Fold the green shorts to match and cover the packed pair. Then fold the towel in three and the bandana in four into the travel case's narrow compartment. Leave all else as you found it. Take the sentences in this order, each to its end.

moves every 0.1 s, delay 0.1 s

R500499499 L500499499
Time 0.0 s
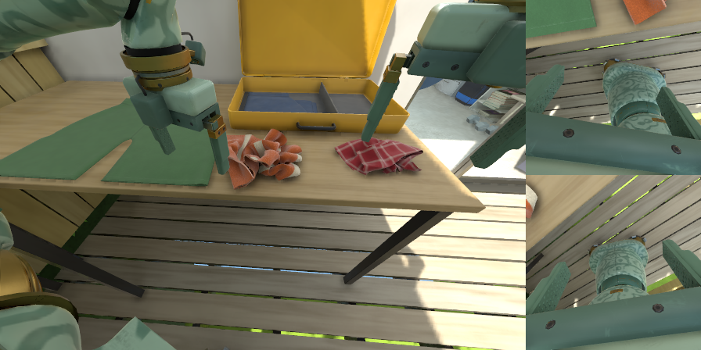C545 R550533296500600501590500456110e596491242 L470551311500600501590501457110e399509309 E526546

E510498
E536495
E570489
E600485
E614483
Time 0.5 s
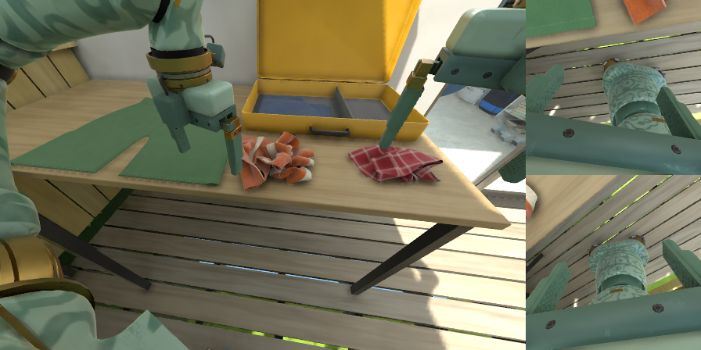C544 R560534287500600500582500442110e597492226 L484551315500600501582501443110e414510324 E535544

E608484
E583488
hold
hold
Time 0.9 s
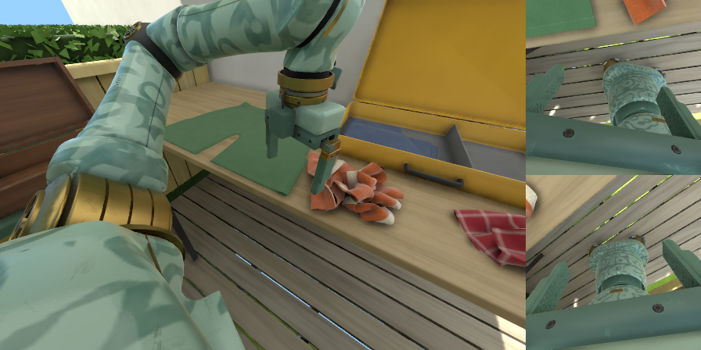C540 R577535259500600500553500415110e587493189 L517552314500600501554501416110e456511350 E558541

hold
hold
hold
hold
hold
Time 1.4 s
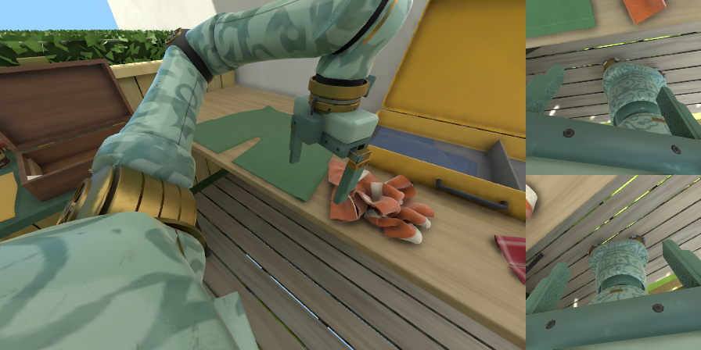C540 R579535253500600500546500411110e584493182 L524553312500600501547501412110e466511353 E562540

R508503493500503500496 L506500495500504500496
R516505486500507500492 L514501490500507500492
R523507481500510500500 L519501486500509500500
R524507480500510500494 L520500485500510500494
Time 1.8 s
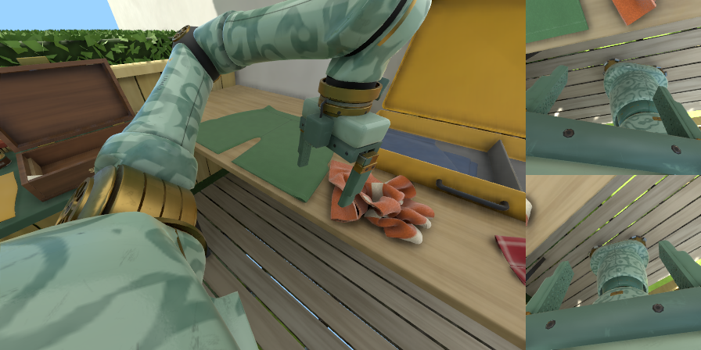C540 R583537249500600501541500409102e585494179 L527553310500600501541501409102e469510352 E562540

R525508478500511500500 L521500485500511499500
R528508476500512500493 L523501484500512499493
R532509474500513500500 L526501481500513500500
R534510472500514500493 L528501479500515500493
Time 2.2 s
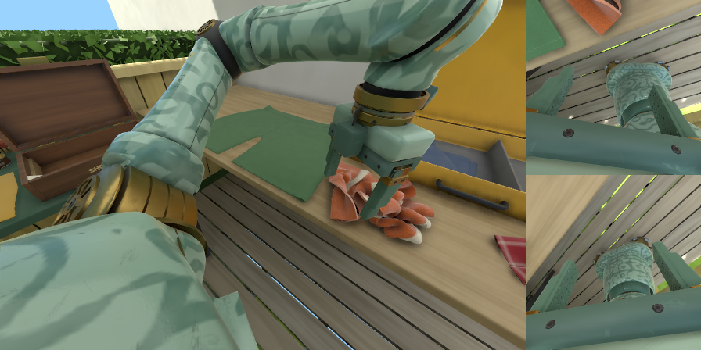C540 R595540240500600501525501403089e587497170 L537554303500600501525501403089e481509350 E562540

R536512470500516499500 L530501478500516499500
R538512468499517499491 L532501477499517499491
R540512467499517500500 L534501476499517500500
R541512466500517500493 L534501476500517500493
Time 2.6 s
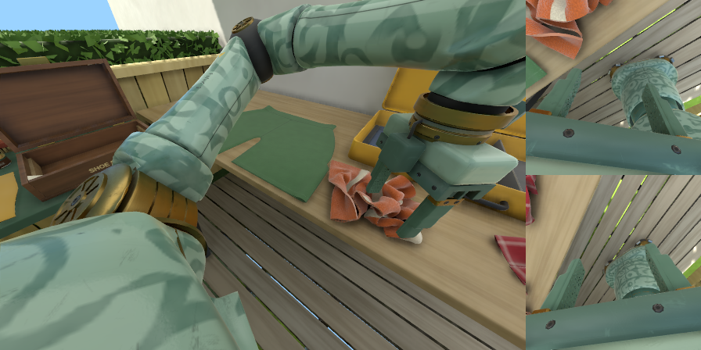C540 R610545227500600500502500400073e589502160 L550554294500600500502500400073e497508344 E562540

R541513466500517499500 L534501476500517499500
R540512467500517499493 L533501476500517499493
R537511470500516500500 L531501478500516499500
R536511471500515500495 L530501479500515499495e529511478
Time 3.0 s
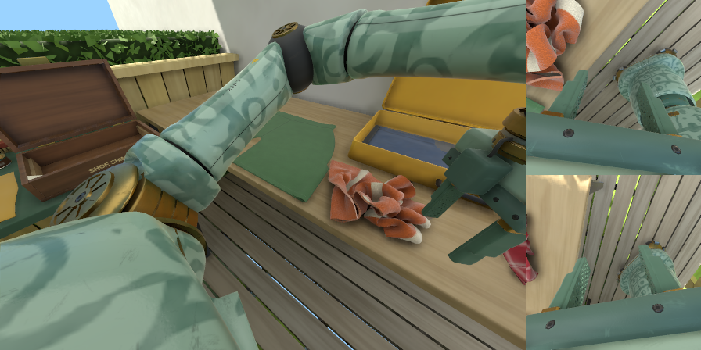C540 R627551213500600501477501403059e589507153 L564555284499600500478500403059e512510335 E562540

R533510473499514499500 L527501481499514499500
R530509475499512499495 L524500483499513499495
R526507478500511499500 L522500485500512499500
R524507480500511499496 L521500486500510499496
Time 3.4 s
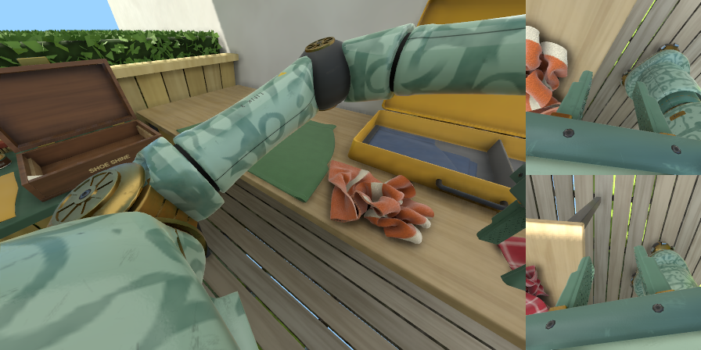C540 R641556202500600500459500409049e591510151 L576555276499600500459499409049e523514326 E562540

R522506482500510499500 L519501487500509499500
R519506484500508500500 L516501489500508499500
R512503490500505500500 L509500493500505499500
hold
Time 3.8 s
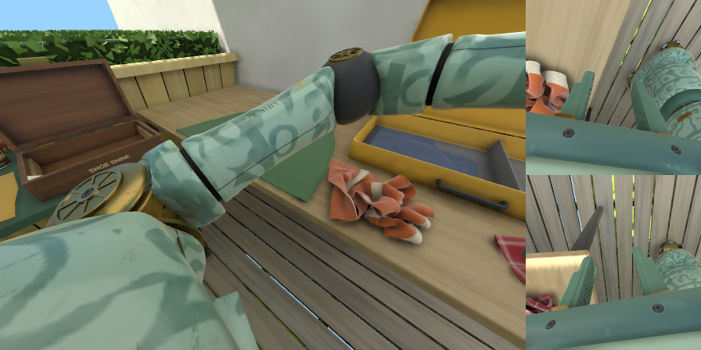C540 R650558194499600500447500415045e592513152 L583556272500600500448500415045e529516318 E562540

hold
L499499500500500500500
hold
hold
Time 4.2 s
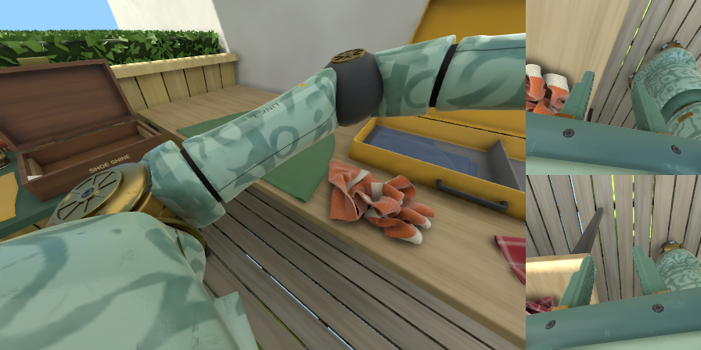C540 R650559194500600500447500415045e592513152 L584556271500600500447500415045e530516317 E562540

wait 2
L499499499
R499498500 L499498499
hold
L499499500
hold
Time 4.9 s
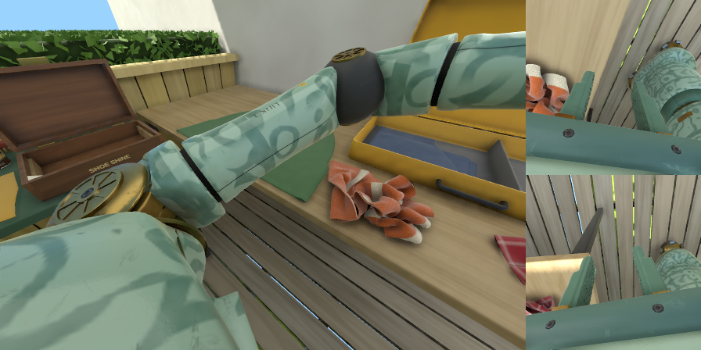C540 R650558194500600500447500415045e592513152 L583556271500600500447500415045e530516317 E562540

hold
L499499500
B501500503
B502501506
B503501510
B504502512
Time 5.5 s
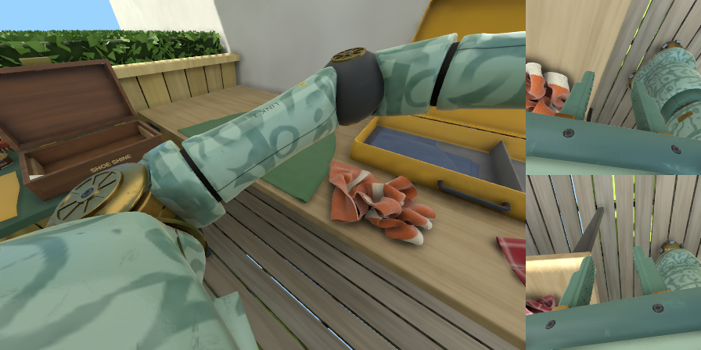C540 R650558194500600500447500415045e592513152 L583556271500600500447500415045e530516317 E562540

B505502516
B506502518
R499499500 B507502522
B509503525
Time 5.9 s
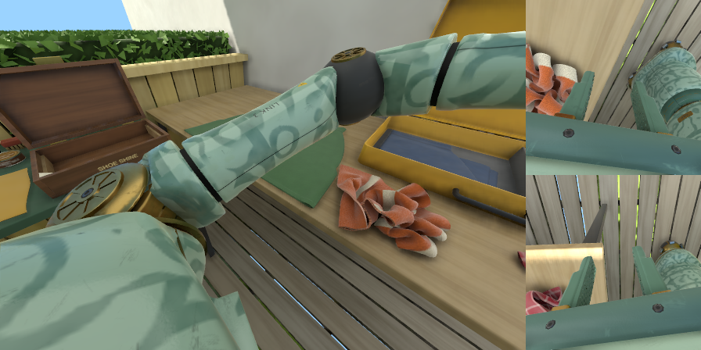C540 R650558194500600500447500415045e593513154 L583556271500600500447500415045e529516318 E562540

B510504528
B510504530
B511504533
B511504535
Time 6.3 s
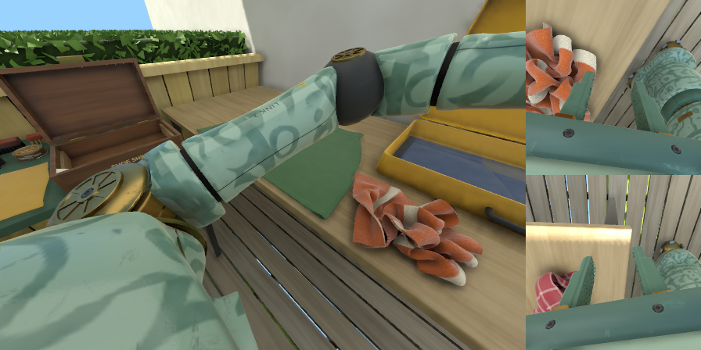C540 R650558194500600500447500415045e592513152 L583556271500600500447500415045e530516317 E562540

B512505538
B513506541
B514506543
B515506544
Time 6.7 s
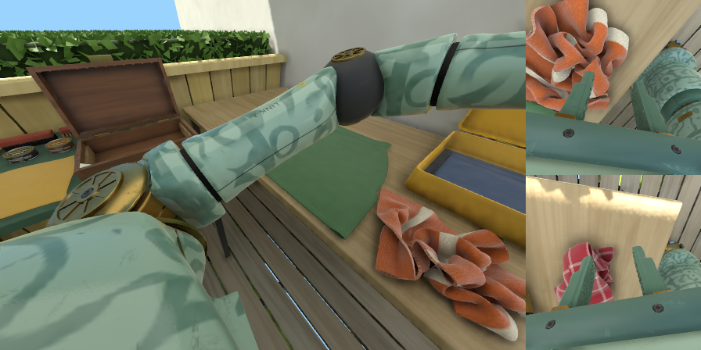C540 R650558194500600500447500415045e592513152 L583556271500600500447500415045e530516317 E562540

B516506546
B516506548
B516506550
B517507551
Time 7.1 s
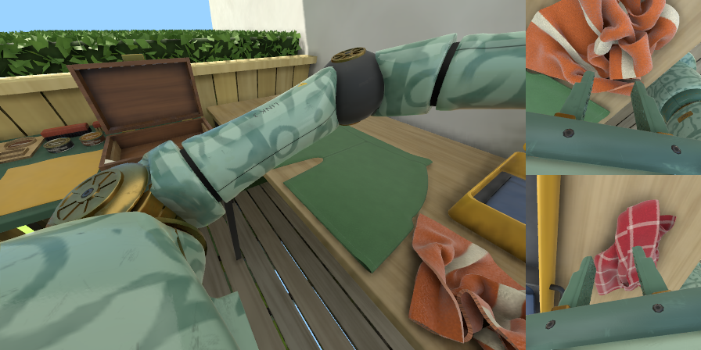C540 R650558194500600500447500415045e592513152 L583556271500600500447500415045e530516317 E562540

B517507552
B517507553
B517507554
B518508555
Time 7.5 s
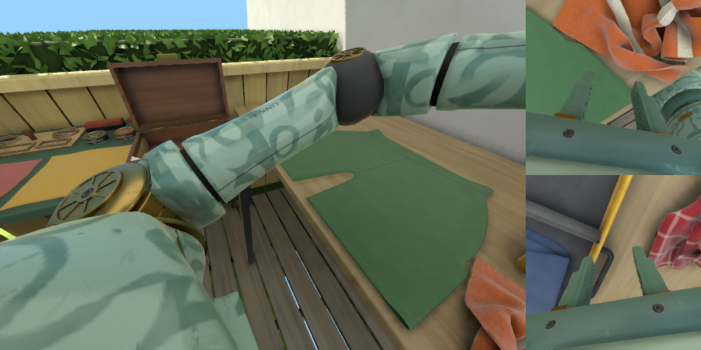C540 R650558194500600500447500415045e592513152 L583556271500600500447500415045e530516317 E562540

B518508555
B519507556
B518507556
B518507556
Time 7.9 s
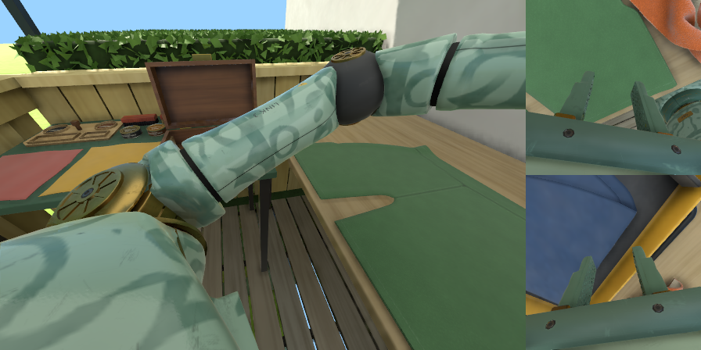C540 R650558194500600500447500415045e592513152 L583556271500600500447500415045e530516317 E562540

B518508555
B518507554
B518507554
B518507554
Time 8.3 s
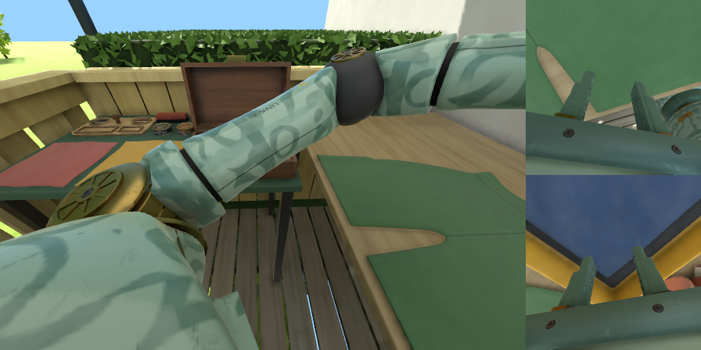C540 R650558194500600500447500415045e592513152 L583556271500600500447500415045e530516317 E562540

B517507553
B517507551
B516507549
B516507548
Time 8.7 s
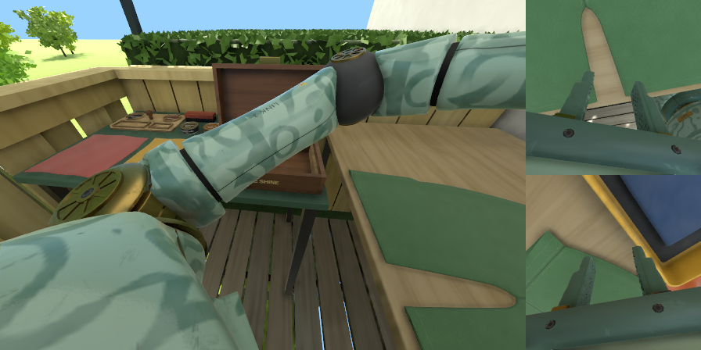C540 R650558194500600500447500415045e592513152 L583556271500600500447500415045e530516317 E562540

B515506546
B515505544
B514505543
B513505541
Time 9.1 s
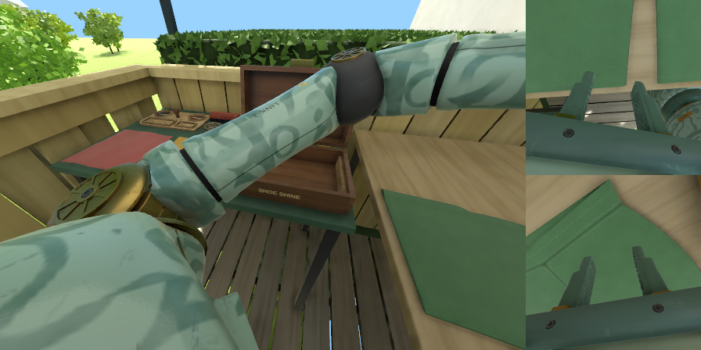C540 R650558194500600500447500415045e592513152 L583556271500600500447500415045e530516317 E562540

B512505538
B512505535
B511505532
B510504530
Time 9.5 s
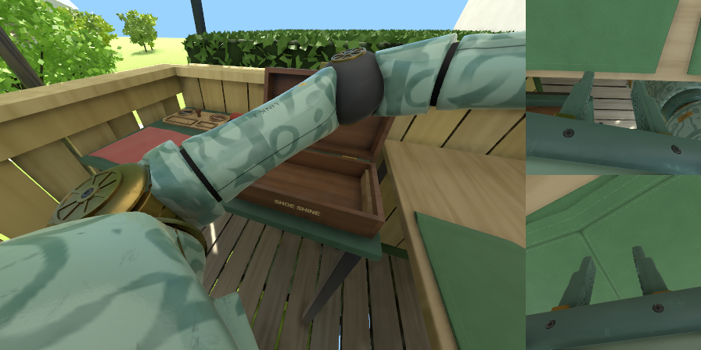C540 R650558194500600500447500415045e592513152 L583556271500600500447500415045e530516317 E562540

B509503528
B508503525
B507503521
B506502518
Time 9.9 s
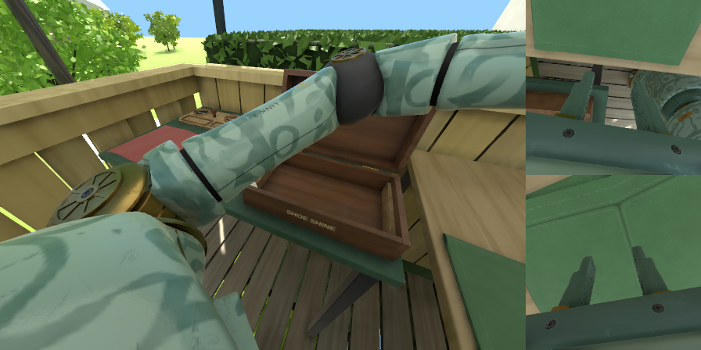C540 R650558194500600500447500415045e592513152 L583556271500600500447500415045e530516317 E562540

B505502515
B504501512
B503501509
B502501506
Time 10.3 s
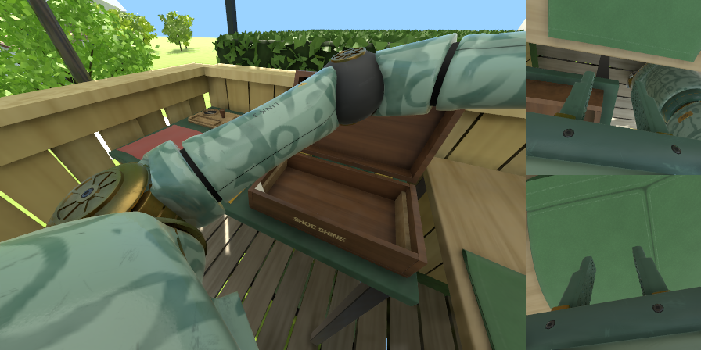C540 R650558194500600500447500415045e592513152 L583556271500600500447500415045e530516317 E562540

hold
hold
hold
hold
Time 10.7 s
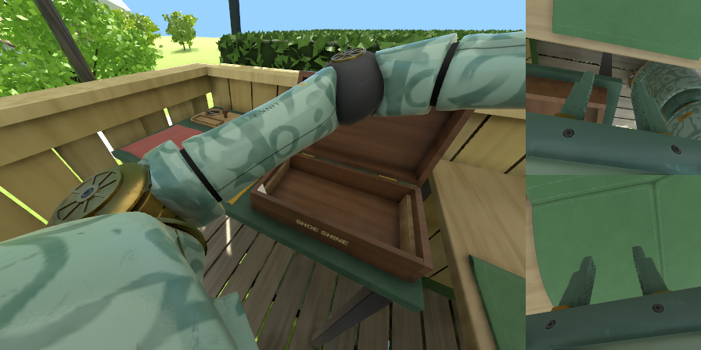C540 R650558194500600500447500415045e592513152 L583556271500600500447500415045e530516317 E562540

hold
E499499
E487499
E463497
E431496
E399493
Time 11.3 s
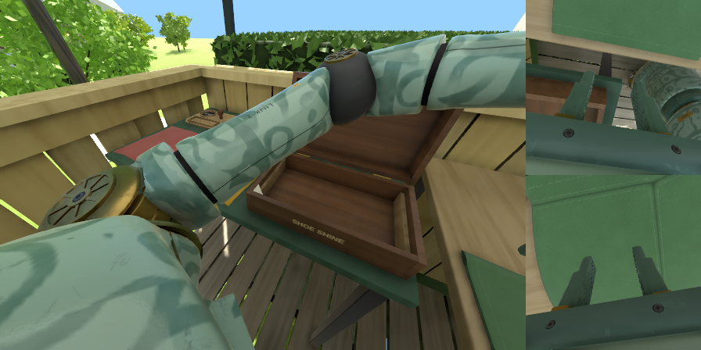C540 R651558201500600500451500413045e595513156 L581556275500600500451500413045e526516318 E559540

E371492
E352490
E342490
E344490
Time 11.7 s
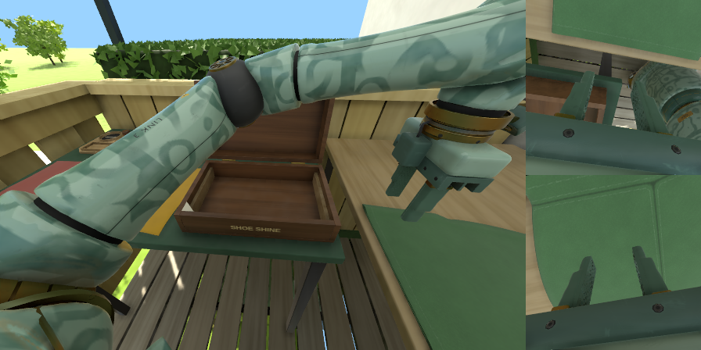C538 R648559273500600500496500400045e618513208 L552556307500600500496500400045e482517320 E532538

E355491
E378492
E408494
E444496
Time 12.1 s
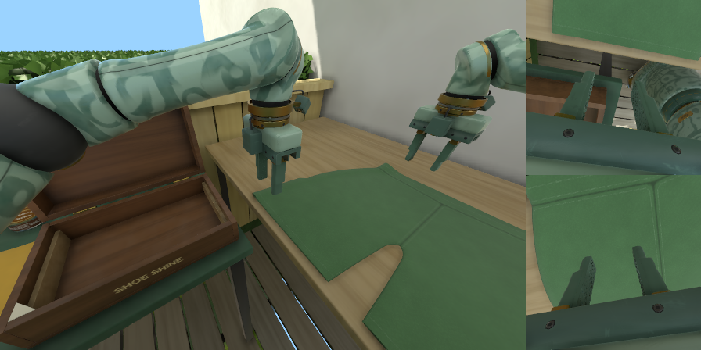C536 R594560351500600500555500417045e609514281 L497557322500600500556500417045e433518292 E496536

hold
hold
hold
hold
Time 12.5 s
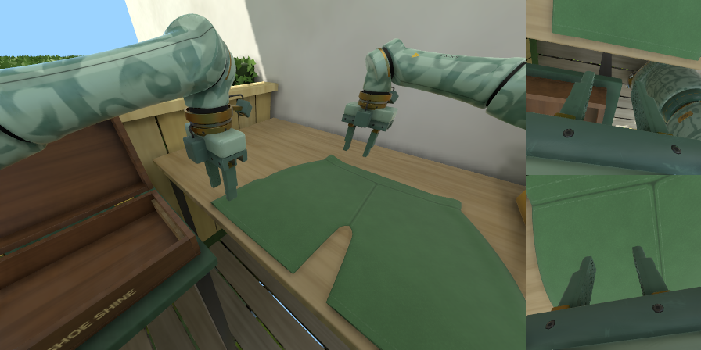C535 R569560367500600500570500429045e597514301 L479558320500600500570500429045e422518278 E485535

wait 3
B501500500
B503499501
B506498502
B509497502
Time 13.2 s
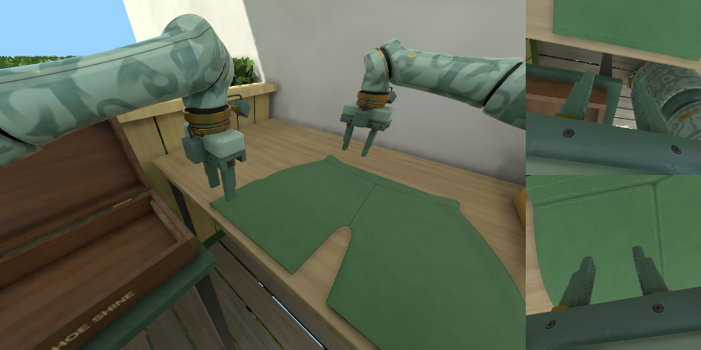C535 R569560367500600500570500429045e597514301 L479557320500600500571500429045e422518278 E485535

B511497502
B513496503
B515496503
B516496504
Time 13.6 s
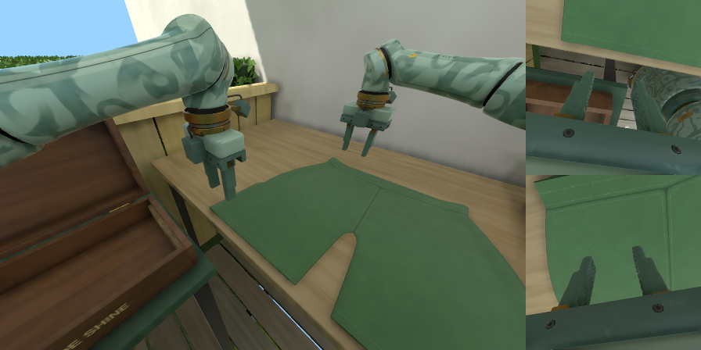C535 R569560367500600500570500429045e597514300 L479557319500600500571500429045e422518277 E485535

B516495504
B516495504
B516495503
B515496503
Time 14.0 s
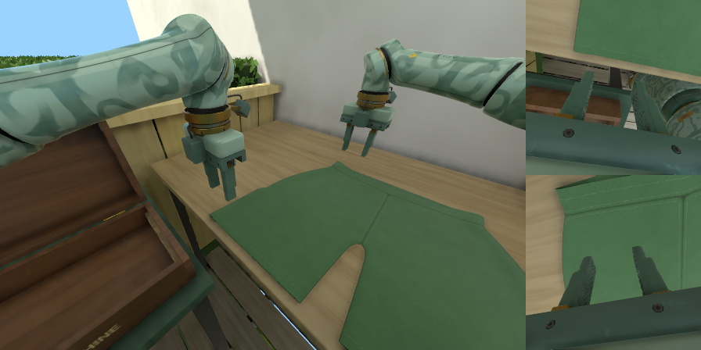C535 R569560367500600500570500429045e597514300 L479557319500600500571500429045e422518277 E485535

B513496503
B512497503
B510497502
B508498502
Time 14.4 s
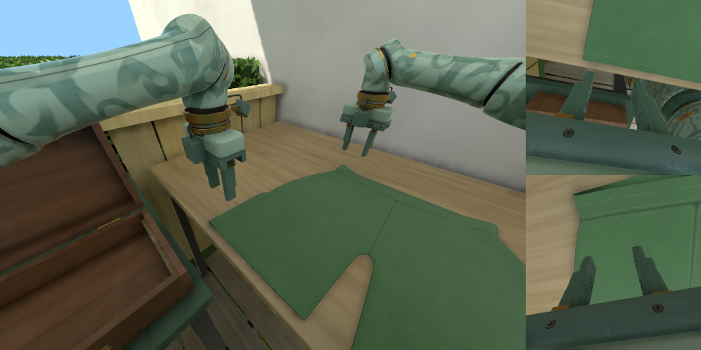C535 R569560367500600500570500429045e597514300 L479557319500600500571500429045e422518277 E485535

B505498501
hold
hold
hold
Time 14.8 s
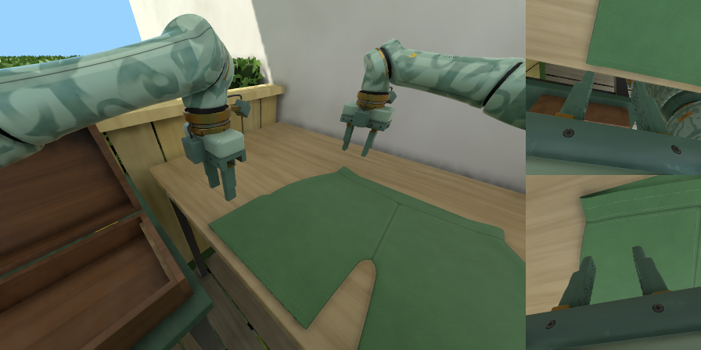C535 R569560367500600500570500429045e596514301 L479558319500600500571500429045e422518278 E485535

hold
hold
hold
hold
R500508503 L498509501
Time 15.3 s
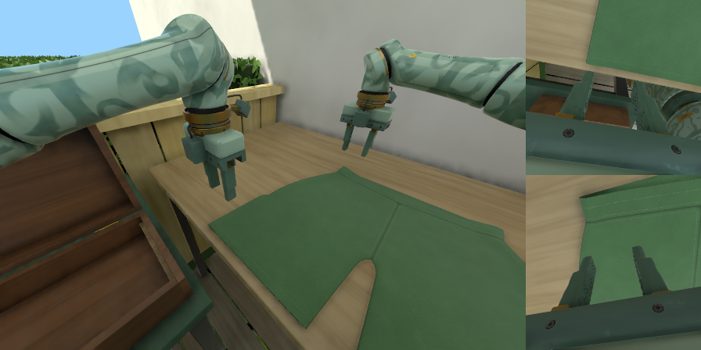C535 R569560367500600500570500429045e597514301 L479558319500600500571500429045e422518278 E485535

R501517508 L496519504
R501526513 L495529506
R501529516 L494534507
R502531516 L494536507
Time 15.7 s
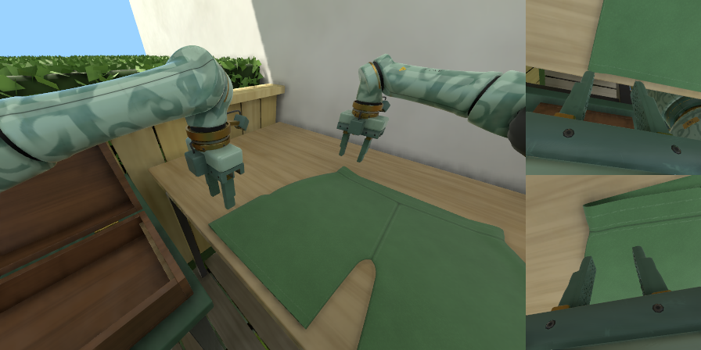C535 R569568371500600500570500429045e595518303 L477567321500600500571500429045e421523279 E485535

R502531516 L493535507
R502528514 L494531506
R501522510 L496524505
R500512505 L498513503
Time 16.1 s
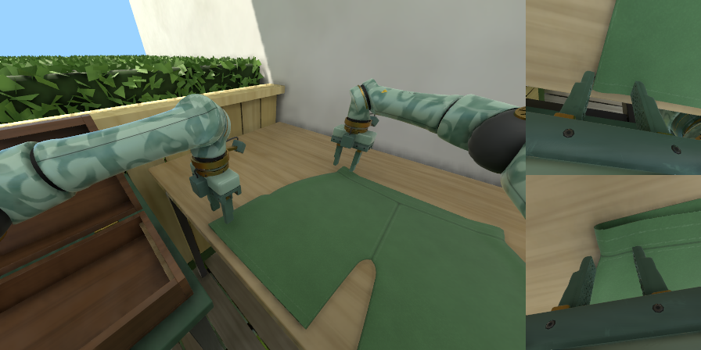C535 R570581377500600499570500429045e590525308 L474581324500600500571500429045e419533280 E485535

hold
hold
hold
R501499500 L500500499
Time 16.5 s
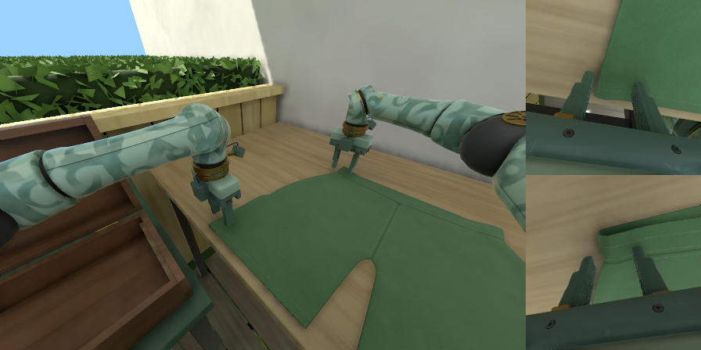C535 R570583378500600500570500429045e589527309 L474583325500600500571500429045e418536280 E485535

hold
R500500499 L500500499
R500502499 L500502499
R501505499 L500505499
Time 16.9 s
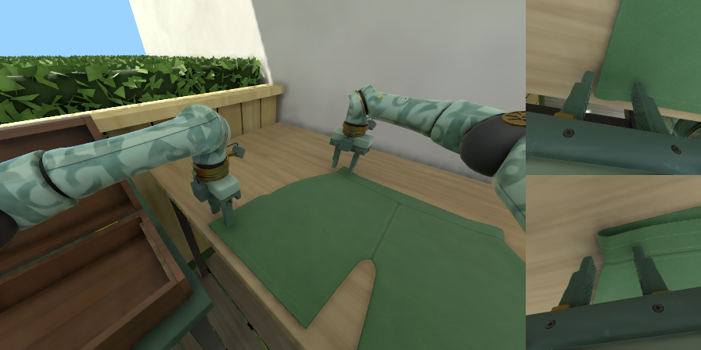C535 R570583378500600500570500429045e589527309 L474583325500600500571500429045e418536280 E485535

R501507499 L500506499
R501508499 L500507499
R501507499 L500507499
R501507499 L500507499e500509500
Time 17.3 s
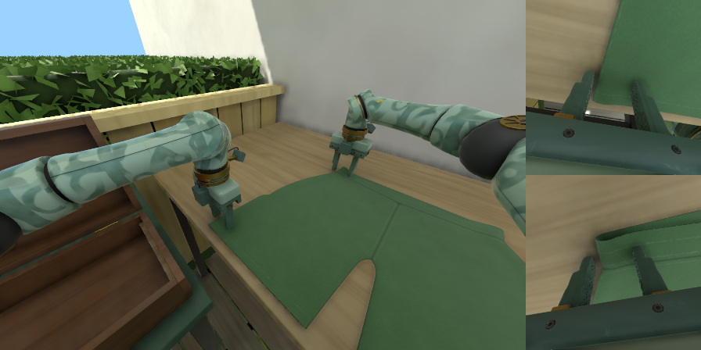C535 R571587378500600500570500429045e590529309 L474587325500600500571500429045e418538280 E485535

R501506499 L500505500
R502507499 L501503500
L501503500
hold
hold
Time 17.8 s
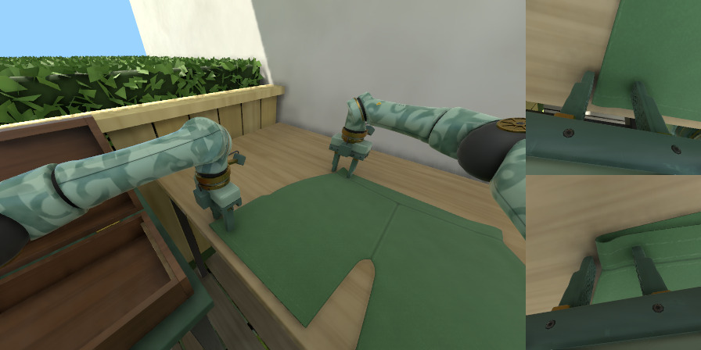C535 R571587379500600500571500429045e590530309 L474588325500600500571500429045e418541281 E485535

R501505500500500501496 L500502500500500500495
R501504500500500501490 L500502500500500500490
R501503500
R501502501500500500493 L500501501501500501492
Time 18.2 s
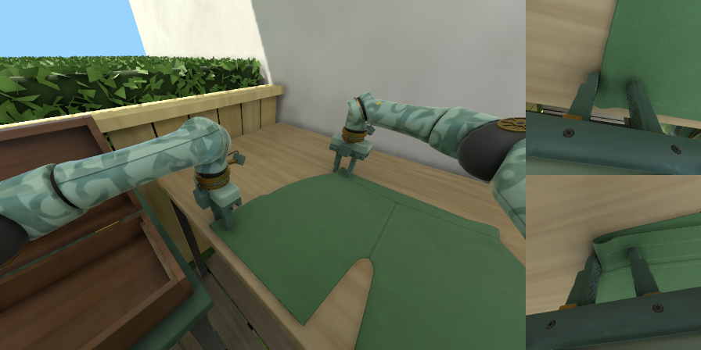C535 R571587379500600500571500429035e589529309 L474588325501600500571499429035e418541281 E485535

R501502500
hold
hold
hold
R500502501501500500496 L500502500500500500496
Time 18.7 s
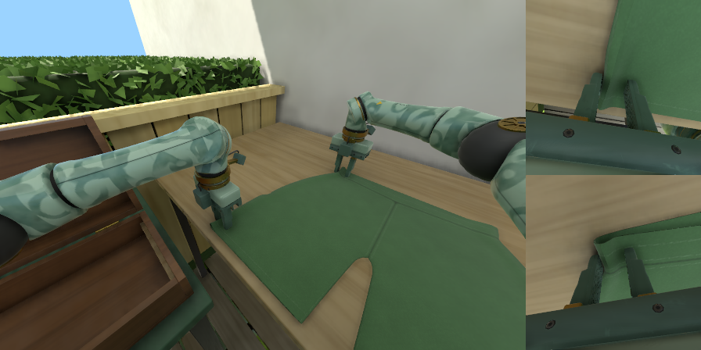C535 R571587378500600500570500429028e590529309 L474588325500600500571500429028e418541281 E485535

hold
hold
R500502500
R500502500500500500494 L500502500500500500493
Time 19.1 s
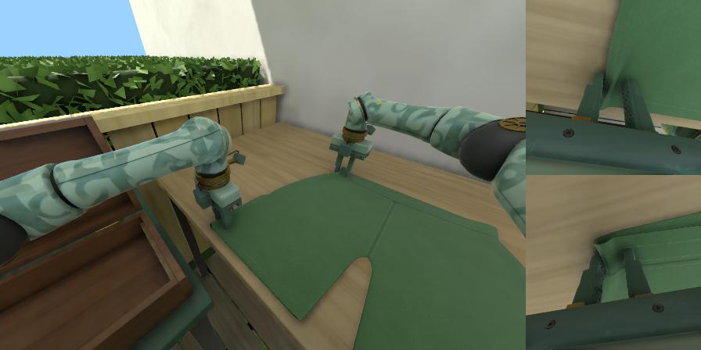C535 R571587379500600500570500429024e590529309 L474588325500600500571500429024e418541281 E485535

hold
hold
hold
R500502500500499501494 L499502500500500501496
hold
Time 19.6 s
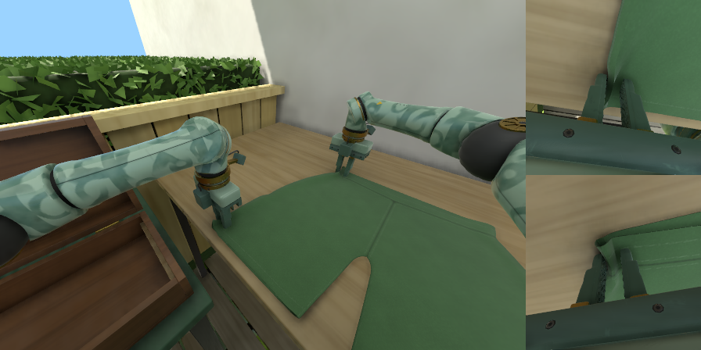C535 R571587378500600500570500429019e590529309 L474588325501600500571500429018e418541281 E485535

R500502501500500500500
hold
R500502500500500500496 L499502500500500500495
hold
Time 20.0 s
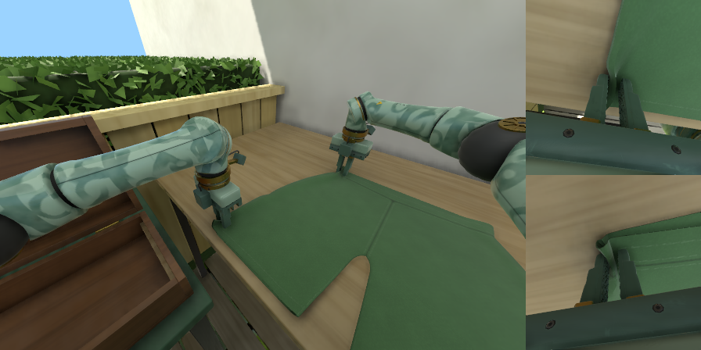C535 R571587379500600500571500429013e590529309 L474588325500600500571500429014e418541281 E485535

hold
hold
R500502500500500500497 L499502500500500501497
hold
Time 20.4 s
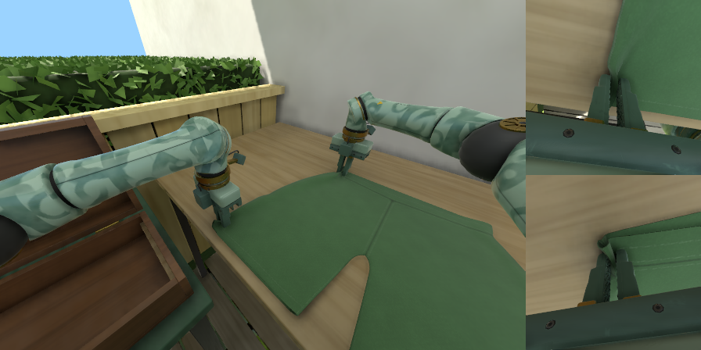C535 R571587378500600500571500429007e590529309 L474588325500600500571500429006e418541281 E485535

hold
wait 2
L500502500500500500490
hold
hold
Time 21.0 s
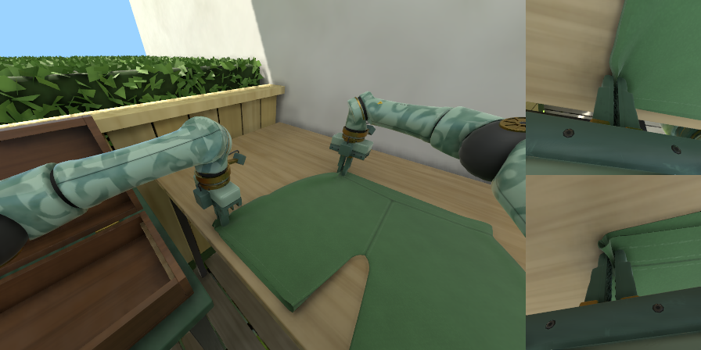C535 R571587378500600500571500429006e590529309 L474588325500600501571500429003e418541281 E485535

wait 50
R501499500501500501500 L500496499
R501496499502500502500 L501490498
R501493498503500503500 L503484497
R501490498504500503490 L504482496
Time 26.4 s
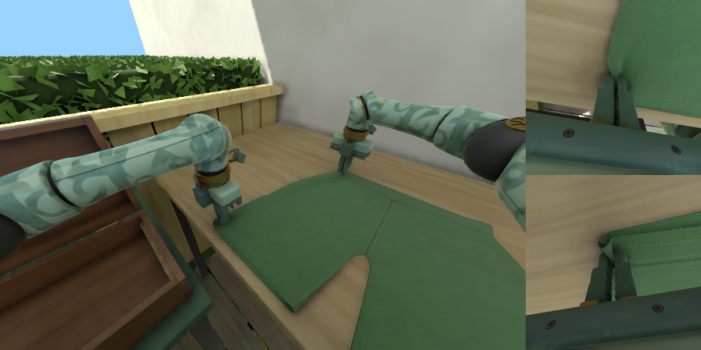C535 R571586378498600501571502429006e592529308 L475586324500600500571500429003e418539280 E485535

R501489498504500503500 L505481495
R502489498504500504500 L505481495
R502489497504500505500 L506481494
R502488497504500505500 L507480492
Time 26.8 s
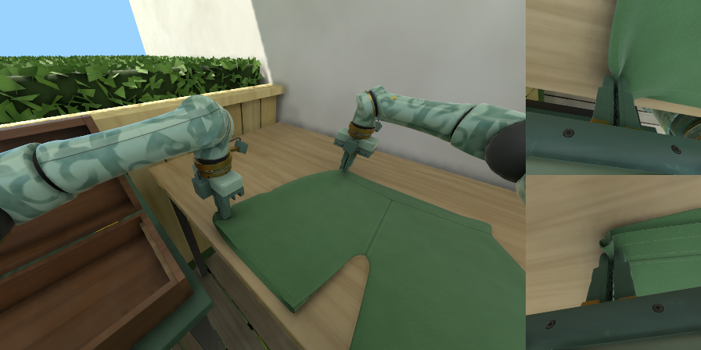C535 R572582377494600507570509430004e597528305 L477578323500600501571500429003e419533280 E485535

R502489497505500505500 L509480491500500501500
R502489496506500506500 L510480490
R503489495507500507500 L512481488501500502500
R503489495507500507500 L513481486
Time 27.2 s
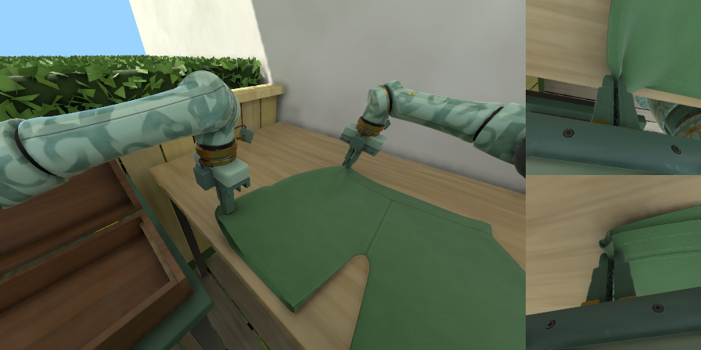C535 R572578376486598514569519431004e604527301 L480570320499600501571501429003e421526280 E485535

R503489495507500507500 L514482485501500502500
R503490496506500507500 L515483485501500502500
R504490496506500506500 L516485484501500502500
R504491495506500506500 L516487483501500501500
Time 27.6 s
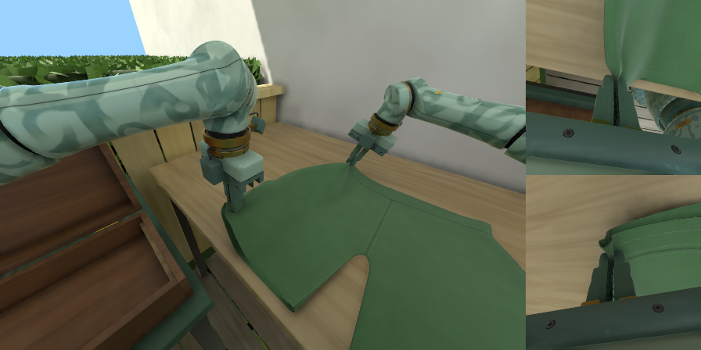C535 R574573374476594524566534433004e613529293 L487562313496600503571505429003e426517278 E485535

R503492495505500505500 L515489483501500501500
R503494495505500505500 L514490484501500501500e508491498
R503495496505500505500 L513491486501500501500
R503496496504500504500 L513493486
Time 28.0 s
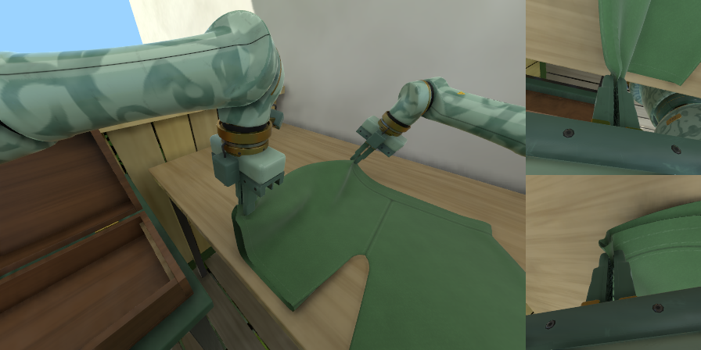C535 R575570373470591530564542436004e617531290 L492558308495600505571507430003e429513278 E485535

R503496496503500504500 L513494487501500501500
R502496496503500503500 L511495488501500501500
R502498498502500502500 L507497492
R501499499501500501500
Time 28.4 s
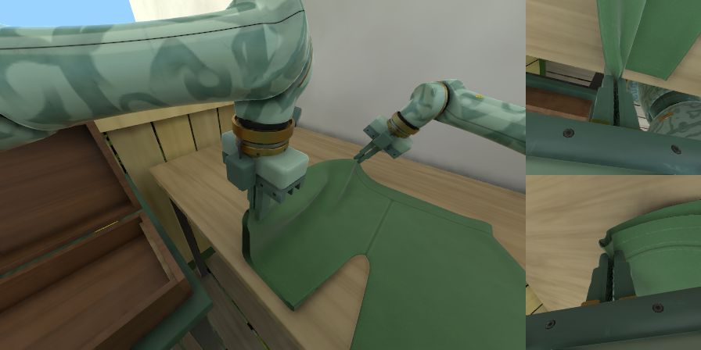C535 R576569371465587535561549438004e621532286 L498555303494600506571509430003e433509277 E485535

hold
hold
hold
hold
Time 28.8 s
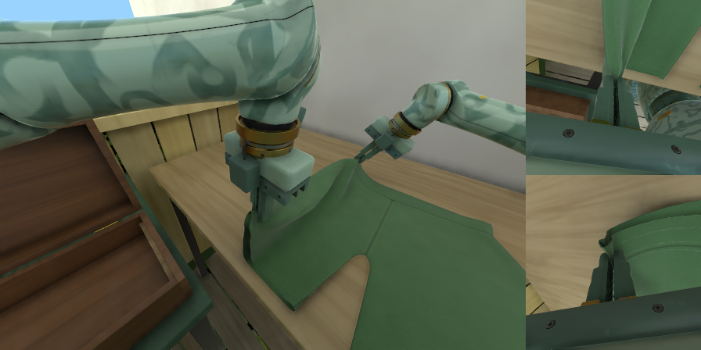C535 R576569371465587535561550439004e622533285 L498555302494600506571508430003e434508276 E485535

hold
R500500500
hold
hold
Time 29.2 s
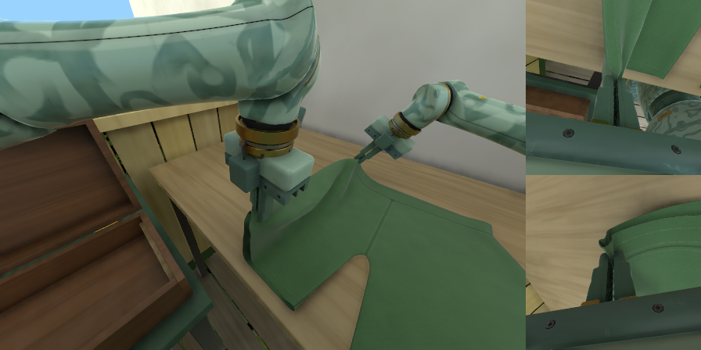C535 R576569371465587535561550438004e621533285 L498555302494600506571509430003e434508276 E485535

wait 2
B498499500
B492495500
B483490500
B473484500
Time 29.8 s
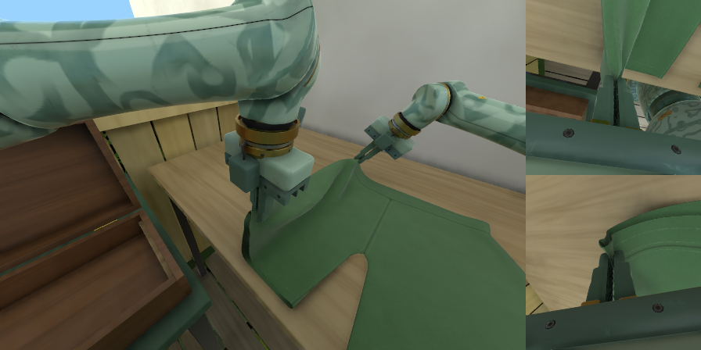C535 R576569371465587535561549438004e621533286 L498555302494600506571508430003e434508277 E485535

B465480500
B459476500
B454474500
B451471500
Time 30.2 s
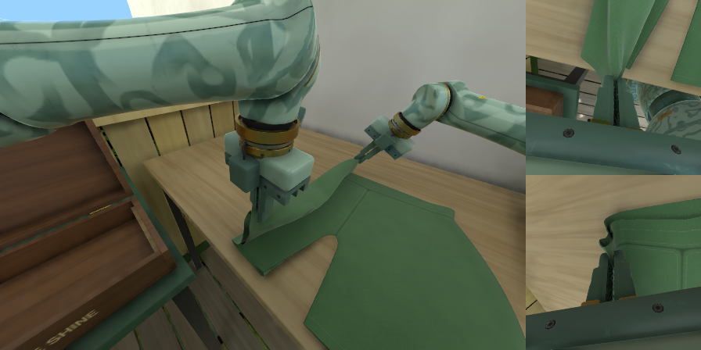C535 R576569371465587535561550438004e620533287 L498555302494600506571508430003e432508278 E485535

B450471500
B451471500
B453473500
B458475500
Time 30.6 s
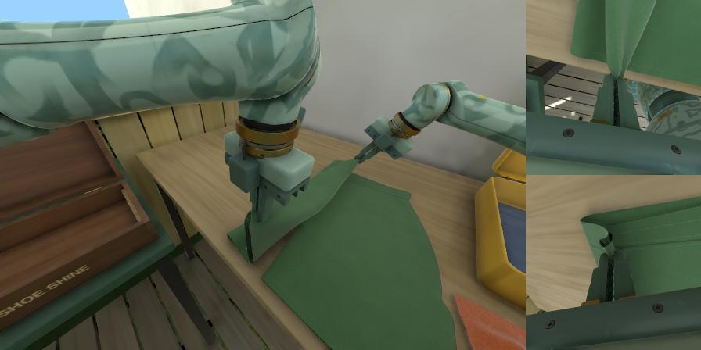C535 R576569371465587535561550439004e619533287 L498555302494600506571509430003e432509279 E485535

B465479500
B472484500
B480489500
B489494500
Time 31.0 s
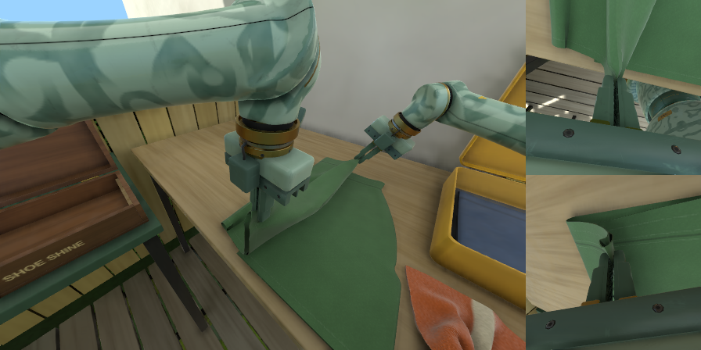C535 R576569371465587535561550439004e620533286 L498555302494600506571509430003e433509277 E485535

hold
hold
hold
hold
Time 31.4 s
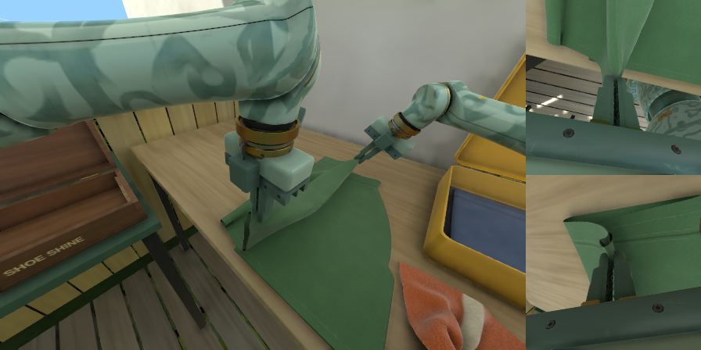C535 R576569371465587535561550438004e622533285 L498555302494600506571508430003e434508276 E485535

hold
hold
hold
hold
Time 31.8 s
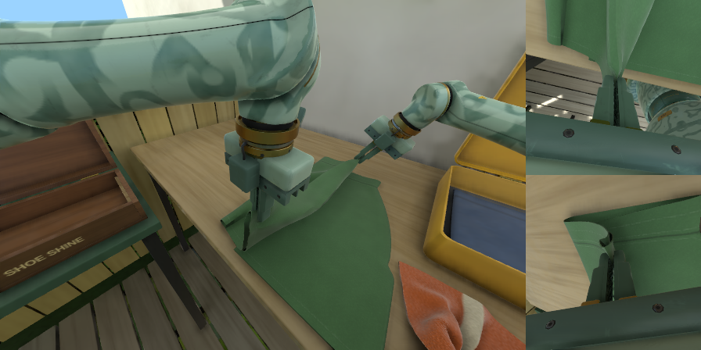C535 R576569371465587535561550439004e621533285 L498555302494600506571508430003e434508276 E485535

hold
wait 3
R499499500
R498499501 B499499500
R497499502 B497498500
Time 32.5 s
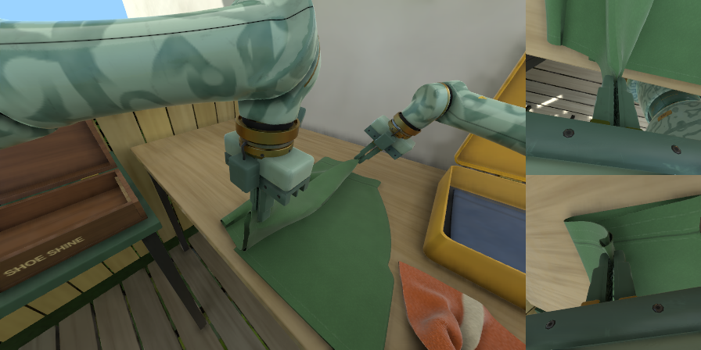C535 R576569371465587535561550439004e621533286 L498555302494600506571509430003e434509276 E485535

R497499503 B495497500
R495498504 B493496500
R493498505 B492496500
R493499506 B491495500
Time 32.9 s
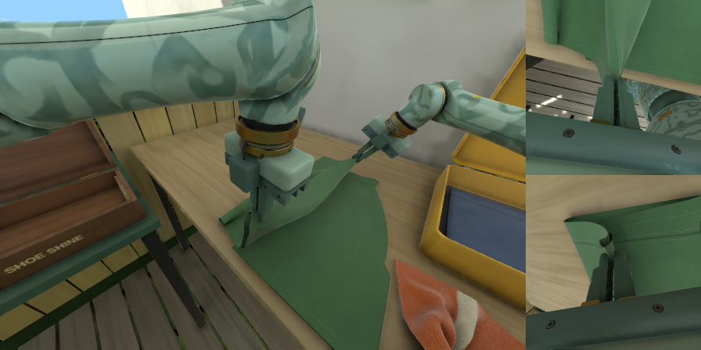C535 R575569373465587535561550439004e620532287 L498555302494600506571508430003e434508276 E485535

R492499508 B490494500
R491499509 B489493500
R490499509 B488493500
R488499509 B487492500
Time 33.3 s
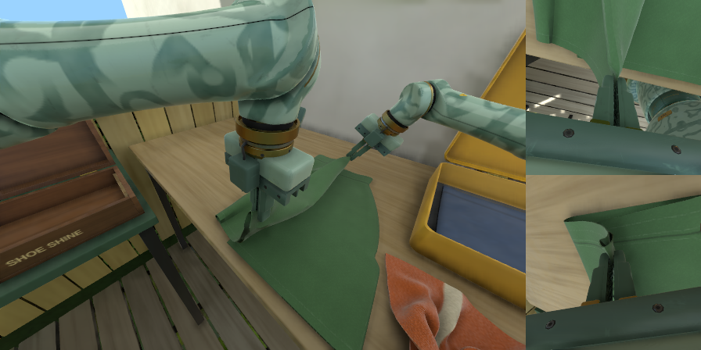C535 R571569376465587535561550438004e617532290 L498555302494600506571509430003e434508276 E485535

R488499510 B486492500
R489499511 B485492500
R488498511 B485492500
R487498511 B485491500
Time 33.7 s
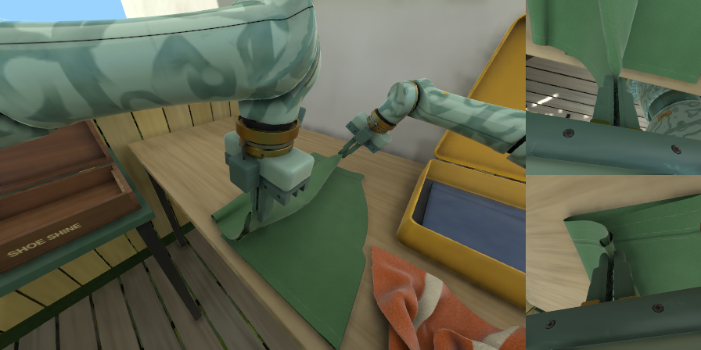C535 R566569381465587535561550438004e612531295 L498555302494600506571509430003e434508276 E485535

R488499511 B486491500
R489500511 B486491500
R488499511 B486492500
R489499510 B486493500
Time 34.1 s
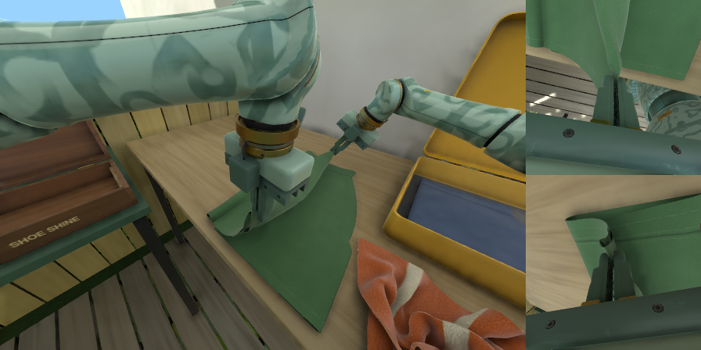C535 R561569386465587535561550438004e606530299 L498555302494600506571509430003e434508276 E485535

R489499509 B487493500
R490498509 B488493500
R491499509 B489493500
R493499507 B490494500
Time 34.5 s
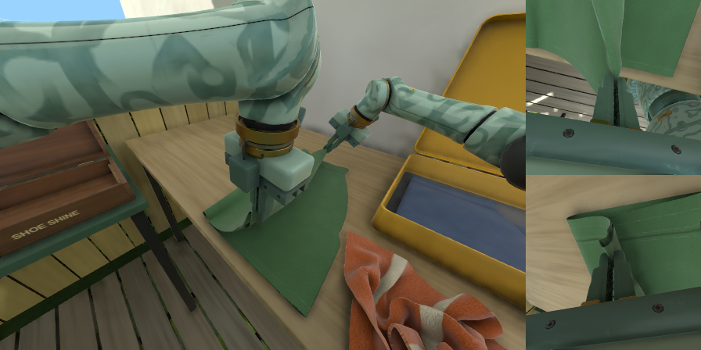C535 R557569390465587535561550438004e601530303 L498555302494600506571509430003e434508276 E485535

R493499506 B492495500
R494499505 B493496500
R495499504 B494497500
R497499502 B496498500
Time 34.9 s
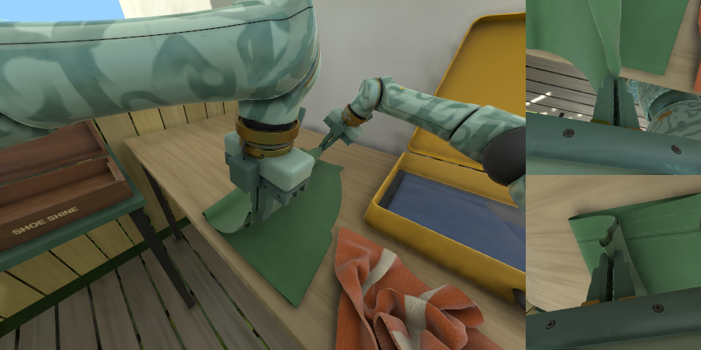C535 R554569393465587535561550438004e596530306 L498555302494600506571509430003e434509276 E485535

R498498501 B498498500
hold
hold
hold
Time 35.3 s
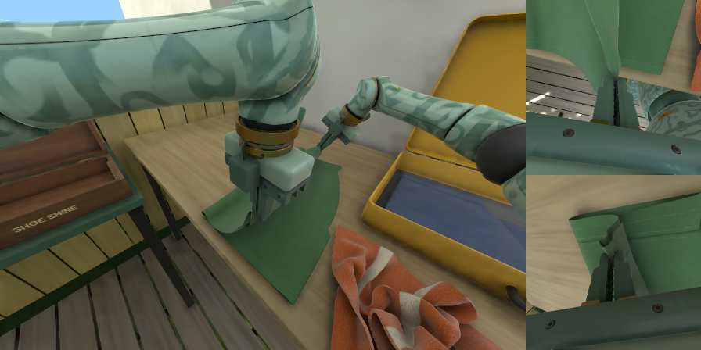C535 R553569394465587535561550439004e595530306 L498555302494600506571509430003e434509276 E485535

hold
hold
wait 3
R501501498 L503504497501500501500
R503503497501500501500 L505508494502500502500
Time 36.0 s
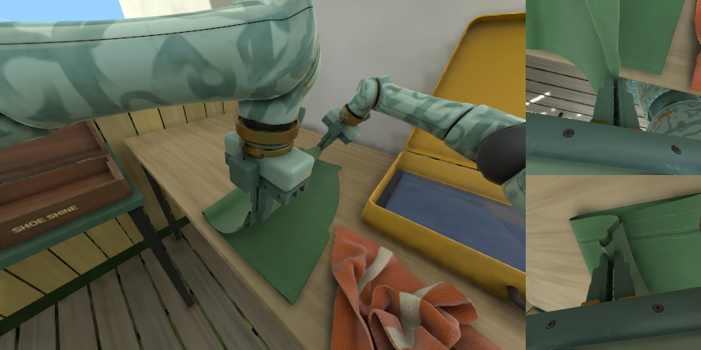C535 R553569394465587535561550439004e595530306 L498555302494600506571509430003e434509276 E485535

R505505497 L507511493502500503500
R505505497502500502500 L508513492502500503500
R505506496 L509516492503500503500
R506507495502500502500 L510517491504501503500
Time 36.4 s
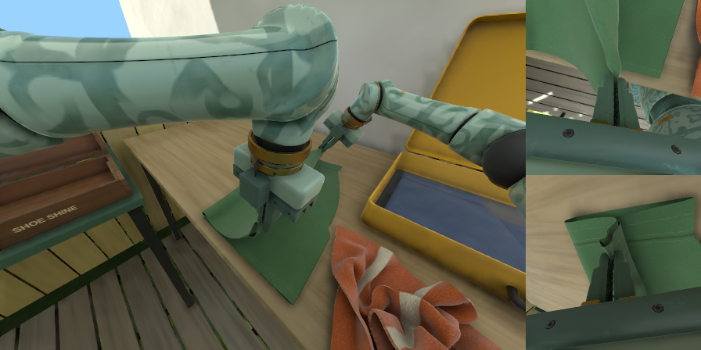C535 R555571393464586536561551439004e598532305 L501559300491599509570513430003e437509277 E485535

R507508496502500502500 L510519491504501503500
R507509496502500502500 L509521492504500504500
R506509496 L509523492503500504500
R506509496501500501500 L509523493503500503500
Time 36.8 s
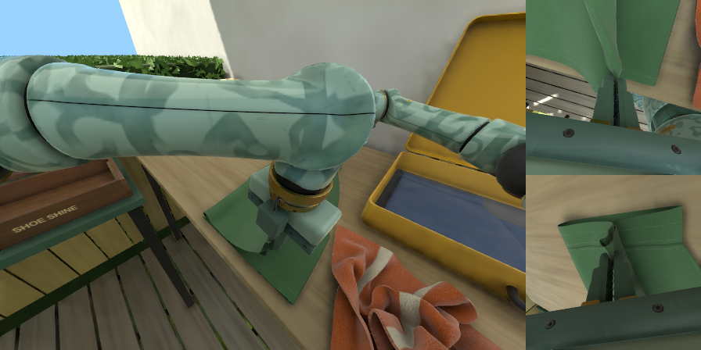C535 R557575391462584538559554441004e603534302 L505568297486598514569520431003e442511278 E485535

R506509497501500501500 L508522494503500503500e513511504
R505508497502500502500 L506520494503500503500e512512504
R505507497 L505519495503500503500e511510503
R505507498 L505517496503500502500
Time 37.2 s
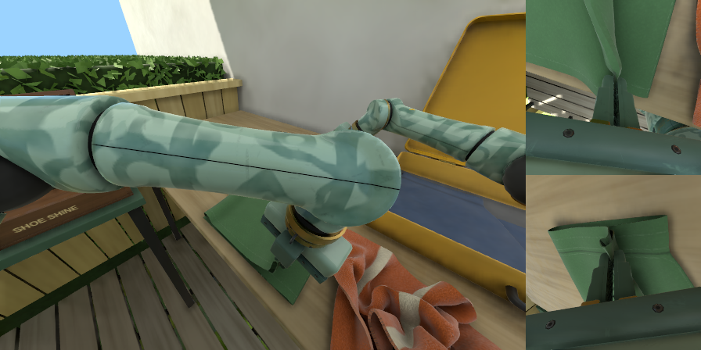C535 R560579390460583540558556441004e606537301 L509577294481596519568526431003e448515280 E485535

R504506498 L504515497502500502500
R503505498501500501500 L503513497501500502500
L502507498501500501500
hold
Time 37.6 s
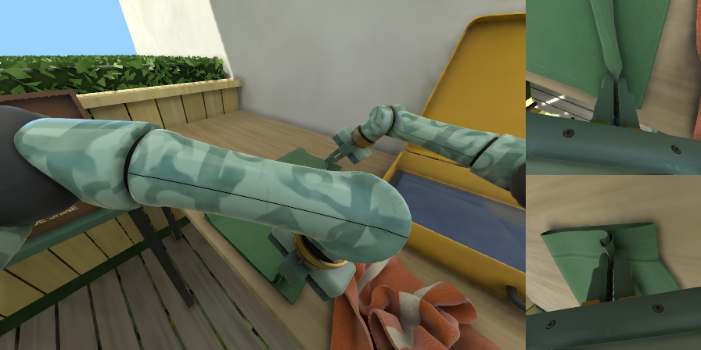C535 R561582389460582540558557442004e608539299 L510584293478595521567530432003e452518280 E485535

hold
R500499500
hold
R502499498
R503499496
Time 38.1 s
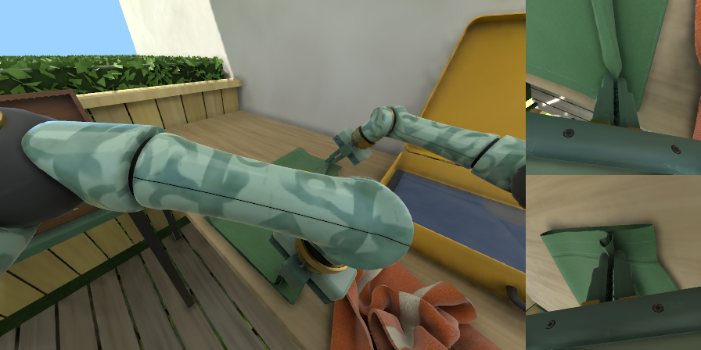C535 R561582389459582541558558442004e608539299 L511585293478595522567531432003e452518281 E485535

R504499495 L501499498
R504499496500500500510 L501499498500500500510
R504499496500500500503 L501499498500500500505
R503499497500500500496 L501499499500500500504
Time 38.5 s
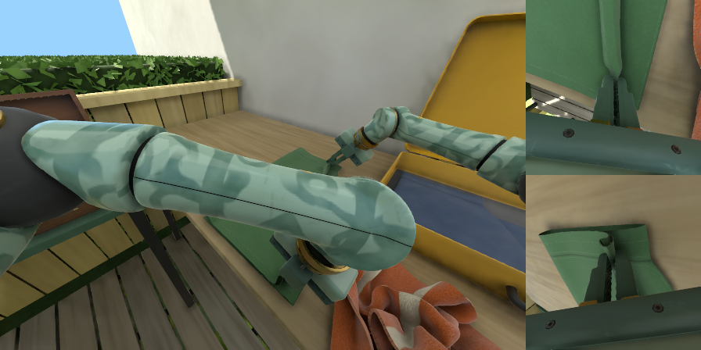C535 R563582388459582541558558442014e610539298 L511585293478595522567531432008e452518280 E485535

R502498498 L501499499
R501498498500500500513 L501498498500500500508
R501497498
R501496498500500500510 L501498498500500500509
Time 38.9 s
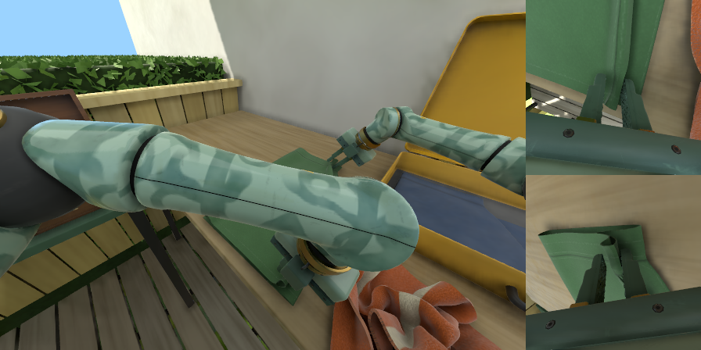C535 R564582387459582541558558442020e611539297 L511584292478595522567531432020e453518280 E485535

R502495498 L502498497
R502495497 L503497497500500500503
R504494495500500499500 L504497495
R506493493499500499505 L506496493499500499500
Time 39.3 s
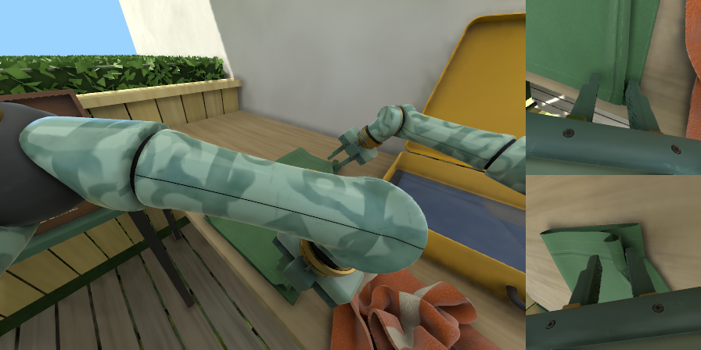C535 R564581386459582541558558442030e612538296 L512584292478595522567531432032e453517280 E485535

R509492490499500499500 L508494490498500498500
R510491488499500498500 L509492490498500497505
R509489488498500498500 L507490492497500497500
R506488490497500497505 L505489495496500497500
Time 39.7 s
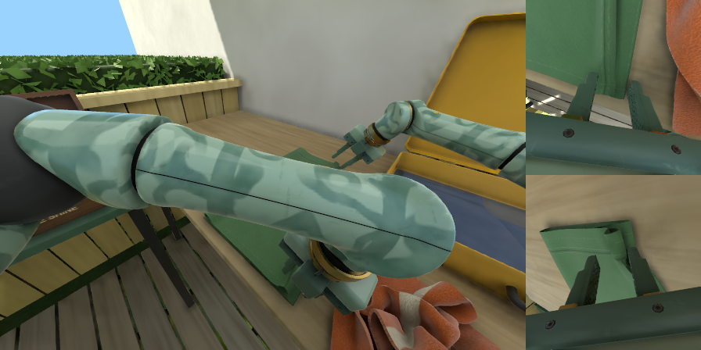C535 R568578383461583540559556441035e614537293 L515581289481596520568528432037e455516279 E485535

R502486491496500496500 L503486498495500495500
R499483490494500494500 L502483499494500494505
R496480490494500494500 L500480501494500493500
R494479491494500494504 L500478503494500493500
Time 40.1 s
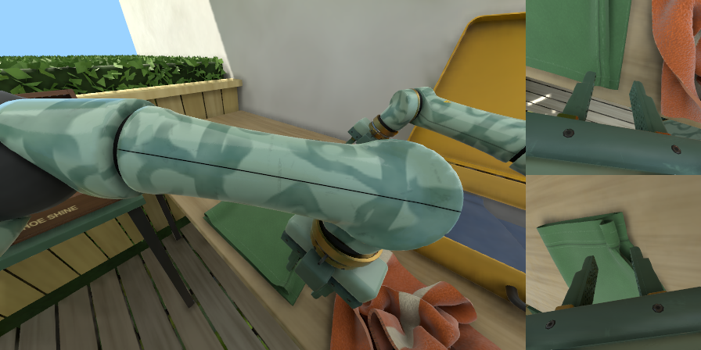C535 R569571378467588534562547438040e614532294 L517575287488599512569517430042e451514279 E485535

R493479491495500495500 L500478503494500494500
R492479491495500495500 L499478504494500495503
R491479491496500495500 L499478505495500495500e491499500
R491480493496500496500 L499479505496500495500e493499500
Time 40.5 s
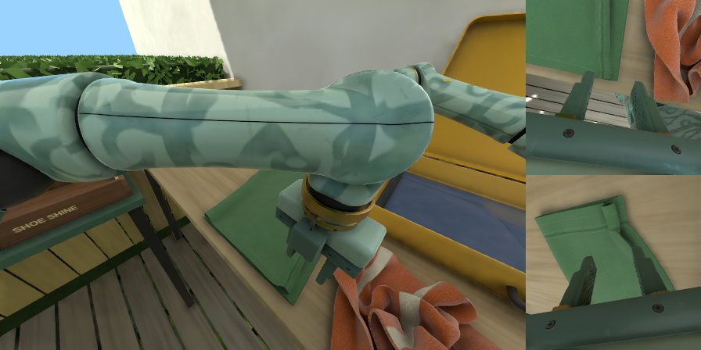C535 R566564375472592528565539435044e611527295 L516567289496600504570506429045e447513279 E485535

R495487495 L499487503e495500500
R498495498499500499500 L500494501499500499500e499500500
hold
L500500499
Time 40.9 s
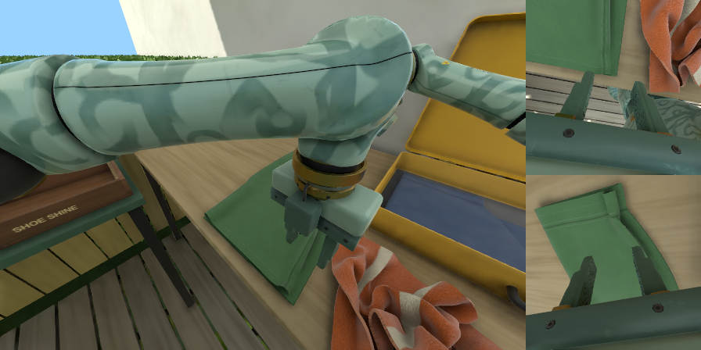C535 R564558373476594525566534433044e608524297 L516561291500600500570500429045e445513279 E485535

R500500499
B501502495
B502505487
B504509477
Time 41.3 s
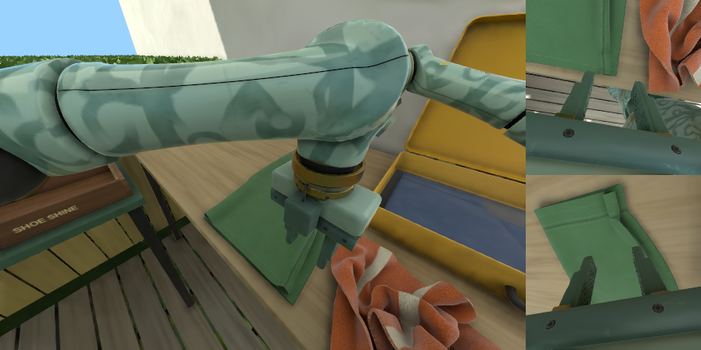C535 R564559374476594524566534433044e608524297 L516562291500600500570500429045e445514279 E485535

B506512467
B509515458
B511519450
B512522443
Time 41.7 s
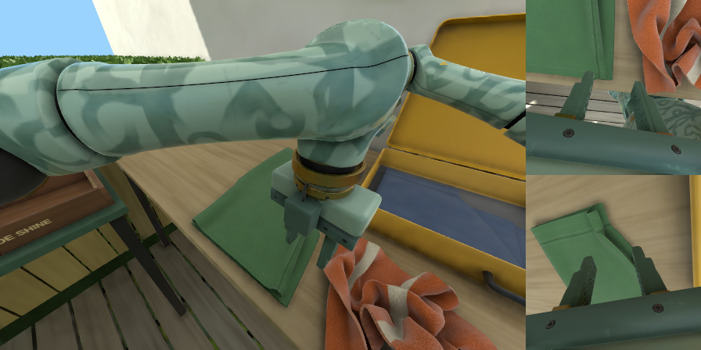C535 R564559374476594524566534433044e608524297 L516562291500600500570500429045e445514279 E485535

B513524435
B514526429
B516528424
B517529420
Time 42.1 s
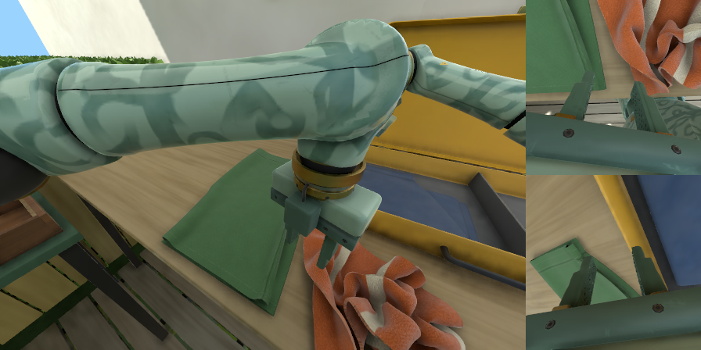C535 R564559374476594524566534433044e608524297 L516562291500600500570500429045e445514279 E485535

B517530418
B518531415
B518531415
B518530416
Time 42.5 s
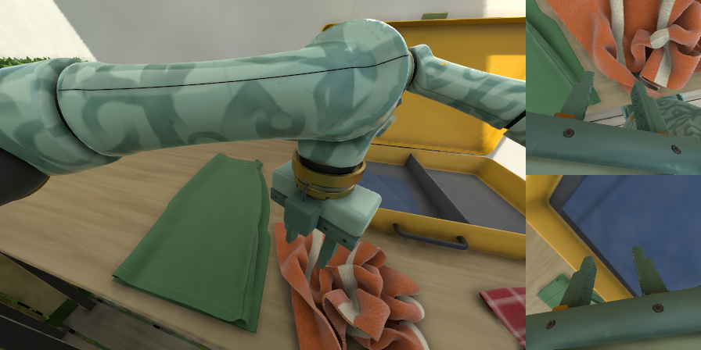C535 R564559374476594524566534433044e608524297 L516562291500600500570500429045e445514279 E485535

B517530418
B517529421
B516528425
B515525430
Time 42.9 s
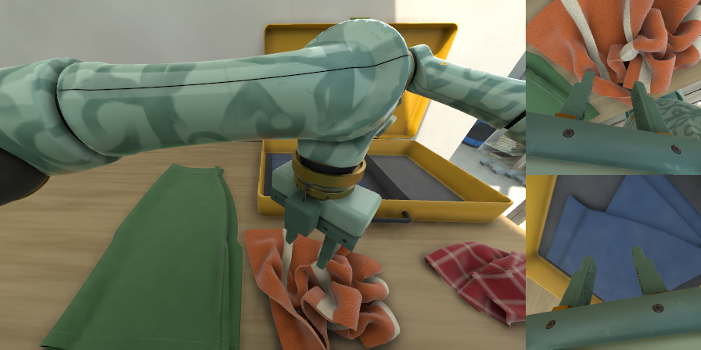C535 R564559374476594524566534433044e608524297 L516562291500600500570500429045e445514279 E485535

B513523436
B511521443
B509518451
B508515459
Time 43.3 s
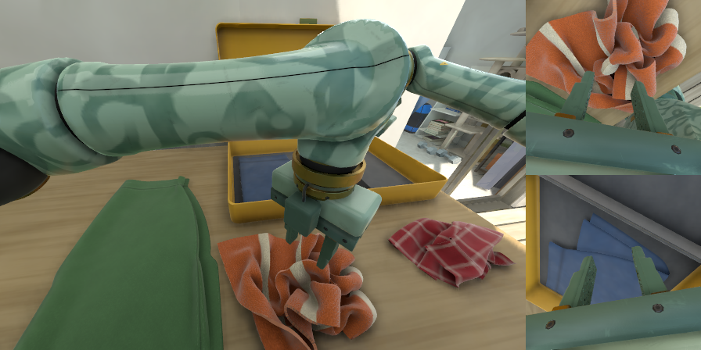C535 R564559374476594524566534433044e608524297 L516562291500600500570500429045e445513279 E485535

B507512468
B504509478
B502505487
hold
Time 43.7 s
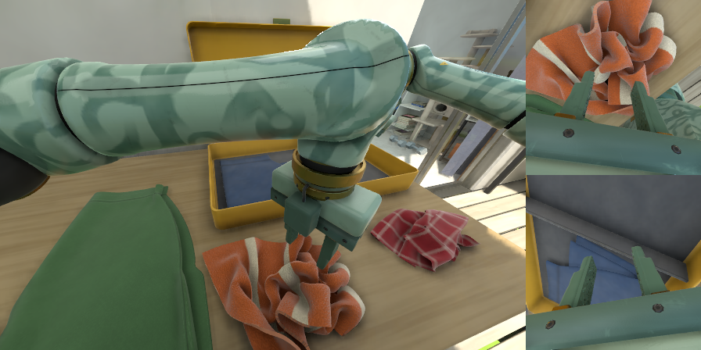C535 R564559374476594524566534433044e608524297 L516562291500600500570500429045e445513279 E485535

hold
hold
hold
hold
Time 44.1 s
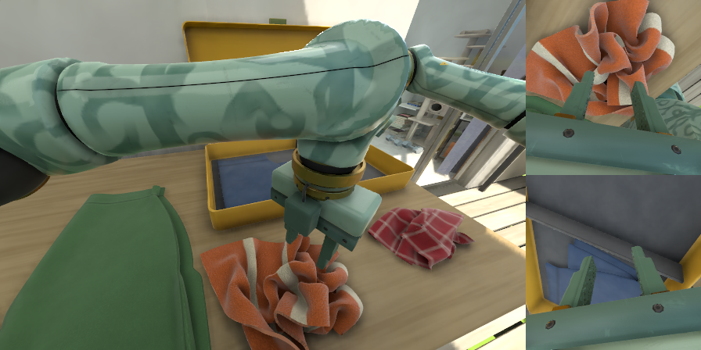C535 R564559374476594524566534433044e608524297 L516562291500600500570500429045e445514279 E485535

hold
R491499492499501499503 L488499499500501500500
R482499484498502499500 L475499499500503500500
R476499480498503498500 L467499499500504500500
R475500480498503498500 L467500499500504500503
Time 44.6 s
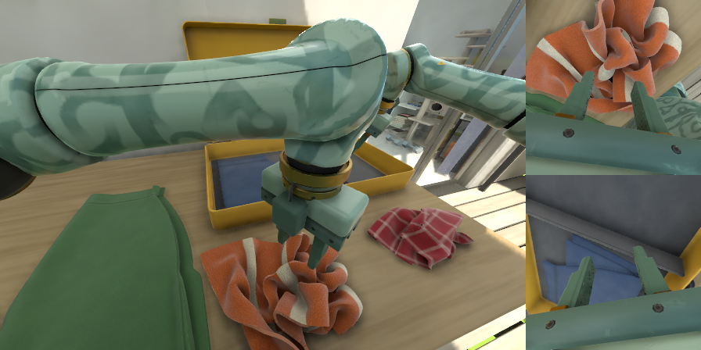C535 R560559371477594524566533432047e608523297 L511562291500600500569500428045e440514279 E485535

R475500479497504498500 L467500499500504500500
R473500478497504498500 L465500499500504500500
R471500476497504498500 L463499498500504501500e466507494
R469500475496504498503 L461499498500504501500
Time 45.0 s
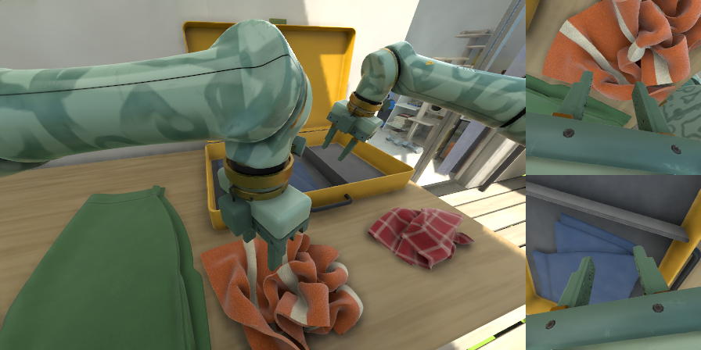C535 R550559362481596521563528427047e606522298 L497562290501600500565500424048e426515278 E485535

R467500474496504498500 L459500499500505501500
R464500472496504498500 L456500499500506500503
R462500471496505498500 L455500498499506500500
R461500470496505497500 L454500497499506500500
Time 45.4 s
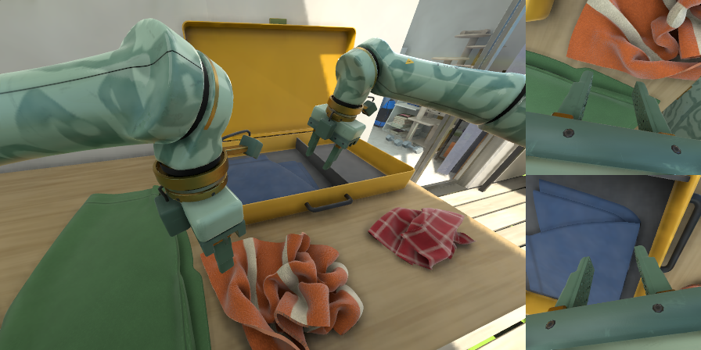C535 R536559352485597518559523422050e601520300 L480562290501600501559500419051e410518273 E485535

R460501469495505497500 L453501498500506501500e462511478
R458501468495505497503 L452501498500506501500e465513477
R457501468495506497500 L452501497500507501500
R456502468495506497500 L452501497500507500503
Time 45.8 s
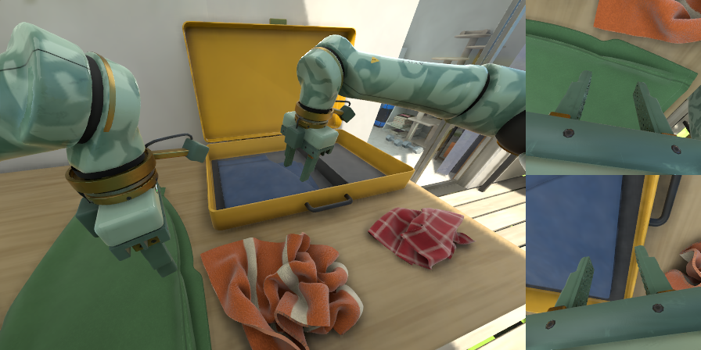C535 R519560340491599512553515417053e589516305 L460563289501600500552500414051e394523264 E485535

R456502468495506497500 L453501497500507500500
R457502469495506497500 L454501497500507501500
R457502470496506498500 L456501497500507501500
R458502471496505498503 L459502497500506501500e480504470
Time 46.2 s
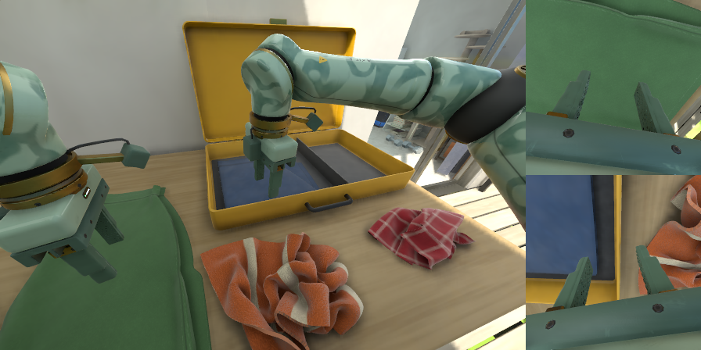C535 R500561327497600506546507411053e572514309 L440563288501600500543500410054e381528252 E485535

R459502472496505498500 L461502497500506500500e483506472
R461503474497505498500 L463503497500505500503
R463507476498505499500 L466506497500504500500
R466511478499504500500 L469509497501503501500
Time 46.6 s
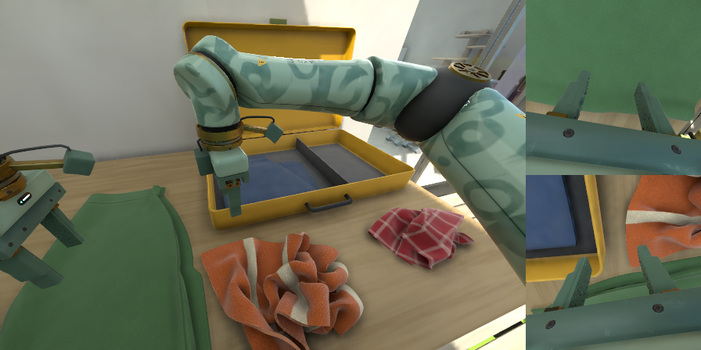C535 R483562315500600501539500408056e554514310 L424564287501600500535499406057e374531240 E485535

R468514480500504501500 L473512497501503501500
R469515482501504501500 L475513497500502501500
R472517483500504501500 L478514497500502500500
R474518484500503501500 L479515497500502500500
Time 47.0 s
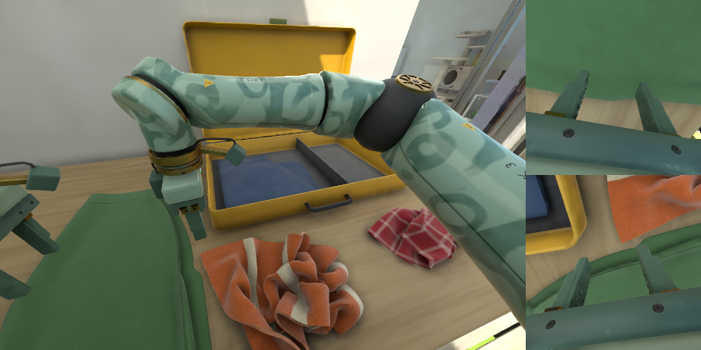C535 R469567307501600500533500406056e540517309 L411569285500600500530500405057e370536231 E485535

R476518486500503501500 L481515497500502500500
R477516487500503500500 L483514498
R478515488500503500500 L485513498501502500500
R480514488 L486511498
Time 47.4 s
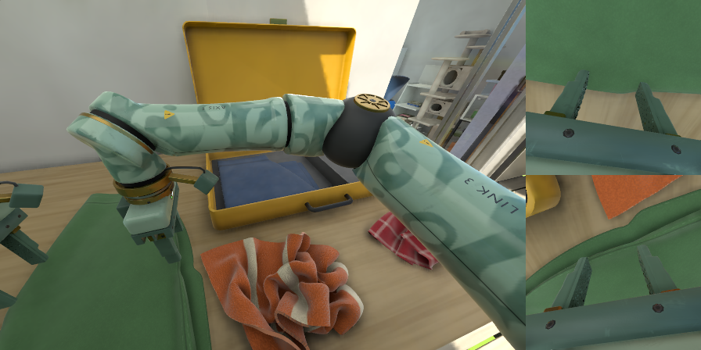C535 R458575301500600500529500404056e530522306 L403576284501600499528499404057e368541225 E485535

R488509492500501501500 L491507498
hold
hold
hold
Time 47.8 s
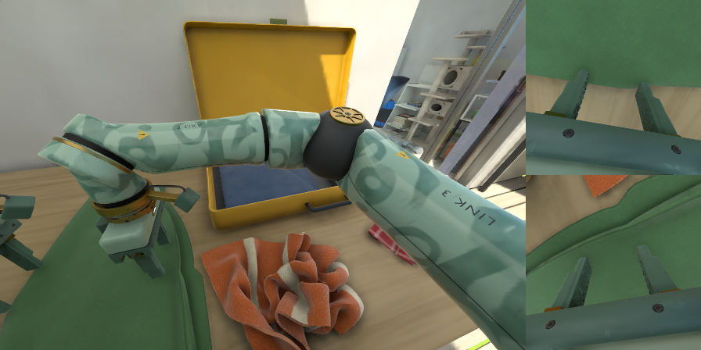C535 R453579298500600500527500404056e524525304 L399579284501600500527500404057e367543222 E485535

hold
hold
hold
L501499500
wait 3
R500502500 L501502499
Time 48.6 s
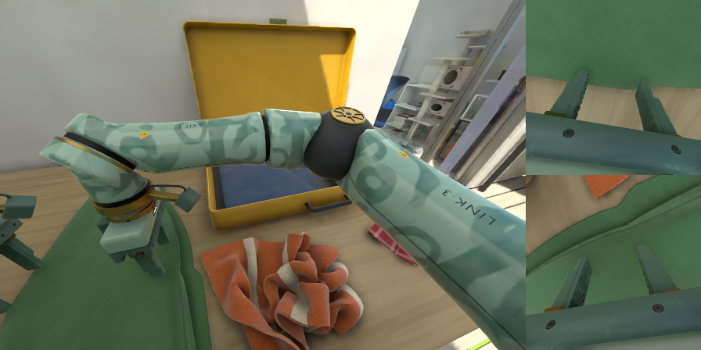C535 R453579298500600500527500404056e525525305 L399579284500600500527500404057e367543222 E485535

R500504500 L501505500
R500506500 L501507500
R500508500 L500508500
R500509500 L500509499
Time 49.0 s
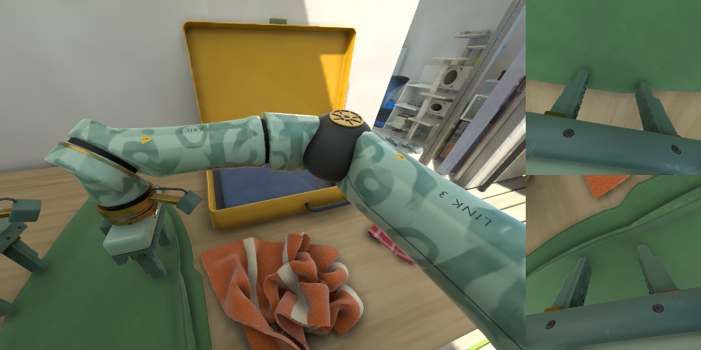C535 R452581299500600500527500404056e525526305 L400581284500600500527500404057e367544222 E485535

R500509500 L500510500
R500509500 L501509500
R500508499 L501509500500500500497
R500507499 L501507500
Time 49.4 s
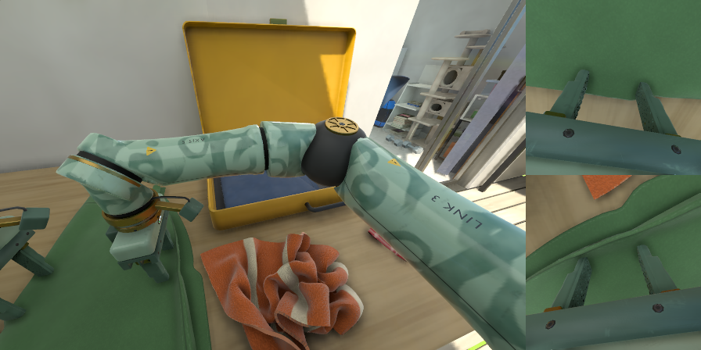C535 R452585299500600500527500404056e524528305 L400586284500600500527500404056e367546222 E485535

R500505500 L500506500
R500504500
hold
L499503500
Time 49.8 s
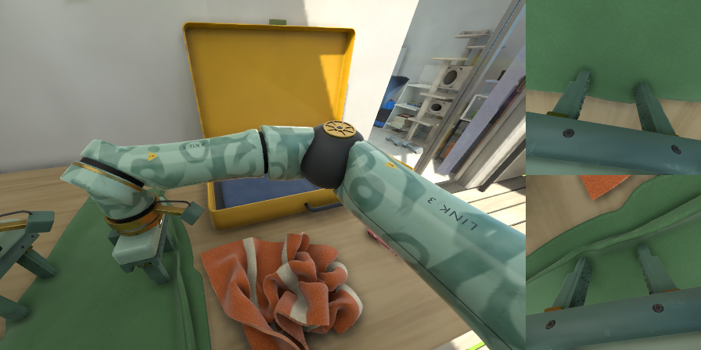C535 R452587299500600500527500404056e524529306 L400587284500600500527500404054e367547222 E485535

L499503500500500500503
R500502500500500499490 L499503500500500500490
R500502500500500499490 L499503500500500500490
L500503499500500500503
hold
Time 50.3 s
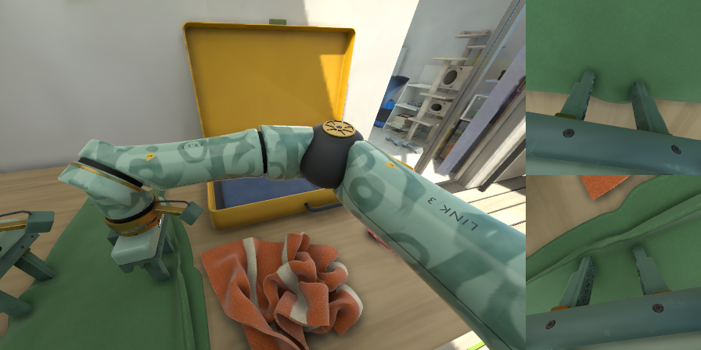C535 R452587299500600500527500404046e524529305 L399587284500600500527500404046e367547222 E485535

R500503500500500500490 L500502500500500500490
R500503500500500500490 L500502500499500500490
L500503500499500500490
R501502500500500500504
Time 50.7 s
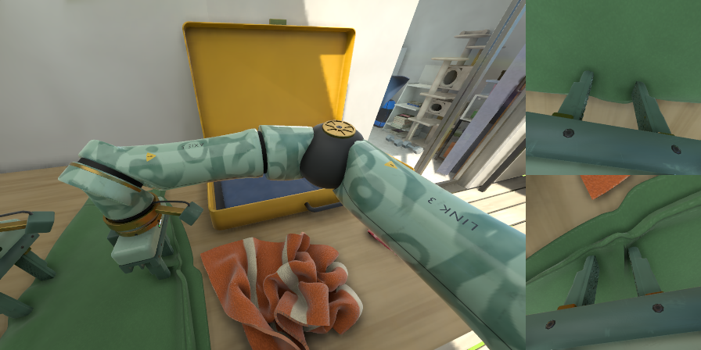C535 R452587299500600500527500404037e524529305 L400587284500600500527500404047e367547222 E485535

hold
hold
R500503501
hold
hold
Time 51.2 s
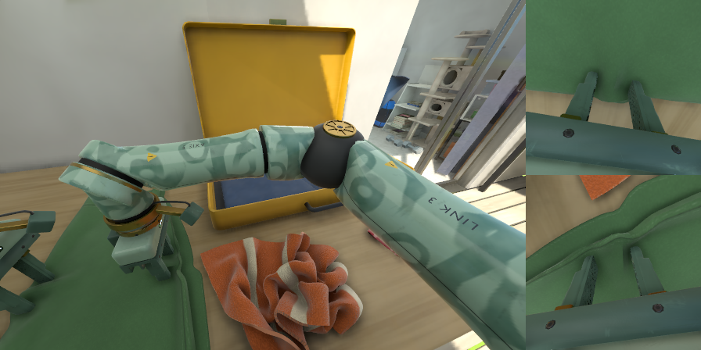C535 R452587299500600500527500404040e524529306 L400587284500600500527500404038e367547222 E485535

hold
L500502500500500500503
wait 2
L500502499500500500497
hold
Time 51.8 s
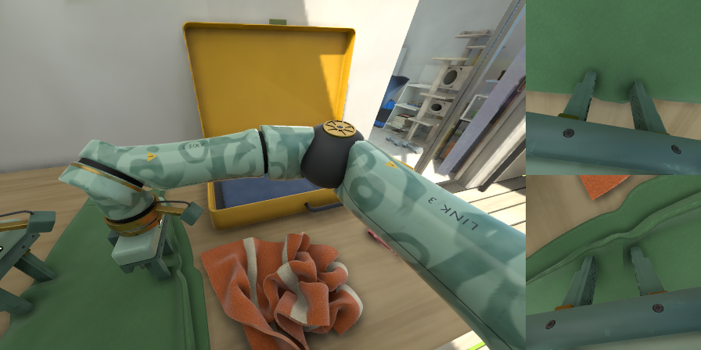C535 R452587299500600500527500404040e524529306 L400587284500600500527500404041e367547222 E485535

hold
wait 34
R500502501500500500490 L499503500500500500490
R500502501500500500490 L499503500500500500490
R500503501500500500490 L499502500500500500503
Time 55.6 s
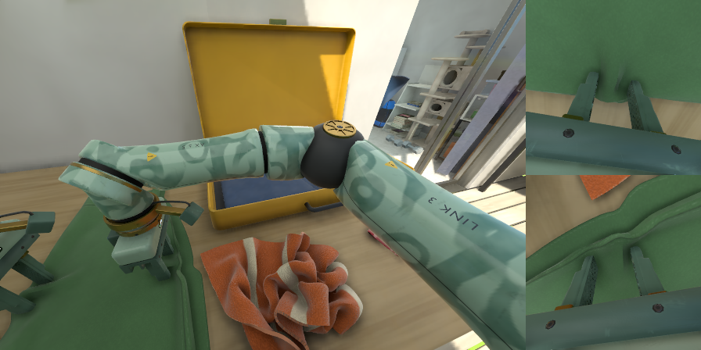C535 R452587299500600500527500404041e524529305 L400587284500600500527500404029e367547222 E485535

hold
R501502500500500500490 L500503500500500500490
R501502500500500500490 L500502500500500500490
hold
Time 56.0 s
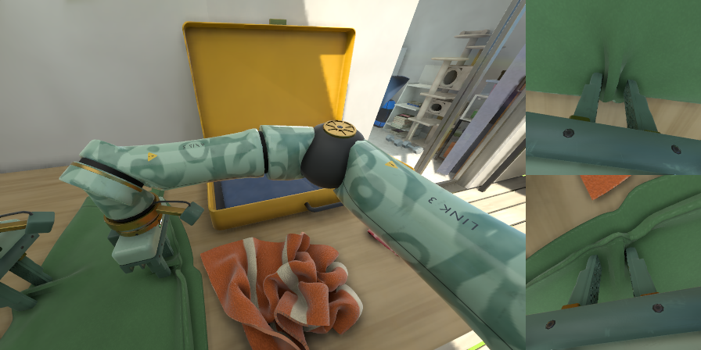C535 R452587299499600500527501404022e524529306 L400587284500600500527500404023e367547222 E485535

hold
R500503501500501499491 L500503500500500500490
L499503500500500500490
R500502500500500500503
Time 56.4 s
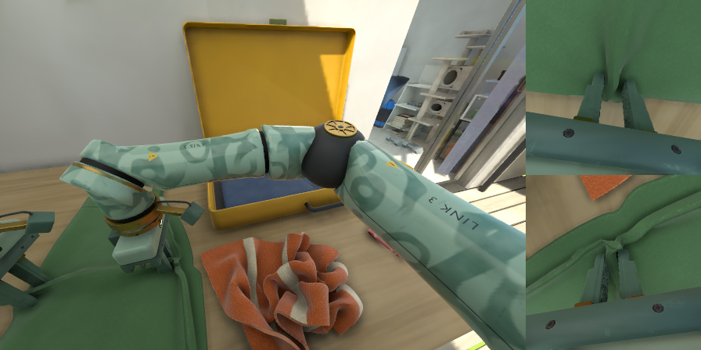C535 R452587299500600500526500404013e524529306 L400587284500600500527501404021e367547222 E485535

L499503500
hold
hold
R500500500 L500500500
hold
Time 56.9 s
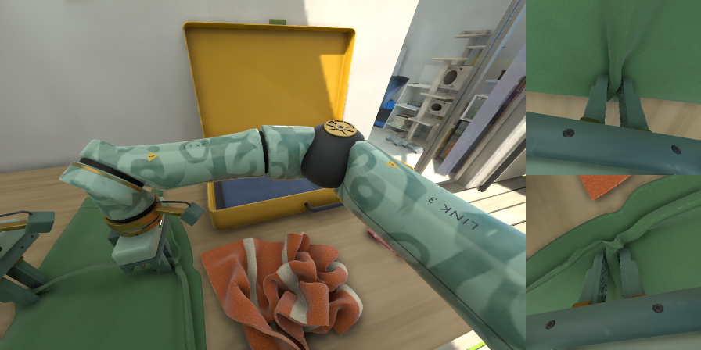C535 R452587299499600500527501404016e524529306 L400587284500600501527501404015e367547222 E485535

hold
L500501499500500500503
hold
R500501500500500500503 L499501500500500500492
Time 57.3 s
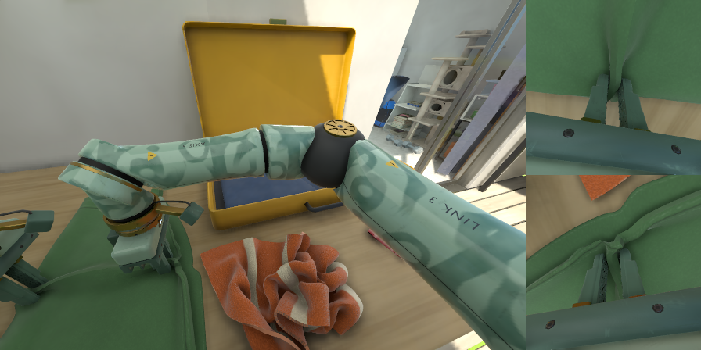C535 R452586299500600500527500404016e524529305 L400587284500600501527501404016e367547222 E485535

R500499500 L499502500500500500491
R500498500500500500505 L500502500500500500495
R500496501 L500503499
R500496501500500500506
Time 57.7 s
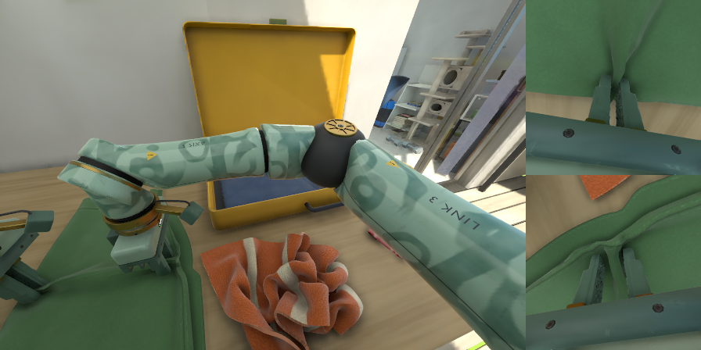C535 R452586299500600500527500404024e524529305 L400587284500600501527501404006e367547222 E485535

R501495500 L499504499499501500500
R502495500500499500510
R505494501500497500500
R508493502500496499510
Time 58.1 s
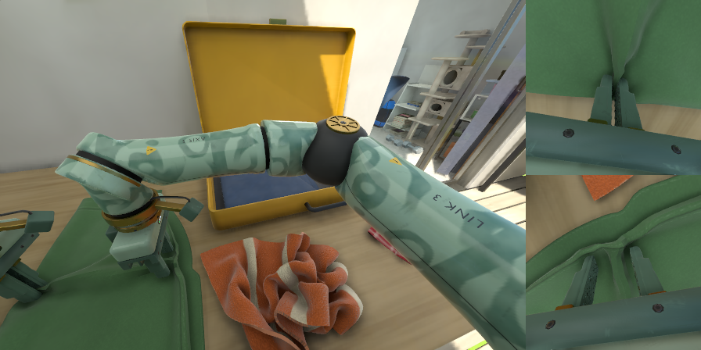C535 R453584299499600500527501404040e524527305 L399587284500600500526500403006e367547222 E485535

R511494503500496499500 L500503499
R512496503500496500500
R512499504499496500500
R512502504499495500500
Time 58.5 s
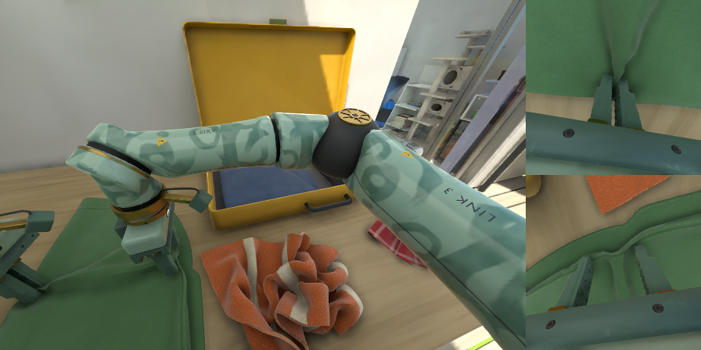C535 R457582300500600500533500405050e528526307 L400587284500600500526500403006e367547222 E485535

R511505503500495500500
R508507502500496500500
R504507501500497500500
R501507501
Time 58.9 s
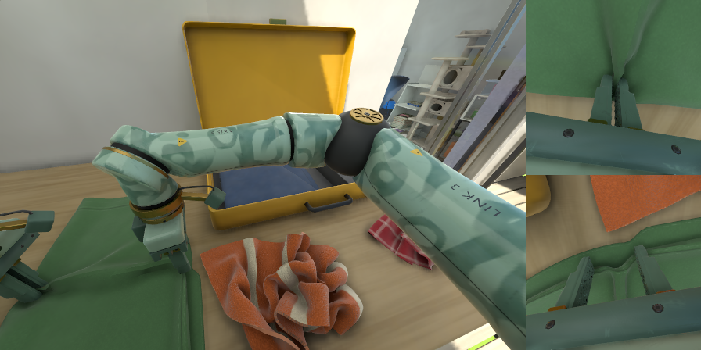C535 R461584301500600500539500408050e533526309 L399587284500600500526500403006e367547222 E485535

R500506500
R500506500
R500506499
R500506499
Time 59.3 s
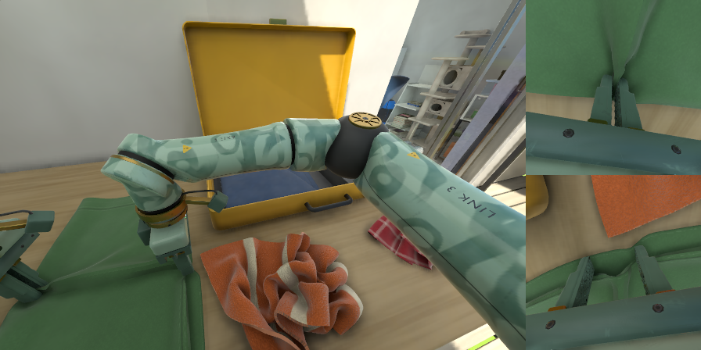C535 R462587302500600500540500408050e533528309 L400587284500600500526500403006e367547222 E485535

hold
R500504500
hold
hold
R500504500501500499490
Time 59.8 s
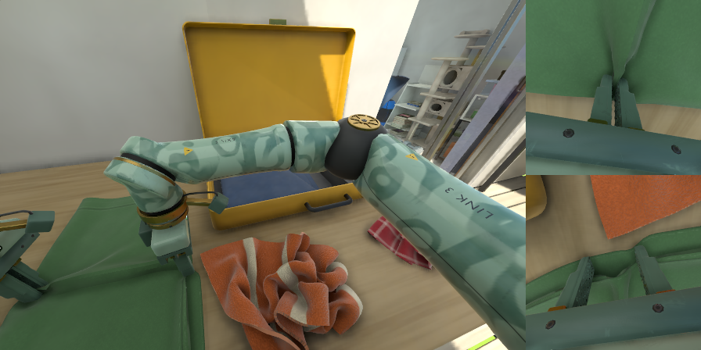C535 R461587302499600499540500408050e533528310 L399587285500600501526501403006e367547222 E485535

R500504500501500499490
hold
hold
R500504501501500500490
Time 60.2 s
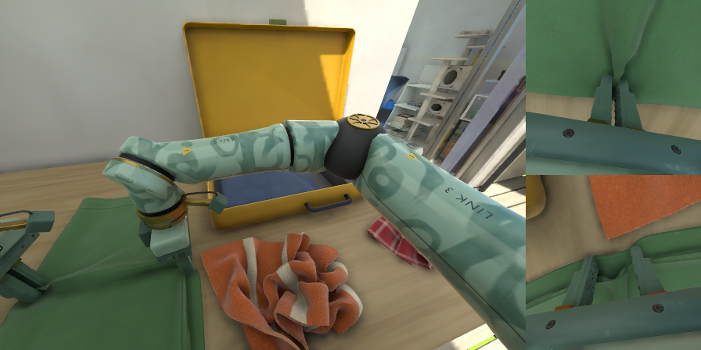C535 R462587302500600499540499408041e533528309 L399587285500600501526501403006e367547222 E485535

R500504501501500500490
hold
R499503501
R499503501501501500490
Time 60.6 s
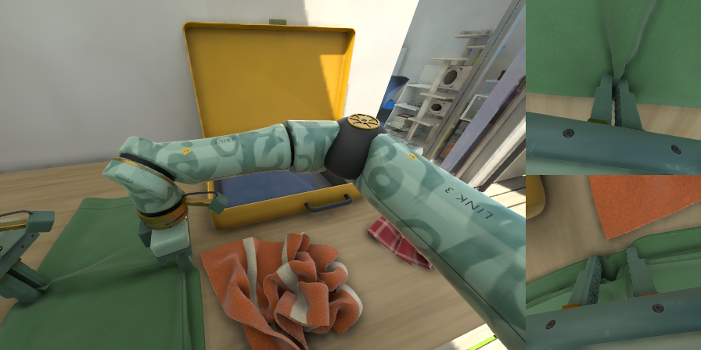C535 R462587301500600499540499408031e533528310 L399587285500600501526501403006e367547222 E485535

R500504501501501500490
R500504501501500500503
hold
R500504500500500500490
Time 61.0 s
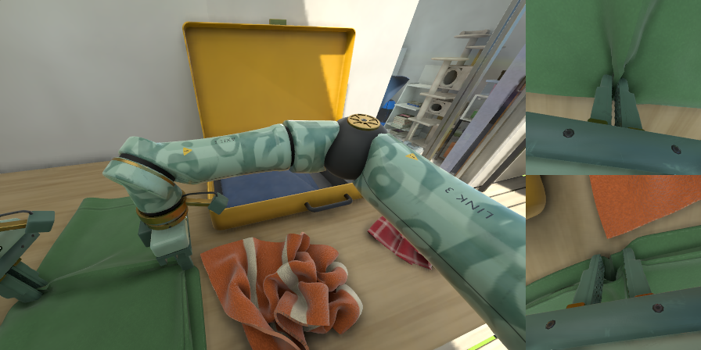C535 R461587302500600500540500408025e533528310 L399587285500600501526501403006e367547222 E485535

R500503500500500500490
hold
hold
R500504500501500499492
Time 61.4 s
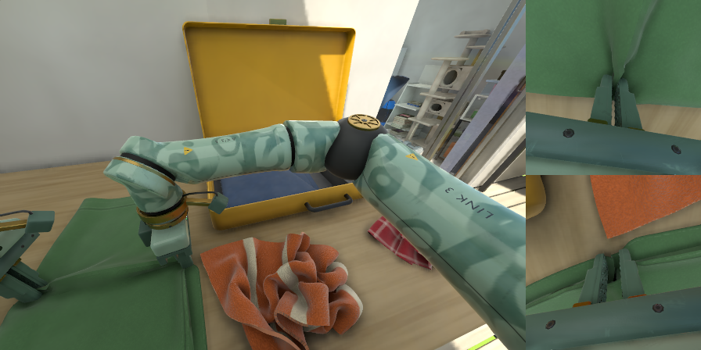C535 R461587302499600499540500408016e533528310 L400587284500600500526501403006e367547222 E485535

hold
hold
hold
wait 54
R501499500500501500500 L500499499
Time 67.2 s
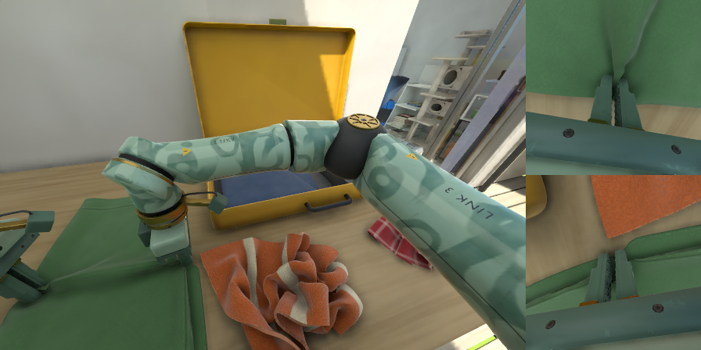C535 R461587302500600500540500408007e533528309 L399587284500600501526501403006e367547222 E485535

R501495500 L499495499
R500491500500501500500 L500492500500500500490
R500487499500501500500 L500488499
R500484499500502500500 L500485499
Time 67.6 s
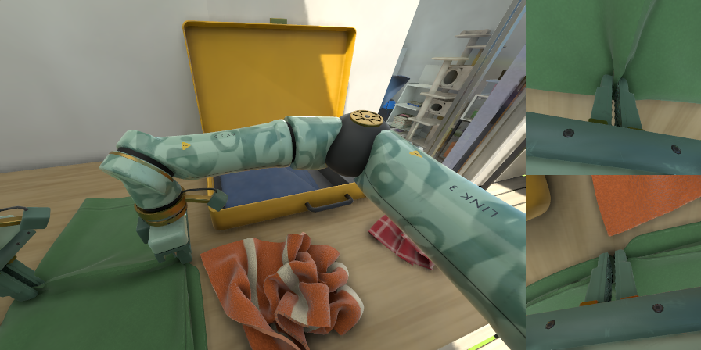C535 R462584302500600500539500408007e533527309 L400584284500600500526500403005e367546222 E485535

R501483500500502500500 L500483500
R500480500500502499500 L500481500
R500478500500502499500 L500478499
R500475499500502500495 L500476499
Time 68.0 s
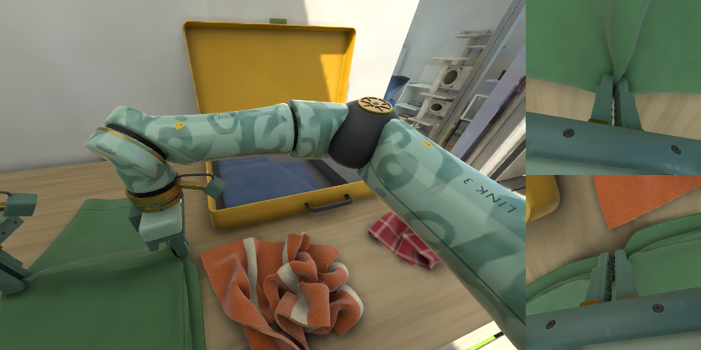C535 R461577302500600500536500407007e533523308 L399577284500600500526500403005e367543223 E485535

R501474500501502500500 L500474499
R501472501503502501500 L500472500502500501500
R500471500505501501500 L500471500504500502500
R500470500506501502500 L500471500506500502500e501483497
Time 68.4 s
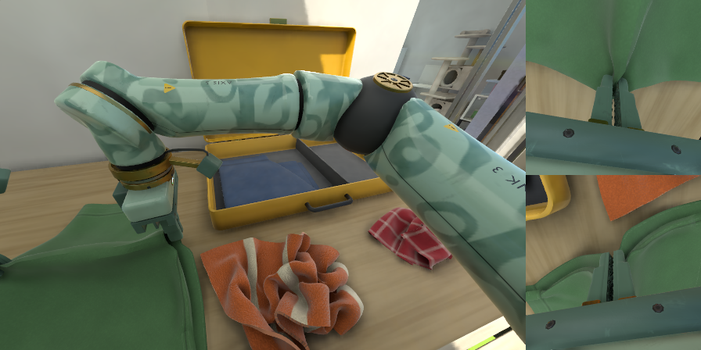C535 R461566302499600502533503406003e534516306 L399566284500600503526503404005e368537224 E485535

R500471501507500502500 L500471500507500502500
R501472501507500502500 L500472500507500502500
R500473500506500501500 L500473500506500502500e501485496
R500475500506500501500 L500475500505500502500e501483495
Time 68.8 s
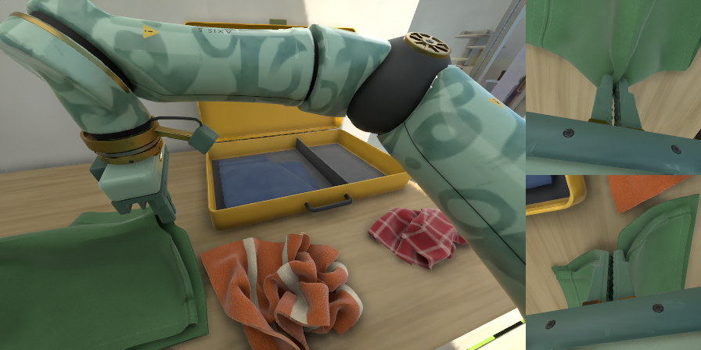C535 R461554302497599512533512406003e535508303 L399555285497599512526512404005e368532223 E485535

R500477500505500501500 L500477500505500501500e501485495
R501479500505500502500e502490495 L500478500505500501500e503488496
R501481500504500501500 L500481500504500501500e502488495
R501489500 L501489499503500501500e502492498
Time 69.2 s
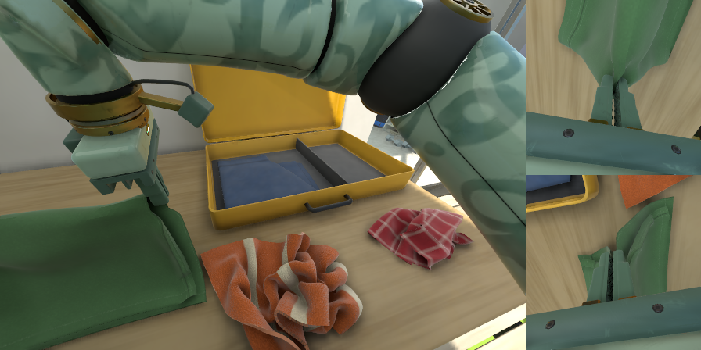C535 R461545303495598519533519408003e535501299 L399545285495598519526519405005e368525221 E485535

R500495500501500500500 L500495499e501497500
L500498499
hold
hold
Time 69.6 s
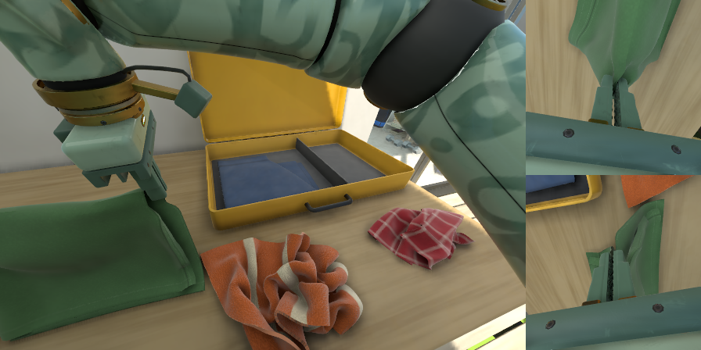C535 R461543303495598520533520408003e535500298 L399544285495598520525521406005e369524220 E485535

hold
hold
hold
R500490500502500501500 L500490500502499501500
R500481500504500502500 L500481501504499502500
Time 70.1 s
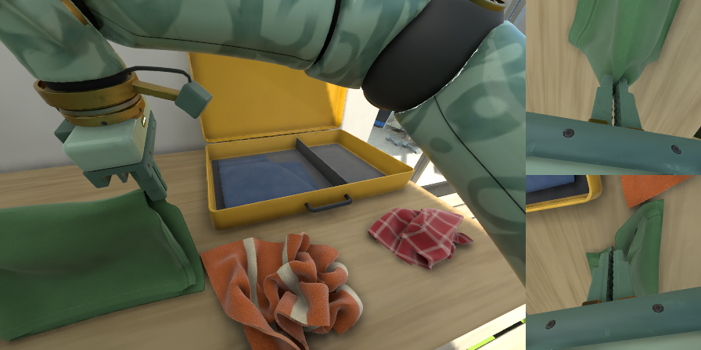C535 R461543303495598520533521408003e535500298 L399543285495598520526521406005e369524220 E485535

R501475500506500502500 L501475500505500502500
R501475501506500501500 L500476500505500502500
R500476502506500501500 L500476501506500502500
R500476502506500502500 L500475502506500502500
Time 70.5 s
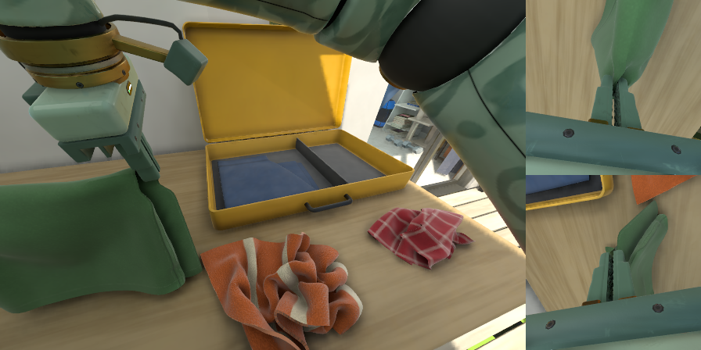C535 R461533303493596527533528410003e536495295 L399534286492596527526528407005e370520220 E485535

R500474503506500502500 L501474502507500502500
R501473503507500502500 L501473503507500502500
R501474503508501502500 L500473503507500502500
R501474504508500502500 L501473504508500502500
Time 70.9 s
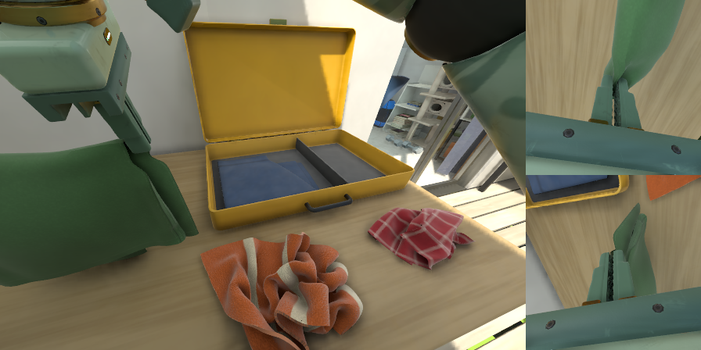C535 R461523305490593536532537413003e537489290 L399523287490593536525537410005e371516221 E485535

R501474505508500502500 L502473505509500503500
R502473506509500503500 L503474506509500503500
R509473509510500503500 L509473509510500503500
R517472514510500503500 L517472514511500503500
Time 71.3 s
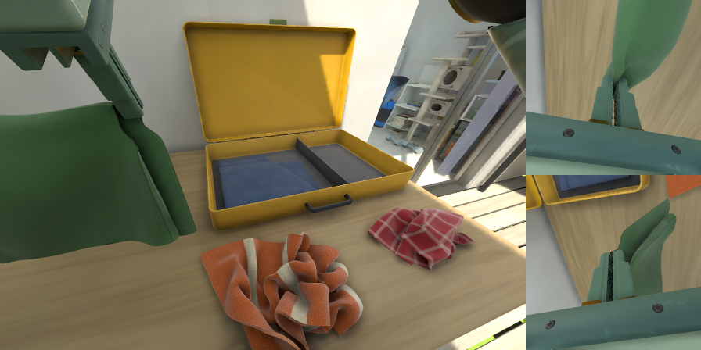C535 R462512307487587547530548418004e538484285 L400513290487588547523548416005e373512222 E485535

R527473520511500503500e526497506 L527473520511500503500
R534474525511500503500e533501510 L534475524511500503500
R537481528511500503500e538503511 L538482526511500503500
R538487528511500503500e539507514 L538487527511500503500
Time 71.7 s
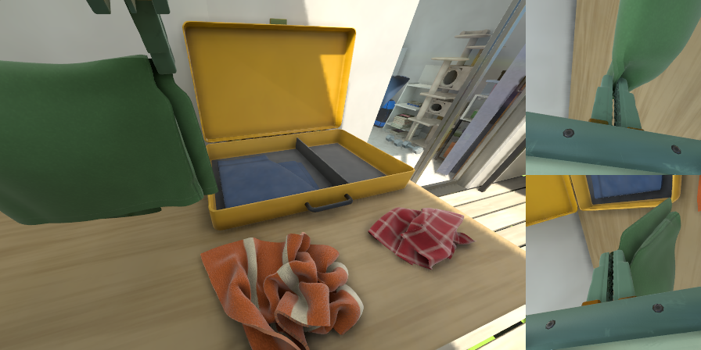C535 R474501316483579559528561426004e548482286 L411502299483579559521561424005e378506229 E485535

R537493527509500502500e539511515 L538493527510501503500
R537497527507501502500 L537497527508501502500
R536498527506501502500 L536499527507500501500
R536498527506500502500 L536498526507500501500
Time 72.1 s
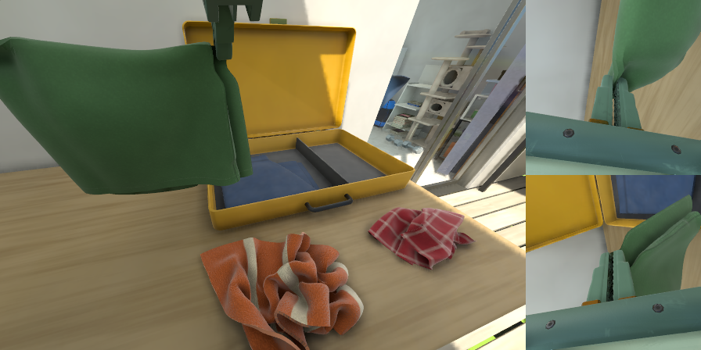C535 R489499328481570568525571434004e565486291 L427499310481571568518571432005e386502241 E485535

R537498527506500501500 L537498527506500502500e525498530
R536498528506500501500 L536499527506500502500
R535498527506500501500 L535499527506500502500
R534499526505500502500 L534499526506500501500
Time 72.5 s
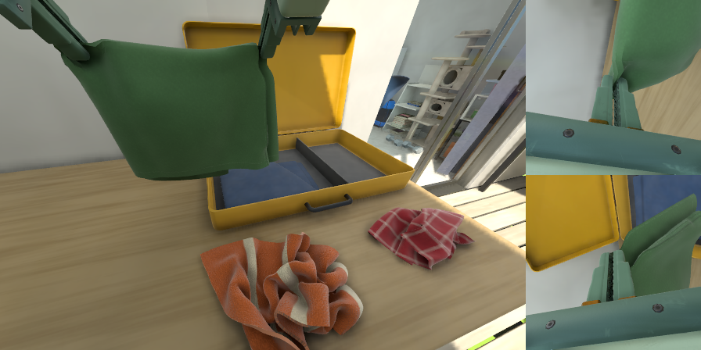C535 R504499340480564574524576440004e579491294 L442499322479564574517576438005e396501253 E485535

R533498525505501502500 L533499525506500501500
R531499525505500501500 L532499525506500501500
R530499524505500501500 L529499524505500502500
R529499523505500501500 L528499522505500501500
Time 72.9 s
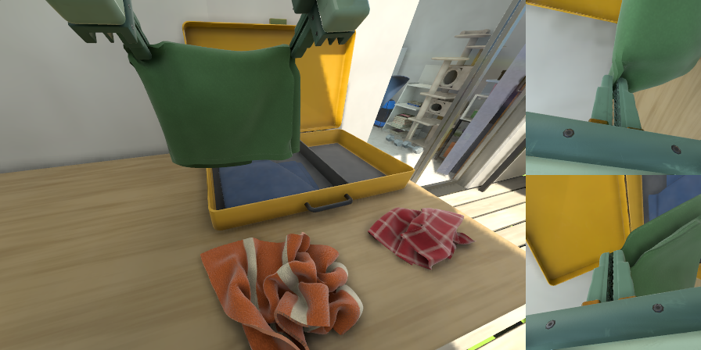C535 R518499350478559578523581445004e591498294 L456499333478559578516581443005e409500263 E485535

R527499521504500502500 L527499521505500501500
R526499521504500501500 L526499520504501501500e527507516
R525499520504501501500 L524500520504501502500
R524499519504500501500 L523500519504500501500
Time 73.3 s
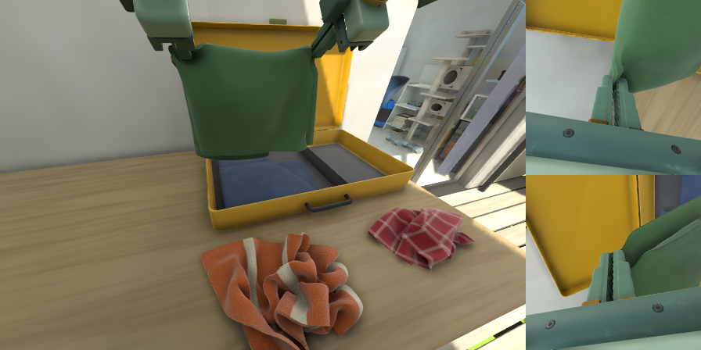C535 R529499360478554581521584450004e599504294 L467500342478555581514584447005e420502270 E485535

R523499518504500501500 L523499519504500501500
R522499517503500501500 L522499517504500501500
R514499510502500501500 L514499510
R505499503 L504499503
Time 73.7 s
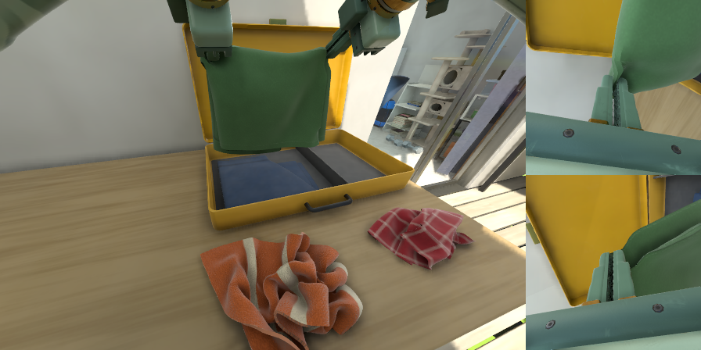C535 R538499368477551583520586453004e604509293 L476500350477551583513586451005e431504274 E485535

hold
hold
hold
hold
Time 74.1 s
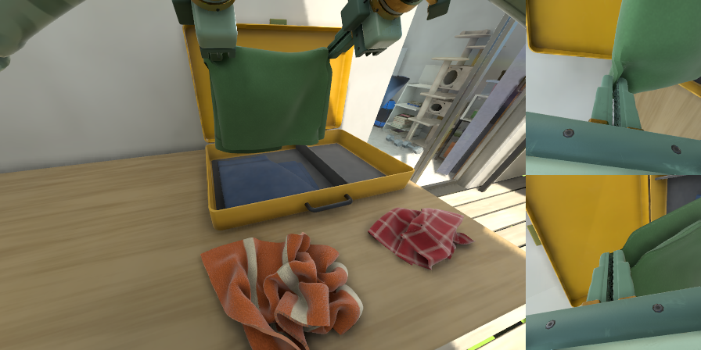C535 R539499368477550583520586454004e605510293 L477500351477550583513587452005e433505274 E485535

R500498498 L500498498
hold
R500498498 L500498498
hold
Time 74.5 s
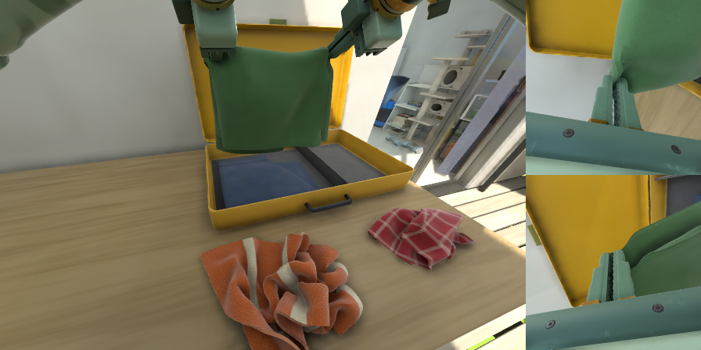C535 R539499368477550583520586454004e605510293 L477500351477550583513586452005e433504274 E485535

hold
hold
hold
hold
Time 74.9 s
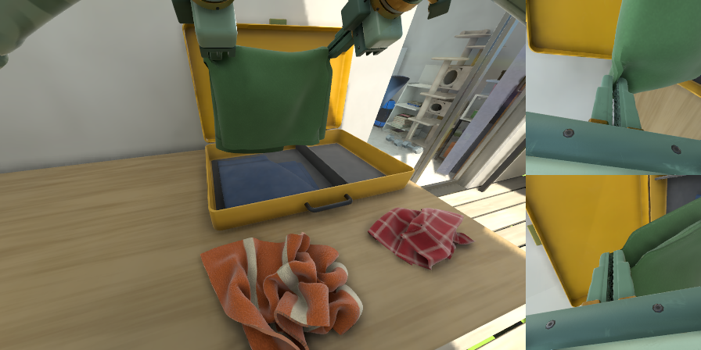C535 R539499368477550583520586454004e605510293 L477500350477550583513586452005e433504274 E485535

hold
hold
hold
hold
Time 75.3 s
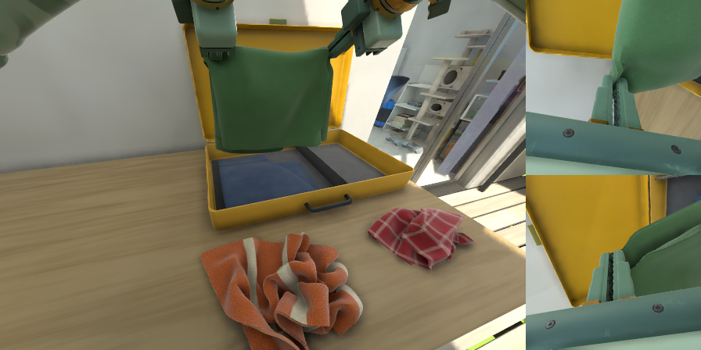C535 R539499368477550583520586454004e605510293 L477500350477550583513586452005e433504274 E485535

hold
hold
hold
hold
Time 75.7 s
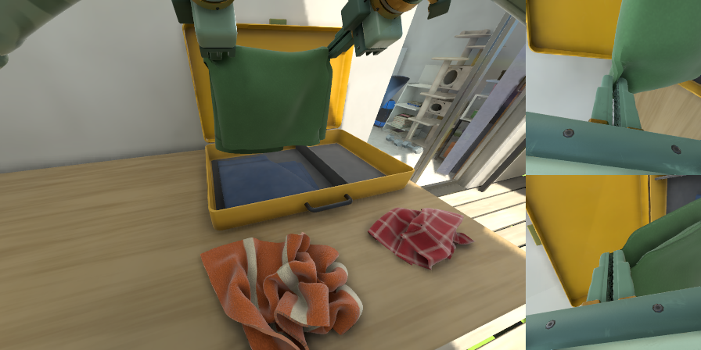C535 R539499368477550583520586454004e605510293 L477500350477550583513586452005e433504274 E485535

hold
hold
hold
hold
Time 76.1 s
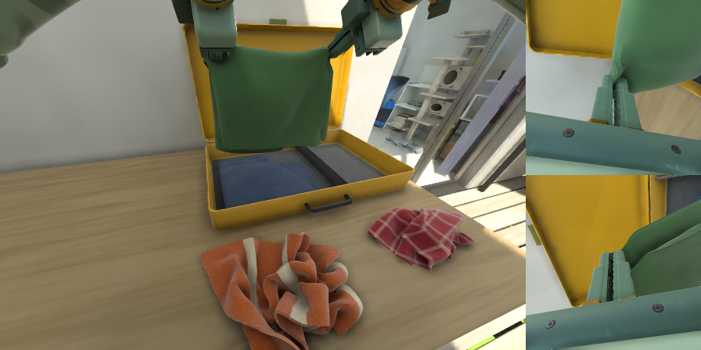C535 R539499368477550583520586454004e605510293 L477500350477550583513586452005e433504274 E485535

hold
hold
hold
hold
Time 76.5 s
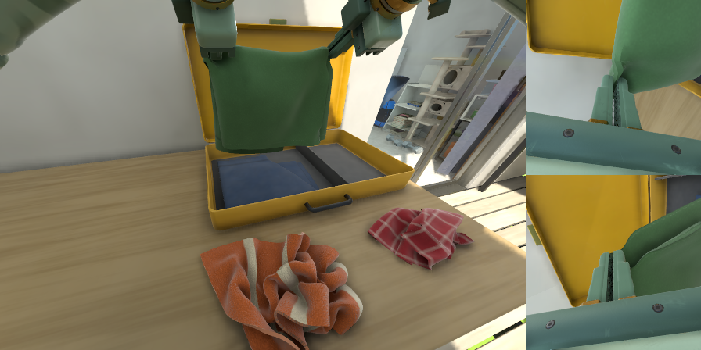C535 R539499368477550583520586454004e605510293 L477500350477550583513586452005e433504274 E485535

hold
hold
hold
hold
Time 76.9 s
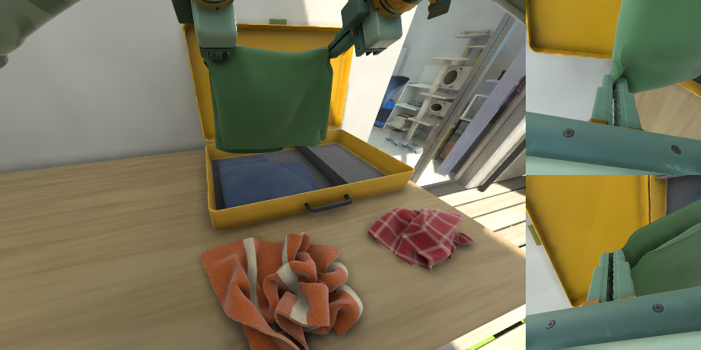C535 R539499368477550583520586454004e605510293 L477500350477550583513586452005e433504274 E485535

hold
hold
hold
hold
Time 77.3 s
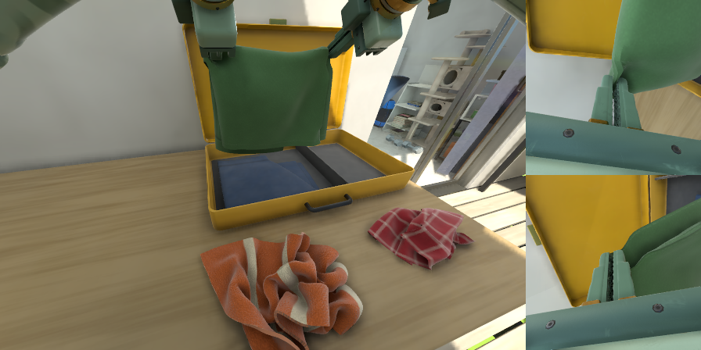C535 R539499368477550583520586454004e605510293 L477500350477550583513586452005e433504274 E485535

R498506506501500500500 L497505506502500500500
R495512514502500501500 L495512514
R494516518502500501500 L494516519502500501500
R494515518503500501500 L495515518503500501500
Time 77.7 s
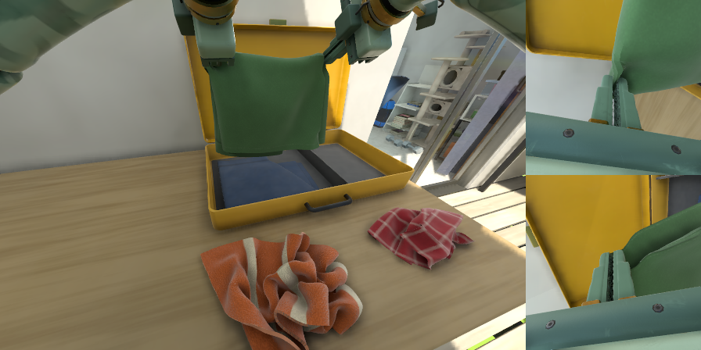C535 R537503372477549584519587455004e605511294 L475503354477549584513587453005e432507275 E485535

R495513516503500501500 L495513516
R494513516503500501500 L494513516503500501500
R494513517503500500500 L494514518503500501500
R494514518503500500500 L494513518503500501500
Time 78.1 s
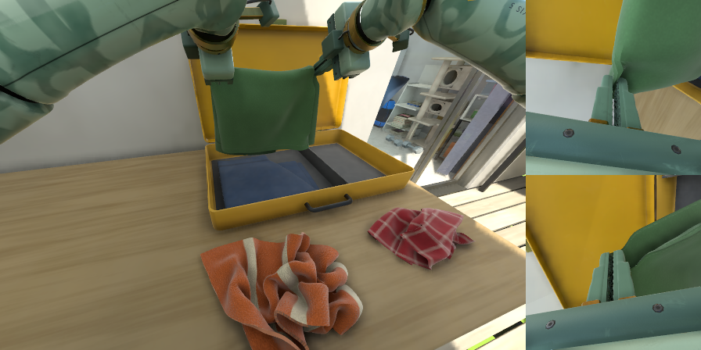C535 R535509379476546586519589458004e603515297 L473510362476546586512589456005e431512278 E485535

R495512518503500501500 L494512518503500500500
R494511518503500501500 L494510518504500500500
R494509518503500501500 L495509518504500501500
R494508519503500501500 L494508519503500501500
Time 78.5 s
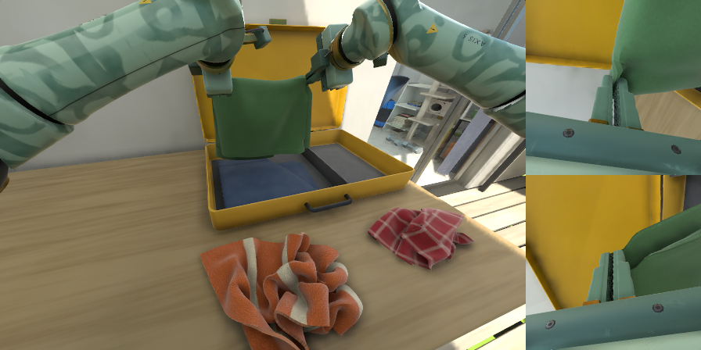C535 R533515387476543587518590461004e600519300 L470515370476542587511591459005e431517279 E485535

R494506520503500501500 L494507520503500501500
R493506522503500501500 L493505522503500501500
R493504524503500501500 L493503524503500501500
R493503525503500501500 L493503526503500500500
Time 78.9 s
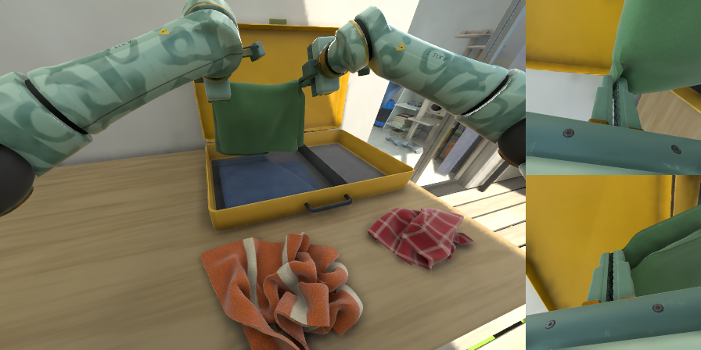C535 R530518397475540588517592464004e596522304 L468519379475540588510592462005e434520281 E485535

R493502525503500501500 L493502526503500500500
R493502525503500501500 L493502525503500501500
R494503521503500501500 L495502521504500501500
R496504515 L496503516
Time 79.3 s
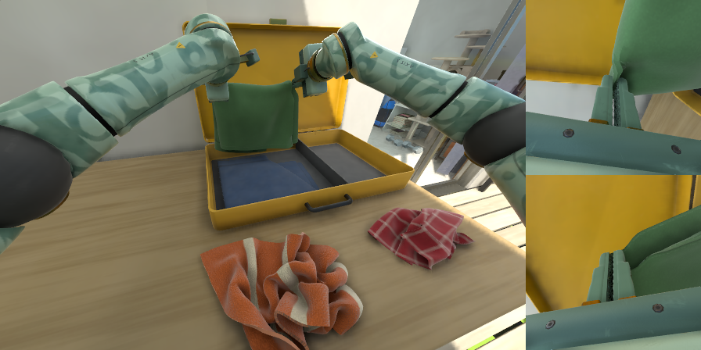C535 R527520408475537590517593467004e588524308 L465521390475537589509593464005e442521282 E485535

R498506507 L498505507501500500500
R500509498498500499500 L500508498498500500500
R503512489496500499500 L503513489496500499500
R505515483494501498500 L504516483494500498500
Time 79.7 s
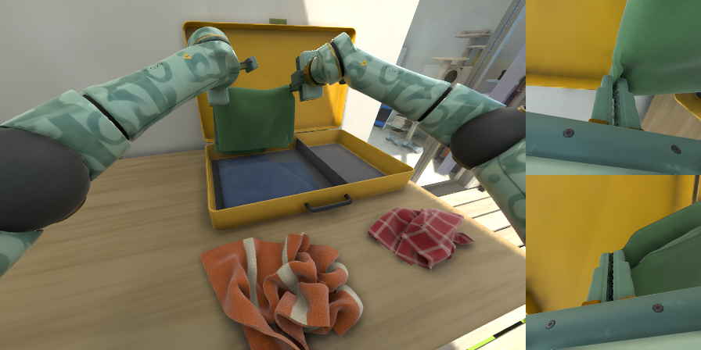C535 R526524410475538589517592466004e585526310 L464524393475538589510593464005e445523282 E485535

R506517479493500498500 L505517479493500498500e480504500
R506517477493500498500 L506517477493500498500
R507517478492500498500 L506518477492500498500
R506518480492500498500 L505518479491500498500
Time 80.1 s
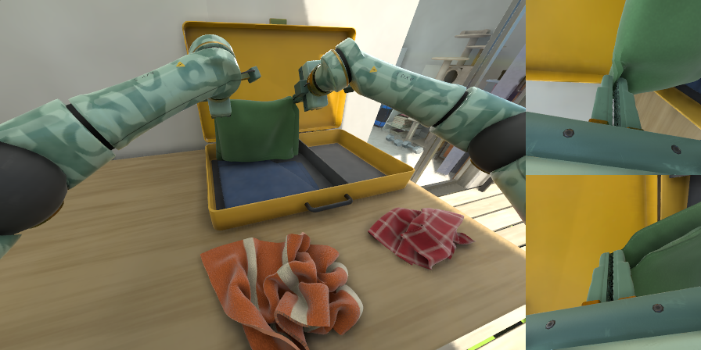C535 R529531402477546585519588457004e591526308 L467532384477546586512589455005e438525283 E485535

R505518480491500497500 L505518480491500498500
R506518479491500497500 L506518479491500498500
R506517479491500497500 L505518479491500497500
R506518479491500497500 L505518479490500497500
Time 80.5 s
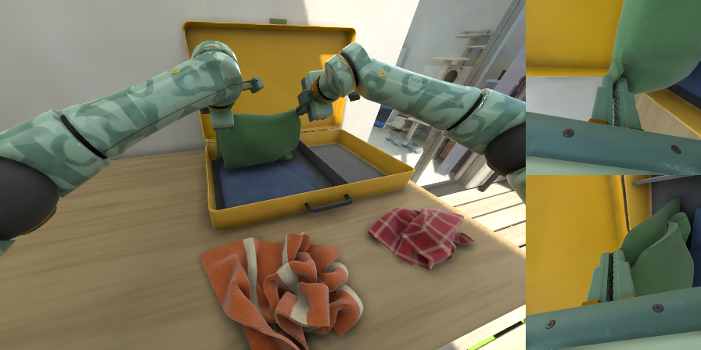C535 R531539394478558579522582446004e595526306 L469540376478557579515582445004e433528283 E485535

R505518479491500498500 L505518479490500498500
R506517479491500498500 L505517479490500498500
R506517480491500497500 L505517480491500498500
R505517481490500497500 L505518481491500498500
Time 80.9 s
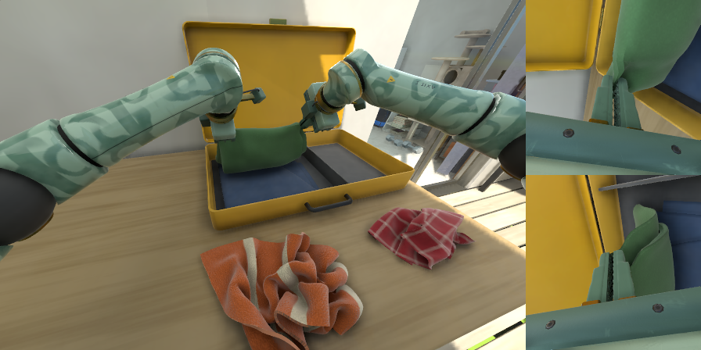C535 R533547385481568571525573437004e599527304 L471547368481568571518573434004e431530283 E485535

R505517482491500497500 L505518482491500498500
R505516482491500498500 L504517482491499497500
R505516482492500498500 L504516482491499498500e498500500
R505517483492500498500 L504516482491500498500
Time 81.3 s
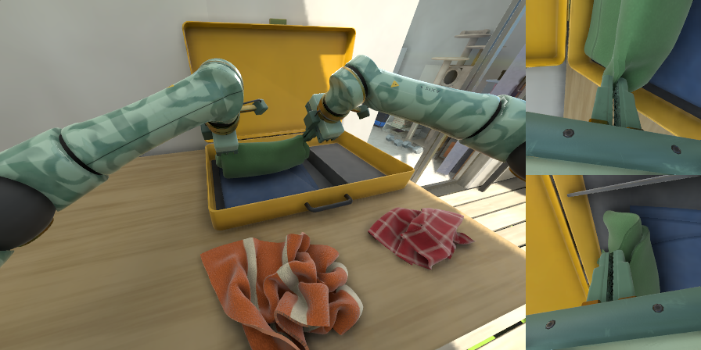C535 R535554378483577562527564428004e601527302 L473555361483577562521564426004e429533283 E485535

R505517484492500497500 L505516483492500498500
R504516484492500497500 L504517484492500498500
R504515484492500498500 L504516485492500498500
R504515485492500498500 L503515485492500498500
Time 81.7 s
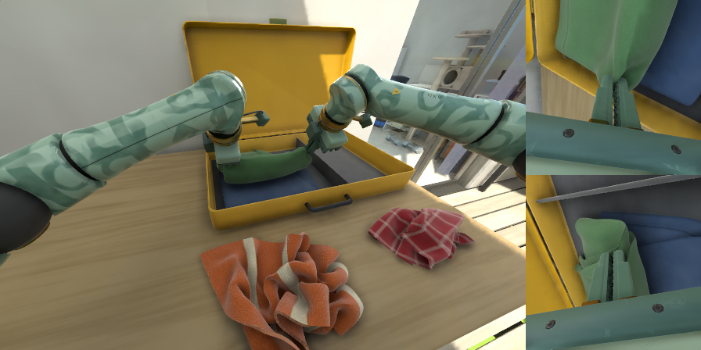C535 R537562371486584553529554421004e603528302 L475562354486584553522555419004e428534282 E485535

R504514486493500498500 L503514486493500498500
R504513487493500498500 L503513486493500498500
R504512487493500498500 L503512487493500498500
R503511488493500498500 L503511488493500499500
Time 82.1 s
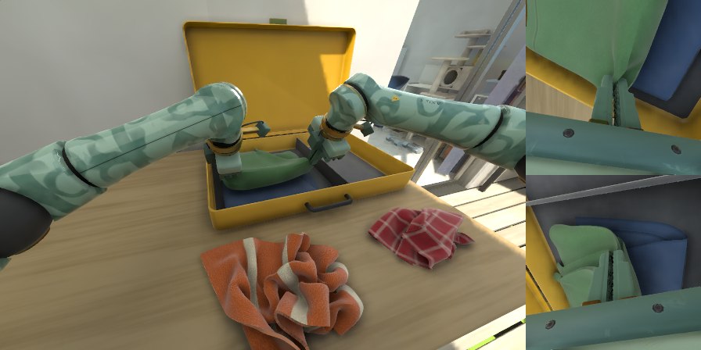C535 R539568366488589544530545416003e604529301 L476568349488589544524546414004e427536282 E485535

R503511489494500498500 L503511489493500499500
R503510490494500498500 L503510490493500498500
R503509490494500499500 L502509490494500498500
R502508491495500499500 L502508491495500499500
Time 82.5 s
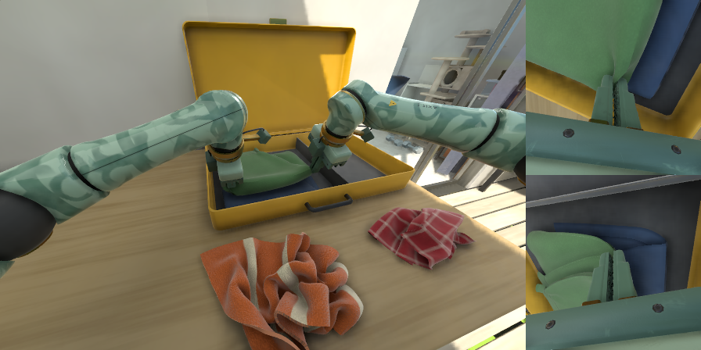C535 R540573362490593535532537412003e604529301 L477573345490593535525537410004e427537283 E485535

R502507492496500499500 L502507492496500499500
R502506493497500499500 L502507492497500499500
R502506493497500499500 L501506493497500499500
R502506493 L502505493
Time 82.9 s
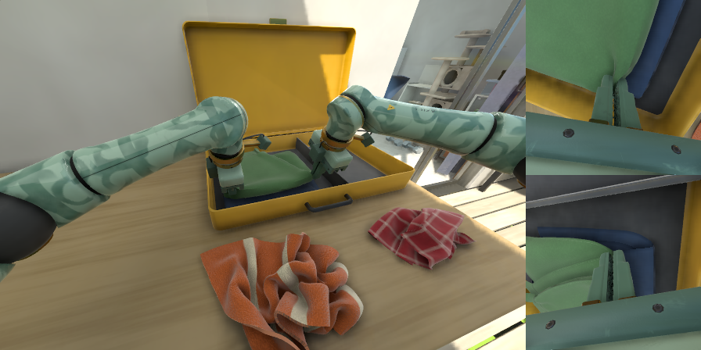C535 R540576359491595531532532411003e604530301 L478577341492595531525532409004e426538282 E485535

R502505494498500499500 L502505494497500500500
R501505495498500499500 L502505494
R501504495497500499500 L501505495497500499500
R501504495 L501505495
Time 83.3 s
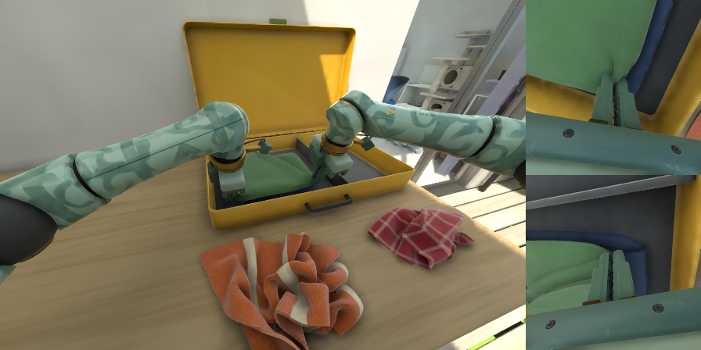C535 R541578357492596528532529410004e605531301 L479579340492596528525529408004e426539283 E485535

R502504495498500499500 L501505495497500499500
R502505495498500499500 L501506495
L501505496
hold
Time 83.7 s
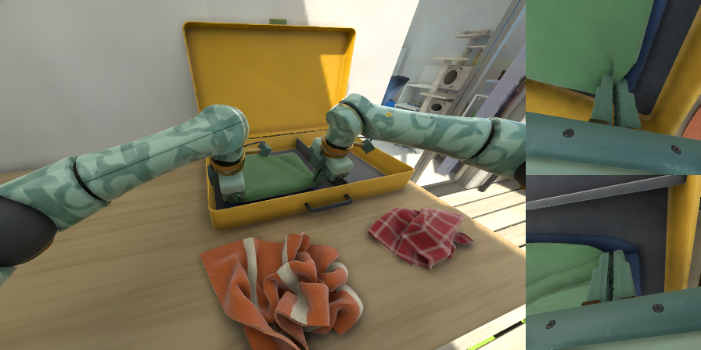C535 R541580356493596526532527409004e605531301 L479580338493596526525527407005e426540283 E485535

hold
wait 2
R500499498498500499500 L501501497497500499500
R500497497497500499500 L501499497496500499500
R500497496497500499500 L500498496496500499500
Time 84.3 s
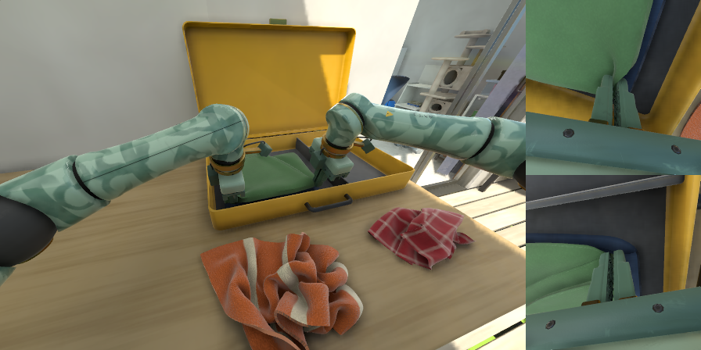C535 R541580355493597524532525409004e605531301 L479580338493597525525526407005e426540283 E485535

R500496495497500499500 L500498495496500499500
R500497493496500499500 L500498492495500499500
R500498492495500498500 L500499491495500499500
R500499492495500498500 L499500492495500499500
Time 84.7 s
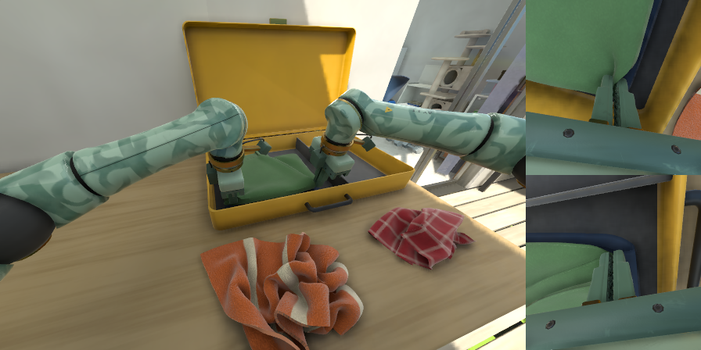C535 R541579353494598520533520408004e604530301 L479579336495598520526520405004e426538282 E485535

R500499493496500499500 L499501493496500499500
R500501496 L500502495497500499500
R501502498499500500500 L500503497
hold
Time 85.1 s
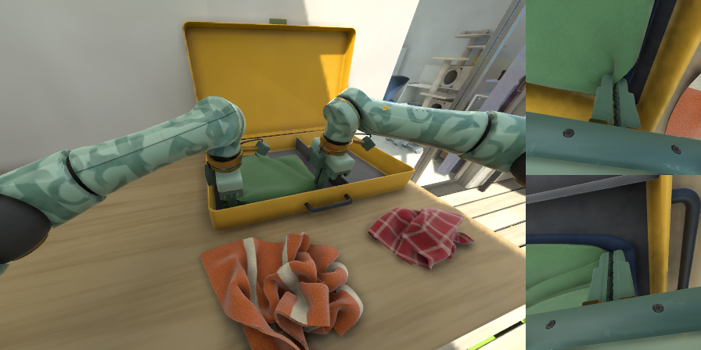C535 R541579351496599515533516407004e603529302 L479579334496599515526516405004e425538282 E485535

hold
hold
R500500500500500499510 L500502499499500500510
R500500500499500499508 L500502499499500500507
L500501500499500500500
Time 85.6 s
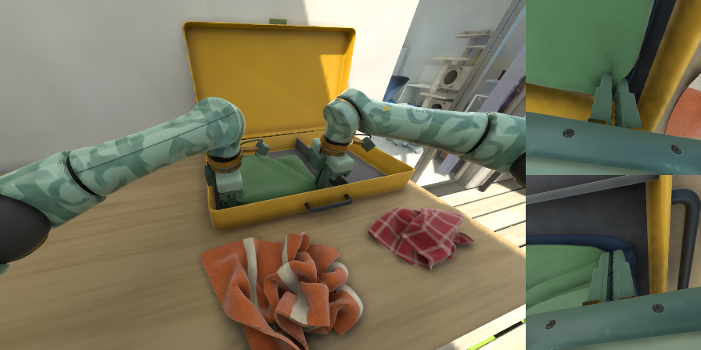C535 R541579351496599515533516407007e603529302 L479580334496599515526516405014e425538282 E485535

R500499500499500500507 L500499500499500500507
R499498500499500500500 L500498500498500499500
R499498500498500500505 L499498501498500499505
R500495500498500499500 L499496501
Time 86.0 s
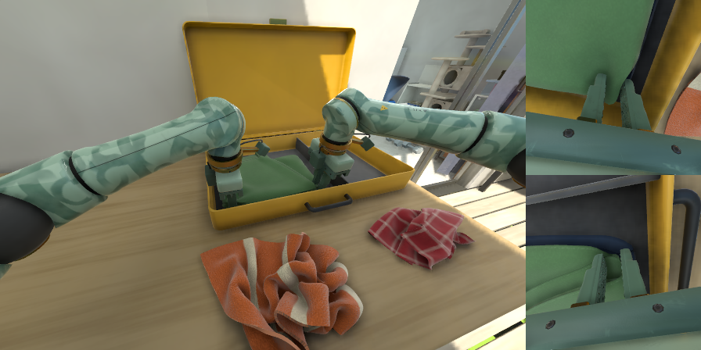C535 R541579351496599513533514407024e602529302 L479580334497599513526513404024e426538282 E485535

R500491501498500499503 L500491501499500500500
R500480501 L500480501498500500500
R500470501498500500503 L500470501498499499506
R500466500498499499500 L499466500498498499500
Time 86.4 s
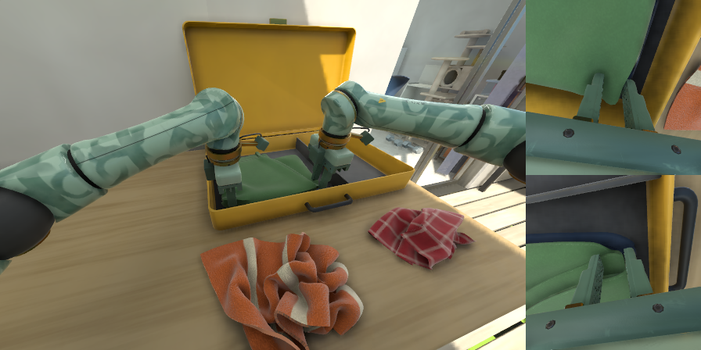C535 R541575352497599511533511406027e600527303 L479576334497599510526511404024e427535282 E485535

R501468499498497499504 L498468497498496499504
R508473496498494499500 L494473491497493500500
R517476493497492499504 L490476484497490499504
R525479489497491499500 L484478476497489499500
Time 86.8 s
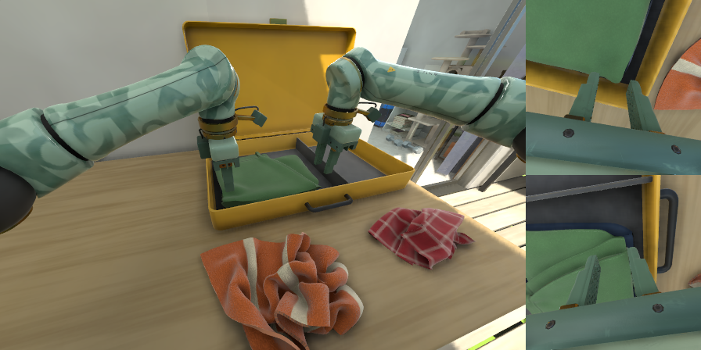C535 R542562351497600507537508408034e598520302 L478563333498600507532507405034e428525281 E485535

R530481487498492499503 L481481470497490499503
R535484485498492498500 L478484467497490499500
R536486484498493498500 L478486466498491499500
R536488484498494499500 L478488466498492500500
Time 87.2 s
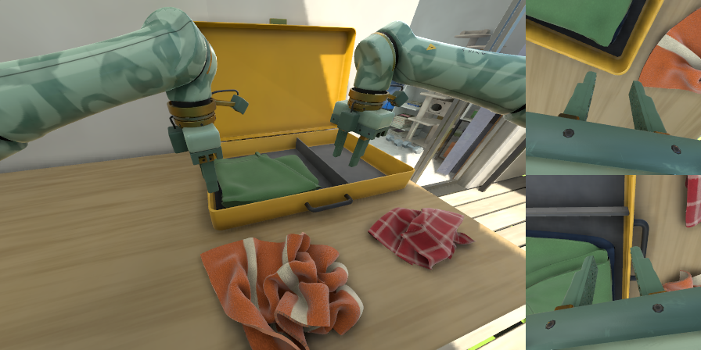C535 R554555347498600504548504413041e606516296 L471555322499600504546504411041e417517276 E485535

R535489485498494499505 L479489466497493500504
R534491486498495499500 L479491467497493499500
R530493487498495499500 L481493470498494499500
R519496491 L488496481e485498489
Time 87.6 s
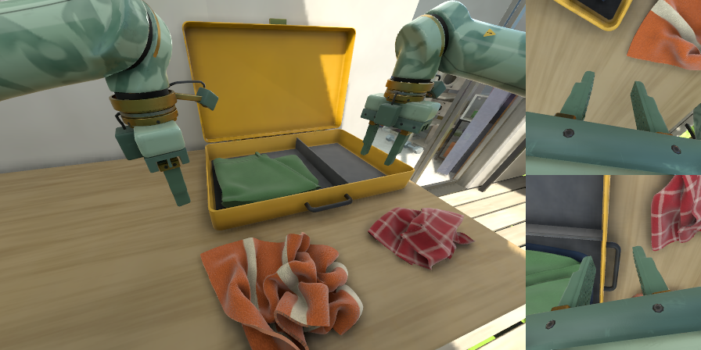C535 R569550340499600501556502417046e615516287 L462550309500600501555501417045e405511267 E485535

R508498496 L496498492499499500500
hold
hold
hold
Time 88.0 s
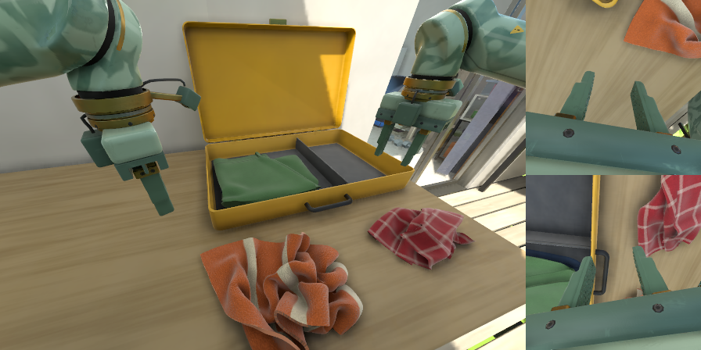C535 R574549338499600500558500419046e617516284 L459550304500600500558500418045e401511264 E485535

hold
B499503500
B495511500
B489522500
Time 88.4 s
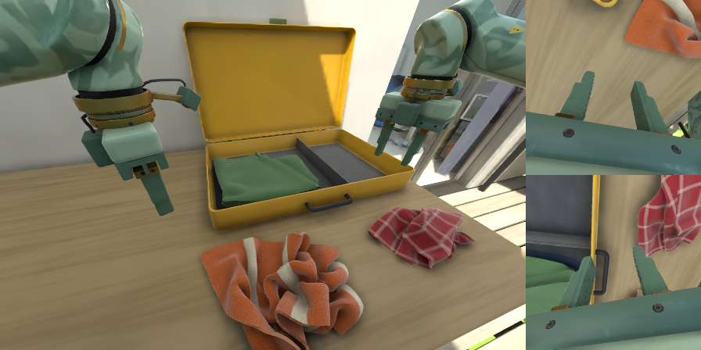C535 R574550338499600500558500418046e617516285 L459550304500600500558500418045e401511264 E485535

B483533501
B478542501
B475549501
B474551501
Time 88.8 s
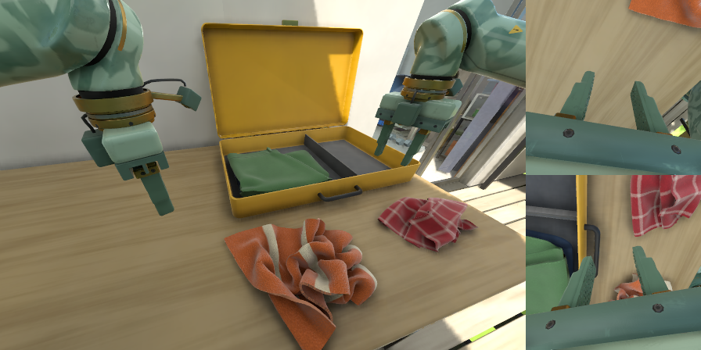C535 R574549338499600500558500418046e619516286 L459550304500600500558500418045e403511266 E485535

B474551501
B476547501
B479541501
B484532501
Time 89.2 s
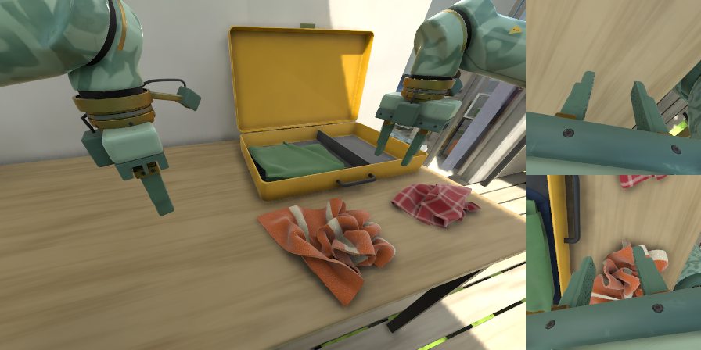C535 R574549338500600500558500418046e619516286 L459550304500600500558500418045e403511266 E485535

L501500500 B490521500
B495509500
hold
hold
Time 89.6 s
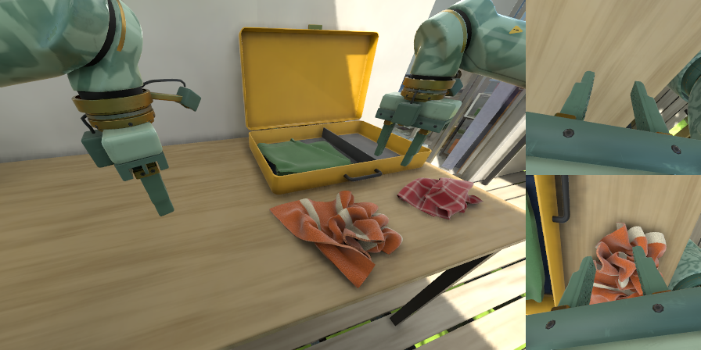C535 R574549338500600500558500418046e617516285 L459550304501600500558500418045e401511264 E485535

hold
hold
hold
hold
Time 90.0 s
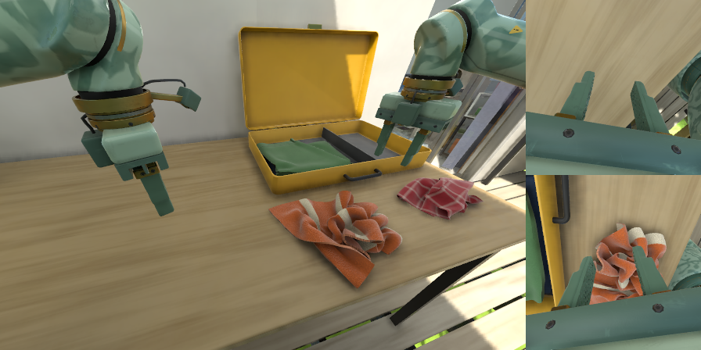C535 R574549338500600500558500418046e617516285 L459550304500600500558500418045e401511264 E485535

R498499494500503500500 L507499503500504500500
R495499489500506499497 L513500507500508500500
R494500486500508499500 L517500510500510500500
R493500486500509499500 L517500510500510500500
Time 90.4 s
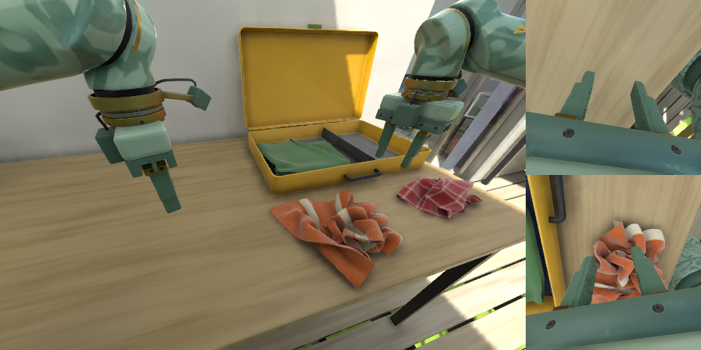C535 R573549336500600500553500415043e618516284 L462550306500600500551500414045e403511266 E485535

R493500485500509499500 L517500510501511500500
R493500485500509499500 L518500510501512500500
R493500484500510499500 L519500511500513500500
R492500483500511498497 L520501512500513500500
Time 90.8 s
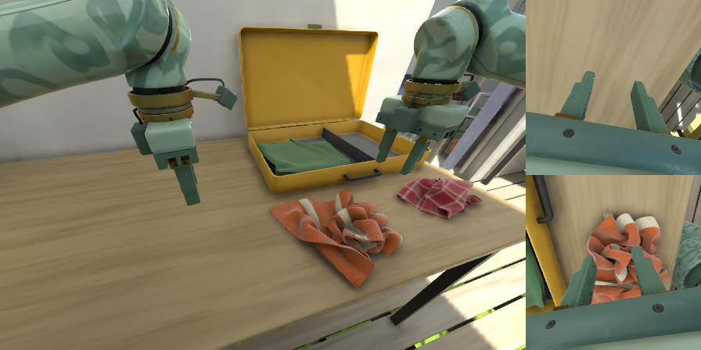C535 R569550330502600500542499409043e619517283 L469550311500600500537500407045e411513271 E485535

R492501482500512498500 L520501512501514500500
R491501482500512499500 L521502512501515499500
R491501481499513499500 L522502512501516499500
R492501481499513498497 L522502513501516500500
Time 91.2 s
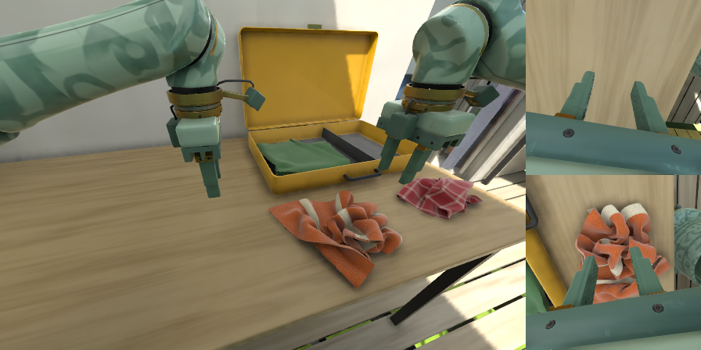C535 R566550322504600500525499403040e619518283 L478551316500600500516499401045e420515276 E485535

R492502481500514498500 L522503513501517500500
R491503481500515498500 L523503513500519500500
R491503480500516498500 L522504513501519500500e529515509
R491503480500516498496 L521505512501519500500
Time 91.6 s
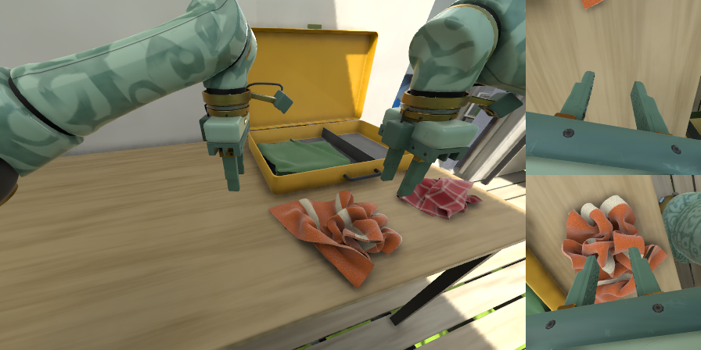C535 R562551315507600498504498400037e619518283 L487552322500600499490499400045e431519280 E485535

R492504480500516498500 L521505511501520499500
R493504482500516498500 L520505511501520499500e527506504
R493504482500516498500 L519506511501520500500e525505501
R493505482500516498497 L517506510501519500500e524504500
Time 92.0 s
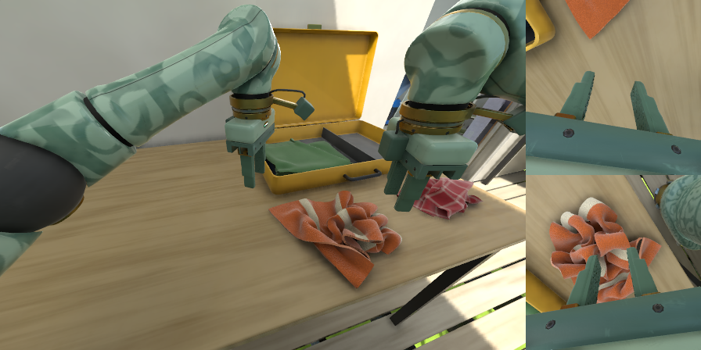C535 R559553307510599497480499402033e618519285 L496555327500600499462499407045e443524283 E485535

R493505484500516498500 L516506508501519500500e523505500
R494505485500515498500 L515507507501519500500e521505499
R495505486500514498500 L513508506501518500500e518506499
R495506486500514499500 L512507506501517499500e515504498
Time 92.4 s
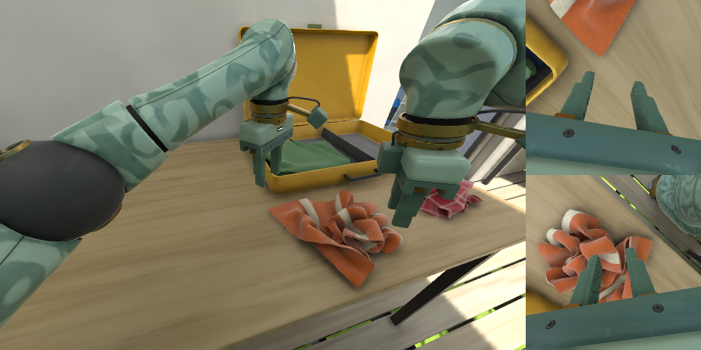C535 R556555301512599495459500409030e617520287 L502558330500600499438499421045e453526282 E485535

R496508487499511499500 L510508505502513499500e509503499
R497510489499508499500 L509510505503509500500
R497513491499506499500 L508514504503507500500
R497515491500505499500 L507516504503506499500
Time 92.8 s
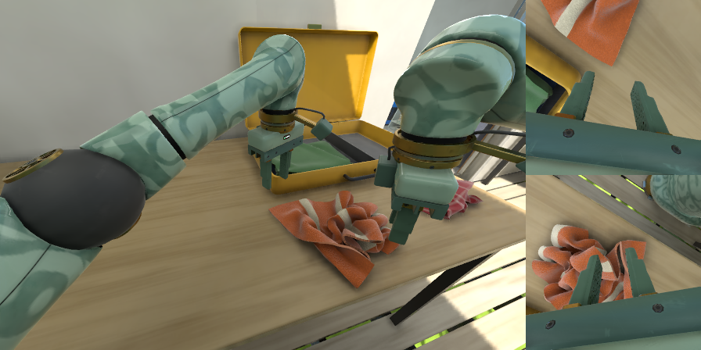C535 R554559296513599492446500416030e616522288 L506562333500600502425501433045e459528282 E485535

R497517492500505500500 L506517503503506499500
R497517492499505500500 L505517503502506500500
R498517493499504500500 L505517502502505500500
R498516494500504499500 L504517502502505500500
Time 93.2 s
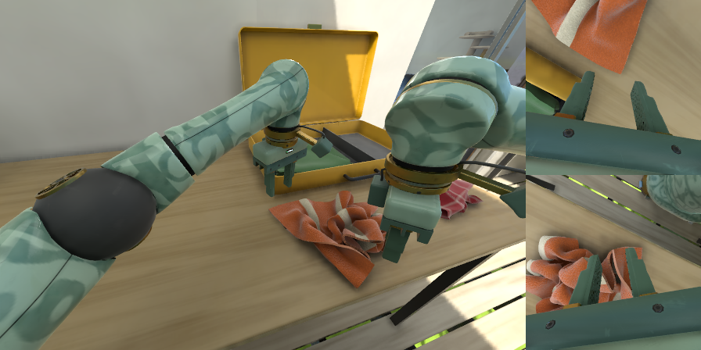C535 R553567293513599490440500420030e616526290 L509570334501600504420503440045e459533283 E485535

R499516494500504499500 L503517501502505500500
R499514495499503500500 L503515501502504500500
R500509497499502500500 L502509500
L501503500501501500500
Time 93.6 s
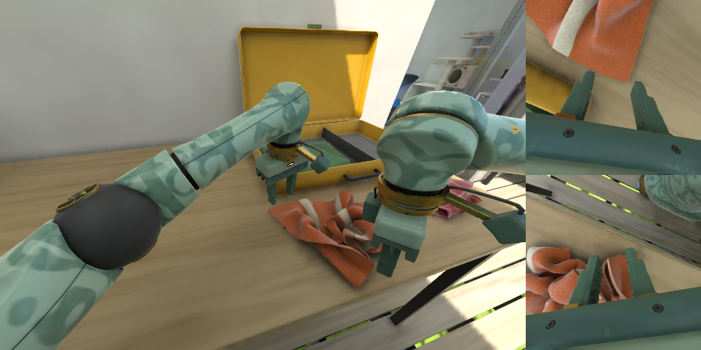C535 R553573291513598489436500423030e616529290 L510577335501600507416505445045e459539283 E485535

hold
R499499499 L500499499
hold
hold
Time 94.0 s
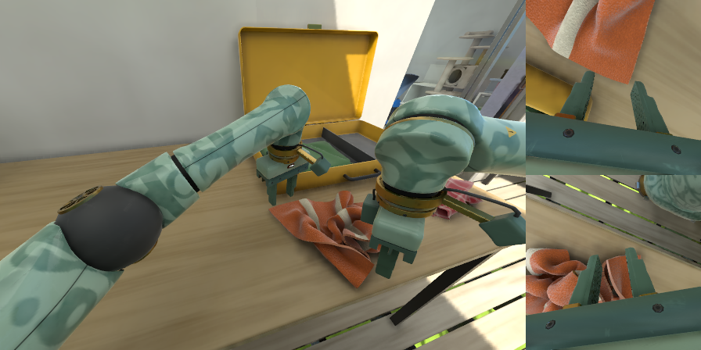C535 R552574291513598488436500423030e616529291 L510577335501600507416505446045e459539283 E485535

hold
hold
L499499500
R500500500
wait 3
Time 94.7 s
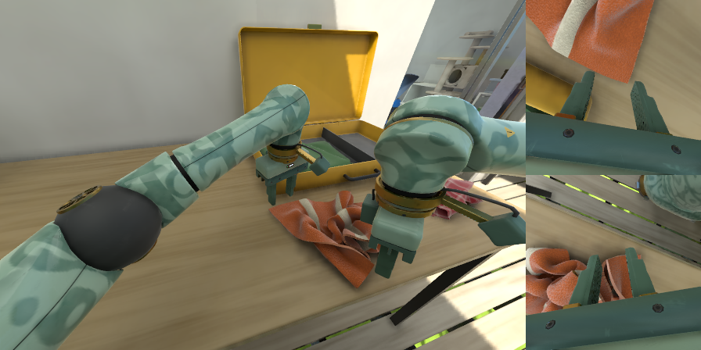C535 R552574291513598488436500423030e616529291 L510577335501600507416505446045e459539283 E485535

R501503500 L498503500
R501507501 L496506500
R501510502 L495508500
R501511501 L496508500
R501514500 L498509500
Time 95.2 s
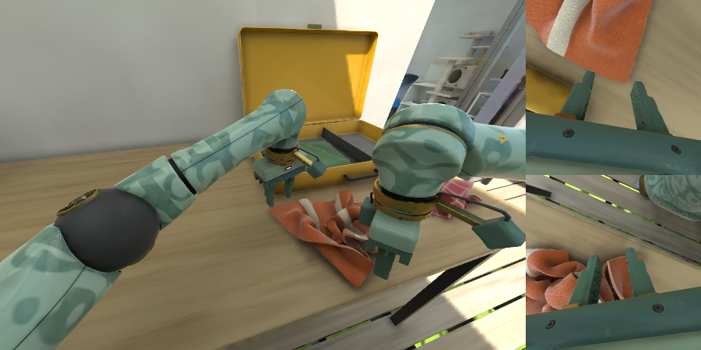C535 R553576292513598488436500423030e617531291 L509579335501600507416505446045e457541283 E485535

R500515500 L499510500
R500514500 L500511500
R499512499 L500511499
R496508498 L500509499
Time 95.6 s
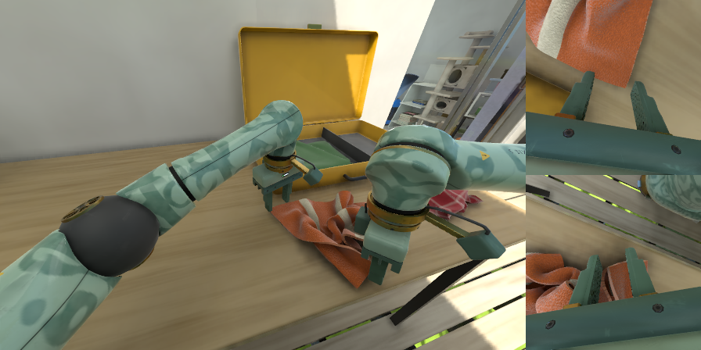C535 R553582292514598488436500423030e617534291 L508583336501600507416505446045e456544284 E485535

R492503498 L499508499
R490500499501500500497 L499506500
R491499500 L500504499
R493499501 L501503499
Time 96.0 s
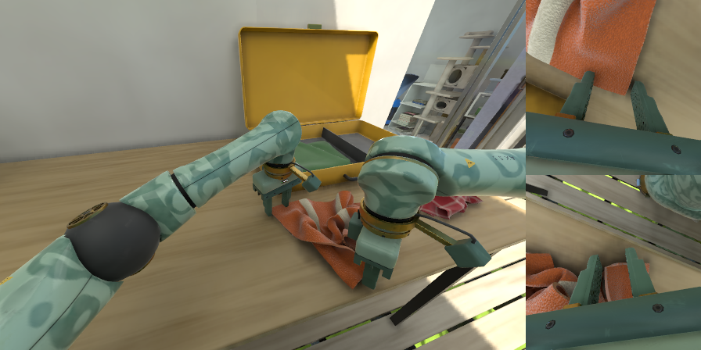C535 R550585291514598489436500423027e615534293 L508587336501600507416505446045e456546284 E485535

R494500502
R495500502 L500501500
R496499502
hold
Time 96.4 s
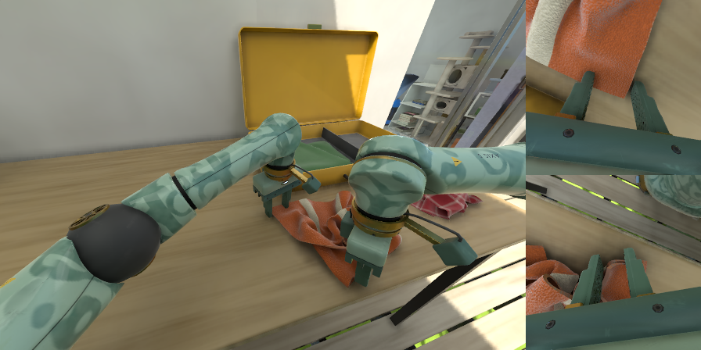C535 R548585292514598489436501423027e612534296 L508588335501600507416505446045e456547284 E485535

R499499501
R500500500
hold
hold
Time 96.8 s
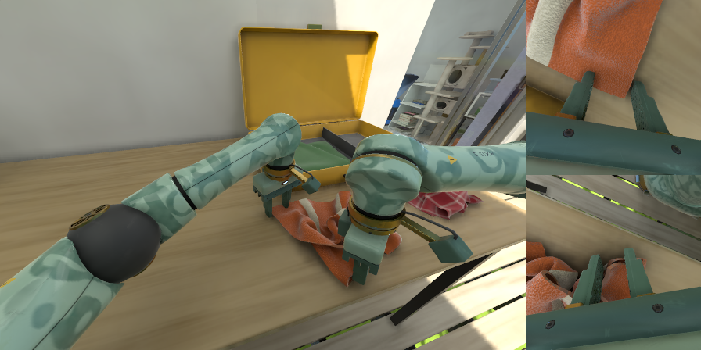C535 R547585293514598489436501423027e611534296 L508588336501600507416505446045e456547284 E485535

R500497500
R501495500
R501494499
R501494499
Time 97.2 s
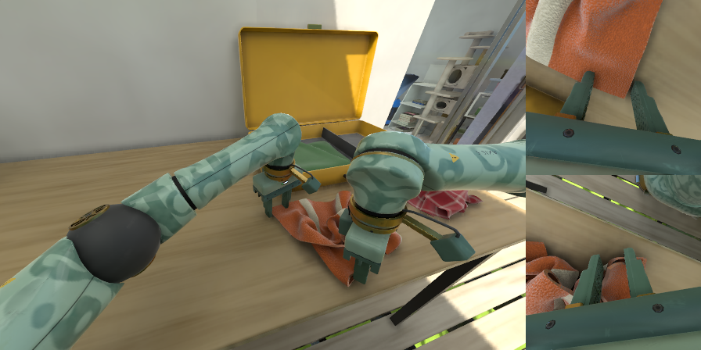C535 R547584293514598489436500423027e612534296 L508588336501600507416505446045e456547284 E485535

R499496501
R498498503
R496499504
R495499505
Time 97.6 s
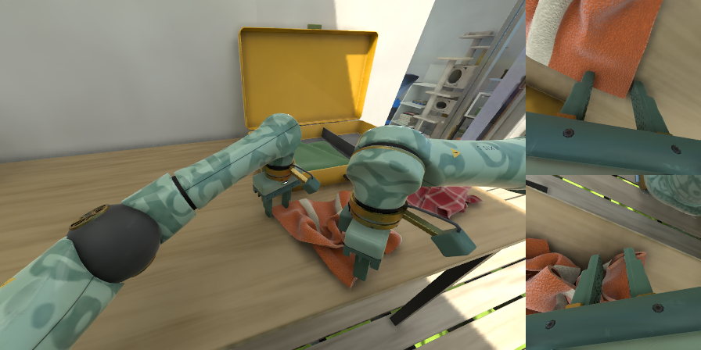C535 R547582294514598489436500423027e611533296 L508588336501600507416505446045e456547284 E485535

R496501504
R498502502
R499503500e500498500
R500503500
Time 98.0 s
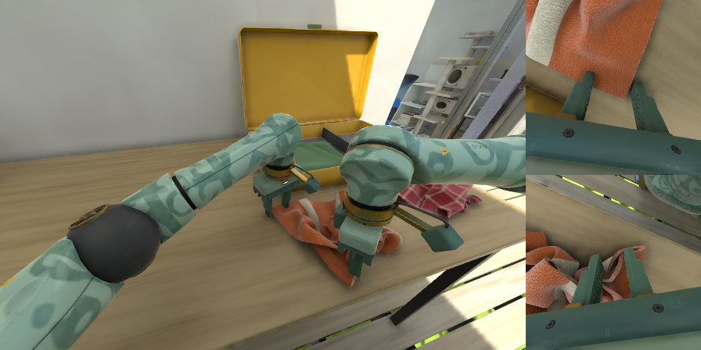C535 R545583295514598489436500423027e610533297 L508588336501600507416505446045e455547284 E485535

hold
hold
hold
R499501499500500500494 L500501499500500500490
R499502499500500500490 L500502500500500500490
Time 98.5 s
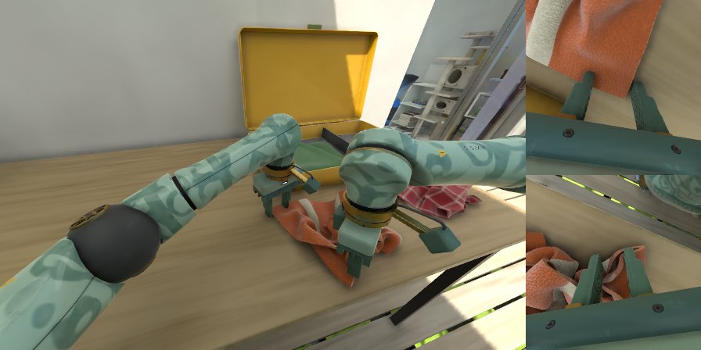C535 R545584295514598489436500423027e610533297 L508588336501600507416505446045e456547284 E485535

R499503499 L500502500500500500490
R500503499 L499502500500500500490
L499502499500500500490
R500500500
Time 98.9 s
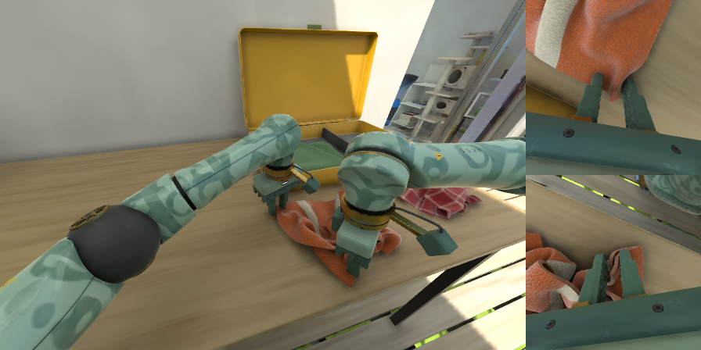C535 R545585295514598489436500423017e609533298 L508588336502600508416506446025e455547284 E485535

L499503499499500501503
R500499500500500500493 L500502500499500501490
L500502500500500501490
R500500500500500500493
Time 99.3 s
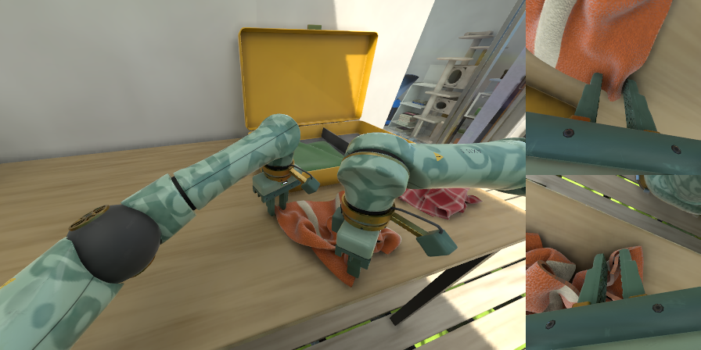C535 R545585295514598489436500423017e610534298 L508588336502600507416506446022e455547284 E485535

L499503499500500500500
hold
R500500500500500500497 L499503499499500500492
hold
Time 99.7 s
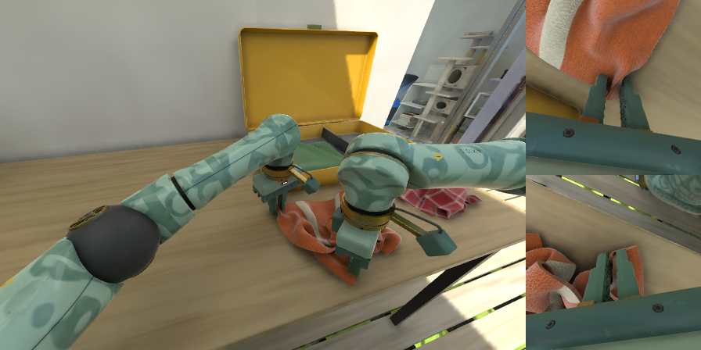C535 R545585295514598489436500423010e610534298 L508588336502600508416506446017e455548284 E485535

hold
L500503500500500501500
L500503500500500501495
R500499500500500500490 L499503500500500501495
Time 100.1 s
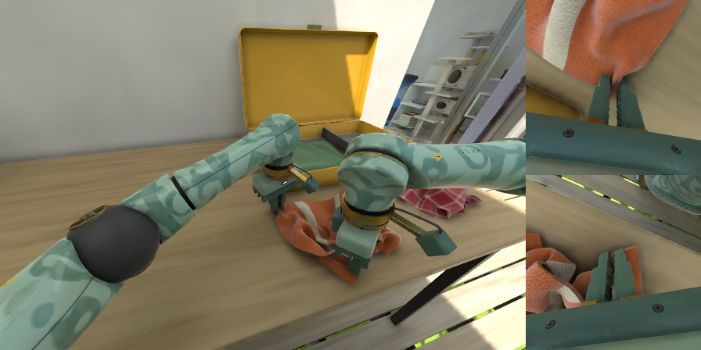C535 R545585295514598489436500423006e610534298 L508588336502600508416506446006e455547284 E485535

hold
hold
L500503499
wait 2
R500496501500499501500 L499500498499499501500
R500493503500498502500 L498496497
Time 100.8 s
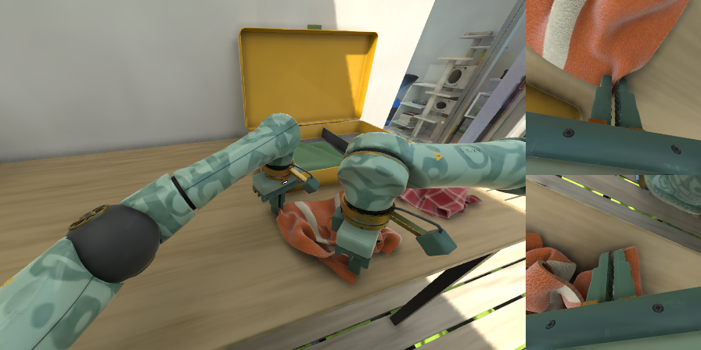C535 R545584295513598489436500423004e610533298 L508588336502600507416505445006e455547284 E485535

R500491505501498502500 L497493497499498501500
R500490504501498502500 L496491497499497500490
R500489504501498502500 L496490497499497500500
R500489504501498502500 L496489496498497500500
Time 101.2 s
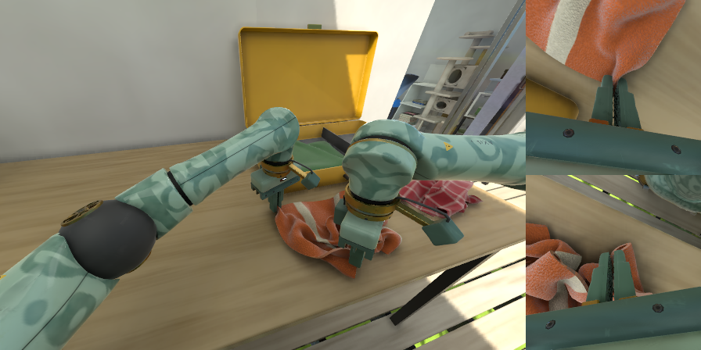C535 R545581297511599490438499422004e611532296 L507585335501600506418505443004e454546284 E485535

R500489505501497502500 L495489496
R500489505501497502500 L494488496499497500500
R499488505501497502500 L494487495498496500500
R499487505500498502500 L494486495498496501500
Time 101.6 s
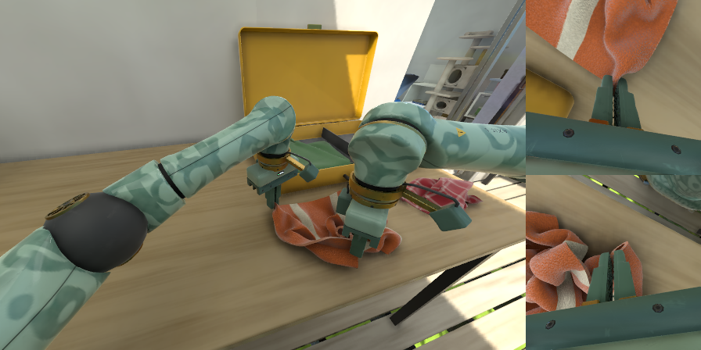C535 R545577299508599492441499419004e612530295 L505581333501600504420504439004e452543284 E485535

R499486505501497503500 L493486495498497501500
R499485505501497503500 L492485495498497500500
R499483505501497503500 L491483494498496500500
R499482505501497503500 L491482493499495500500
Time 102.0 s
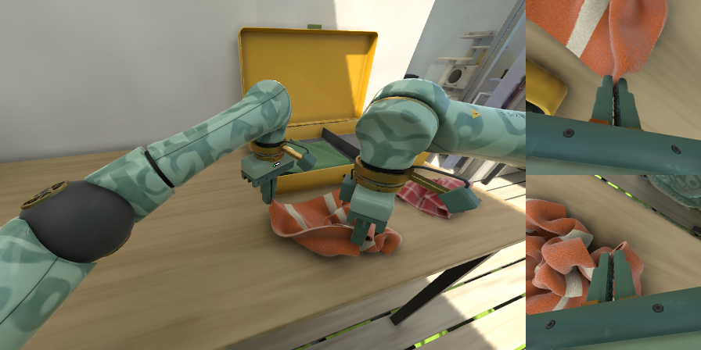C535 R545571302505600493444497417004e612528294 L502575331501600502423502436004e450538284 E485535

R499482505502496502500 L490481493499495500500
R498481506503495502500 L489480493500494500500
R496480506504493501500 L487478494502492500500
R495478506506492501500 L486476493504489500500
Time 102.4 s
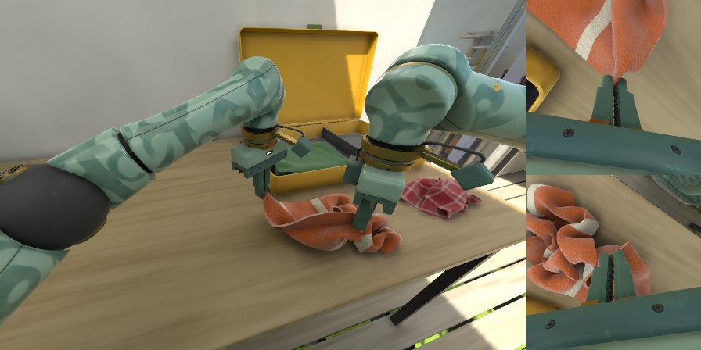C535 R544563304501600497449498414004e612525293 L498567329501600502429502430004e445533284 E485535

R493477506507491501500 L483475491505488500500
R492476507507490500500 L481474490505488500500
R489474508507490500500 L479472490505488500500
R487473508507490501500 L478470490506487500500
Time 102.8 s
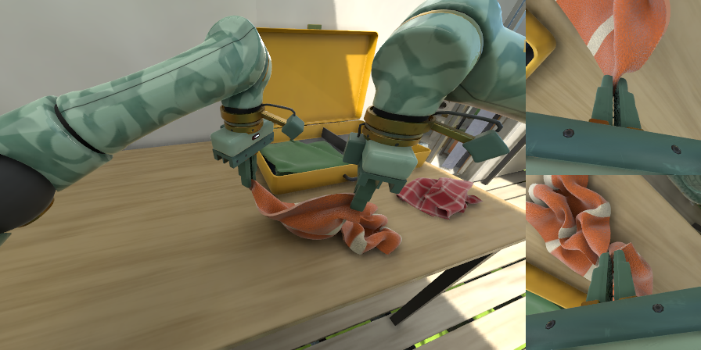C535 R541553308501600506461506408004e610520294 L490556326500600510441508419004e435525282 E485535

R485472507507490501500 L476468489506487500500
R483471508508490500500 L475468488506487500500
R482470508508490500500 L474467488506487500500
R481469508508489501500 L474466489506487500500
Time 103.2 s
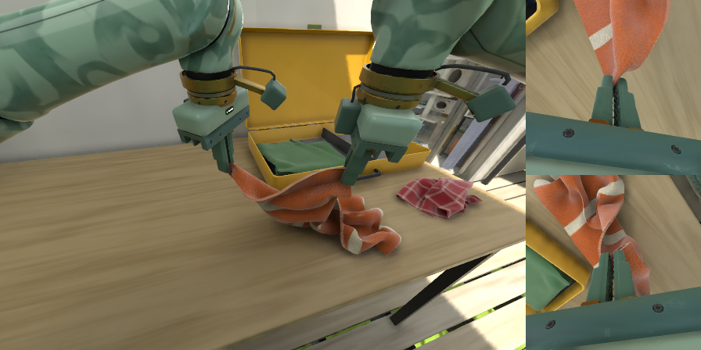C535 R535541311499599516474515405004e604512295 L480543321497598519457516411004e425514277 E485535

R481468508508489501500 L474465489506487499500
R481468508508489501500 L474465490506486499500
R481468508508490501500 L475465491507487500500
R482467508510491501500 L477465493508488500500
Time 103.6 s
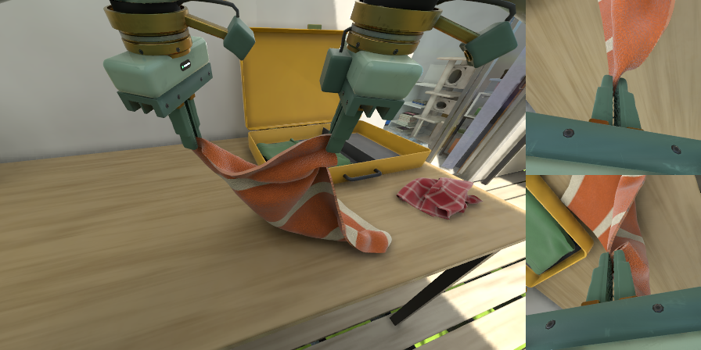C535 R527528315494596526489525404004e597503295 L470529317494596527475525407004e416503268 E485535

R481466508512492500500 L477465494511490499500e485486481
R479466509514493500500 L476464494514491499500
R477466510514494500500 L476465494515492499500
R477465510515495501500 L477465494514492499500
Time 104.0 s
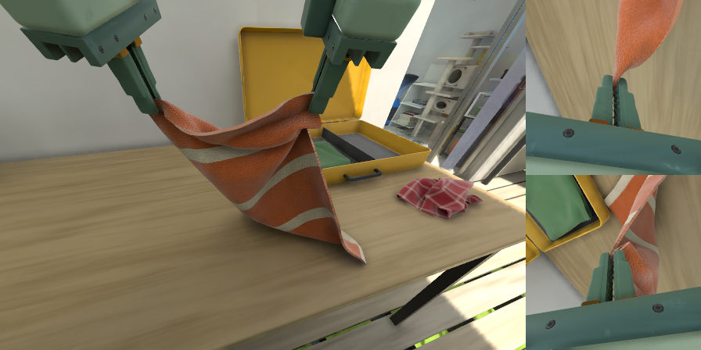C535 R519514318491591541499541409004e590495292 L460514315491590542488541409004e410495260 E485535

R477465509515495501500e479485496 L478465495514492498500
R478465508514495501500e480488497 L478465496514492498500
R479466508513495501500 L480467497513493499500
R482467507513495500500 L483467497513493499500
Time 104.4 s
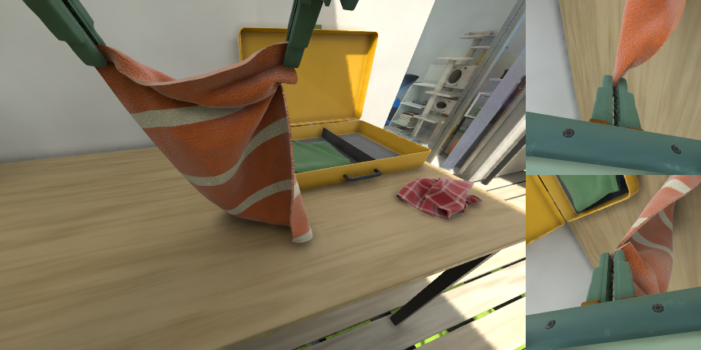C535 R509499323486581557504558419004e582488290 L450499313487581558499558419004e404491251 E485535

R485468506513495500500 L487467498513493499500
R488468506512495501500e489493496 L489469499512494499500
R491469505512496501500e490497499 L492470501511495500500
R494471505511497501500 L494471502511496500500
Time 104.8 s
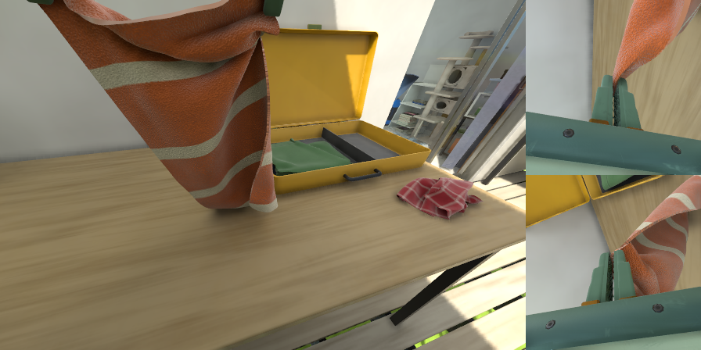C535 R503486326482570569509571430004e576484288 L444486312483570569507571430004e402488246 E485535

R495472504511498501500 L496472501511497500500
R496472503511498501500 L497472500511498500500
R497474503511499501500 L497473501511499500500
R497475504510499501500 L498474502511499501500
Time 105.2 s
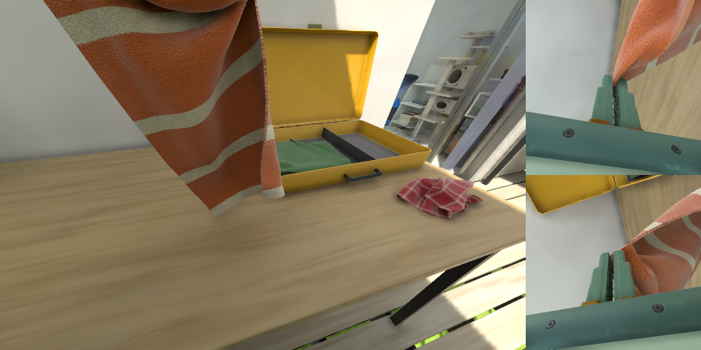C535 R501475327479559578511581442004e573481286 L442474313480559578509580441004e403486244 E485535

R497475503510499501500 L498476502510499501500
R498476503509499501500 L498476501509499501500e503500504
R499476502509499501500 L498476500509499500500
R499477502509499501500 L499477501509499500500
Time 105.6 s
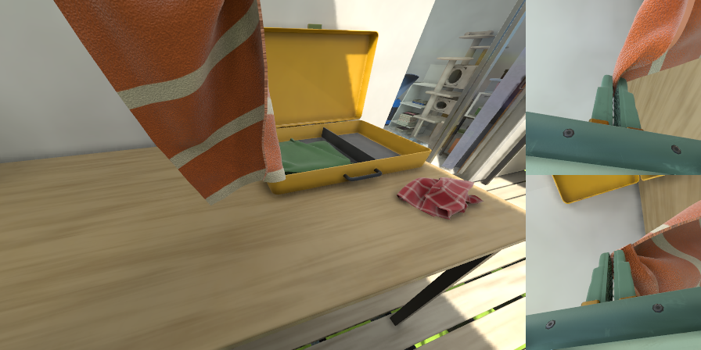C535 R500465329478548585510587453004e572479283 L441465314478548585509587452004e405486245 E485535

R499477502509499501500 L500478501509499500500
R499479502508499501500 L500479501508499501500
R500486501 L500486500506499501500
R500494499503500500500 L500494499
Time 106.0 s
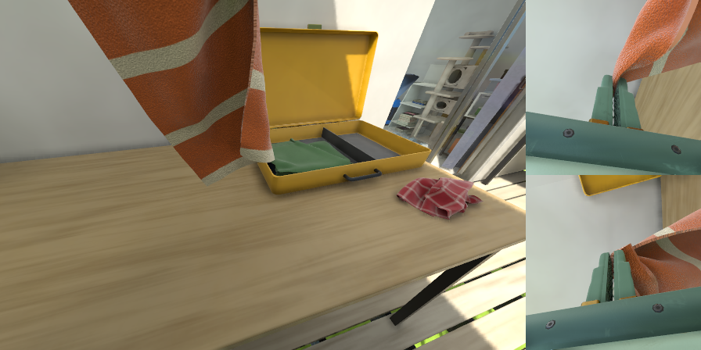C535 R500456330476539589510592463004e571478281 L441456315476539589509592462004e407485246 E485535

hold
hold
hold
hold
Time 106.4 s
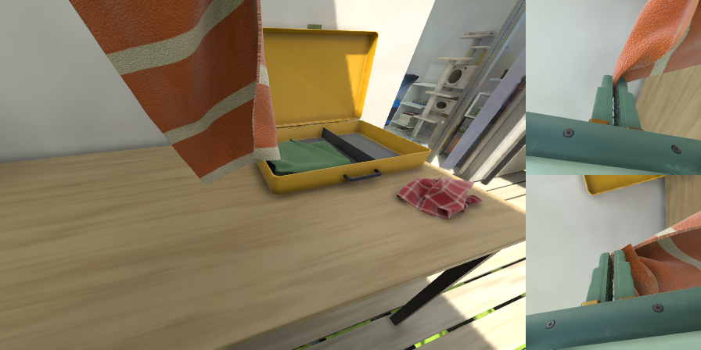C535 R500456330477537590510593464004e570478281 L441456315476538589509593464004e407485246 E485535

hold
hold
hold
hold
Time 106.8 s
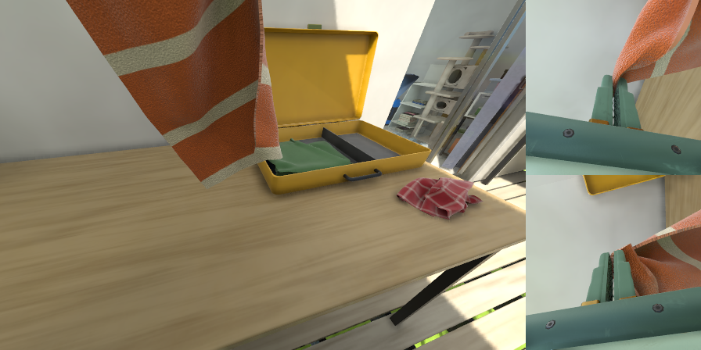C535 R500456330477538590510593464004e571478281 L441456315476538589509593463004e407485246 E485535

hold
hold
hold
hold
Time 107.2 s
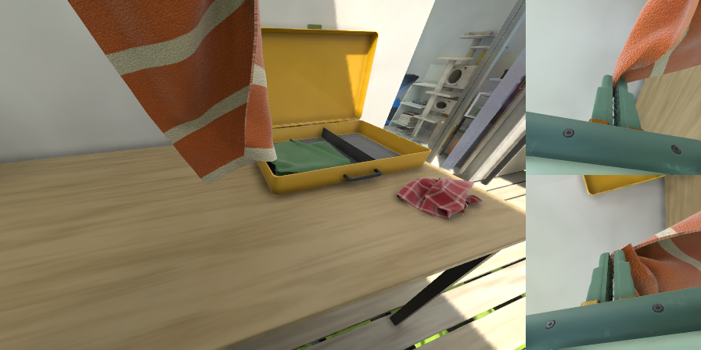C535 R500456330477538590510593464004e571478281 L441456315476538589509593463004e407485246 E485535

hold
hold
hold
hold
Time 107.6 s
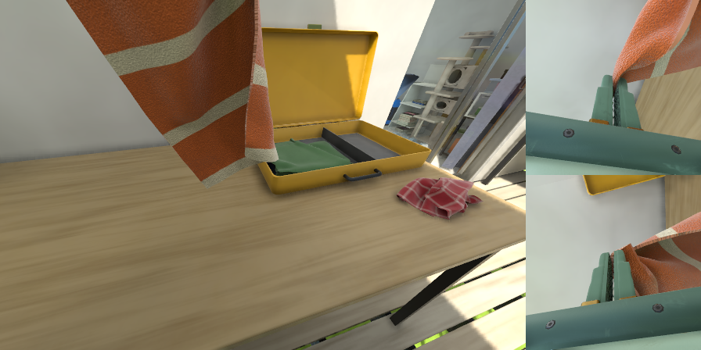C535 R500456330477538590510593464004e571478281 L441456315476538589509593463004e407485246 E485535

hold
hold
hold
hold
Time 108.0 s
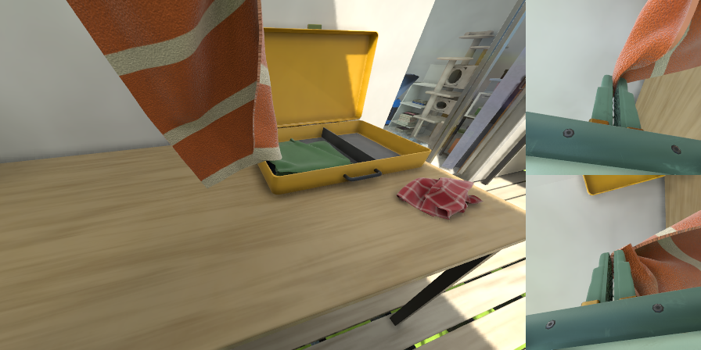C535 R500456330477538590510593464004e571478281 L441456315476538589509593463004e407485246 E485535

hold
hold
hold
hold
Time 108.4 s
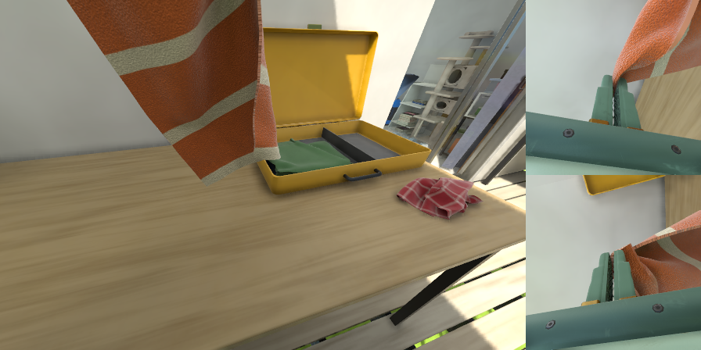C535 R500456330476538590510593464004e571478281 L441456315476538589509593463004e407485246 E485535

hold
hold
hold
hold
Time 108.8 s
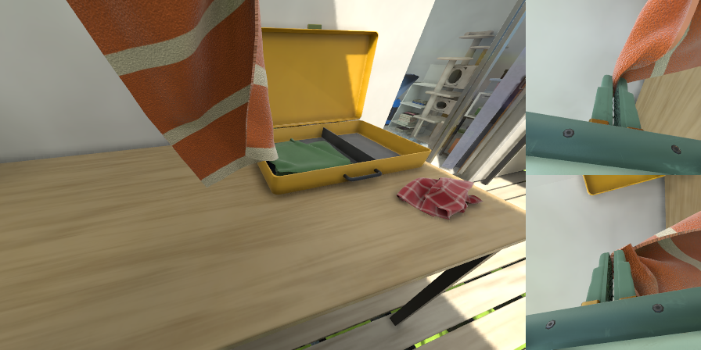C535 R500456330477538590510593464004e571478281 L441456315476538589509593463004e407485246 E485535

hold
hold
hold
hold
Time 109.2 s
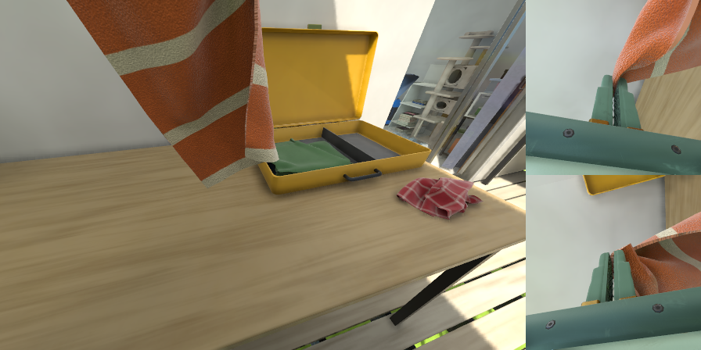C535 R500456330477538590510593464004e571478281 L441456315476538589509593463004e407485246 E485535

hold
hold
hold
hold
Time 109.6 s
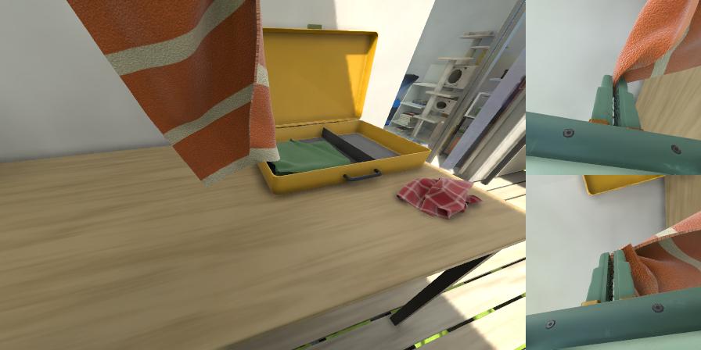C535 R500456330477538590510593464004e571478281 L441456315476538589509593463004e407485246 E485535

hold
hold
hold
hold
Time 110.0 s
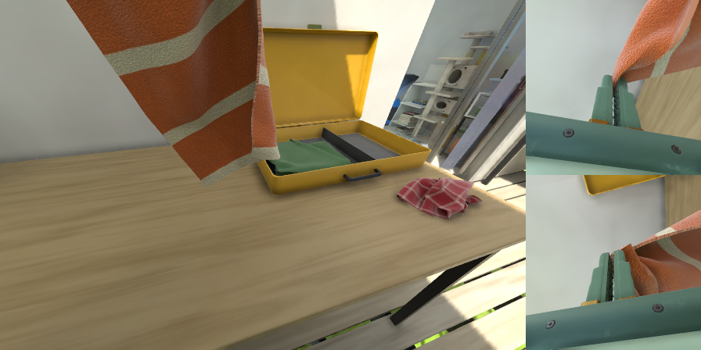C535 R500456330477538590510593464004e571478281 L441456315476538589509593463004e407485246 E485535

hold
R499502504 L499500504501500500500
R497506508 L498500508502500500500
R496509512501500501500 L497501512
R496509512 L496500512502500500500
R496509513 L496499513
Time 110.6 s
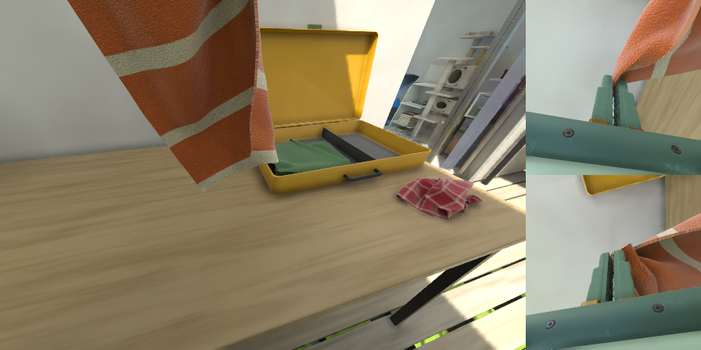C535 R498458333476537590510593464004e570479283 L440456318476537590509593464004e407486248 E485535

R495510514e496509512 L496500514503500500500
R494512516501500500500 L495501516
R494513517 L494501518503500501500
R494513518 L494500519
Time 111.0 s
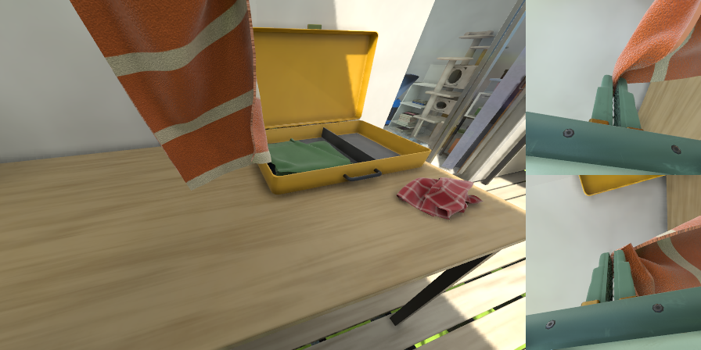C535 R496463340476537590509593464004e569483288 L438457324476535591509594466004e407489251 E485535

R494514519 L494500520503500500500
R493515521502499500500 L494501521503500500500
R492515521 L494502522503500501500
R493515521501500501500 L494501521503500501500
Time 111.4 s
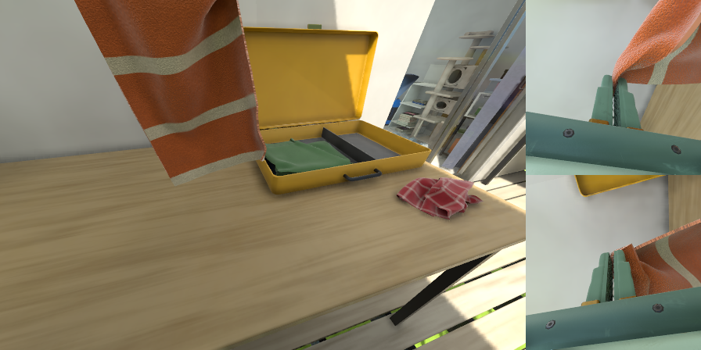C535 R494469348476536590510593465004e568487293 L435457333476532591509595469004e408492256 E485535

R493514520 L494500520503500500500
R493514519501500500500 L494500518503500500500
R494513518 L495501518503500501500
R495512517 L495500516
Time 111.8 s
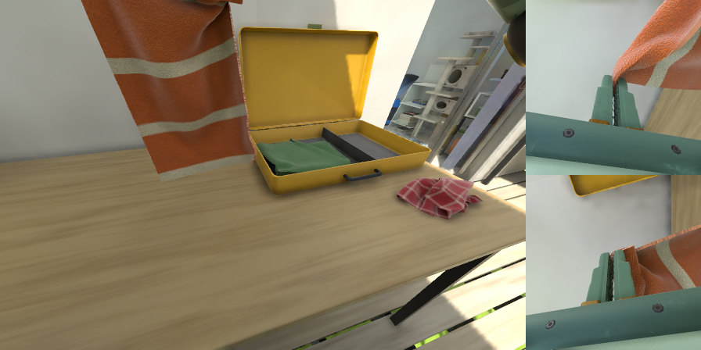C535 R491475357476535590509593466004e566491297 L433458342475530592508596471004e410495259 E485535

R495511515501500501500 L496500515502500500500
R495510513 L496500513502500500500
R495509512 L496500512502500501500
R496507511501500500500 L496500511502500501500
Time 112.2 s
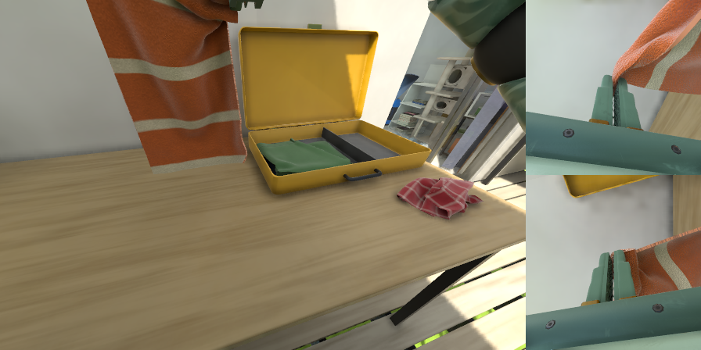C535 R488481364476535591509594466004e564495300 L431459349475528593507596473004e411497262 E485535

R497506509 L497500510502500500500
R499504505
L500499501
R500499499501500500500
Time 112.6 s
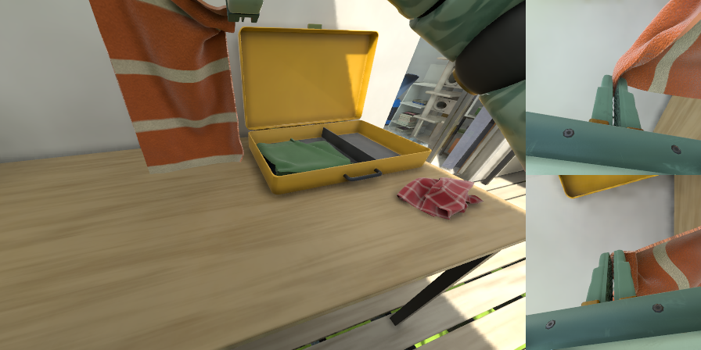C535 R487484368476535591509594467004e562497302 L429460353475526593507597475004e413498263 E485535

hold
hold
R501499499
hold
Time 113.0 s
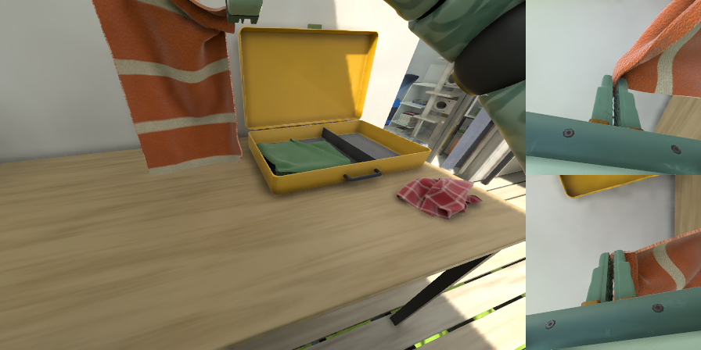C535 R487484368476534591509594467004e562498302 L429460353475526593507597475004e413498263 E485535

L501498498
hold
hold
hold
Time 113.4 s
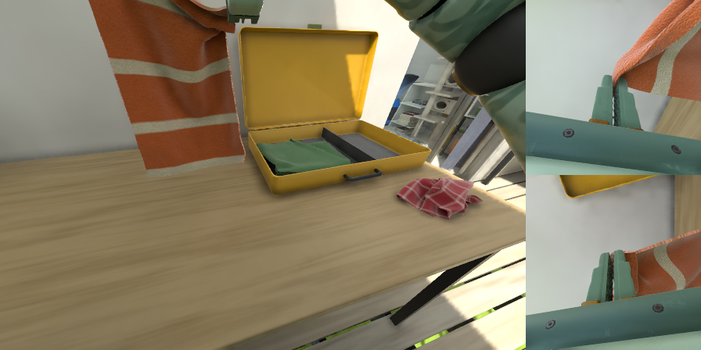C535 R487484368476534591509594467004e562498302 L429459353475526593507597475004e413498263 E485535

hold
hold
hold
hold
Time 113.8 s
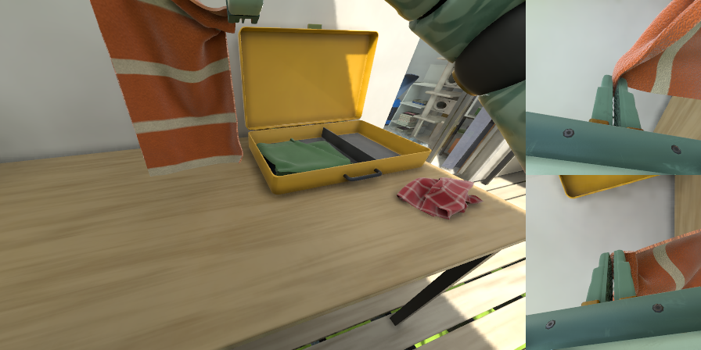C535 R487484368476534591509594467004e562498302 L429459353475526593507597475004e413498263 E485535

hold
hold
hold
hold
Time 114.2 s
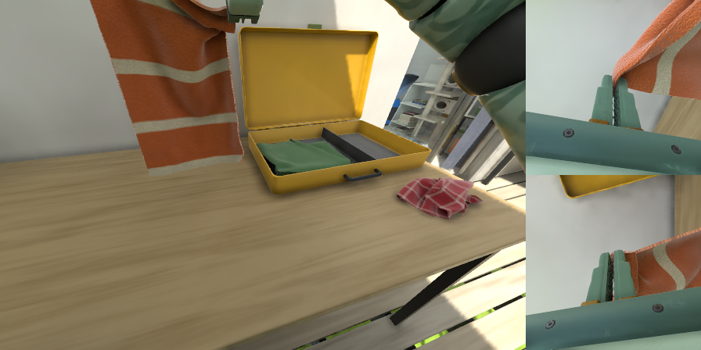C535 R487484368476534591509594467004e562498302 L429459353475526593507597475004e413498263 E485535

hold
hold
hold
hold
hold
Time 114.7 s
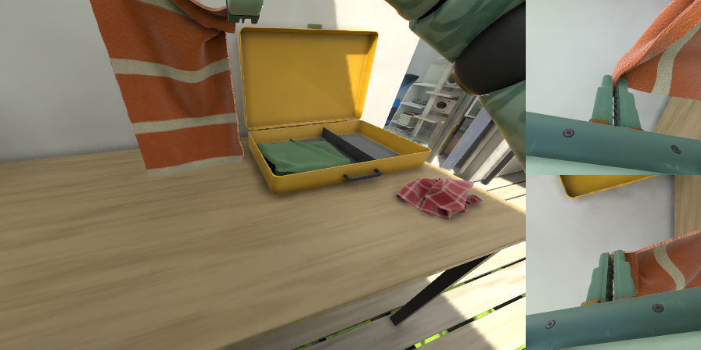C535 R487484368476534591509594467004e562498302 L429459353475526593507597475004e413498263 E485535

hold
hold
hold
hold
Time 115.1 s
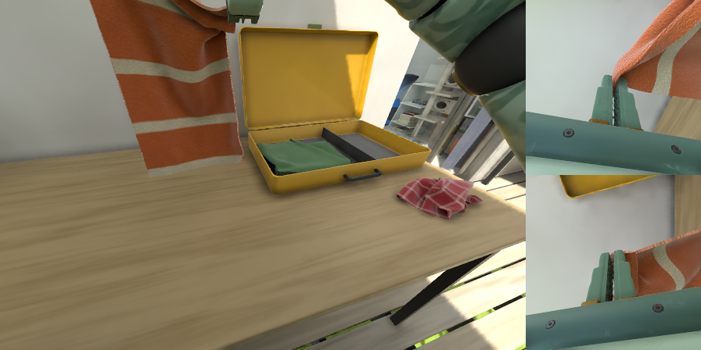C535 R487484368476534591509594467004e562498302 L429459353475526593507597475004e413498263 E485535

hold
hold
hold
R497502510501500500500 L497502510501500500500
R494505521502500501500e492504503 L494505520502500500500
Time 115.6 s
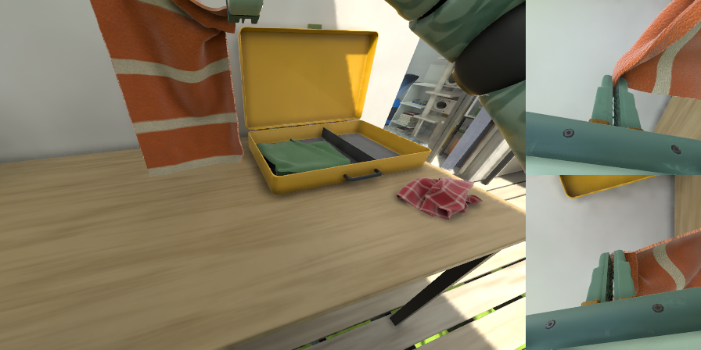C535 R487484368476534591509594467004e562498302 L429459353475526593507597475004e413498263 E485535

R492508526502500501500e491504502 L493508526
R493507524503500501500 L493507524503500501500
R494506521503500501500 L494506521
R494507520503499501500e491507505 L494506521
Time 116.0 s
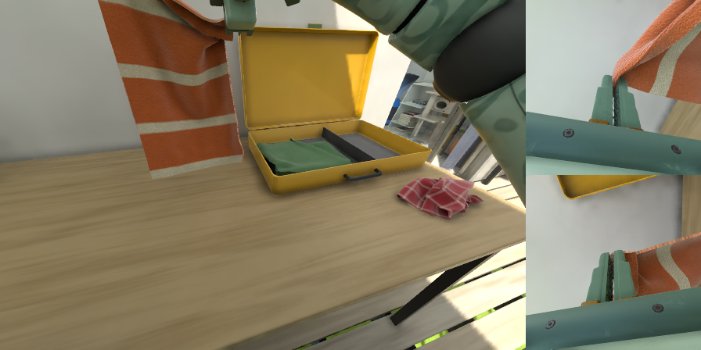C535 R484487379476532592508595469004e558499303 L426463363475524594506597477004e416500266 E485535

R494508520503499500500e492504502 L495507520502500500500
R495507518503500501500 L495507518503500500500
R495508516503500501500 L495508517
R495508516503500501500 L495507516502500500500
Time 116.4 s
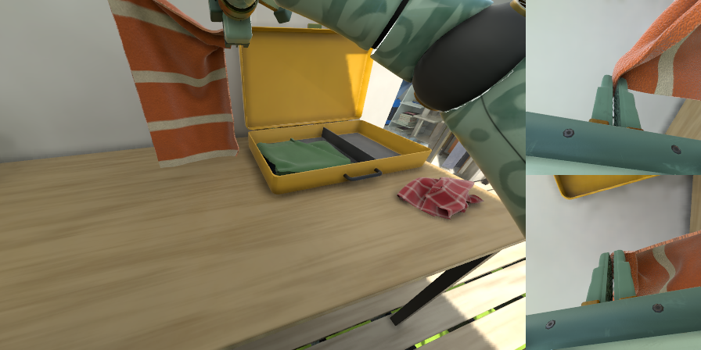C535 R482490387475529593507596472004e554502304 L424466372475522594506597479004e419501269 E485535

R497508514503500501500 L496507513503500501500
R497508512504500501500e497502501 L497508511
R497509510e498502501 L497510510502500500500
R498509507503500501500 L498510508502500500500
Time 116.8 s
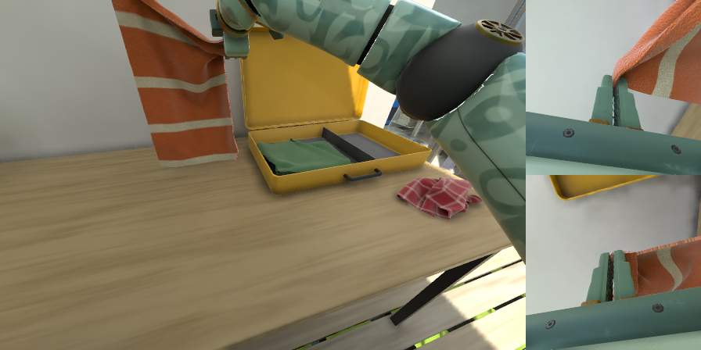C535 R480495393475524594506597476004e552505306 L422471378475520595505598481004e421504271 E485535

R499511505503500501500 L498509505503500501500
R499512503503500501500e505504502 L499511503
R500511498e507498500 L501511498499500500500
R502511492500500500500 L501512492497500499500
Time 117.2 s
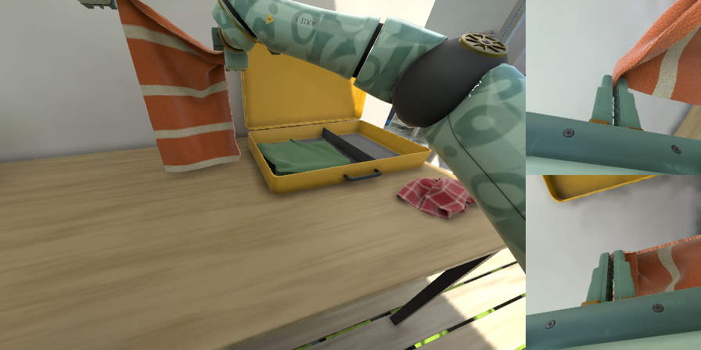C535 R479500395475521594505598479004e552507307 L422475380475518595504598483004e419507272 E485535

R505512486499500499500 L504511486496500499500
R506515483498500499500 L504515482495500498500
R506515480498500499500 L505516480494500498500
R506515477497500499500 L506515477494500498500
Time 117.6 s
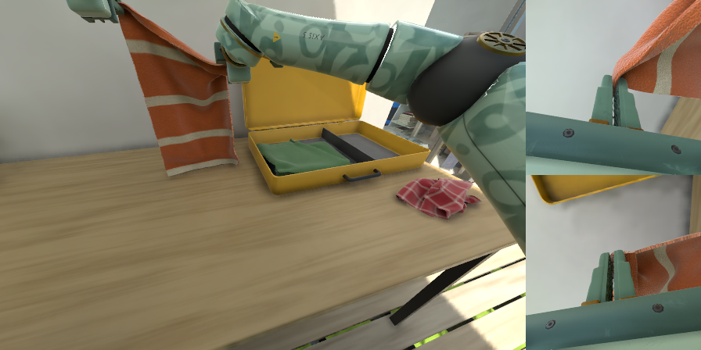C535 R481506390475523594506597478004e557507307 L423482375475524594506597477004e413511271 E485535

R506515477497500499500 L506515476494500499500
R506517478496500499500 L506518477493500498500
R506520479494500498500 L506521478492500498500e487503494
R507521478493501498500 L506521478492500498500e487500492
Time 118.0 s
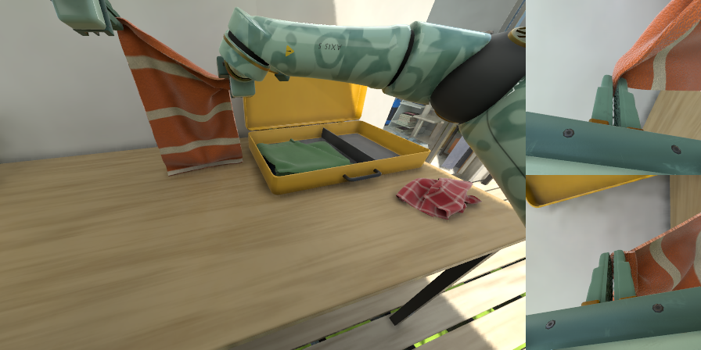C535 R483514381475528593507596473004e564506307 L425489366476533591509595469004e406514269 E485535

R507522477493501498500 L506522477492500498500e488504494
R507521476494500498500 L506522476492500498500e488504493
R507524475493500498500 L506524475492500498500
R507525476492500498500 L506524475492500498500
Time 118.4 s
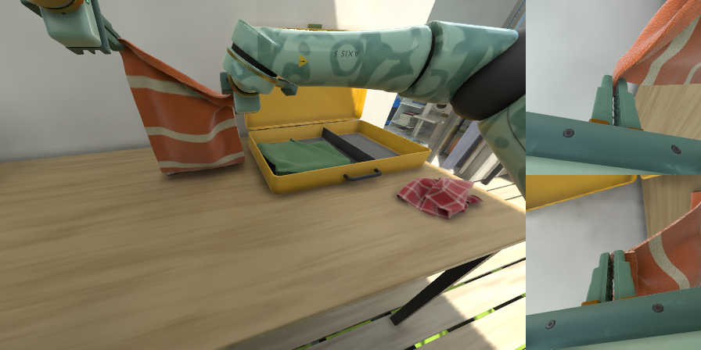C535 R486522372476537590510593464004e568505306 L428498356477542588511591459004e400515266 E485535

R507525476492500498500 L506525475492500498500
R507524475492500498500 L507525475492500498500
R507523475492500497500 L507525475492500498500
R507523475493500497500 L507525475492500498500
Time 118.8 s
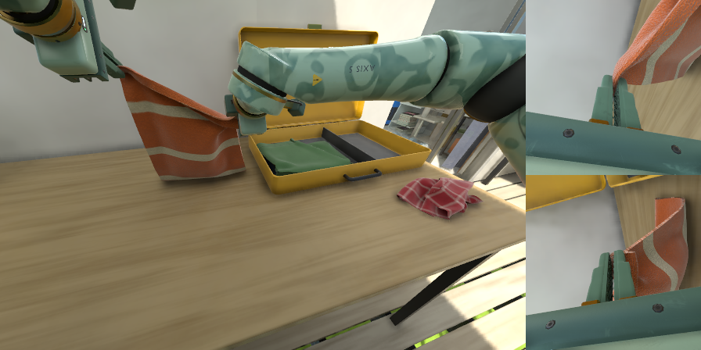C535 R489533362477547585512588454004e572506306 L431509346478551583513586451004e395517262 E485535

R507524475493501498500 L506524475492500498500
R507523475493501498500 L506524475492500498500
R507523476493500498500 L506523475492500498500
R507523476493500498500 L506523475492500498500
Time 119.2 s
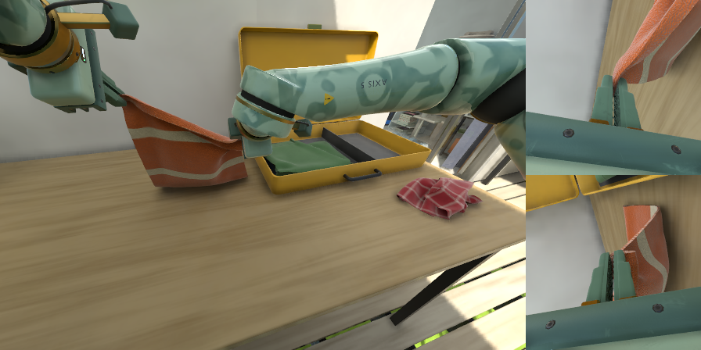C535 R491544350479557580515582445004e575506306 L434520335480561577515580441004e390518258 E485535

R507523476493500498500 L506522476492500498500
R507522476493500498500 L506521476493499498500
R507521476493500498500 L506521476493499498500
R507520477493500498500 L506521477493500499500
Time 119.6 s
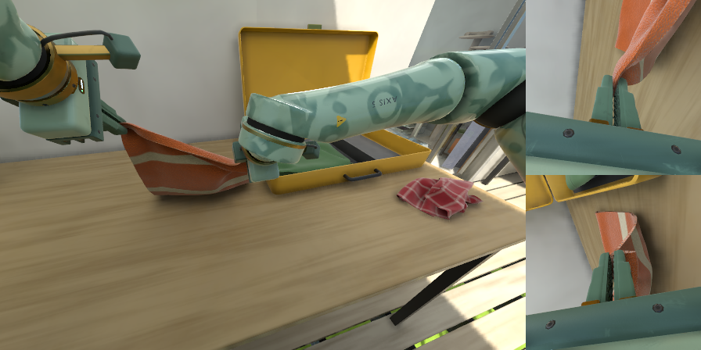C535 R494553342480563575517577439004e576508306 L436528326481567572518574435004e388517255 E485535

R506520478494500498500 L505520478493500499500
R505519480494500498500 L505518479494500498500
R505517481494500498500 L505517481494500498500
R505516482494500498500 L505516482494500499500
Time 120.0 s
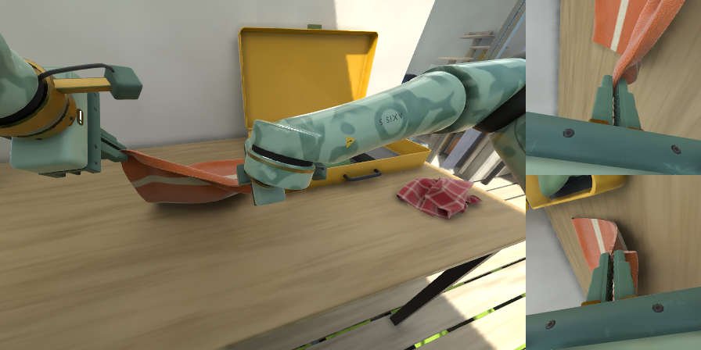C535 R496561333482570569518571433004e576509307 L438537317483573566519568429004e386517252 E485535

R505515484496500499500 L504515483495500499500
R505514485496501499500 L504514484496500499500
R504513485496501499500 L504513485496500499500
R504512486496500499500 L504512486497500499500
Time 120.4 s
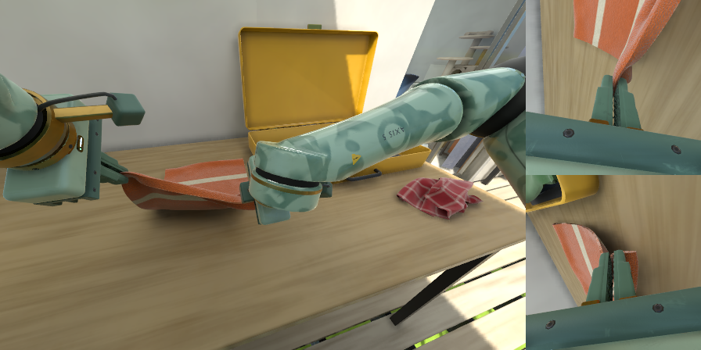C535 R498567326483574565519567428004e576511308 L440543311484577561520563425004e384517251 E485535

R504512487497500499500e498501502 L503512487497500499500
R504511488497500499500e497500501 L503511487497500499500
R503510488497500499500 L503510488497500499500
R503510488497500499500 L503510489497500499500
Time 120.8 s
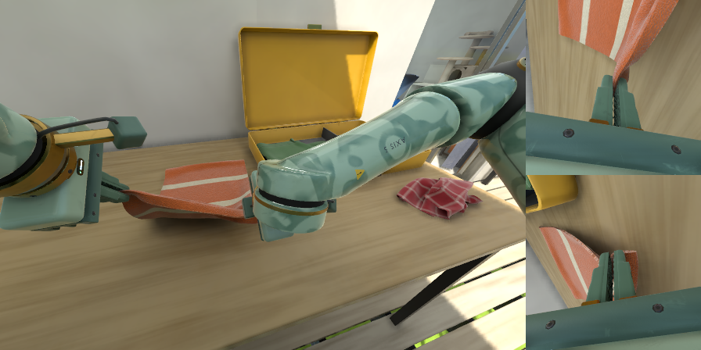C535 R499572321484577562520564426004e575512308 L441548306485580558521560423004e383517250 E485535

R503509489497500499500 L503509489497500500500
R503509490 L502509489497500500500
R503509490498500499500 L502508490
R503508490497500499500 L502508491497500499500
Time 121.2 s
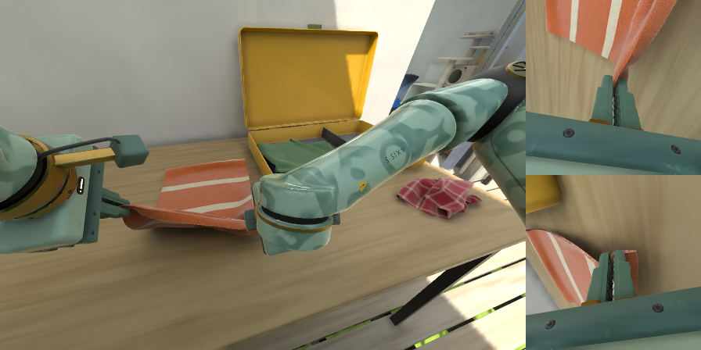C535 R500577317484579559520561424004e574513309 L443552302485582556521557421004e383517249 E485535

R503507491 L502507491
R503507492498500499500 L503507491498500499500
R502507492498500499500 L503507491498500499500
R502507492498500499500 L502507492497500500500
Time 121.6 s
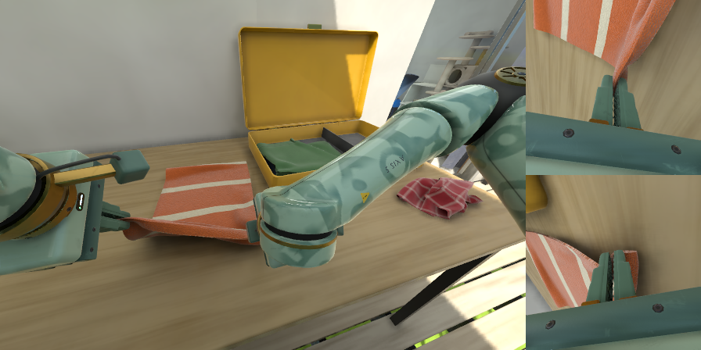C535 R501580314485581557521559422004e573515310 L444556298486583553522555419004e382517249 E485535

L501504495498500500500
R501501498499500500500
hold
hold
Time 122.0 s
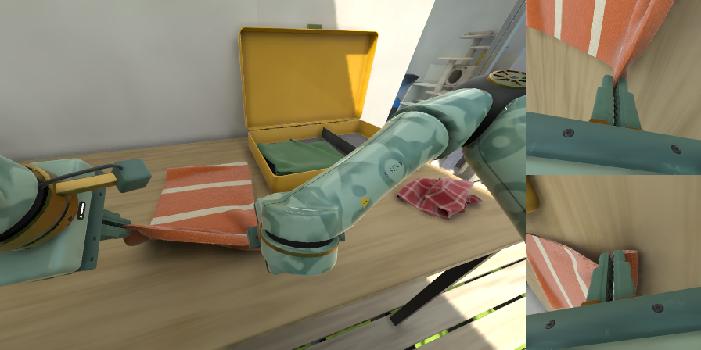C535 R502581312485582555521557421004e572516310 L444557297486584552522554418004e383517249 E485535

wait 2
R500500499 L501503498498500499500
L502507498496500499500
R500501499 L503511498495500499500
R500502499 L504512497495500499500
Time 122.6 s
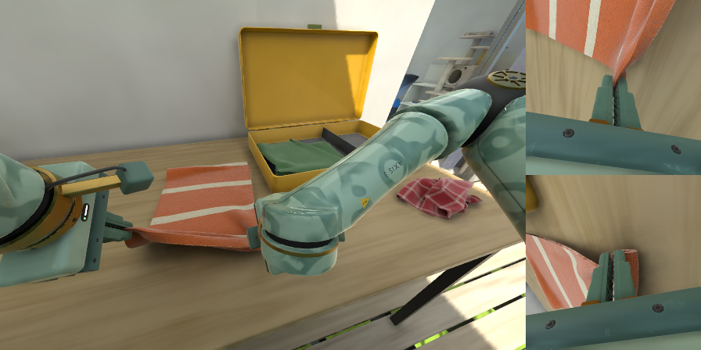C535 R502582312485582555521557421004e572516310 L444559296487586549522551417004e383518249 E485535

L504513497495500499500
R500501499 L503513497495500498500
R500501499 L503512498496500498500e501510505
R500501499 L502509498497500499500e501507504
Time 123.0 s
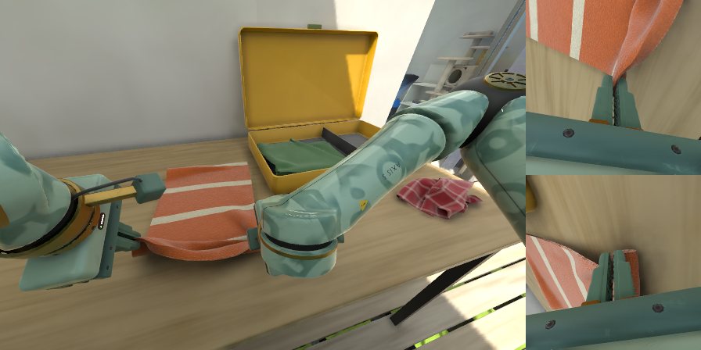C535 R501582312485582555521557421004e572516310 L446565295489590543523544413004e383520251 E485535

L502505498e501504503
L501501499499500500500
L501499499499500500500
hold
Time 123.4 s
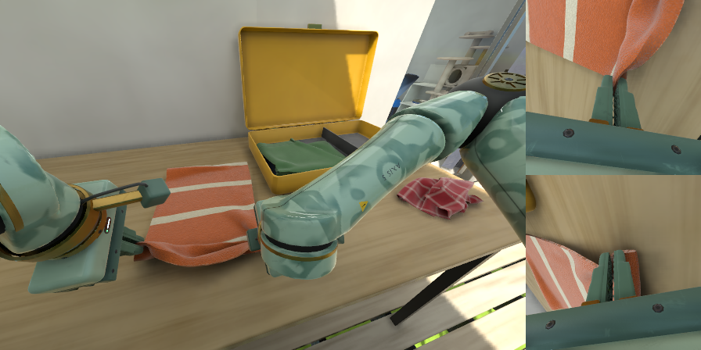C535 R501582312485582556521557421004e572516310 L446567295489590541523543413004e383522253 E485535

hold
R500500499500500500510
R500500499500500500505
hold
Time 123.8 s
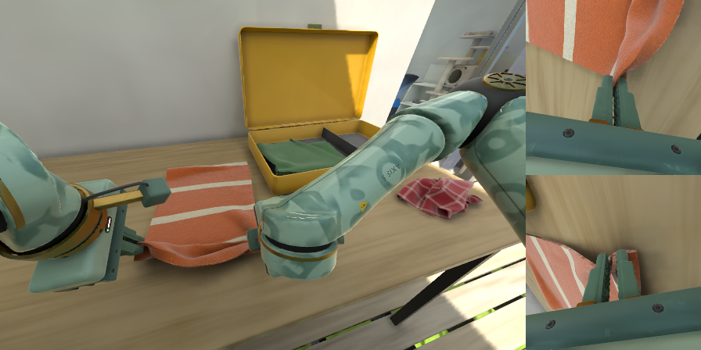C535 R501583312485582556521558421011e572516310 L446567295489591541523542412004e384522253 E485535

R501499499
L500500499
R501499497
R501499496
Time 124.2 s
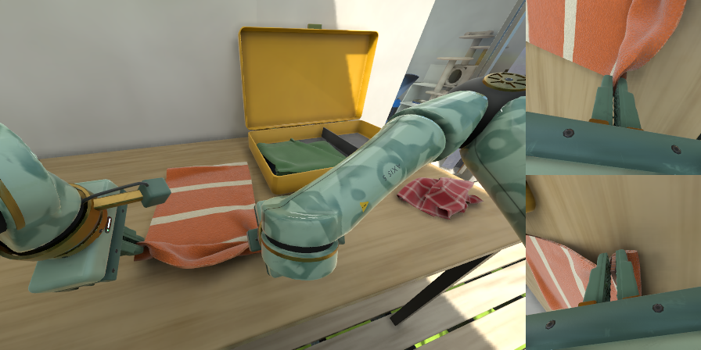C535 R502583311485582555521557421009e572516310 L446567295489591541523542412004e384522253 E485535

R500498496
R500498497500500500495
R501498498
R501499498
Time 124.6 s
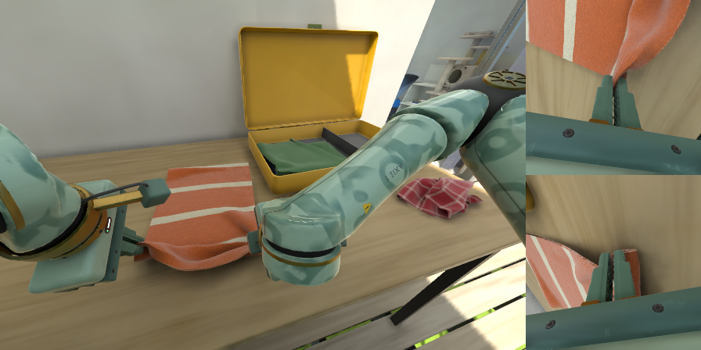C535 R502582310485582555521557421005e571516310 L446567295489591541523542412004e384522253 E485535

hold
hold
hold
hold
R500500499500500500516
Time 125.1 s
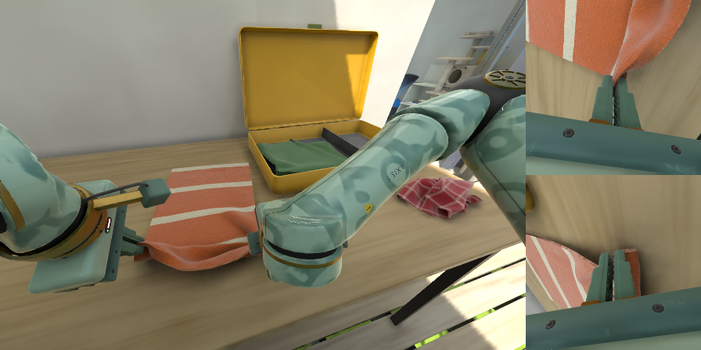C535 R502582310485582555521557421005e571516310 L446567295489591541523542412004e384522253 E485535

R501501499
R501501498
hold
hold
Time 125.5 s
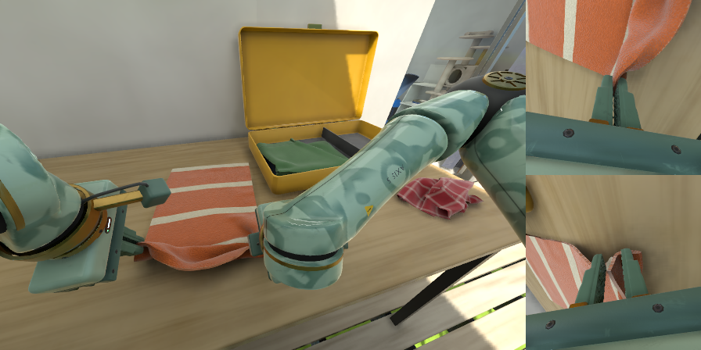C535 R502583309485582555521557421021e571516310 L446567295489591541523542412004e383522253 E485535

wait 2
R501499498
R501498497500500500490
R501497497500500500490
R500497498500500500490
hold
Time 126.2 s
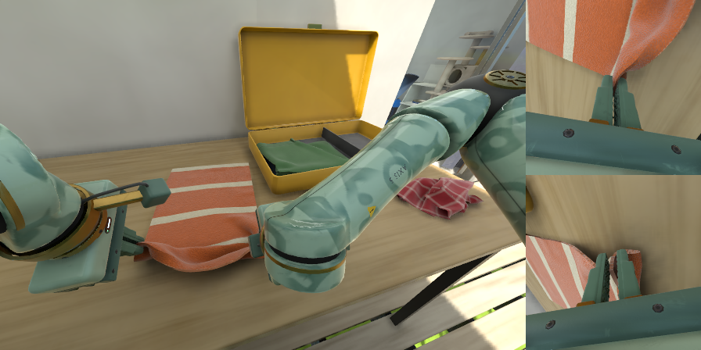C535 R502582309485582555521557421011e571515310 L446567295489591541523542412004e384522253 E485535

R500499499
R500499499500500500495
R500499499500500500495
hold
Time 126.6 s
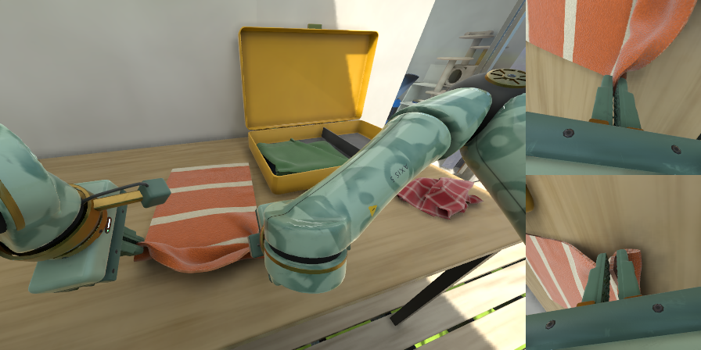C535 R502582308485582555521557421009e571515310 L446567295489591541523542412004e384522253 E485535

hold
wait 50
R502495499499500499500 L500498499499500500500
R503490499497500499500 L500498498498500499500
R503486498495500499500 L500497497498500499500
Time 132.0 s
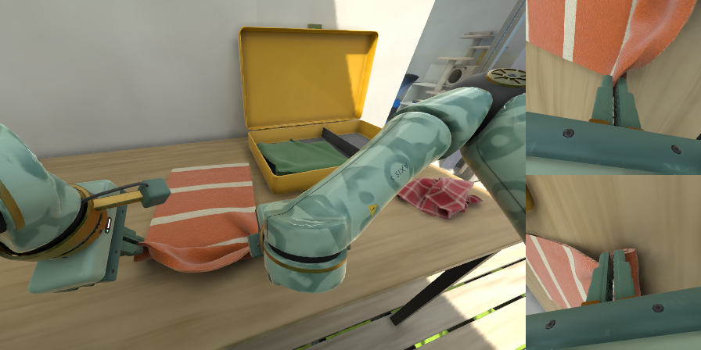C535 R502581308486582555521557420004e572515310 L446567295489591540523542412004e384522253 E485535

R503484498493500499500 L500497497498500499500
R504481498493500498500 L500496496497500499500
R505480498492500498500 L500496496496500499500
R504481498492500498500 L500497496
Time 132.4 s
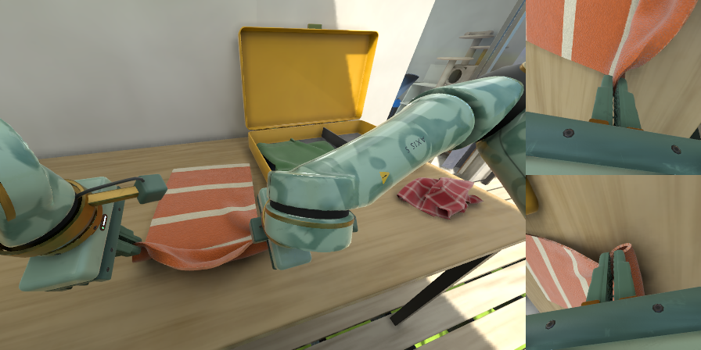C535 R504575308487587547522549416004e576513308 L446566294490592538524539411004e383521252 E485535

R504482498493500498500 L500497497497500500500
R503485498495500498500 L500497497
R503488498496500498500 L500497497498500499500
R502493499
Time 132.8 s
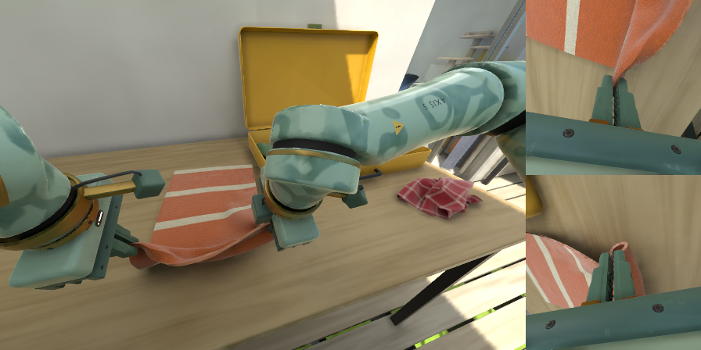C535 R505567307490592538524540411004e580510306 L446564293491594534524535410004e383520251 E485535

hold
R500499500
hold
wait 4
L501506496498500500500
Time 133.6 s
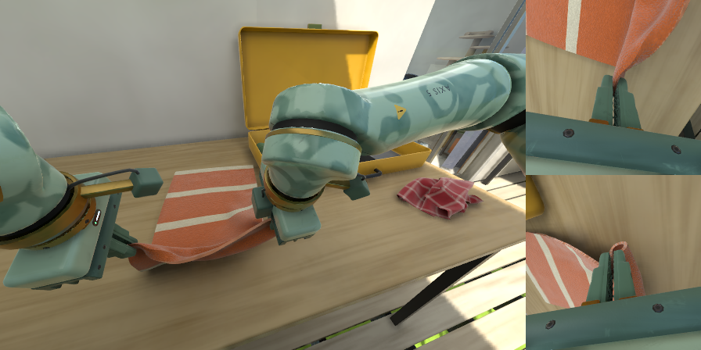C535 R506565307491593537524538411004e580509306 L446564292491594533524534409004e383520251 E485535

L501513492497500499500
L502517490496500499500
L502516490496500499500
L502516491496500499500
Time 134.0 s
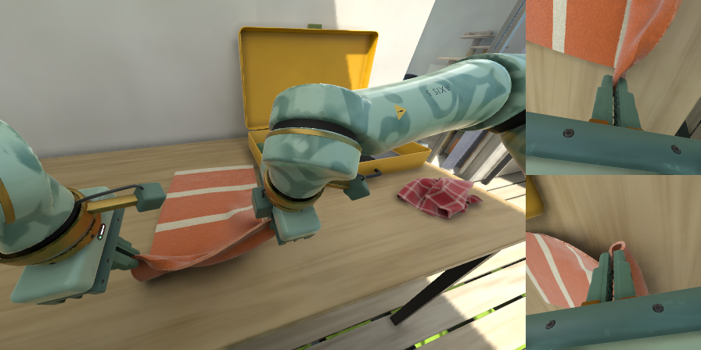C535 R506566307491593537524538411004e580509306 L447570290492595529524530408004e383522251 E485535

L502515491496500499500
L502514491495500499500
L502514491495500499500
L502513491496500499500
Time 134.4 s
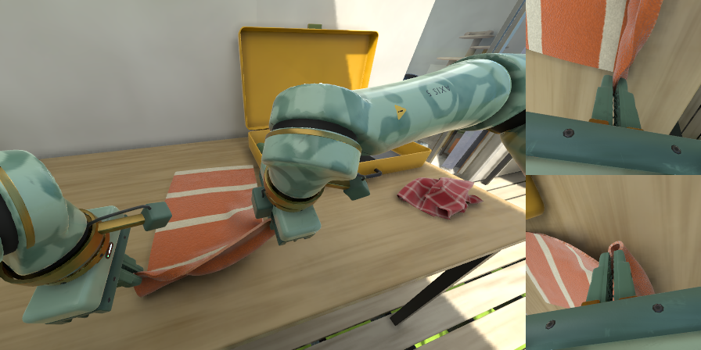C535 R506566307491593537524538411004e580509306 L447576286494597524525525406004e382526252 E485535

L502512491496500499500
L502511492495500499500
L502510492495500498500
L501509493495500498500
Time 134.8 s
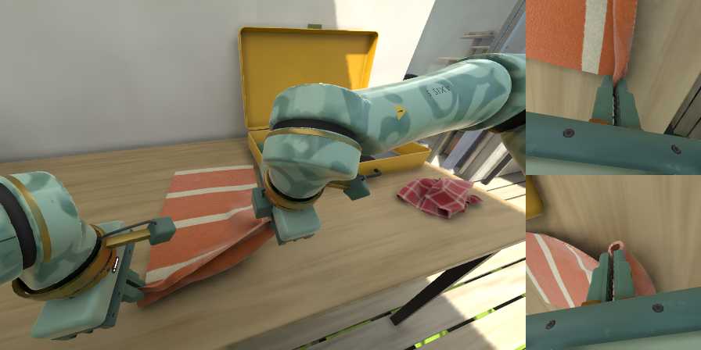C535 R506566307491593537524538411004e580509306 L448581283495598518525518405004e382529253 E485535

L501507493495500499507
L501504494495500499500
L502502495496500499510
L501501496498500499508
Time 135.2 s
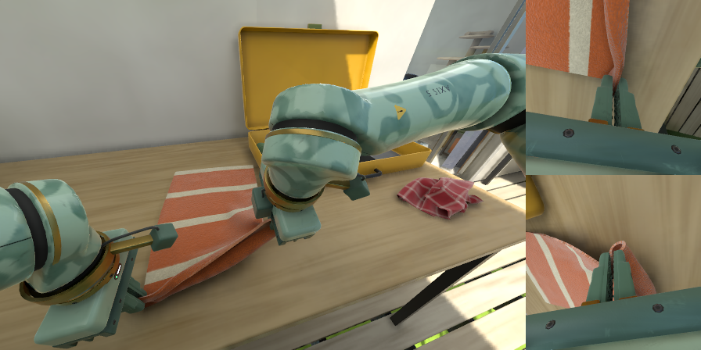C535 R506566307491593537524538411004e580509306 L449584280497599511526512404015e382531253 E485535

L501500497499500500509
L501499498
L501498497
L501495496
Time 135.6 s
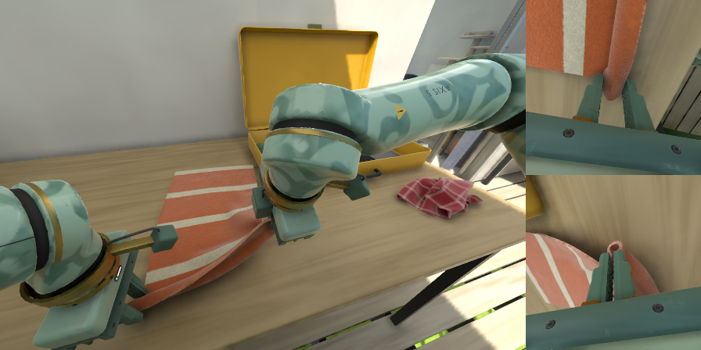C535 R506566307491593537524538411004e580509306 L449584279497599510526510404024e382531253 E485535

L501491494499500500500
L501485493498500500500
L501480494498500499497
L502476497498500499500
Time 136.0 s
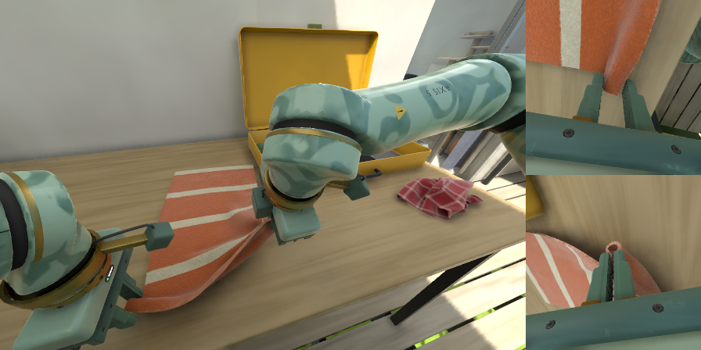C535 R506566307491593537524538411004e580509306 L449580277498600508526509404024e382527252 E485535

L503474501497500499494
L504469510e508483503
L505465518497500500500e510482506
L506463525497500500500
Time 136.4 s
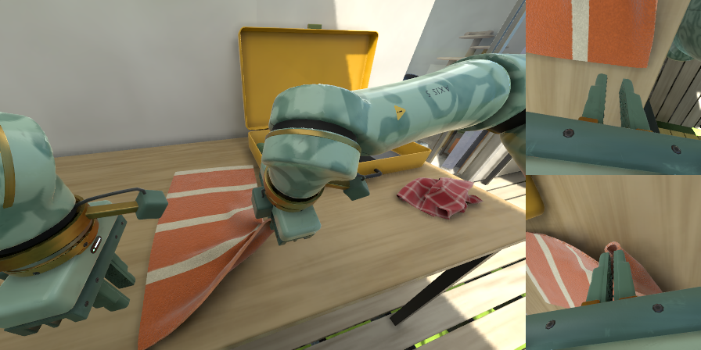C535 R506566307491593537524538411004e580510306 L450568280499600505526505404017e383521252 E485535

L507466529498500499495
L507474532498500499500
L508483533
L512493535499500500500
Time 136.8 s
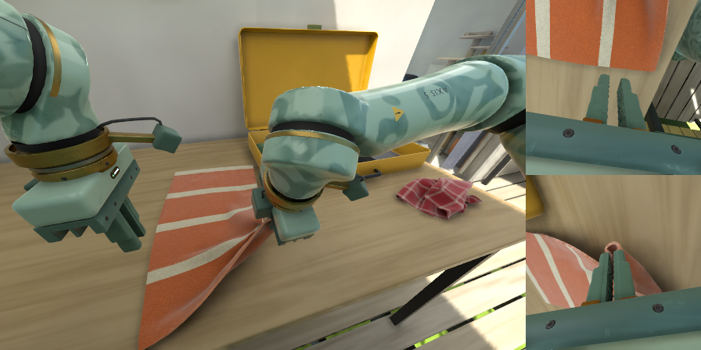C535 R506566307491593537524538411004e580510306 L453556292500600500526500403012e390513256 E485535

L517500538500500500497
L522506542
L526509545
L530510546
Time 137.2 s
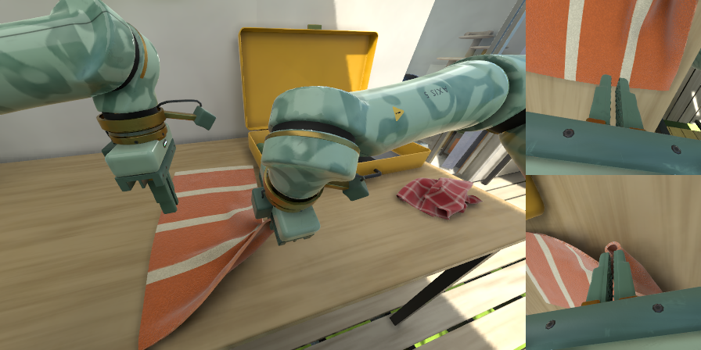C535 R506566307491593537524538411004e580510306 L461556309500600499526499403008e402513266 E485535

L532512546
L532513544
L530514541502500500492
L527514534
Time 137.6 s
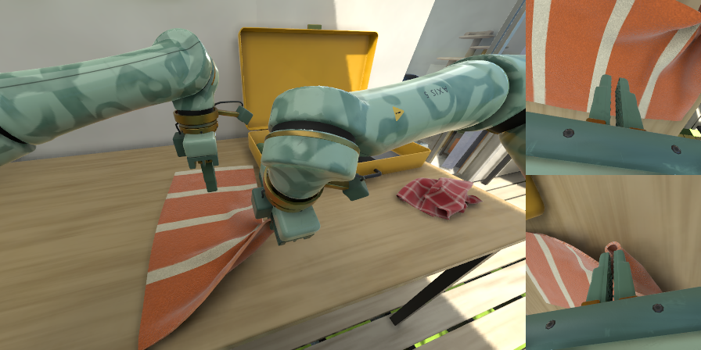C535 R506566307491593537524538411004e580510306 L473561327500600499526499403008e420518277 E485535

L524515528
L519514520
L515515513
L510516507
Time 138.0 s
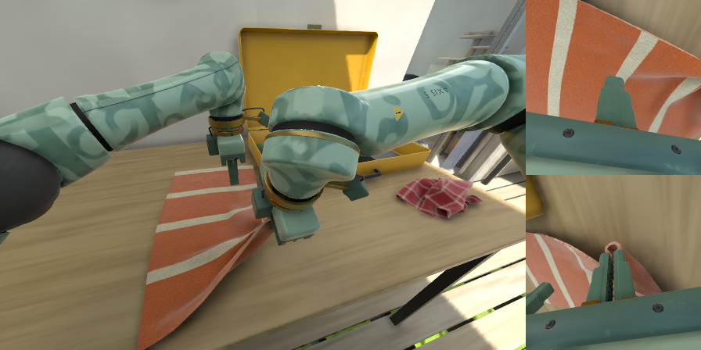C535 R506566307491593537524538411004e580510306 L482567338499600499526499403000e437523282 E485535

L507518504501500499500
L505520502
L505521501
L504520500
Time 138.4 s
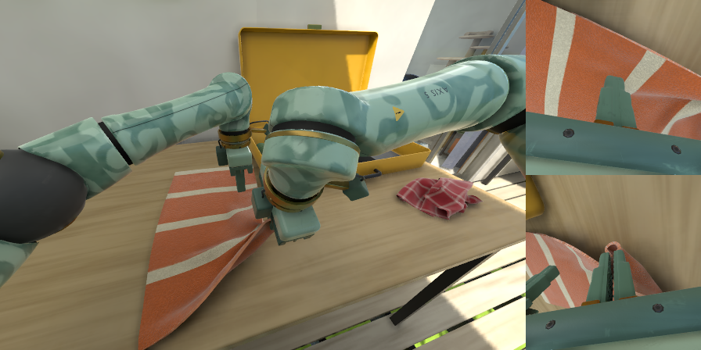C535 R506566307491593537524538411004e580510306 L485575340500600500526500403000e441528283 E485535

L503519500
L502516500
L501513500
L501510499
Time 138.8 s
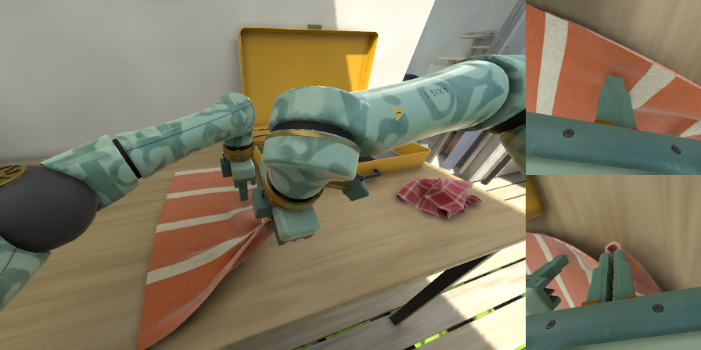C535 R506566307491593537524538411004e580510306 L486582340500600500526500403000e441533284 E485535

L500508499
L500507499
L500506500
L500506500
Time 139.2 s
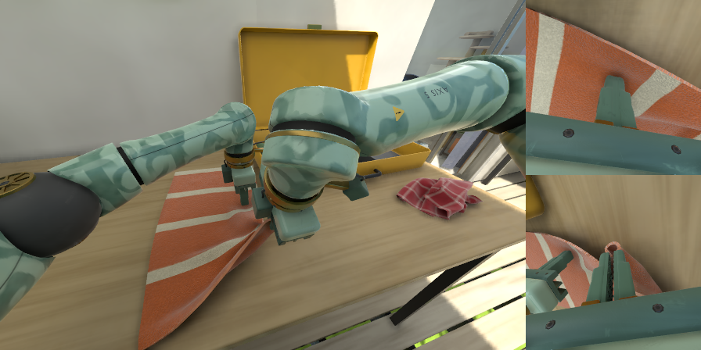C535 R506566307491593537524538411004e580510306 L486586340500600500526500403000e440536284 E485535

L500505499
L500504499
L500503499
L500503499
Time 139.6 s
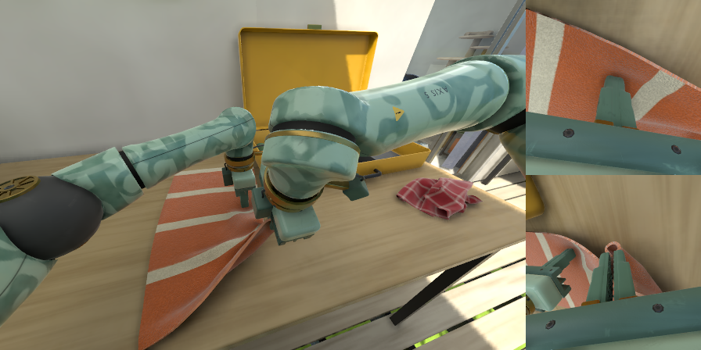C535 R506566307491592537524538411004e580510306 L486588340500600500526500403000e440537284 E485535

L500504499
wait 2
R501498499499500500500
R501497498
R501495498498500500500
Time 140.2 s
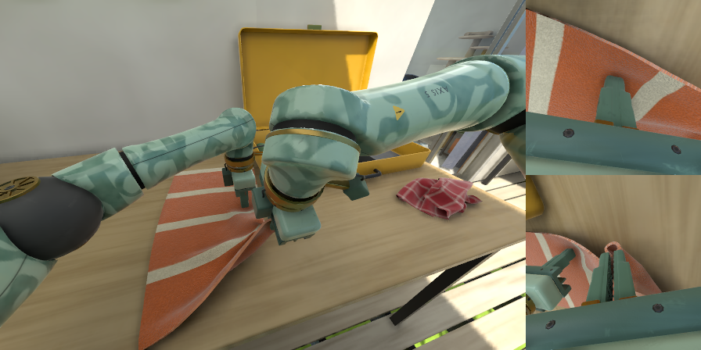C535 R506566307490593536524537410004e580510306 L486588340500600501526500403000e440537285 E485535

R502494497
R502494497498500499500
R502493497498500499500
R502493497498500499500
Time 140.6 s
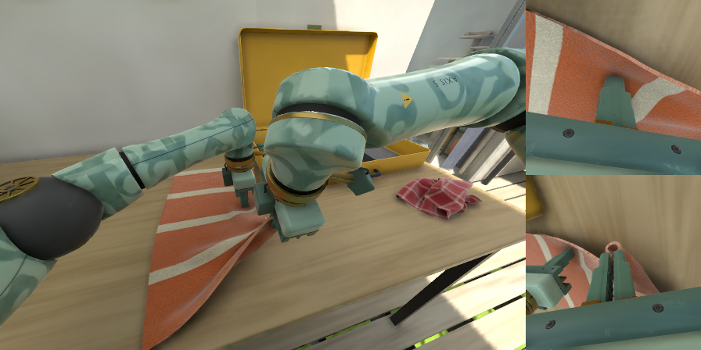C535 R507564306491594534524535409004e581509305 L486588340500600501526501403000e440537285 E485535

R502493497498500500500
R502494497498500500500
R502494497498500499500
R502494497
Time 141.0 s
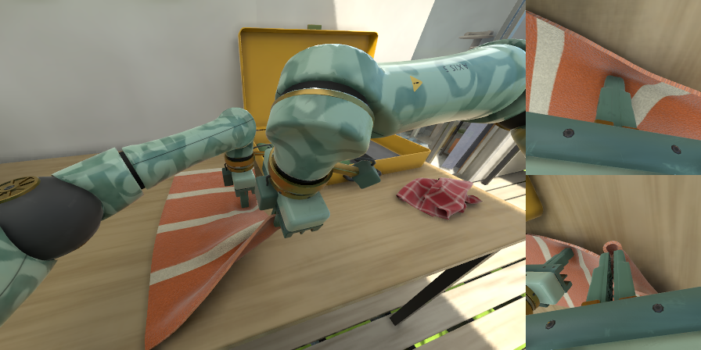C535 R507561305491595531524532409004e582508305 L486588340500600500526500403000e440537285 E485535

R501495497 L500504500
R501497498499500500500
hold
hold
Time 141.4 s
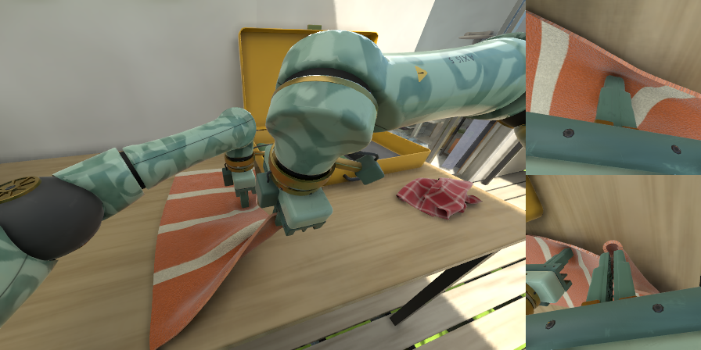C535 R508560305492595530524531408004e582507304 L486588340500600500526500403000e440537285 E485535

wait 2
R500498498
R501497497499500500500
R502496496
R503495496498500500500
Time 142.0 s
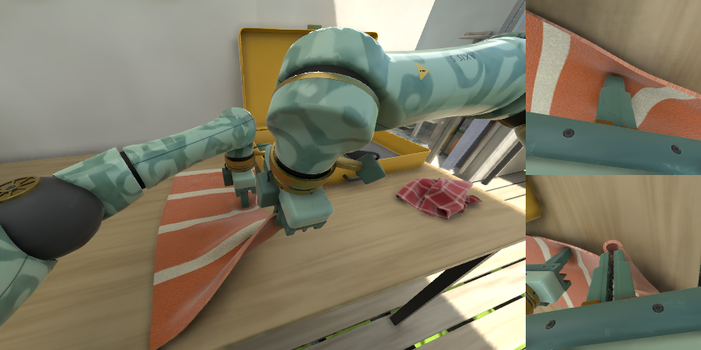C535 R508560304492595530524531408004e582507304 L486588340500600500526500403000e440537285 E485535

R503495495498500499500
R503495495498500499500
R501497497
R501498499499500500500
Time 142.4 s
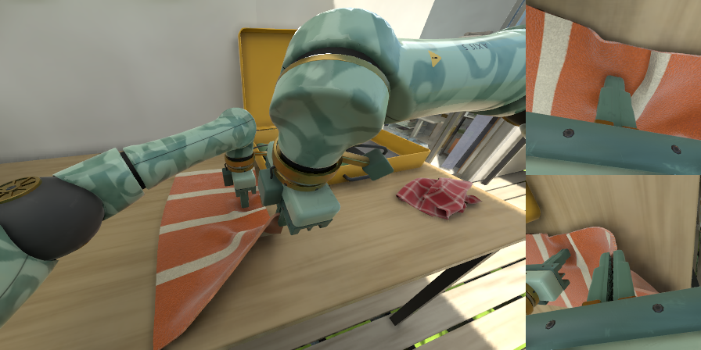C535 R509558303493596528525529407003e583507304 L486588340500600500526500403000e440537285 E485535

hold
hold
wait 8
L499498500
L499492499
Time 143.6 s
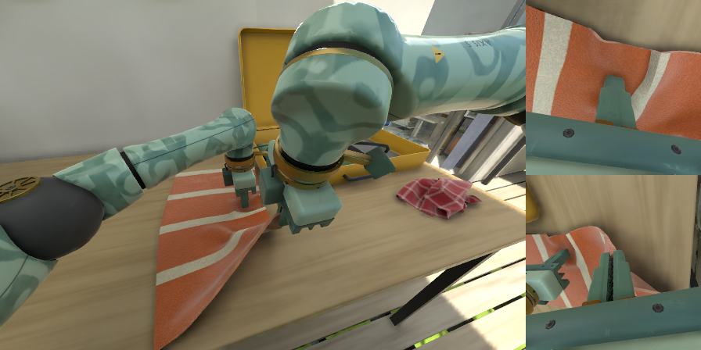C535 R509557302493596527525528407003e583506303 L486588340500600500526500403000e440537285 E485535

L498487499
L497483498
L496483497
R500500500 L496484497
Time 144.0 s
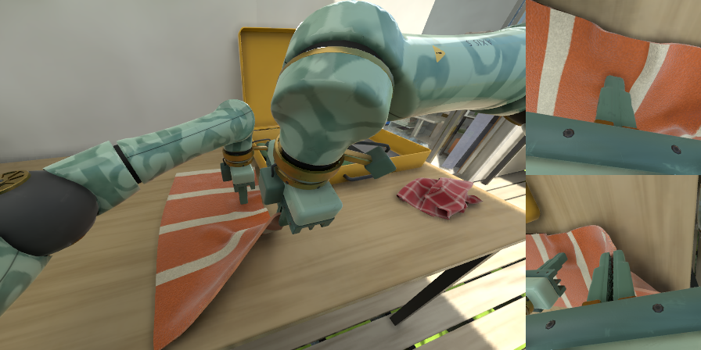C535 R509557302493596527525528407003e583506303 L485584340500600500526500403000e439535284 E485535

L494485497
L493485495500500500510
L491486493500500501507
L489488491500499500500
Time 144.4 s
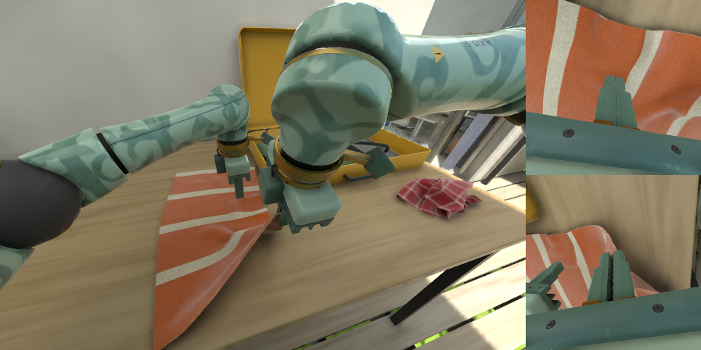C535 R509558302493596527525528407003e583506303 L483577338500600500526500403010e437531284 E485535

L483488485500498500504
L476488478500498500512
L469488470501498501500
L466488464501498501507
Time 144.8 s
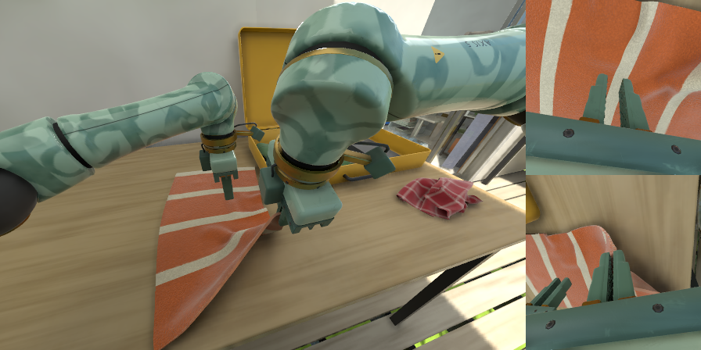C535 R509558302493596527525528407003e583506303 L476572333500600501528501404016e426527281 E485535

L465490458500498500500
L466491455500498500506
L472494454500498501500
L480496453500497501500
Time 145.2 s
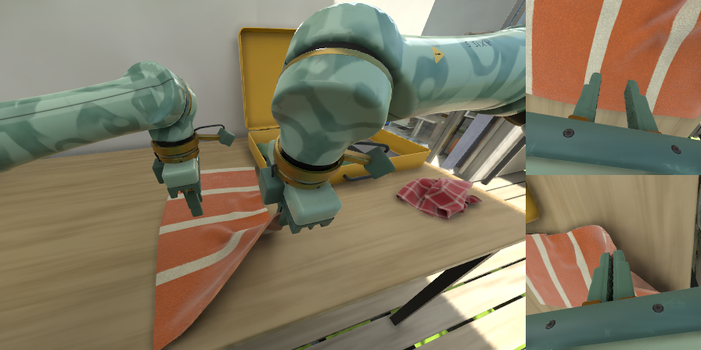C535 R509558302493596527525528407003e583506303 L462568317500600504530504405029e405523272 E485535

L491501452
L498504450500497500500
L504508449500497501500
L507511450500497501500e491497491
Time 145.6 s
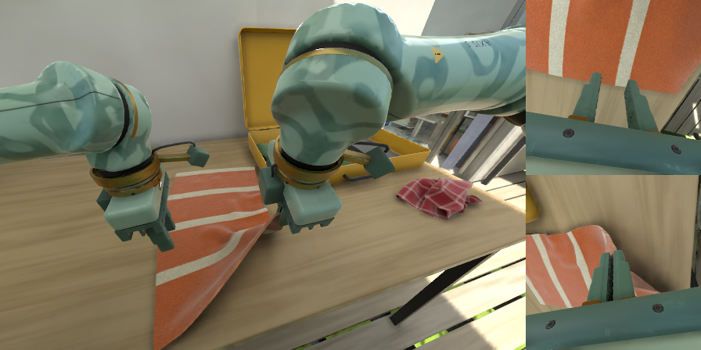C535 R509558302493596527525528407003e583506303 L457568297499600505534505406029e394519262 E485535

L508512454
L508513460500498500500
L507512469500498500500
L505511477500498500500
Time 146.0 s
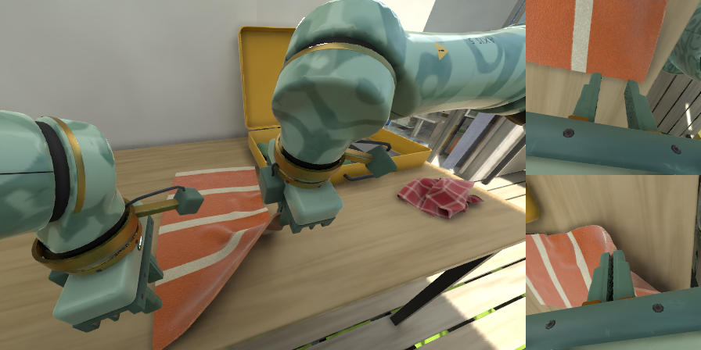C535 R509557302493596527525528407003e583506303 L461572278498600507537507407029e391517259 E485535

L503510486
L502509491
L501508494
L501508495
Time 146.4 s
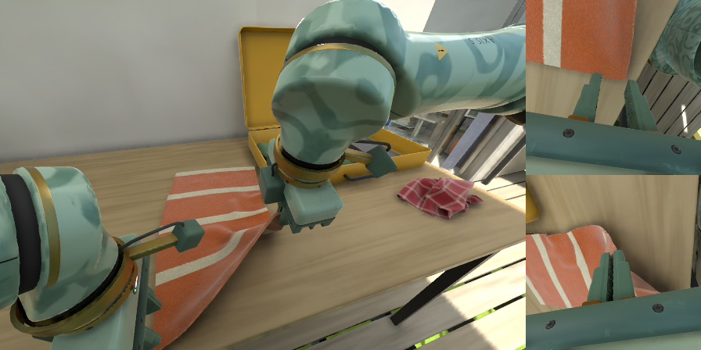C535 R509557302493596527525528407003e583506303 L462577271498600507539507408029e392518260 E485535

L501508496
L501508497
L500508498
L500507499
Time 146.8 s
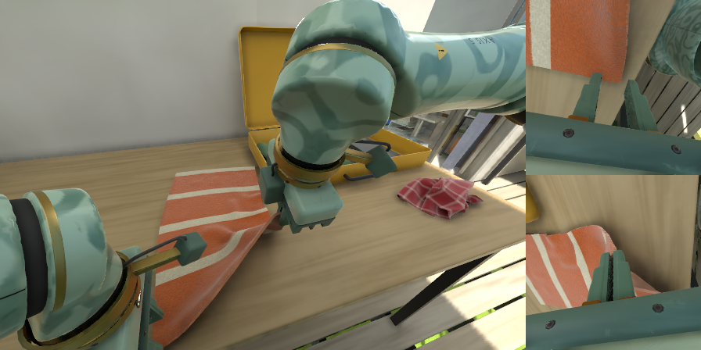C535 R509557302493596527525528407003e583506303 L462580270498600507539507408029e392520261 E485535

L500504499
hold
hold
L501503501500498500500
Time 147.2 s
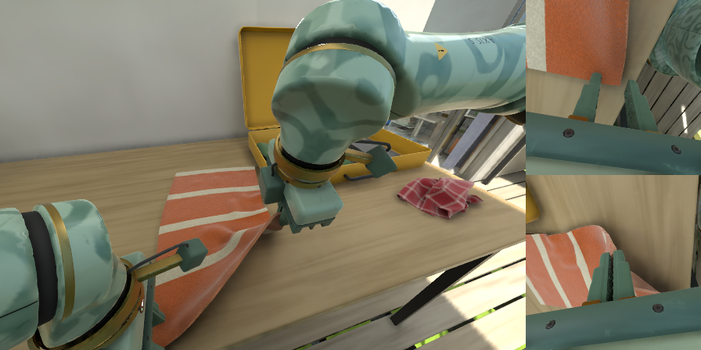C535 R509557302493596527525528407003e583506303 L462582270498600507539507408029e392521261 E485535

L501506502500496500500
L501509502500495500500
L501509501500495500500
L501509500
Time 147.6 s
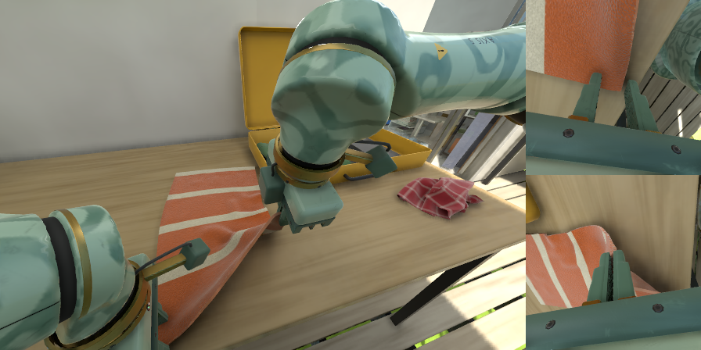C535 R509557302493596527525528407003e583506303 L463585271498600506544507410029e392522262 E485535

L500508500
L500506499
L500504499
hold
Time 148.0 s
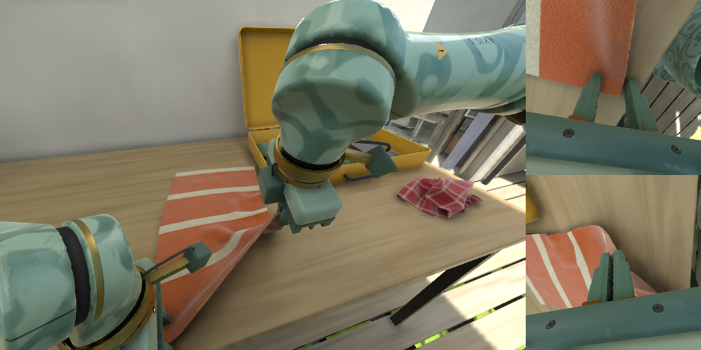C535 R509557302493596527525528407003e583506303 L463588271498600507545507411029e392524263 E485535

hold
hold
L500504499500500499490
L500504499500500499490
L500504499499500500500
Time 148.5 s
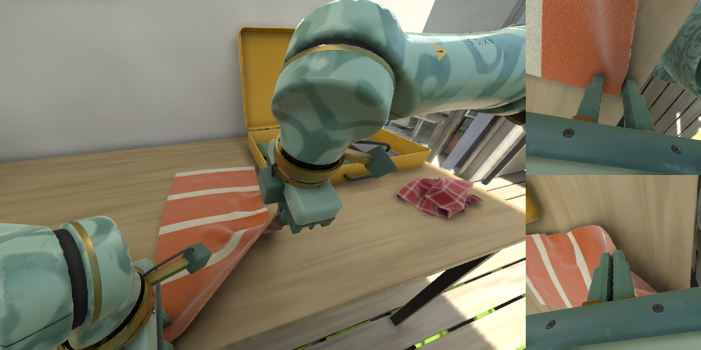C535 R509557302493596527525528407003e583506303 L463588271498600508545508411021e392524263 E485535

L500504499
L500504499499500500490
L500504499499500499490
hold
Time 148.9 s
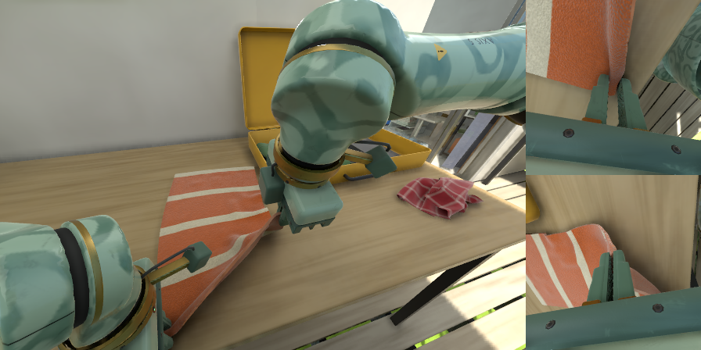C535 R509557302493596527525528407003e583506303 L463588271498600508545508411013e393524263 E485535

hold
L500505498499500500495
hold
hold
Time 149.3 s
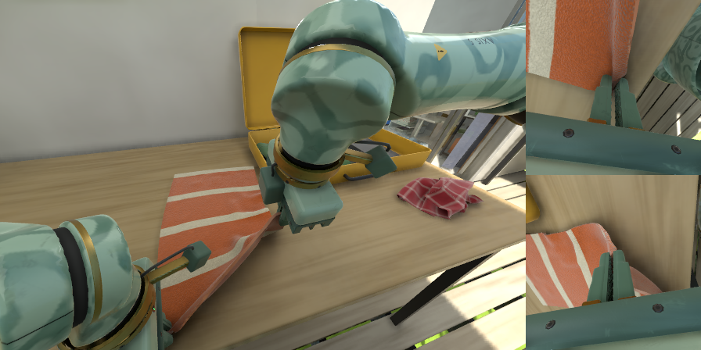C535 R509557302493596527525528407003e583506303 L463587271498600508546508411007e392524263 E485535

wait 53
L499500498499501500500
L498495498499502500500e497502498
R500499500 L497491500500503500500e496500496
L496489501500503500495
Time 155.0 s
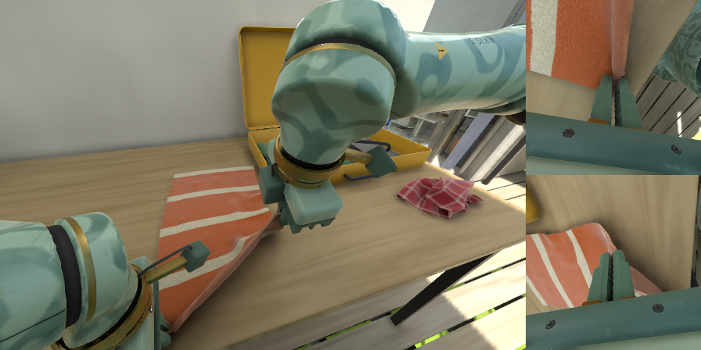C535 R509557302493596527525528407003e583506303 L462586271498600508544508411006e392524263 E485535

R500499500 L497488502500502500500
R500500501 L497487503501502500500
R499500501 L496486504501502501500
R499499501 L496486504501503501500
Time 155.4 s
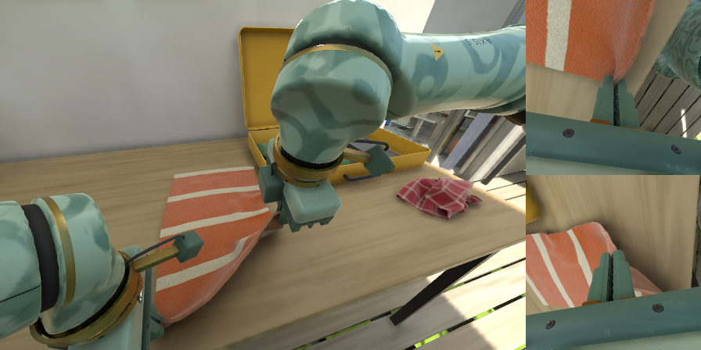C535 R509557303493596527525528407003e583506303 L461581272498600509541509409003e390522260 E485535

R500499501 L496486505
R500499502 L495486505500502500500
R500499502 L495485506501503501500
R499499502 L495484506502503501500
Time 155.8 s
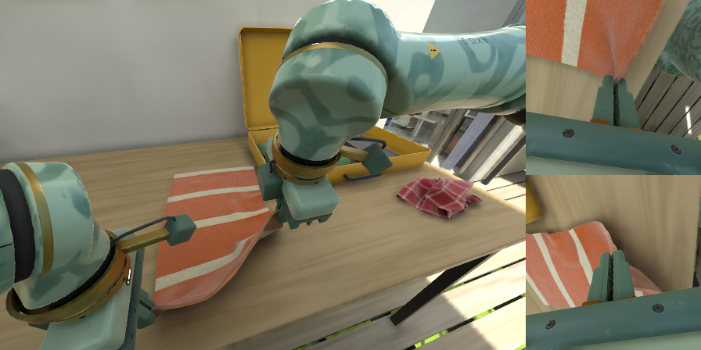C535 R509557304493596527525528407003e583506303 L458575275497600510537510408003e389518257 E485535

R499498503501500500500 L494484507503503501500
R499498504502500501500 L493483509504502502500
R499496505503500501500 L492482511506502502500
R498494506504500501500 L492480513507502503500
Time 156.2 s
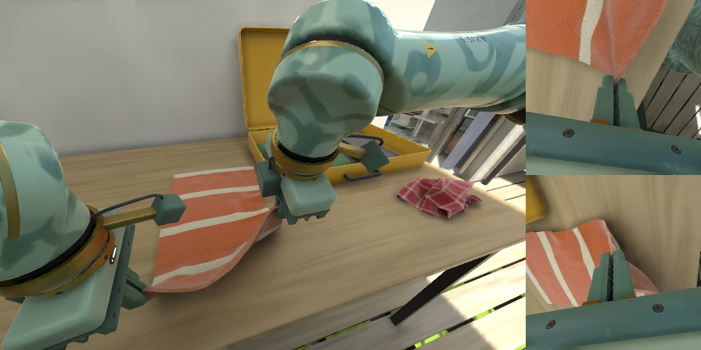C535 R508556305492595529525530408003e583506303 L456569278496599514534514407003e388515255 E485535

R497491508504500501500 L490480516507502503500
R497490509504500501500 L489479518507502503500
R497488511504500501500 L489478521508502503500
R496486512505500501500 L488476522509502503500
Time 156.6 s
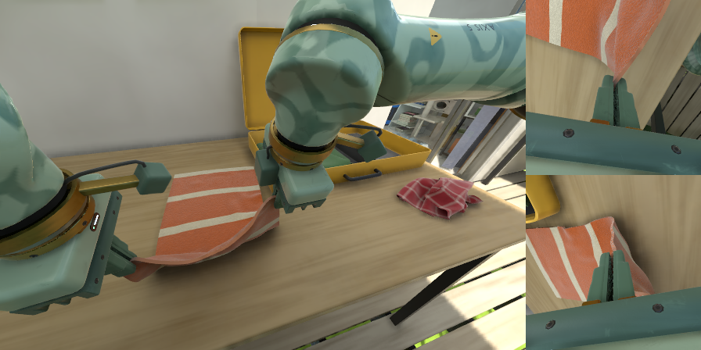C535 R507553309491594534524535410003e583504302 L452560285493597524531525408003e387512252 E485535

R496485513505500501500 L488475523509503503500
R495484514505500501500 L488474525509503503500
R495482516505500502500 L488474526509502503500
R495481517505500502500 L488473527509502503500
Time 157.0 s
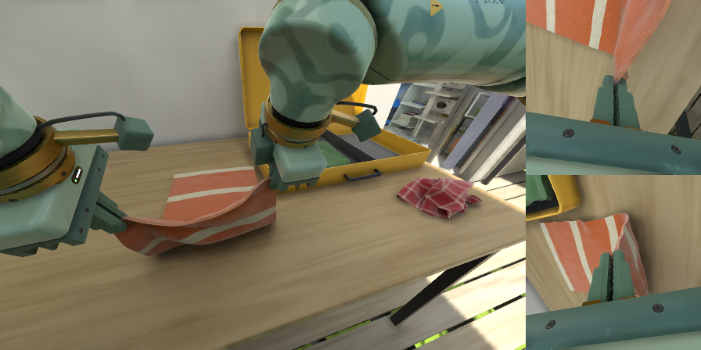C535 R505546315490591540523542412003e583502301 L446550295490593535527537411003e386510249 E485535

R495481518505500502500 L489473526509502503500
R494480519506500501500 L490472526509502503500
R493477522507500501500 L489470528509502503500e503503506
R491472526508500502500 L489467531509501502500e505501507
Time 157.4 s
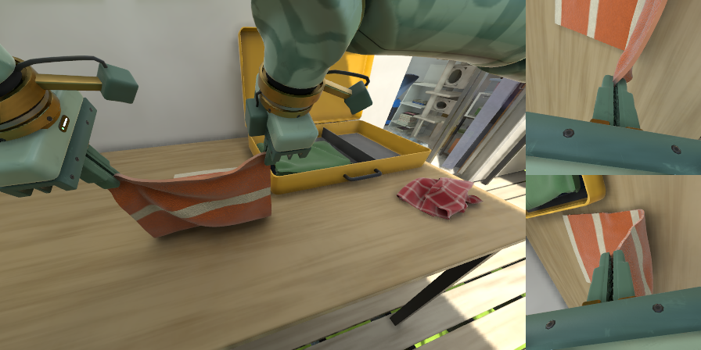C535 R503538323488587547523548415003e582499299 L441538307487588546523548415003e387509249 E485535

R490467531508500503500 L489465534509500502500e508497508
R490464534508500503500 L489462535509500502500e510497510
R490463536508500502500 L489462536509500502500
R488462538508500502500 L489463537509500502500
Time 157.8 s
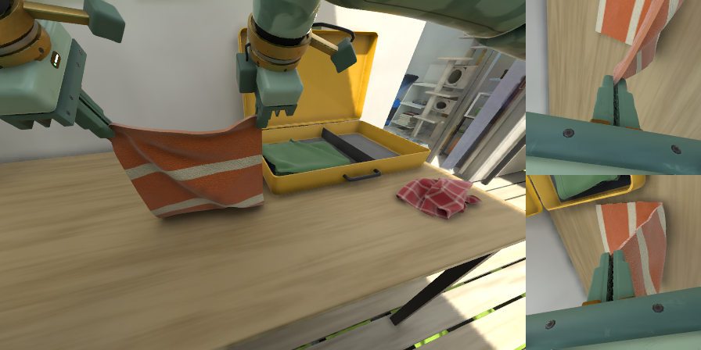C535 R499525336485581556521558421003e578495298 L436524321485582556521557421003e390509253 E485535

R488462537509500502500 L490464535509500502500
R490465533509499503500 L492467531510500502500
R492469528509500503500 L493472526510500503500
R493475523509500503500 L494478522509500503500
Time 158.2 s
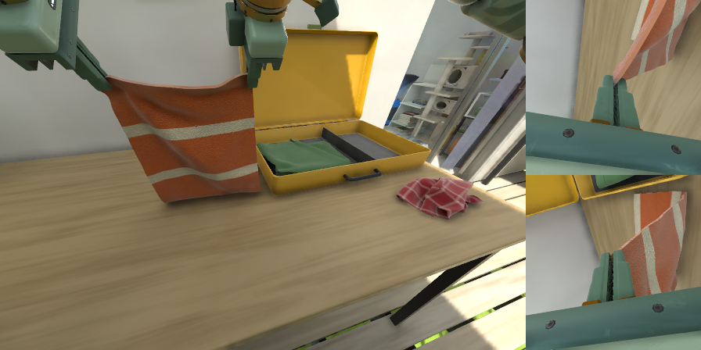C535 R495510351483574565519567428003e571492297 L432510335483574564519567428003e396507258 E485535

R495484513507500502500 L497485513507500502500
R499491504504500501500 L499492503505500501500
R502496492500500500500 L503497491501500500500
R505499481497500499500 L505500481497500499500
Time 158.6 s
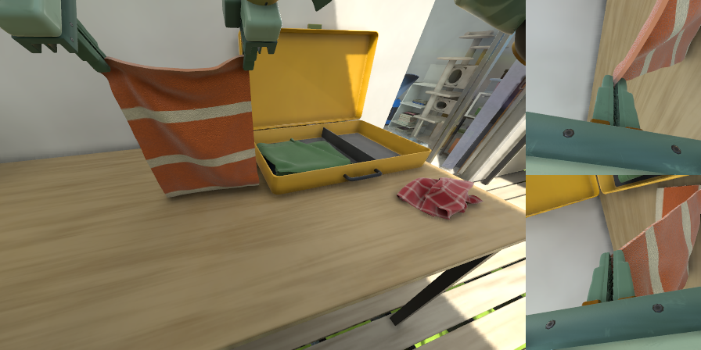C535 R494504356482569570518572433003e568491296 L431505339481569570517573434003e398508260 E485535

R508501471495500499500 L508500471495500498500
R510501465495500498500 L509500465494500498500
R511501462494500498500e511497495 L510501462493500499500
R510500462494500498500e510499497 L509502462493500499500
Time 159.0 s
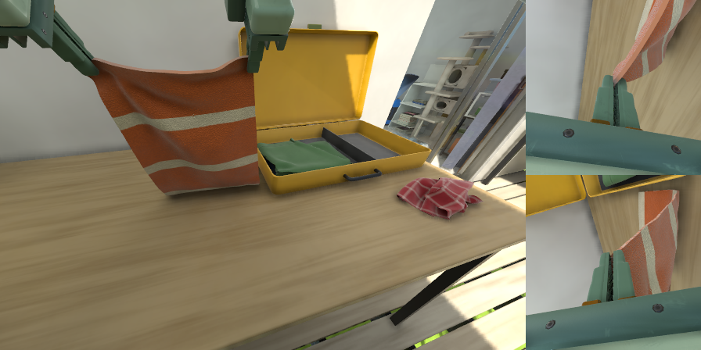C535 R497505342483574565519567428003e573489293 L435505325483574565519567428003e395502254 E485535

R510502466494500498500e508501499 L509502465494500498500
R508502470494500498500e505501499 L508502468493500498500
R508506473493500498500e504501500 L507506472493500498500
R507510475492500498500 L506511475492500499500
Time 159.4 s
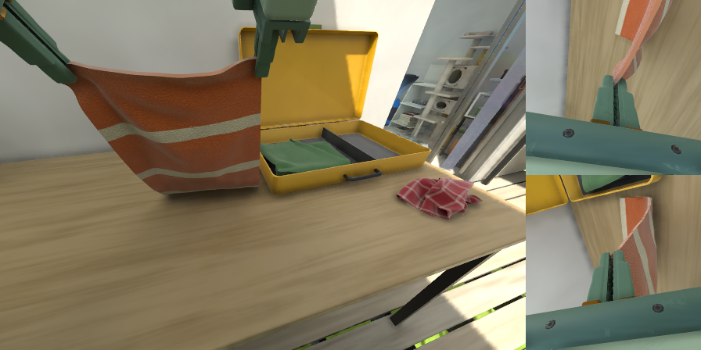C535 R500505331484579559521561424003e575489293 L438506313485579559520561423003e394498248 E485535

R507516476492500498500 L506515476492500498500
R506520478493500498500 L506519477492499498500
R506523479493500498500 L506522479492500498500
R506524480493500498500 L505524480493500498500
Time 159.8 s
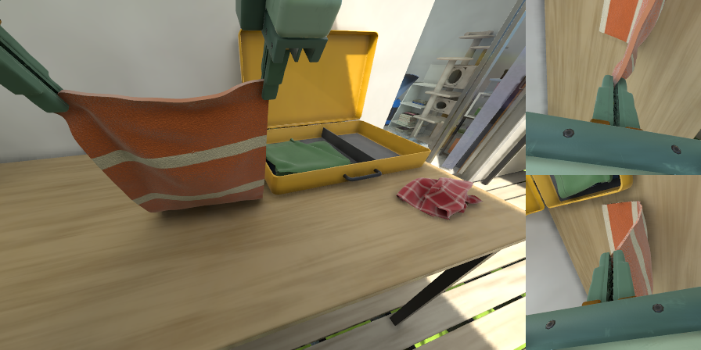C535 R503513321486585551522552418003e578490293 L440513304486585551522552418003e392497244 E485535

R506524480493500498500 L504524481493500498500
R505523481493501498500 L504524481493500498500
R505522483493501498500 L505522482493500499500
R504520484494500498500 L505521483493500499500
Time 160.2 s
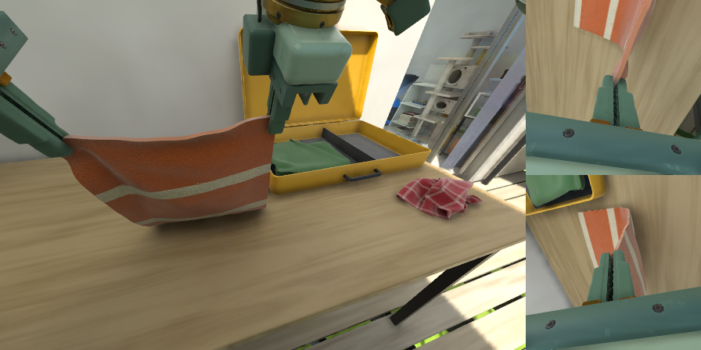C535 R505523313489590542523544413003e580493296 L442523296489590543523544413003e389498242 E485535

R504517485494500499500 L504518485494500498500
R504516486495500499500 L503516486494500498500
R504514487495500498500 L503513487495500499500
R504513487495500498500 L504512487495500499500
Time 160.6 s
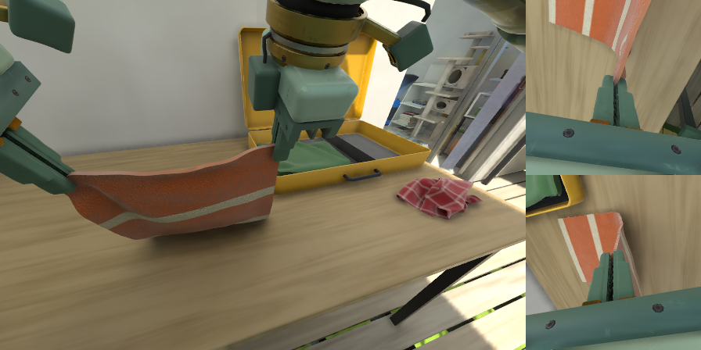C535 R506531308491593535524537410003e581497298 L444531291491593535524536410003e387500241 E485535

R504512487495500499500 L503512488496500499500
R503512488496500499500 L503512488496500499500
R503511489496500499500 L503511489496500499500
R503510490496500499500 L503510489495500499500
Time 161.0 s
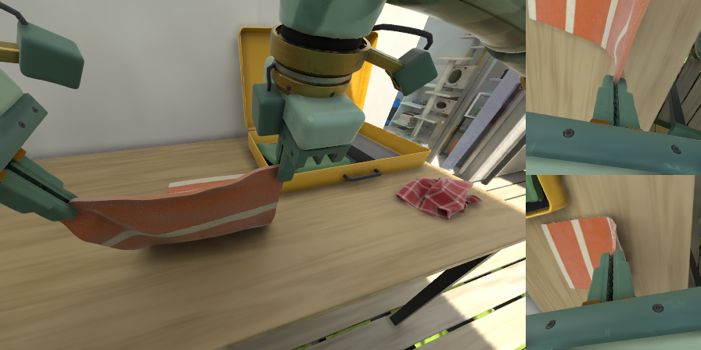C535 R508536303492595529524530408003e581499300 L445536286492595530524531408003e386501240 E485535

R503510491496500499500 L502510490495500499500
R503509491496500499500 L502510491496500499500e498506503
R502509490496500499500 L502509491496500499500
R502509491497500499500 L502509491496500499500
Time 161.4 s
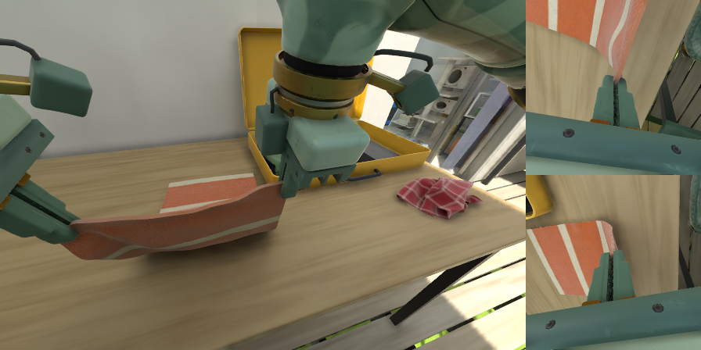C535 R509540299494597524525525406003e581502301 L446541282493597524524525406003e385502241 E485535

R502509492497500499500 L502509491496500499500
R503508492497500499500 L502508492496500499500
R503508492496500499500 L502508492496500499500
R502507493496500499500 L502507493497500499500
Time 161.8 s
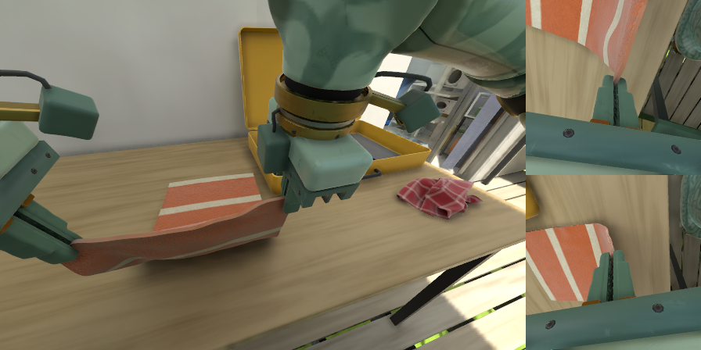C535 R510544296495598520525520405003e581504303 L447544279495598519525520405003e385504241 E485535

R501504495 L501504495498500499500
L501501498
hold
hold
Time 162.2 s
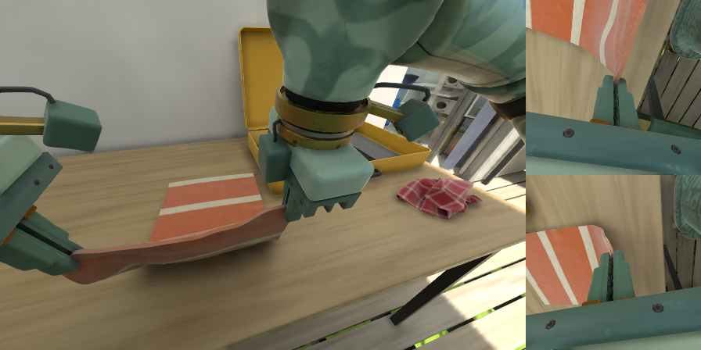C535 R510545294496598517525517405003e580505304 L447546277496598517525517405003e384505241 E485535

hold
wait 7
R500502502499500500500 L499502503499500500500
R499505505497500499500 L497505508497500499500
R498507508496500499500 L497507511496500499500
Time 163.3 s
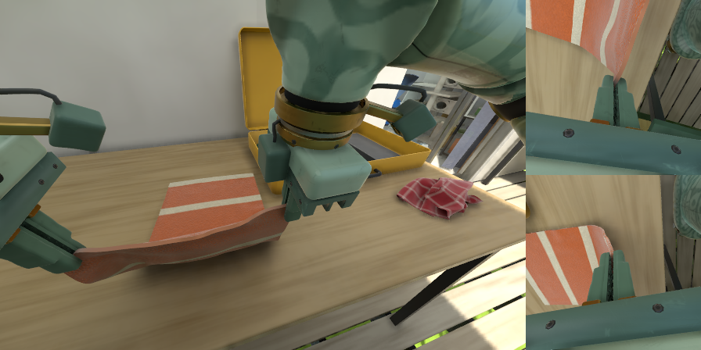C535 R510546295496599516525516405003e580506304 L447547278496599516525516405003e384505242 E485535

R497507509497500499500 L497507511497500499500
R497507510497501499500 L497507511497501499500
R497508510496501499500 L497507511496501499500
R497509511495500499500 L496509513495500499500
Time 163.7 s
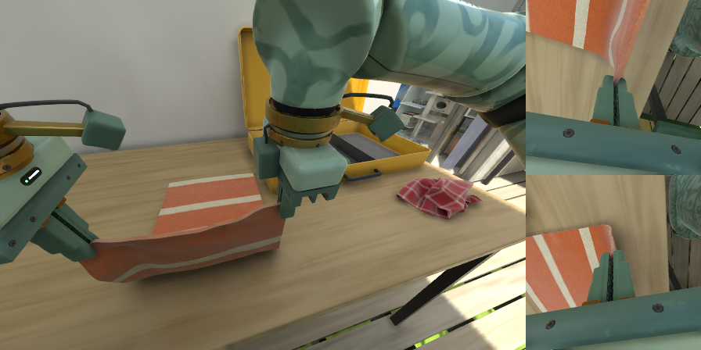C535 R509549299498599510525511404003e580508305 L446550283497599510524511404003e384508245 E485535

R497510512496500499500 L496509514495500499500
R496511513496501499500 L496510515496501499500
R496512514495501499500 L496511516496501498500
R496513516495500499500 L496513517495501498500
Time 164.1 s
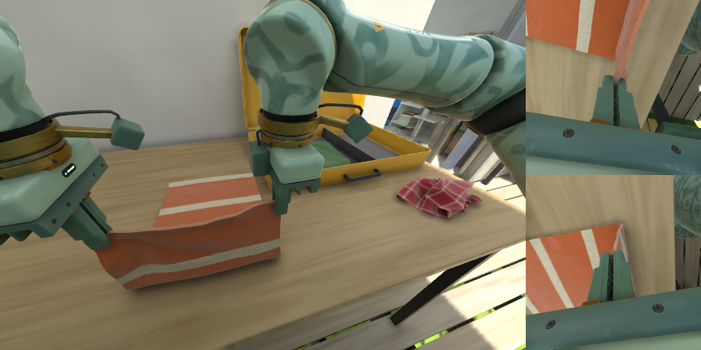C535 R507554305499600504524504403003e579511307 L444554289499600504524504403003e385512249 E485535

R496514517495500499500 L496514518495500498500
R496515518495501498500 L496515519495500499500
R496516519494501498500 L496515519495501499500
R496516520494501499500 L496515519494501498500
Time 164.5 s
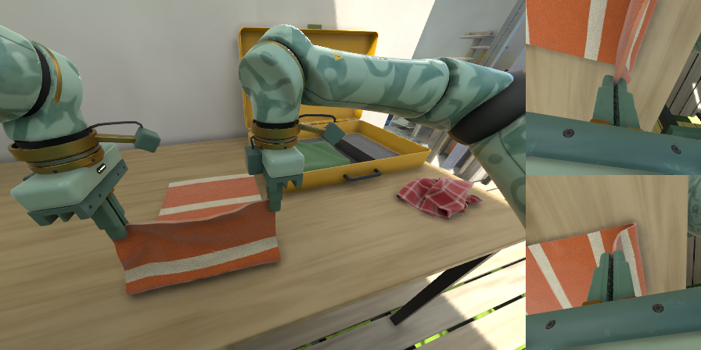C535 R505560312502600496523495403003e576515309 L442561297501600495523495403003e386517254 E485535

R496516518495501499500 L496516518494500498500
R496515516495500499500 L497516516495500499500
R496516515495500499500 L497516515496501499500
R497515514496501499500 L497515514497501499500
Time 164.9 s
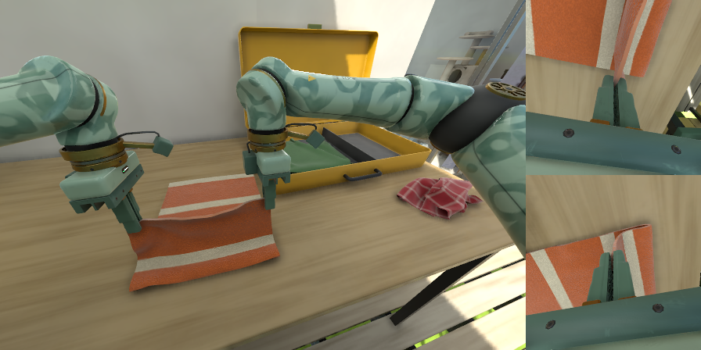C535 R504567320503599487523487404003e573519311 L440568305503599487522487403003e389522259 E485535

R498515512498501499500 L498515513497501499500
R498514511498500499500 L498514511498500499500
R497513510498500499500 L498513510498500499500
R497513509498501499500 L498513509498500499500
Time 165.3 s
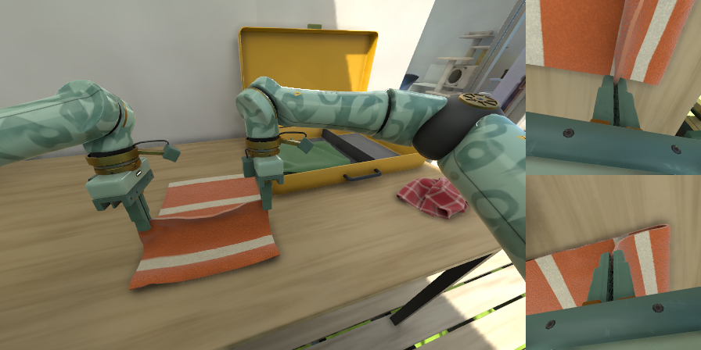C535 R503574325505598482522482404003e569522312 L439574310505598483521482404003e392527263 E485535

R498512508498501500500 L499512508498501499500
R499511507498500500500 L499511507498501499500
R499510505 L499510506498500500500
R499509505499500499500 L499510505498500500500
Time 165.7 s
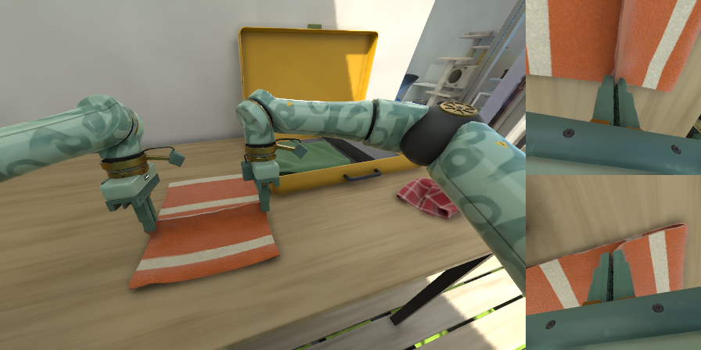C535 R502579329506598479521479405003e566525313 L438579314506598479520479404003e394530266 E485535

R499508504498501499500 L499509504
R499508503 L499508503499500499500
R499507503499500500500 L500507503499500499500
R500504502 L500504502
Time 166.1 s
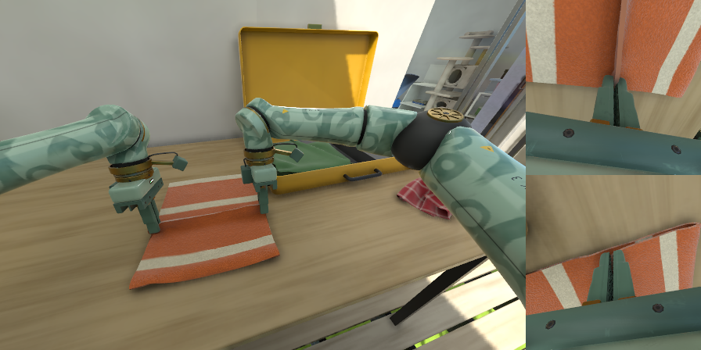C535 R502583331506597477520476405003e564527314 L438584315506597477520477405003e395533267 E485535

hold
hold
L500499499499500500500
hold
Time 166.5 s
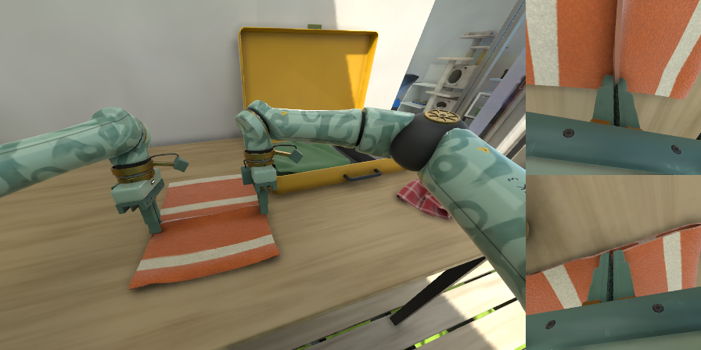C535 R501584331506597477520476405003e564528314 L438584316506597477520476405003e396534268 E485535

hold
hold
R500499499500500500505 L500499499500500500510
L500499499500500500505
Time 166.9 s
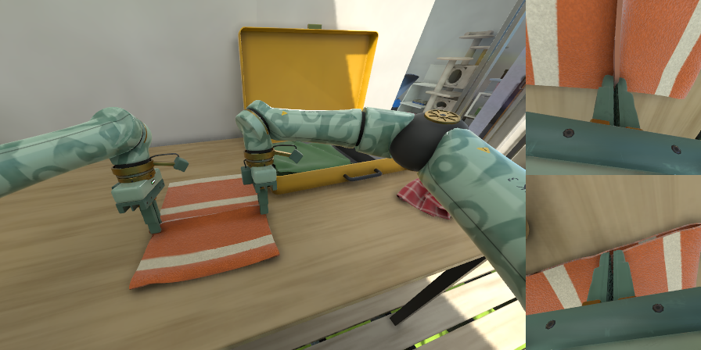C535 R501584331506597477520476405006e564528314 L438584316506597477520476405013e396534268 E485535

R500499500500500500507
L500499500500500500508
R500498501500500500509 L500498501500500500517
R499498501 L500497502
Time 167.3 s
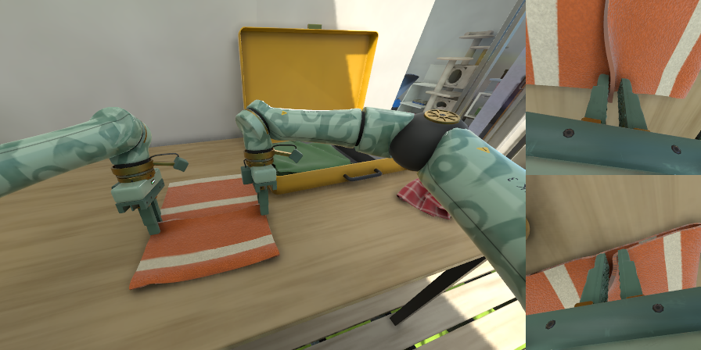C535 R501584331506597477520476405022e564528314 L438584316506597476520476405022e396534268 E485535

R499497502500500500505 L500497502500500500505
R499495504 L499495504501500500500
R499492506501500500500 L499492506502500501500
R497488510503500501500 L498487510502500501500
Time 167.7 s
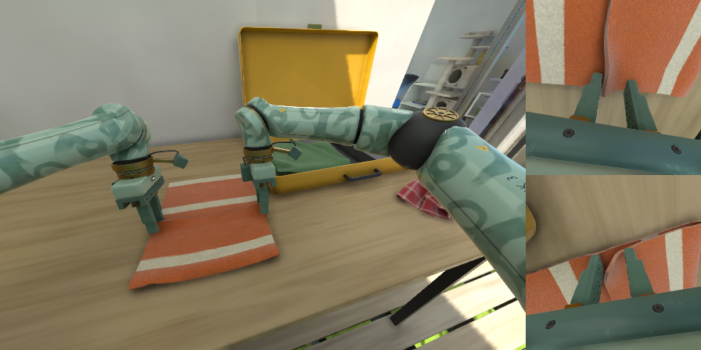C535 R501582333506597477520476405027e563527314 L437583318506597477520476405027e397533268 E485535

R496485514503500501500 L498485514503500501500
R495486518504500501500 L497486518504500501500
R494489521505500501500 L496489522506500501500
R493491524506500502500 L496491526506500501500
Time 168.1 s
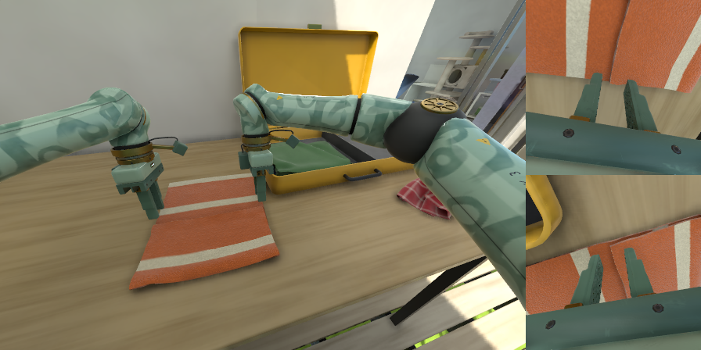C535 R499577339505598482520481404027e559524313 L436577324505598481520481404027e400530270 E485535

R493492525506500502500 L496493529506500502500
R493494526506500501500 L496493530506500502500
R493495525505500501500 L496494529505500501500
R493496524504500501500 L496496528505500501500
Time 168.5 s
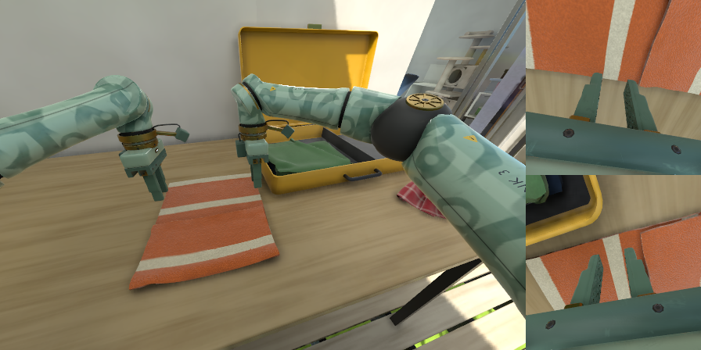C535 R496574350503599489521489403027e553522313 L434574336503599489521489403027e407530275 E485535

R494497522504500501500 L497497525504500501500
R496498514503500501500 L498498515503500501500
hold
L500499500
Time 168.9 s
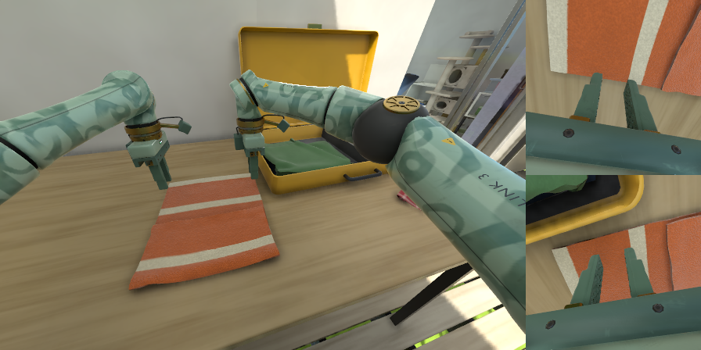C535 R494573358502600493521493402027e546523312 L433574344502600493521493402027e416530279 E485535

hold
hold
B501500500
B503500500
B505500500
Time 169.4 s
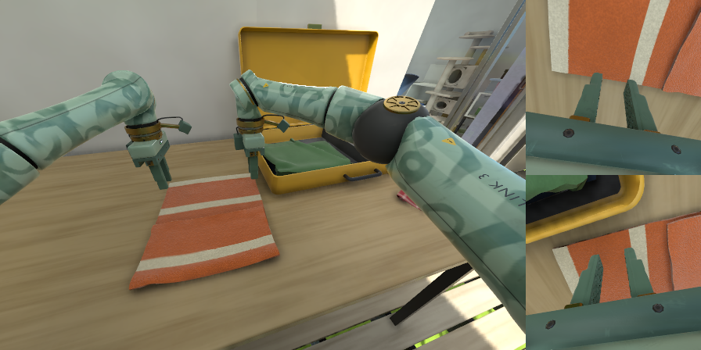C535 R494573358502600493521493402027e546523312 L433574345502600493521493402027e416530279 E485535

B506500500
B508500500
B510500500
B511500500
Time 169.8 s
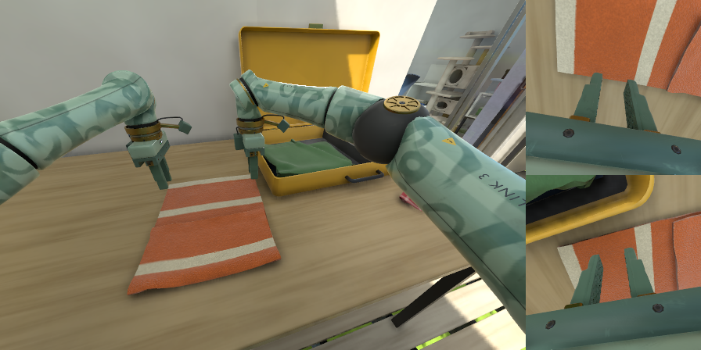C535 R494573358502600493521493402027e546523312 L433574345502600493521493402027e416530279 E485535

B512500500
B513500500
B513500500
B513500500
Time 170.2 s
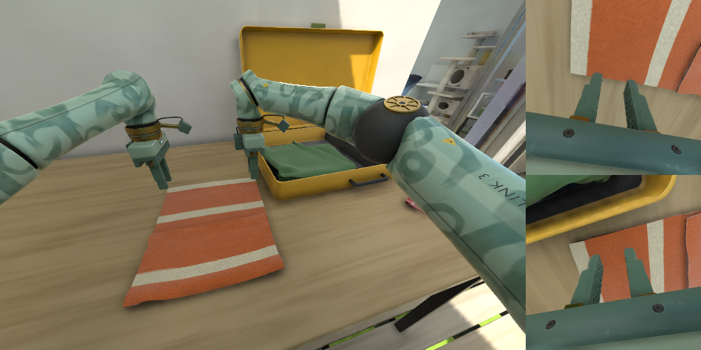C535 R494573358502600493521493402027e546523312 L433574345502600493521493402027e416530279 E485535

B513500500
B513500500
B513500500
B512500500
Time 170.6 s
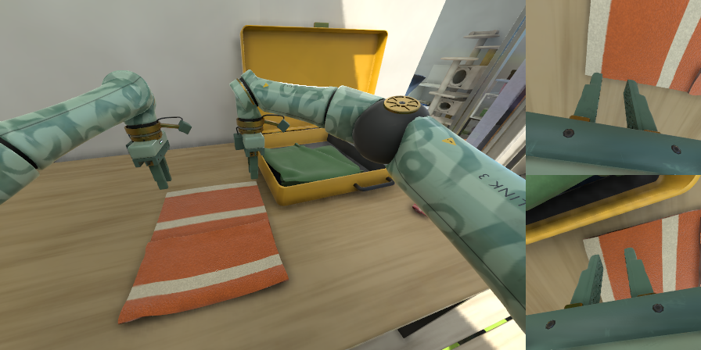C535 R494573358502600493521493402027e546523312 L433574345502600493521493402027e416530279 E485535

B510500500
B509500500
B507500500
B506500500
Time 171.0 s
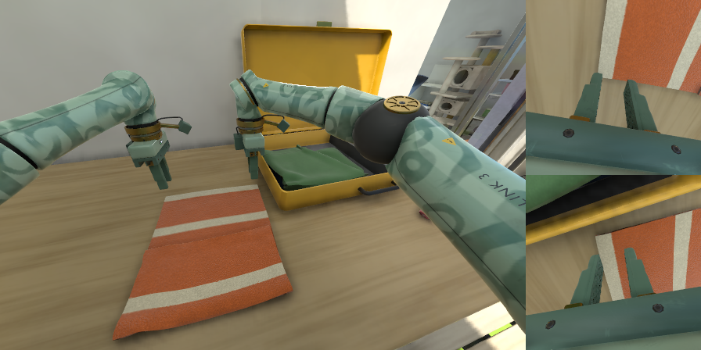C535 R494573358502600493521493402027e546523312 L433574345502600493521493402027e416530279 E485535

hold
B502500500
hold
hold
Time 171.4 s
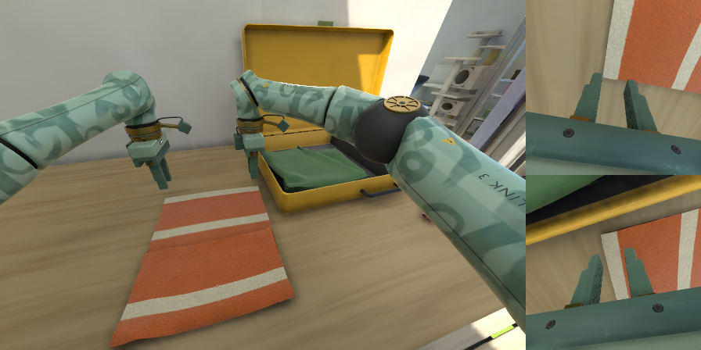C535 R494573357502600493521493402027e546523312 L433574345502600493521493402027e416530279 E485535

hold
hold
R501503500 L499503499
R501508500500501500500 L498508498500499500500
R501511500500502500500 L497512498500498500500
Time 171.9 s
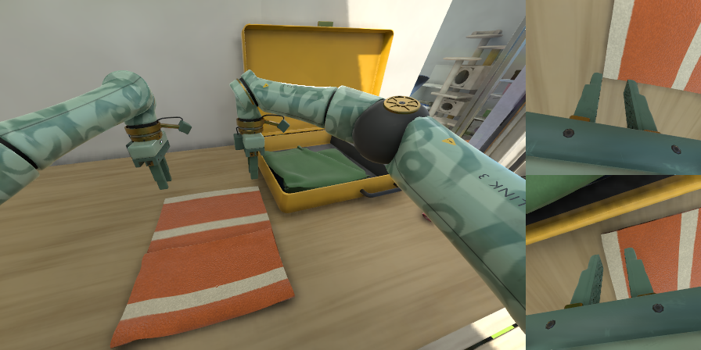C535 R494574358502600493521493402027e546523312 L433574345502600493521493402027e416531279 E485535

R501512500501502500500 L497512498
R501512500501502500500 L497512498501498500500
R501513500501503500500 L498513498501497501500
R500513500 L498514498
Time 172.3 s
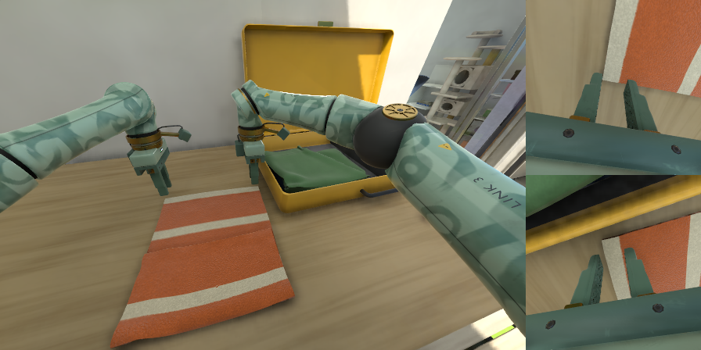C535 R495579358502600494518494402027e547526313 L432579344502600494523494403027e413534278 E485535

R501512500500502500500 L499513499500499500500
R501510500 L500511499
R500509499 L501509499
R500508499 L501507499
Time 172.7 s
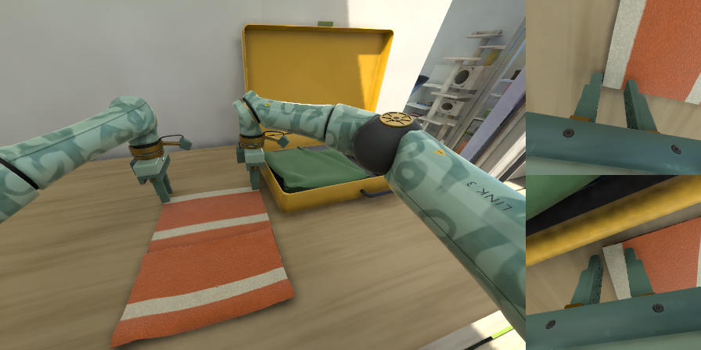C535 R495584358502600494515494401027e548529313 L431585344502600494525494403027e411537277 E485535

R500506499 L500506500
R500504499 L500505500
R500503499 L500503499
L500502499
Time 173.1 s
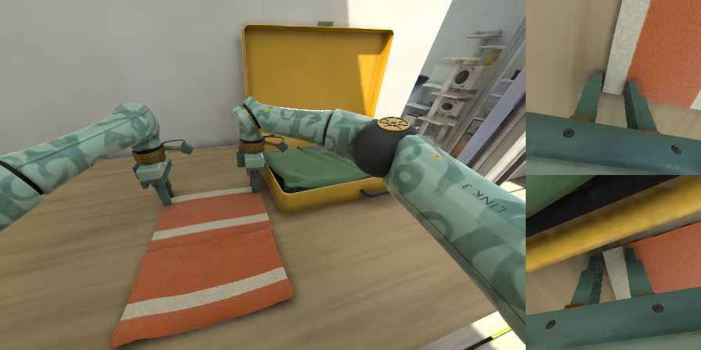C535 R495587358502600494515494401027e548531314 L431588344502600494525494403028e411539278 E485535

hold
hold
R500502500500500500492 L500501500500499500490
L500501500500499500490
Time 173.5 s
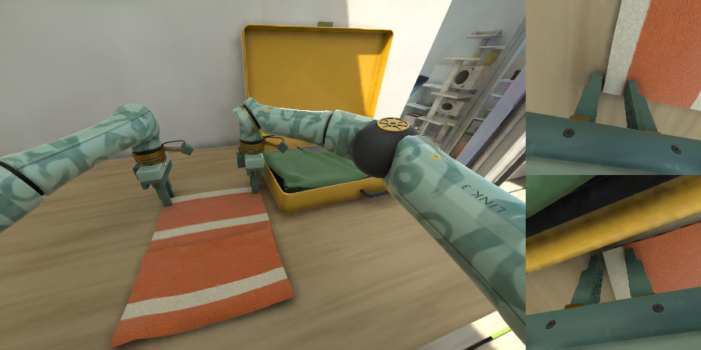C535 R495587358502600494515494401027e548531314 L431588344502600494525494403028e411539278 E485535

L500501499500500500490
L500502500500501500503
hold
hold
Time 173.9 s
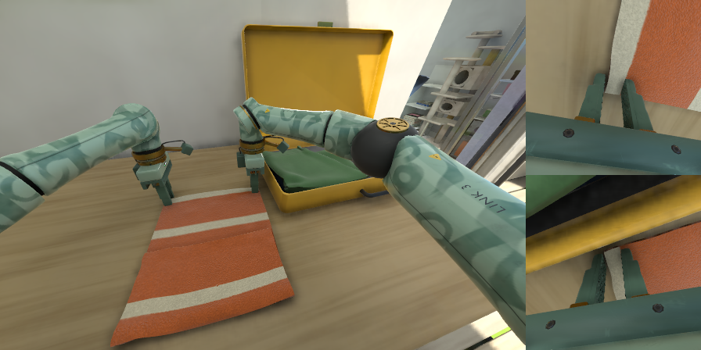C535 R495587358501600494515494401020e548531314 L431588344502600494525494403022e411539278 E485535

hold
R500502500500500500492 L500502499500500501490
L500502499500500501490
hold
R500502499 L500502500
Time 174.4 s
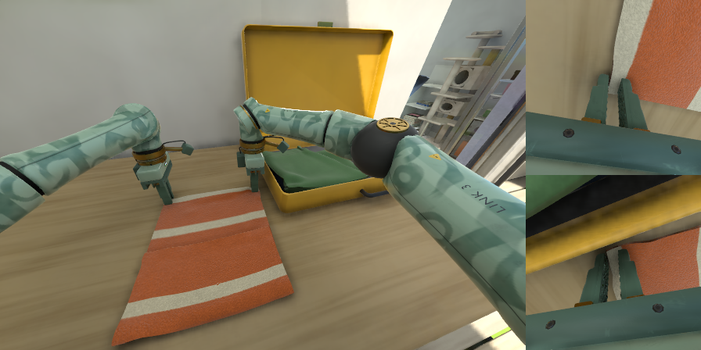C535 R495587358501600494515494401014e548531314 L431588344501600494525494403013e411539278 E485535

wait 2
R500500500 L500500500
hold
L500501500500500500503
hold
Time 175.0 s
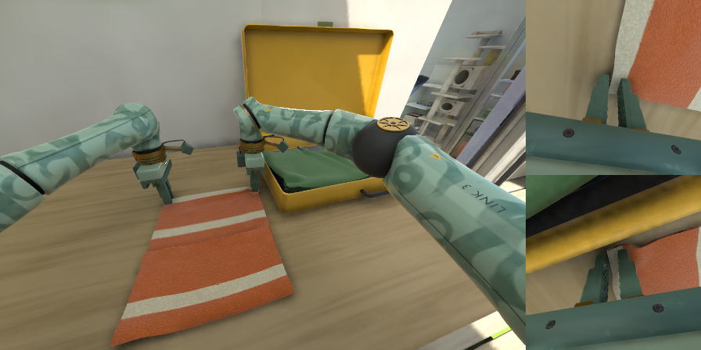C535 R495587358501600494515494401013e548531314 L431588344501600494525494403012e412539278 E485535

hold
L500500499500500500497
L500499499501500500500
L500497499502500501503
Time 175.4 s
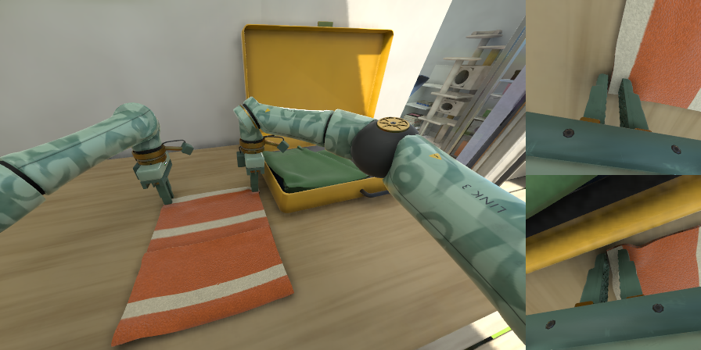C535 R495587358501600494515494401013e548531314 L431588344501600494525494403013e412539278 E485535

L500495499503500501507
L500495498503500501500
L500496498503500500510
L501498498
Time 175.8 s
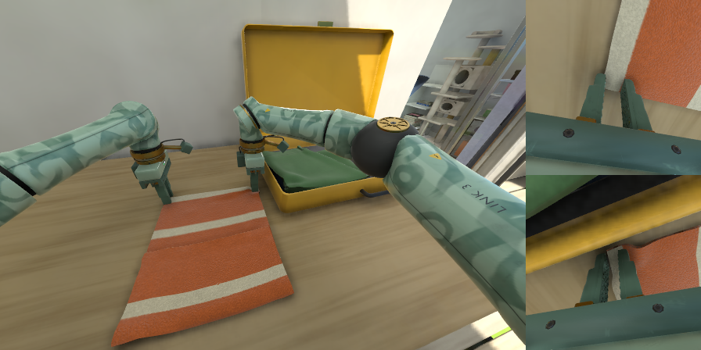C535 R495587358501600494515494401013e548531314 L431587343500600498525498403030e408538276 E485535

L501499498501500500503
L501501499500500500500
L500502499
L500504499
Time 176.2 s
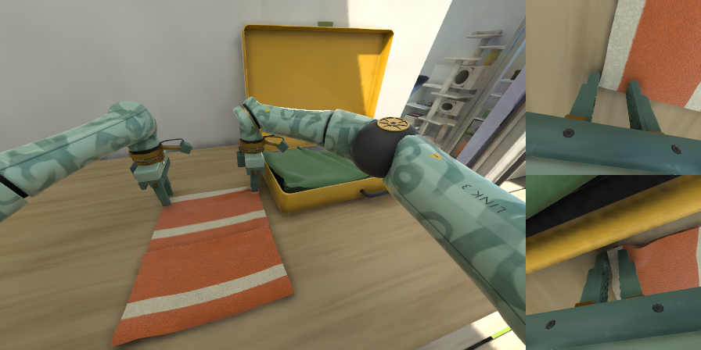C535 R495587358501600494515494401013e548531314 L431586343500600500525499403033e407538276 E485535

L500505499
L500506500
L500505500
hold
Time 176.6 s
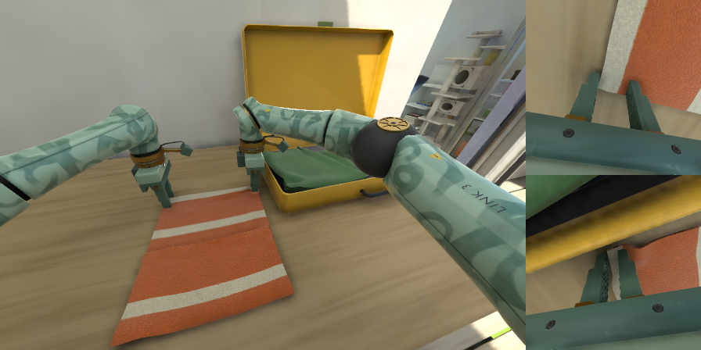C535 R495587358501600494515494401013e548531314 L431588343500600499525499403033e407539276 E485535

hold
R500501500501500500496 L500504500500500500489
R500502500503500501490 L500504500500500500490
R500503500502500501495 L500504500500500500490
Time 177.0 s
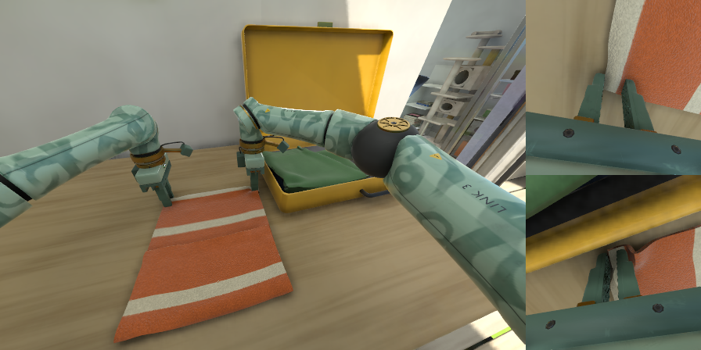C535 R495587358501600495515495401004e548531314 L431588343501600499525499403022e407539276 E485535

R500505501501500500504
R500505500500500499495 L500504500500500500493
L499504500500500500494
hold
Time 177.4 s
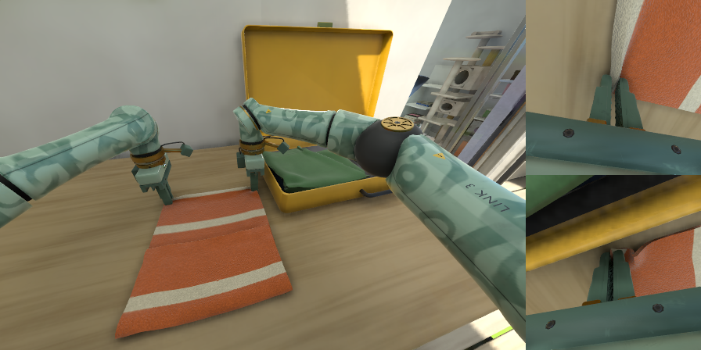C535 R495587358501600497515497401003e550531314 L431588343501600499525499403006e407539276 E485535

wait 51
R500501500500500500500 L500501500501500501500
R500499500501500500500 L500499500
R501496499502500501500 L500496499501500501500
R501494498502500501500 L500493498502500500500
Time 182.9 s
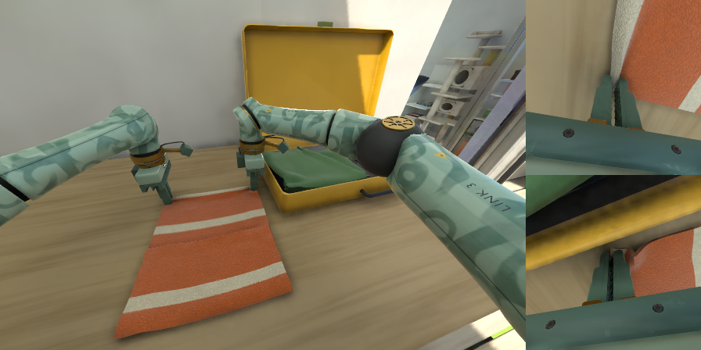C535 R495587358501600497516497401003e550530314 L432588343500600500525500403006e407539275 E485535

R501492497502499501500 L501492497502500500500
R500492497502499500500 L501492496
R501492497502500500500 L501491496501500501500
R501491496502500501500 L501490496502500501500
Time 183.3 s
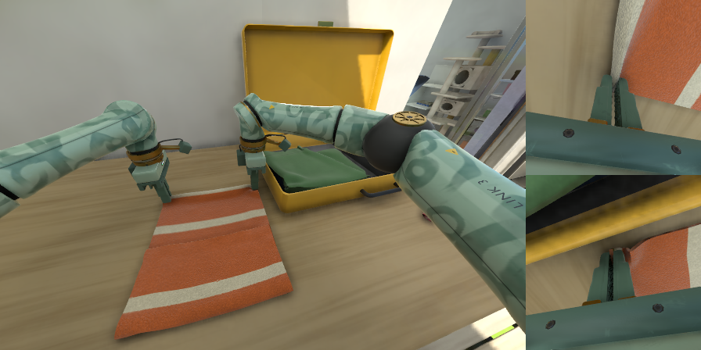C535 R495584357500600500517500401003e553528314 L432585342500600502525502403006e405538274 E485535

R501490495502499501500 L501490495502500501500
R502489494503499501500 L501489494502500500500
R501489494503500501500 L501488494502500500500
R501487493503500501500 L501487493503500501500
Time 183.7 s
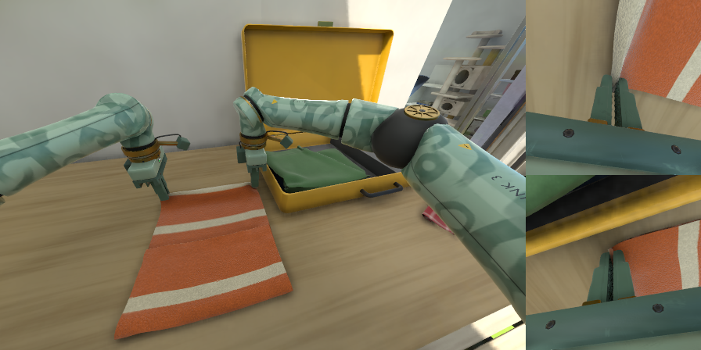C535 R495580355499600503517504402003e556526314 L432581340499600505525505403006e403535273 E485535

R502485491504499501500 L502486491503501501500
R503484489504499501500 L502485489503501501500
R503484488504499501500 L502484487503501501500
R503484487504499501500 L502484486504501501500
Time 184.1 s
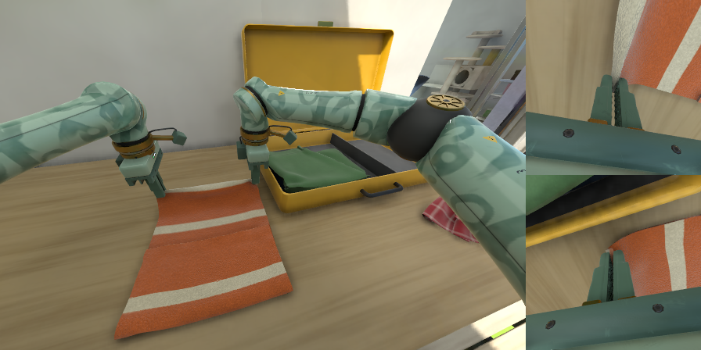C535 R496574352497600509518509402003e561522313 L433575337498600509525510404006e399532270 E485535

R503484484504499500500 L503484484503501501500
R504483482503500500500 L504483482503500501500
R505482480503500501500 L504482480502500501500
R505481478503499501500 L504482478502501501500
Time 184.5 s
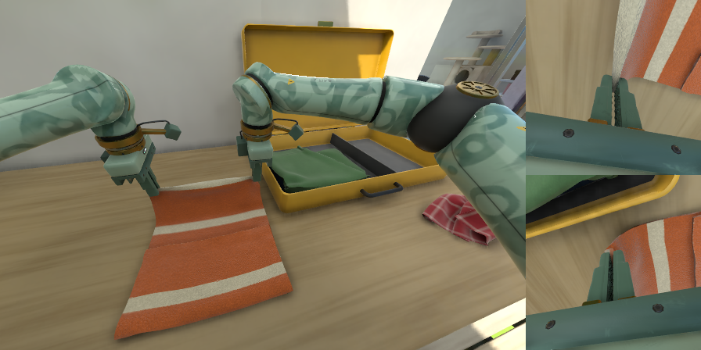C535 R497568346497599514519515403003e566518312 L434568331496599515523515404006e395528266 E485535

R506482476503499500500 L505483476502501501500
R506484474502499500500 L505484474502501501500
R506489473502500500500 L505488473502501501500
R506494473502499500500 L505494473
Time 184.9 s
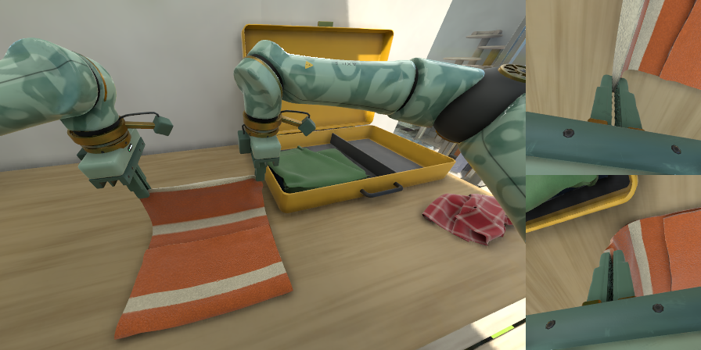C535 R499560336495598518520519404003e572514309 L436561322495598519522519404006e390523260 E485535

R506498472 L505499472
R506502471 L505503471500500500500
R507506471 L505506470
R507508471 L505508470
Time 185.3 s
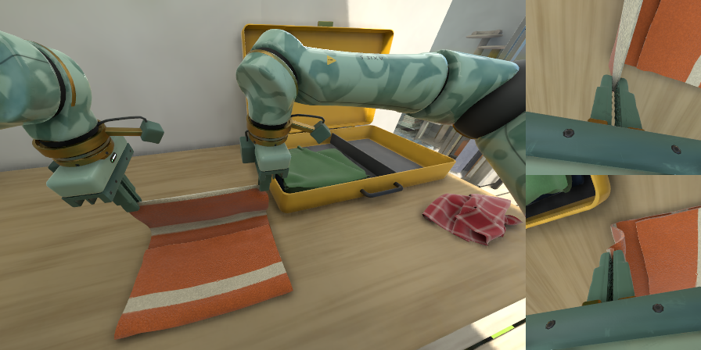C535 R501559325495598520520521404003e576512308 L438560310495598520521521405006e386520255 E485535

R507510471500499500500 L506509472
R506510473 L505510473
R506509476 L504510476
R505509479499499499500 L503510479499500500500
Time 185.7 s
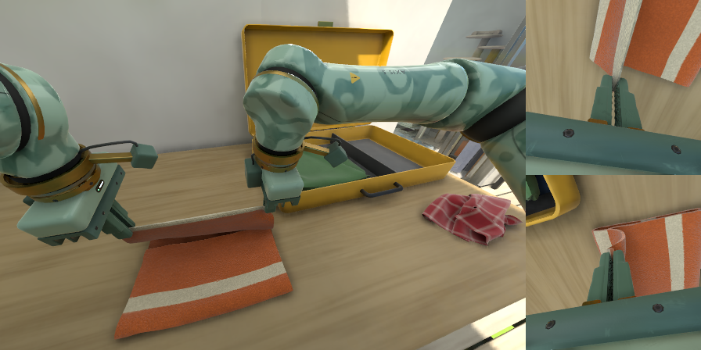C535 R504563313494598521521521405003e579514308 L441564299495598521522521405006e382520250 E485535

R505510481 L504510481498500500500
R505510483498500499500 L504510482
R504509484 L503510483498500500500
R504509485 L502510485498501500500
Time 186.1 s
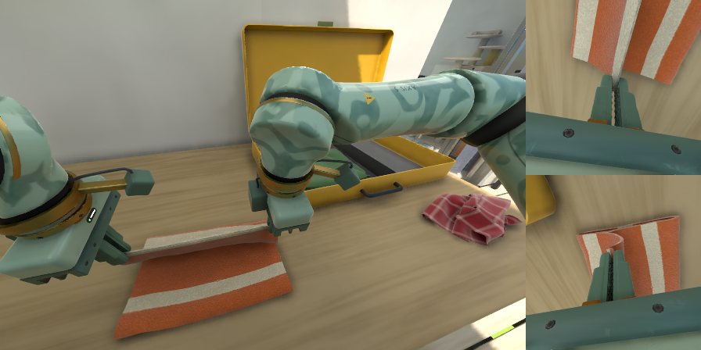C535 R506568304495598519522519404003e579516309 L443569289495598519522520404006e380521248 E485535

R504510485499500499500 L502510486498501500500
R503510487498500499500 L502510487498500500500
R503509488 L502510488
R503509489499500500500 L501509489499500500500
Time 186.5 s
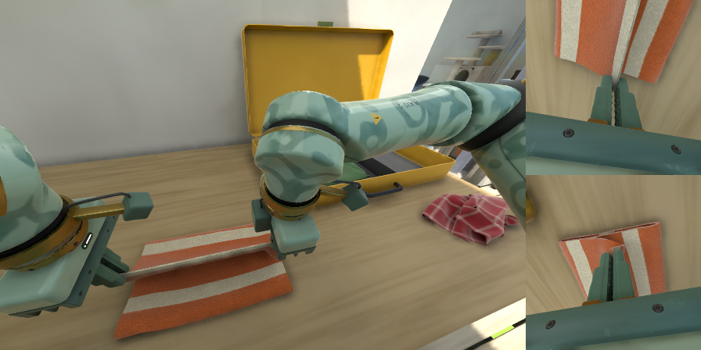C535 R507572299495598517522518404003e579518309 L444572284496598517521518404006e380522247 E485535

R503509490499500500500 L501509490498500500500
R503509491499500499500 L502509491
R503509492499500499500 L502509492
R503509492499500499500 L501509493499501500500
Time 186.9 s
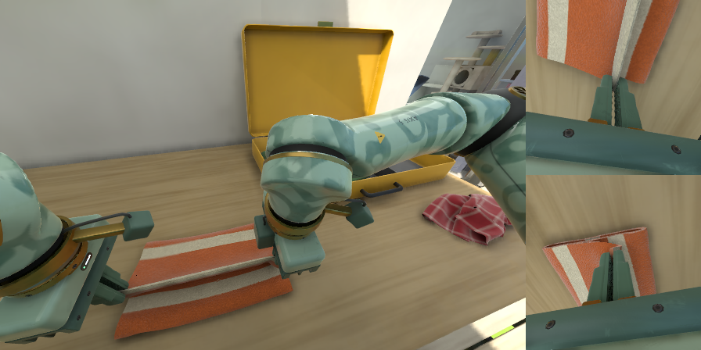C535 R508575295495599516522516404003e578520310 L445576280496599515521516404006e379524247 E485535

R502508493499500499500 L500509493
R502508494 L500509494
R502508495499500499500 L500508495499500500500
R502508495 L501507495
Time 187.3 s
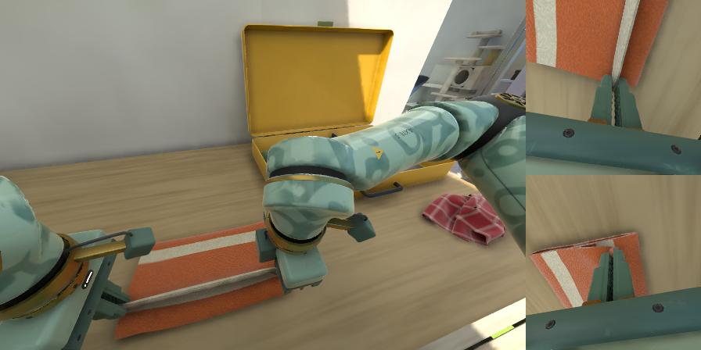C535 R508579292496599514522515404003e577522311 L445580277497599515520515403006e379526247 E485535

L500505497499500501500
hold
R501500500
hold
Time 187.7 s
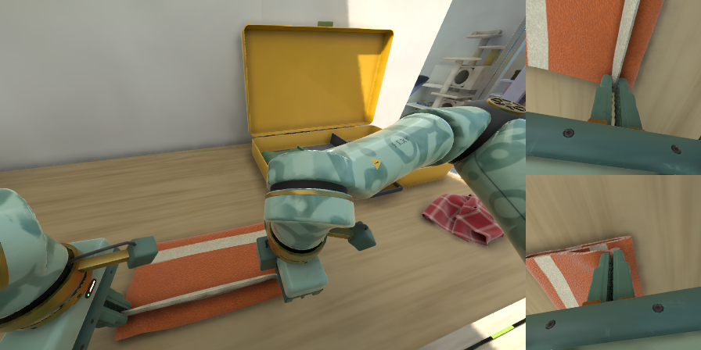C535 R509581291496599514522514403003e577523312 L445582276497599514520514403006e378527247 E485535

R501500500500500500510 L499500500500500500503
R501500500499500499506 L499500500499500500500
R500499499498500499503 L500499499498500500509
R500499498498500499500 L501499499497500500500
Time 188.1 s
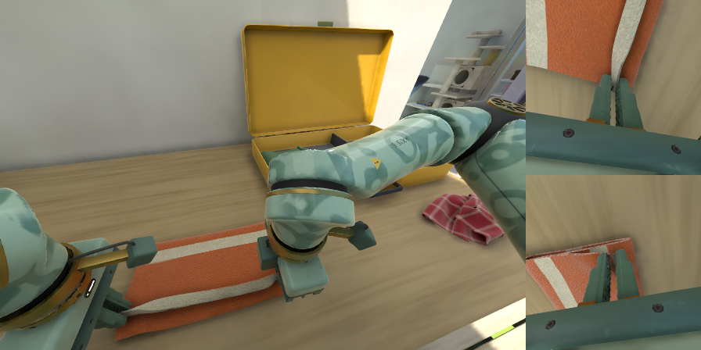C535 R509581291497599513522513403009e577524312 L445582276497599513521513403016e378527247 E485535

R500499498498499499508 L501499498498500499508
R501499498497499499500 L501498498498500499500
R501498497497500500500 L501498497497500499500
R501497496497501500500 L502497496496500499500
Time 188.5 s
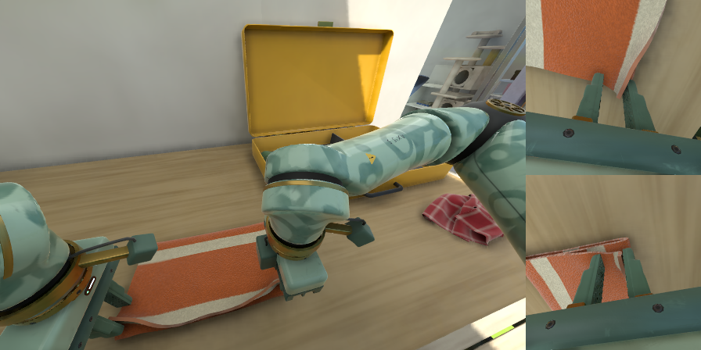C535 R509581290498600509522509403024e577524312 L445582275498600509521510403024e378527247 E485535

R502496494496500499504 L502496494496500499503
R502494492495500498500 L502494492496500499500
R502493492496499498503 L502492492496500499500
R501491495497496499500 L500491494496500499500
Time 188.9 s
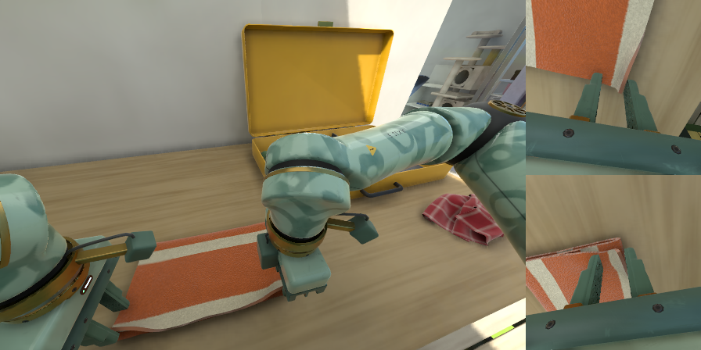C535 R510579287499600503522503403031e578524312 L446580273499600503521503402027e379526247 E485535

R500488498497492500504 L498489497
R499485504498487500500 L494485500
R499482508500484500504 L490482501499499500500
R498481511500482500500 L485481502
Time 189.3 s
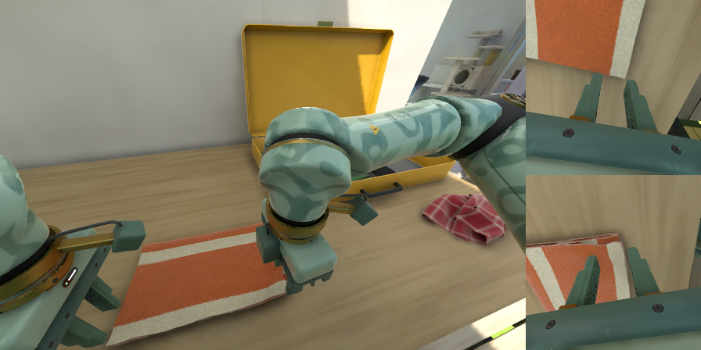C535 R510574288500600500536500407039e578522311 L444575272500600500521500402027e378523245 E485535

R497484512500481500500 L484481503500499500500
R497490511500481500500 L485484504
R497496509501481501504 L487487504
R498499509501480502500 L489489503
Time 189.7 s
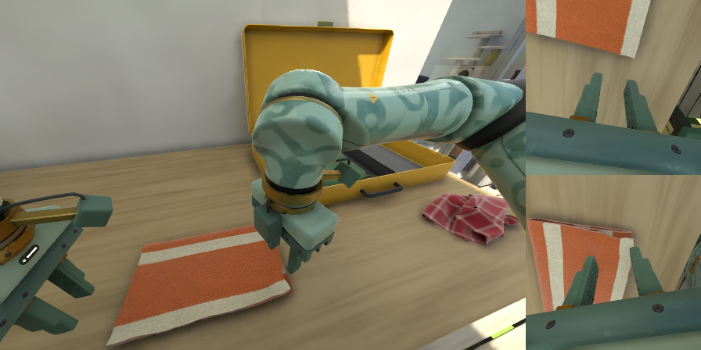C535 R509568293500600500560500420043e579517309 L438568274501600500522500402027e376520239 E485535

R498499508501480503500 L489490503500499501500
R498499508501481503500 L489490503
R498500508501481502500 L489490503500499500500
R498500507501481502500 L490491502
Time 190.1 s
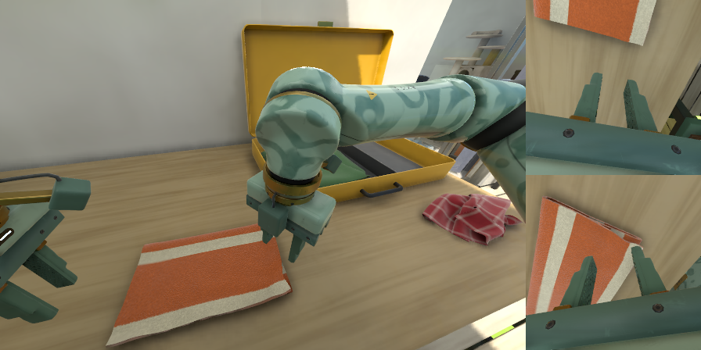C535 R508568296496600500580504440043e580517309 L433564275500600500523500403027e375519236 E485535

R497500506501481502504 L490492502
R498500506501482503500 L491492503
R498501506501483502503 L491493503500499500500
R499501505501483502500 L492494502
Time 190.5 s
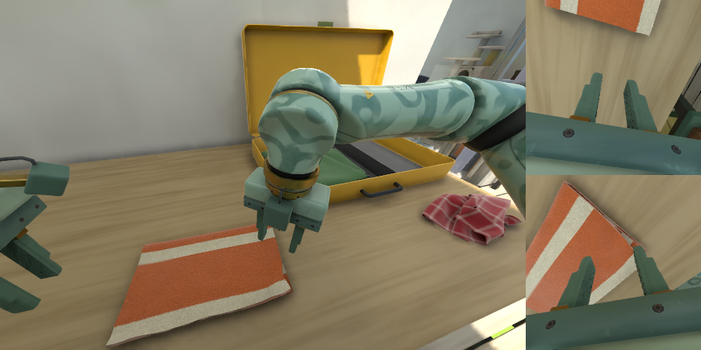C535 R507569299493600500593507463048e582517309 L429560276500600500523500403027e374519233 E485535

R498501505501484502500 L492495502
R499501504500485502500 L493495502
R499501503500486502500 L494495502
R499501503501486502503 L494496502
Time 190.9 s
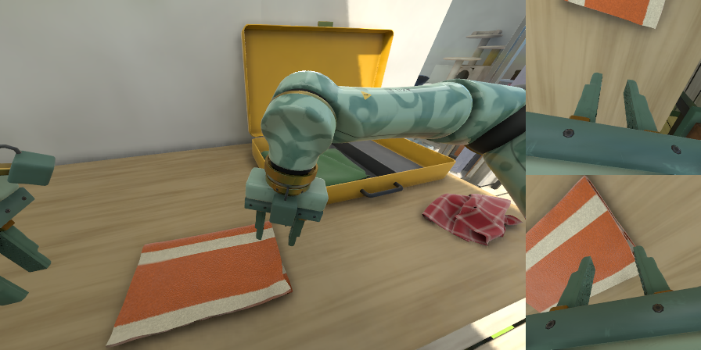C535 R506569301490600499599510486048e583518308 L426558277500600500524500403027e373519231 E485535

R499501503501487502500 L495497502500499500500
R499502502500488501500 L495498502
R499502502500489501500 L496498502
R499502502501490501500 L496498501
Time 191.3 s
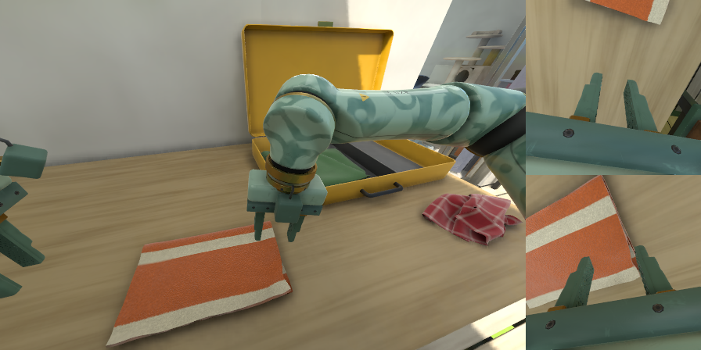C535 R506570303488599498599512504051e584519308 L424557278501600500525500403027e373519230 E485535

R499501502501490502500 L496498501
R500501501500490502500 L496499501
R500501501500491501500 L497499501
hold
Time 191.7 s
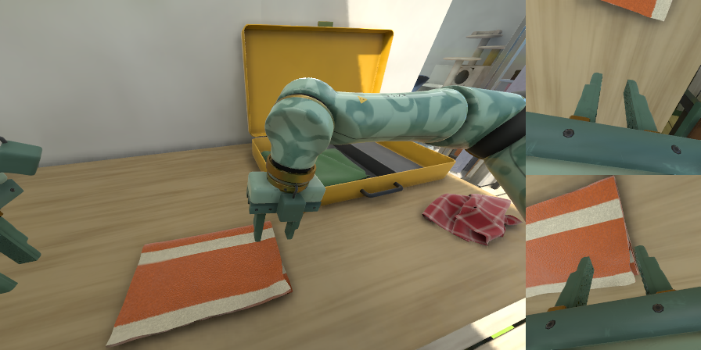C535 R505571303486599496597514519051e584520309 L422557279500600500525499403027e372519230 E485535

R500500500501498500500
hold
hold
R499504499
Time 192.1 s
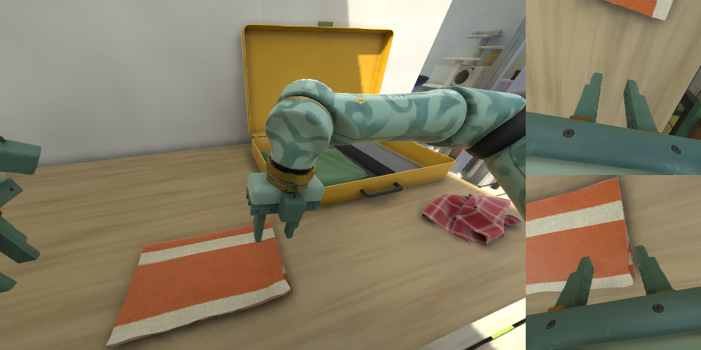C535 R505571304487599497597514522051e584520309 L422557279500600500525500403027e372519230 E485535

R498508498
R498511498
R498512499500501499500
R498513499
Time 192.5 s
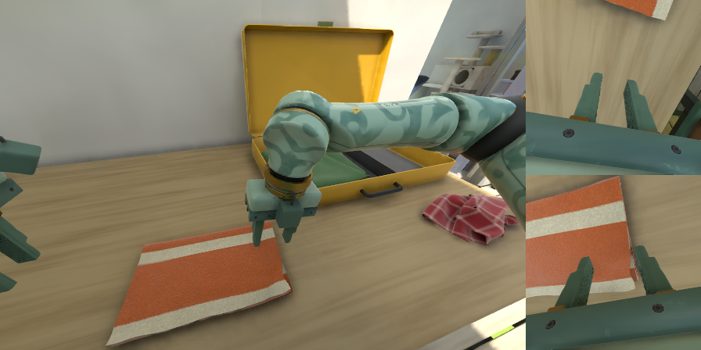C535 R504575303487599497597514522051e584522309 L422557279500600500525500403027e372519230 E485535

R498513499
R499513499500501500500
R500513499
R500512499
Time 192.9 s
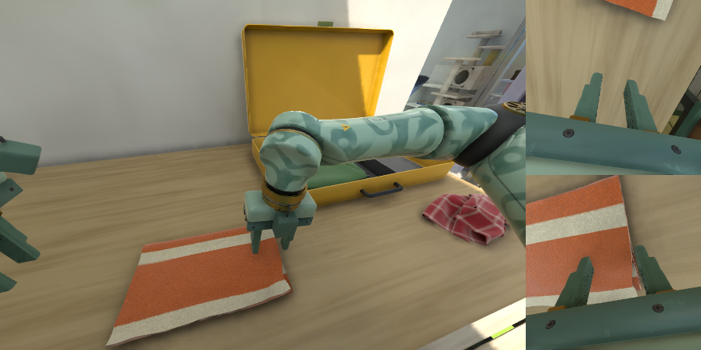C535 R504581303488599497597513520051e582524310 L422557279500600500525500403027e372519230 E485535

R500511499
R500509499
R500507500
R500505500
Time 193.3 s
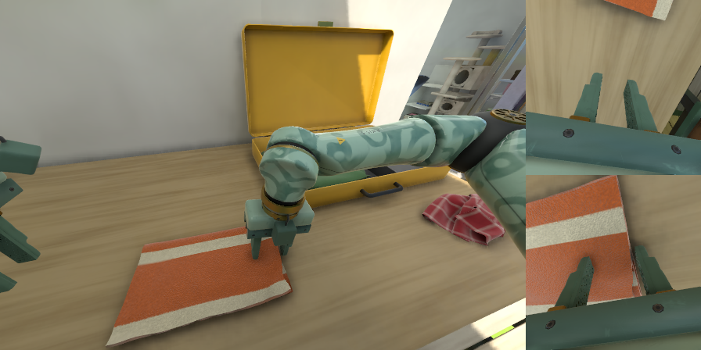C535 R504585303488599497597513520051e582527311 L422557279500600500525500403027e372519230 E485535

R500504499
R500504499
R500504500500500499500 L500500500
hold
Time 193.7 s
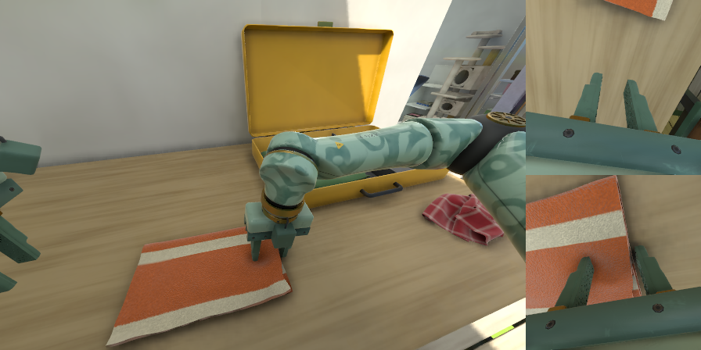C535 R504587303487599497597513520050e582528311 L422557279500600500525500403027e372519230 E485535

hold
R499503499500500500492
R498502499500500501490
R498502499
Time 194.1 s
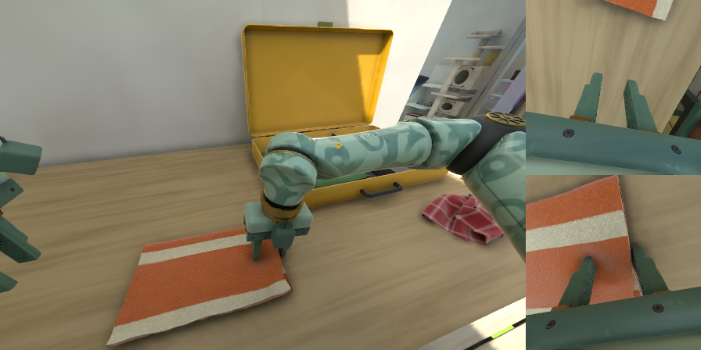C535 R503587303487599497597513521041e582528311 L422557279500600500525500403027e372519230 E485535

R498503499499500501490
R496503499499500501490
R497503499499500501494
R496502498499500501500
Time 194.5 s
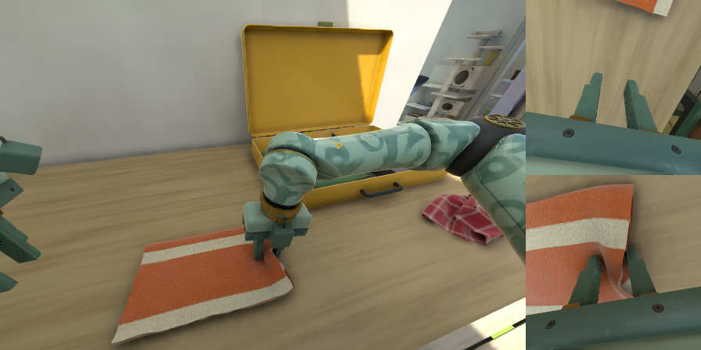C535 R502587303484599496597516521026e582529312 L422557279500600500525500403027e372519230 E485535

R497502498499500502494
R496503498
R497502499500500502492
R496502499
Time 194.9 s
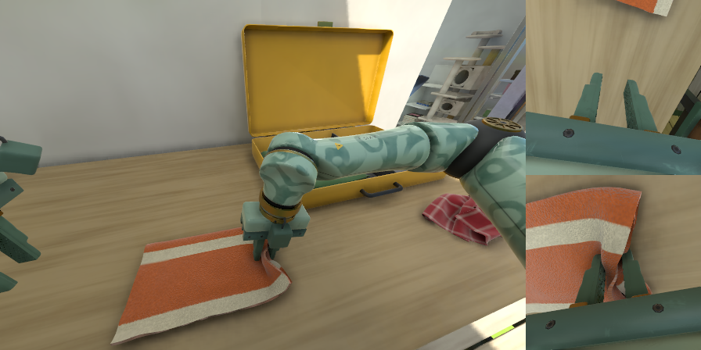C535 R500586303482598495596519520017e582530312 L422557279500600500525500403027e372519230 E485535

R497503499499500501492
R497502499499500501492
R498502499500500500493
R498503499500500500493
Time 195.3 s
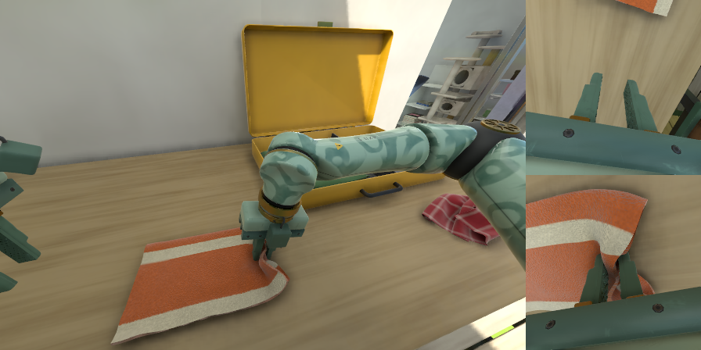C535 R499586303479598495596521520013e582531312 L422557279500600500525500403027e372519230 E485535

R499503499500500500494
hold
hold
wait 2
R499500499
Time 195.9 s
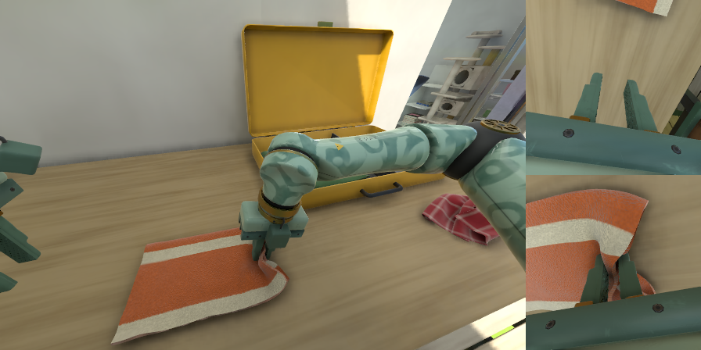C535 R499586303479598495596522520013e582531312 L422557279500600500525500403027e372519230 E485535

R498496498
R498493498499500500500
R497492499
R498491499
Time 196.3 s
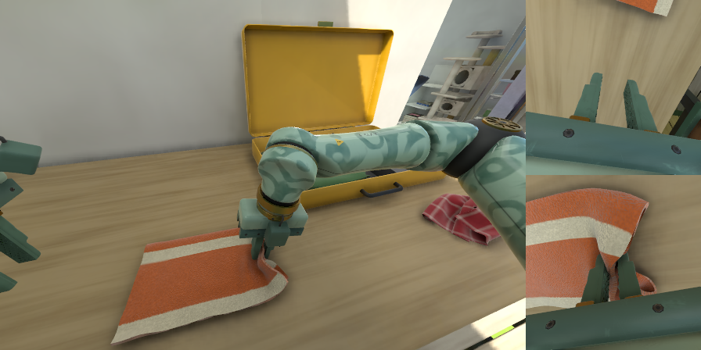C535 R499584302479598494596522520012e582530312 L422557279500600500525500403027e372519230 E485535

R498489499500500501500
R498487499
R497486499500500501500
R496485499500500501500
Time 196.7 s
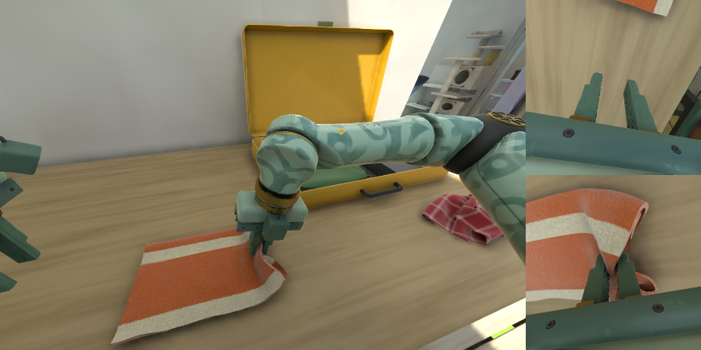C535 R497579302478597494595523520011e581528311 L422557279500600500525500403027e372519230 E485535

R496484499
R496482499
R496481498500501500500
R495478498500502499500
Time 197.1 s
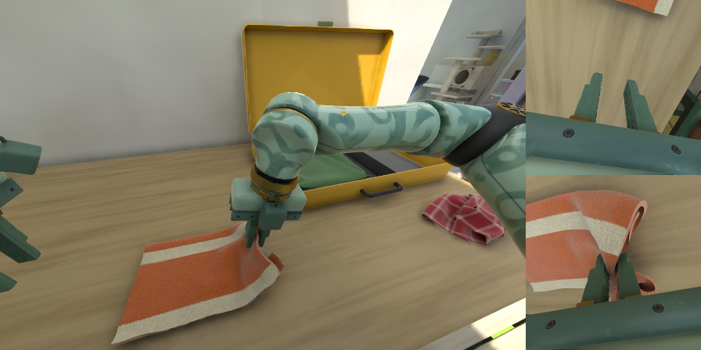C535 R496572302477597494595523520011e580525311 L422557279500600500525500403027e372519230 E485535

R494475499500502498500
R493472498500502498500
R492470498500502498500
R492468498500503498500
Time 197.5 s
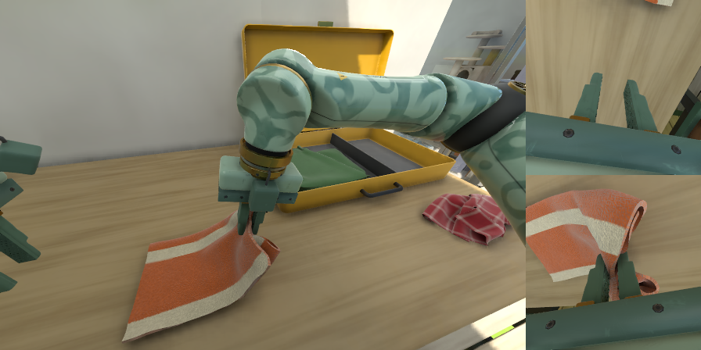C535 R493562301479598495596521517011e576518310 L422557279500600500525500403027e372519230 E485535

R493467499500503498500
R494466499500503498500
R496467499500504498500
R498468500501508498500
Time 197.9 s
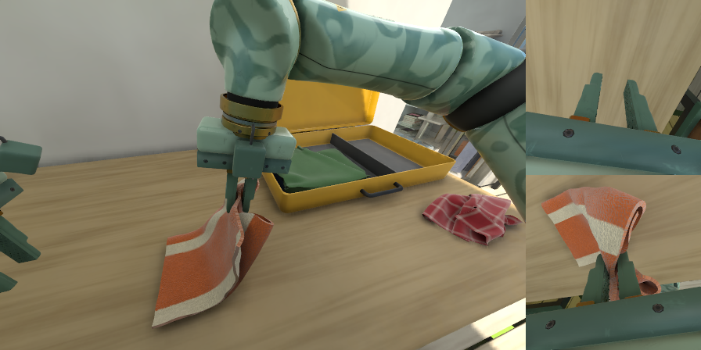C535 R490548301482598495597519513011e571510308 L422557279500600500525500403027e372519230 E485535

R500468501502512499500
R502469502503516499500
R503469503504519499500
R504469505504520499500
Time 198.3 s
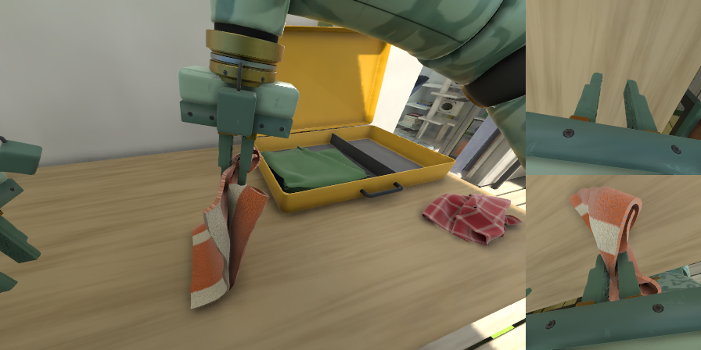C535 R490535301483599501598517495011e569501304 L422557279500600500525500403027e372519230 E485535

R505470506504519500500
R506473506504519500500
R507476506504519500500
R506480506504519501500
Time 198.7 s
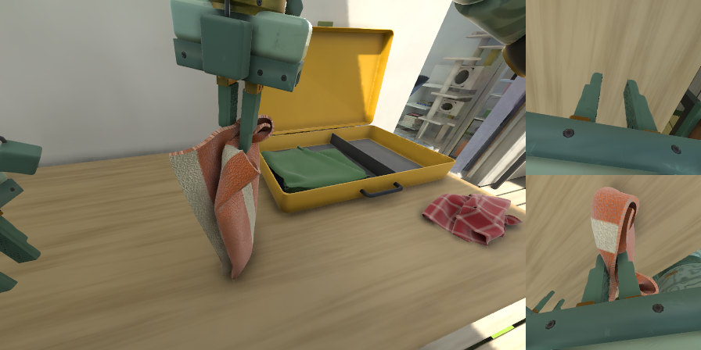C535 R492523304485598511594517470011e569493298 L422557279500600500525500403027e372519230 E485535

R506482506504518502500
R506484506504517504500
R506484507504517505500
R506485507504516505500e506498497
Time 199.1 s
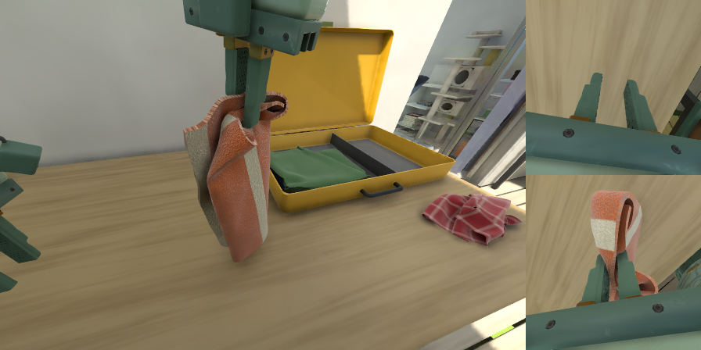C535 R495516307485597520582524448011e570489294 L422557279500600500525500403027e372519230 E485535

R506486507504515505500e504501500
R507488507504515505500e505501500
R507488508504515505500
R507489508504514504500
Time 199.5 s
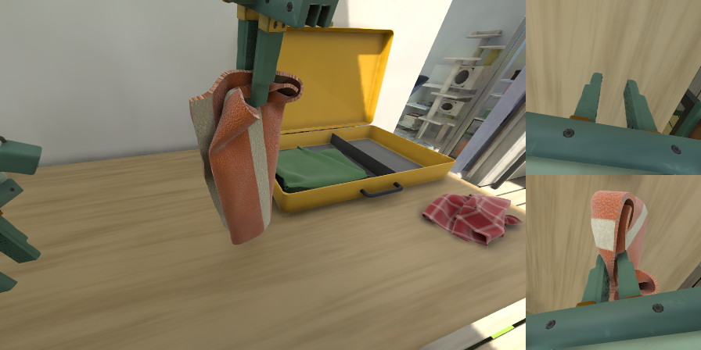C535 R498511310483594528567532433011e572488293 L422557279500600500525500403027e372519230 E485535

R507490507504513504500
R507491507504512504500
R507492507503512504500
R507493507503511504500
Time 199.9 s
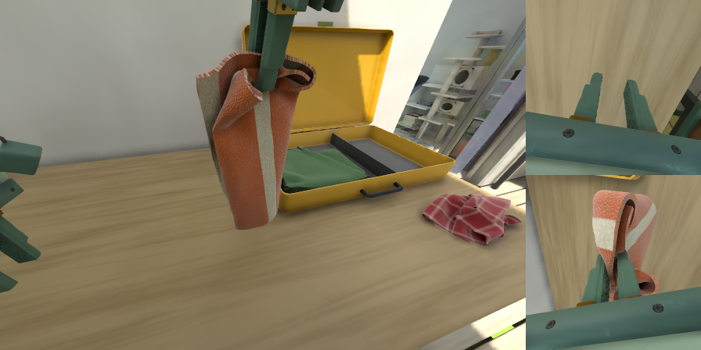C535 R500507313483592536552539424011e574487291 L422557279500600500525500403027e372519230 E485535

R507494507503511504500
R507495507503511503500e503502501
R507495507503510503500e501504504
R506496507503509503500
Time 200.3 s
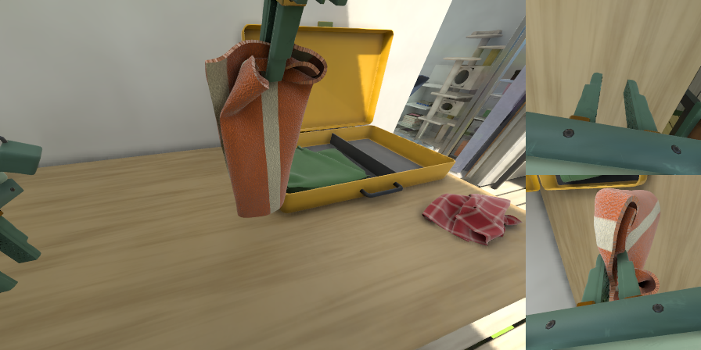C535 R503505317485589542538545419011e576487291 L422557279500600500525500403027e372519230 E485535

R506496506502509503500
R506497505502509503500
R506498505502509503500
R504499504502506502500
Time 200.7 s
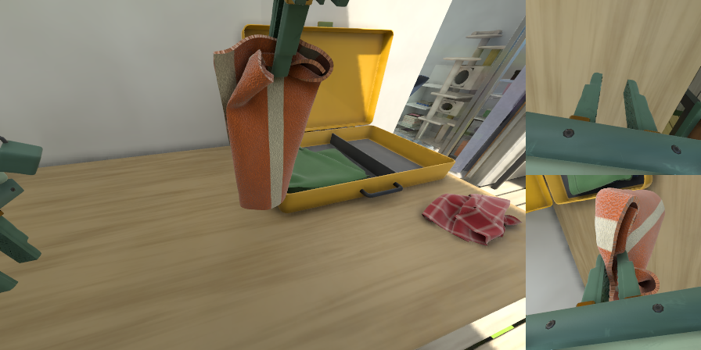C535 R506504319487587547526549417011e577488291 L422557279500600500525500403027e372519230 E485535

R502499501
hold
hold
hold
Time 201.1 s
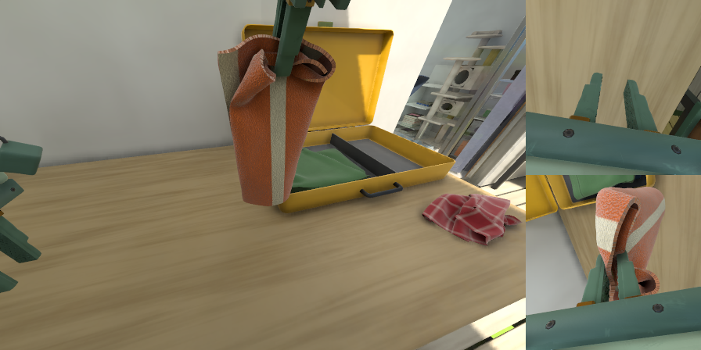C535 R506504320488587549522550416011e578488291 L422557279500600500525500403027e372519230 E485535

hold
hold
hold
hold
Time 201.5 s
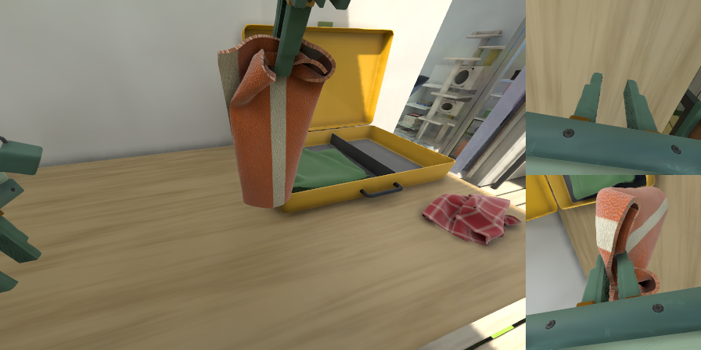C535 R506503320487587549522550416011e578488291 L422557279500600500525500403027e372519230 E485535

hold
hold
hold
hold
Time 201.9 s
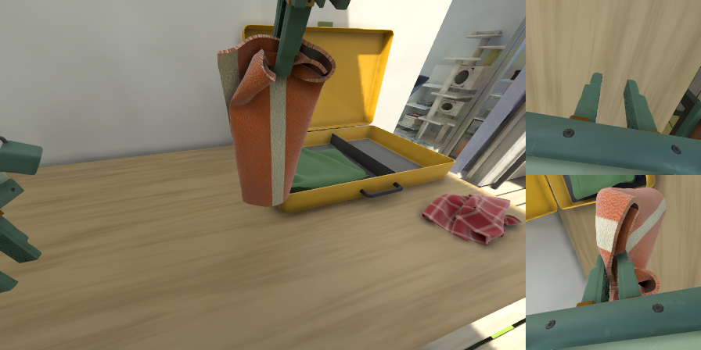C535 R506504320487587549522550416011e578488291 L422557279500600500525500403027e372519230 E485535

hold
hold
hold
hold
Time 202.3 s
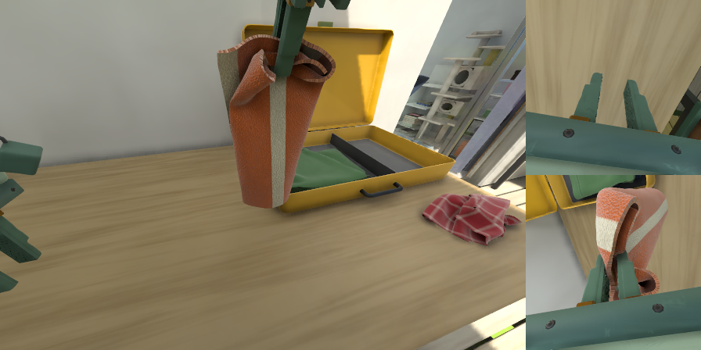C535 R506504320487587549522550416011e578488291 L422557279500600500525500403027e372519230 E485535

hold
hold
hold
hold
hold
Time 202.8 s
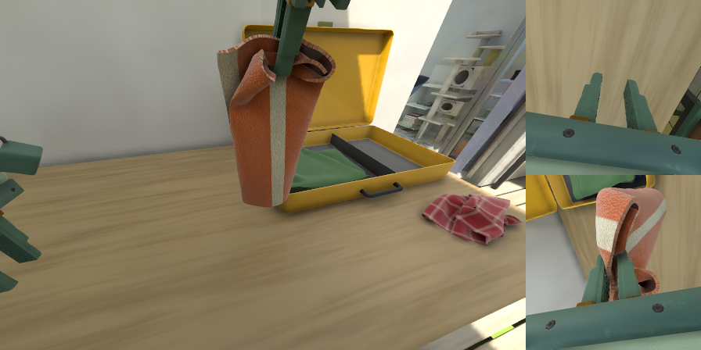C535 R506504320487587549522550416011e578488291 L422557279500600500525500403027e372519230 E485535

hold
hold
R501493501502500501500
R501487504505500502500
R501483506508501503500
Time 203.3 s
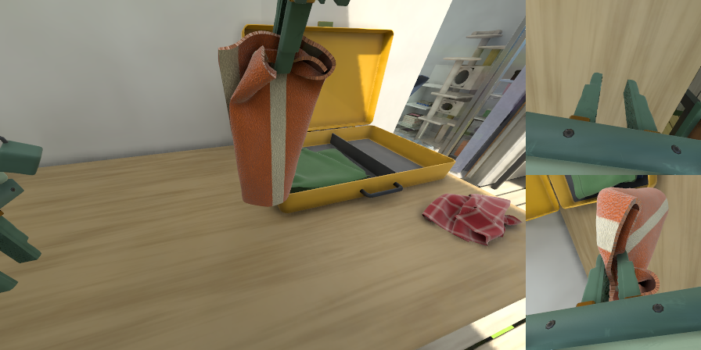C535 R507501321486585551522553418011e578487290 L422557279500600500525500403027e372519230 E485535

R500481507510501503500
R500481506509500503500
R500484504508500502500e500500500
R501491502
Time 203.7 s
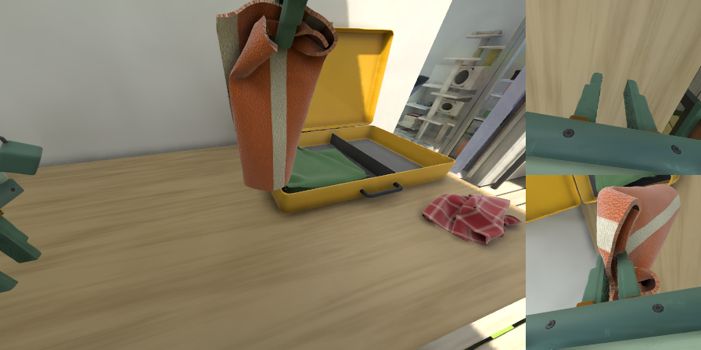C535 R507494324484578561519563425011e579486289 L422557279500600500525500403027e372519230 E485535

R500497501
hold
hold
hold
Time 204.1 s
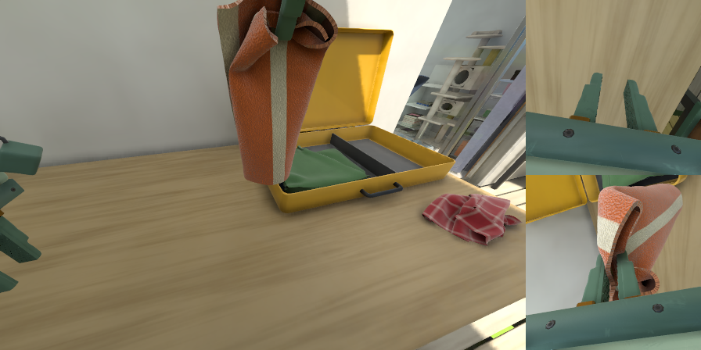C535 R507493324484577562519564426011e579486289 L422557279500600500525500403027e372519230 E485535

hold
hold
hold
B500497500
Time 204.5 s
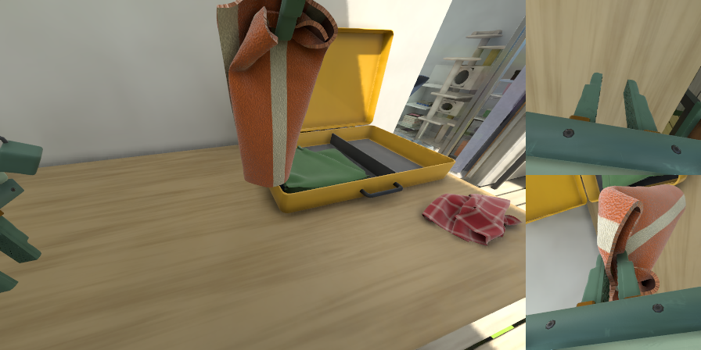C535 R507493324484577562519564426011e579486289 L422557279500600500525500403027e372519230 E485535

B499491500
B499483500
B499475500
B498467500
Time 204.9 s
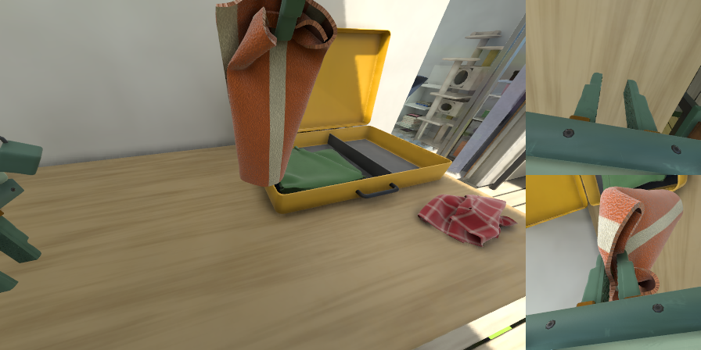C535 R507493324484577562519564426011e577486289 L422557280501600500525500403027e371519230 E485535

B497460500
B497453500
B497447500
B496442500
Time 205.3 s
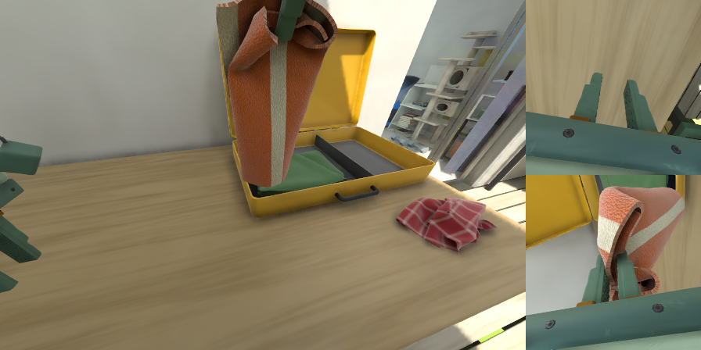C535 R507493324484577562519564426011e576486289 L422557280501600500525500403027e370519229 E485535

B496438500
B496434500
B496431500
B496430500
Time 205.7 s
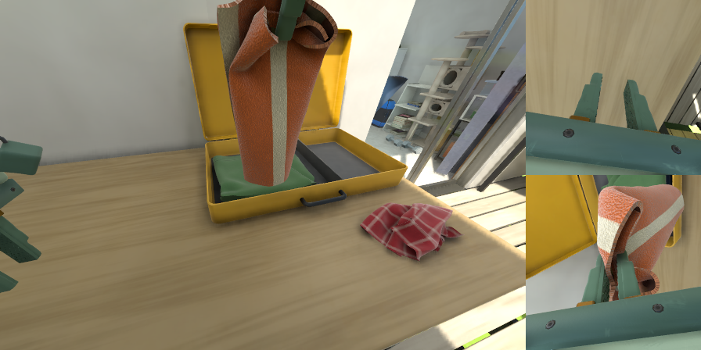C535 R507493324484577562519564426011e575486289 L422557280500600500525500403027e369519229 E485535

B496429500
B495428500
B495430500
B496432500
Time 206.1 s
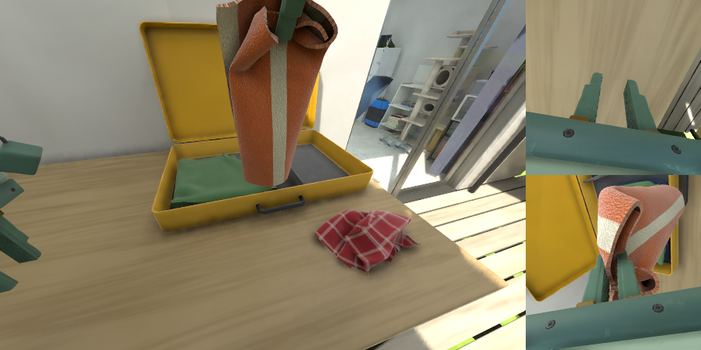C535 R507493324484577562519564426011e575486288 L422557279500600500525499403027e369519229 E485535

B496434500
B496438500
B496442500
R500499498501500500500 B497448500
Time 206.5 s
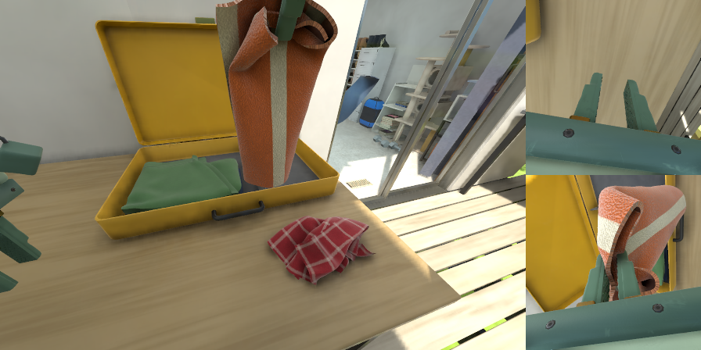C535 R507493324484577562519564426011e575486289 L422557279500600500525500403027e369519229 E485535

B497454500
B498461500
B498468500
B498475500
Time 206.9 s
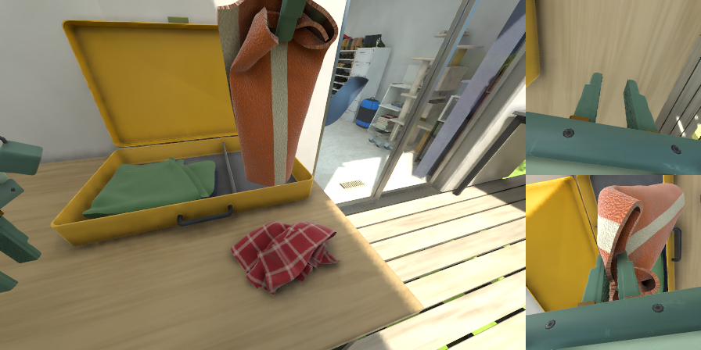C535 R507493324484577562519564426011e577486289 L422557279500600500525500403027e371519229 E485535

B499483500
B500491500
hold
hold
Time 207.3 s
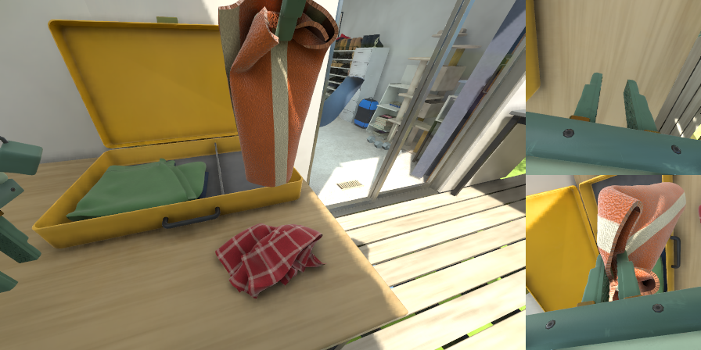C535 R507494324484577562519564426011e578486289 L422557279500600500525500403027e372519230 E485535

hold
hold
hold
hold
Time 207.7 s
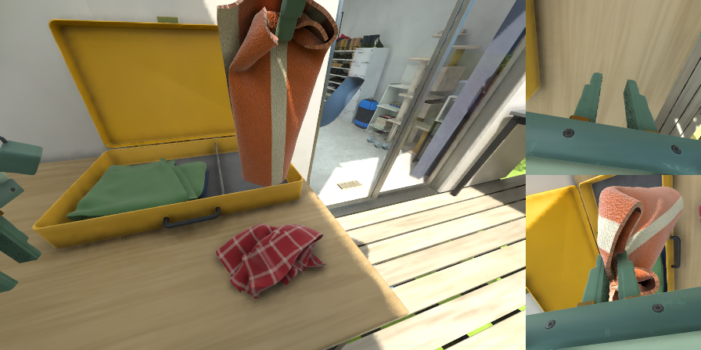C535 R507493324484577562519564426011e579486289 L422557279500600500525500403027e372519230 E485535

hold
hold
hold
hold
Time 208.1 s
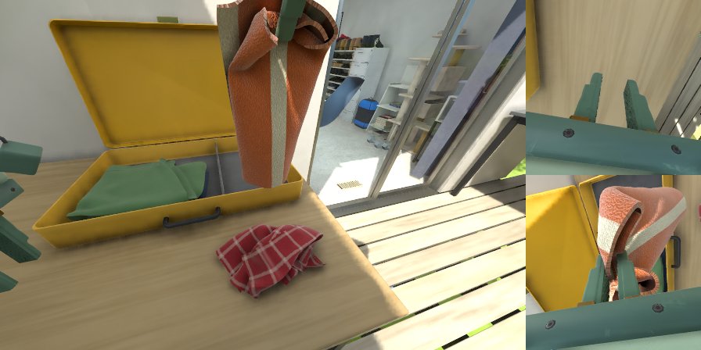C535 R507493324484577562519564426011e579486289 L422557279500600500525500403027e372519230 E485535

hold
hold
hold
hold
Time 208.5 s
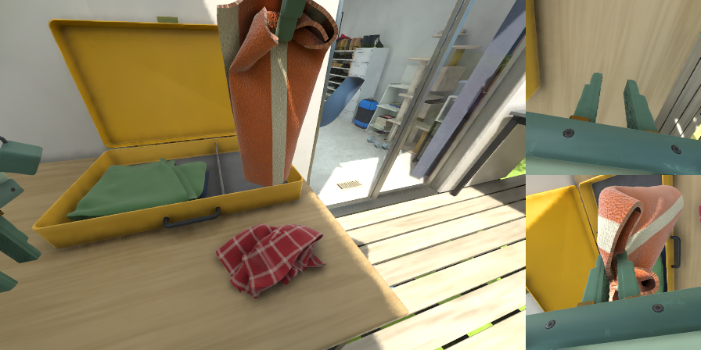C535 R507493324484577562519564426011e579486289 L422557279500600500525500403027e372519230 E485535

hold
hold
hold
hold
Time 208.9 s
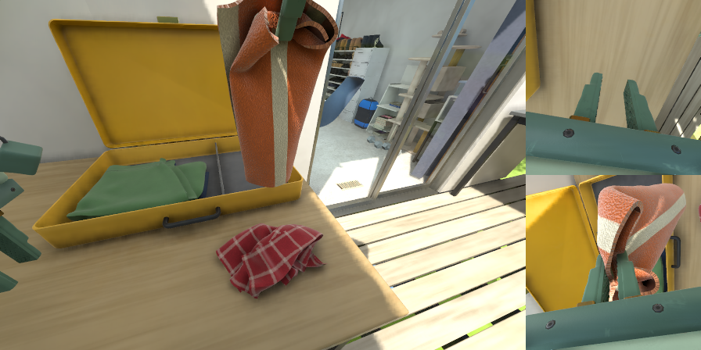C535 R507493324484577562519564426011e579486289 L422557279500600500525500403027e372519230 E485535

hold
hold
hold
hold
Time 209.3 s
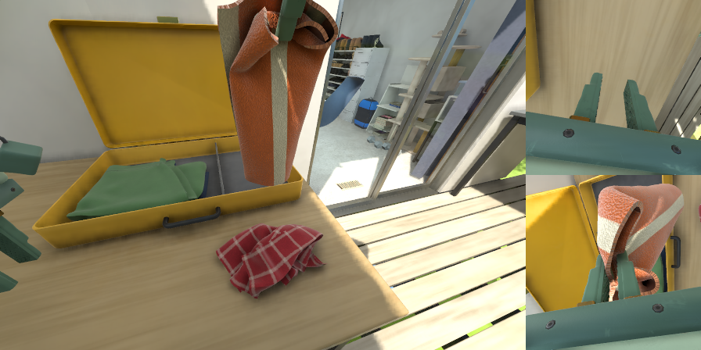C535 R507493324484577562519564426011e579486289 L422557279500600500525500403027e372519230 E485535

hold
hold
hold
hold
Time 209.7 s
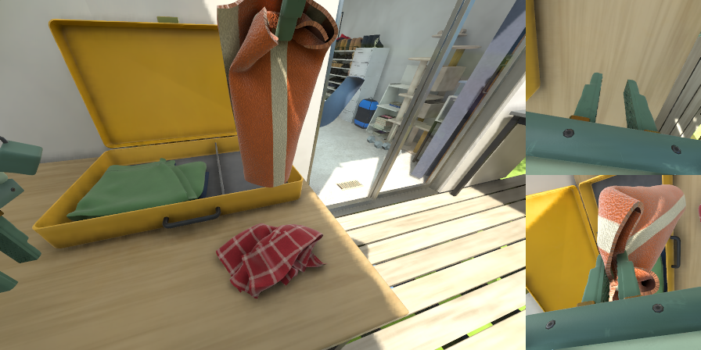C535 R507493324484577562519564426011e579486289 L422557279500600500525500403027e372519230 E485535

hold
hold
hold
hold
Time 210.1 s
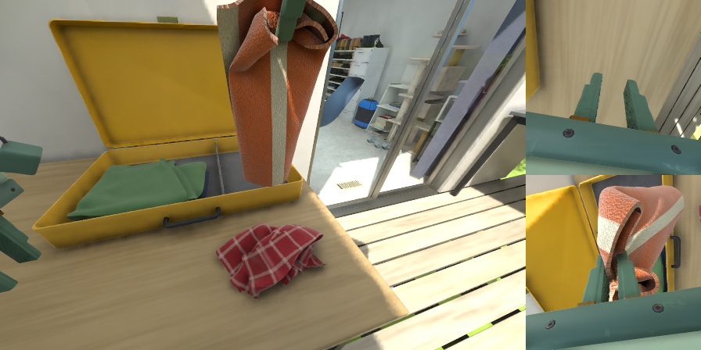C535 R507493324484577562519564426011e579486289 L422557279500600500525500403027e372519230 E485535

hold
hold
hold
hold
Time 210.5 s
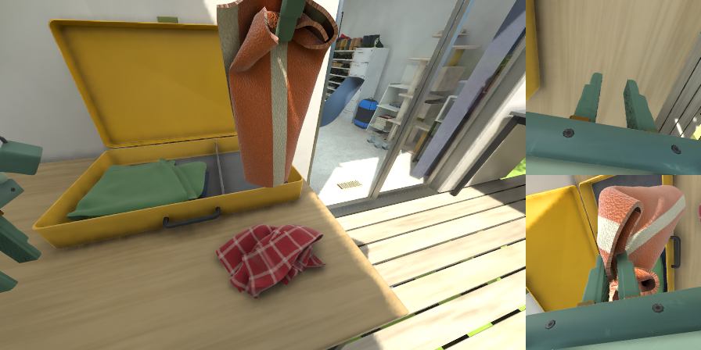C535 R507493324484577562519564426011e579486289 L422557279500600500525500403027e372519230 E485535

hold
hold
hold
hold
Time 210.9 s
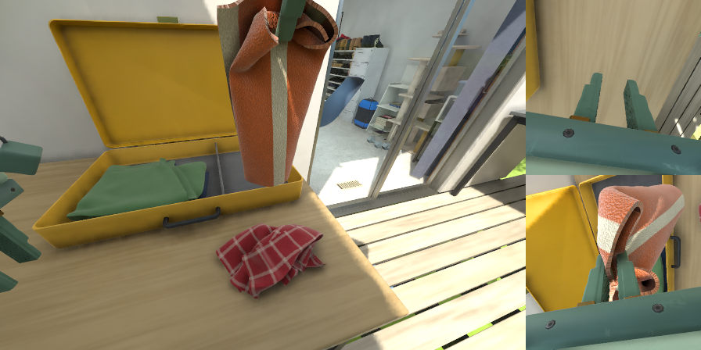C535 R507493324484577562519564426011e579486289 L422557279500600500525500403027e372519230 E485535

hold
hold
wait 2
R497499509501500500500
R495499520502500501500
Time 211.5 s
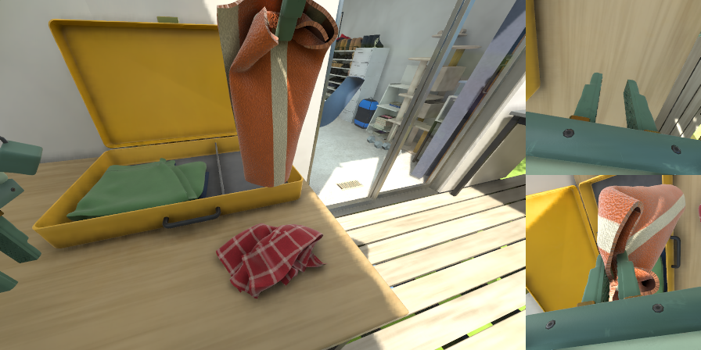C535 R507493324484577562519564426011e579486289 L422557279500600500525500403027e372519230 E485535

R493500526503500501500
R493500527503500501500
R492499528503500501500
R491499529504500501500
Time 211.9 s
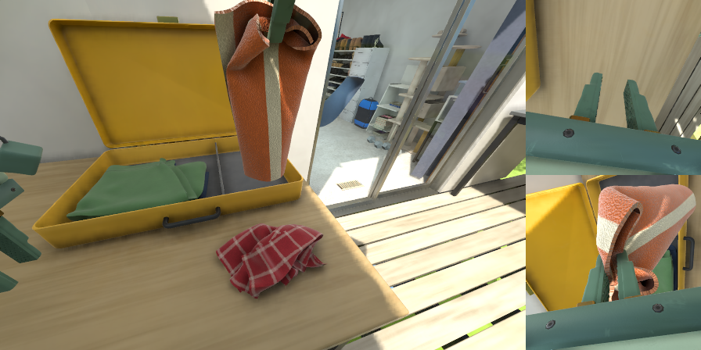C535 R504494334483575564519566427011e576488292 L422557279500600500525500403027e372519230 E485535

R491500532504500501500
R491500534504500501500
R490501537504500502500
R489501538505500502500
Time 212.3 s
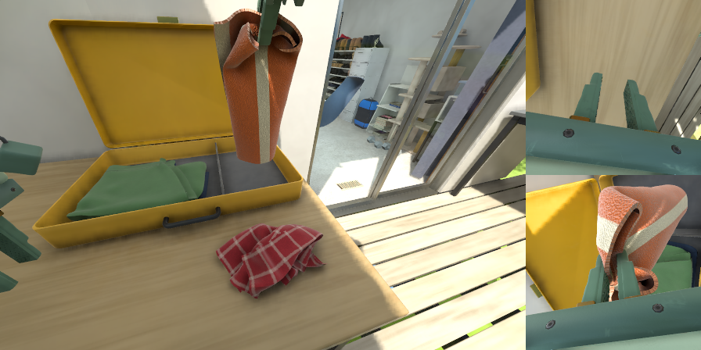C535 R501494347483572567518569430011e570490295 L422557279500600500525500403027e372519230 E485535

R489501540505500502500
R489501541505500501500
R488502544506500502500
R487503545508500502500
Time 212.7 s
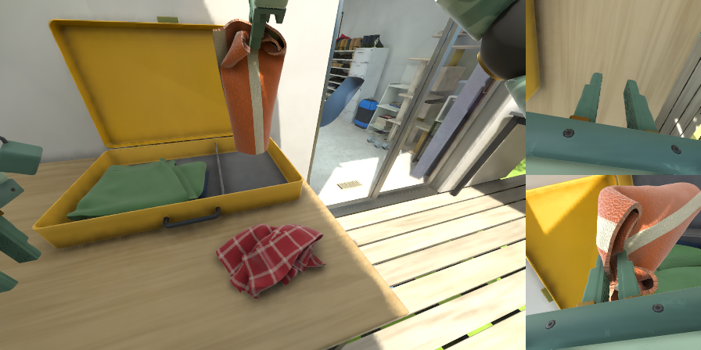C535 R496495364482569570517573434011e562494299 L422557279500600500525500403027e372519230 E485535

R487505546508500502500
R488506545508500503500
R489507542508500503500
R491508536508500502500
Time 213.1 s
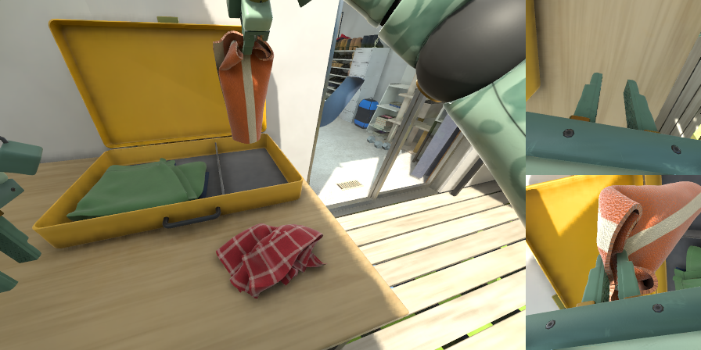C535 R491498383480561576515579440010e551500303 L422557279500600500525500403027e372519230 E485535

R493509527507500502500
R494510520506500502500
R495512516
R496514513503500501500
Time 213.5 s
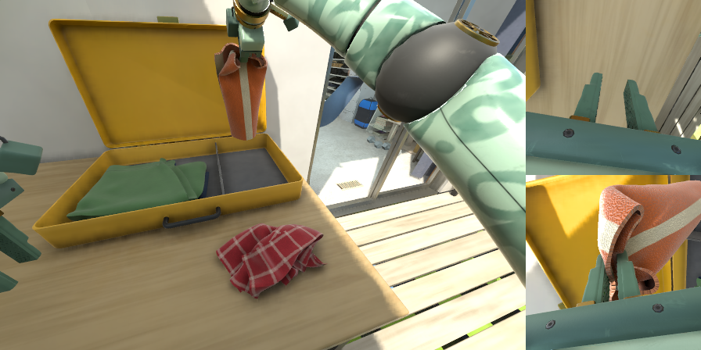C535 R488502396479554581513584448010e544506305 L422557279500600500525500403027e372519230 E485535

R497514510
R498514509502500501500
R499513507
R499513504502500500500
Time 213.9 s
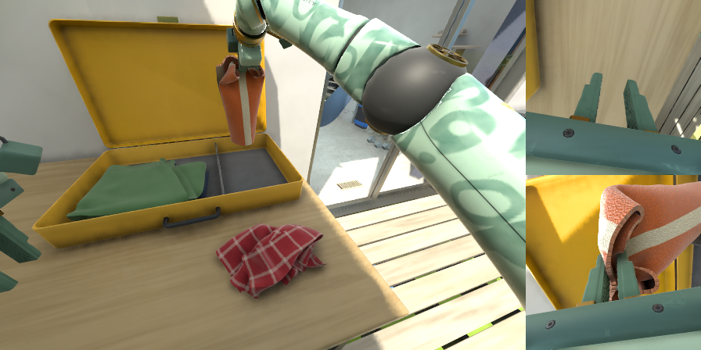C535 R487509401479552583513585450010e542510306 L422557279500600500525500403027e372519230 E485535

R500513503502500500500
R500512502502500501500
R500507500
hold
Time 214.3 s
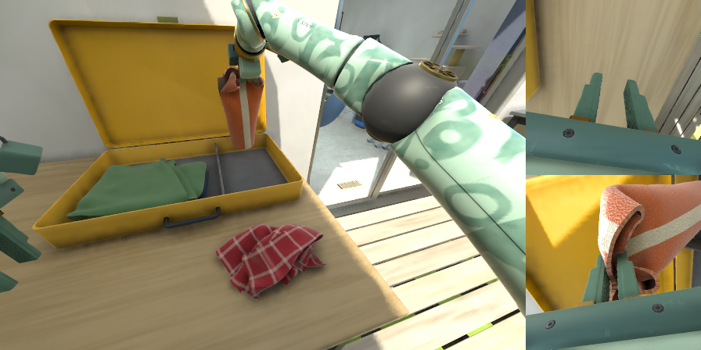C535 R486515403478550584512586451010e545514309 L422557279500600500525500403027e372519230 E485535

hold
hold
hold
hold
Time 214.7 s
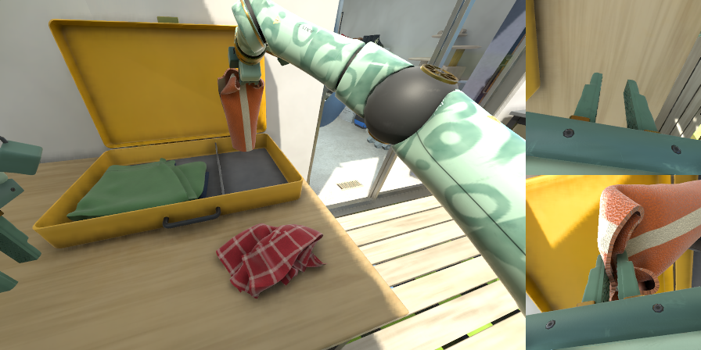C535 R486515403478550584512587452010e546514309 L422557279500600500525500403027e372519230 E485535

hold
hold
hold
hold
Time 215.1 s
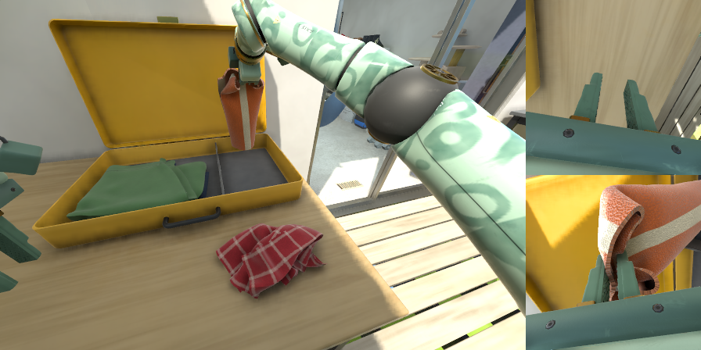C535 R486515403478550584512587452010e546514309 L422557279500600500525500403027e372519230 E485535

hold
hold
hold
hold
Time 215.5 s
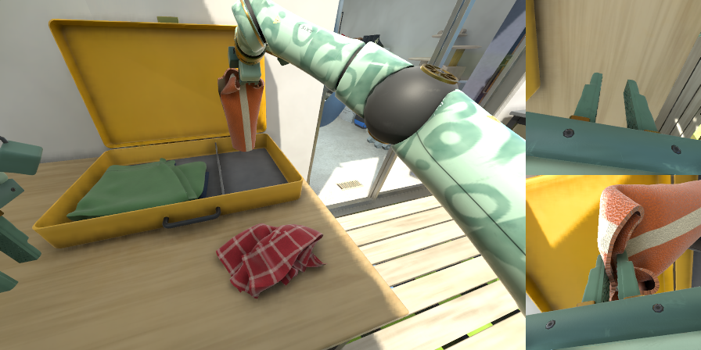C535 R486515403478550584512587452010e546514309 L422557279500600500525500403027e372519230 E485535

hold
hold
hold
hold
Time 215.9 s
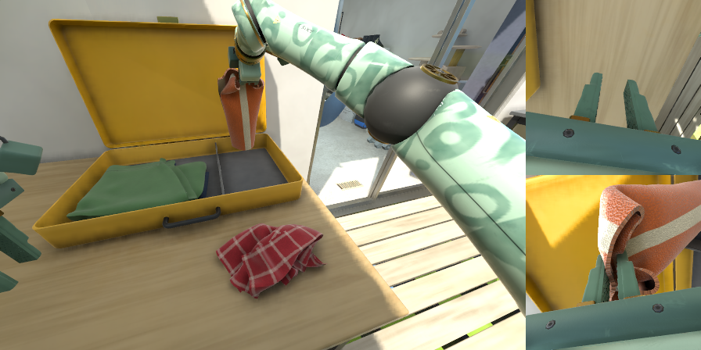C535 R486515403478550584512587452010e546514309 L422557279500600500525500403027e372519230 E485535

hold
hold
hold
hold
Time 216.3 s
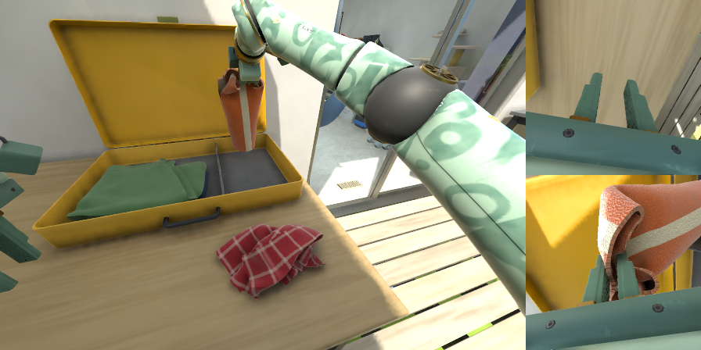C535 R486515403478550584512587452010e546514309 L422557279500600500525500403027e372519230 E485535

R498501505501500500500
R496503510502500500500
R494505513503500501500
R495505512504500501500
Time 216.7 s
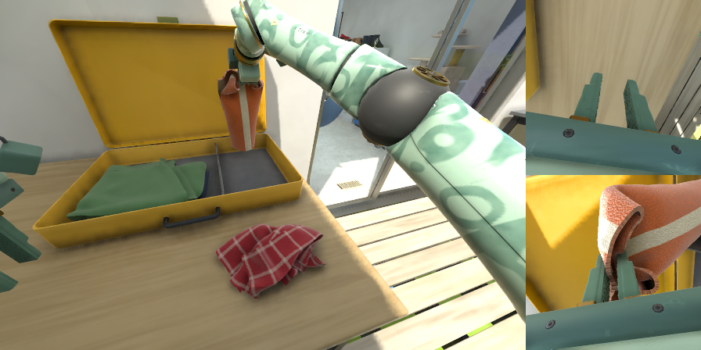C535 R486516405478550584512587452010e543515309 L422557279500600500525500403027e372519230 E485535

R496504510504501501500
R497504509504501501500
R496506507503500501500
R497506506503500501500
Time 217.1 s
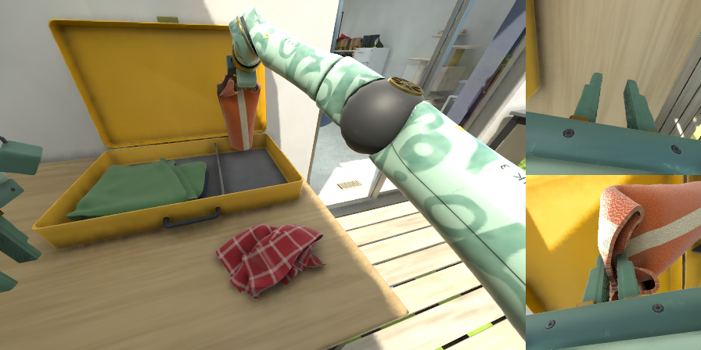C535 R484519409478545586511589456010e538517308 L422557279500600500525500403027e372519230 E485535

R498506504504500501500
R499507502504500501500
R502509497
R503509491499500500500
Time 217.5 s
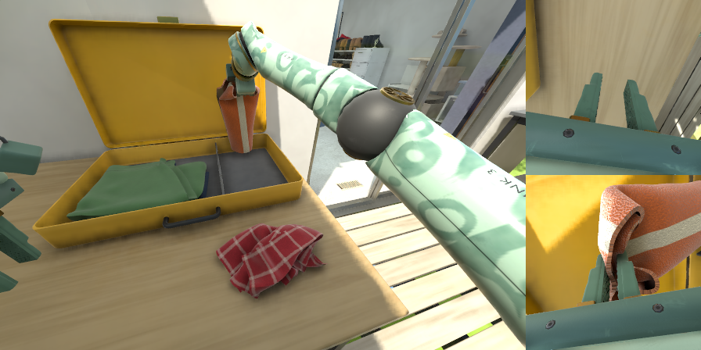C535 R483522412478542588510591460010e538520309 L422557279500600500525500403027e372519230 E485535

R504510486
R505511482497500499500
R506513480495500499500
R506513478494500498500
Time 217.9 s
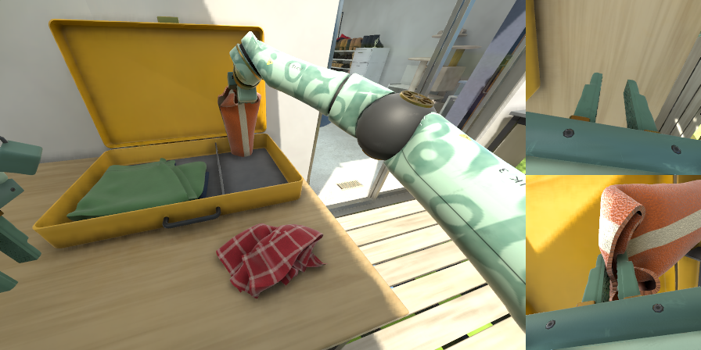C535 R484527407478543587511590458010e548521312 L422557279500600500525500403027e372519230 E485535

R507514476494500498500
R507514475493500498500
R507514476493500499500
R506513477493500499500
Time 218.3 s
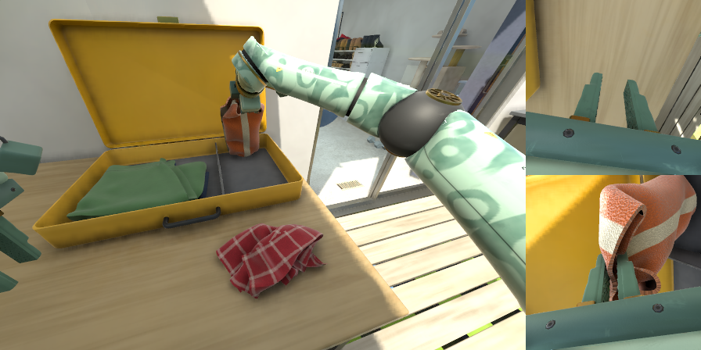C535 R487533397479551584513586451010e557521313 L422557279500600500525499403027e372519230 E485535

R505514479494500498500
R505513481494500498500
R505513483494500498500
R505513484494500499500
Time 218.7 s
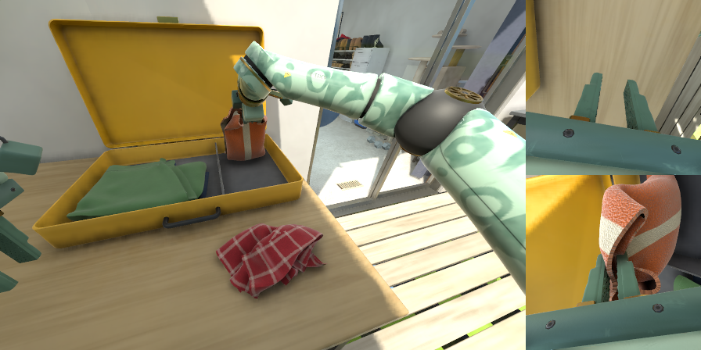C535 R488539389480558579514582444010e562520312 L422557279500600500525499403027e372519230 E485535

R504513485494500499500
R503512487495500499500
R503511488495500498500
R503511488495500498500
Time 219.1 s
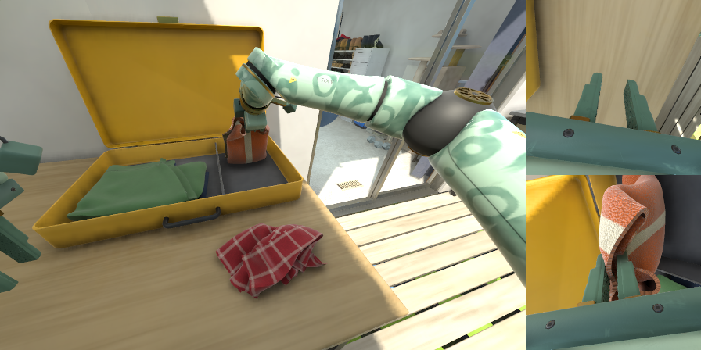C535 R490544383481564574515577438010e565521312 L422557279500600500525500403027e372519230 E485535

R503509489496500499500
R503509491496500499500
R502506494
hold
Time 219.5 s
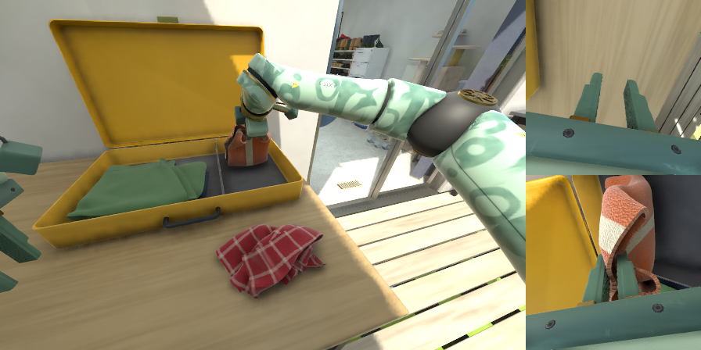C535 R491549379482569571517573434010e567521312 L422557279500600500525500403027e372519230 E485535

hold
hold
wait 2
R501503496498500500500
R502508492497500499500
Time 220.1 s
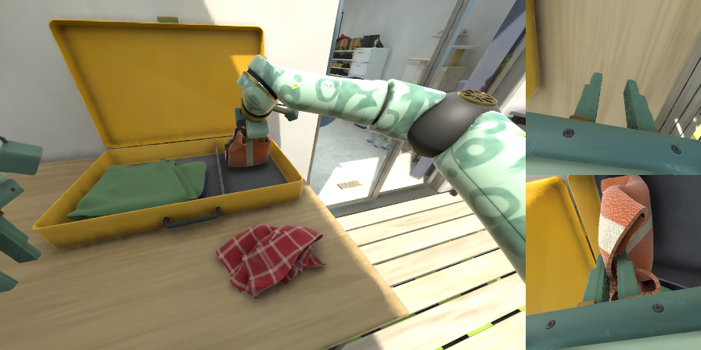C535 R491550378482569570517572433010e567521312 L422557279500600500525500403027e372519230 E485535

R503511489496500499500
R504511489495500499500
R504512488495500499500
R503514487495500499500
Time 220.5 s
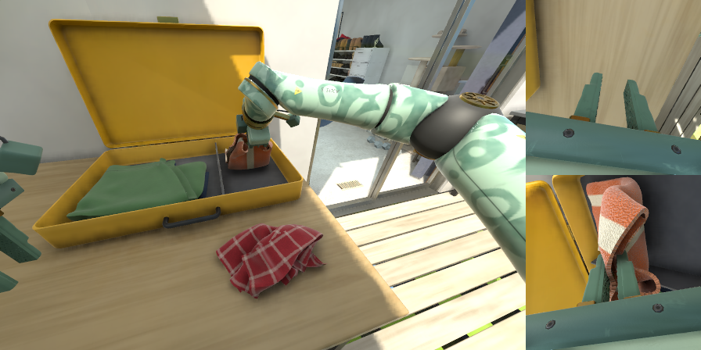C535 R492554374483573566518568429010e568522313 L422557279500600500525500403027e372519230 E485535

R503516486494500498500
R504516486494500498500
R504518486493500498500
R505520485493500498500
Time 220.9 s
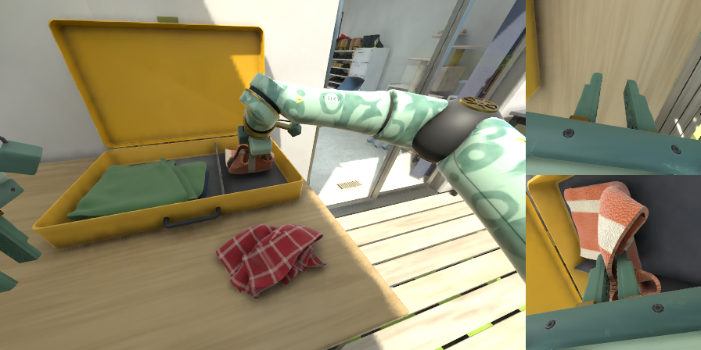C535 R494561369485578560520562424010e570523313 L422557279500600500525500403027e372519230 E485535

R504521485492500498500
R504521485492500498495
R504520486492500498500
R504519487492500498500
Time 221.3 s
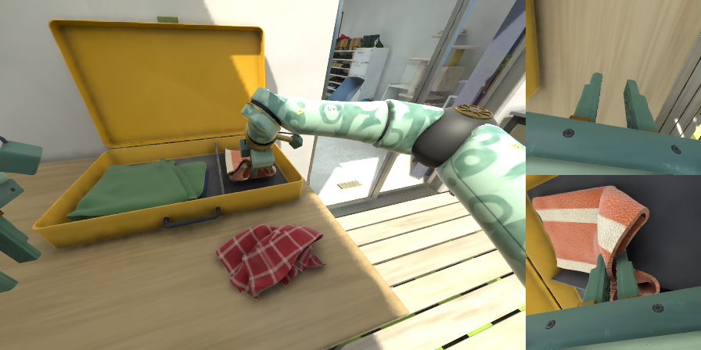C535 R495570363487585551521553418009e571526313 L422557279500600500525500403027e372519230 E485535

R504517489492500498500
R503514491493500498500
R503512493494500499500
R502510494495500499500
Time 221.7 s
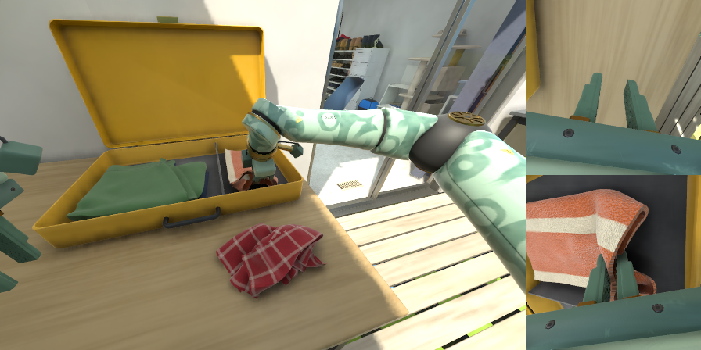C535 R496577359489590543522544413009e571529314 L422557279500600500525500403027e372519230 E485535

R502508495496500499500
R501506496497500499500
R501505497497500499500
R501504497497500499500
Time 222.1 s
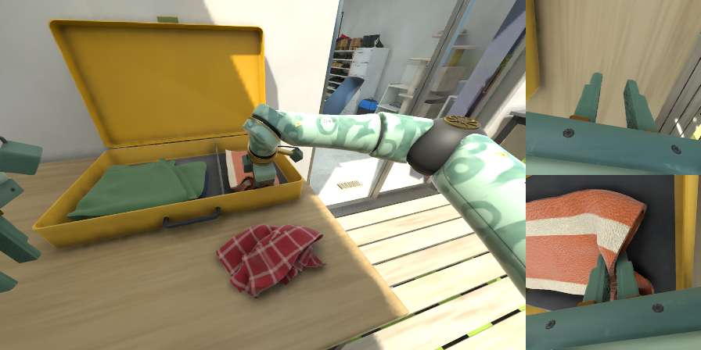C535 R497581357490592538523540411009e571530314 L422557279500600500525500403027e372519230 E485535

hold
hold
hold
R501500499498500500510
R501499498497500500514
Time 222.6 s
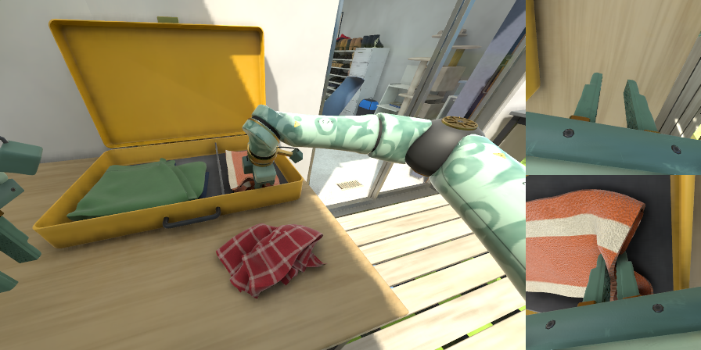C535 R497581357491593537523538410009e571531314 L422557279500600500525500403027e372519230 E485535

R501498498496500499500
R500496498496500499500
R500493496494500498500
R501490495491500497503
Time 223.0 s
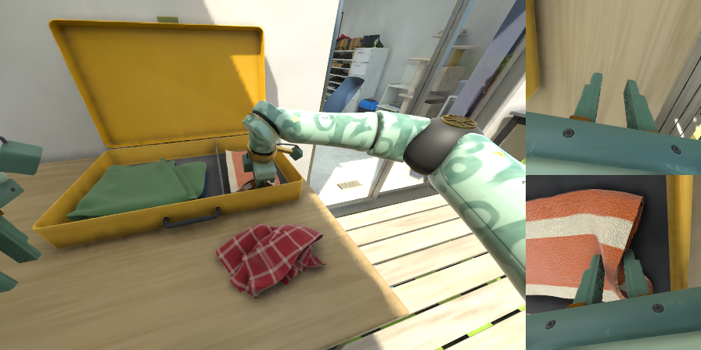C535 R497581356492595531524532408023e570530314 L422557279500600500525500403027e372519230 E485535

R502486494490500497500
R502483493489500497500
R502479492489500497500
R502475492490500497500
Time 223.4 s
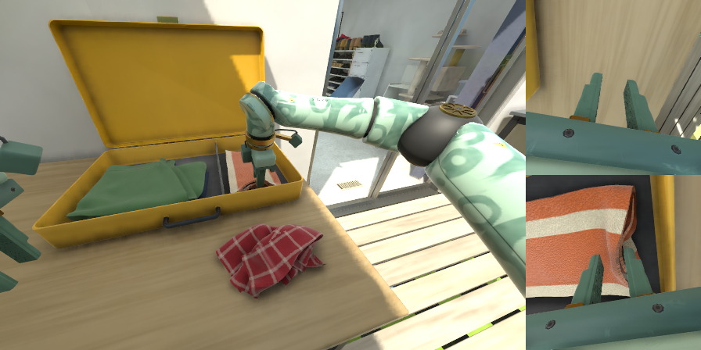C535 R498575354496599516525517405026e566526314 L422557279500600500525500403027e372519230 E485535

R503471491493498498500
R505469490496497499503
R506469488497496499500
R507468487498496499500
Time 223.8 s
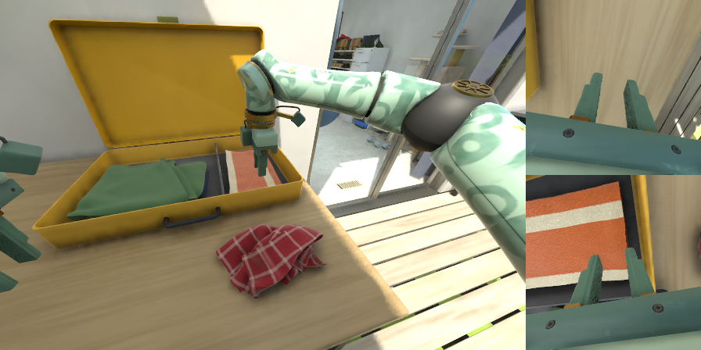C535 R500563350498600507528508404029e563518312 L422557279500600500525500403027e372519230 E485535

R506469488499496499500
R506472489499497499500
R504483492
hold
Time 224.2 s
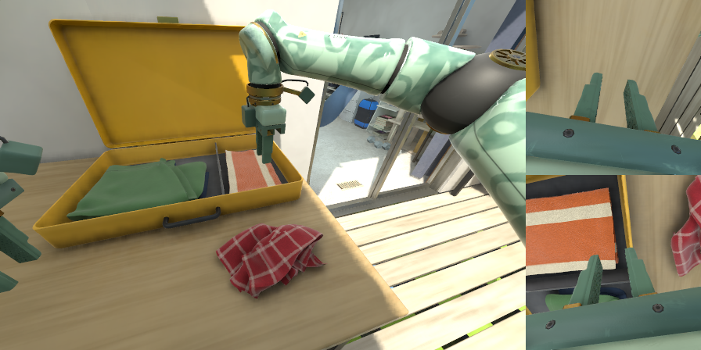C535 R502551345499600505532505406029e565511309 L422557280500600500525500403027e372519230 E485535

R501499500500499500500
hold
R501499499500500500500
R501500497500500500503
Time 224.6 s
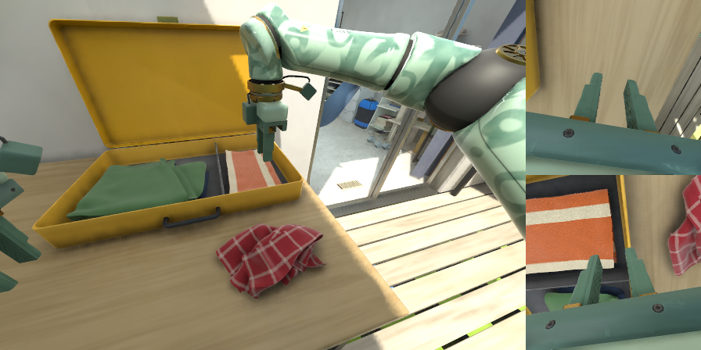C535 R502551345499600505533505406029e565510308 L422557279500600500525500403027e372519230 E485535

R507500489499497500500
R514500479499495500500
R519501471499493499500
R520502467498491499500
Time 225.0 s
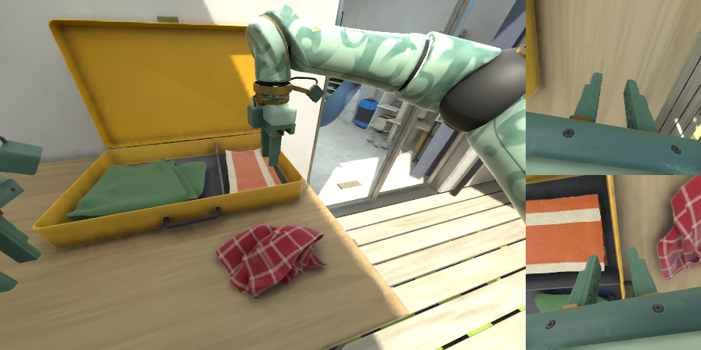C535 R506551339498600504538505407032e570510308 L422557279500600500525500403027e372519230 E485535

R521504464498490499500
R523506462498489499503
R524508460497488499500
R524510460497488499500
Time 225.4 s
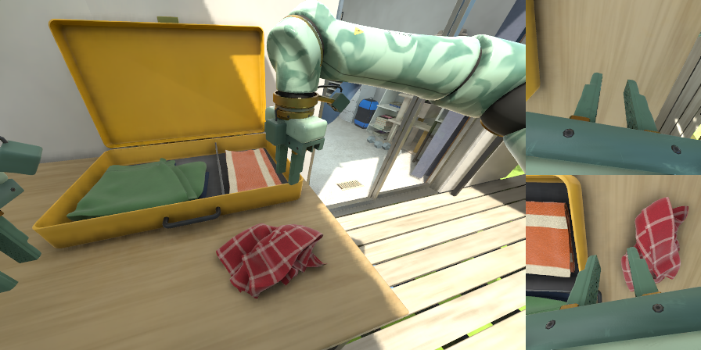C535 R515553324499600502551502414035e582510306 L422557279500600500525499403027e372519230 E485535

R523513461498488499500
R522515463499489500500
R520518466499490500500
R517519470499491500500
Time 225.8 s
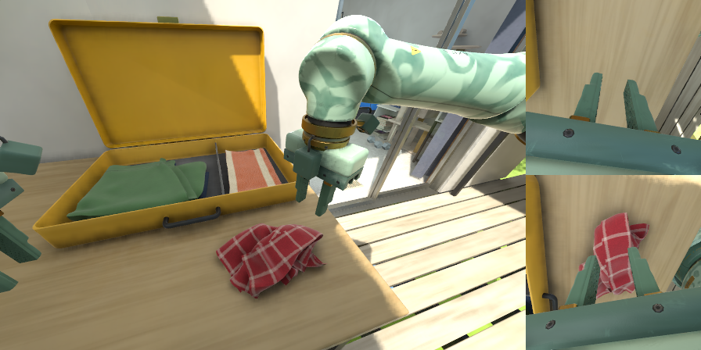C535 R524559309499600501565501424035e594514303 L422557279500600500525499403027e372519230 E485535

R514519474499491499500
R512518478499492499500
R509516482500494500500
R507514486500495500500
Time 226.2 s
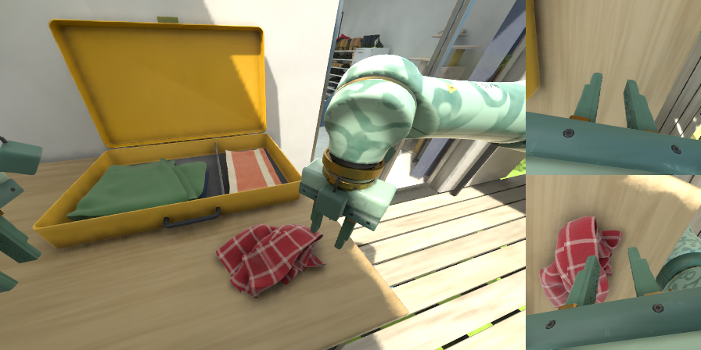C535 R529567299500600500573500432035e600519301 L422557279500600500525500403027e372519230 E485535

R504508491
R502503496
hold
hold
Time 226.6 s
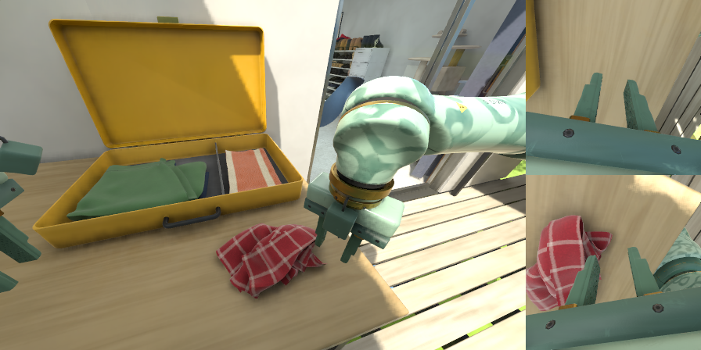C535 R531570296500600500576500434035e602521300 L422557279500600500525500403027e372519230 E485535

R494498500500496500500
R488496500500491500500
R484495500500489500500
R483495500500488500500
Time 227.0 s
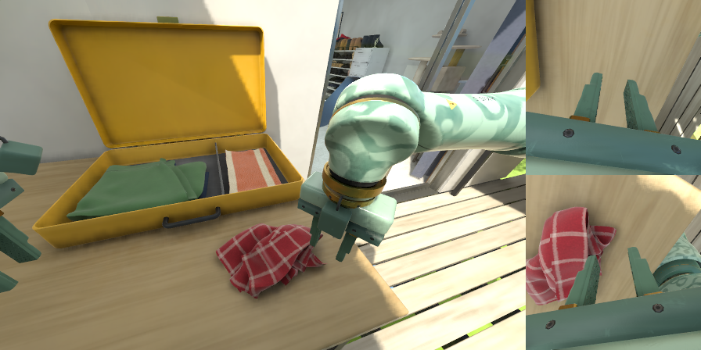C535 R527569296500600500581500441035e600520301 L422557279500600500525500403027e372519230 E485535

R481495500500486501500
R479496500500485501500
R477496500500484500500
R475497500500482500500
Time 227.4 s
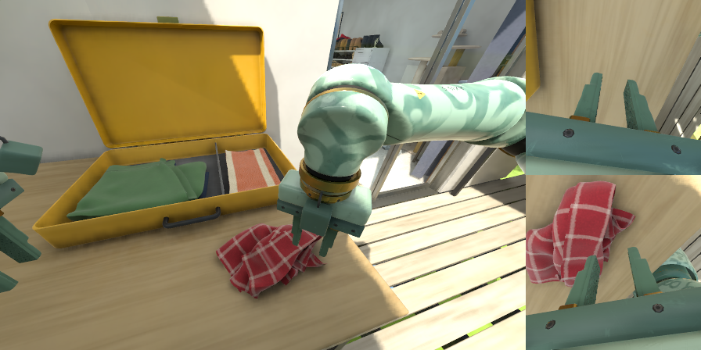C535 R519568296500600500591500458035e592518305 L422557279500600500525500403027e372519230 E485535

R473498500500481500500
R473499499500481500500
R473499499500481501500
R475500499500482501500
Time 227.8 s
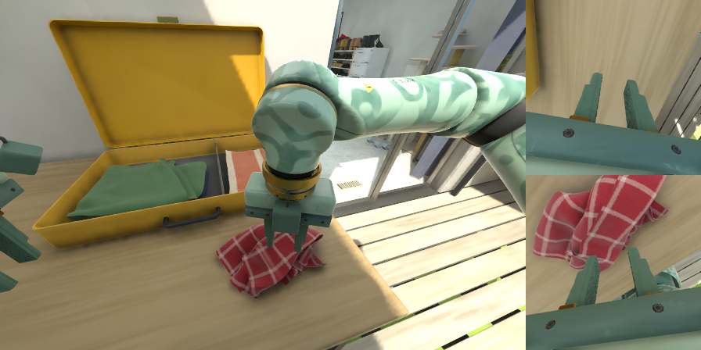C535 R508567296501600500599499484035e580515308 L422557279500600500525500403027e372519230 E485535

R477502499500483501500
R478503498500484500500
R480503498500486500500
R483503499500487500500
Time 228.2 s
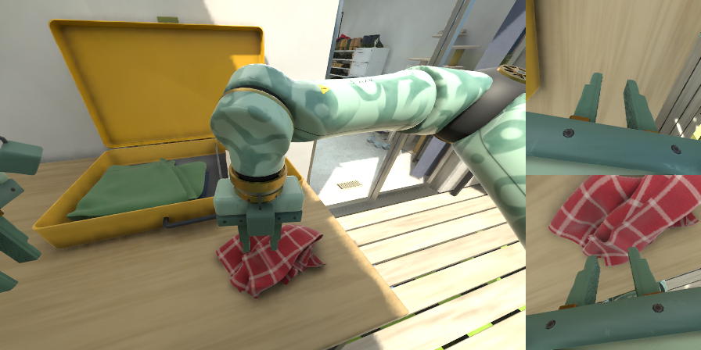C535 R498568296501600500600499509035e570514310 L422557279500600500525500403027e372519230 E485535

R485503499500489501500
R487503499500490501500
R492502499
hold
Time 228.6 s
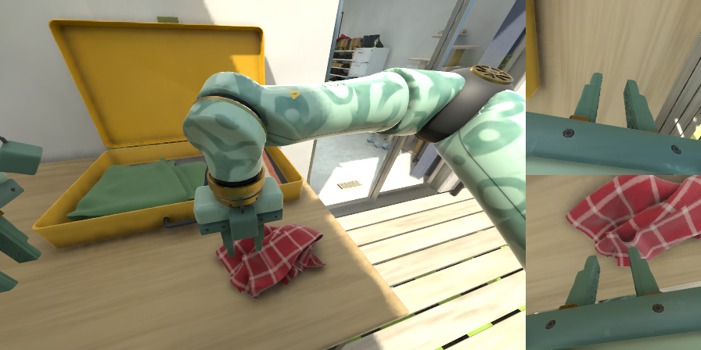C535 R492569296500600500597500524035e563514310 L422557279500600500525500403027e372519230 E485535

hold
R501499499
hold
hold
R499499499501499496500
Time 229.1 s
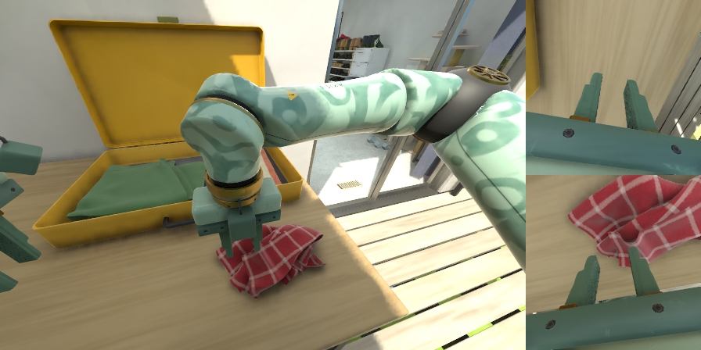C535 R492569296500600500597500524035e562514311 L422557279500600500525500403027e372519230 E485535

R497499499503499492500
R495500498503498490500
R495501499504498490500
R496502499504498488500
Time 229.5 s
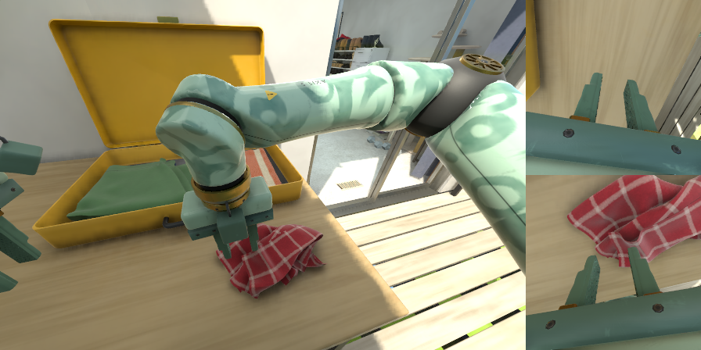C535 R491569296509600503596491526035e556511309 L422557279500600500525500403027e373519230 E485535

R496503499505498486500
R496504499505498485500
R497505499505497484500
R499506499505497483500
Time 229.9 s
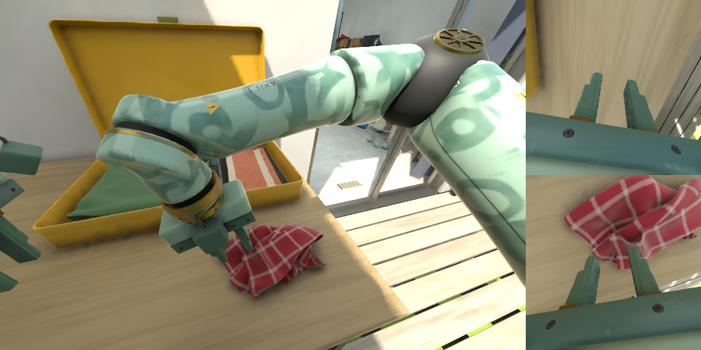C535 R489571295528596509592471527035e543506305 L422557279500600500525500403027e372519230 E485535

R500506500506497483500
R501506500506497483500
R502506500506497484500
R502507501506498485500
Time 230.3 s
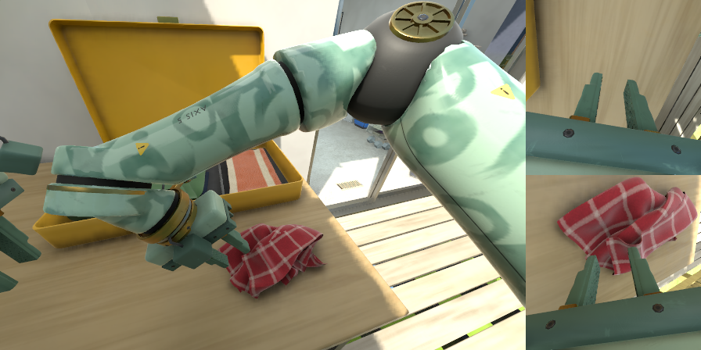C535 R489574295550585517580447528035e528503297 L422557279500600500525500403027e372519230 E485535

R503507501505499486500
R504508501505500487500
R505508500504500489500
R505508500504500490500
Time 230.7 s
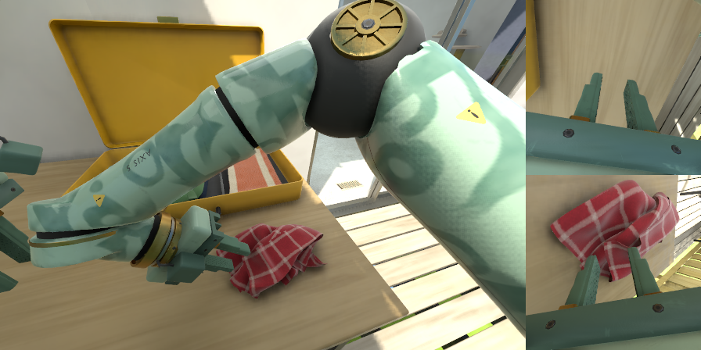C535 R490577296566571524567430525035e517504290 L422557279500600500525500403027e372519230 E485535

R504507500503500492500
R502504500502500495500
hold
R501499500
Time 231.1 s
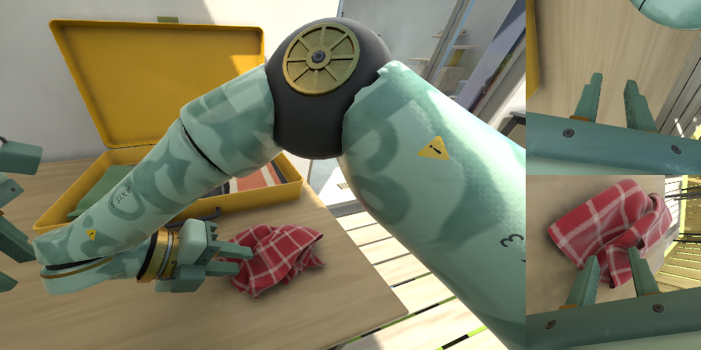C535 R491580296574562527558421521035e511507286 L422557279500600500525500403027e373519230 E485535

hold
hold
hold
hold
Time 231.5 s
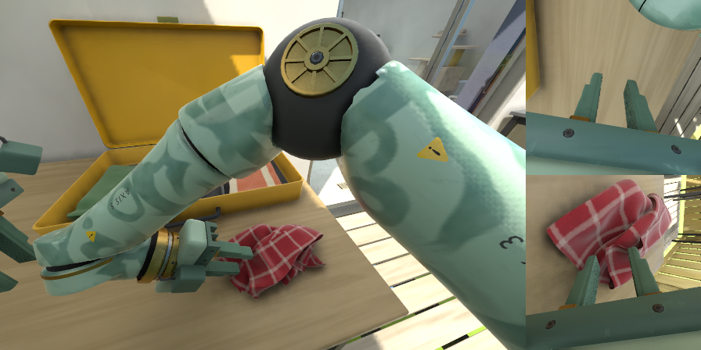C535 R491580296574562527558421521035e511507286 L422557279500600500525500403027e372519230 E485535

R502501500500500500497
R504502501
R505503501500500500496e504503506
R505502501500500500490e504503506
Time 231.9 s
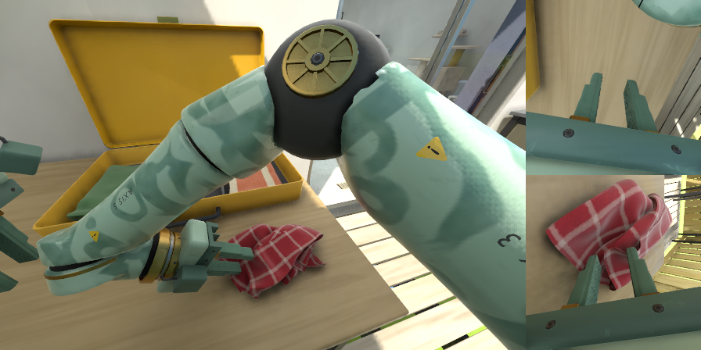C535 R492580297574562527558421521028e512507288 L422557279500600500525500403027e372519230 E485535

R504502500500500500490
R504502500500500500490
R504502500500500500491
R504502500500500500494
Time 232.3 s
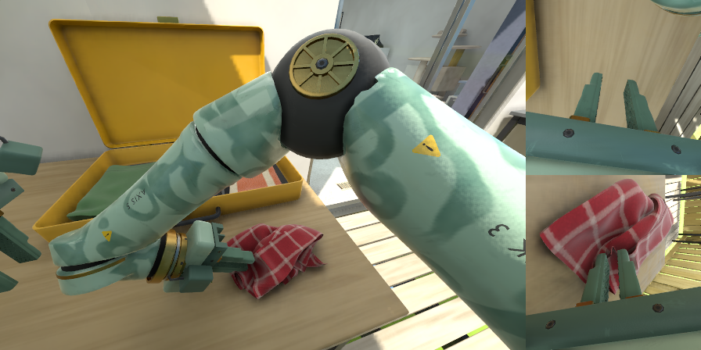C535 R494581297574562527558421521012e513508289 L422557279500600500525500403027e372519230 E485535

hold
R501500499500500500505
R500499499500500500495
hold
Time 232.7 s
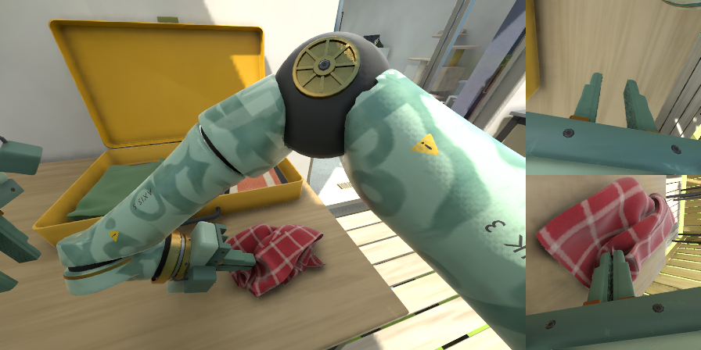C535 R495582297574562527558421521004e513508290 L422557279500600500525500403027e372519230 E485535

hold
R501500500
hold
R501499500
R500498499
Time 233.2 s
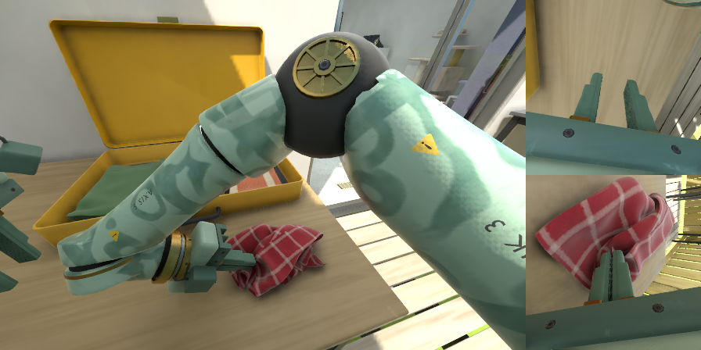C535 R495582297574562527558421521002e513508290 L422557279500600500525500403027e372519230 E485535

R500498499
hold
hold
R500496500500500502500
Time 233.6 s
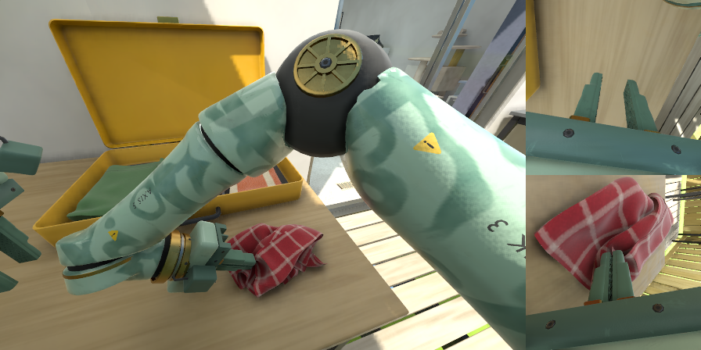C535 R495582297574562527558421521002e513508290 L422557279500600500525500403027e372519230 E485535

R500493500499501503500
R500492500499502504500
R501491500499502505500
R501490501498502505500
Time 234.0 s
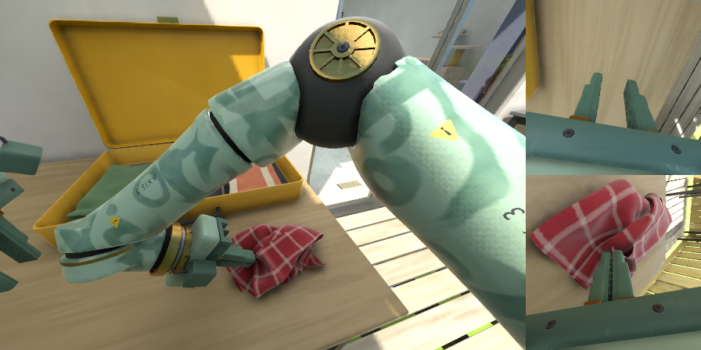C535 R495579297572565525562424521002e516506290 L422557279500600500525500403027e372519230 E485535

R501488502498503506500
R501486503498503506500
R501484503498503507500
R502483504498506509500
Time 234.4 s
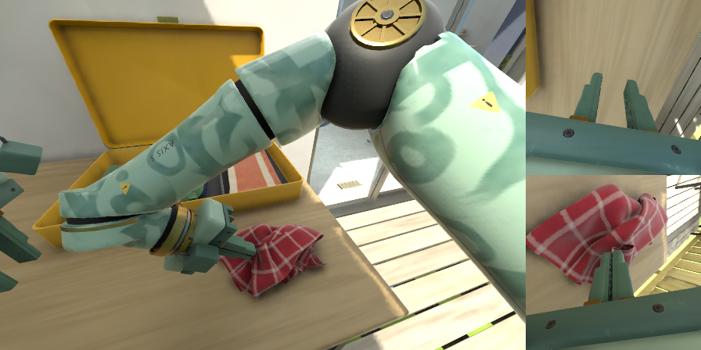C535 R495574298567572520569430521002e522502293 L422557279500600500525500403027e372519230 E485535

R503483505498508512500
R505483507498510513500
R506482508498510513500
R507482509498510512500
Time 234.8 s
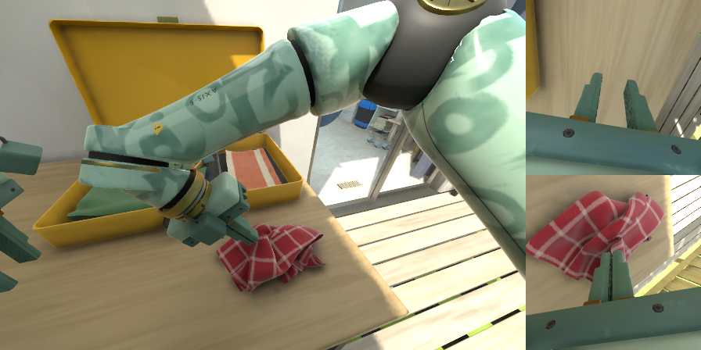C535 R496567301555583511581444514002e533499297 L422557279500600500525500403027e372519230 E485535

R507483508498509512500
R507485508499508510500
R507487508499507509500
R507487508499506508500
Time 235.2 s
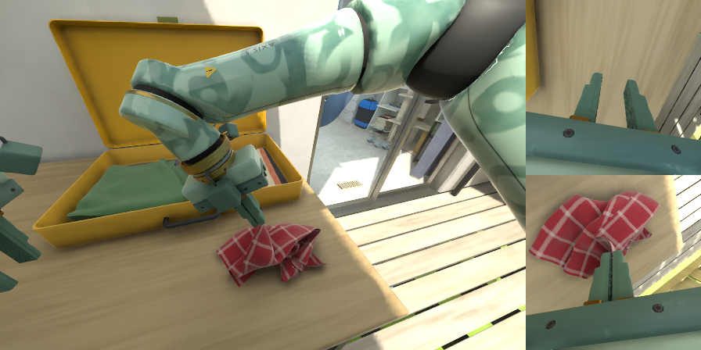C535 R499560305542591503591458504002e546497300 L422557279500600500525500403027e372519230 E485535

R506489507499506507500
R504493504
hold
R500499500500500500500
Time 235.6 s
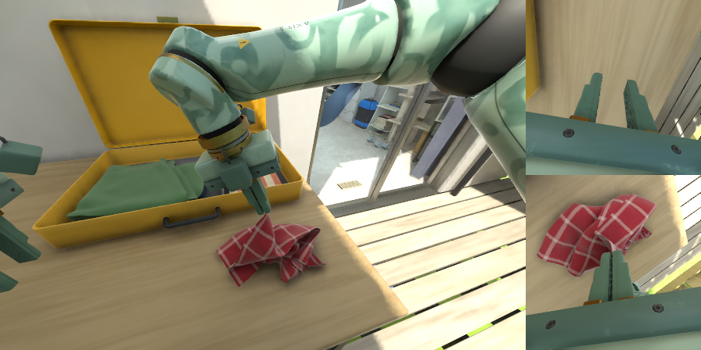C535 R501557307535594499594465499002e553497301 L422557279500600500525500403027e372519230 E485535

hold
hold
hold
R503497501501502502500 L505499500500496500500
R506495503501504503500 L510500500500492500500
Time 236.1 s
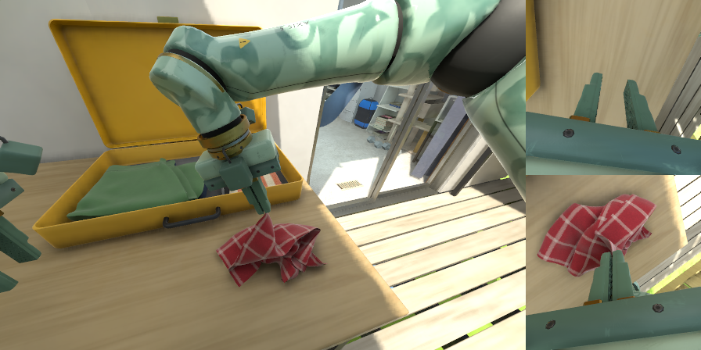C535 R501557307534594499594466499002e554497301 L422557280500600500526500403027e372519230 E485535

R507494505501505503500 L514500500500490500500
R507494505500505503500 L514500500500490500500
R507494505500506503500e514504503 L514500501500489500500
R508494505501506504500 L516500501500488500500
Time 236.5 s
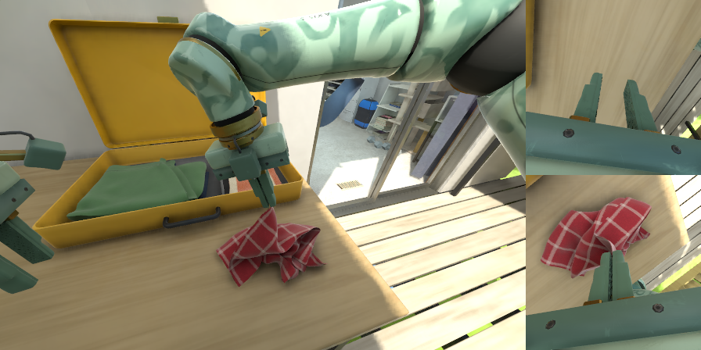C535 R504555309530595498595470492002e558497301 L427557280500600500539500408027e374517232 E485535

R508494506501507504500 L518501501500487500500
R508493506501507504500 L519501501500486500503
R509492506501508504500 L520501501500484500500
R509493506501508505500 L522501501500483500500
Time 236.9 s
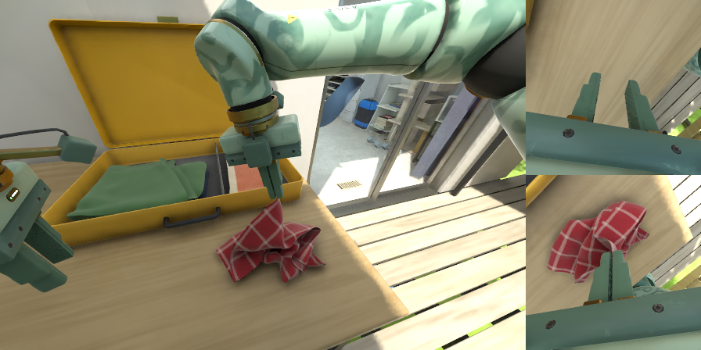C535 R507552312524597496595476482002e564498302 L435558281500600500556500417030e377513237 E485535

R509493506501509505500 L524502502500483500500
R508493506501509505500 L525503502500482500500
R508493506502509506500 L526503502500481500500
R508494505502508506500 L527503502500481500500
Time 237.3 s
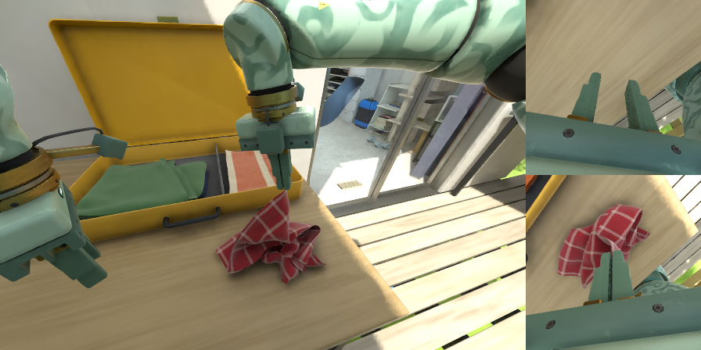C535 R511549315516599495594483469002e571499302 L445559282500600500576500435030e383508242 E485535

R508495505503508505500 L528504503500481500500
R507495505503507504500 L529506503500481500500
R506496505504506504500 L528507502500481500500
R506496504504506503500 L528508502500482500500
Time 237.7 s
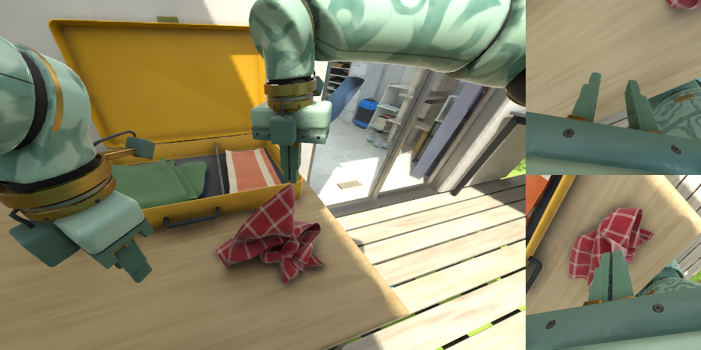C535 R514547317509600497591491459002e578500301 L456561283499600500591500458030e392502249 E485535

R506496504504506503500 L527509503501482500500
R505496503503506503500 L526509503501483499500
R505497503503505504500 L524509502500484499500
R504497503503505503500 L523509502500486500500
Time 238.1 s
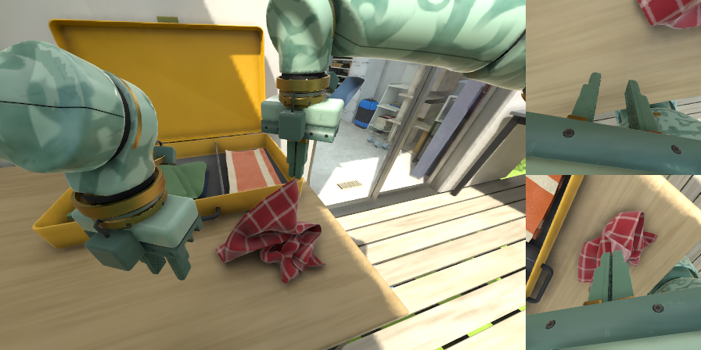C535 R516546319504600502587497451002e583501300 L468565284500600500598500483030e401498256 E485535

R504498502503504503500 L522509502500487500500
R503498501502504502500 L520509502500488500500
R502498501502504502500 L518508502500488499500
R502498501502504502500 L517508502501489499500
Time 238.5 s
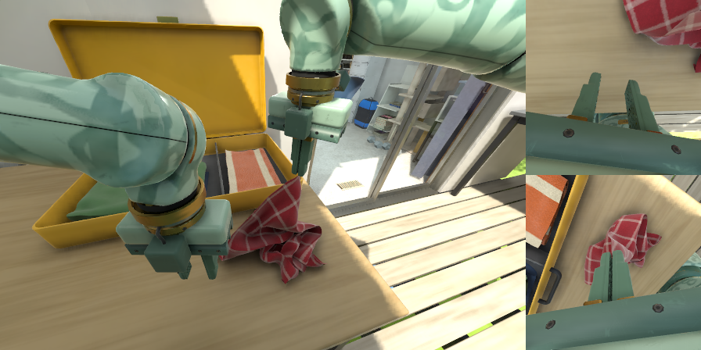C535 R518545320501600505584502446002e586502300 L476569286499600500600501501030e411496261 E485535

R502499501502503502500 L517508502501490500500
R502499500502503502500 L515507502500491500500
L510504501
L503501499500498500500
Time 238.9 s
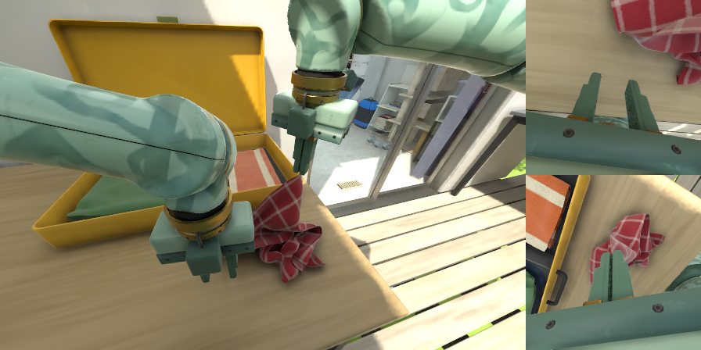C535 R518545320498600508581506442002e588503299 L483573287500600500599500516030e418495263 E485535

hold
hold
R501500498 L496498501500508499500
R501501497500501500500 L493496503500516499500
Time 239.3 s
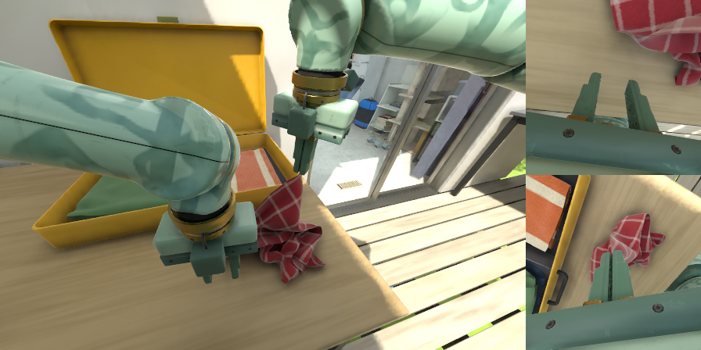C535 R518545320498600508581506442002e588503299 L483573287499600500599501515030e419495264 E485535

R501501497 L491495503500519500500
R502501496 L491495503500519500500
R502501496 L491496503500519500500
R501501496500501501500 L491497503501519500500
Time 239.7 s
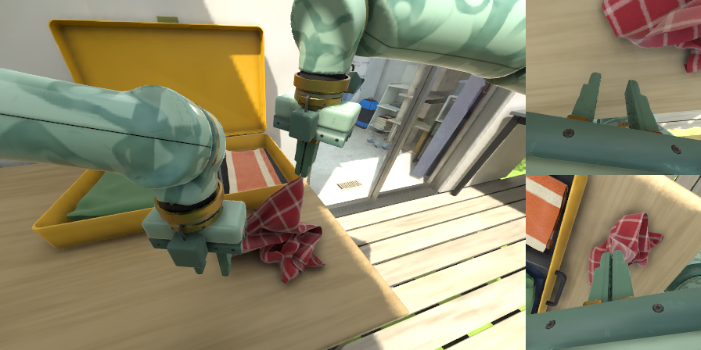C535 R519546319498600508581506441002e589503299 L479571288500600500599500488030e414498264 E485535

R501501497 L492497504501519500500
R501501496500501500500 L493496504500518500500
R501501496 L493496504500518500500
R501501496 L493497503500519500500
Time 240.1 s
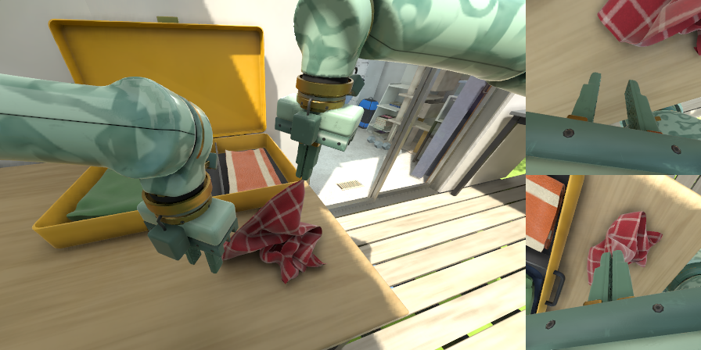C535 R519546318498600508580507440002e590504299 L476570290500600500593500462030e410502265 E485535

R502500497 L494498503500519500500
R502500497500501500500 L495498503500519500497
R501501497 L496498503500518500497
R501501497 L497498503500518500500
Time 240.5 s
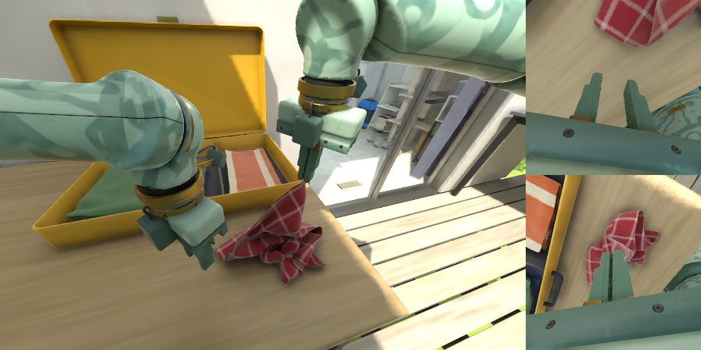C535 R520547317498600508580507440002e591504299 L473569292500600500579500438027e407506266 E485535

R501501497 L498499503501519500500
R501500497500501500500 L498499503501519500500
R501500497 L499499503500519500500
R501501498 L500500504500518500500
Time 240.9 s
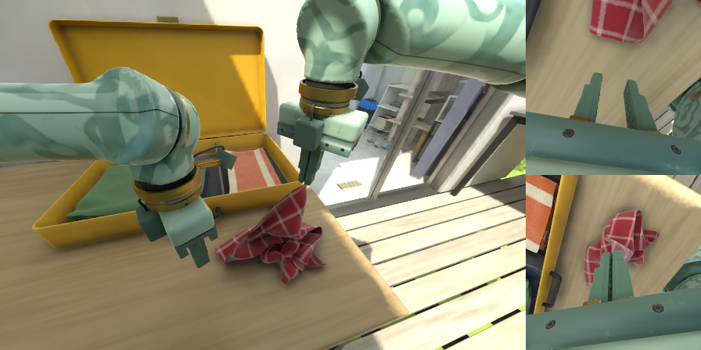C535 R520547316498600508579507439002e591505299 L472569293500600500559500419027e405510267 E485535

R502501498 L501500503500519500500
R502501498500501500500 L501500503500519500500
R501500497 L501500503501519500500
R501501497 L501501503501518500500
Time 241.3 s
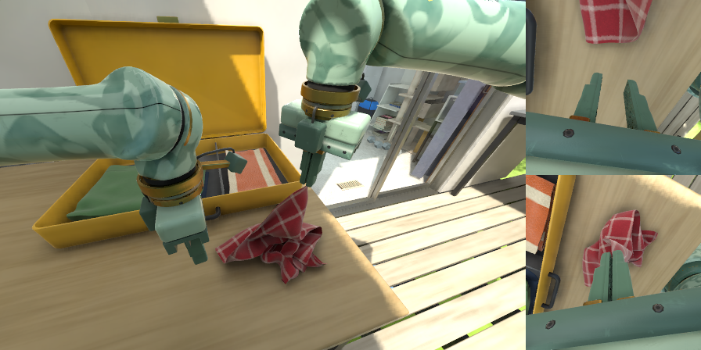C535 R521548315498600508579507438002e592505299 L473569295500600500532500405027e405515269 E485535

R501501498500501500500 L501501504500518500500
R501501498 L501501504500519500500
R501501498 L501501504500519500500
R501500497 L501501504501519500500
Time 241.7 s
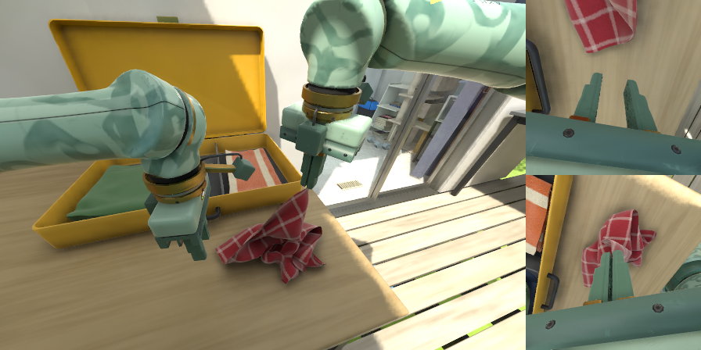C535 R521549315498600508578506438002e592505299 L473569297500600500508500400027e406518271 E485535

R501500498500501501500 L501502504501518500500
R501500498 L501502503500519500500e502513505
R501501498500501500500 L502502503500519500500
R501501498 L502502504500519500500
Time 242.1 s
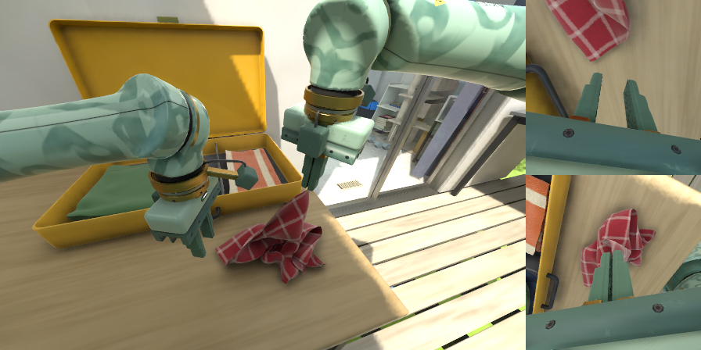C535 R522549314498600508577507437002e593506299 L473570298500600500481500402027e406523273 E485535

R501501498 L501503505500518500500
R501501498500501500500 L501503504501518500500
L502504504501519500500
R501500498 L502504504500519500500
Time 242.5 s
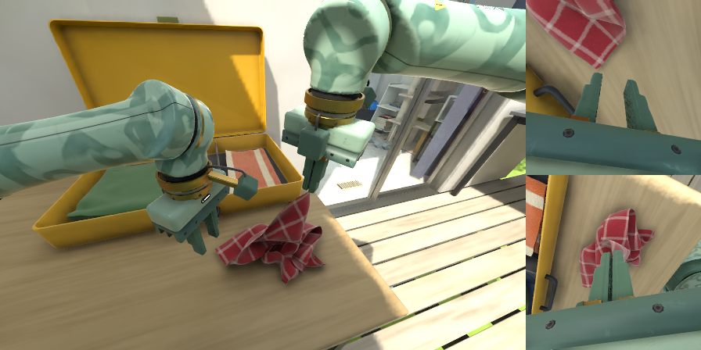C535 R522550313498600508577507436002e593506299 L474572300500600500455500411027e408527274 E485535

R501500498 L502504505500518500500
R501501498500501500500 L502504505500518500500
L502504504501519500500
R501501499 L502504504501519499500e504517504
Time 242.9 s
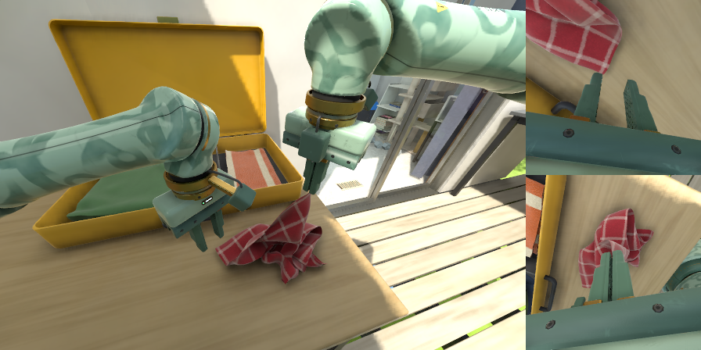C535 R522550313498600508576507436002e594506299 L475574303500600500433500426027e409532276 E485535

R501500498 L502505505500519499500
R501500498501501500500 L502505505500517500500
L502503502501511500500
L501501500
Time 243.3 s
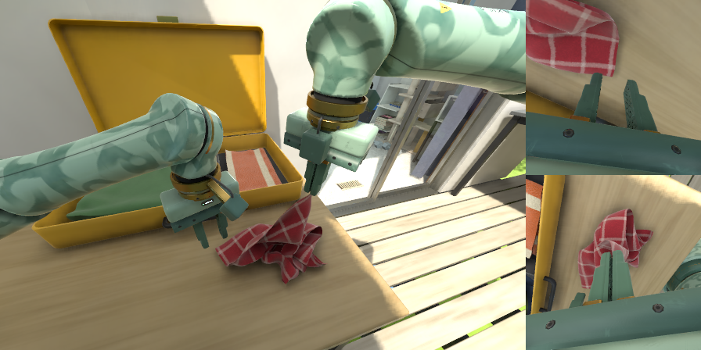C535 R523550312498600509576507435002e594506298 L475576305500600500416500445027e411538277 E485535

hold
R500500500
hold
hold
L501505500
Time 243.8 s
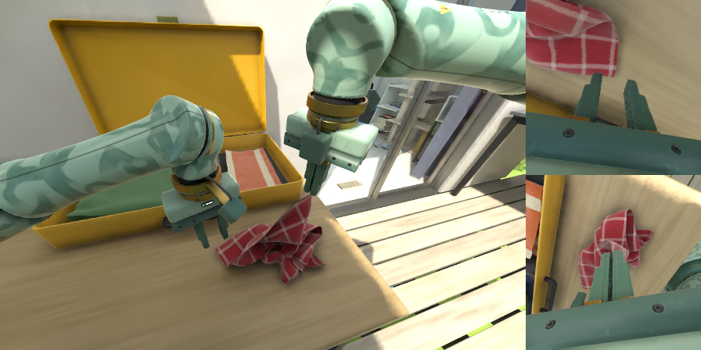C535 R523551313498600509576507435002e594506298 L476576305501600500415501447027e411539278 E485535

L501511502
L501516503
L501517503
L501516501
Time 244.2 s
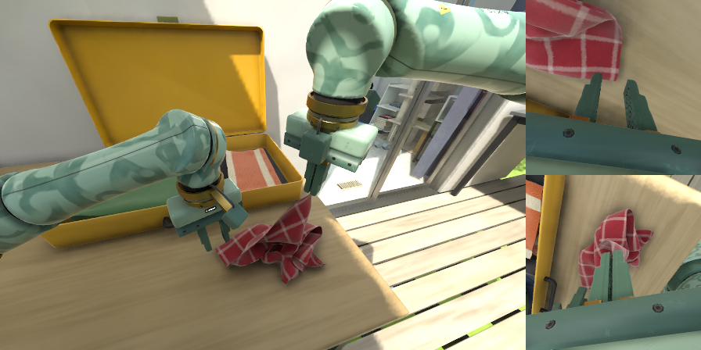C535 R523551313498600509576507435002e594506298 L476581306500600500415500447027e412542278 E485535

L501514500
L501512500
L501509500
L500506500
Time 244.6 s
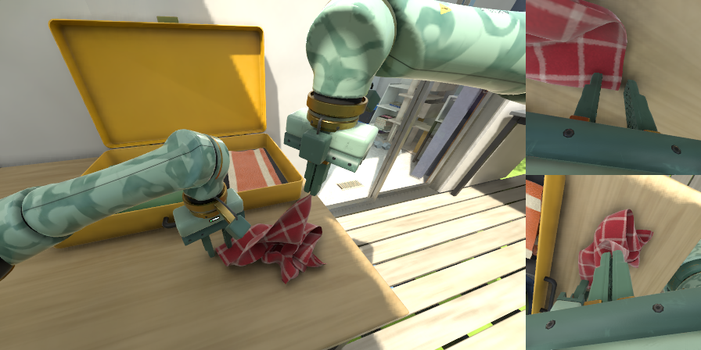C535 R523551313498600509576507435002e594506298 L476587306500600500415500447027e412548278 E485535

L500504500
hold
hold
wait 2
L500501499500500501495
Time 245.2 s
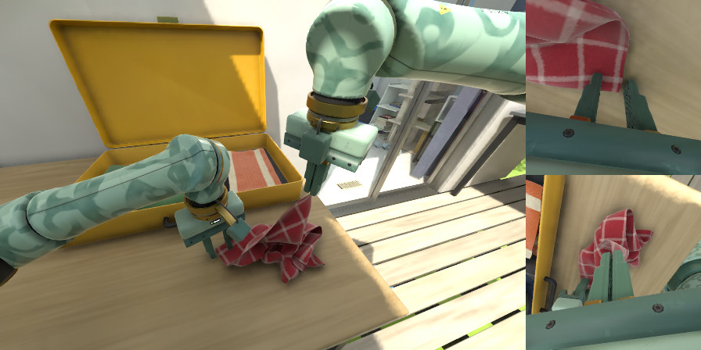C535 R523551313498600509576507435002e594507299 L476588306501600500415501447027e412549278 E485535

hold
hold
hold
L499500499499500500493
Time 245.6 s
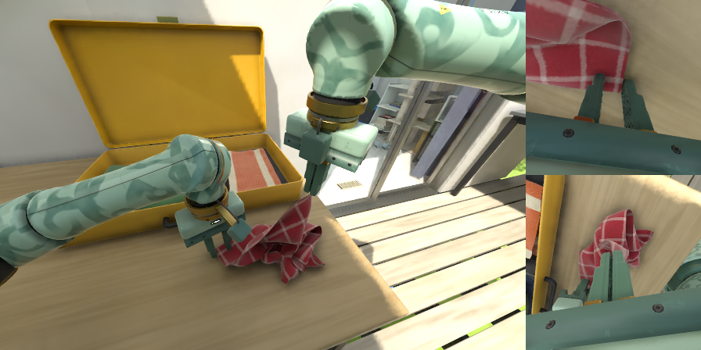C535 R523551313498600509576507435002e594507298 L476588306500600501415500447022e412549278 E485535

hold
hold
L500500500
L500500500500500500497
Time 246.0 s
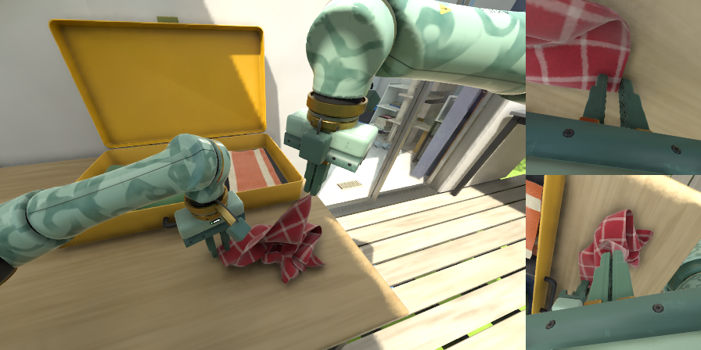C535 R523551313498600509576507435002e594506298 L476588306500600500415500447016e412549278 E485535

hold
hold
hold
L500500500500500500495
hold
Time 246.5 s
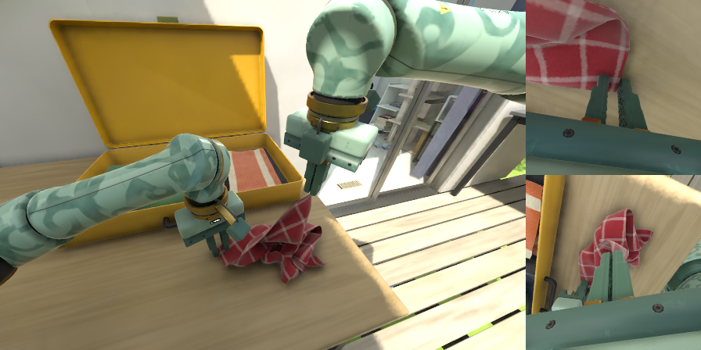C535 R523551313498600509576507435002e594506298 L476588306500600500415500447013e412549278 E485535

hold
hold
L500501499501500500497
hold
hold
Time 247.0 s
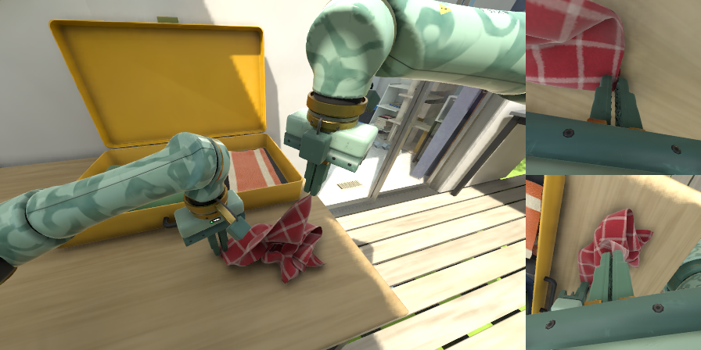C535 R523551313498600509576507435002e594507299 L476588306501600500415501447006e412549278 E485535

hold
hold
L500503500499500501490
hold
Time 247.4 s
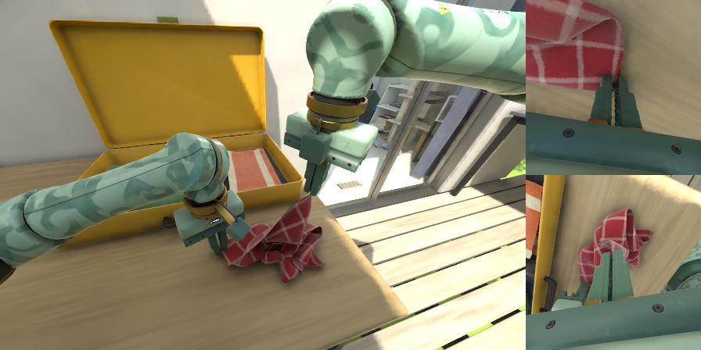C535 R523551313498600509576507435002e594507299 L476588306501600501415501447005e412549278 E485535

hold
hold
hold
L499502500
hold
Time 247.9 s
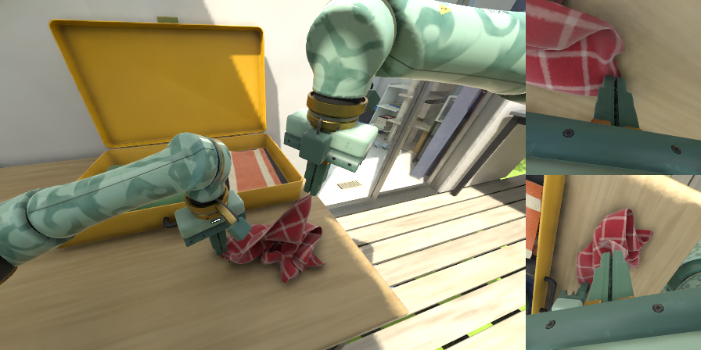C535 R523551313498600509576507435002e594507299 L476588306500600500415500447002e412548278 E485535

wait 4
L499498500500499500500
R500499500500501501500 L499494499
R500498499500502501500 L499491499500498500500e500495500
R500497499 L500488498
R500497499500502500500 L500486497500498500500
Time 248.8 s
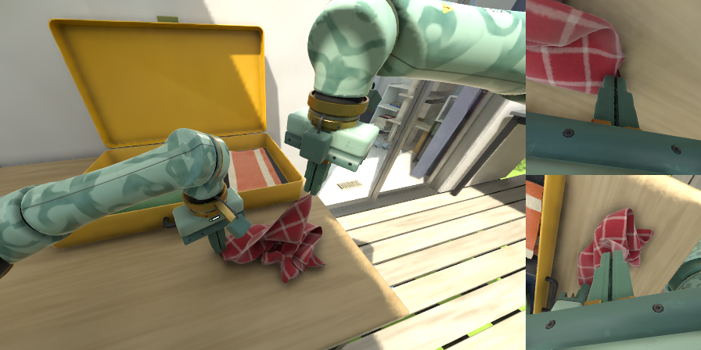C535 R523550313498600509575508434002e595507298 L476586306500600500416500445002e412547278 E485535

R500497500500502500500 L499484498500498500500
R500496499500504500500 L498482497501493500500
R500495499501505501500 L497480497502488500500
R500493499502507501500 L495477496503484500500
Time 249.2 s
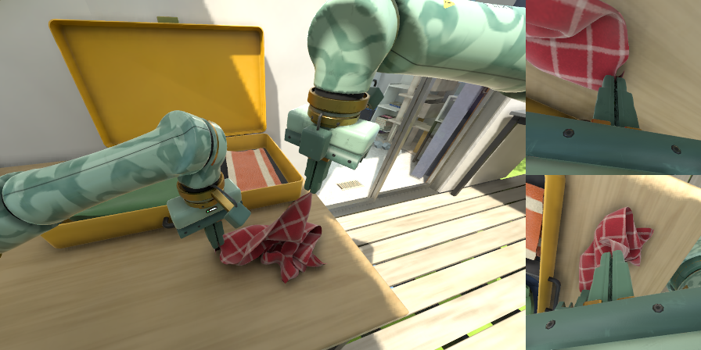C535 R523549313498600509572508431002e594506298 L476580306500600501419500441002e411541278 E485535

R500492500502507502500 L493474495503482500500
R499491499502507502500 L491471494503481500500
R499490499502508501500 L490470494503481500500
R499489499503508501500 L490469493503480500500
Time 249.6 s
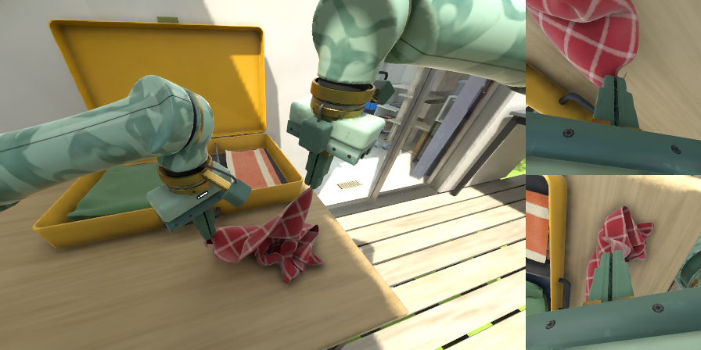C535 R522546313496599511565511425002e595505297 L473569304500600505436504423002e408530275 E485535

R499489499503508502500 L490470493504480500500e494471488
R500489499502508502500 L490471494504481500500
R500489499502509502500 L491474495505483499500
R499489499503509502500 L492475495505483499500
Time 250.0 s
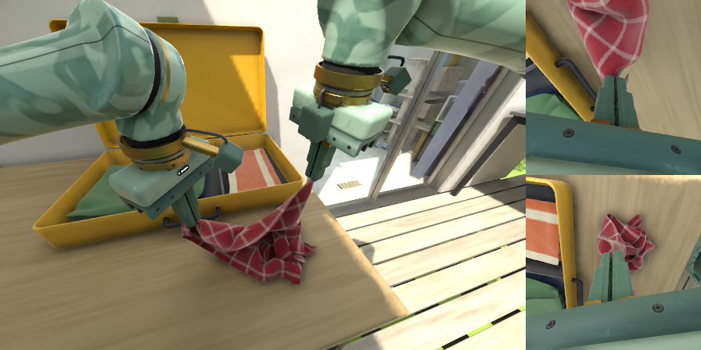C535 R522542313496599515556515418002e594503296 L469557301498599511460509409002e405517270 E485535

R499489499503508502500 L493476494505484499500
R499490499503508502500 L493479495504486499500
R499490499502507502500 L493481496504487499500
R499491499502506502500 L494483496504488499500
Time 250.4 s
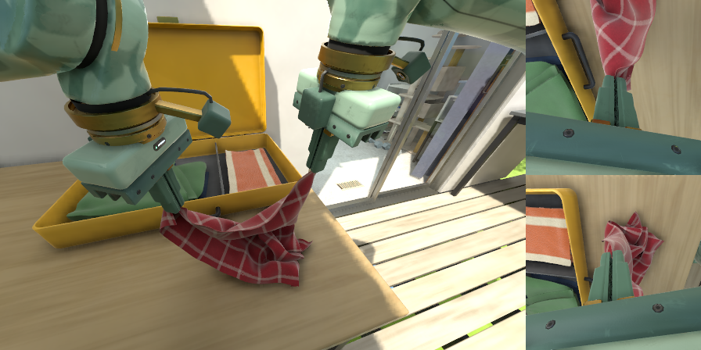C535 R522537312495598519545520413002e594501295 L465547300497598517482516403002e402508263 E485535

R499492499502506502500 L495484496504489499500
R499492499502506502500 L495485497504490499500
R499493499501505502500 L495487497503491499500
R500495499501503501500 L497491497502494500500
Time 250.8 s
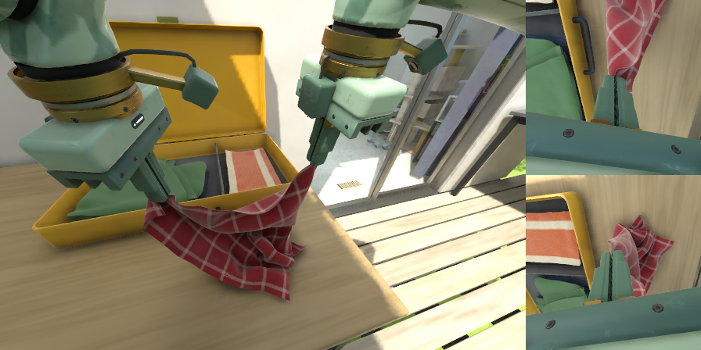C535 R521534312494597522536523410002e594500294 L463540298495597522498522403002e401502258 E485535

hold
hold
hold
hold
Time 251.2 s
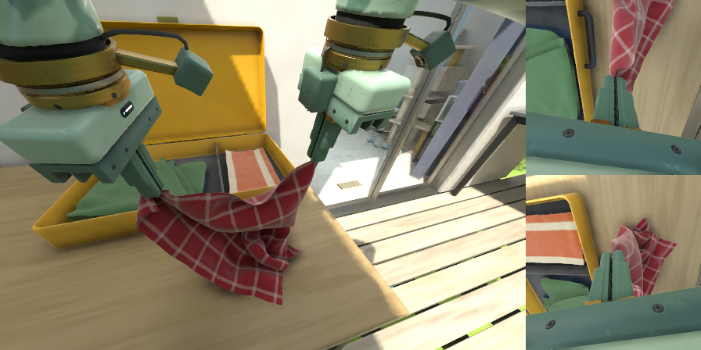C535 R521533312494597523534524409002e594499294 L462538298494597524503524403002e401499257 E485535

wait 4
R500494499502501501500 L499492499502498499500
R500489499504502502500 L497485498504495499500
R500484499505503502500e499499500 L495478496506493499500
R500481499505504502500 L494475496507493500500
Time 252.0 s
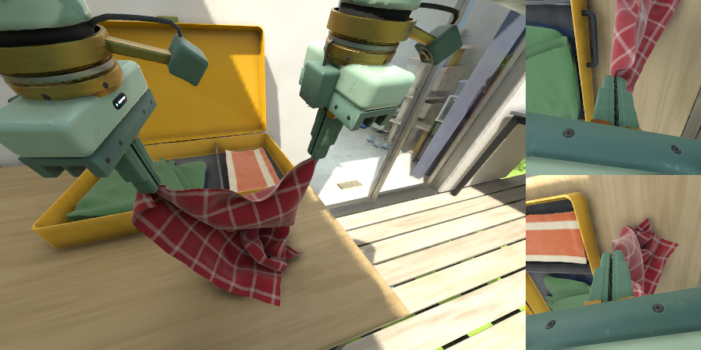C535 R521531312493596526533527409002e594498293 L462535297494596526506526404002e401498255 E485535

R500478500506505503500 L494472498507492500500
R500474500507505503500e499492494 L495469498508491499500
R500471499508503503500e497492495 L497466498508493499500
R500471499507502502500e497491494 L497466498507496500500
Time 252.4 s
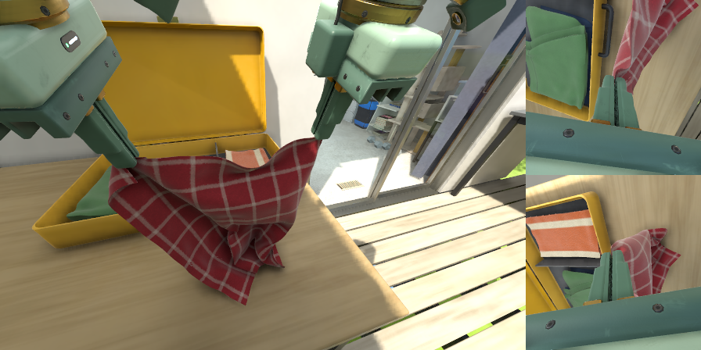C535 R521520312491593536525537410002e593495291 L459522297491593536519537409002e401489247 E485535

R500472500506501502500 L498469498506498501500
R501475500505501502500 L499472499505499501500
R501477500504501502500e497494496 L500476499504499501500
R500481500503500501500e496496499 L500481500504499501500
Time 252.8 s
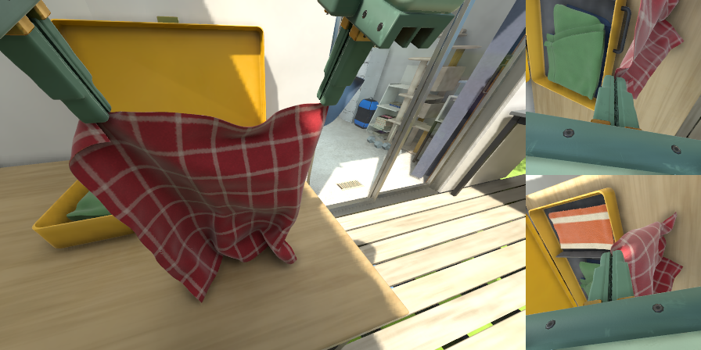C535 R521511312489590543522544413002e592492289 L458511296489590543521544413002e403486243 E485535

R500489500502500500500 L500489500
hold
R500499499
hold
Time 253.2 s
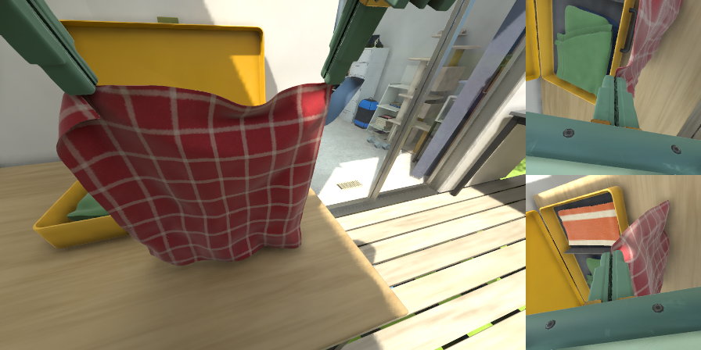C535 R521506312489588545522547414002e591491288 L458506296488588546521547414002e405483241 E485535

hold
hold
hold
hold
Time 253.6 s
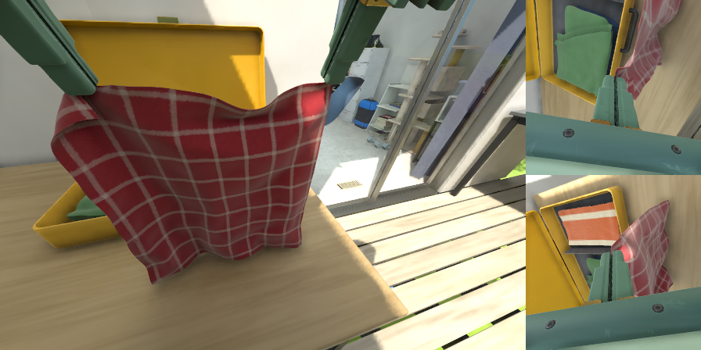C535 R521506312489588545522547414002e591491288 L458506296488588545521547414002e405483241 E485535

hold
hold
hold
hold
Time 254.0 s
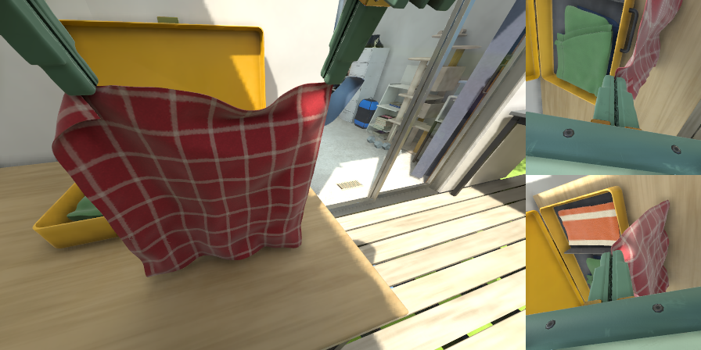C535 R521506312489588545522547414002e591491288 L458506296488588545521547414002e405483241 E485535

hold
hold
hold
hold
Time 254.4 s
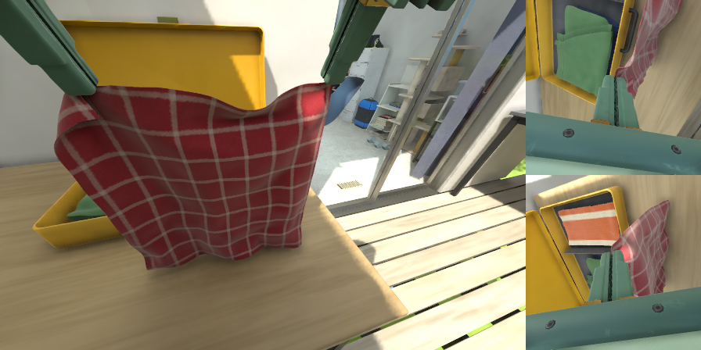C535 R521506312489588545522547414002e591491288 L458506296488588545521547414002e405484241 E485535

hold
hold
hold
hold
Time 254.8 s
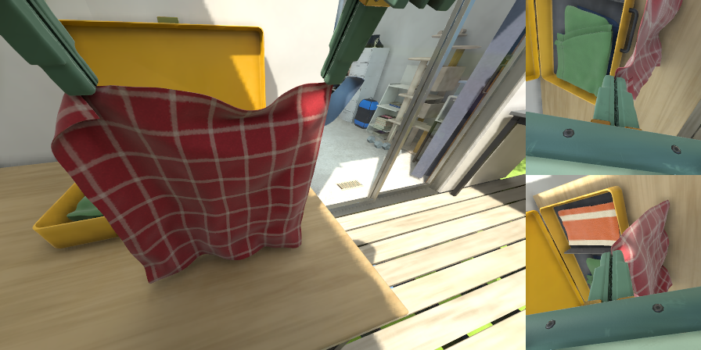C535 R521506312489588545522547414002e591491288 L458506296488588545521547414002e405484241 E485535

hold
hold
hold
hold
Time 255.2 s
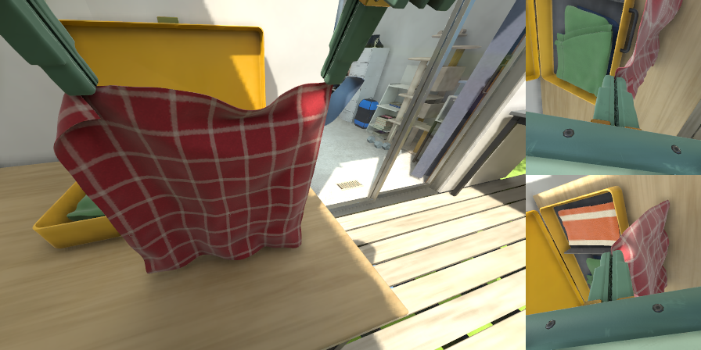C535 R521506312489588545522547414002e591491288 L458506296488588545521547414002e405484241 E485535

hold
hold
hold
hold
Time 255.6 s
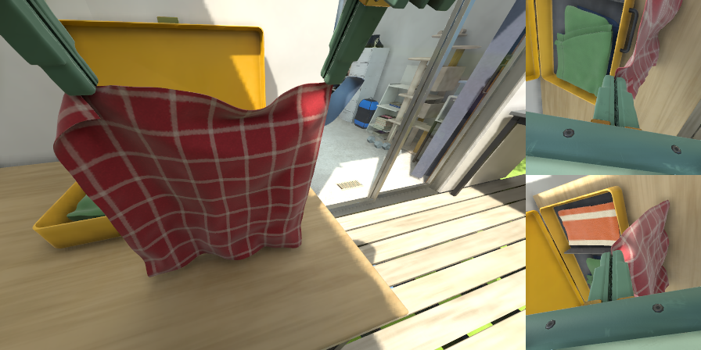C535 R521506312489588545522547414002e591491288 L458506296488588545521547414002e405483241 E485535

hold
hold
hold
hold
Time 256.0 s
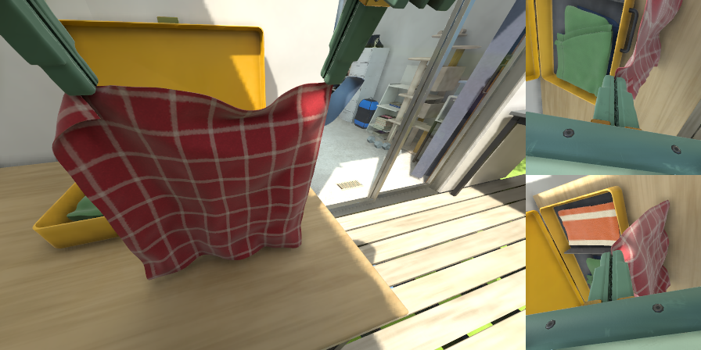C535 R521506312489588545522547414002e591491288 L458506296488588545521547414002e405483241 E485535

hold
hold
hold
R500494504502500501500 L498493503502500500500
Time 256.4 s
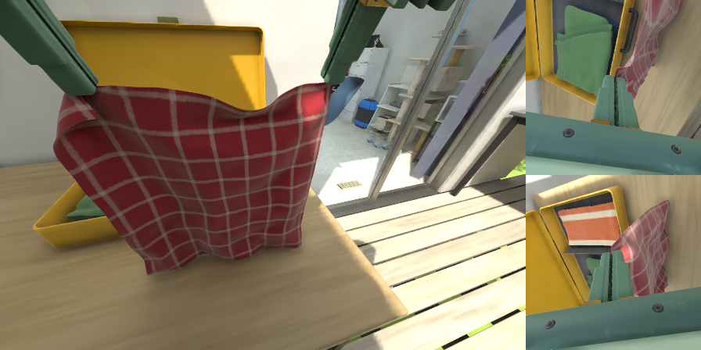C535 R521506312489588545522547414002e591491288 L458506296488588545521547414002e405483241 E485535

R500488508503500501500 L496488508503500500500
R499485510504500501500 L496485510504500501500
R498485511504500501500 L496487510505499501500
R498487512505500501500 L496488511505499501500
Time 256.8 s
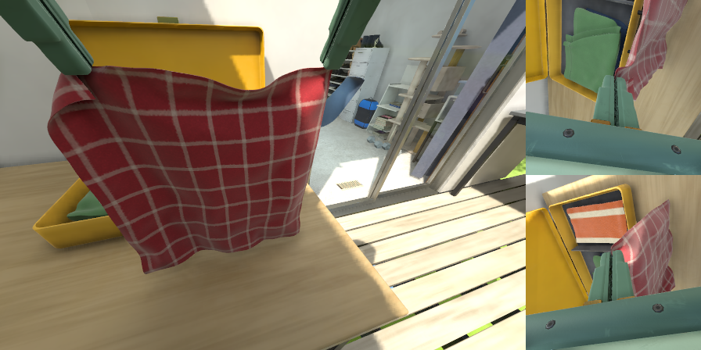C535 R521501316487586549521550416002e591490287 L457501300488586549521550416002e405483242 E485535

R499489512505500501500 L496490512504500501500
R498492513505500501500e497503504 L496492513504500501500
R497495515504500502500e495506509 L496495514505500501500
R496497518504500502500e495507509 L495497517505500501500e499508512
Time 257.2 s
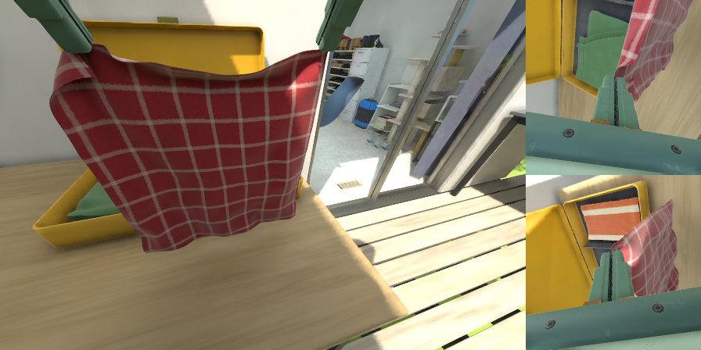C535 R520497321486583554521556420002e589489287 L455498305486583554521555419002e406483243 E485535

R495498520504500501500 L495497520505500501500
R495498521505500501500 L495498521505500501500
R494498520505500501500 L495498520505500501500
R495498515504500501500 L496498515504500501500
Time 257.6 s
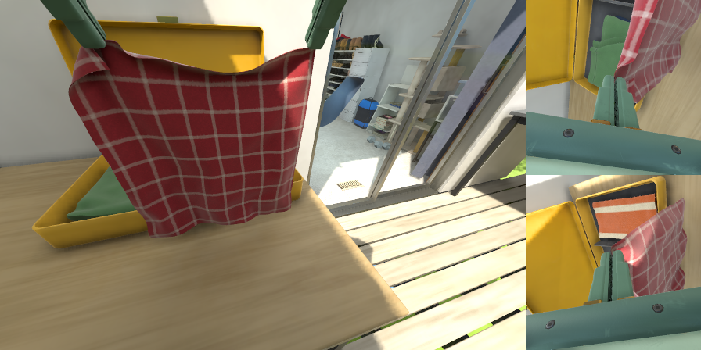C535 R518496330485580559520561423002e587491290 L453497313485579559520561423002e406487248 E485535

R497499509504500501500 L498498510504500501500
R500502500502500501500 L501502500502500501500
R503505492499500500500 L502506492499500500500
R504509485498500499500 L503509485497500499500
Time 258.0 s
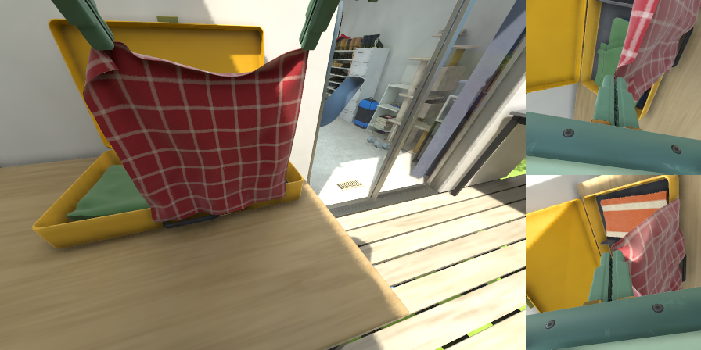C535 R517497333484577561519563425002e587492292 L452498316484577562519564425002e406489250 E485535

R505511481497500499500 L504512481497500499500
R505512481497500499500 L505512480497500499500
R505512481497500499500 L505512481496500499500
R505512481496500499500 L504512481496500499500
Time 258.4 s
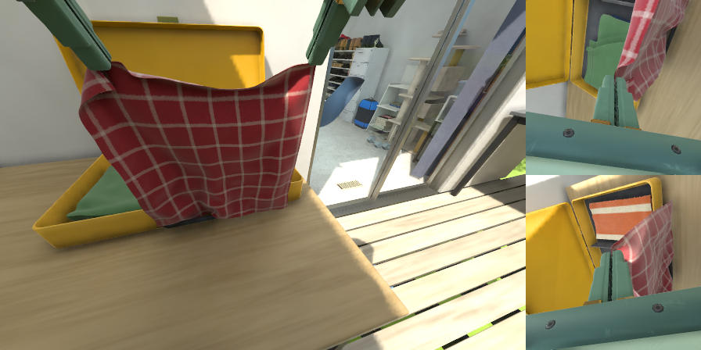C535 R519502326485580558520560423002e590493291 L454502309485580559520560423002e404488247 E485535

R505511480496500499500 L504512480496500499500
R506511480496500499500 L505511480496500500500
R506513479496500499500 L505512479495500499500
R506515479495501499500 L505515478494500499500
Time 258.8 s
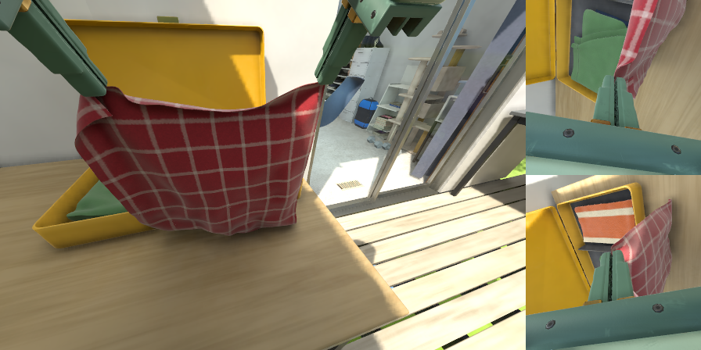C535 R521507318486583554521556420002e592494291 L456508301486583554520556420002e402487244 E485535

R506517478494501498500 L505518478494500498500
R506519477493500498500 L506519477494500499500
R506520477493500498500 L506519477493499498500
R506520478494500499500 L505520477493499498500e496503500
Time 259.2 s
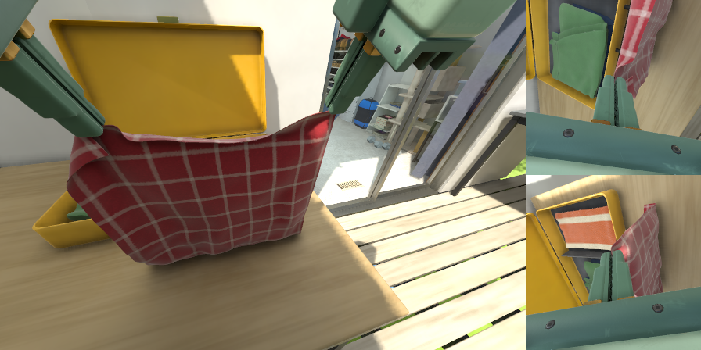C535 R524515309488588547522548415002e595496291 L458515292488587547521549415002e400487241 E485535

R506519479494500499500e502511507 L504520478494500499500e495507504
R505519480494500498500 L505519480494501499500e496508507
R505519481494500498500 L505518481494500499500e497506505
R505517481494500499500e502505502 L504517482494500498500
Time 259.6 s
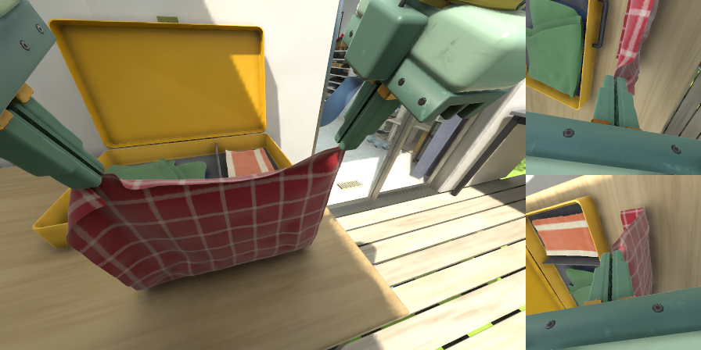C535 R526523300490591540522541411002e596500293 L460523284490591540522541411002e399489242 E485535

R505516482494500499500 L504517482494500498500
R504515484495500498500 L504516483495500499500
R504515485495500498500 L504515485495500499500
R504514485495500499500 L504514486495500499500
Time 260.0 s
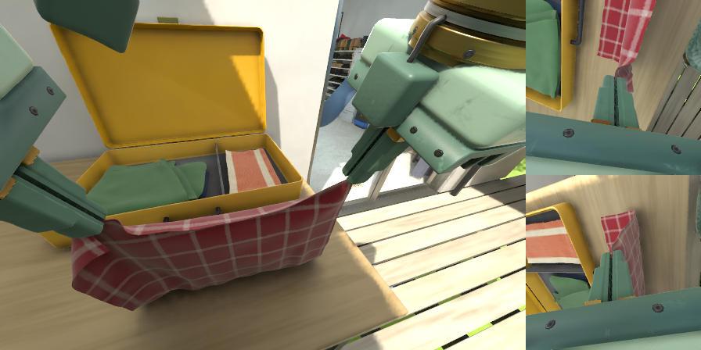C535 R527530293492594533523534409002e597503295 L462531277492594533523534409002e397490243 E485535

R504514486495500499500 L503513486495500499500
R504513487496500499500 L503513486496500499500
R503512488496500499500 L503512488496500499500
R503512488496500499500 L503512488496500499500
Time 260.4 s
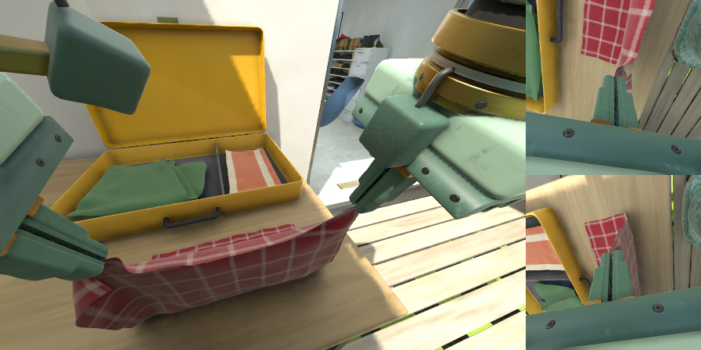C535 R529536288493596527524528407002e596506297 L463537271493596527524528407002e397491244 E485535

R503512489496500499500 L503511489496500499500
R503511489496500499500 L502511489496500499500
R503510490496500499500 L502510490497500499500
R502506493 L501506493498500499500
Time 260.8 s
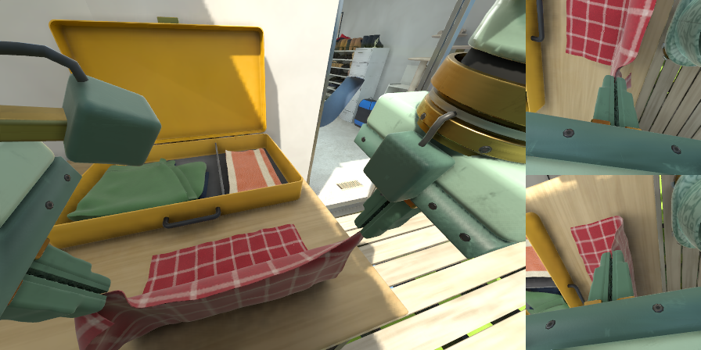C535 R530541283494597522524522406002e596509299 L465542267494597522524522406002e397492245 E485535

L501502497
L500500499499500500500
hold
hold
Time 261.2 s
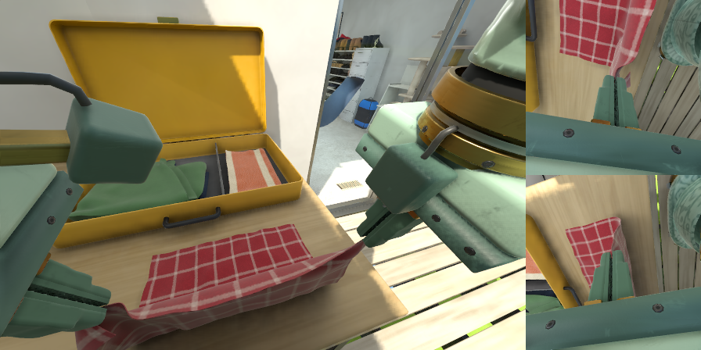C535 R530542282495598520524521405002e596510300 L465543266495598520524521405002e396493245 E485535

hold
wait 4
R499503503499500500500 L500502503499500500500
R498505506497500499500 L499505506498500500500
R497507508496500499500 L498507508497500499500
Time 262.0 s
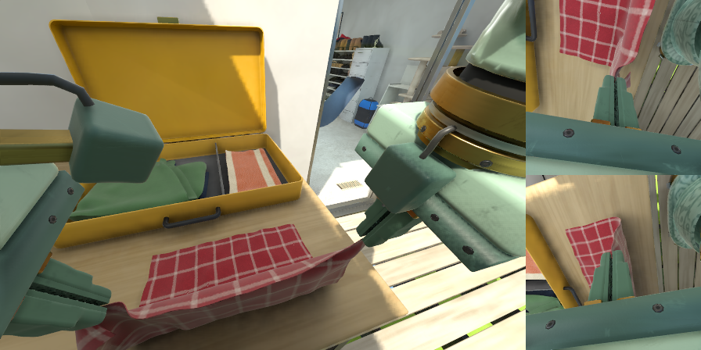C535 R530543283495598519524520405002e596511300 L465544267495598519524520405002e396494247 E485535

R497507508497500499500 L498507509497500499500
R497507509497500499500 L498507509496500499500
R498507509497500499500 L498507509496500499500
R497509510496500499500 L497508510497500499500
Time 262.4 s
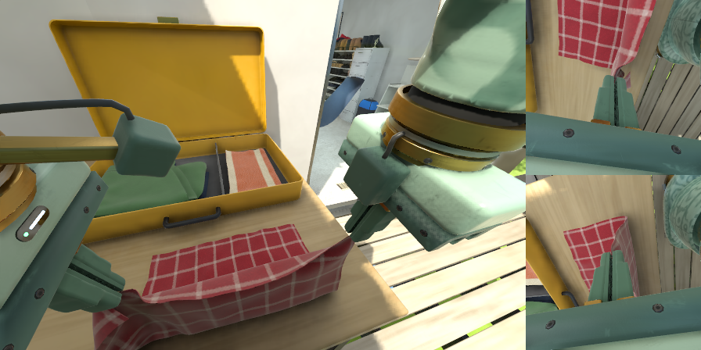C535 R529546287496599515524515404002e596513301 L464546270496599515524515404002e396497249 E485535

R496510511496500499500 L497510511497500499500
R496510512497500499500 L497511513496500499500
R496511514497500500500 L497511514497500499500
R496512515497500500500 L496512515497500499500
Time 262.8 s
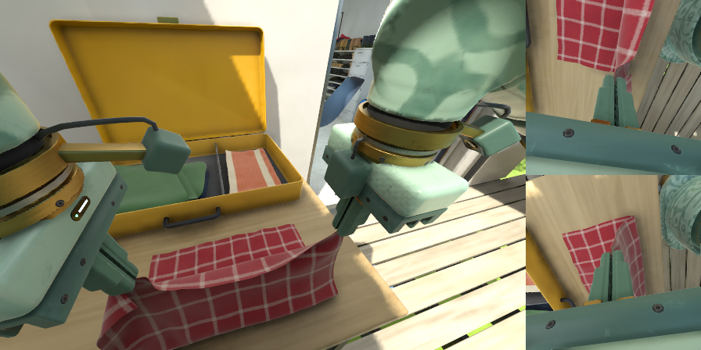C535 R528550291498600509525510404002e596516302 L463551275498600509524510403002e394502252 E485535

R496514516497500499500 L496513516497500499500
R495515517497500499500 L496514518497500499500
R495515517497500499500 L496515518497500499500
R495515517497500499500 L496516518497500499500
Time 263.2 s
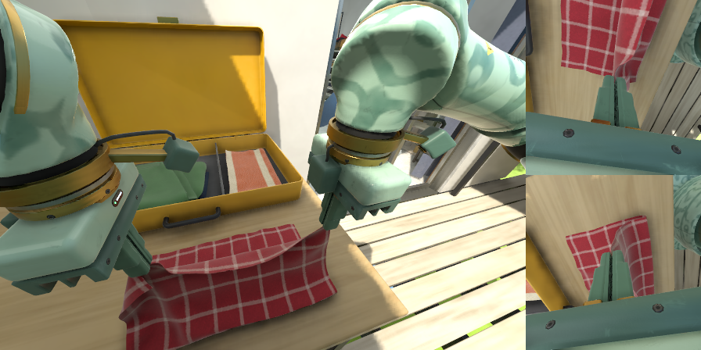C535 R526556298499600505525505403002e595520304 L461556282499600505524505403002e394508256 E485535

R495515518497500500500 L495516518497500499500
R495516517496500500500 L496515517497500499500
R495516516496500499500 L496516517497500499500e500518509
R495516515497500499500 L496516516497500499500e501518509
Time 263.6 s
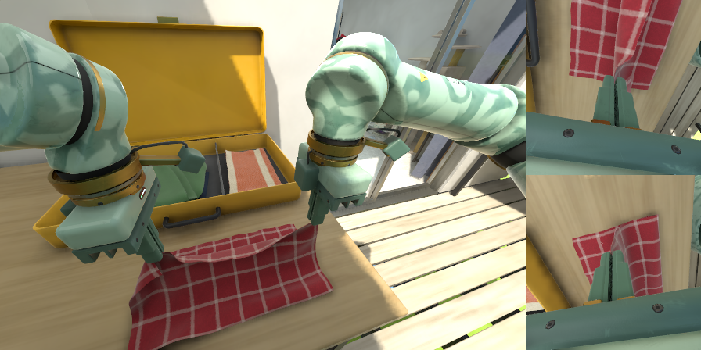C535 R524563306500600499525499403002e594524306 L459563290500600500524500403002e394515260 E485535

R496516515497500499500 L496516515497499499500e501517508
R496515514497500500500 L497514514497500499500
R496514513498500500500 L497514513497500499500
R497513510498500499500 L498513511498500499500
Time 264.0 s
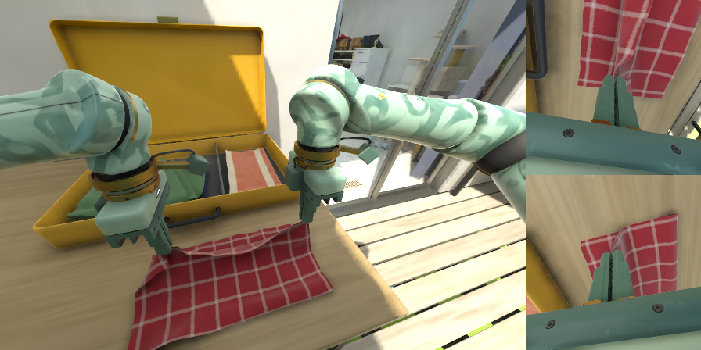C535 R522570313501600494525494403002e592528308 L457570296501600494525494403002e394521264 E485535

R497512508498500499500 L498512508498500499500
R498510507498500500500 L498510507498500500500
R498509506498500500500 L498509506498500500500
R499508505498500499500 L499508505
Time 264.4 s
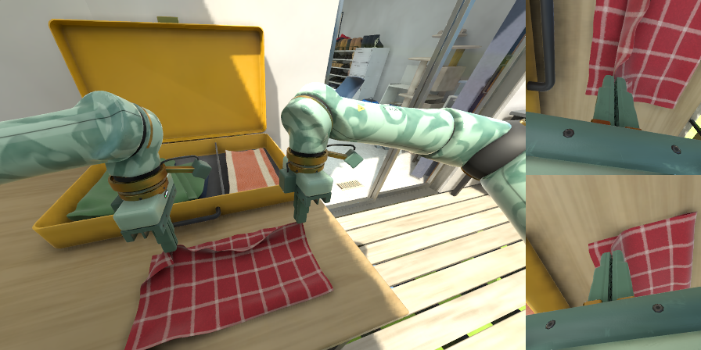C535 R521575317502600491525491404002e590530309 L456575300502600491525490404002e395526266 E485535

R498508504 L499508504499500499500
R498507503499500500500 L500506503498500499500
R499506502499500500500 L500506503
R500505502498500500500 L500505503499500500500
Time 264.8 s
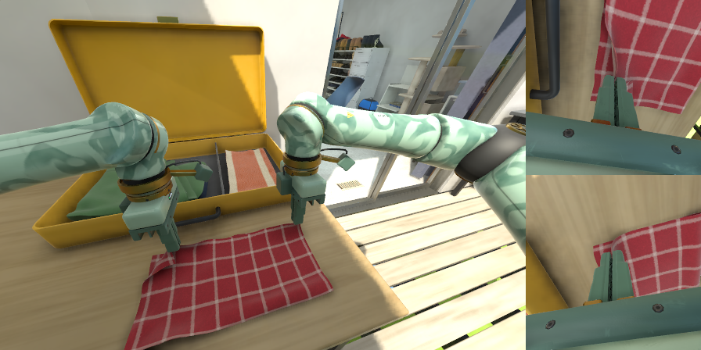C535 R520578319503599488525488404002e588532310 L456579302503599488524488404002e396529267 E485535

R499505502 L499505502499500500500
hold
hold
hold
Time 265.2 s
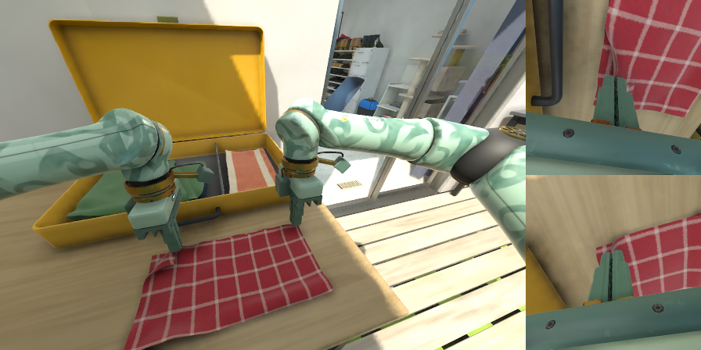C535 R520581320503599487525486404002e588533310 L455581303503599487524486404002e396530267 E485535

R500501501 L500501500
R500503502 L500502501
R499505503 L499503502
R499506504 L499503502
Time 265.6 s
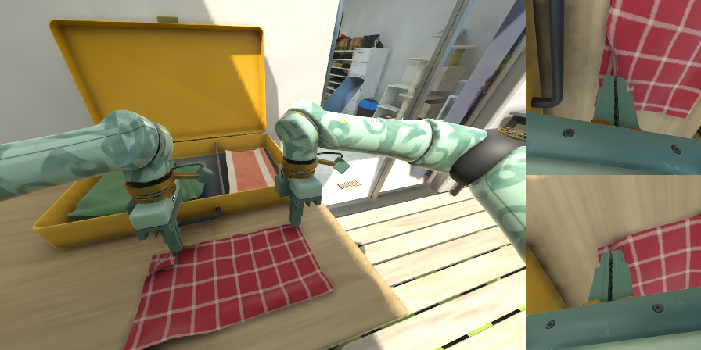C535 R520582320503599487525486404002e588533310 L455582304503599487524486404002e396530267 E485535

R498506504 L499503502
R498506504 L499503502
R498505503 L499502502
R499505503 L500502502
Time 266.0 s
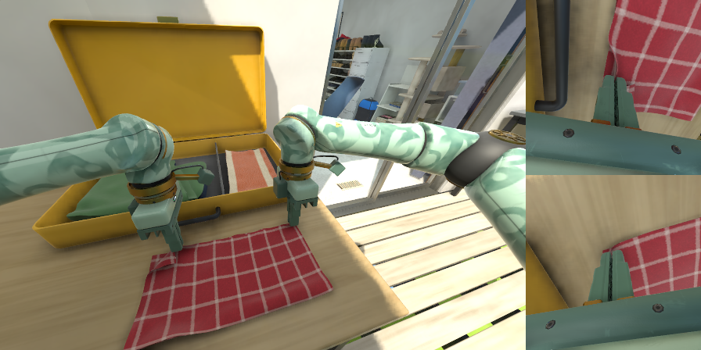C535 R519584322503599487525486404002e587535311 L455583305503599487524486404002e396532268 E485535

hold
hold
hold
R500502500500500500510 L499499500500500500510
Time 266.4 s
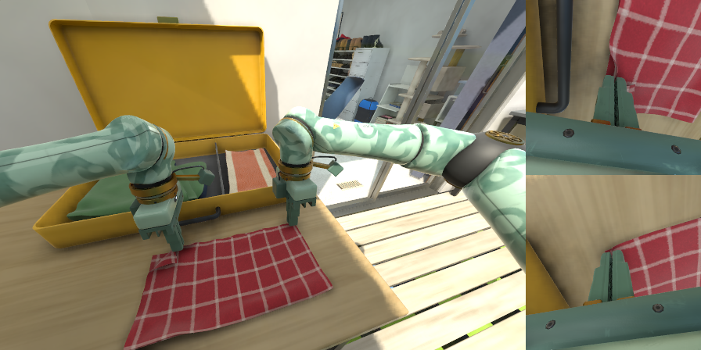C535 R519585323503599486525486404002e586535311 L455584305503599487524487404002e396532268 E485535

R500502501500500500507 L499500501500500500507
R499500501 L499499501
R499498500500500500504 L500499501500500500504
R500498500 L500498501
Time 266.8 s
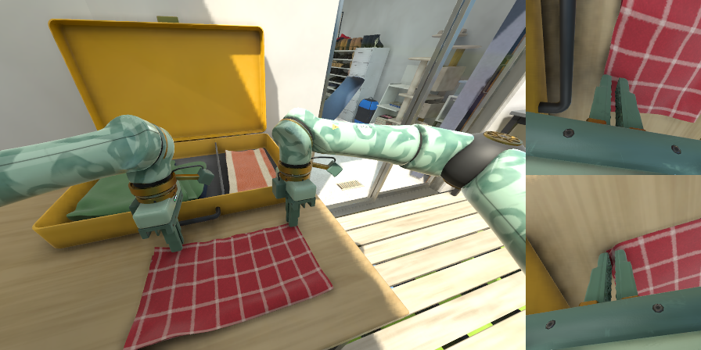C535 R518585323503599486525486404007e586535311 L454584306503599487524486404008e396532268 E485535

R500498501500500500505 L500499501500500500505
R500498501501500500500 L500498501
R500496501502500500503 L500496501501499500504
R501490502503500500500 L501492501502498501500
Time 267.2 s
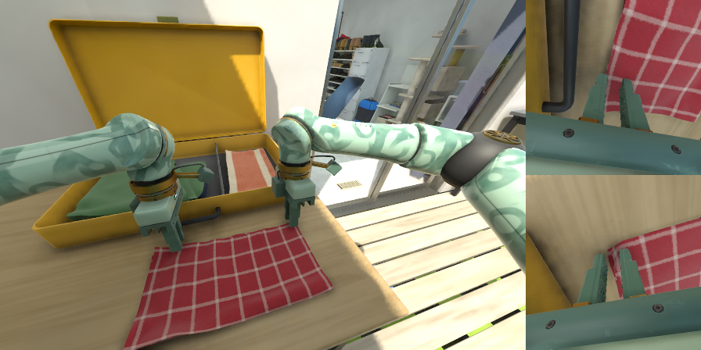C535 R518585324503599487525486404020e586535311 L454583307503599487524486404021e397532268 E485535

R502484502503500501503 L502487501503497501500
R503481501503500501500 L502484501504496501500
R505480500504500501500 L501482500504495501505
R507479500504500501500 L500482498504492502500
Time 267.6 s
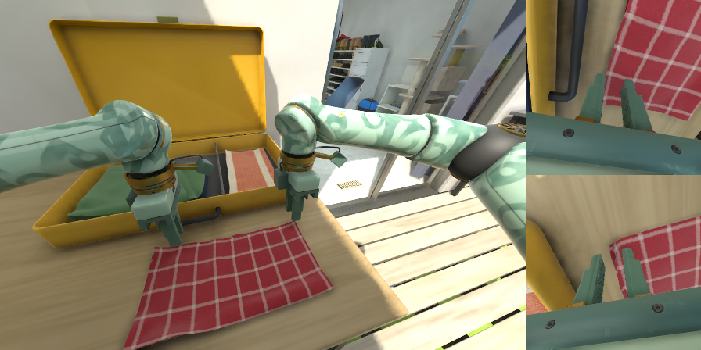C535 R519579325502600491525491404023e587532310 L455578307502600492529491405026e397529268 E485535

R511480499504500501504 L500483496504490502500
R513481498504500501500 L500484495503490501500
R514482497504500501500 L499484494503491501500
R514483497503500501500 L499485494503492501500
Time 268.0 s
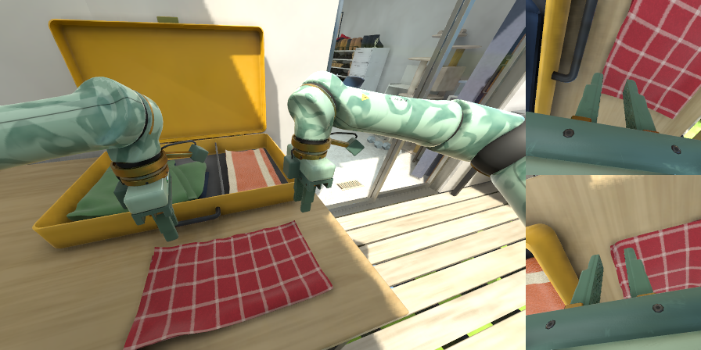C535 R524570325500600497525497403027e591527308 L455571306501600497542497409026e396522266 E485535

R513485497502500500500 L499487494502493501503
R508490498501500500500 L499492496501496501500
hold
L500500499
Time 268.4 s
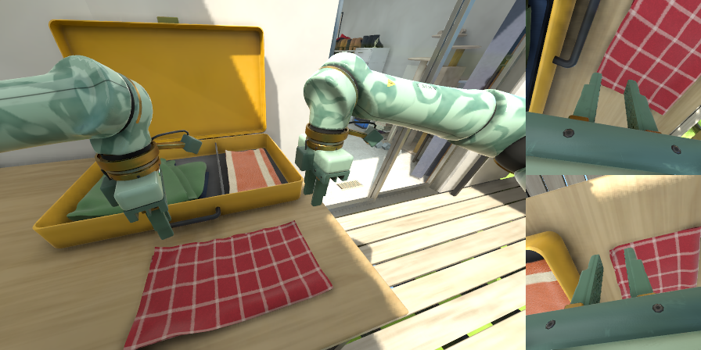C535 R528566324500600500525500403027e596524305 L454567304500600500549500413029e395517263 E485535

hold
hold
hold
R506499499 L499499497500496500500
R513498498 L498500495500492500500
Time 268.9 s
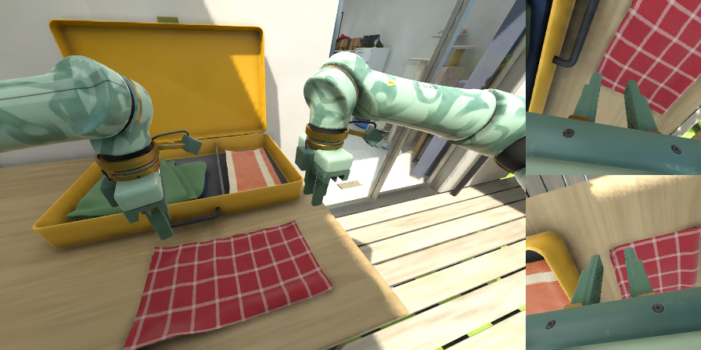C535 R528566324500600500525500403027e596524305 L454567304500600500549500413029e395517263 E485535

R517497497 L498500493500489500500
R517497497 L497500493500489500500
R518497497 L497501492500488500500
R519497497 L497502491500487500503
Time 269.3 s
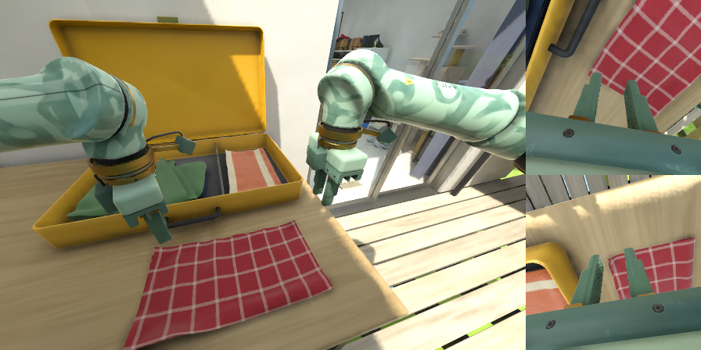C535 R534565323500600500525500403027e601524302 L453567302500600500560500420029e394516261 E485535

R521497496 L497502490500485500500
R522497496 L496502490500484500500
R523497496 L496503490500483500500
R524497496 L496503490500482500500
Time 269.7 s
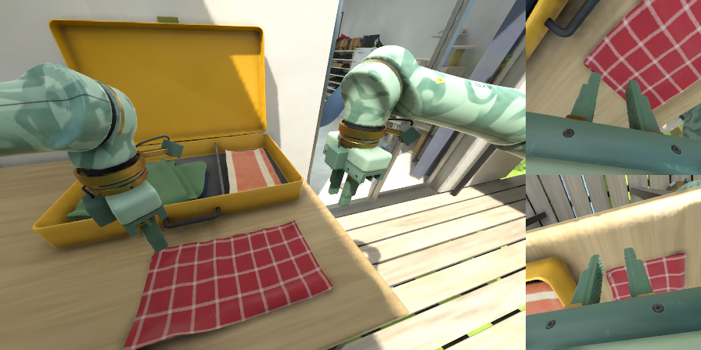C535 R542564322500600500525500403027e608525297 L452568298500600500576500435032e392514258 E485535

R524497496 L497504489499481500500
R524498495 L497505489499480500503
R524499495 L497505490500480499500e493501493
R523500495 L497506490500480499500e492501492
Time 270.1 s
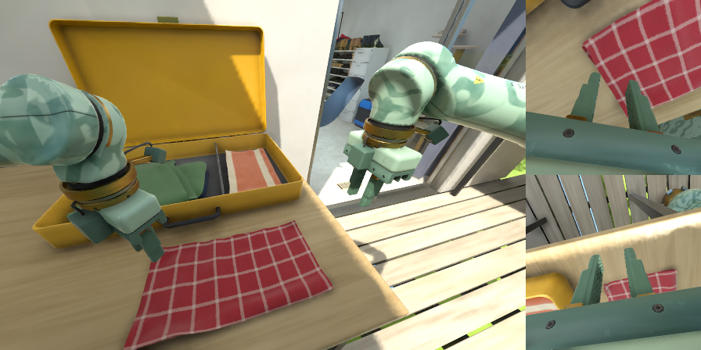C535 R552563320500600500525500403027e616526290 L450570294500600500591500458034e390512255 E485535

R522500495 L497507489499481499500
R521500495 L497507490499481499500
R519499495 L498507492500483498500
R517499495 L498507492500484498500
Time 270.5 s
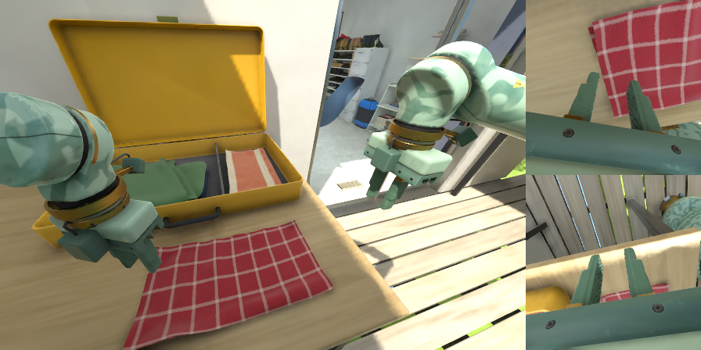C535 R562563318499600500525500403027e622528283 L449573290502600500599498485035e387511252 E485535

R515499496 L498507493500485499500
R513499496 L499507493500486499503
R512499496 L499506494500487499500
R510499496 L499506495500489499500
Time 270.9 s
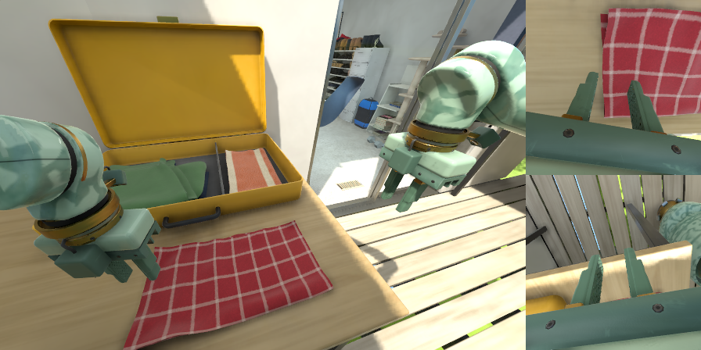C535 R568563316500600500525500403027e626530279 L449576287504600501600496507038e386511249 E485535

R509500497 L499505495500490499500
R508500497 L499505495500490500500
R506500498 L499503497
L500501499500498500500
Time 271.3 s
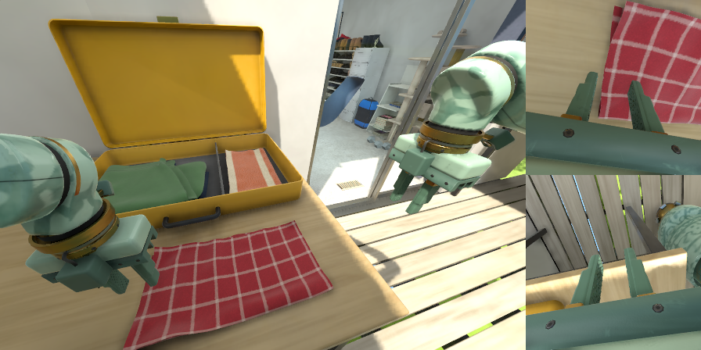C535 R572563315500600500525500403027e628531276 L448579285505600502597495523038e384512248 E485535

hold
hold
hold
R500499499
L501502500
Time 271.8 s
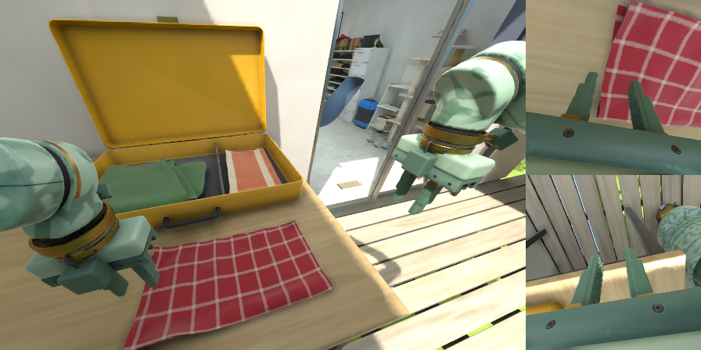C535 R573563315500600500525500403027e628532275 L448579285505600502597495525038e384512248 E485535

L502507500
L503512500
L503515500
L502514500
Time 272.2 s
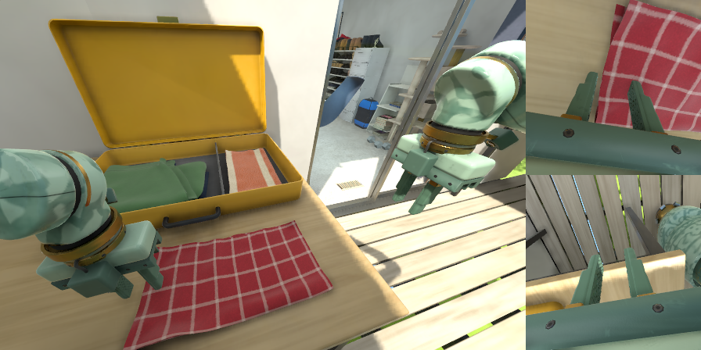C535 R573563315500600500525500403027e628531275 L449583285505600502597495525038e385513249 E485535

L500512499
L500509499
L500506499
L500503500
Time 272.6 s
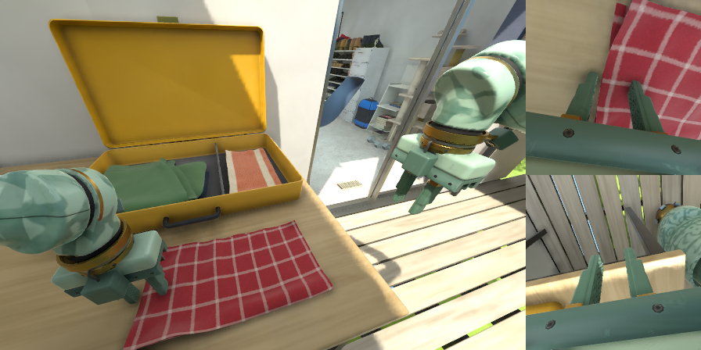C535 R573563315500600500525500403027e628531275 L449588285505600502597495525038e385516251 E485535

hold
hold
hold
L501501500500500499496
L502501500500500499491
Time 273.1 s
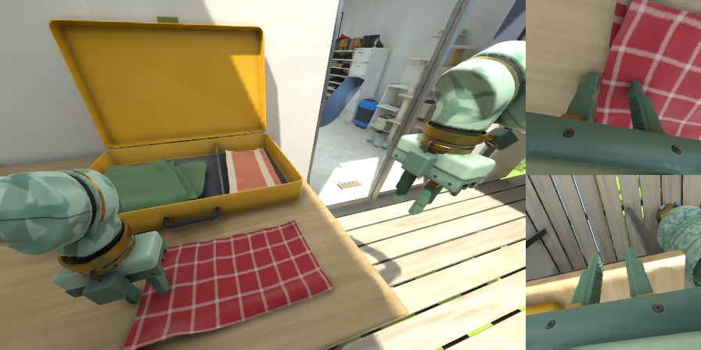C535 R573563315500600500525500403027e628532275 L449588285504600502597495525038e385516252 E485535

L504501501
L504501501500500498490
L505501501500500498490
L504501500501500498497
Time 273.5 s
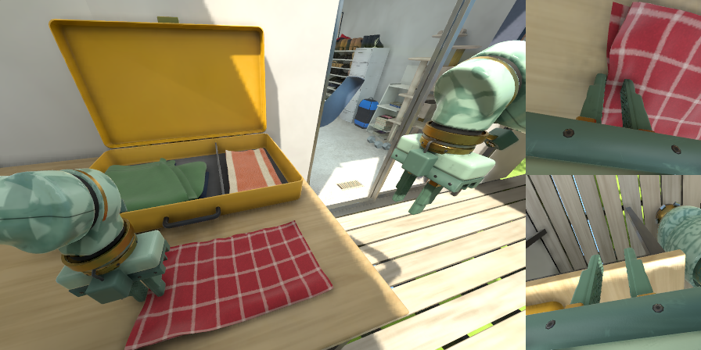C535 R573563315500600500525500403027e628532275 L450588286506600501597494525020e385516252 E485535

L504501501501500498500
L504501501500500498493
L504501501500500498500
L504501500501500498496
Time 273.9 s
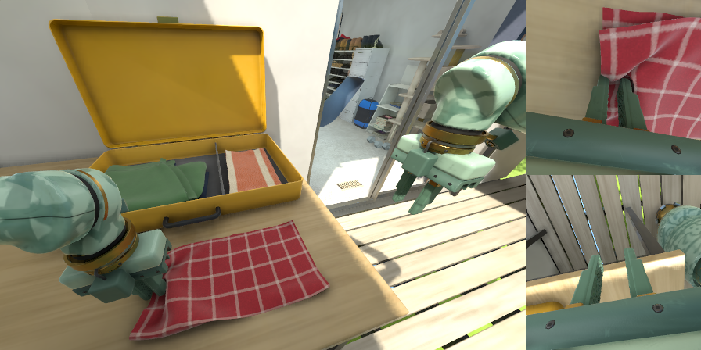C535 R573563315500600500525500403027e628532275 L451588286508600502597492525012e385517252 E485535

L503501500501500498500
L503502500500500498495
L503501500500500498495
L503503501
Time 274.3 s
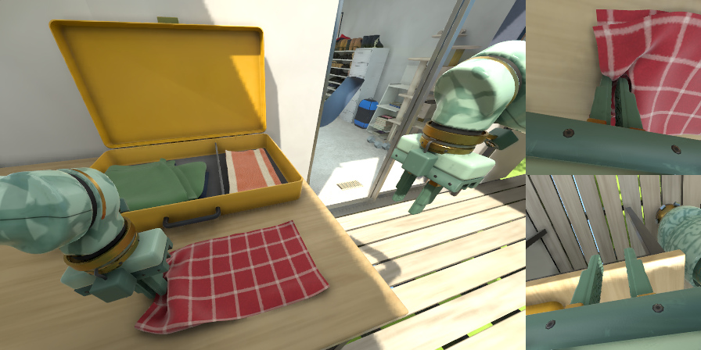C535 R573563315500600500525500403027e628532275 L453588286510599503596489525006e385517252 E485535

L502503501500501499500
L501503500500501499500
L500504500500500499500
hold
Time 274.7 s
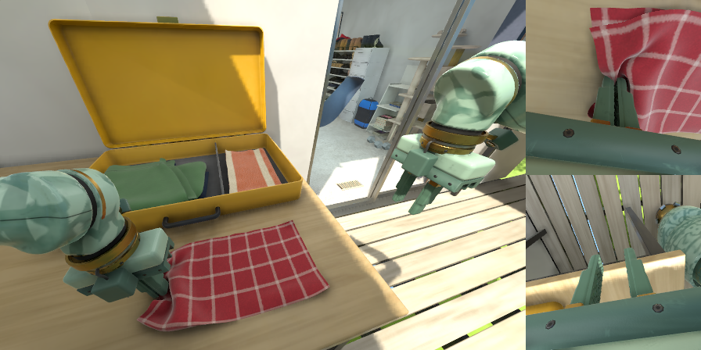C535 R573563315500600500525500403027e628532275 L454588287512599503596487524002e384518252 E485535

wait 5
L499500499
L498497499500500499500
L498494499500500498500
L499491499501500498500
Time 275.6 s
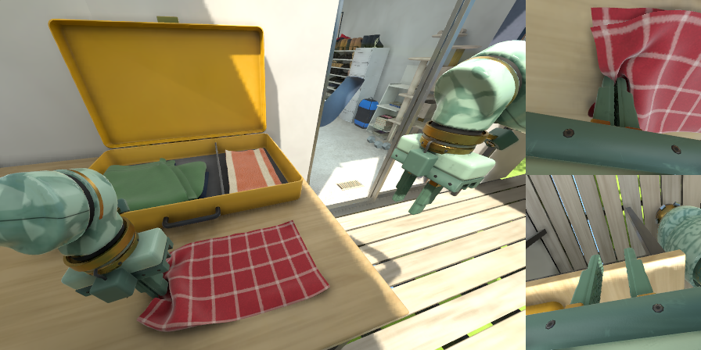C535 R573563315500600500525500403027e628531275 L453587286513599503596486524002e384518251 E485535

L500489500501500498500
L501487500501500498500
L501485500500500498500
L502484500500500498500
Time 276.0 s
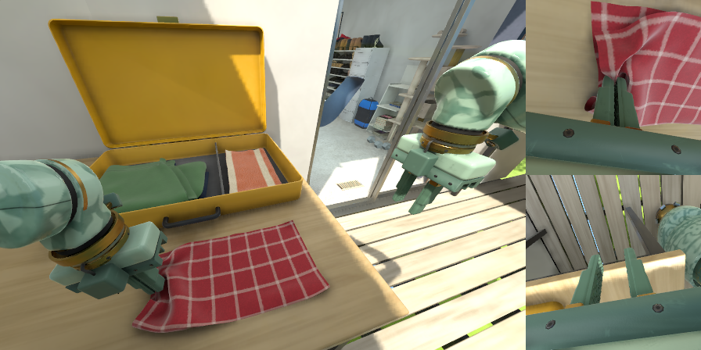C535 R573563315500600500525500403027e628531275 L453583286516599505596483524002e382517249 E485535

L503484500500500498500
L504485500500500498500
L504486501
L504488501501500499500
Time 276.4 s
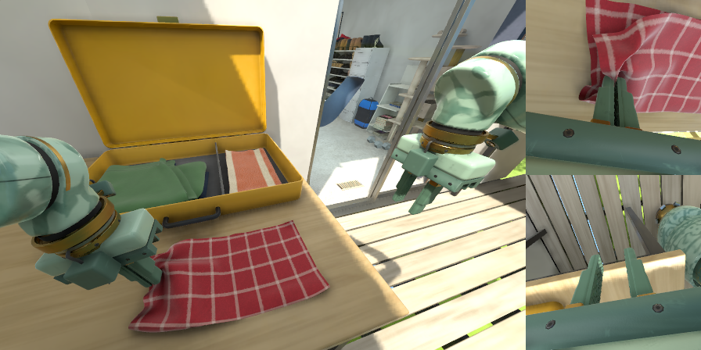C535 R573563315500600500525500403027e628531275 L454577287519598505595480524002e382515247 E485535

L503492500
hold
hold
hold
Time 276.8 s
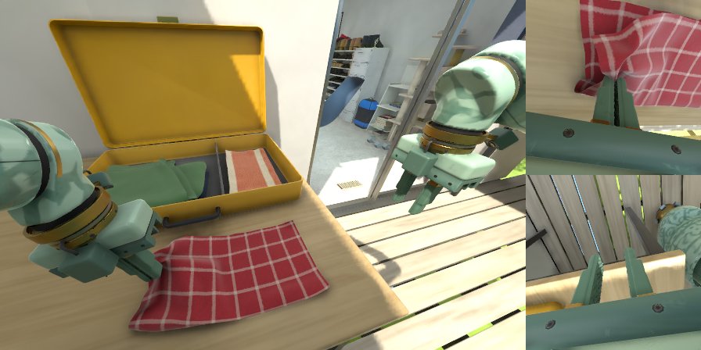C535 R573563315500600500525500403027e628531275 L455573287520598505595479524002e383513247 E485535

hold
hold
L500501500
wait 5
L496499499500500499500
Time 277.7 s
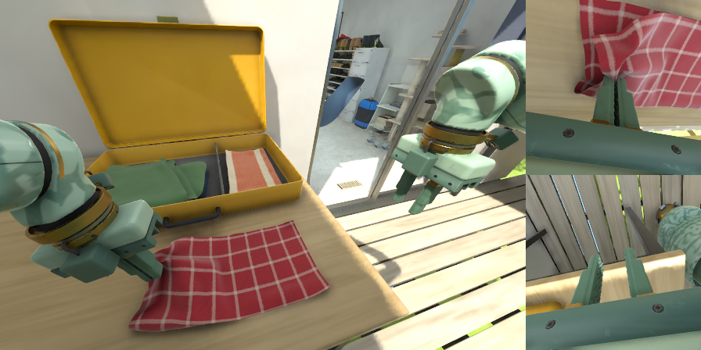C535 R573563315500600500525500403027e628531275 L455574287520598505595479524002e383513247 E485535

L492500498500500498500
L490501497501500498500
L490502497501500498500
L490502497501500497500
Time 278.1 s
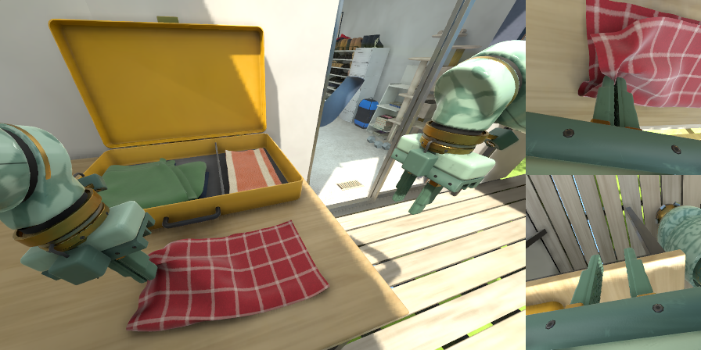C535 R573563315500600500525500403027e628531275 L453574287522597506594477524002e380515244 E485535

L491503496501500497500
L492505495500500498500
L493506495500500498500
L493509496
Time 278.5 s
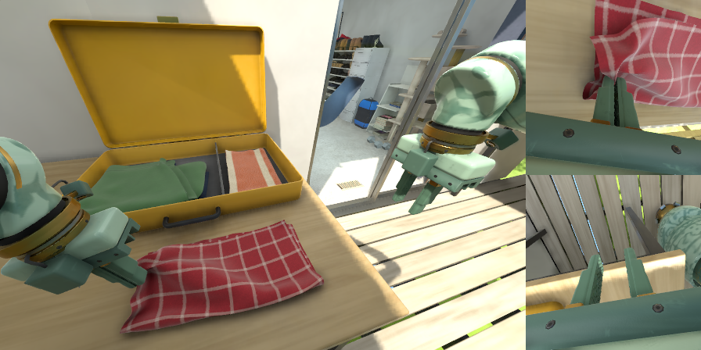C535 R573563315500600500525500403027e628532275 L449576285526596507593474524002e376519240 E485535

L494511496
L496512496500500501500
L498511497
L498510498499500502500
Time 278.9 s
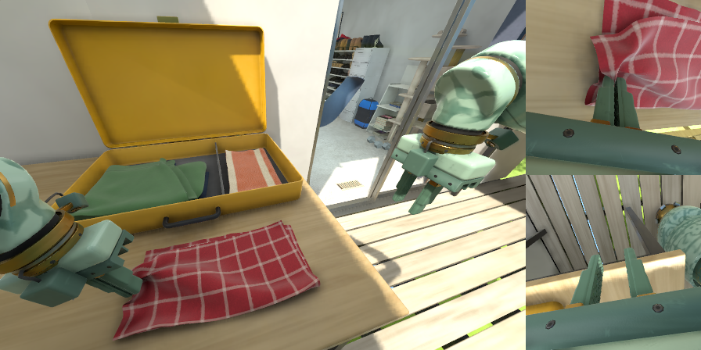C535 R573563315500600500525500403027e628531275 L447580284526596507593473524002e374522237 E485535

L499509499499500503500
L500507501499500503500
L500506501500500503500
L500505501500500503500
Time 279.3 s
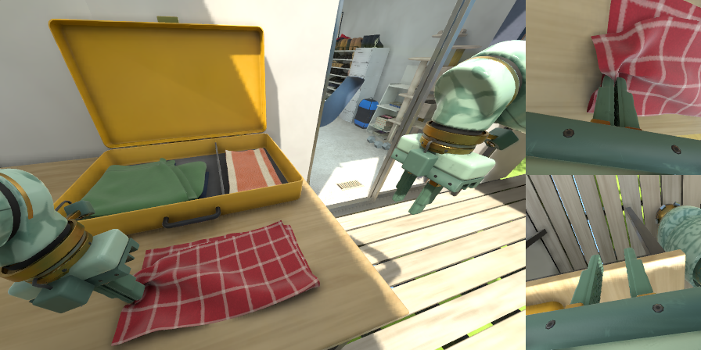C535 R573563315500600500525500403027e628531275 L446584283523597505594476524002e375523239 E485535

L500505501
L500503501500500501500
hold
hold
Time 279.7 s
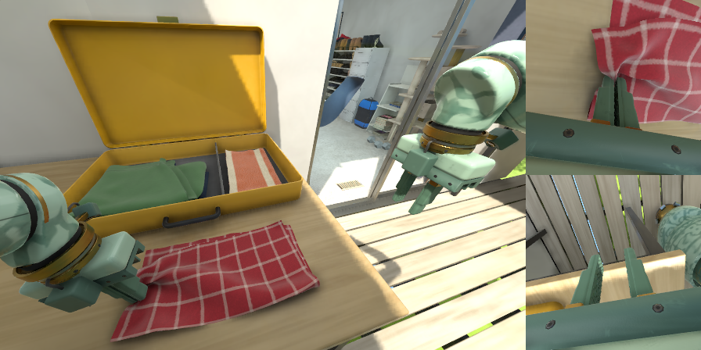C535 R573563315500600500525500403027e628531275 L446586284520598505595479524002e376523241 E485535

L501498501
L502496502
L502495503
L502495504
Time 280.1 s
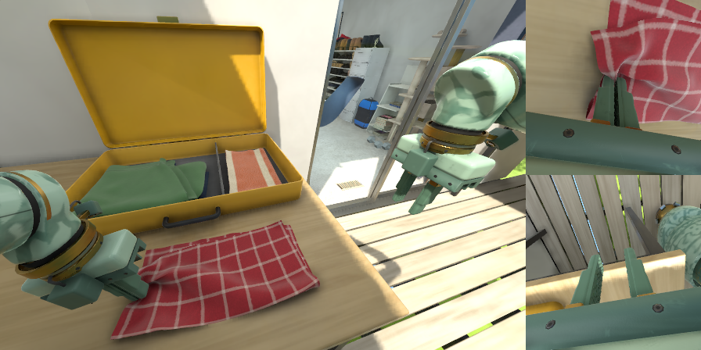C535 R573563315500600500525500403027e628531275 L446585285520598505595479524002e376523241 E485535

L502495504
L502496503
hold
hold
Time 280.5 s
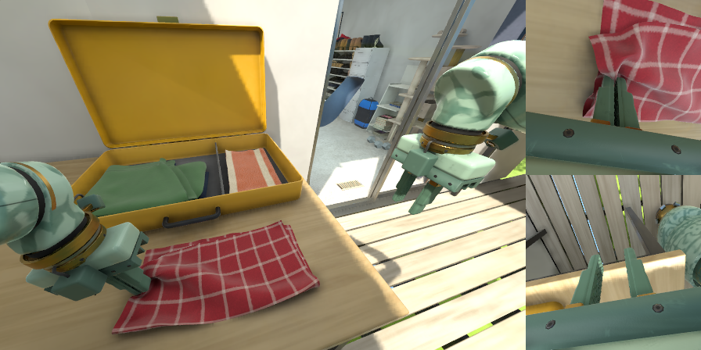C535 R573563315500600500525500403027e628531275 L447584286520598505595479524002e377522243 E485535

L500499499
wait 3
L499499500500500500505
L498499499500500500508
L498499499
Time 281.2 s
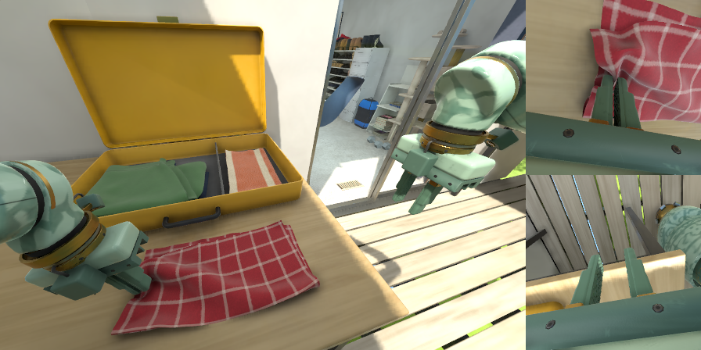C535 R573563315500600500525500403027e628531275 L447584286520598505595479524010e377521242 E485535

L498499499500500500508
L497497499
L496496499500500501505
L496494498499500502500
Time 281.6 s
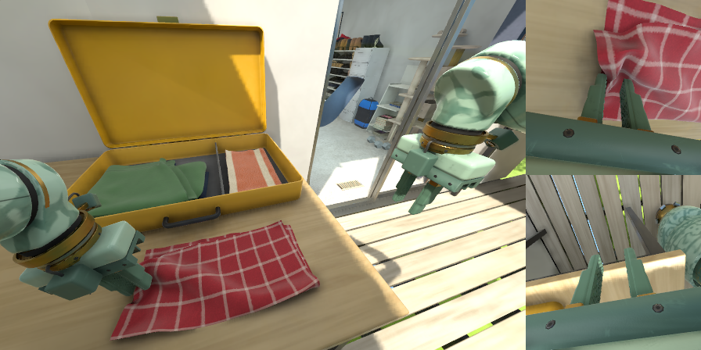C535 R573563315500600500525500403027e628531275 L446583286520598505595480524023e376521241 E485535

L496492498499500503505
L495488498499500504500
L494484497499500505500
L493482497499500505500
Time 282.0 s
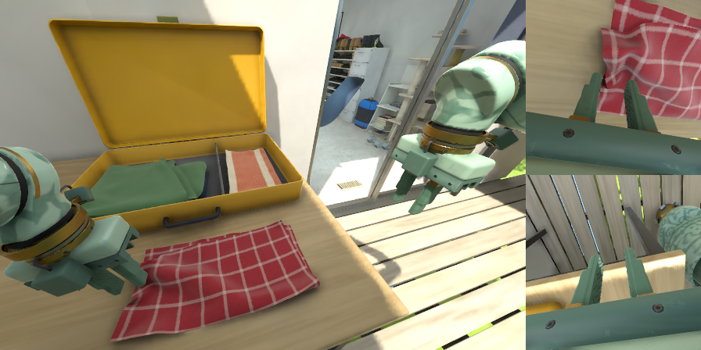C535 R573563315500600500525500403027e628531275 L444579285516599504596484524028e377519241 E485535

L492482497499500505500
L491483497499500505500
L491483497499500505503
L491484496499500504500
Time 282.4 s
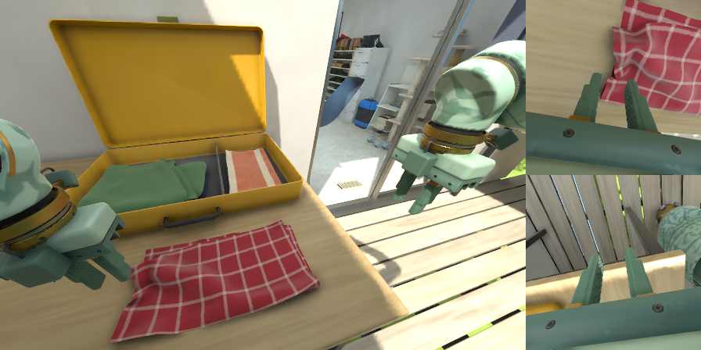C535 R573563315500600500525500403027e628531275 L440572284509600503597491524028e378513239 E485535

L492486496499500503500
L495491498
hold
hold
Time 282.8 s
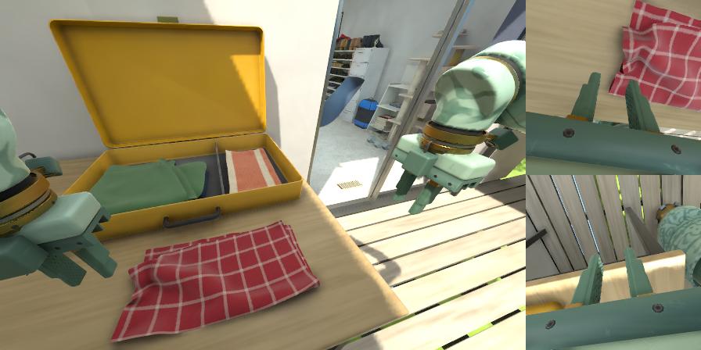C535 R573563315500600500525500403027e628531275 L438567283505600502597495525031e379510237 E485535

hold
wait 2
L497502501501500496500
L494505503502500492500
L493507504503500489500
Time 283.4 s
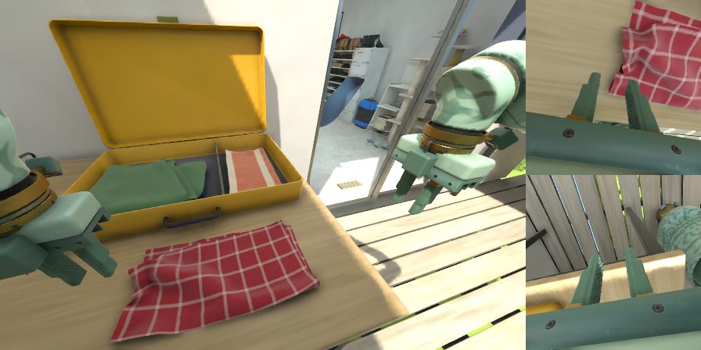C535 R573563315500600500525500403027e628531275 L437567284507600502597493524031e378511236 E485535

L494507505503500488500
L495508505504500486500
L495510506504500484500
L496511506505500482500
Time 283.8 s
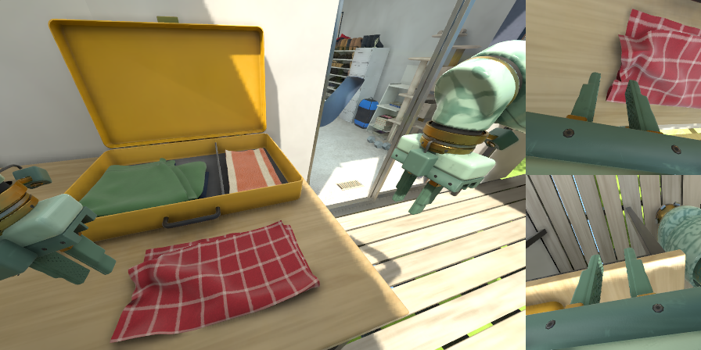C535 R573563315500600500525500403027e628532275 L434571286527596507593472524031e370523228 E485535

L498511507505500481500
L500510507505499481500
L502510507505499481497
L504510506505500483500
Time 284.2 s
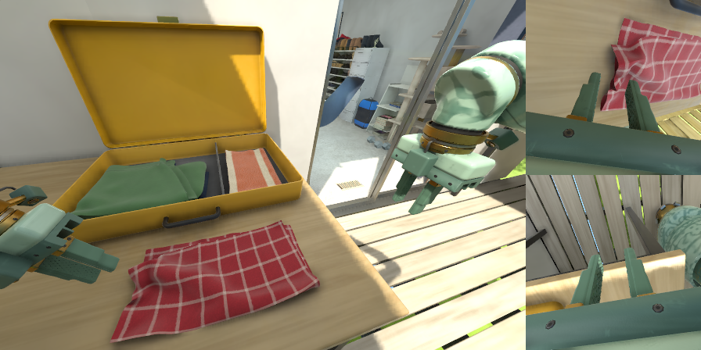C535 R573563315500600500525500403027e628532275 L434576289549587512584450522031e368531222 E485535

L505510505505500485500
L507509504504500488500
L508508503503500489500
L509506502502500490500
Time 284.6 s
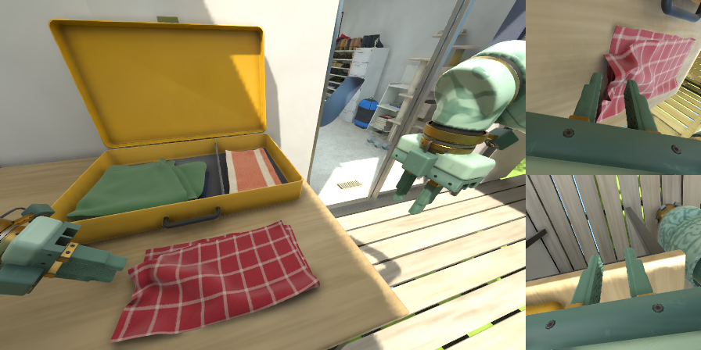C535 R573563315500600500525500403027e628532275 L436580291566573517571432518028e366538217 E485535

L508505502502499492500
L505503501
L502501500500500498500
hold
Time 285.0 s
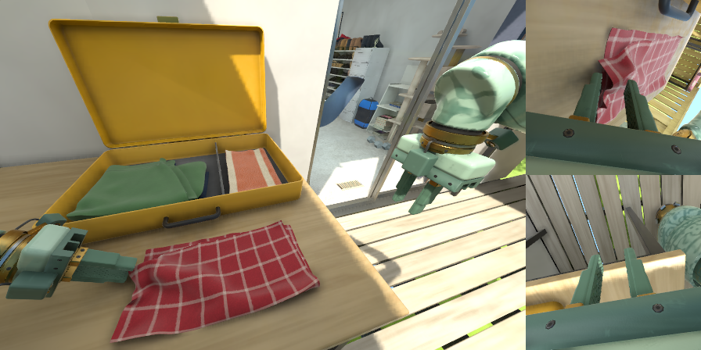C535 R573563315500600500525500403027e628531275 L439583292574565519563424516028e366541217 E485535

hold
L502499500501500501496
L505499501501500500491
L506499501500500500500e501496505
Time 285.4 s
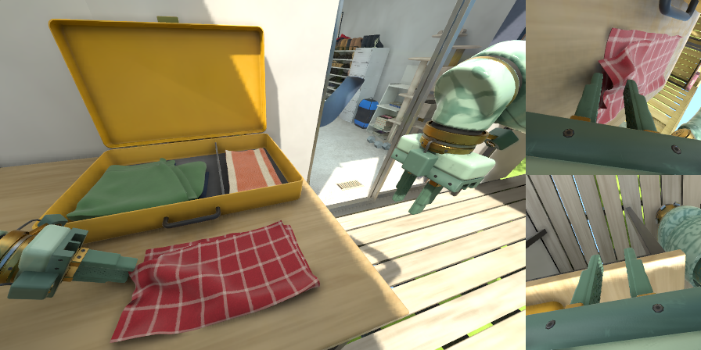C535 R573563315500600500525500403027e628531275 L439583292574564519562423516024e366541217 E485535

L505500500499500500490
L503501500500500500500
L502502500
hold
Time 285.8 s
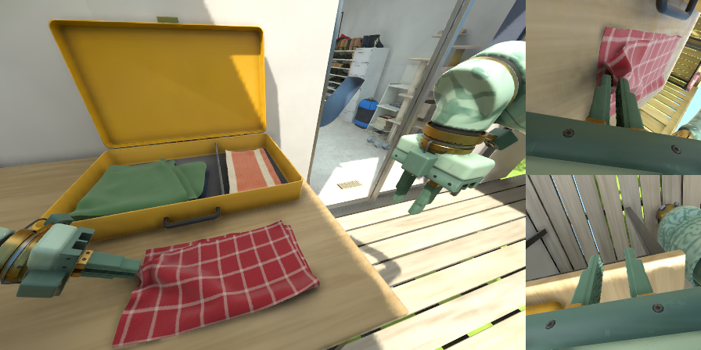C535 R573563315500600500525500403027e628532275 L441583292574564519562423516008e366540219 E485535

hold
L500500499500500500495
hold
L500500500
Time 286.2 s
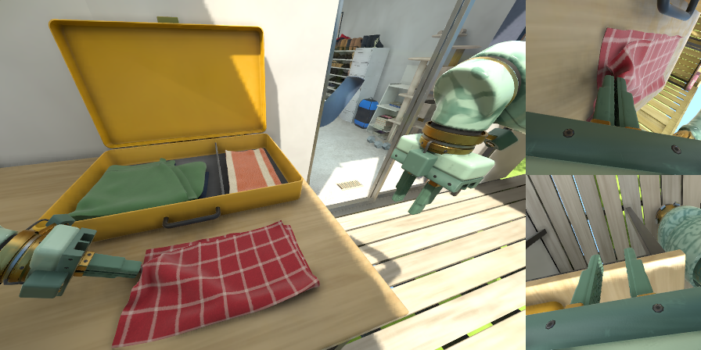C535 R573563315500600500525500403027e628532275 L441584292574564519562423516002e366540219 E485535

hold
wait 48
L501498500
hold
L500499499
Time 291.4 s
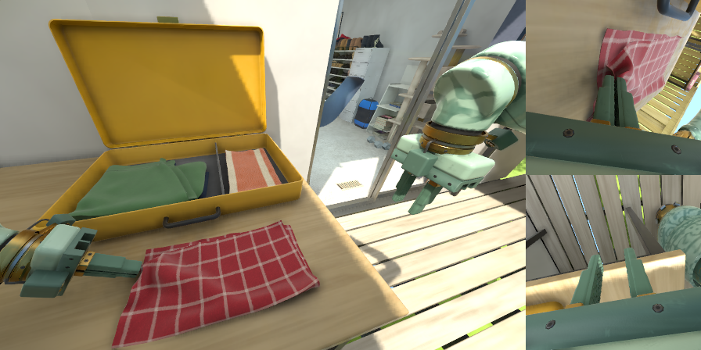C535 R573563315500600500525500403027e628532275 L442583293574564519562423516002e366540219 E485535

hold
hold
L500497501
L500494502
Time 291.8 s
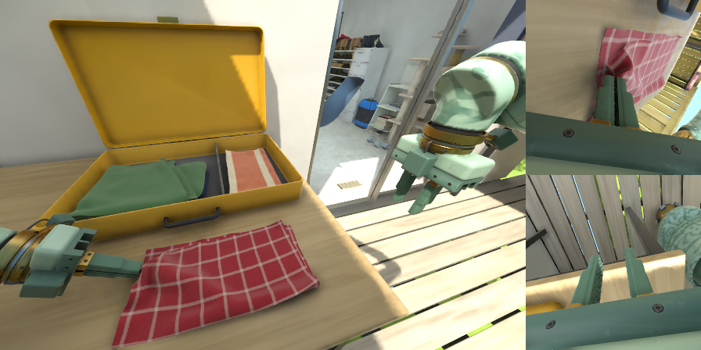C535 R573563315500600500525500403027e628532275 L441583292574564519562423516002e366540219 E485535

L499493503
L499493504
L499496506
L499498507
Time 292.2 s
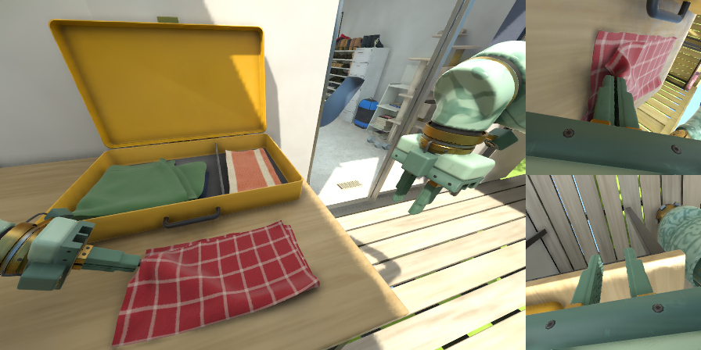C535 R573563315500600500525500403027e628532275 L441581294574564519562423516002e367540220 E485535

L499501507
L498502507
L499503506
L499502505
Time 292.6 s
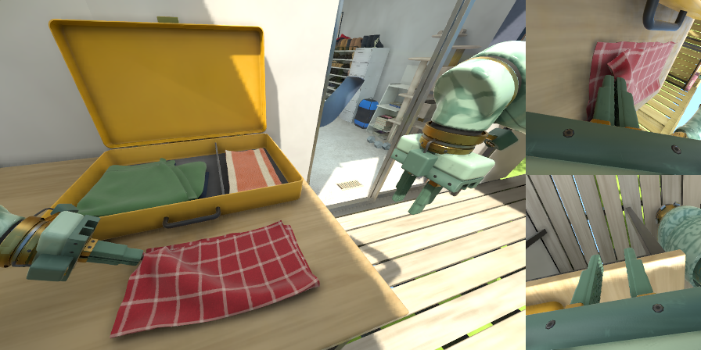C535 R573563315500600500525500403027e628532275 L440581297574564519562423516002e367540223 E485535

L500501503
hold
L500500500
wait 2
R490500501
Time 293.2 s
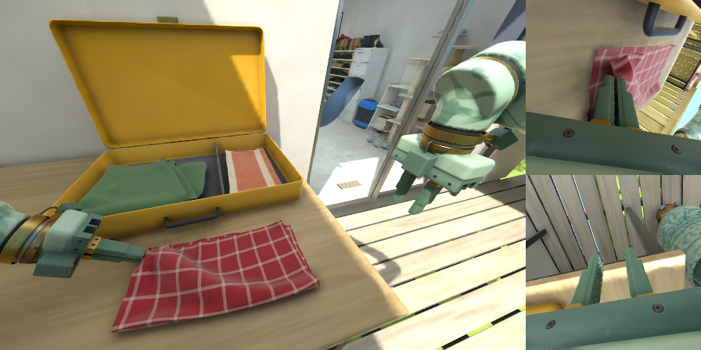C535 R573563315500600500525500403027e628532275 L440582299574564519562423516002e367540224 E485535

R479501502
R472501503
R471501503
R468502503 L500499499
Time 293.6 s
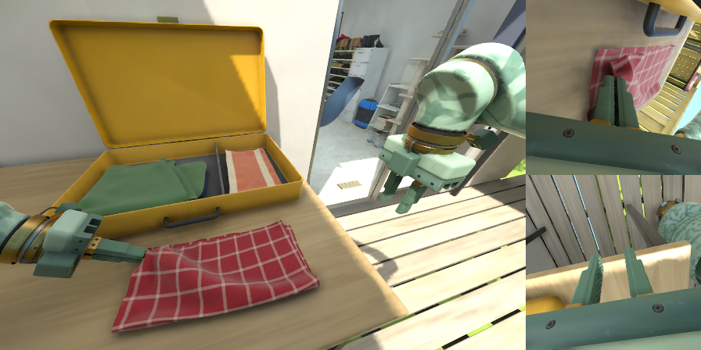C535 R566564316500600500525500403027e625530280 L440582299574564519562423516002e367540224 E485535

R465504504
R462504504
R461505504
R460506504
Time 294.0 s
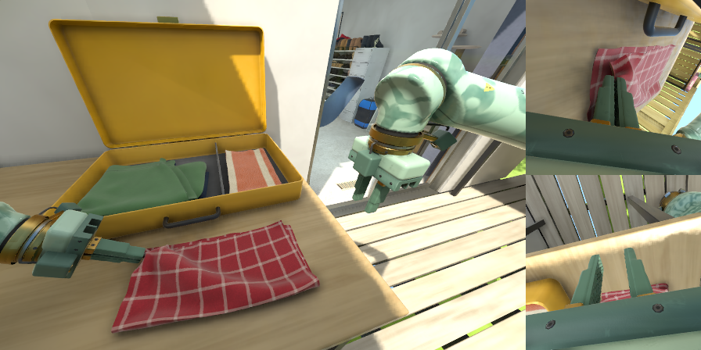C535 R551565318500600500525499403027e616527291 L440582299574564519562423516002e367540224 E485535

R460507504
R461507504
R463508504
R465509502
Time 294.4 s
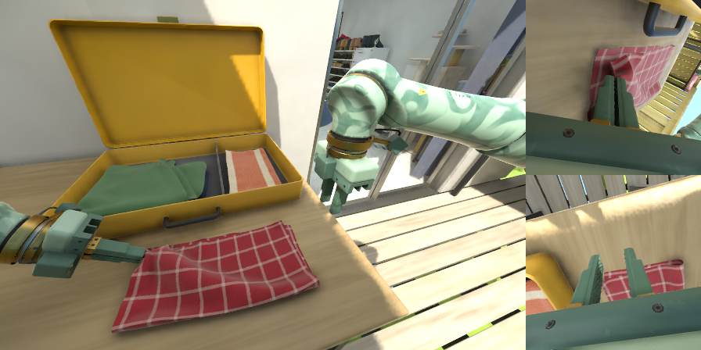C535 R535568320500600500525499403027e603526301 L440582299574564519562423516002e367540224 E485535

R468509502
R471509501
R474509501
R478509501
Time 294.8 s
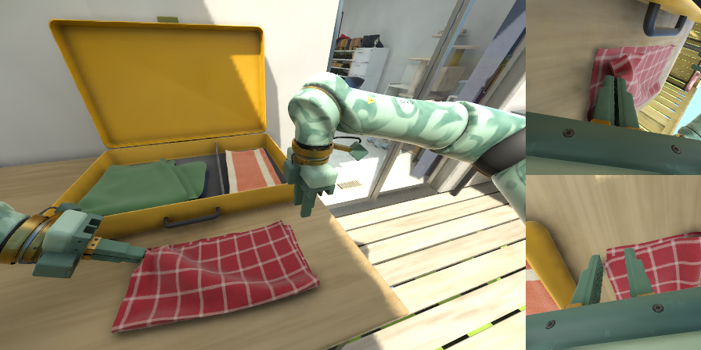C535 R521572321500600500525499403027e591528308 L440582299574564519562423516002e367540224 E485535

R481508501
R483508500
R486507500
R492504500
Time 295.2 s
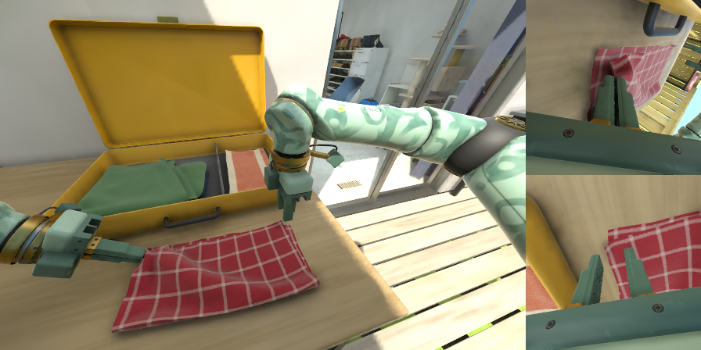C535 R512576322500600500525500403027e583530311 L440582299574564519562423516002e367540224 E485535

hold
R500499499
hold
R500500499
R501503500
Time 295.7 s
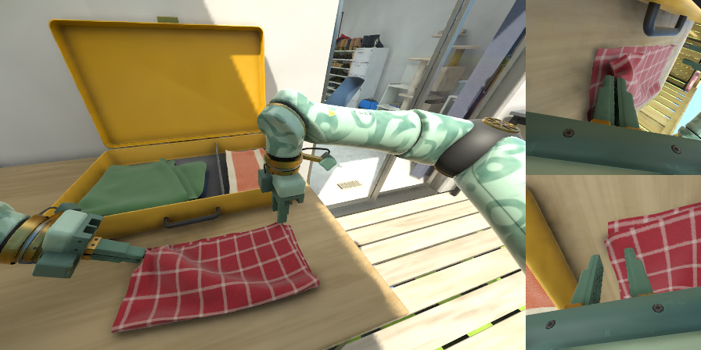C535 R510577322500600500525500403027e581530312 L440582299574564519562423516002e367540224 E485535

R501507500
R500510500
R500512501
R500513501
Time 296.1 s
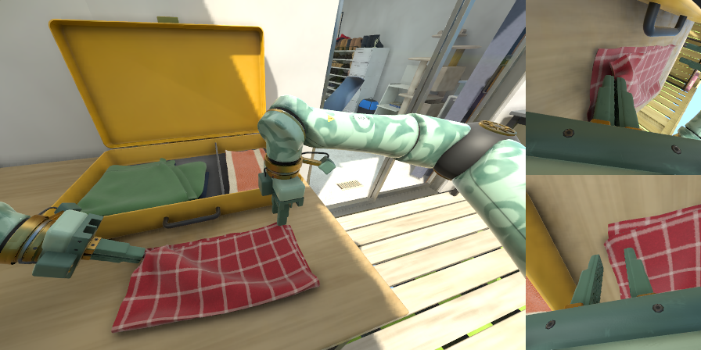C535 R510580322500600500525500403027e581532312 L440582299574564519562423516002e367540224 E485535

R501514500
R500512500
R500509500
hold
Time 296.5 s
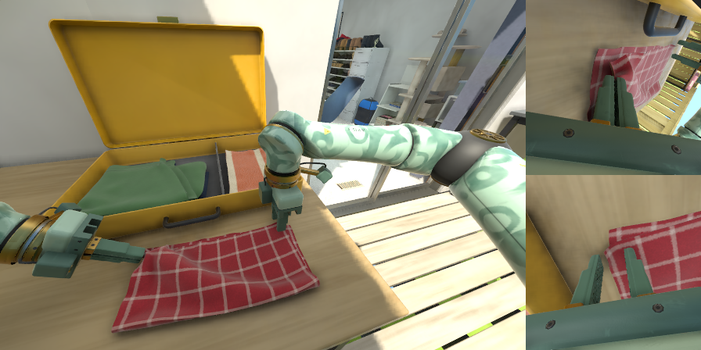C535 R510585322500600500525500403027e581535312 L440582298574564519562423516002e367540224 E485535

hold
hold
R501499499500500500495
R501500499500500500490
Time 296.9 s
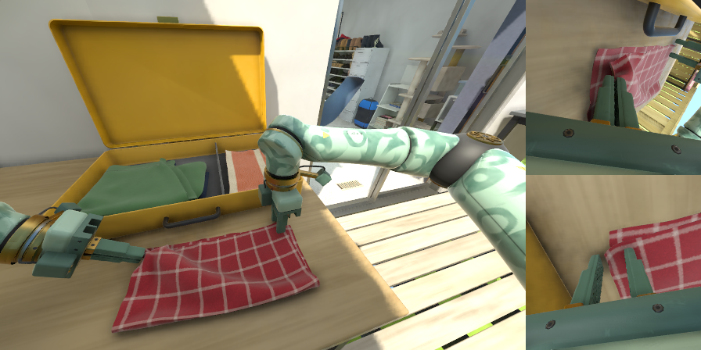C535 R510587322500600500525500403027e581536312 L440582299574564519562423516002e367540224 E485535

R501500498
R500499498500500500495
R500499497
R500499497500500500497
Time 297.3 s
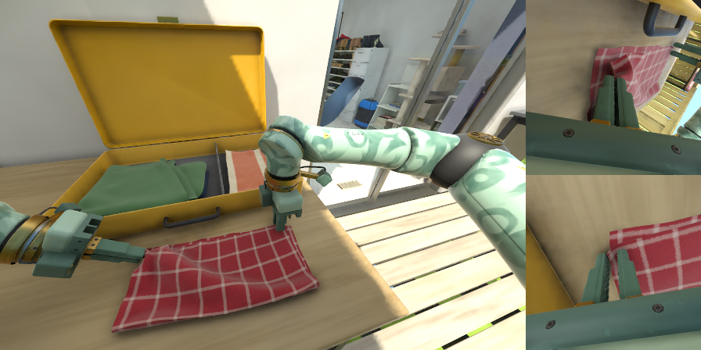C535 R510587322500600500525500403012e582536312 L440582299574564519562423516002e367540224 E485535

hold
R501499498500500500497
hold
hold
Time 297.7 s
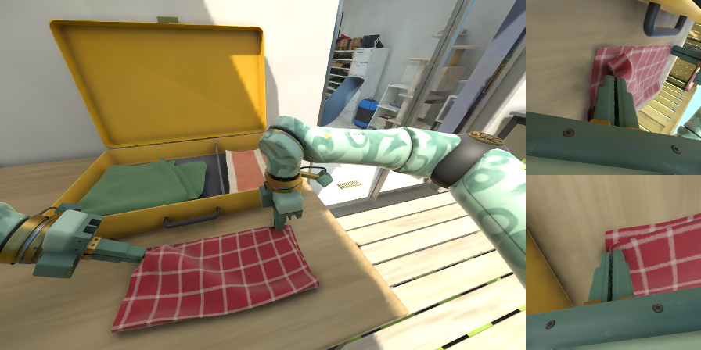C535 R511587321500600500525500403002e582536312 L440582299574564519562423516002e367540224 E485535

R501500499
hold
hold
R500499499
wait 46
R500499499
hold
hold
R500495499 L500497499503502501500
R500490499 L500495498506505501500
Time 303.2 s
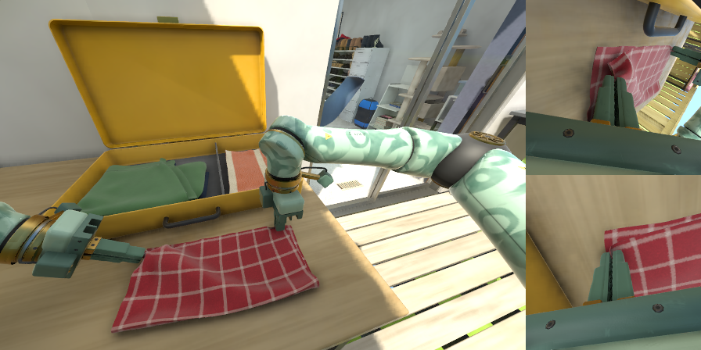C535 R511586321500600500525500403002e582536312 L440582298574564519562423516002e367540224 E485535

R501487499 L501493498508506501500
R501487498 L501493498508506501500
R501487498 L501493498508507502500
R501487498 L501492498508507502500
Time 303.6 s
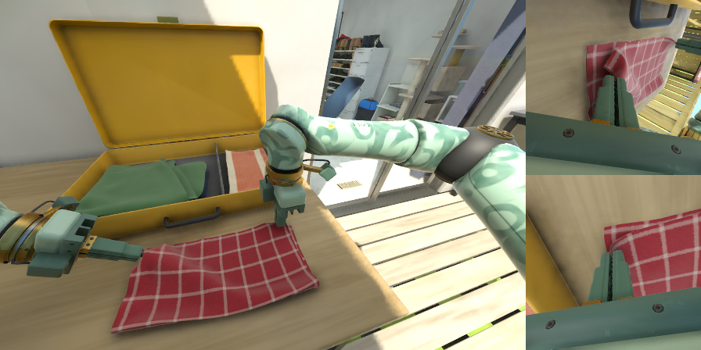C535 R511581320500600500525500403002e582533312 L440580298575563519564424502002e367540223 E485535

R502486499 L502492499509507502500
R502485499 L502491499509507501500
R502485499 L502490499510508501500
R503484499 L502489498510508502500
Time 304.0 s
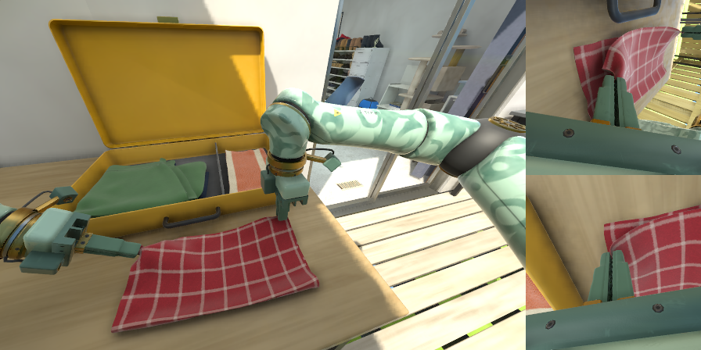C535 R511576320500600500525500403002e582530311 L441576298575563519565426485002e367540223 E485535

R503482499 L503488498511509502500
R503481499 L503487499511509502500
R504481499502500500500 L504486500512509501500e500494500
R505480500503500500500 L505484500513509501500e500495500
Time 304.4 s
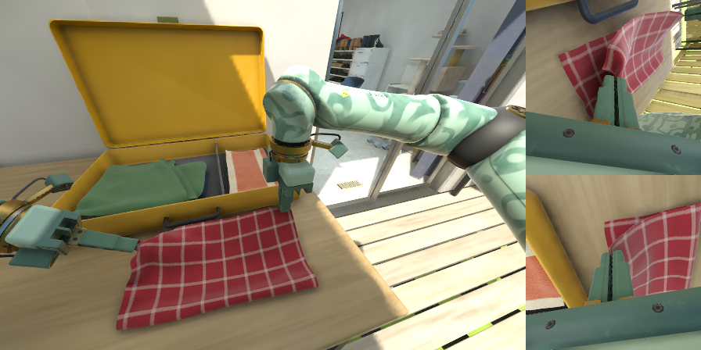C535 R513567320500600500525501403002e583524310 L442571297576561520564432463002e367539223 E485535

R507478500503500501500 L507482499514510501500
R509477500503500501500 L508482500514510502500
R511477500504500501500 L510480501515510502500
R512476499504500501500 L511478501515510501500
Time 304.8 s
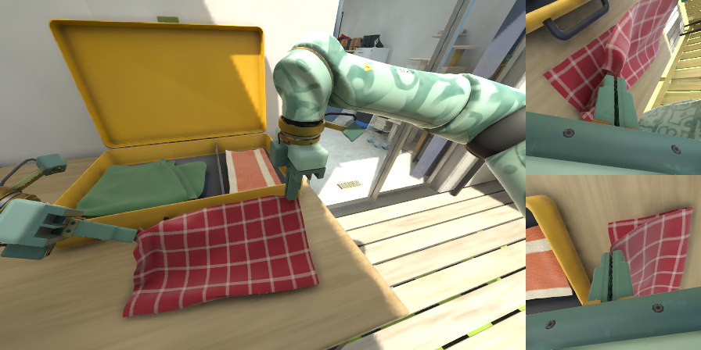C535 R516559320499600505525505403002e586520308 L445564298578559521559442444002e367538223 E485535

R514475499504500501500 L513477502515510501500
R515474500504500501500 L514476503516511501500
R517474500504500501500 L515474503516511501500
R517473500504500501500 L516473503516511501500
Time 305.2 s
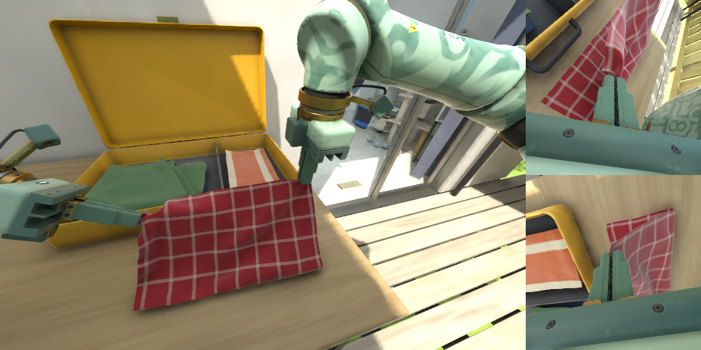C535 R521549320497599511525511404002e591515304 L450555299580556521550458424002e368537227 E485535

R517473500505500501500 L516473503517511502500
R516472501505500501500 L516473504516511502500e506490515
R517471503505500501500 L516472505515508501500
R518470505506501501500 L517471506513505501500
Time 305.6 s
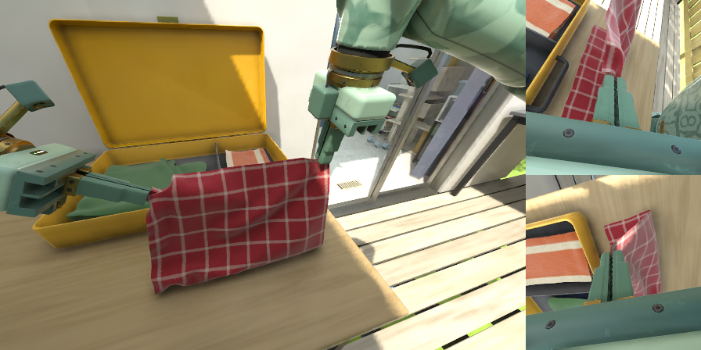C535 R528537320495598517525518405002e597510299 L457543301582553521537478410002e370535233 E485535

R520470506507501501500 L519470508512504501500
R520469507508500501500 L520469509512504501500
R521469509507500502500 L520470509512504501500
R519470510507500502500 L519470510512504501500
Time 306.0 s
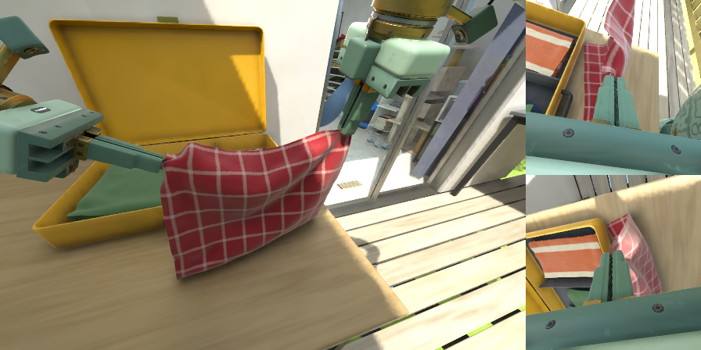C535 R538523324493596528524529407002e603504291 L465530305583550525531497405002e375529242 E485535

R518472511507500501500 L518472511511503501500
R516475511506500501500 L515474510510503500500
R512478510506500501500 L512478510510503500500e510489511
R510481510506500501500 L510480510510503501500e509489509
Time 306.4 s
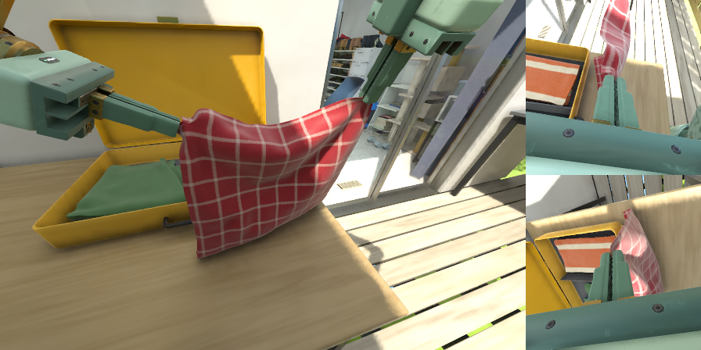C535 R544514328491593535523536410002e605501287 L471520310583548528527510404002e379525248 E485535

R508483509506500501500 L508483509507502501500e509493510
R506485509505500501500 L506485509504500500500e508495509
R505486509505500501500 L505486509503500500500e508492507
R504488509504500501500e499501502 L504488508503500500500e508493507
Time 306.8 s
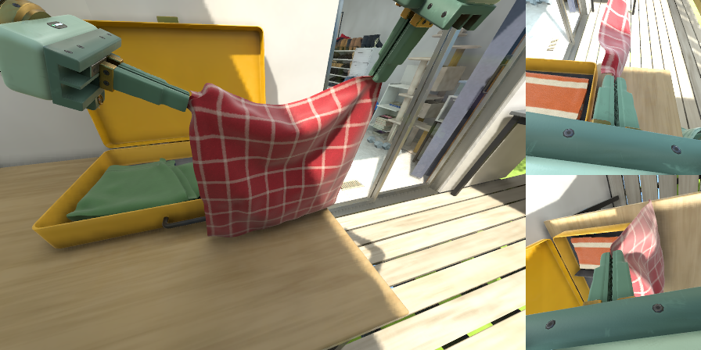C535 R547507332489590542523543413002e606500285 L474513314583546531524519405002e383522252 E485535

R504489508504500501500e499504504 L504490508503500501500
R503491509504500501500 L504490509
R503491508504500501500 L503490508502499500500
R503491507504500501500 L503491507503499500500
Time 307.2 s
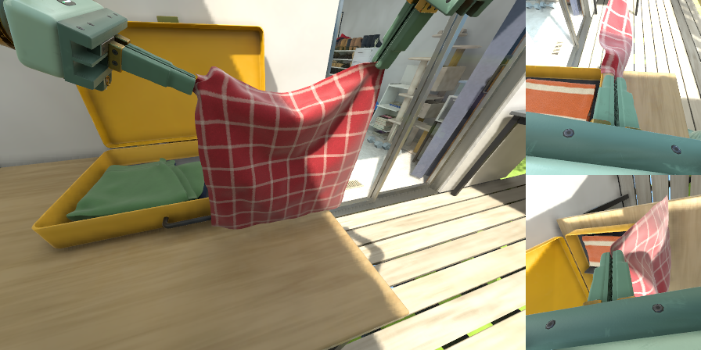C535 R549503336488587547522548415002e606500286 L476509318583546532524522405002e387519255 E485535

R502492508504500501500 L502492507503500500500
R501493508503500501500 L502494507502500501500
R501496505 L501496505
R500498501501500500500 L500498501501500500500
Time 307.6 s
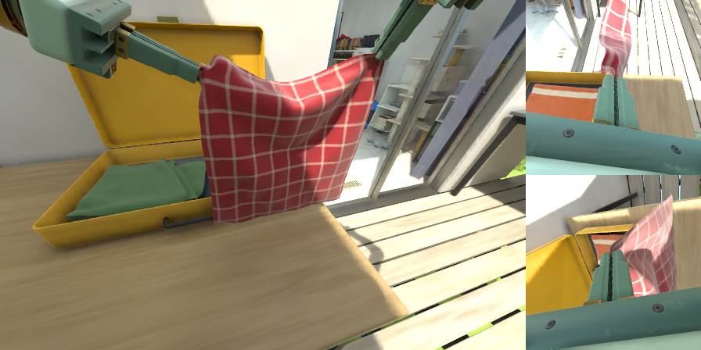C535 R549500339487585551521552418002e605500286 L477506321582546533524525406002e389518257 E485535

R500499499
hold
hold
hold
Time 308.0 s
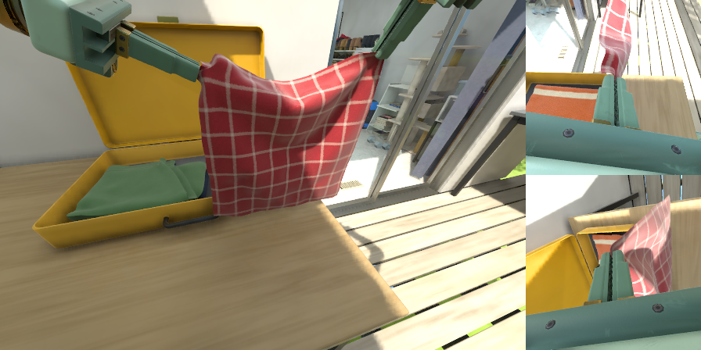C535 R549500340487585551521553418002e605500286 L477506321583545534524526406002e389518257 E485535

hold
hold
hold
hold
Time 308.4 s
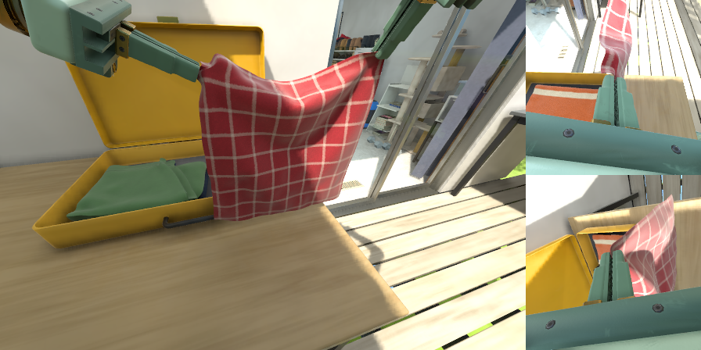C535 R549500340487585551521553418002e605500286 L477506321583545534524526406002e389518257 E485535

hold
hold
hold
hold
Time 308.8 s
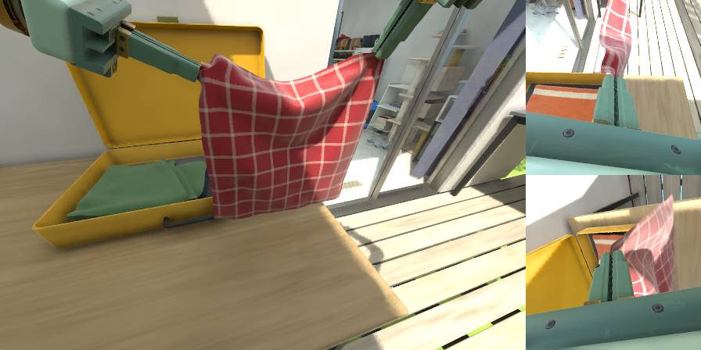C535 R550500340487585551521553418002e605500286 L477506321583545534524526406002e389518257 E485535

hold
hold
hold
hold
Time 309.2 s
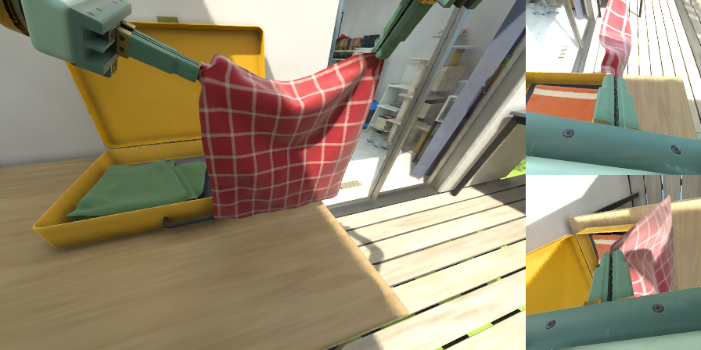C535 R550500340487585551521553418002e605500286 L477506321583545534524526406002e389518257 E485535

hold
hold
hold
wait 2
R501502498 L501502498499500500500
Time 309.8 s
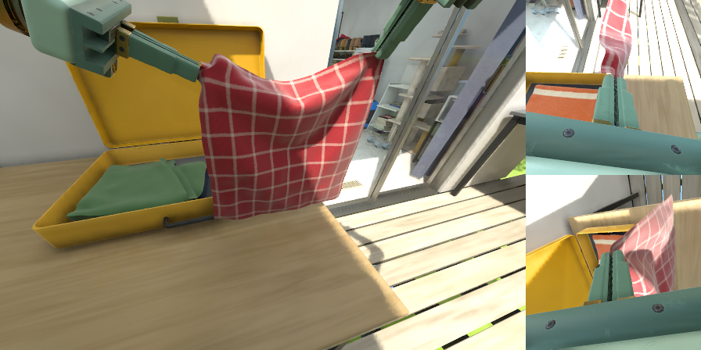C535 R549500340487585551521553418002e605500286 L477506321583545534524526406002e389518257 E485535

R502505497499500500500 L501505497
R502507497 L500507497499500500500
R502508496499500500500 L500507496499500500500
R502508495499500500500 L501508495498500500500
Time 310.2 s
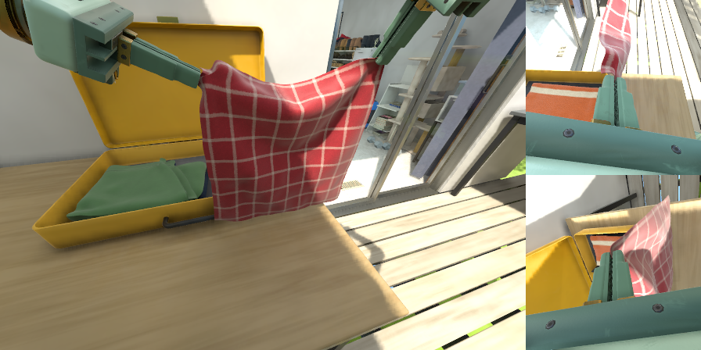C535 R550502339487585550521552417002e606501286 L477508320583545533524525406002e388519257 E485535

R503507494 L501508494498500499500
R503507494499500500500 L501508493498500499500
R503508493498500499500 L501507492
R503508492 L501508491498500500500
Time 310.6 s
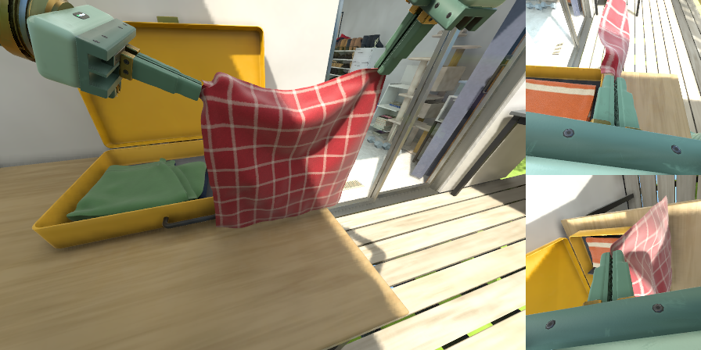C535 R551506337487586549521551417002e609503285 L477512318583546532525522406002e387520256 E485535

R504507490498500500500 L502508490497500500500
R504507488498500500500 L503508488497501499500
R504507485498500499500 L503507486497501499500
R504508483498500499500 L504508483497500499500
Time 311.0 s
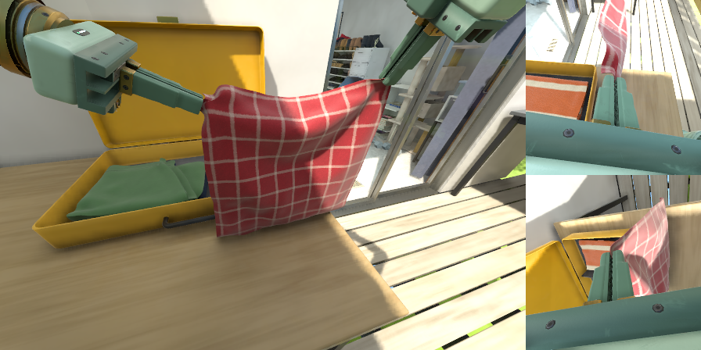C535 R552509333488588547522548415002e611505284 L478516314584546530524518405002e385522254 E485535

R504509481497500499500 L505509481497500500500e493500491
R505511480496500499500 L505512480496500500500e495498492
R506514480496500499500 L505514480495500501500
R506517479495500499500 L505517479494500501500
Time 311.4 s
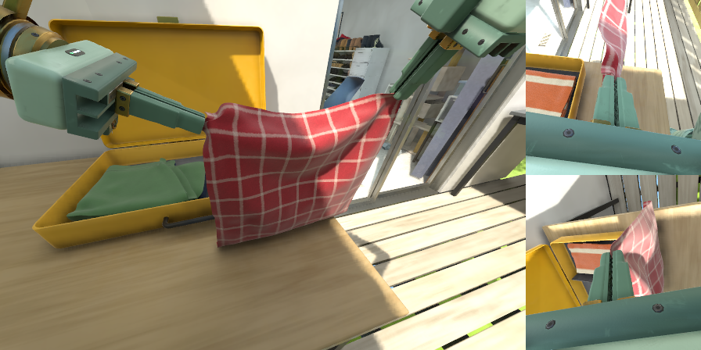C535 R554514325489590543522544413002e614507282 L480520306584547528525513404002e382522251 E485535

R506519477495500499500 L505518477493500501500
R506520476495500499500 L505520476493500502500
R506521477495500499500 L506521477494501502500
R506520478495500498500 L506521478494501502500
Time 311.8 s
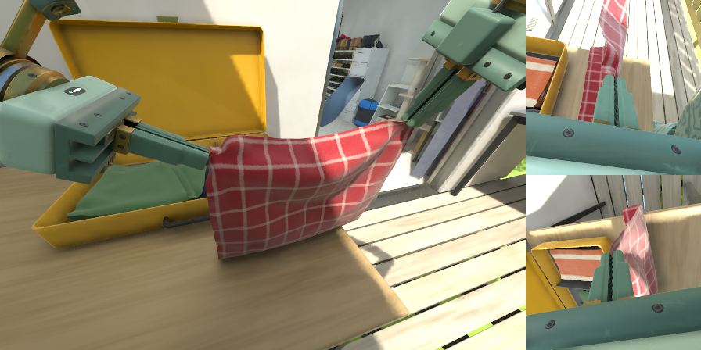C535 R557522316490592537523538410002e619511280 L482528297583551524525504403002e380523248 E485535

R506519479495500498500 L505520479494500501500
R505518479495500499500 L504519479495500502500
R505518481495500499500 L504518481496500502500e498499495
R505517482495500499500 L505517482496501502500e499497496
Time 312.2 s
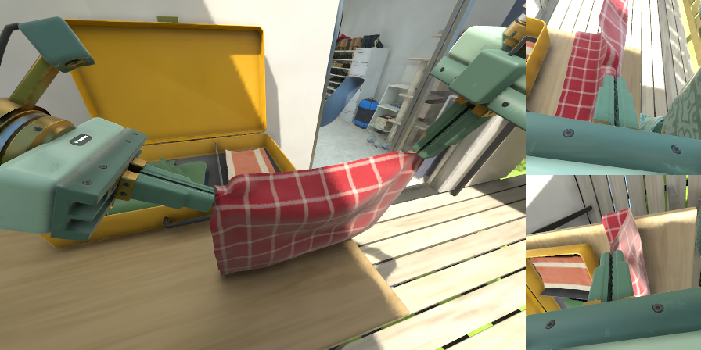C535 R559530307492595531524532408002e622516278 L485536289581555520525498403002e378524246 E485535

R504515483495500499500 L504516483495501502500e498499497
R504515484495500499500 L504515484495500502500
R504514486496500499500 L503514486496500502500
R504513486496500499500 L503513486497501501500
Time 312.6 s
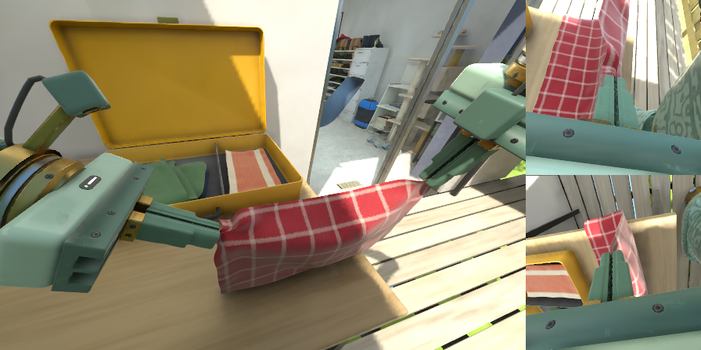C535 R560538301493597524524525406002e625520276 L486544282580558516525492403002e377524244 E485535

R503512487496500499500 L503513487497501501500
R503512488496500499500 L503512488497500501500
R503511489497500499500 L503511489497500502500
R503511489497500499500 L503511489497500502500
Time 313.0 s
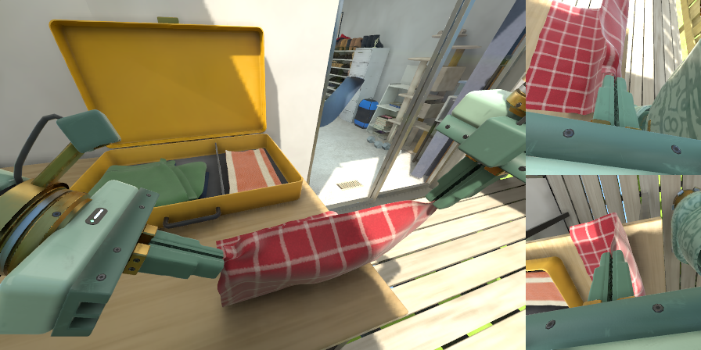C535 R562544295495598519524520405002e627524274 L488549277579560513524488404002e377525244 E485535

R502510490497500499500 L502510490
R502506494 L501506493499500500500
L500502497499500500500
R500499499
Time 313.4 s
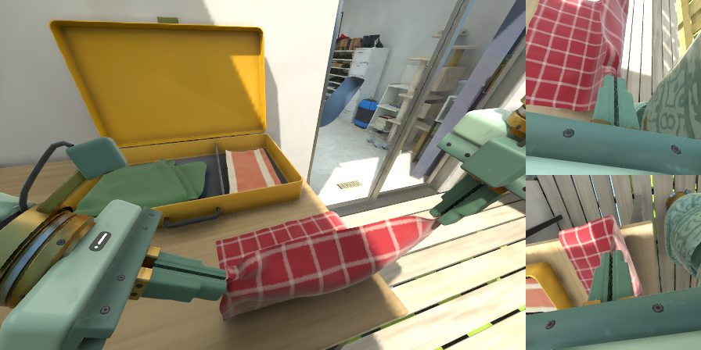C535 R563546293496599517524517405002e628525273 L488552274579561512525486404002e377525244 E485535

hold
hold
hold
R499502503499500500500 L500502502497498500500
R497505507498500500500 L499504504494495500500
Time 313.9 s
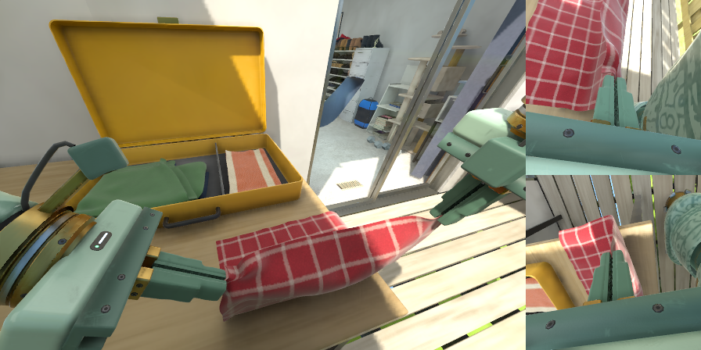C535 R562546293496599517524517405002e628525273 L488552274579561511525486404002e377525245 E485535

R496507509497500499500 L498505506493493500500
R497507509497500499500 L497505506493493501500
R497507510497500499500 L497506506492493501500
R496507511497500499500 L497507507491492500500
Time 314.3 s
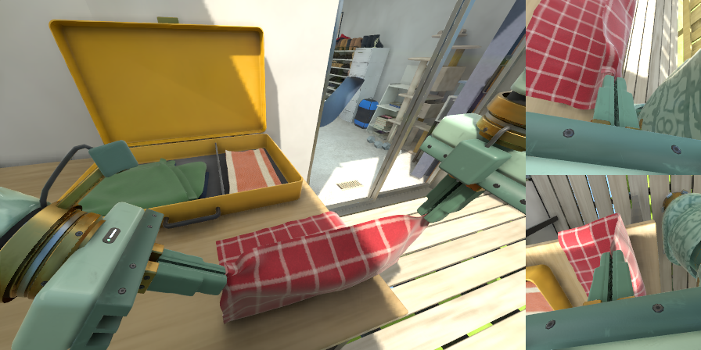C535 R561549296497599513525513404002e627525275 L487555276577562512533477408002e378525245 E485535

R495508512497500499500 L497508508490491500500
R495509513497500500500 L496509509490491499500
R495512515497500500500 L496510511490490499500
R494513517497500499500 L495512513489489499500
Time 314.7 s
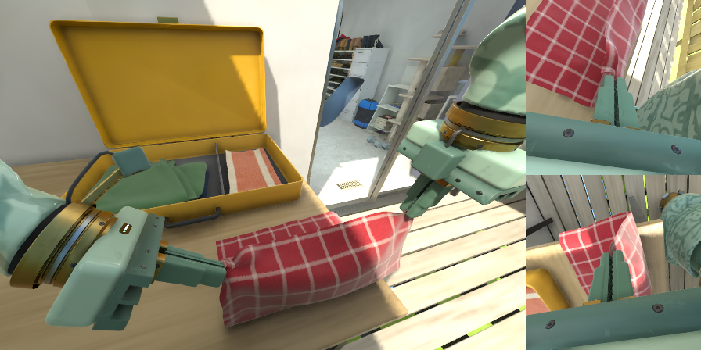C535 R559553302498600508525508403002e625525279 L486558280576564513543465417002e378525245 E485535

R494514518498500499500 L495513514488488498500
R494514519498500499500 L495514515487488498500e500501502
R494515519497500499500 L494514516487487498500
R493516519497500500500 L494514516487487498500
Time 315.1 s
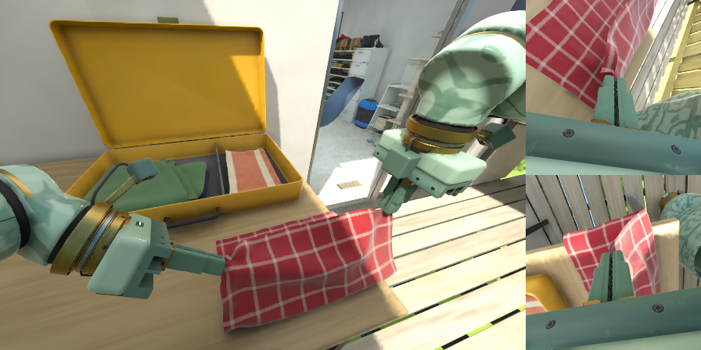C535 R557558309499600504525504403002e622526283 L484564286576564514555450433002e378526246 E485535

R493516519497500500500 L494514516487486497500
R494515518497500499500 L494513514486486497500
R494516517497500499500 L494512514486486497500
R494516517497500499500 L495513513487487497500
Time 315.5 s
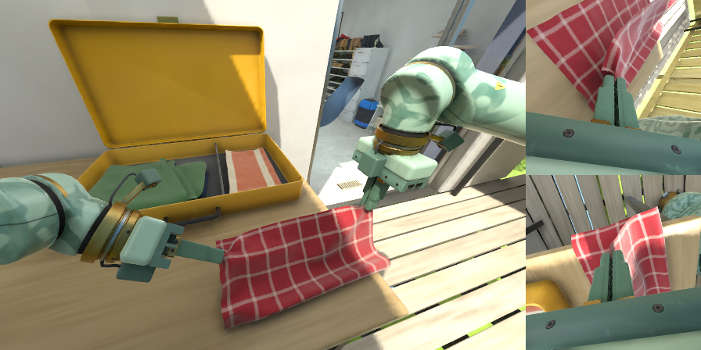C535 R554565317500600498525498403002e618527288 L482569292575564516563437455002e378527247 E485535

R495514515497500499500 L496511512488487497500
R495513514497500499500 L496510511488488498500
R496511511497500500500 L496509510489489498500
R497511509497500500500 L497508508490490498500
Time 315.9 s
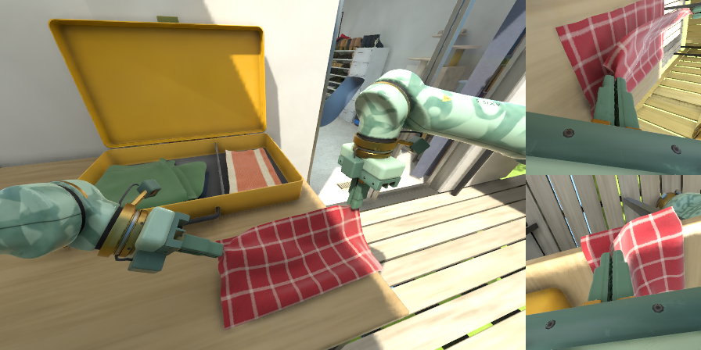C535 R552572324502600493525493403002e613528293 L480574297574564518567428480002e379528248 E485535

R497509507 L497507507491491498500
R498508506498500499500 L498506506492493498500
R498507505 L498505504493494498500
R498507504498500499500 L498505504493494498500
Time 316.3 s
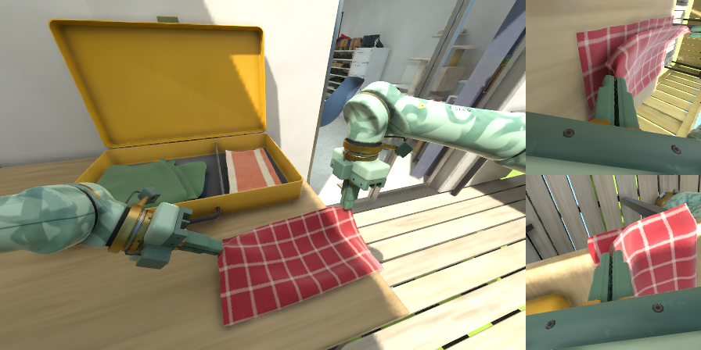C535 R551576327503599489524489404002e611529296 L478578301574564519566425499002e380528250 E485535

R499506503 L499504503494494498500
R499505503499500500500 L499504502495495499500
L500502501497497500500e501497501
R500500500
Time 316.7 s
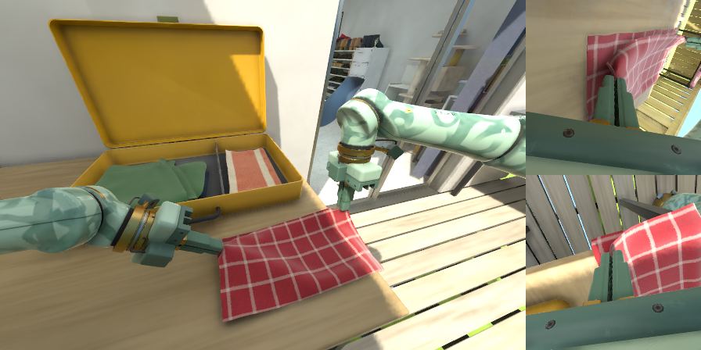C535 R550579329503599487524487404002e609530298 L478580302574564519563424511002e380529250 E485535

R500499499500500500500
hold
hold
L499499501503503500500
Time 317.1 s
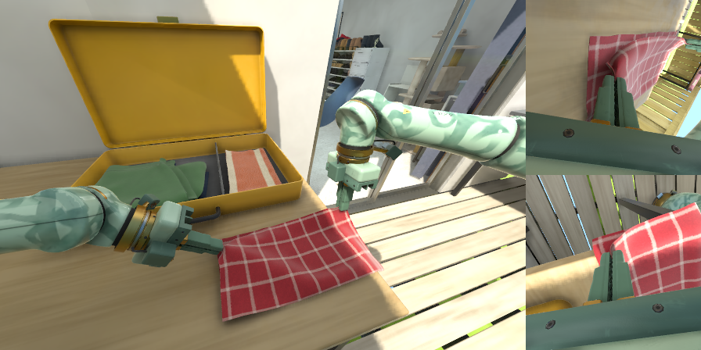C535 R550579329503599487524486404002e609530298 L478580302574565519563424513002e380528251 E485535

R500500500 L499499502505505501500
L499500502507506502500
L500500502508507502500
R500500500 L500499502509507502500
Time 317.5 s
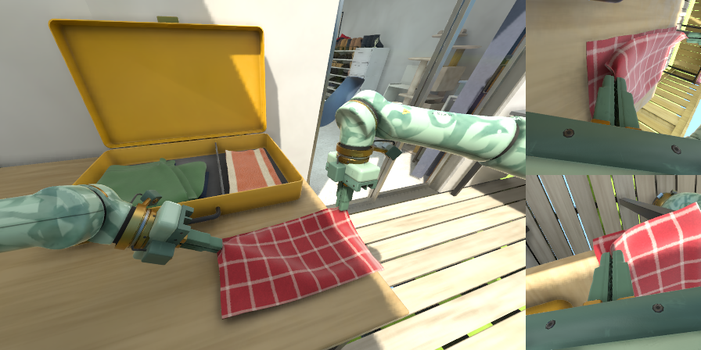C535 R550579330503599487524486404002e609530298 L477580303574565519565424502002e380530251 E485535

R500501500 L499499502510508502500e501502501
R500502500 L499500502511509503500
R500502500 L499500502512510503500
R500502501 L499500502512511503500
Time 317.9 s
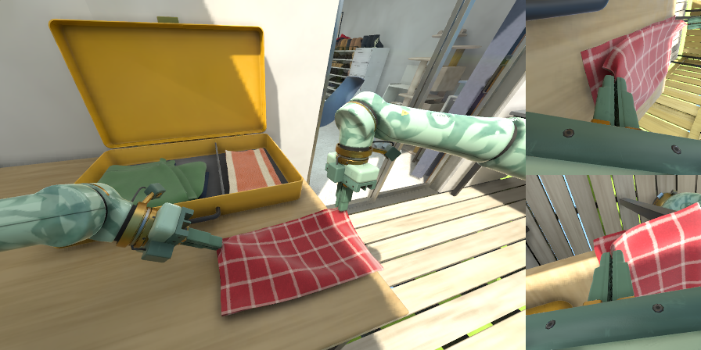C535 R550580330503599487524486404002e609531298 L477581304574564519567428483002e380531251 E485535

R500502501 L499500502513511503500
R500502501 L500500501514511504500
R499503501 L500500500513511503500
R499503501 L500502499508507502500
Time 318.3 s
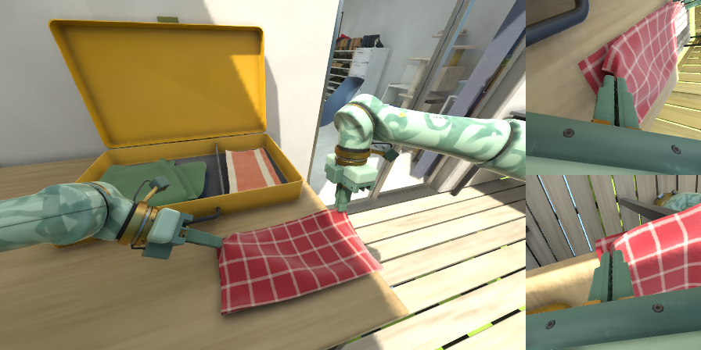C535 R550581331503599487524486404002e608531298 L477581305574564519565438457002e380535251 E485535

R500504501 L499504498502502500500
R500503500 L500505498499499500500
R500503500 L500505498497498499500
R500503500 L500505497495495499500
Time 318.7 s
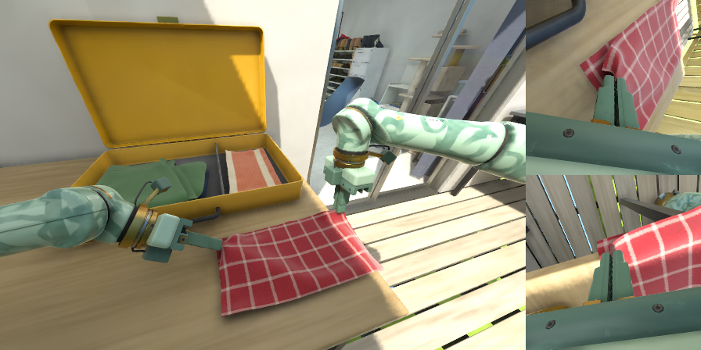C535 R550583331503599487524486404002e608532299 L477583305574564519565439455002e379537251 E485535

R500503500 L500504497492493498500
L501502497491492498500
R500501500 L501501497491493498500
R500501500 L501500497493494498500
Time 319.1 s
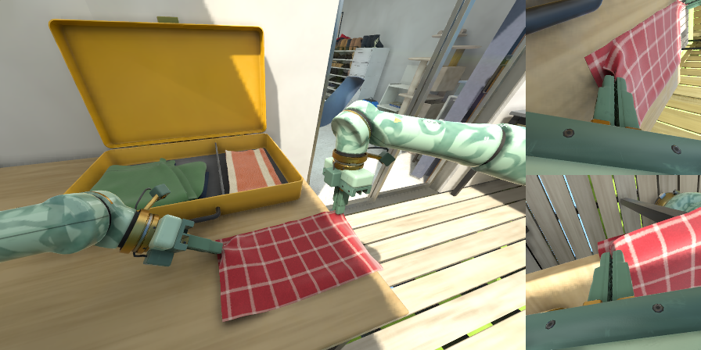C535 R550584331503599487524486404002e608532299 L477584304574564519567432469002e379536251 E485535

R500501500 L501500497494494498500
L500500497496496499500
L500500498
hold
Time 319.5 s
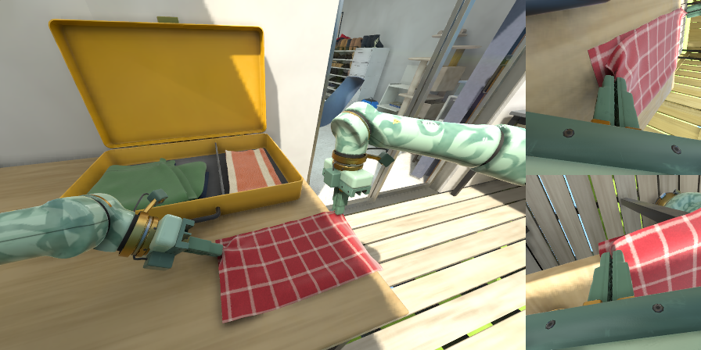C535 R550585331503599487524486404002e608533299 L477585303574564519567429479002e379535251 E485535

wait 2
R500499500500500500505 L501499499500500500505
R500499500500500500507 L503499499500500500507
R499499500 L503498499
R499499501500500500505 L503498499500500500505
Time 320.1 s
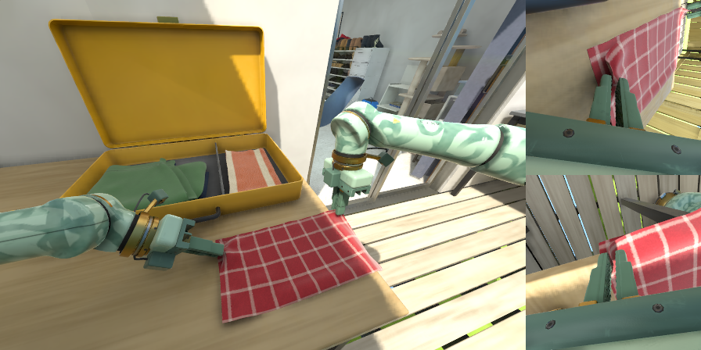C535 R550585332503599487524486404008e608533299 L478585303574564519567429479008e380535251 E485535

L502497499
R500499501500500500505 L501497499500500500505
R500498501 L500497499
R501496502501499500503 L499497498499499500500
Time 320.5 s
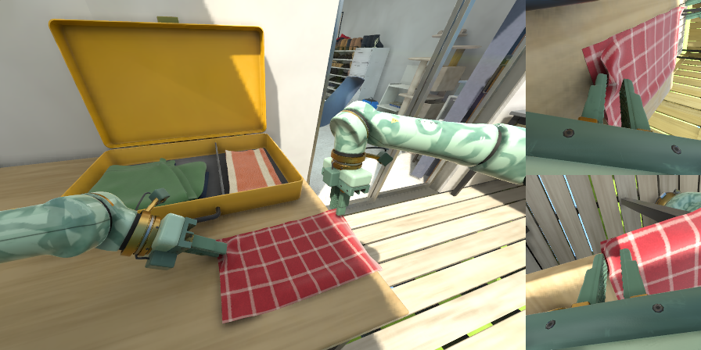C535 R549584332503599487524486404018e607532299 L478584303574564519567429479018e380534251 E485535

R502492502503498501500 L493496498498498501500
R503487502504498502504 L487496498497498502505
R504483502504497502500 L482495498495497502500
R505483502504495503500 L479494498494495504500e494489488
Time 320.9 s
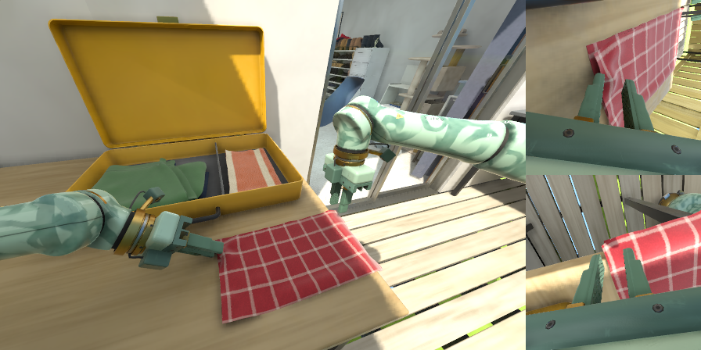C535 R550581333502599490526490404025e608531298 L476582302573566519568429482023e379533249 E485535

R507486500503491507500 L478493496493493507500e497480489
R509488497502487510504 L480491493492492510500
R511490496502486510500 L481489492491492511500
R512491495502486510500 L482488491491493511503
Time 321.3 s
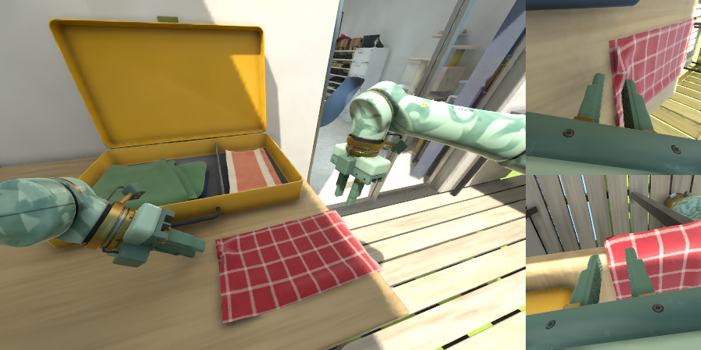C535 R553575333494600494539497408029e613530294 L467580301565574519575435495023e377526244 E485535

R513493495502487509500 L483487490491493510500
R514494494501488508500 L484486489492494510500
R514495494501490507500 L485486489493494509500
R513495494501491507503 L486487489494495508500
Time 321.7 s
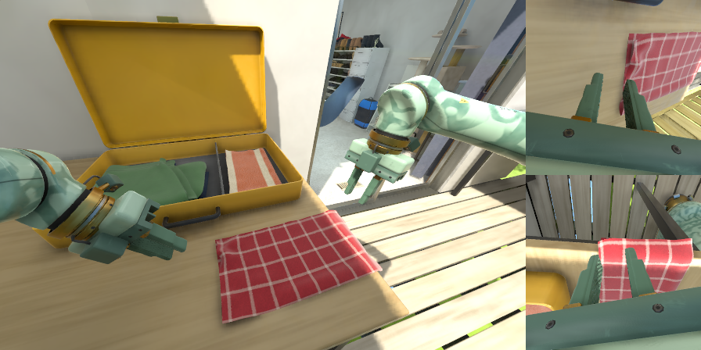C535 R558572331482598495555506417029e620532287 L459574297552584515584446511026e378517241 E485535

R513496494501491506500 L488488490494495507500
R512497494501492505500 L490488491495496506500
R507499496500496503500 L494492494497498504500
hold
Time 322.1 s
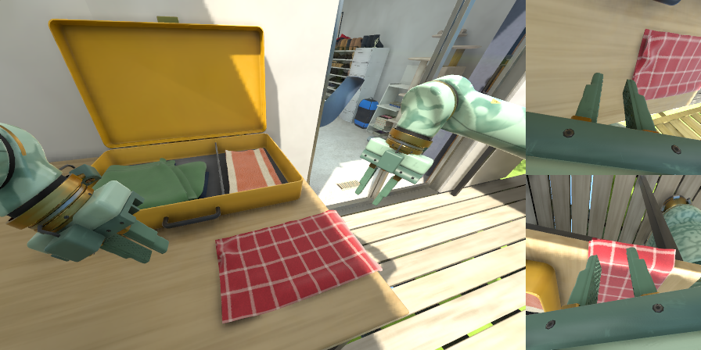C535 R564571329474596494565512425032e625534281 L454569293542590511587456521026e379510237 E485535

hold
R500499500500500500500 L500500500
hold
R500499499
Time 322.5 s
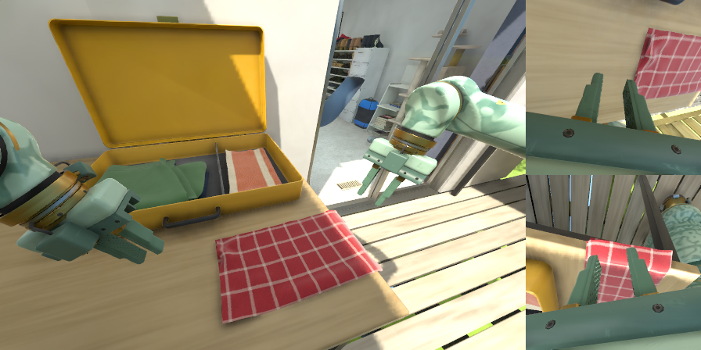C535 R564571329473596493565513425032e626535280 L453568292541591511588458522026e379510237 E485535

hold
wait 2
R503500498497506501500 L496498498499500501500
R505501496493513503503 L492497496499500502500
R506502495491517503500 L490497495499500503500e496503495
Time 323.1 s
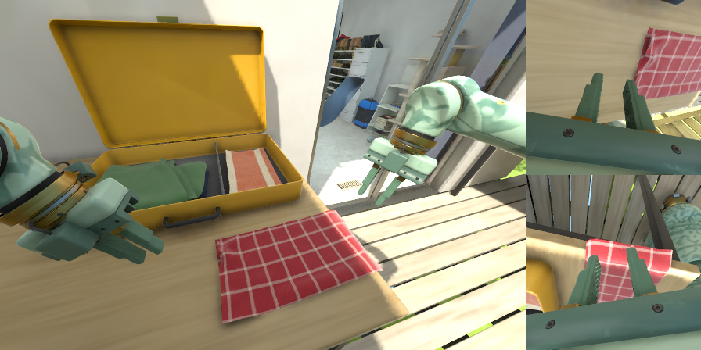C535 R564571329473596492563512423032e626535280 L453568292540591510588458522026e379510237 E485535

R506502495491517503500 L490497495e495506495
R506502496491516503500 L490497495500500503500
R505502496491516503500 L491497495500500503500
R505503496491516503500 L491497495499500503500
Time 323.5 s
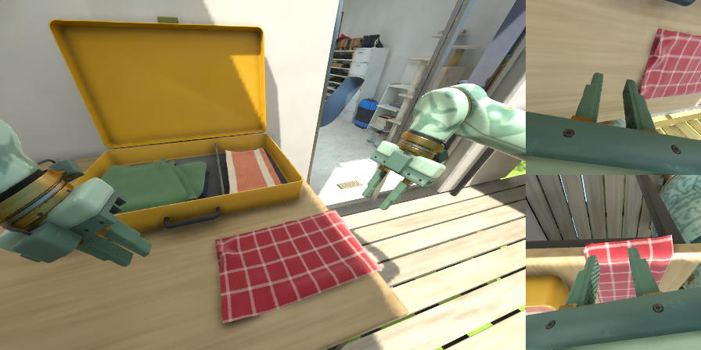C535 R567572327466593487542503410035e628536277 L449567291537592509590462523026e377511235 E485535

R504503496491516503500 L490497496499500503500e497503496
R504503496491516504500 L490497496499500503500
R503503496491517504503 L491497496499500503500
R503503496492517503500 L492497495499500503500
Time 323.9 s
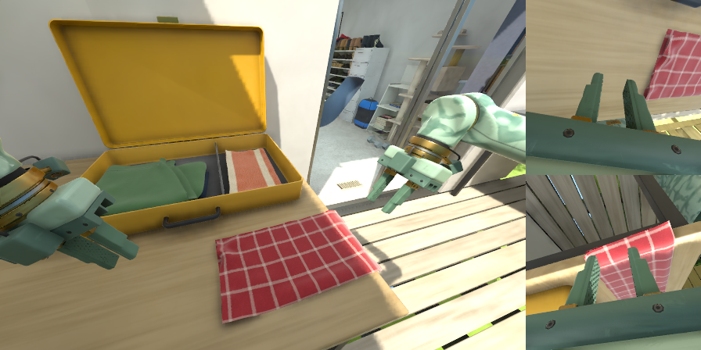C535 R569574325458589484520492402035e630538274 L445566289533594508591466523026e376511232 E485535

R502504496491516503500 L491497495500500503500
R501504496491516503500 L491498495500500503500e497504496
R501504497491516503500 L491498496499500503500
R500504497491515503500 L491498496
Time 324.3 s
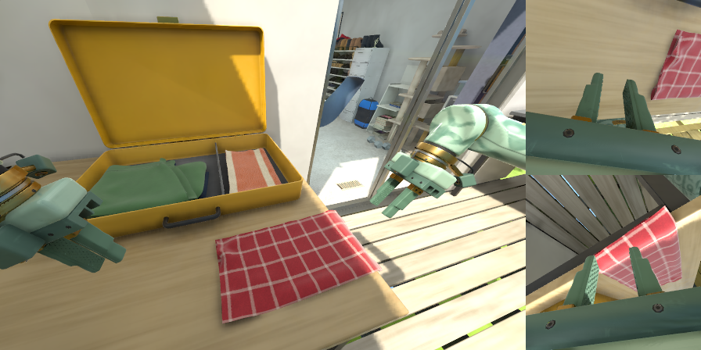C535 R569575324450585484497480402038e631540270 L441565287529595508592470523026e375512230 E485535

R499504496489514504500 L491498496499500502500
R498504495487512505500 L492498496499500503500
R498504495486510506500 L492498496
R498504495485509507500 L492498496500500502500e497506497
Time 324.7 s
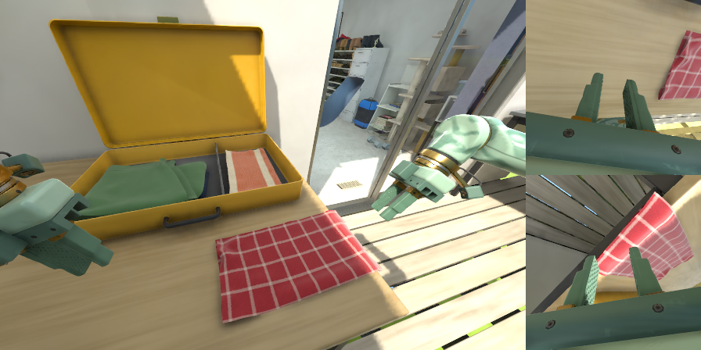C535 R569577323442579482479464409038e633541268 L437564286526596506593473524026e375512229 E485535

R498504495484508507500 L492498496500500502500e496507497
R498505496484508507500 L492498496499500502500e498504498
R498505496485508507500 L492498496499500502500e498503497
R497505495485509507500 L492498496500500502500e498503496
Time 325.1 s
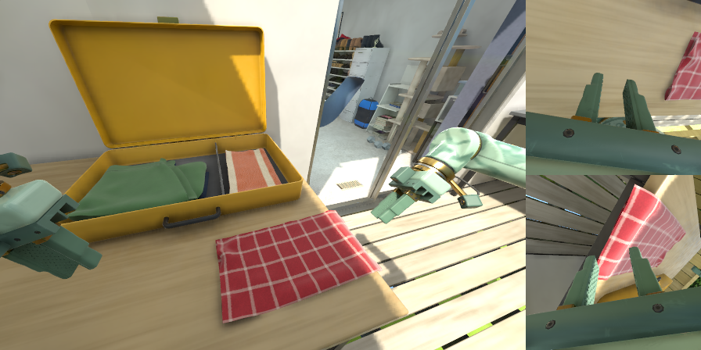C535 R568580321431568474473443422038e632542268 L434564284523597506594476524026e373514227 E485535

R497505495485509507500 L492498496500500502500e499502497
R498506496484508507500 L493498496499500502500
R498506497485508507500 L493498497499500502500
R497507497485508506500 L492498497500500503500
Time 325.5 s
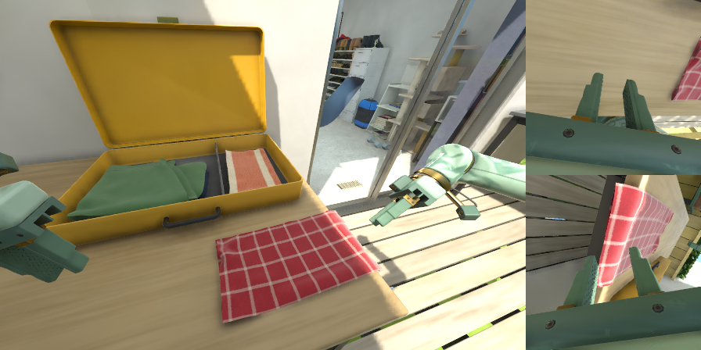C535 R567582319421554469472424441038e632543268 L430563283521598505595479524026e372515225 E485535

R497507496485509506503 L492498496500500503500
R497506496484509507500 L493499496
R497507497484509507500 L493499496499500502500
R497507497485508507500 L493498496499500502500
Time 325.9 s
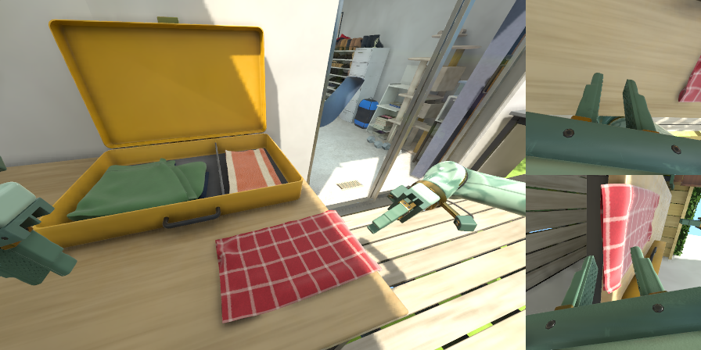C535 R566585318413539469473411463041e632544268 L427563282517598505595482524026e372515224 E485535

R497508497485508507500 L493498496499500502500
R496508497485509507500 L493499496500500502500
R496508498486508506500 L493499497500500502500
R498505499491505504500
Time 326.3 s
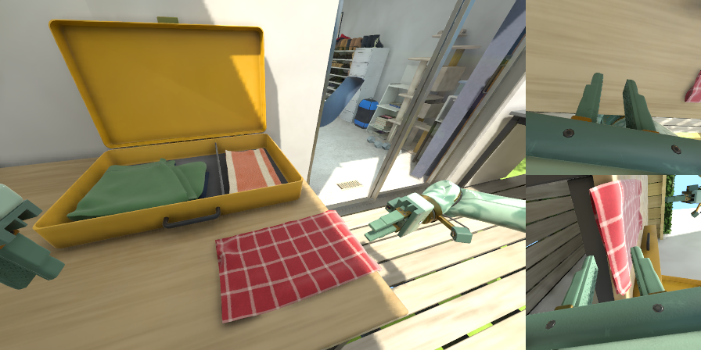C535 R564589317406523473480403487041e632546268 L424562280515599504596485524026e371515222 E485535

hold
L500500499
R500499499
R499499499500500500500
R493500498499500502500
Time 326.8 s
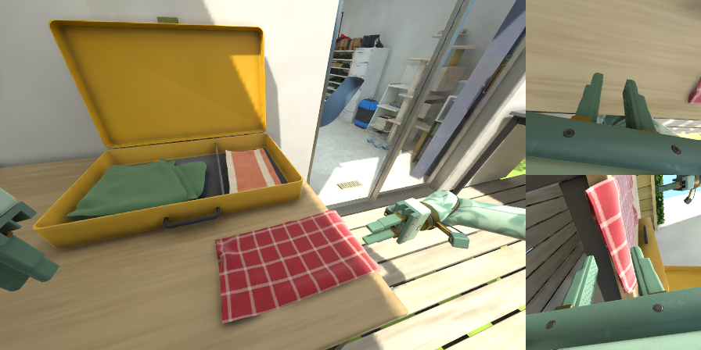C535 R564590317404517476483401496041e632547268 L423562280514599504596486524026e371516221 E485535

R487501497498500505500
R484502497498500506500
R486502497499500506500
R488500497499500505500
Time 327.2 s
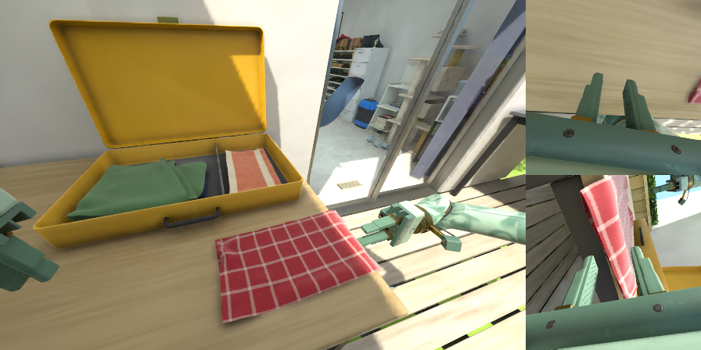C535 R559591316404511476489401498041e631548270 L423562280514599504596486524026e371516221 E485535

R489499497499500504497e497498507
R490498497499500503500e498499504
R493498498500500503494e499499502
R497498498
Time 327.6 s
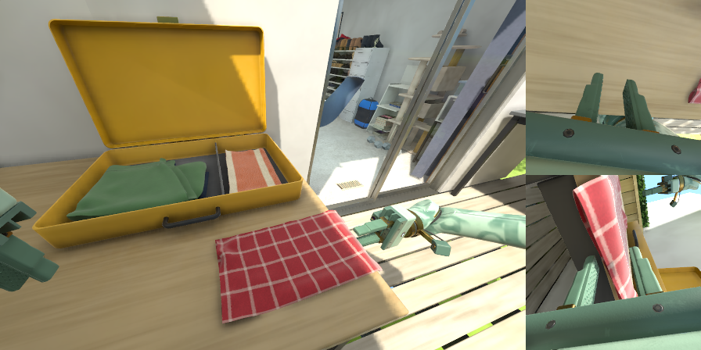C535 R554590315403505475495400499038e630548273 L423562280514599504596486524026e371515221 E485535

R499495500500500501493
R500495500
R501496500500500500492
R502497500
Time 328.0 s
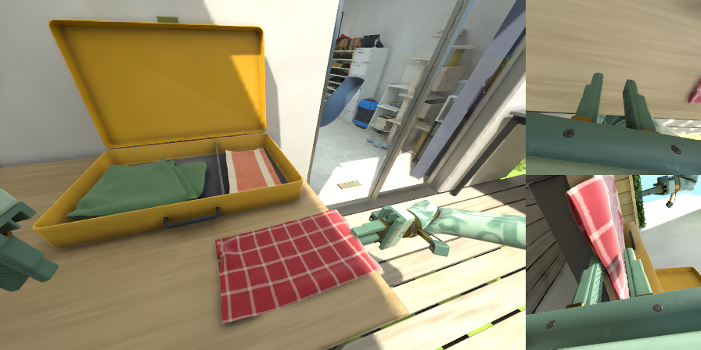C535 R554589315403503475497400499025e630548273 L423562280514599504596486524026e371515221 E485535

R502497500500500500491
R502498500
R502498500
hold
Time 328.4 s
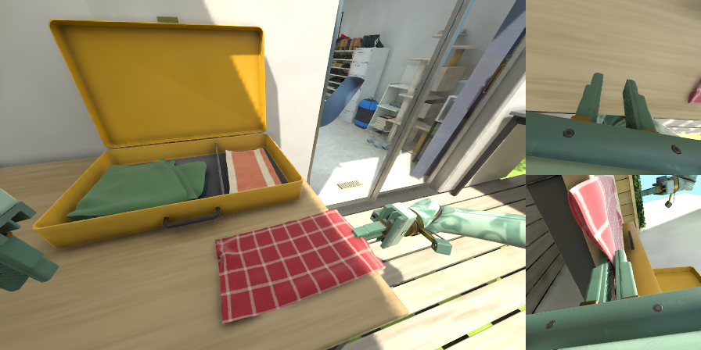C535 R554588315403503475497400499007e630548272 L423562280514599504596486524026e371515221 E485535

hold
R500500499500500500493
R501500499
hold
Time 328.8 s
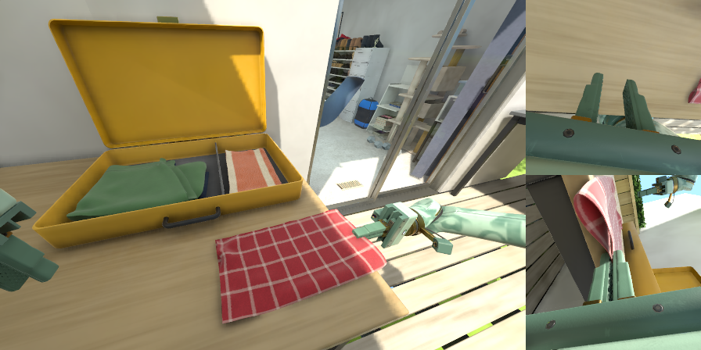C535 R555588315403503475497400499002e630548272 L423562280514599504596486524026e371515221 E485535

hold
R500498500
hold
hold
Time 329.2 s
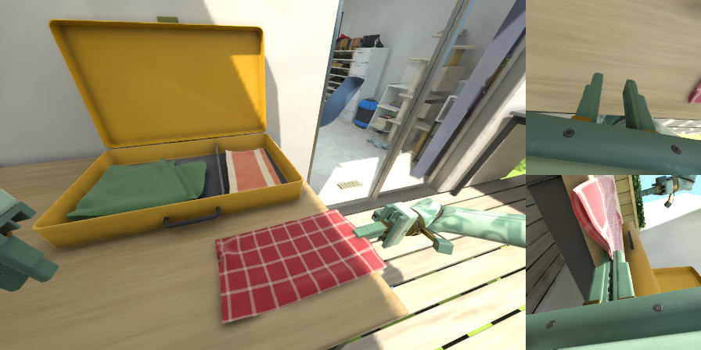C535 R555588315403503475497400499002e630548272 L423562280514599504596486524026e371515221 E485535

hold
R500497499501500498500
R499494499501500496500
R499491499501500495500
R499491500501500495500
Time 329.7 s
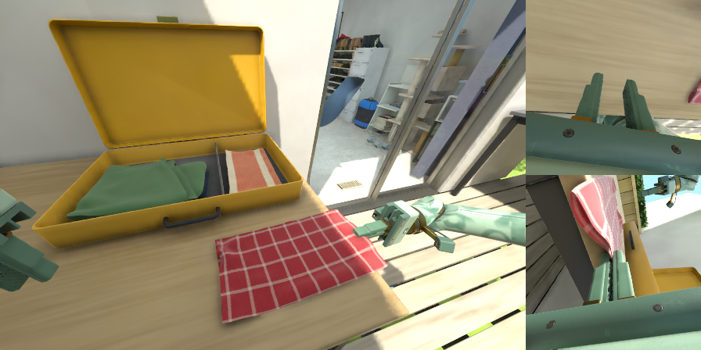C535 R555587315403506475494400499002e631547271 L423562280514599504596486524026e371515221 E485535

R499491499502500496500
R499491499502500495500
R499489498502500493500
R498489499502500492500
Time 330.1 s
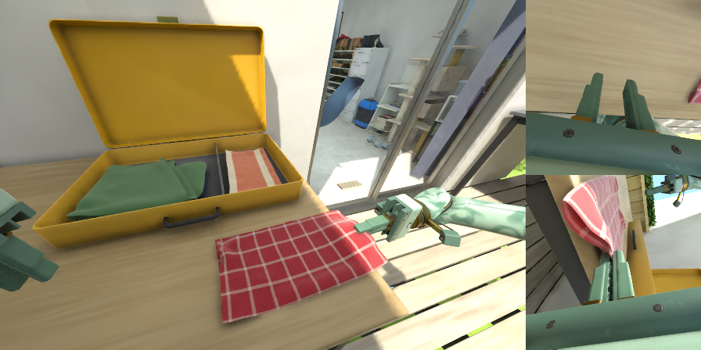C535 R554583315404513476487401496002e632545268 L423562280514599504596486524026e371515221 E485535

R496487498502500491500
R495487498502500490500
R494486498503500490500
R494485497503500490500
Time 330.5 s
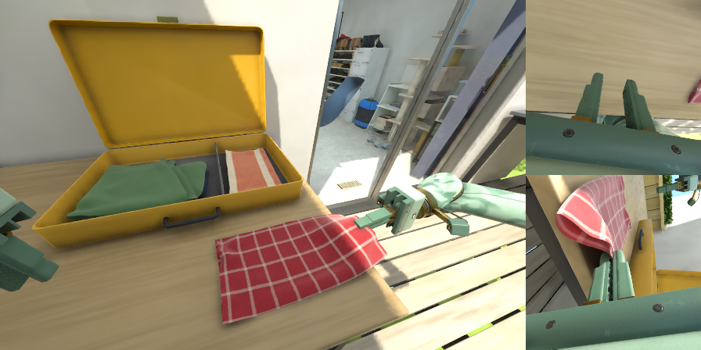C535 R553578314406526476474403494002e634544265 L423562280514599504596486524026e371515221 E485535

R492485496503500489500
R491484496503499488500
R490483496504499487500
R488482496504499487500
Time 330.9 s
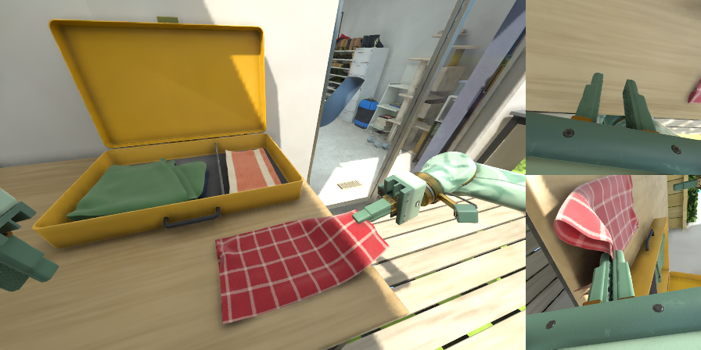C535 R550572314412542478460409490002e634542264 L423562280514599504596486524026e371515221 E485535

R486482495504500486500
R484482494503500486500
R482483494504500485500
R481484494504500485500
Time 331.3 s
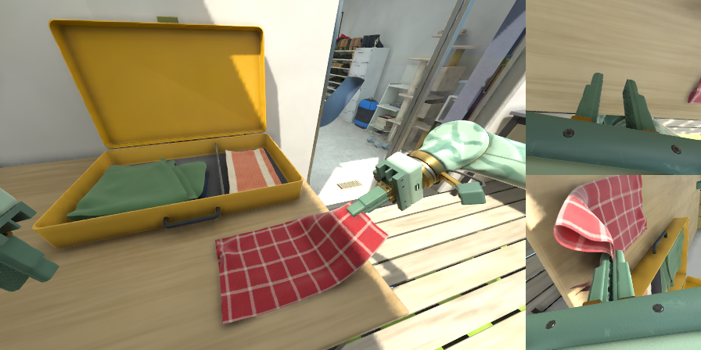C535 R543564312424561480440421485002e632539270 L423562280514599504596486524026e371515221 E485535

R480485493504500484500
R479487492504500484500
R477488492505500484500
R476489492505500484500e474475531
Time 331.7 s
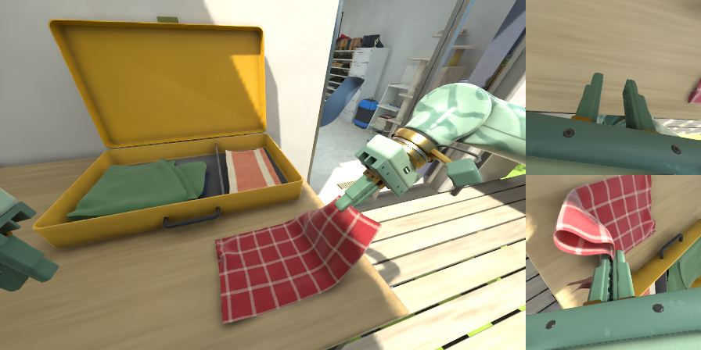C535 R535559309438577484426436481002e627535278 L423562280514599504596486524026e371515221 E485535

R475491492504500483500
R474492492504500483500
R474496492504500484500
R474499492505500485500
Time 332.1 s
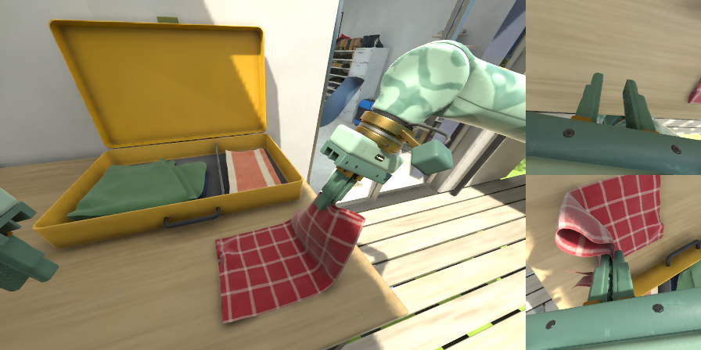C535 R525555306458590489413457478002e614524291 L423562280514599504596486524026e371515221 E485535

R474502492504500485500
R474504491504500486500
R475506492504500486500
R476507492504500487500
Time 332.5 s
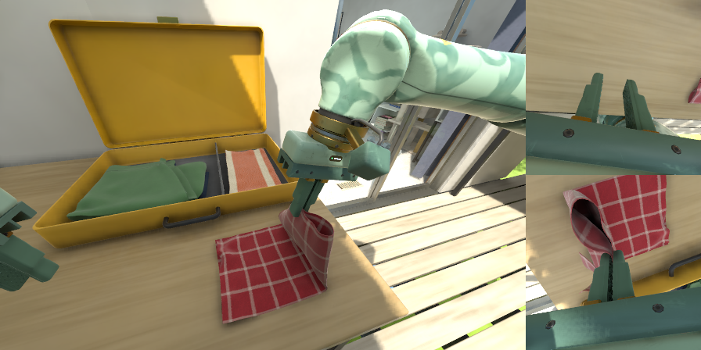C535 R514556303479598495405478476002e596514301 L423562280514599504596486524026e371515221 E485535

R478508493504500487500
R480509493503500488500
R481509494503500490500
R483509495502500491500
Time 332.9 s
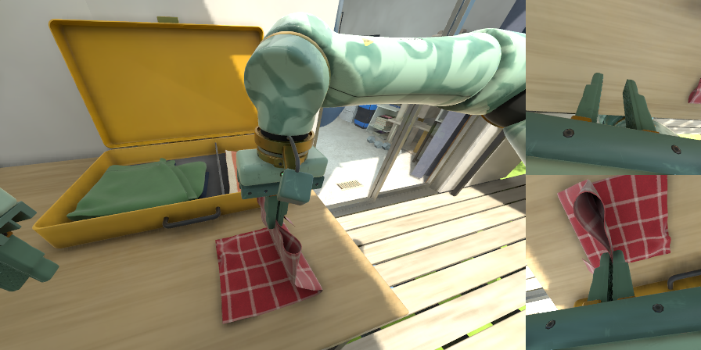C535 R504559300498600500403498476002e577507305 L423562280514599504596486524026e371515221 E485535

R485511495502500492500
R485512495502500493500
R486513495502500493500
R488512496502500494500
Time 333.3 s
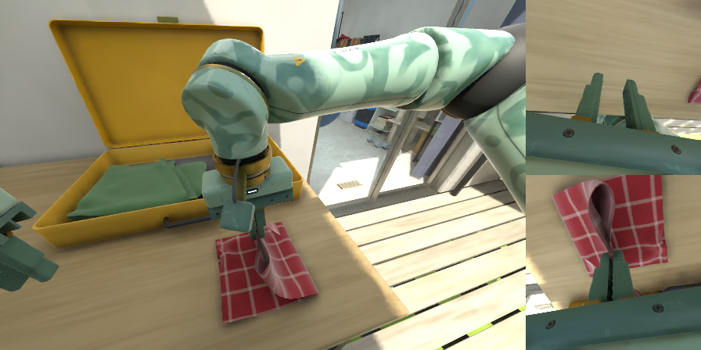C535 R497564299510599502404510476002e563505306 L423562280514599504596486524026e371515221 E485535

R489512496502500494500
R490511497502499494500
R491511497502499494500
R492510497501500495500
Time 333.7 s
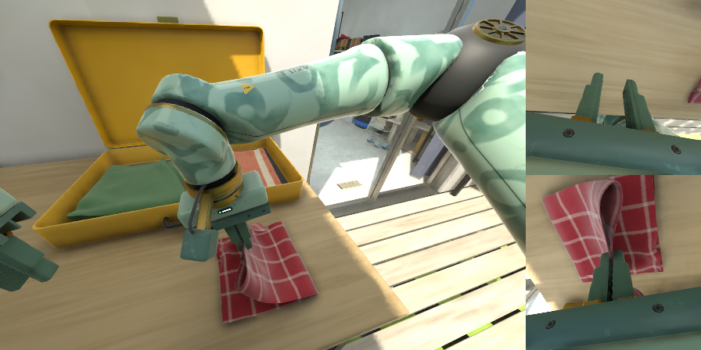C535 R492569297519598505405520476002e552505306 L423562280514599504596486524026e371515221 E485535

R494508497501500496500
R494507497501500497500
R495507497501500497500
R495507498501500497500
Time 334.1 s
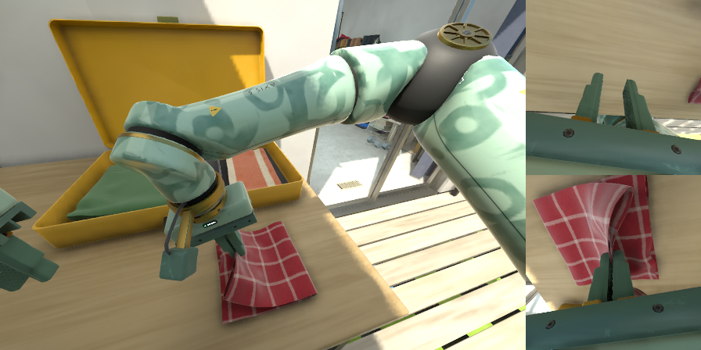C535 R489573296526596506407526476002e545506305 L423562280514599504596486524026e371515221 E485535

R495506499501500497500
R496506498501500498500
R496506498501500498500
R497505498501500498500
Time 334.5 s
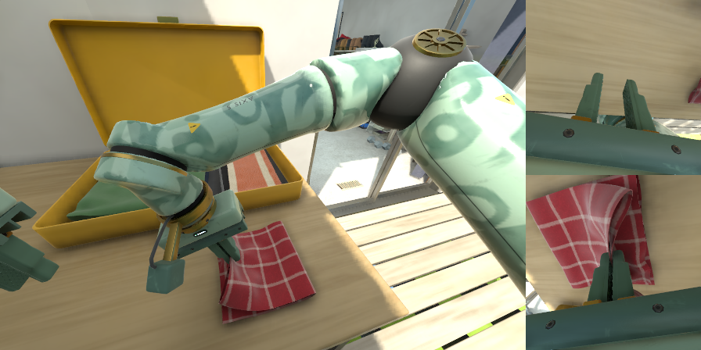C535 R487576296530595508408531476002e540507304 L423562280514599504596486524026e371515221 E485535

R497505498501500498500
R498505498500500498500
R499503499500500498500
hold
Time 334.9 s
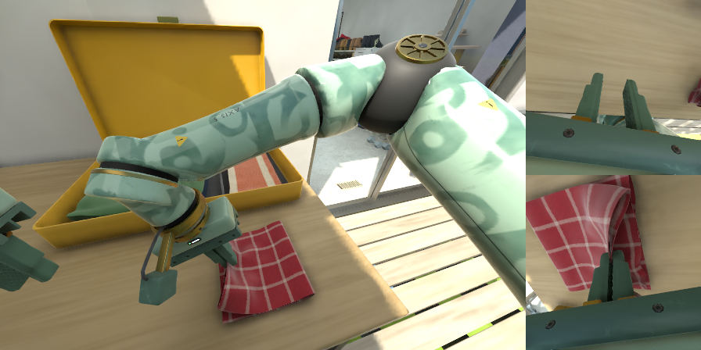C535 R486578295532594508409533477002e536508304 L423562280514599504596486524026e371515221 E485535

hold
hold
R500501499
R499503499
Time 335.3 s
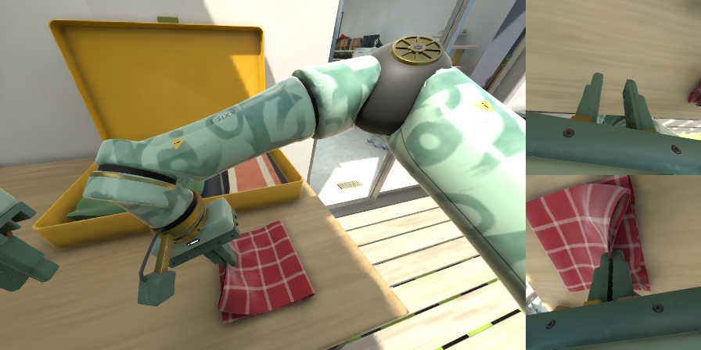C535 R486579295533594508409534477002e536508303 L423562280514599504596486524026e371515221 E485535

R498505499500500499500
R498506499501500498500
R498506499
R498506499501500499500
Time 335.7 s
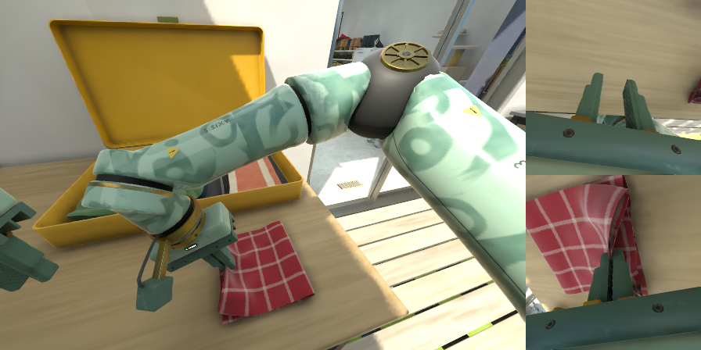C535 R485581295535593509410536477002e534509303 L423562280514599504596486524026e371515221 E485535

R498505499500500499500
R498504499500500499500
hold
R500501500
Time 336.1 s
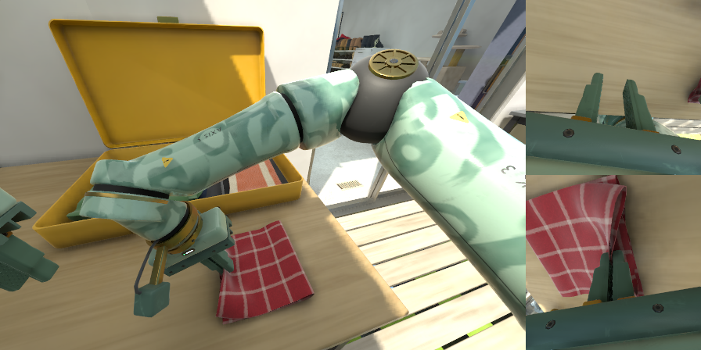C535 R484583295536593509410537477002e532511303 L423562280514599504596486524026e371515221 E485535

hold
hold
R500499499500500500510
R499499498500500500508
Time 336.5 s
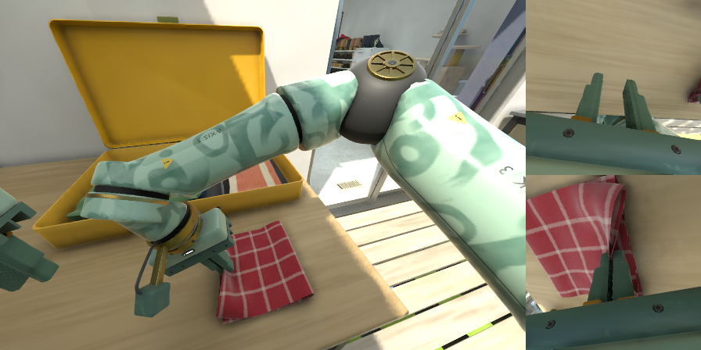C535 R484583295536593509410537477002e531511303 L423562280514599504596486524026e371515221 E485535

R498499498
R497498499500500500506
R497498499
R497497499500500500509
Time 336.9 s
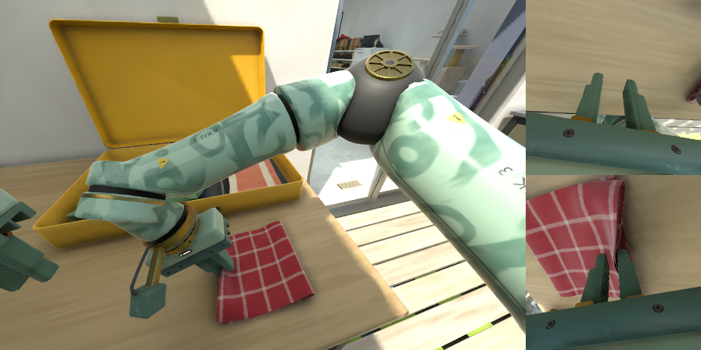C535 R483583295536593509410537477016e531511303 L423562280514599504596486524026e371515221 E485535

R496496498500500502500
R495493498499500503504
R495489498499500505500
R495484498499500506503
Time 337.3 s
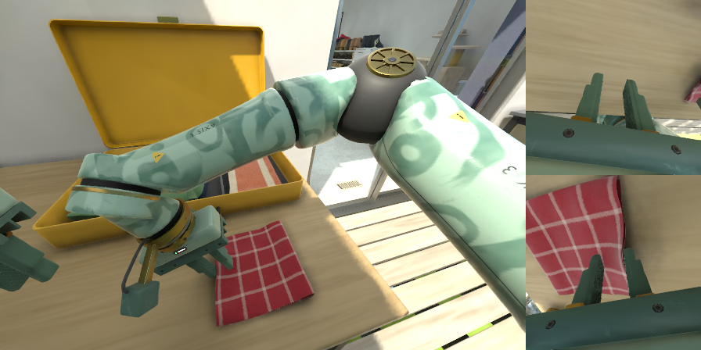C535 R481581294533594508409534477025e530510302 L423562280514599504596486524026e371515221 E485535

R500480499498500507500
R506476501498500508503
R515475504498500509500
R522477506497500510500
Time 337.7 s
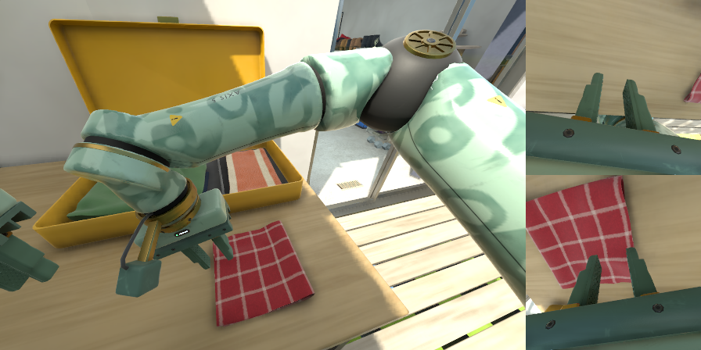C535 R482572294523597506406524476031e537507303 L423562280514599504596486524026e371516221 E485535

R526484507497500509500
R526493507498500508500
R526498507498500507500
R527500507498500507500
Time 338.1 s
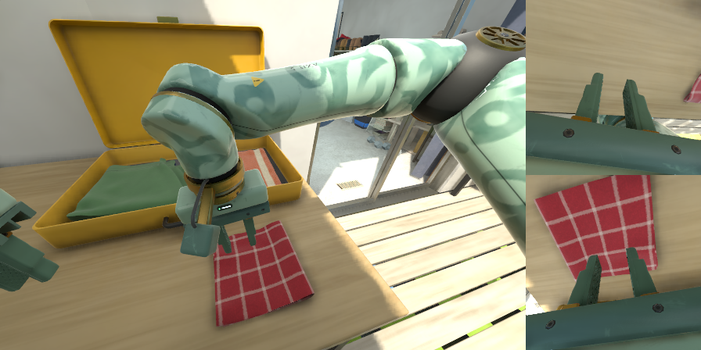C535 R492567297510599503404510475031e555506307 L423562280514599504596486524026e371516221 E485535

R527501506498500506500
R527503506498500505503
R525504506498500504500
R524505506499501504500
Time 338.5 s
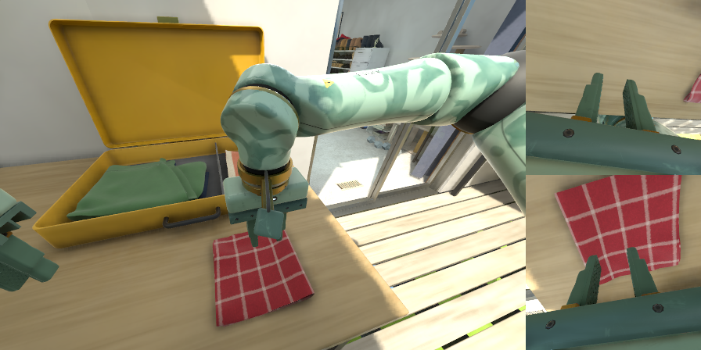C535 R503568300501600500403501475034e572510308 L423562280514599504596486524026e371516221 E485535

R524505505499501504500e533508494
R522506504499500504500e530508494
R514504503e518504495
Le500502502
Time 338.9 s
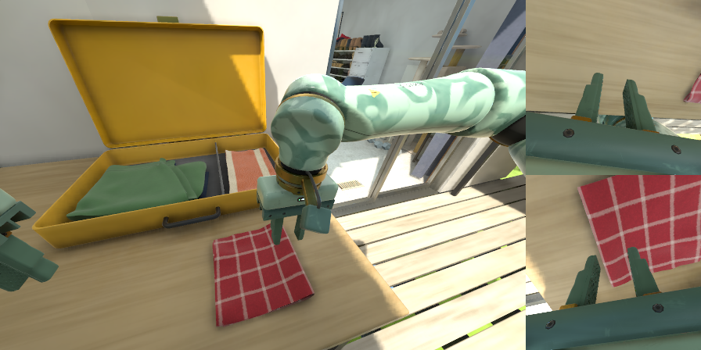C535 R512571302495600499403495476034e586514306 L423562280514599504596486524026e371516221 E485535

hold
L499500500
R500500499
R502506499
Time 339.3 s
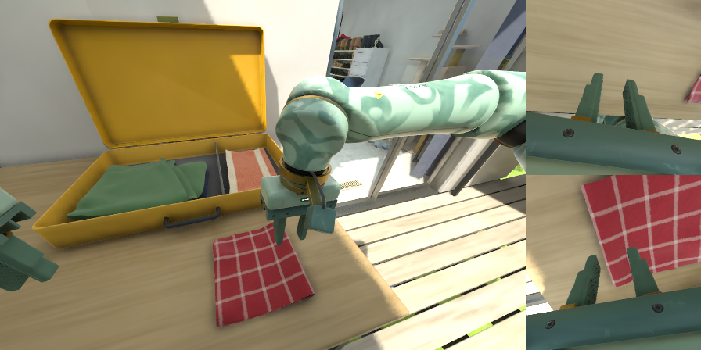C535 R513571302495600499403495475034e588514305 L423562280514599504596486525026e371516221 E485535

R504513500
R505518501500500501500
R505519501
R503519500
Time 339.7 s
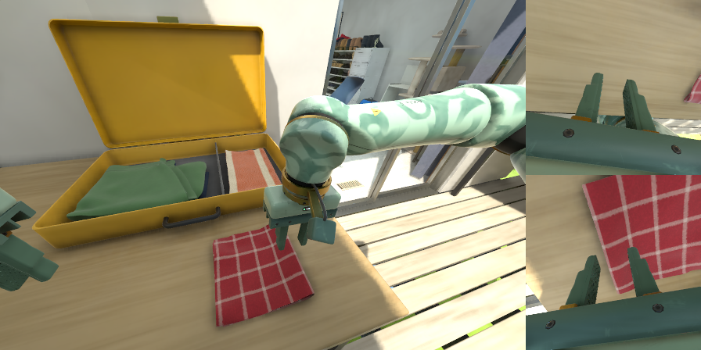C535 R514577303494600499403494475034e589517306 L423562280514599504596486524026e371516221 E485535

R502518500
R501517500
R500514500
R500511499
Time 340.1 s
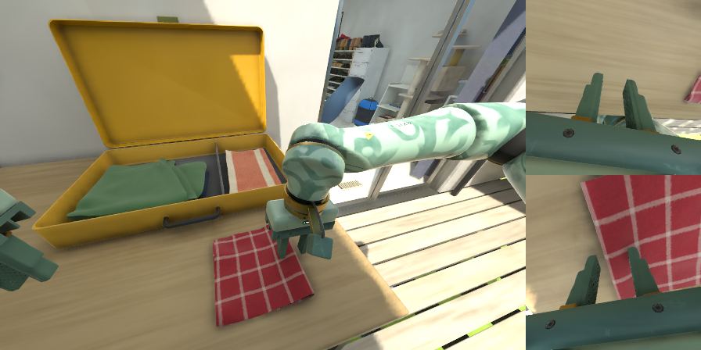C535 R515584303494600499403494475034e590521307 L423562280514599504596486524026e371516222 E485535

R500509499
R500506499
R500503500
R500501500
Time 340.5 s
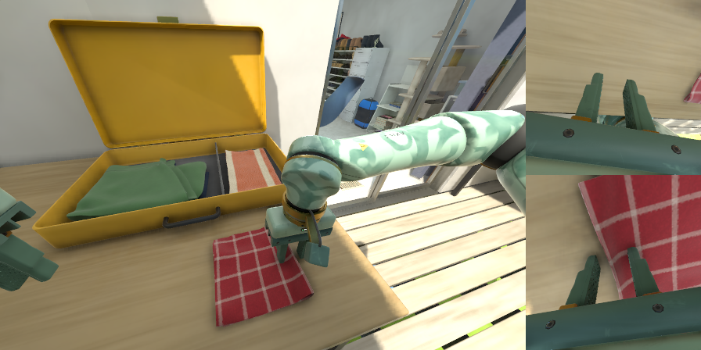C535 R515588303494600499403494475034e589524308 L423562280514599504596486524026e371516222 E485535

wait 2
R499501499500500501495
R498501499500500501490
R497501499499500501500
R497501499499500501495
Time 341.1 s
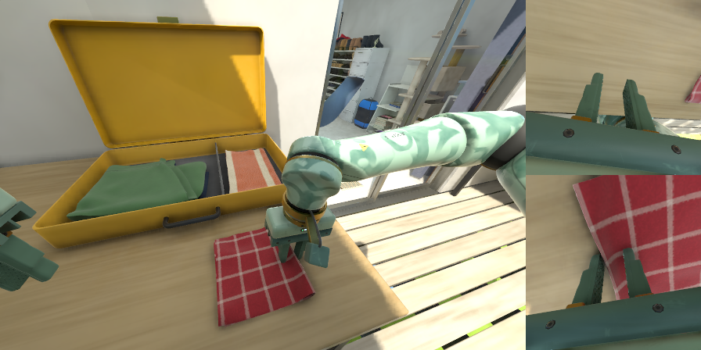C535 R515588303494600499403493475024e589524308 L423562280514599504596486524026e371516222 E485535

R497501499
R497501498500500501492
R497501498500500502500
R497501499499500502496
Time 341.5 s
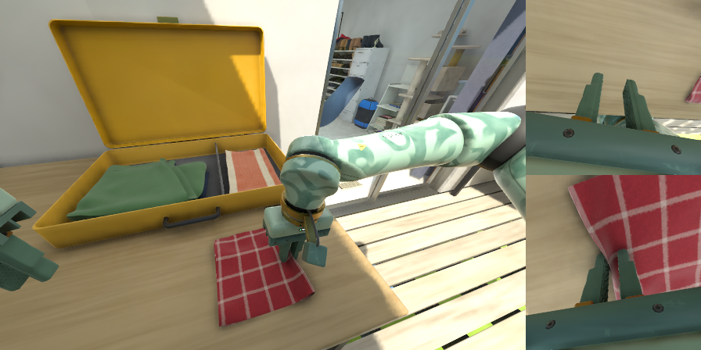C535 R513588303492600498403492476013e589524308 L423562280514599504596486524026e371516222 E485535

R497500499499500502500
R497500499499500502495
R497500498500500502495
R497500498500500502500
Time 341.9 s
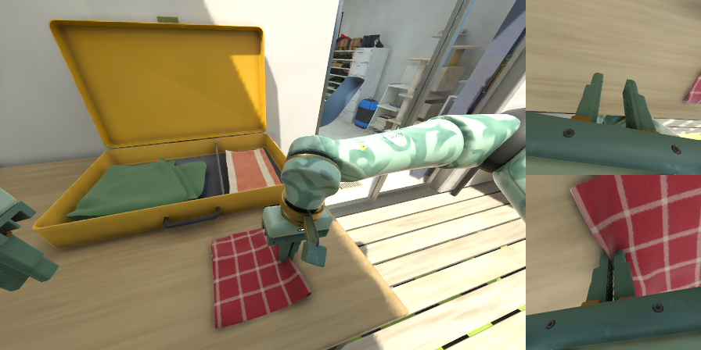C535 R512587302489599497404489476004e590525308 L423562280514599504596486524026e371516222 E485535

R498499499
hold
R500499499500500500490
R500499499
hold
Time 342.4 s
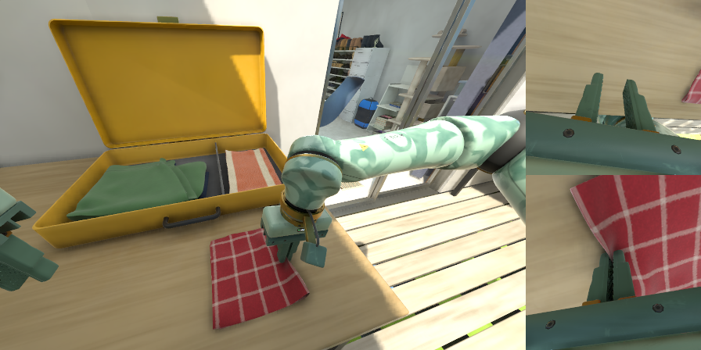C535 R511587302487599497404487476003e590526308 L423562280514599504596486524026e371516222 E485535

hold
R500497499
R500494499500500499500
R500491499
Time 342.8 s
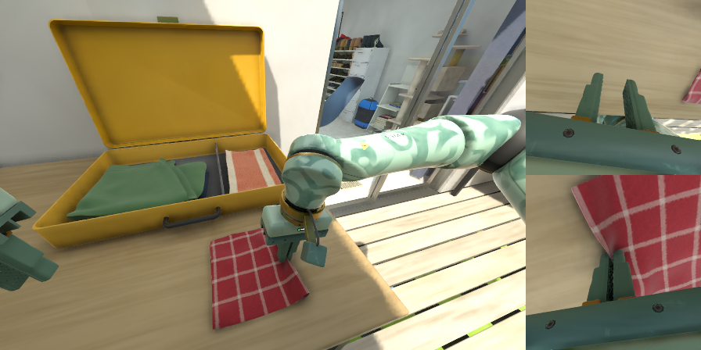C535 R511586302488599497404487476003e590526308 L423562280514599504596486524026e371516222 E485535

R499488499500500499500
R498485500500500499500
R498482499501500498500
R497480499501500498500
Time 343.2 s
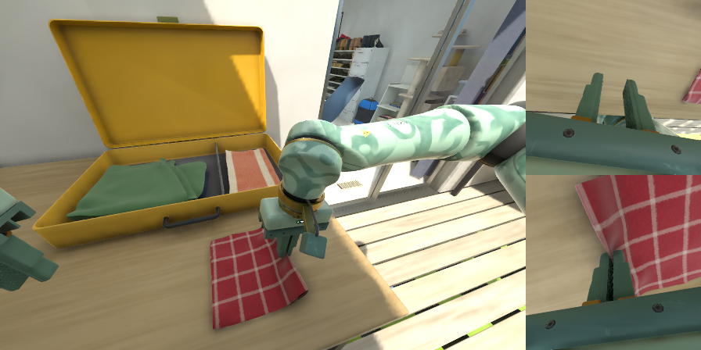C535 R511581302489599497404489476003e589523308 L423562280514599504596486524026e371516222 E485535

R495478498501500498500
R494478498500500498500
R494478498
R494481498500500499500
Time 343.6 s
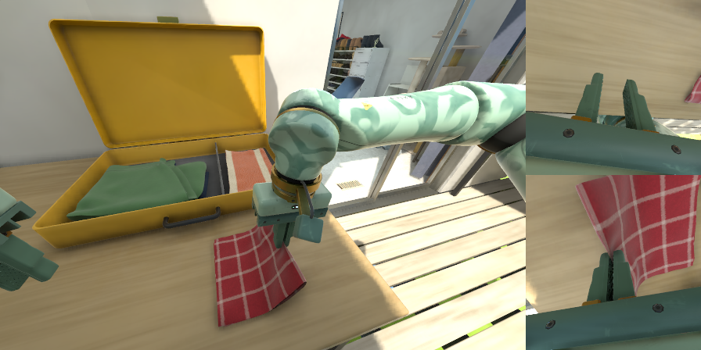C535 R508571301492600498403492476003e585516307 L423562280514599504596486524026e371516222 E485535

R495483498e492486496
R497490498500499499500e495489497
Re497496499
R500500500
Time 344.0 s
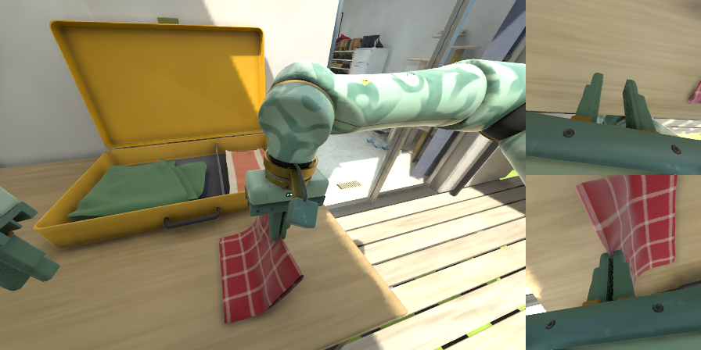C535 R507567301493600498403493475003e583512307 L423562280514599504596486524026e371516222 E485535

hold
hold
hold
hold
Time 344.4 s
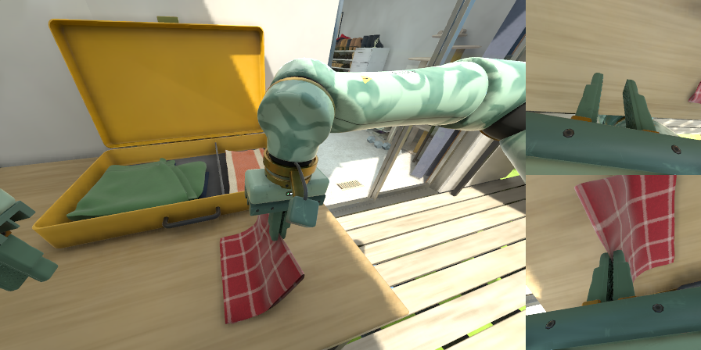C535 R507567301493600498403493475003e582512306 L423562280514599504596486524026e371516221 E485535

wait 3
R498493498501500499500
R496487497
R494483497501499499500
R495484498501499499500
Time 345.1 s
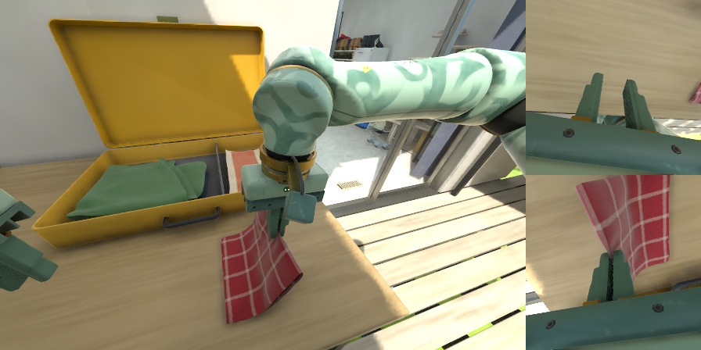C535 R506563300494600499403494475003e581510306 L423562280514599504596486524026e371516222 E485535

R495484498501499499500
R495484498501499498500
R495483499502498498500
R495484499
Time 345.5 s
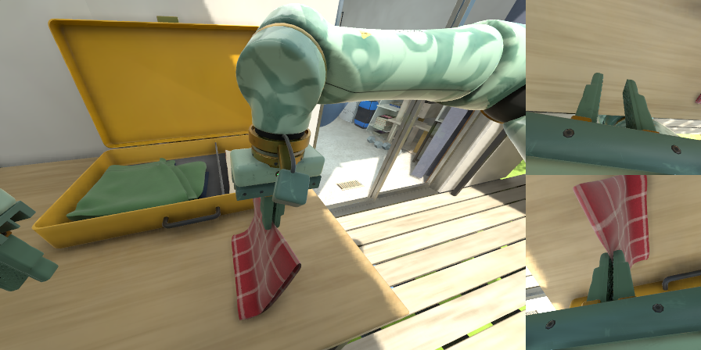C535 R503557300496600500404497473003e578506305 L423562280514599504596486524026e371516222 E485535

R496484500501499499500
R497483500501499499500
R497483500502498498500
R497483500502498498500
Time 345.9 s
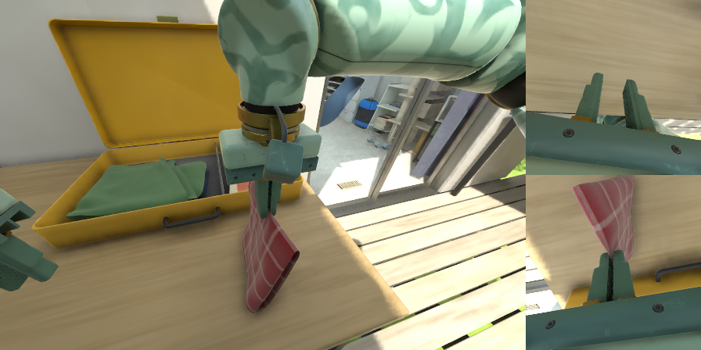C535 R502550300498600502404499471003e575501303 L423562280514599504596486524026e371516221 E485535

R498483501503494499500
R499483503503490500500
R499482505504488500500
R499481507504487500500
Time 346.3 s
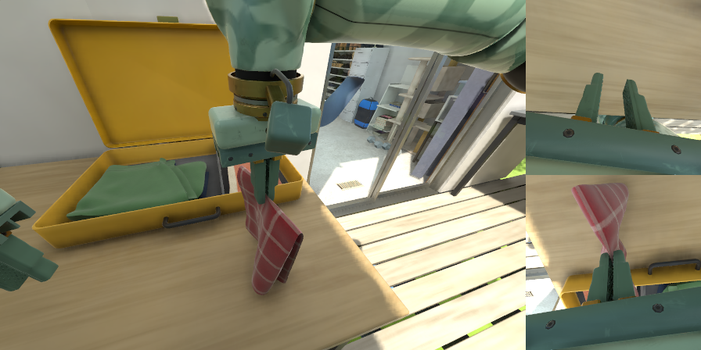C535 R501543301499600506408501462003e573497300 L423562280514599504596486524026e371516222 E485535

R500481508504486500500
R500482510504486499500
R500483512504486499500
R500485512505485499500
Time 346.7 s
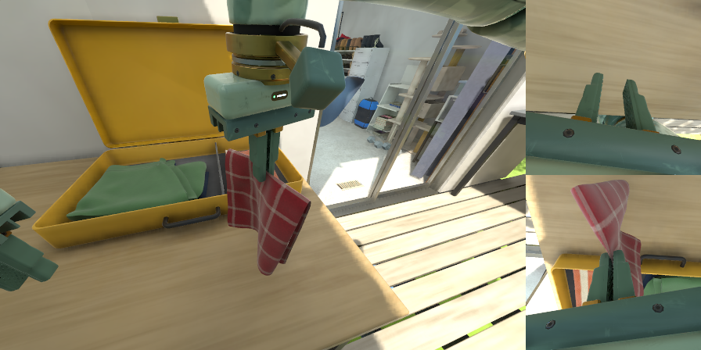C535 R501535305498599511417505444003e573493297 L423562280514599504596486524026e371516221 E485535

R500488513506485499500
R500490514506485499500
R499491515506485498500
R499492517507484497500e498501502
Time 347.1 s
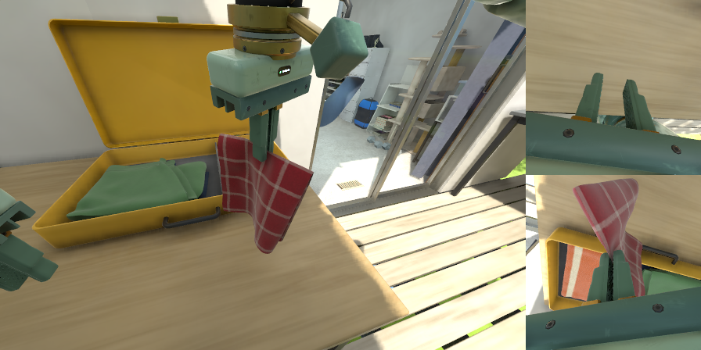C535 R501530311496598518431511428003e573490295 L423562280514599504596486524026e371516222 E485535

R499492518508484497500
R499493520508484497500
R499493522508484497500
R499494523508484497500
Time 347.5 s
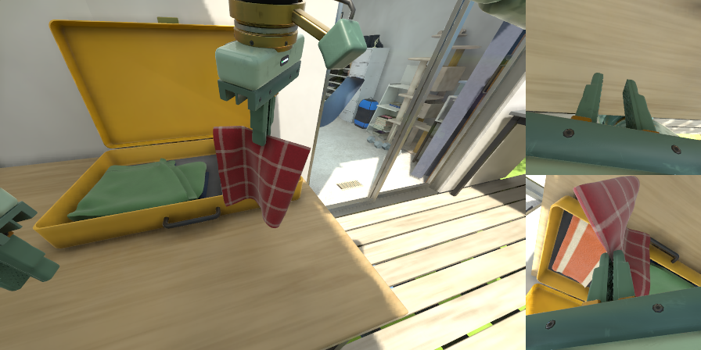C535 R500528319496596528450522416003e572490295 L423562280514599504596486524026e371516222 E485535

R498494524508484498500
R498495525508484498500
R498496526508484497500
R498497527508485497500
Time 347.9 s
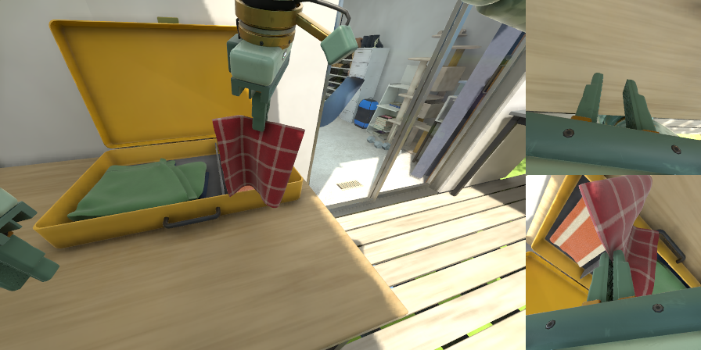C535 R499526330492593537472533410003e573491295 L423562280514599504596486524026e371516222 E485535

R497498529510487497500
R496499533512489497500
R495501535512490496500
R494502537512491496500
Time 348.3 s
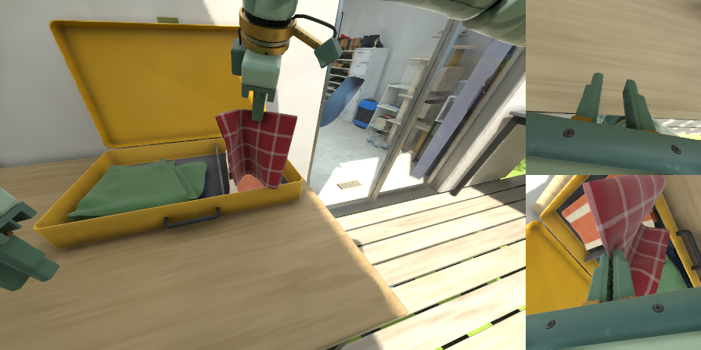C535 R498525343489587548490547412003e572492297 L423562280514599504596486524026e371516222 E485535

R493502539512491497500
R493503540512491497500
R493503539512491497500
R492504537512491497500
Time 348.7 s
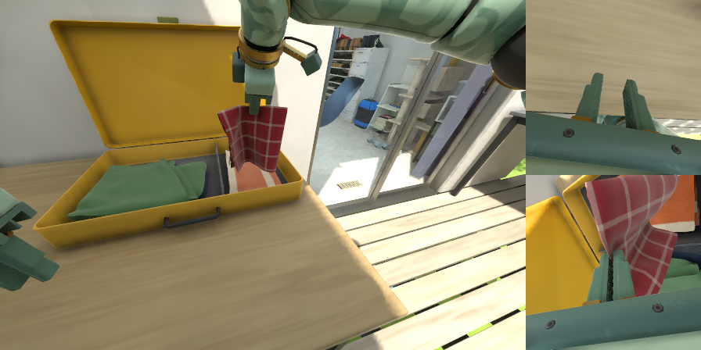C535 R495527359487579560504561421003e569496300 L423562280514599504596486524026e371516222 E485535

R492504534512492497500
R493504532511492498500
R494504528509495499500
R494504526508497501500
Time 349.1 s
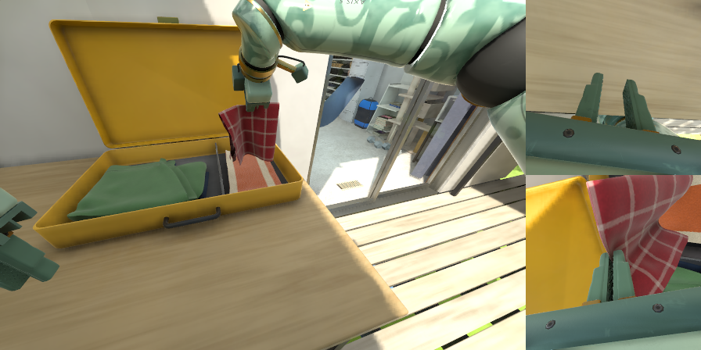C535 R493529374483570570516572432003e566501304 L423562280514599504596486524026e371516222 E485535

R494505524507499501500
R494505522506500502500
R495506521505500502500
R495506520505500502500e492508504
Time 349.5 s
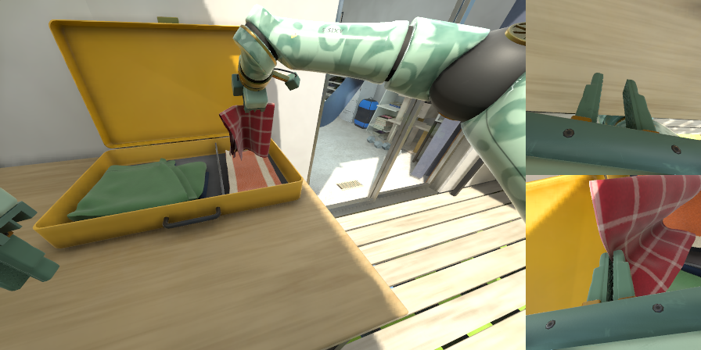C535 R490532385481562576515578440003e562507307 L423562280514599504596486524026e371516222 E485535

R495507519505500501500
R495507517505500501500
R496507516505500501500
R496507516505500502500
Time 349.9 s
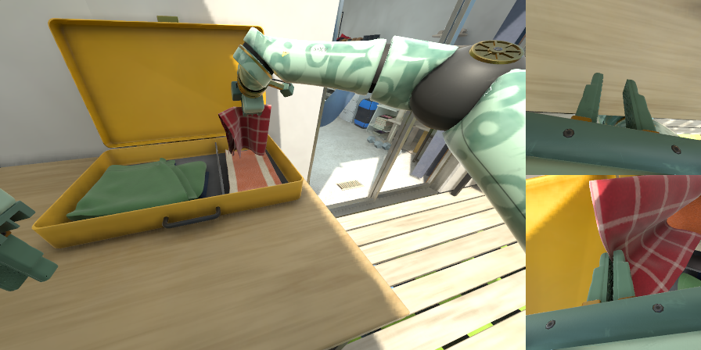C535 R488534392480558579514582444003e560509308 L423562280514599504596486524026e371516221 E485535

R496507515505500501500
R496507514505500501500
R496506513505500501500
R496507512504500501500
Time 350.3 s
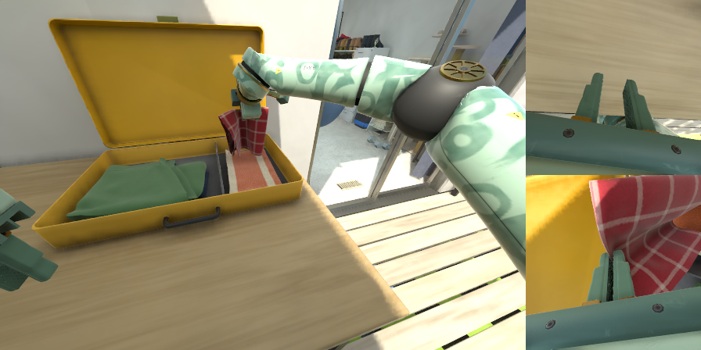C535 R486538398479552583513585450003e557513310 L423562280514599504596486524026e371516221 E485535

R497507512504500501500
R497507511504500501500
R498504507
R499501502
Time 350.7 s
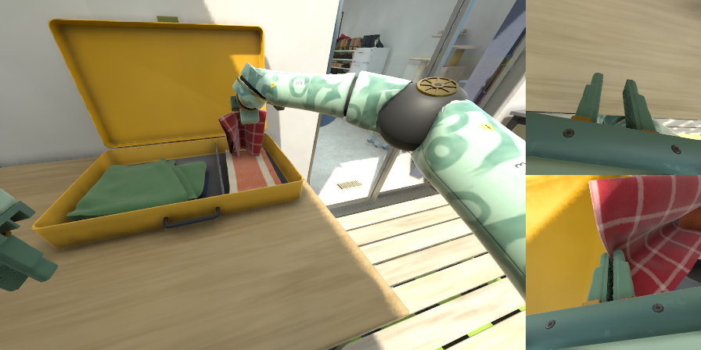C535 R485541403479547586512588454003e554517311 L423562280514599504596486524026e371516221 E485535

hold
hold
hold
hold
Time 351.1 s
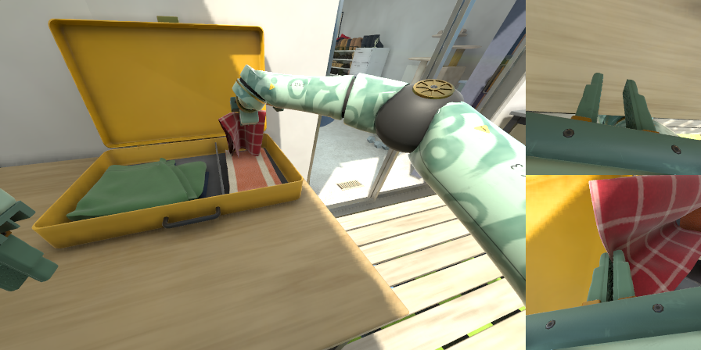C535 R485541403479547586512588454003e553518311 L423562280514599504596486524026e371516221 E485535

hold
R501498499
hold
hold
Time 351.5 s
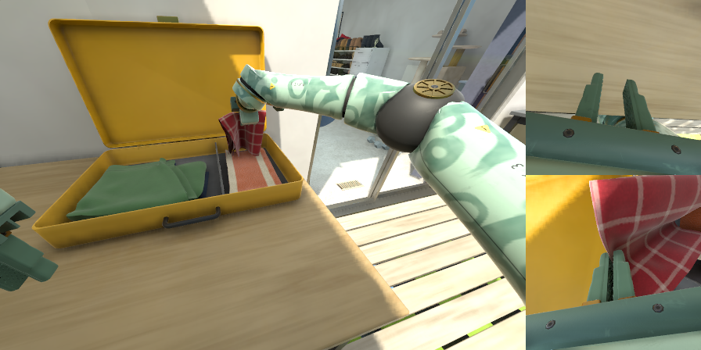C535 R485541403479547586512588454003e553518311 L423562280514599504596486524026e371516221 E485535

hold
hold
hold
hold
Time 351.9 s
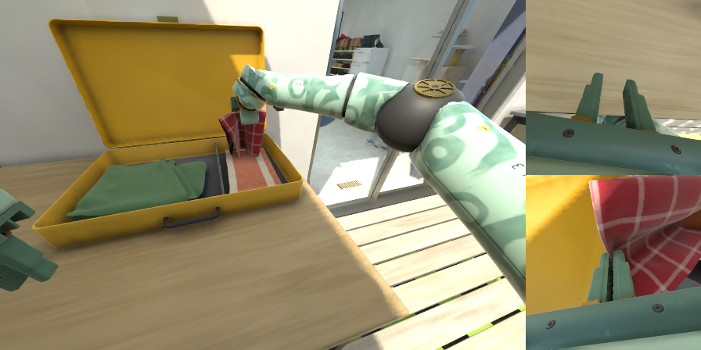C535 R485541403479547586512588454003e553518311 L423562280514599504596486524026e371516221 E485535

hold
hold
hold
hold
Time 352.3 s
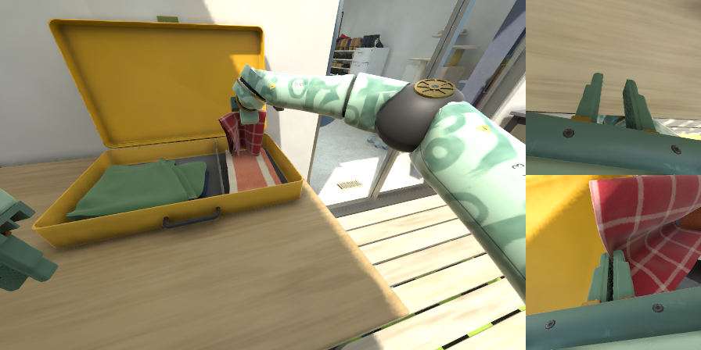C535 R485541403479547586512588454003e553518311 L423562280514599504596486524026e371516221 E485535

hold
hold
hold
hold
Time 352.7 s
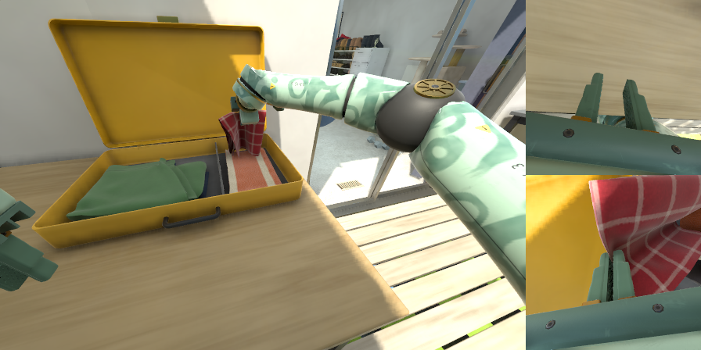C535 R485541403479547586512588454003e553518311 L423562280514599504596486524026e371516221 E485535

hold
hold
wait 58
R500499500
R497499500
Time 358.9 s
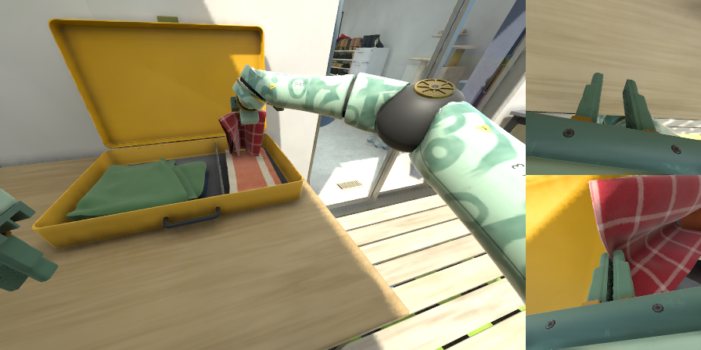C535 R485541403479547586512588454003e553518311 L423562280514599504596486524026e371516221 E485535

R494499500
R493498501
R494498501
R496498500
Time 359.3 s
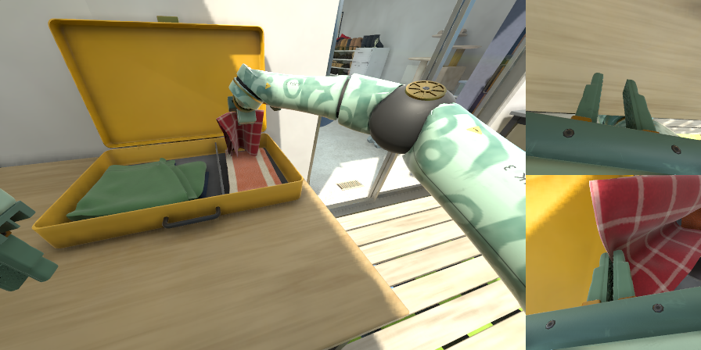C535 R483541404479547586512588454003e551518311 L423562280514599504596486524026e371516221 E485535

R497499499
R499502497
R501505496499500500500
R503507493
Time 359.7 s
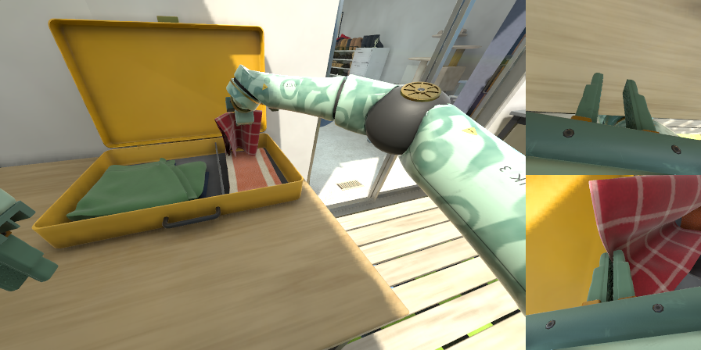C535 R482541404479547586512588454003e549519311 L423562280514599504596486524026e371516221 E485535

R504509491499499500500
R505509490498500500500
R507509489497500499500
R508508487496500499500
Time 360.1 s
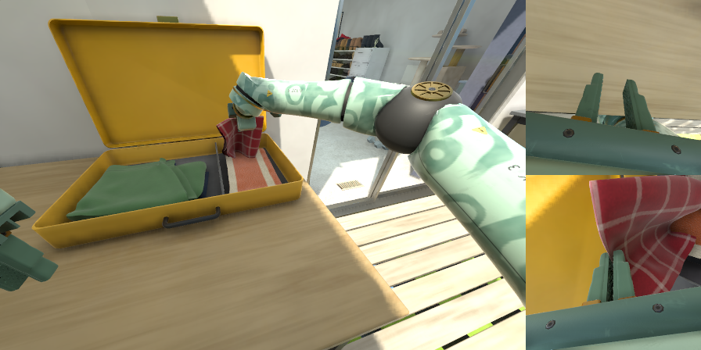C535 R483545400479549584512587452003e553519312 L423562280514599504596486524026e371516221 E485535

R509508485496500499500
R509508485496500499500
R508508486496500499500
R508508486495500498500
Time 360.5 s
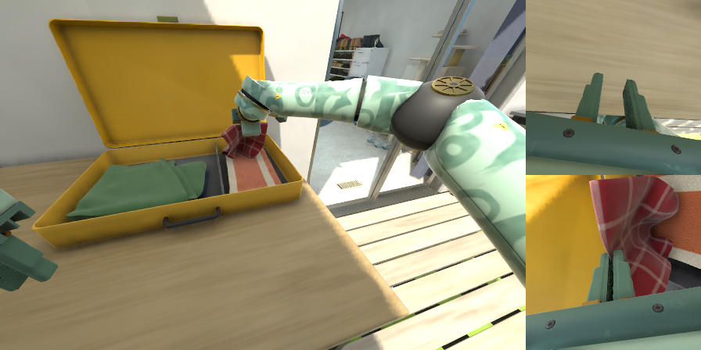C535 R487549394479554581513584447003e559517312 L423562280514599504596486524026e371516221 E485535

R507508487495500498500
R506508488496500499500
R505508488496500499500
R505508488496500499500
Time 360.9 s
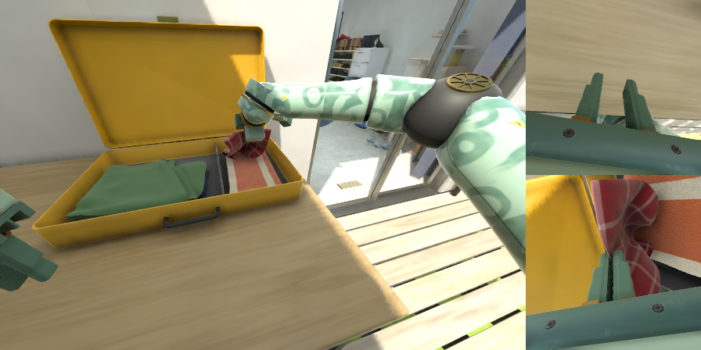C535 R489553389480560577515580442003e563516311 L423562280514599504596486524026e371516221 E485535

R504507489497500499500
R503506491497500499500
R503505492497500499500
R502503494
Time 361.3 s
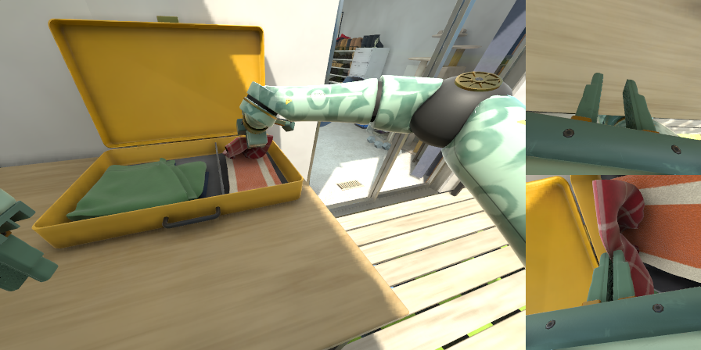C535 R491556385481564575516577438003e565516311 L423562280514599504596486524026e371516221 E485535

hold
hold
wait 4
R500498496498500500500
R500497491496500499500
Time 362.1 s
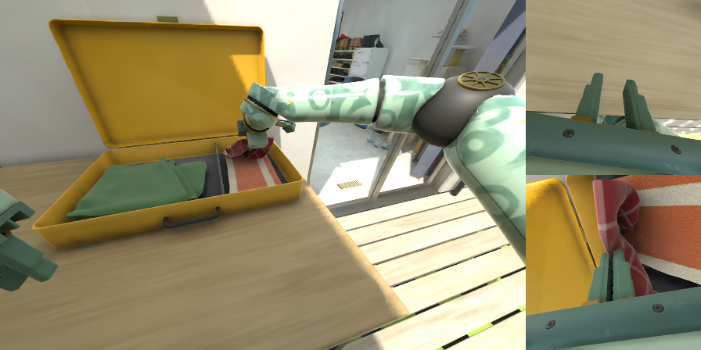C535 R491557384481564574516577438003e565516311 L423562280514599504596486524026e371516221 E485535

R500496488495500498500
R500497486494500498500
R500498485493500498500
R500498483492500498500
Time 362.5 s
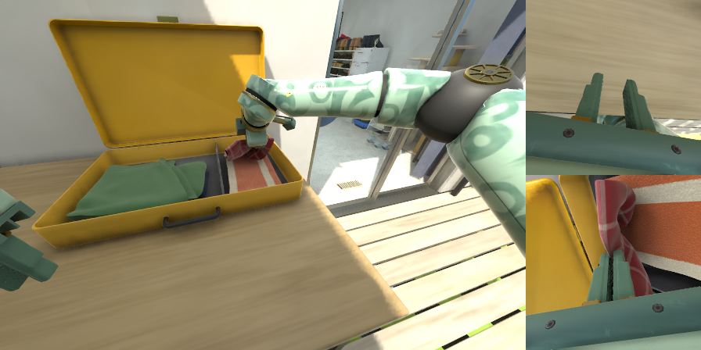C535 R491556380482570570517572433003e565514310 L423562280514599504596486524026e371516221 E485535

R501497482492500498500
R502498481491500498500
R503499483492500498500
R503499485493499498500
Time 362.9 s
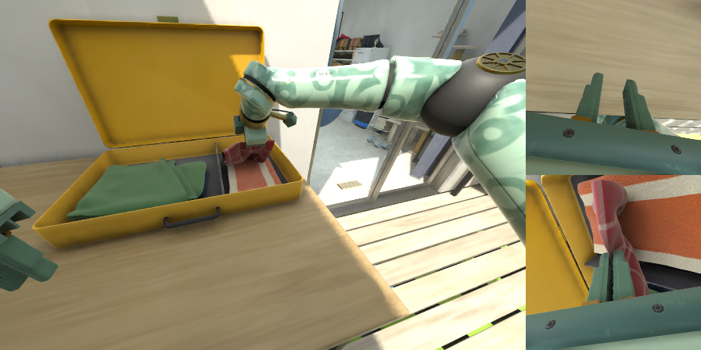C535 R491555373484578561519563425003e565511309 L423562280514599504596486524026e371516221 E485535

R503499487494499498500
R503500489494500498500
R502500493
hold
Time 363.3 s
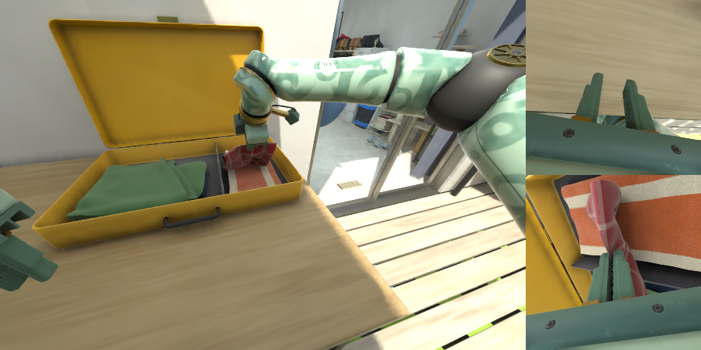C535 R492555368486583554521555419003e565509308 L423562280514599504596486524026e371516221 E485535

hold
hold
hold
R501496497498500499500
R503493495495500499500
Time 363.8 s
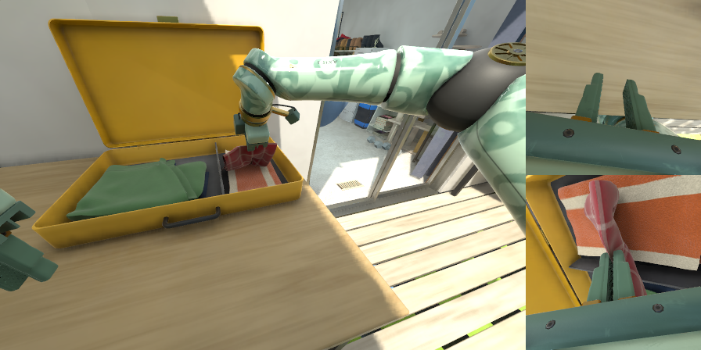C535 R492555367487584552521554419003e565509308 L423562280514599504596486524026e371516221 E485535

R504490494493500498500
R504488494492500498500
R504487493491500498500
R505486493490500497500
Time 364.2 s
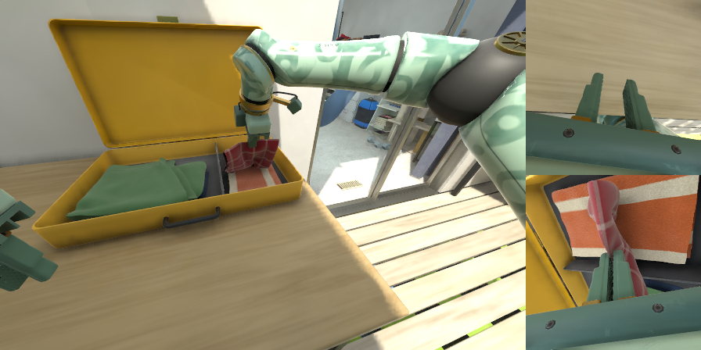C535 R494551365489589543522545413003e564507307 L423562280514599504596486524026e371516221 E485535

R505484493490500497500
R504483493490500497500
R504483494490500497500
R503483495490500497500
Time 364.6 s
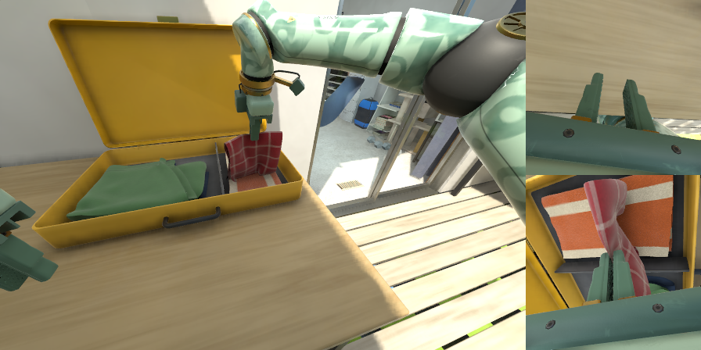C535 R495545362492595530524531408003e559504306 L423562280514599504596486524026e371516222 E485535

R503485495491500497500
R503487496492500498500
R502488497493500498500
R501490497494500498500
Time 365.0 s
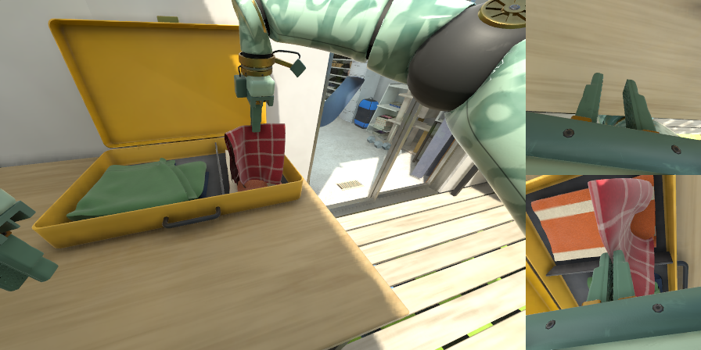C535 R497539361495598517524518405003e552501304 L423562280514599504596486524026e371516222 E485535

R500494498
R501497499
hold
hold
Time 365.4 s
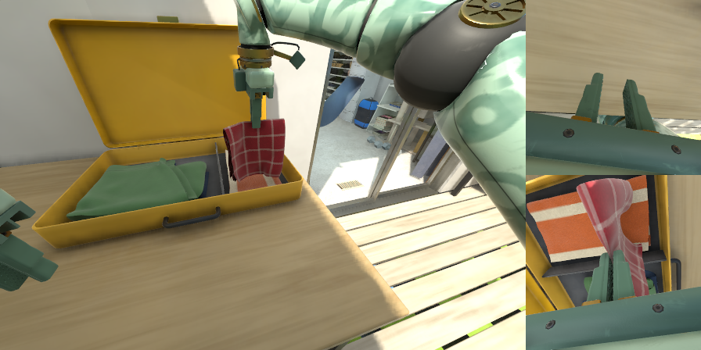C535 R497537360497599513525514404003e547501303 L423562280514599504596486524026e371516221 E485535

hold
hold
hold
hold
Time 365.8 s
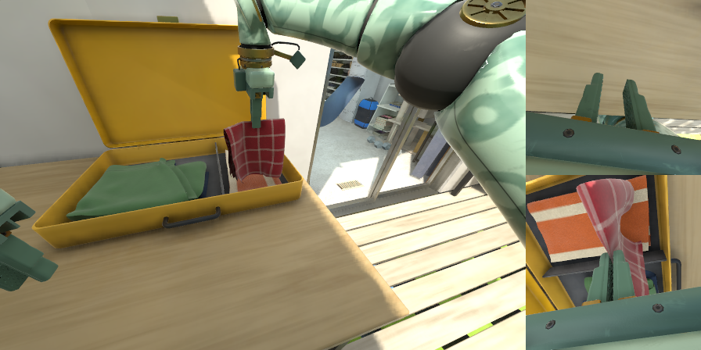C535 R497537360497599513525514404003e547501303 L423562280514599504596486524026e371516221 E485535

hold
hold
hold
hold
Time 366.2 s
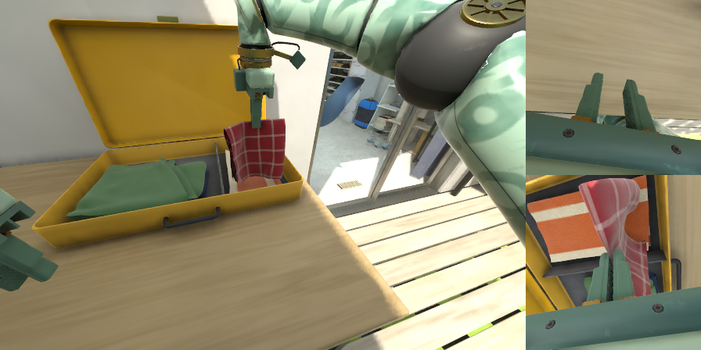C535 R497537360497599513525514404003e547501303 L423562280514599504596486524026e371516221 E485535

hold
hold
hold
hold
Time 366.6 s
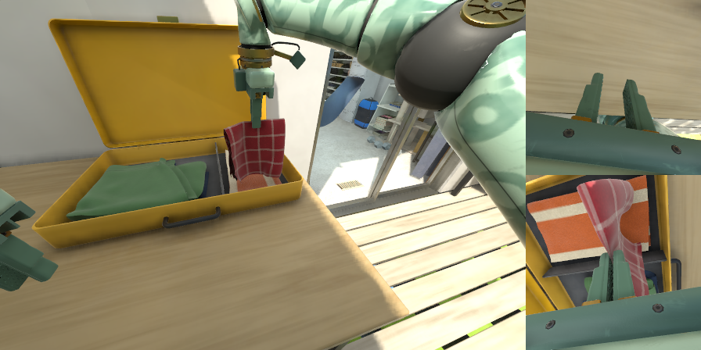C535 R497537360497599514525514404003e547501303 L423562280514599504596486524026e371516221 E485535

hold
hold
hold
hold
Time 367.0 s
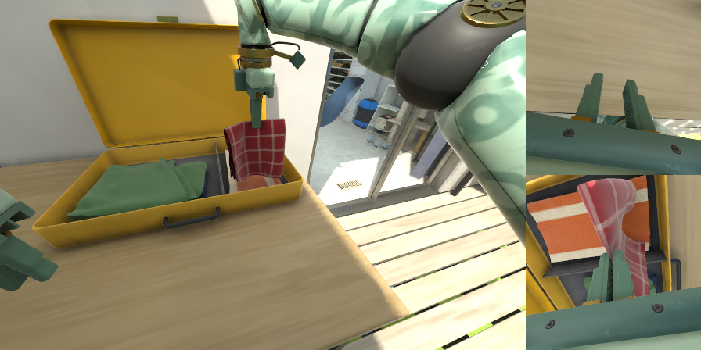C535 R497537360497599514525514404003e547501303 L423562280514599504596486524026e371516221 E485535

hold
hold
hold
hold
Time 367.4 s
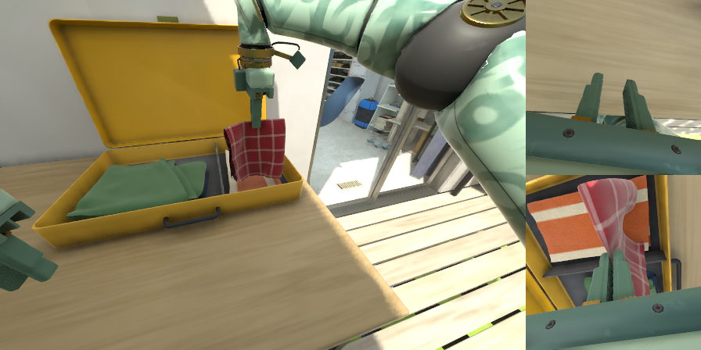C535 R497537360497599514525514404003e547501303 L423562280514599504596486524026e371516221 E485535

hold
hold
hold
hold
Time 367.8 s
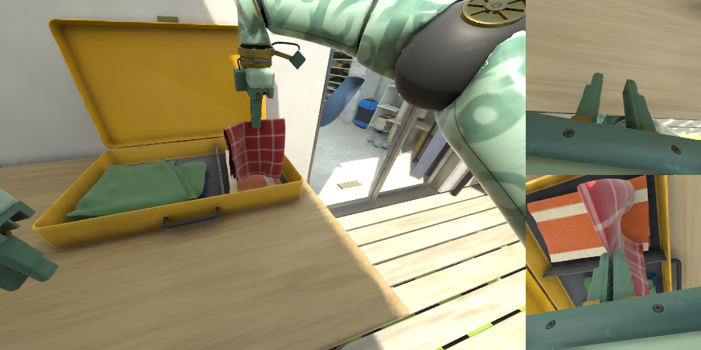C535 R497537360497599514525514404003e547501303 L423562280514599504596486524026e371516221 E485535

hold
hold
hold
hold
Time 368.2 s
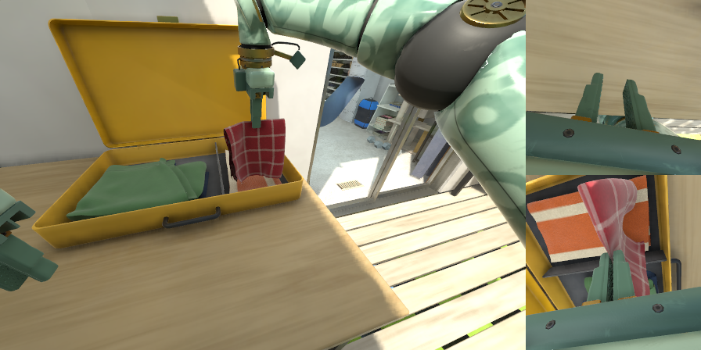C535 R497537360497599514525514404003e547501303 L423562280514599504596486524026e371516221 E485535

hold
hold
hold
R501500496499500500500
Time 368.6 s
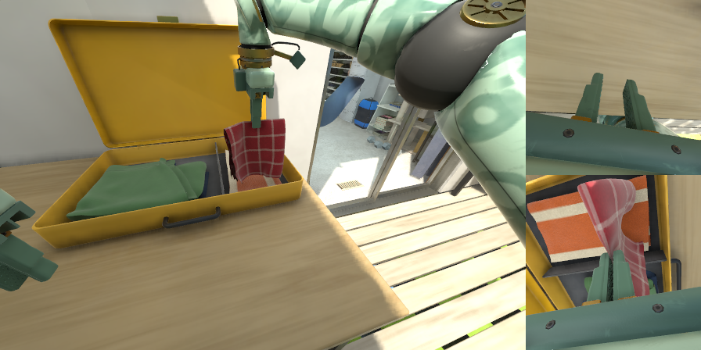C535 R497537360497599514525514404003e547501303 L423562280514599504596486524026e371516221 E485535

R502501493
R502502492498500500500
R502503493498500500500
R502504494497500499500
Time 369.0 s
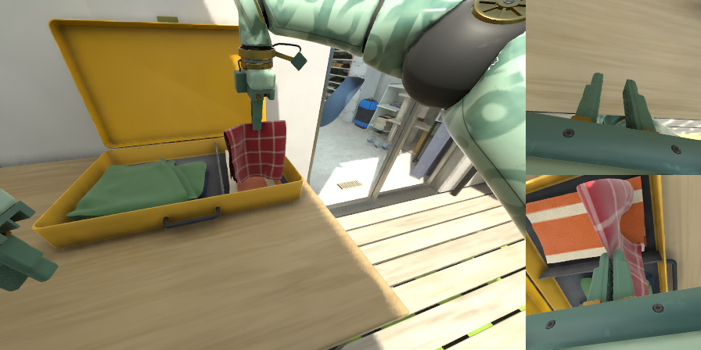C535 R497538358497599512525512404003e549500303 L423562280514599504596486524026e371516221 E485535

R502504495
R501504497
R500505499
R499506502501500501500
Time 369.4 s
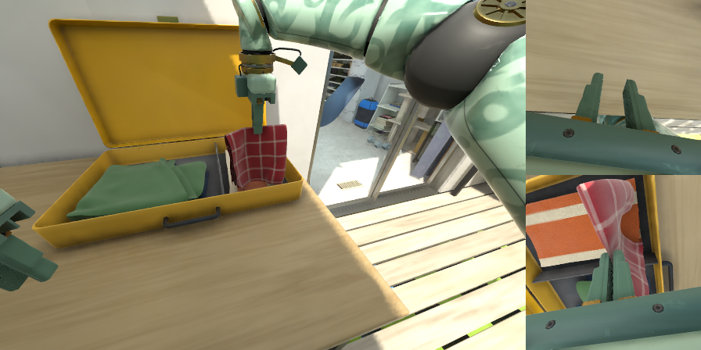C535 R498540357498600510525510404003e551501303 L423562280514599504596486524026e371516221 E485535

R499507504503500501500
R498507507505500501500
R498507510506500502500
R497507513507500502500
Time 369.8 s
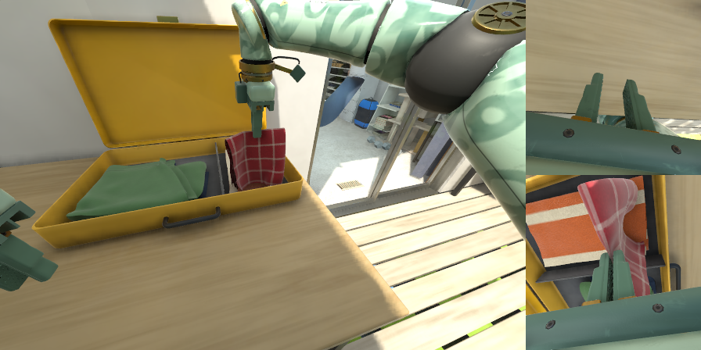C535 R497543359497599514525515404003e552502304 L423562280514599504596486524026e371516221 E485535

R496507515508500502500
R495507516509500502500
R495507517509500503500
R496507517509500503500
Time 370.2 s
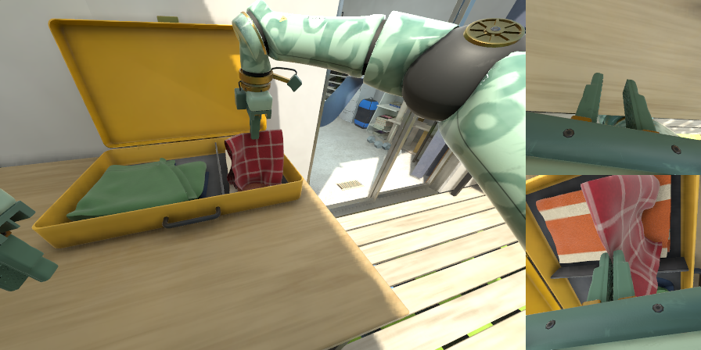C535 R495547366494596526524526406003e554505306 L423562280514599504596486524026e371516221 E485535

R496507516509500503500
R496507514509500502500
R497506514508500502500
R497506513508500502500
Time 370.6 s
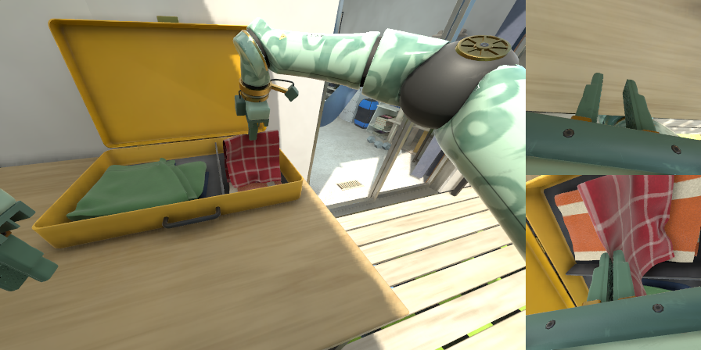C535 R493550372491592538523539411003e555508307 L423562280514599504596486524026e371516221 E485535

R497506512507500502500
R497505511506500502500
R497504510506500502500
R498505509506500502500
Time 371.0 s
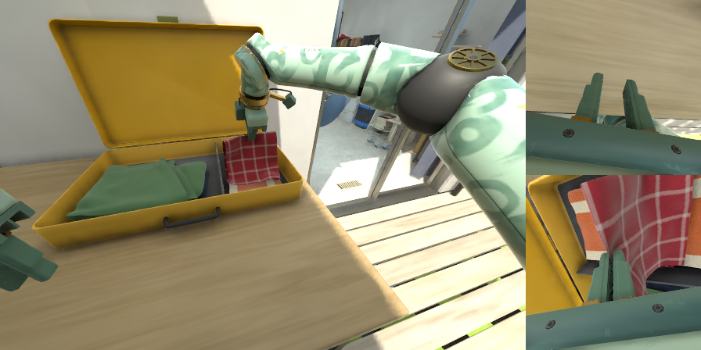C535 R492552378488588546521547415003e556510309 L423562280514599504596486524026e371516221 E485535

R498505508505499501500
R499502505503499501500
hold
hold
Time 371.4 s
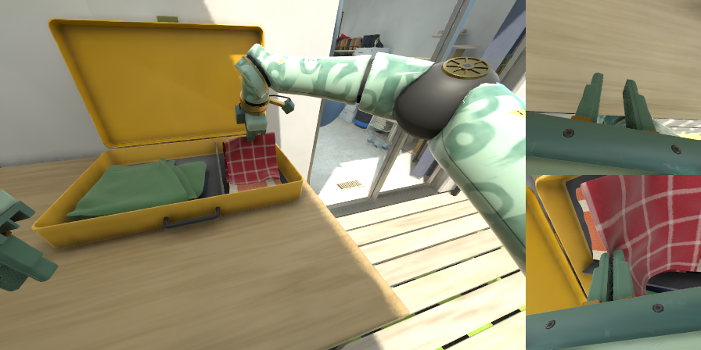C535 R492554381487585551521553418003e557512310 L423562280514599504596486524026e371516221 E485535

R500499499
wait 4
R500503501502500500500
R500507502503500500500
R499510503503500501500
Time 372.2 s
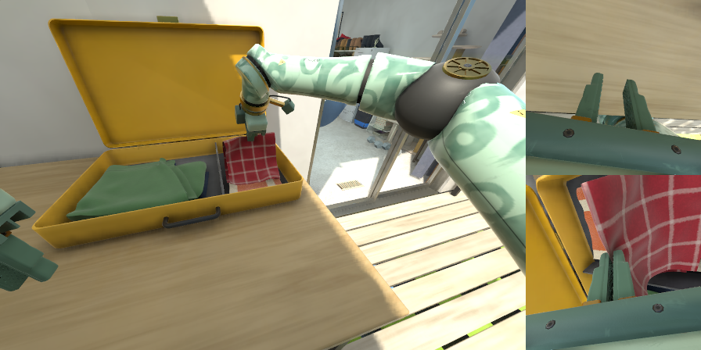C535 R491555381487585552521553418003e557513310 L423562280514599504596486524026e371516221 E485535

R499510504503500501500
R499511505504500501500
R500511506504500501500
R499512506504500502500
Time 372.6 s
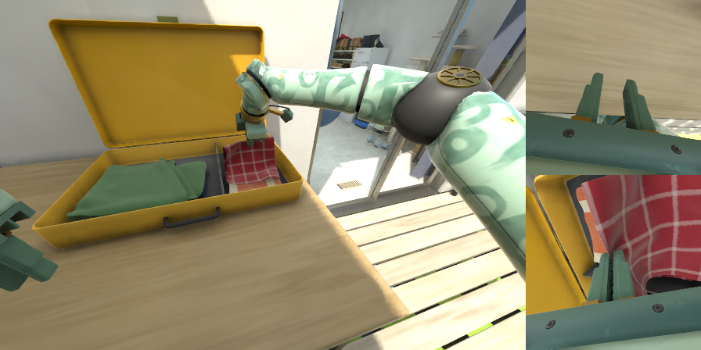C535 R491559383486582556521557421003e558515311 L423562280514599504596486524026e371516221 E485535

R499513507505500502500
R498513508505500501500
R498513509505500501500
R498513510504500501500
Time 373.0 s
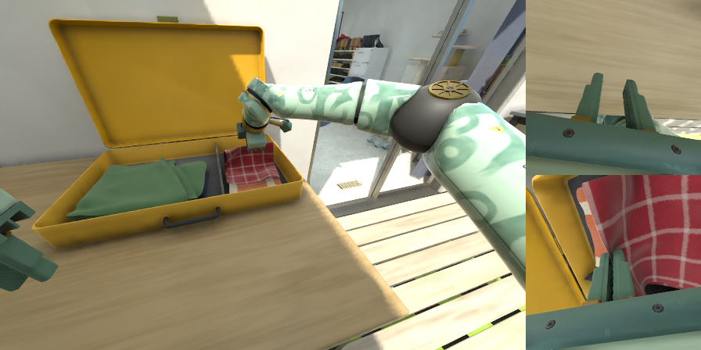C535 R490565386484578561519563424003e559519312 L423562280514599504596486524026e371516221 E485535

R498513510504500501500
R497512510504500501500
R498511510504500501500
R498510509503500501500
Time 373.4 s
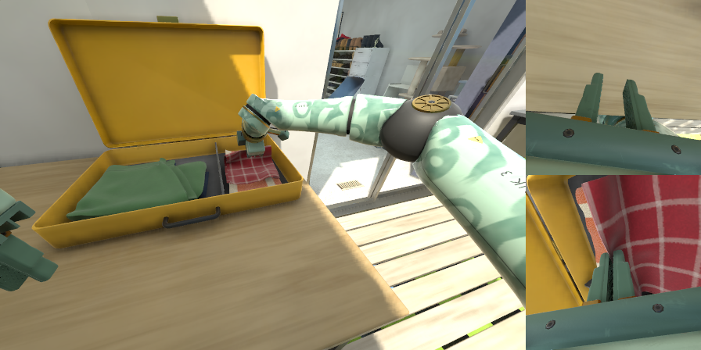C535 R489571390483574565519567428003e557523313 L423562280514599504596486524026e371516221 E485535

R499509507503500501500
R499508505
R499507504
R499506503501500500500
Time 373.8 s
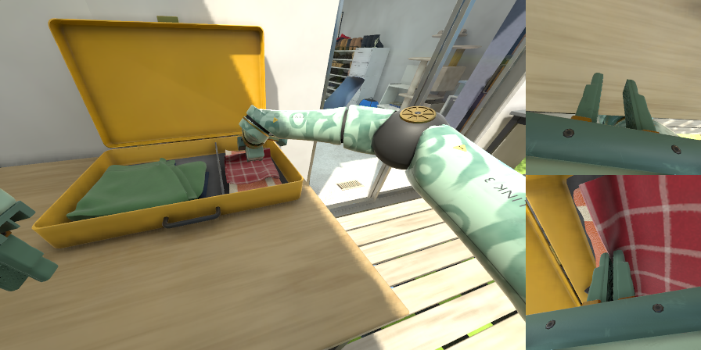C535 R489575394483572568518570431003e556527314 L423562280514599504596486524026e371516221 E485535

R499505503
R499504502
R499503501501500501500
R500502501
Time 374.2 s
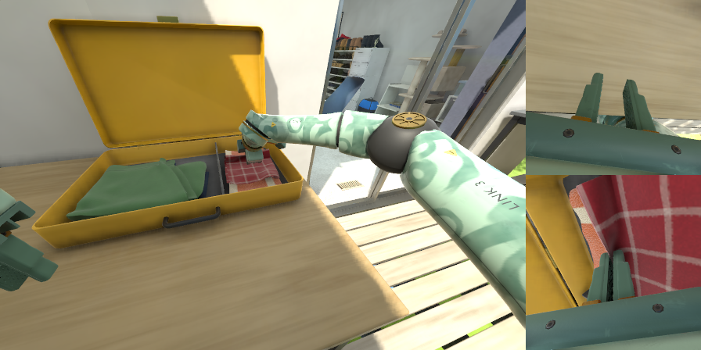C535 R488578395483571568518570431003e555529314 L423562280514599504596486524026e371516221 E485535

R501500500
hold
hold
hold
hold
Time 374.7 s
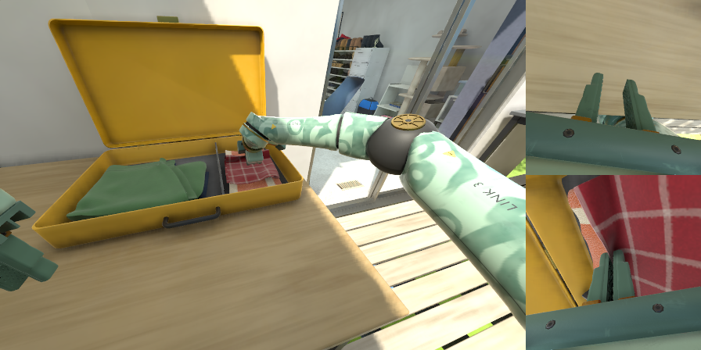C535 R488578396482571569517571432003e555530314 L423562280514599504596486524026e371516221 E485535

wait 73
R500499500500500500510
R500498501500500500507
R499497502
R499496502501500500507
R500496502
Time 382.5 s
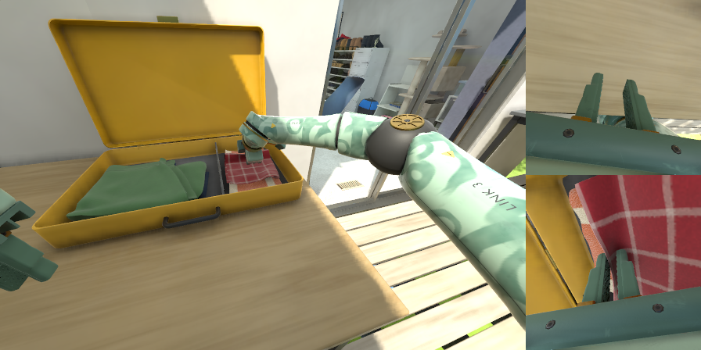C535 R488577396482571569517571431010e554530314 L423562280514599504596486524026e371516221 E485535

R500496503501500500507
R499496504501500500500
R498496505502500500500
R498494506503500501500
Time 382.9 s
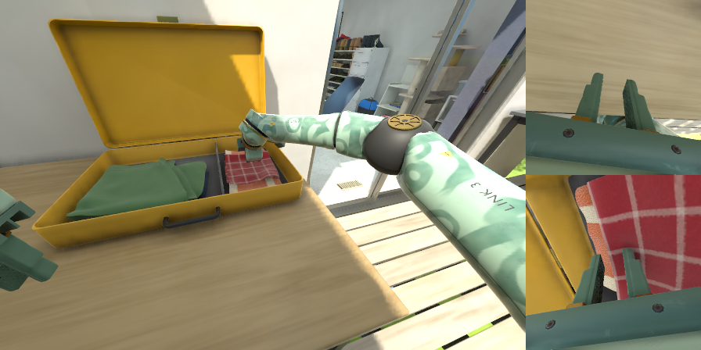C535 R488576398482570569517572432024e553530314 L423562280514599504596486524026e371516221 E485535

R498493508504500501500
R498493509504500501500
R498492508504500501503
R499488506504500501500
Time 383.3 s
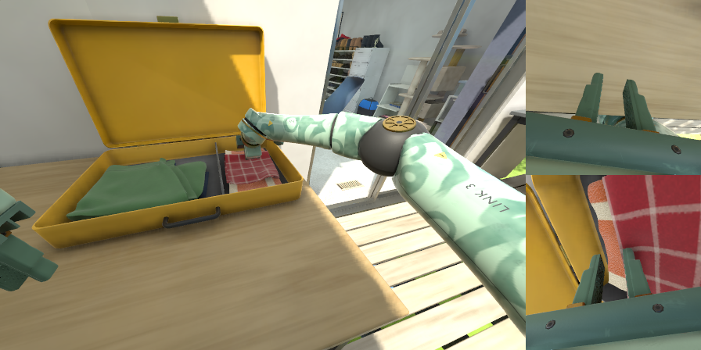C535 R487574401482566573517575436024e551530314 L423562280514599504596486524026e371516221 E485535

R499484504504500501500
R499481502504500501500
R500480501504500501500
R501480498501500501500
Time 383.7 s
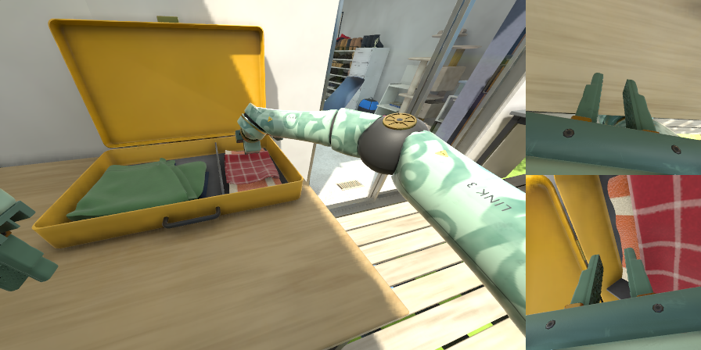C535 R486568403481562576515578440027e551529314 L423562280514599504596486524026e371516221 E485535

R502480495498500500504
R503481491497500499500
R504481489497500499500
R505483488497500499500
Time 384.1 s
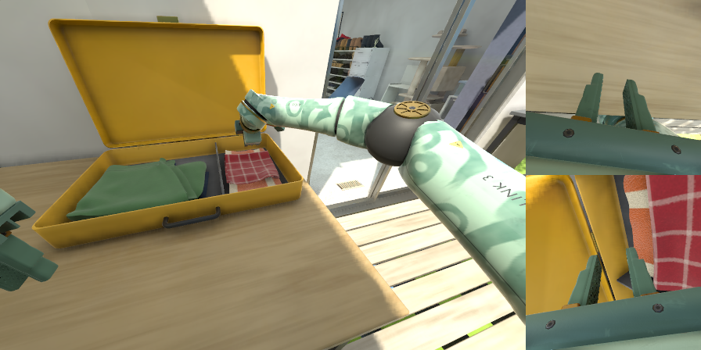C535 R487561401481563576515578439031e552524313 L423562280514599504596486524026e371516221 E485535

R506483487497500499500
R505484486497500499500
R505485487
R503491492499500500500
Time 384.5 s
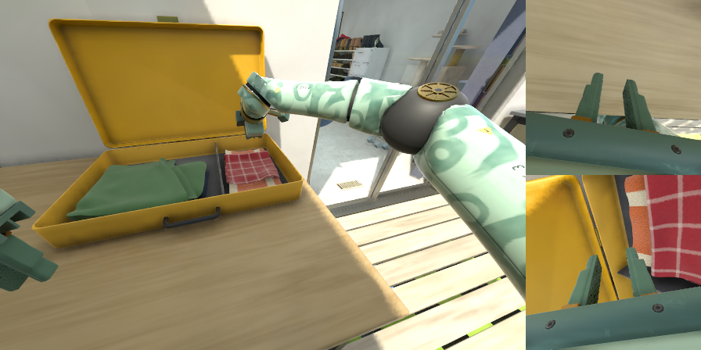C535 R489554396482566573516575436031e556518312 L423562280514599504596486524026e371516221 E485535

R502497497499500500500
hold
hold
R504495490497500499507 L500498498500500501507
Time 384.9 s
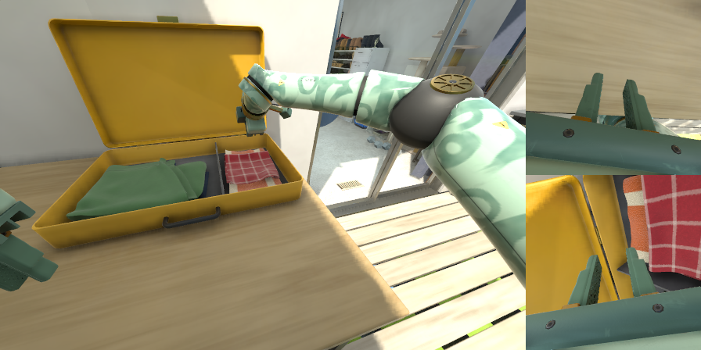C535 R490552394482567572516574435031e558517311 L423562280514599504596486524026e371516221 E485535

R509492481495500498513 L499496498500500501514
R512490475493500498500 L499495497500500501500
R513491474492500498508 L499495498499500501509
R514491472491500498500 L498495498499500502500
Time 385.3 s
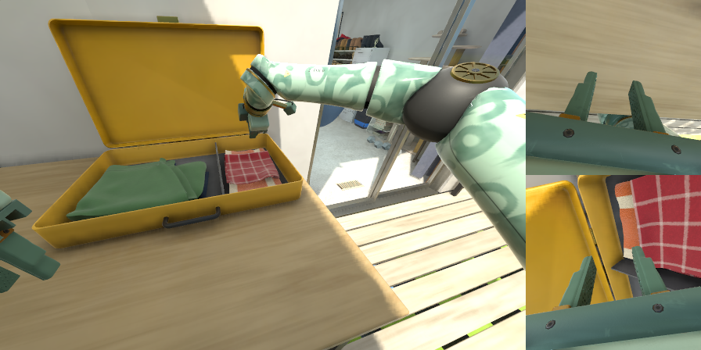C535 R492549388483571568518570431044e561513310 L423561279513599504596487524040e371516221 E485535

R516490469490500497509 L498494498500500502511
R518490465489500497500 L498494497500500502500
R520491462488500497511 L498494497500500502512e500500501
R521495459487500497500 L498494497499500502500e500501502
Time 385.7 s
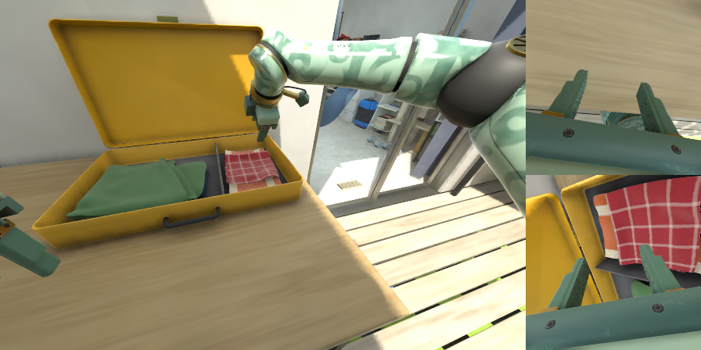C535 R500545374485582556520558421072e571505306 L422559278510599503596490525071e372514221 E485535

R522497456487500496508 L498494497499500502508e500501502
R523500455487500496500 L498494497499500502500
R525500454488500496508 L498494497500500502508
R525500454488500497500 L498494497500500502500
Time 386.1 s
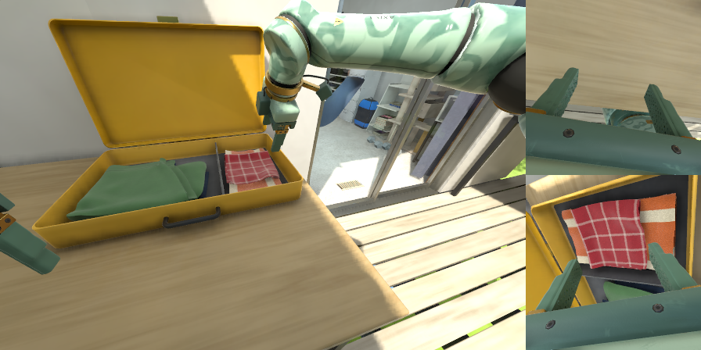C535 R507544358489590543522544413080e578502302 L421557278508600502597492525080e372514222 E485535

R524500456488501497507 L498494498499500503508
R523501458489501497500e520493487 L498495498499500503500
R523501460489500497506 L498495498499500502505
R521500462490500497500 L498495497500500502500
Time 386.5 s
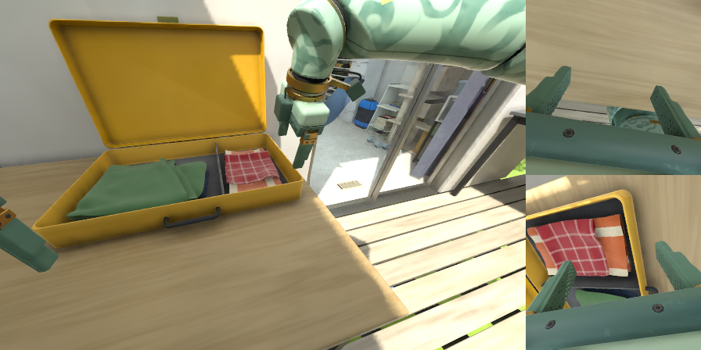C535 R517545340492596529523530407095e588500297 L420554277504600501597496525096e373512222 E485535

R519500465491500497505e518506495 L499496498500500502505
R517501469492500497500e515509498 L499497498
R516501472492500498504e514509498 L499497499499500501505
R514501474493500498500e512505496 L499497499499500502500
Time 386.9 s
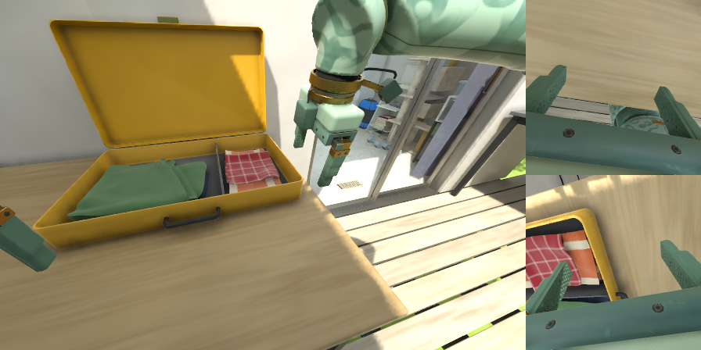C535 R526545324496599515524516404110e596502294 L419553276502600501597498525110e373511221 E485535

R513500477494500498500e511506497
R508500486 L500498499
R503500495
hold
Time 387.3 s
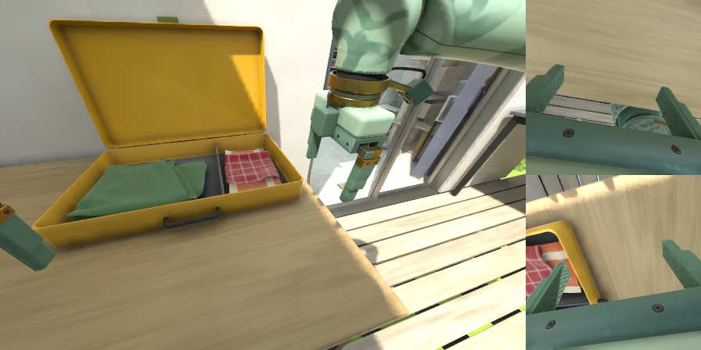C535 R530545317498600509525509404110e599503293 L419552276500600500597500525110e374510222 E485535

L500500499
hold
hold
hold
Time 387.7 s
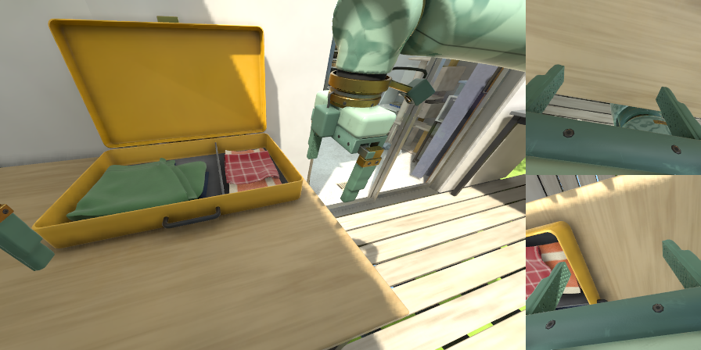C535 R530545317498600509525509404110e599503293 L419552276500600500597500525110e374510222 E485535

hold
hold
hold
hold
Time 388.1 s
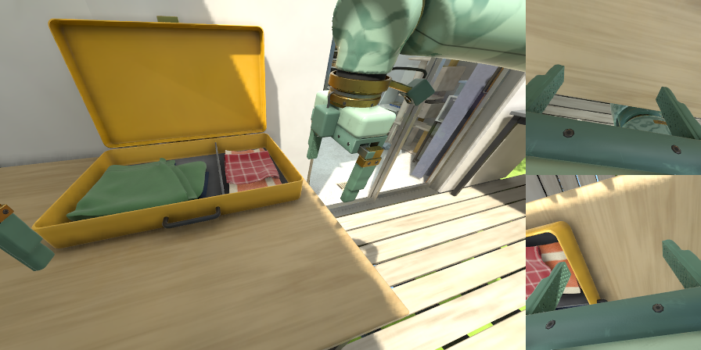C535 R530545317498600509525509404110e599503293 L419552276500600500597500525110e374510222 E485535

done
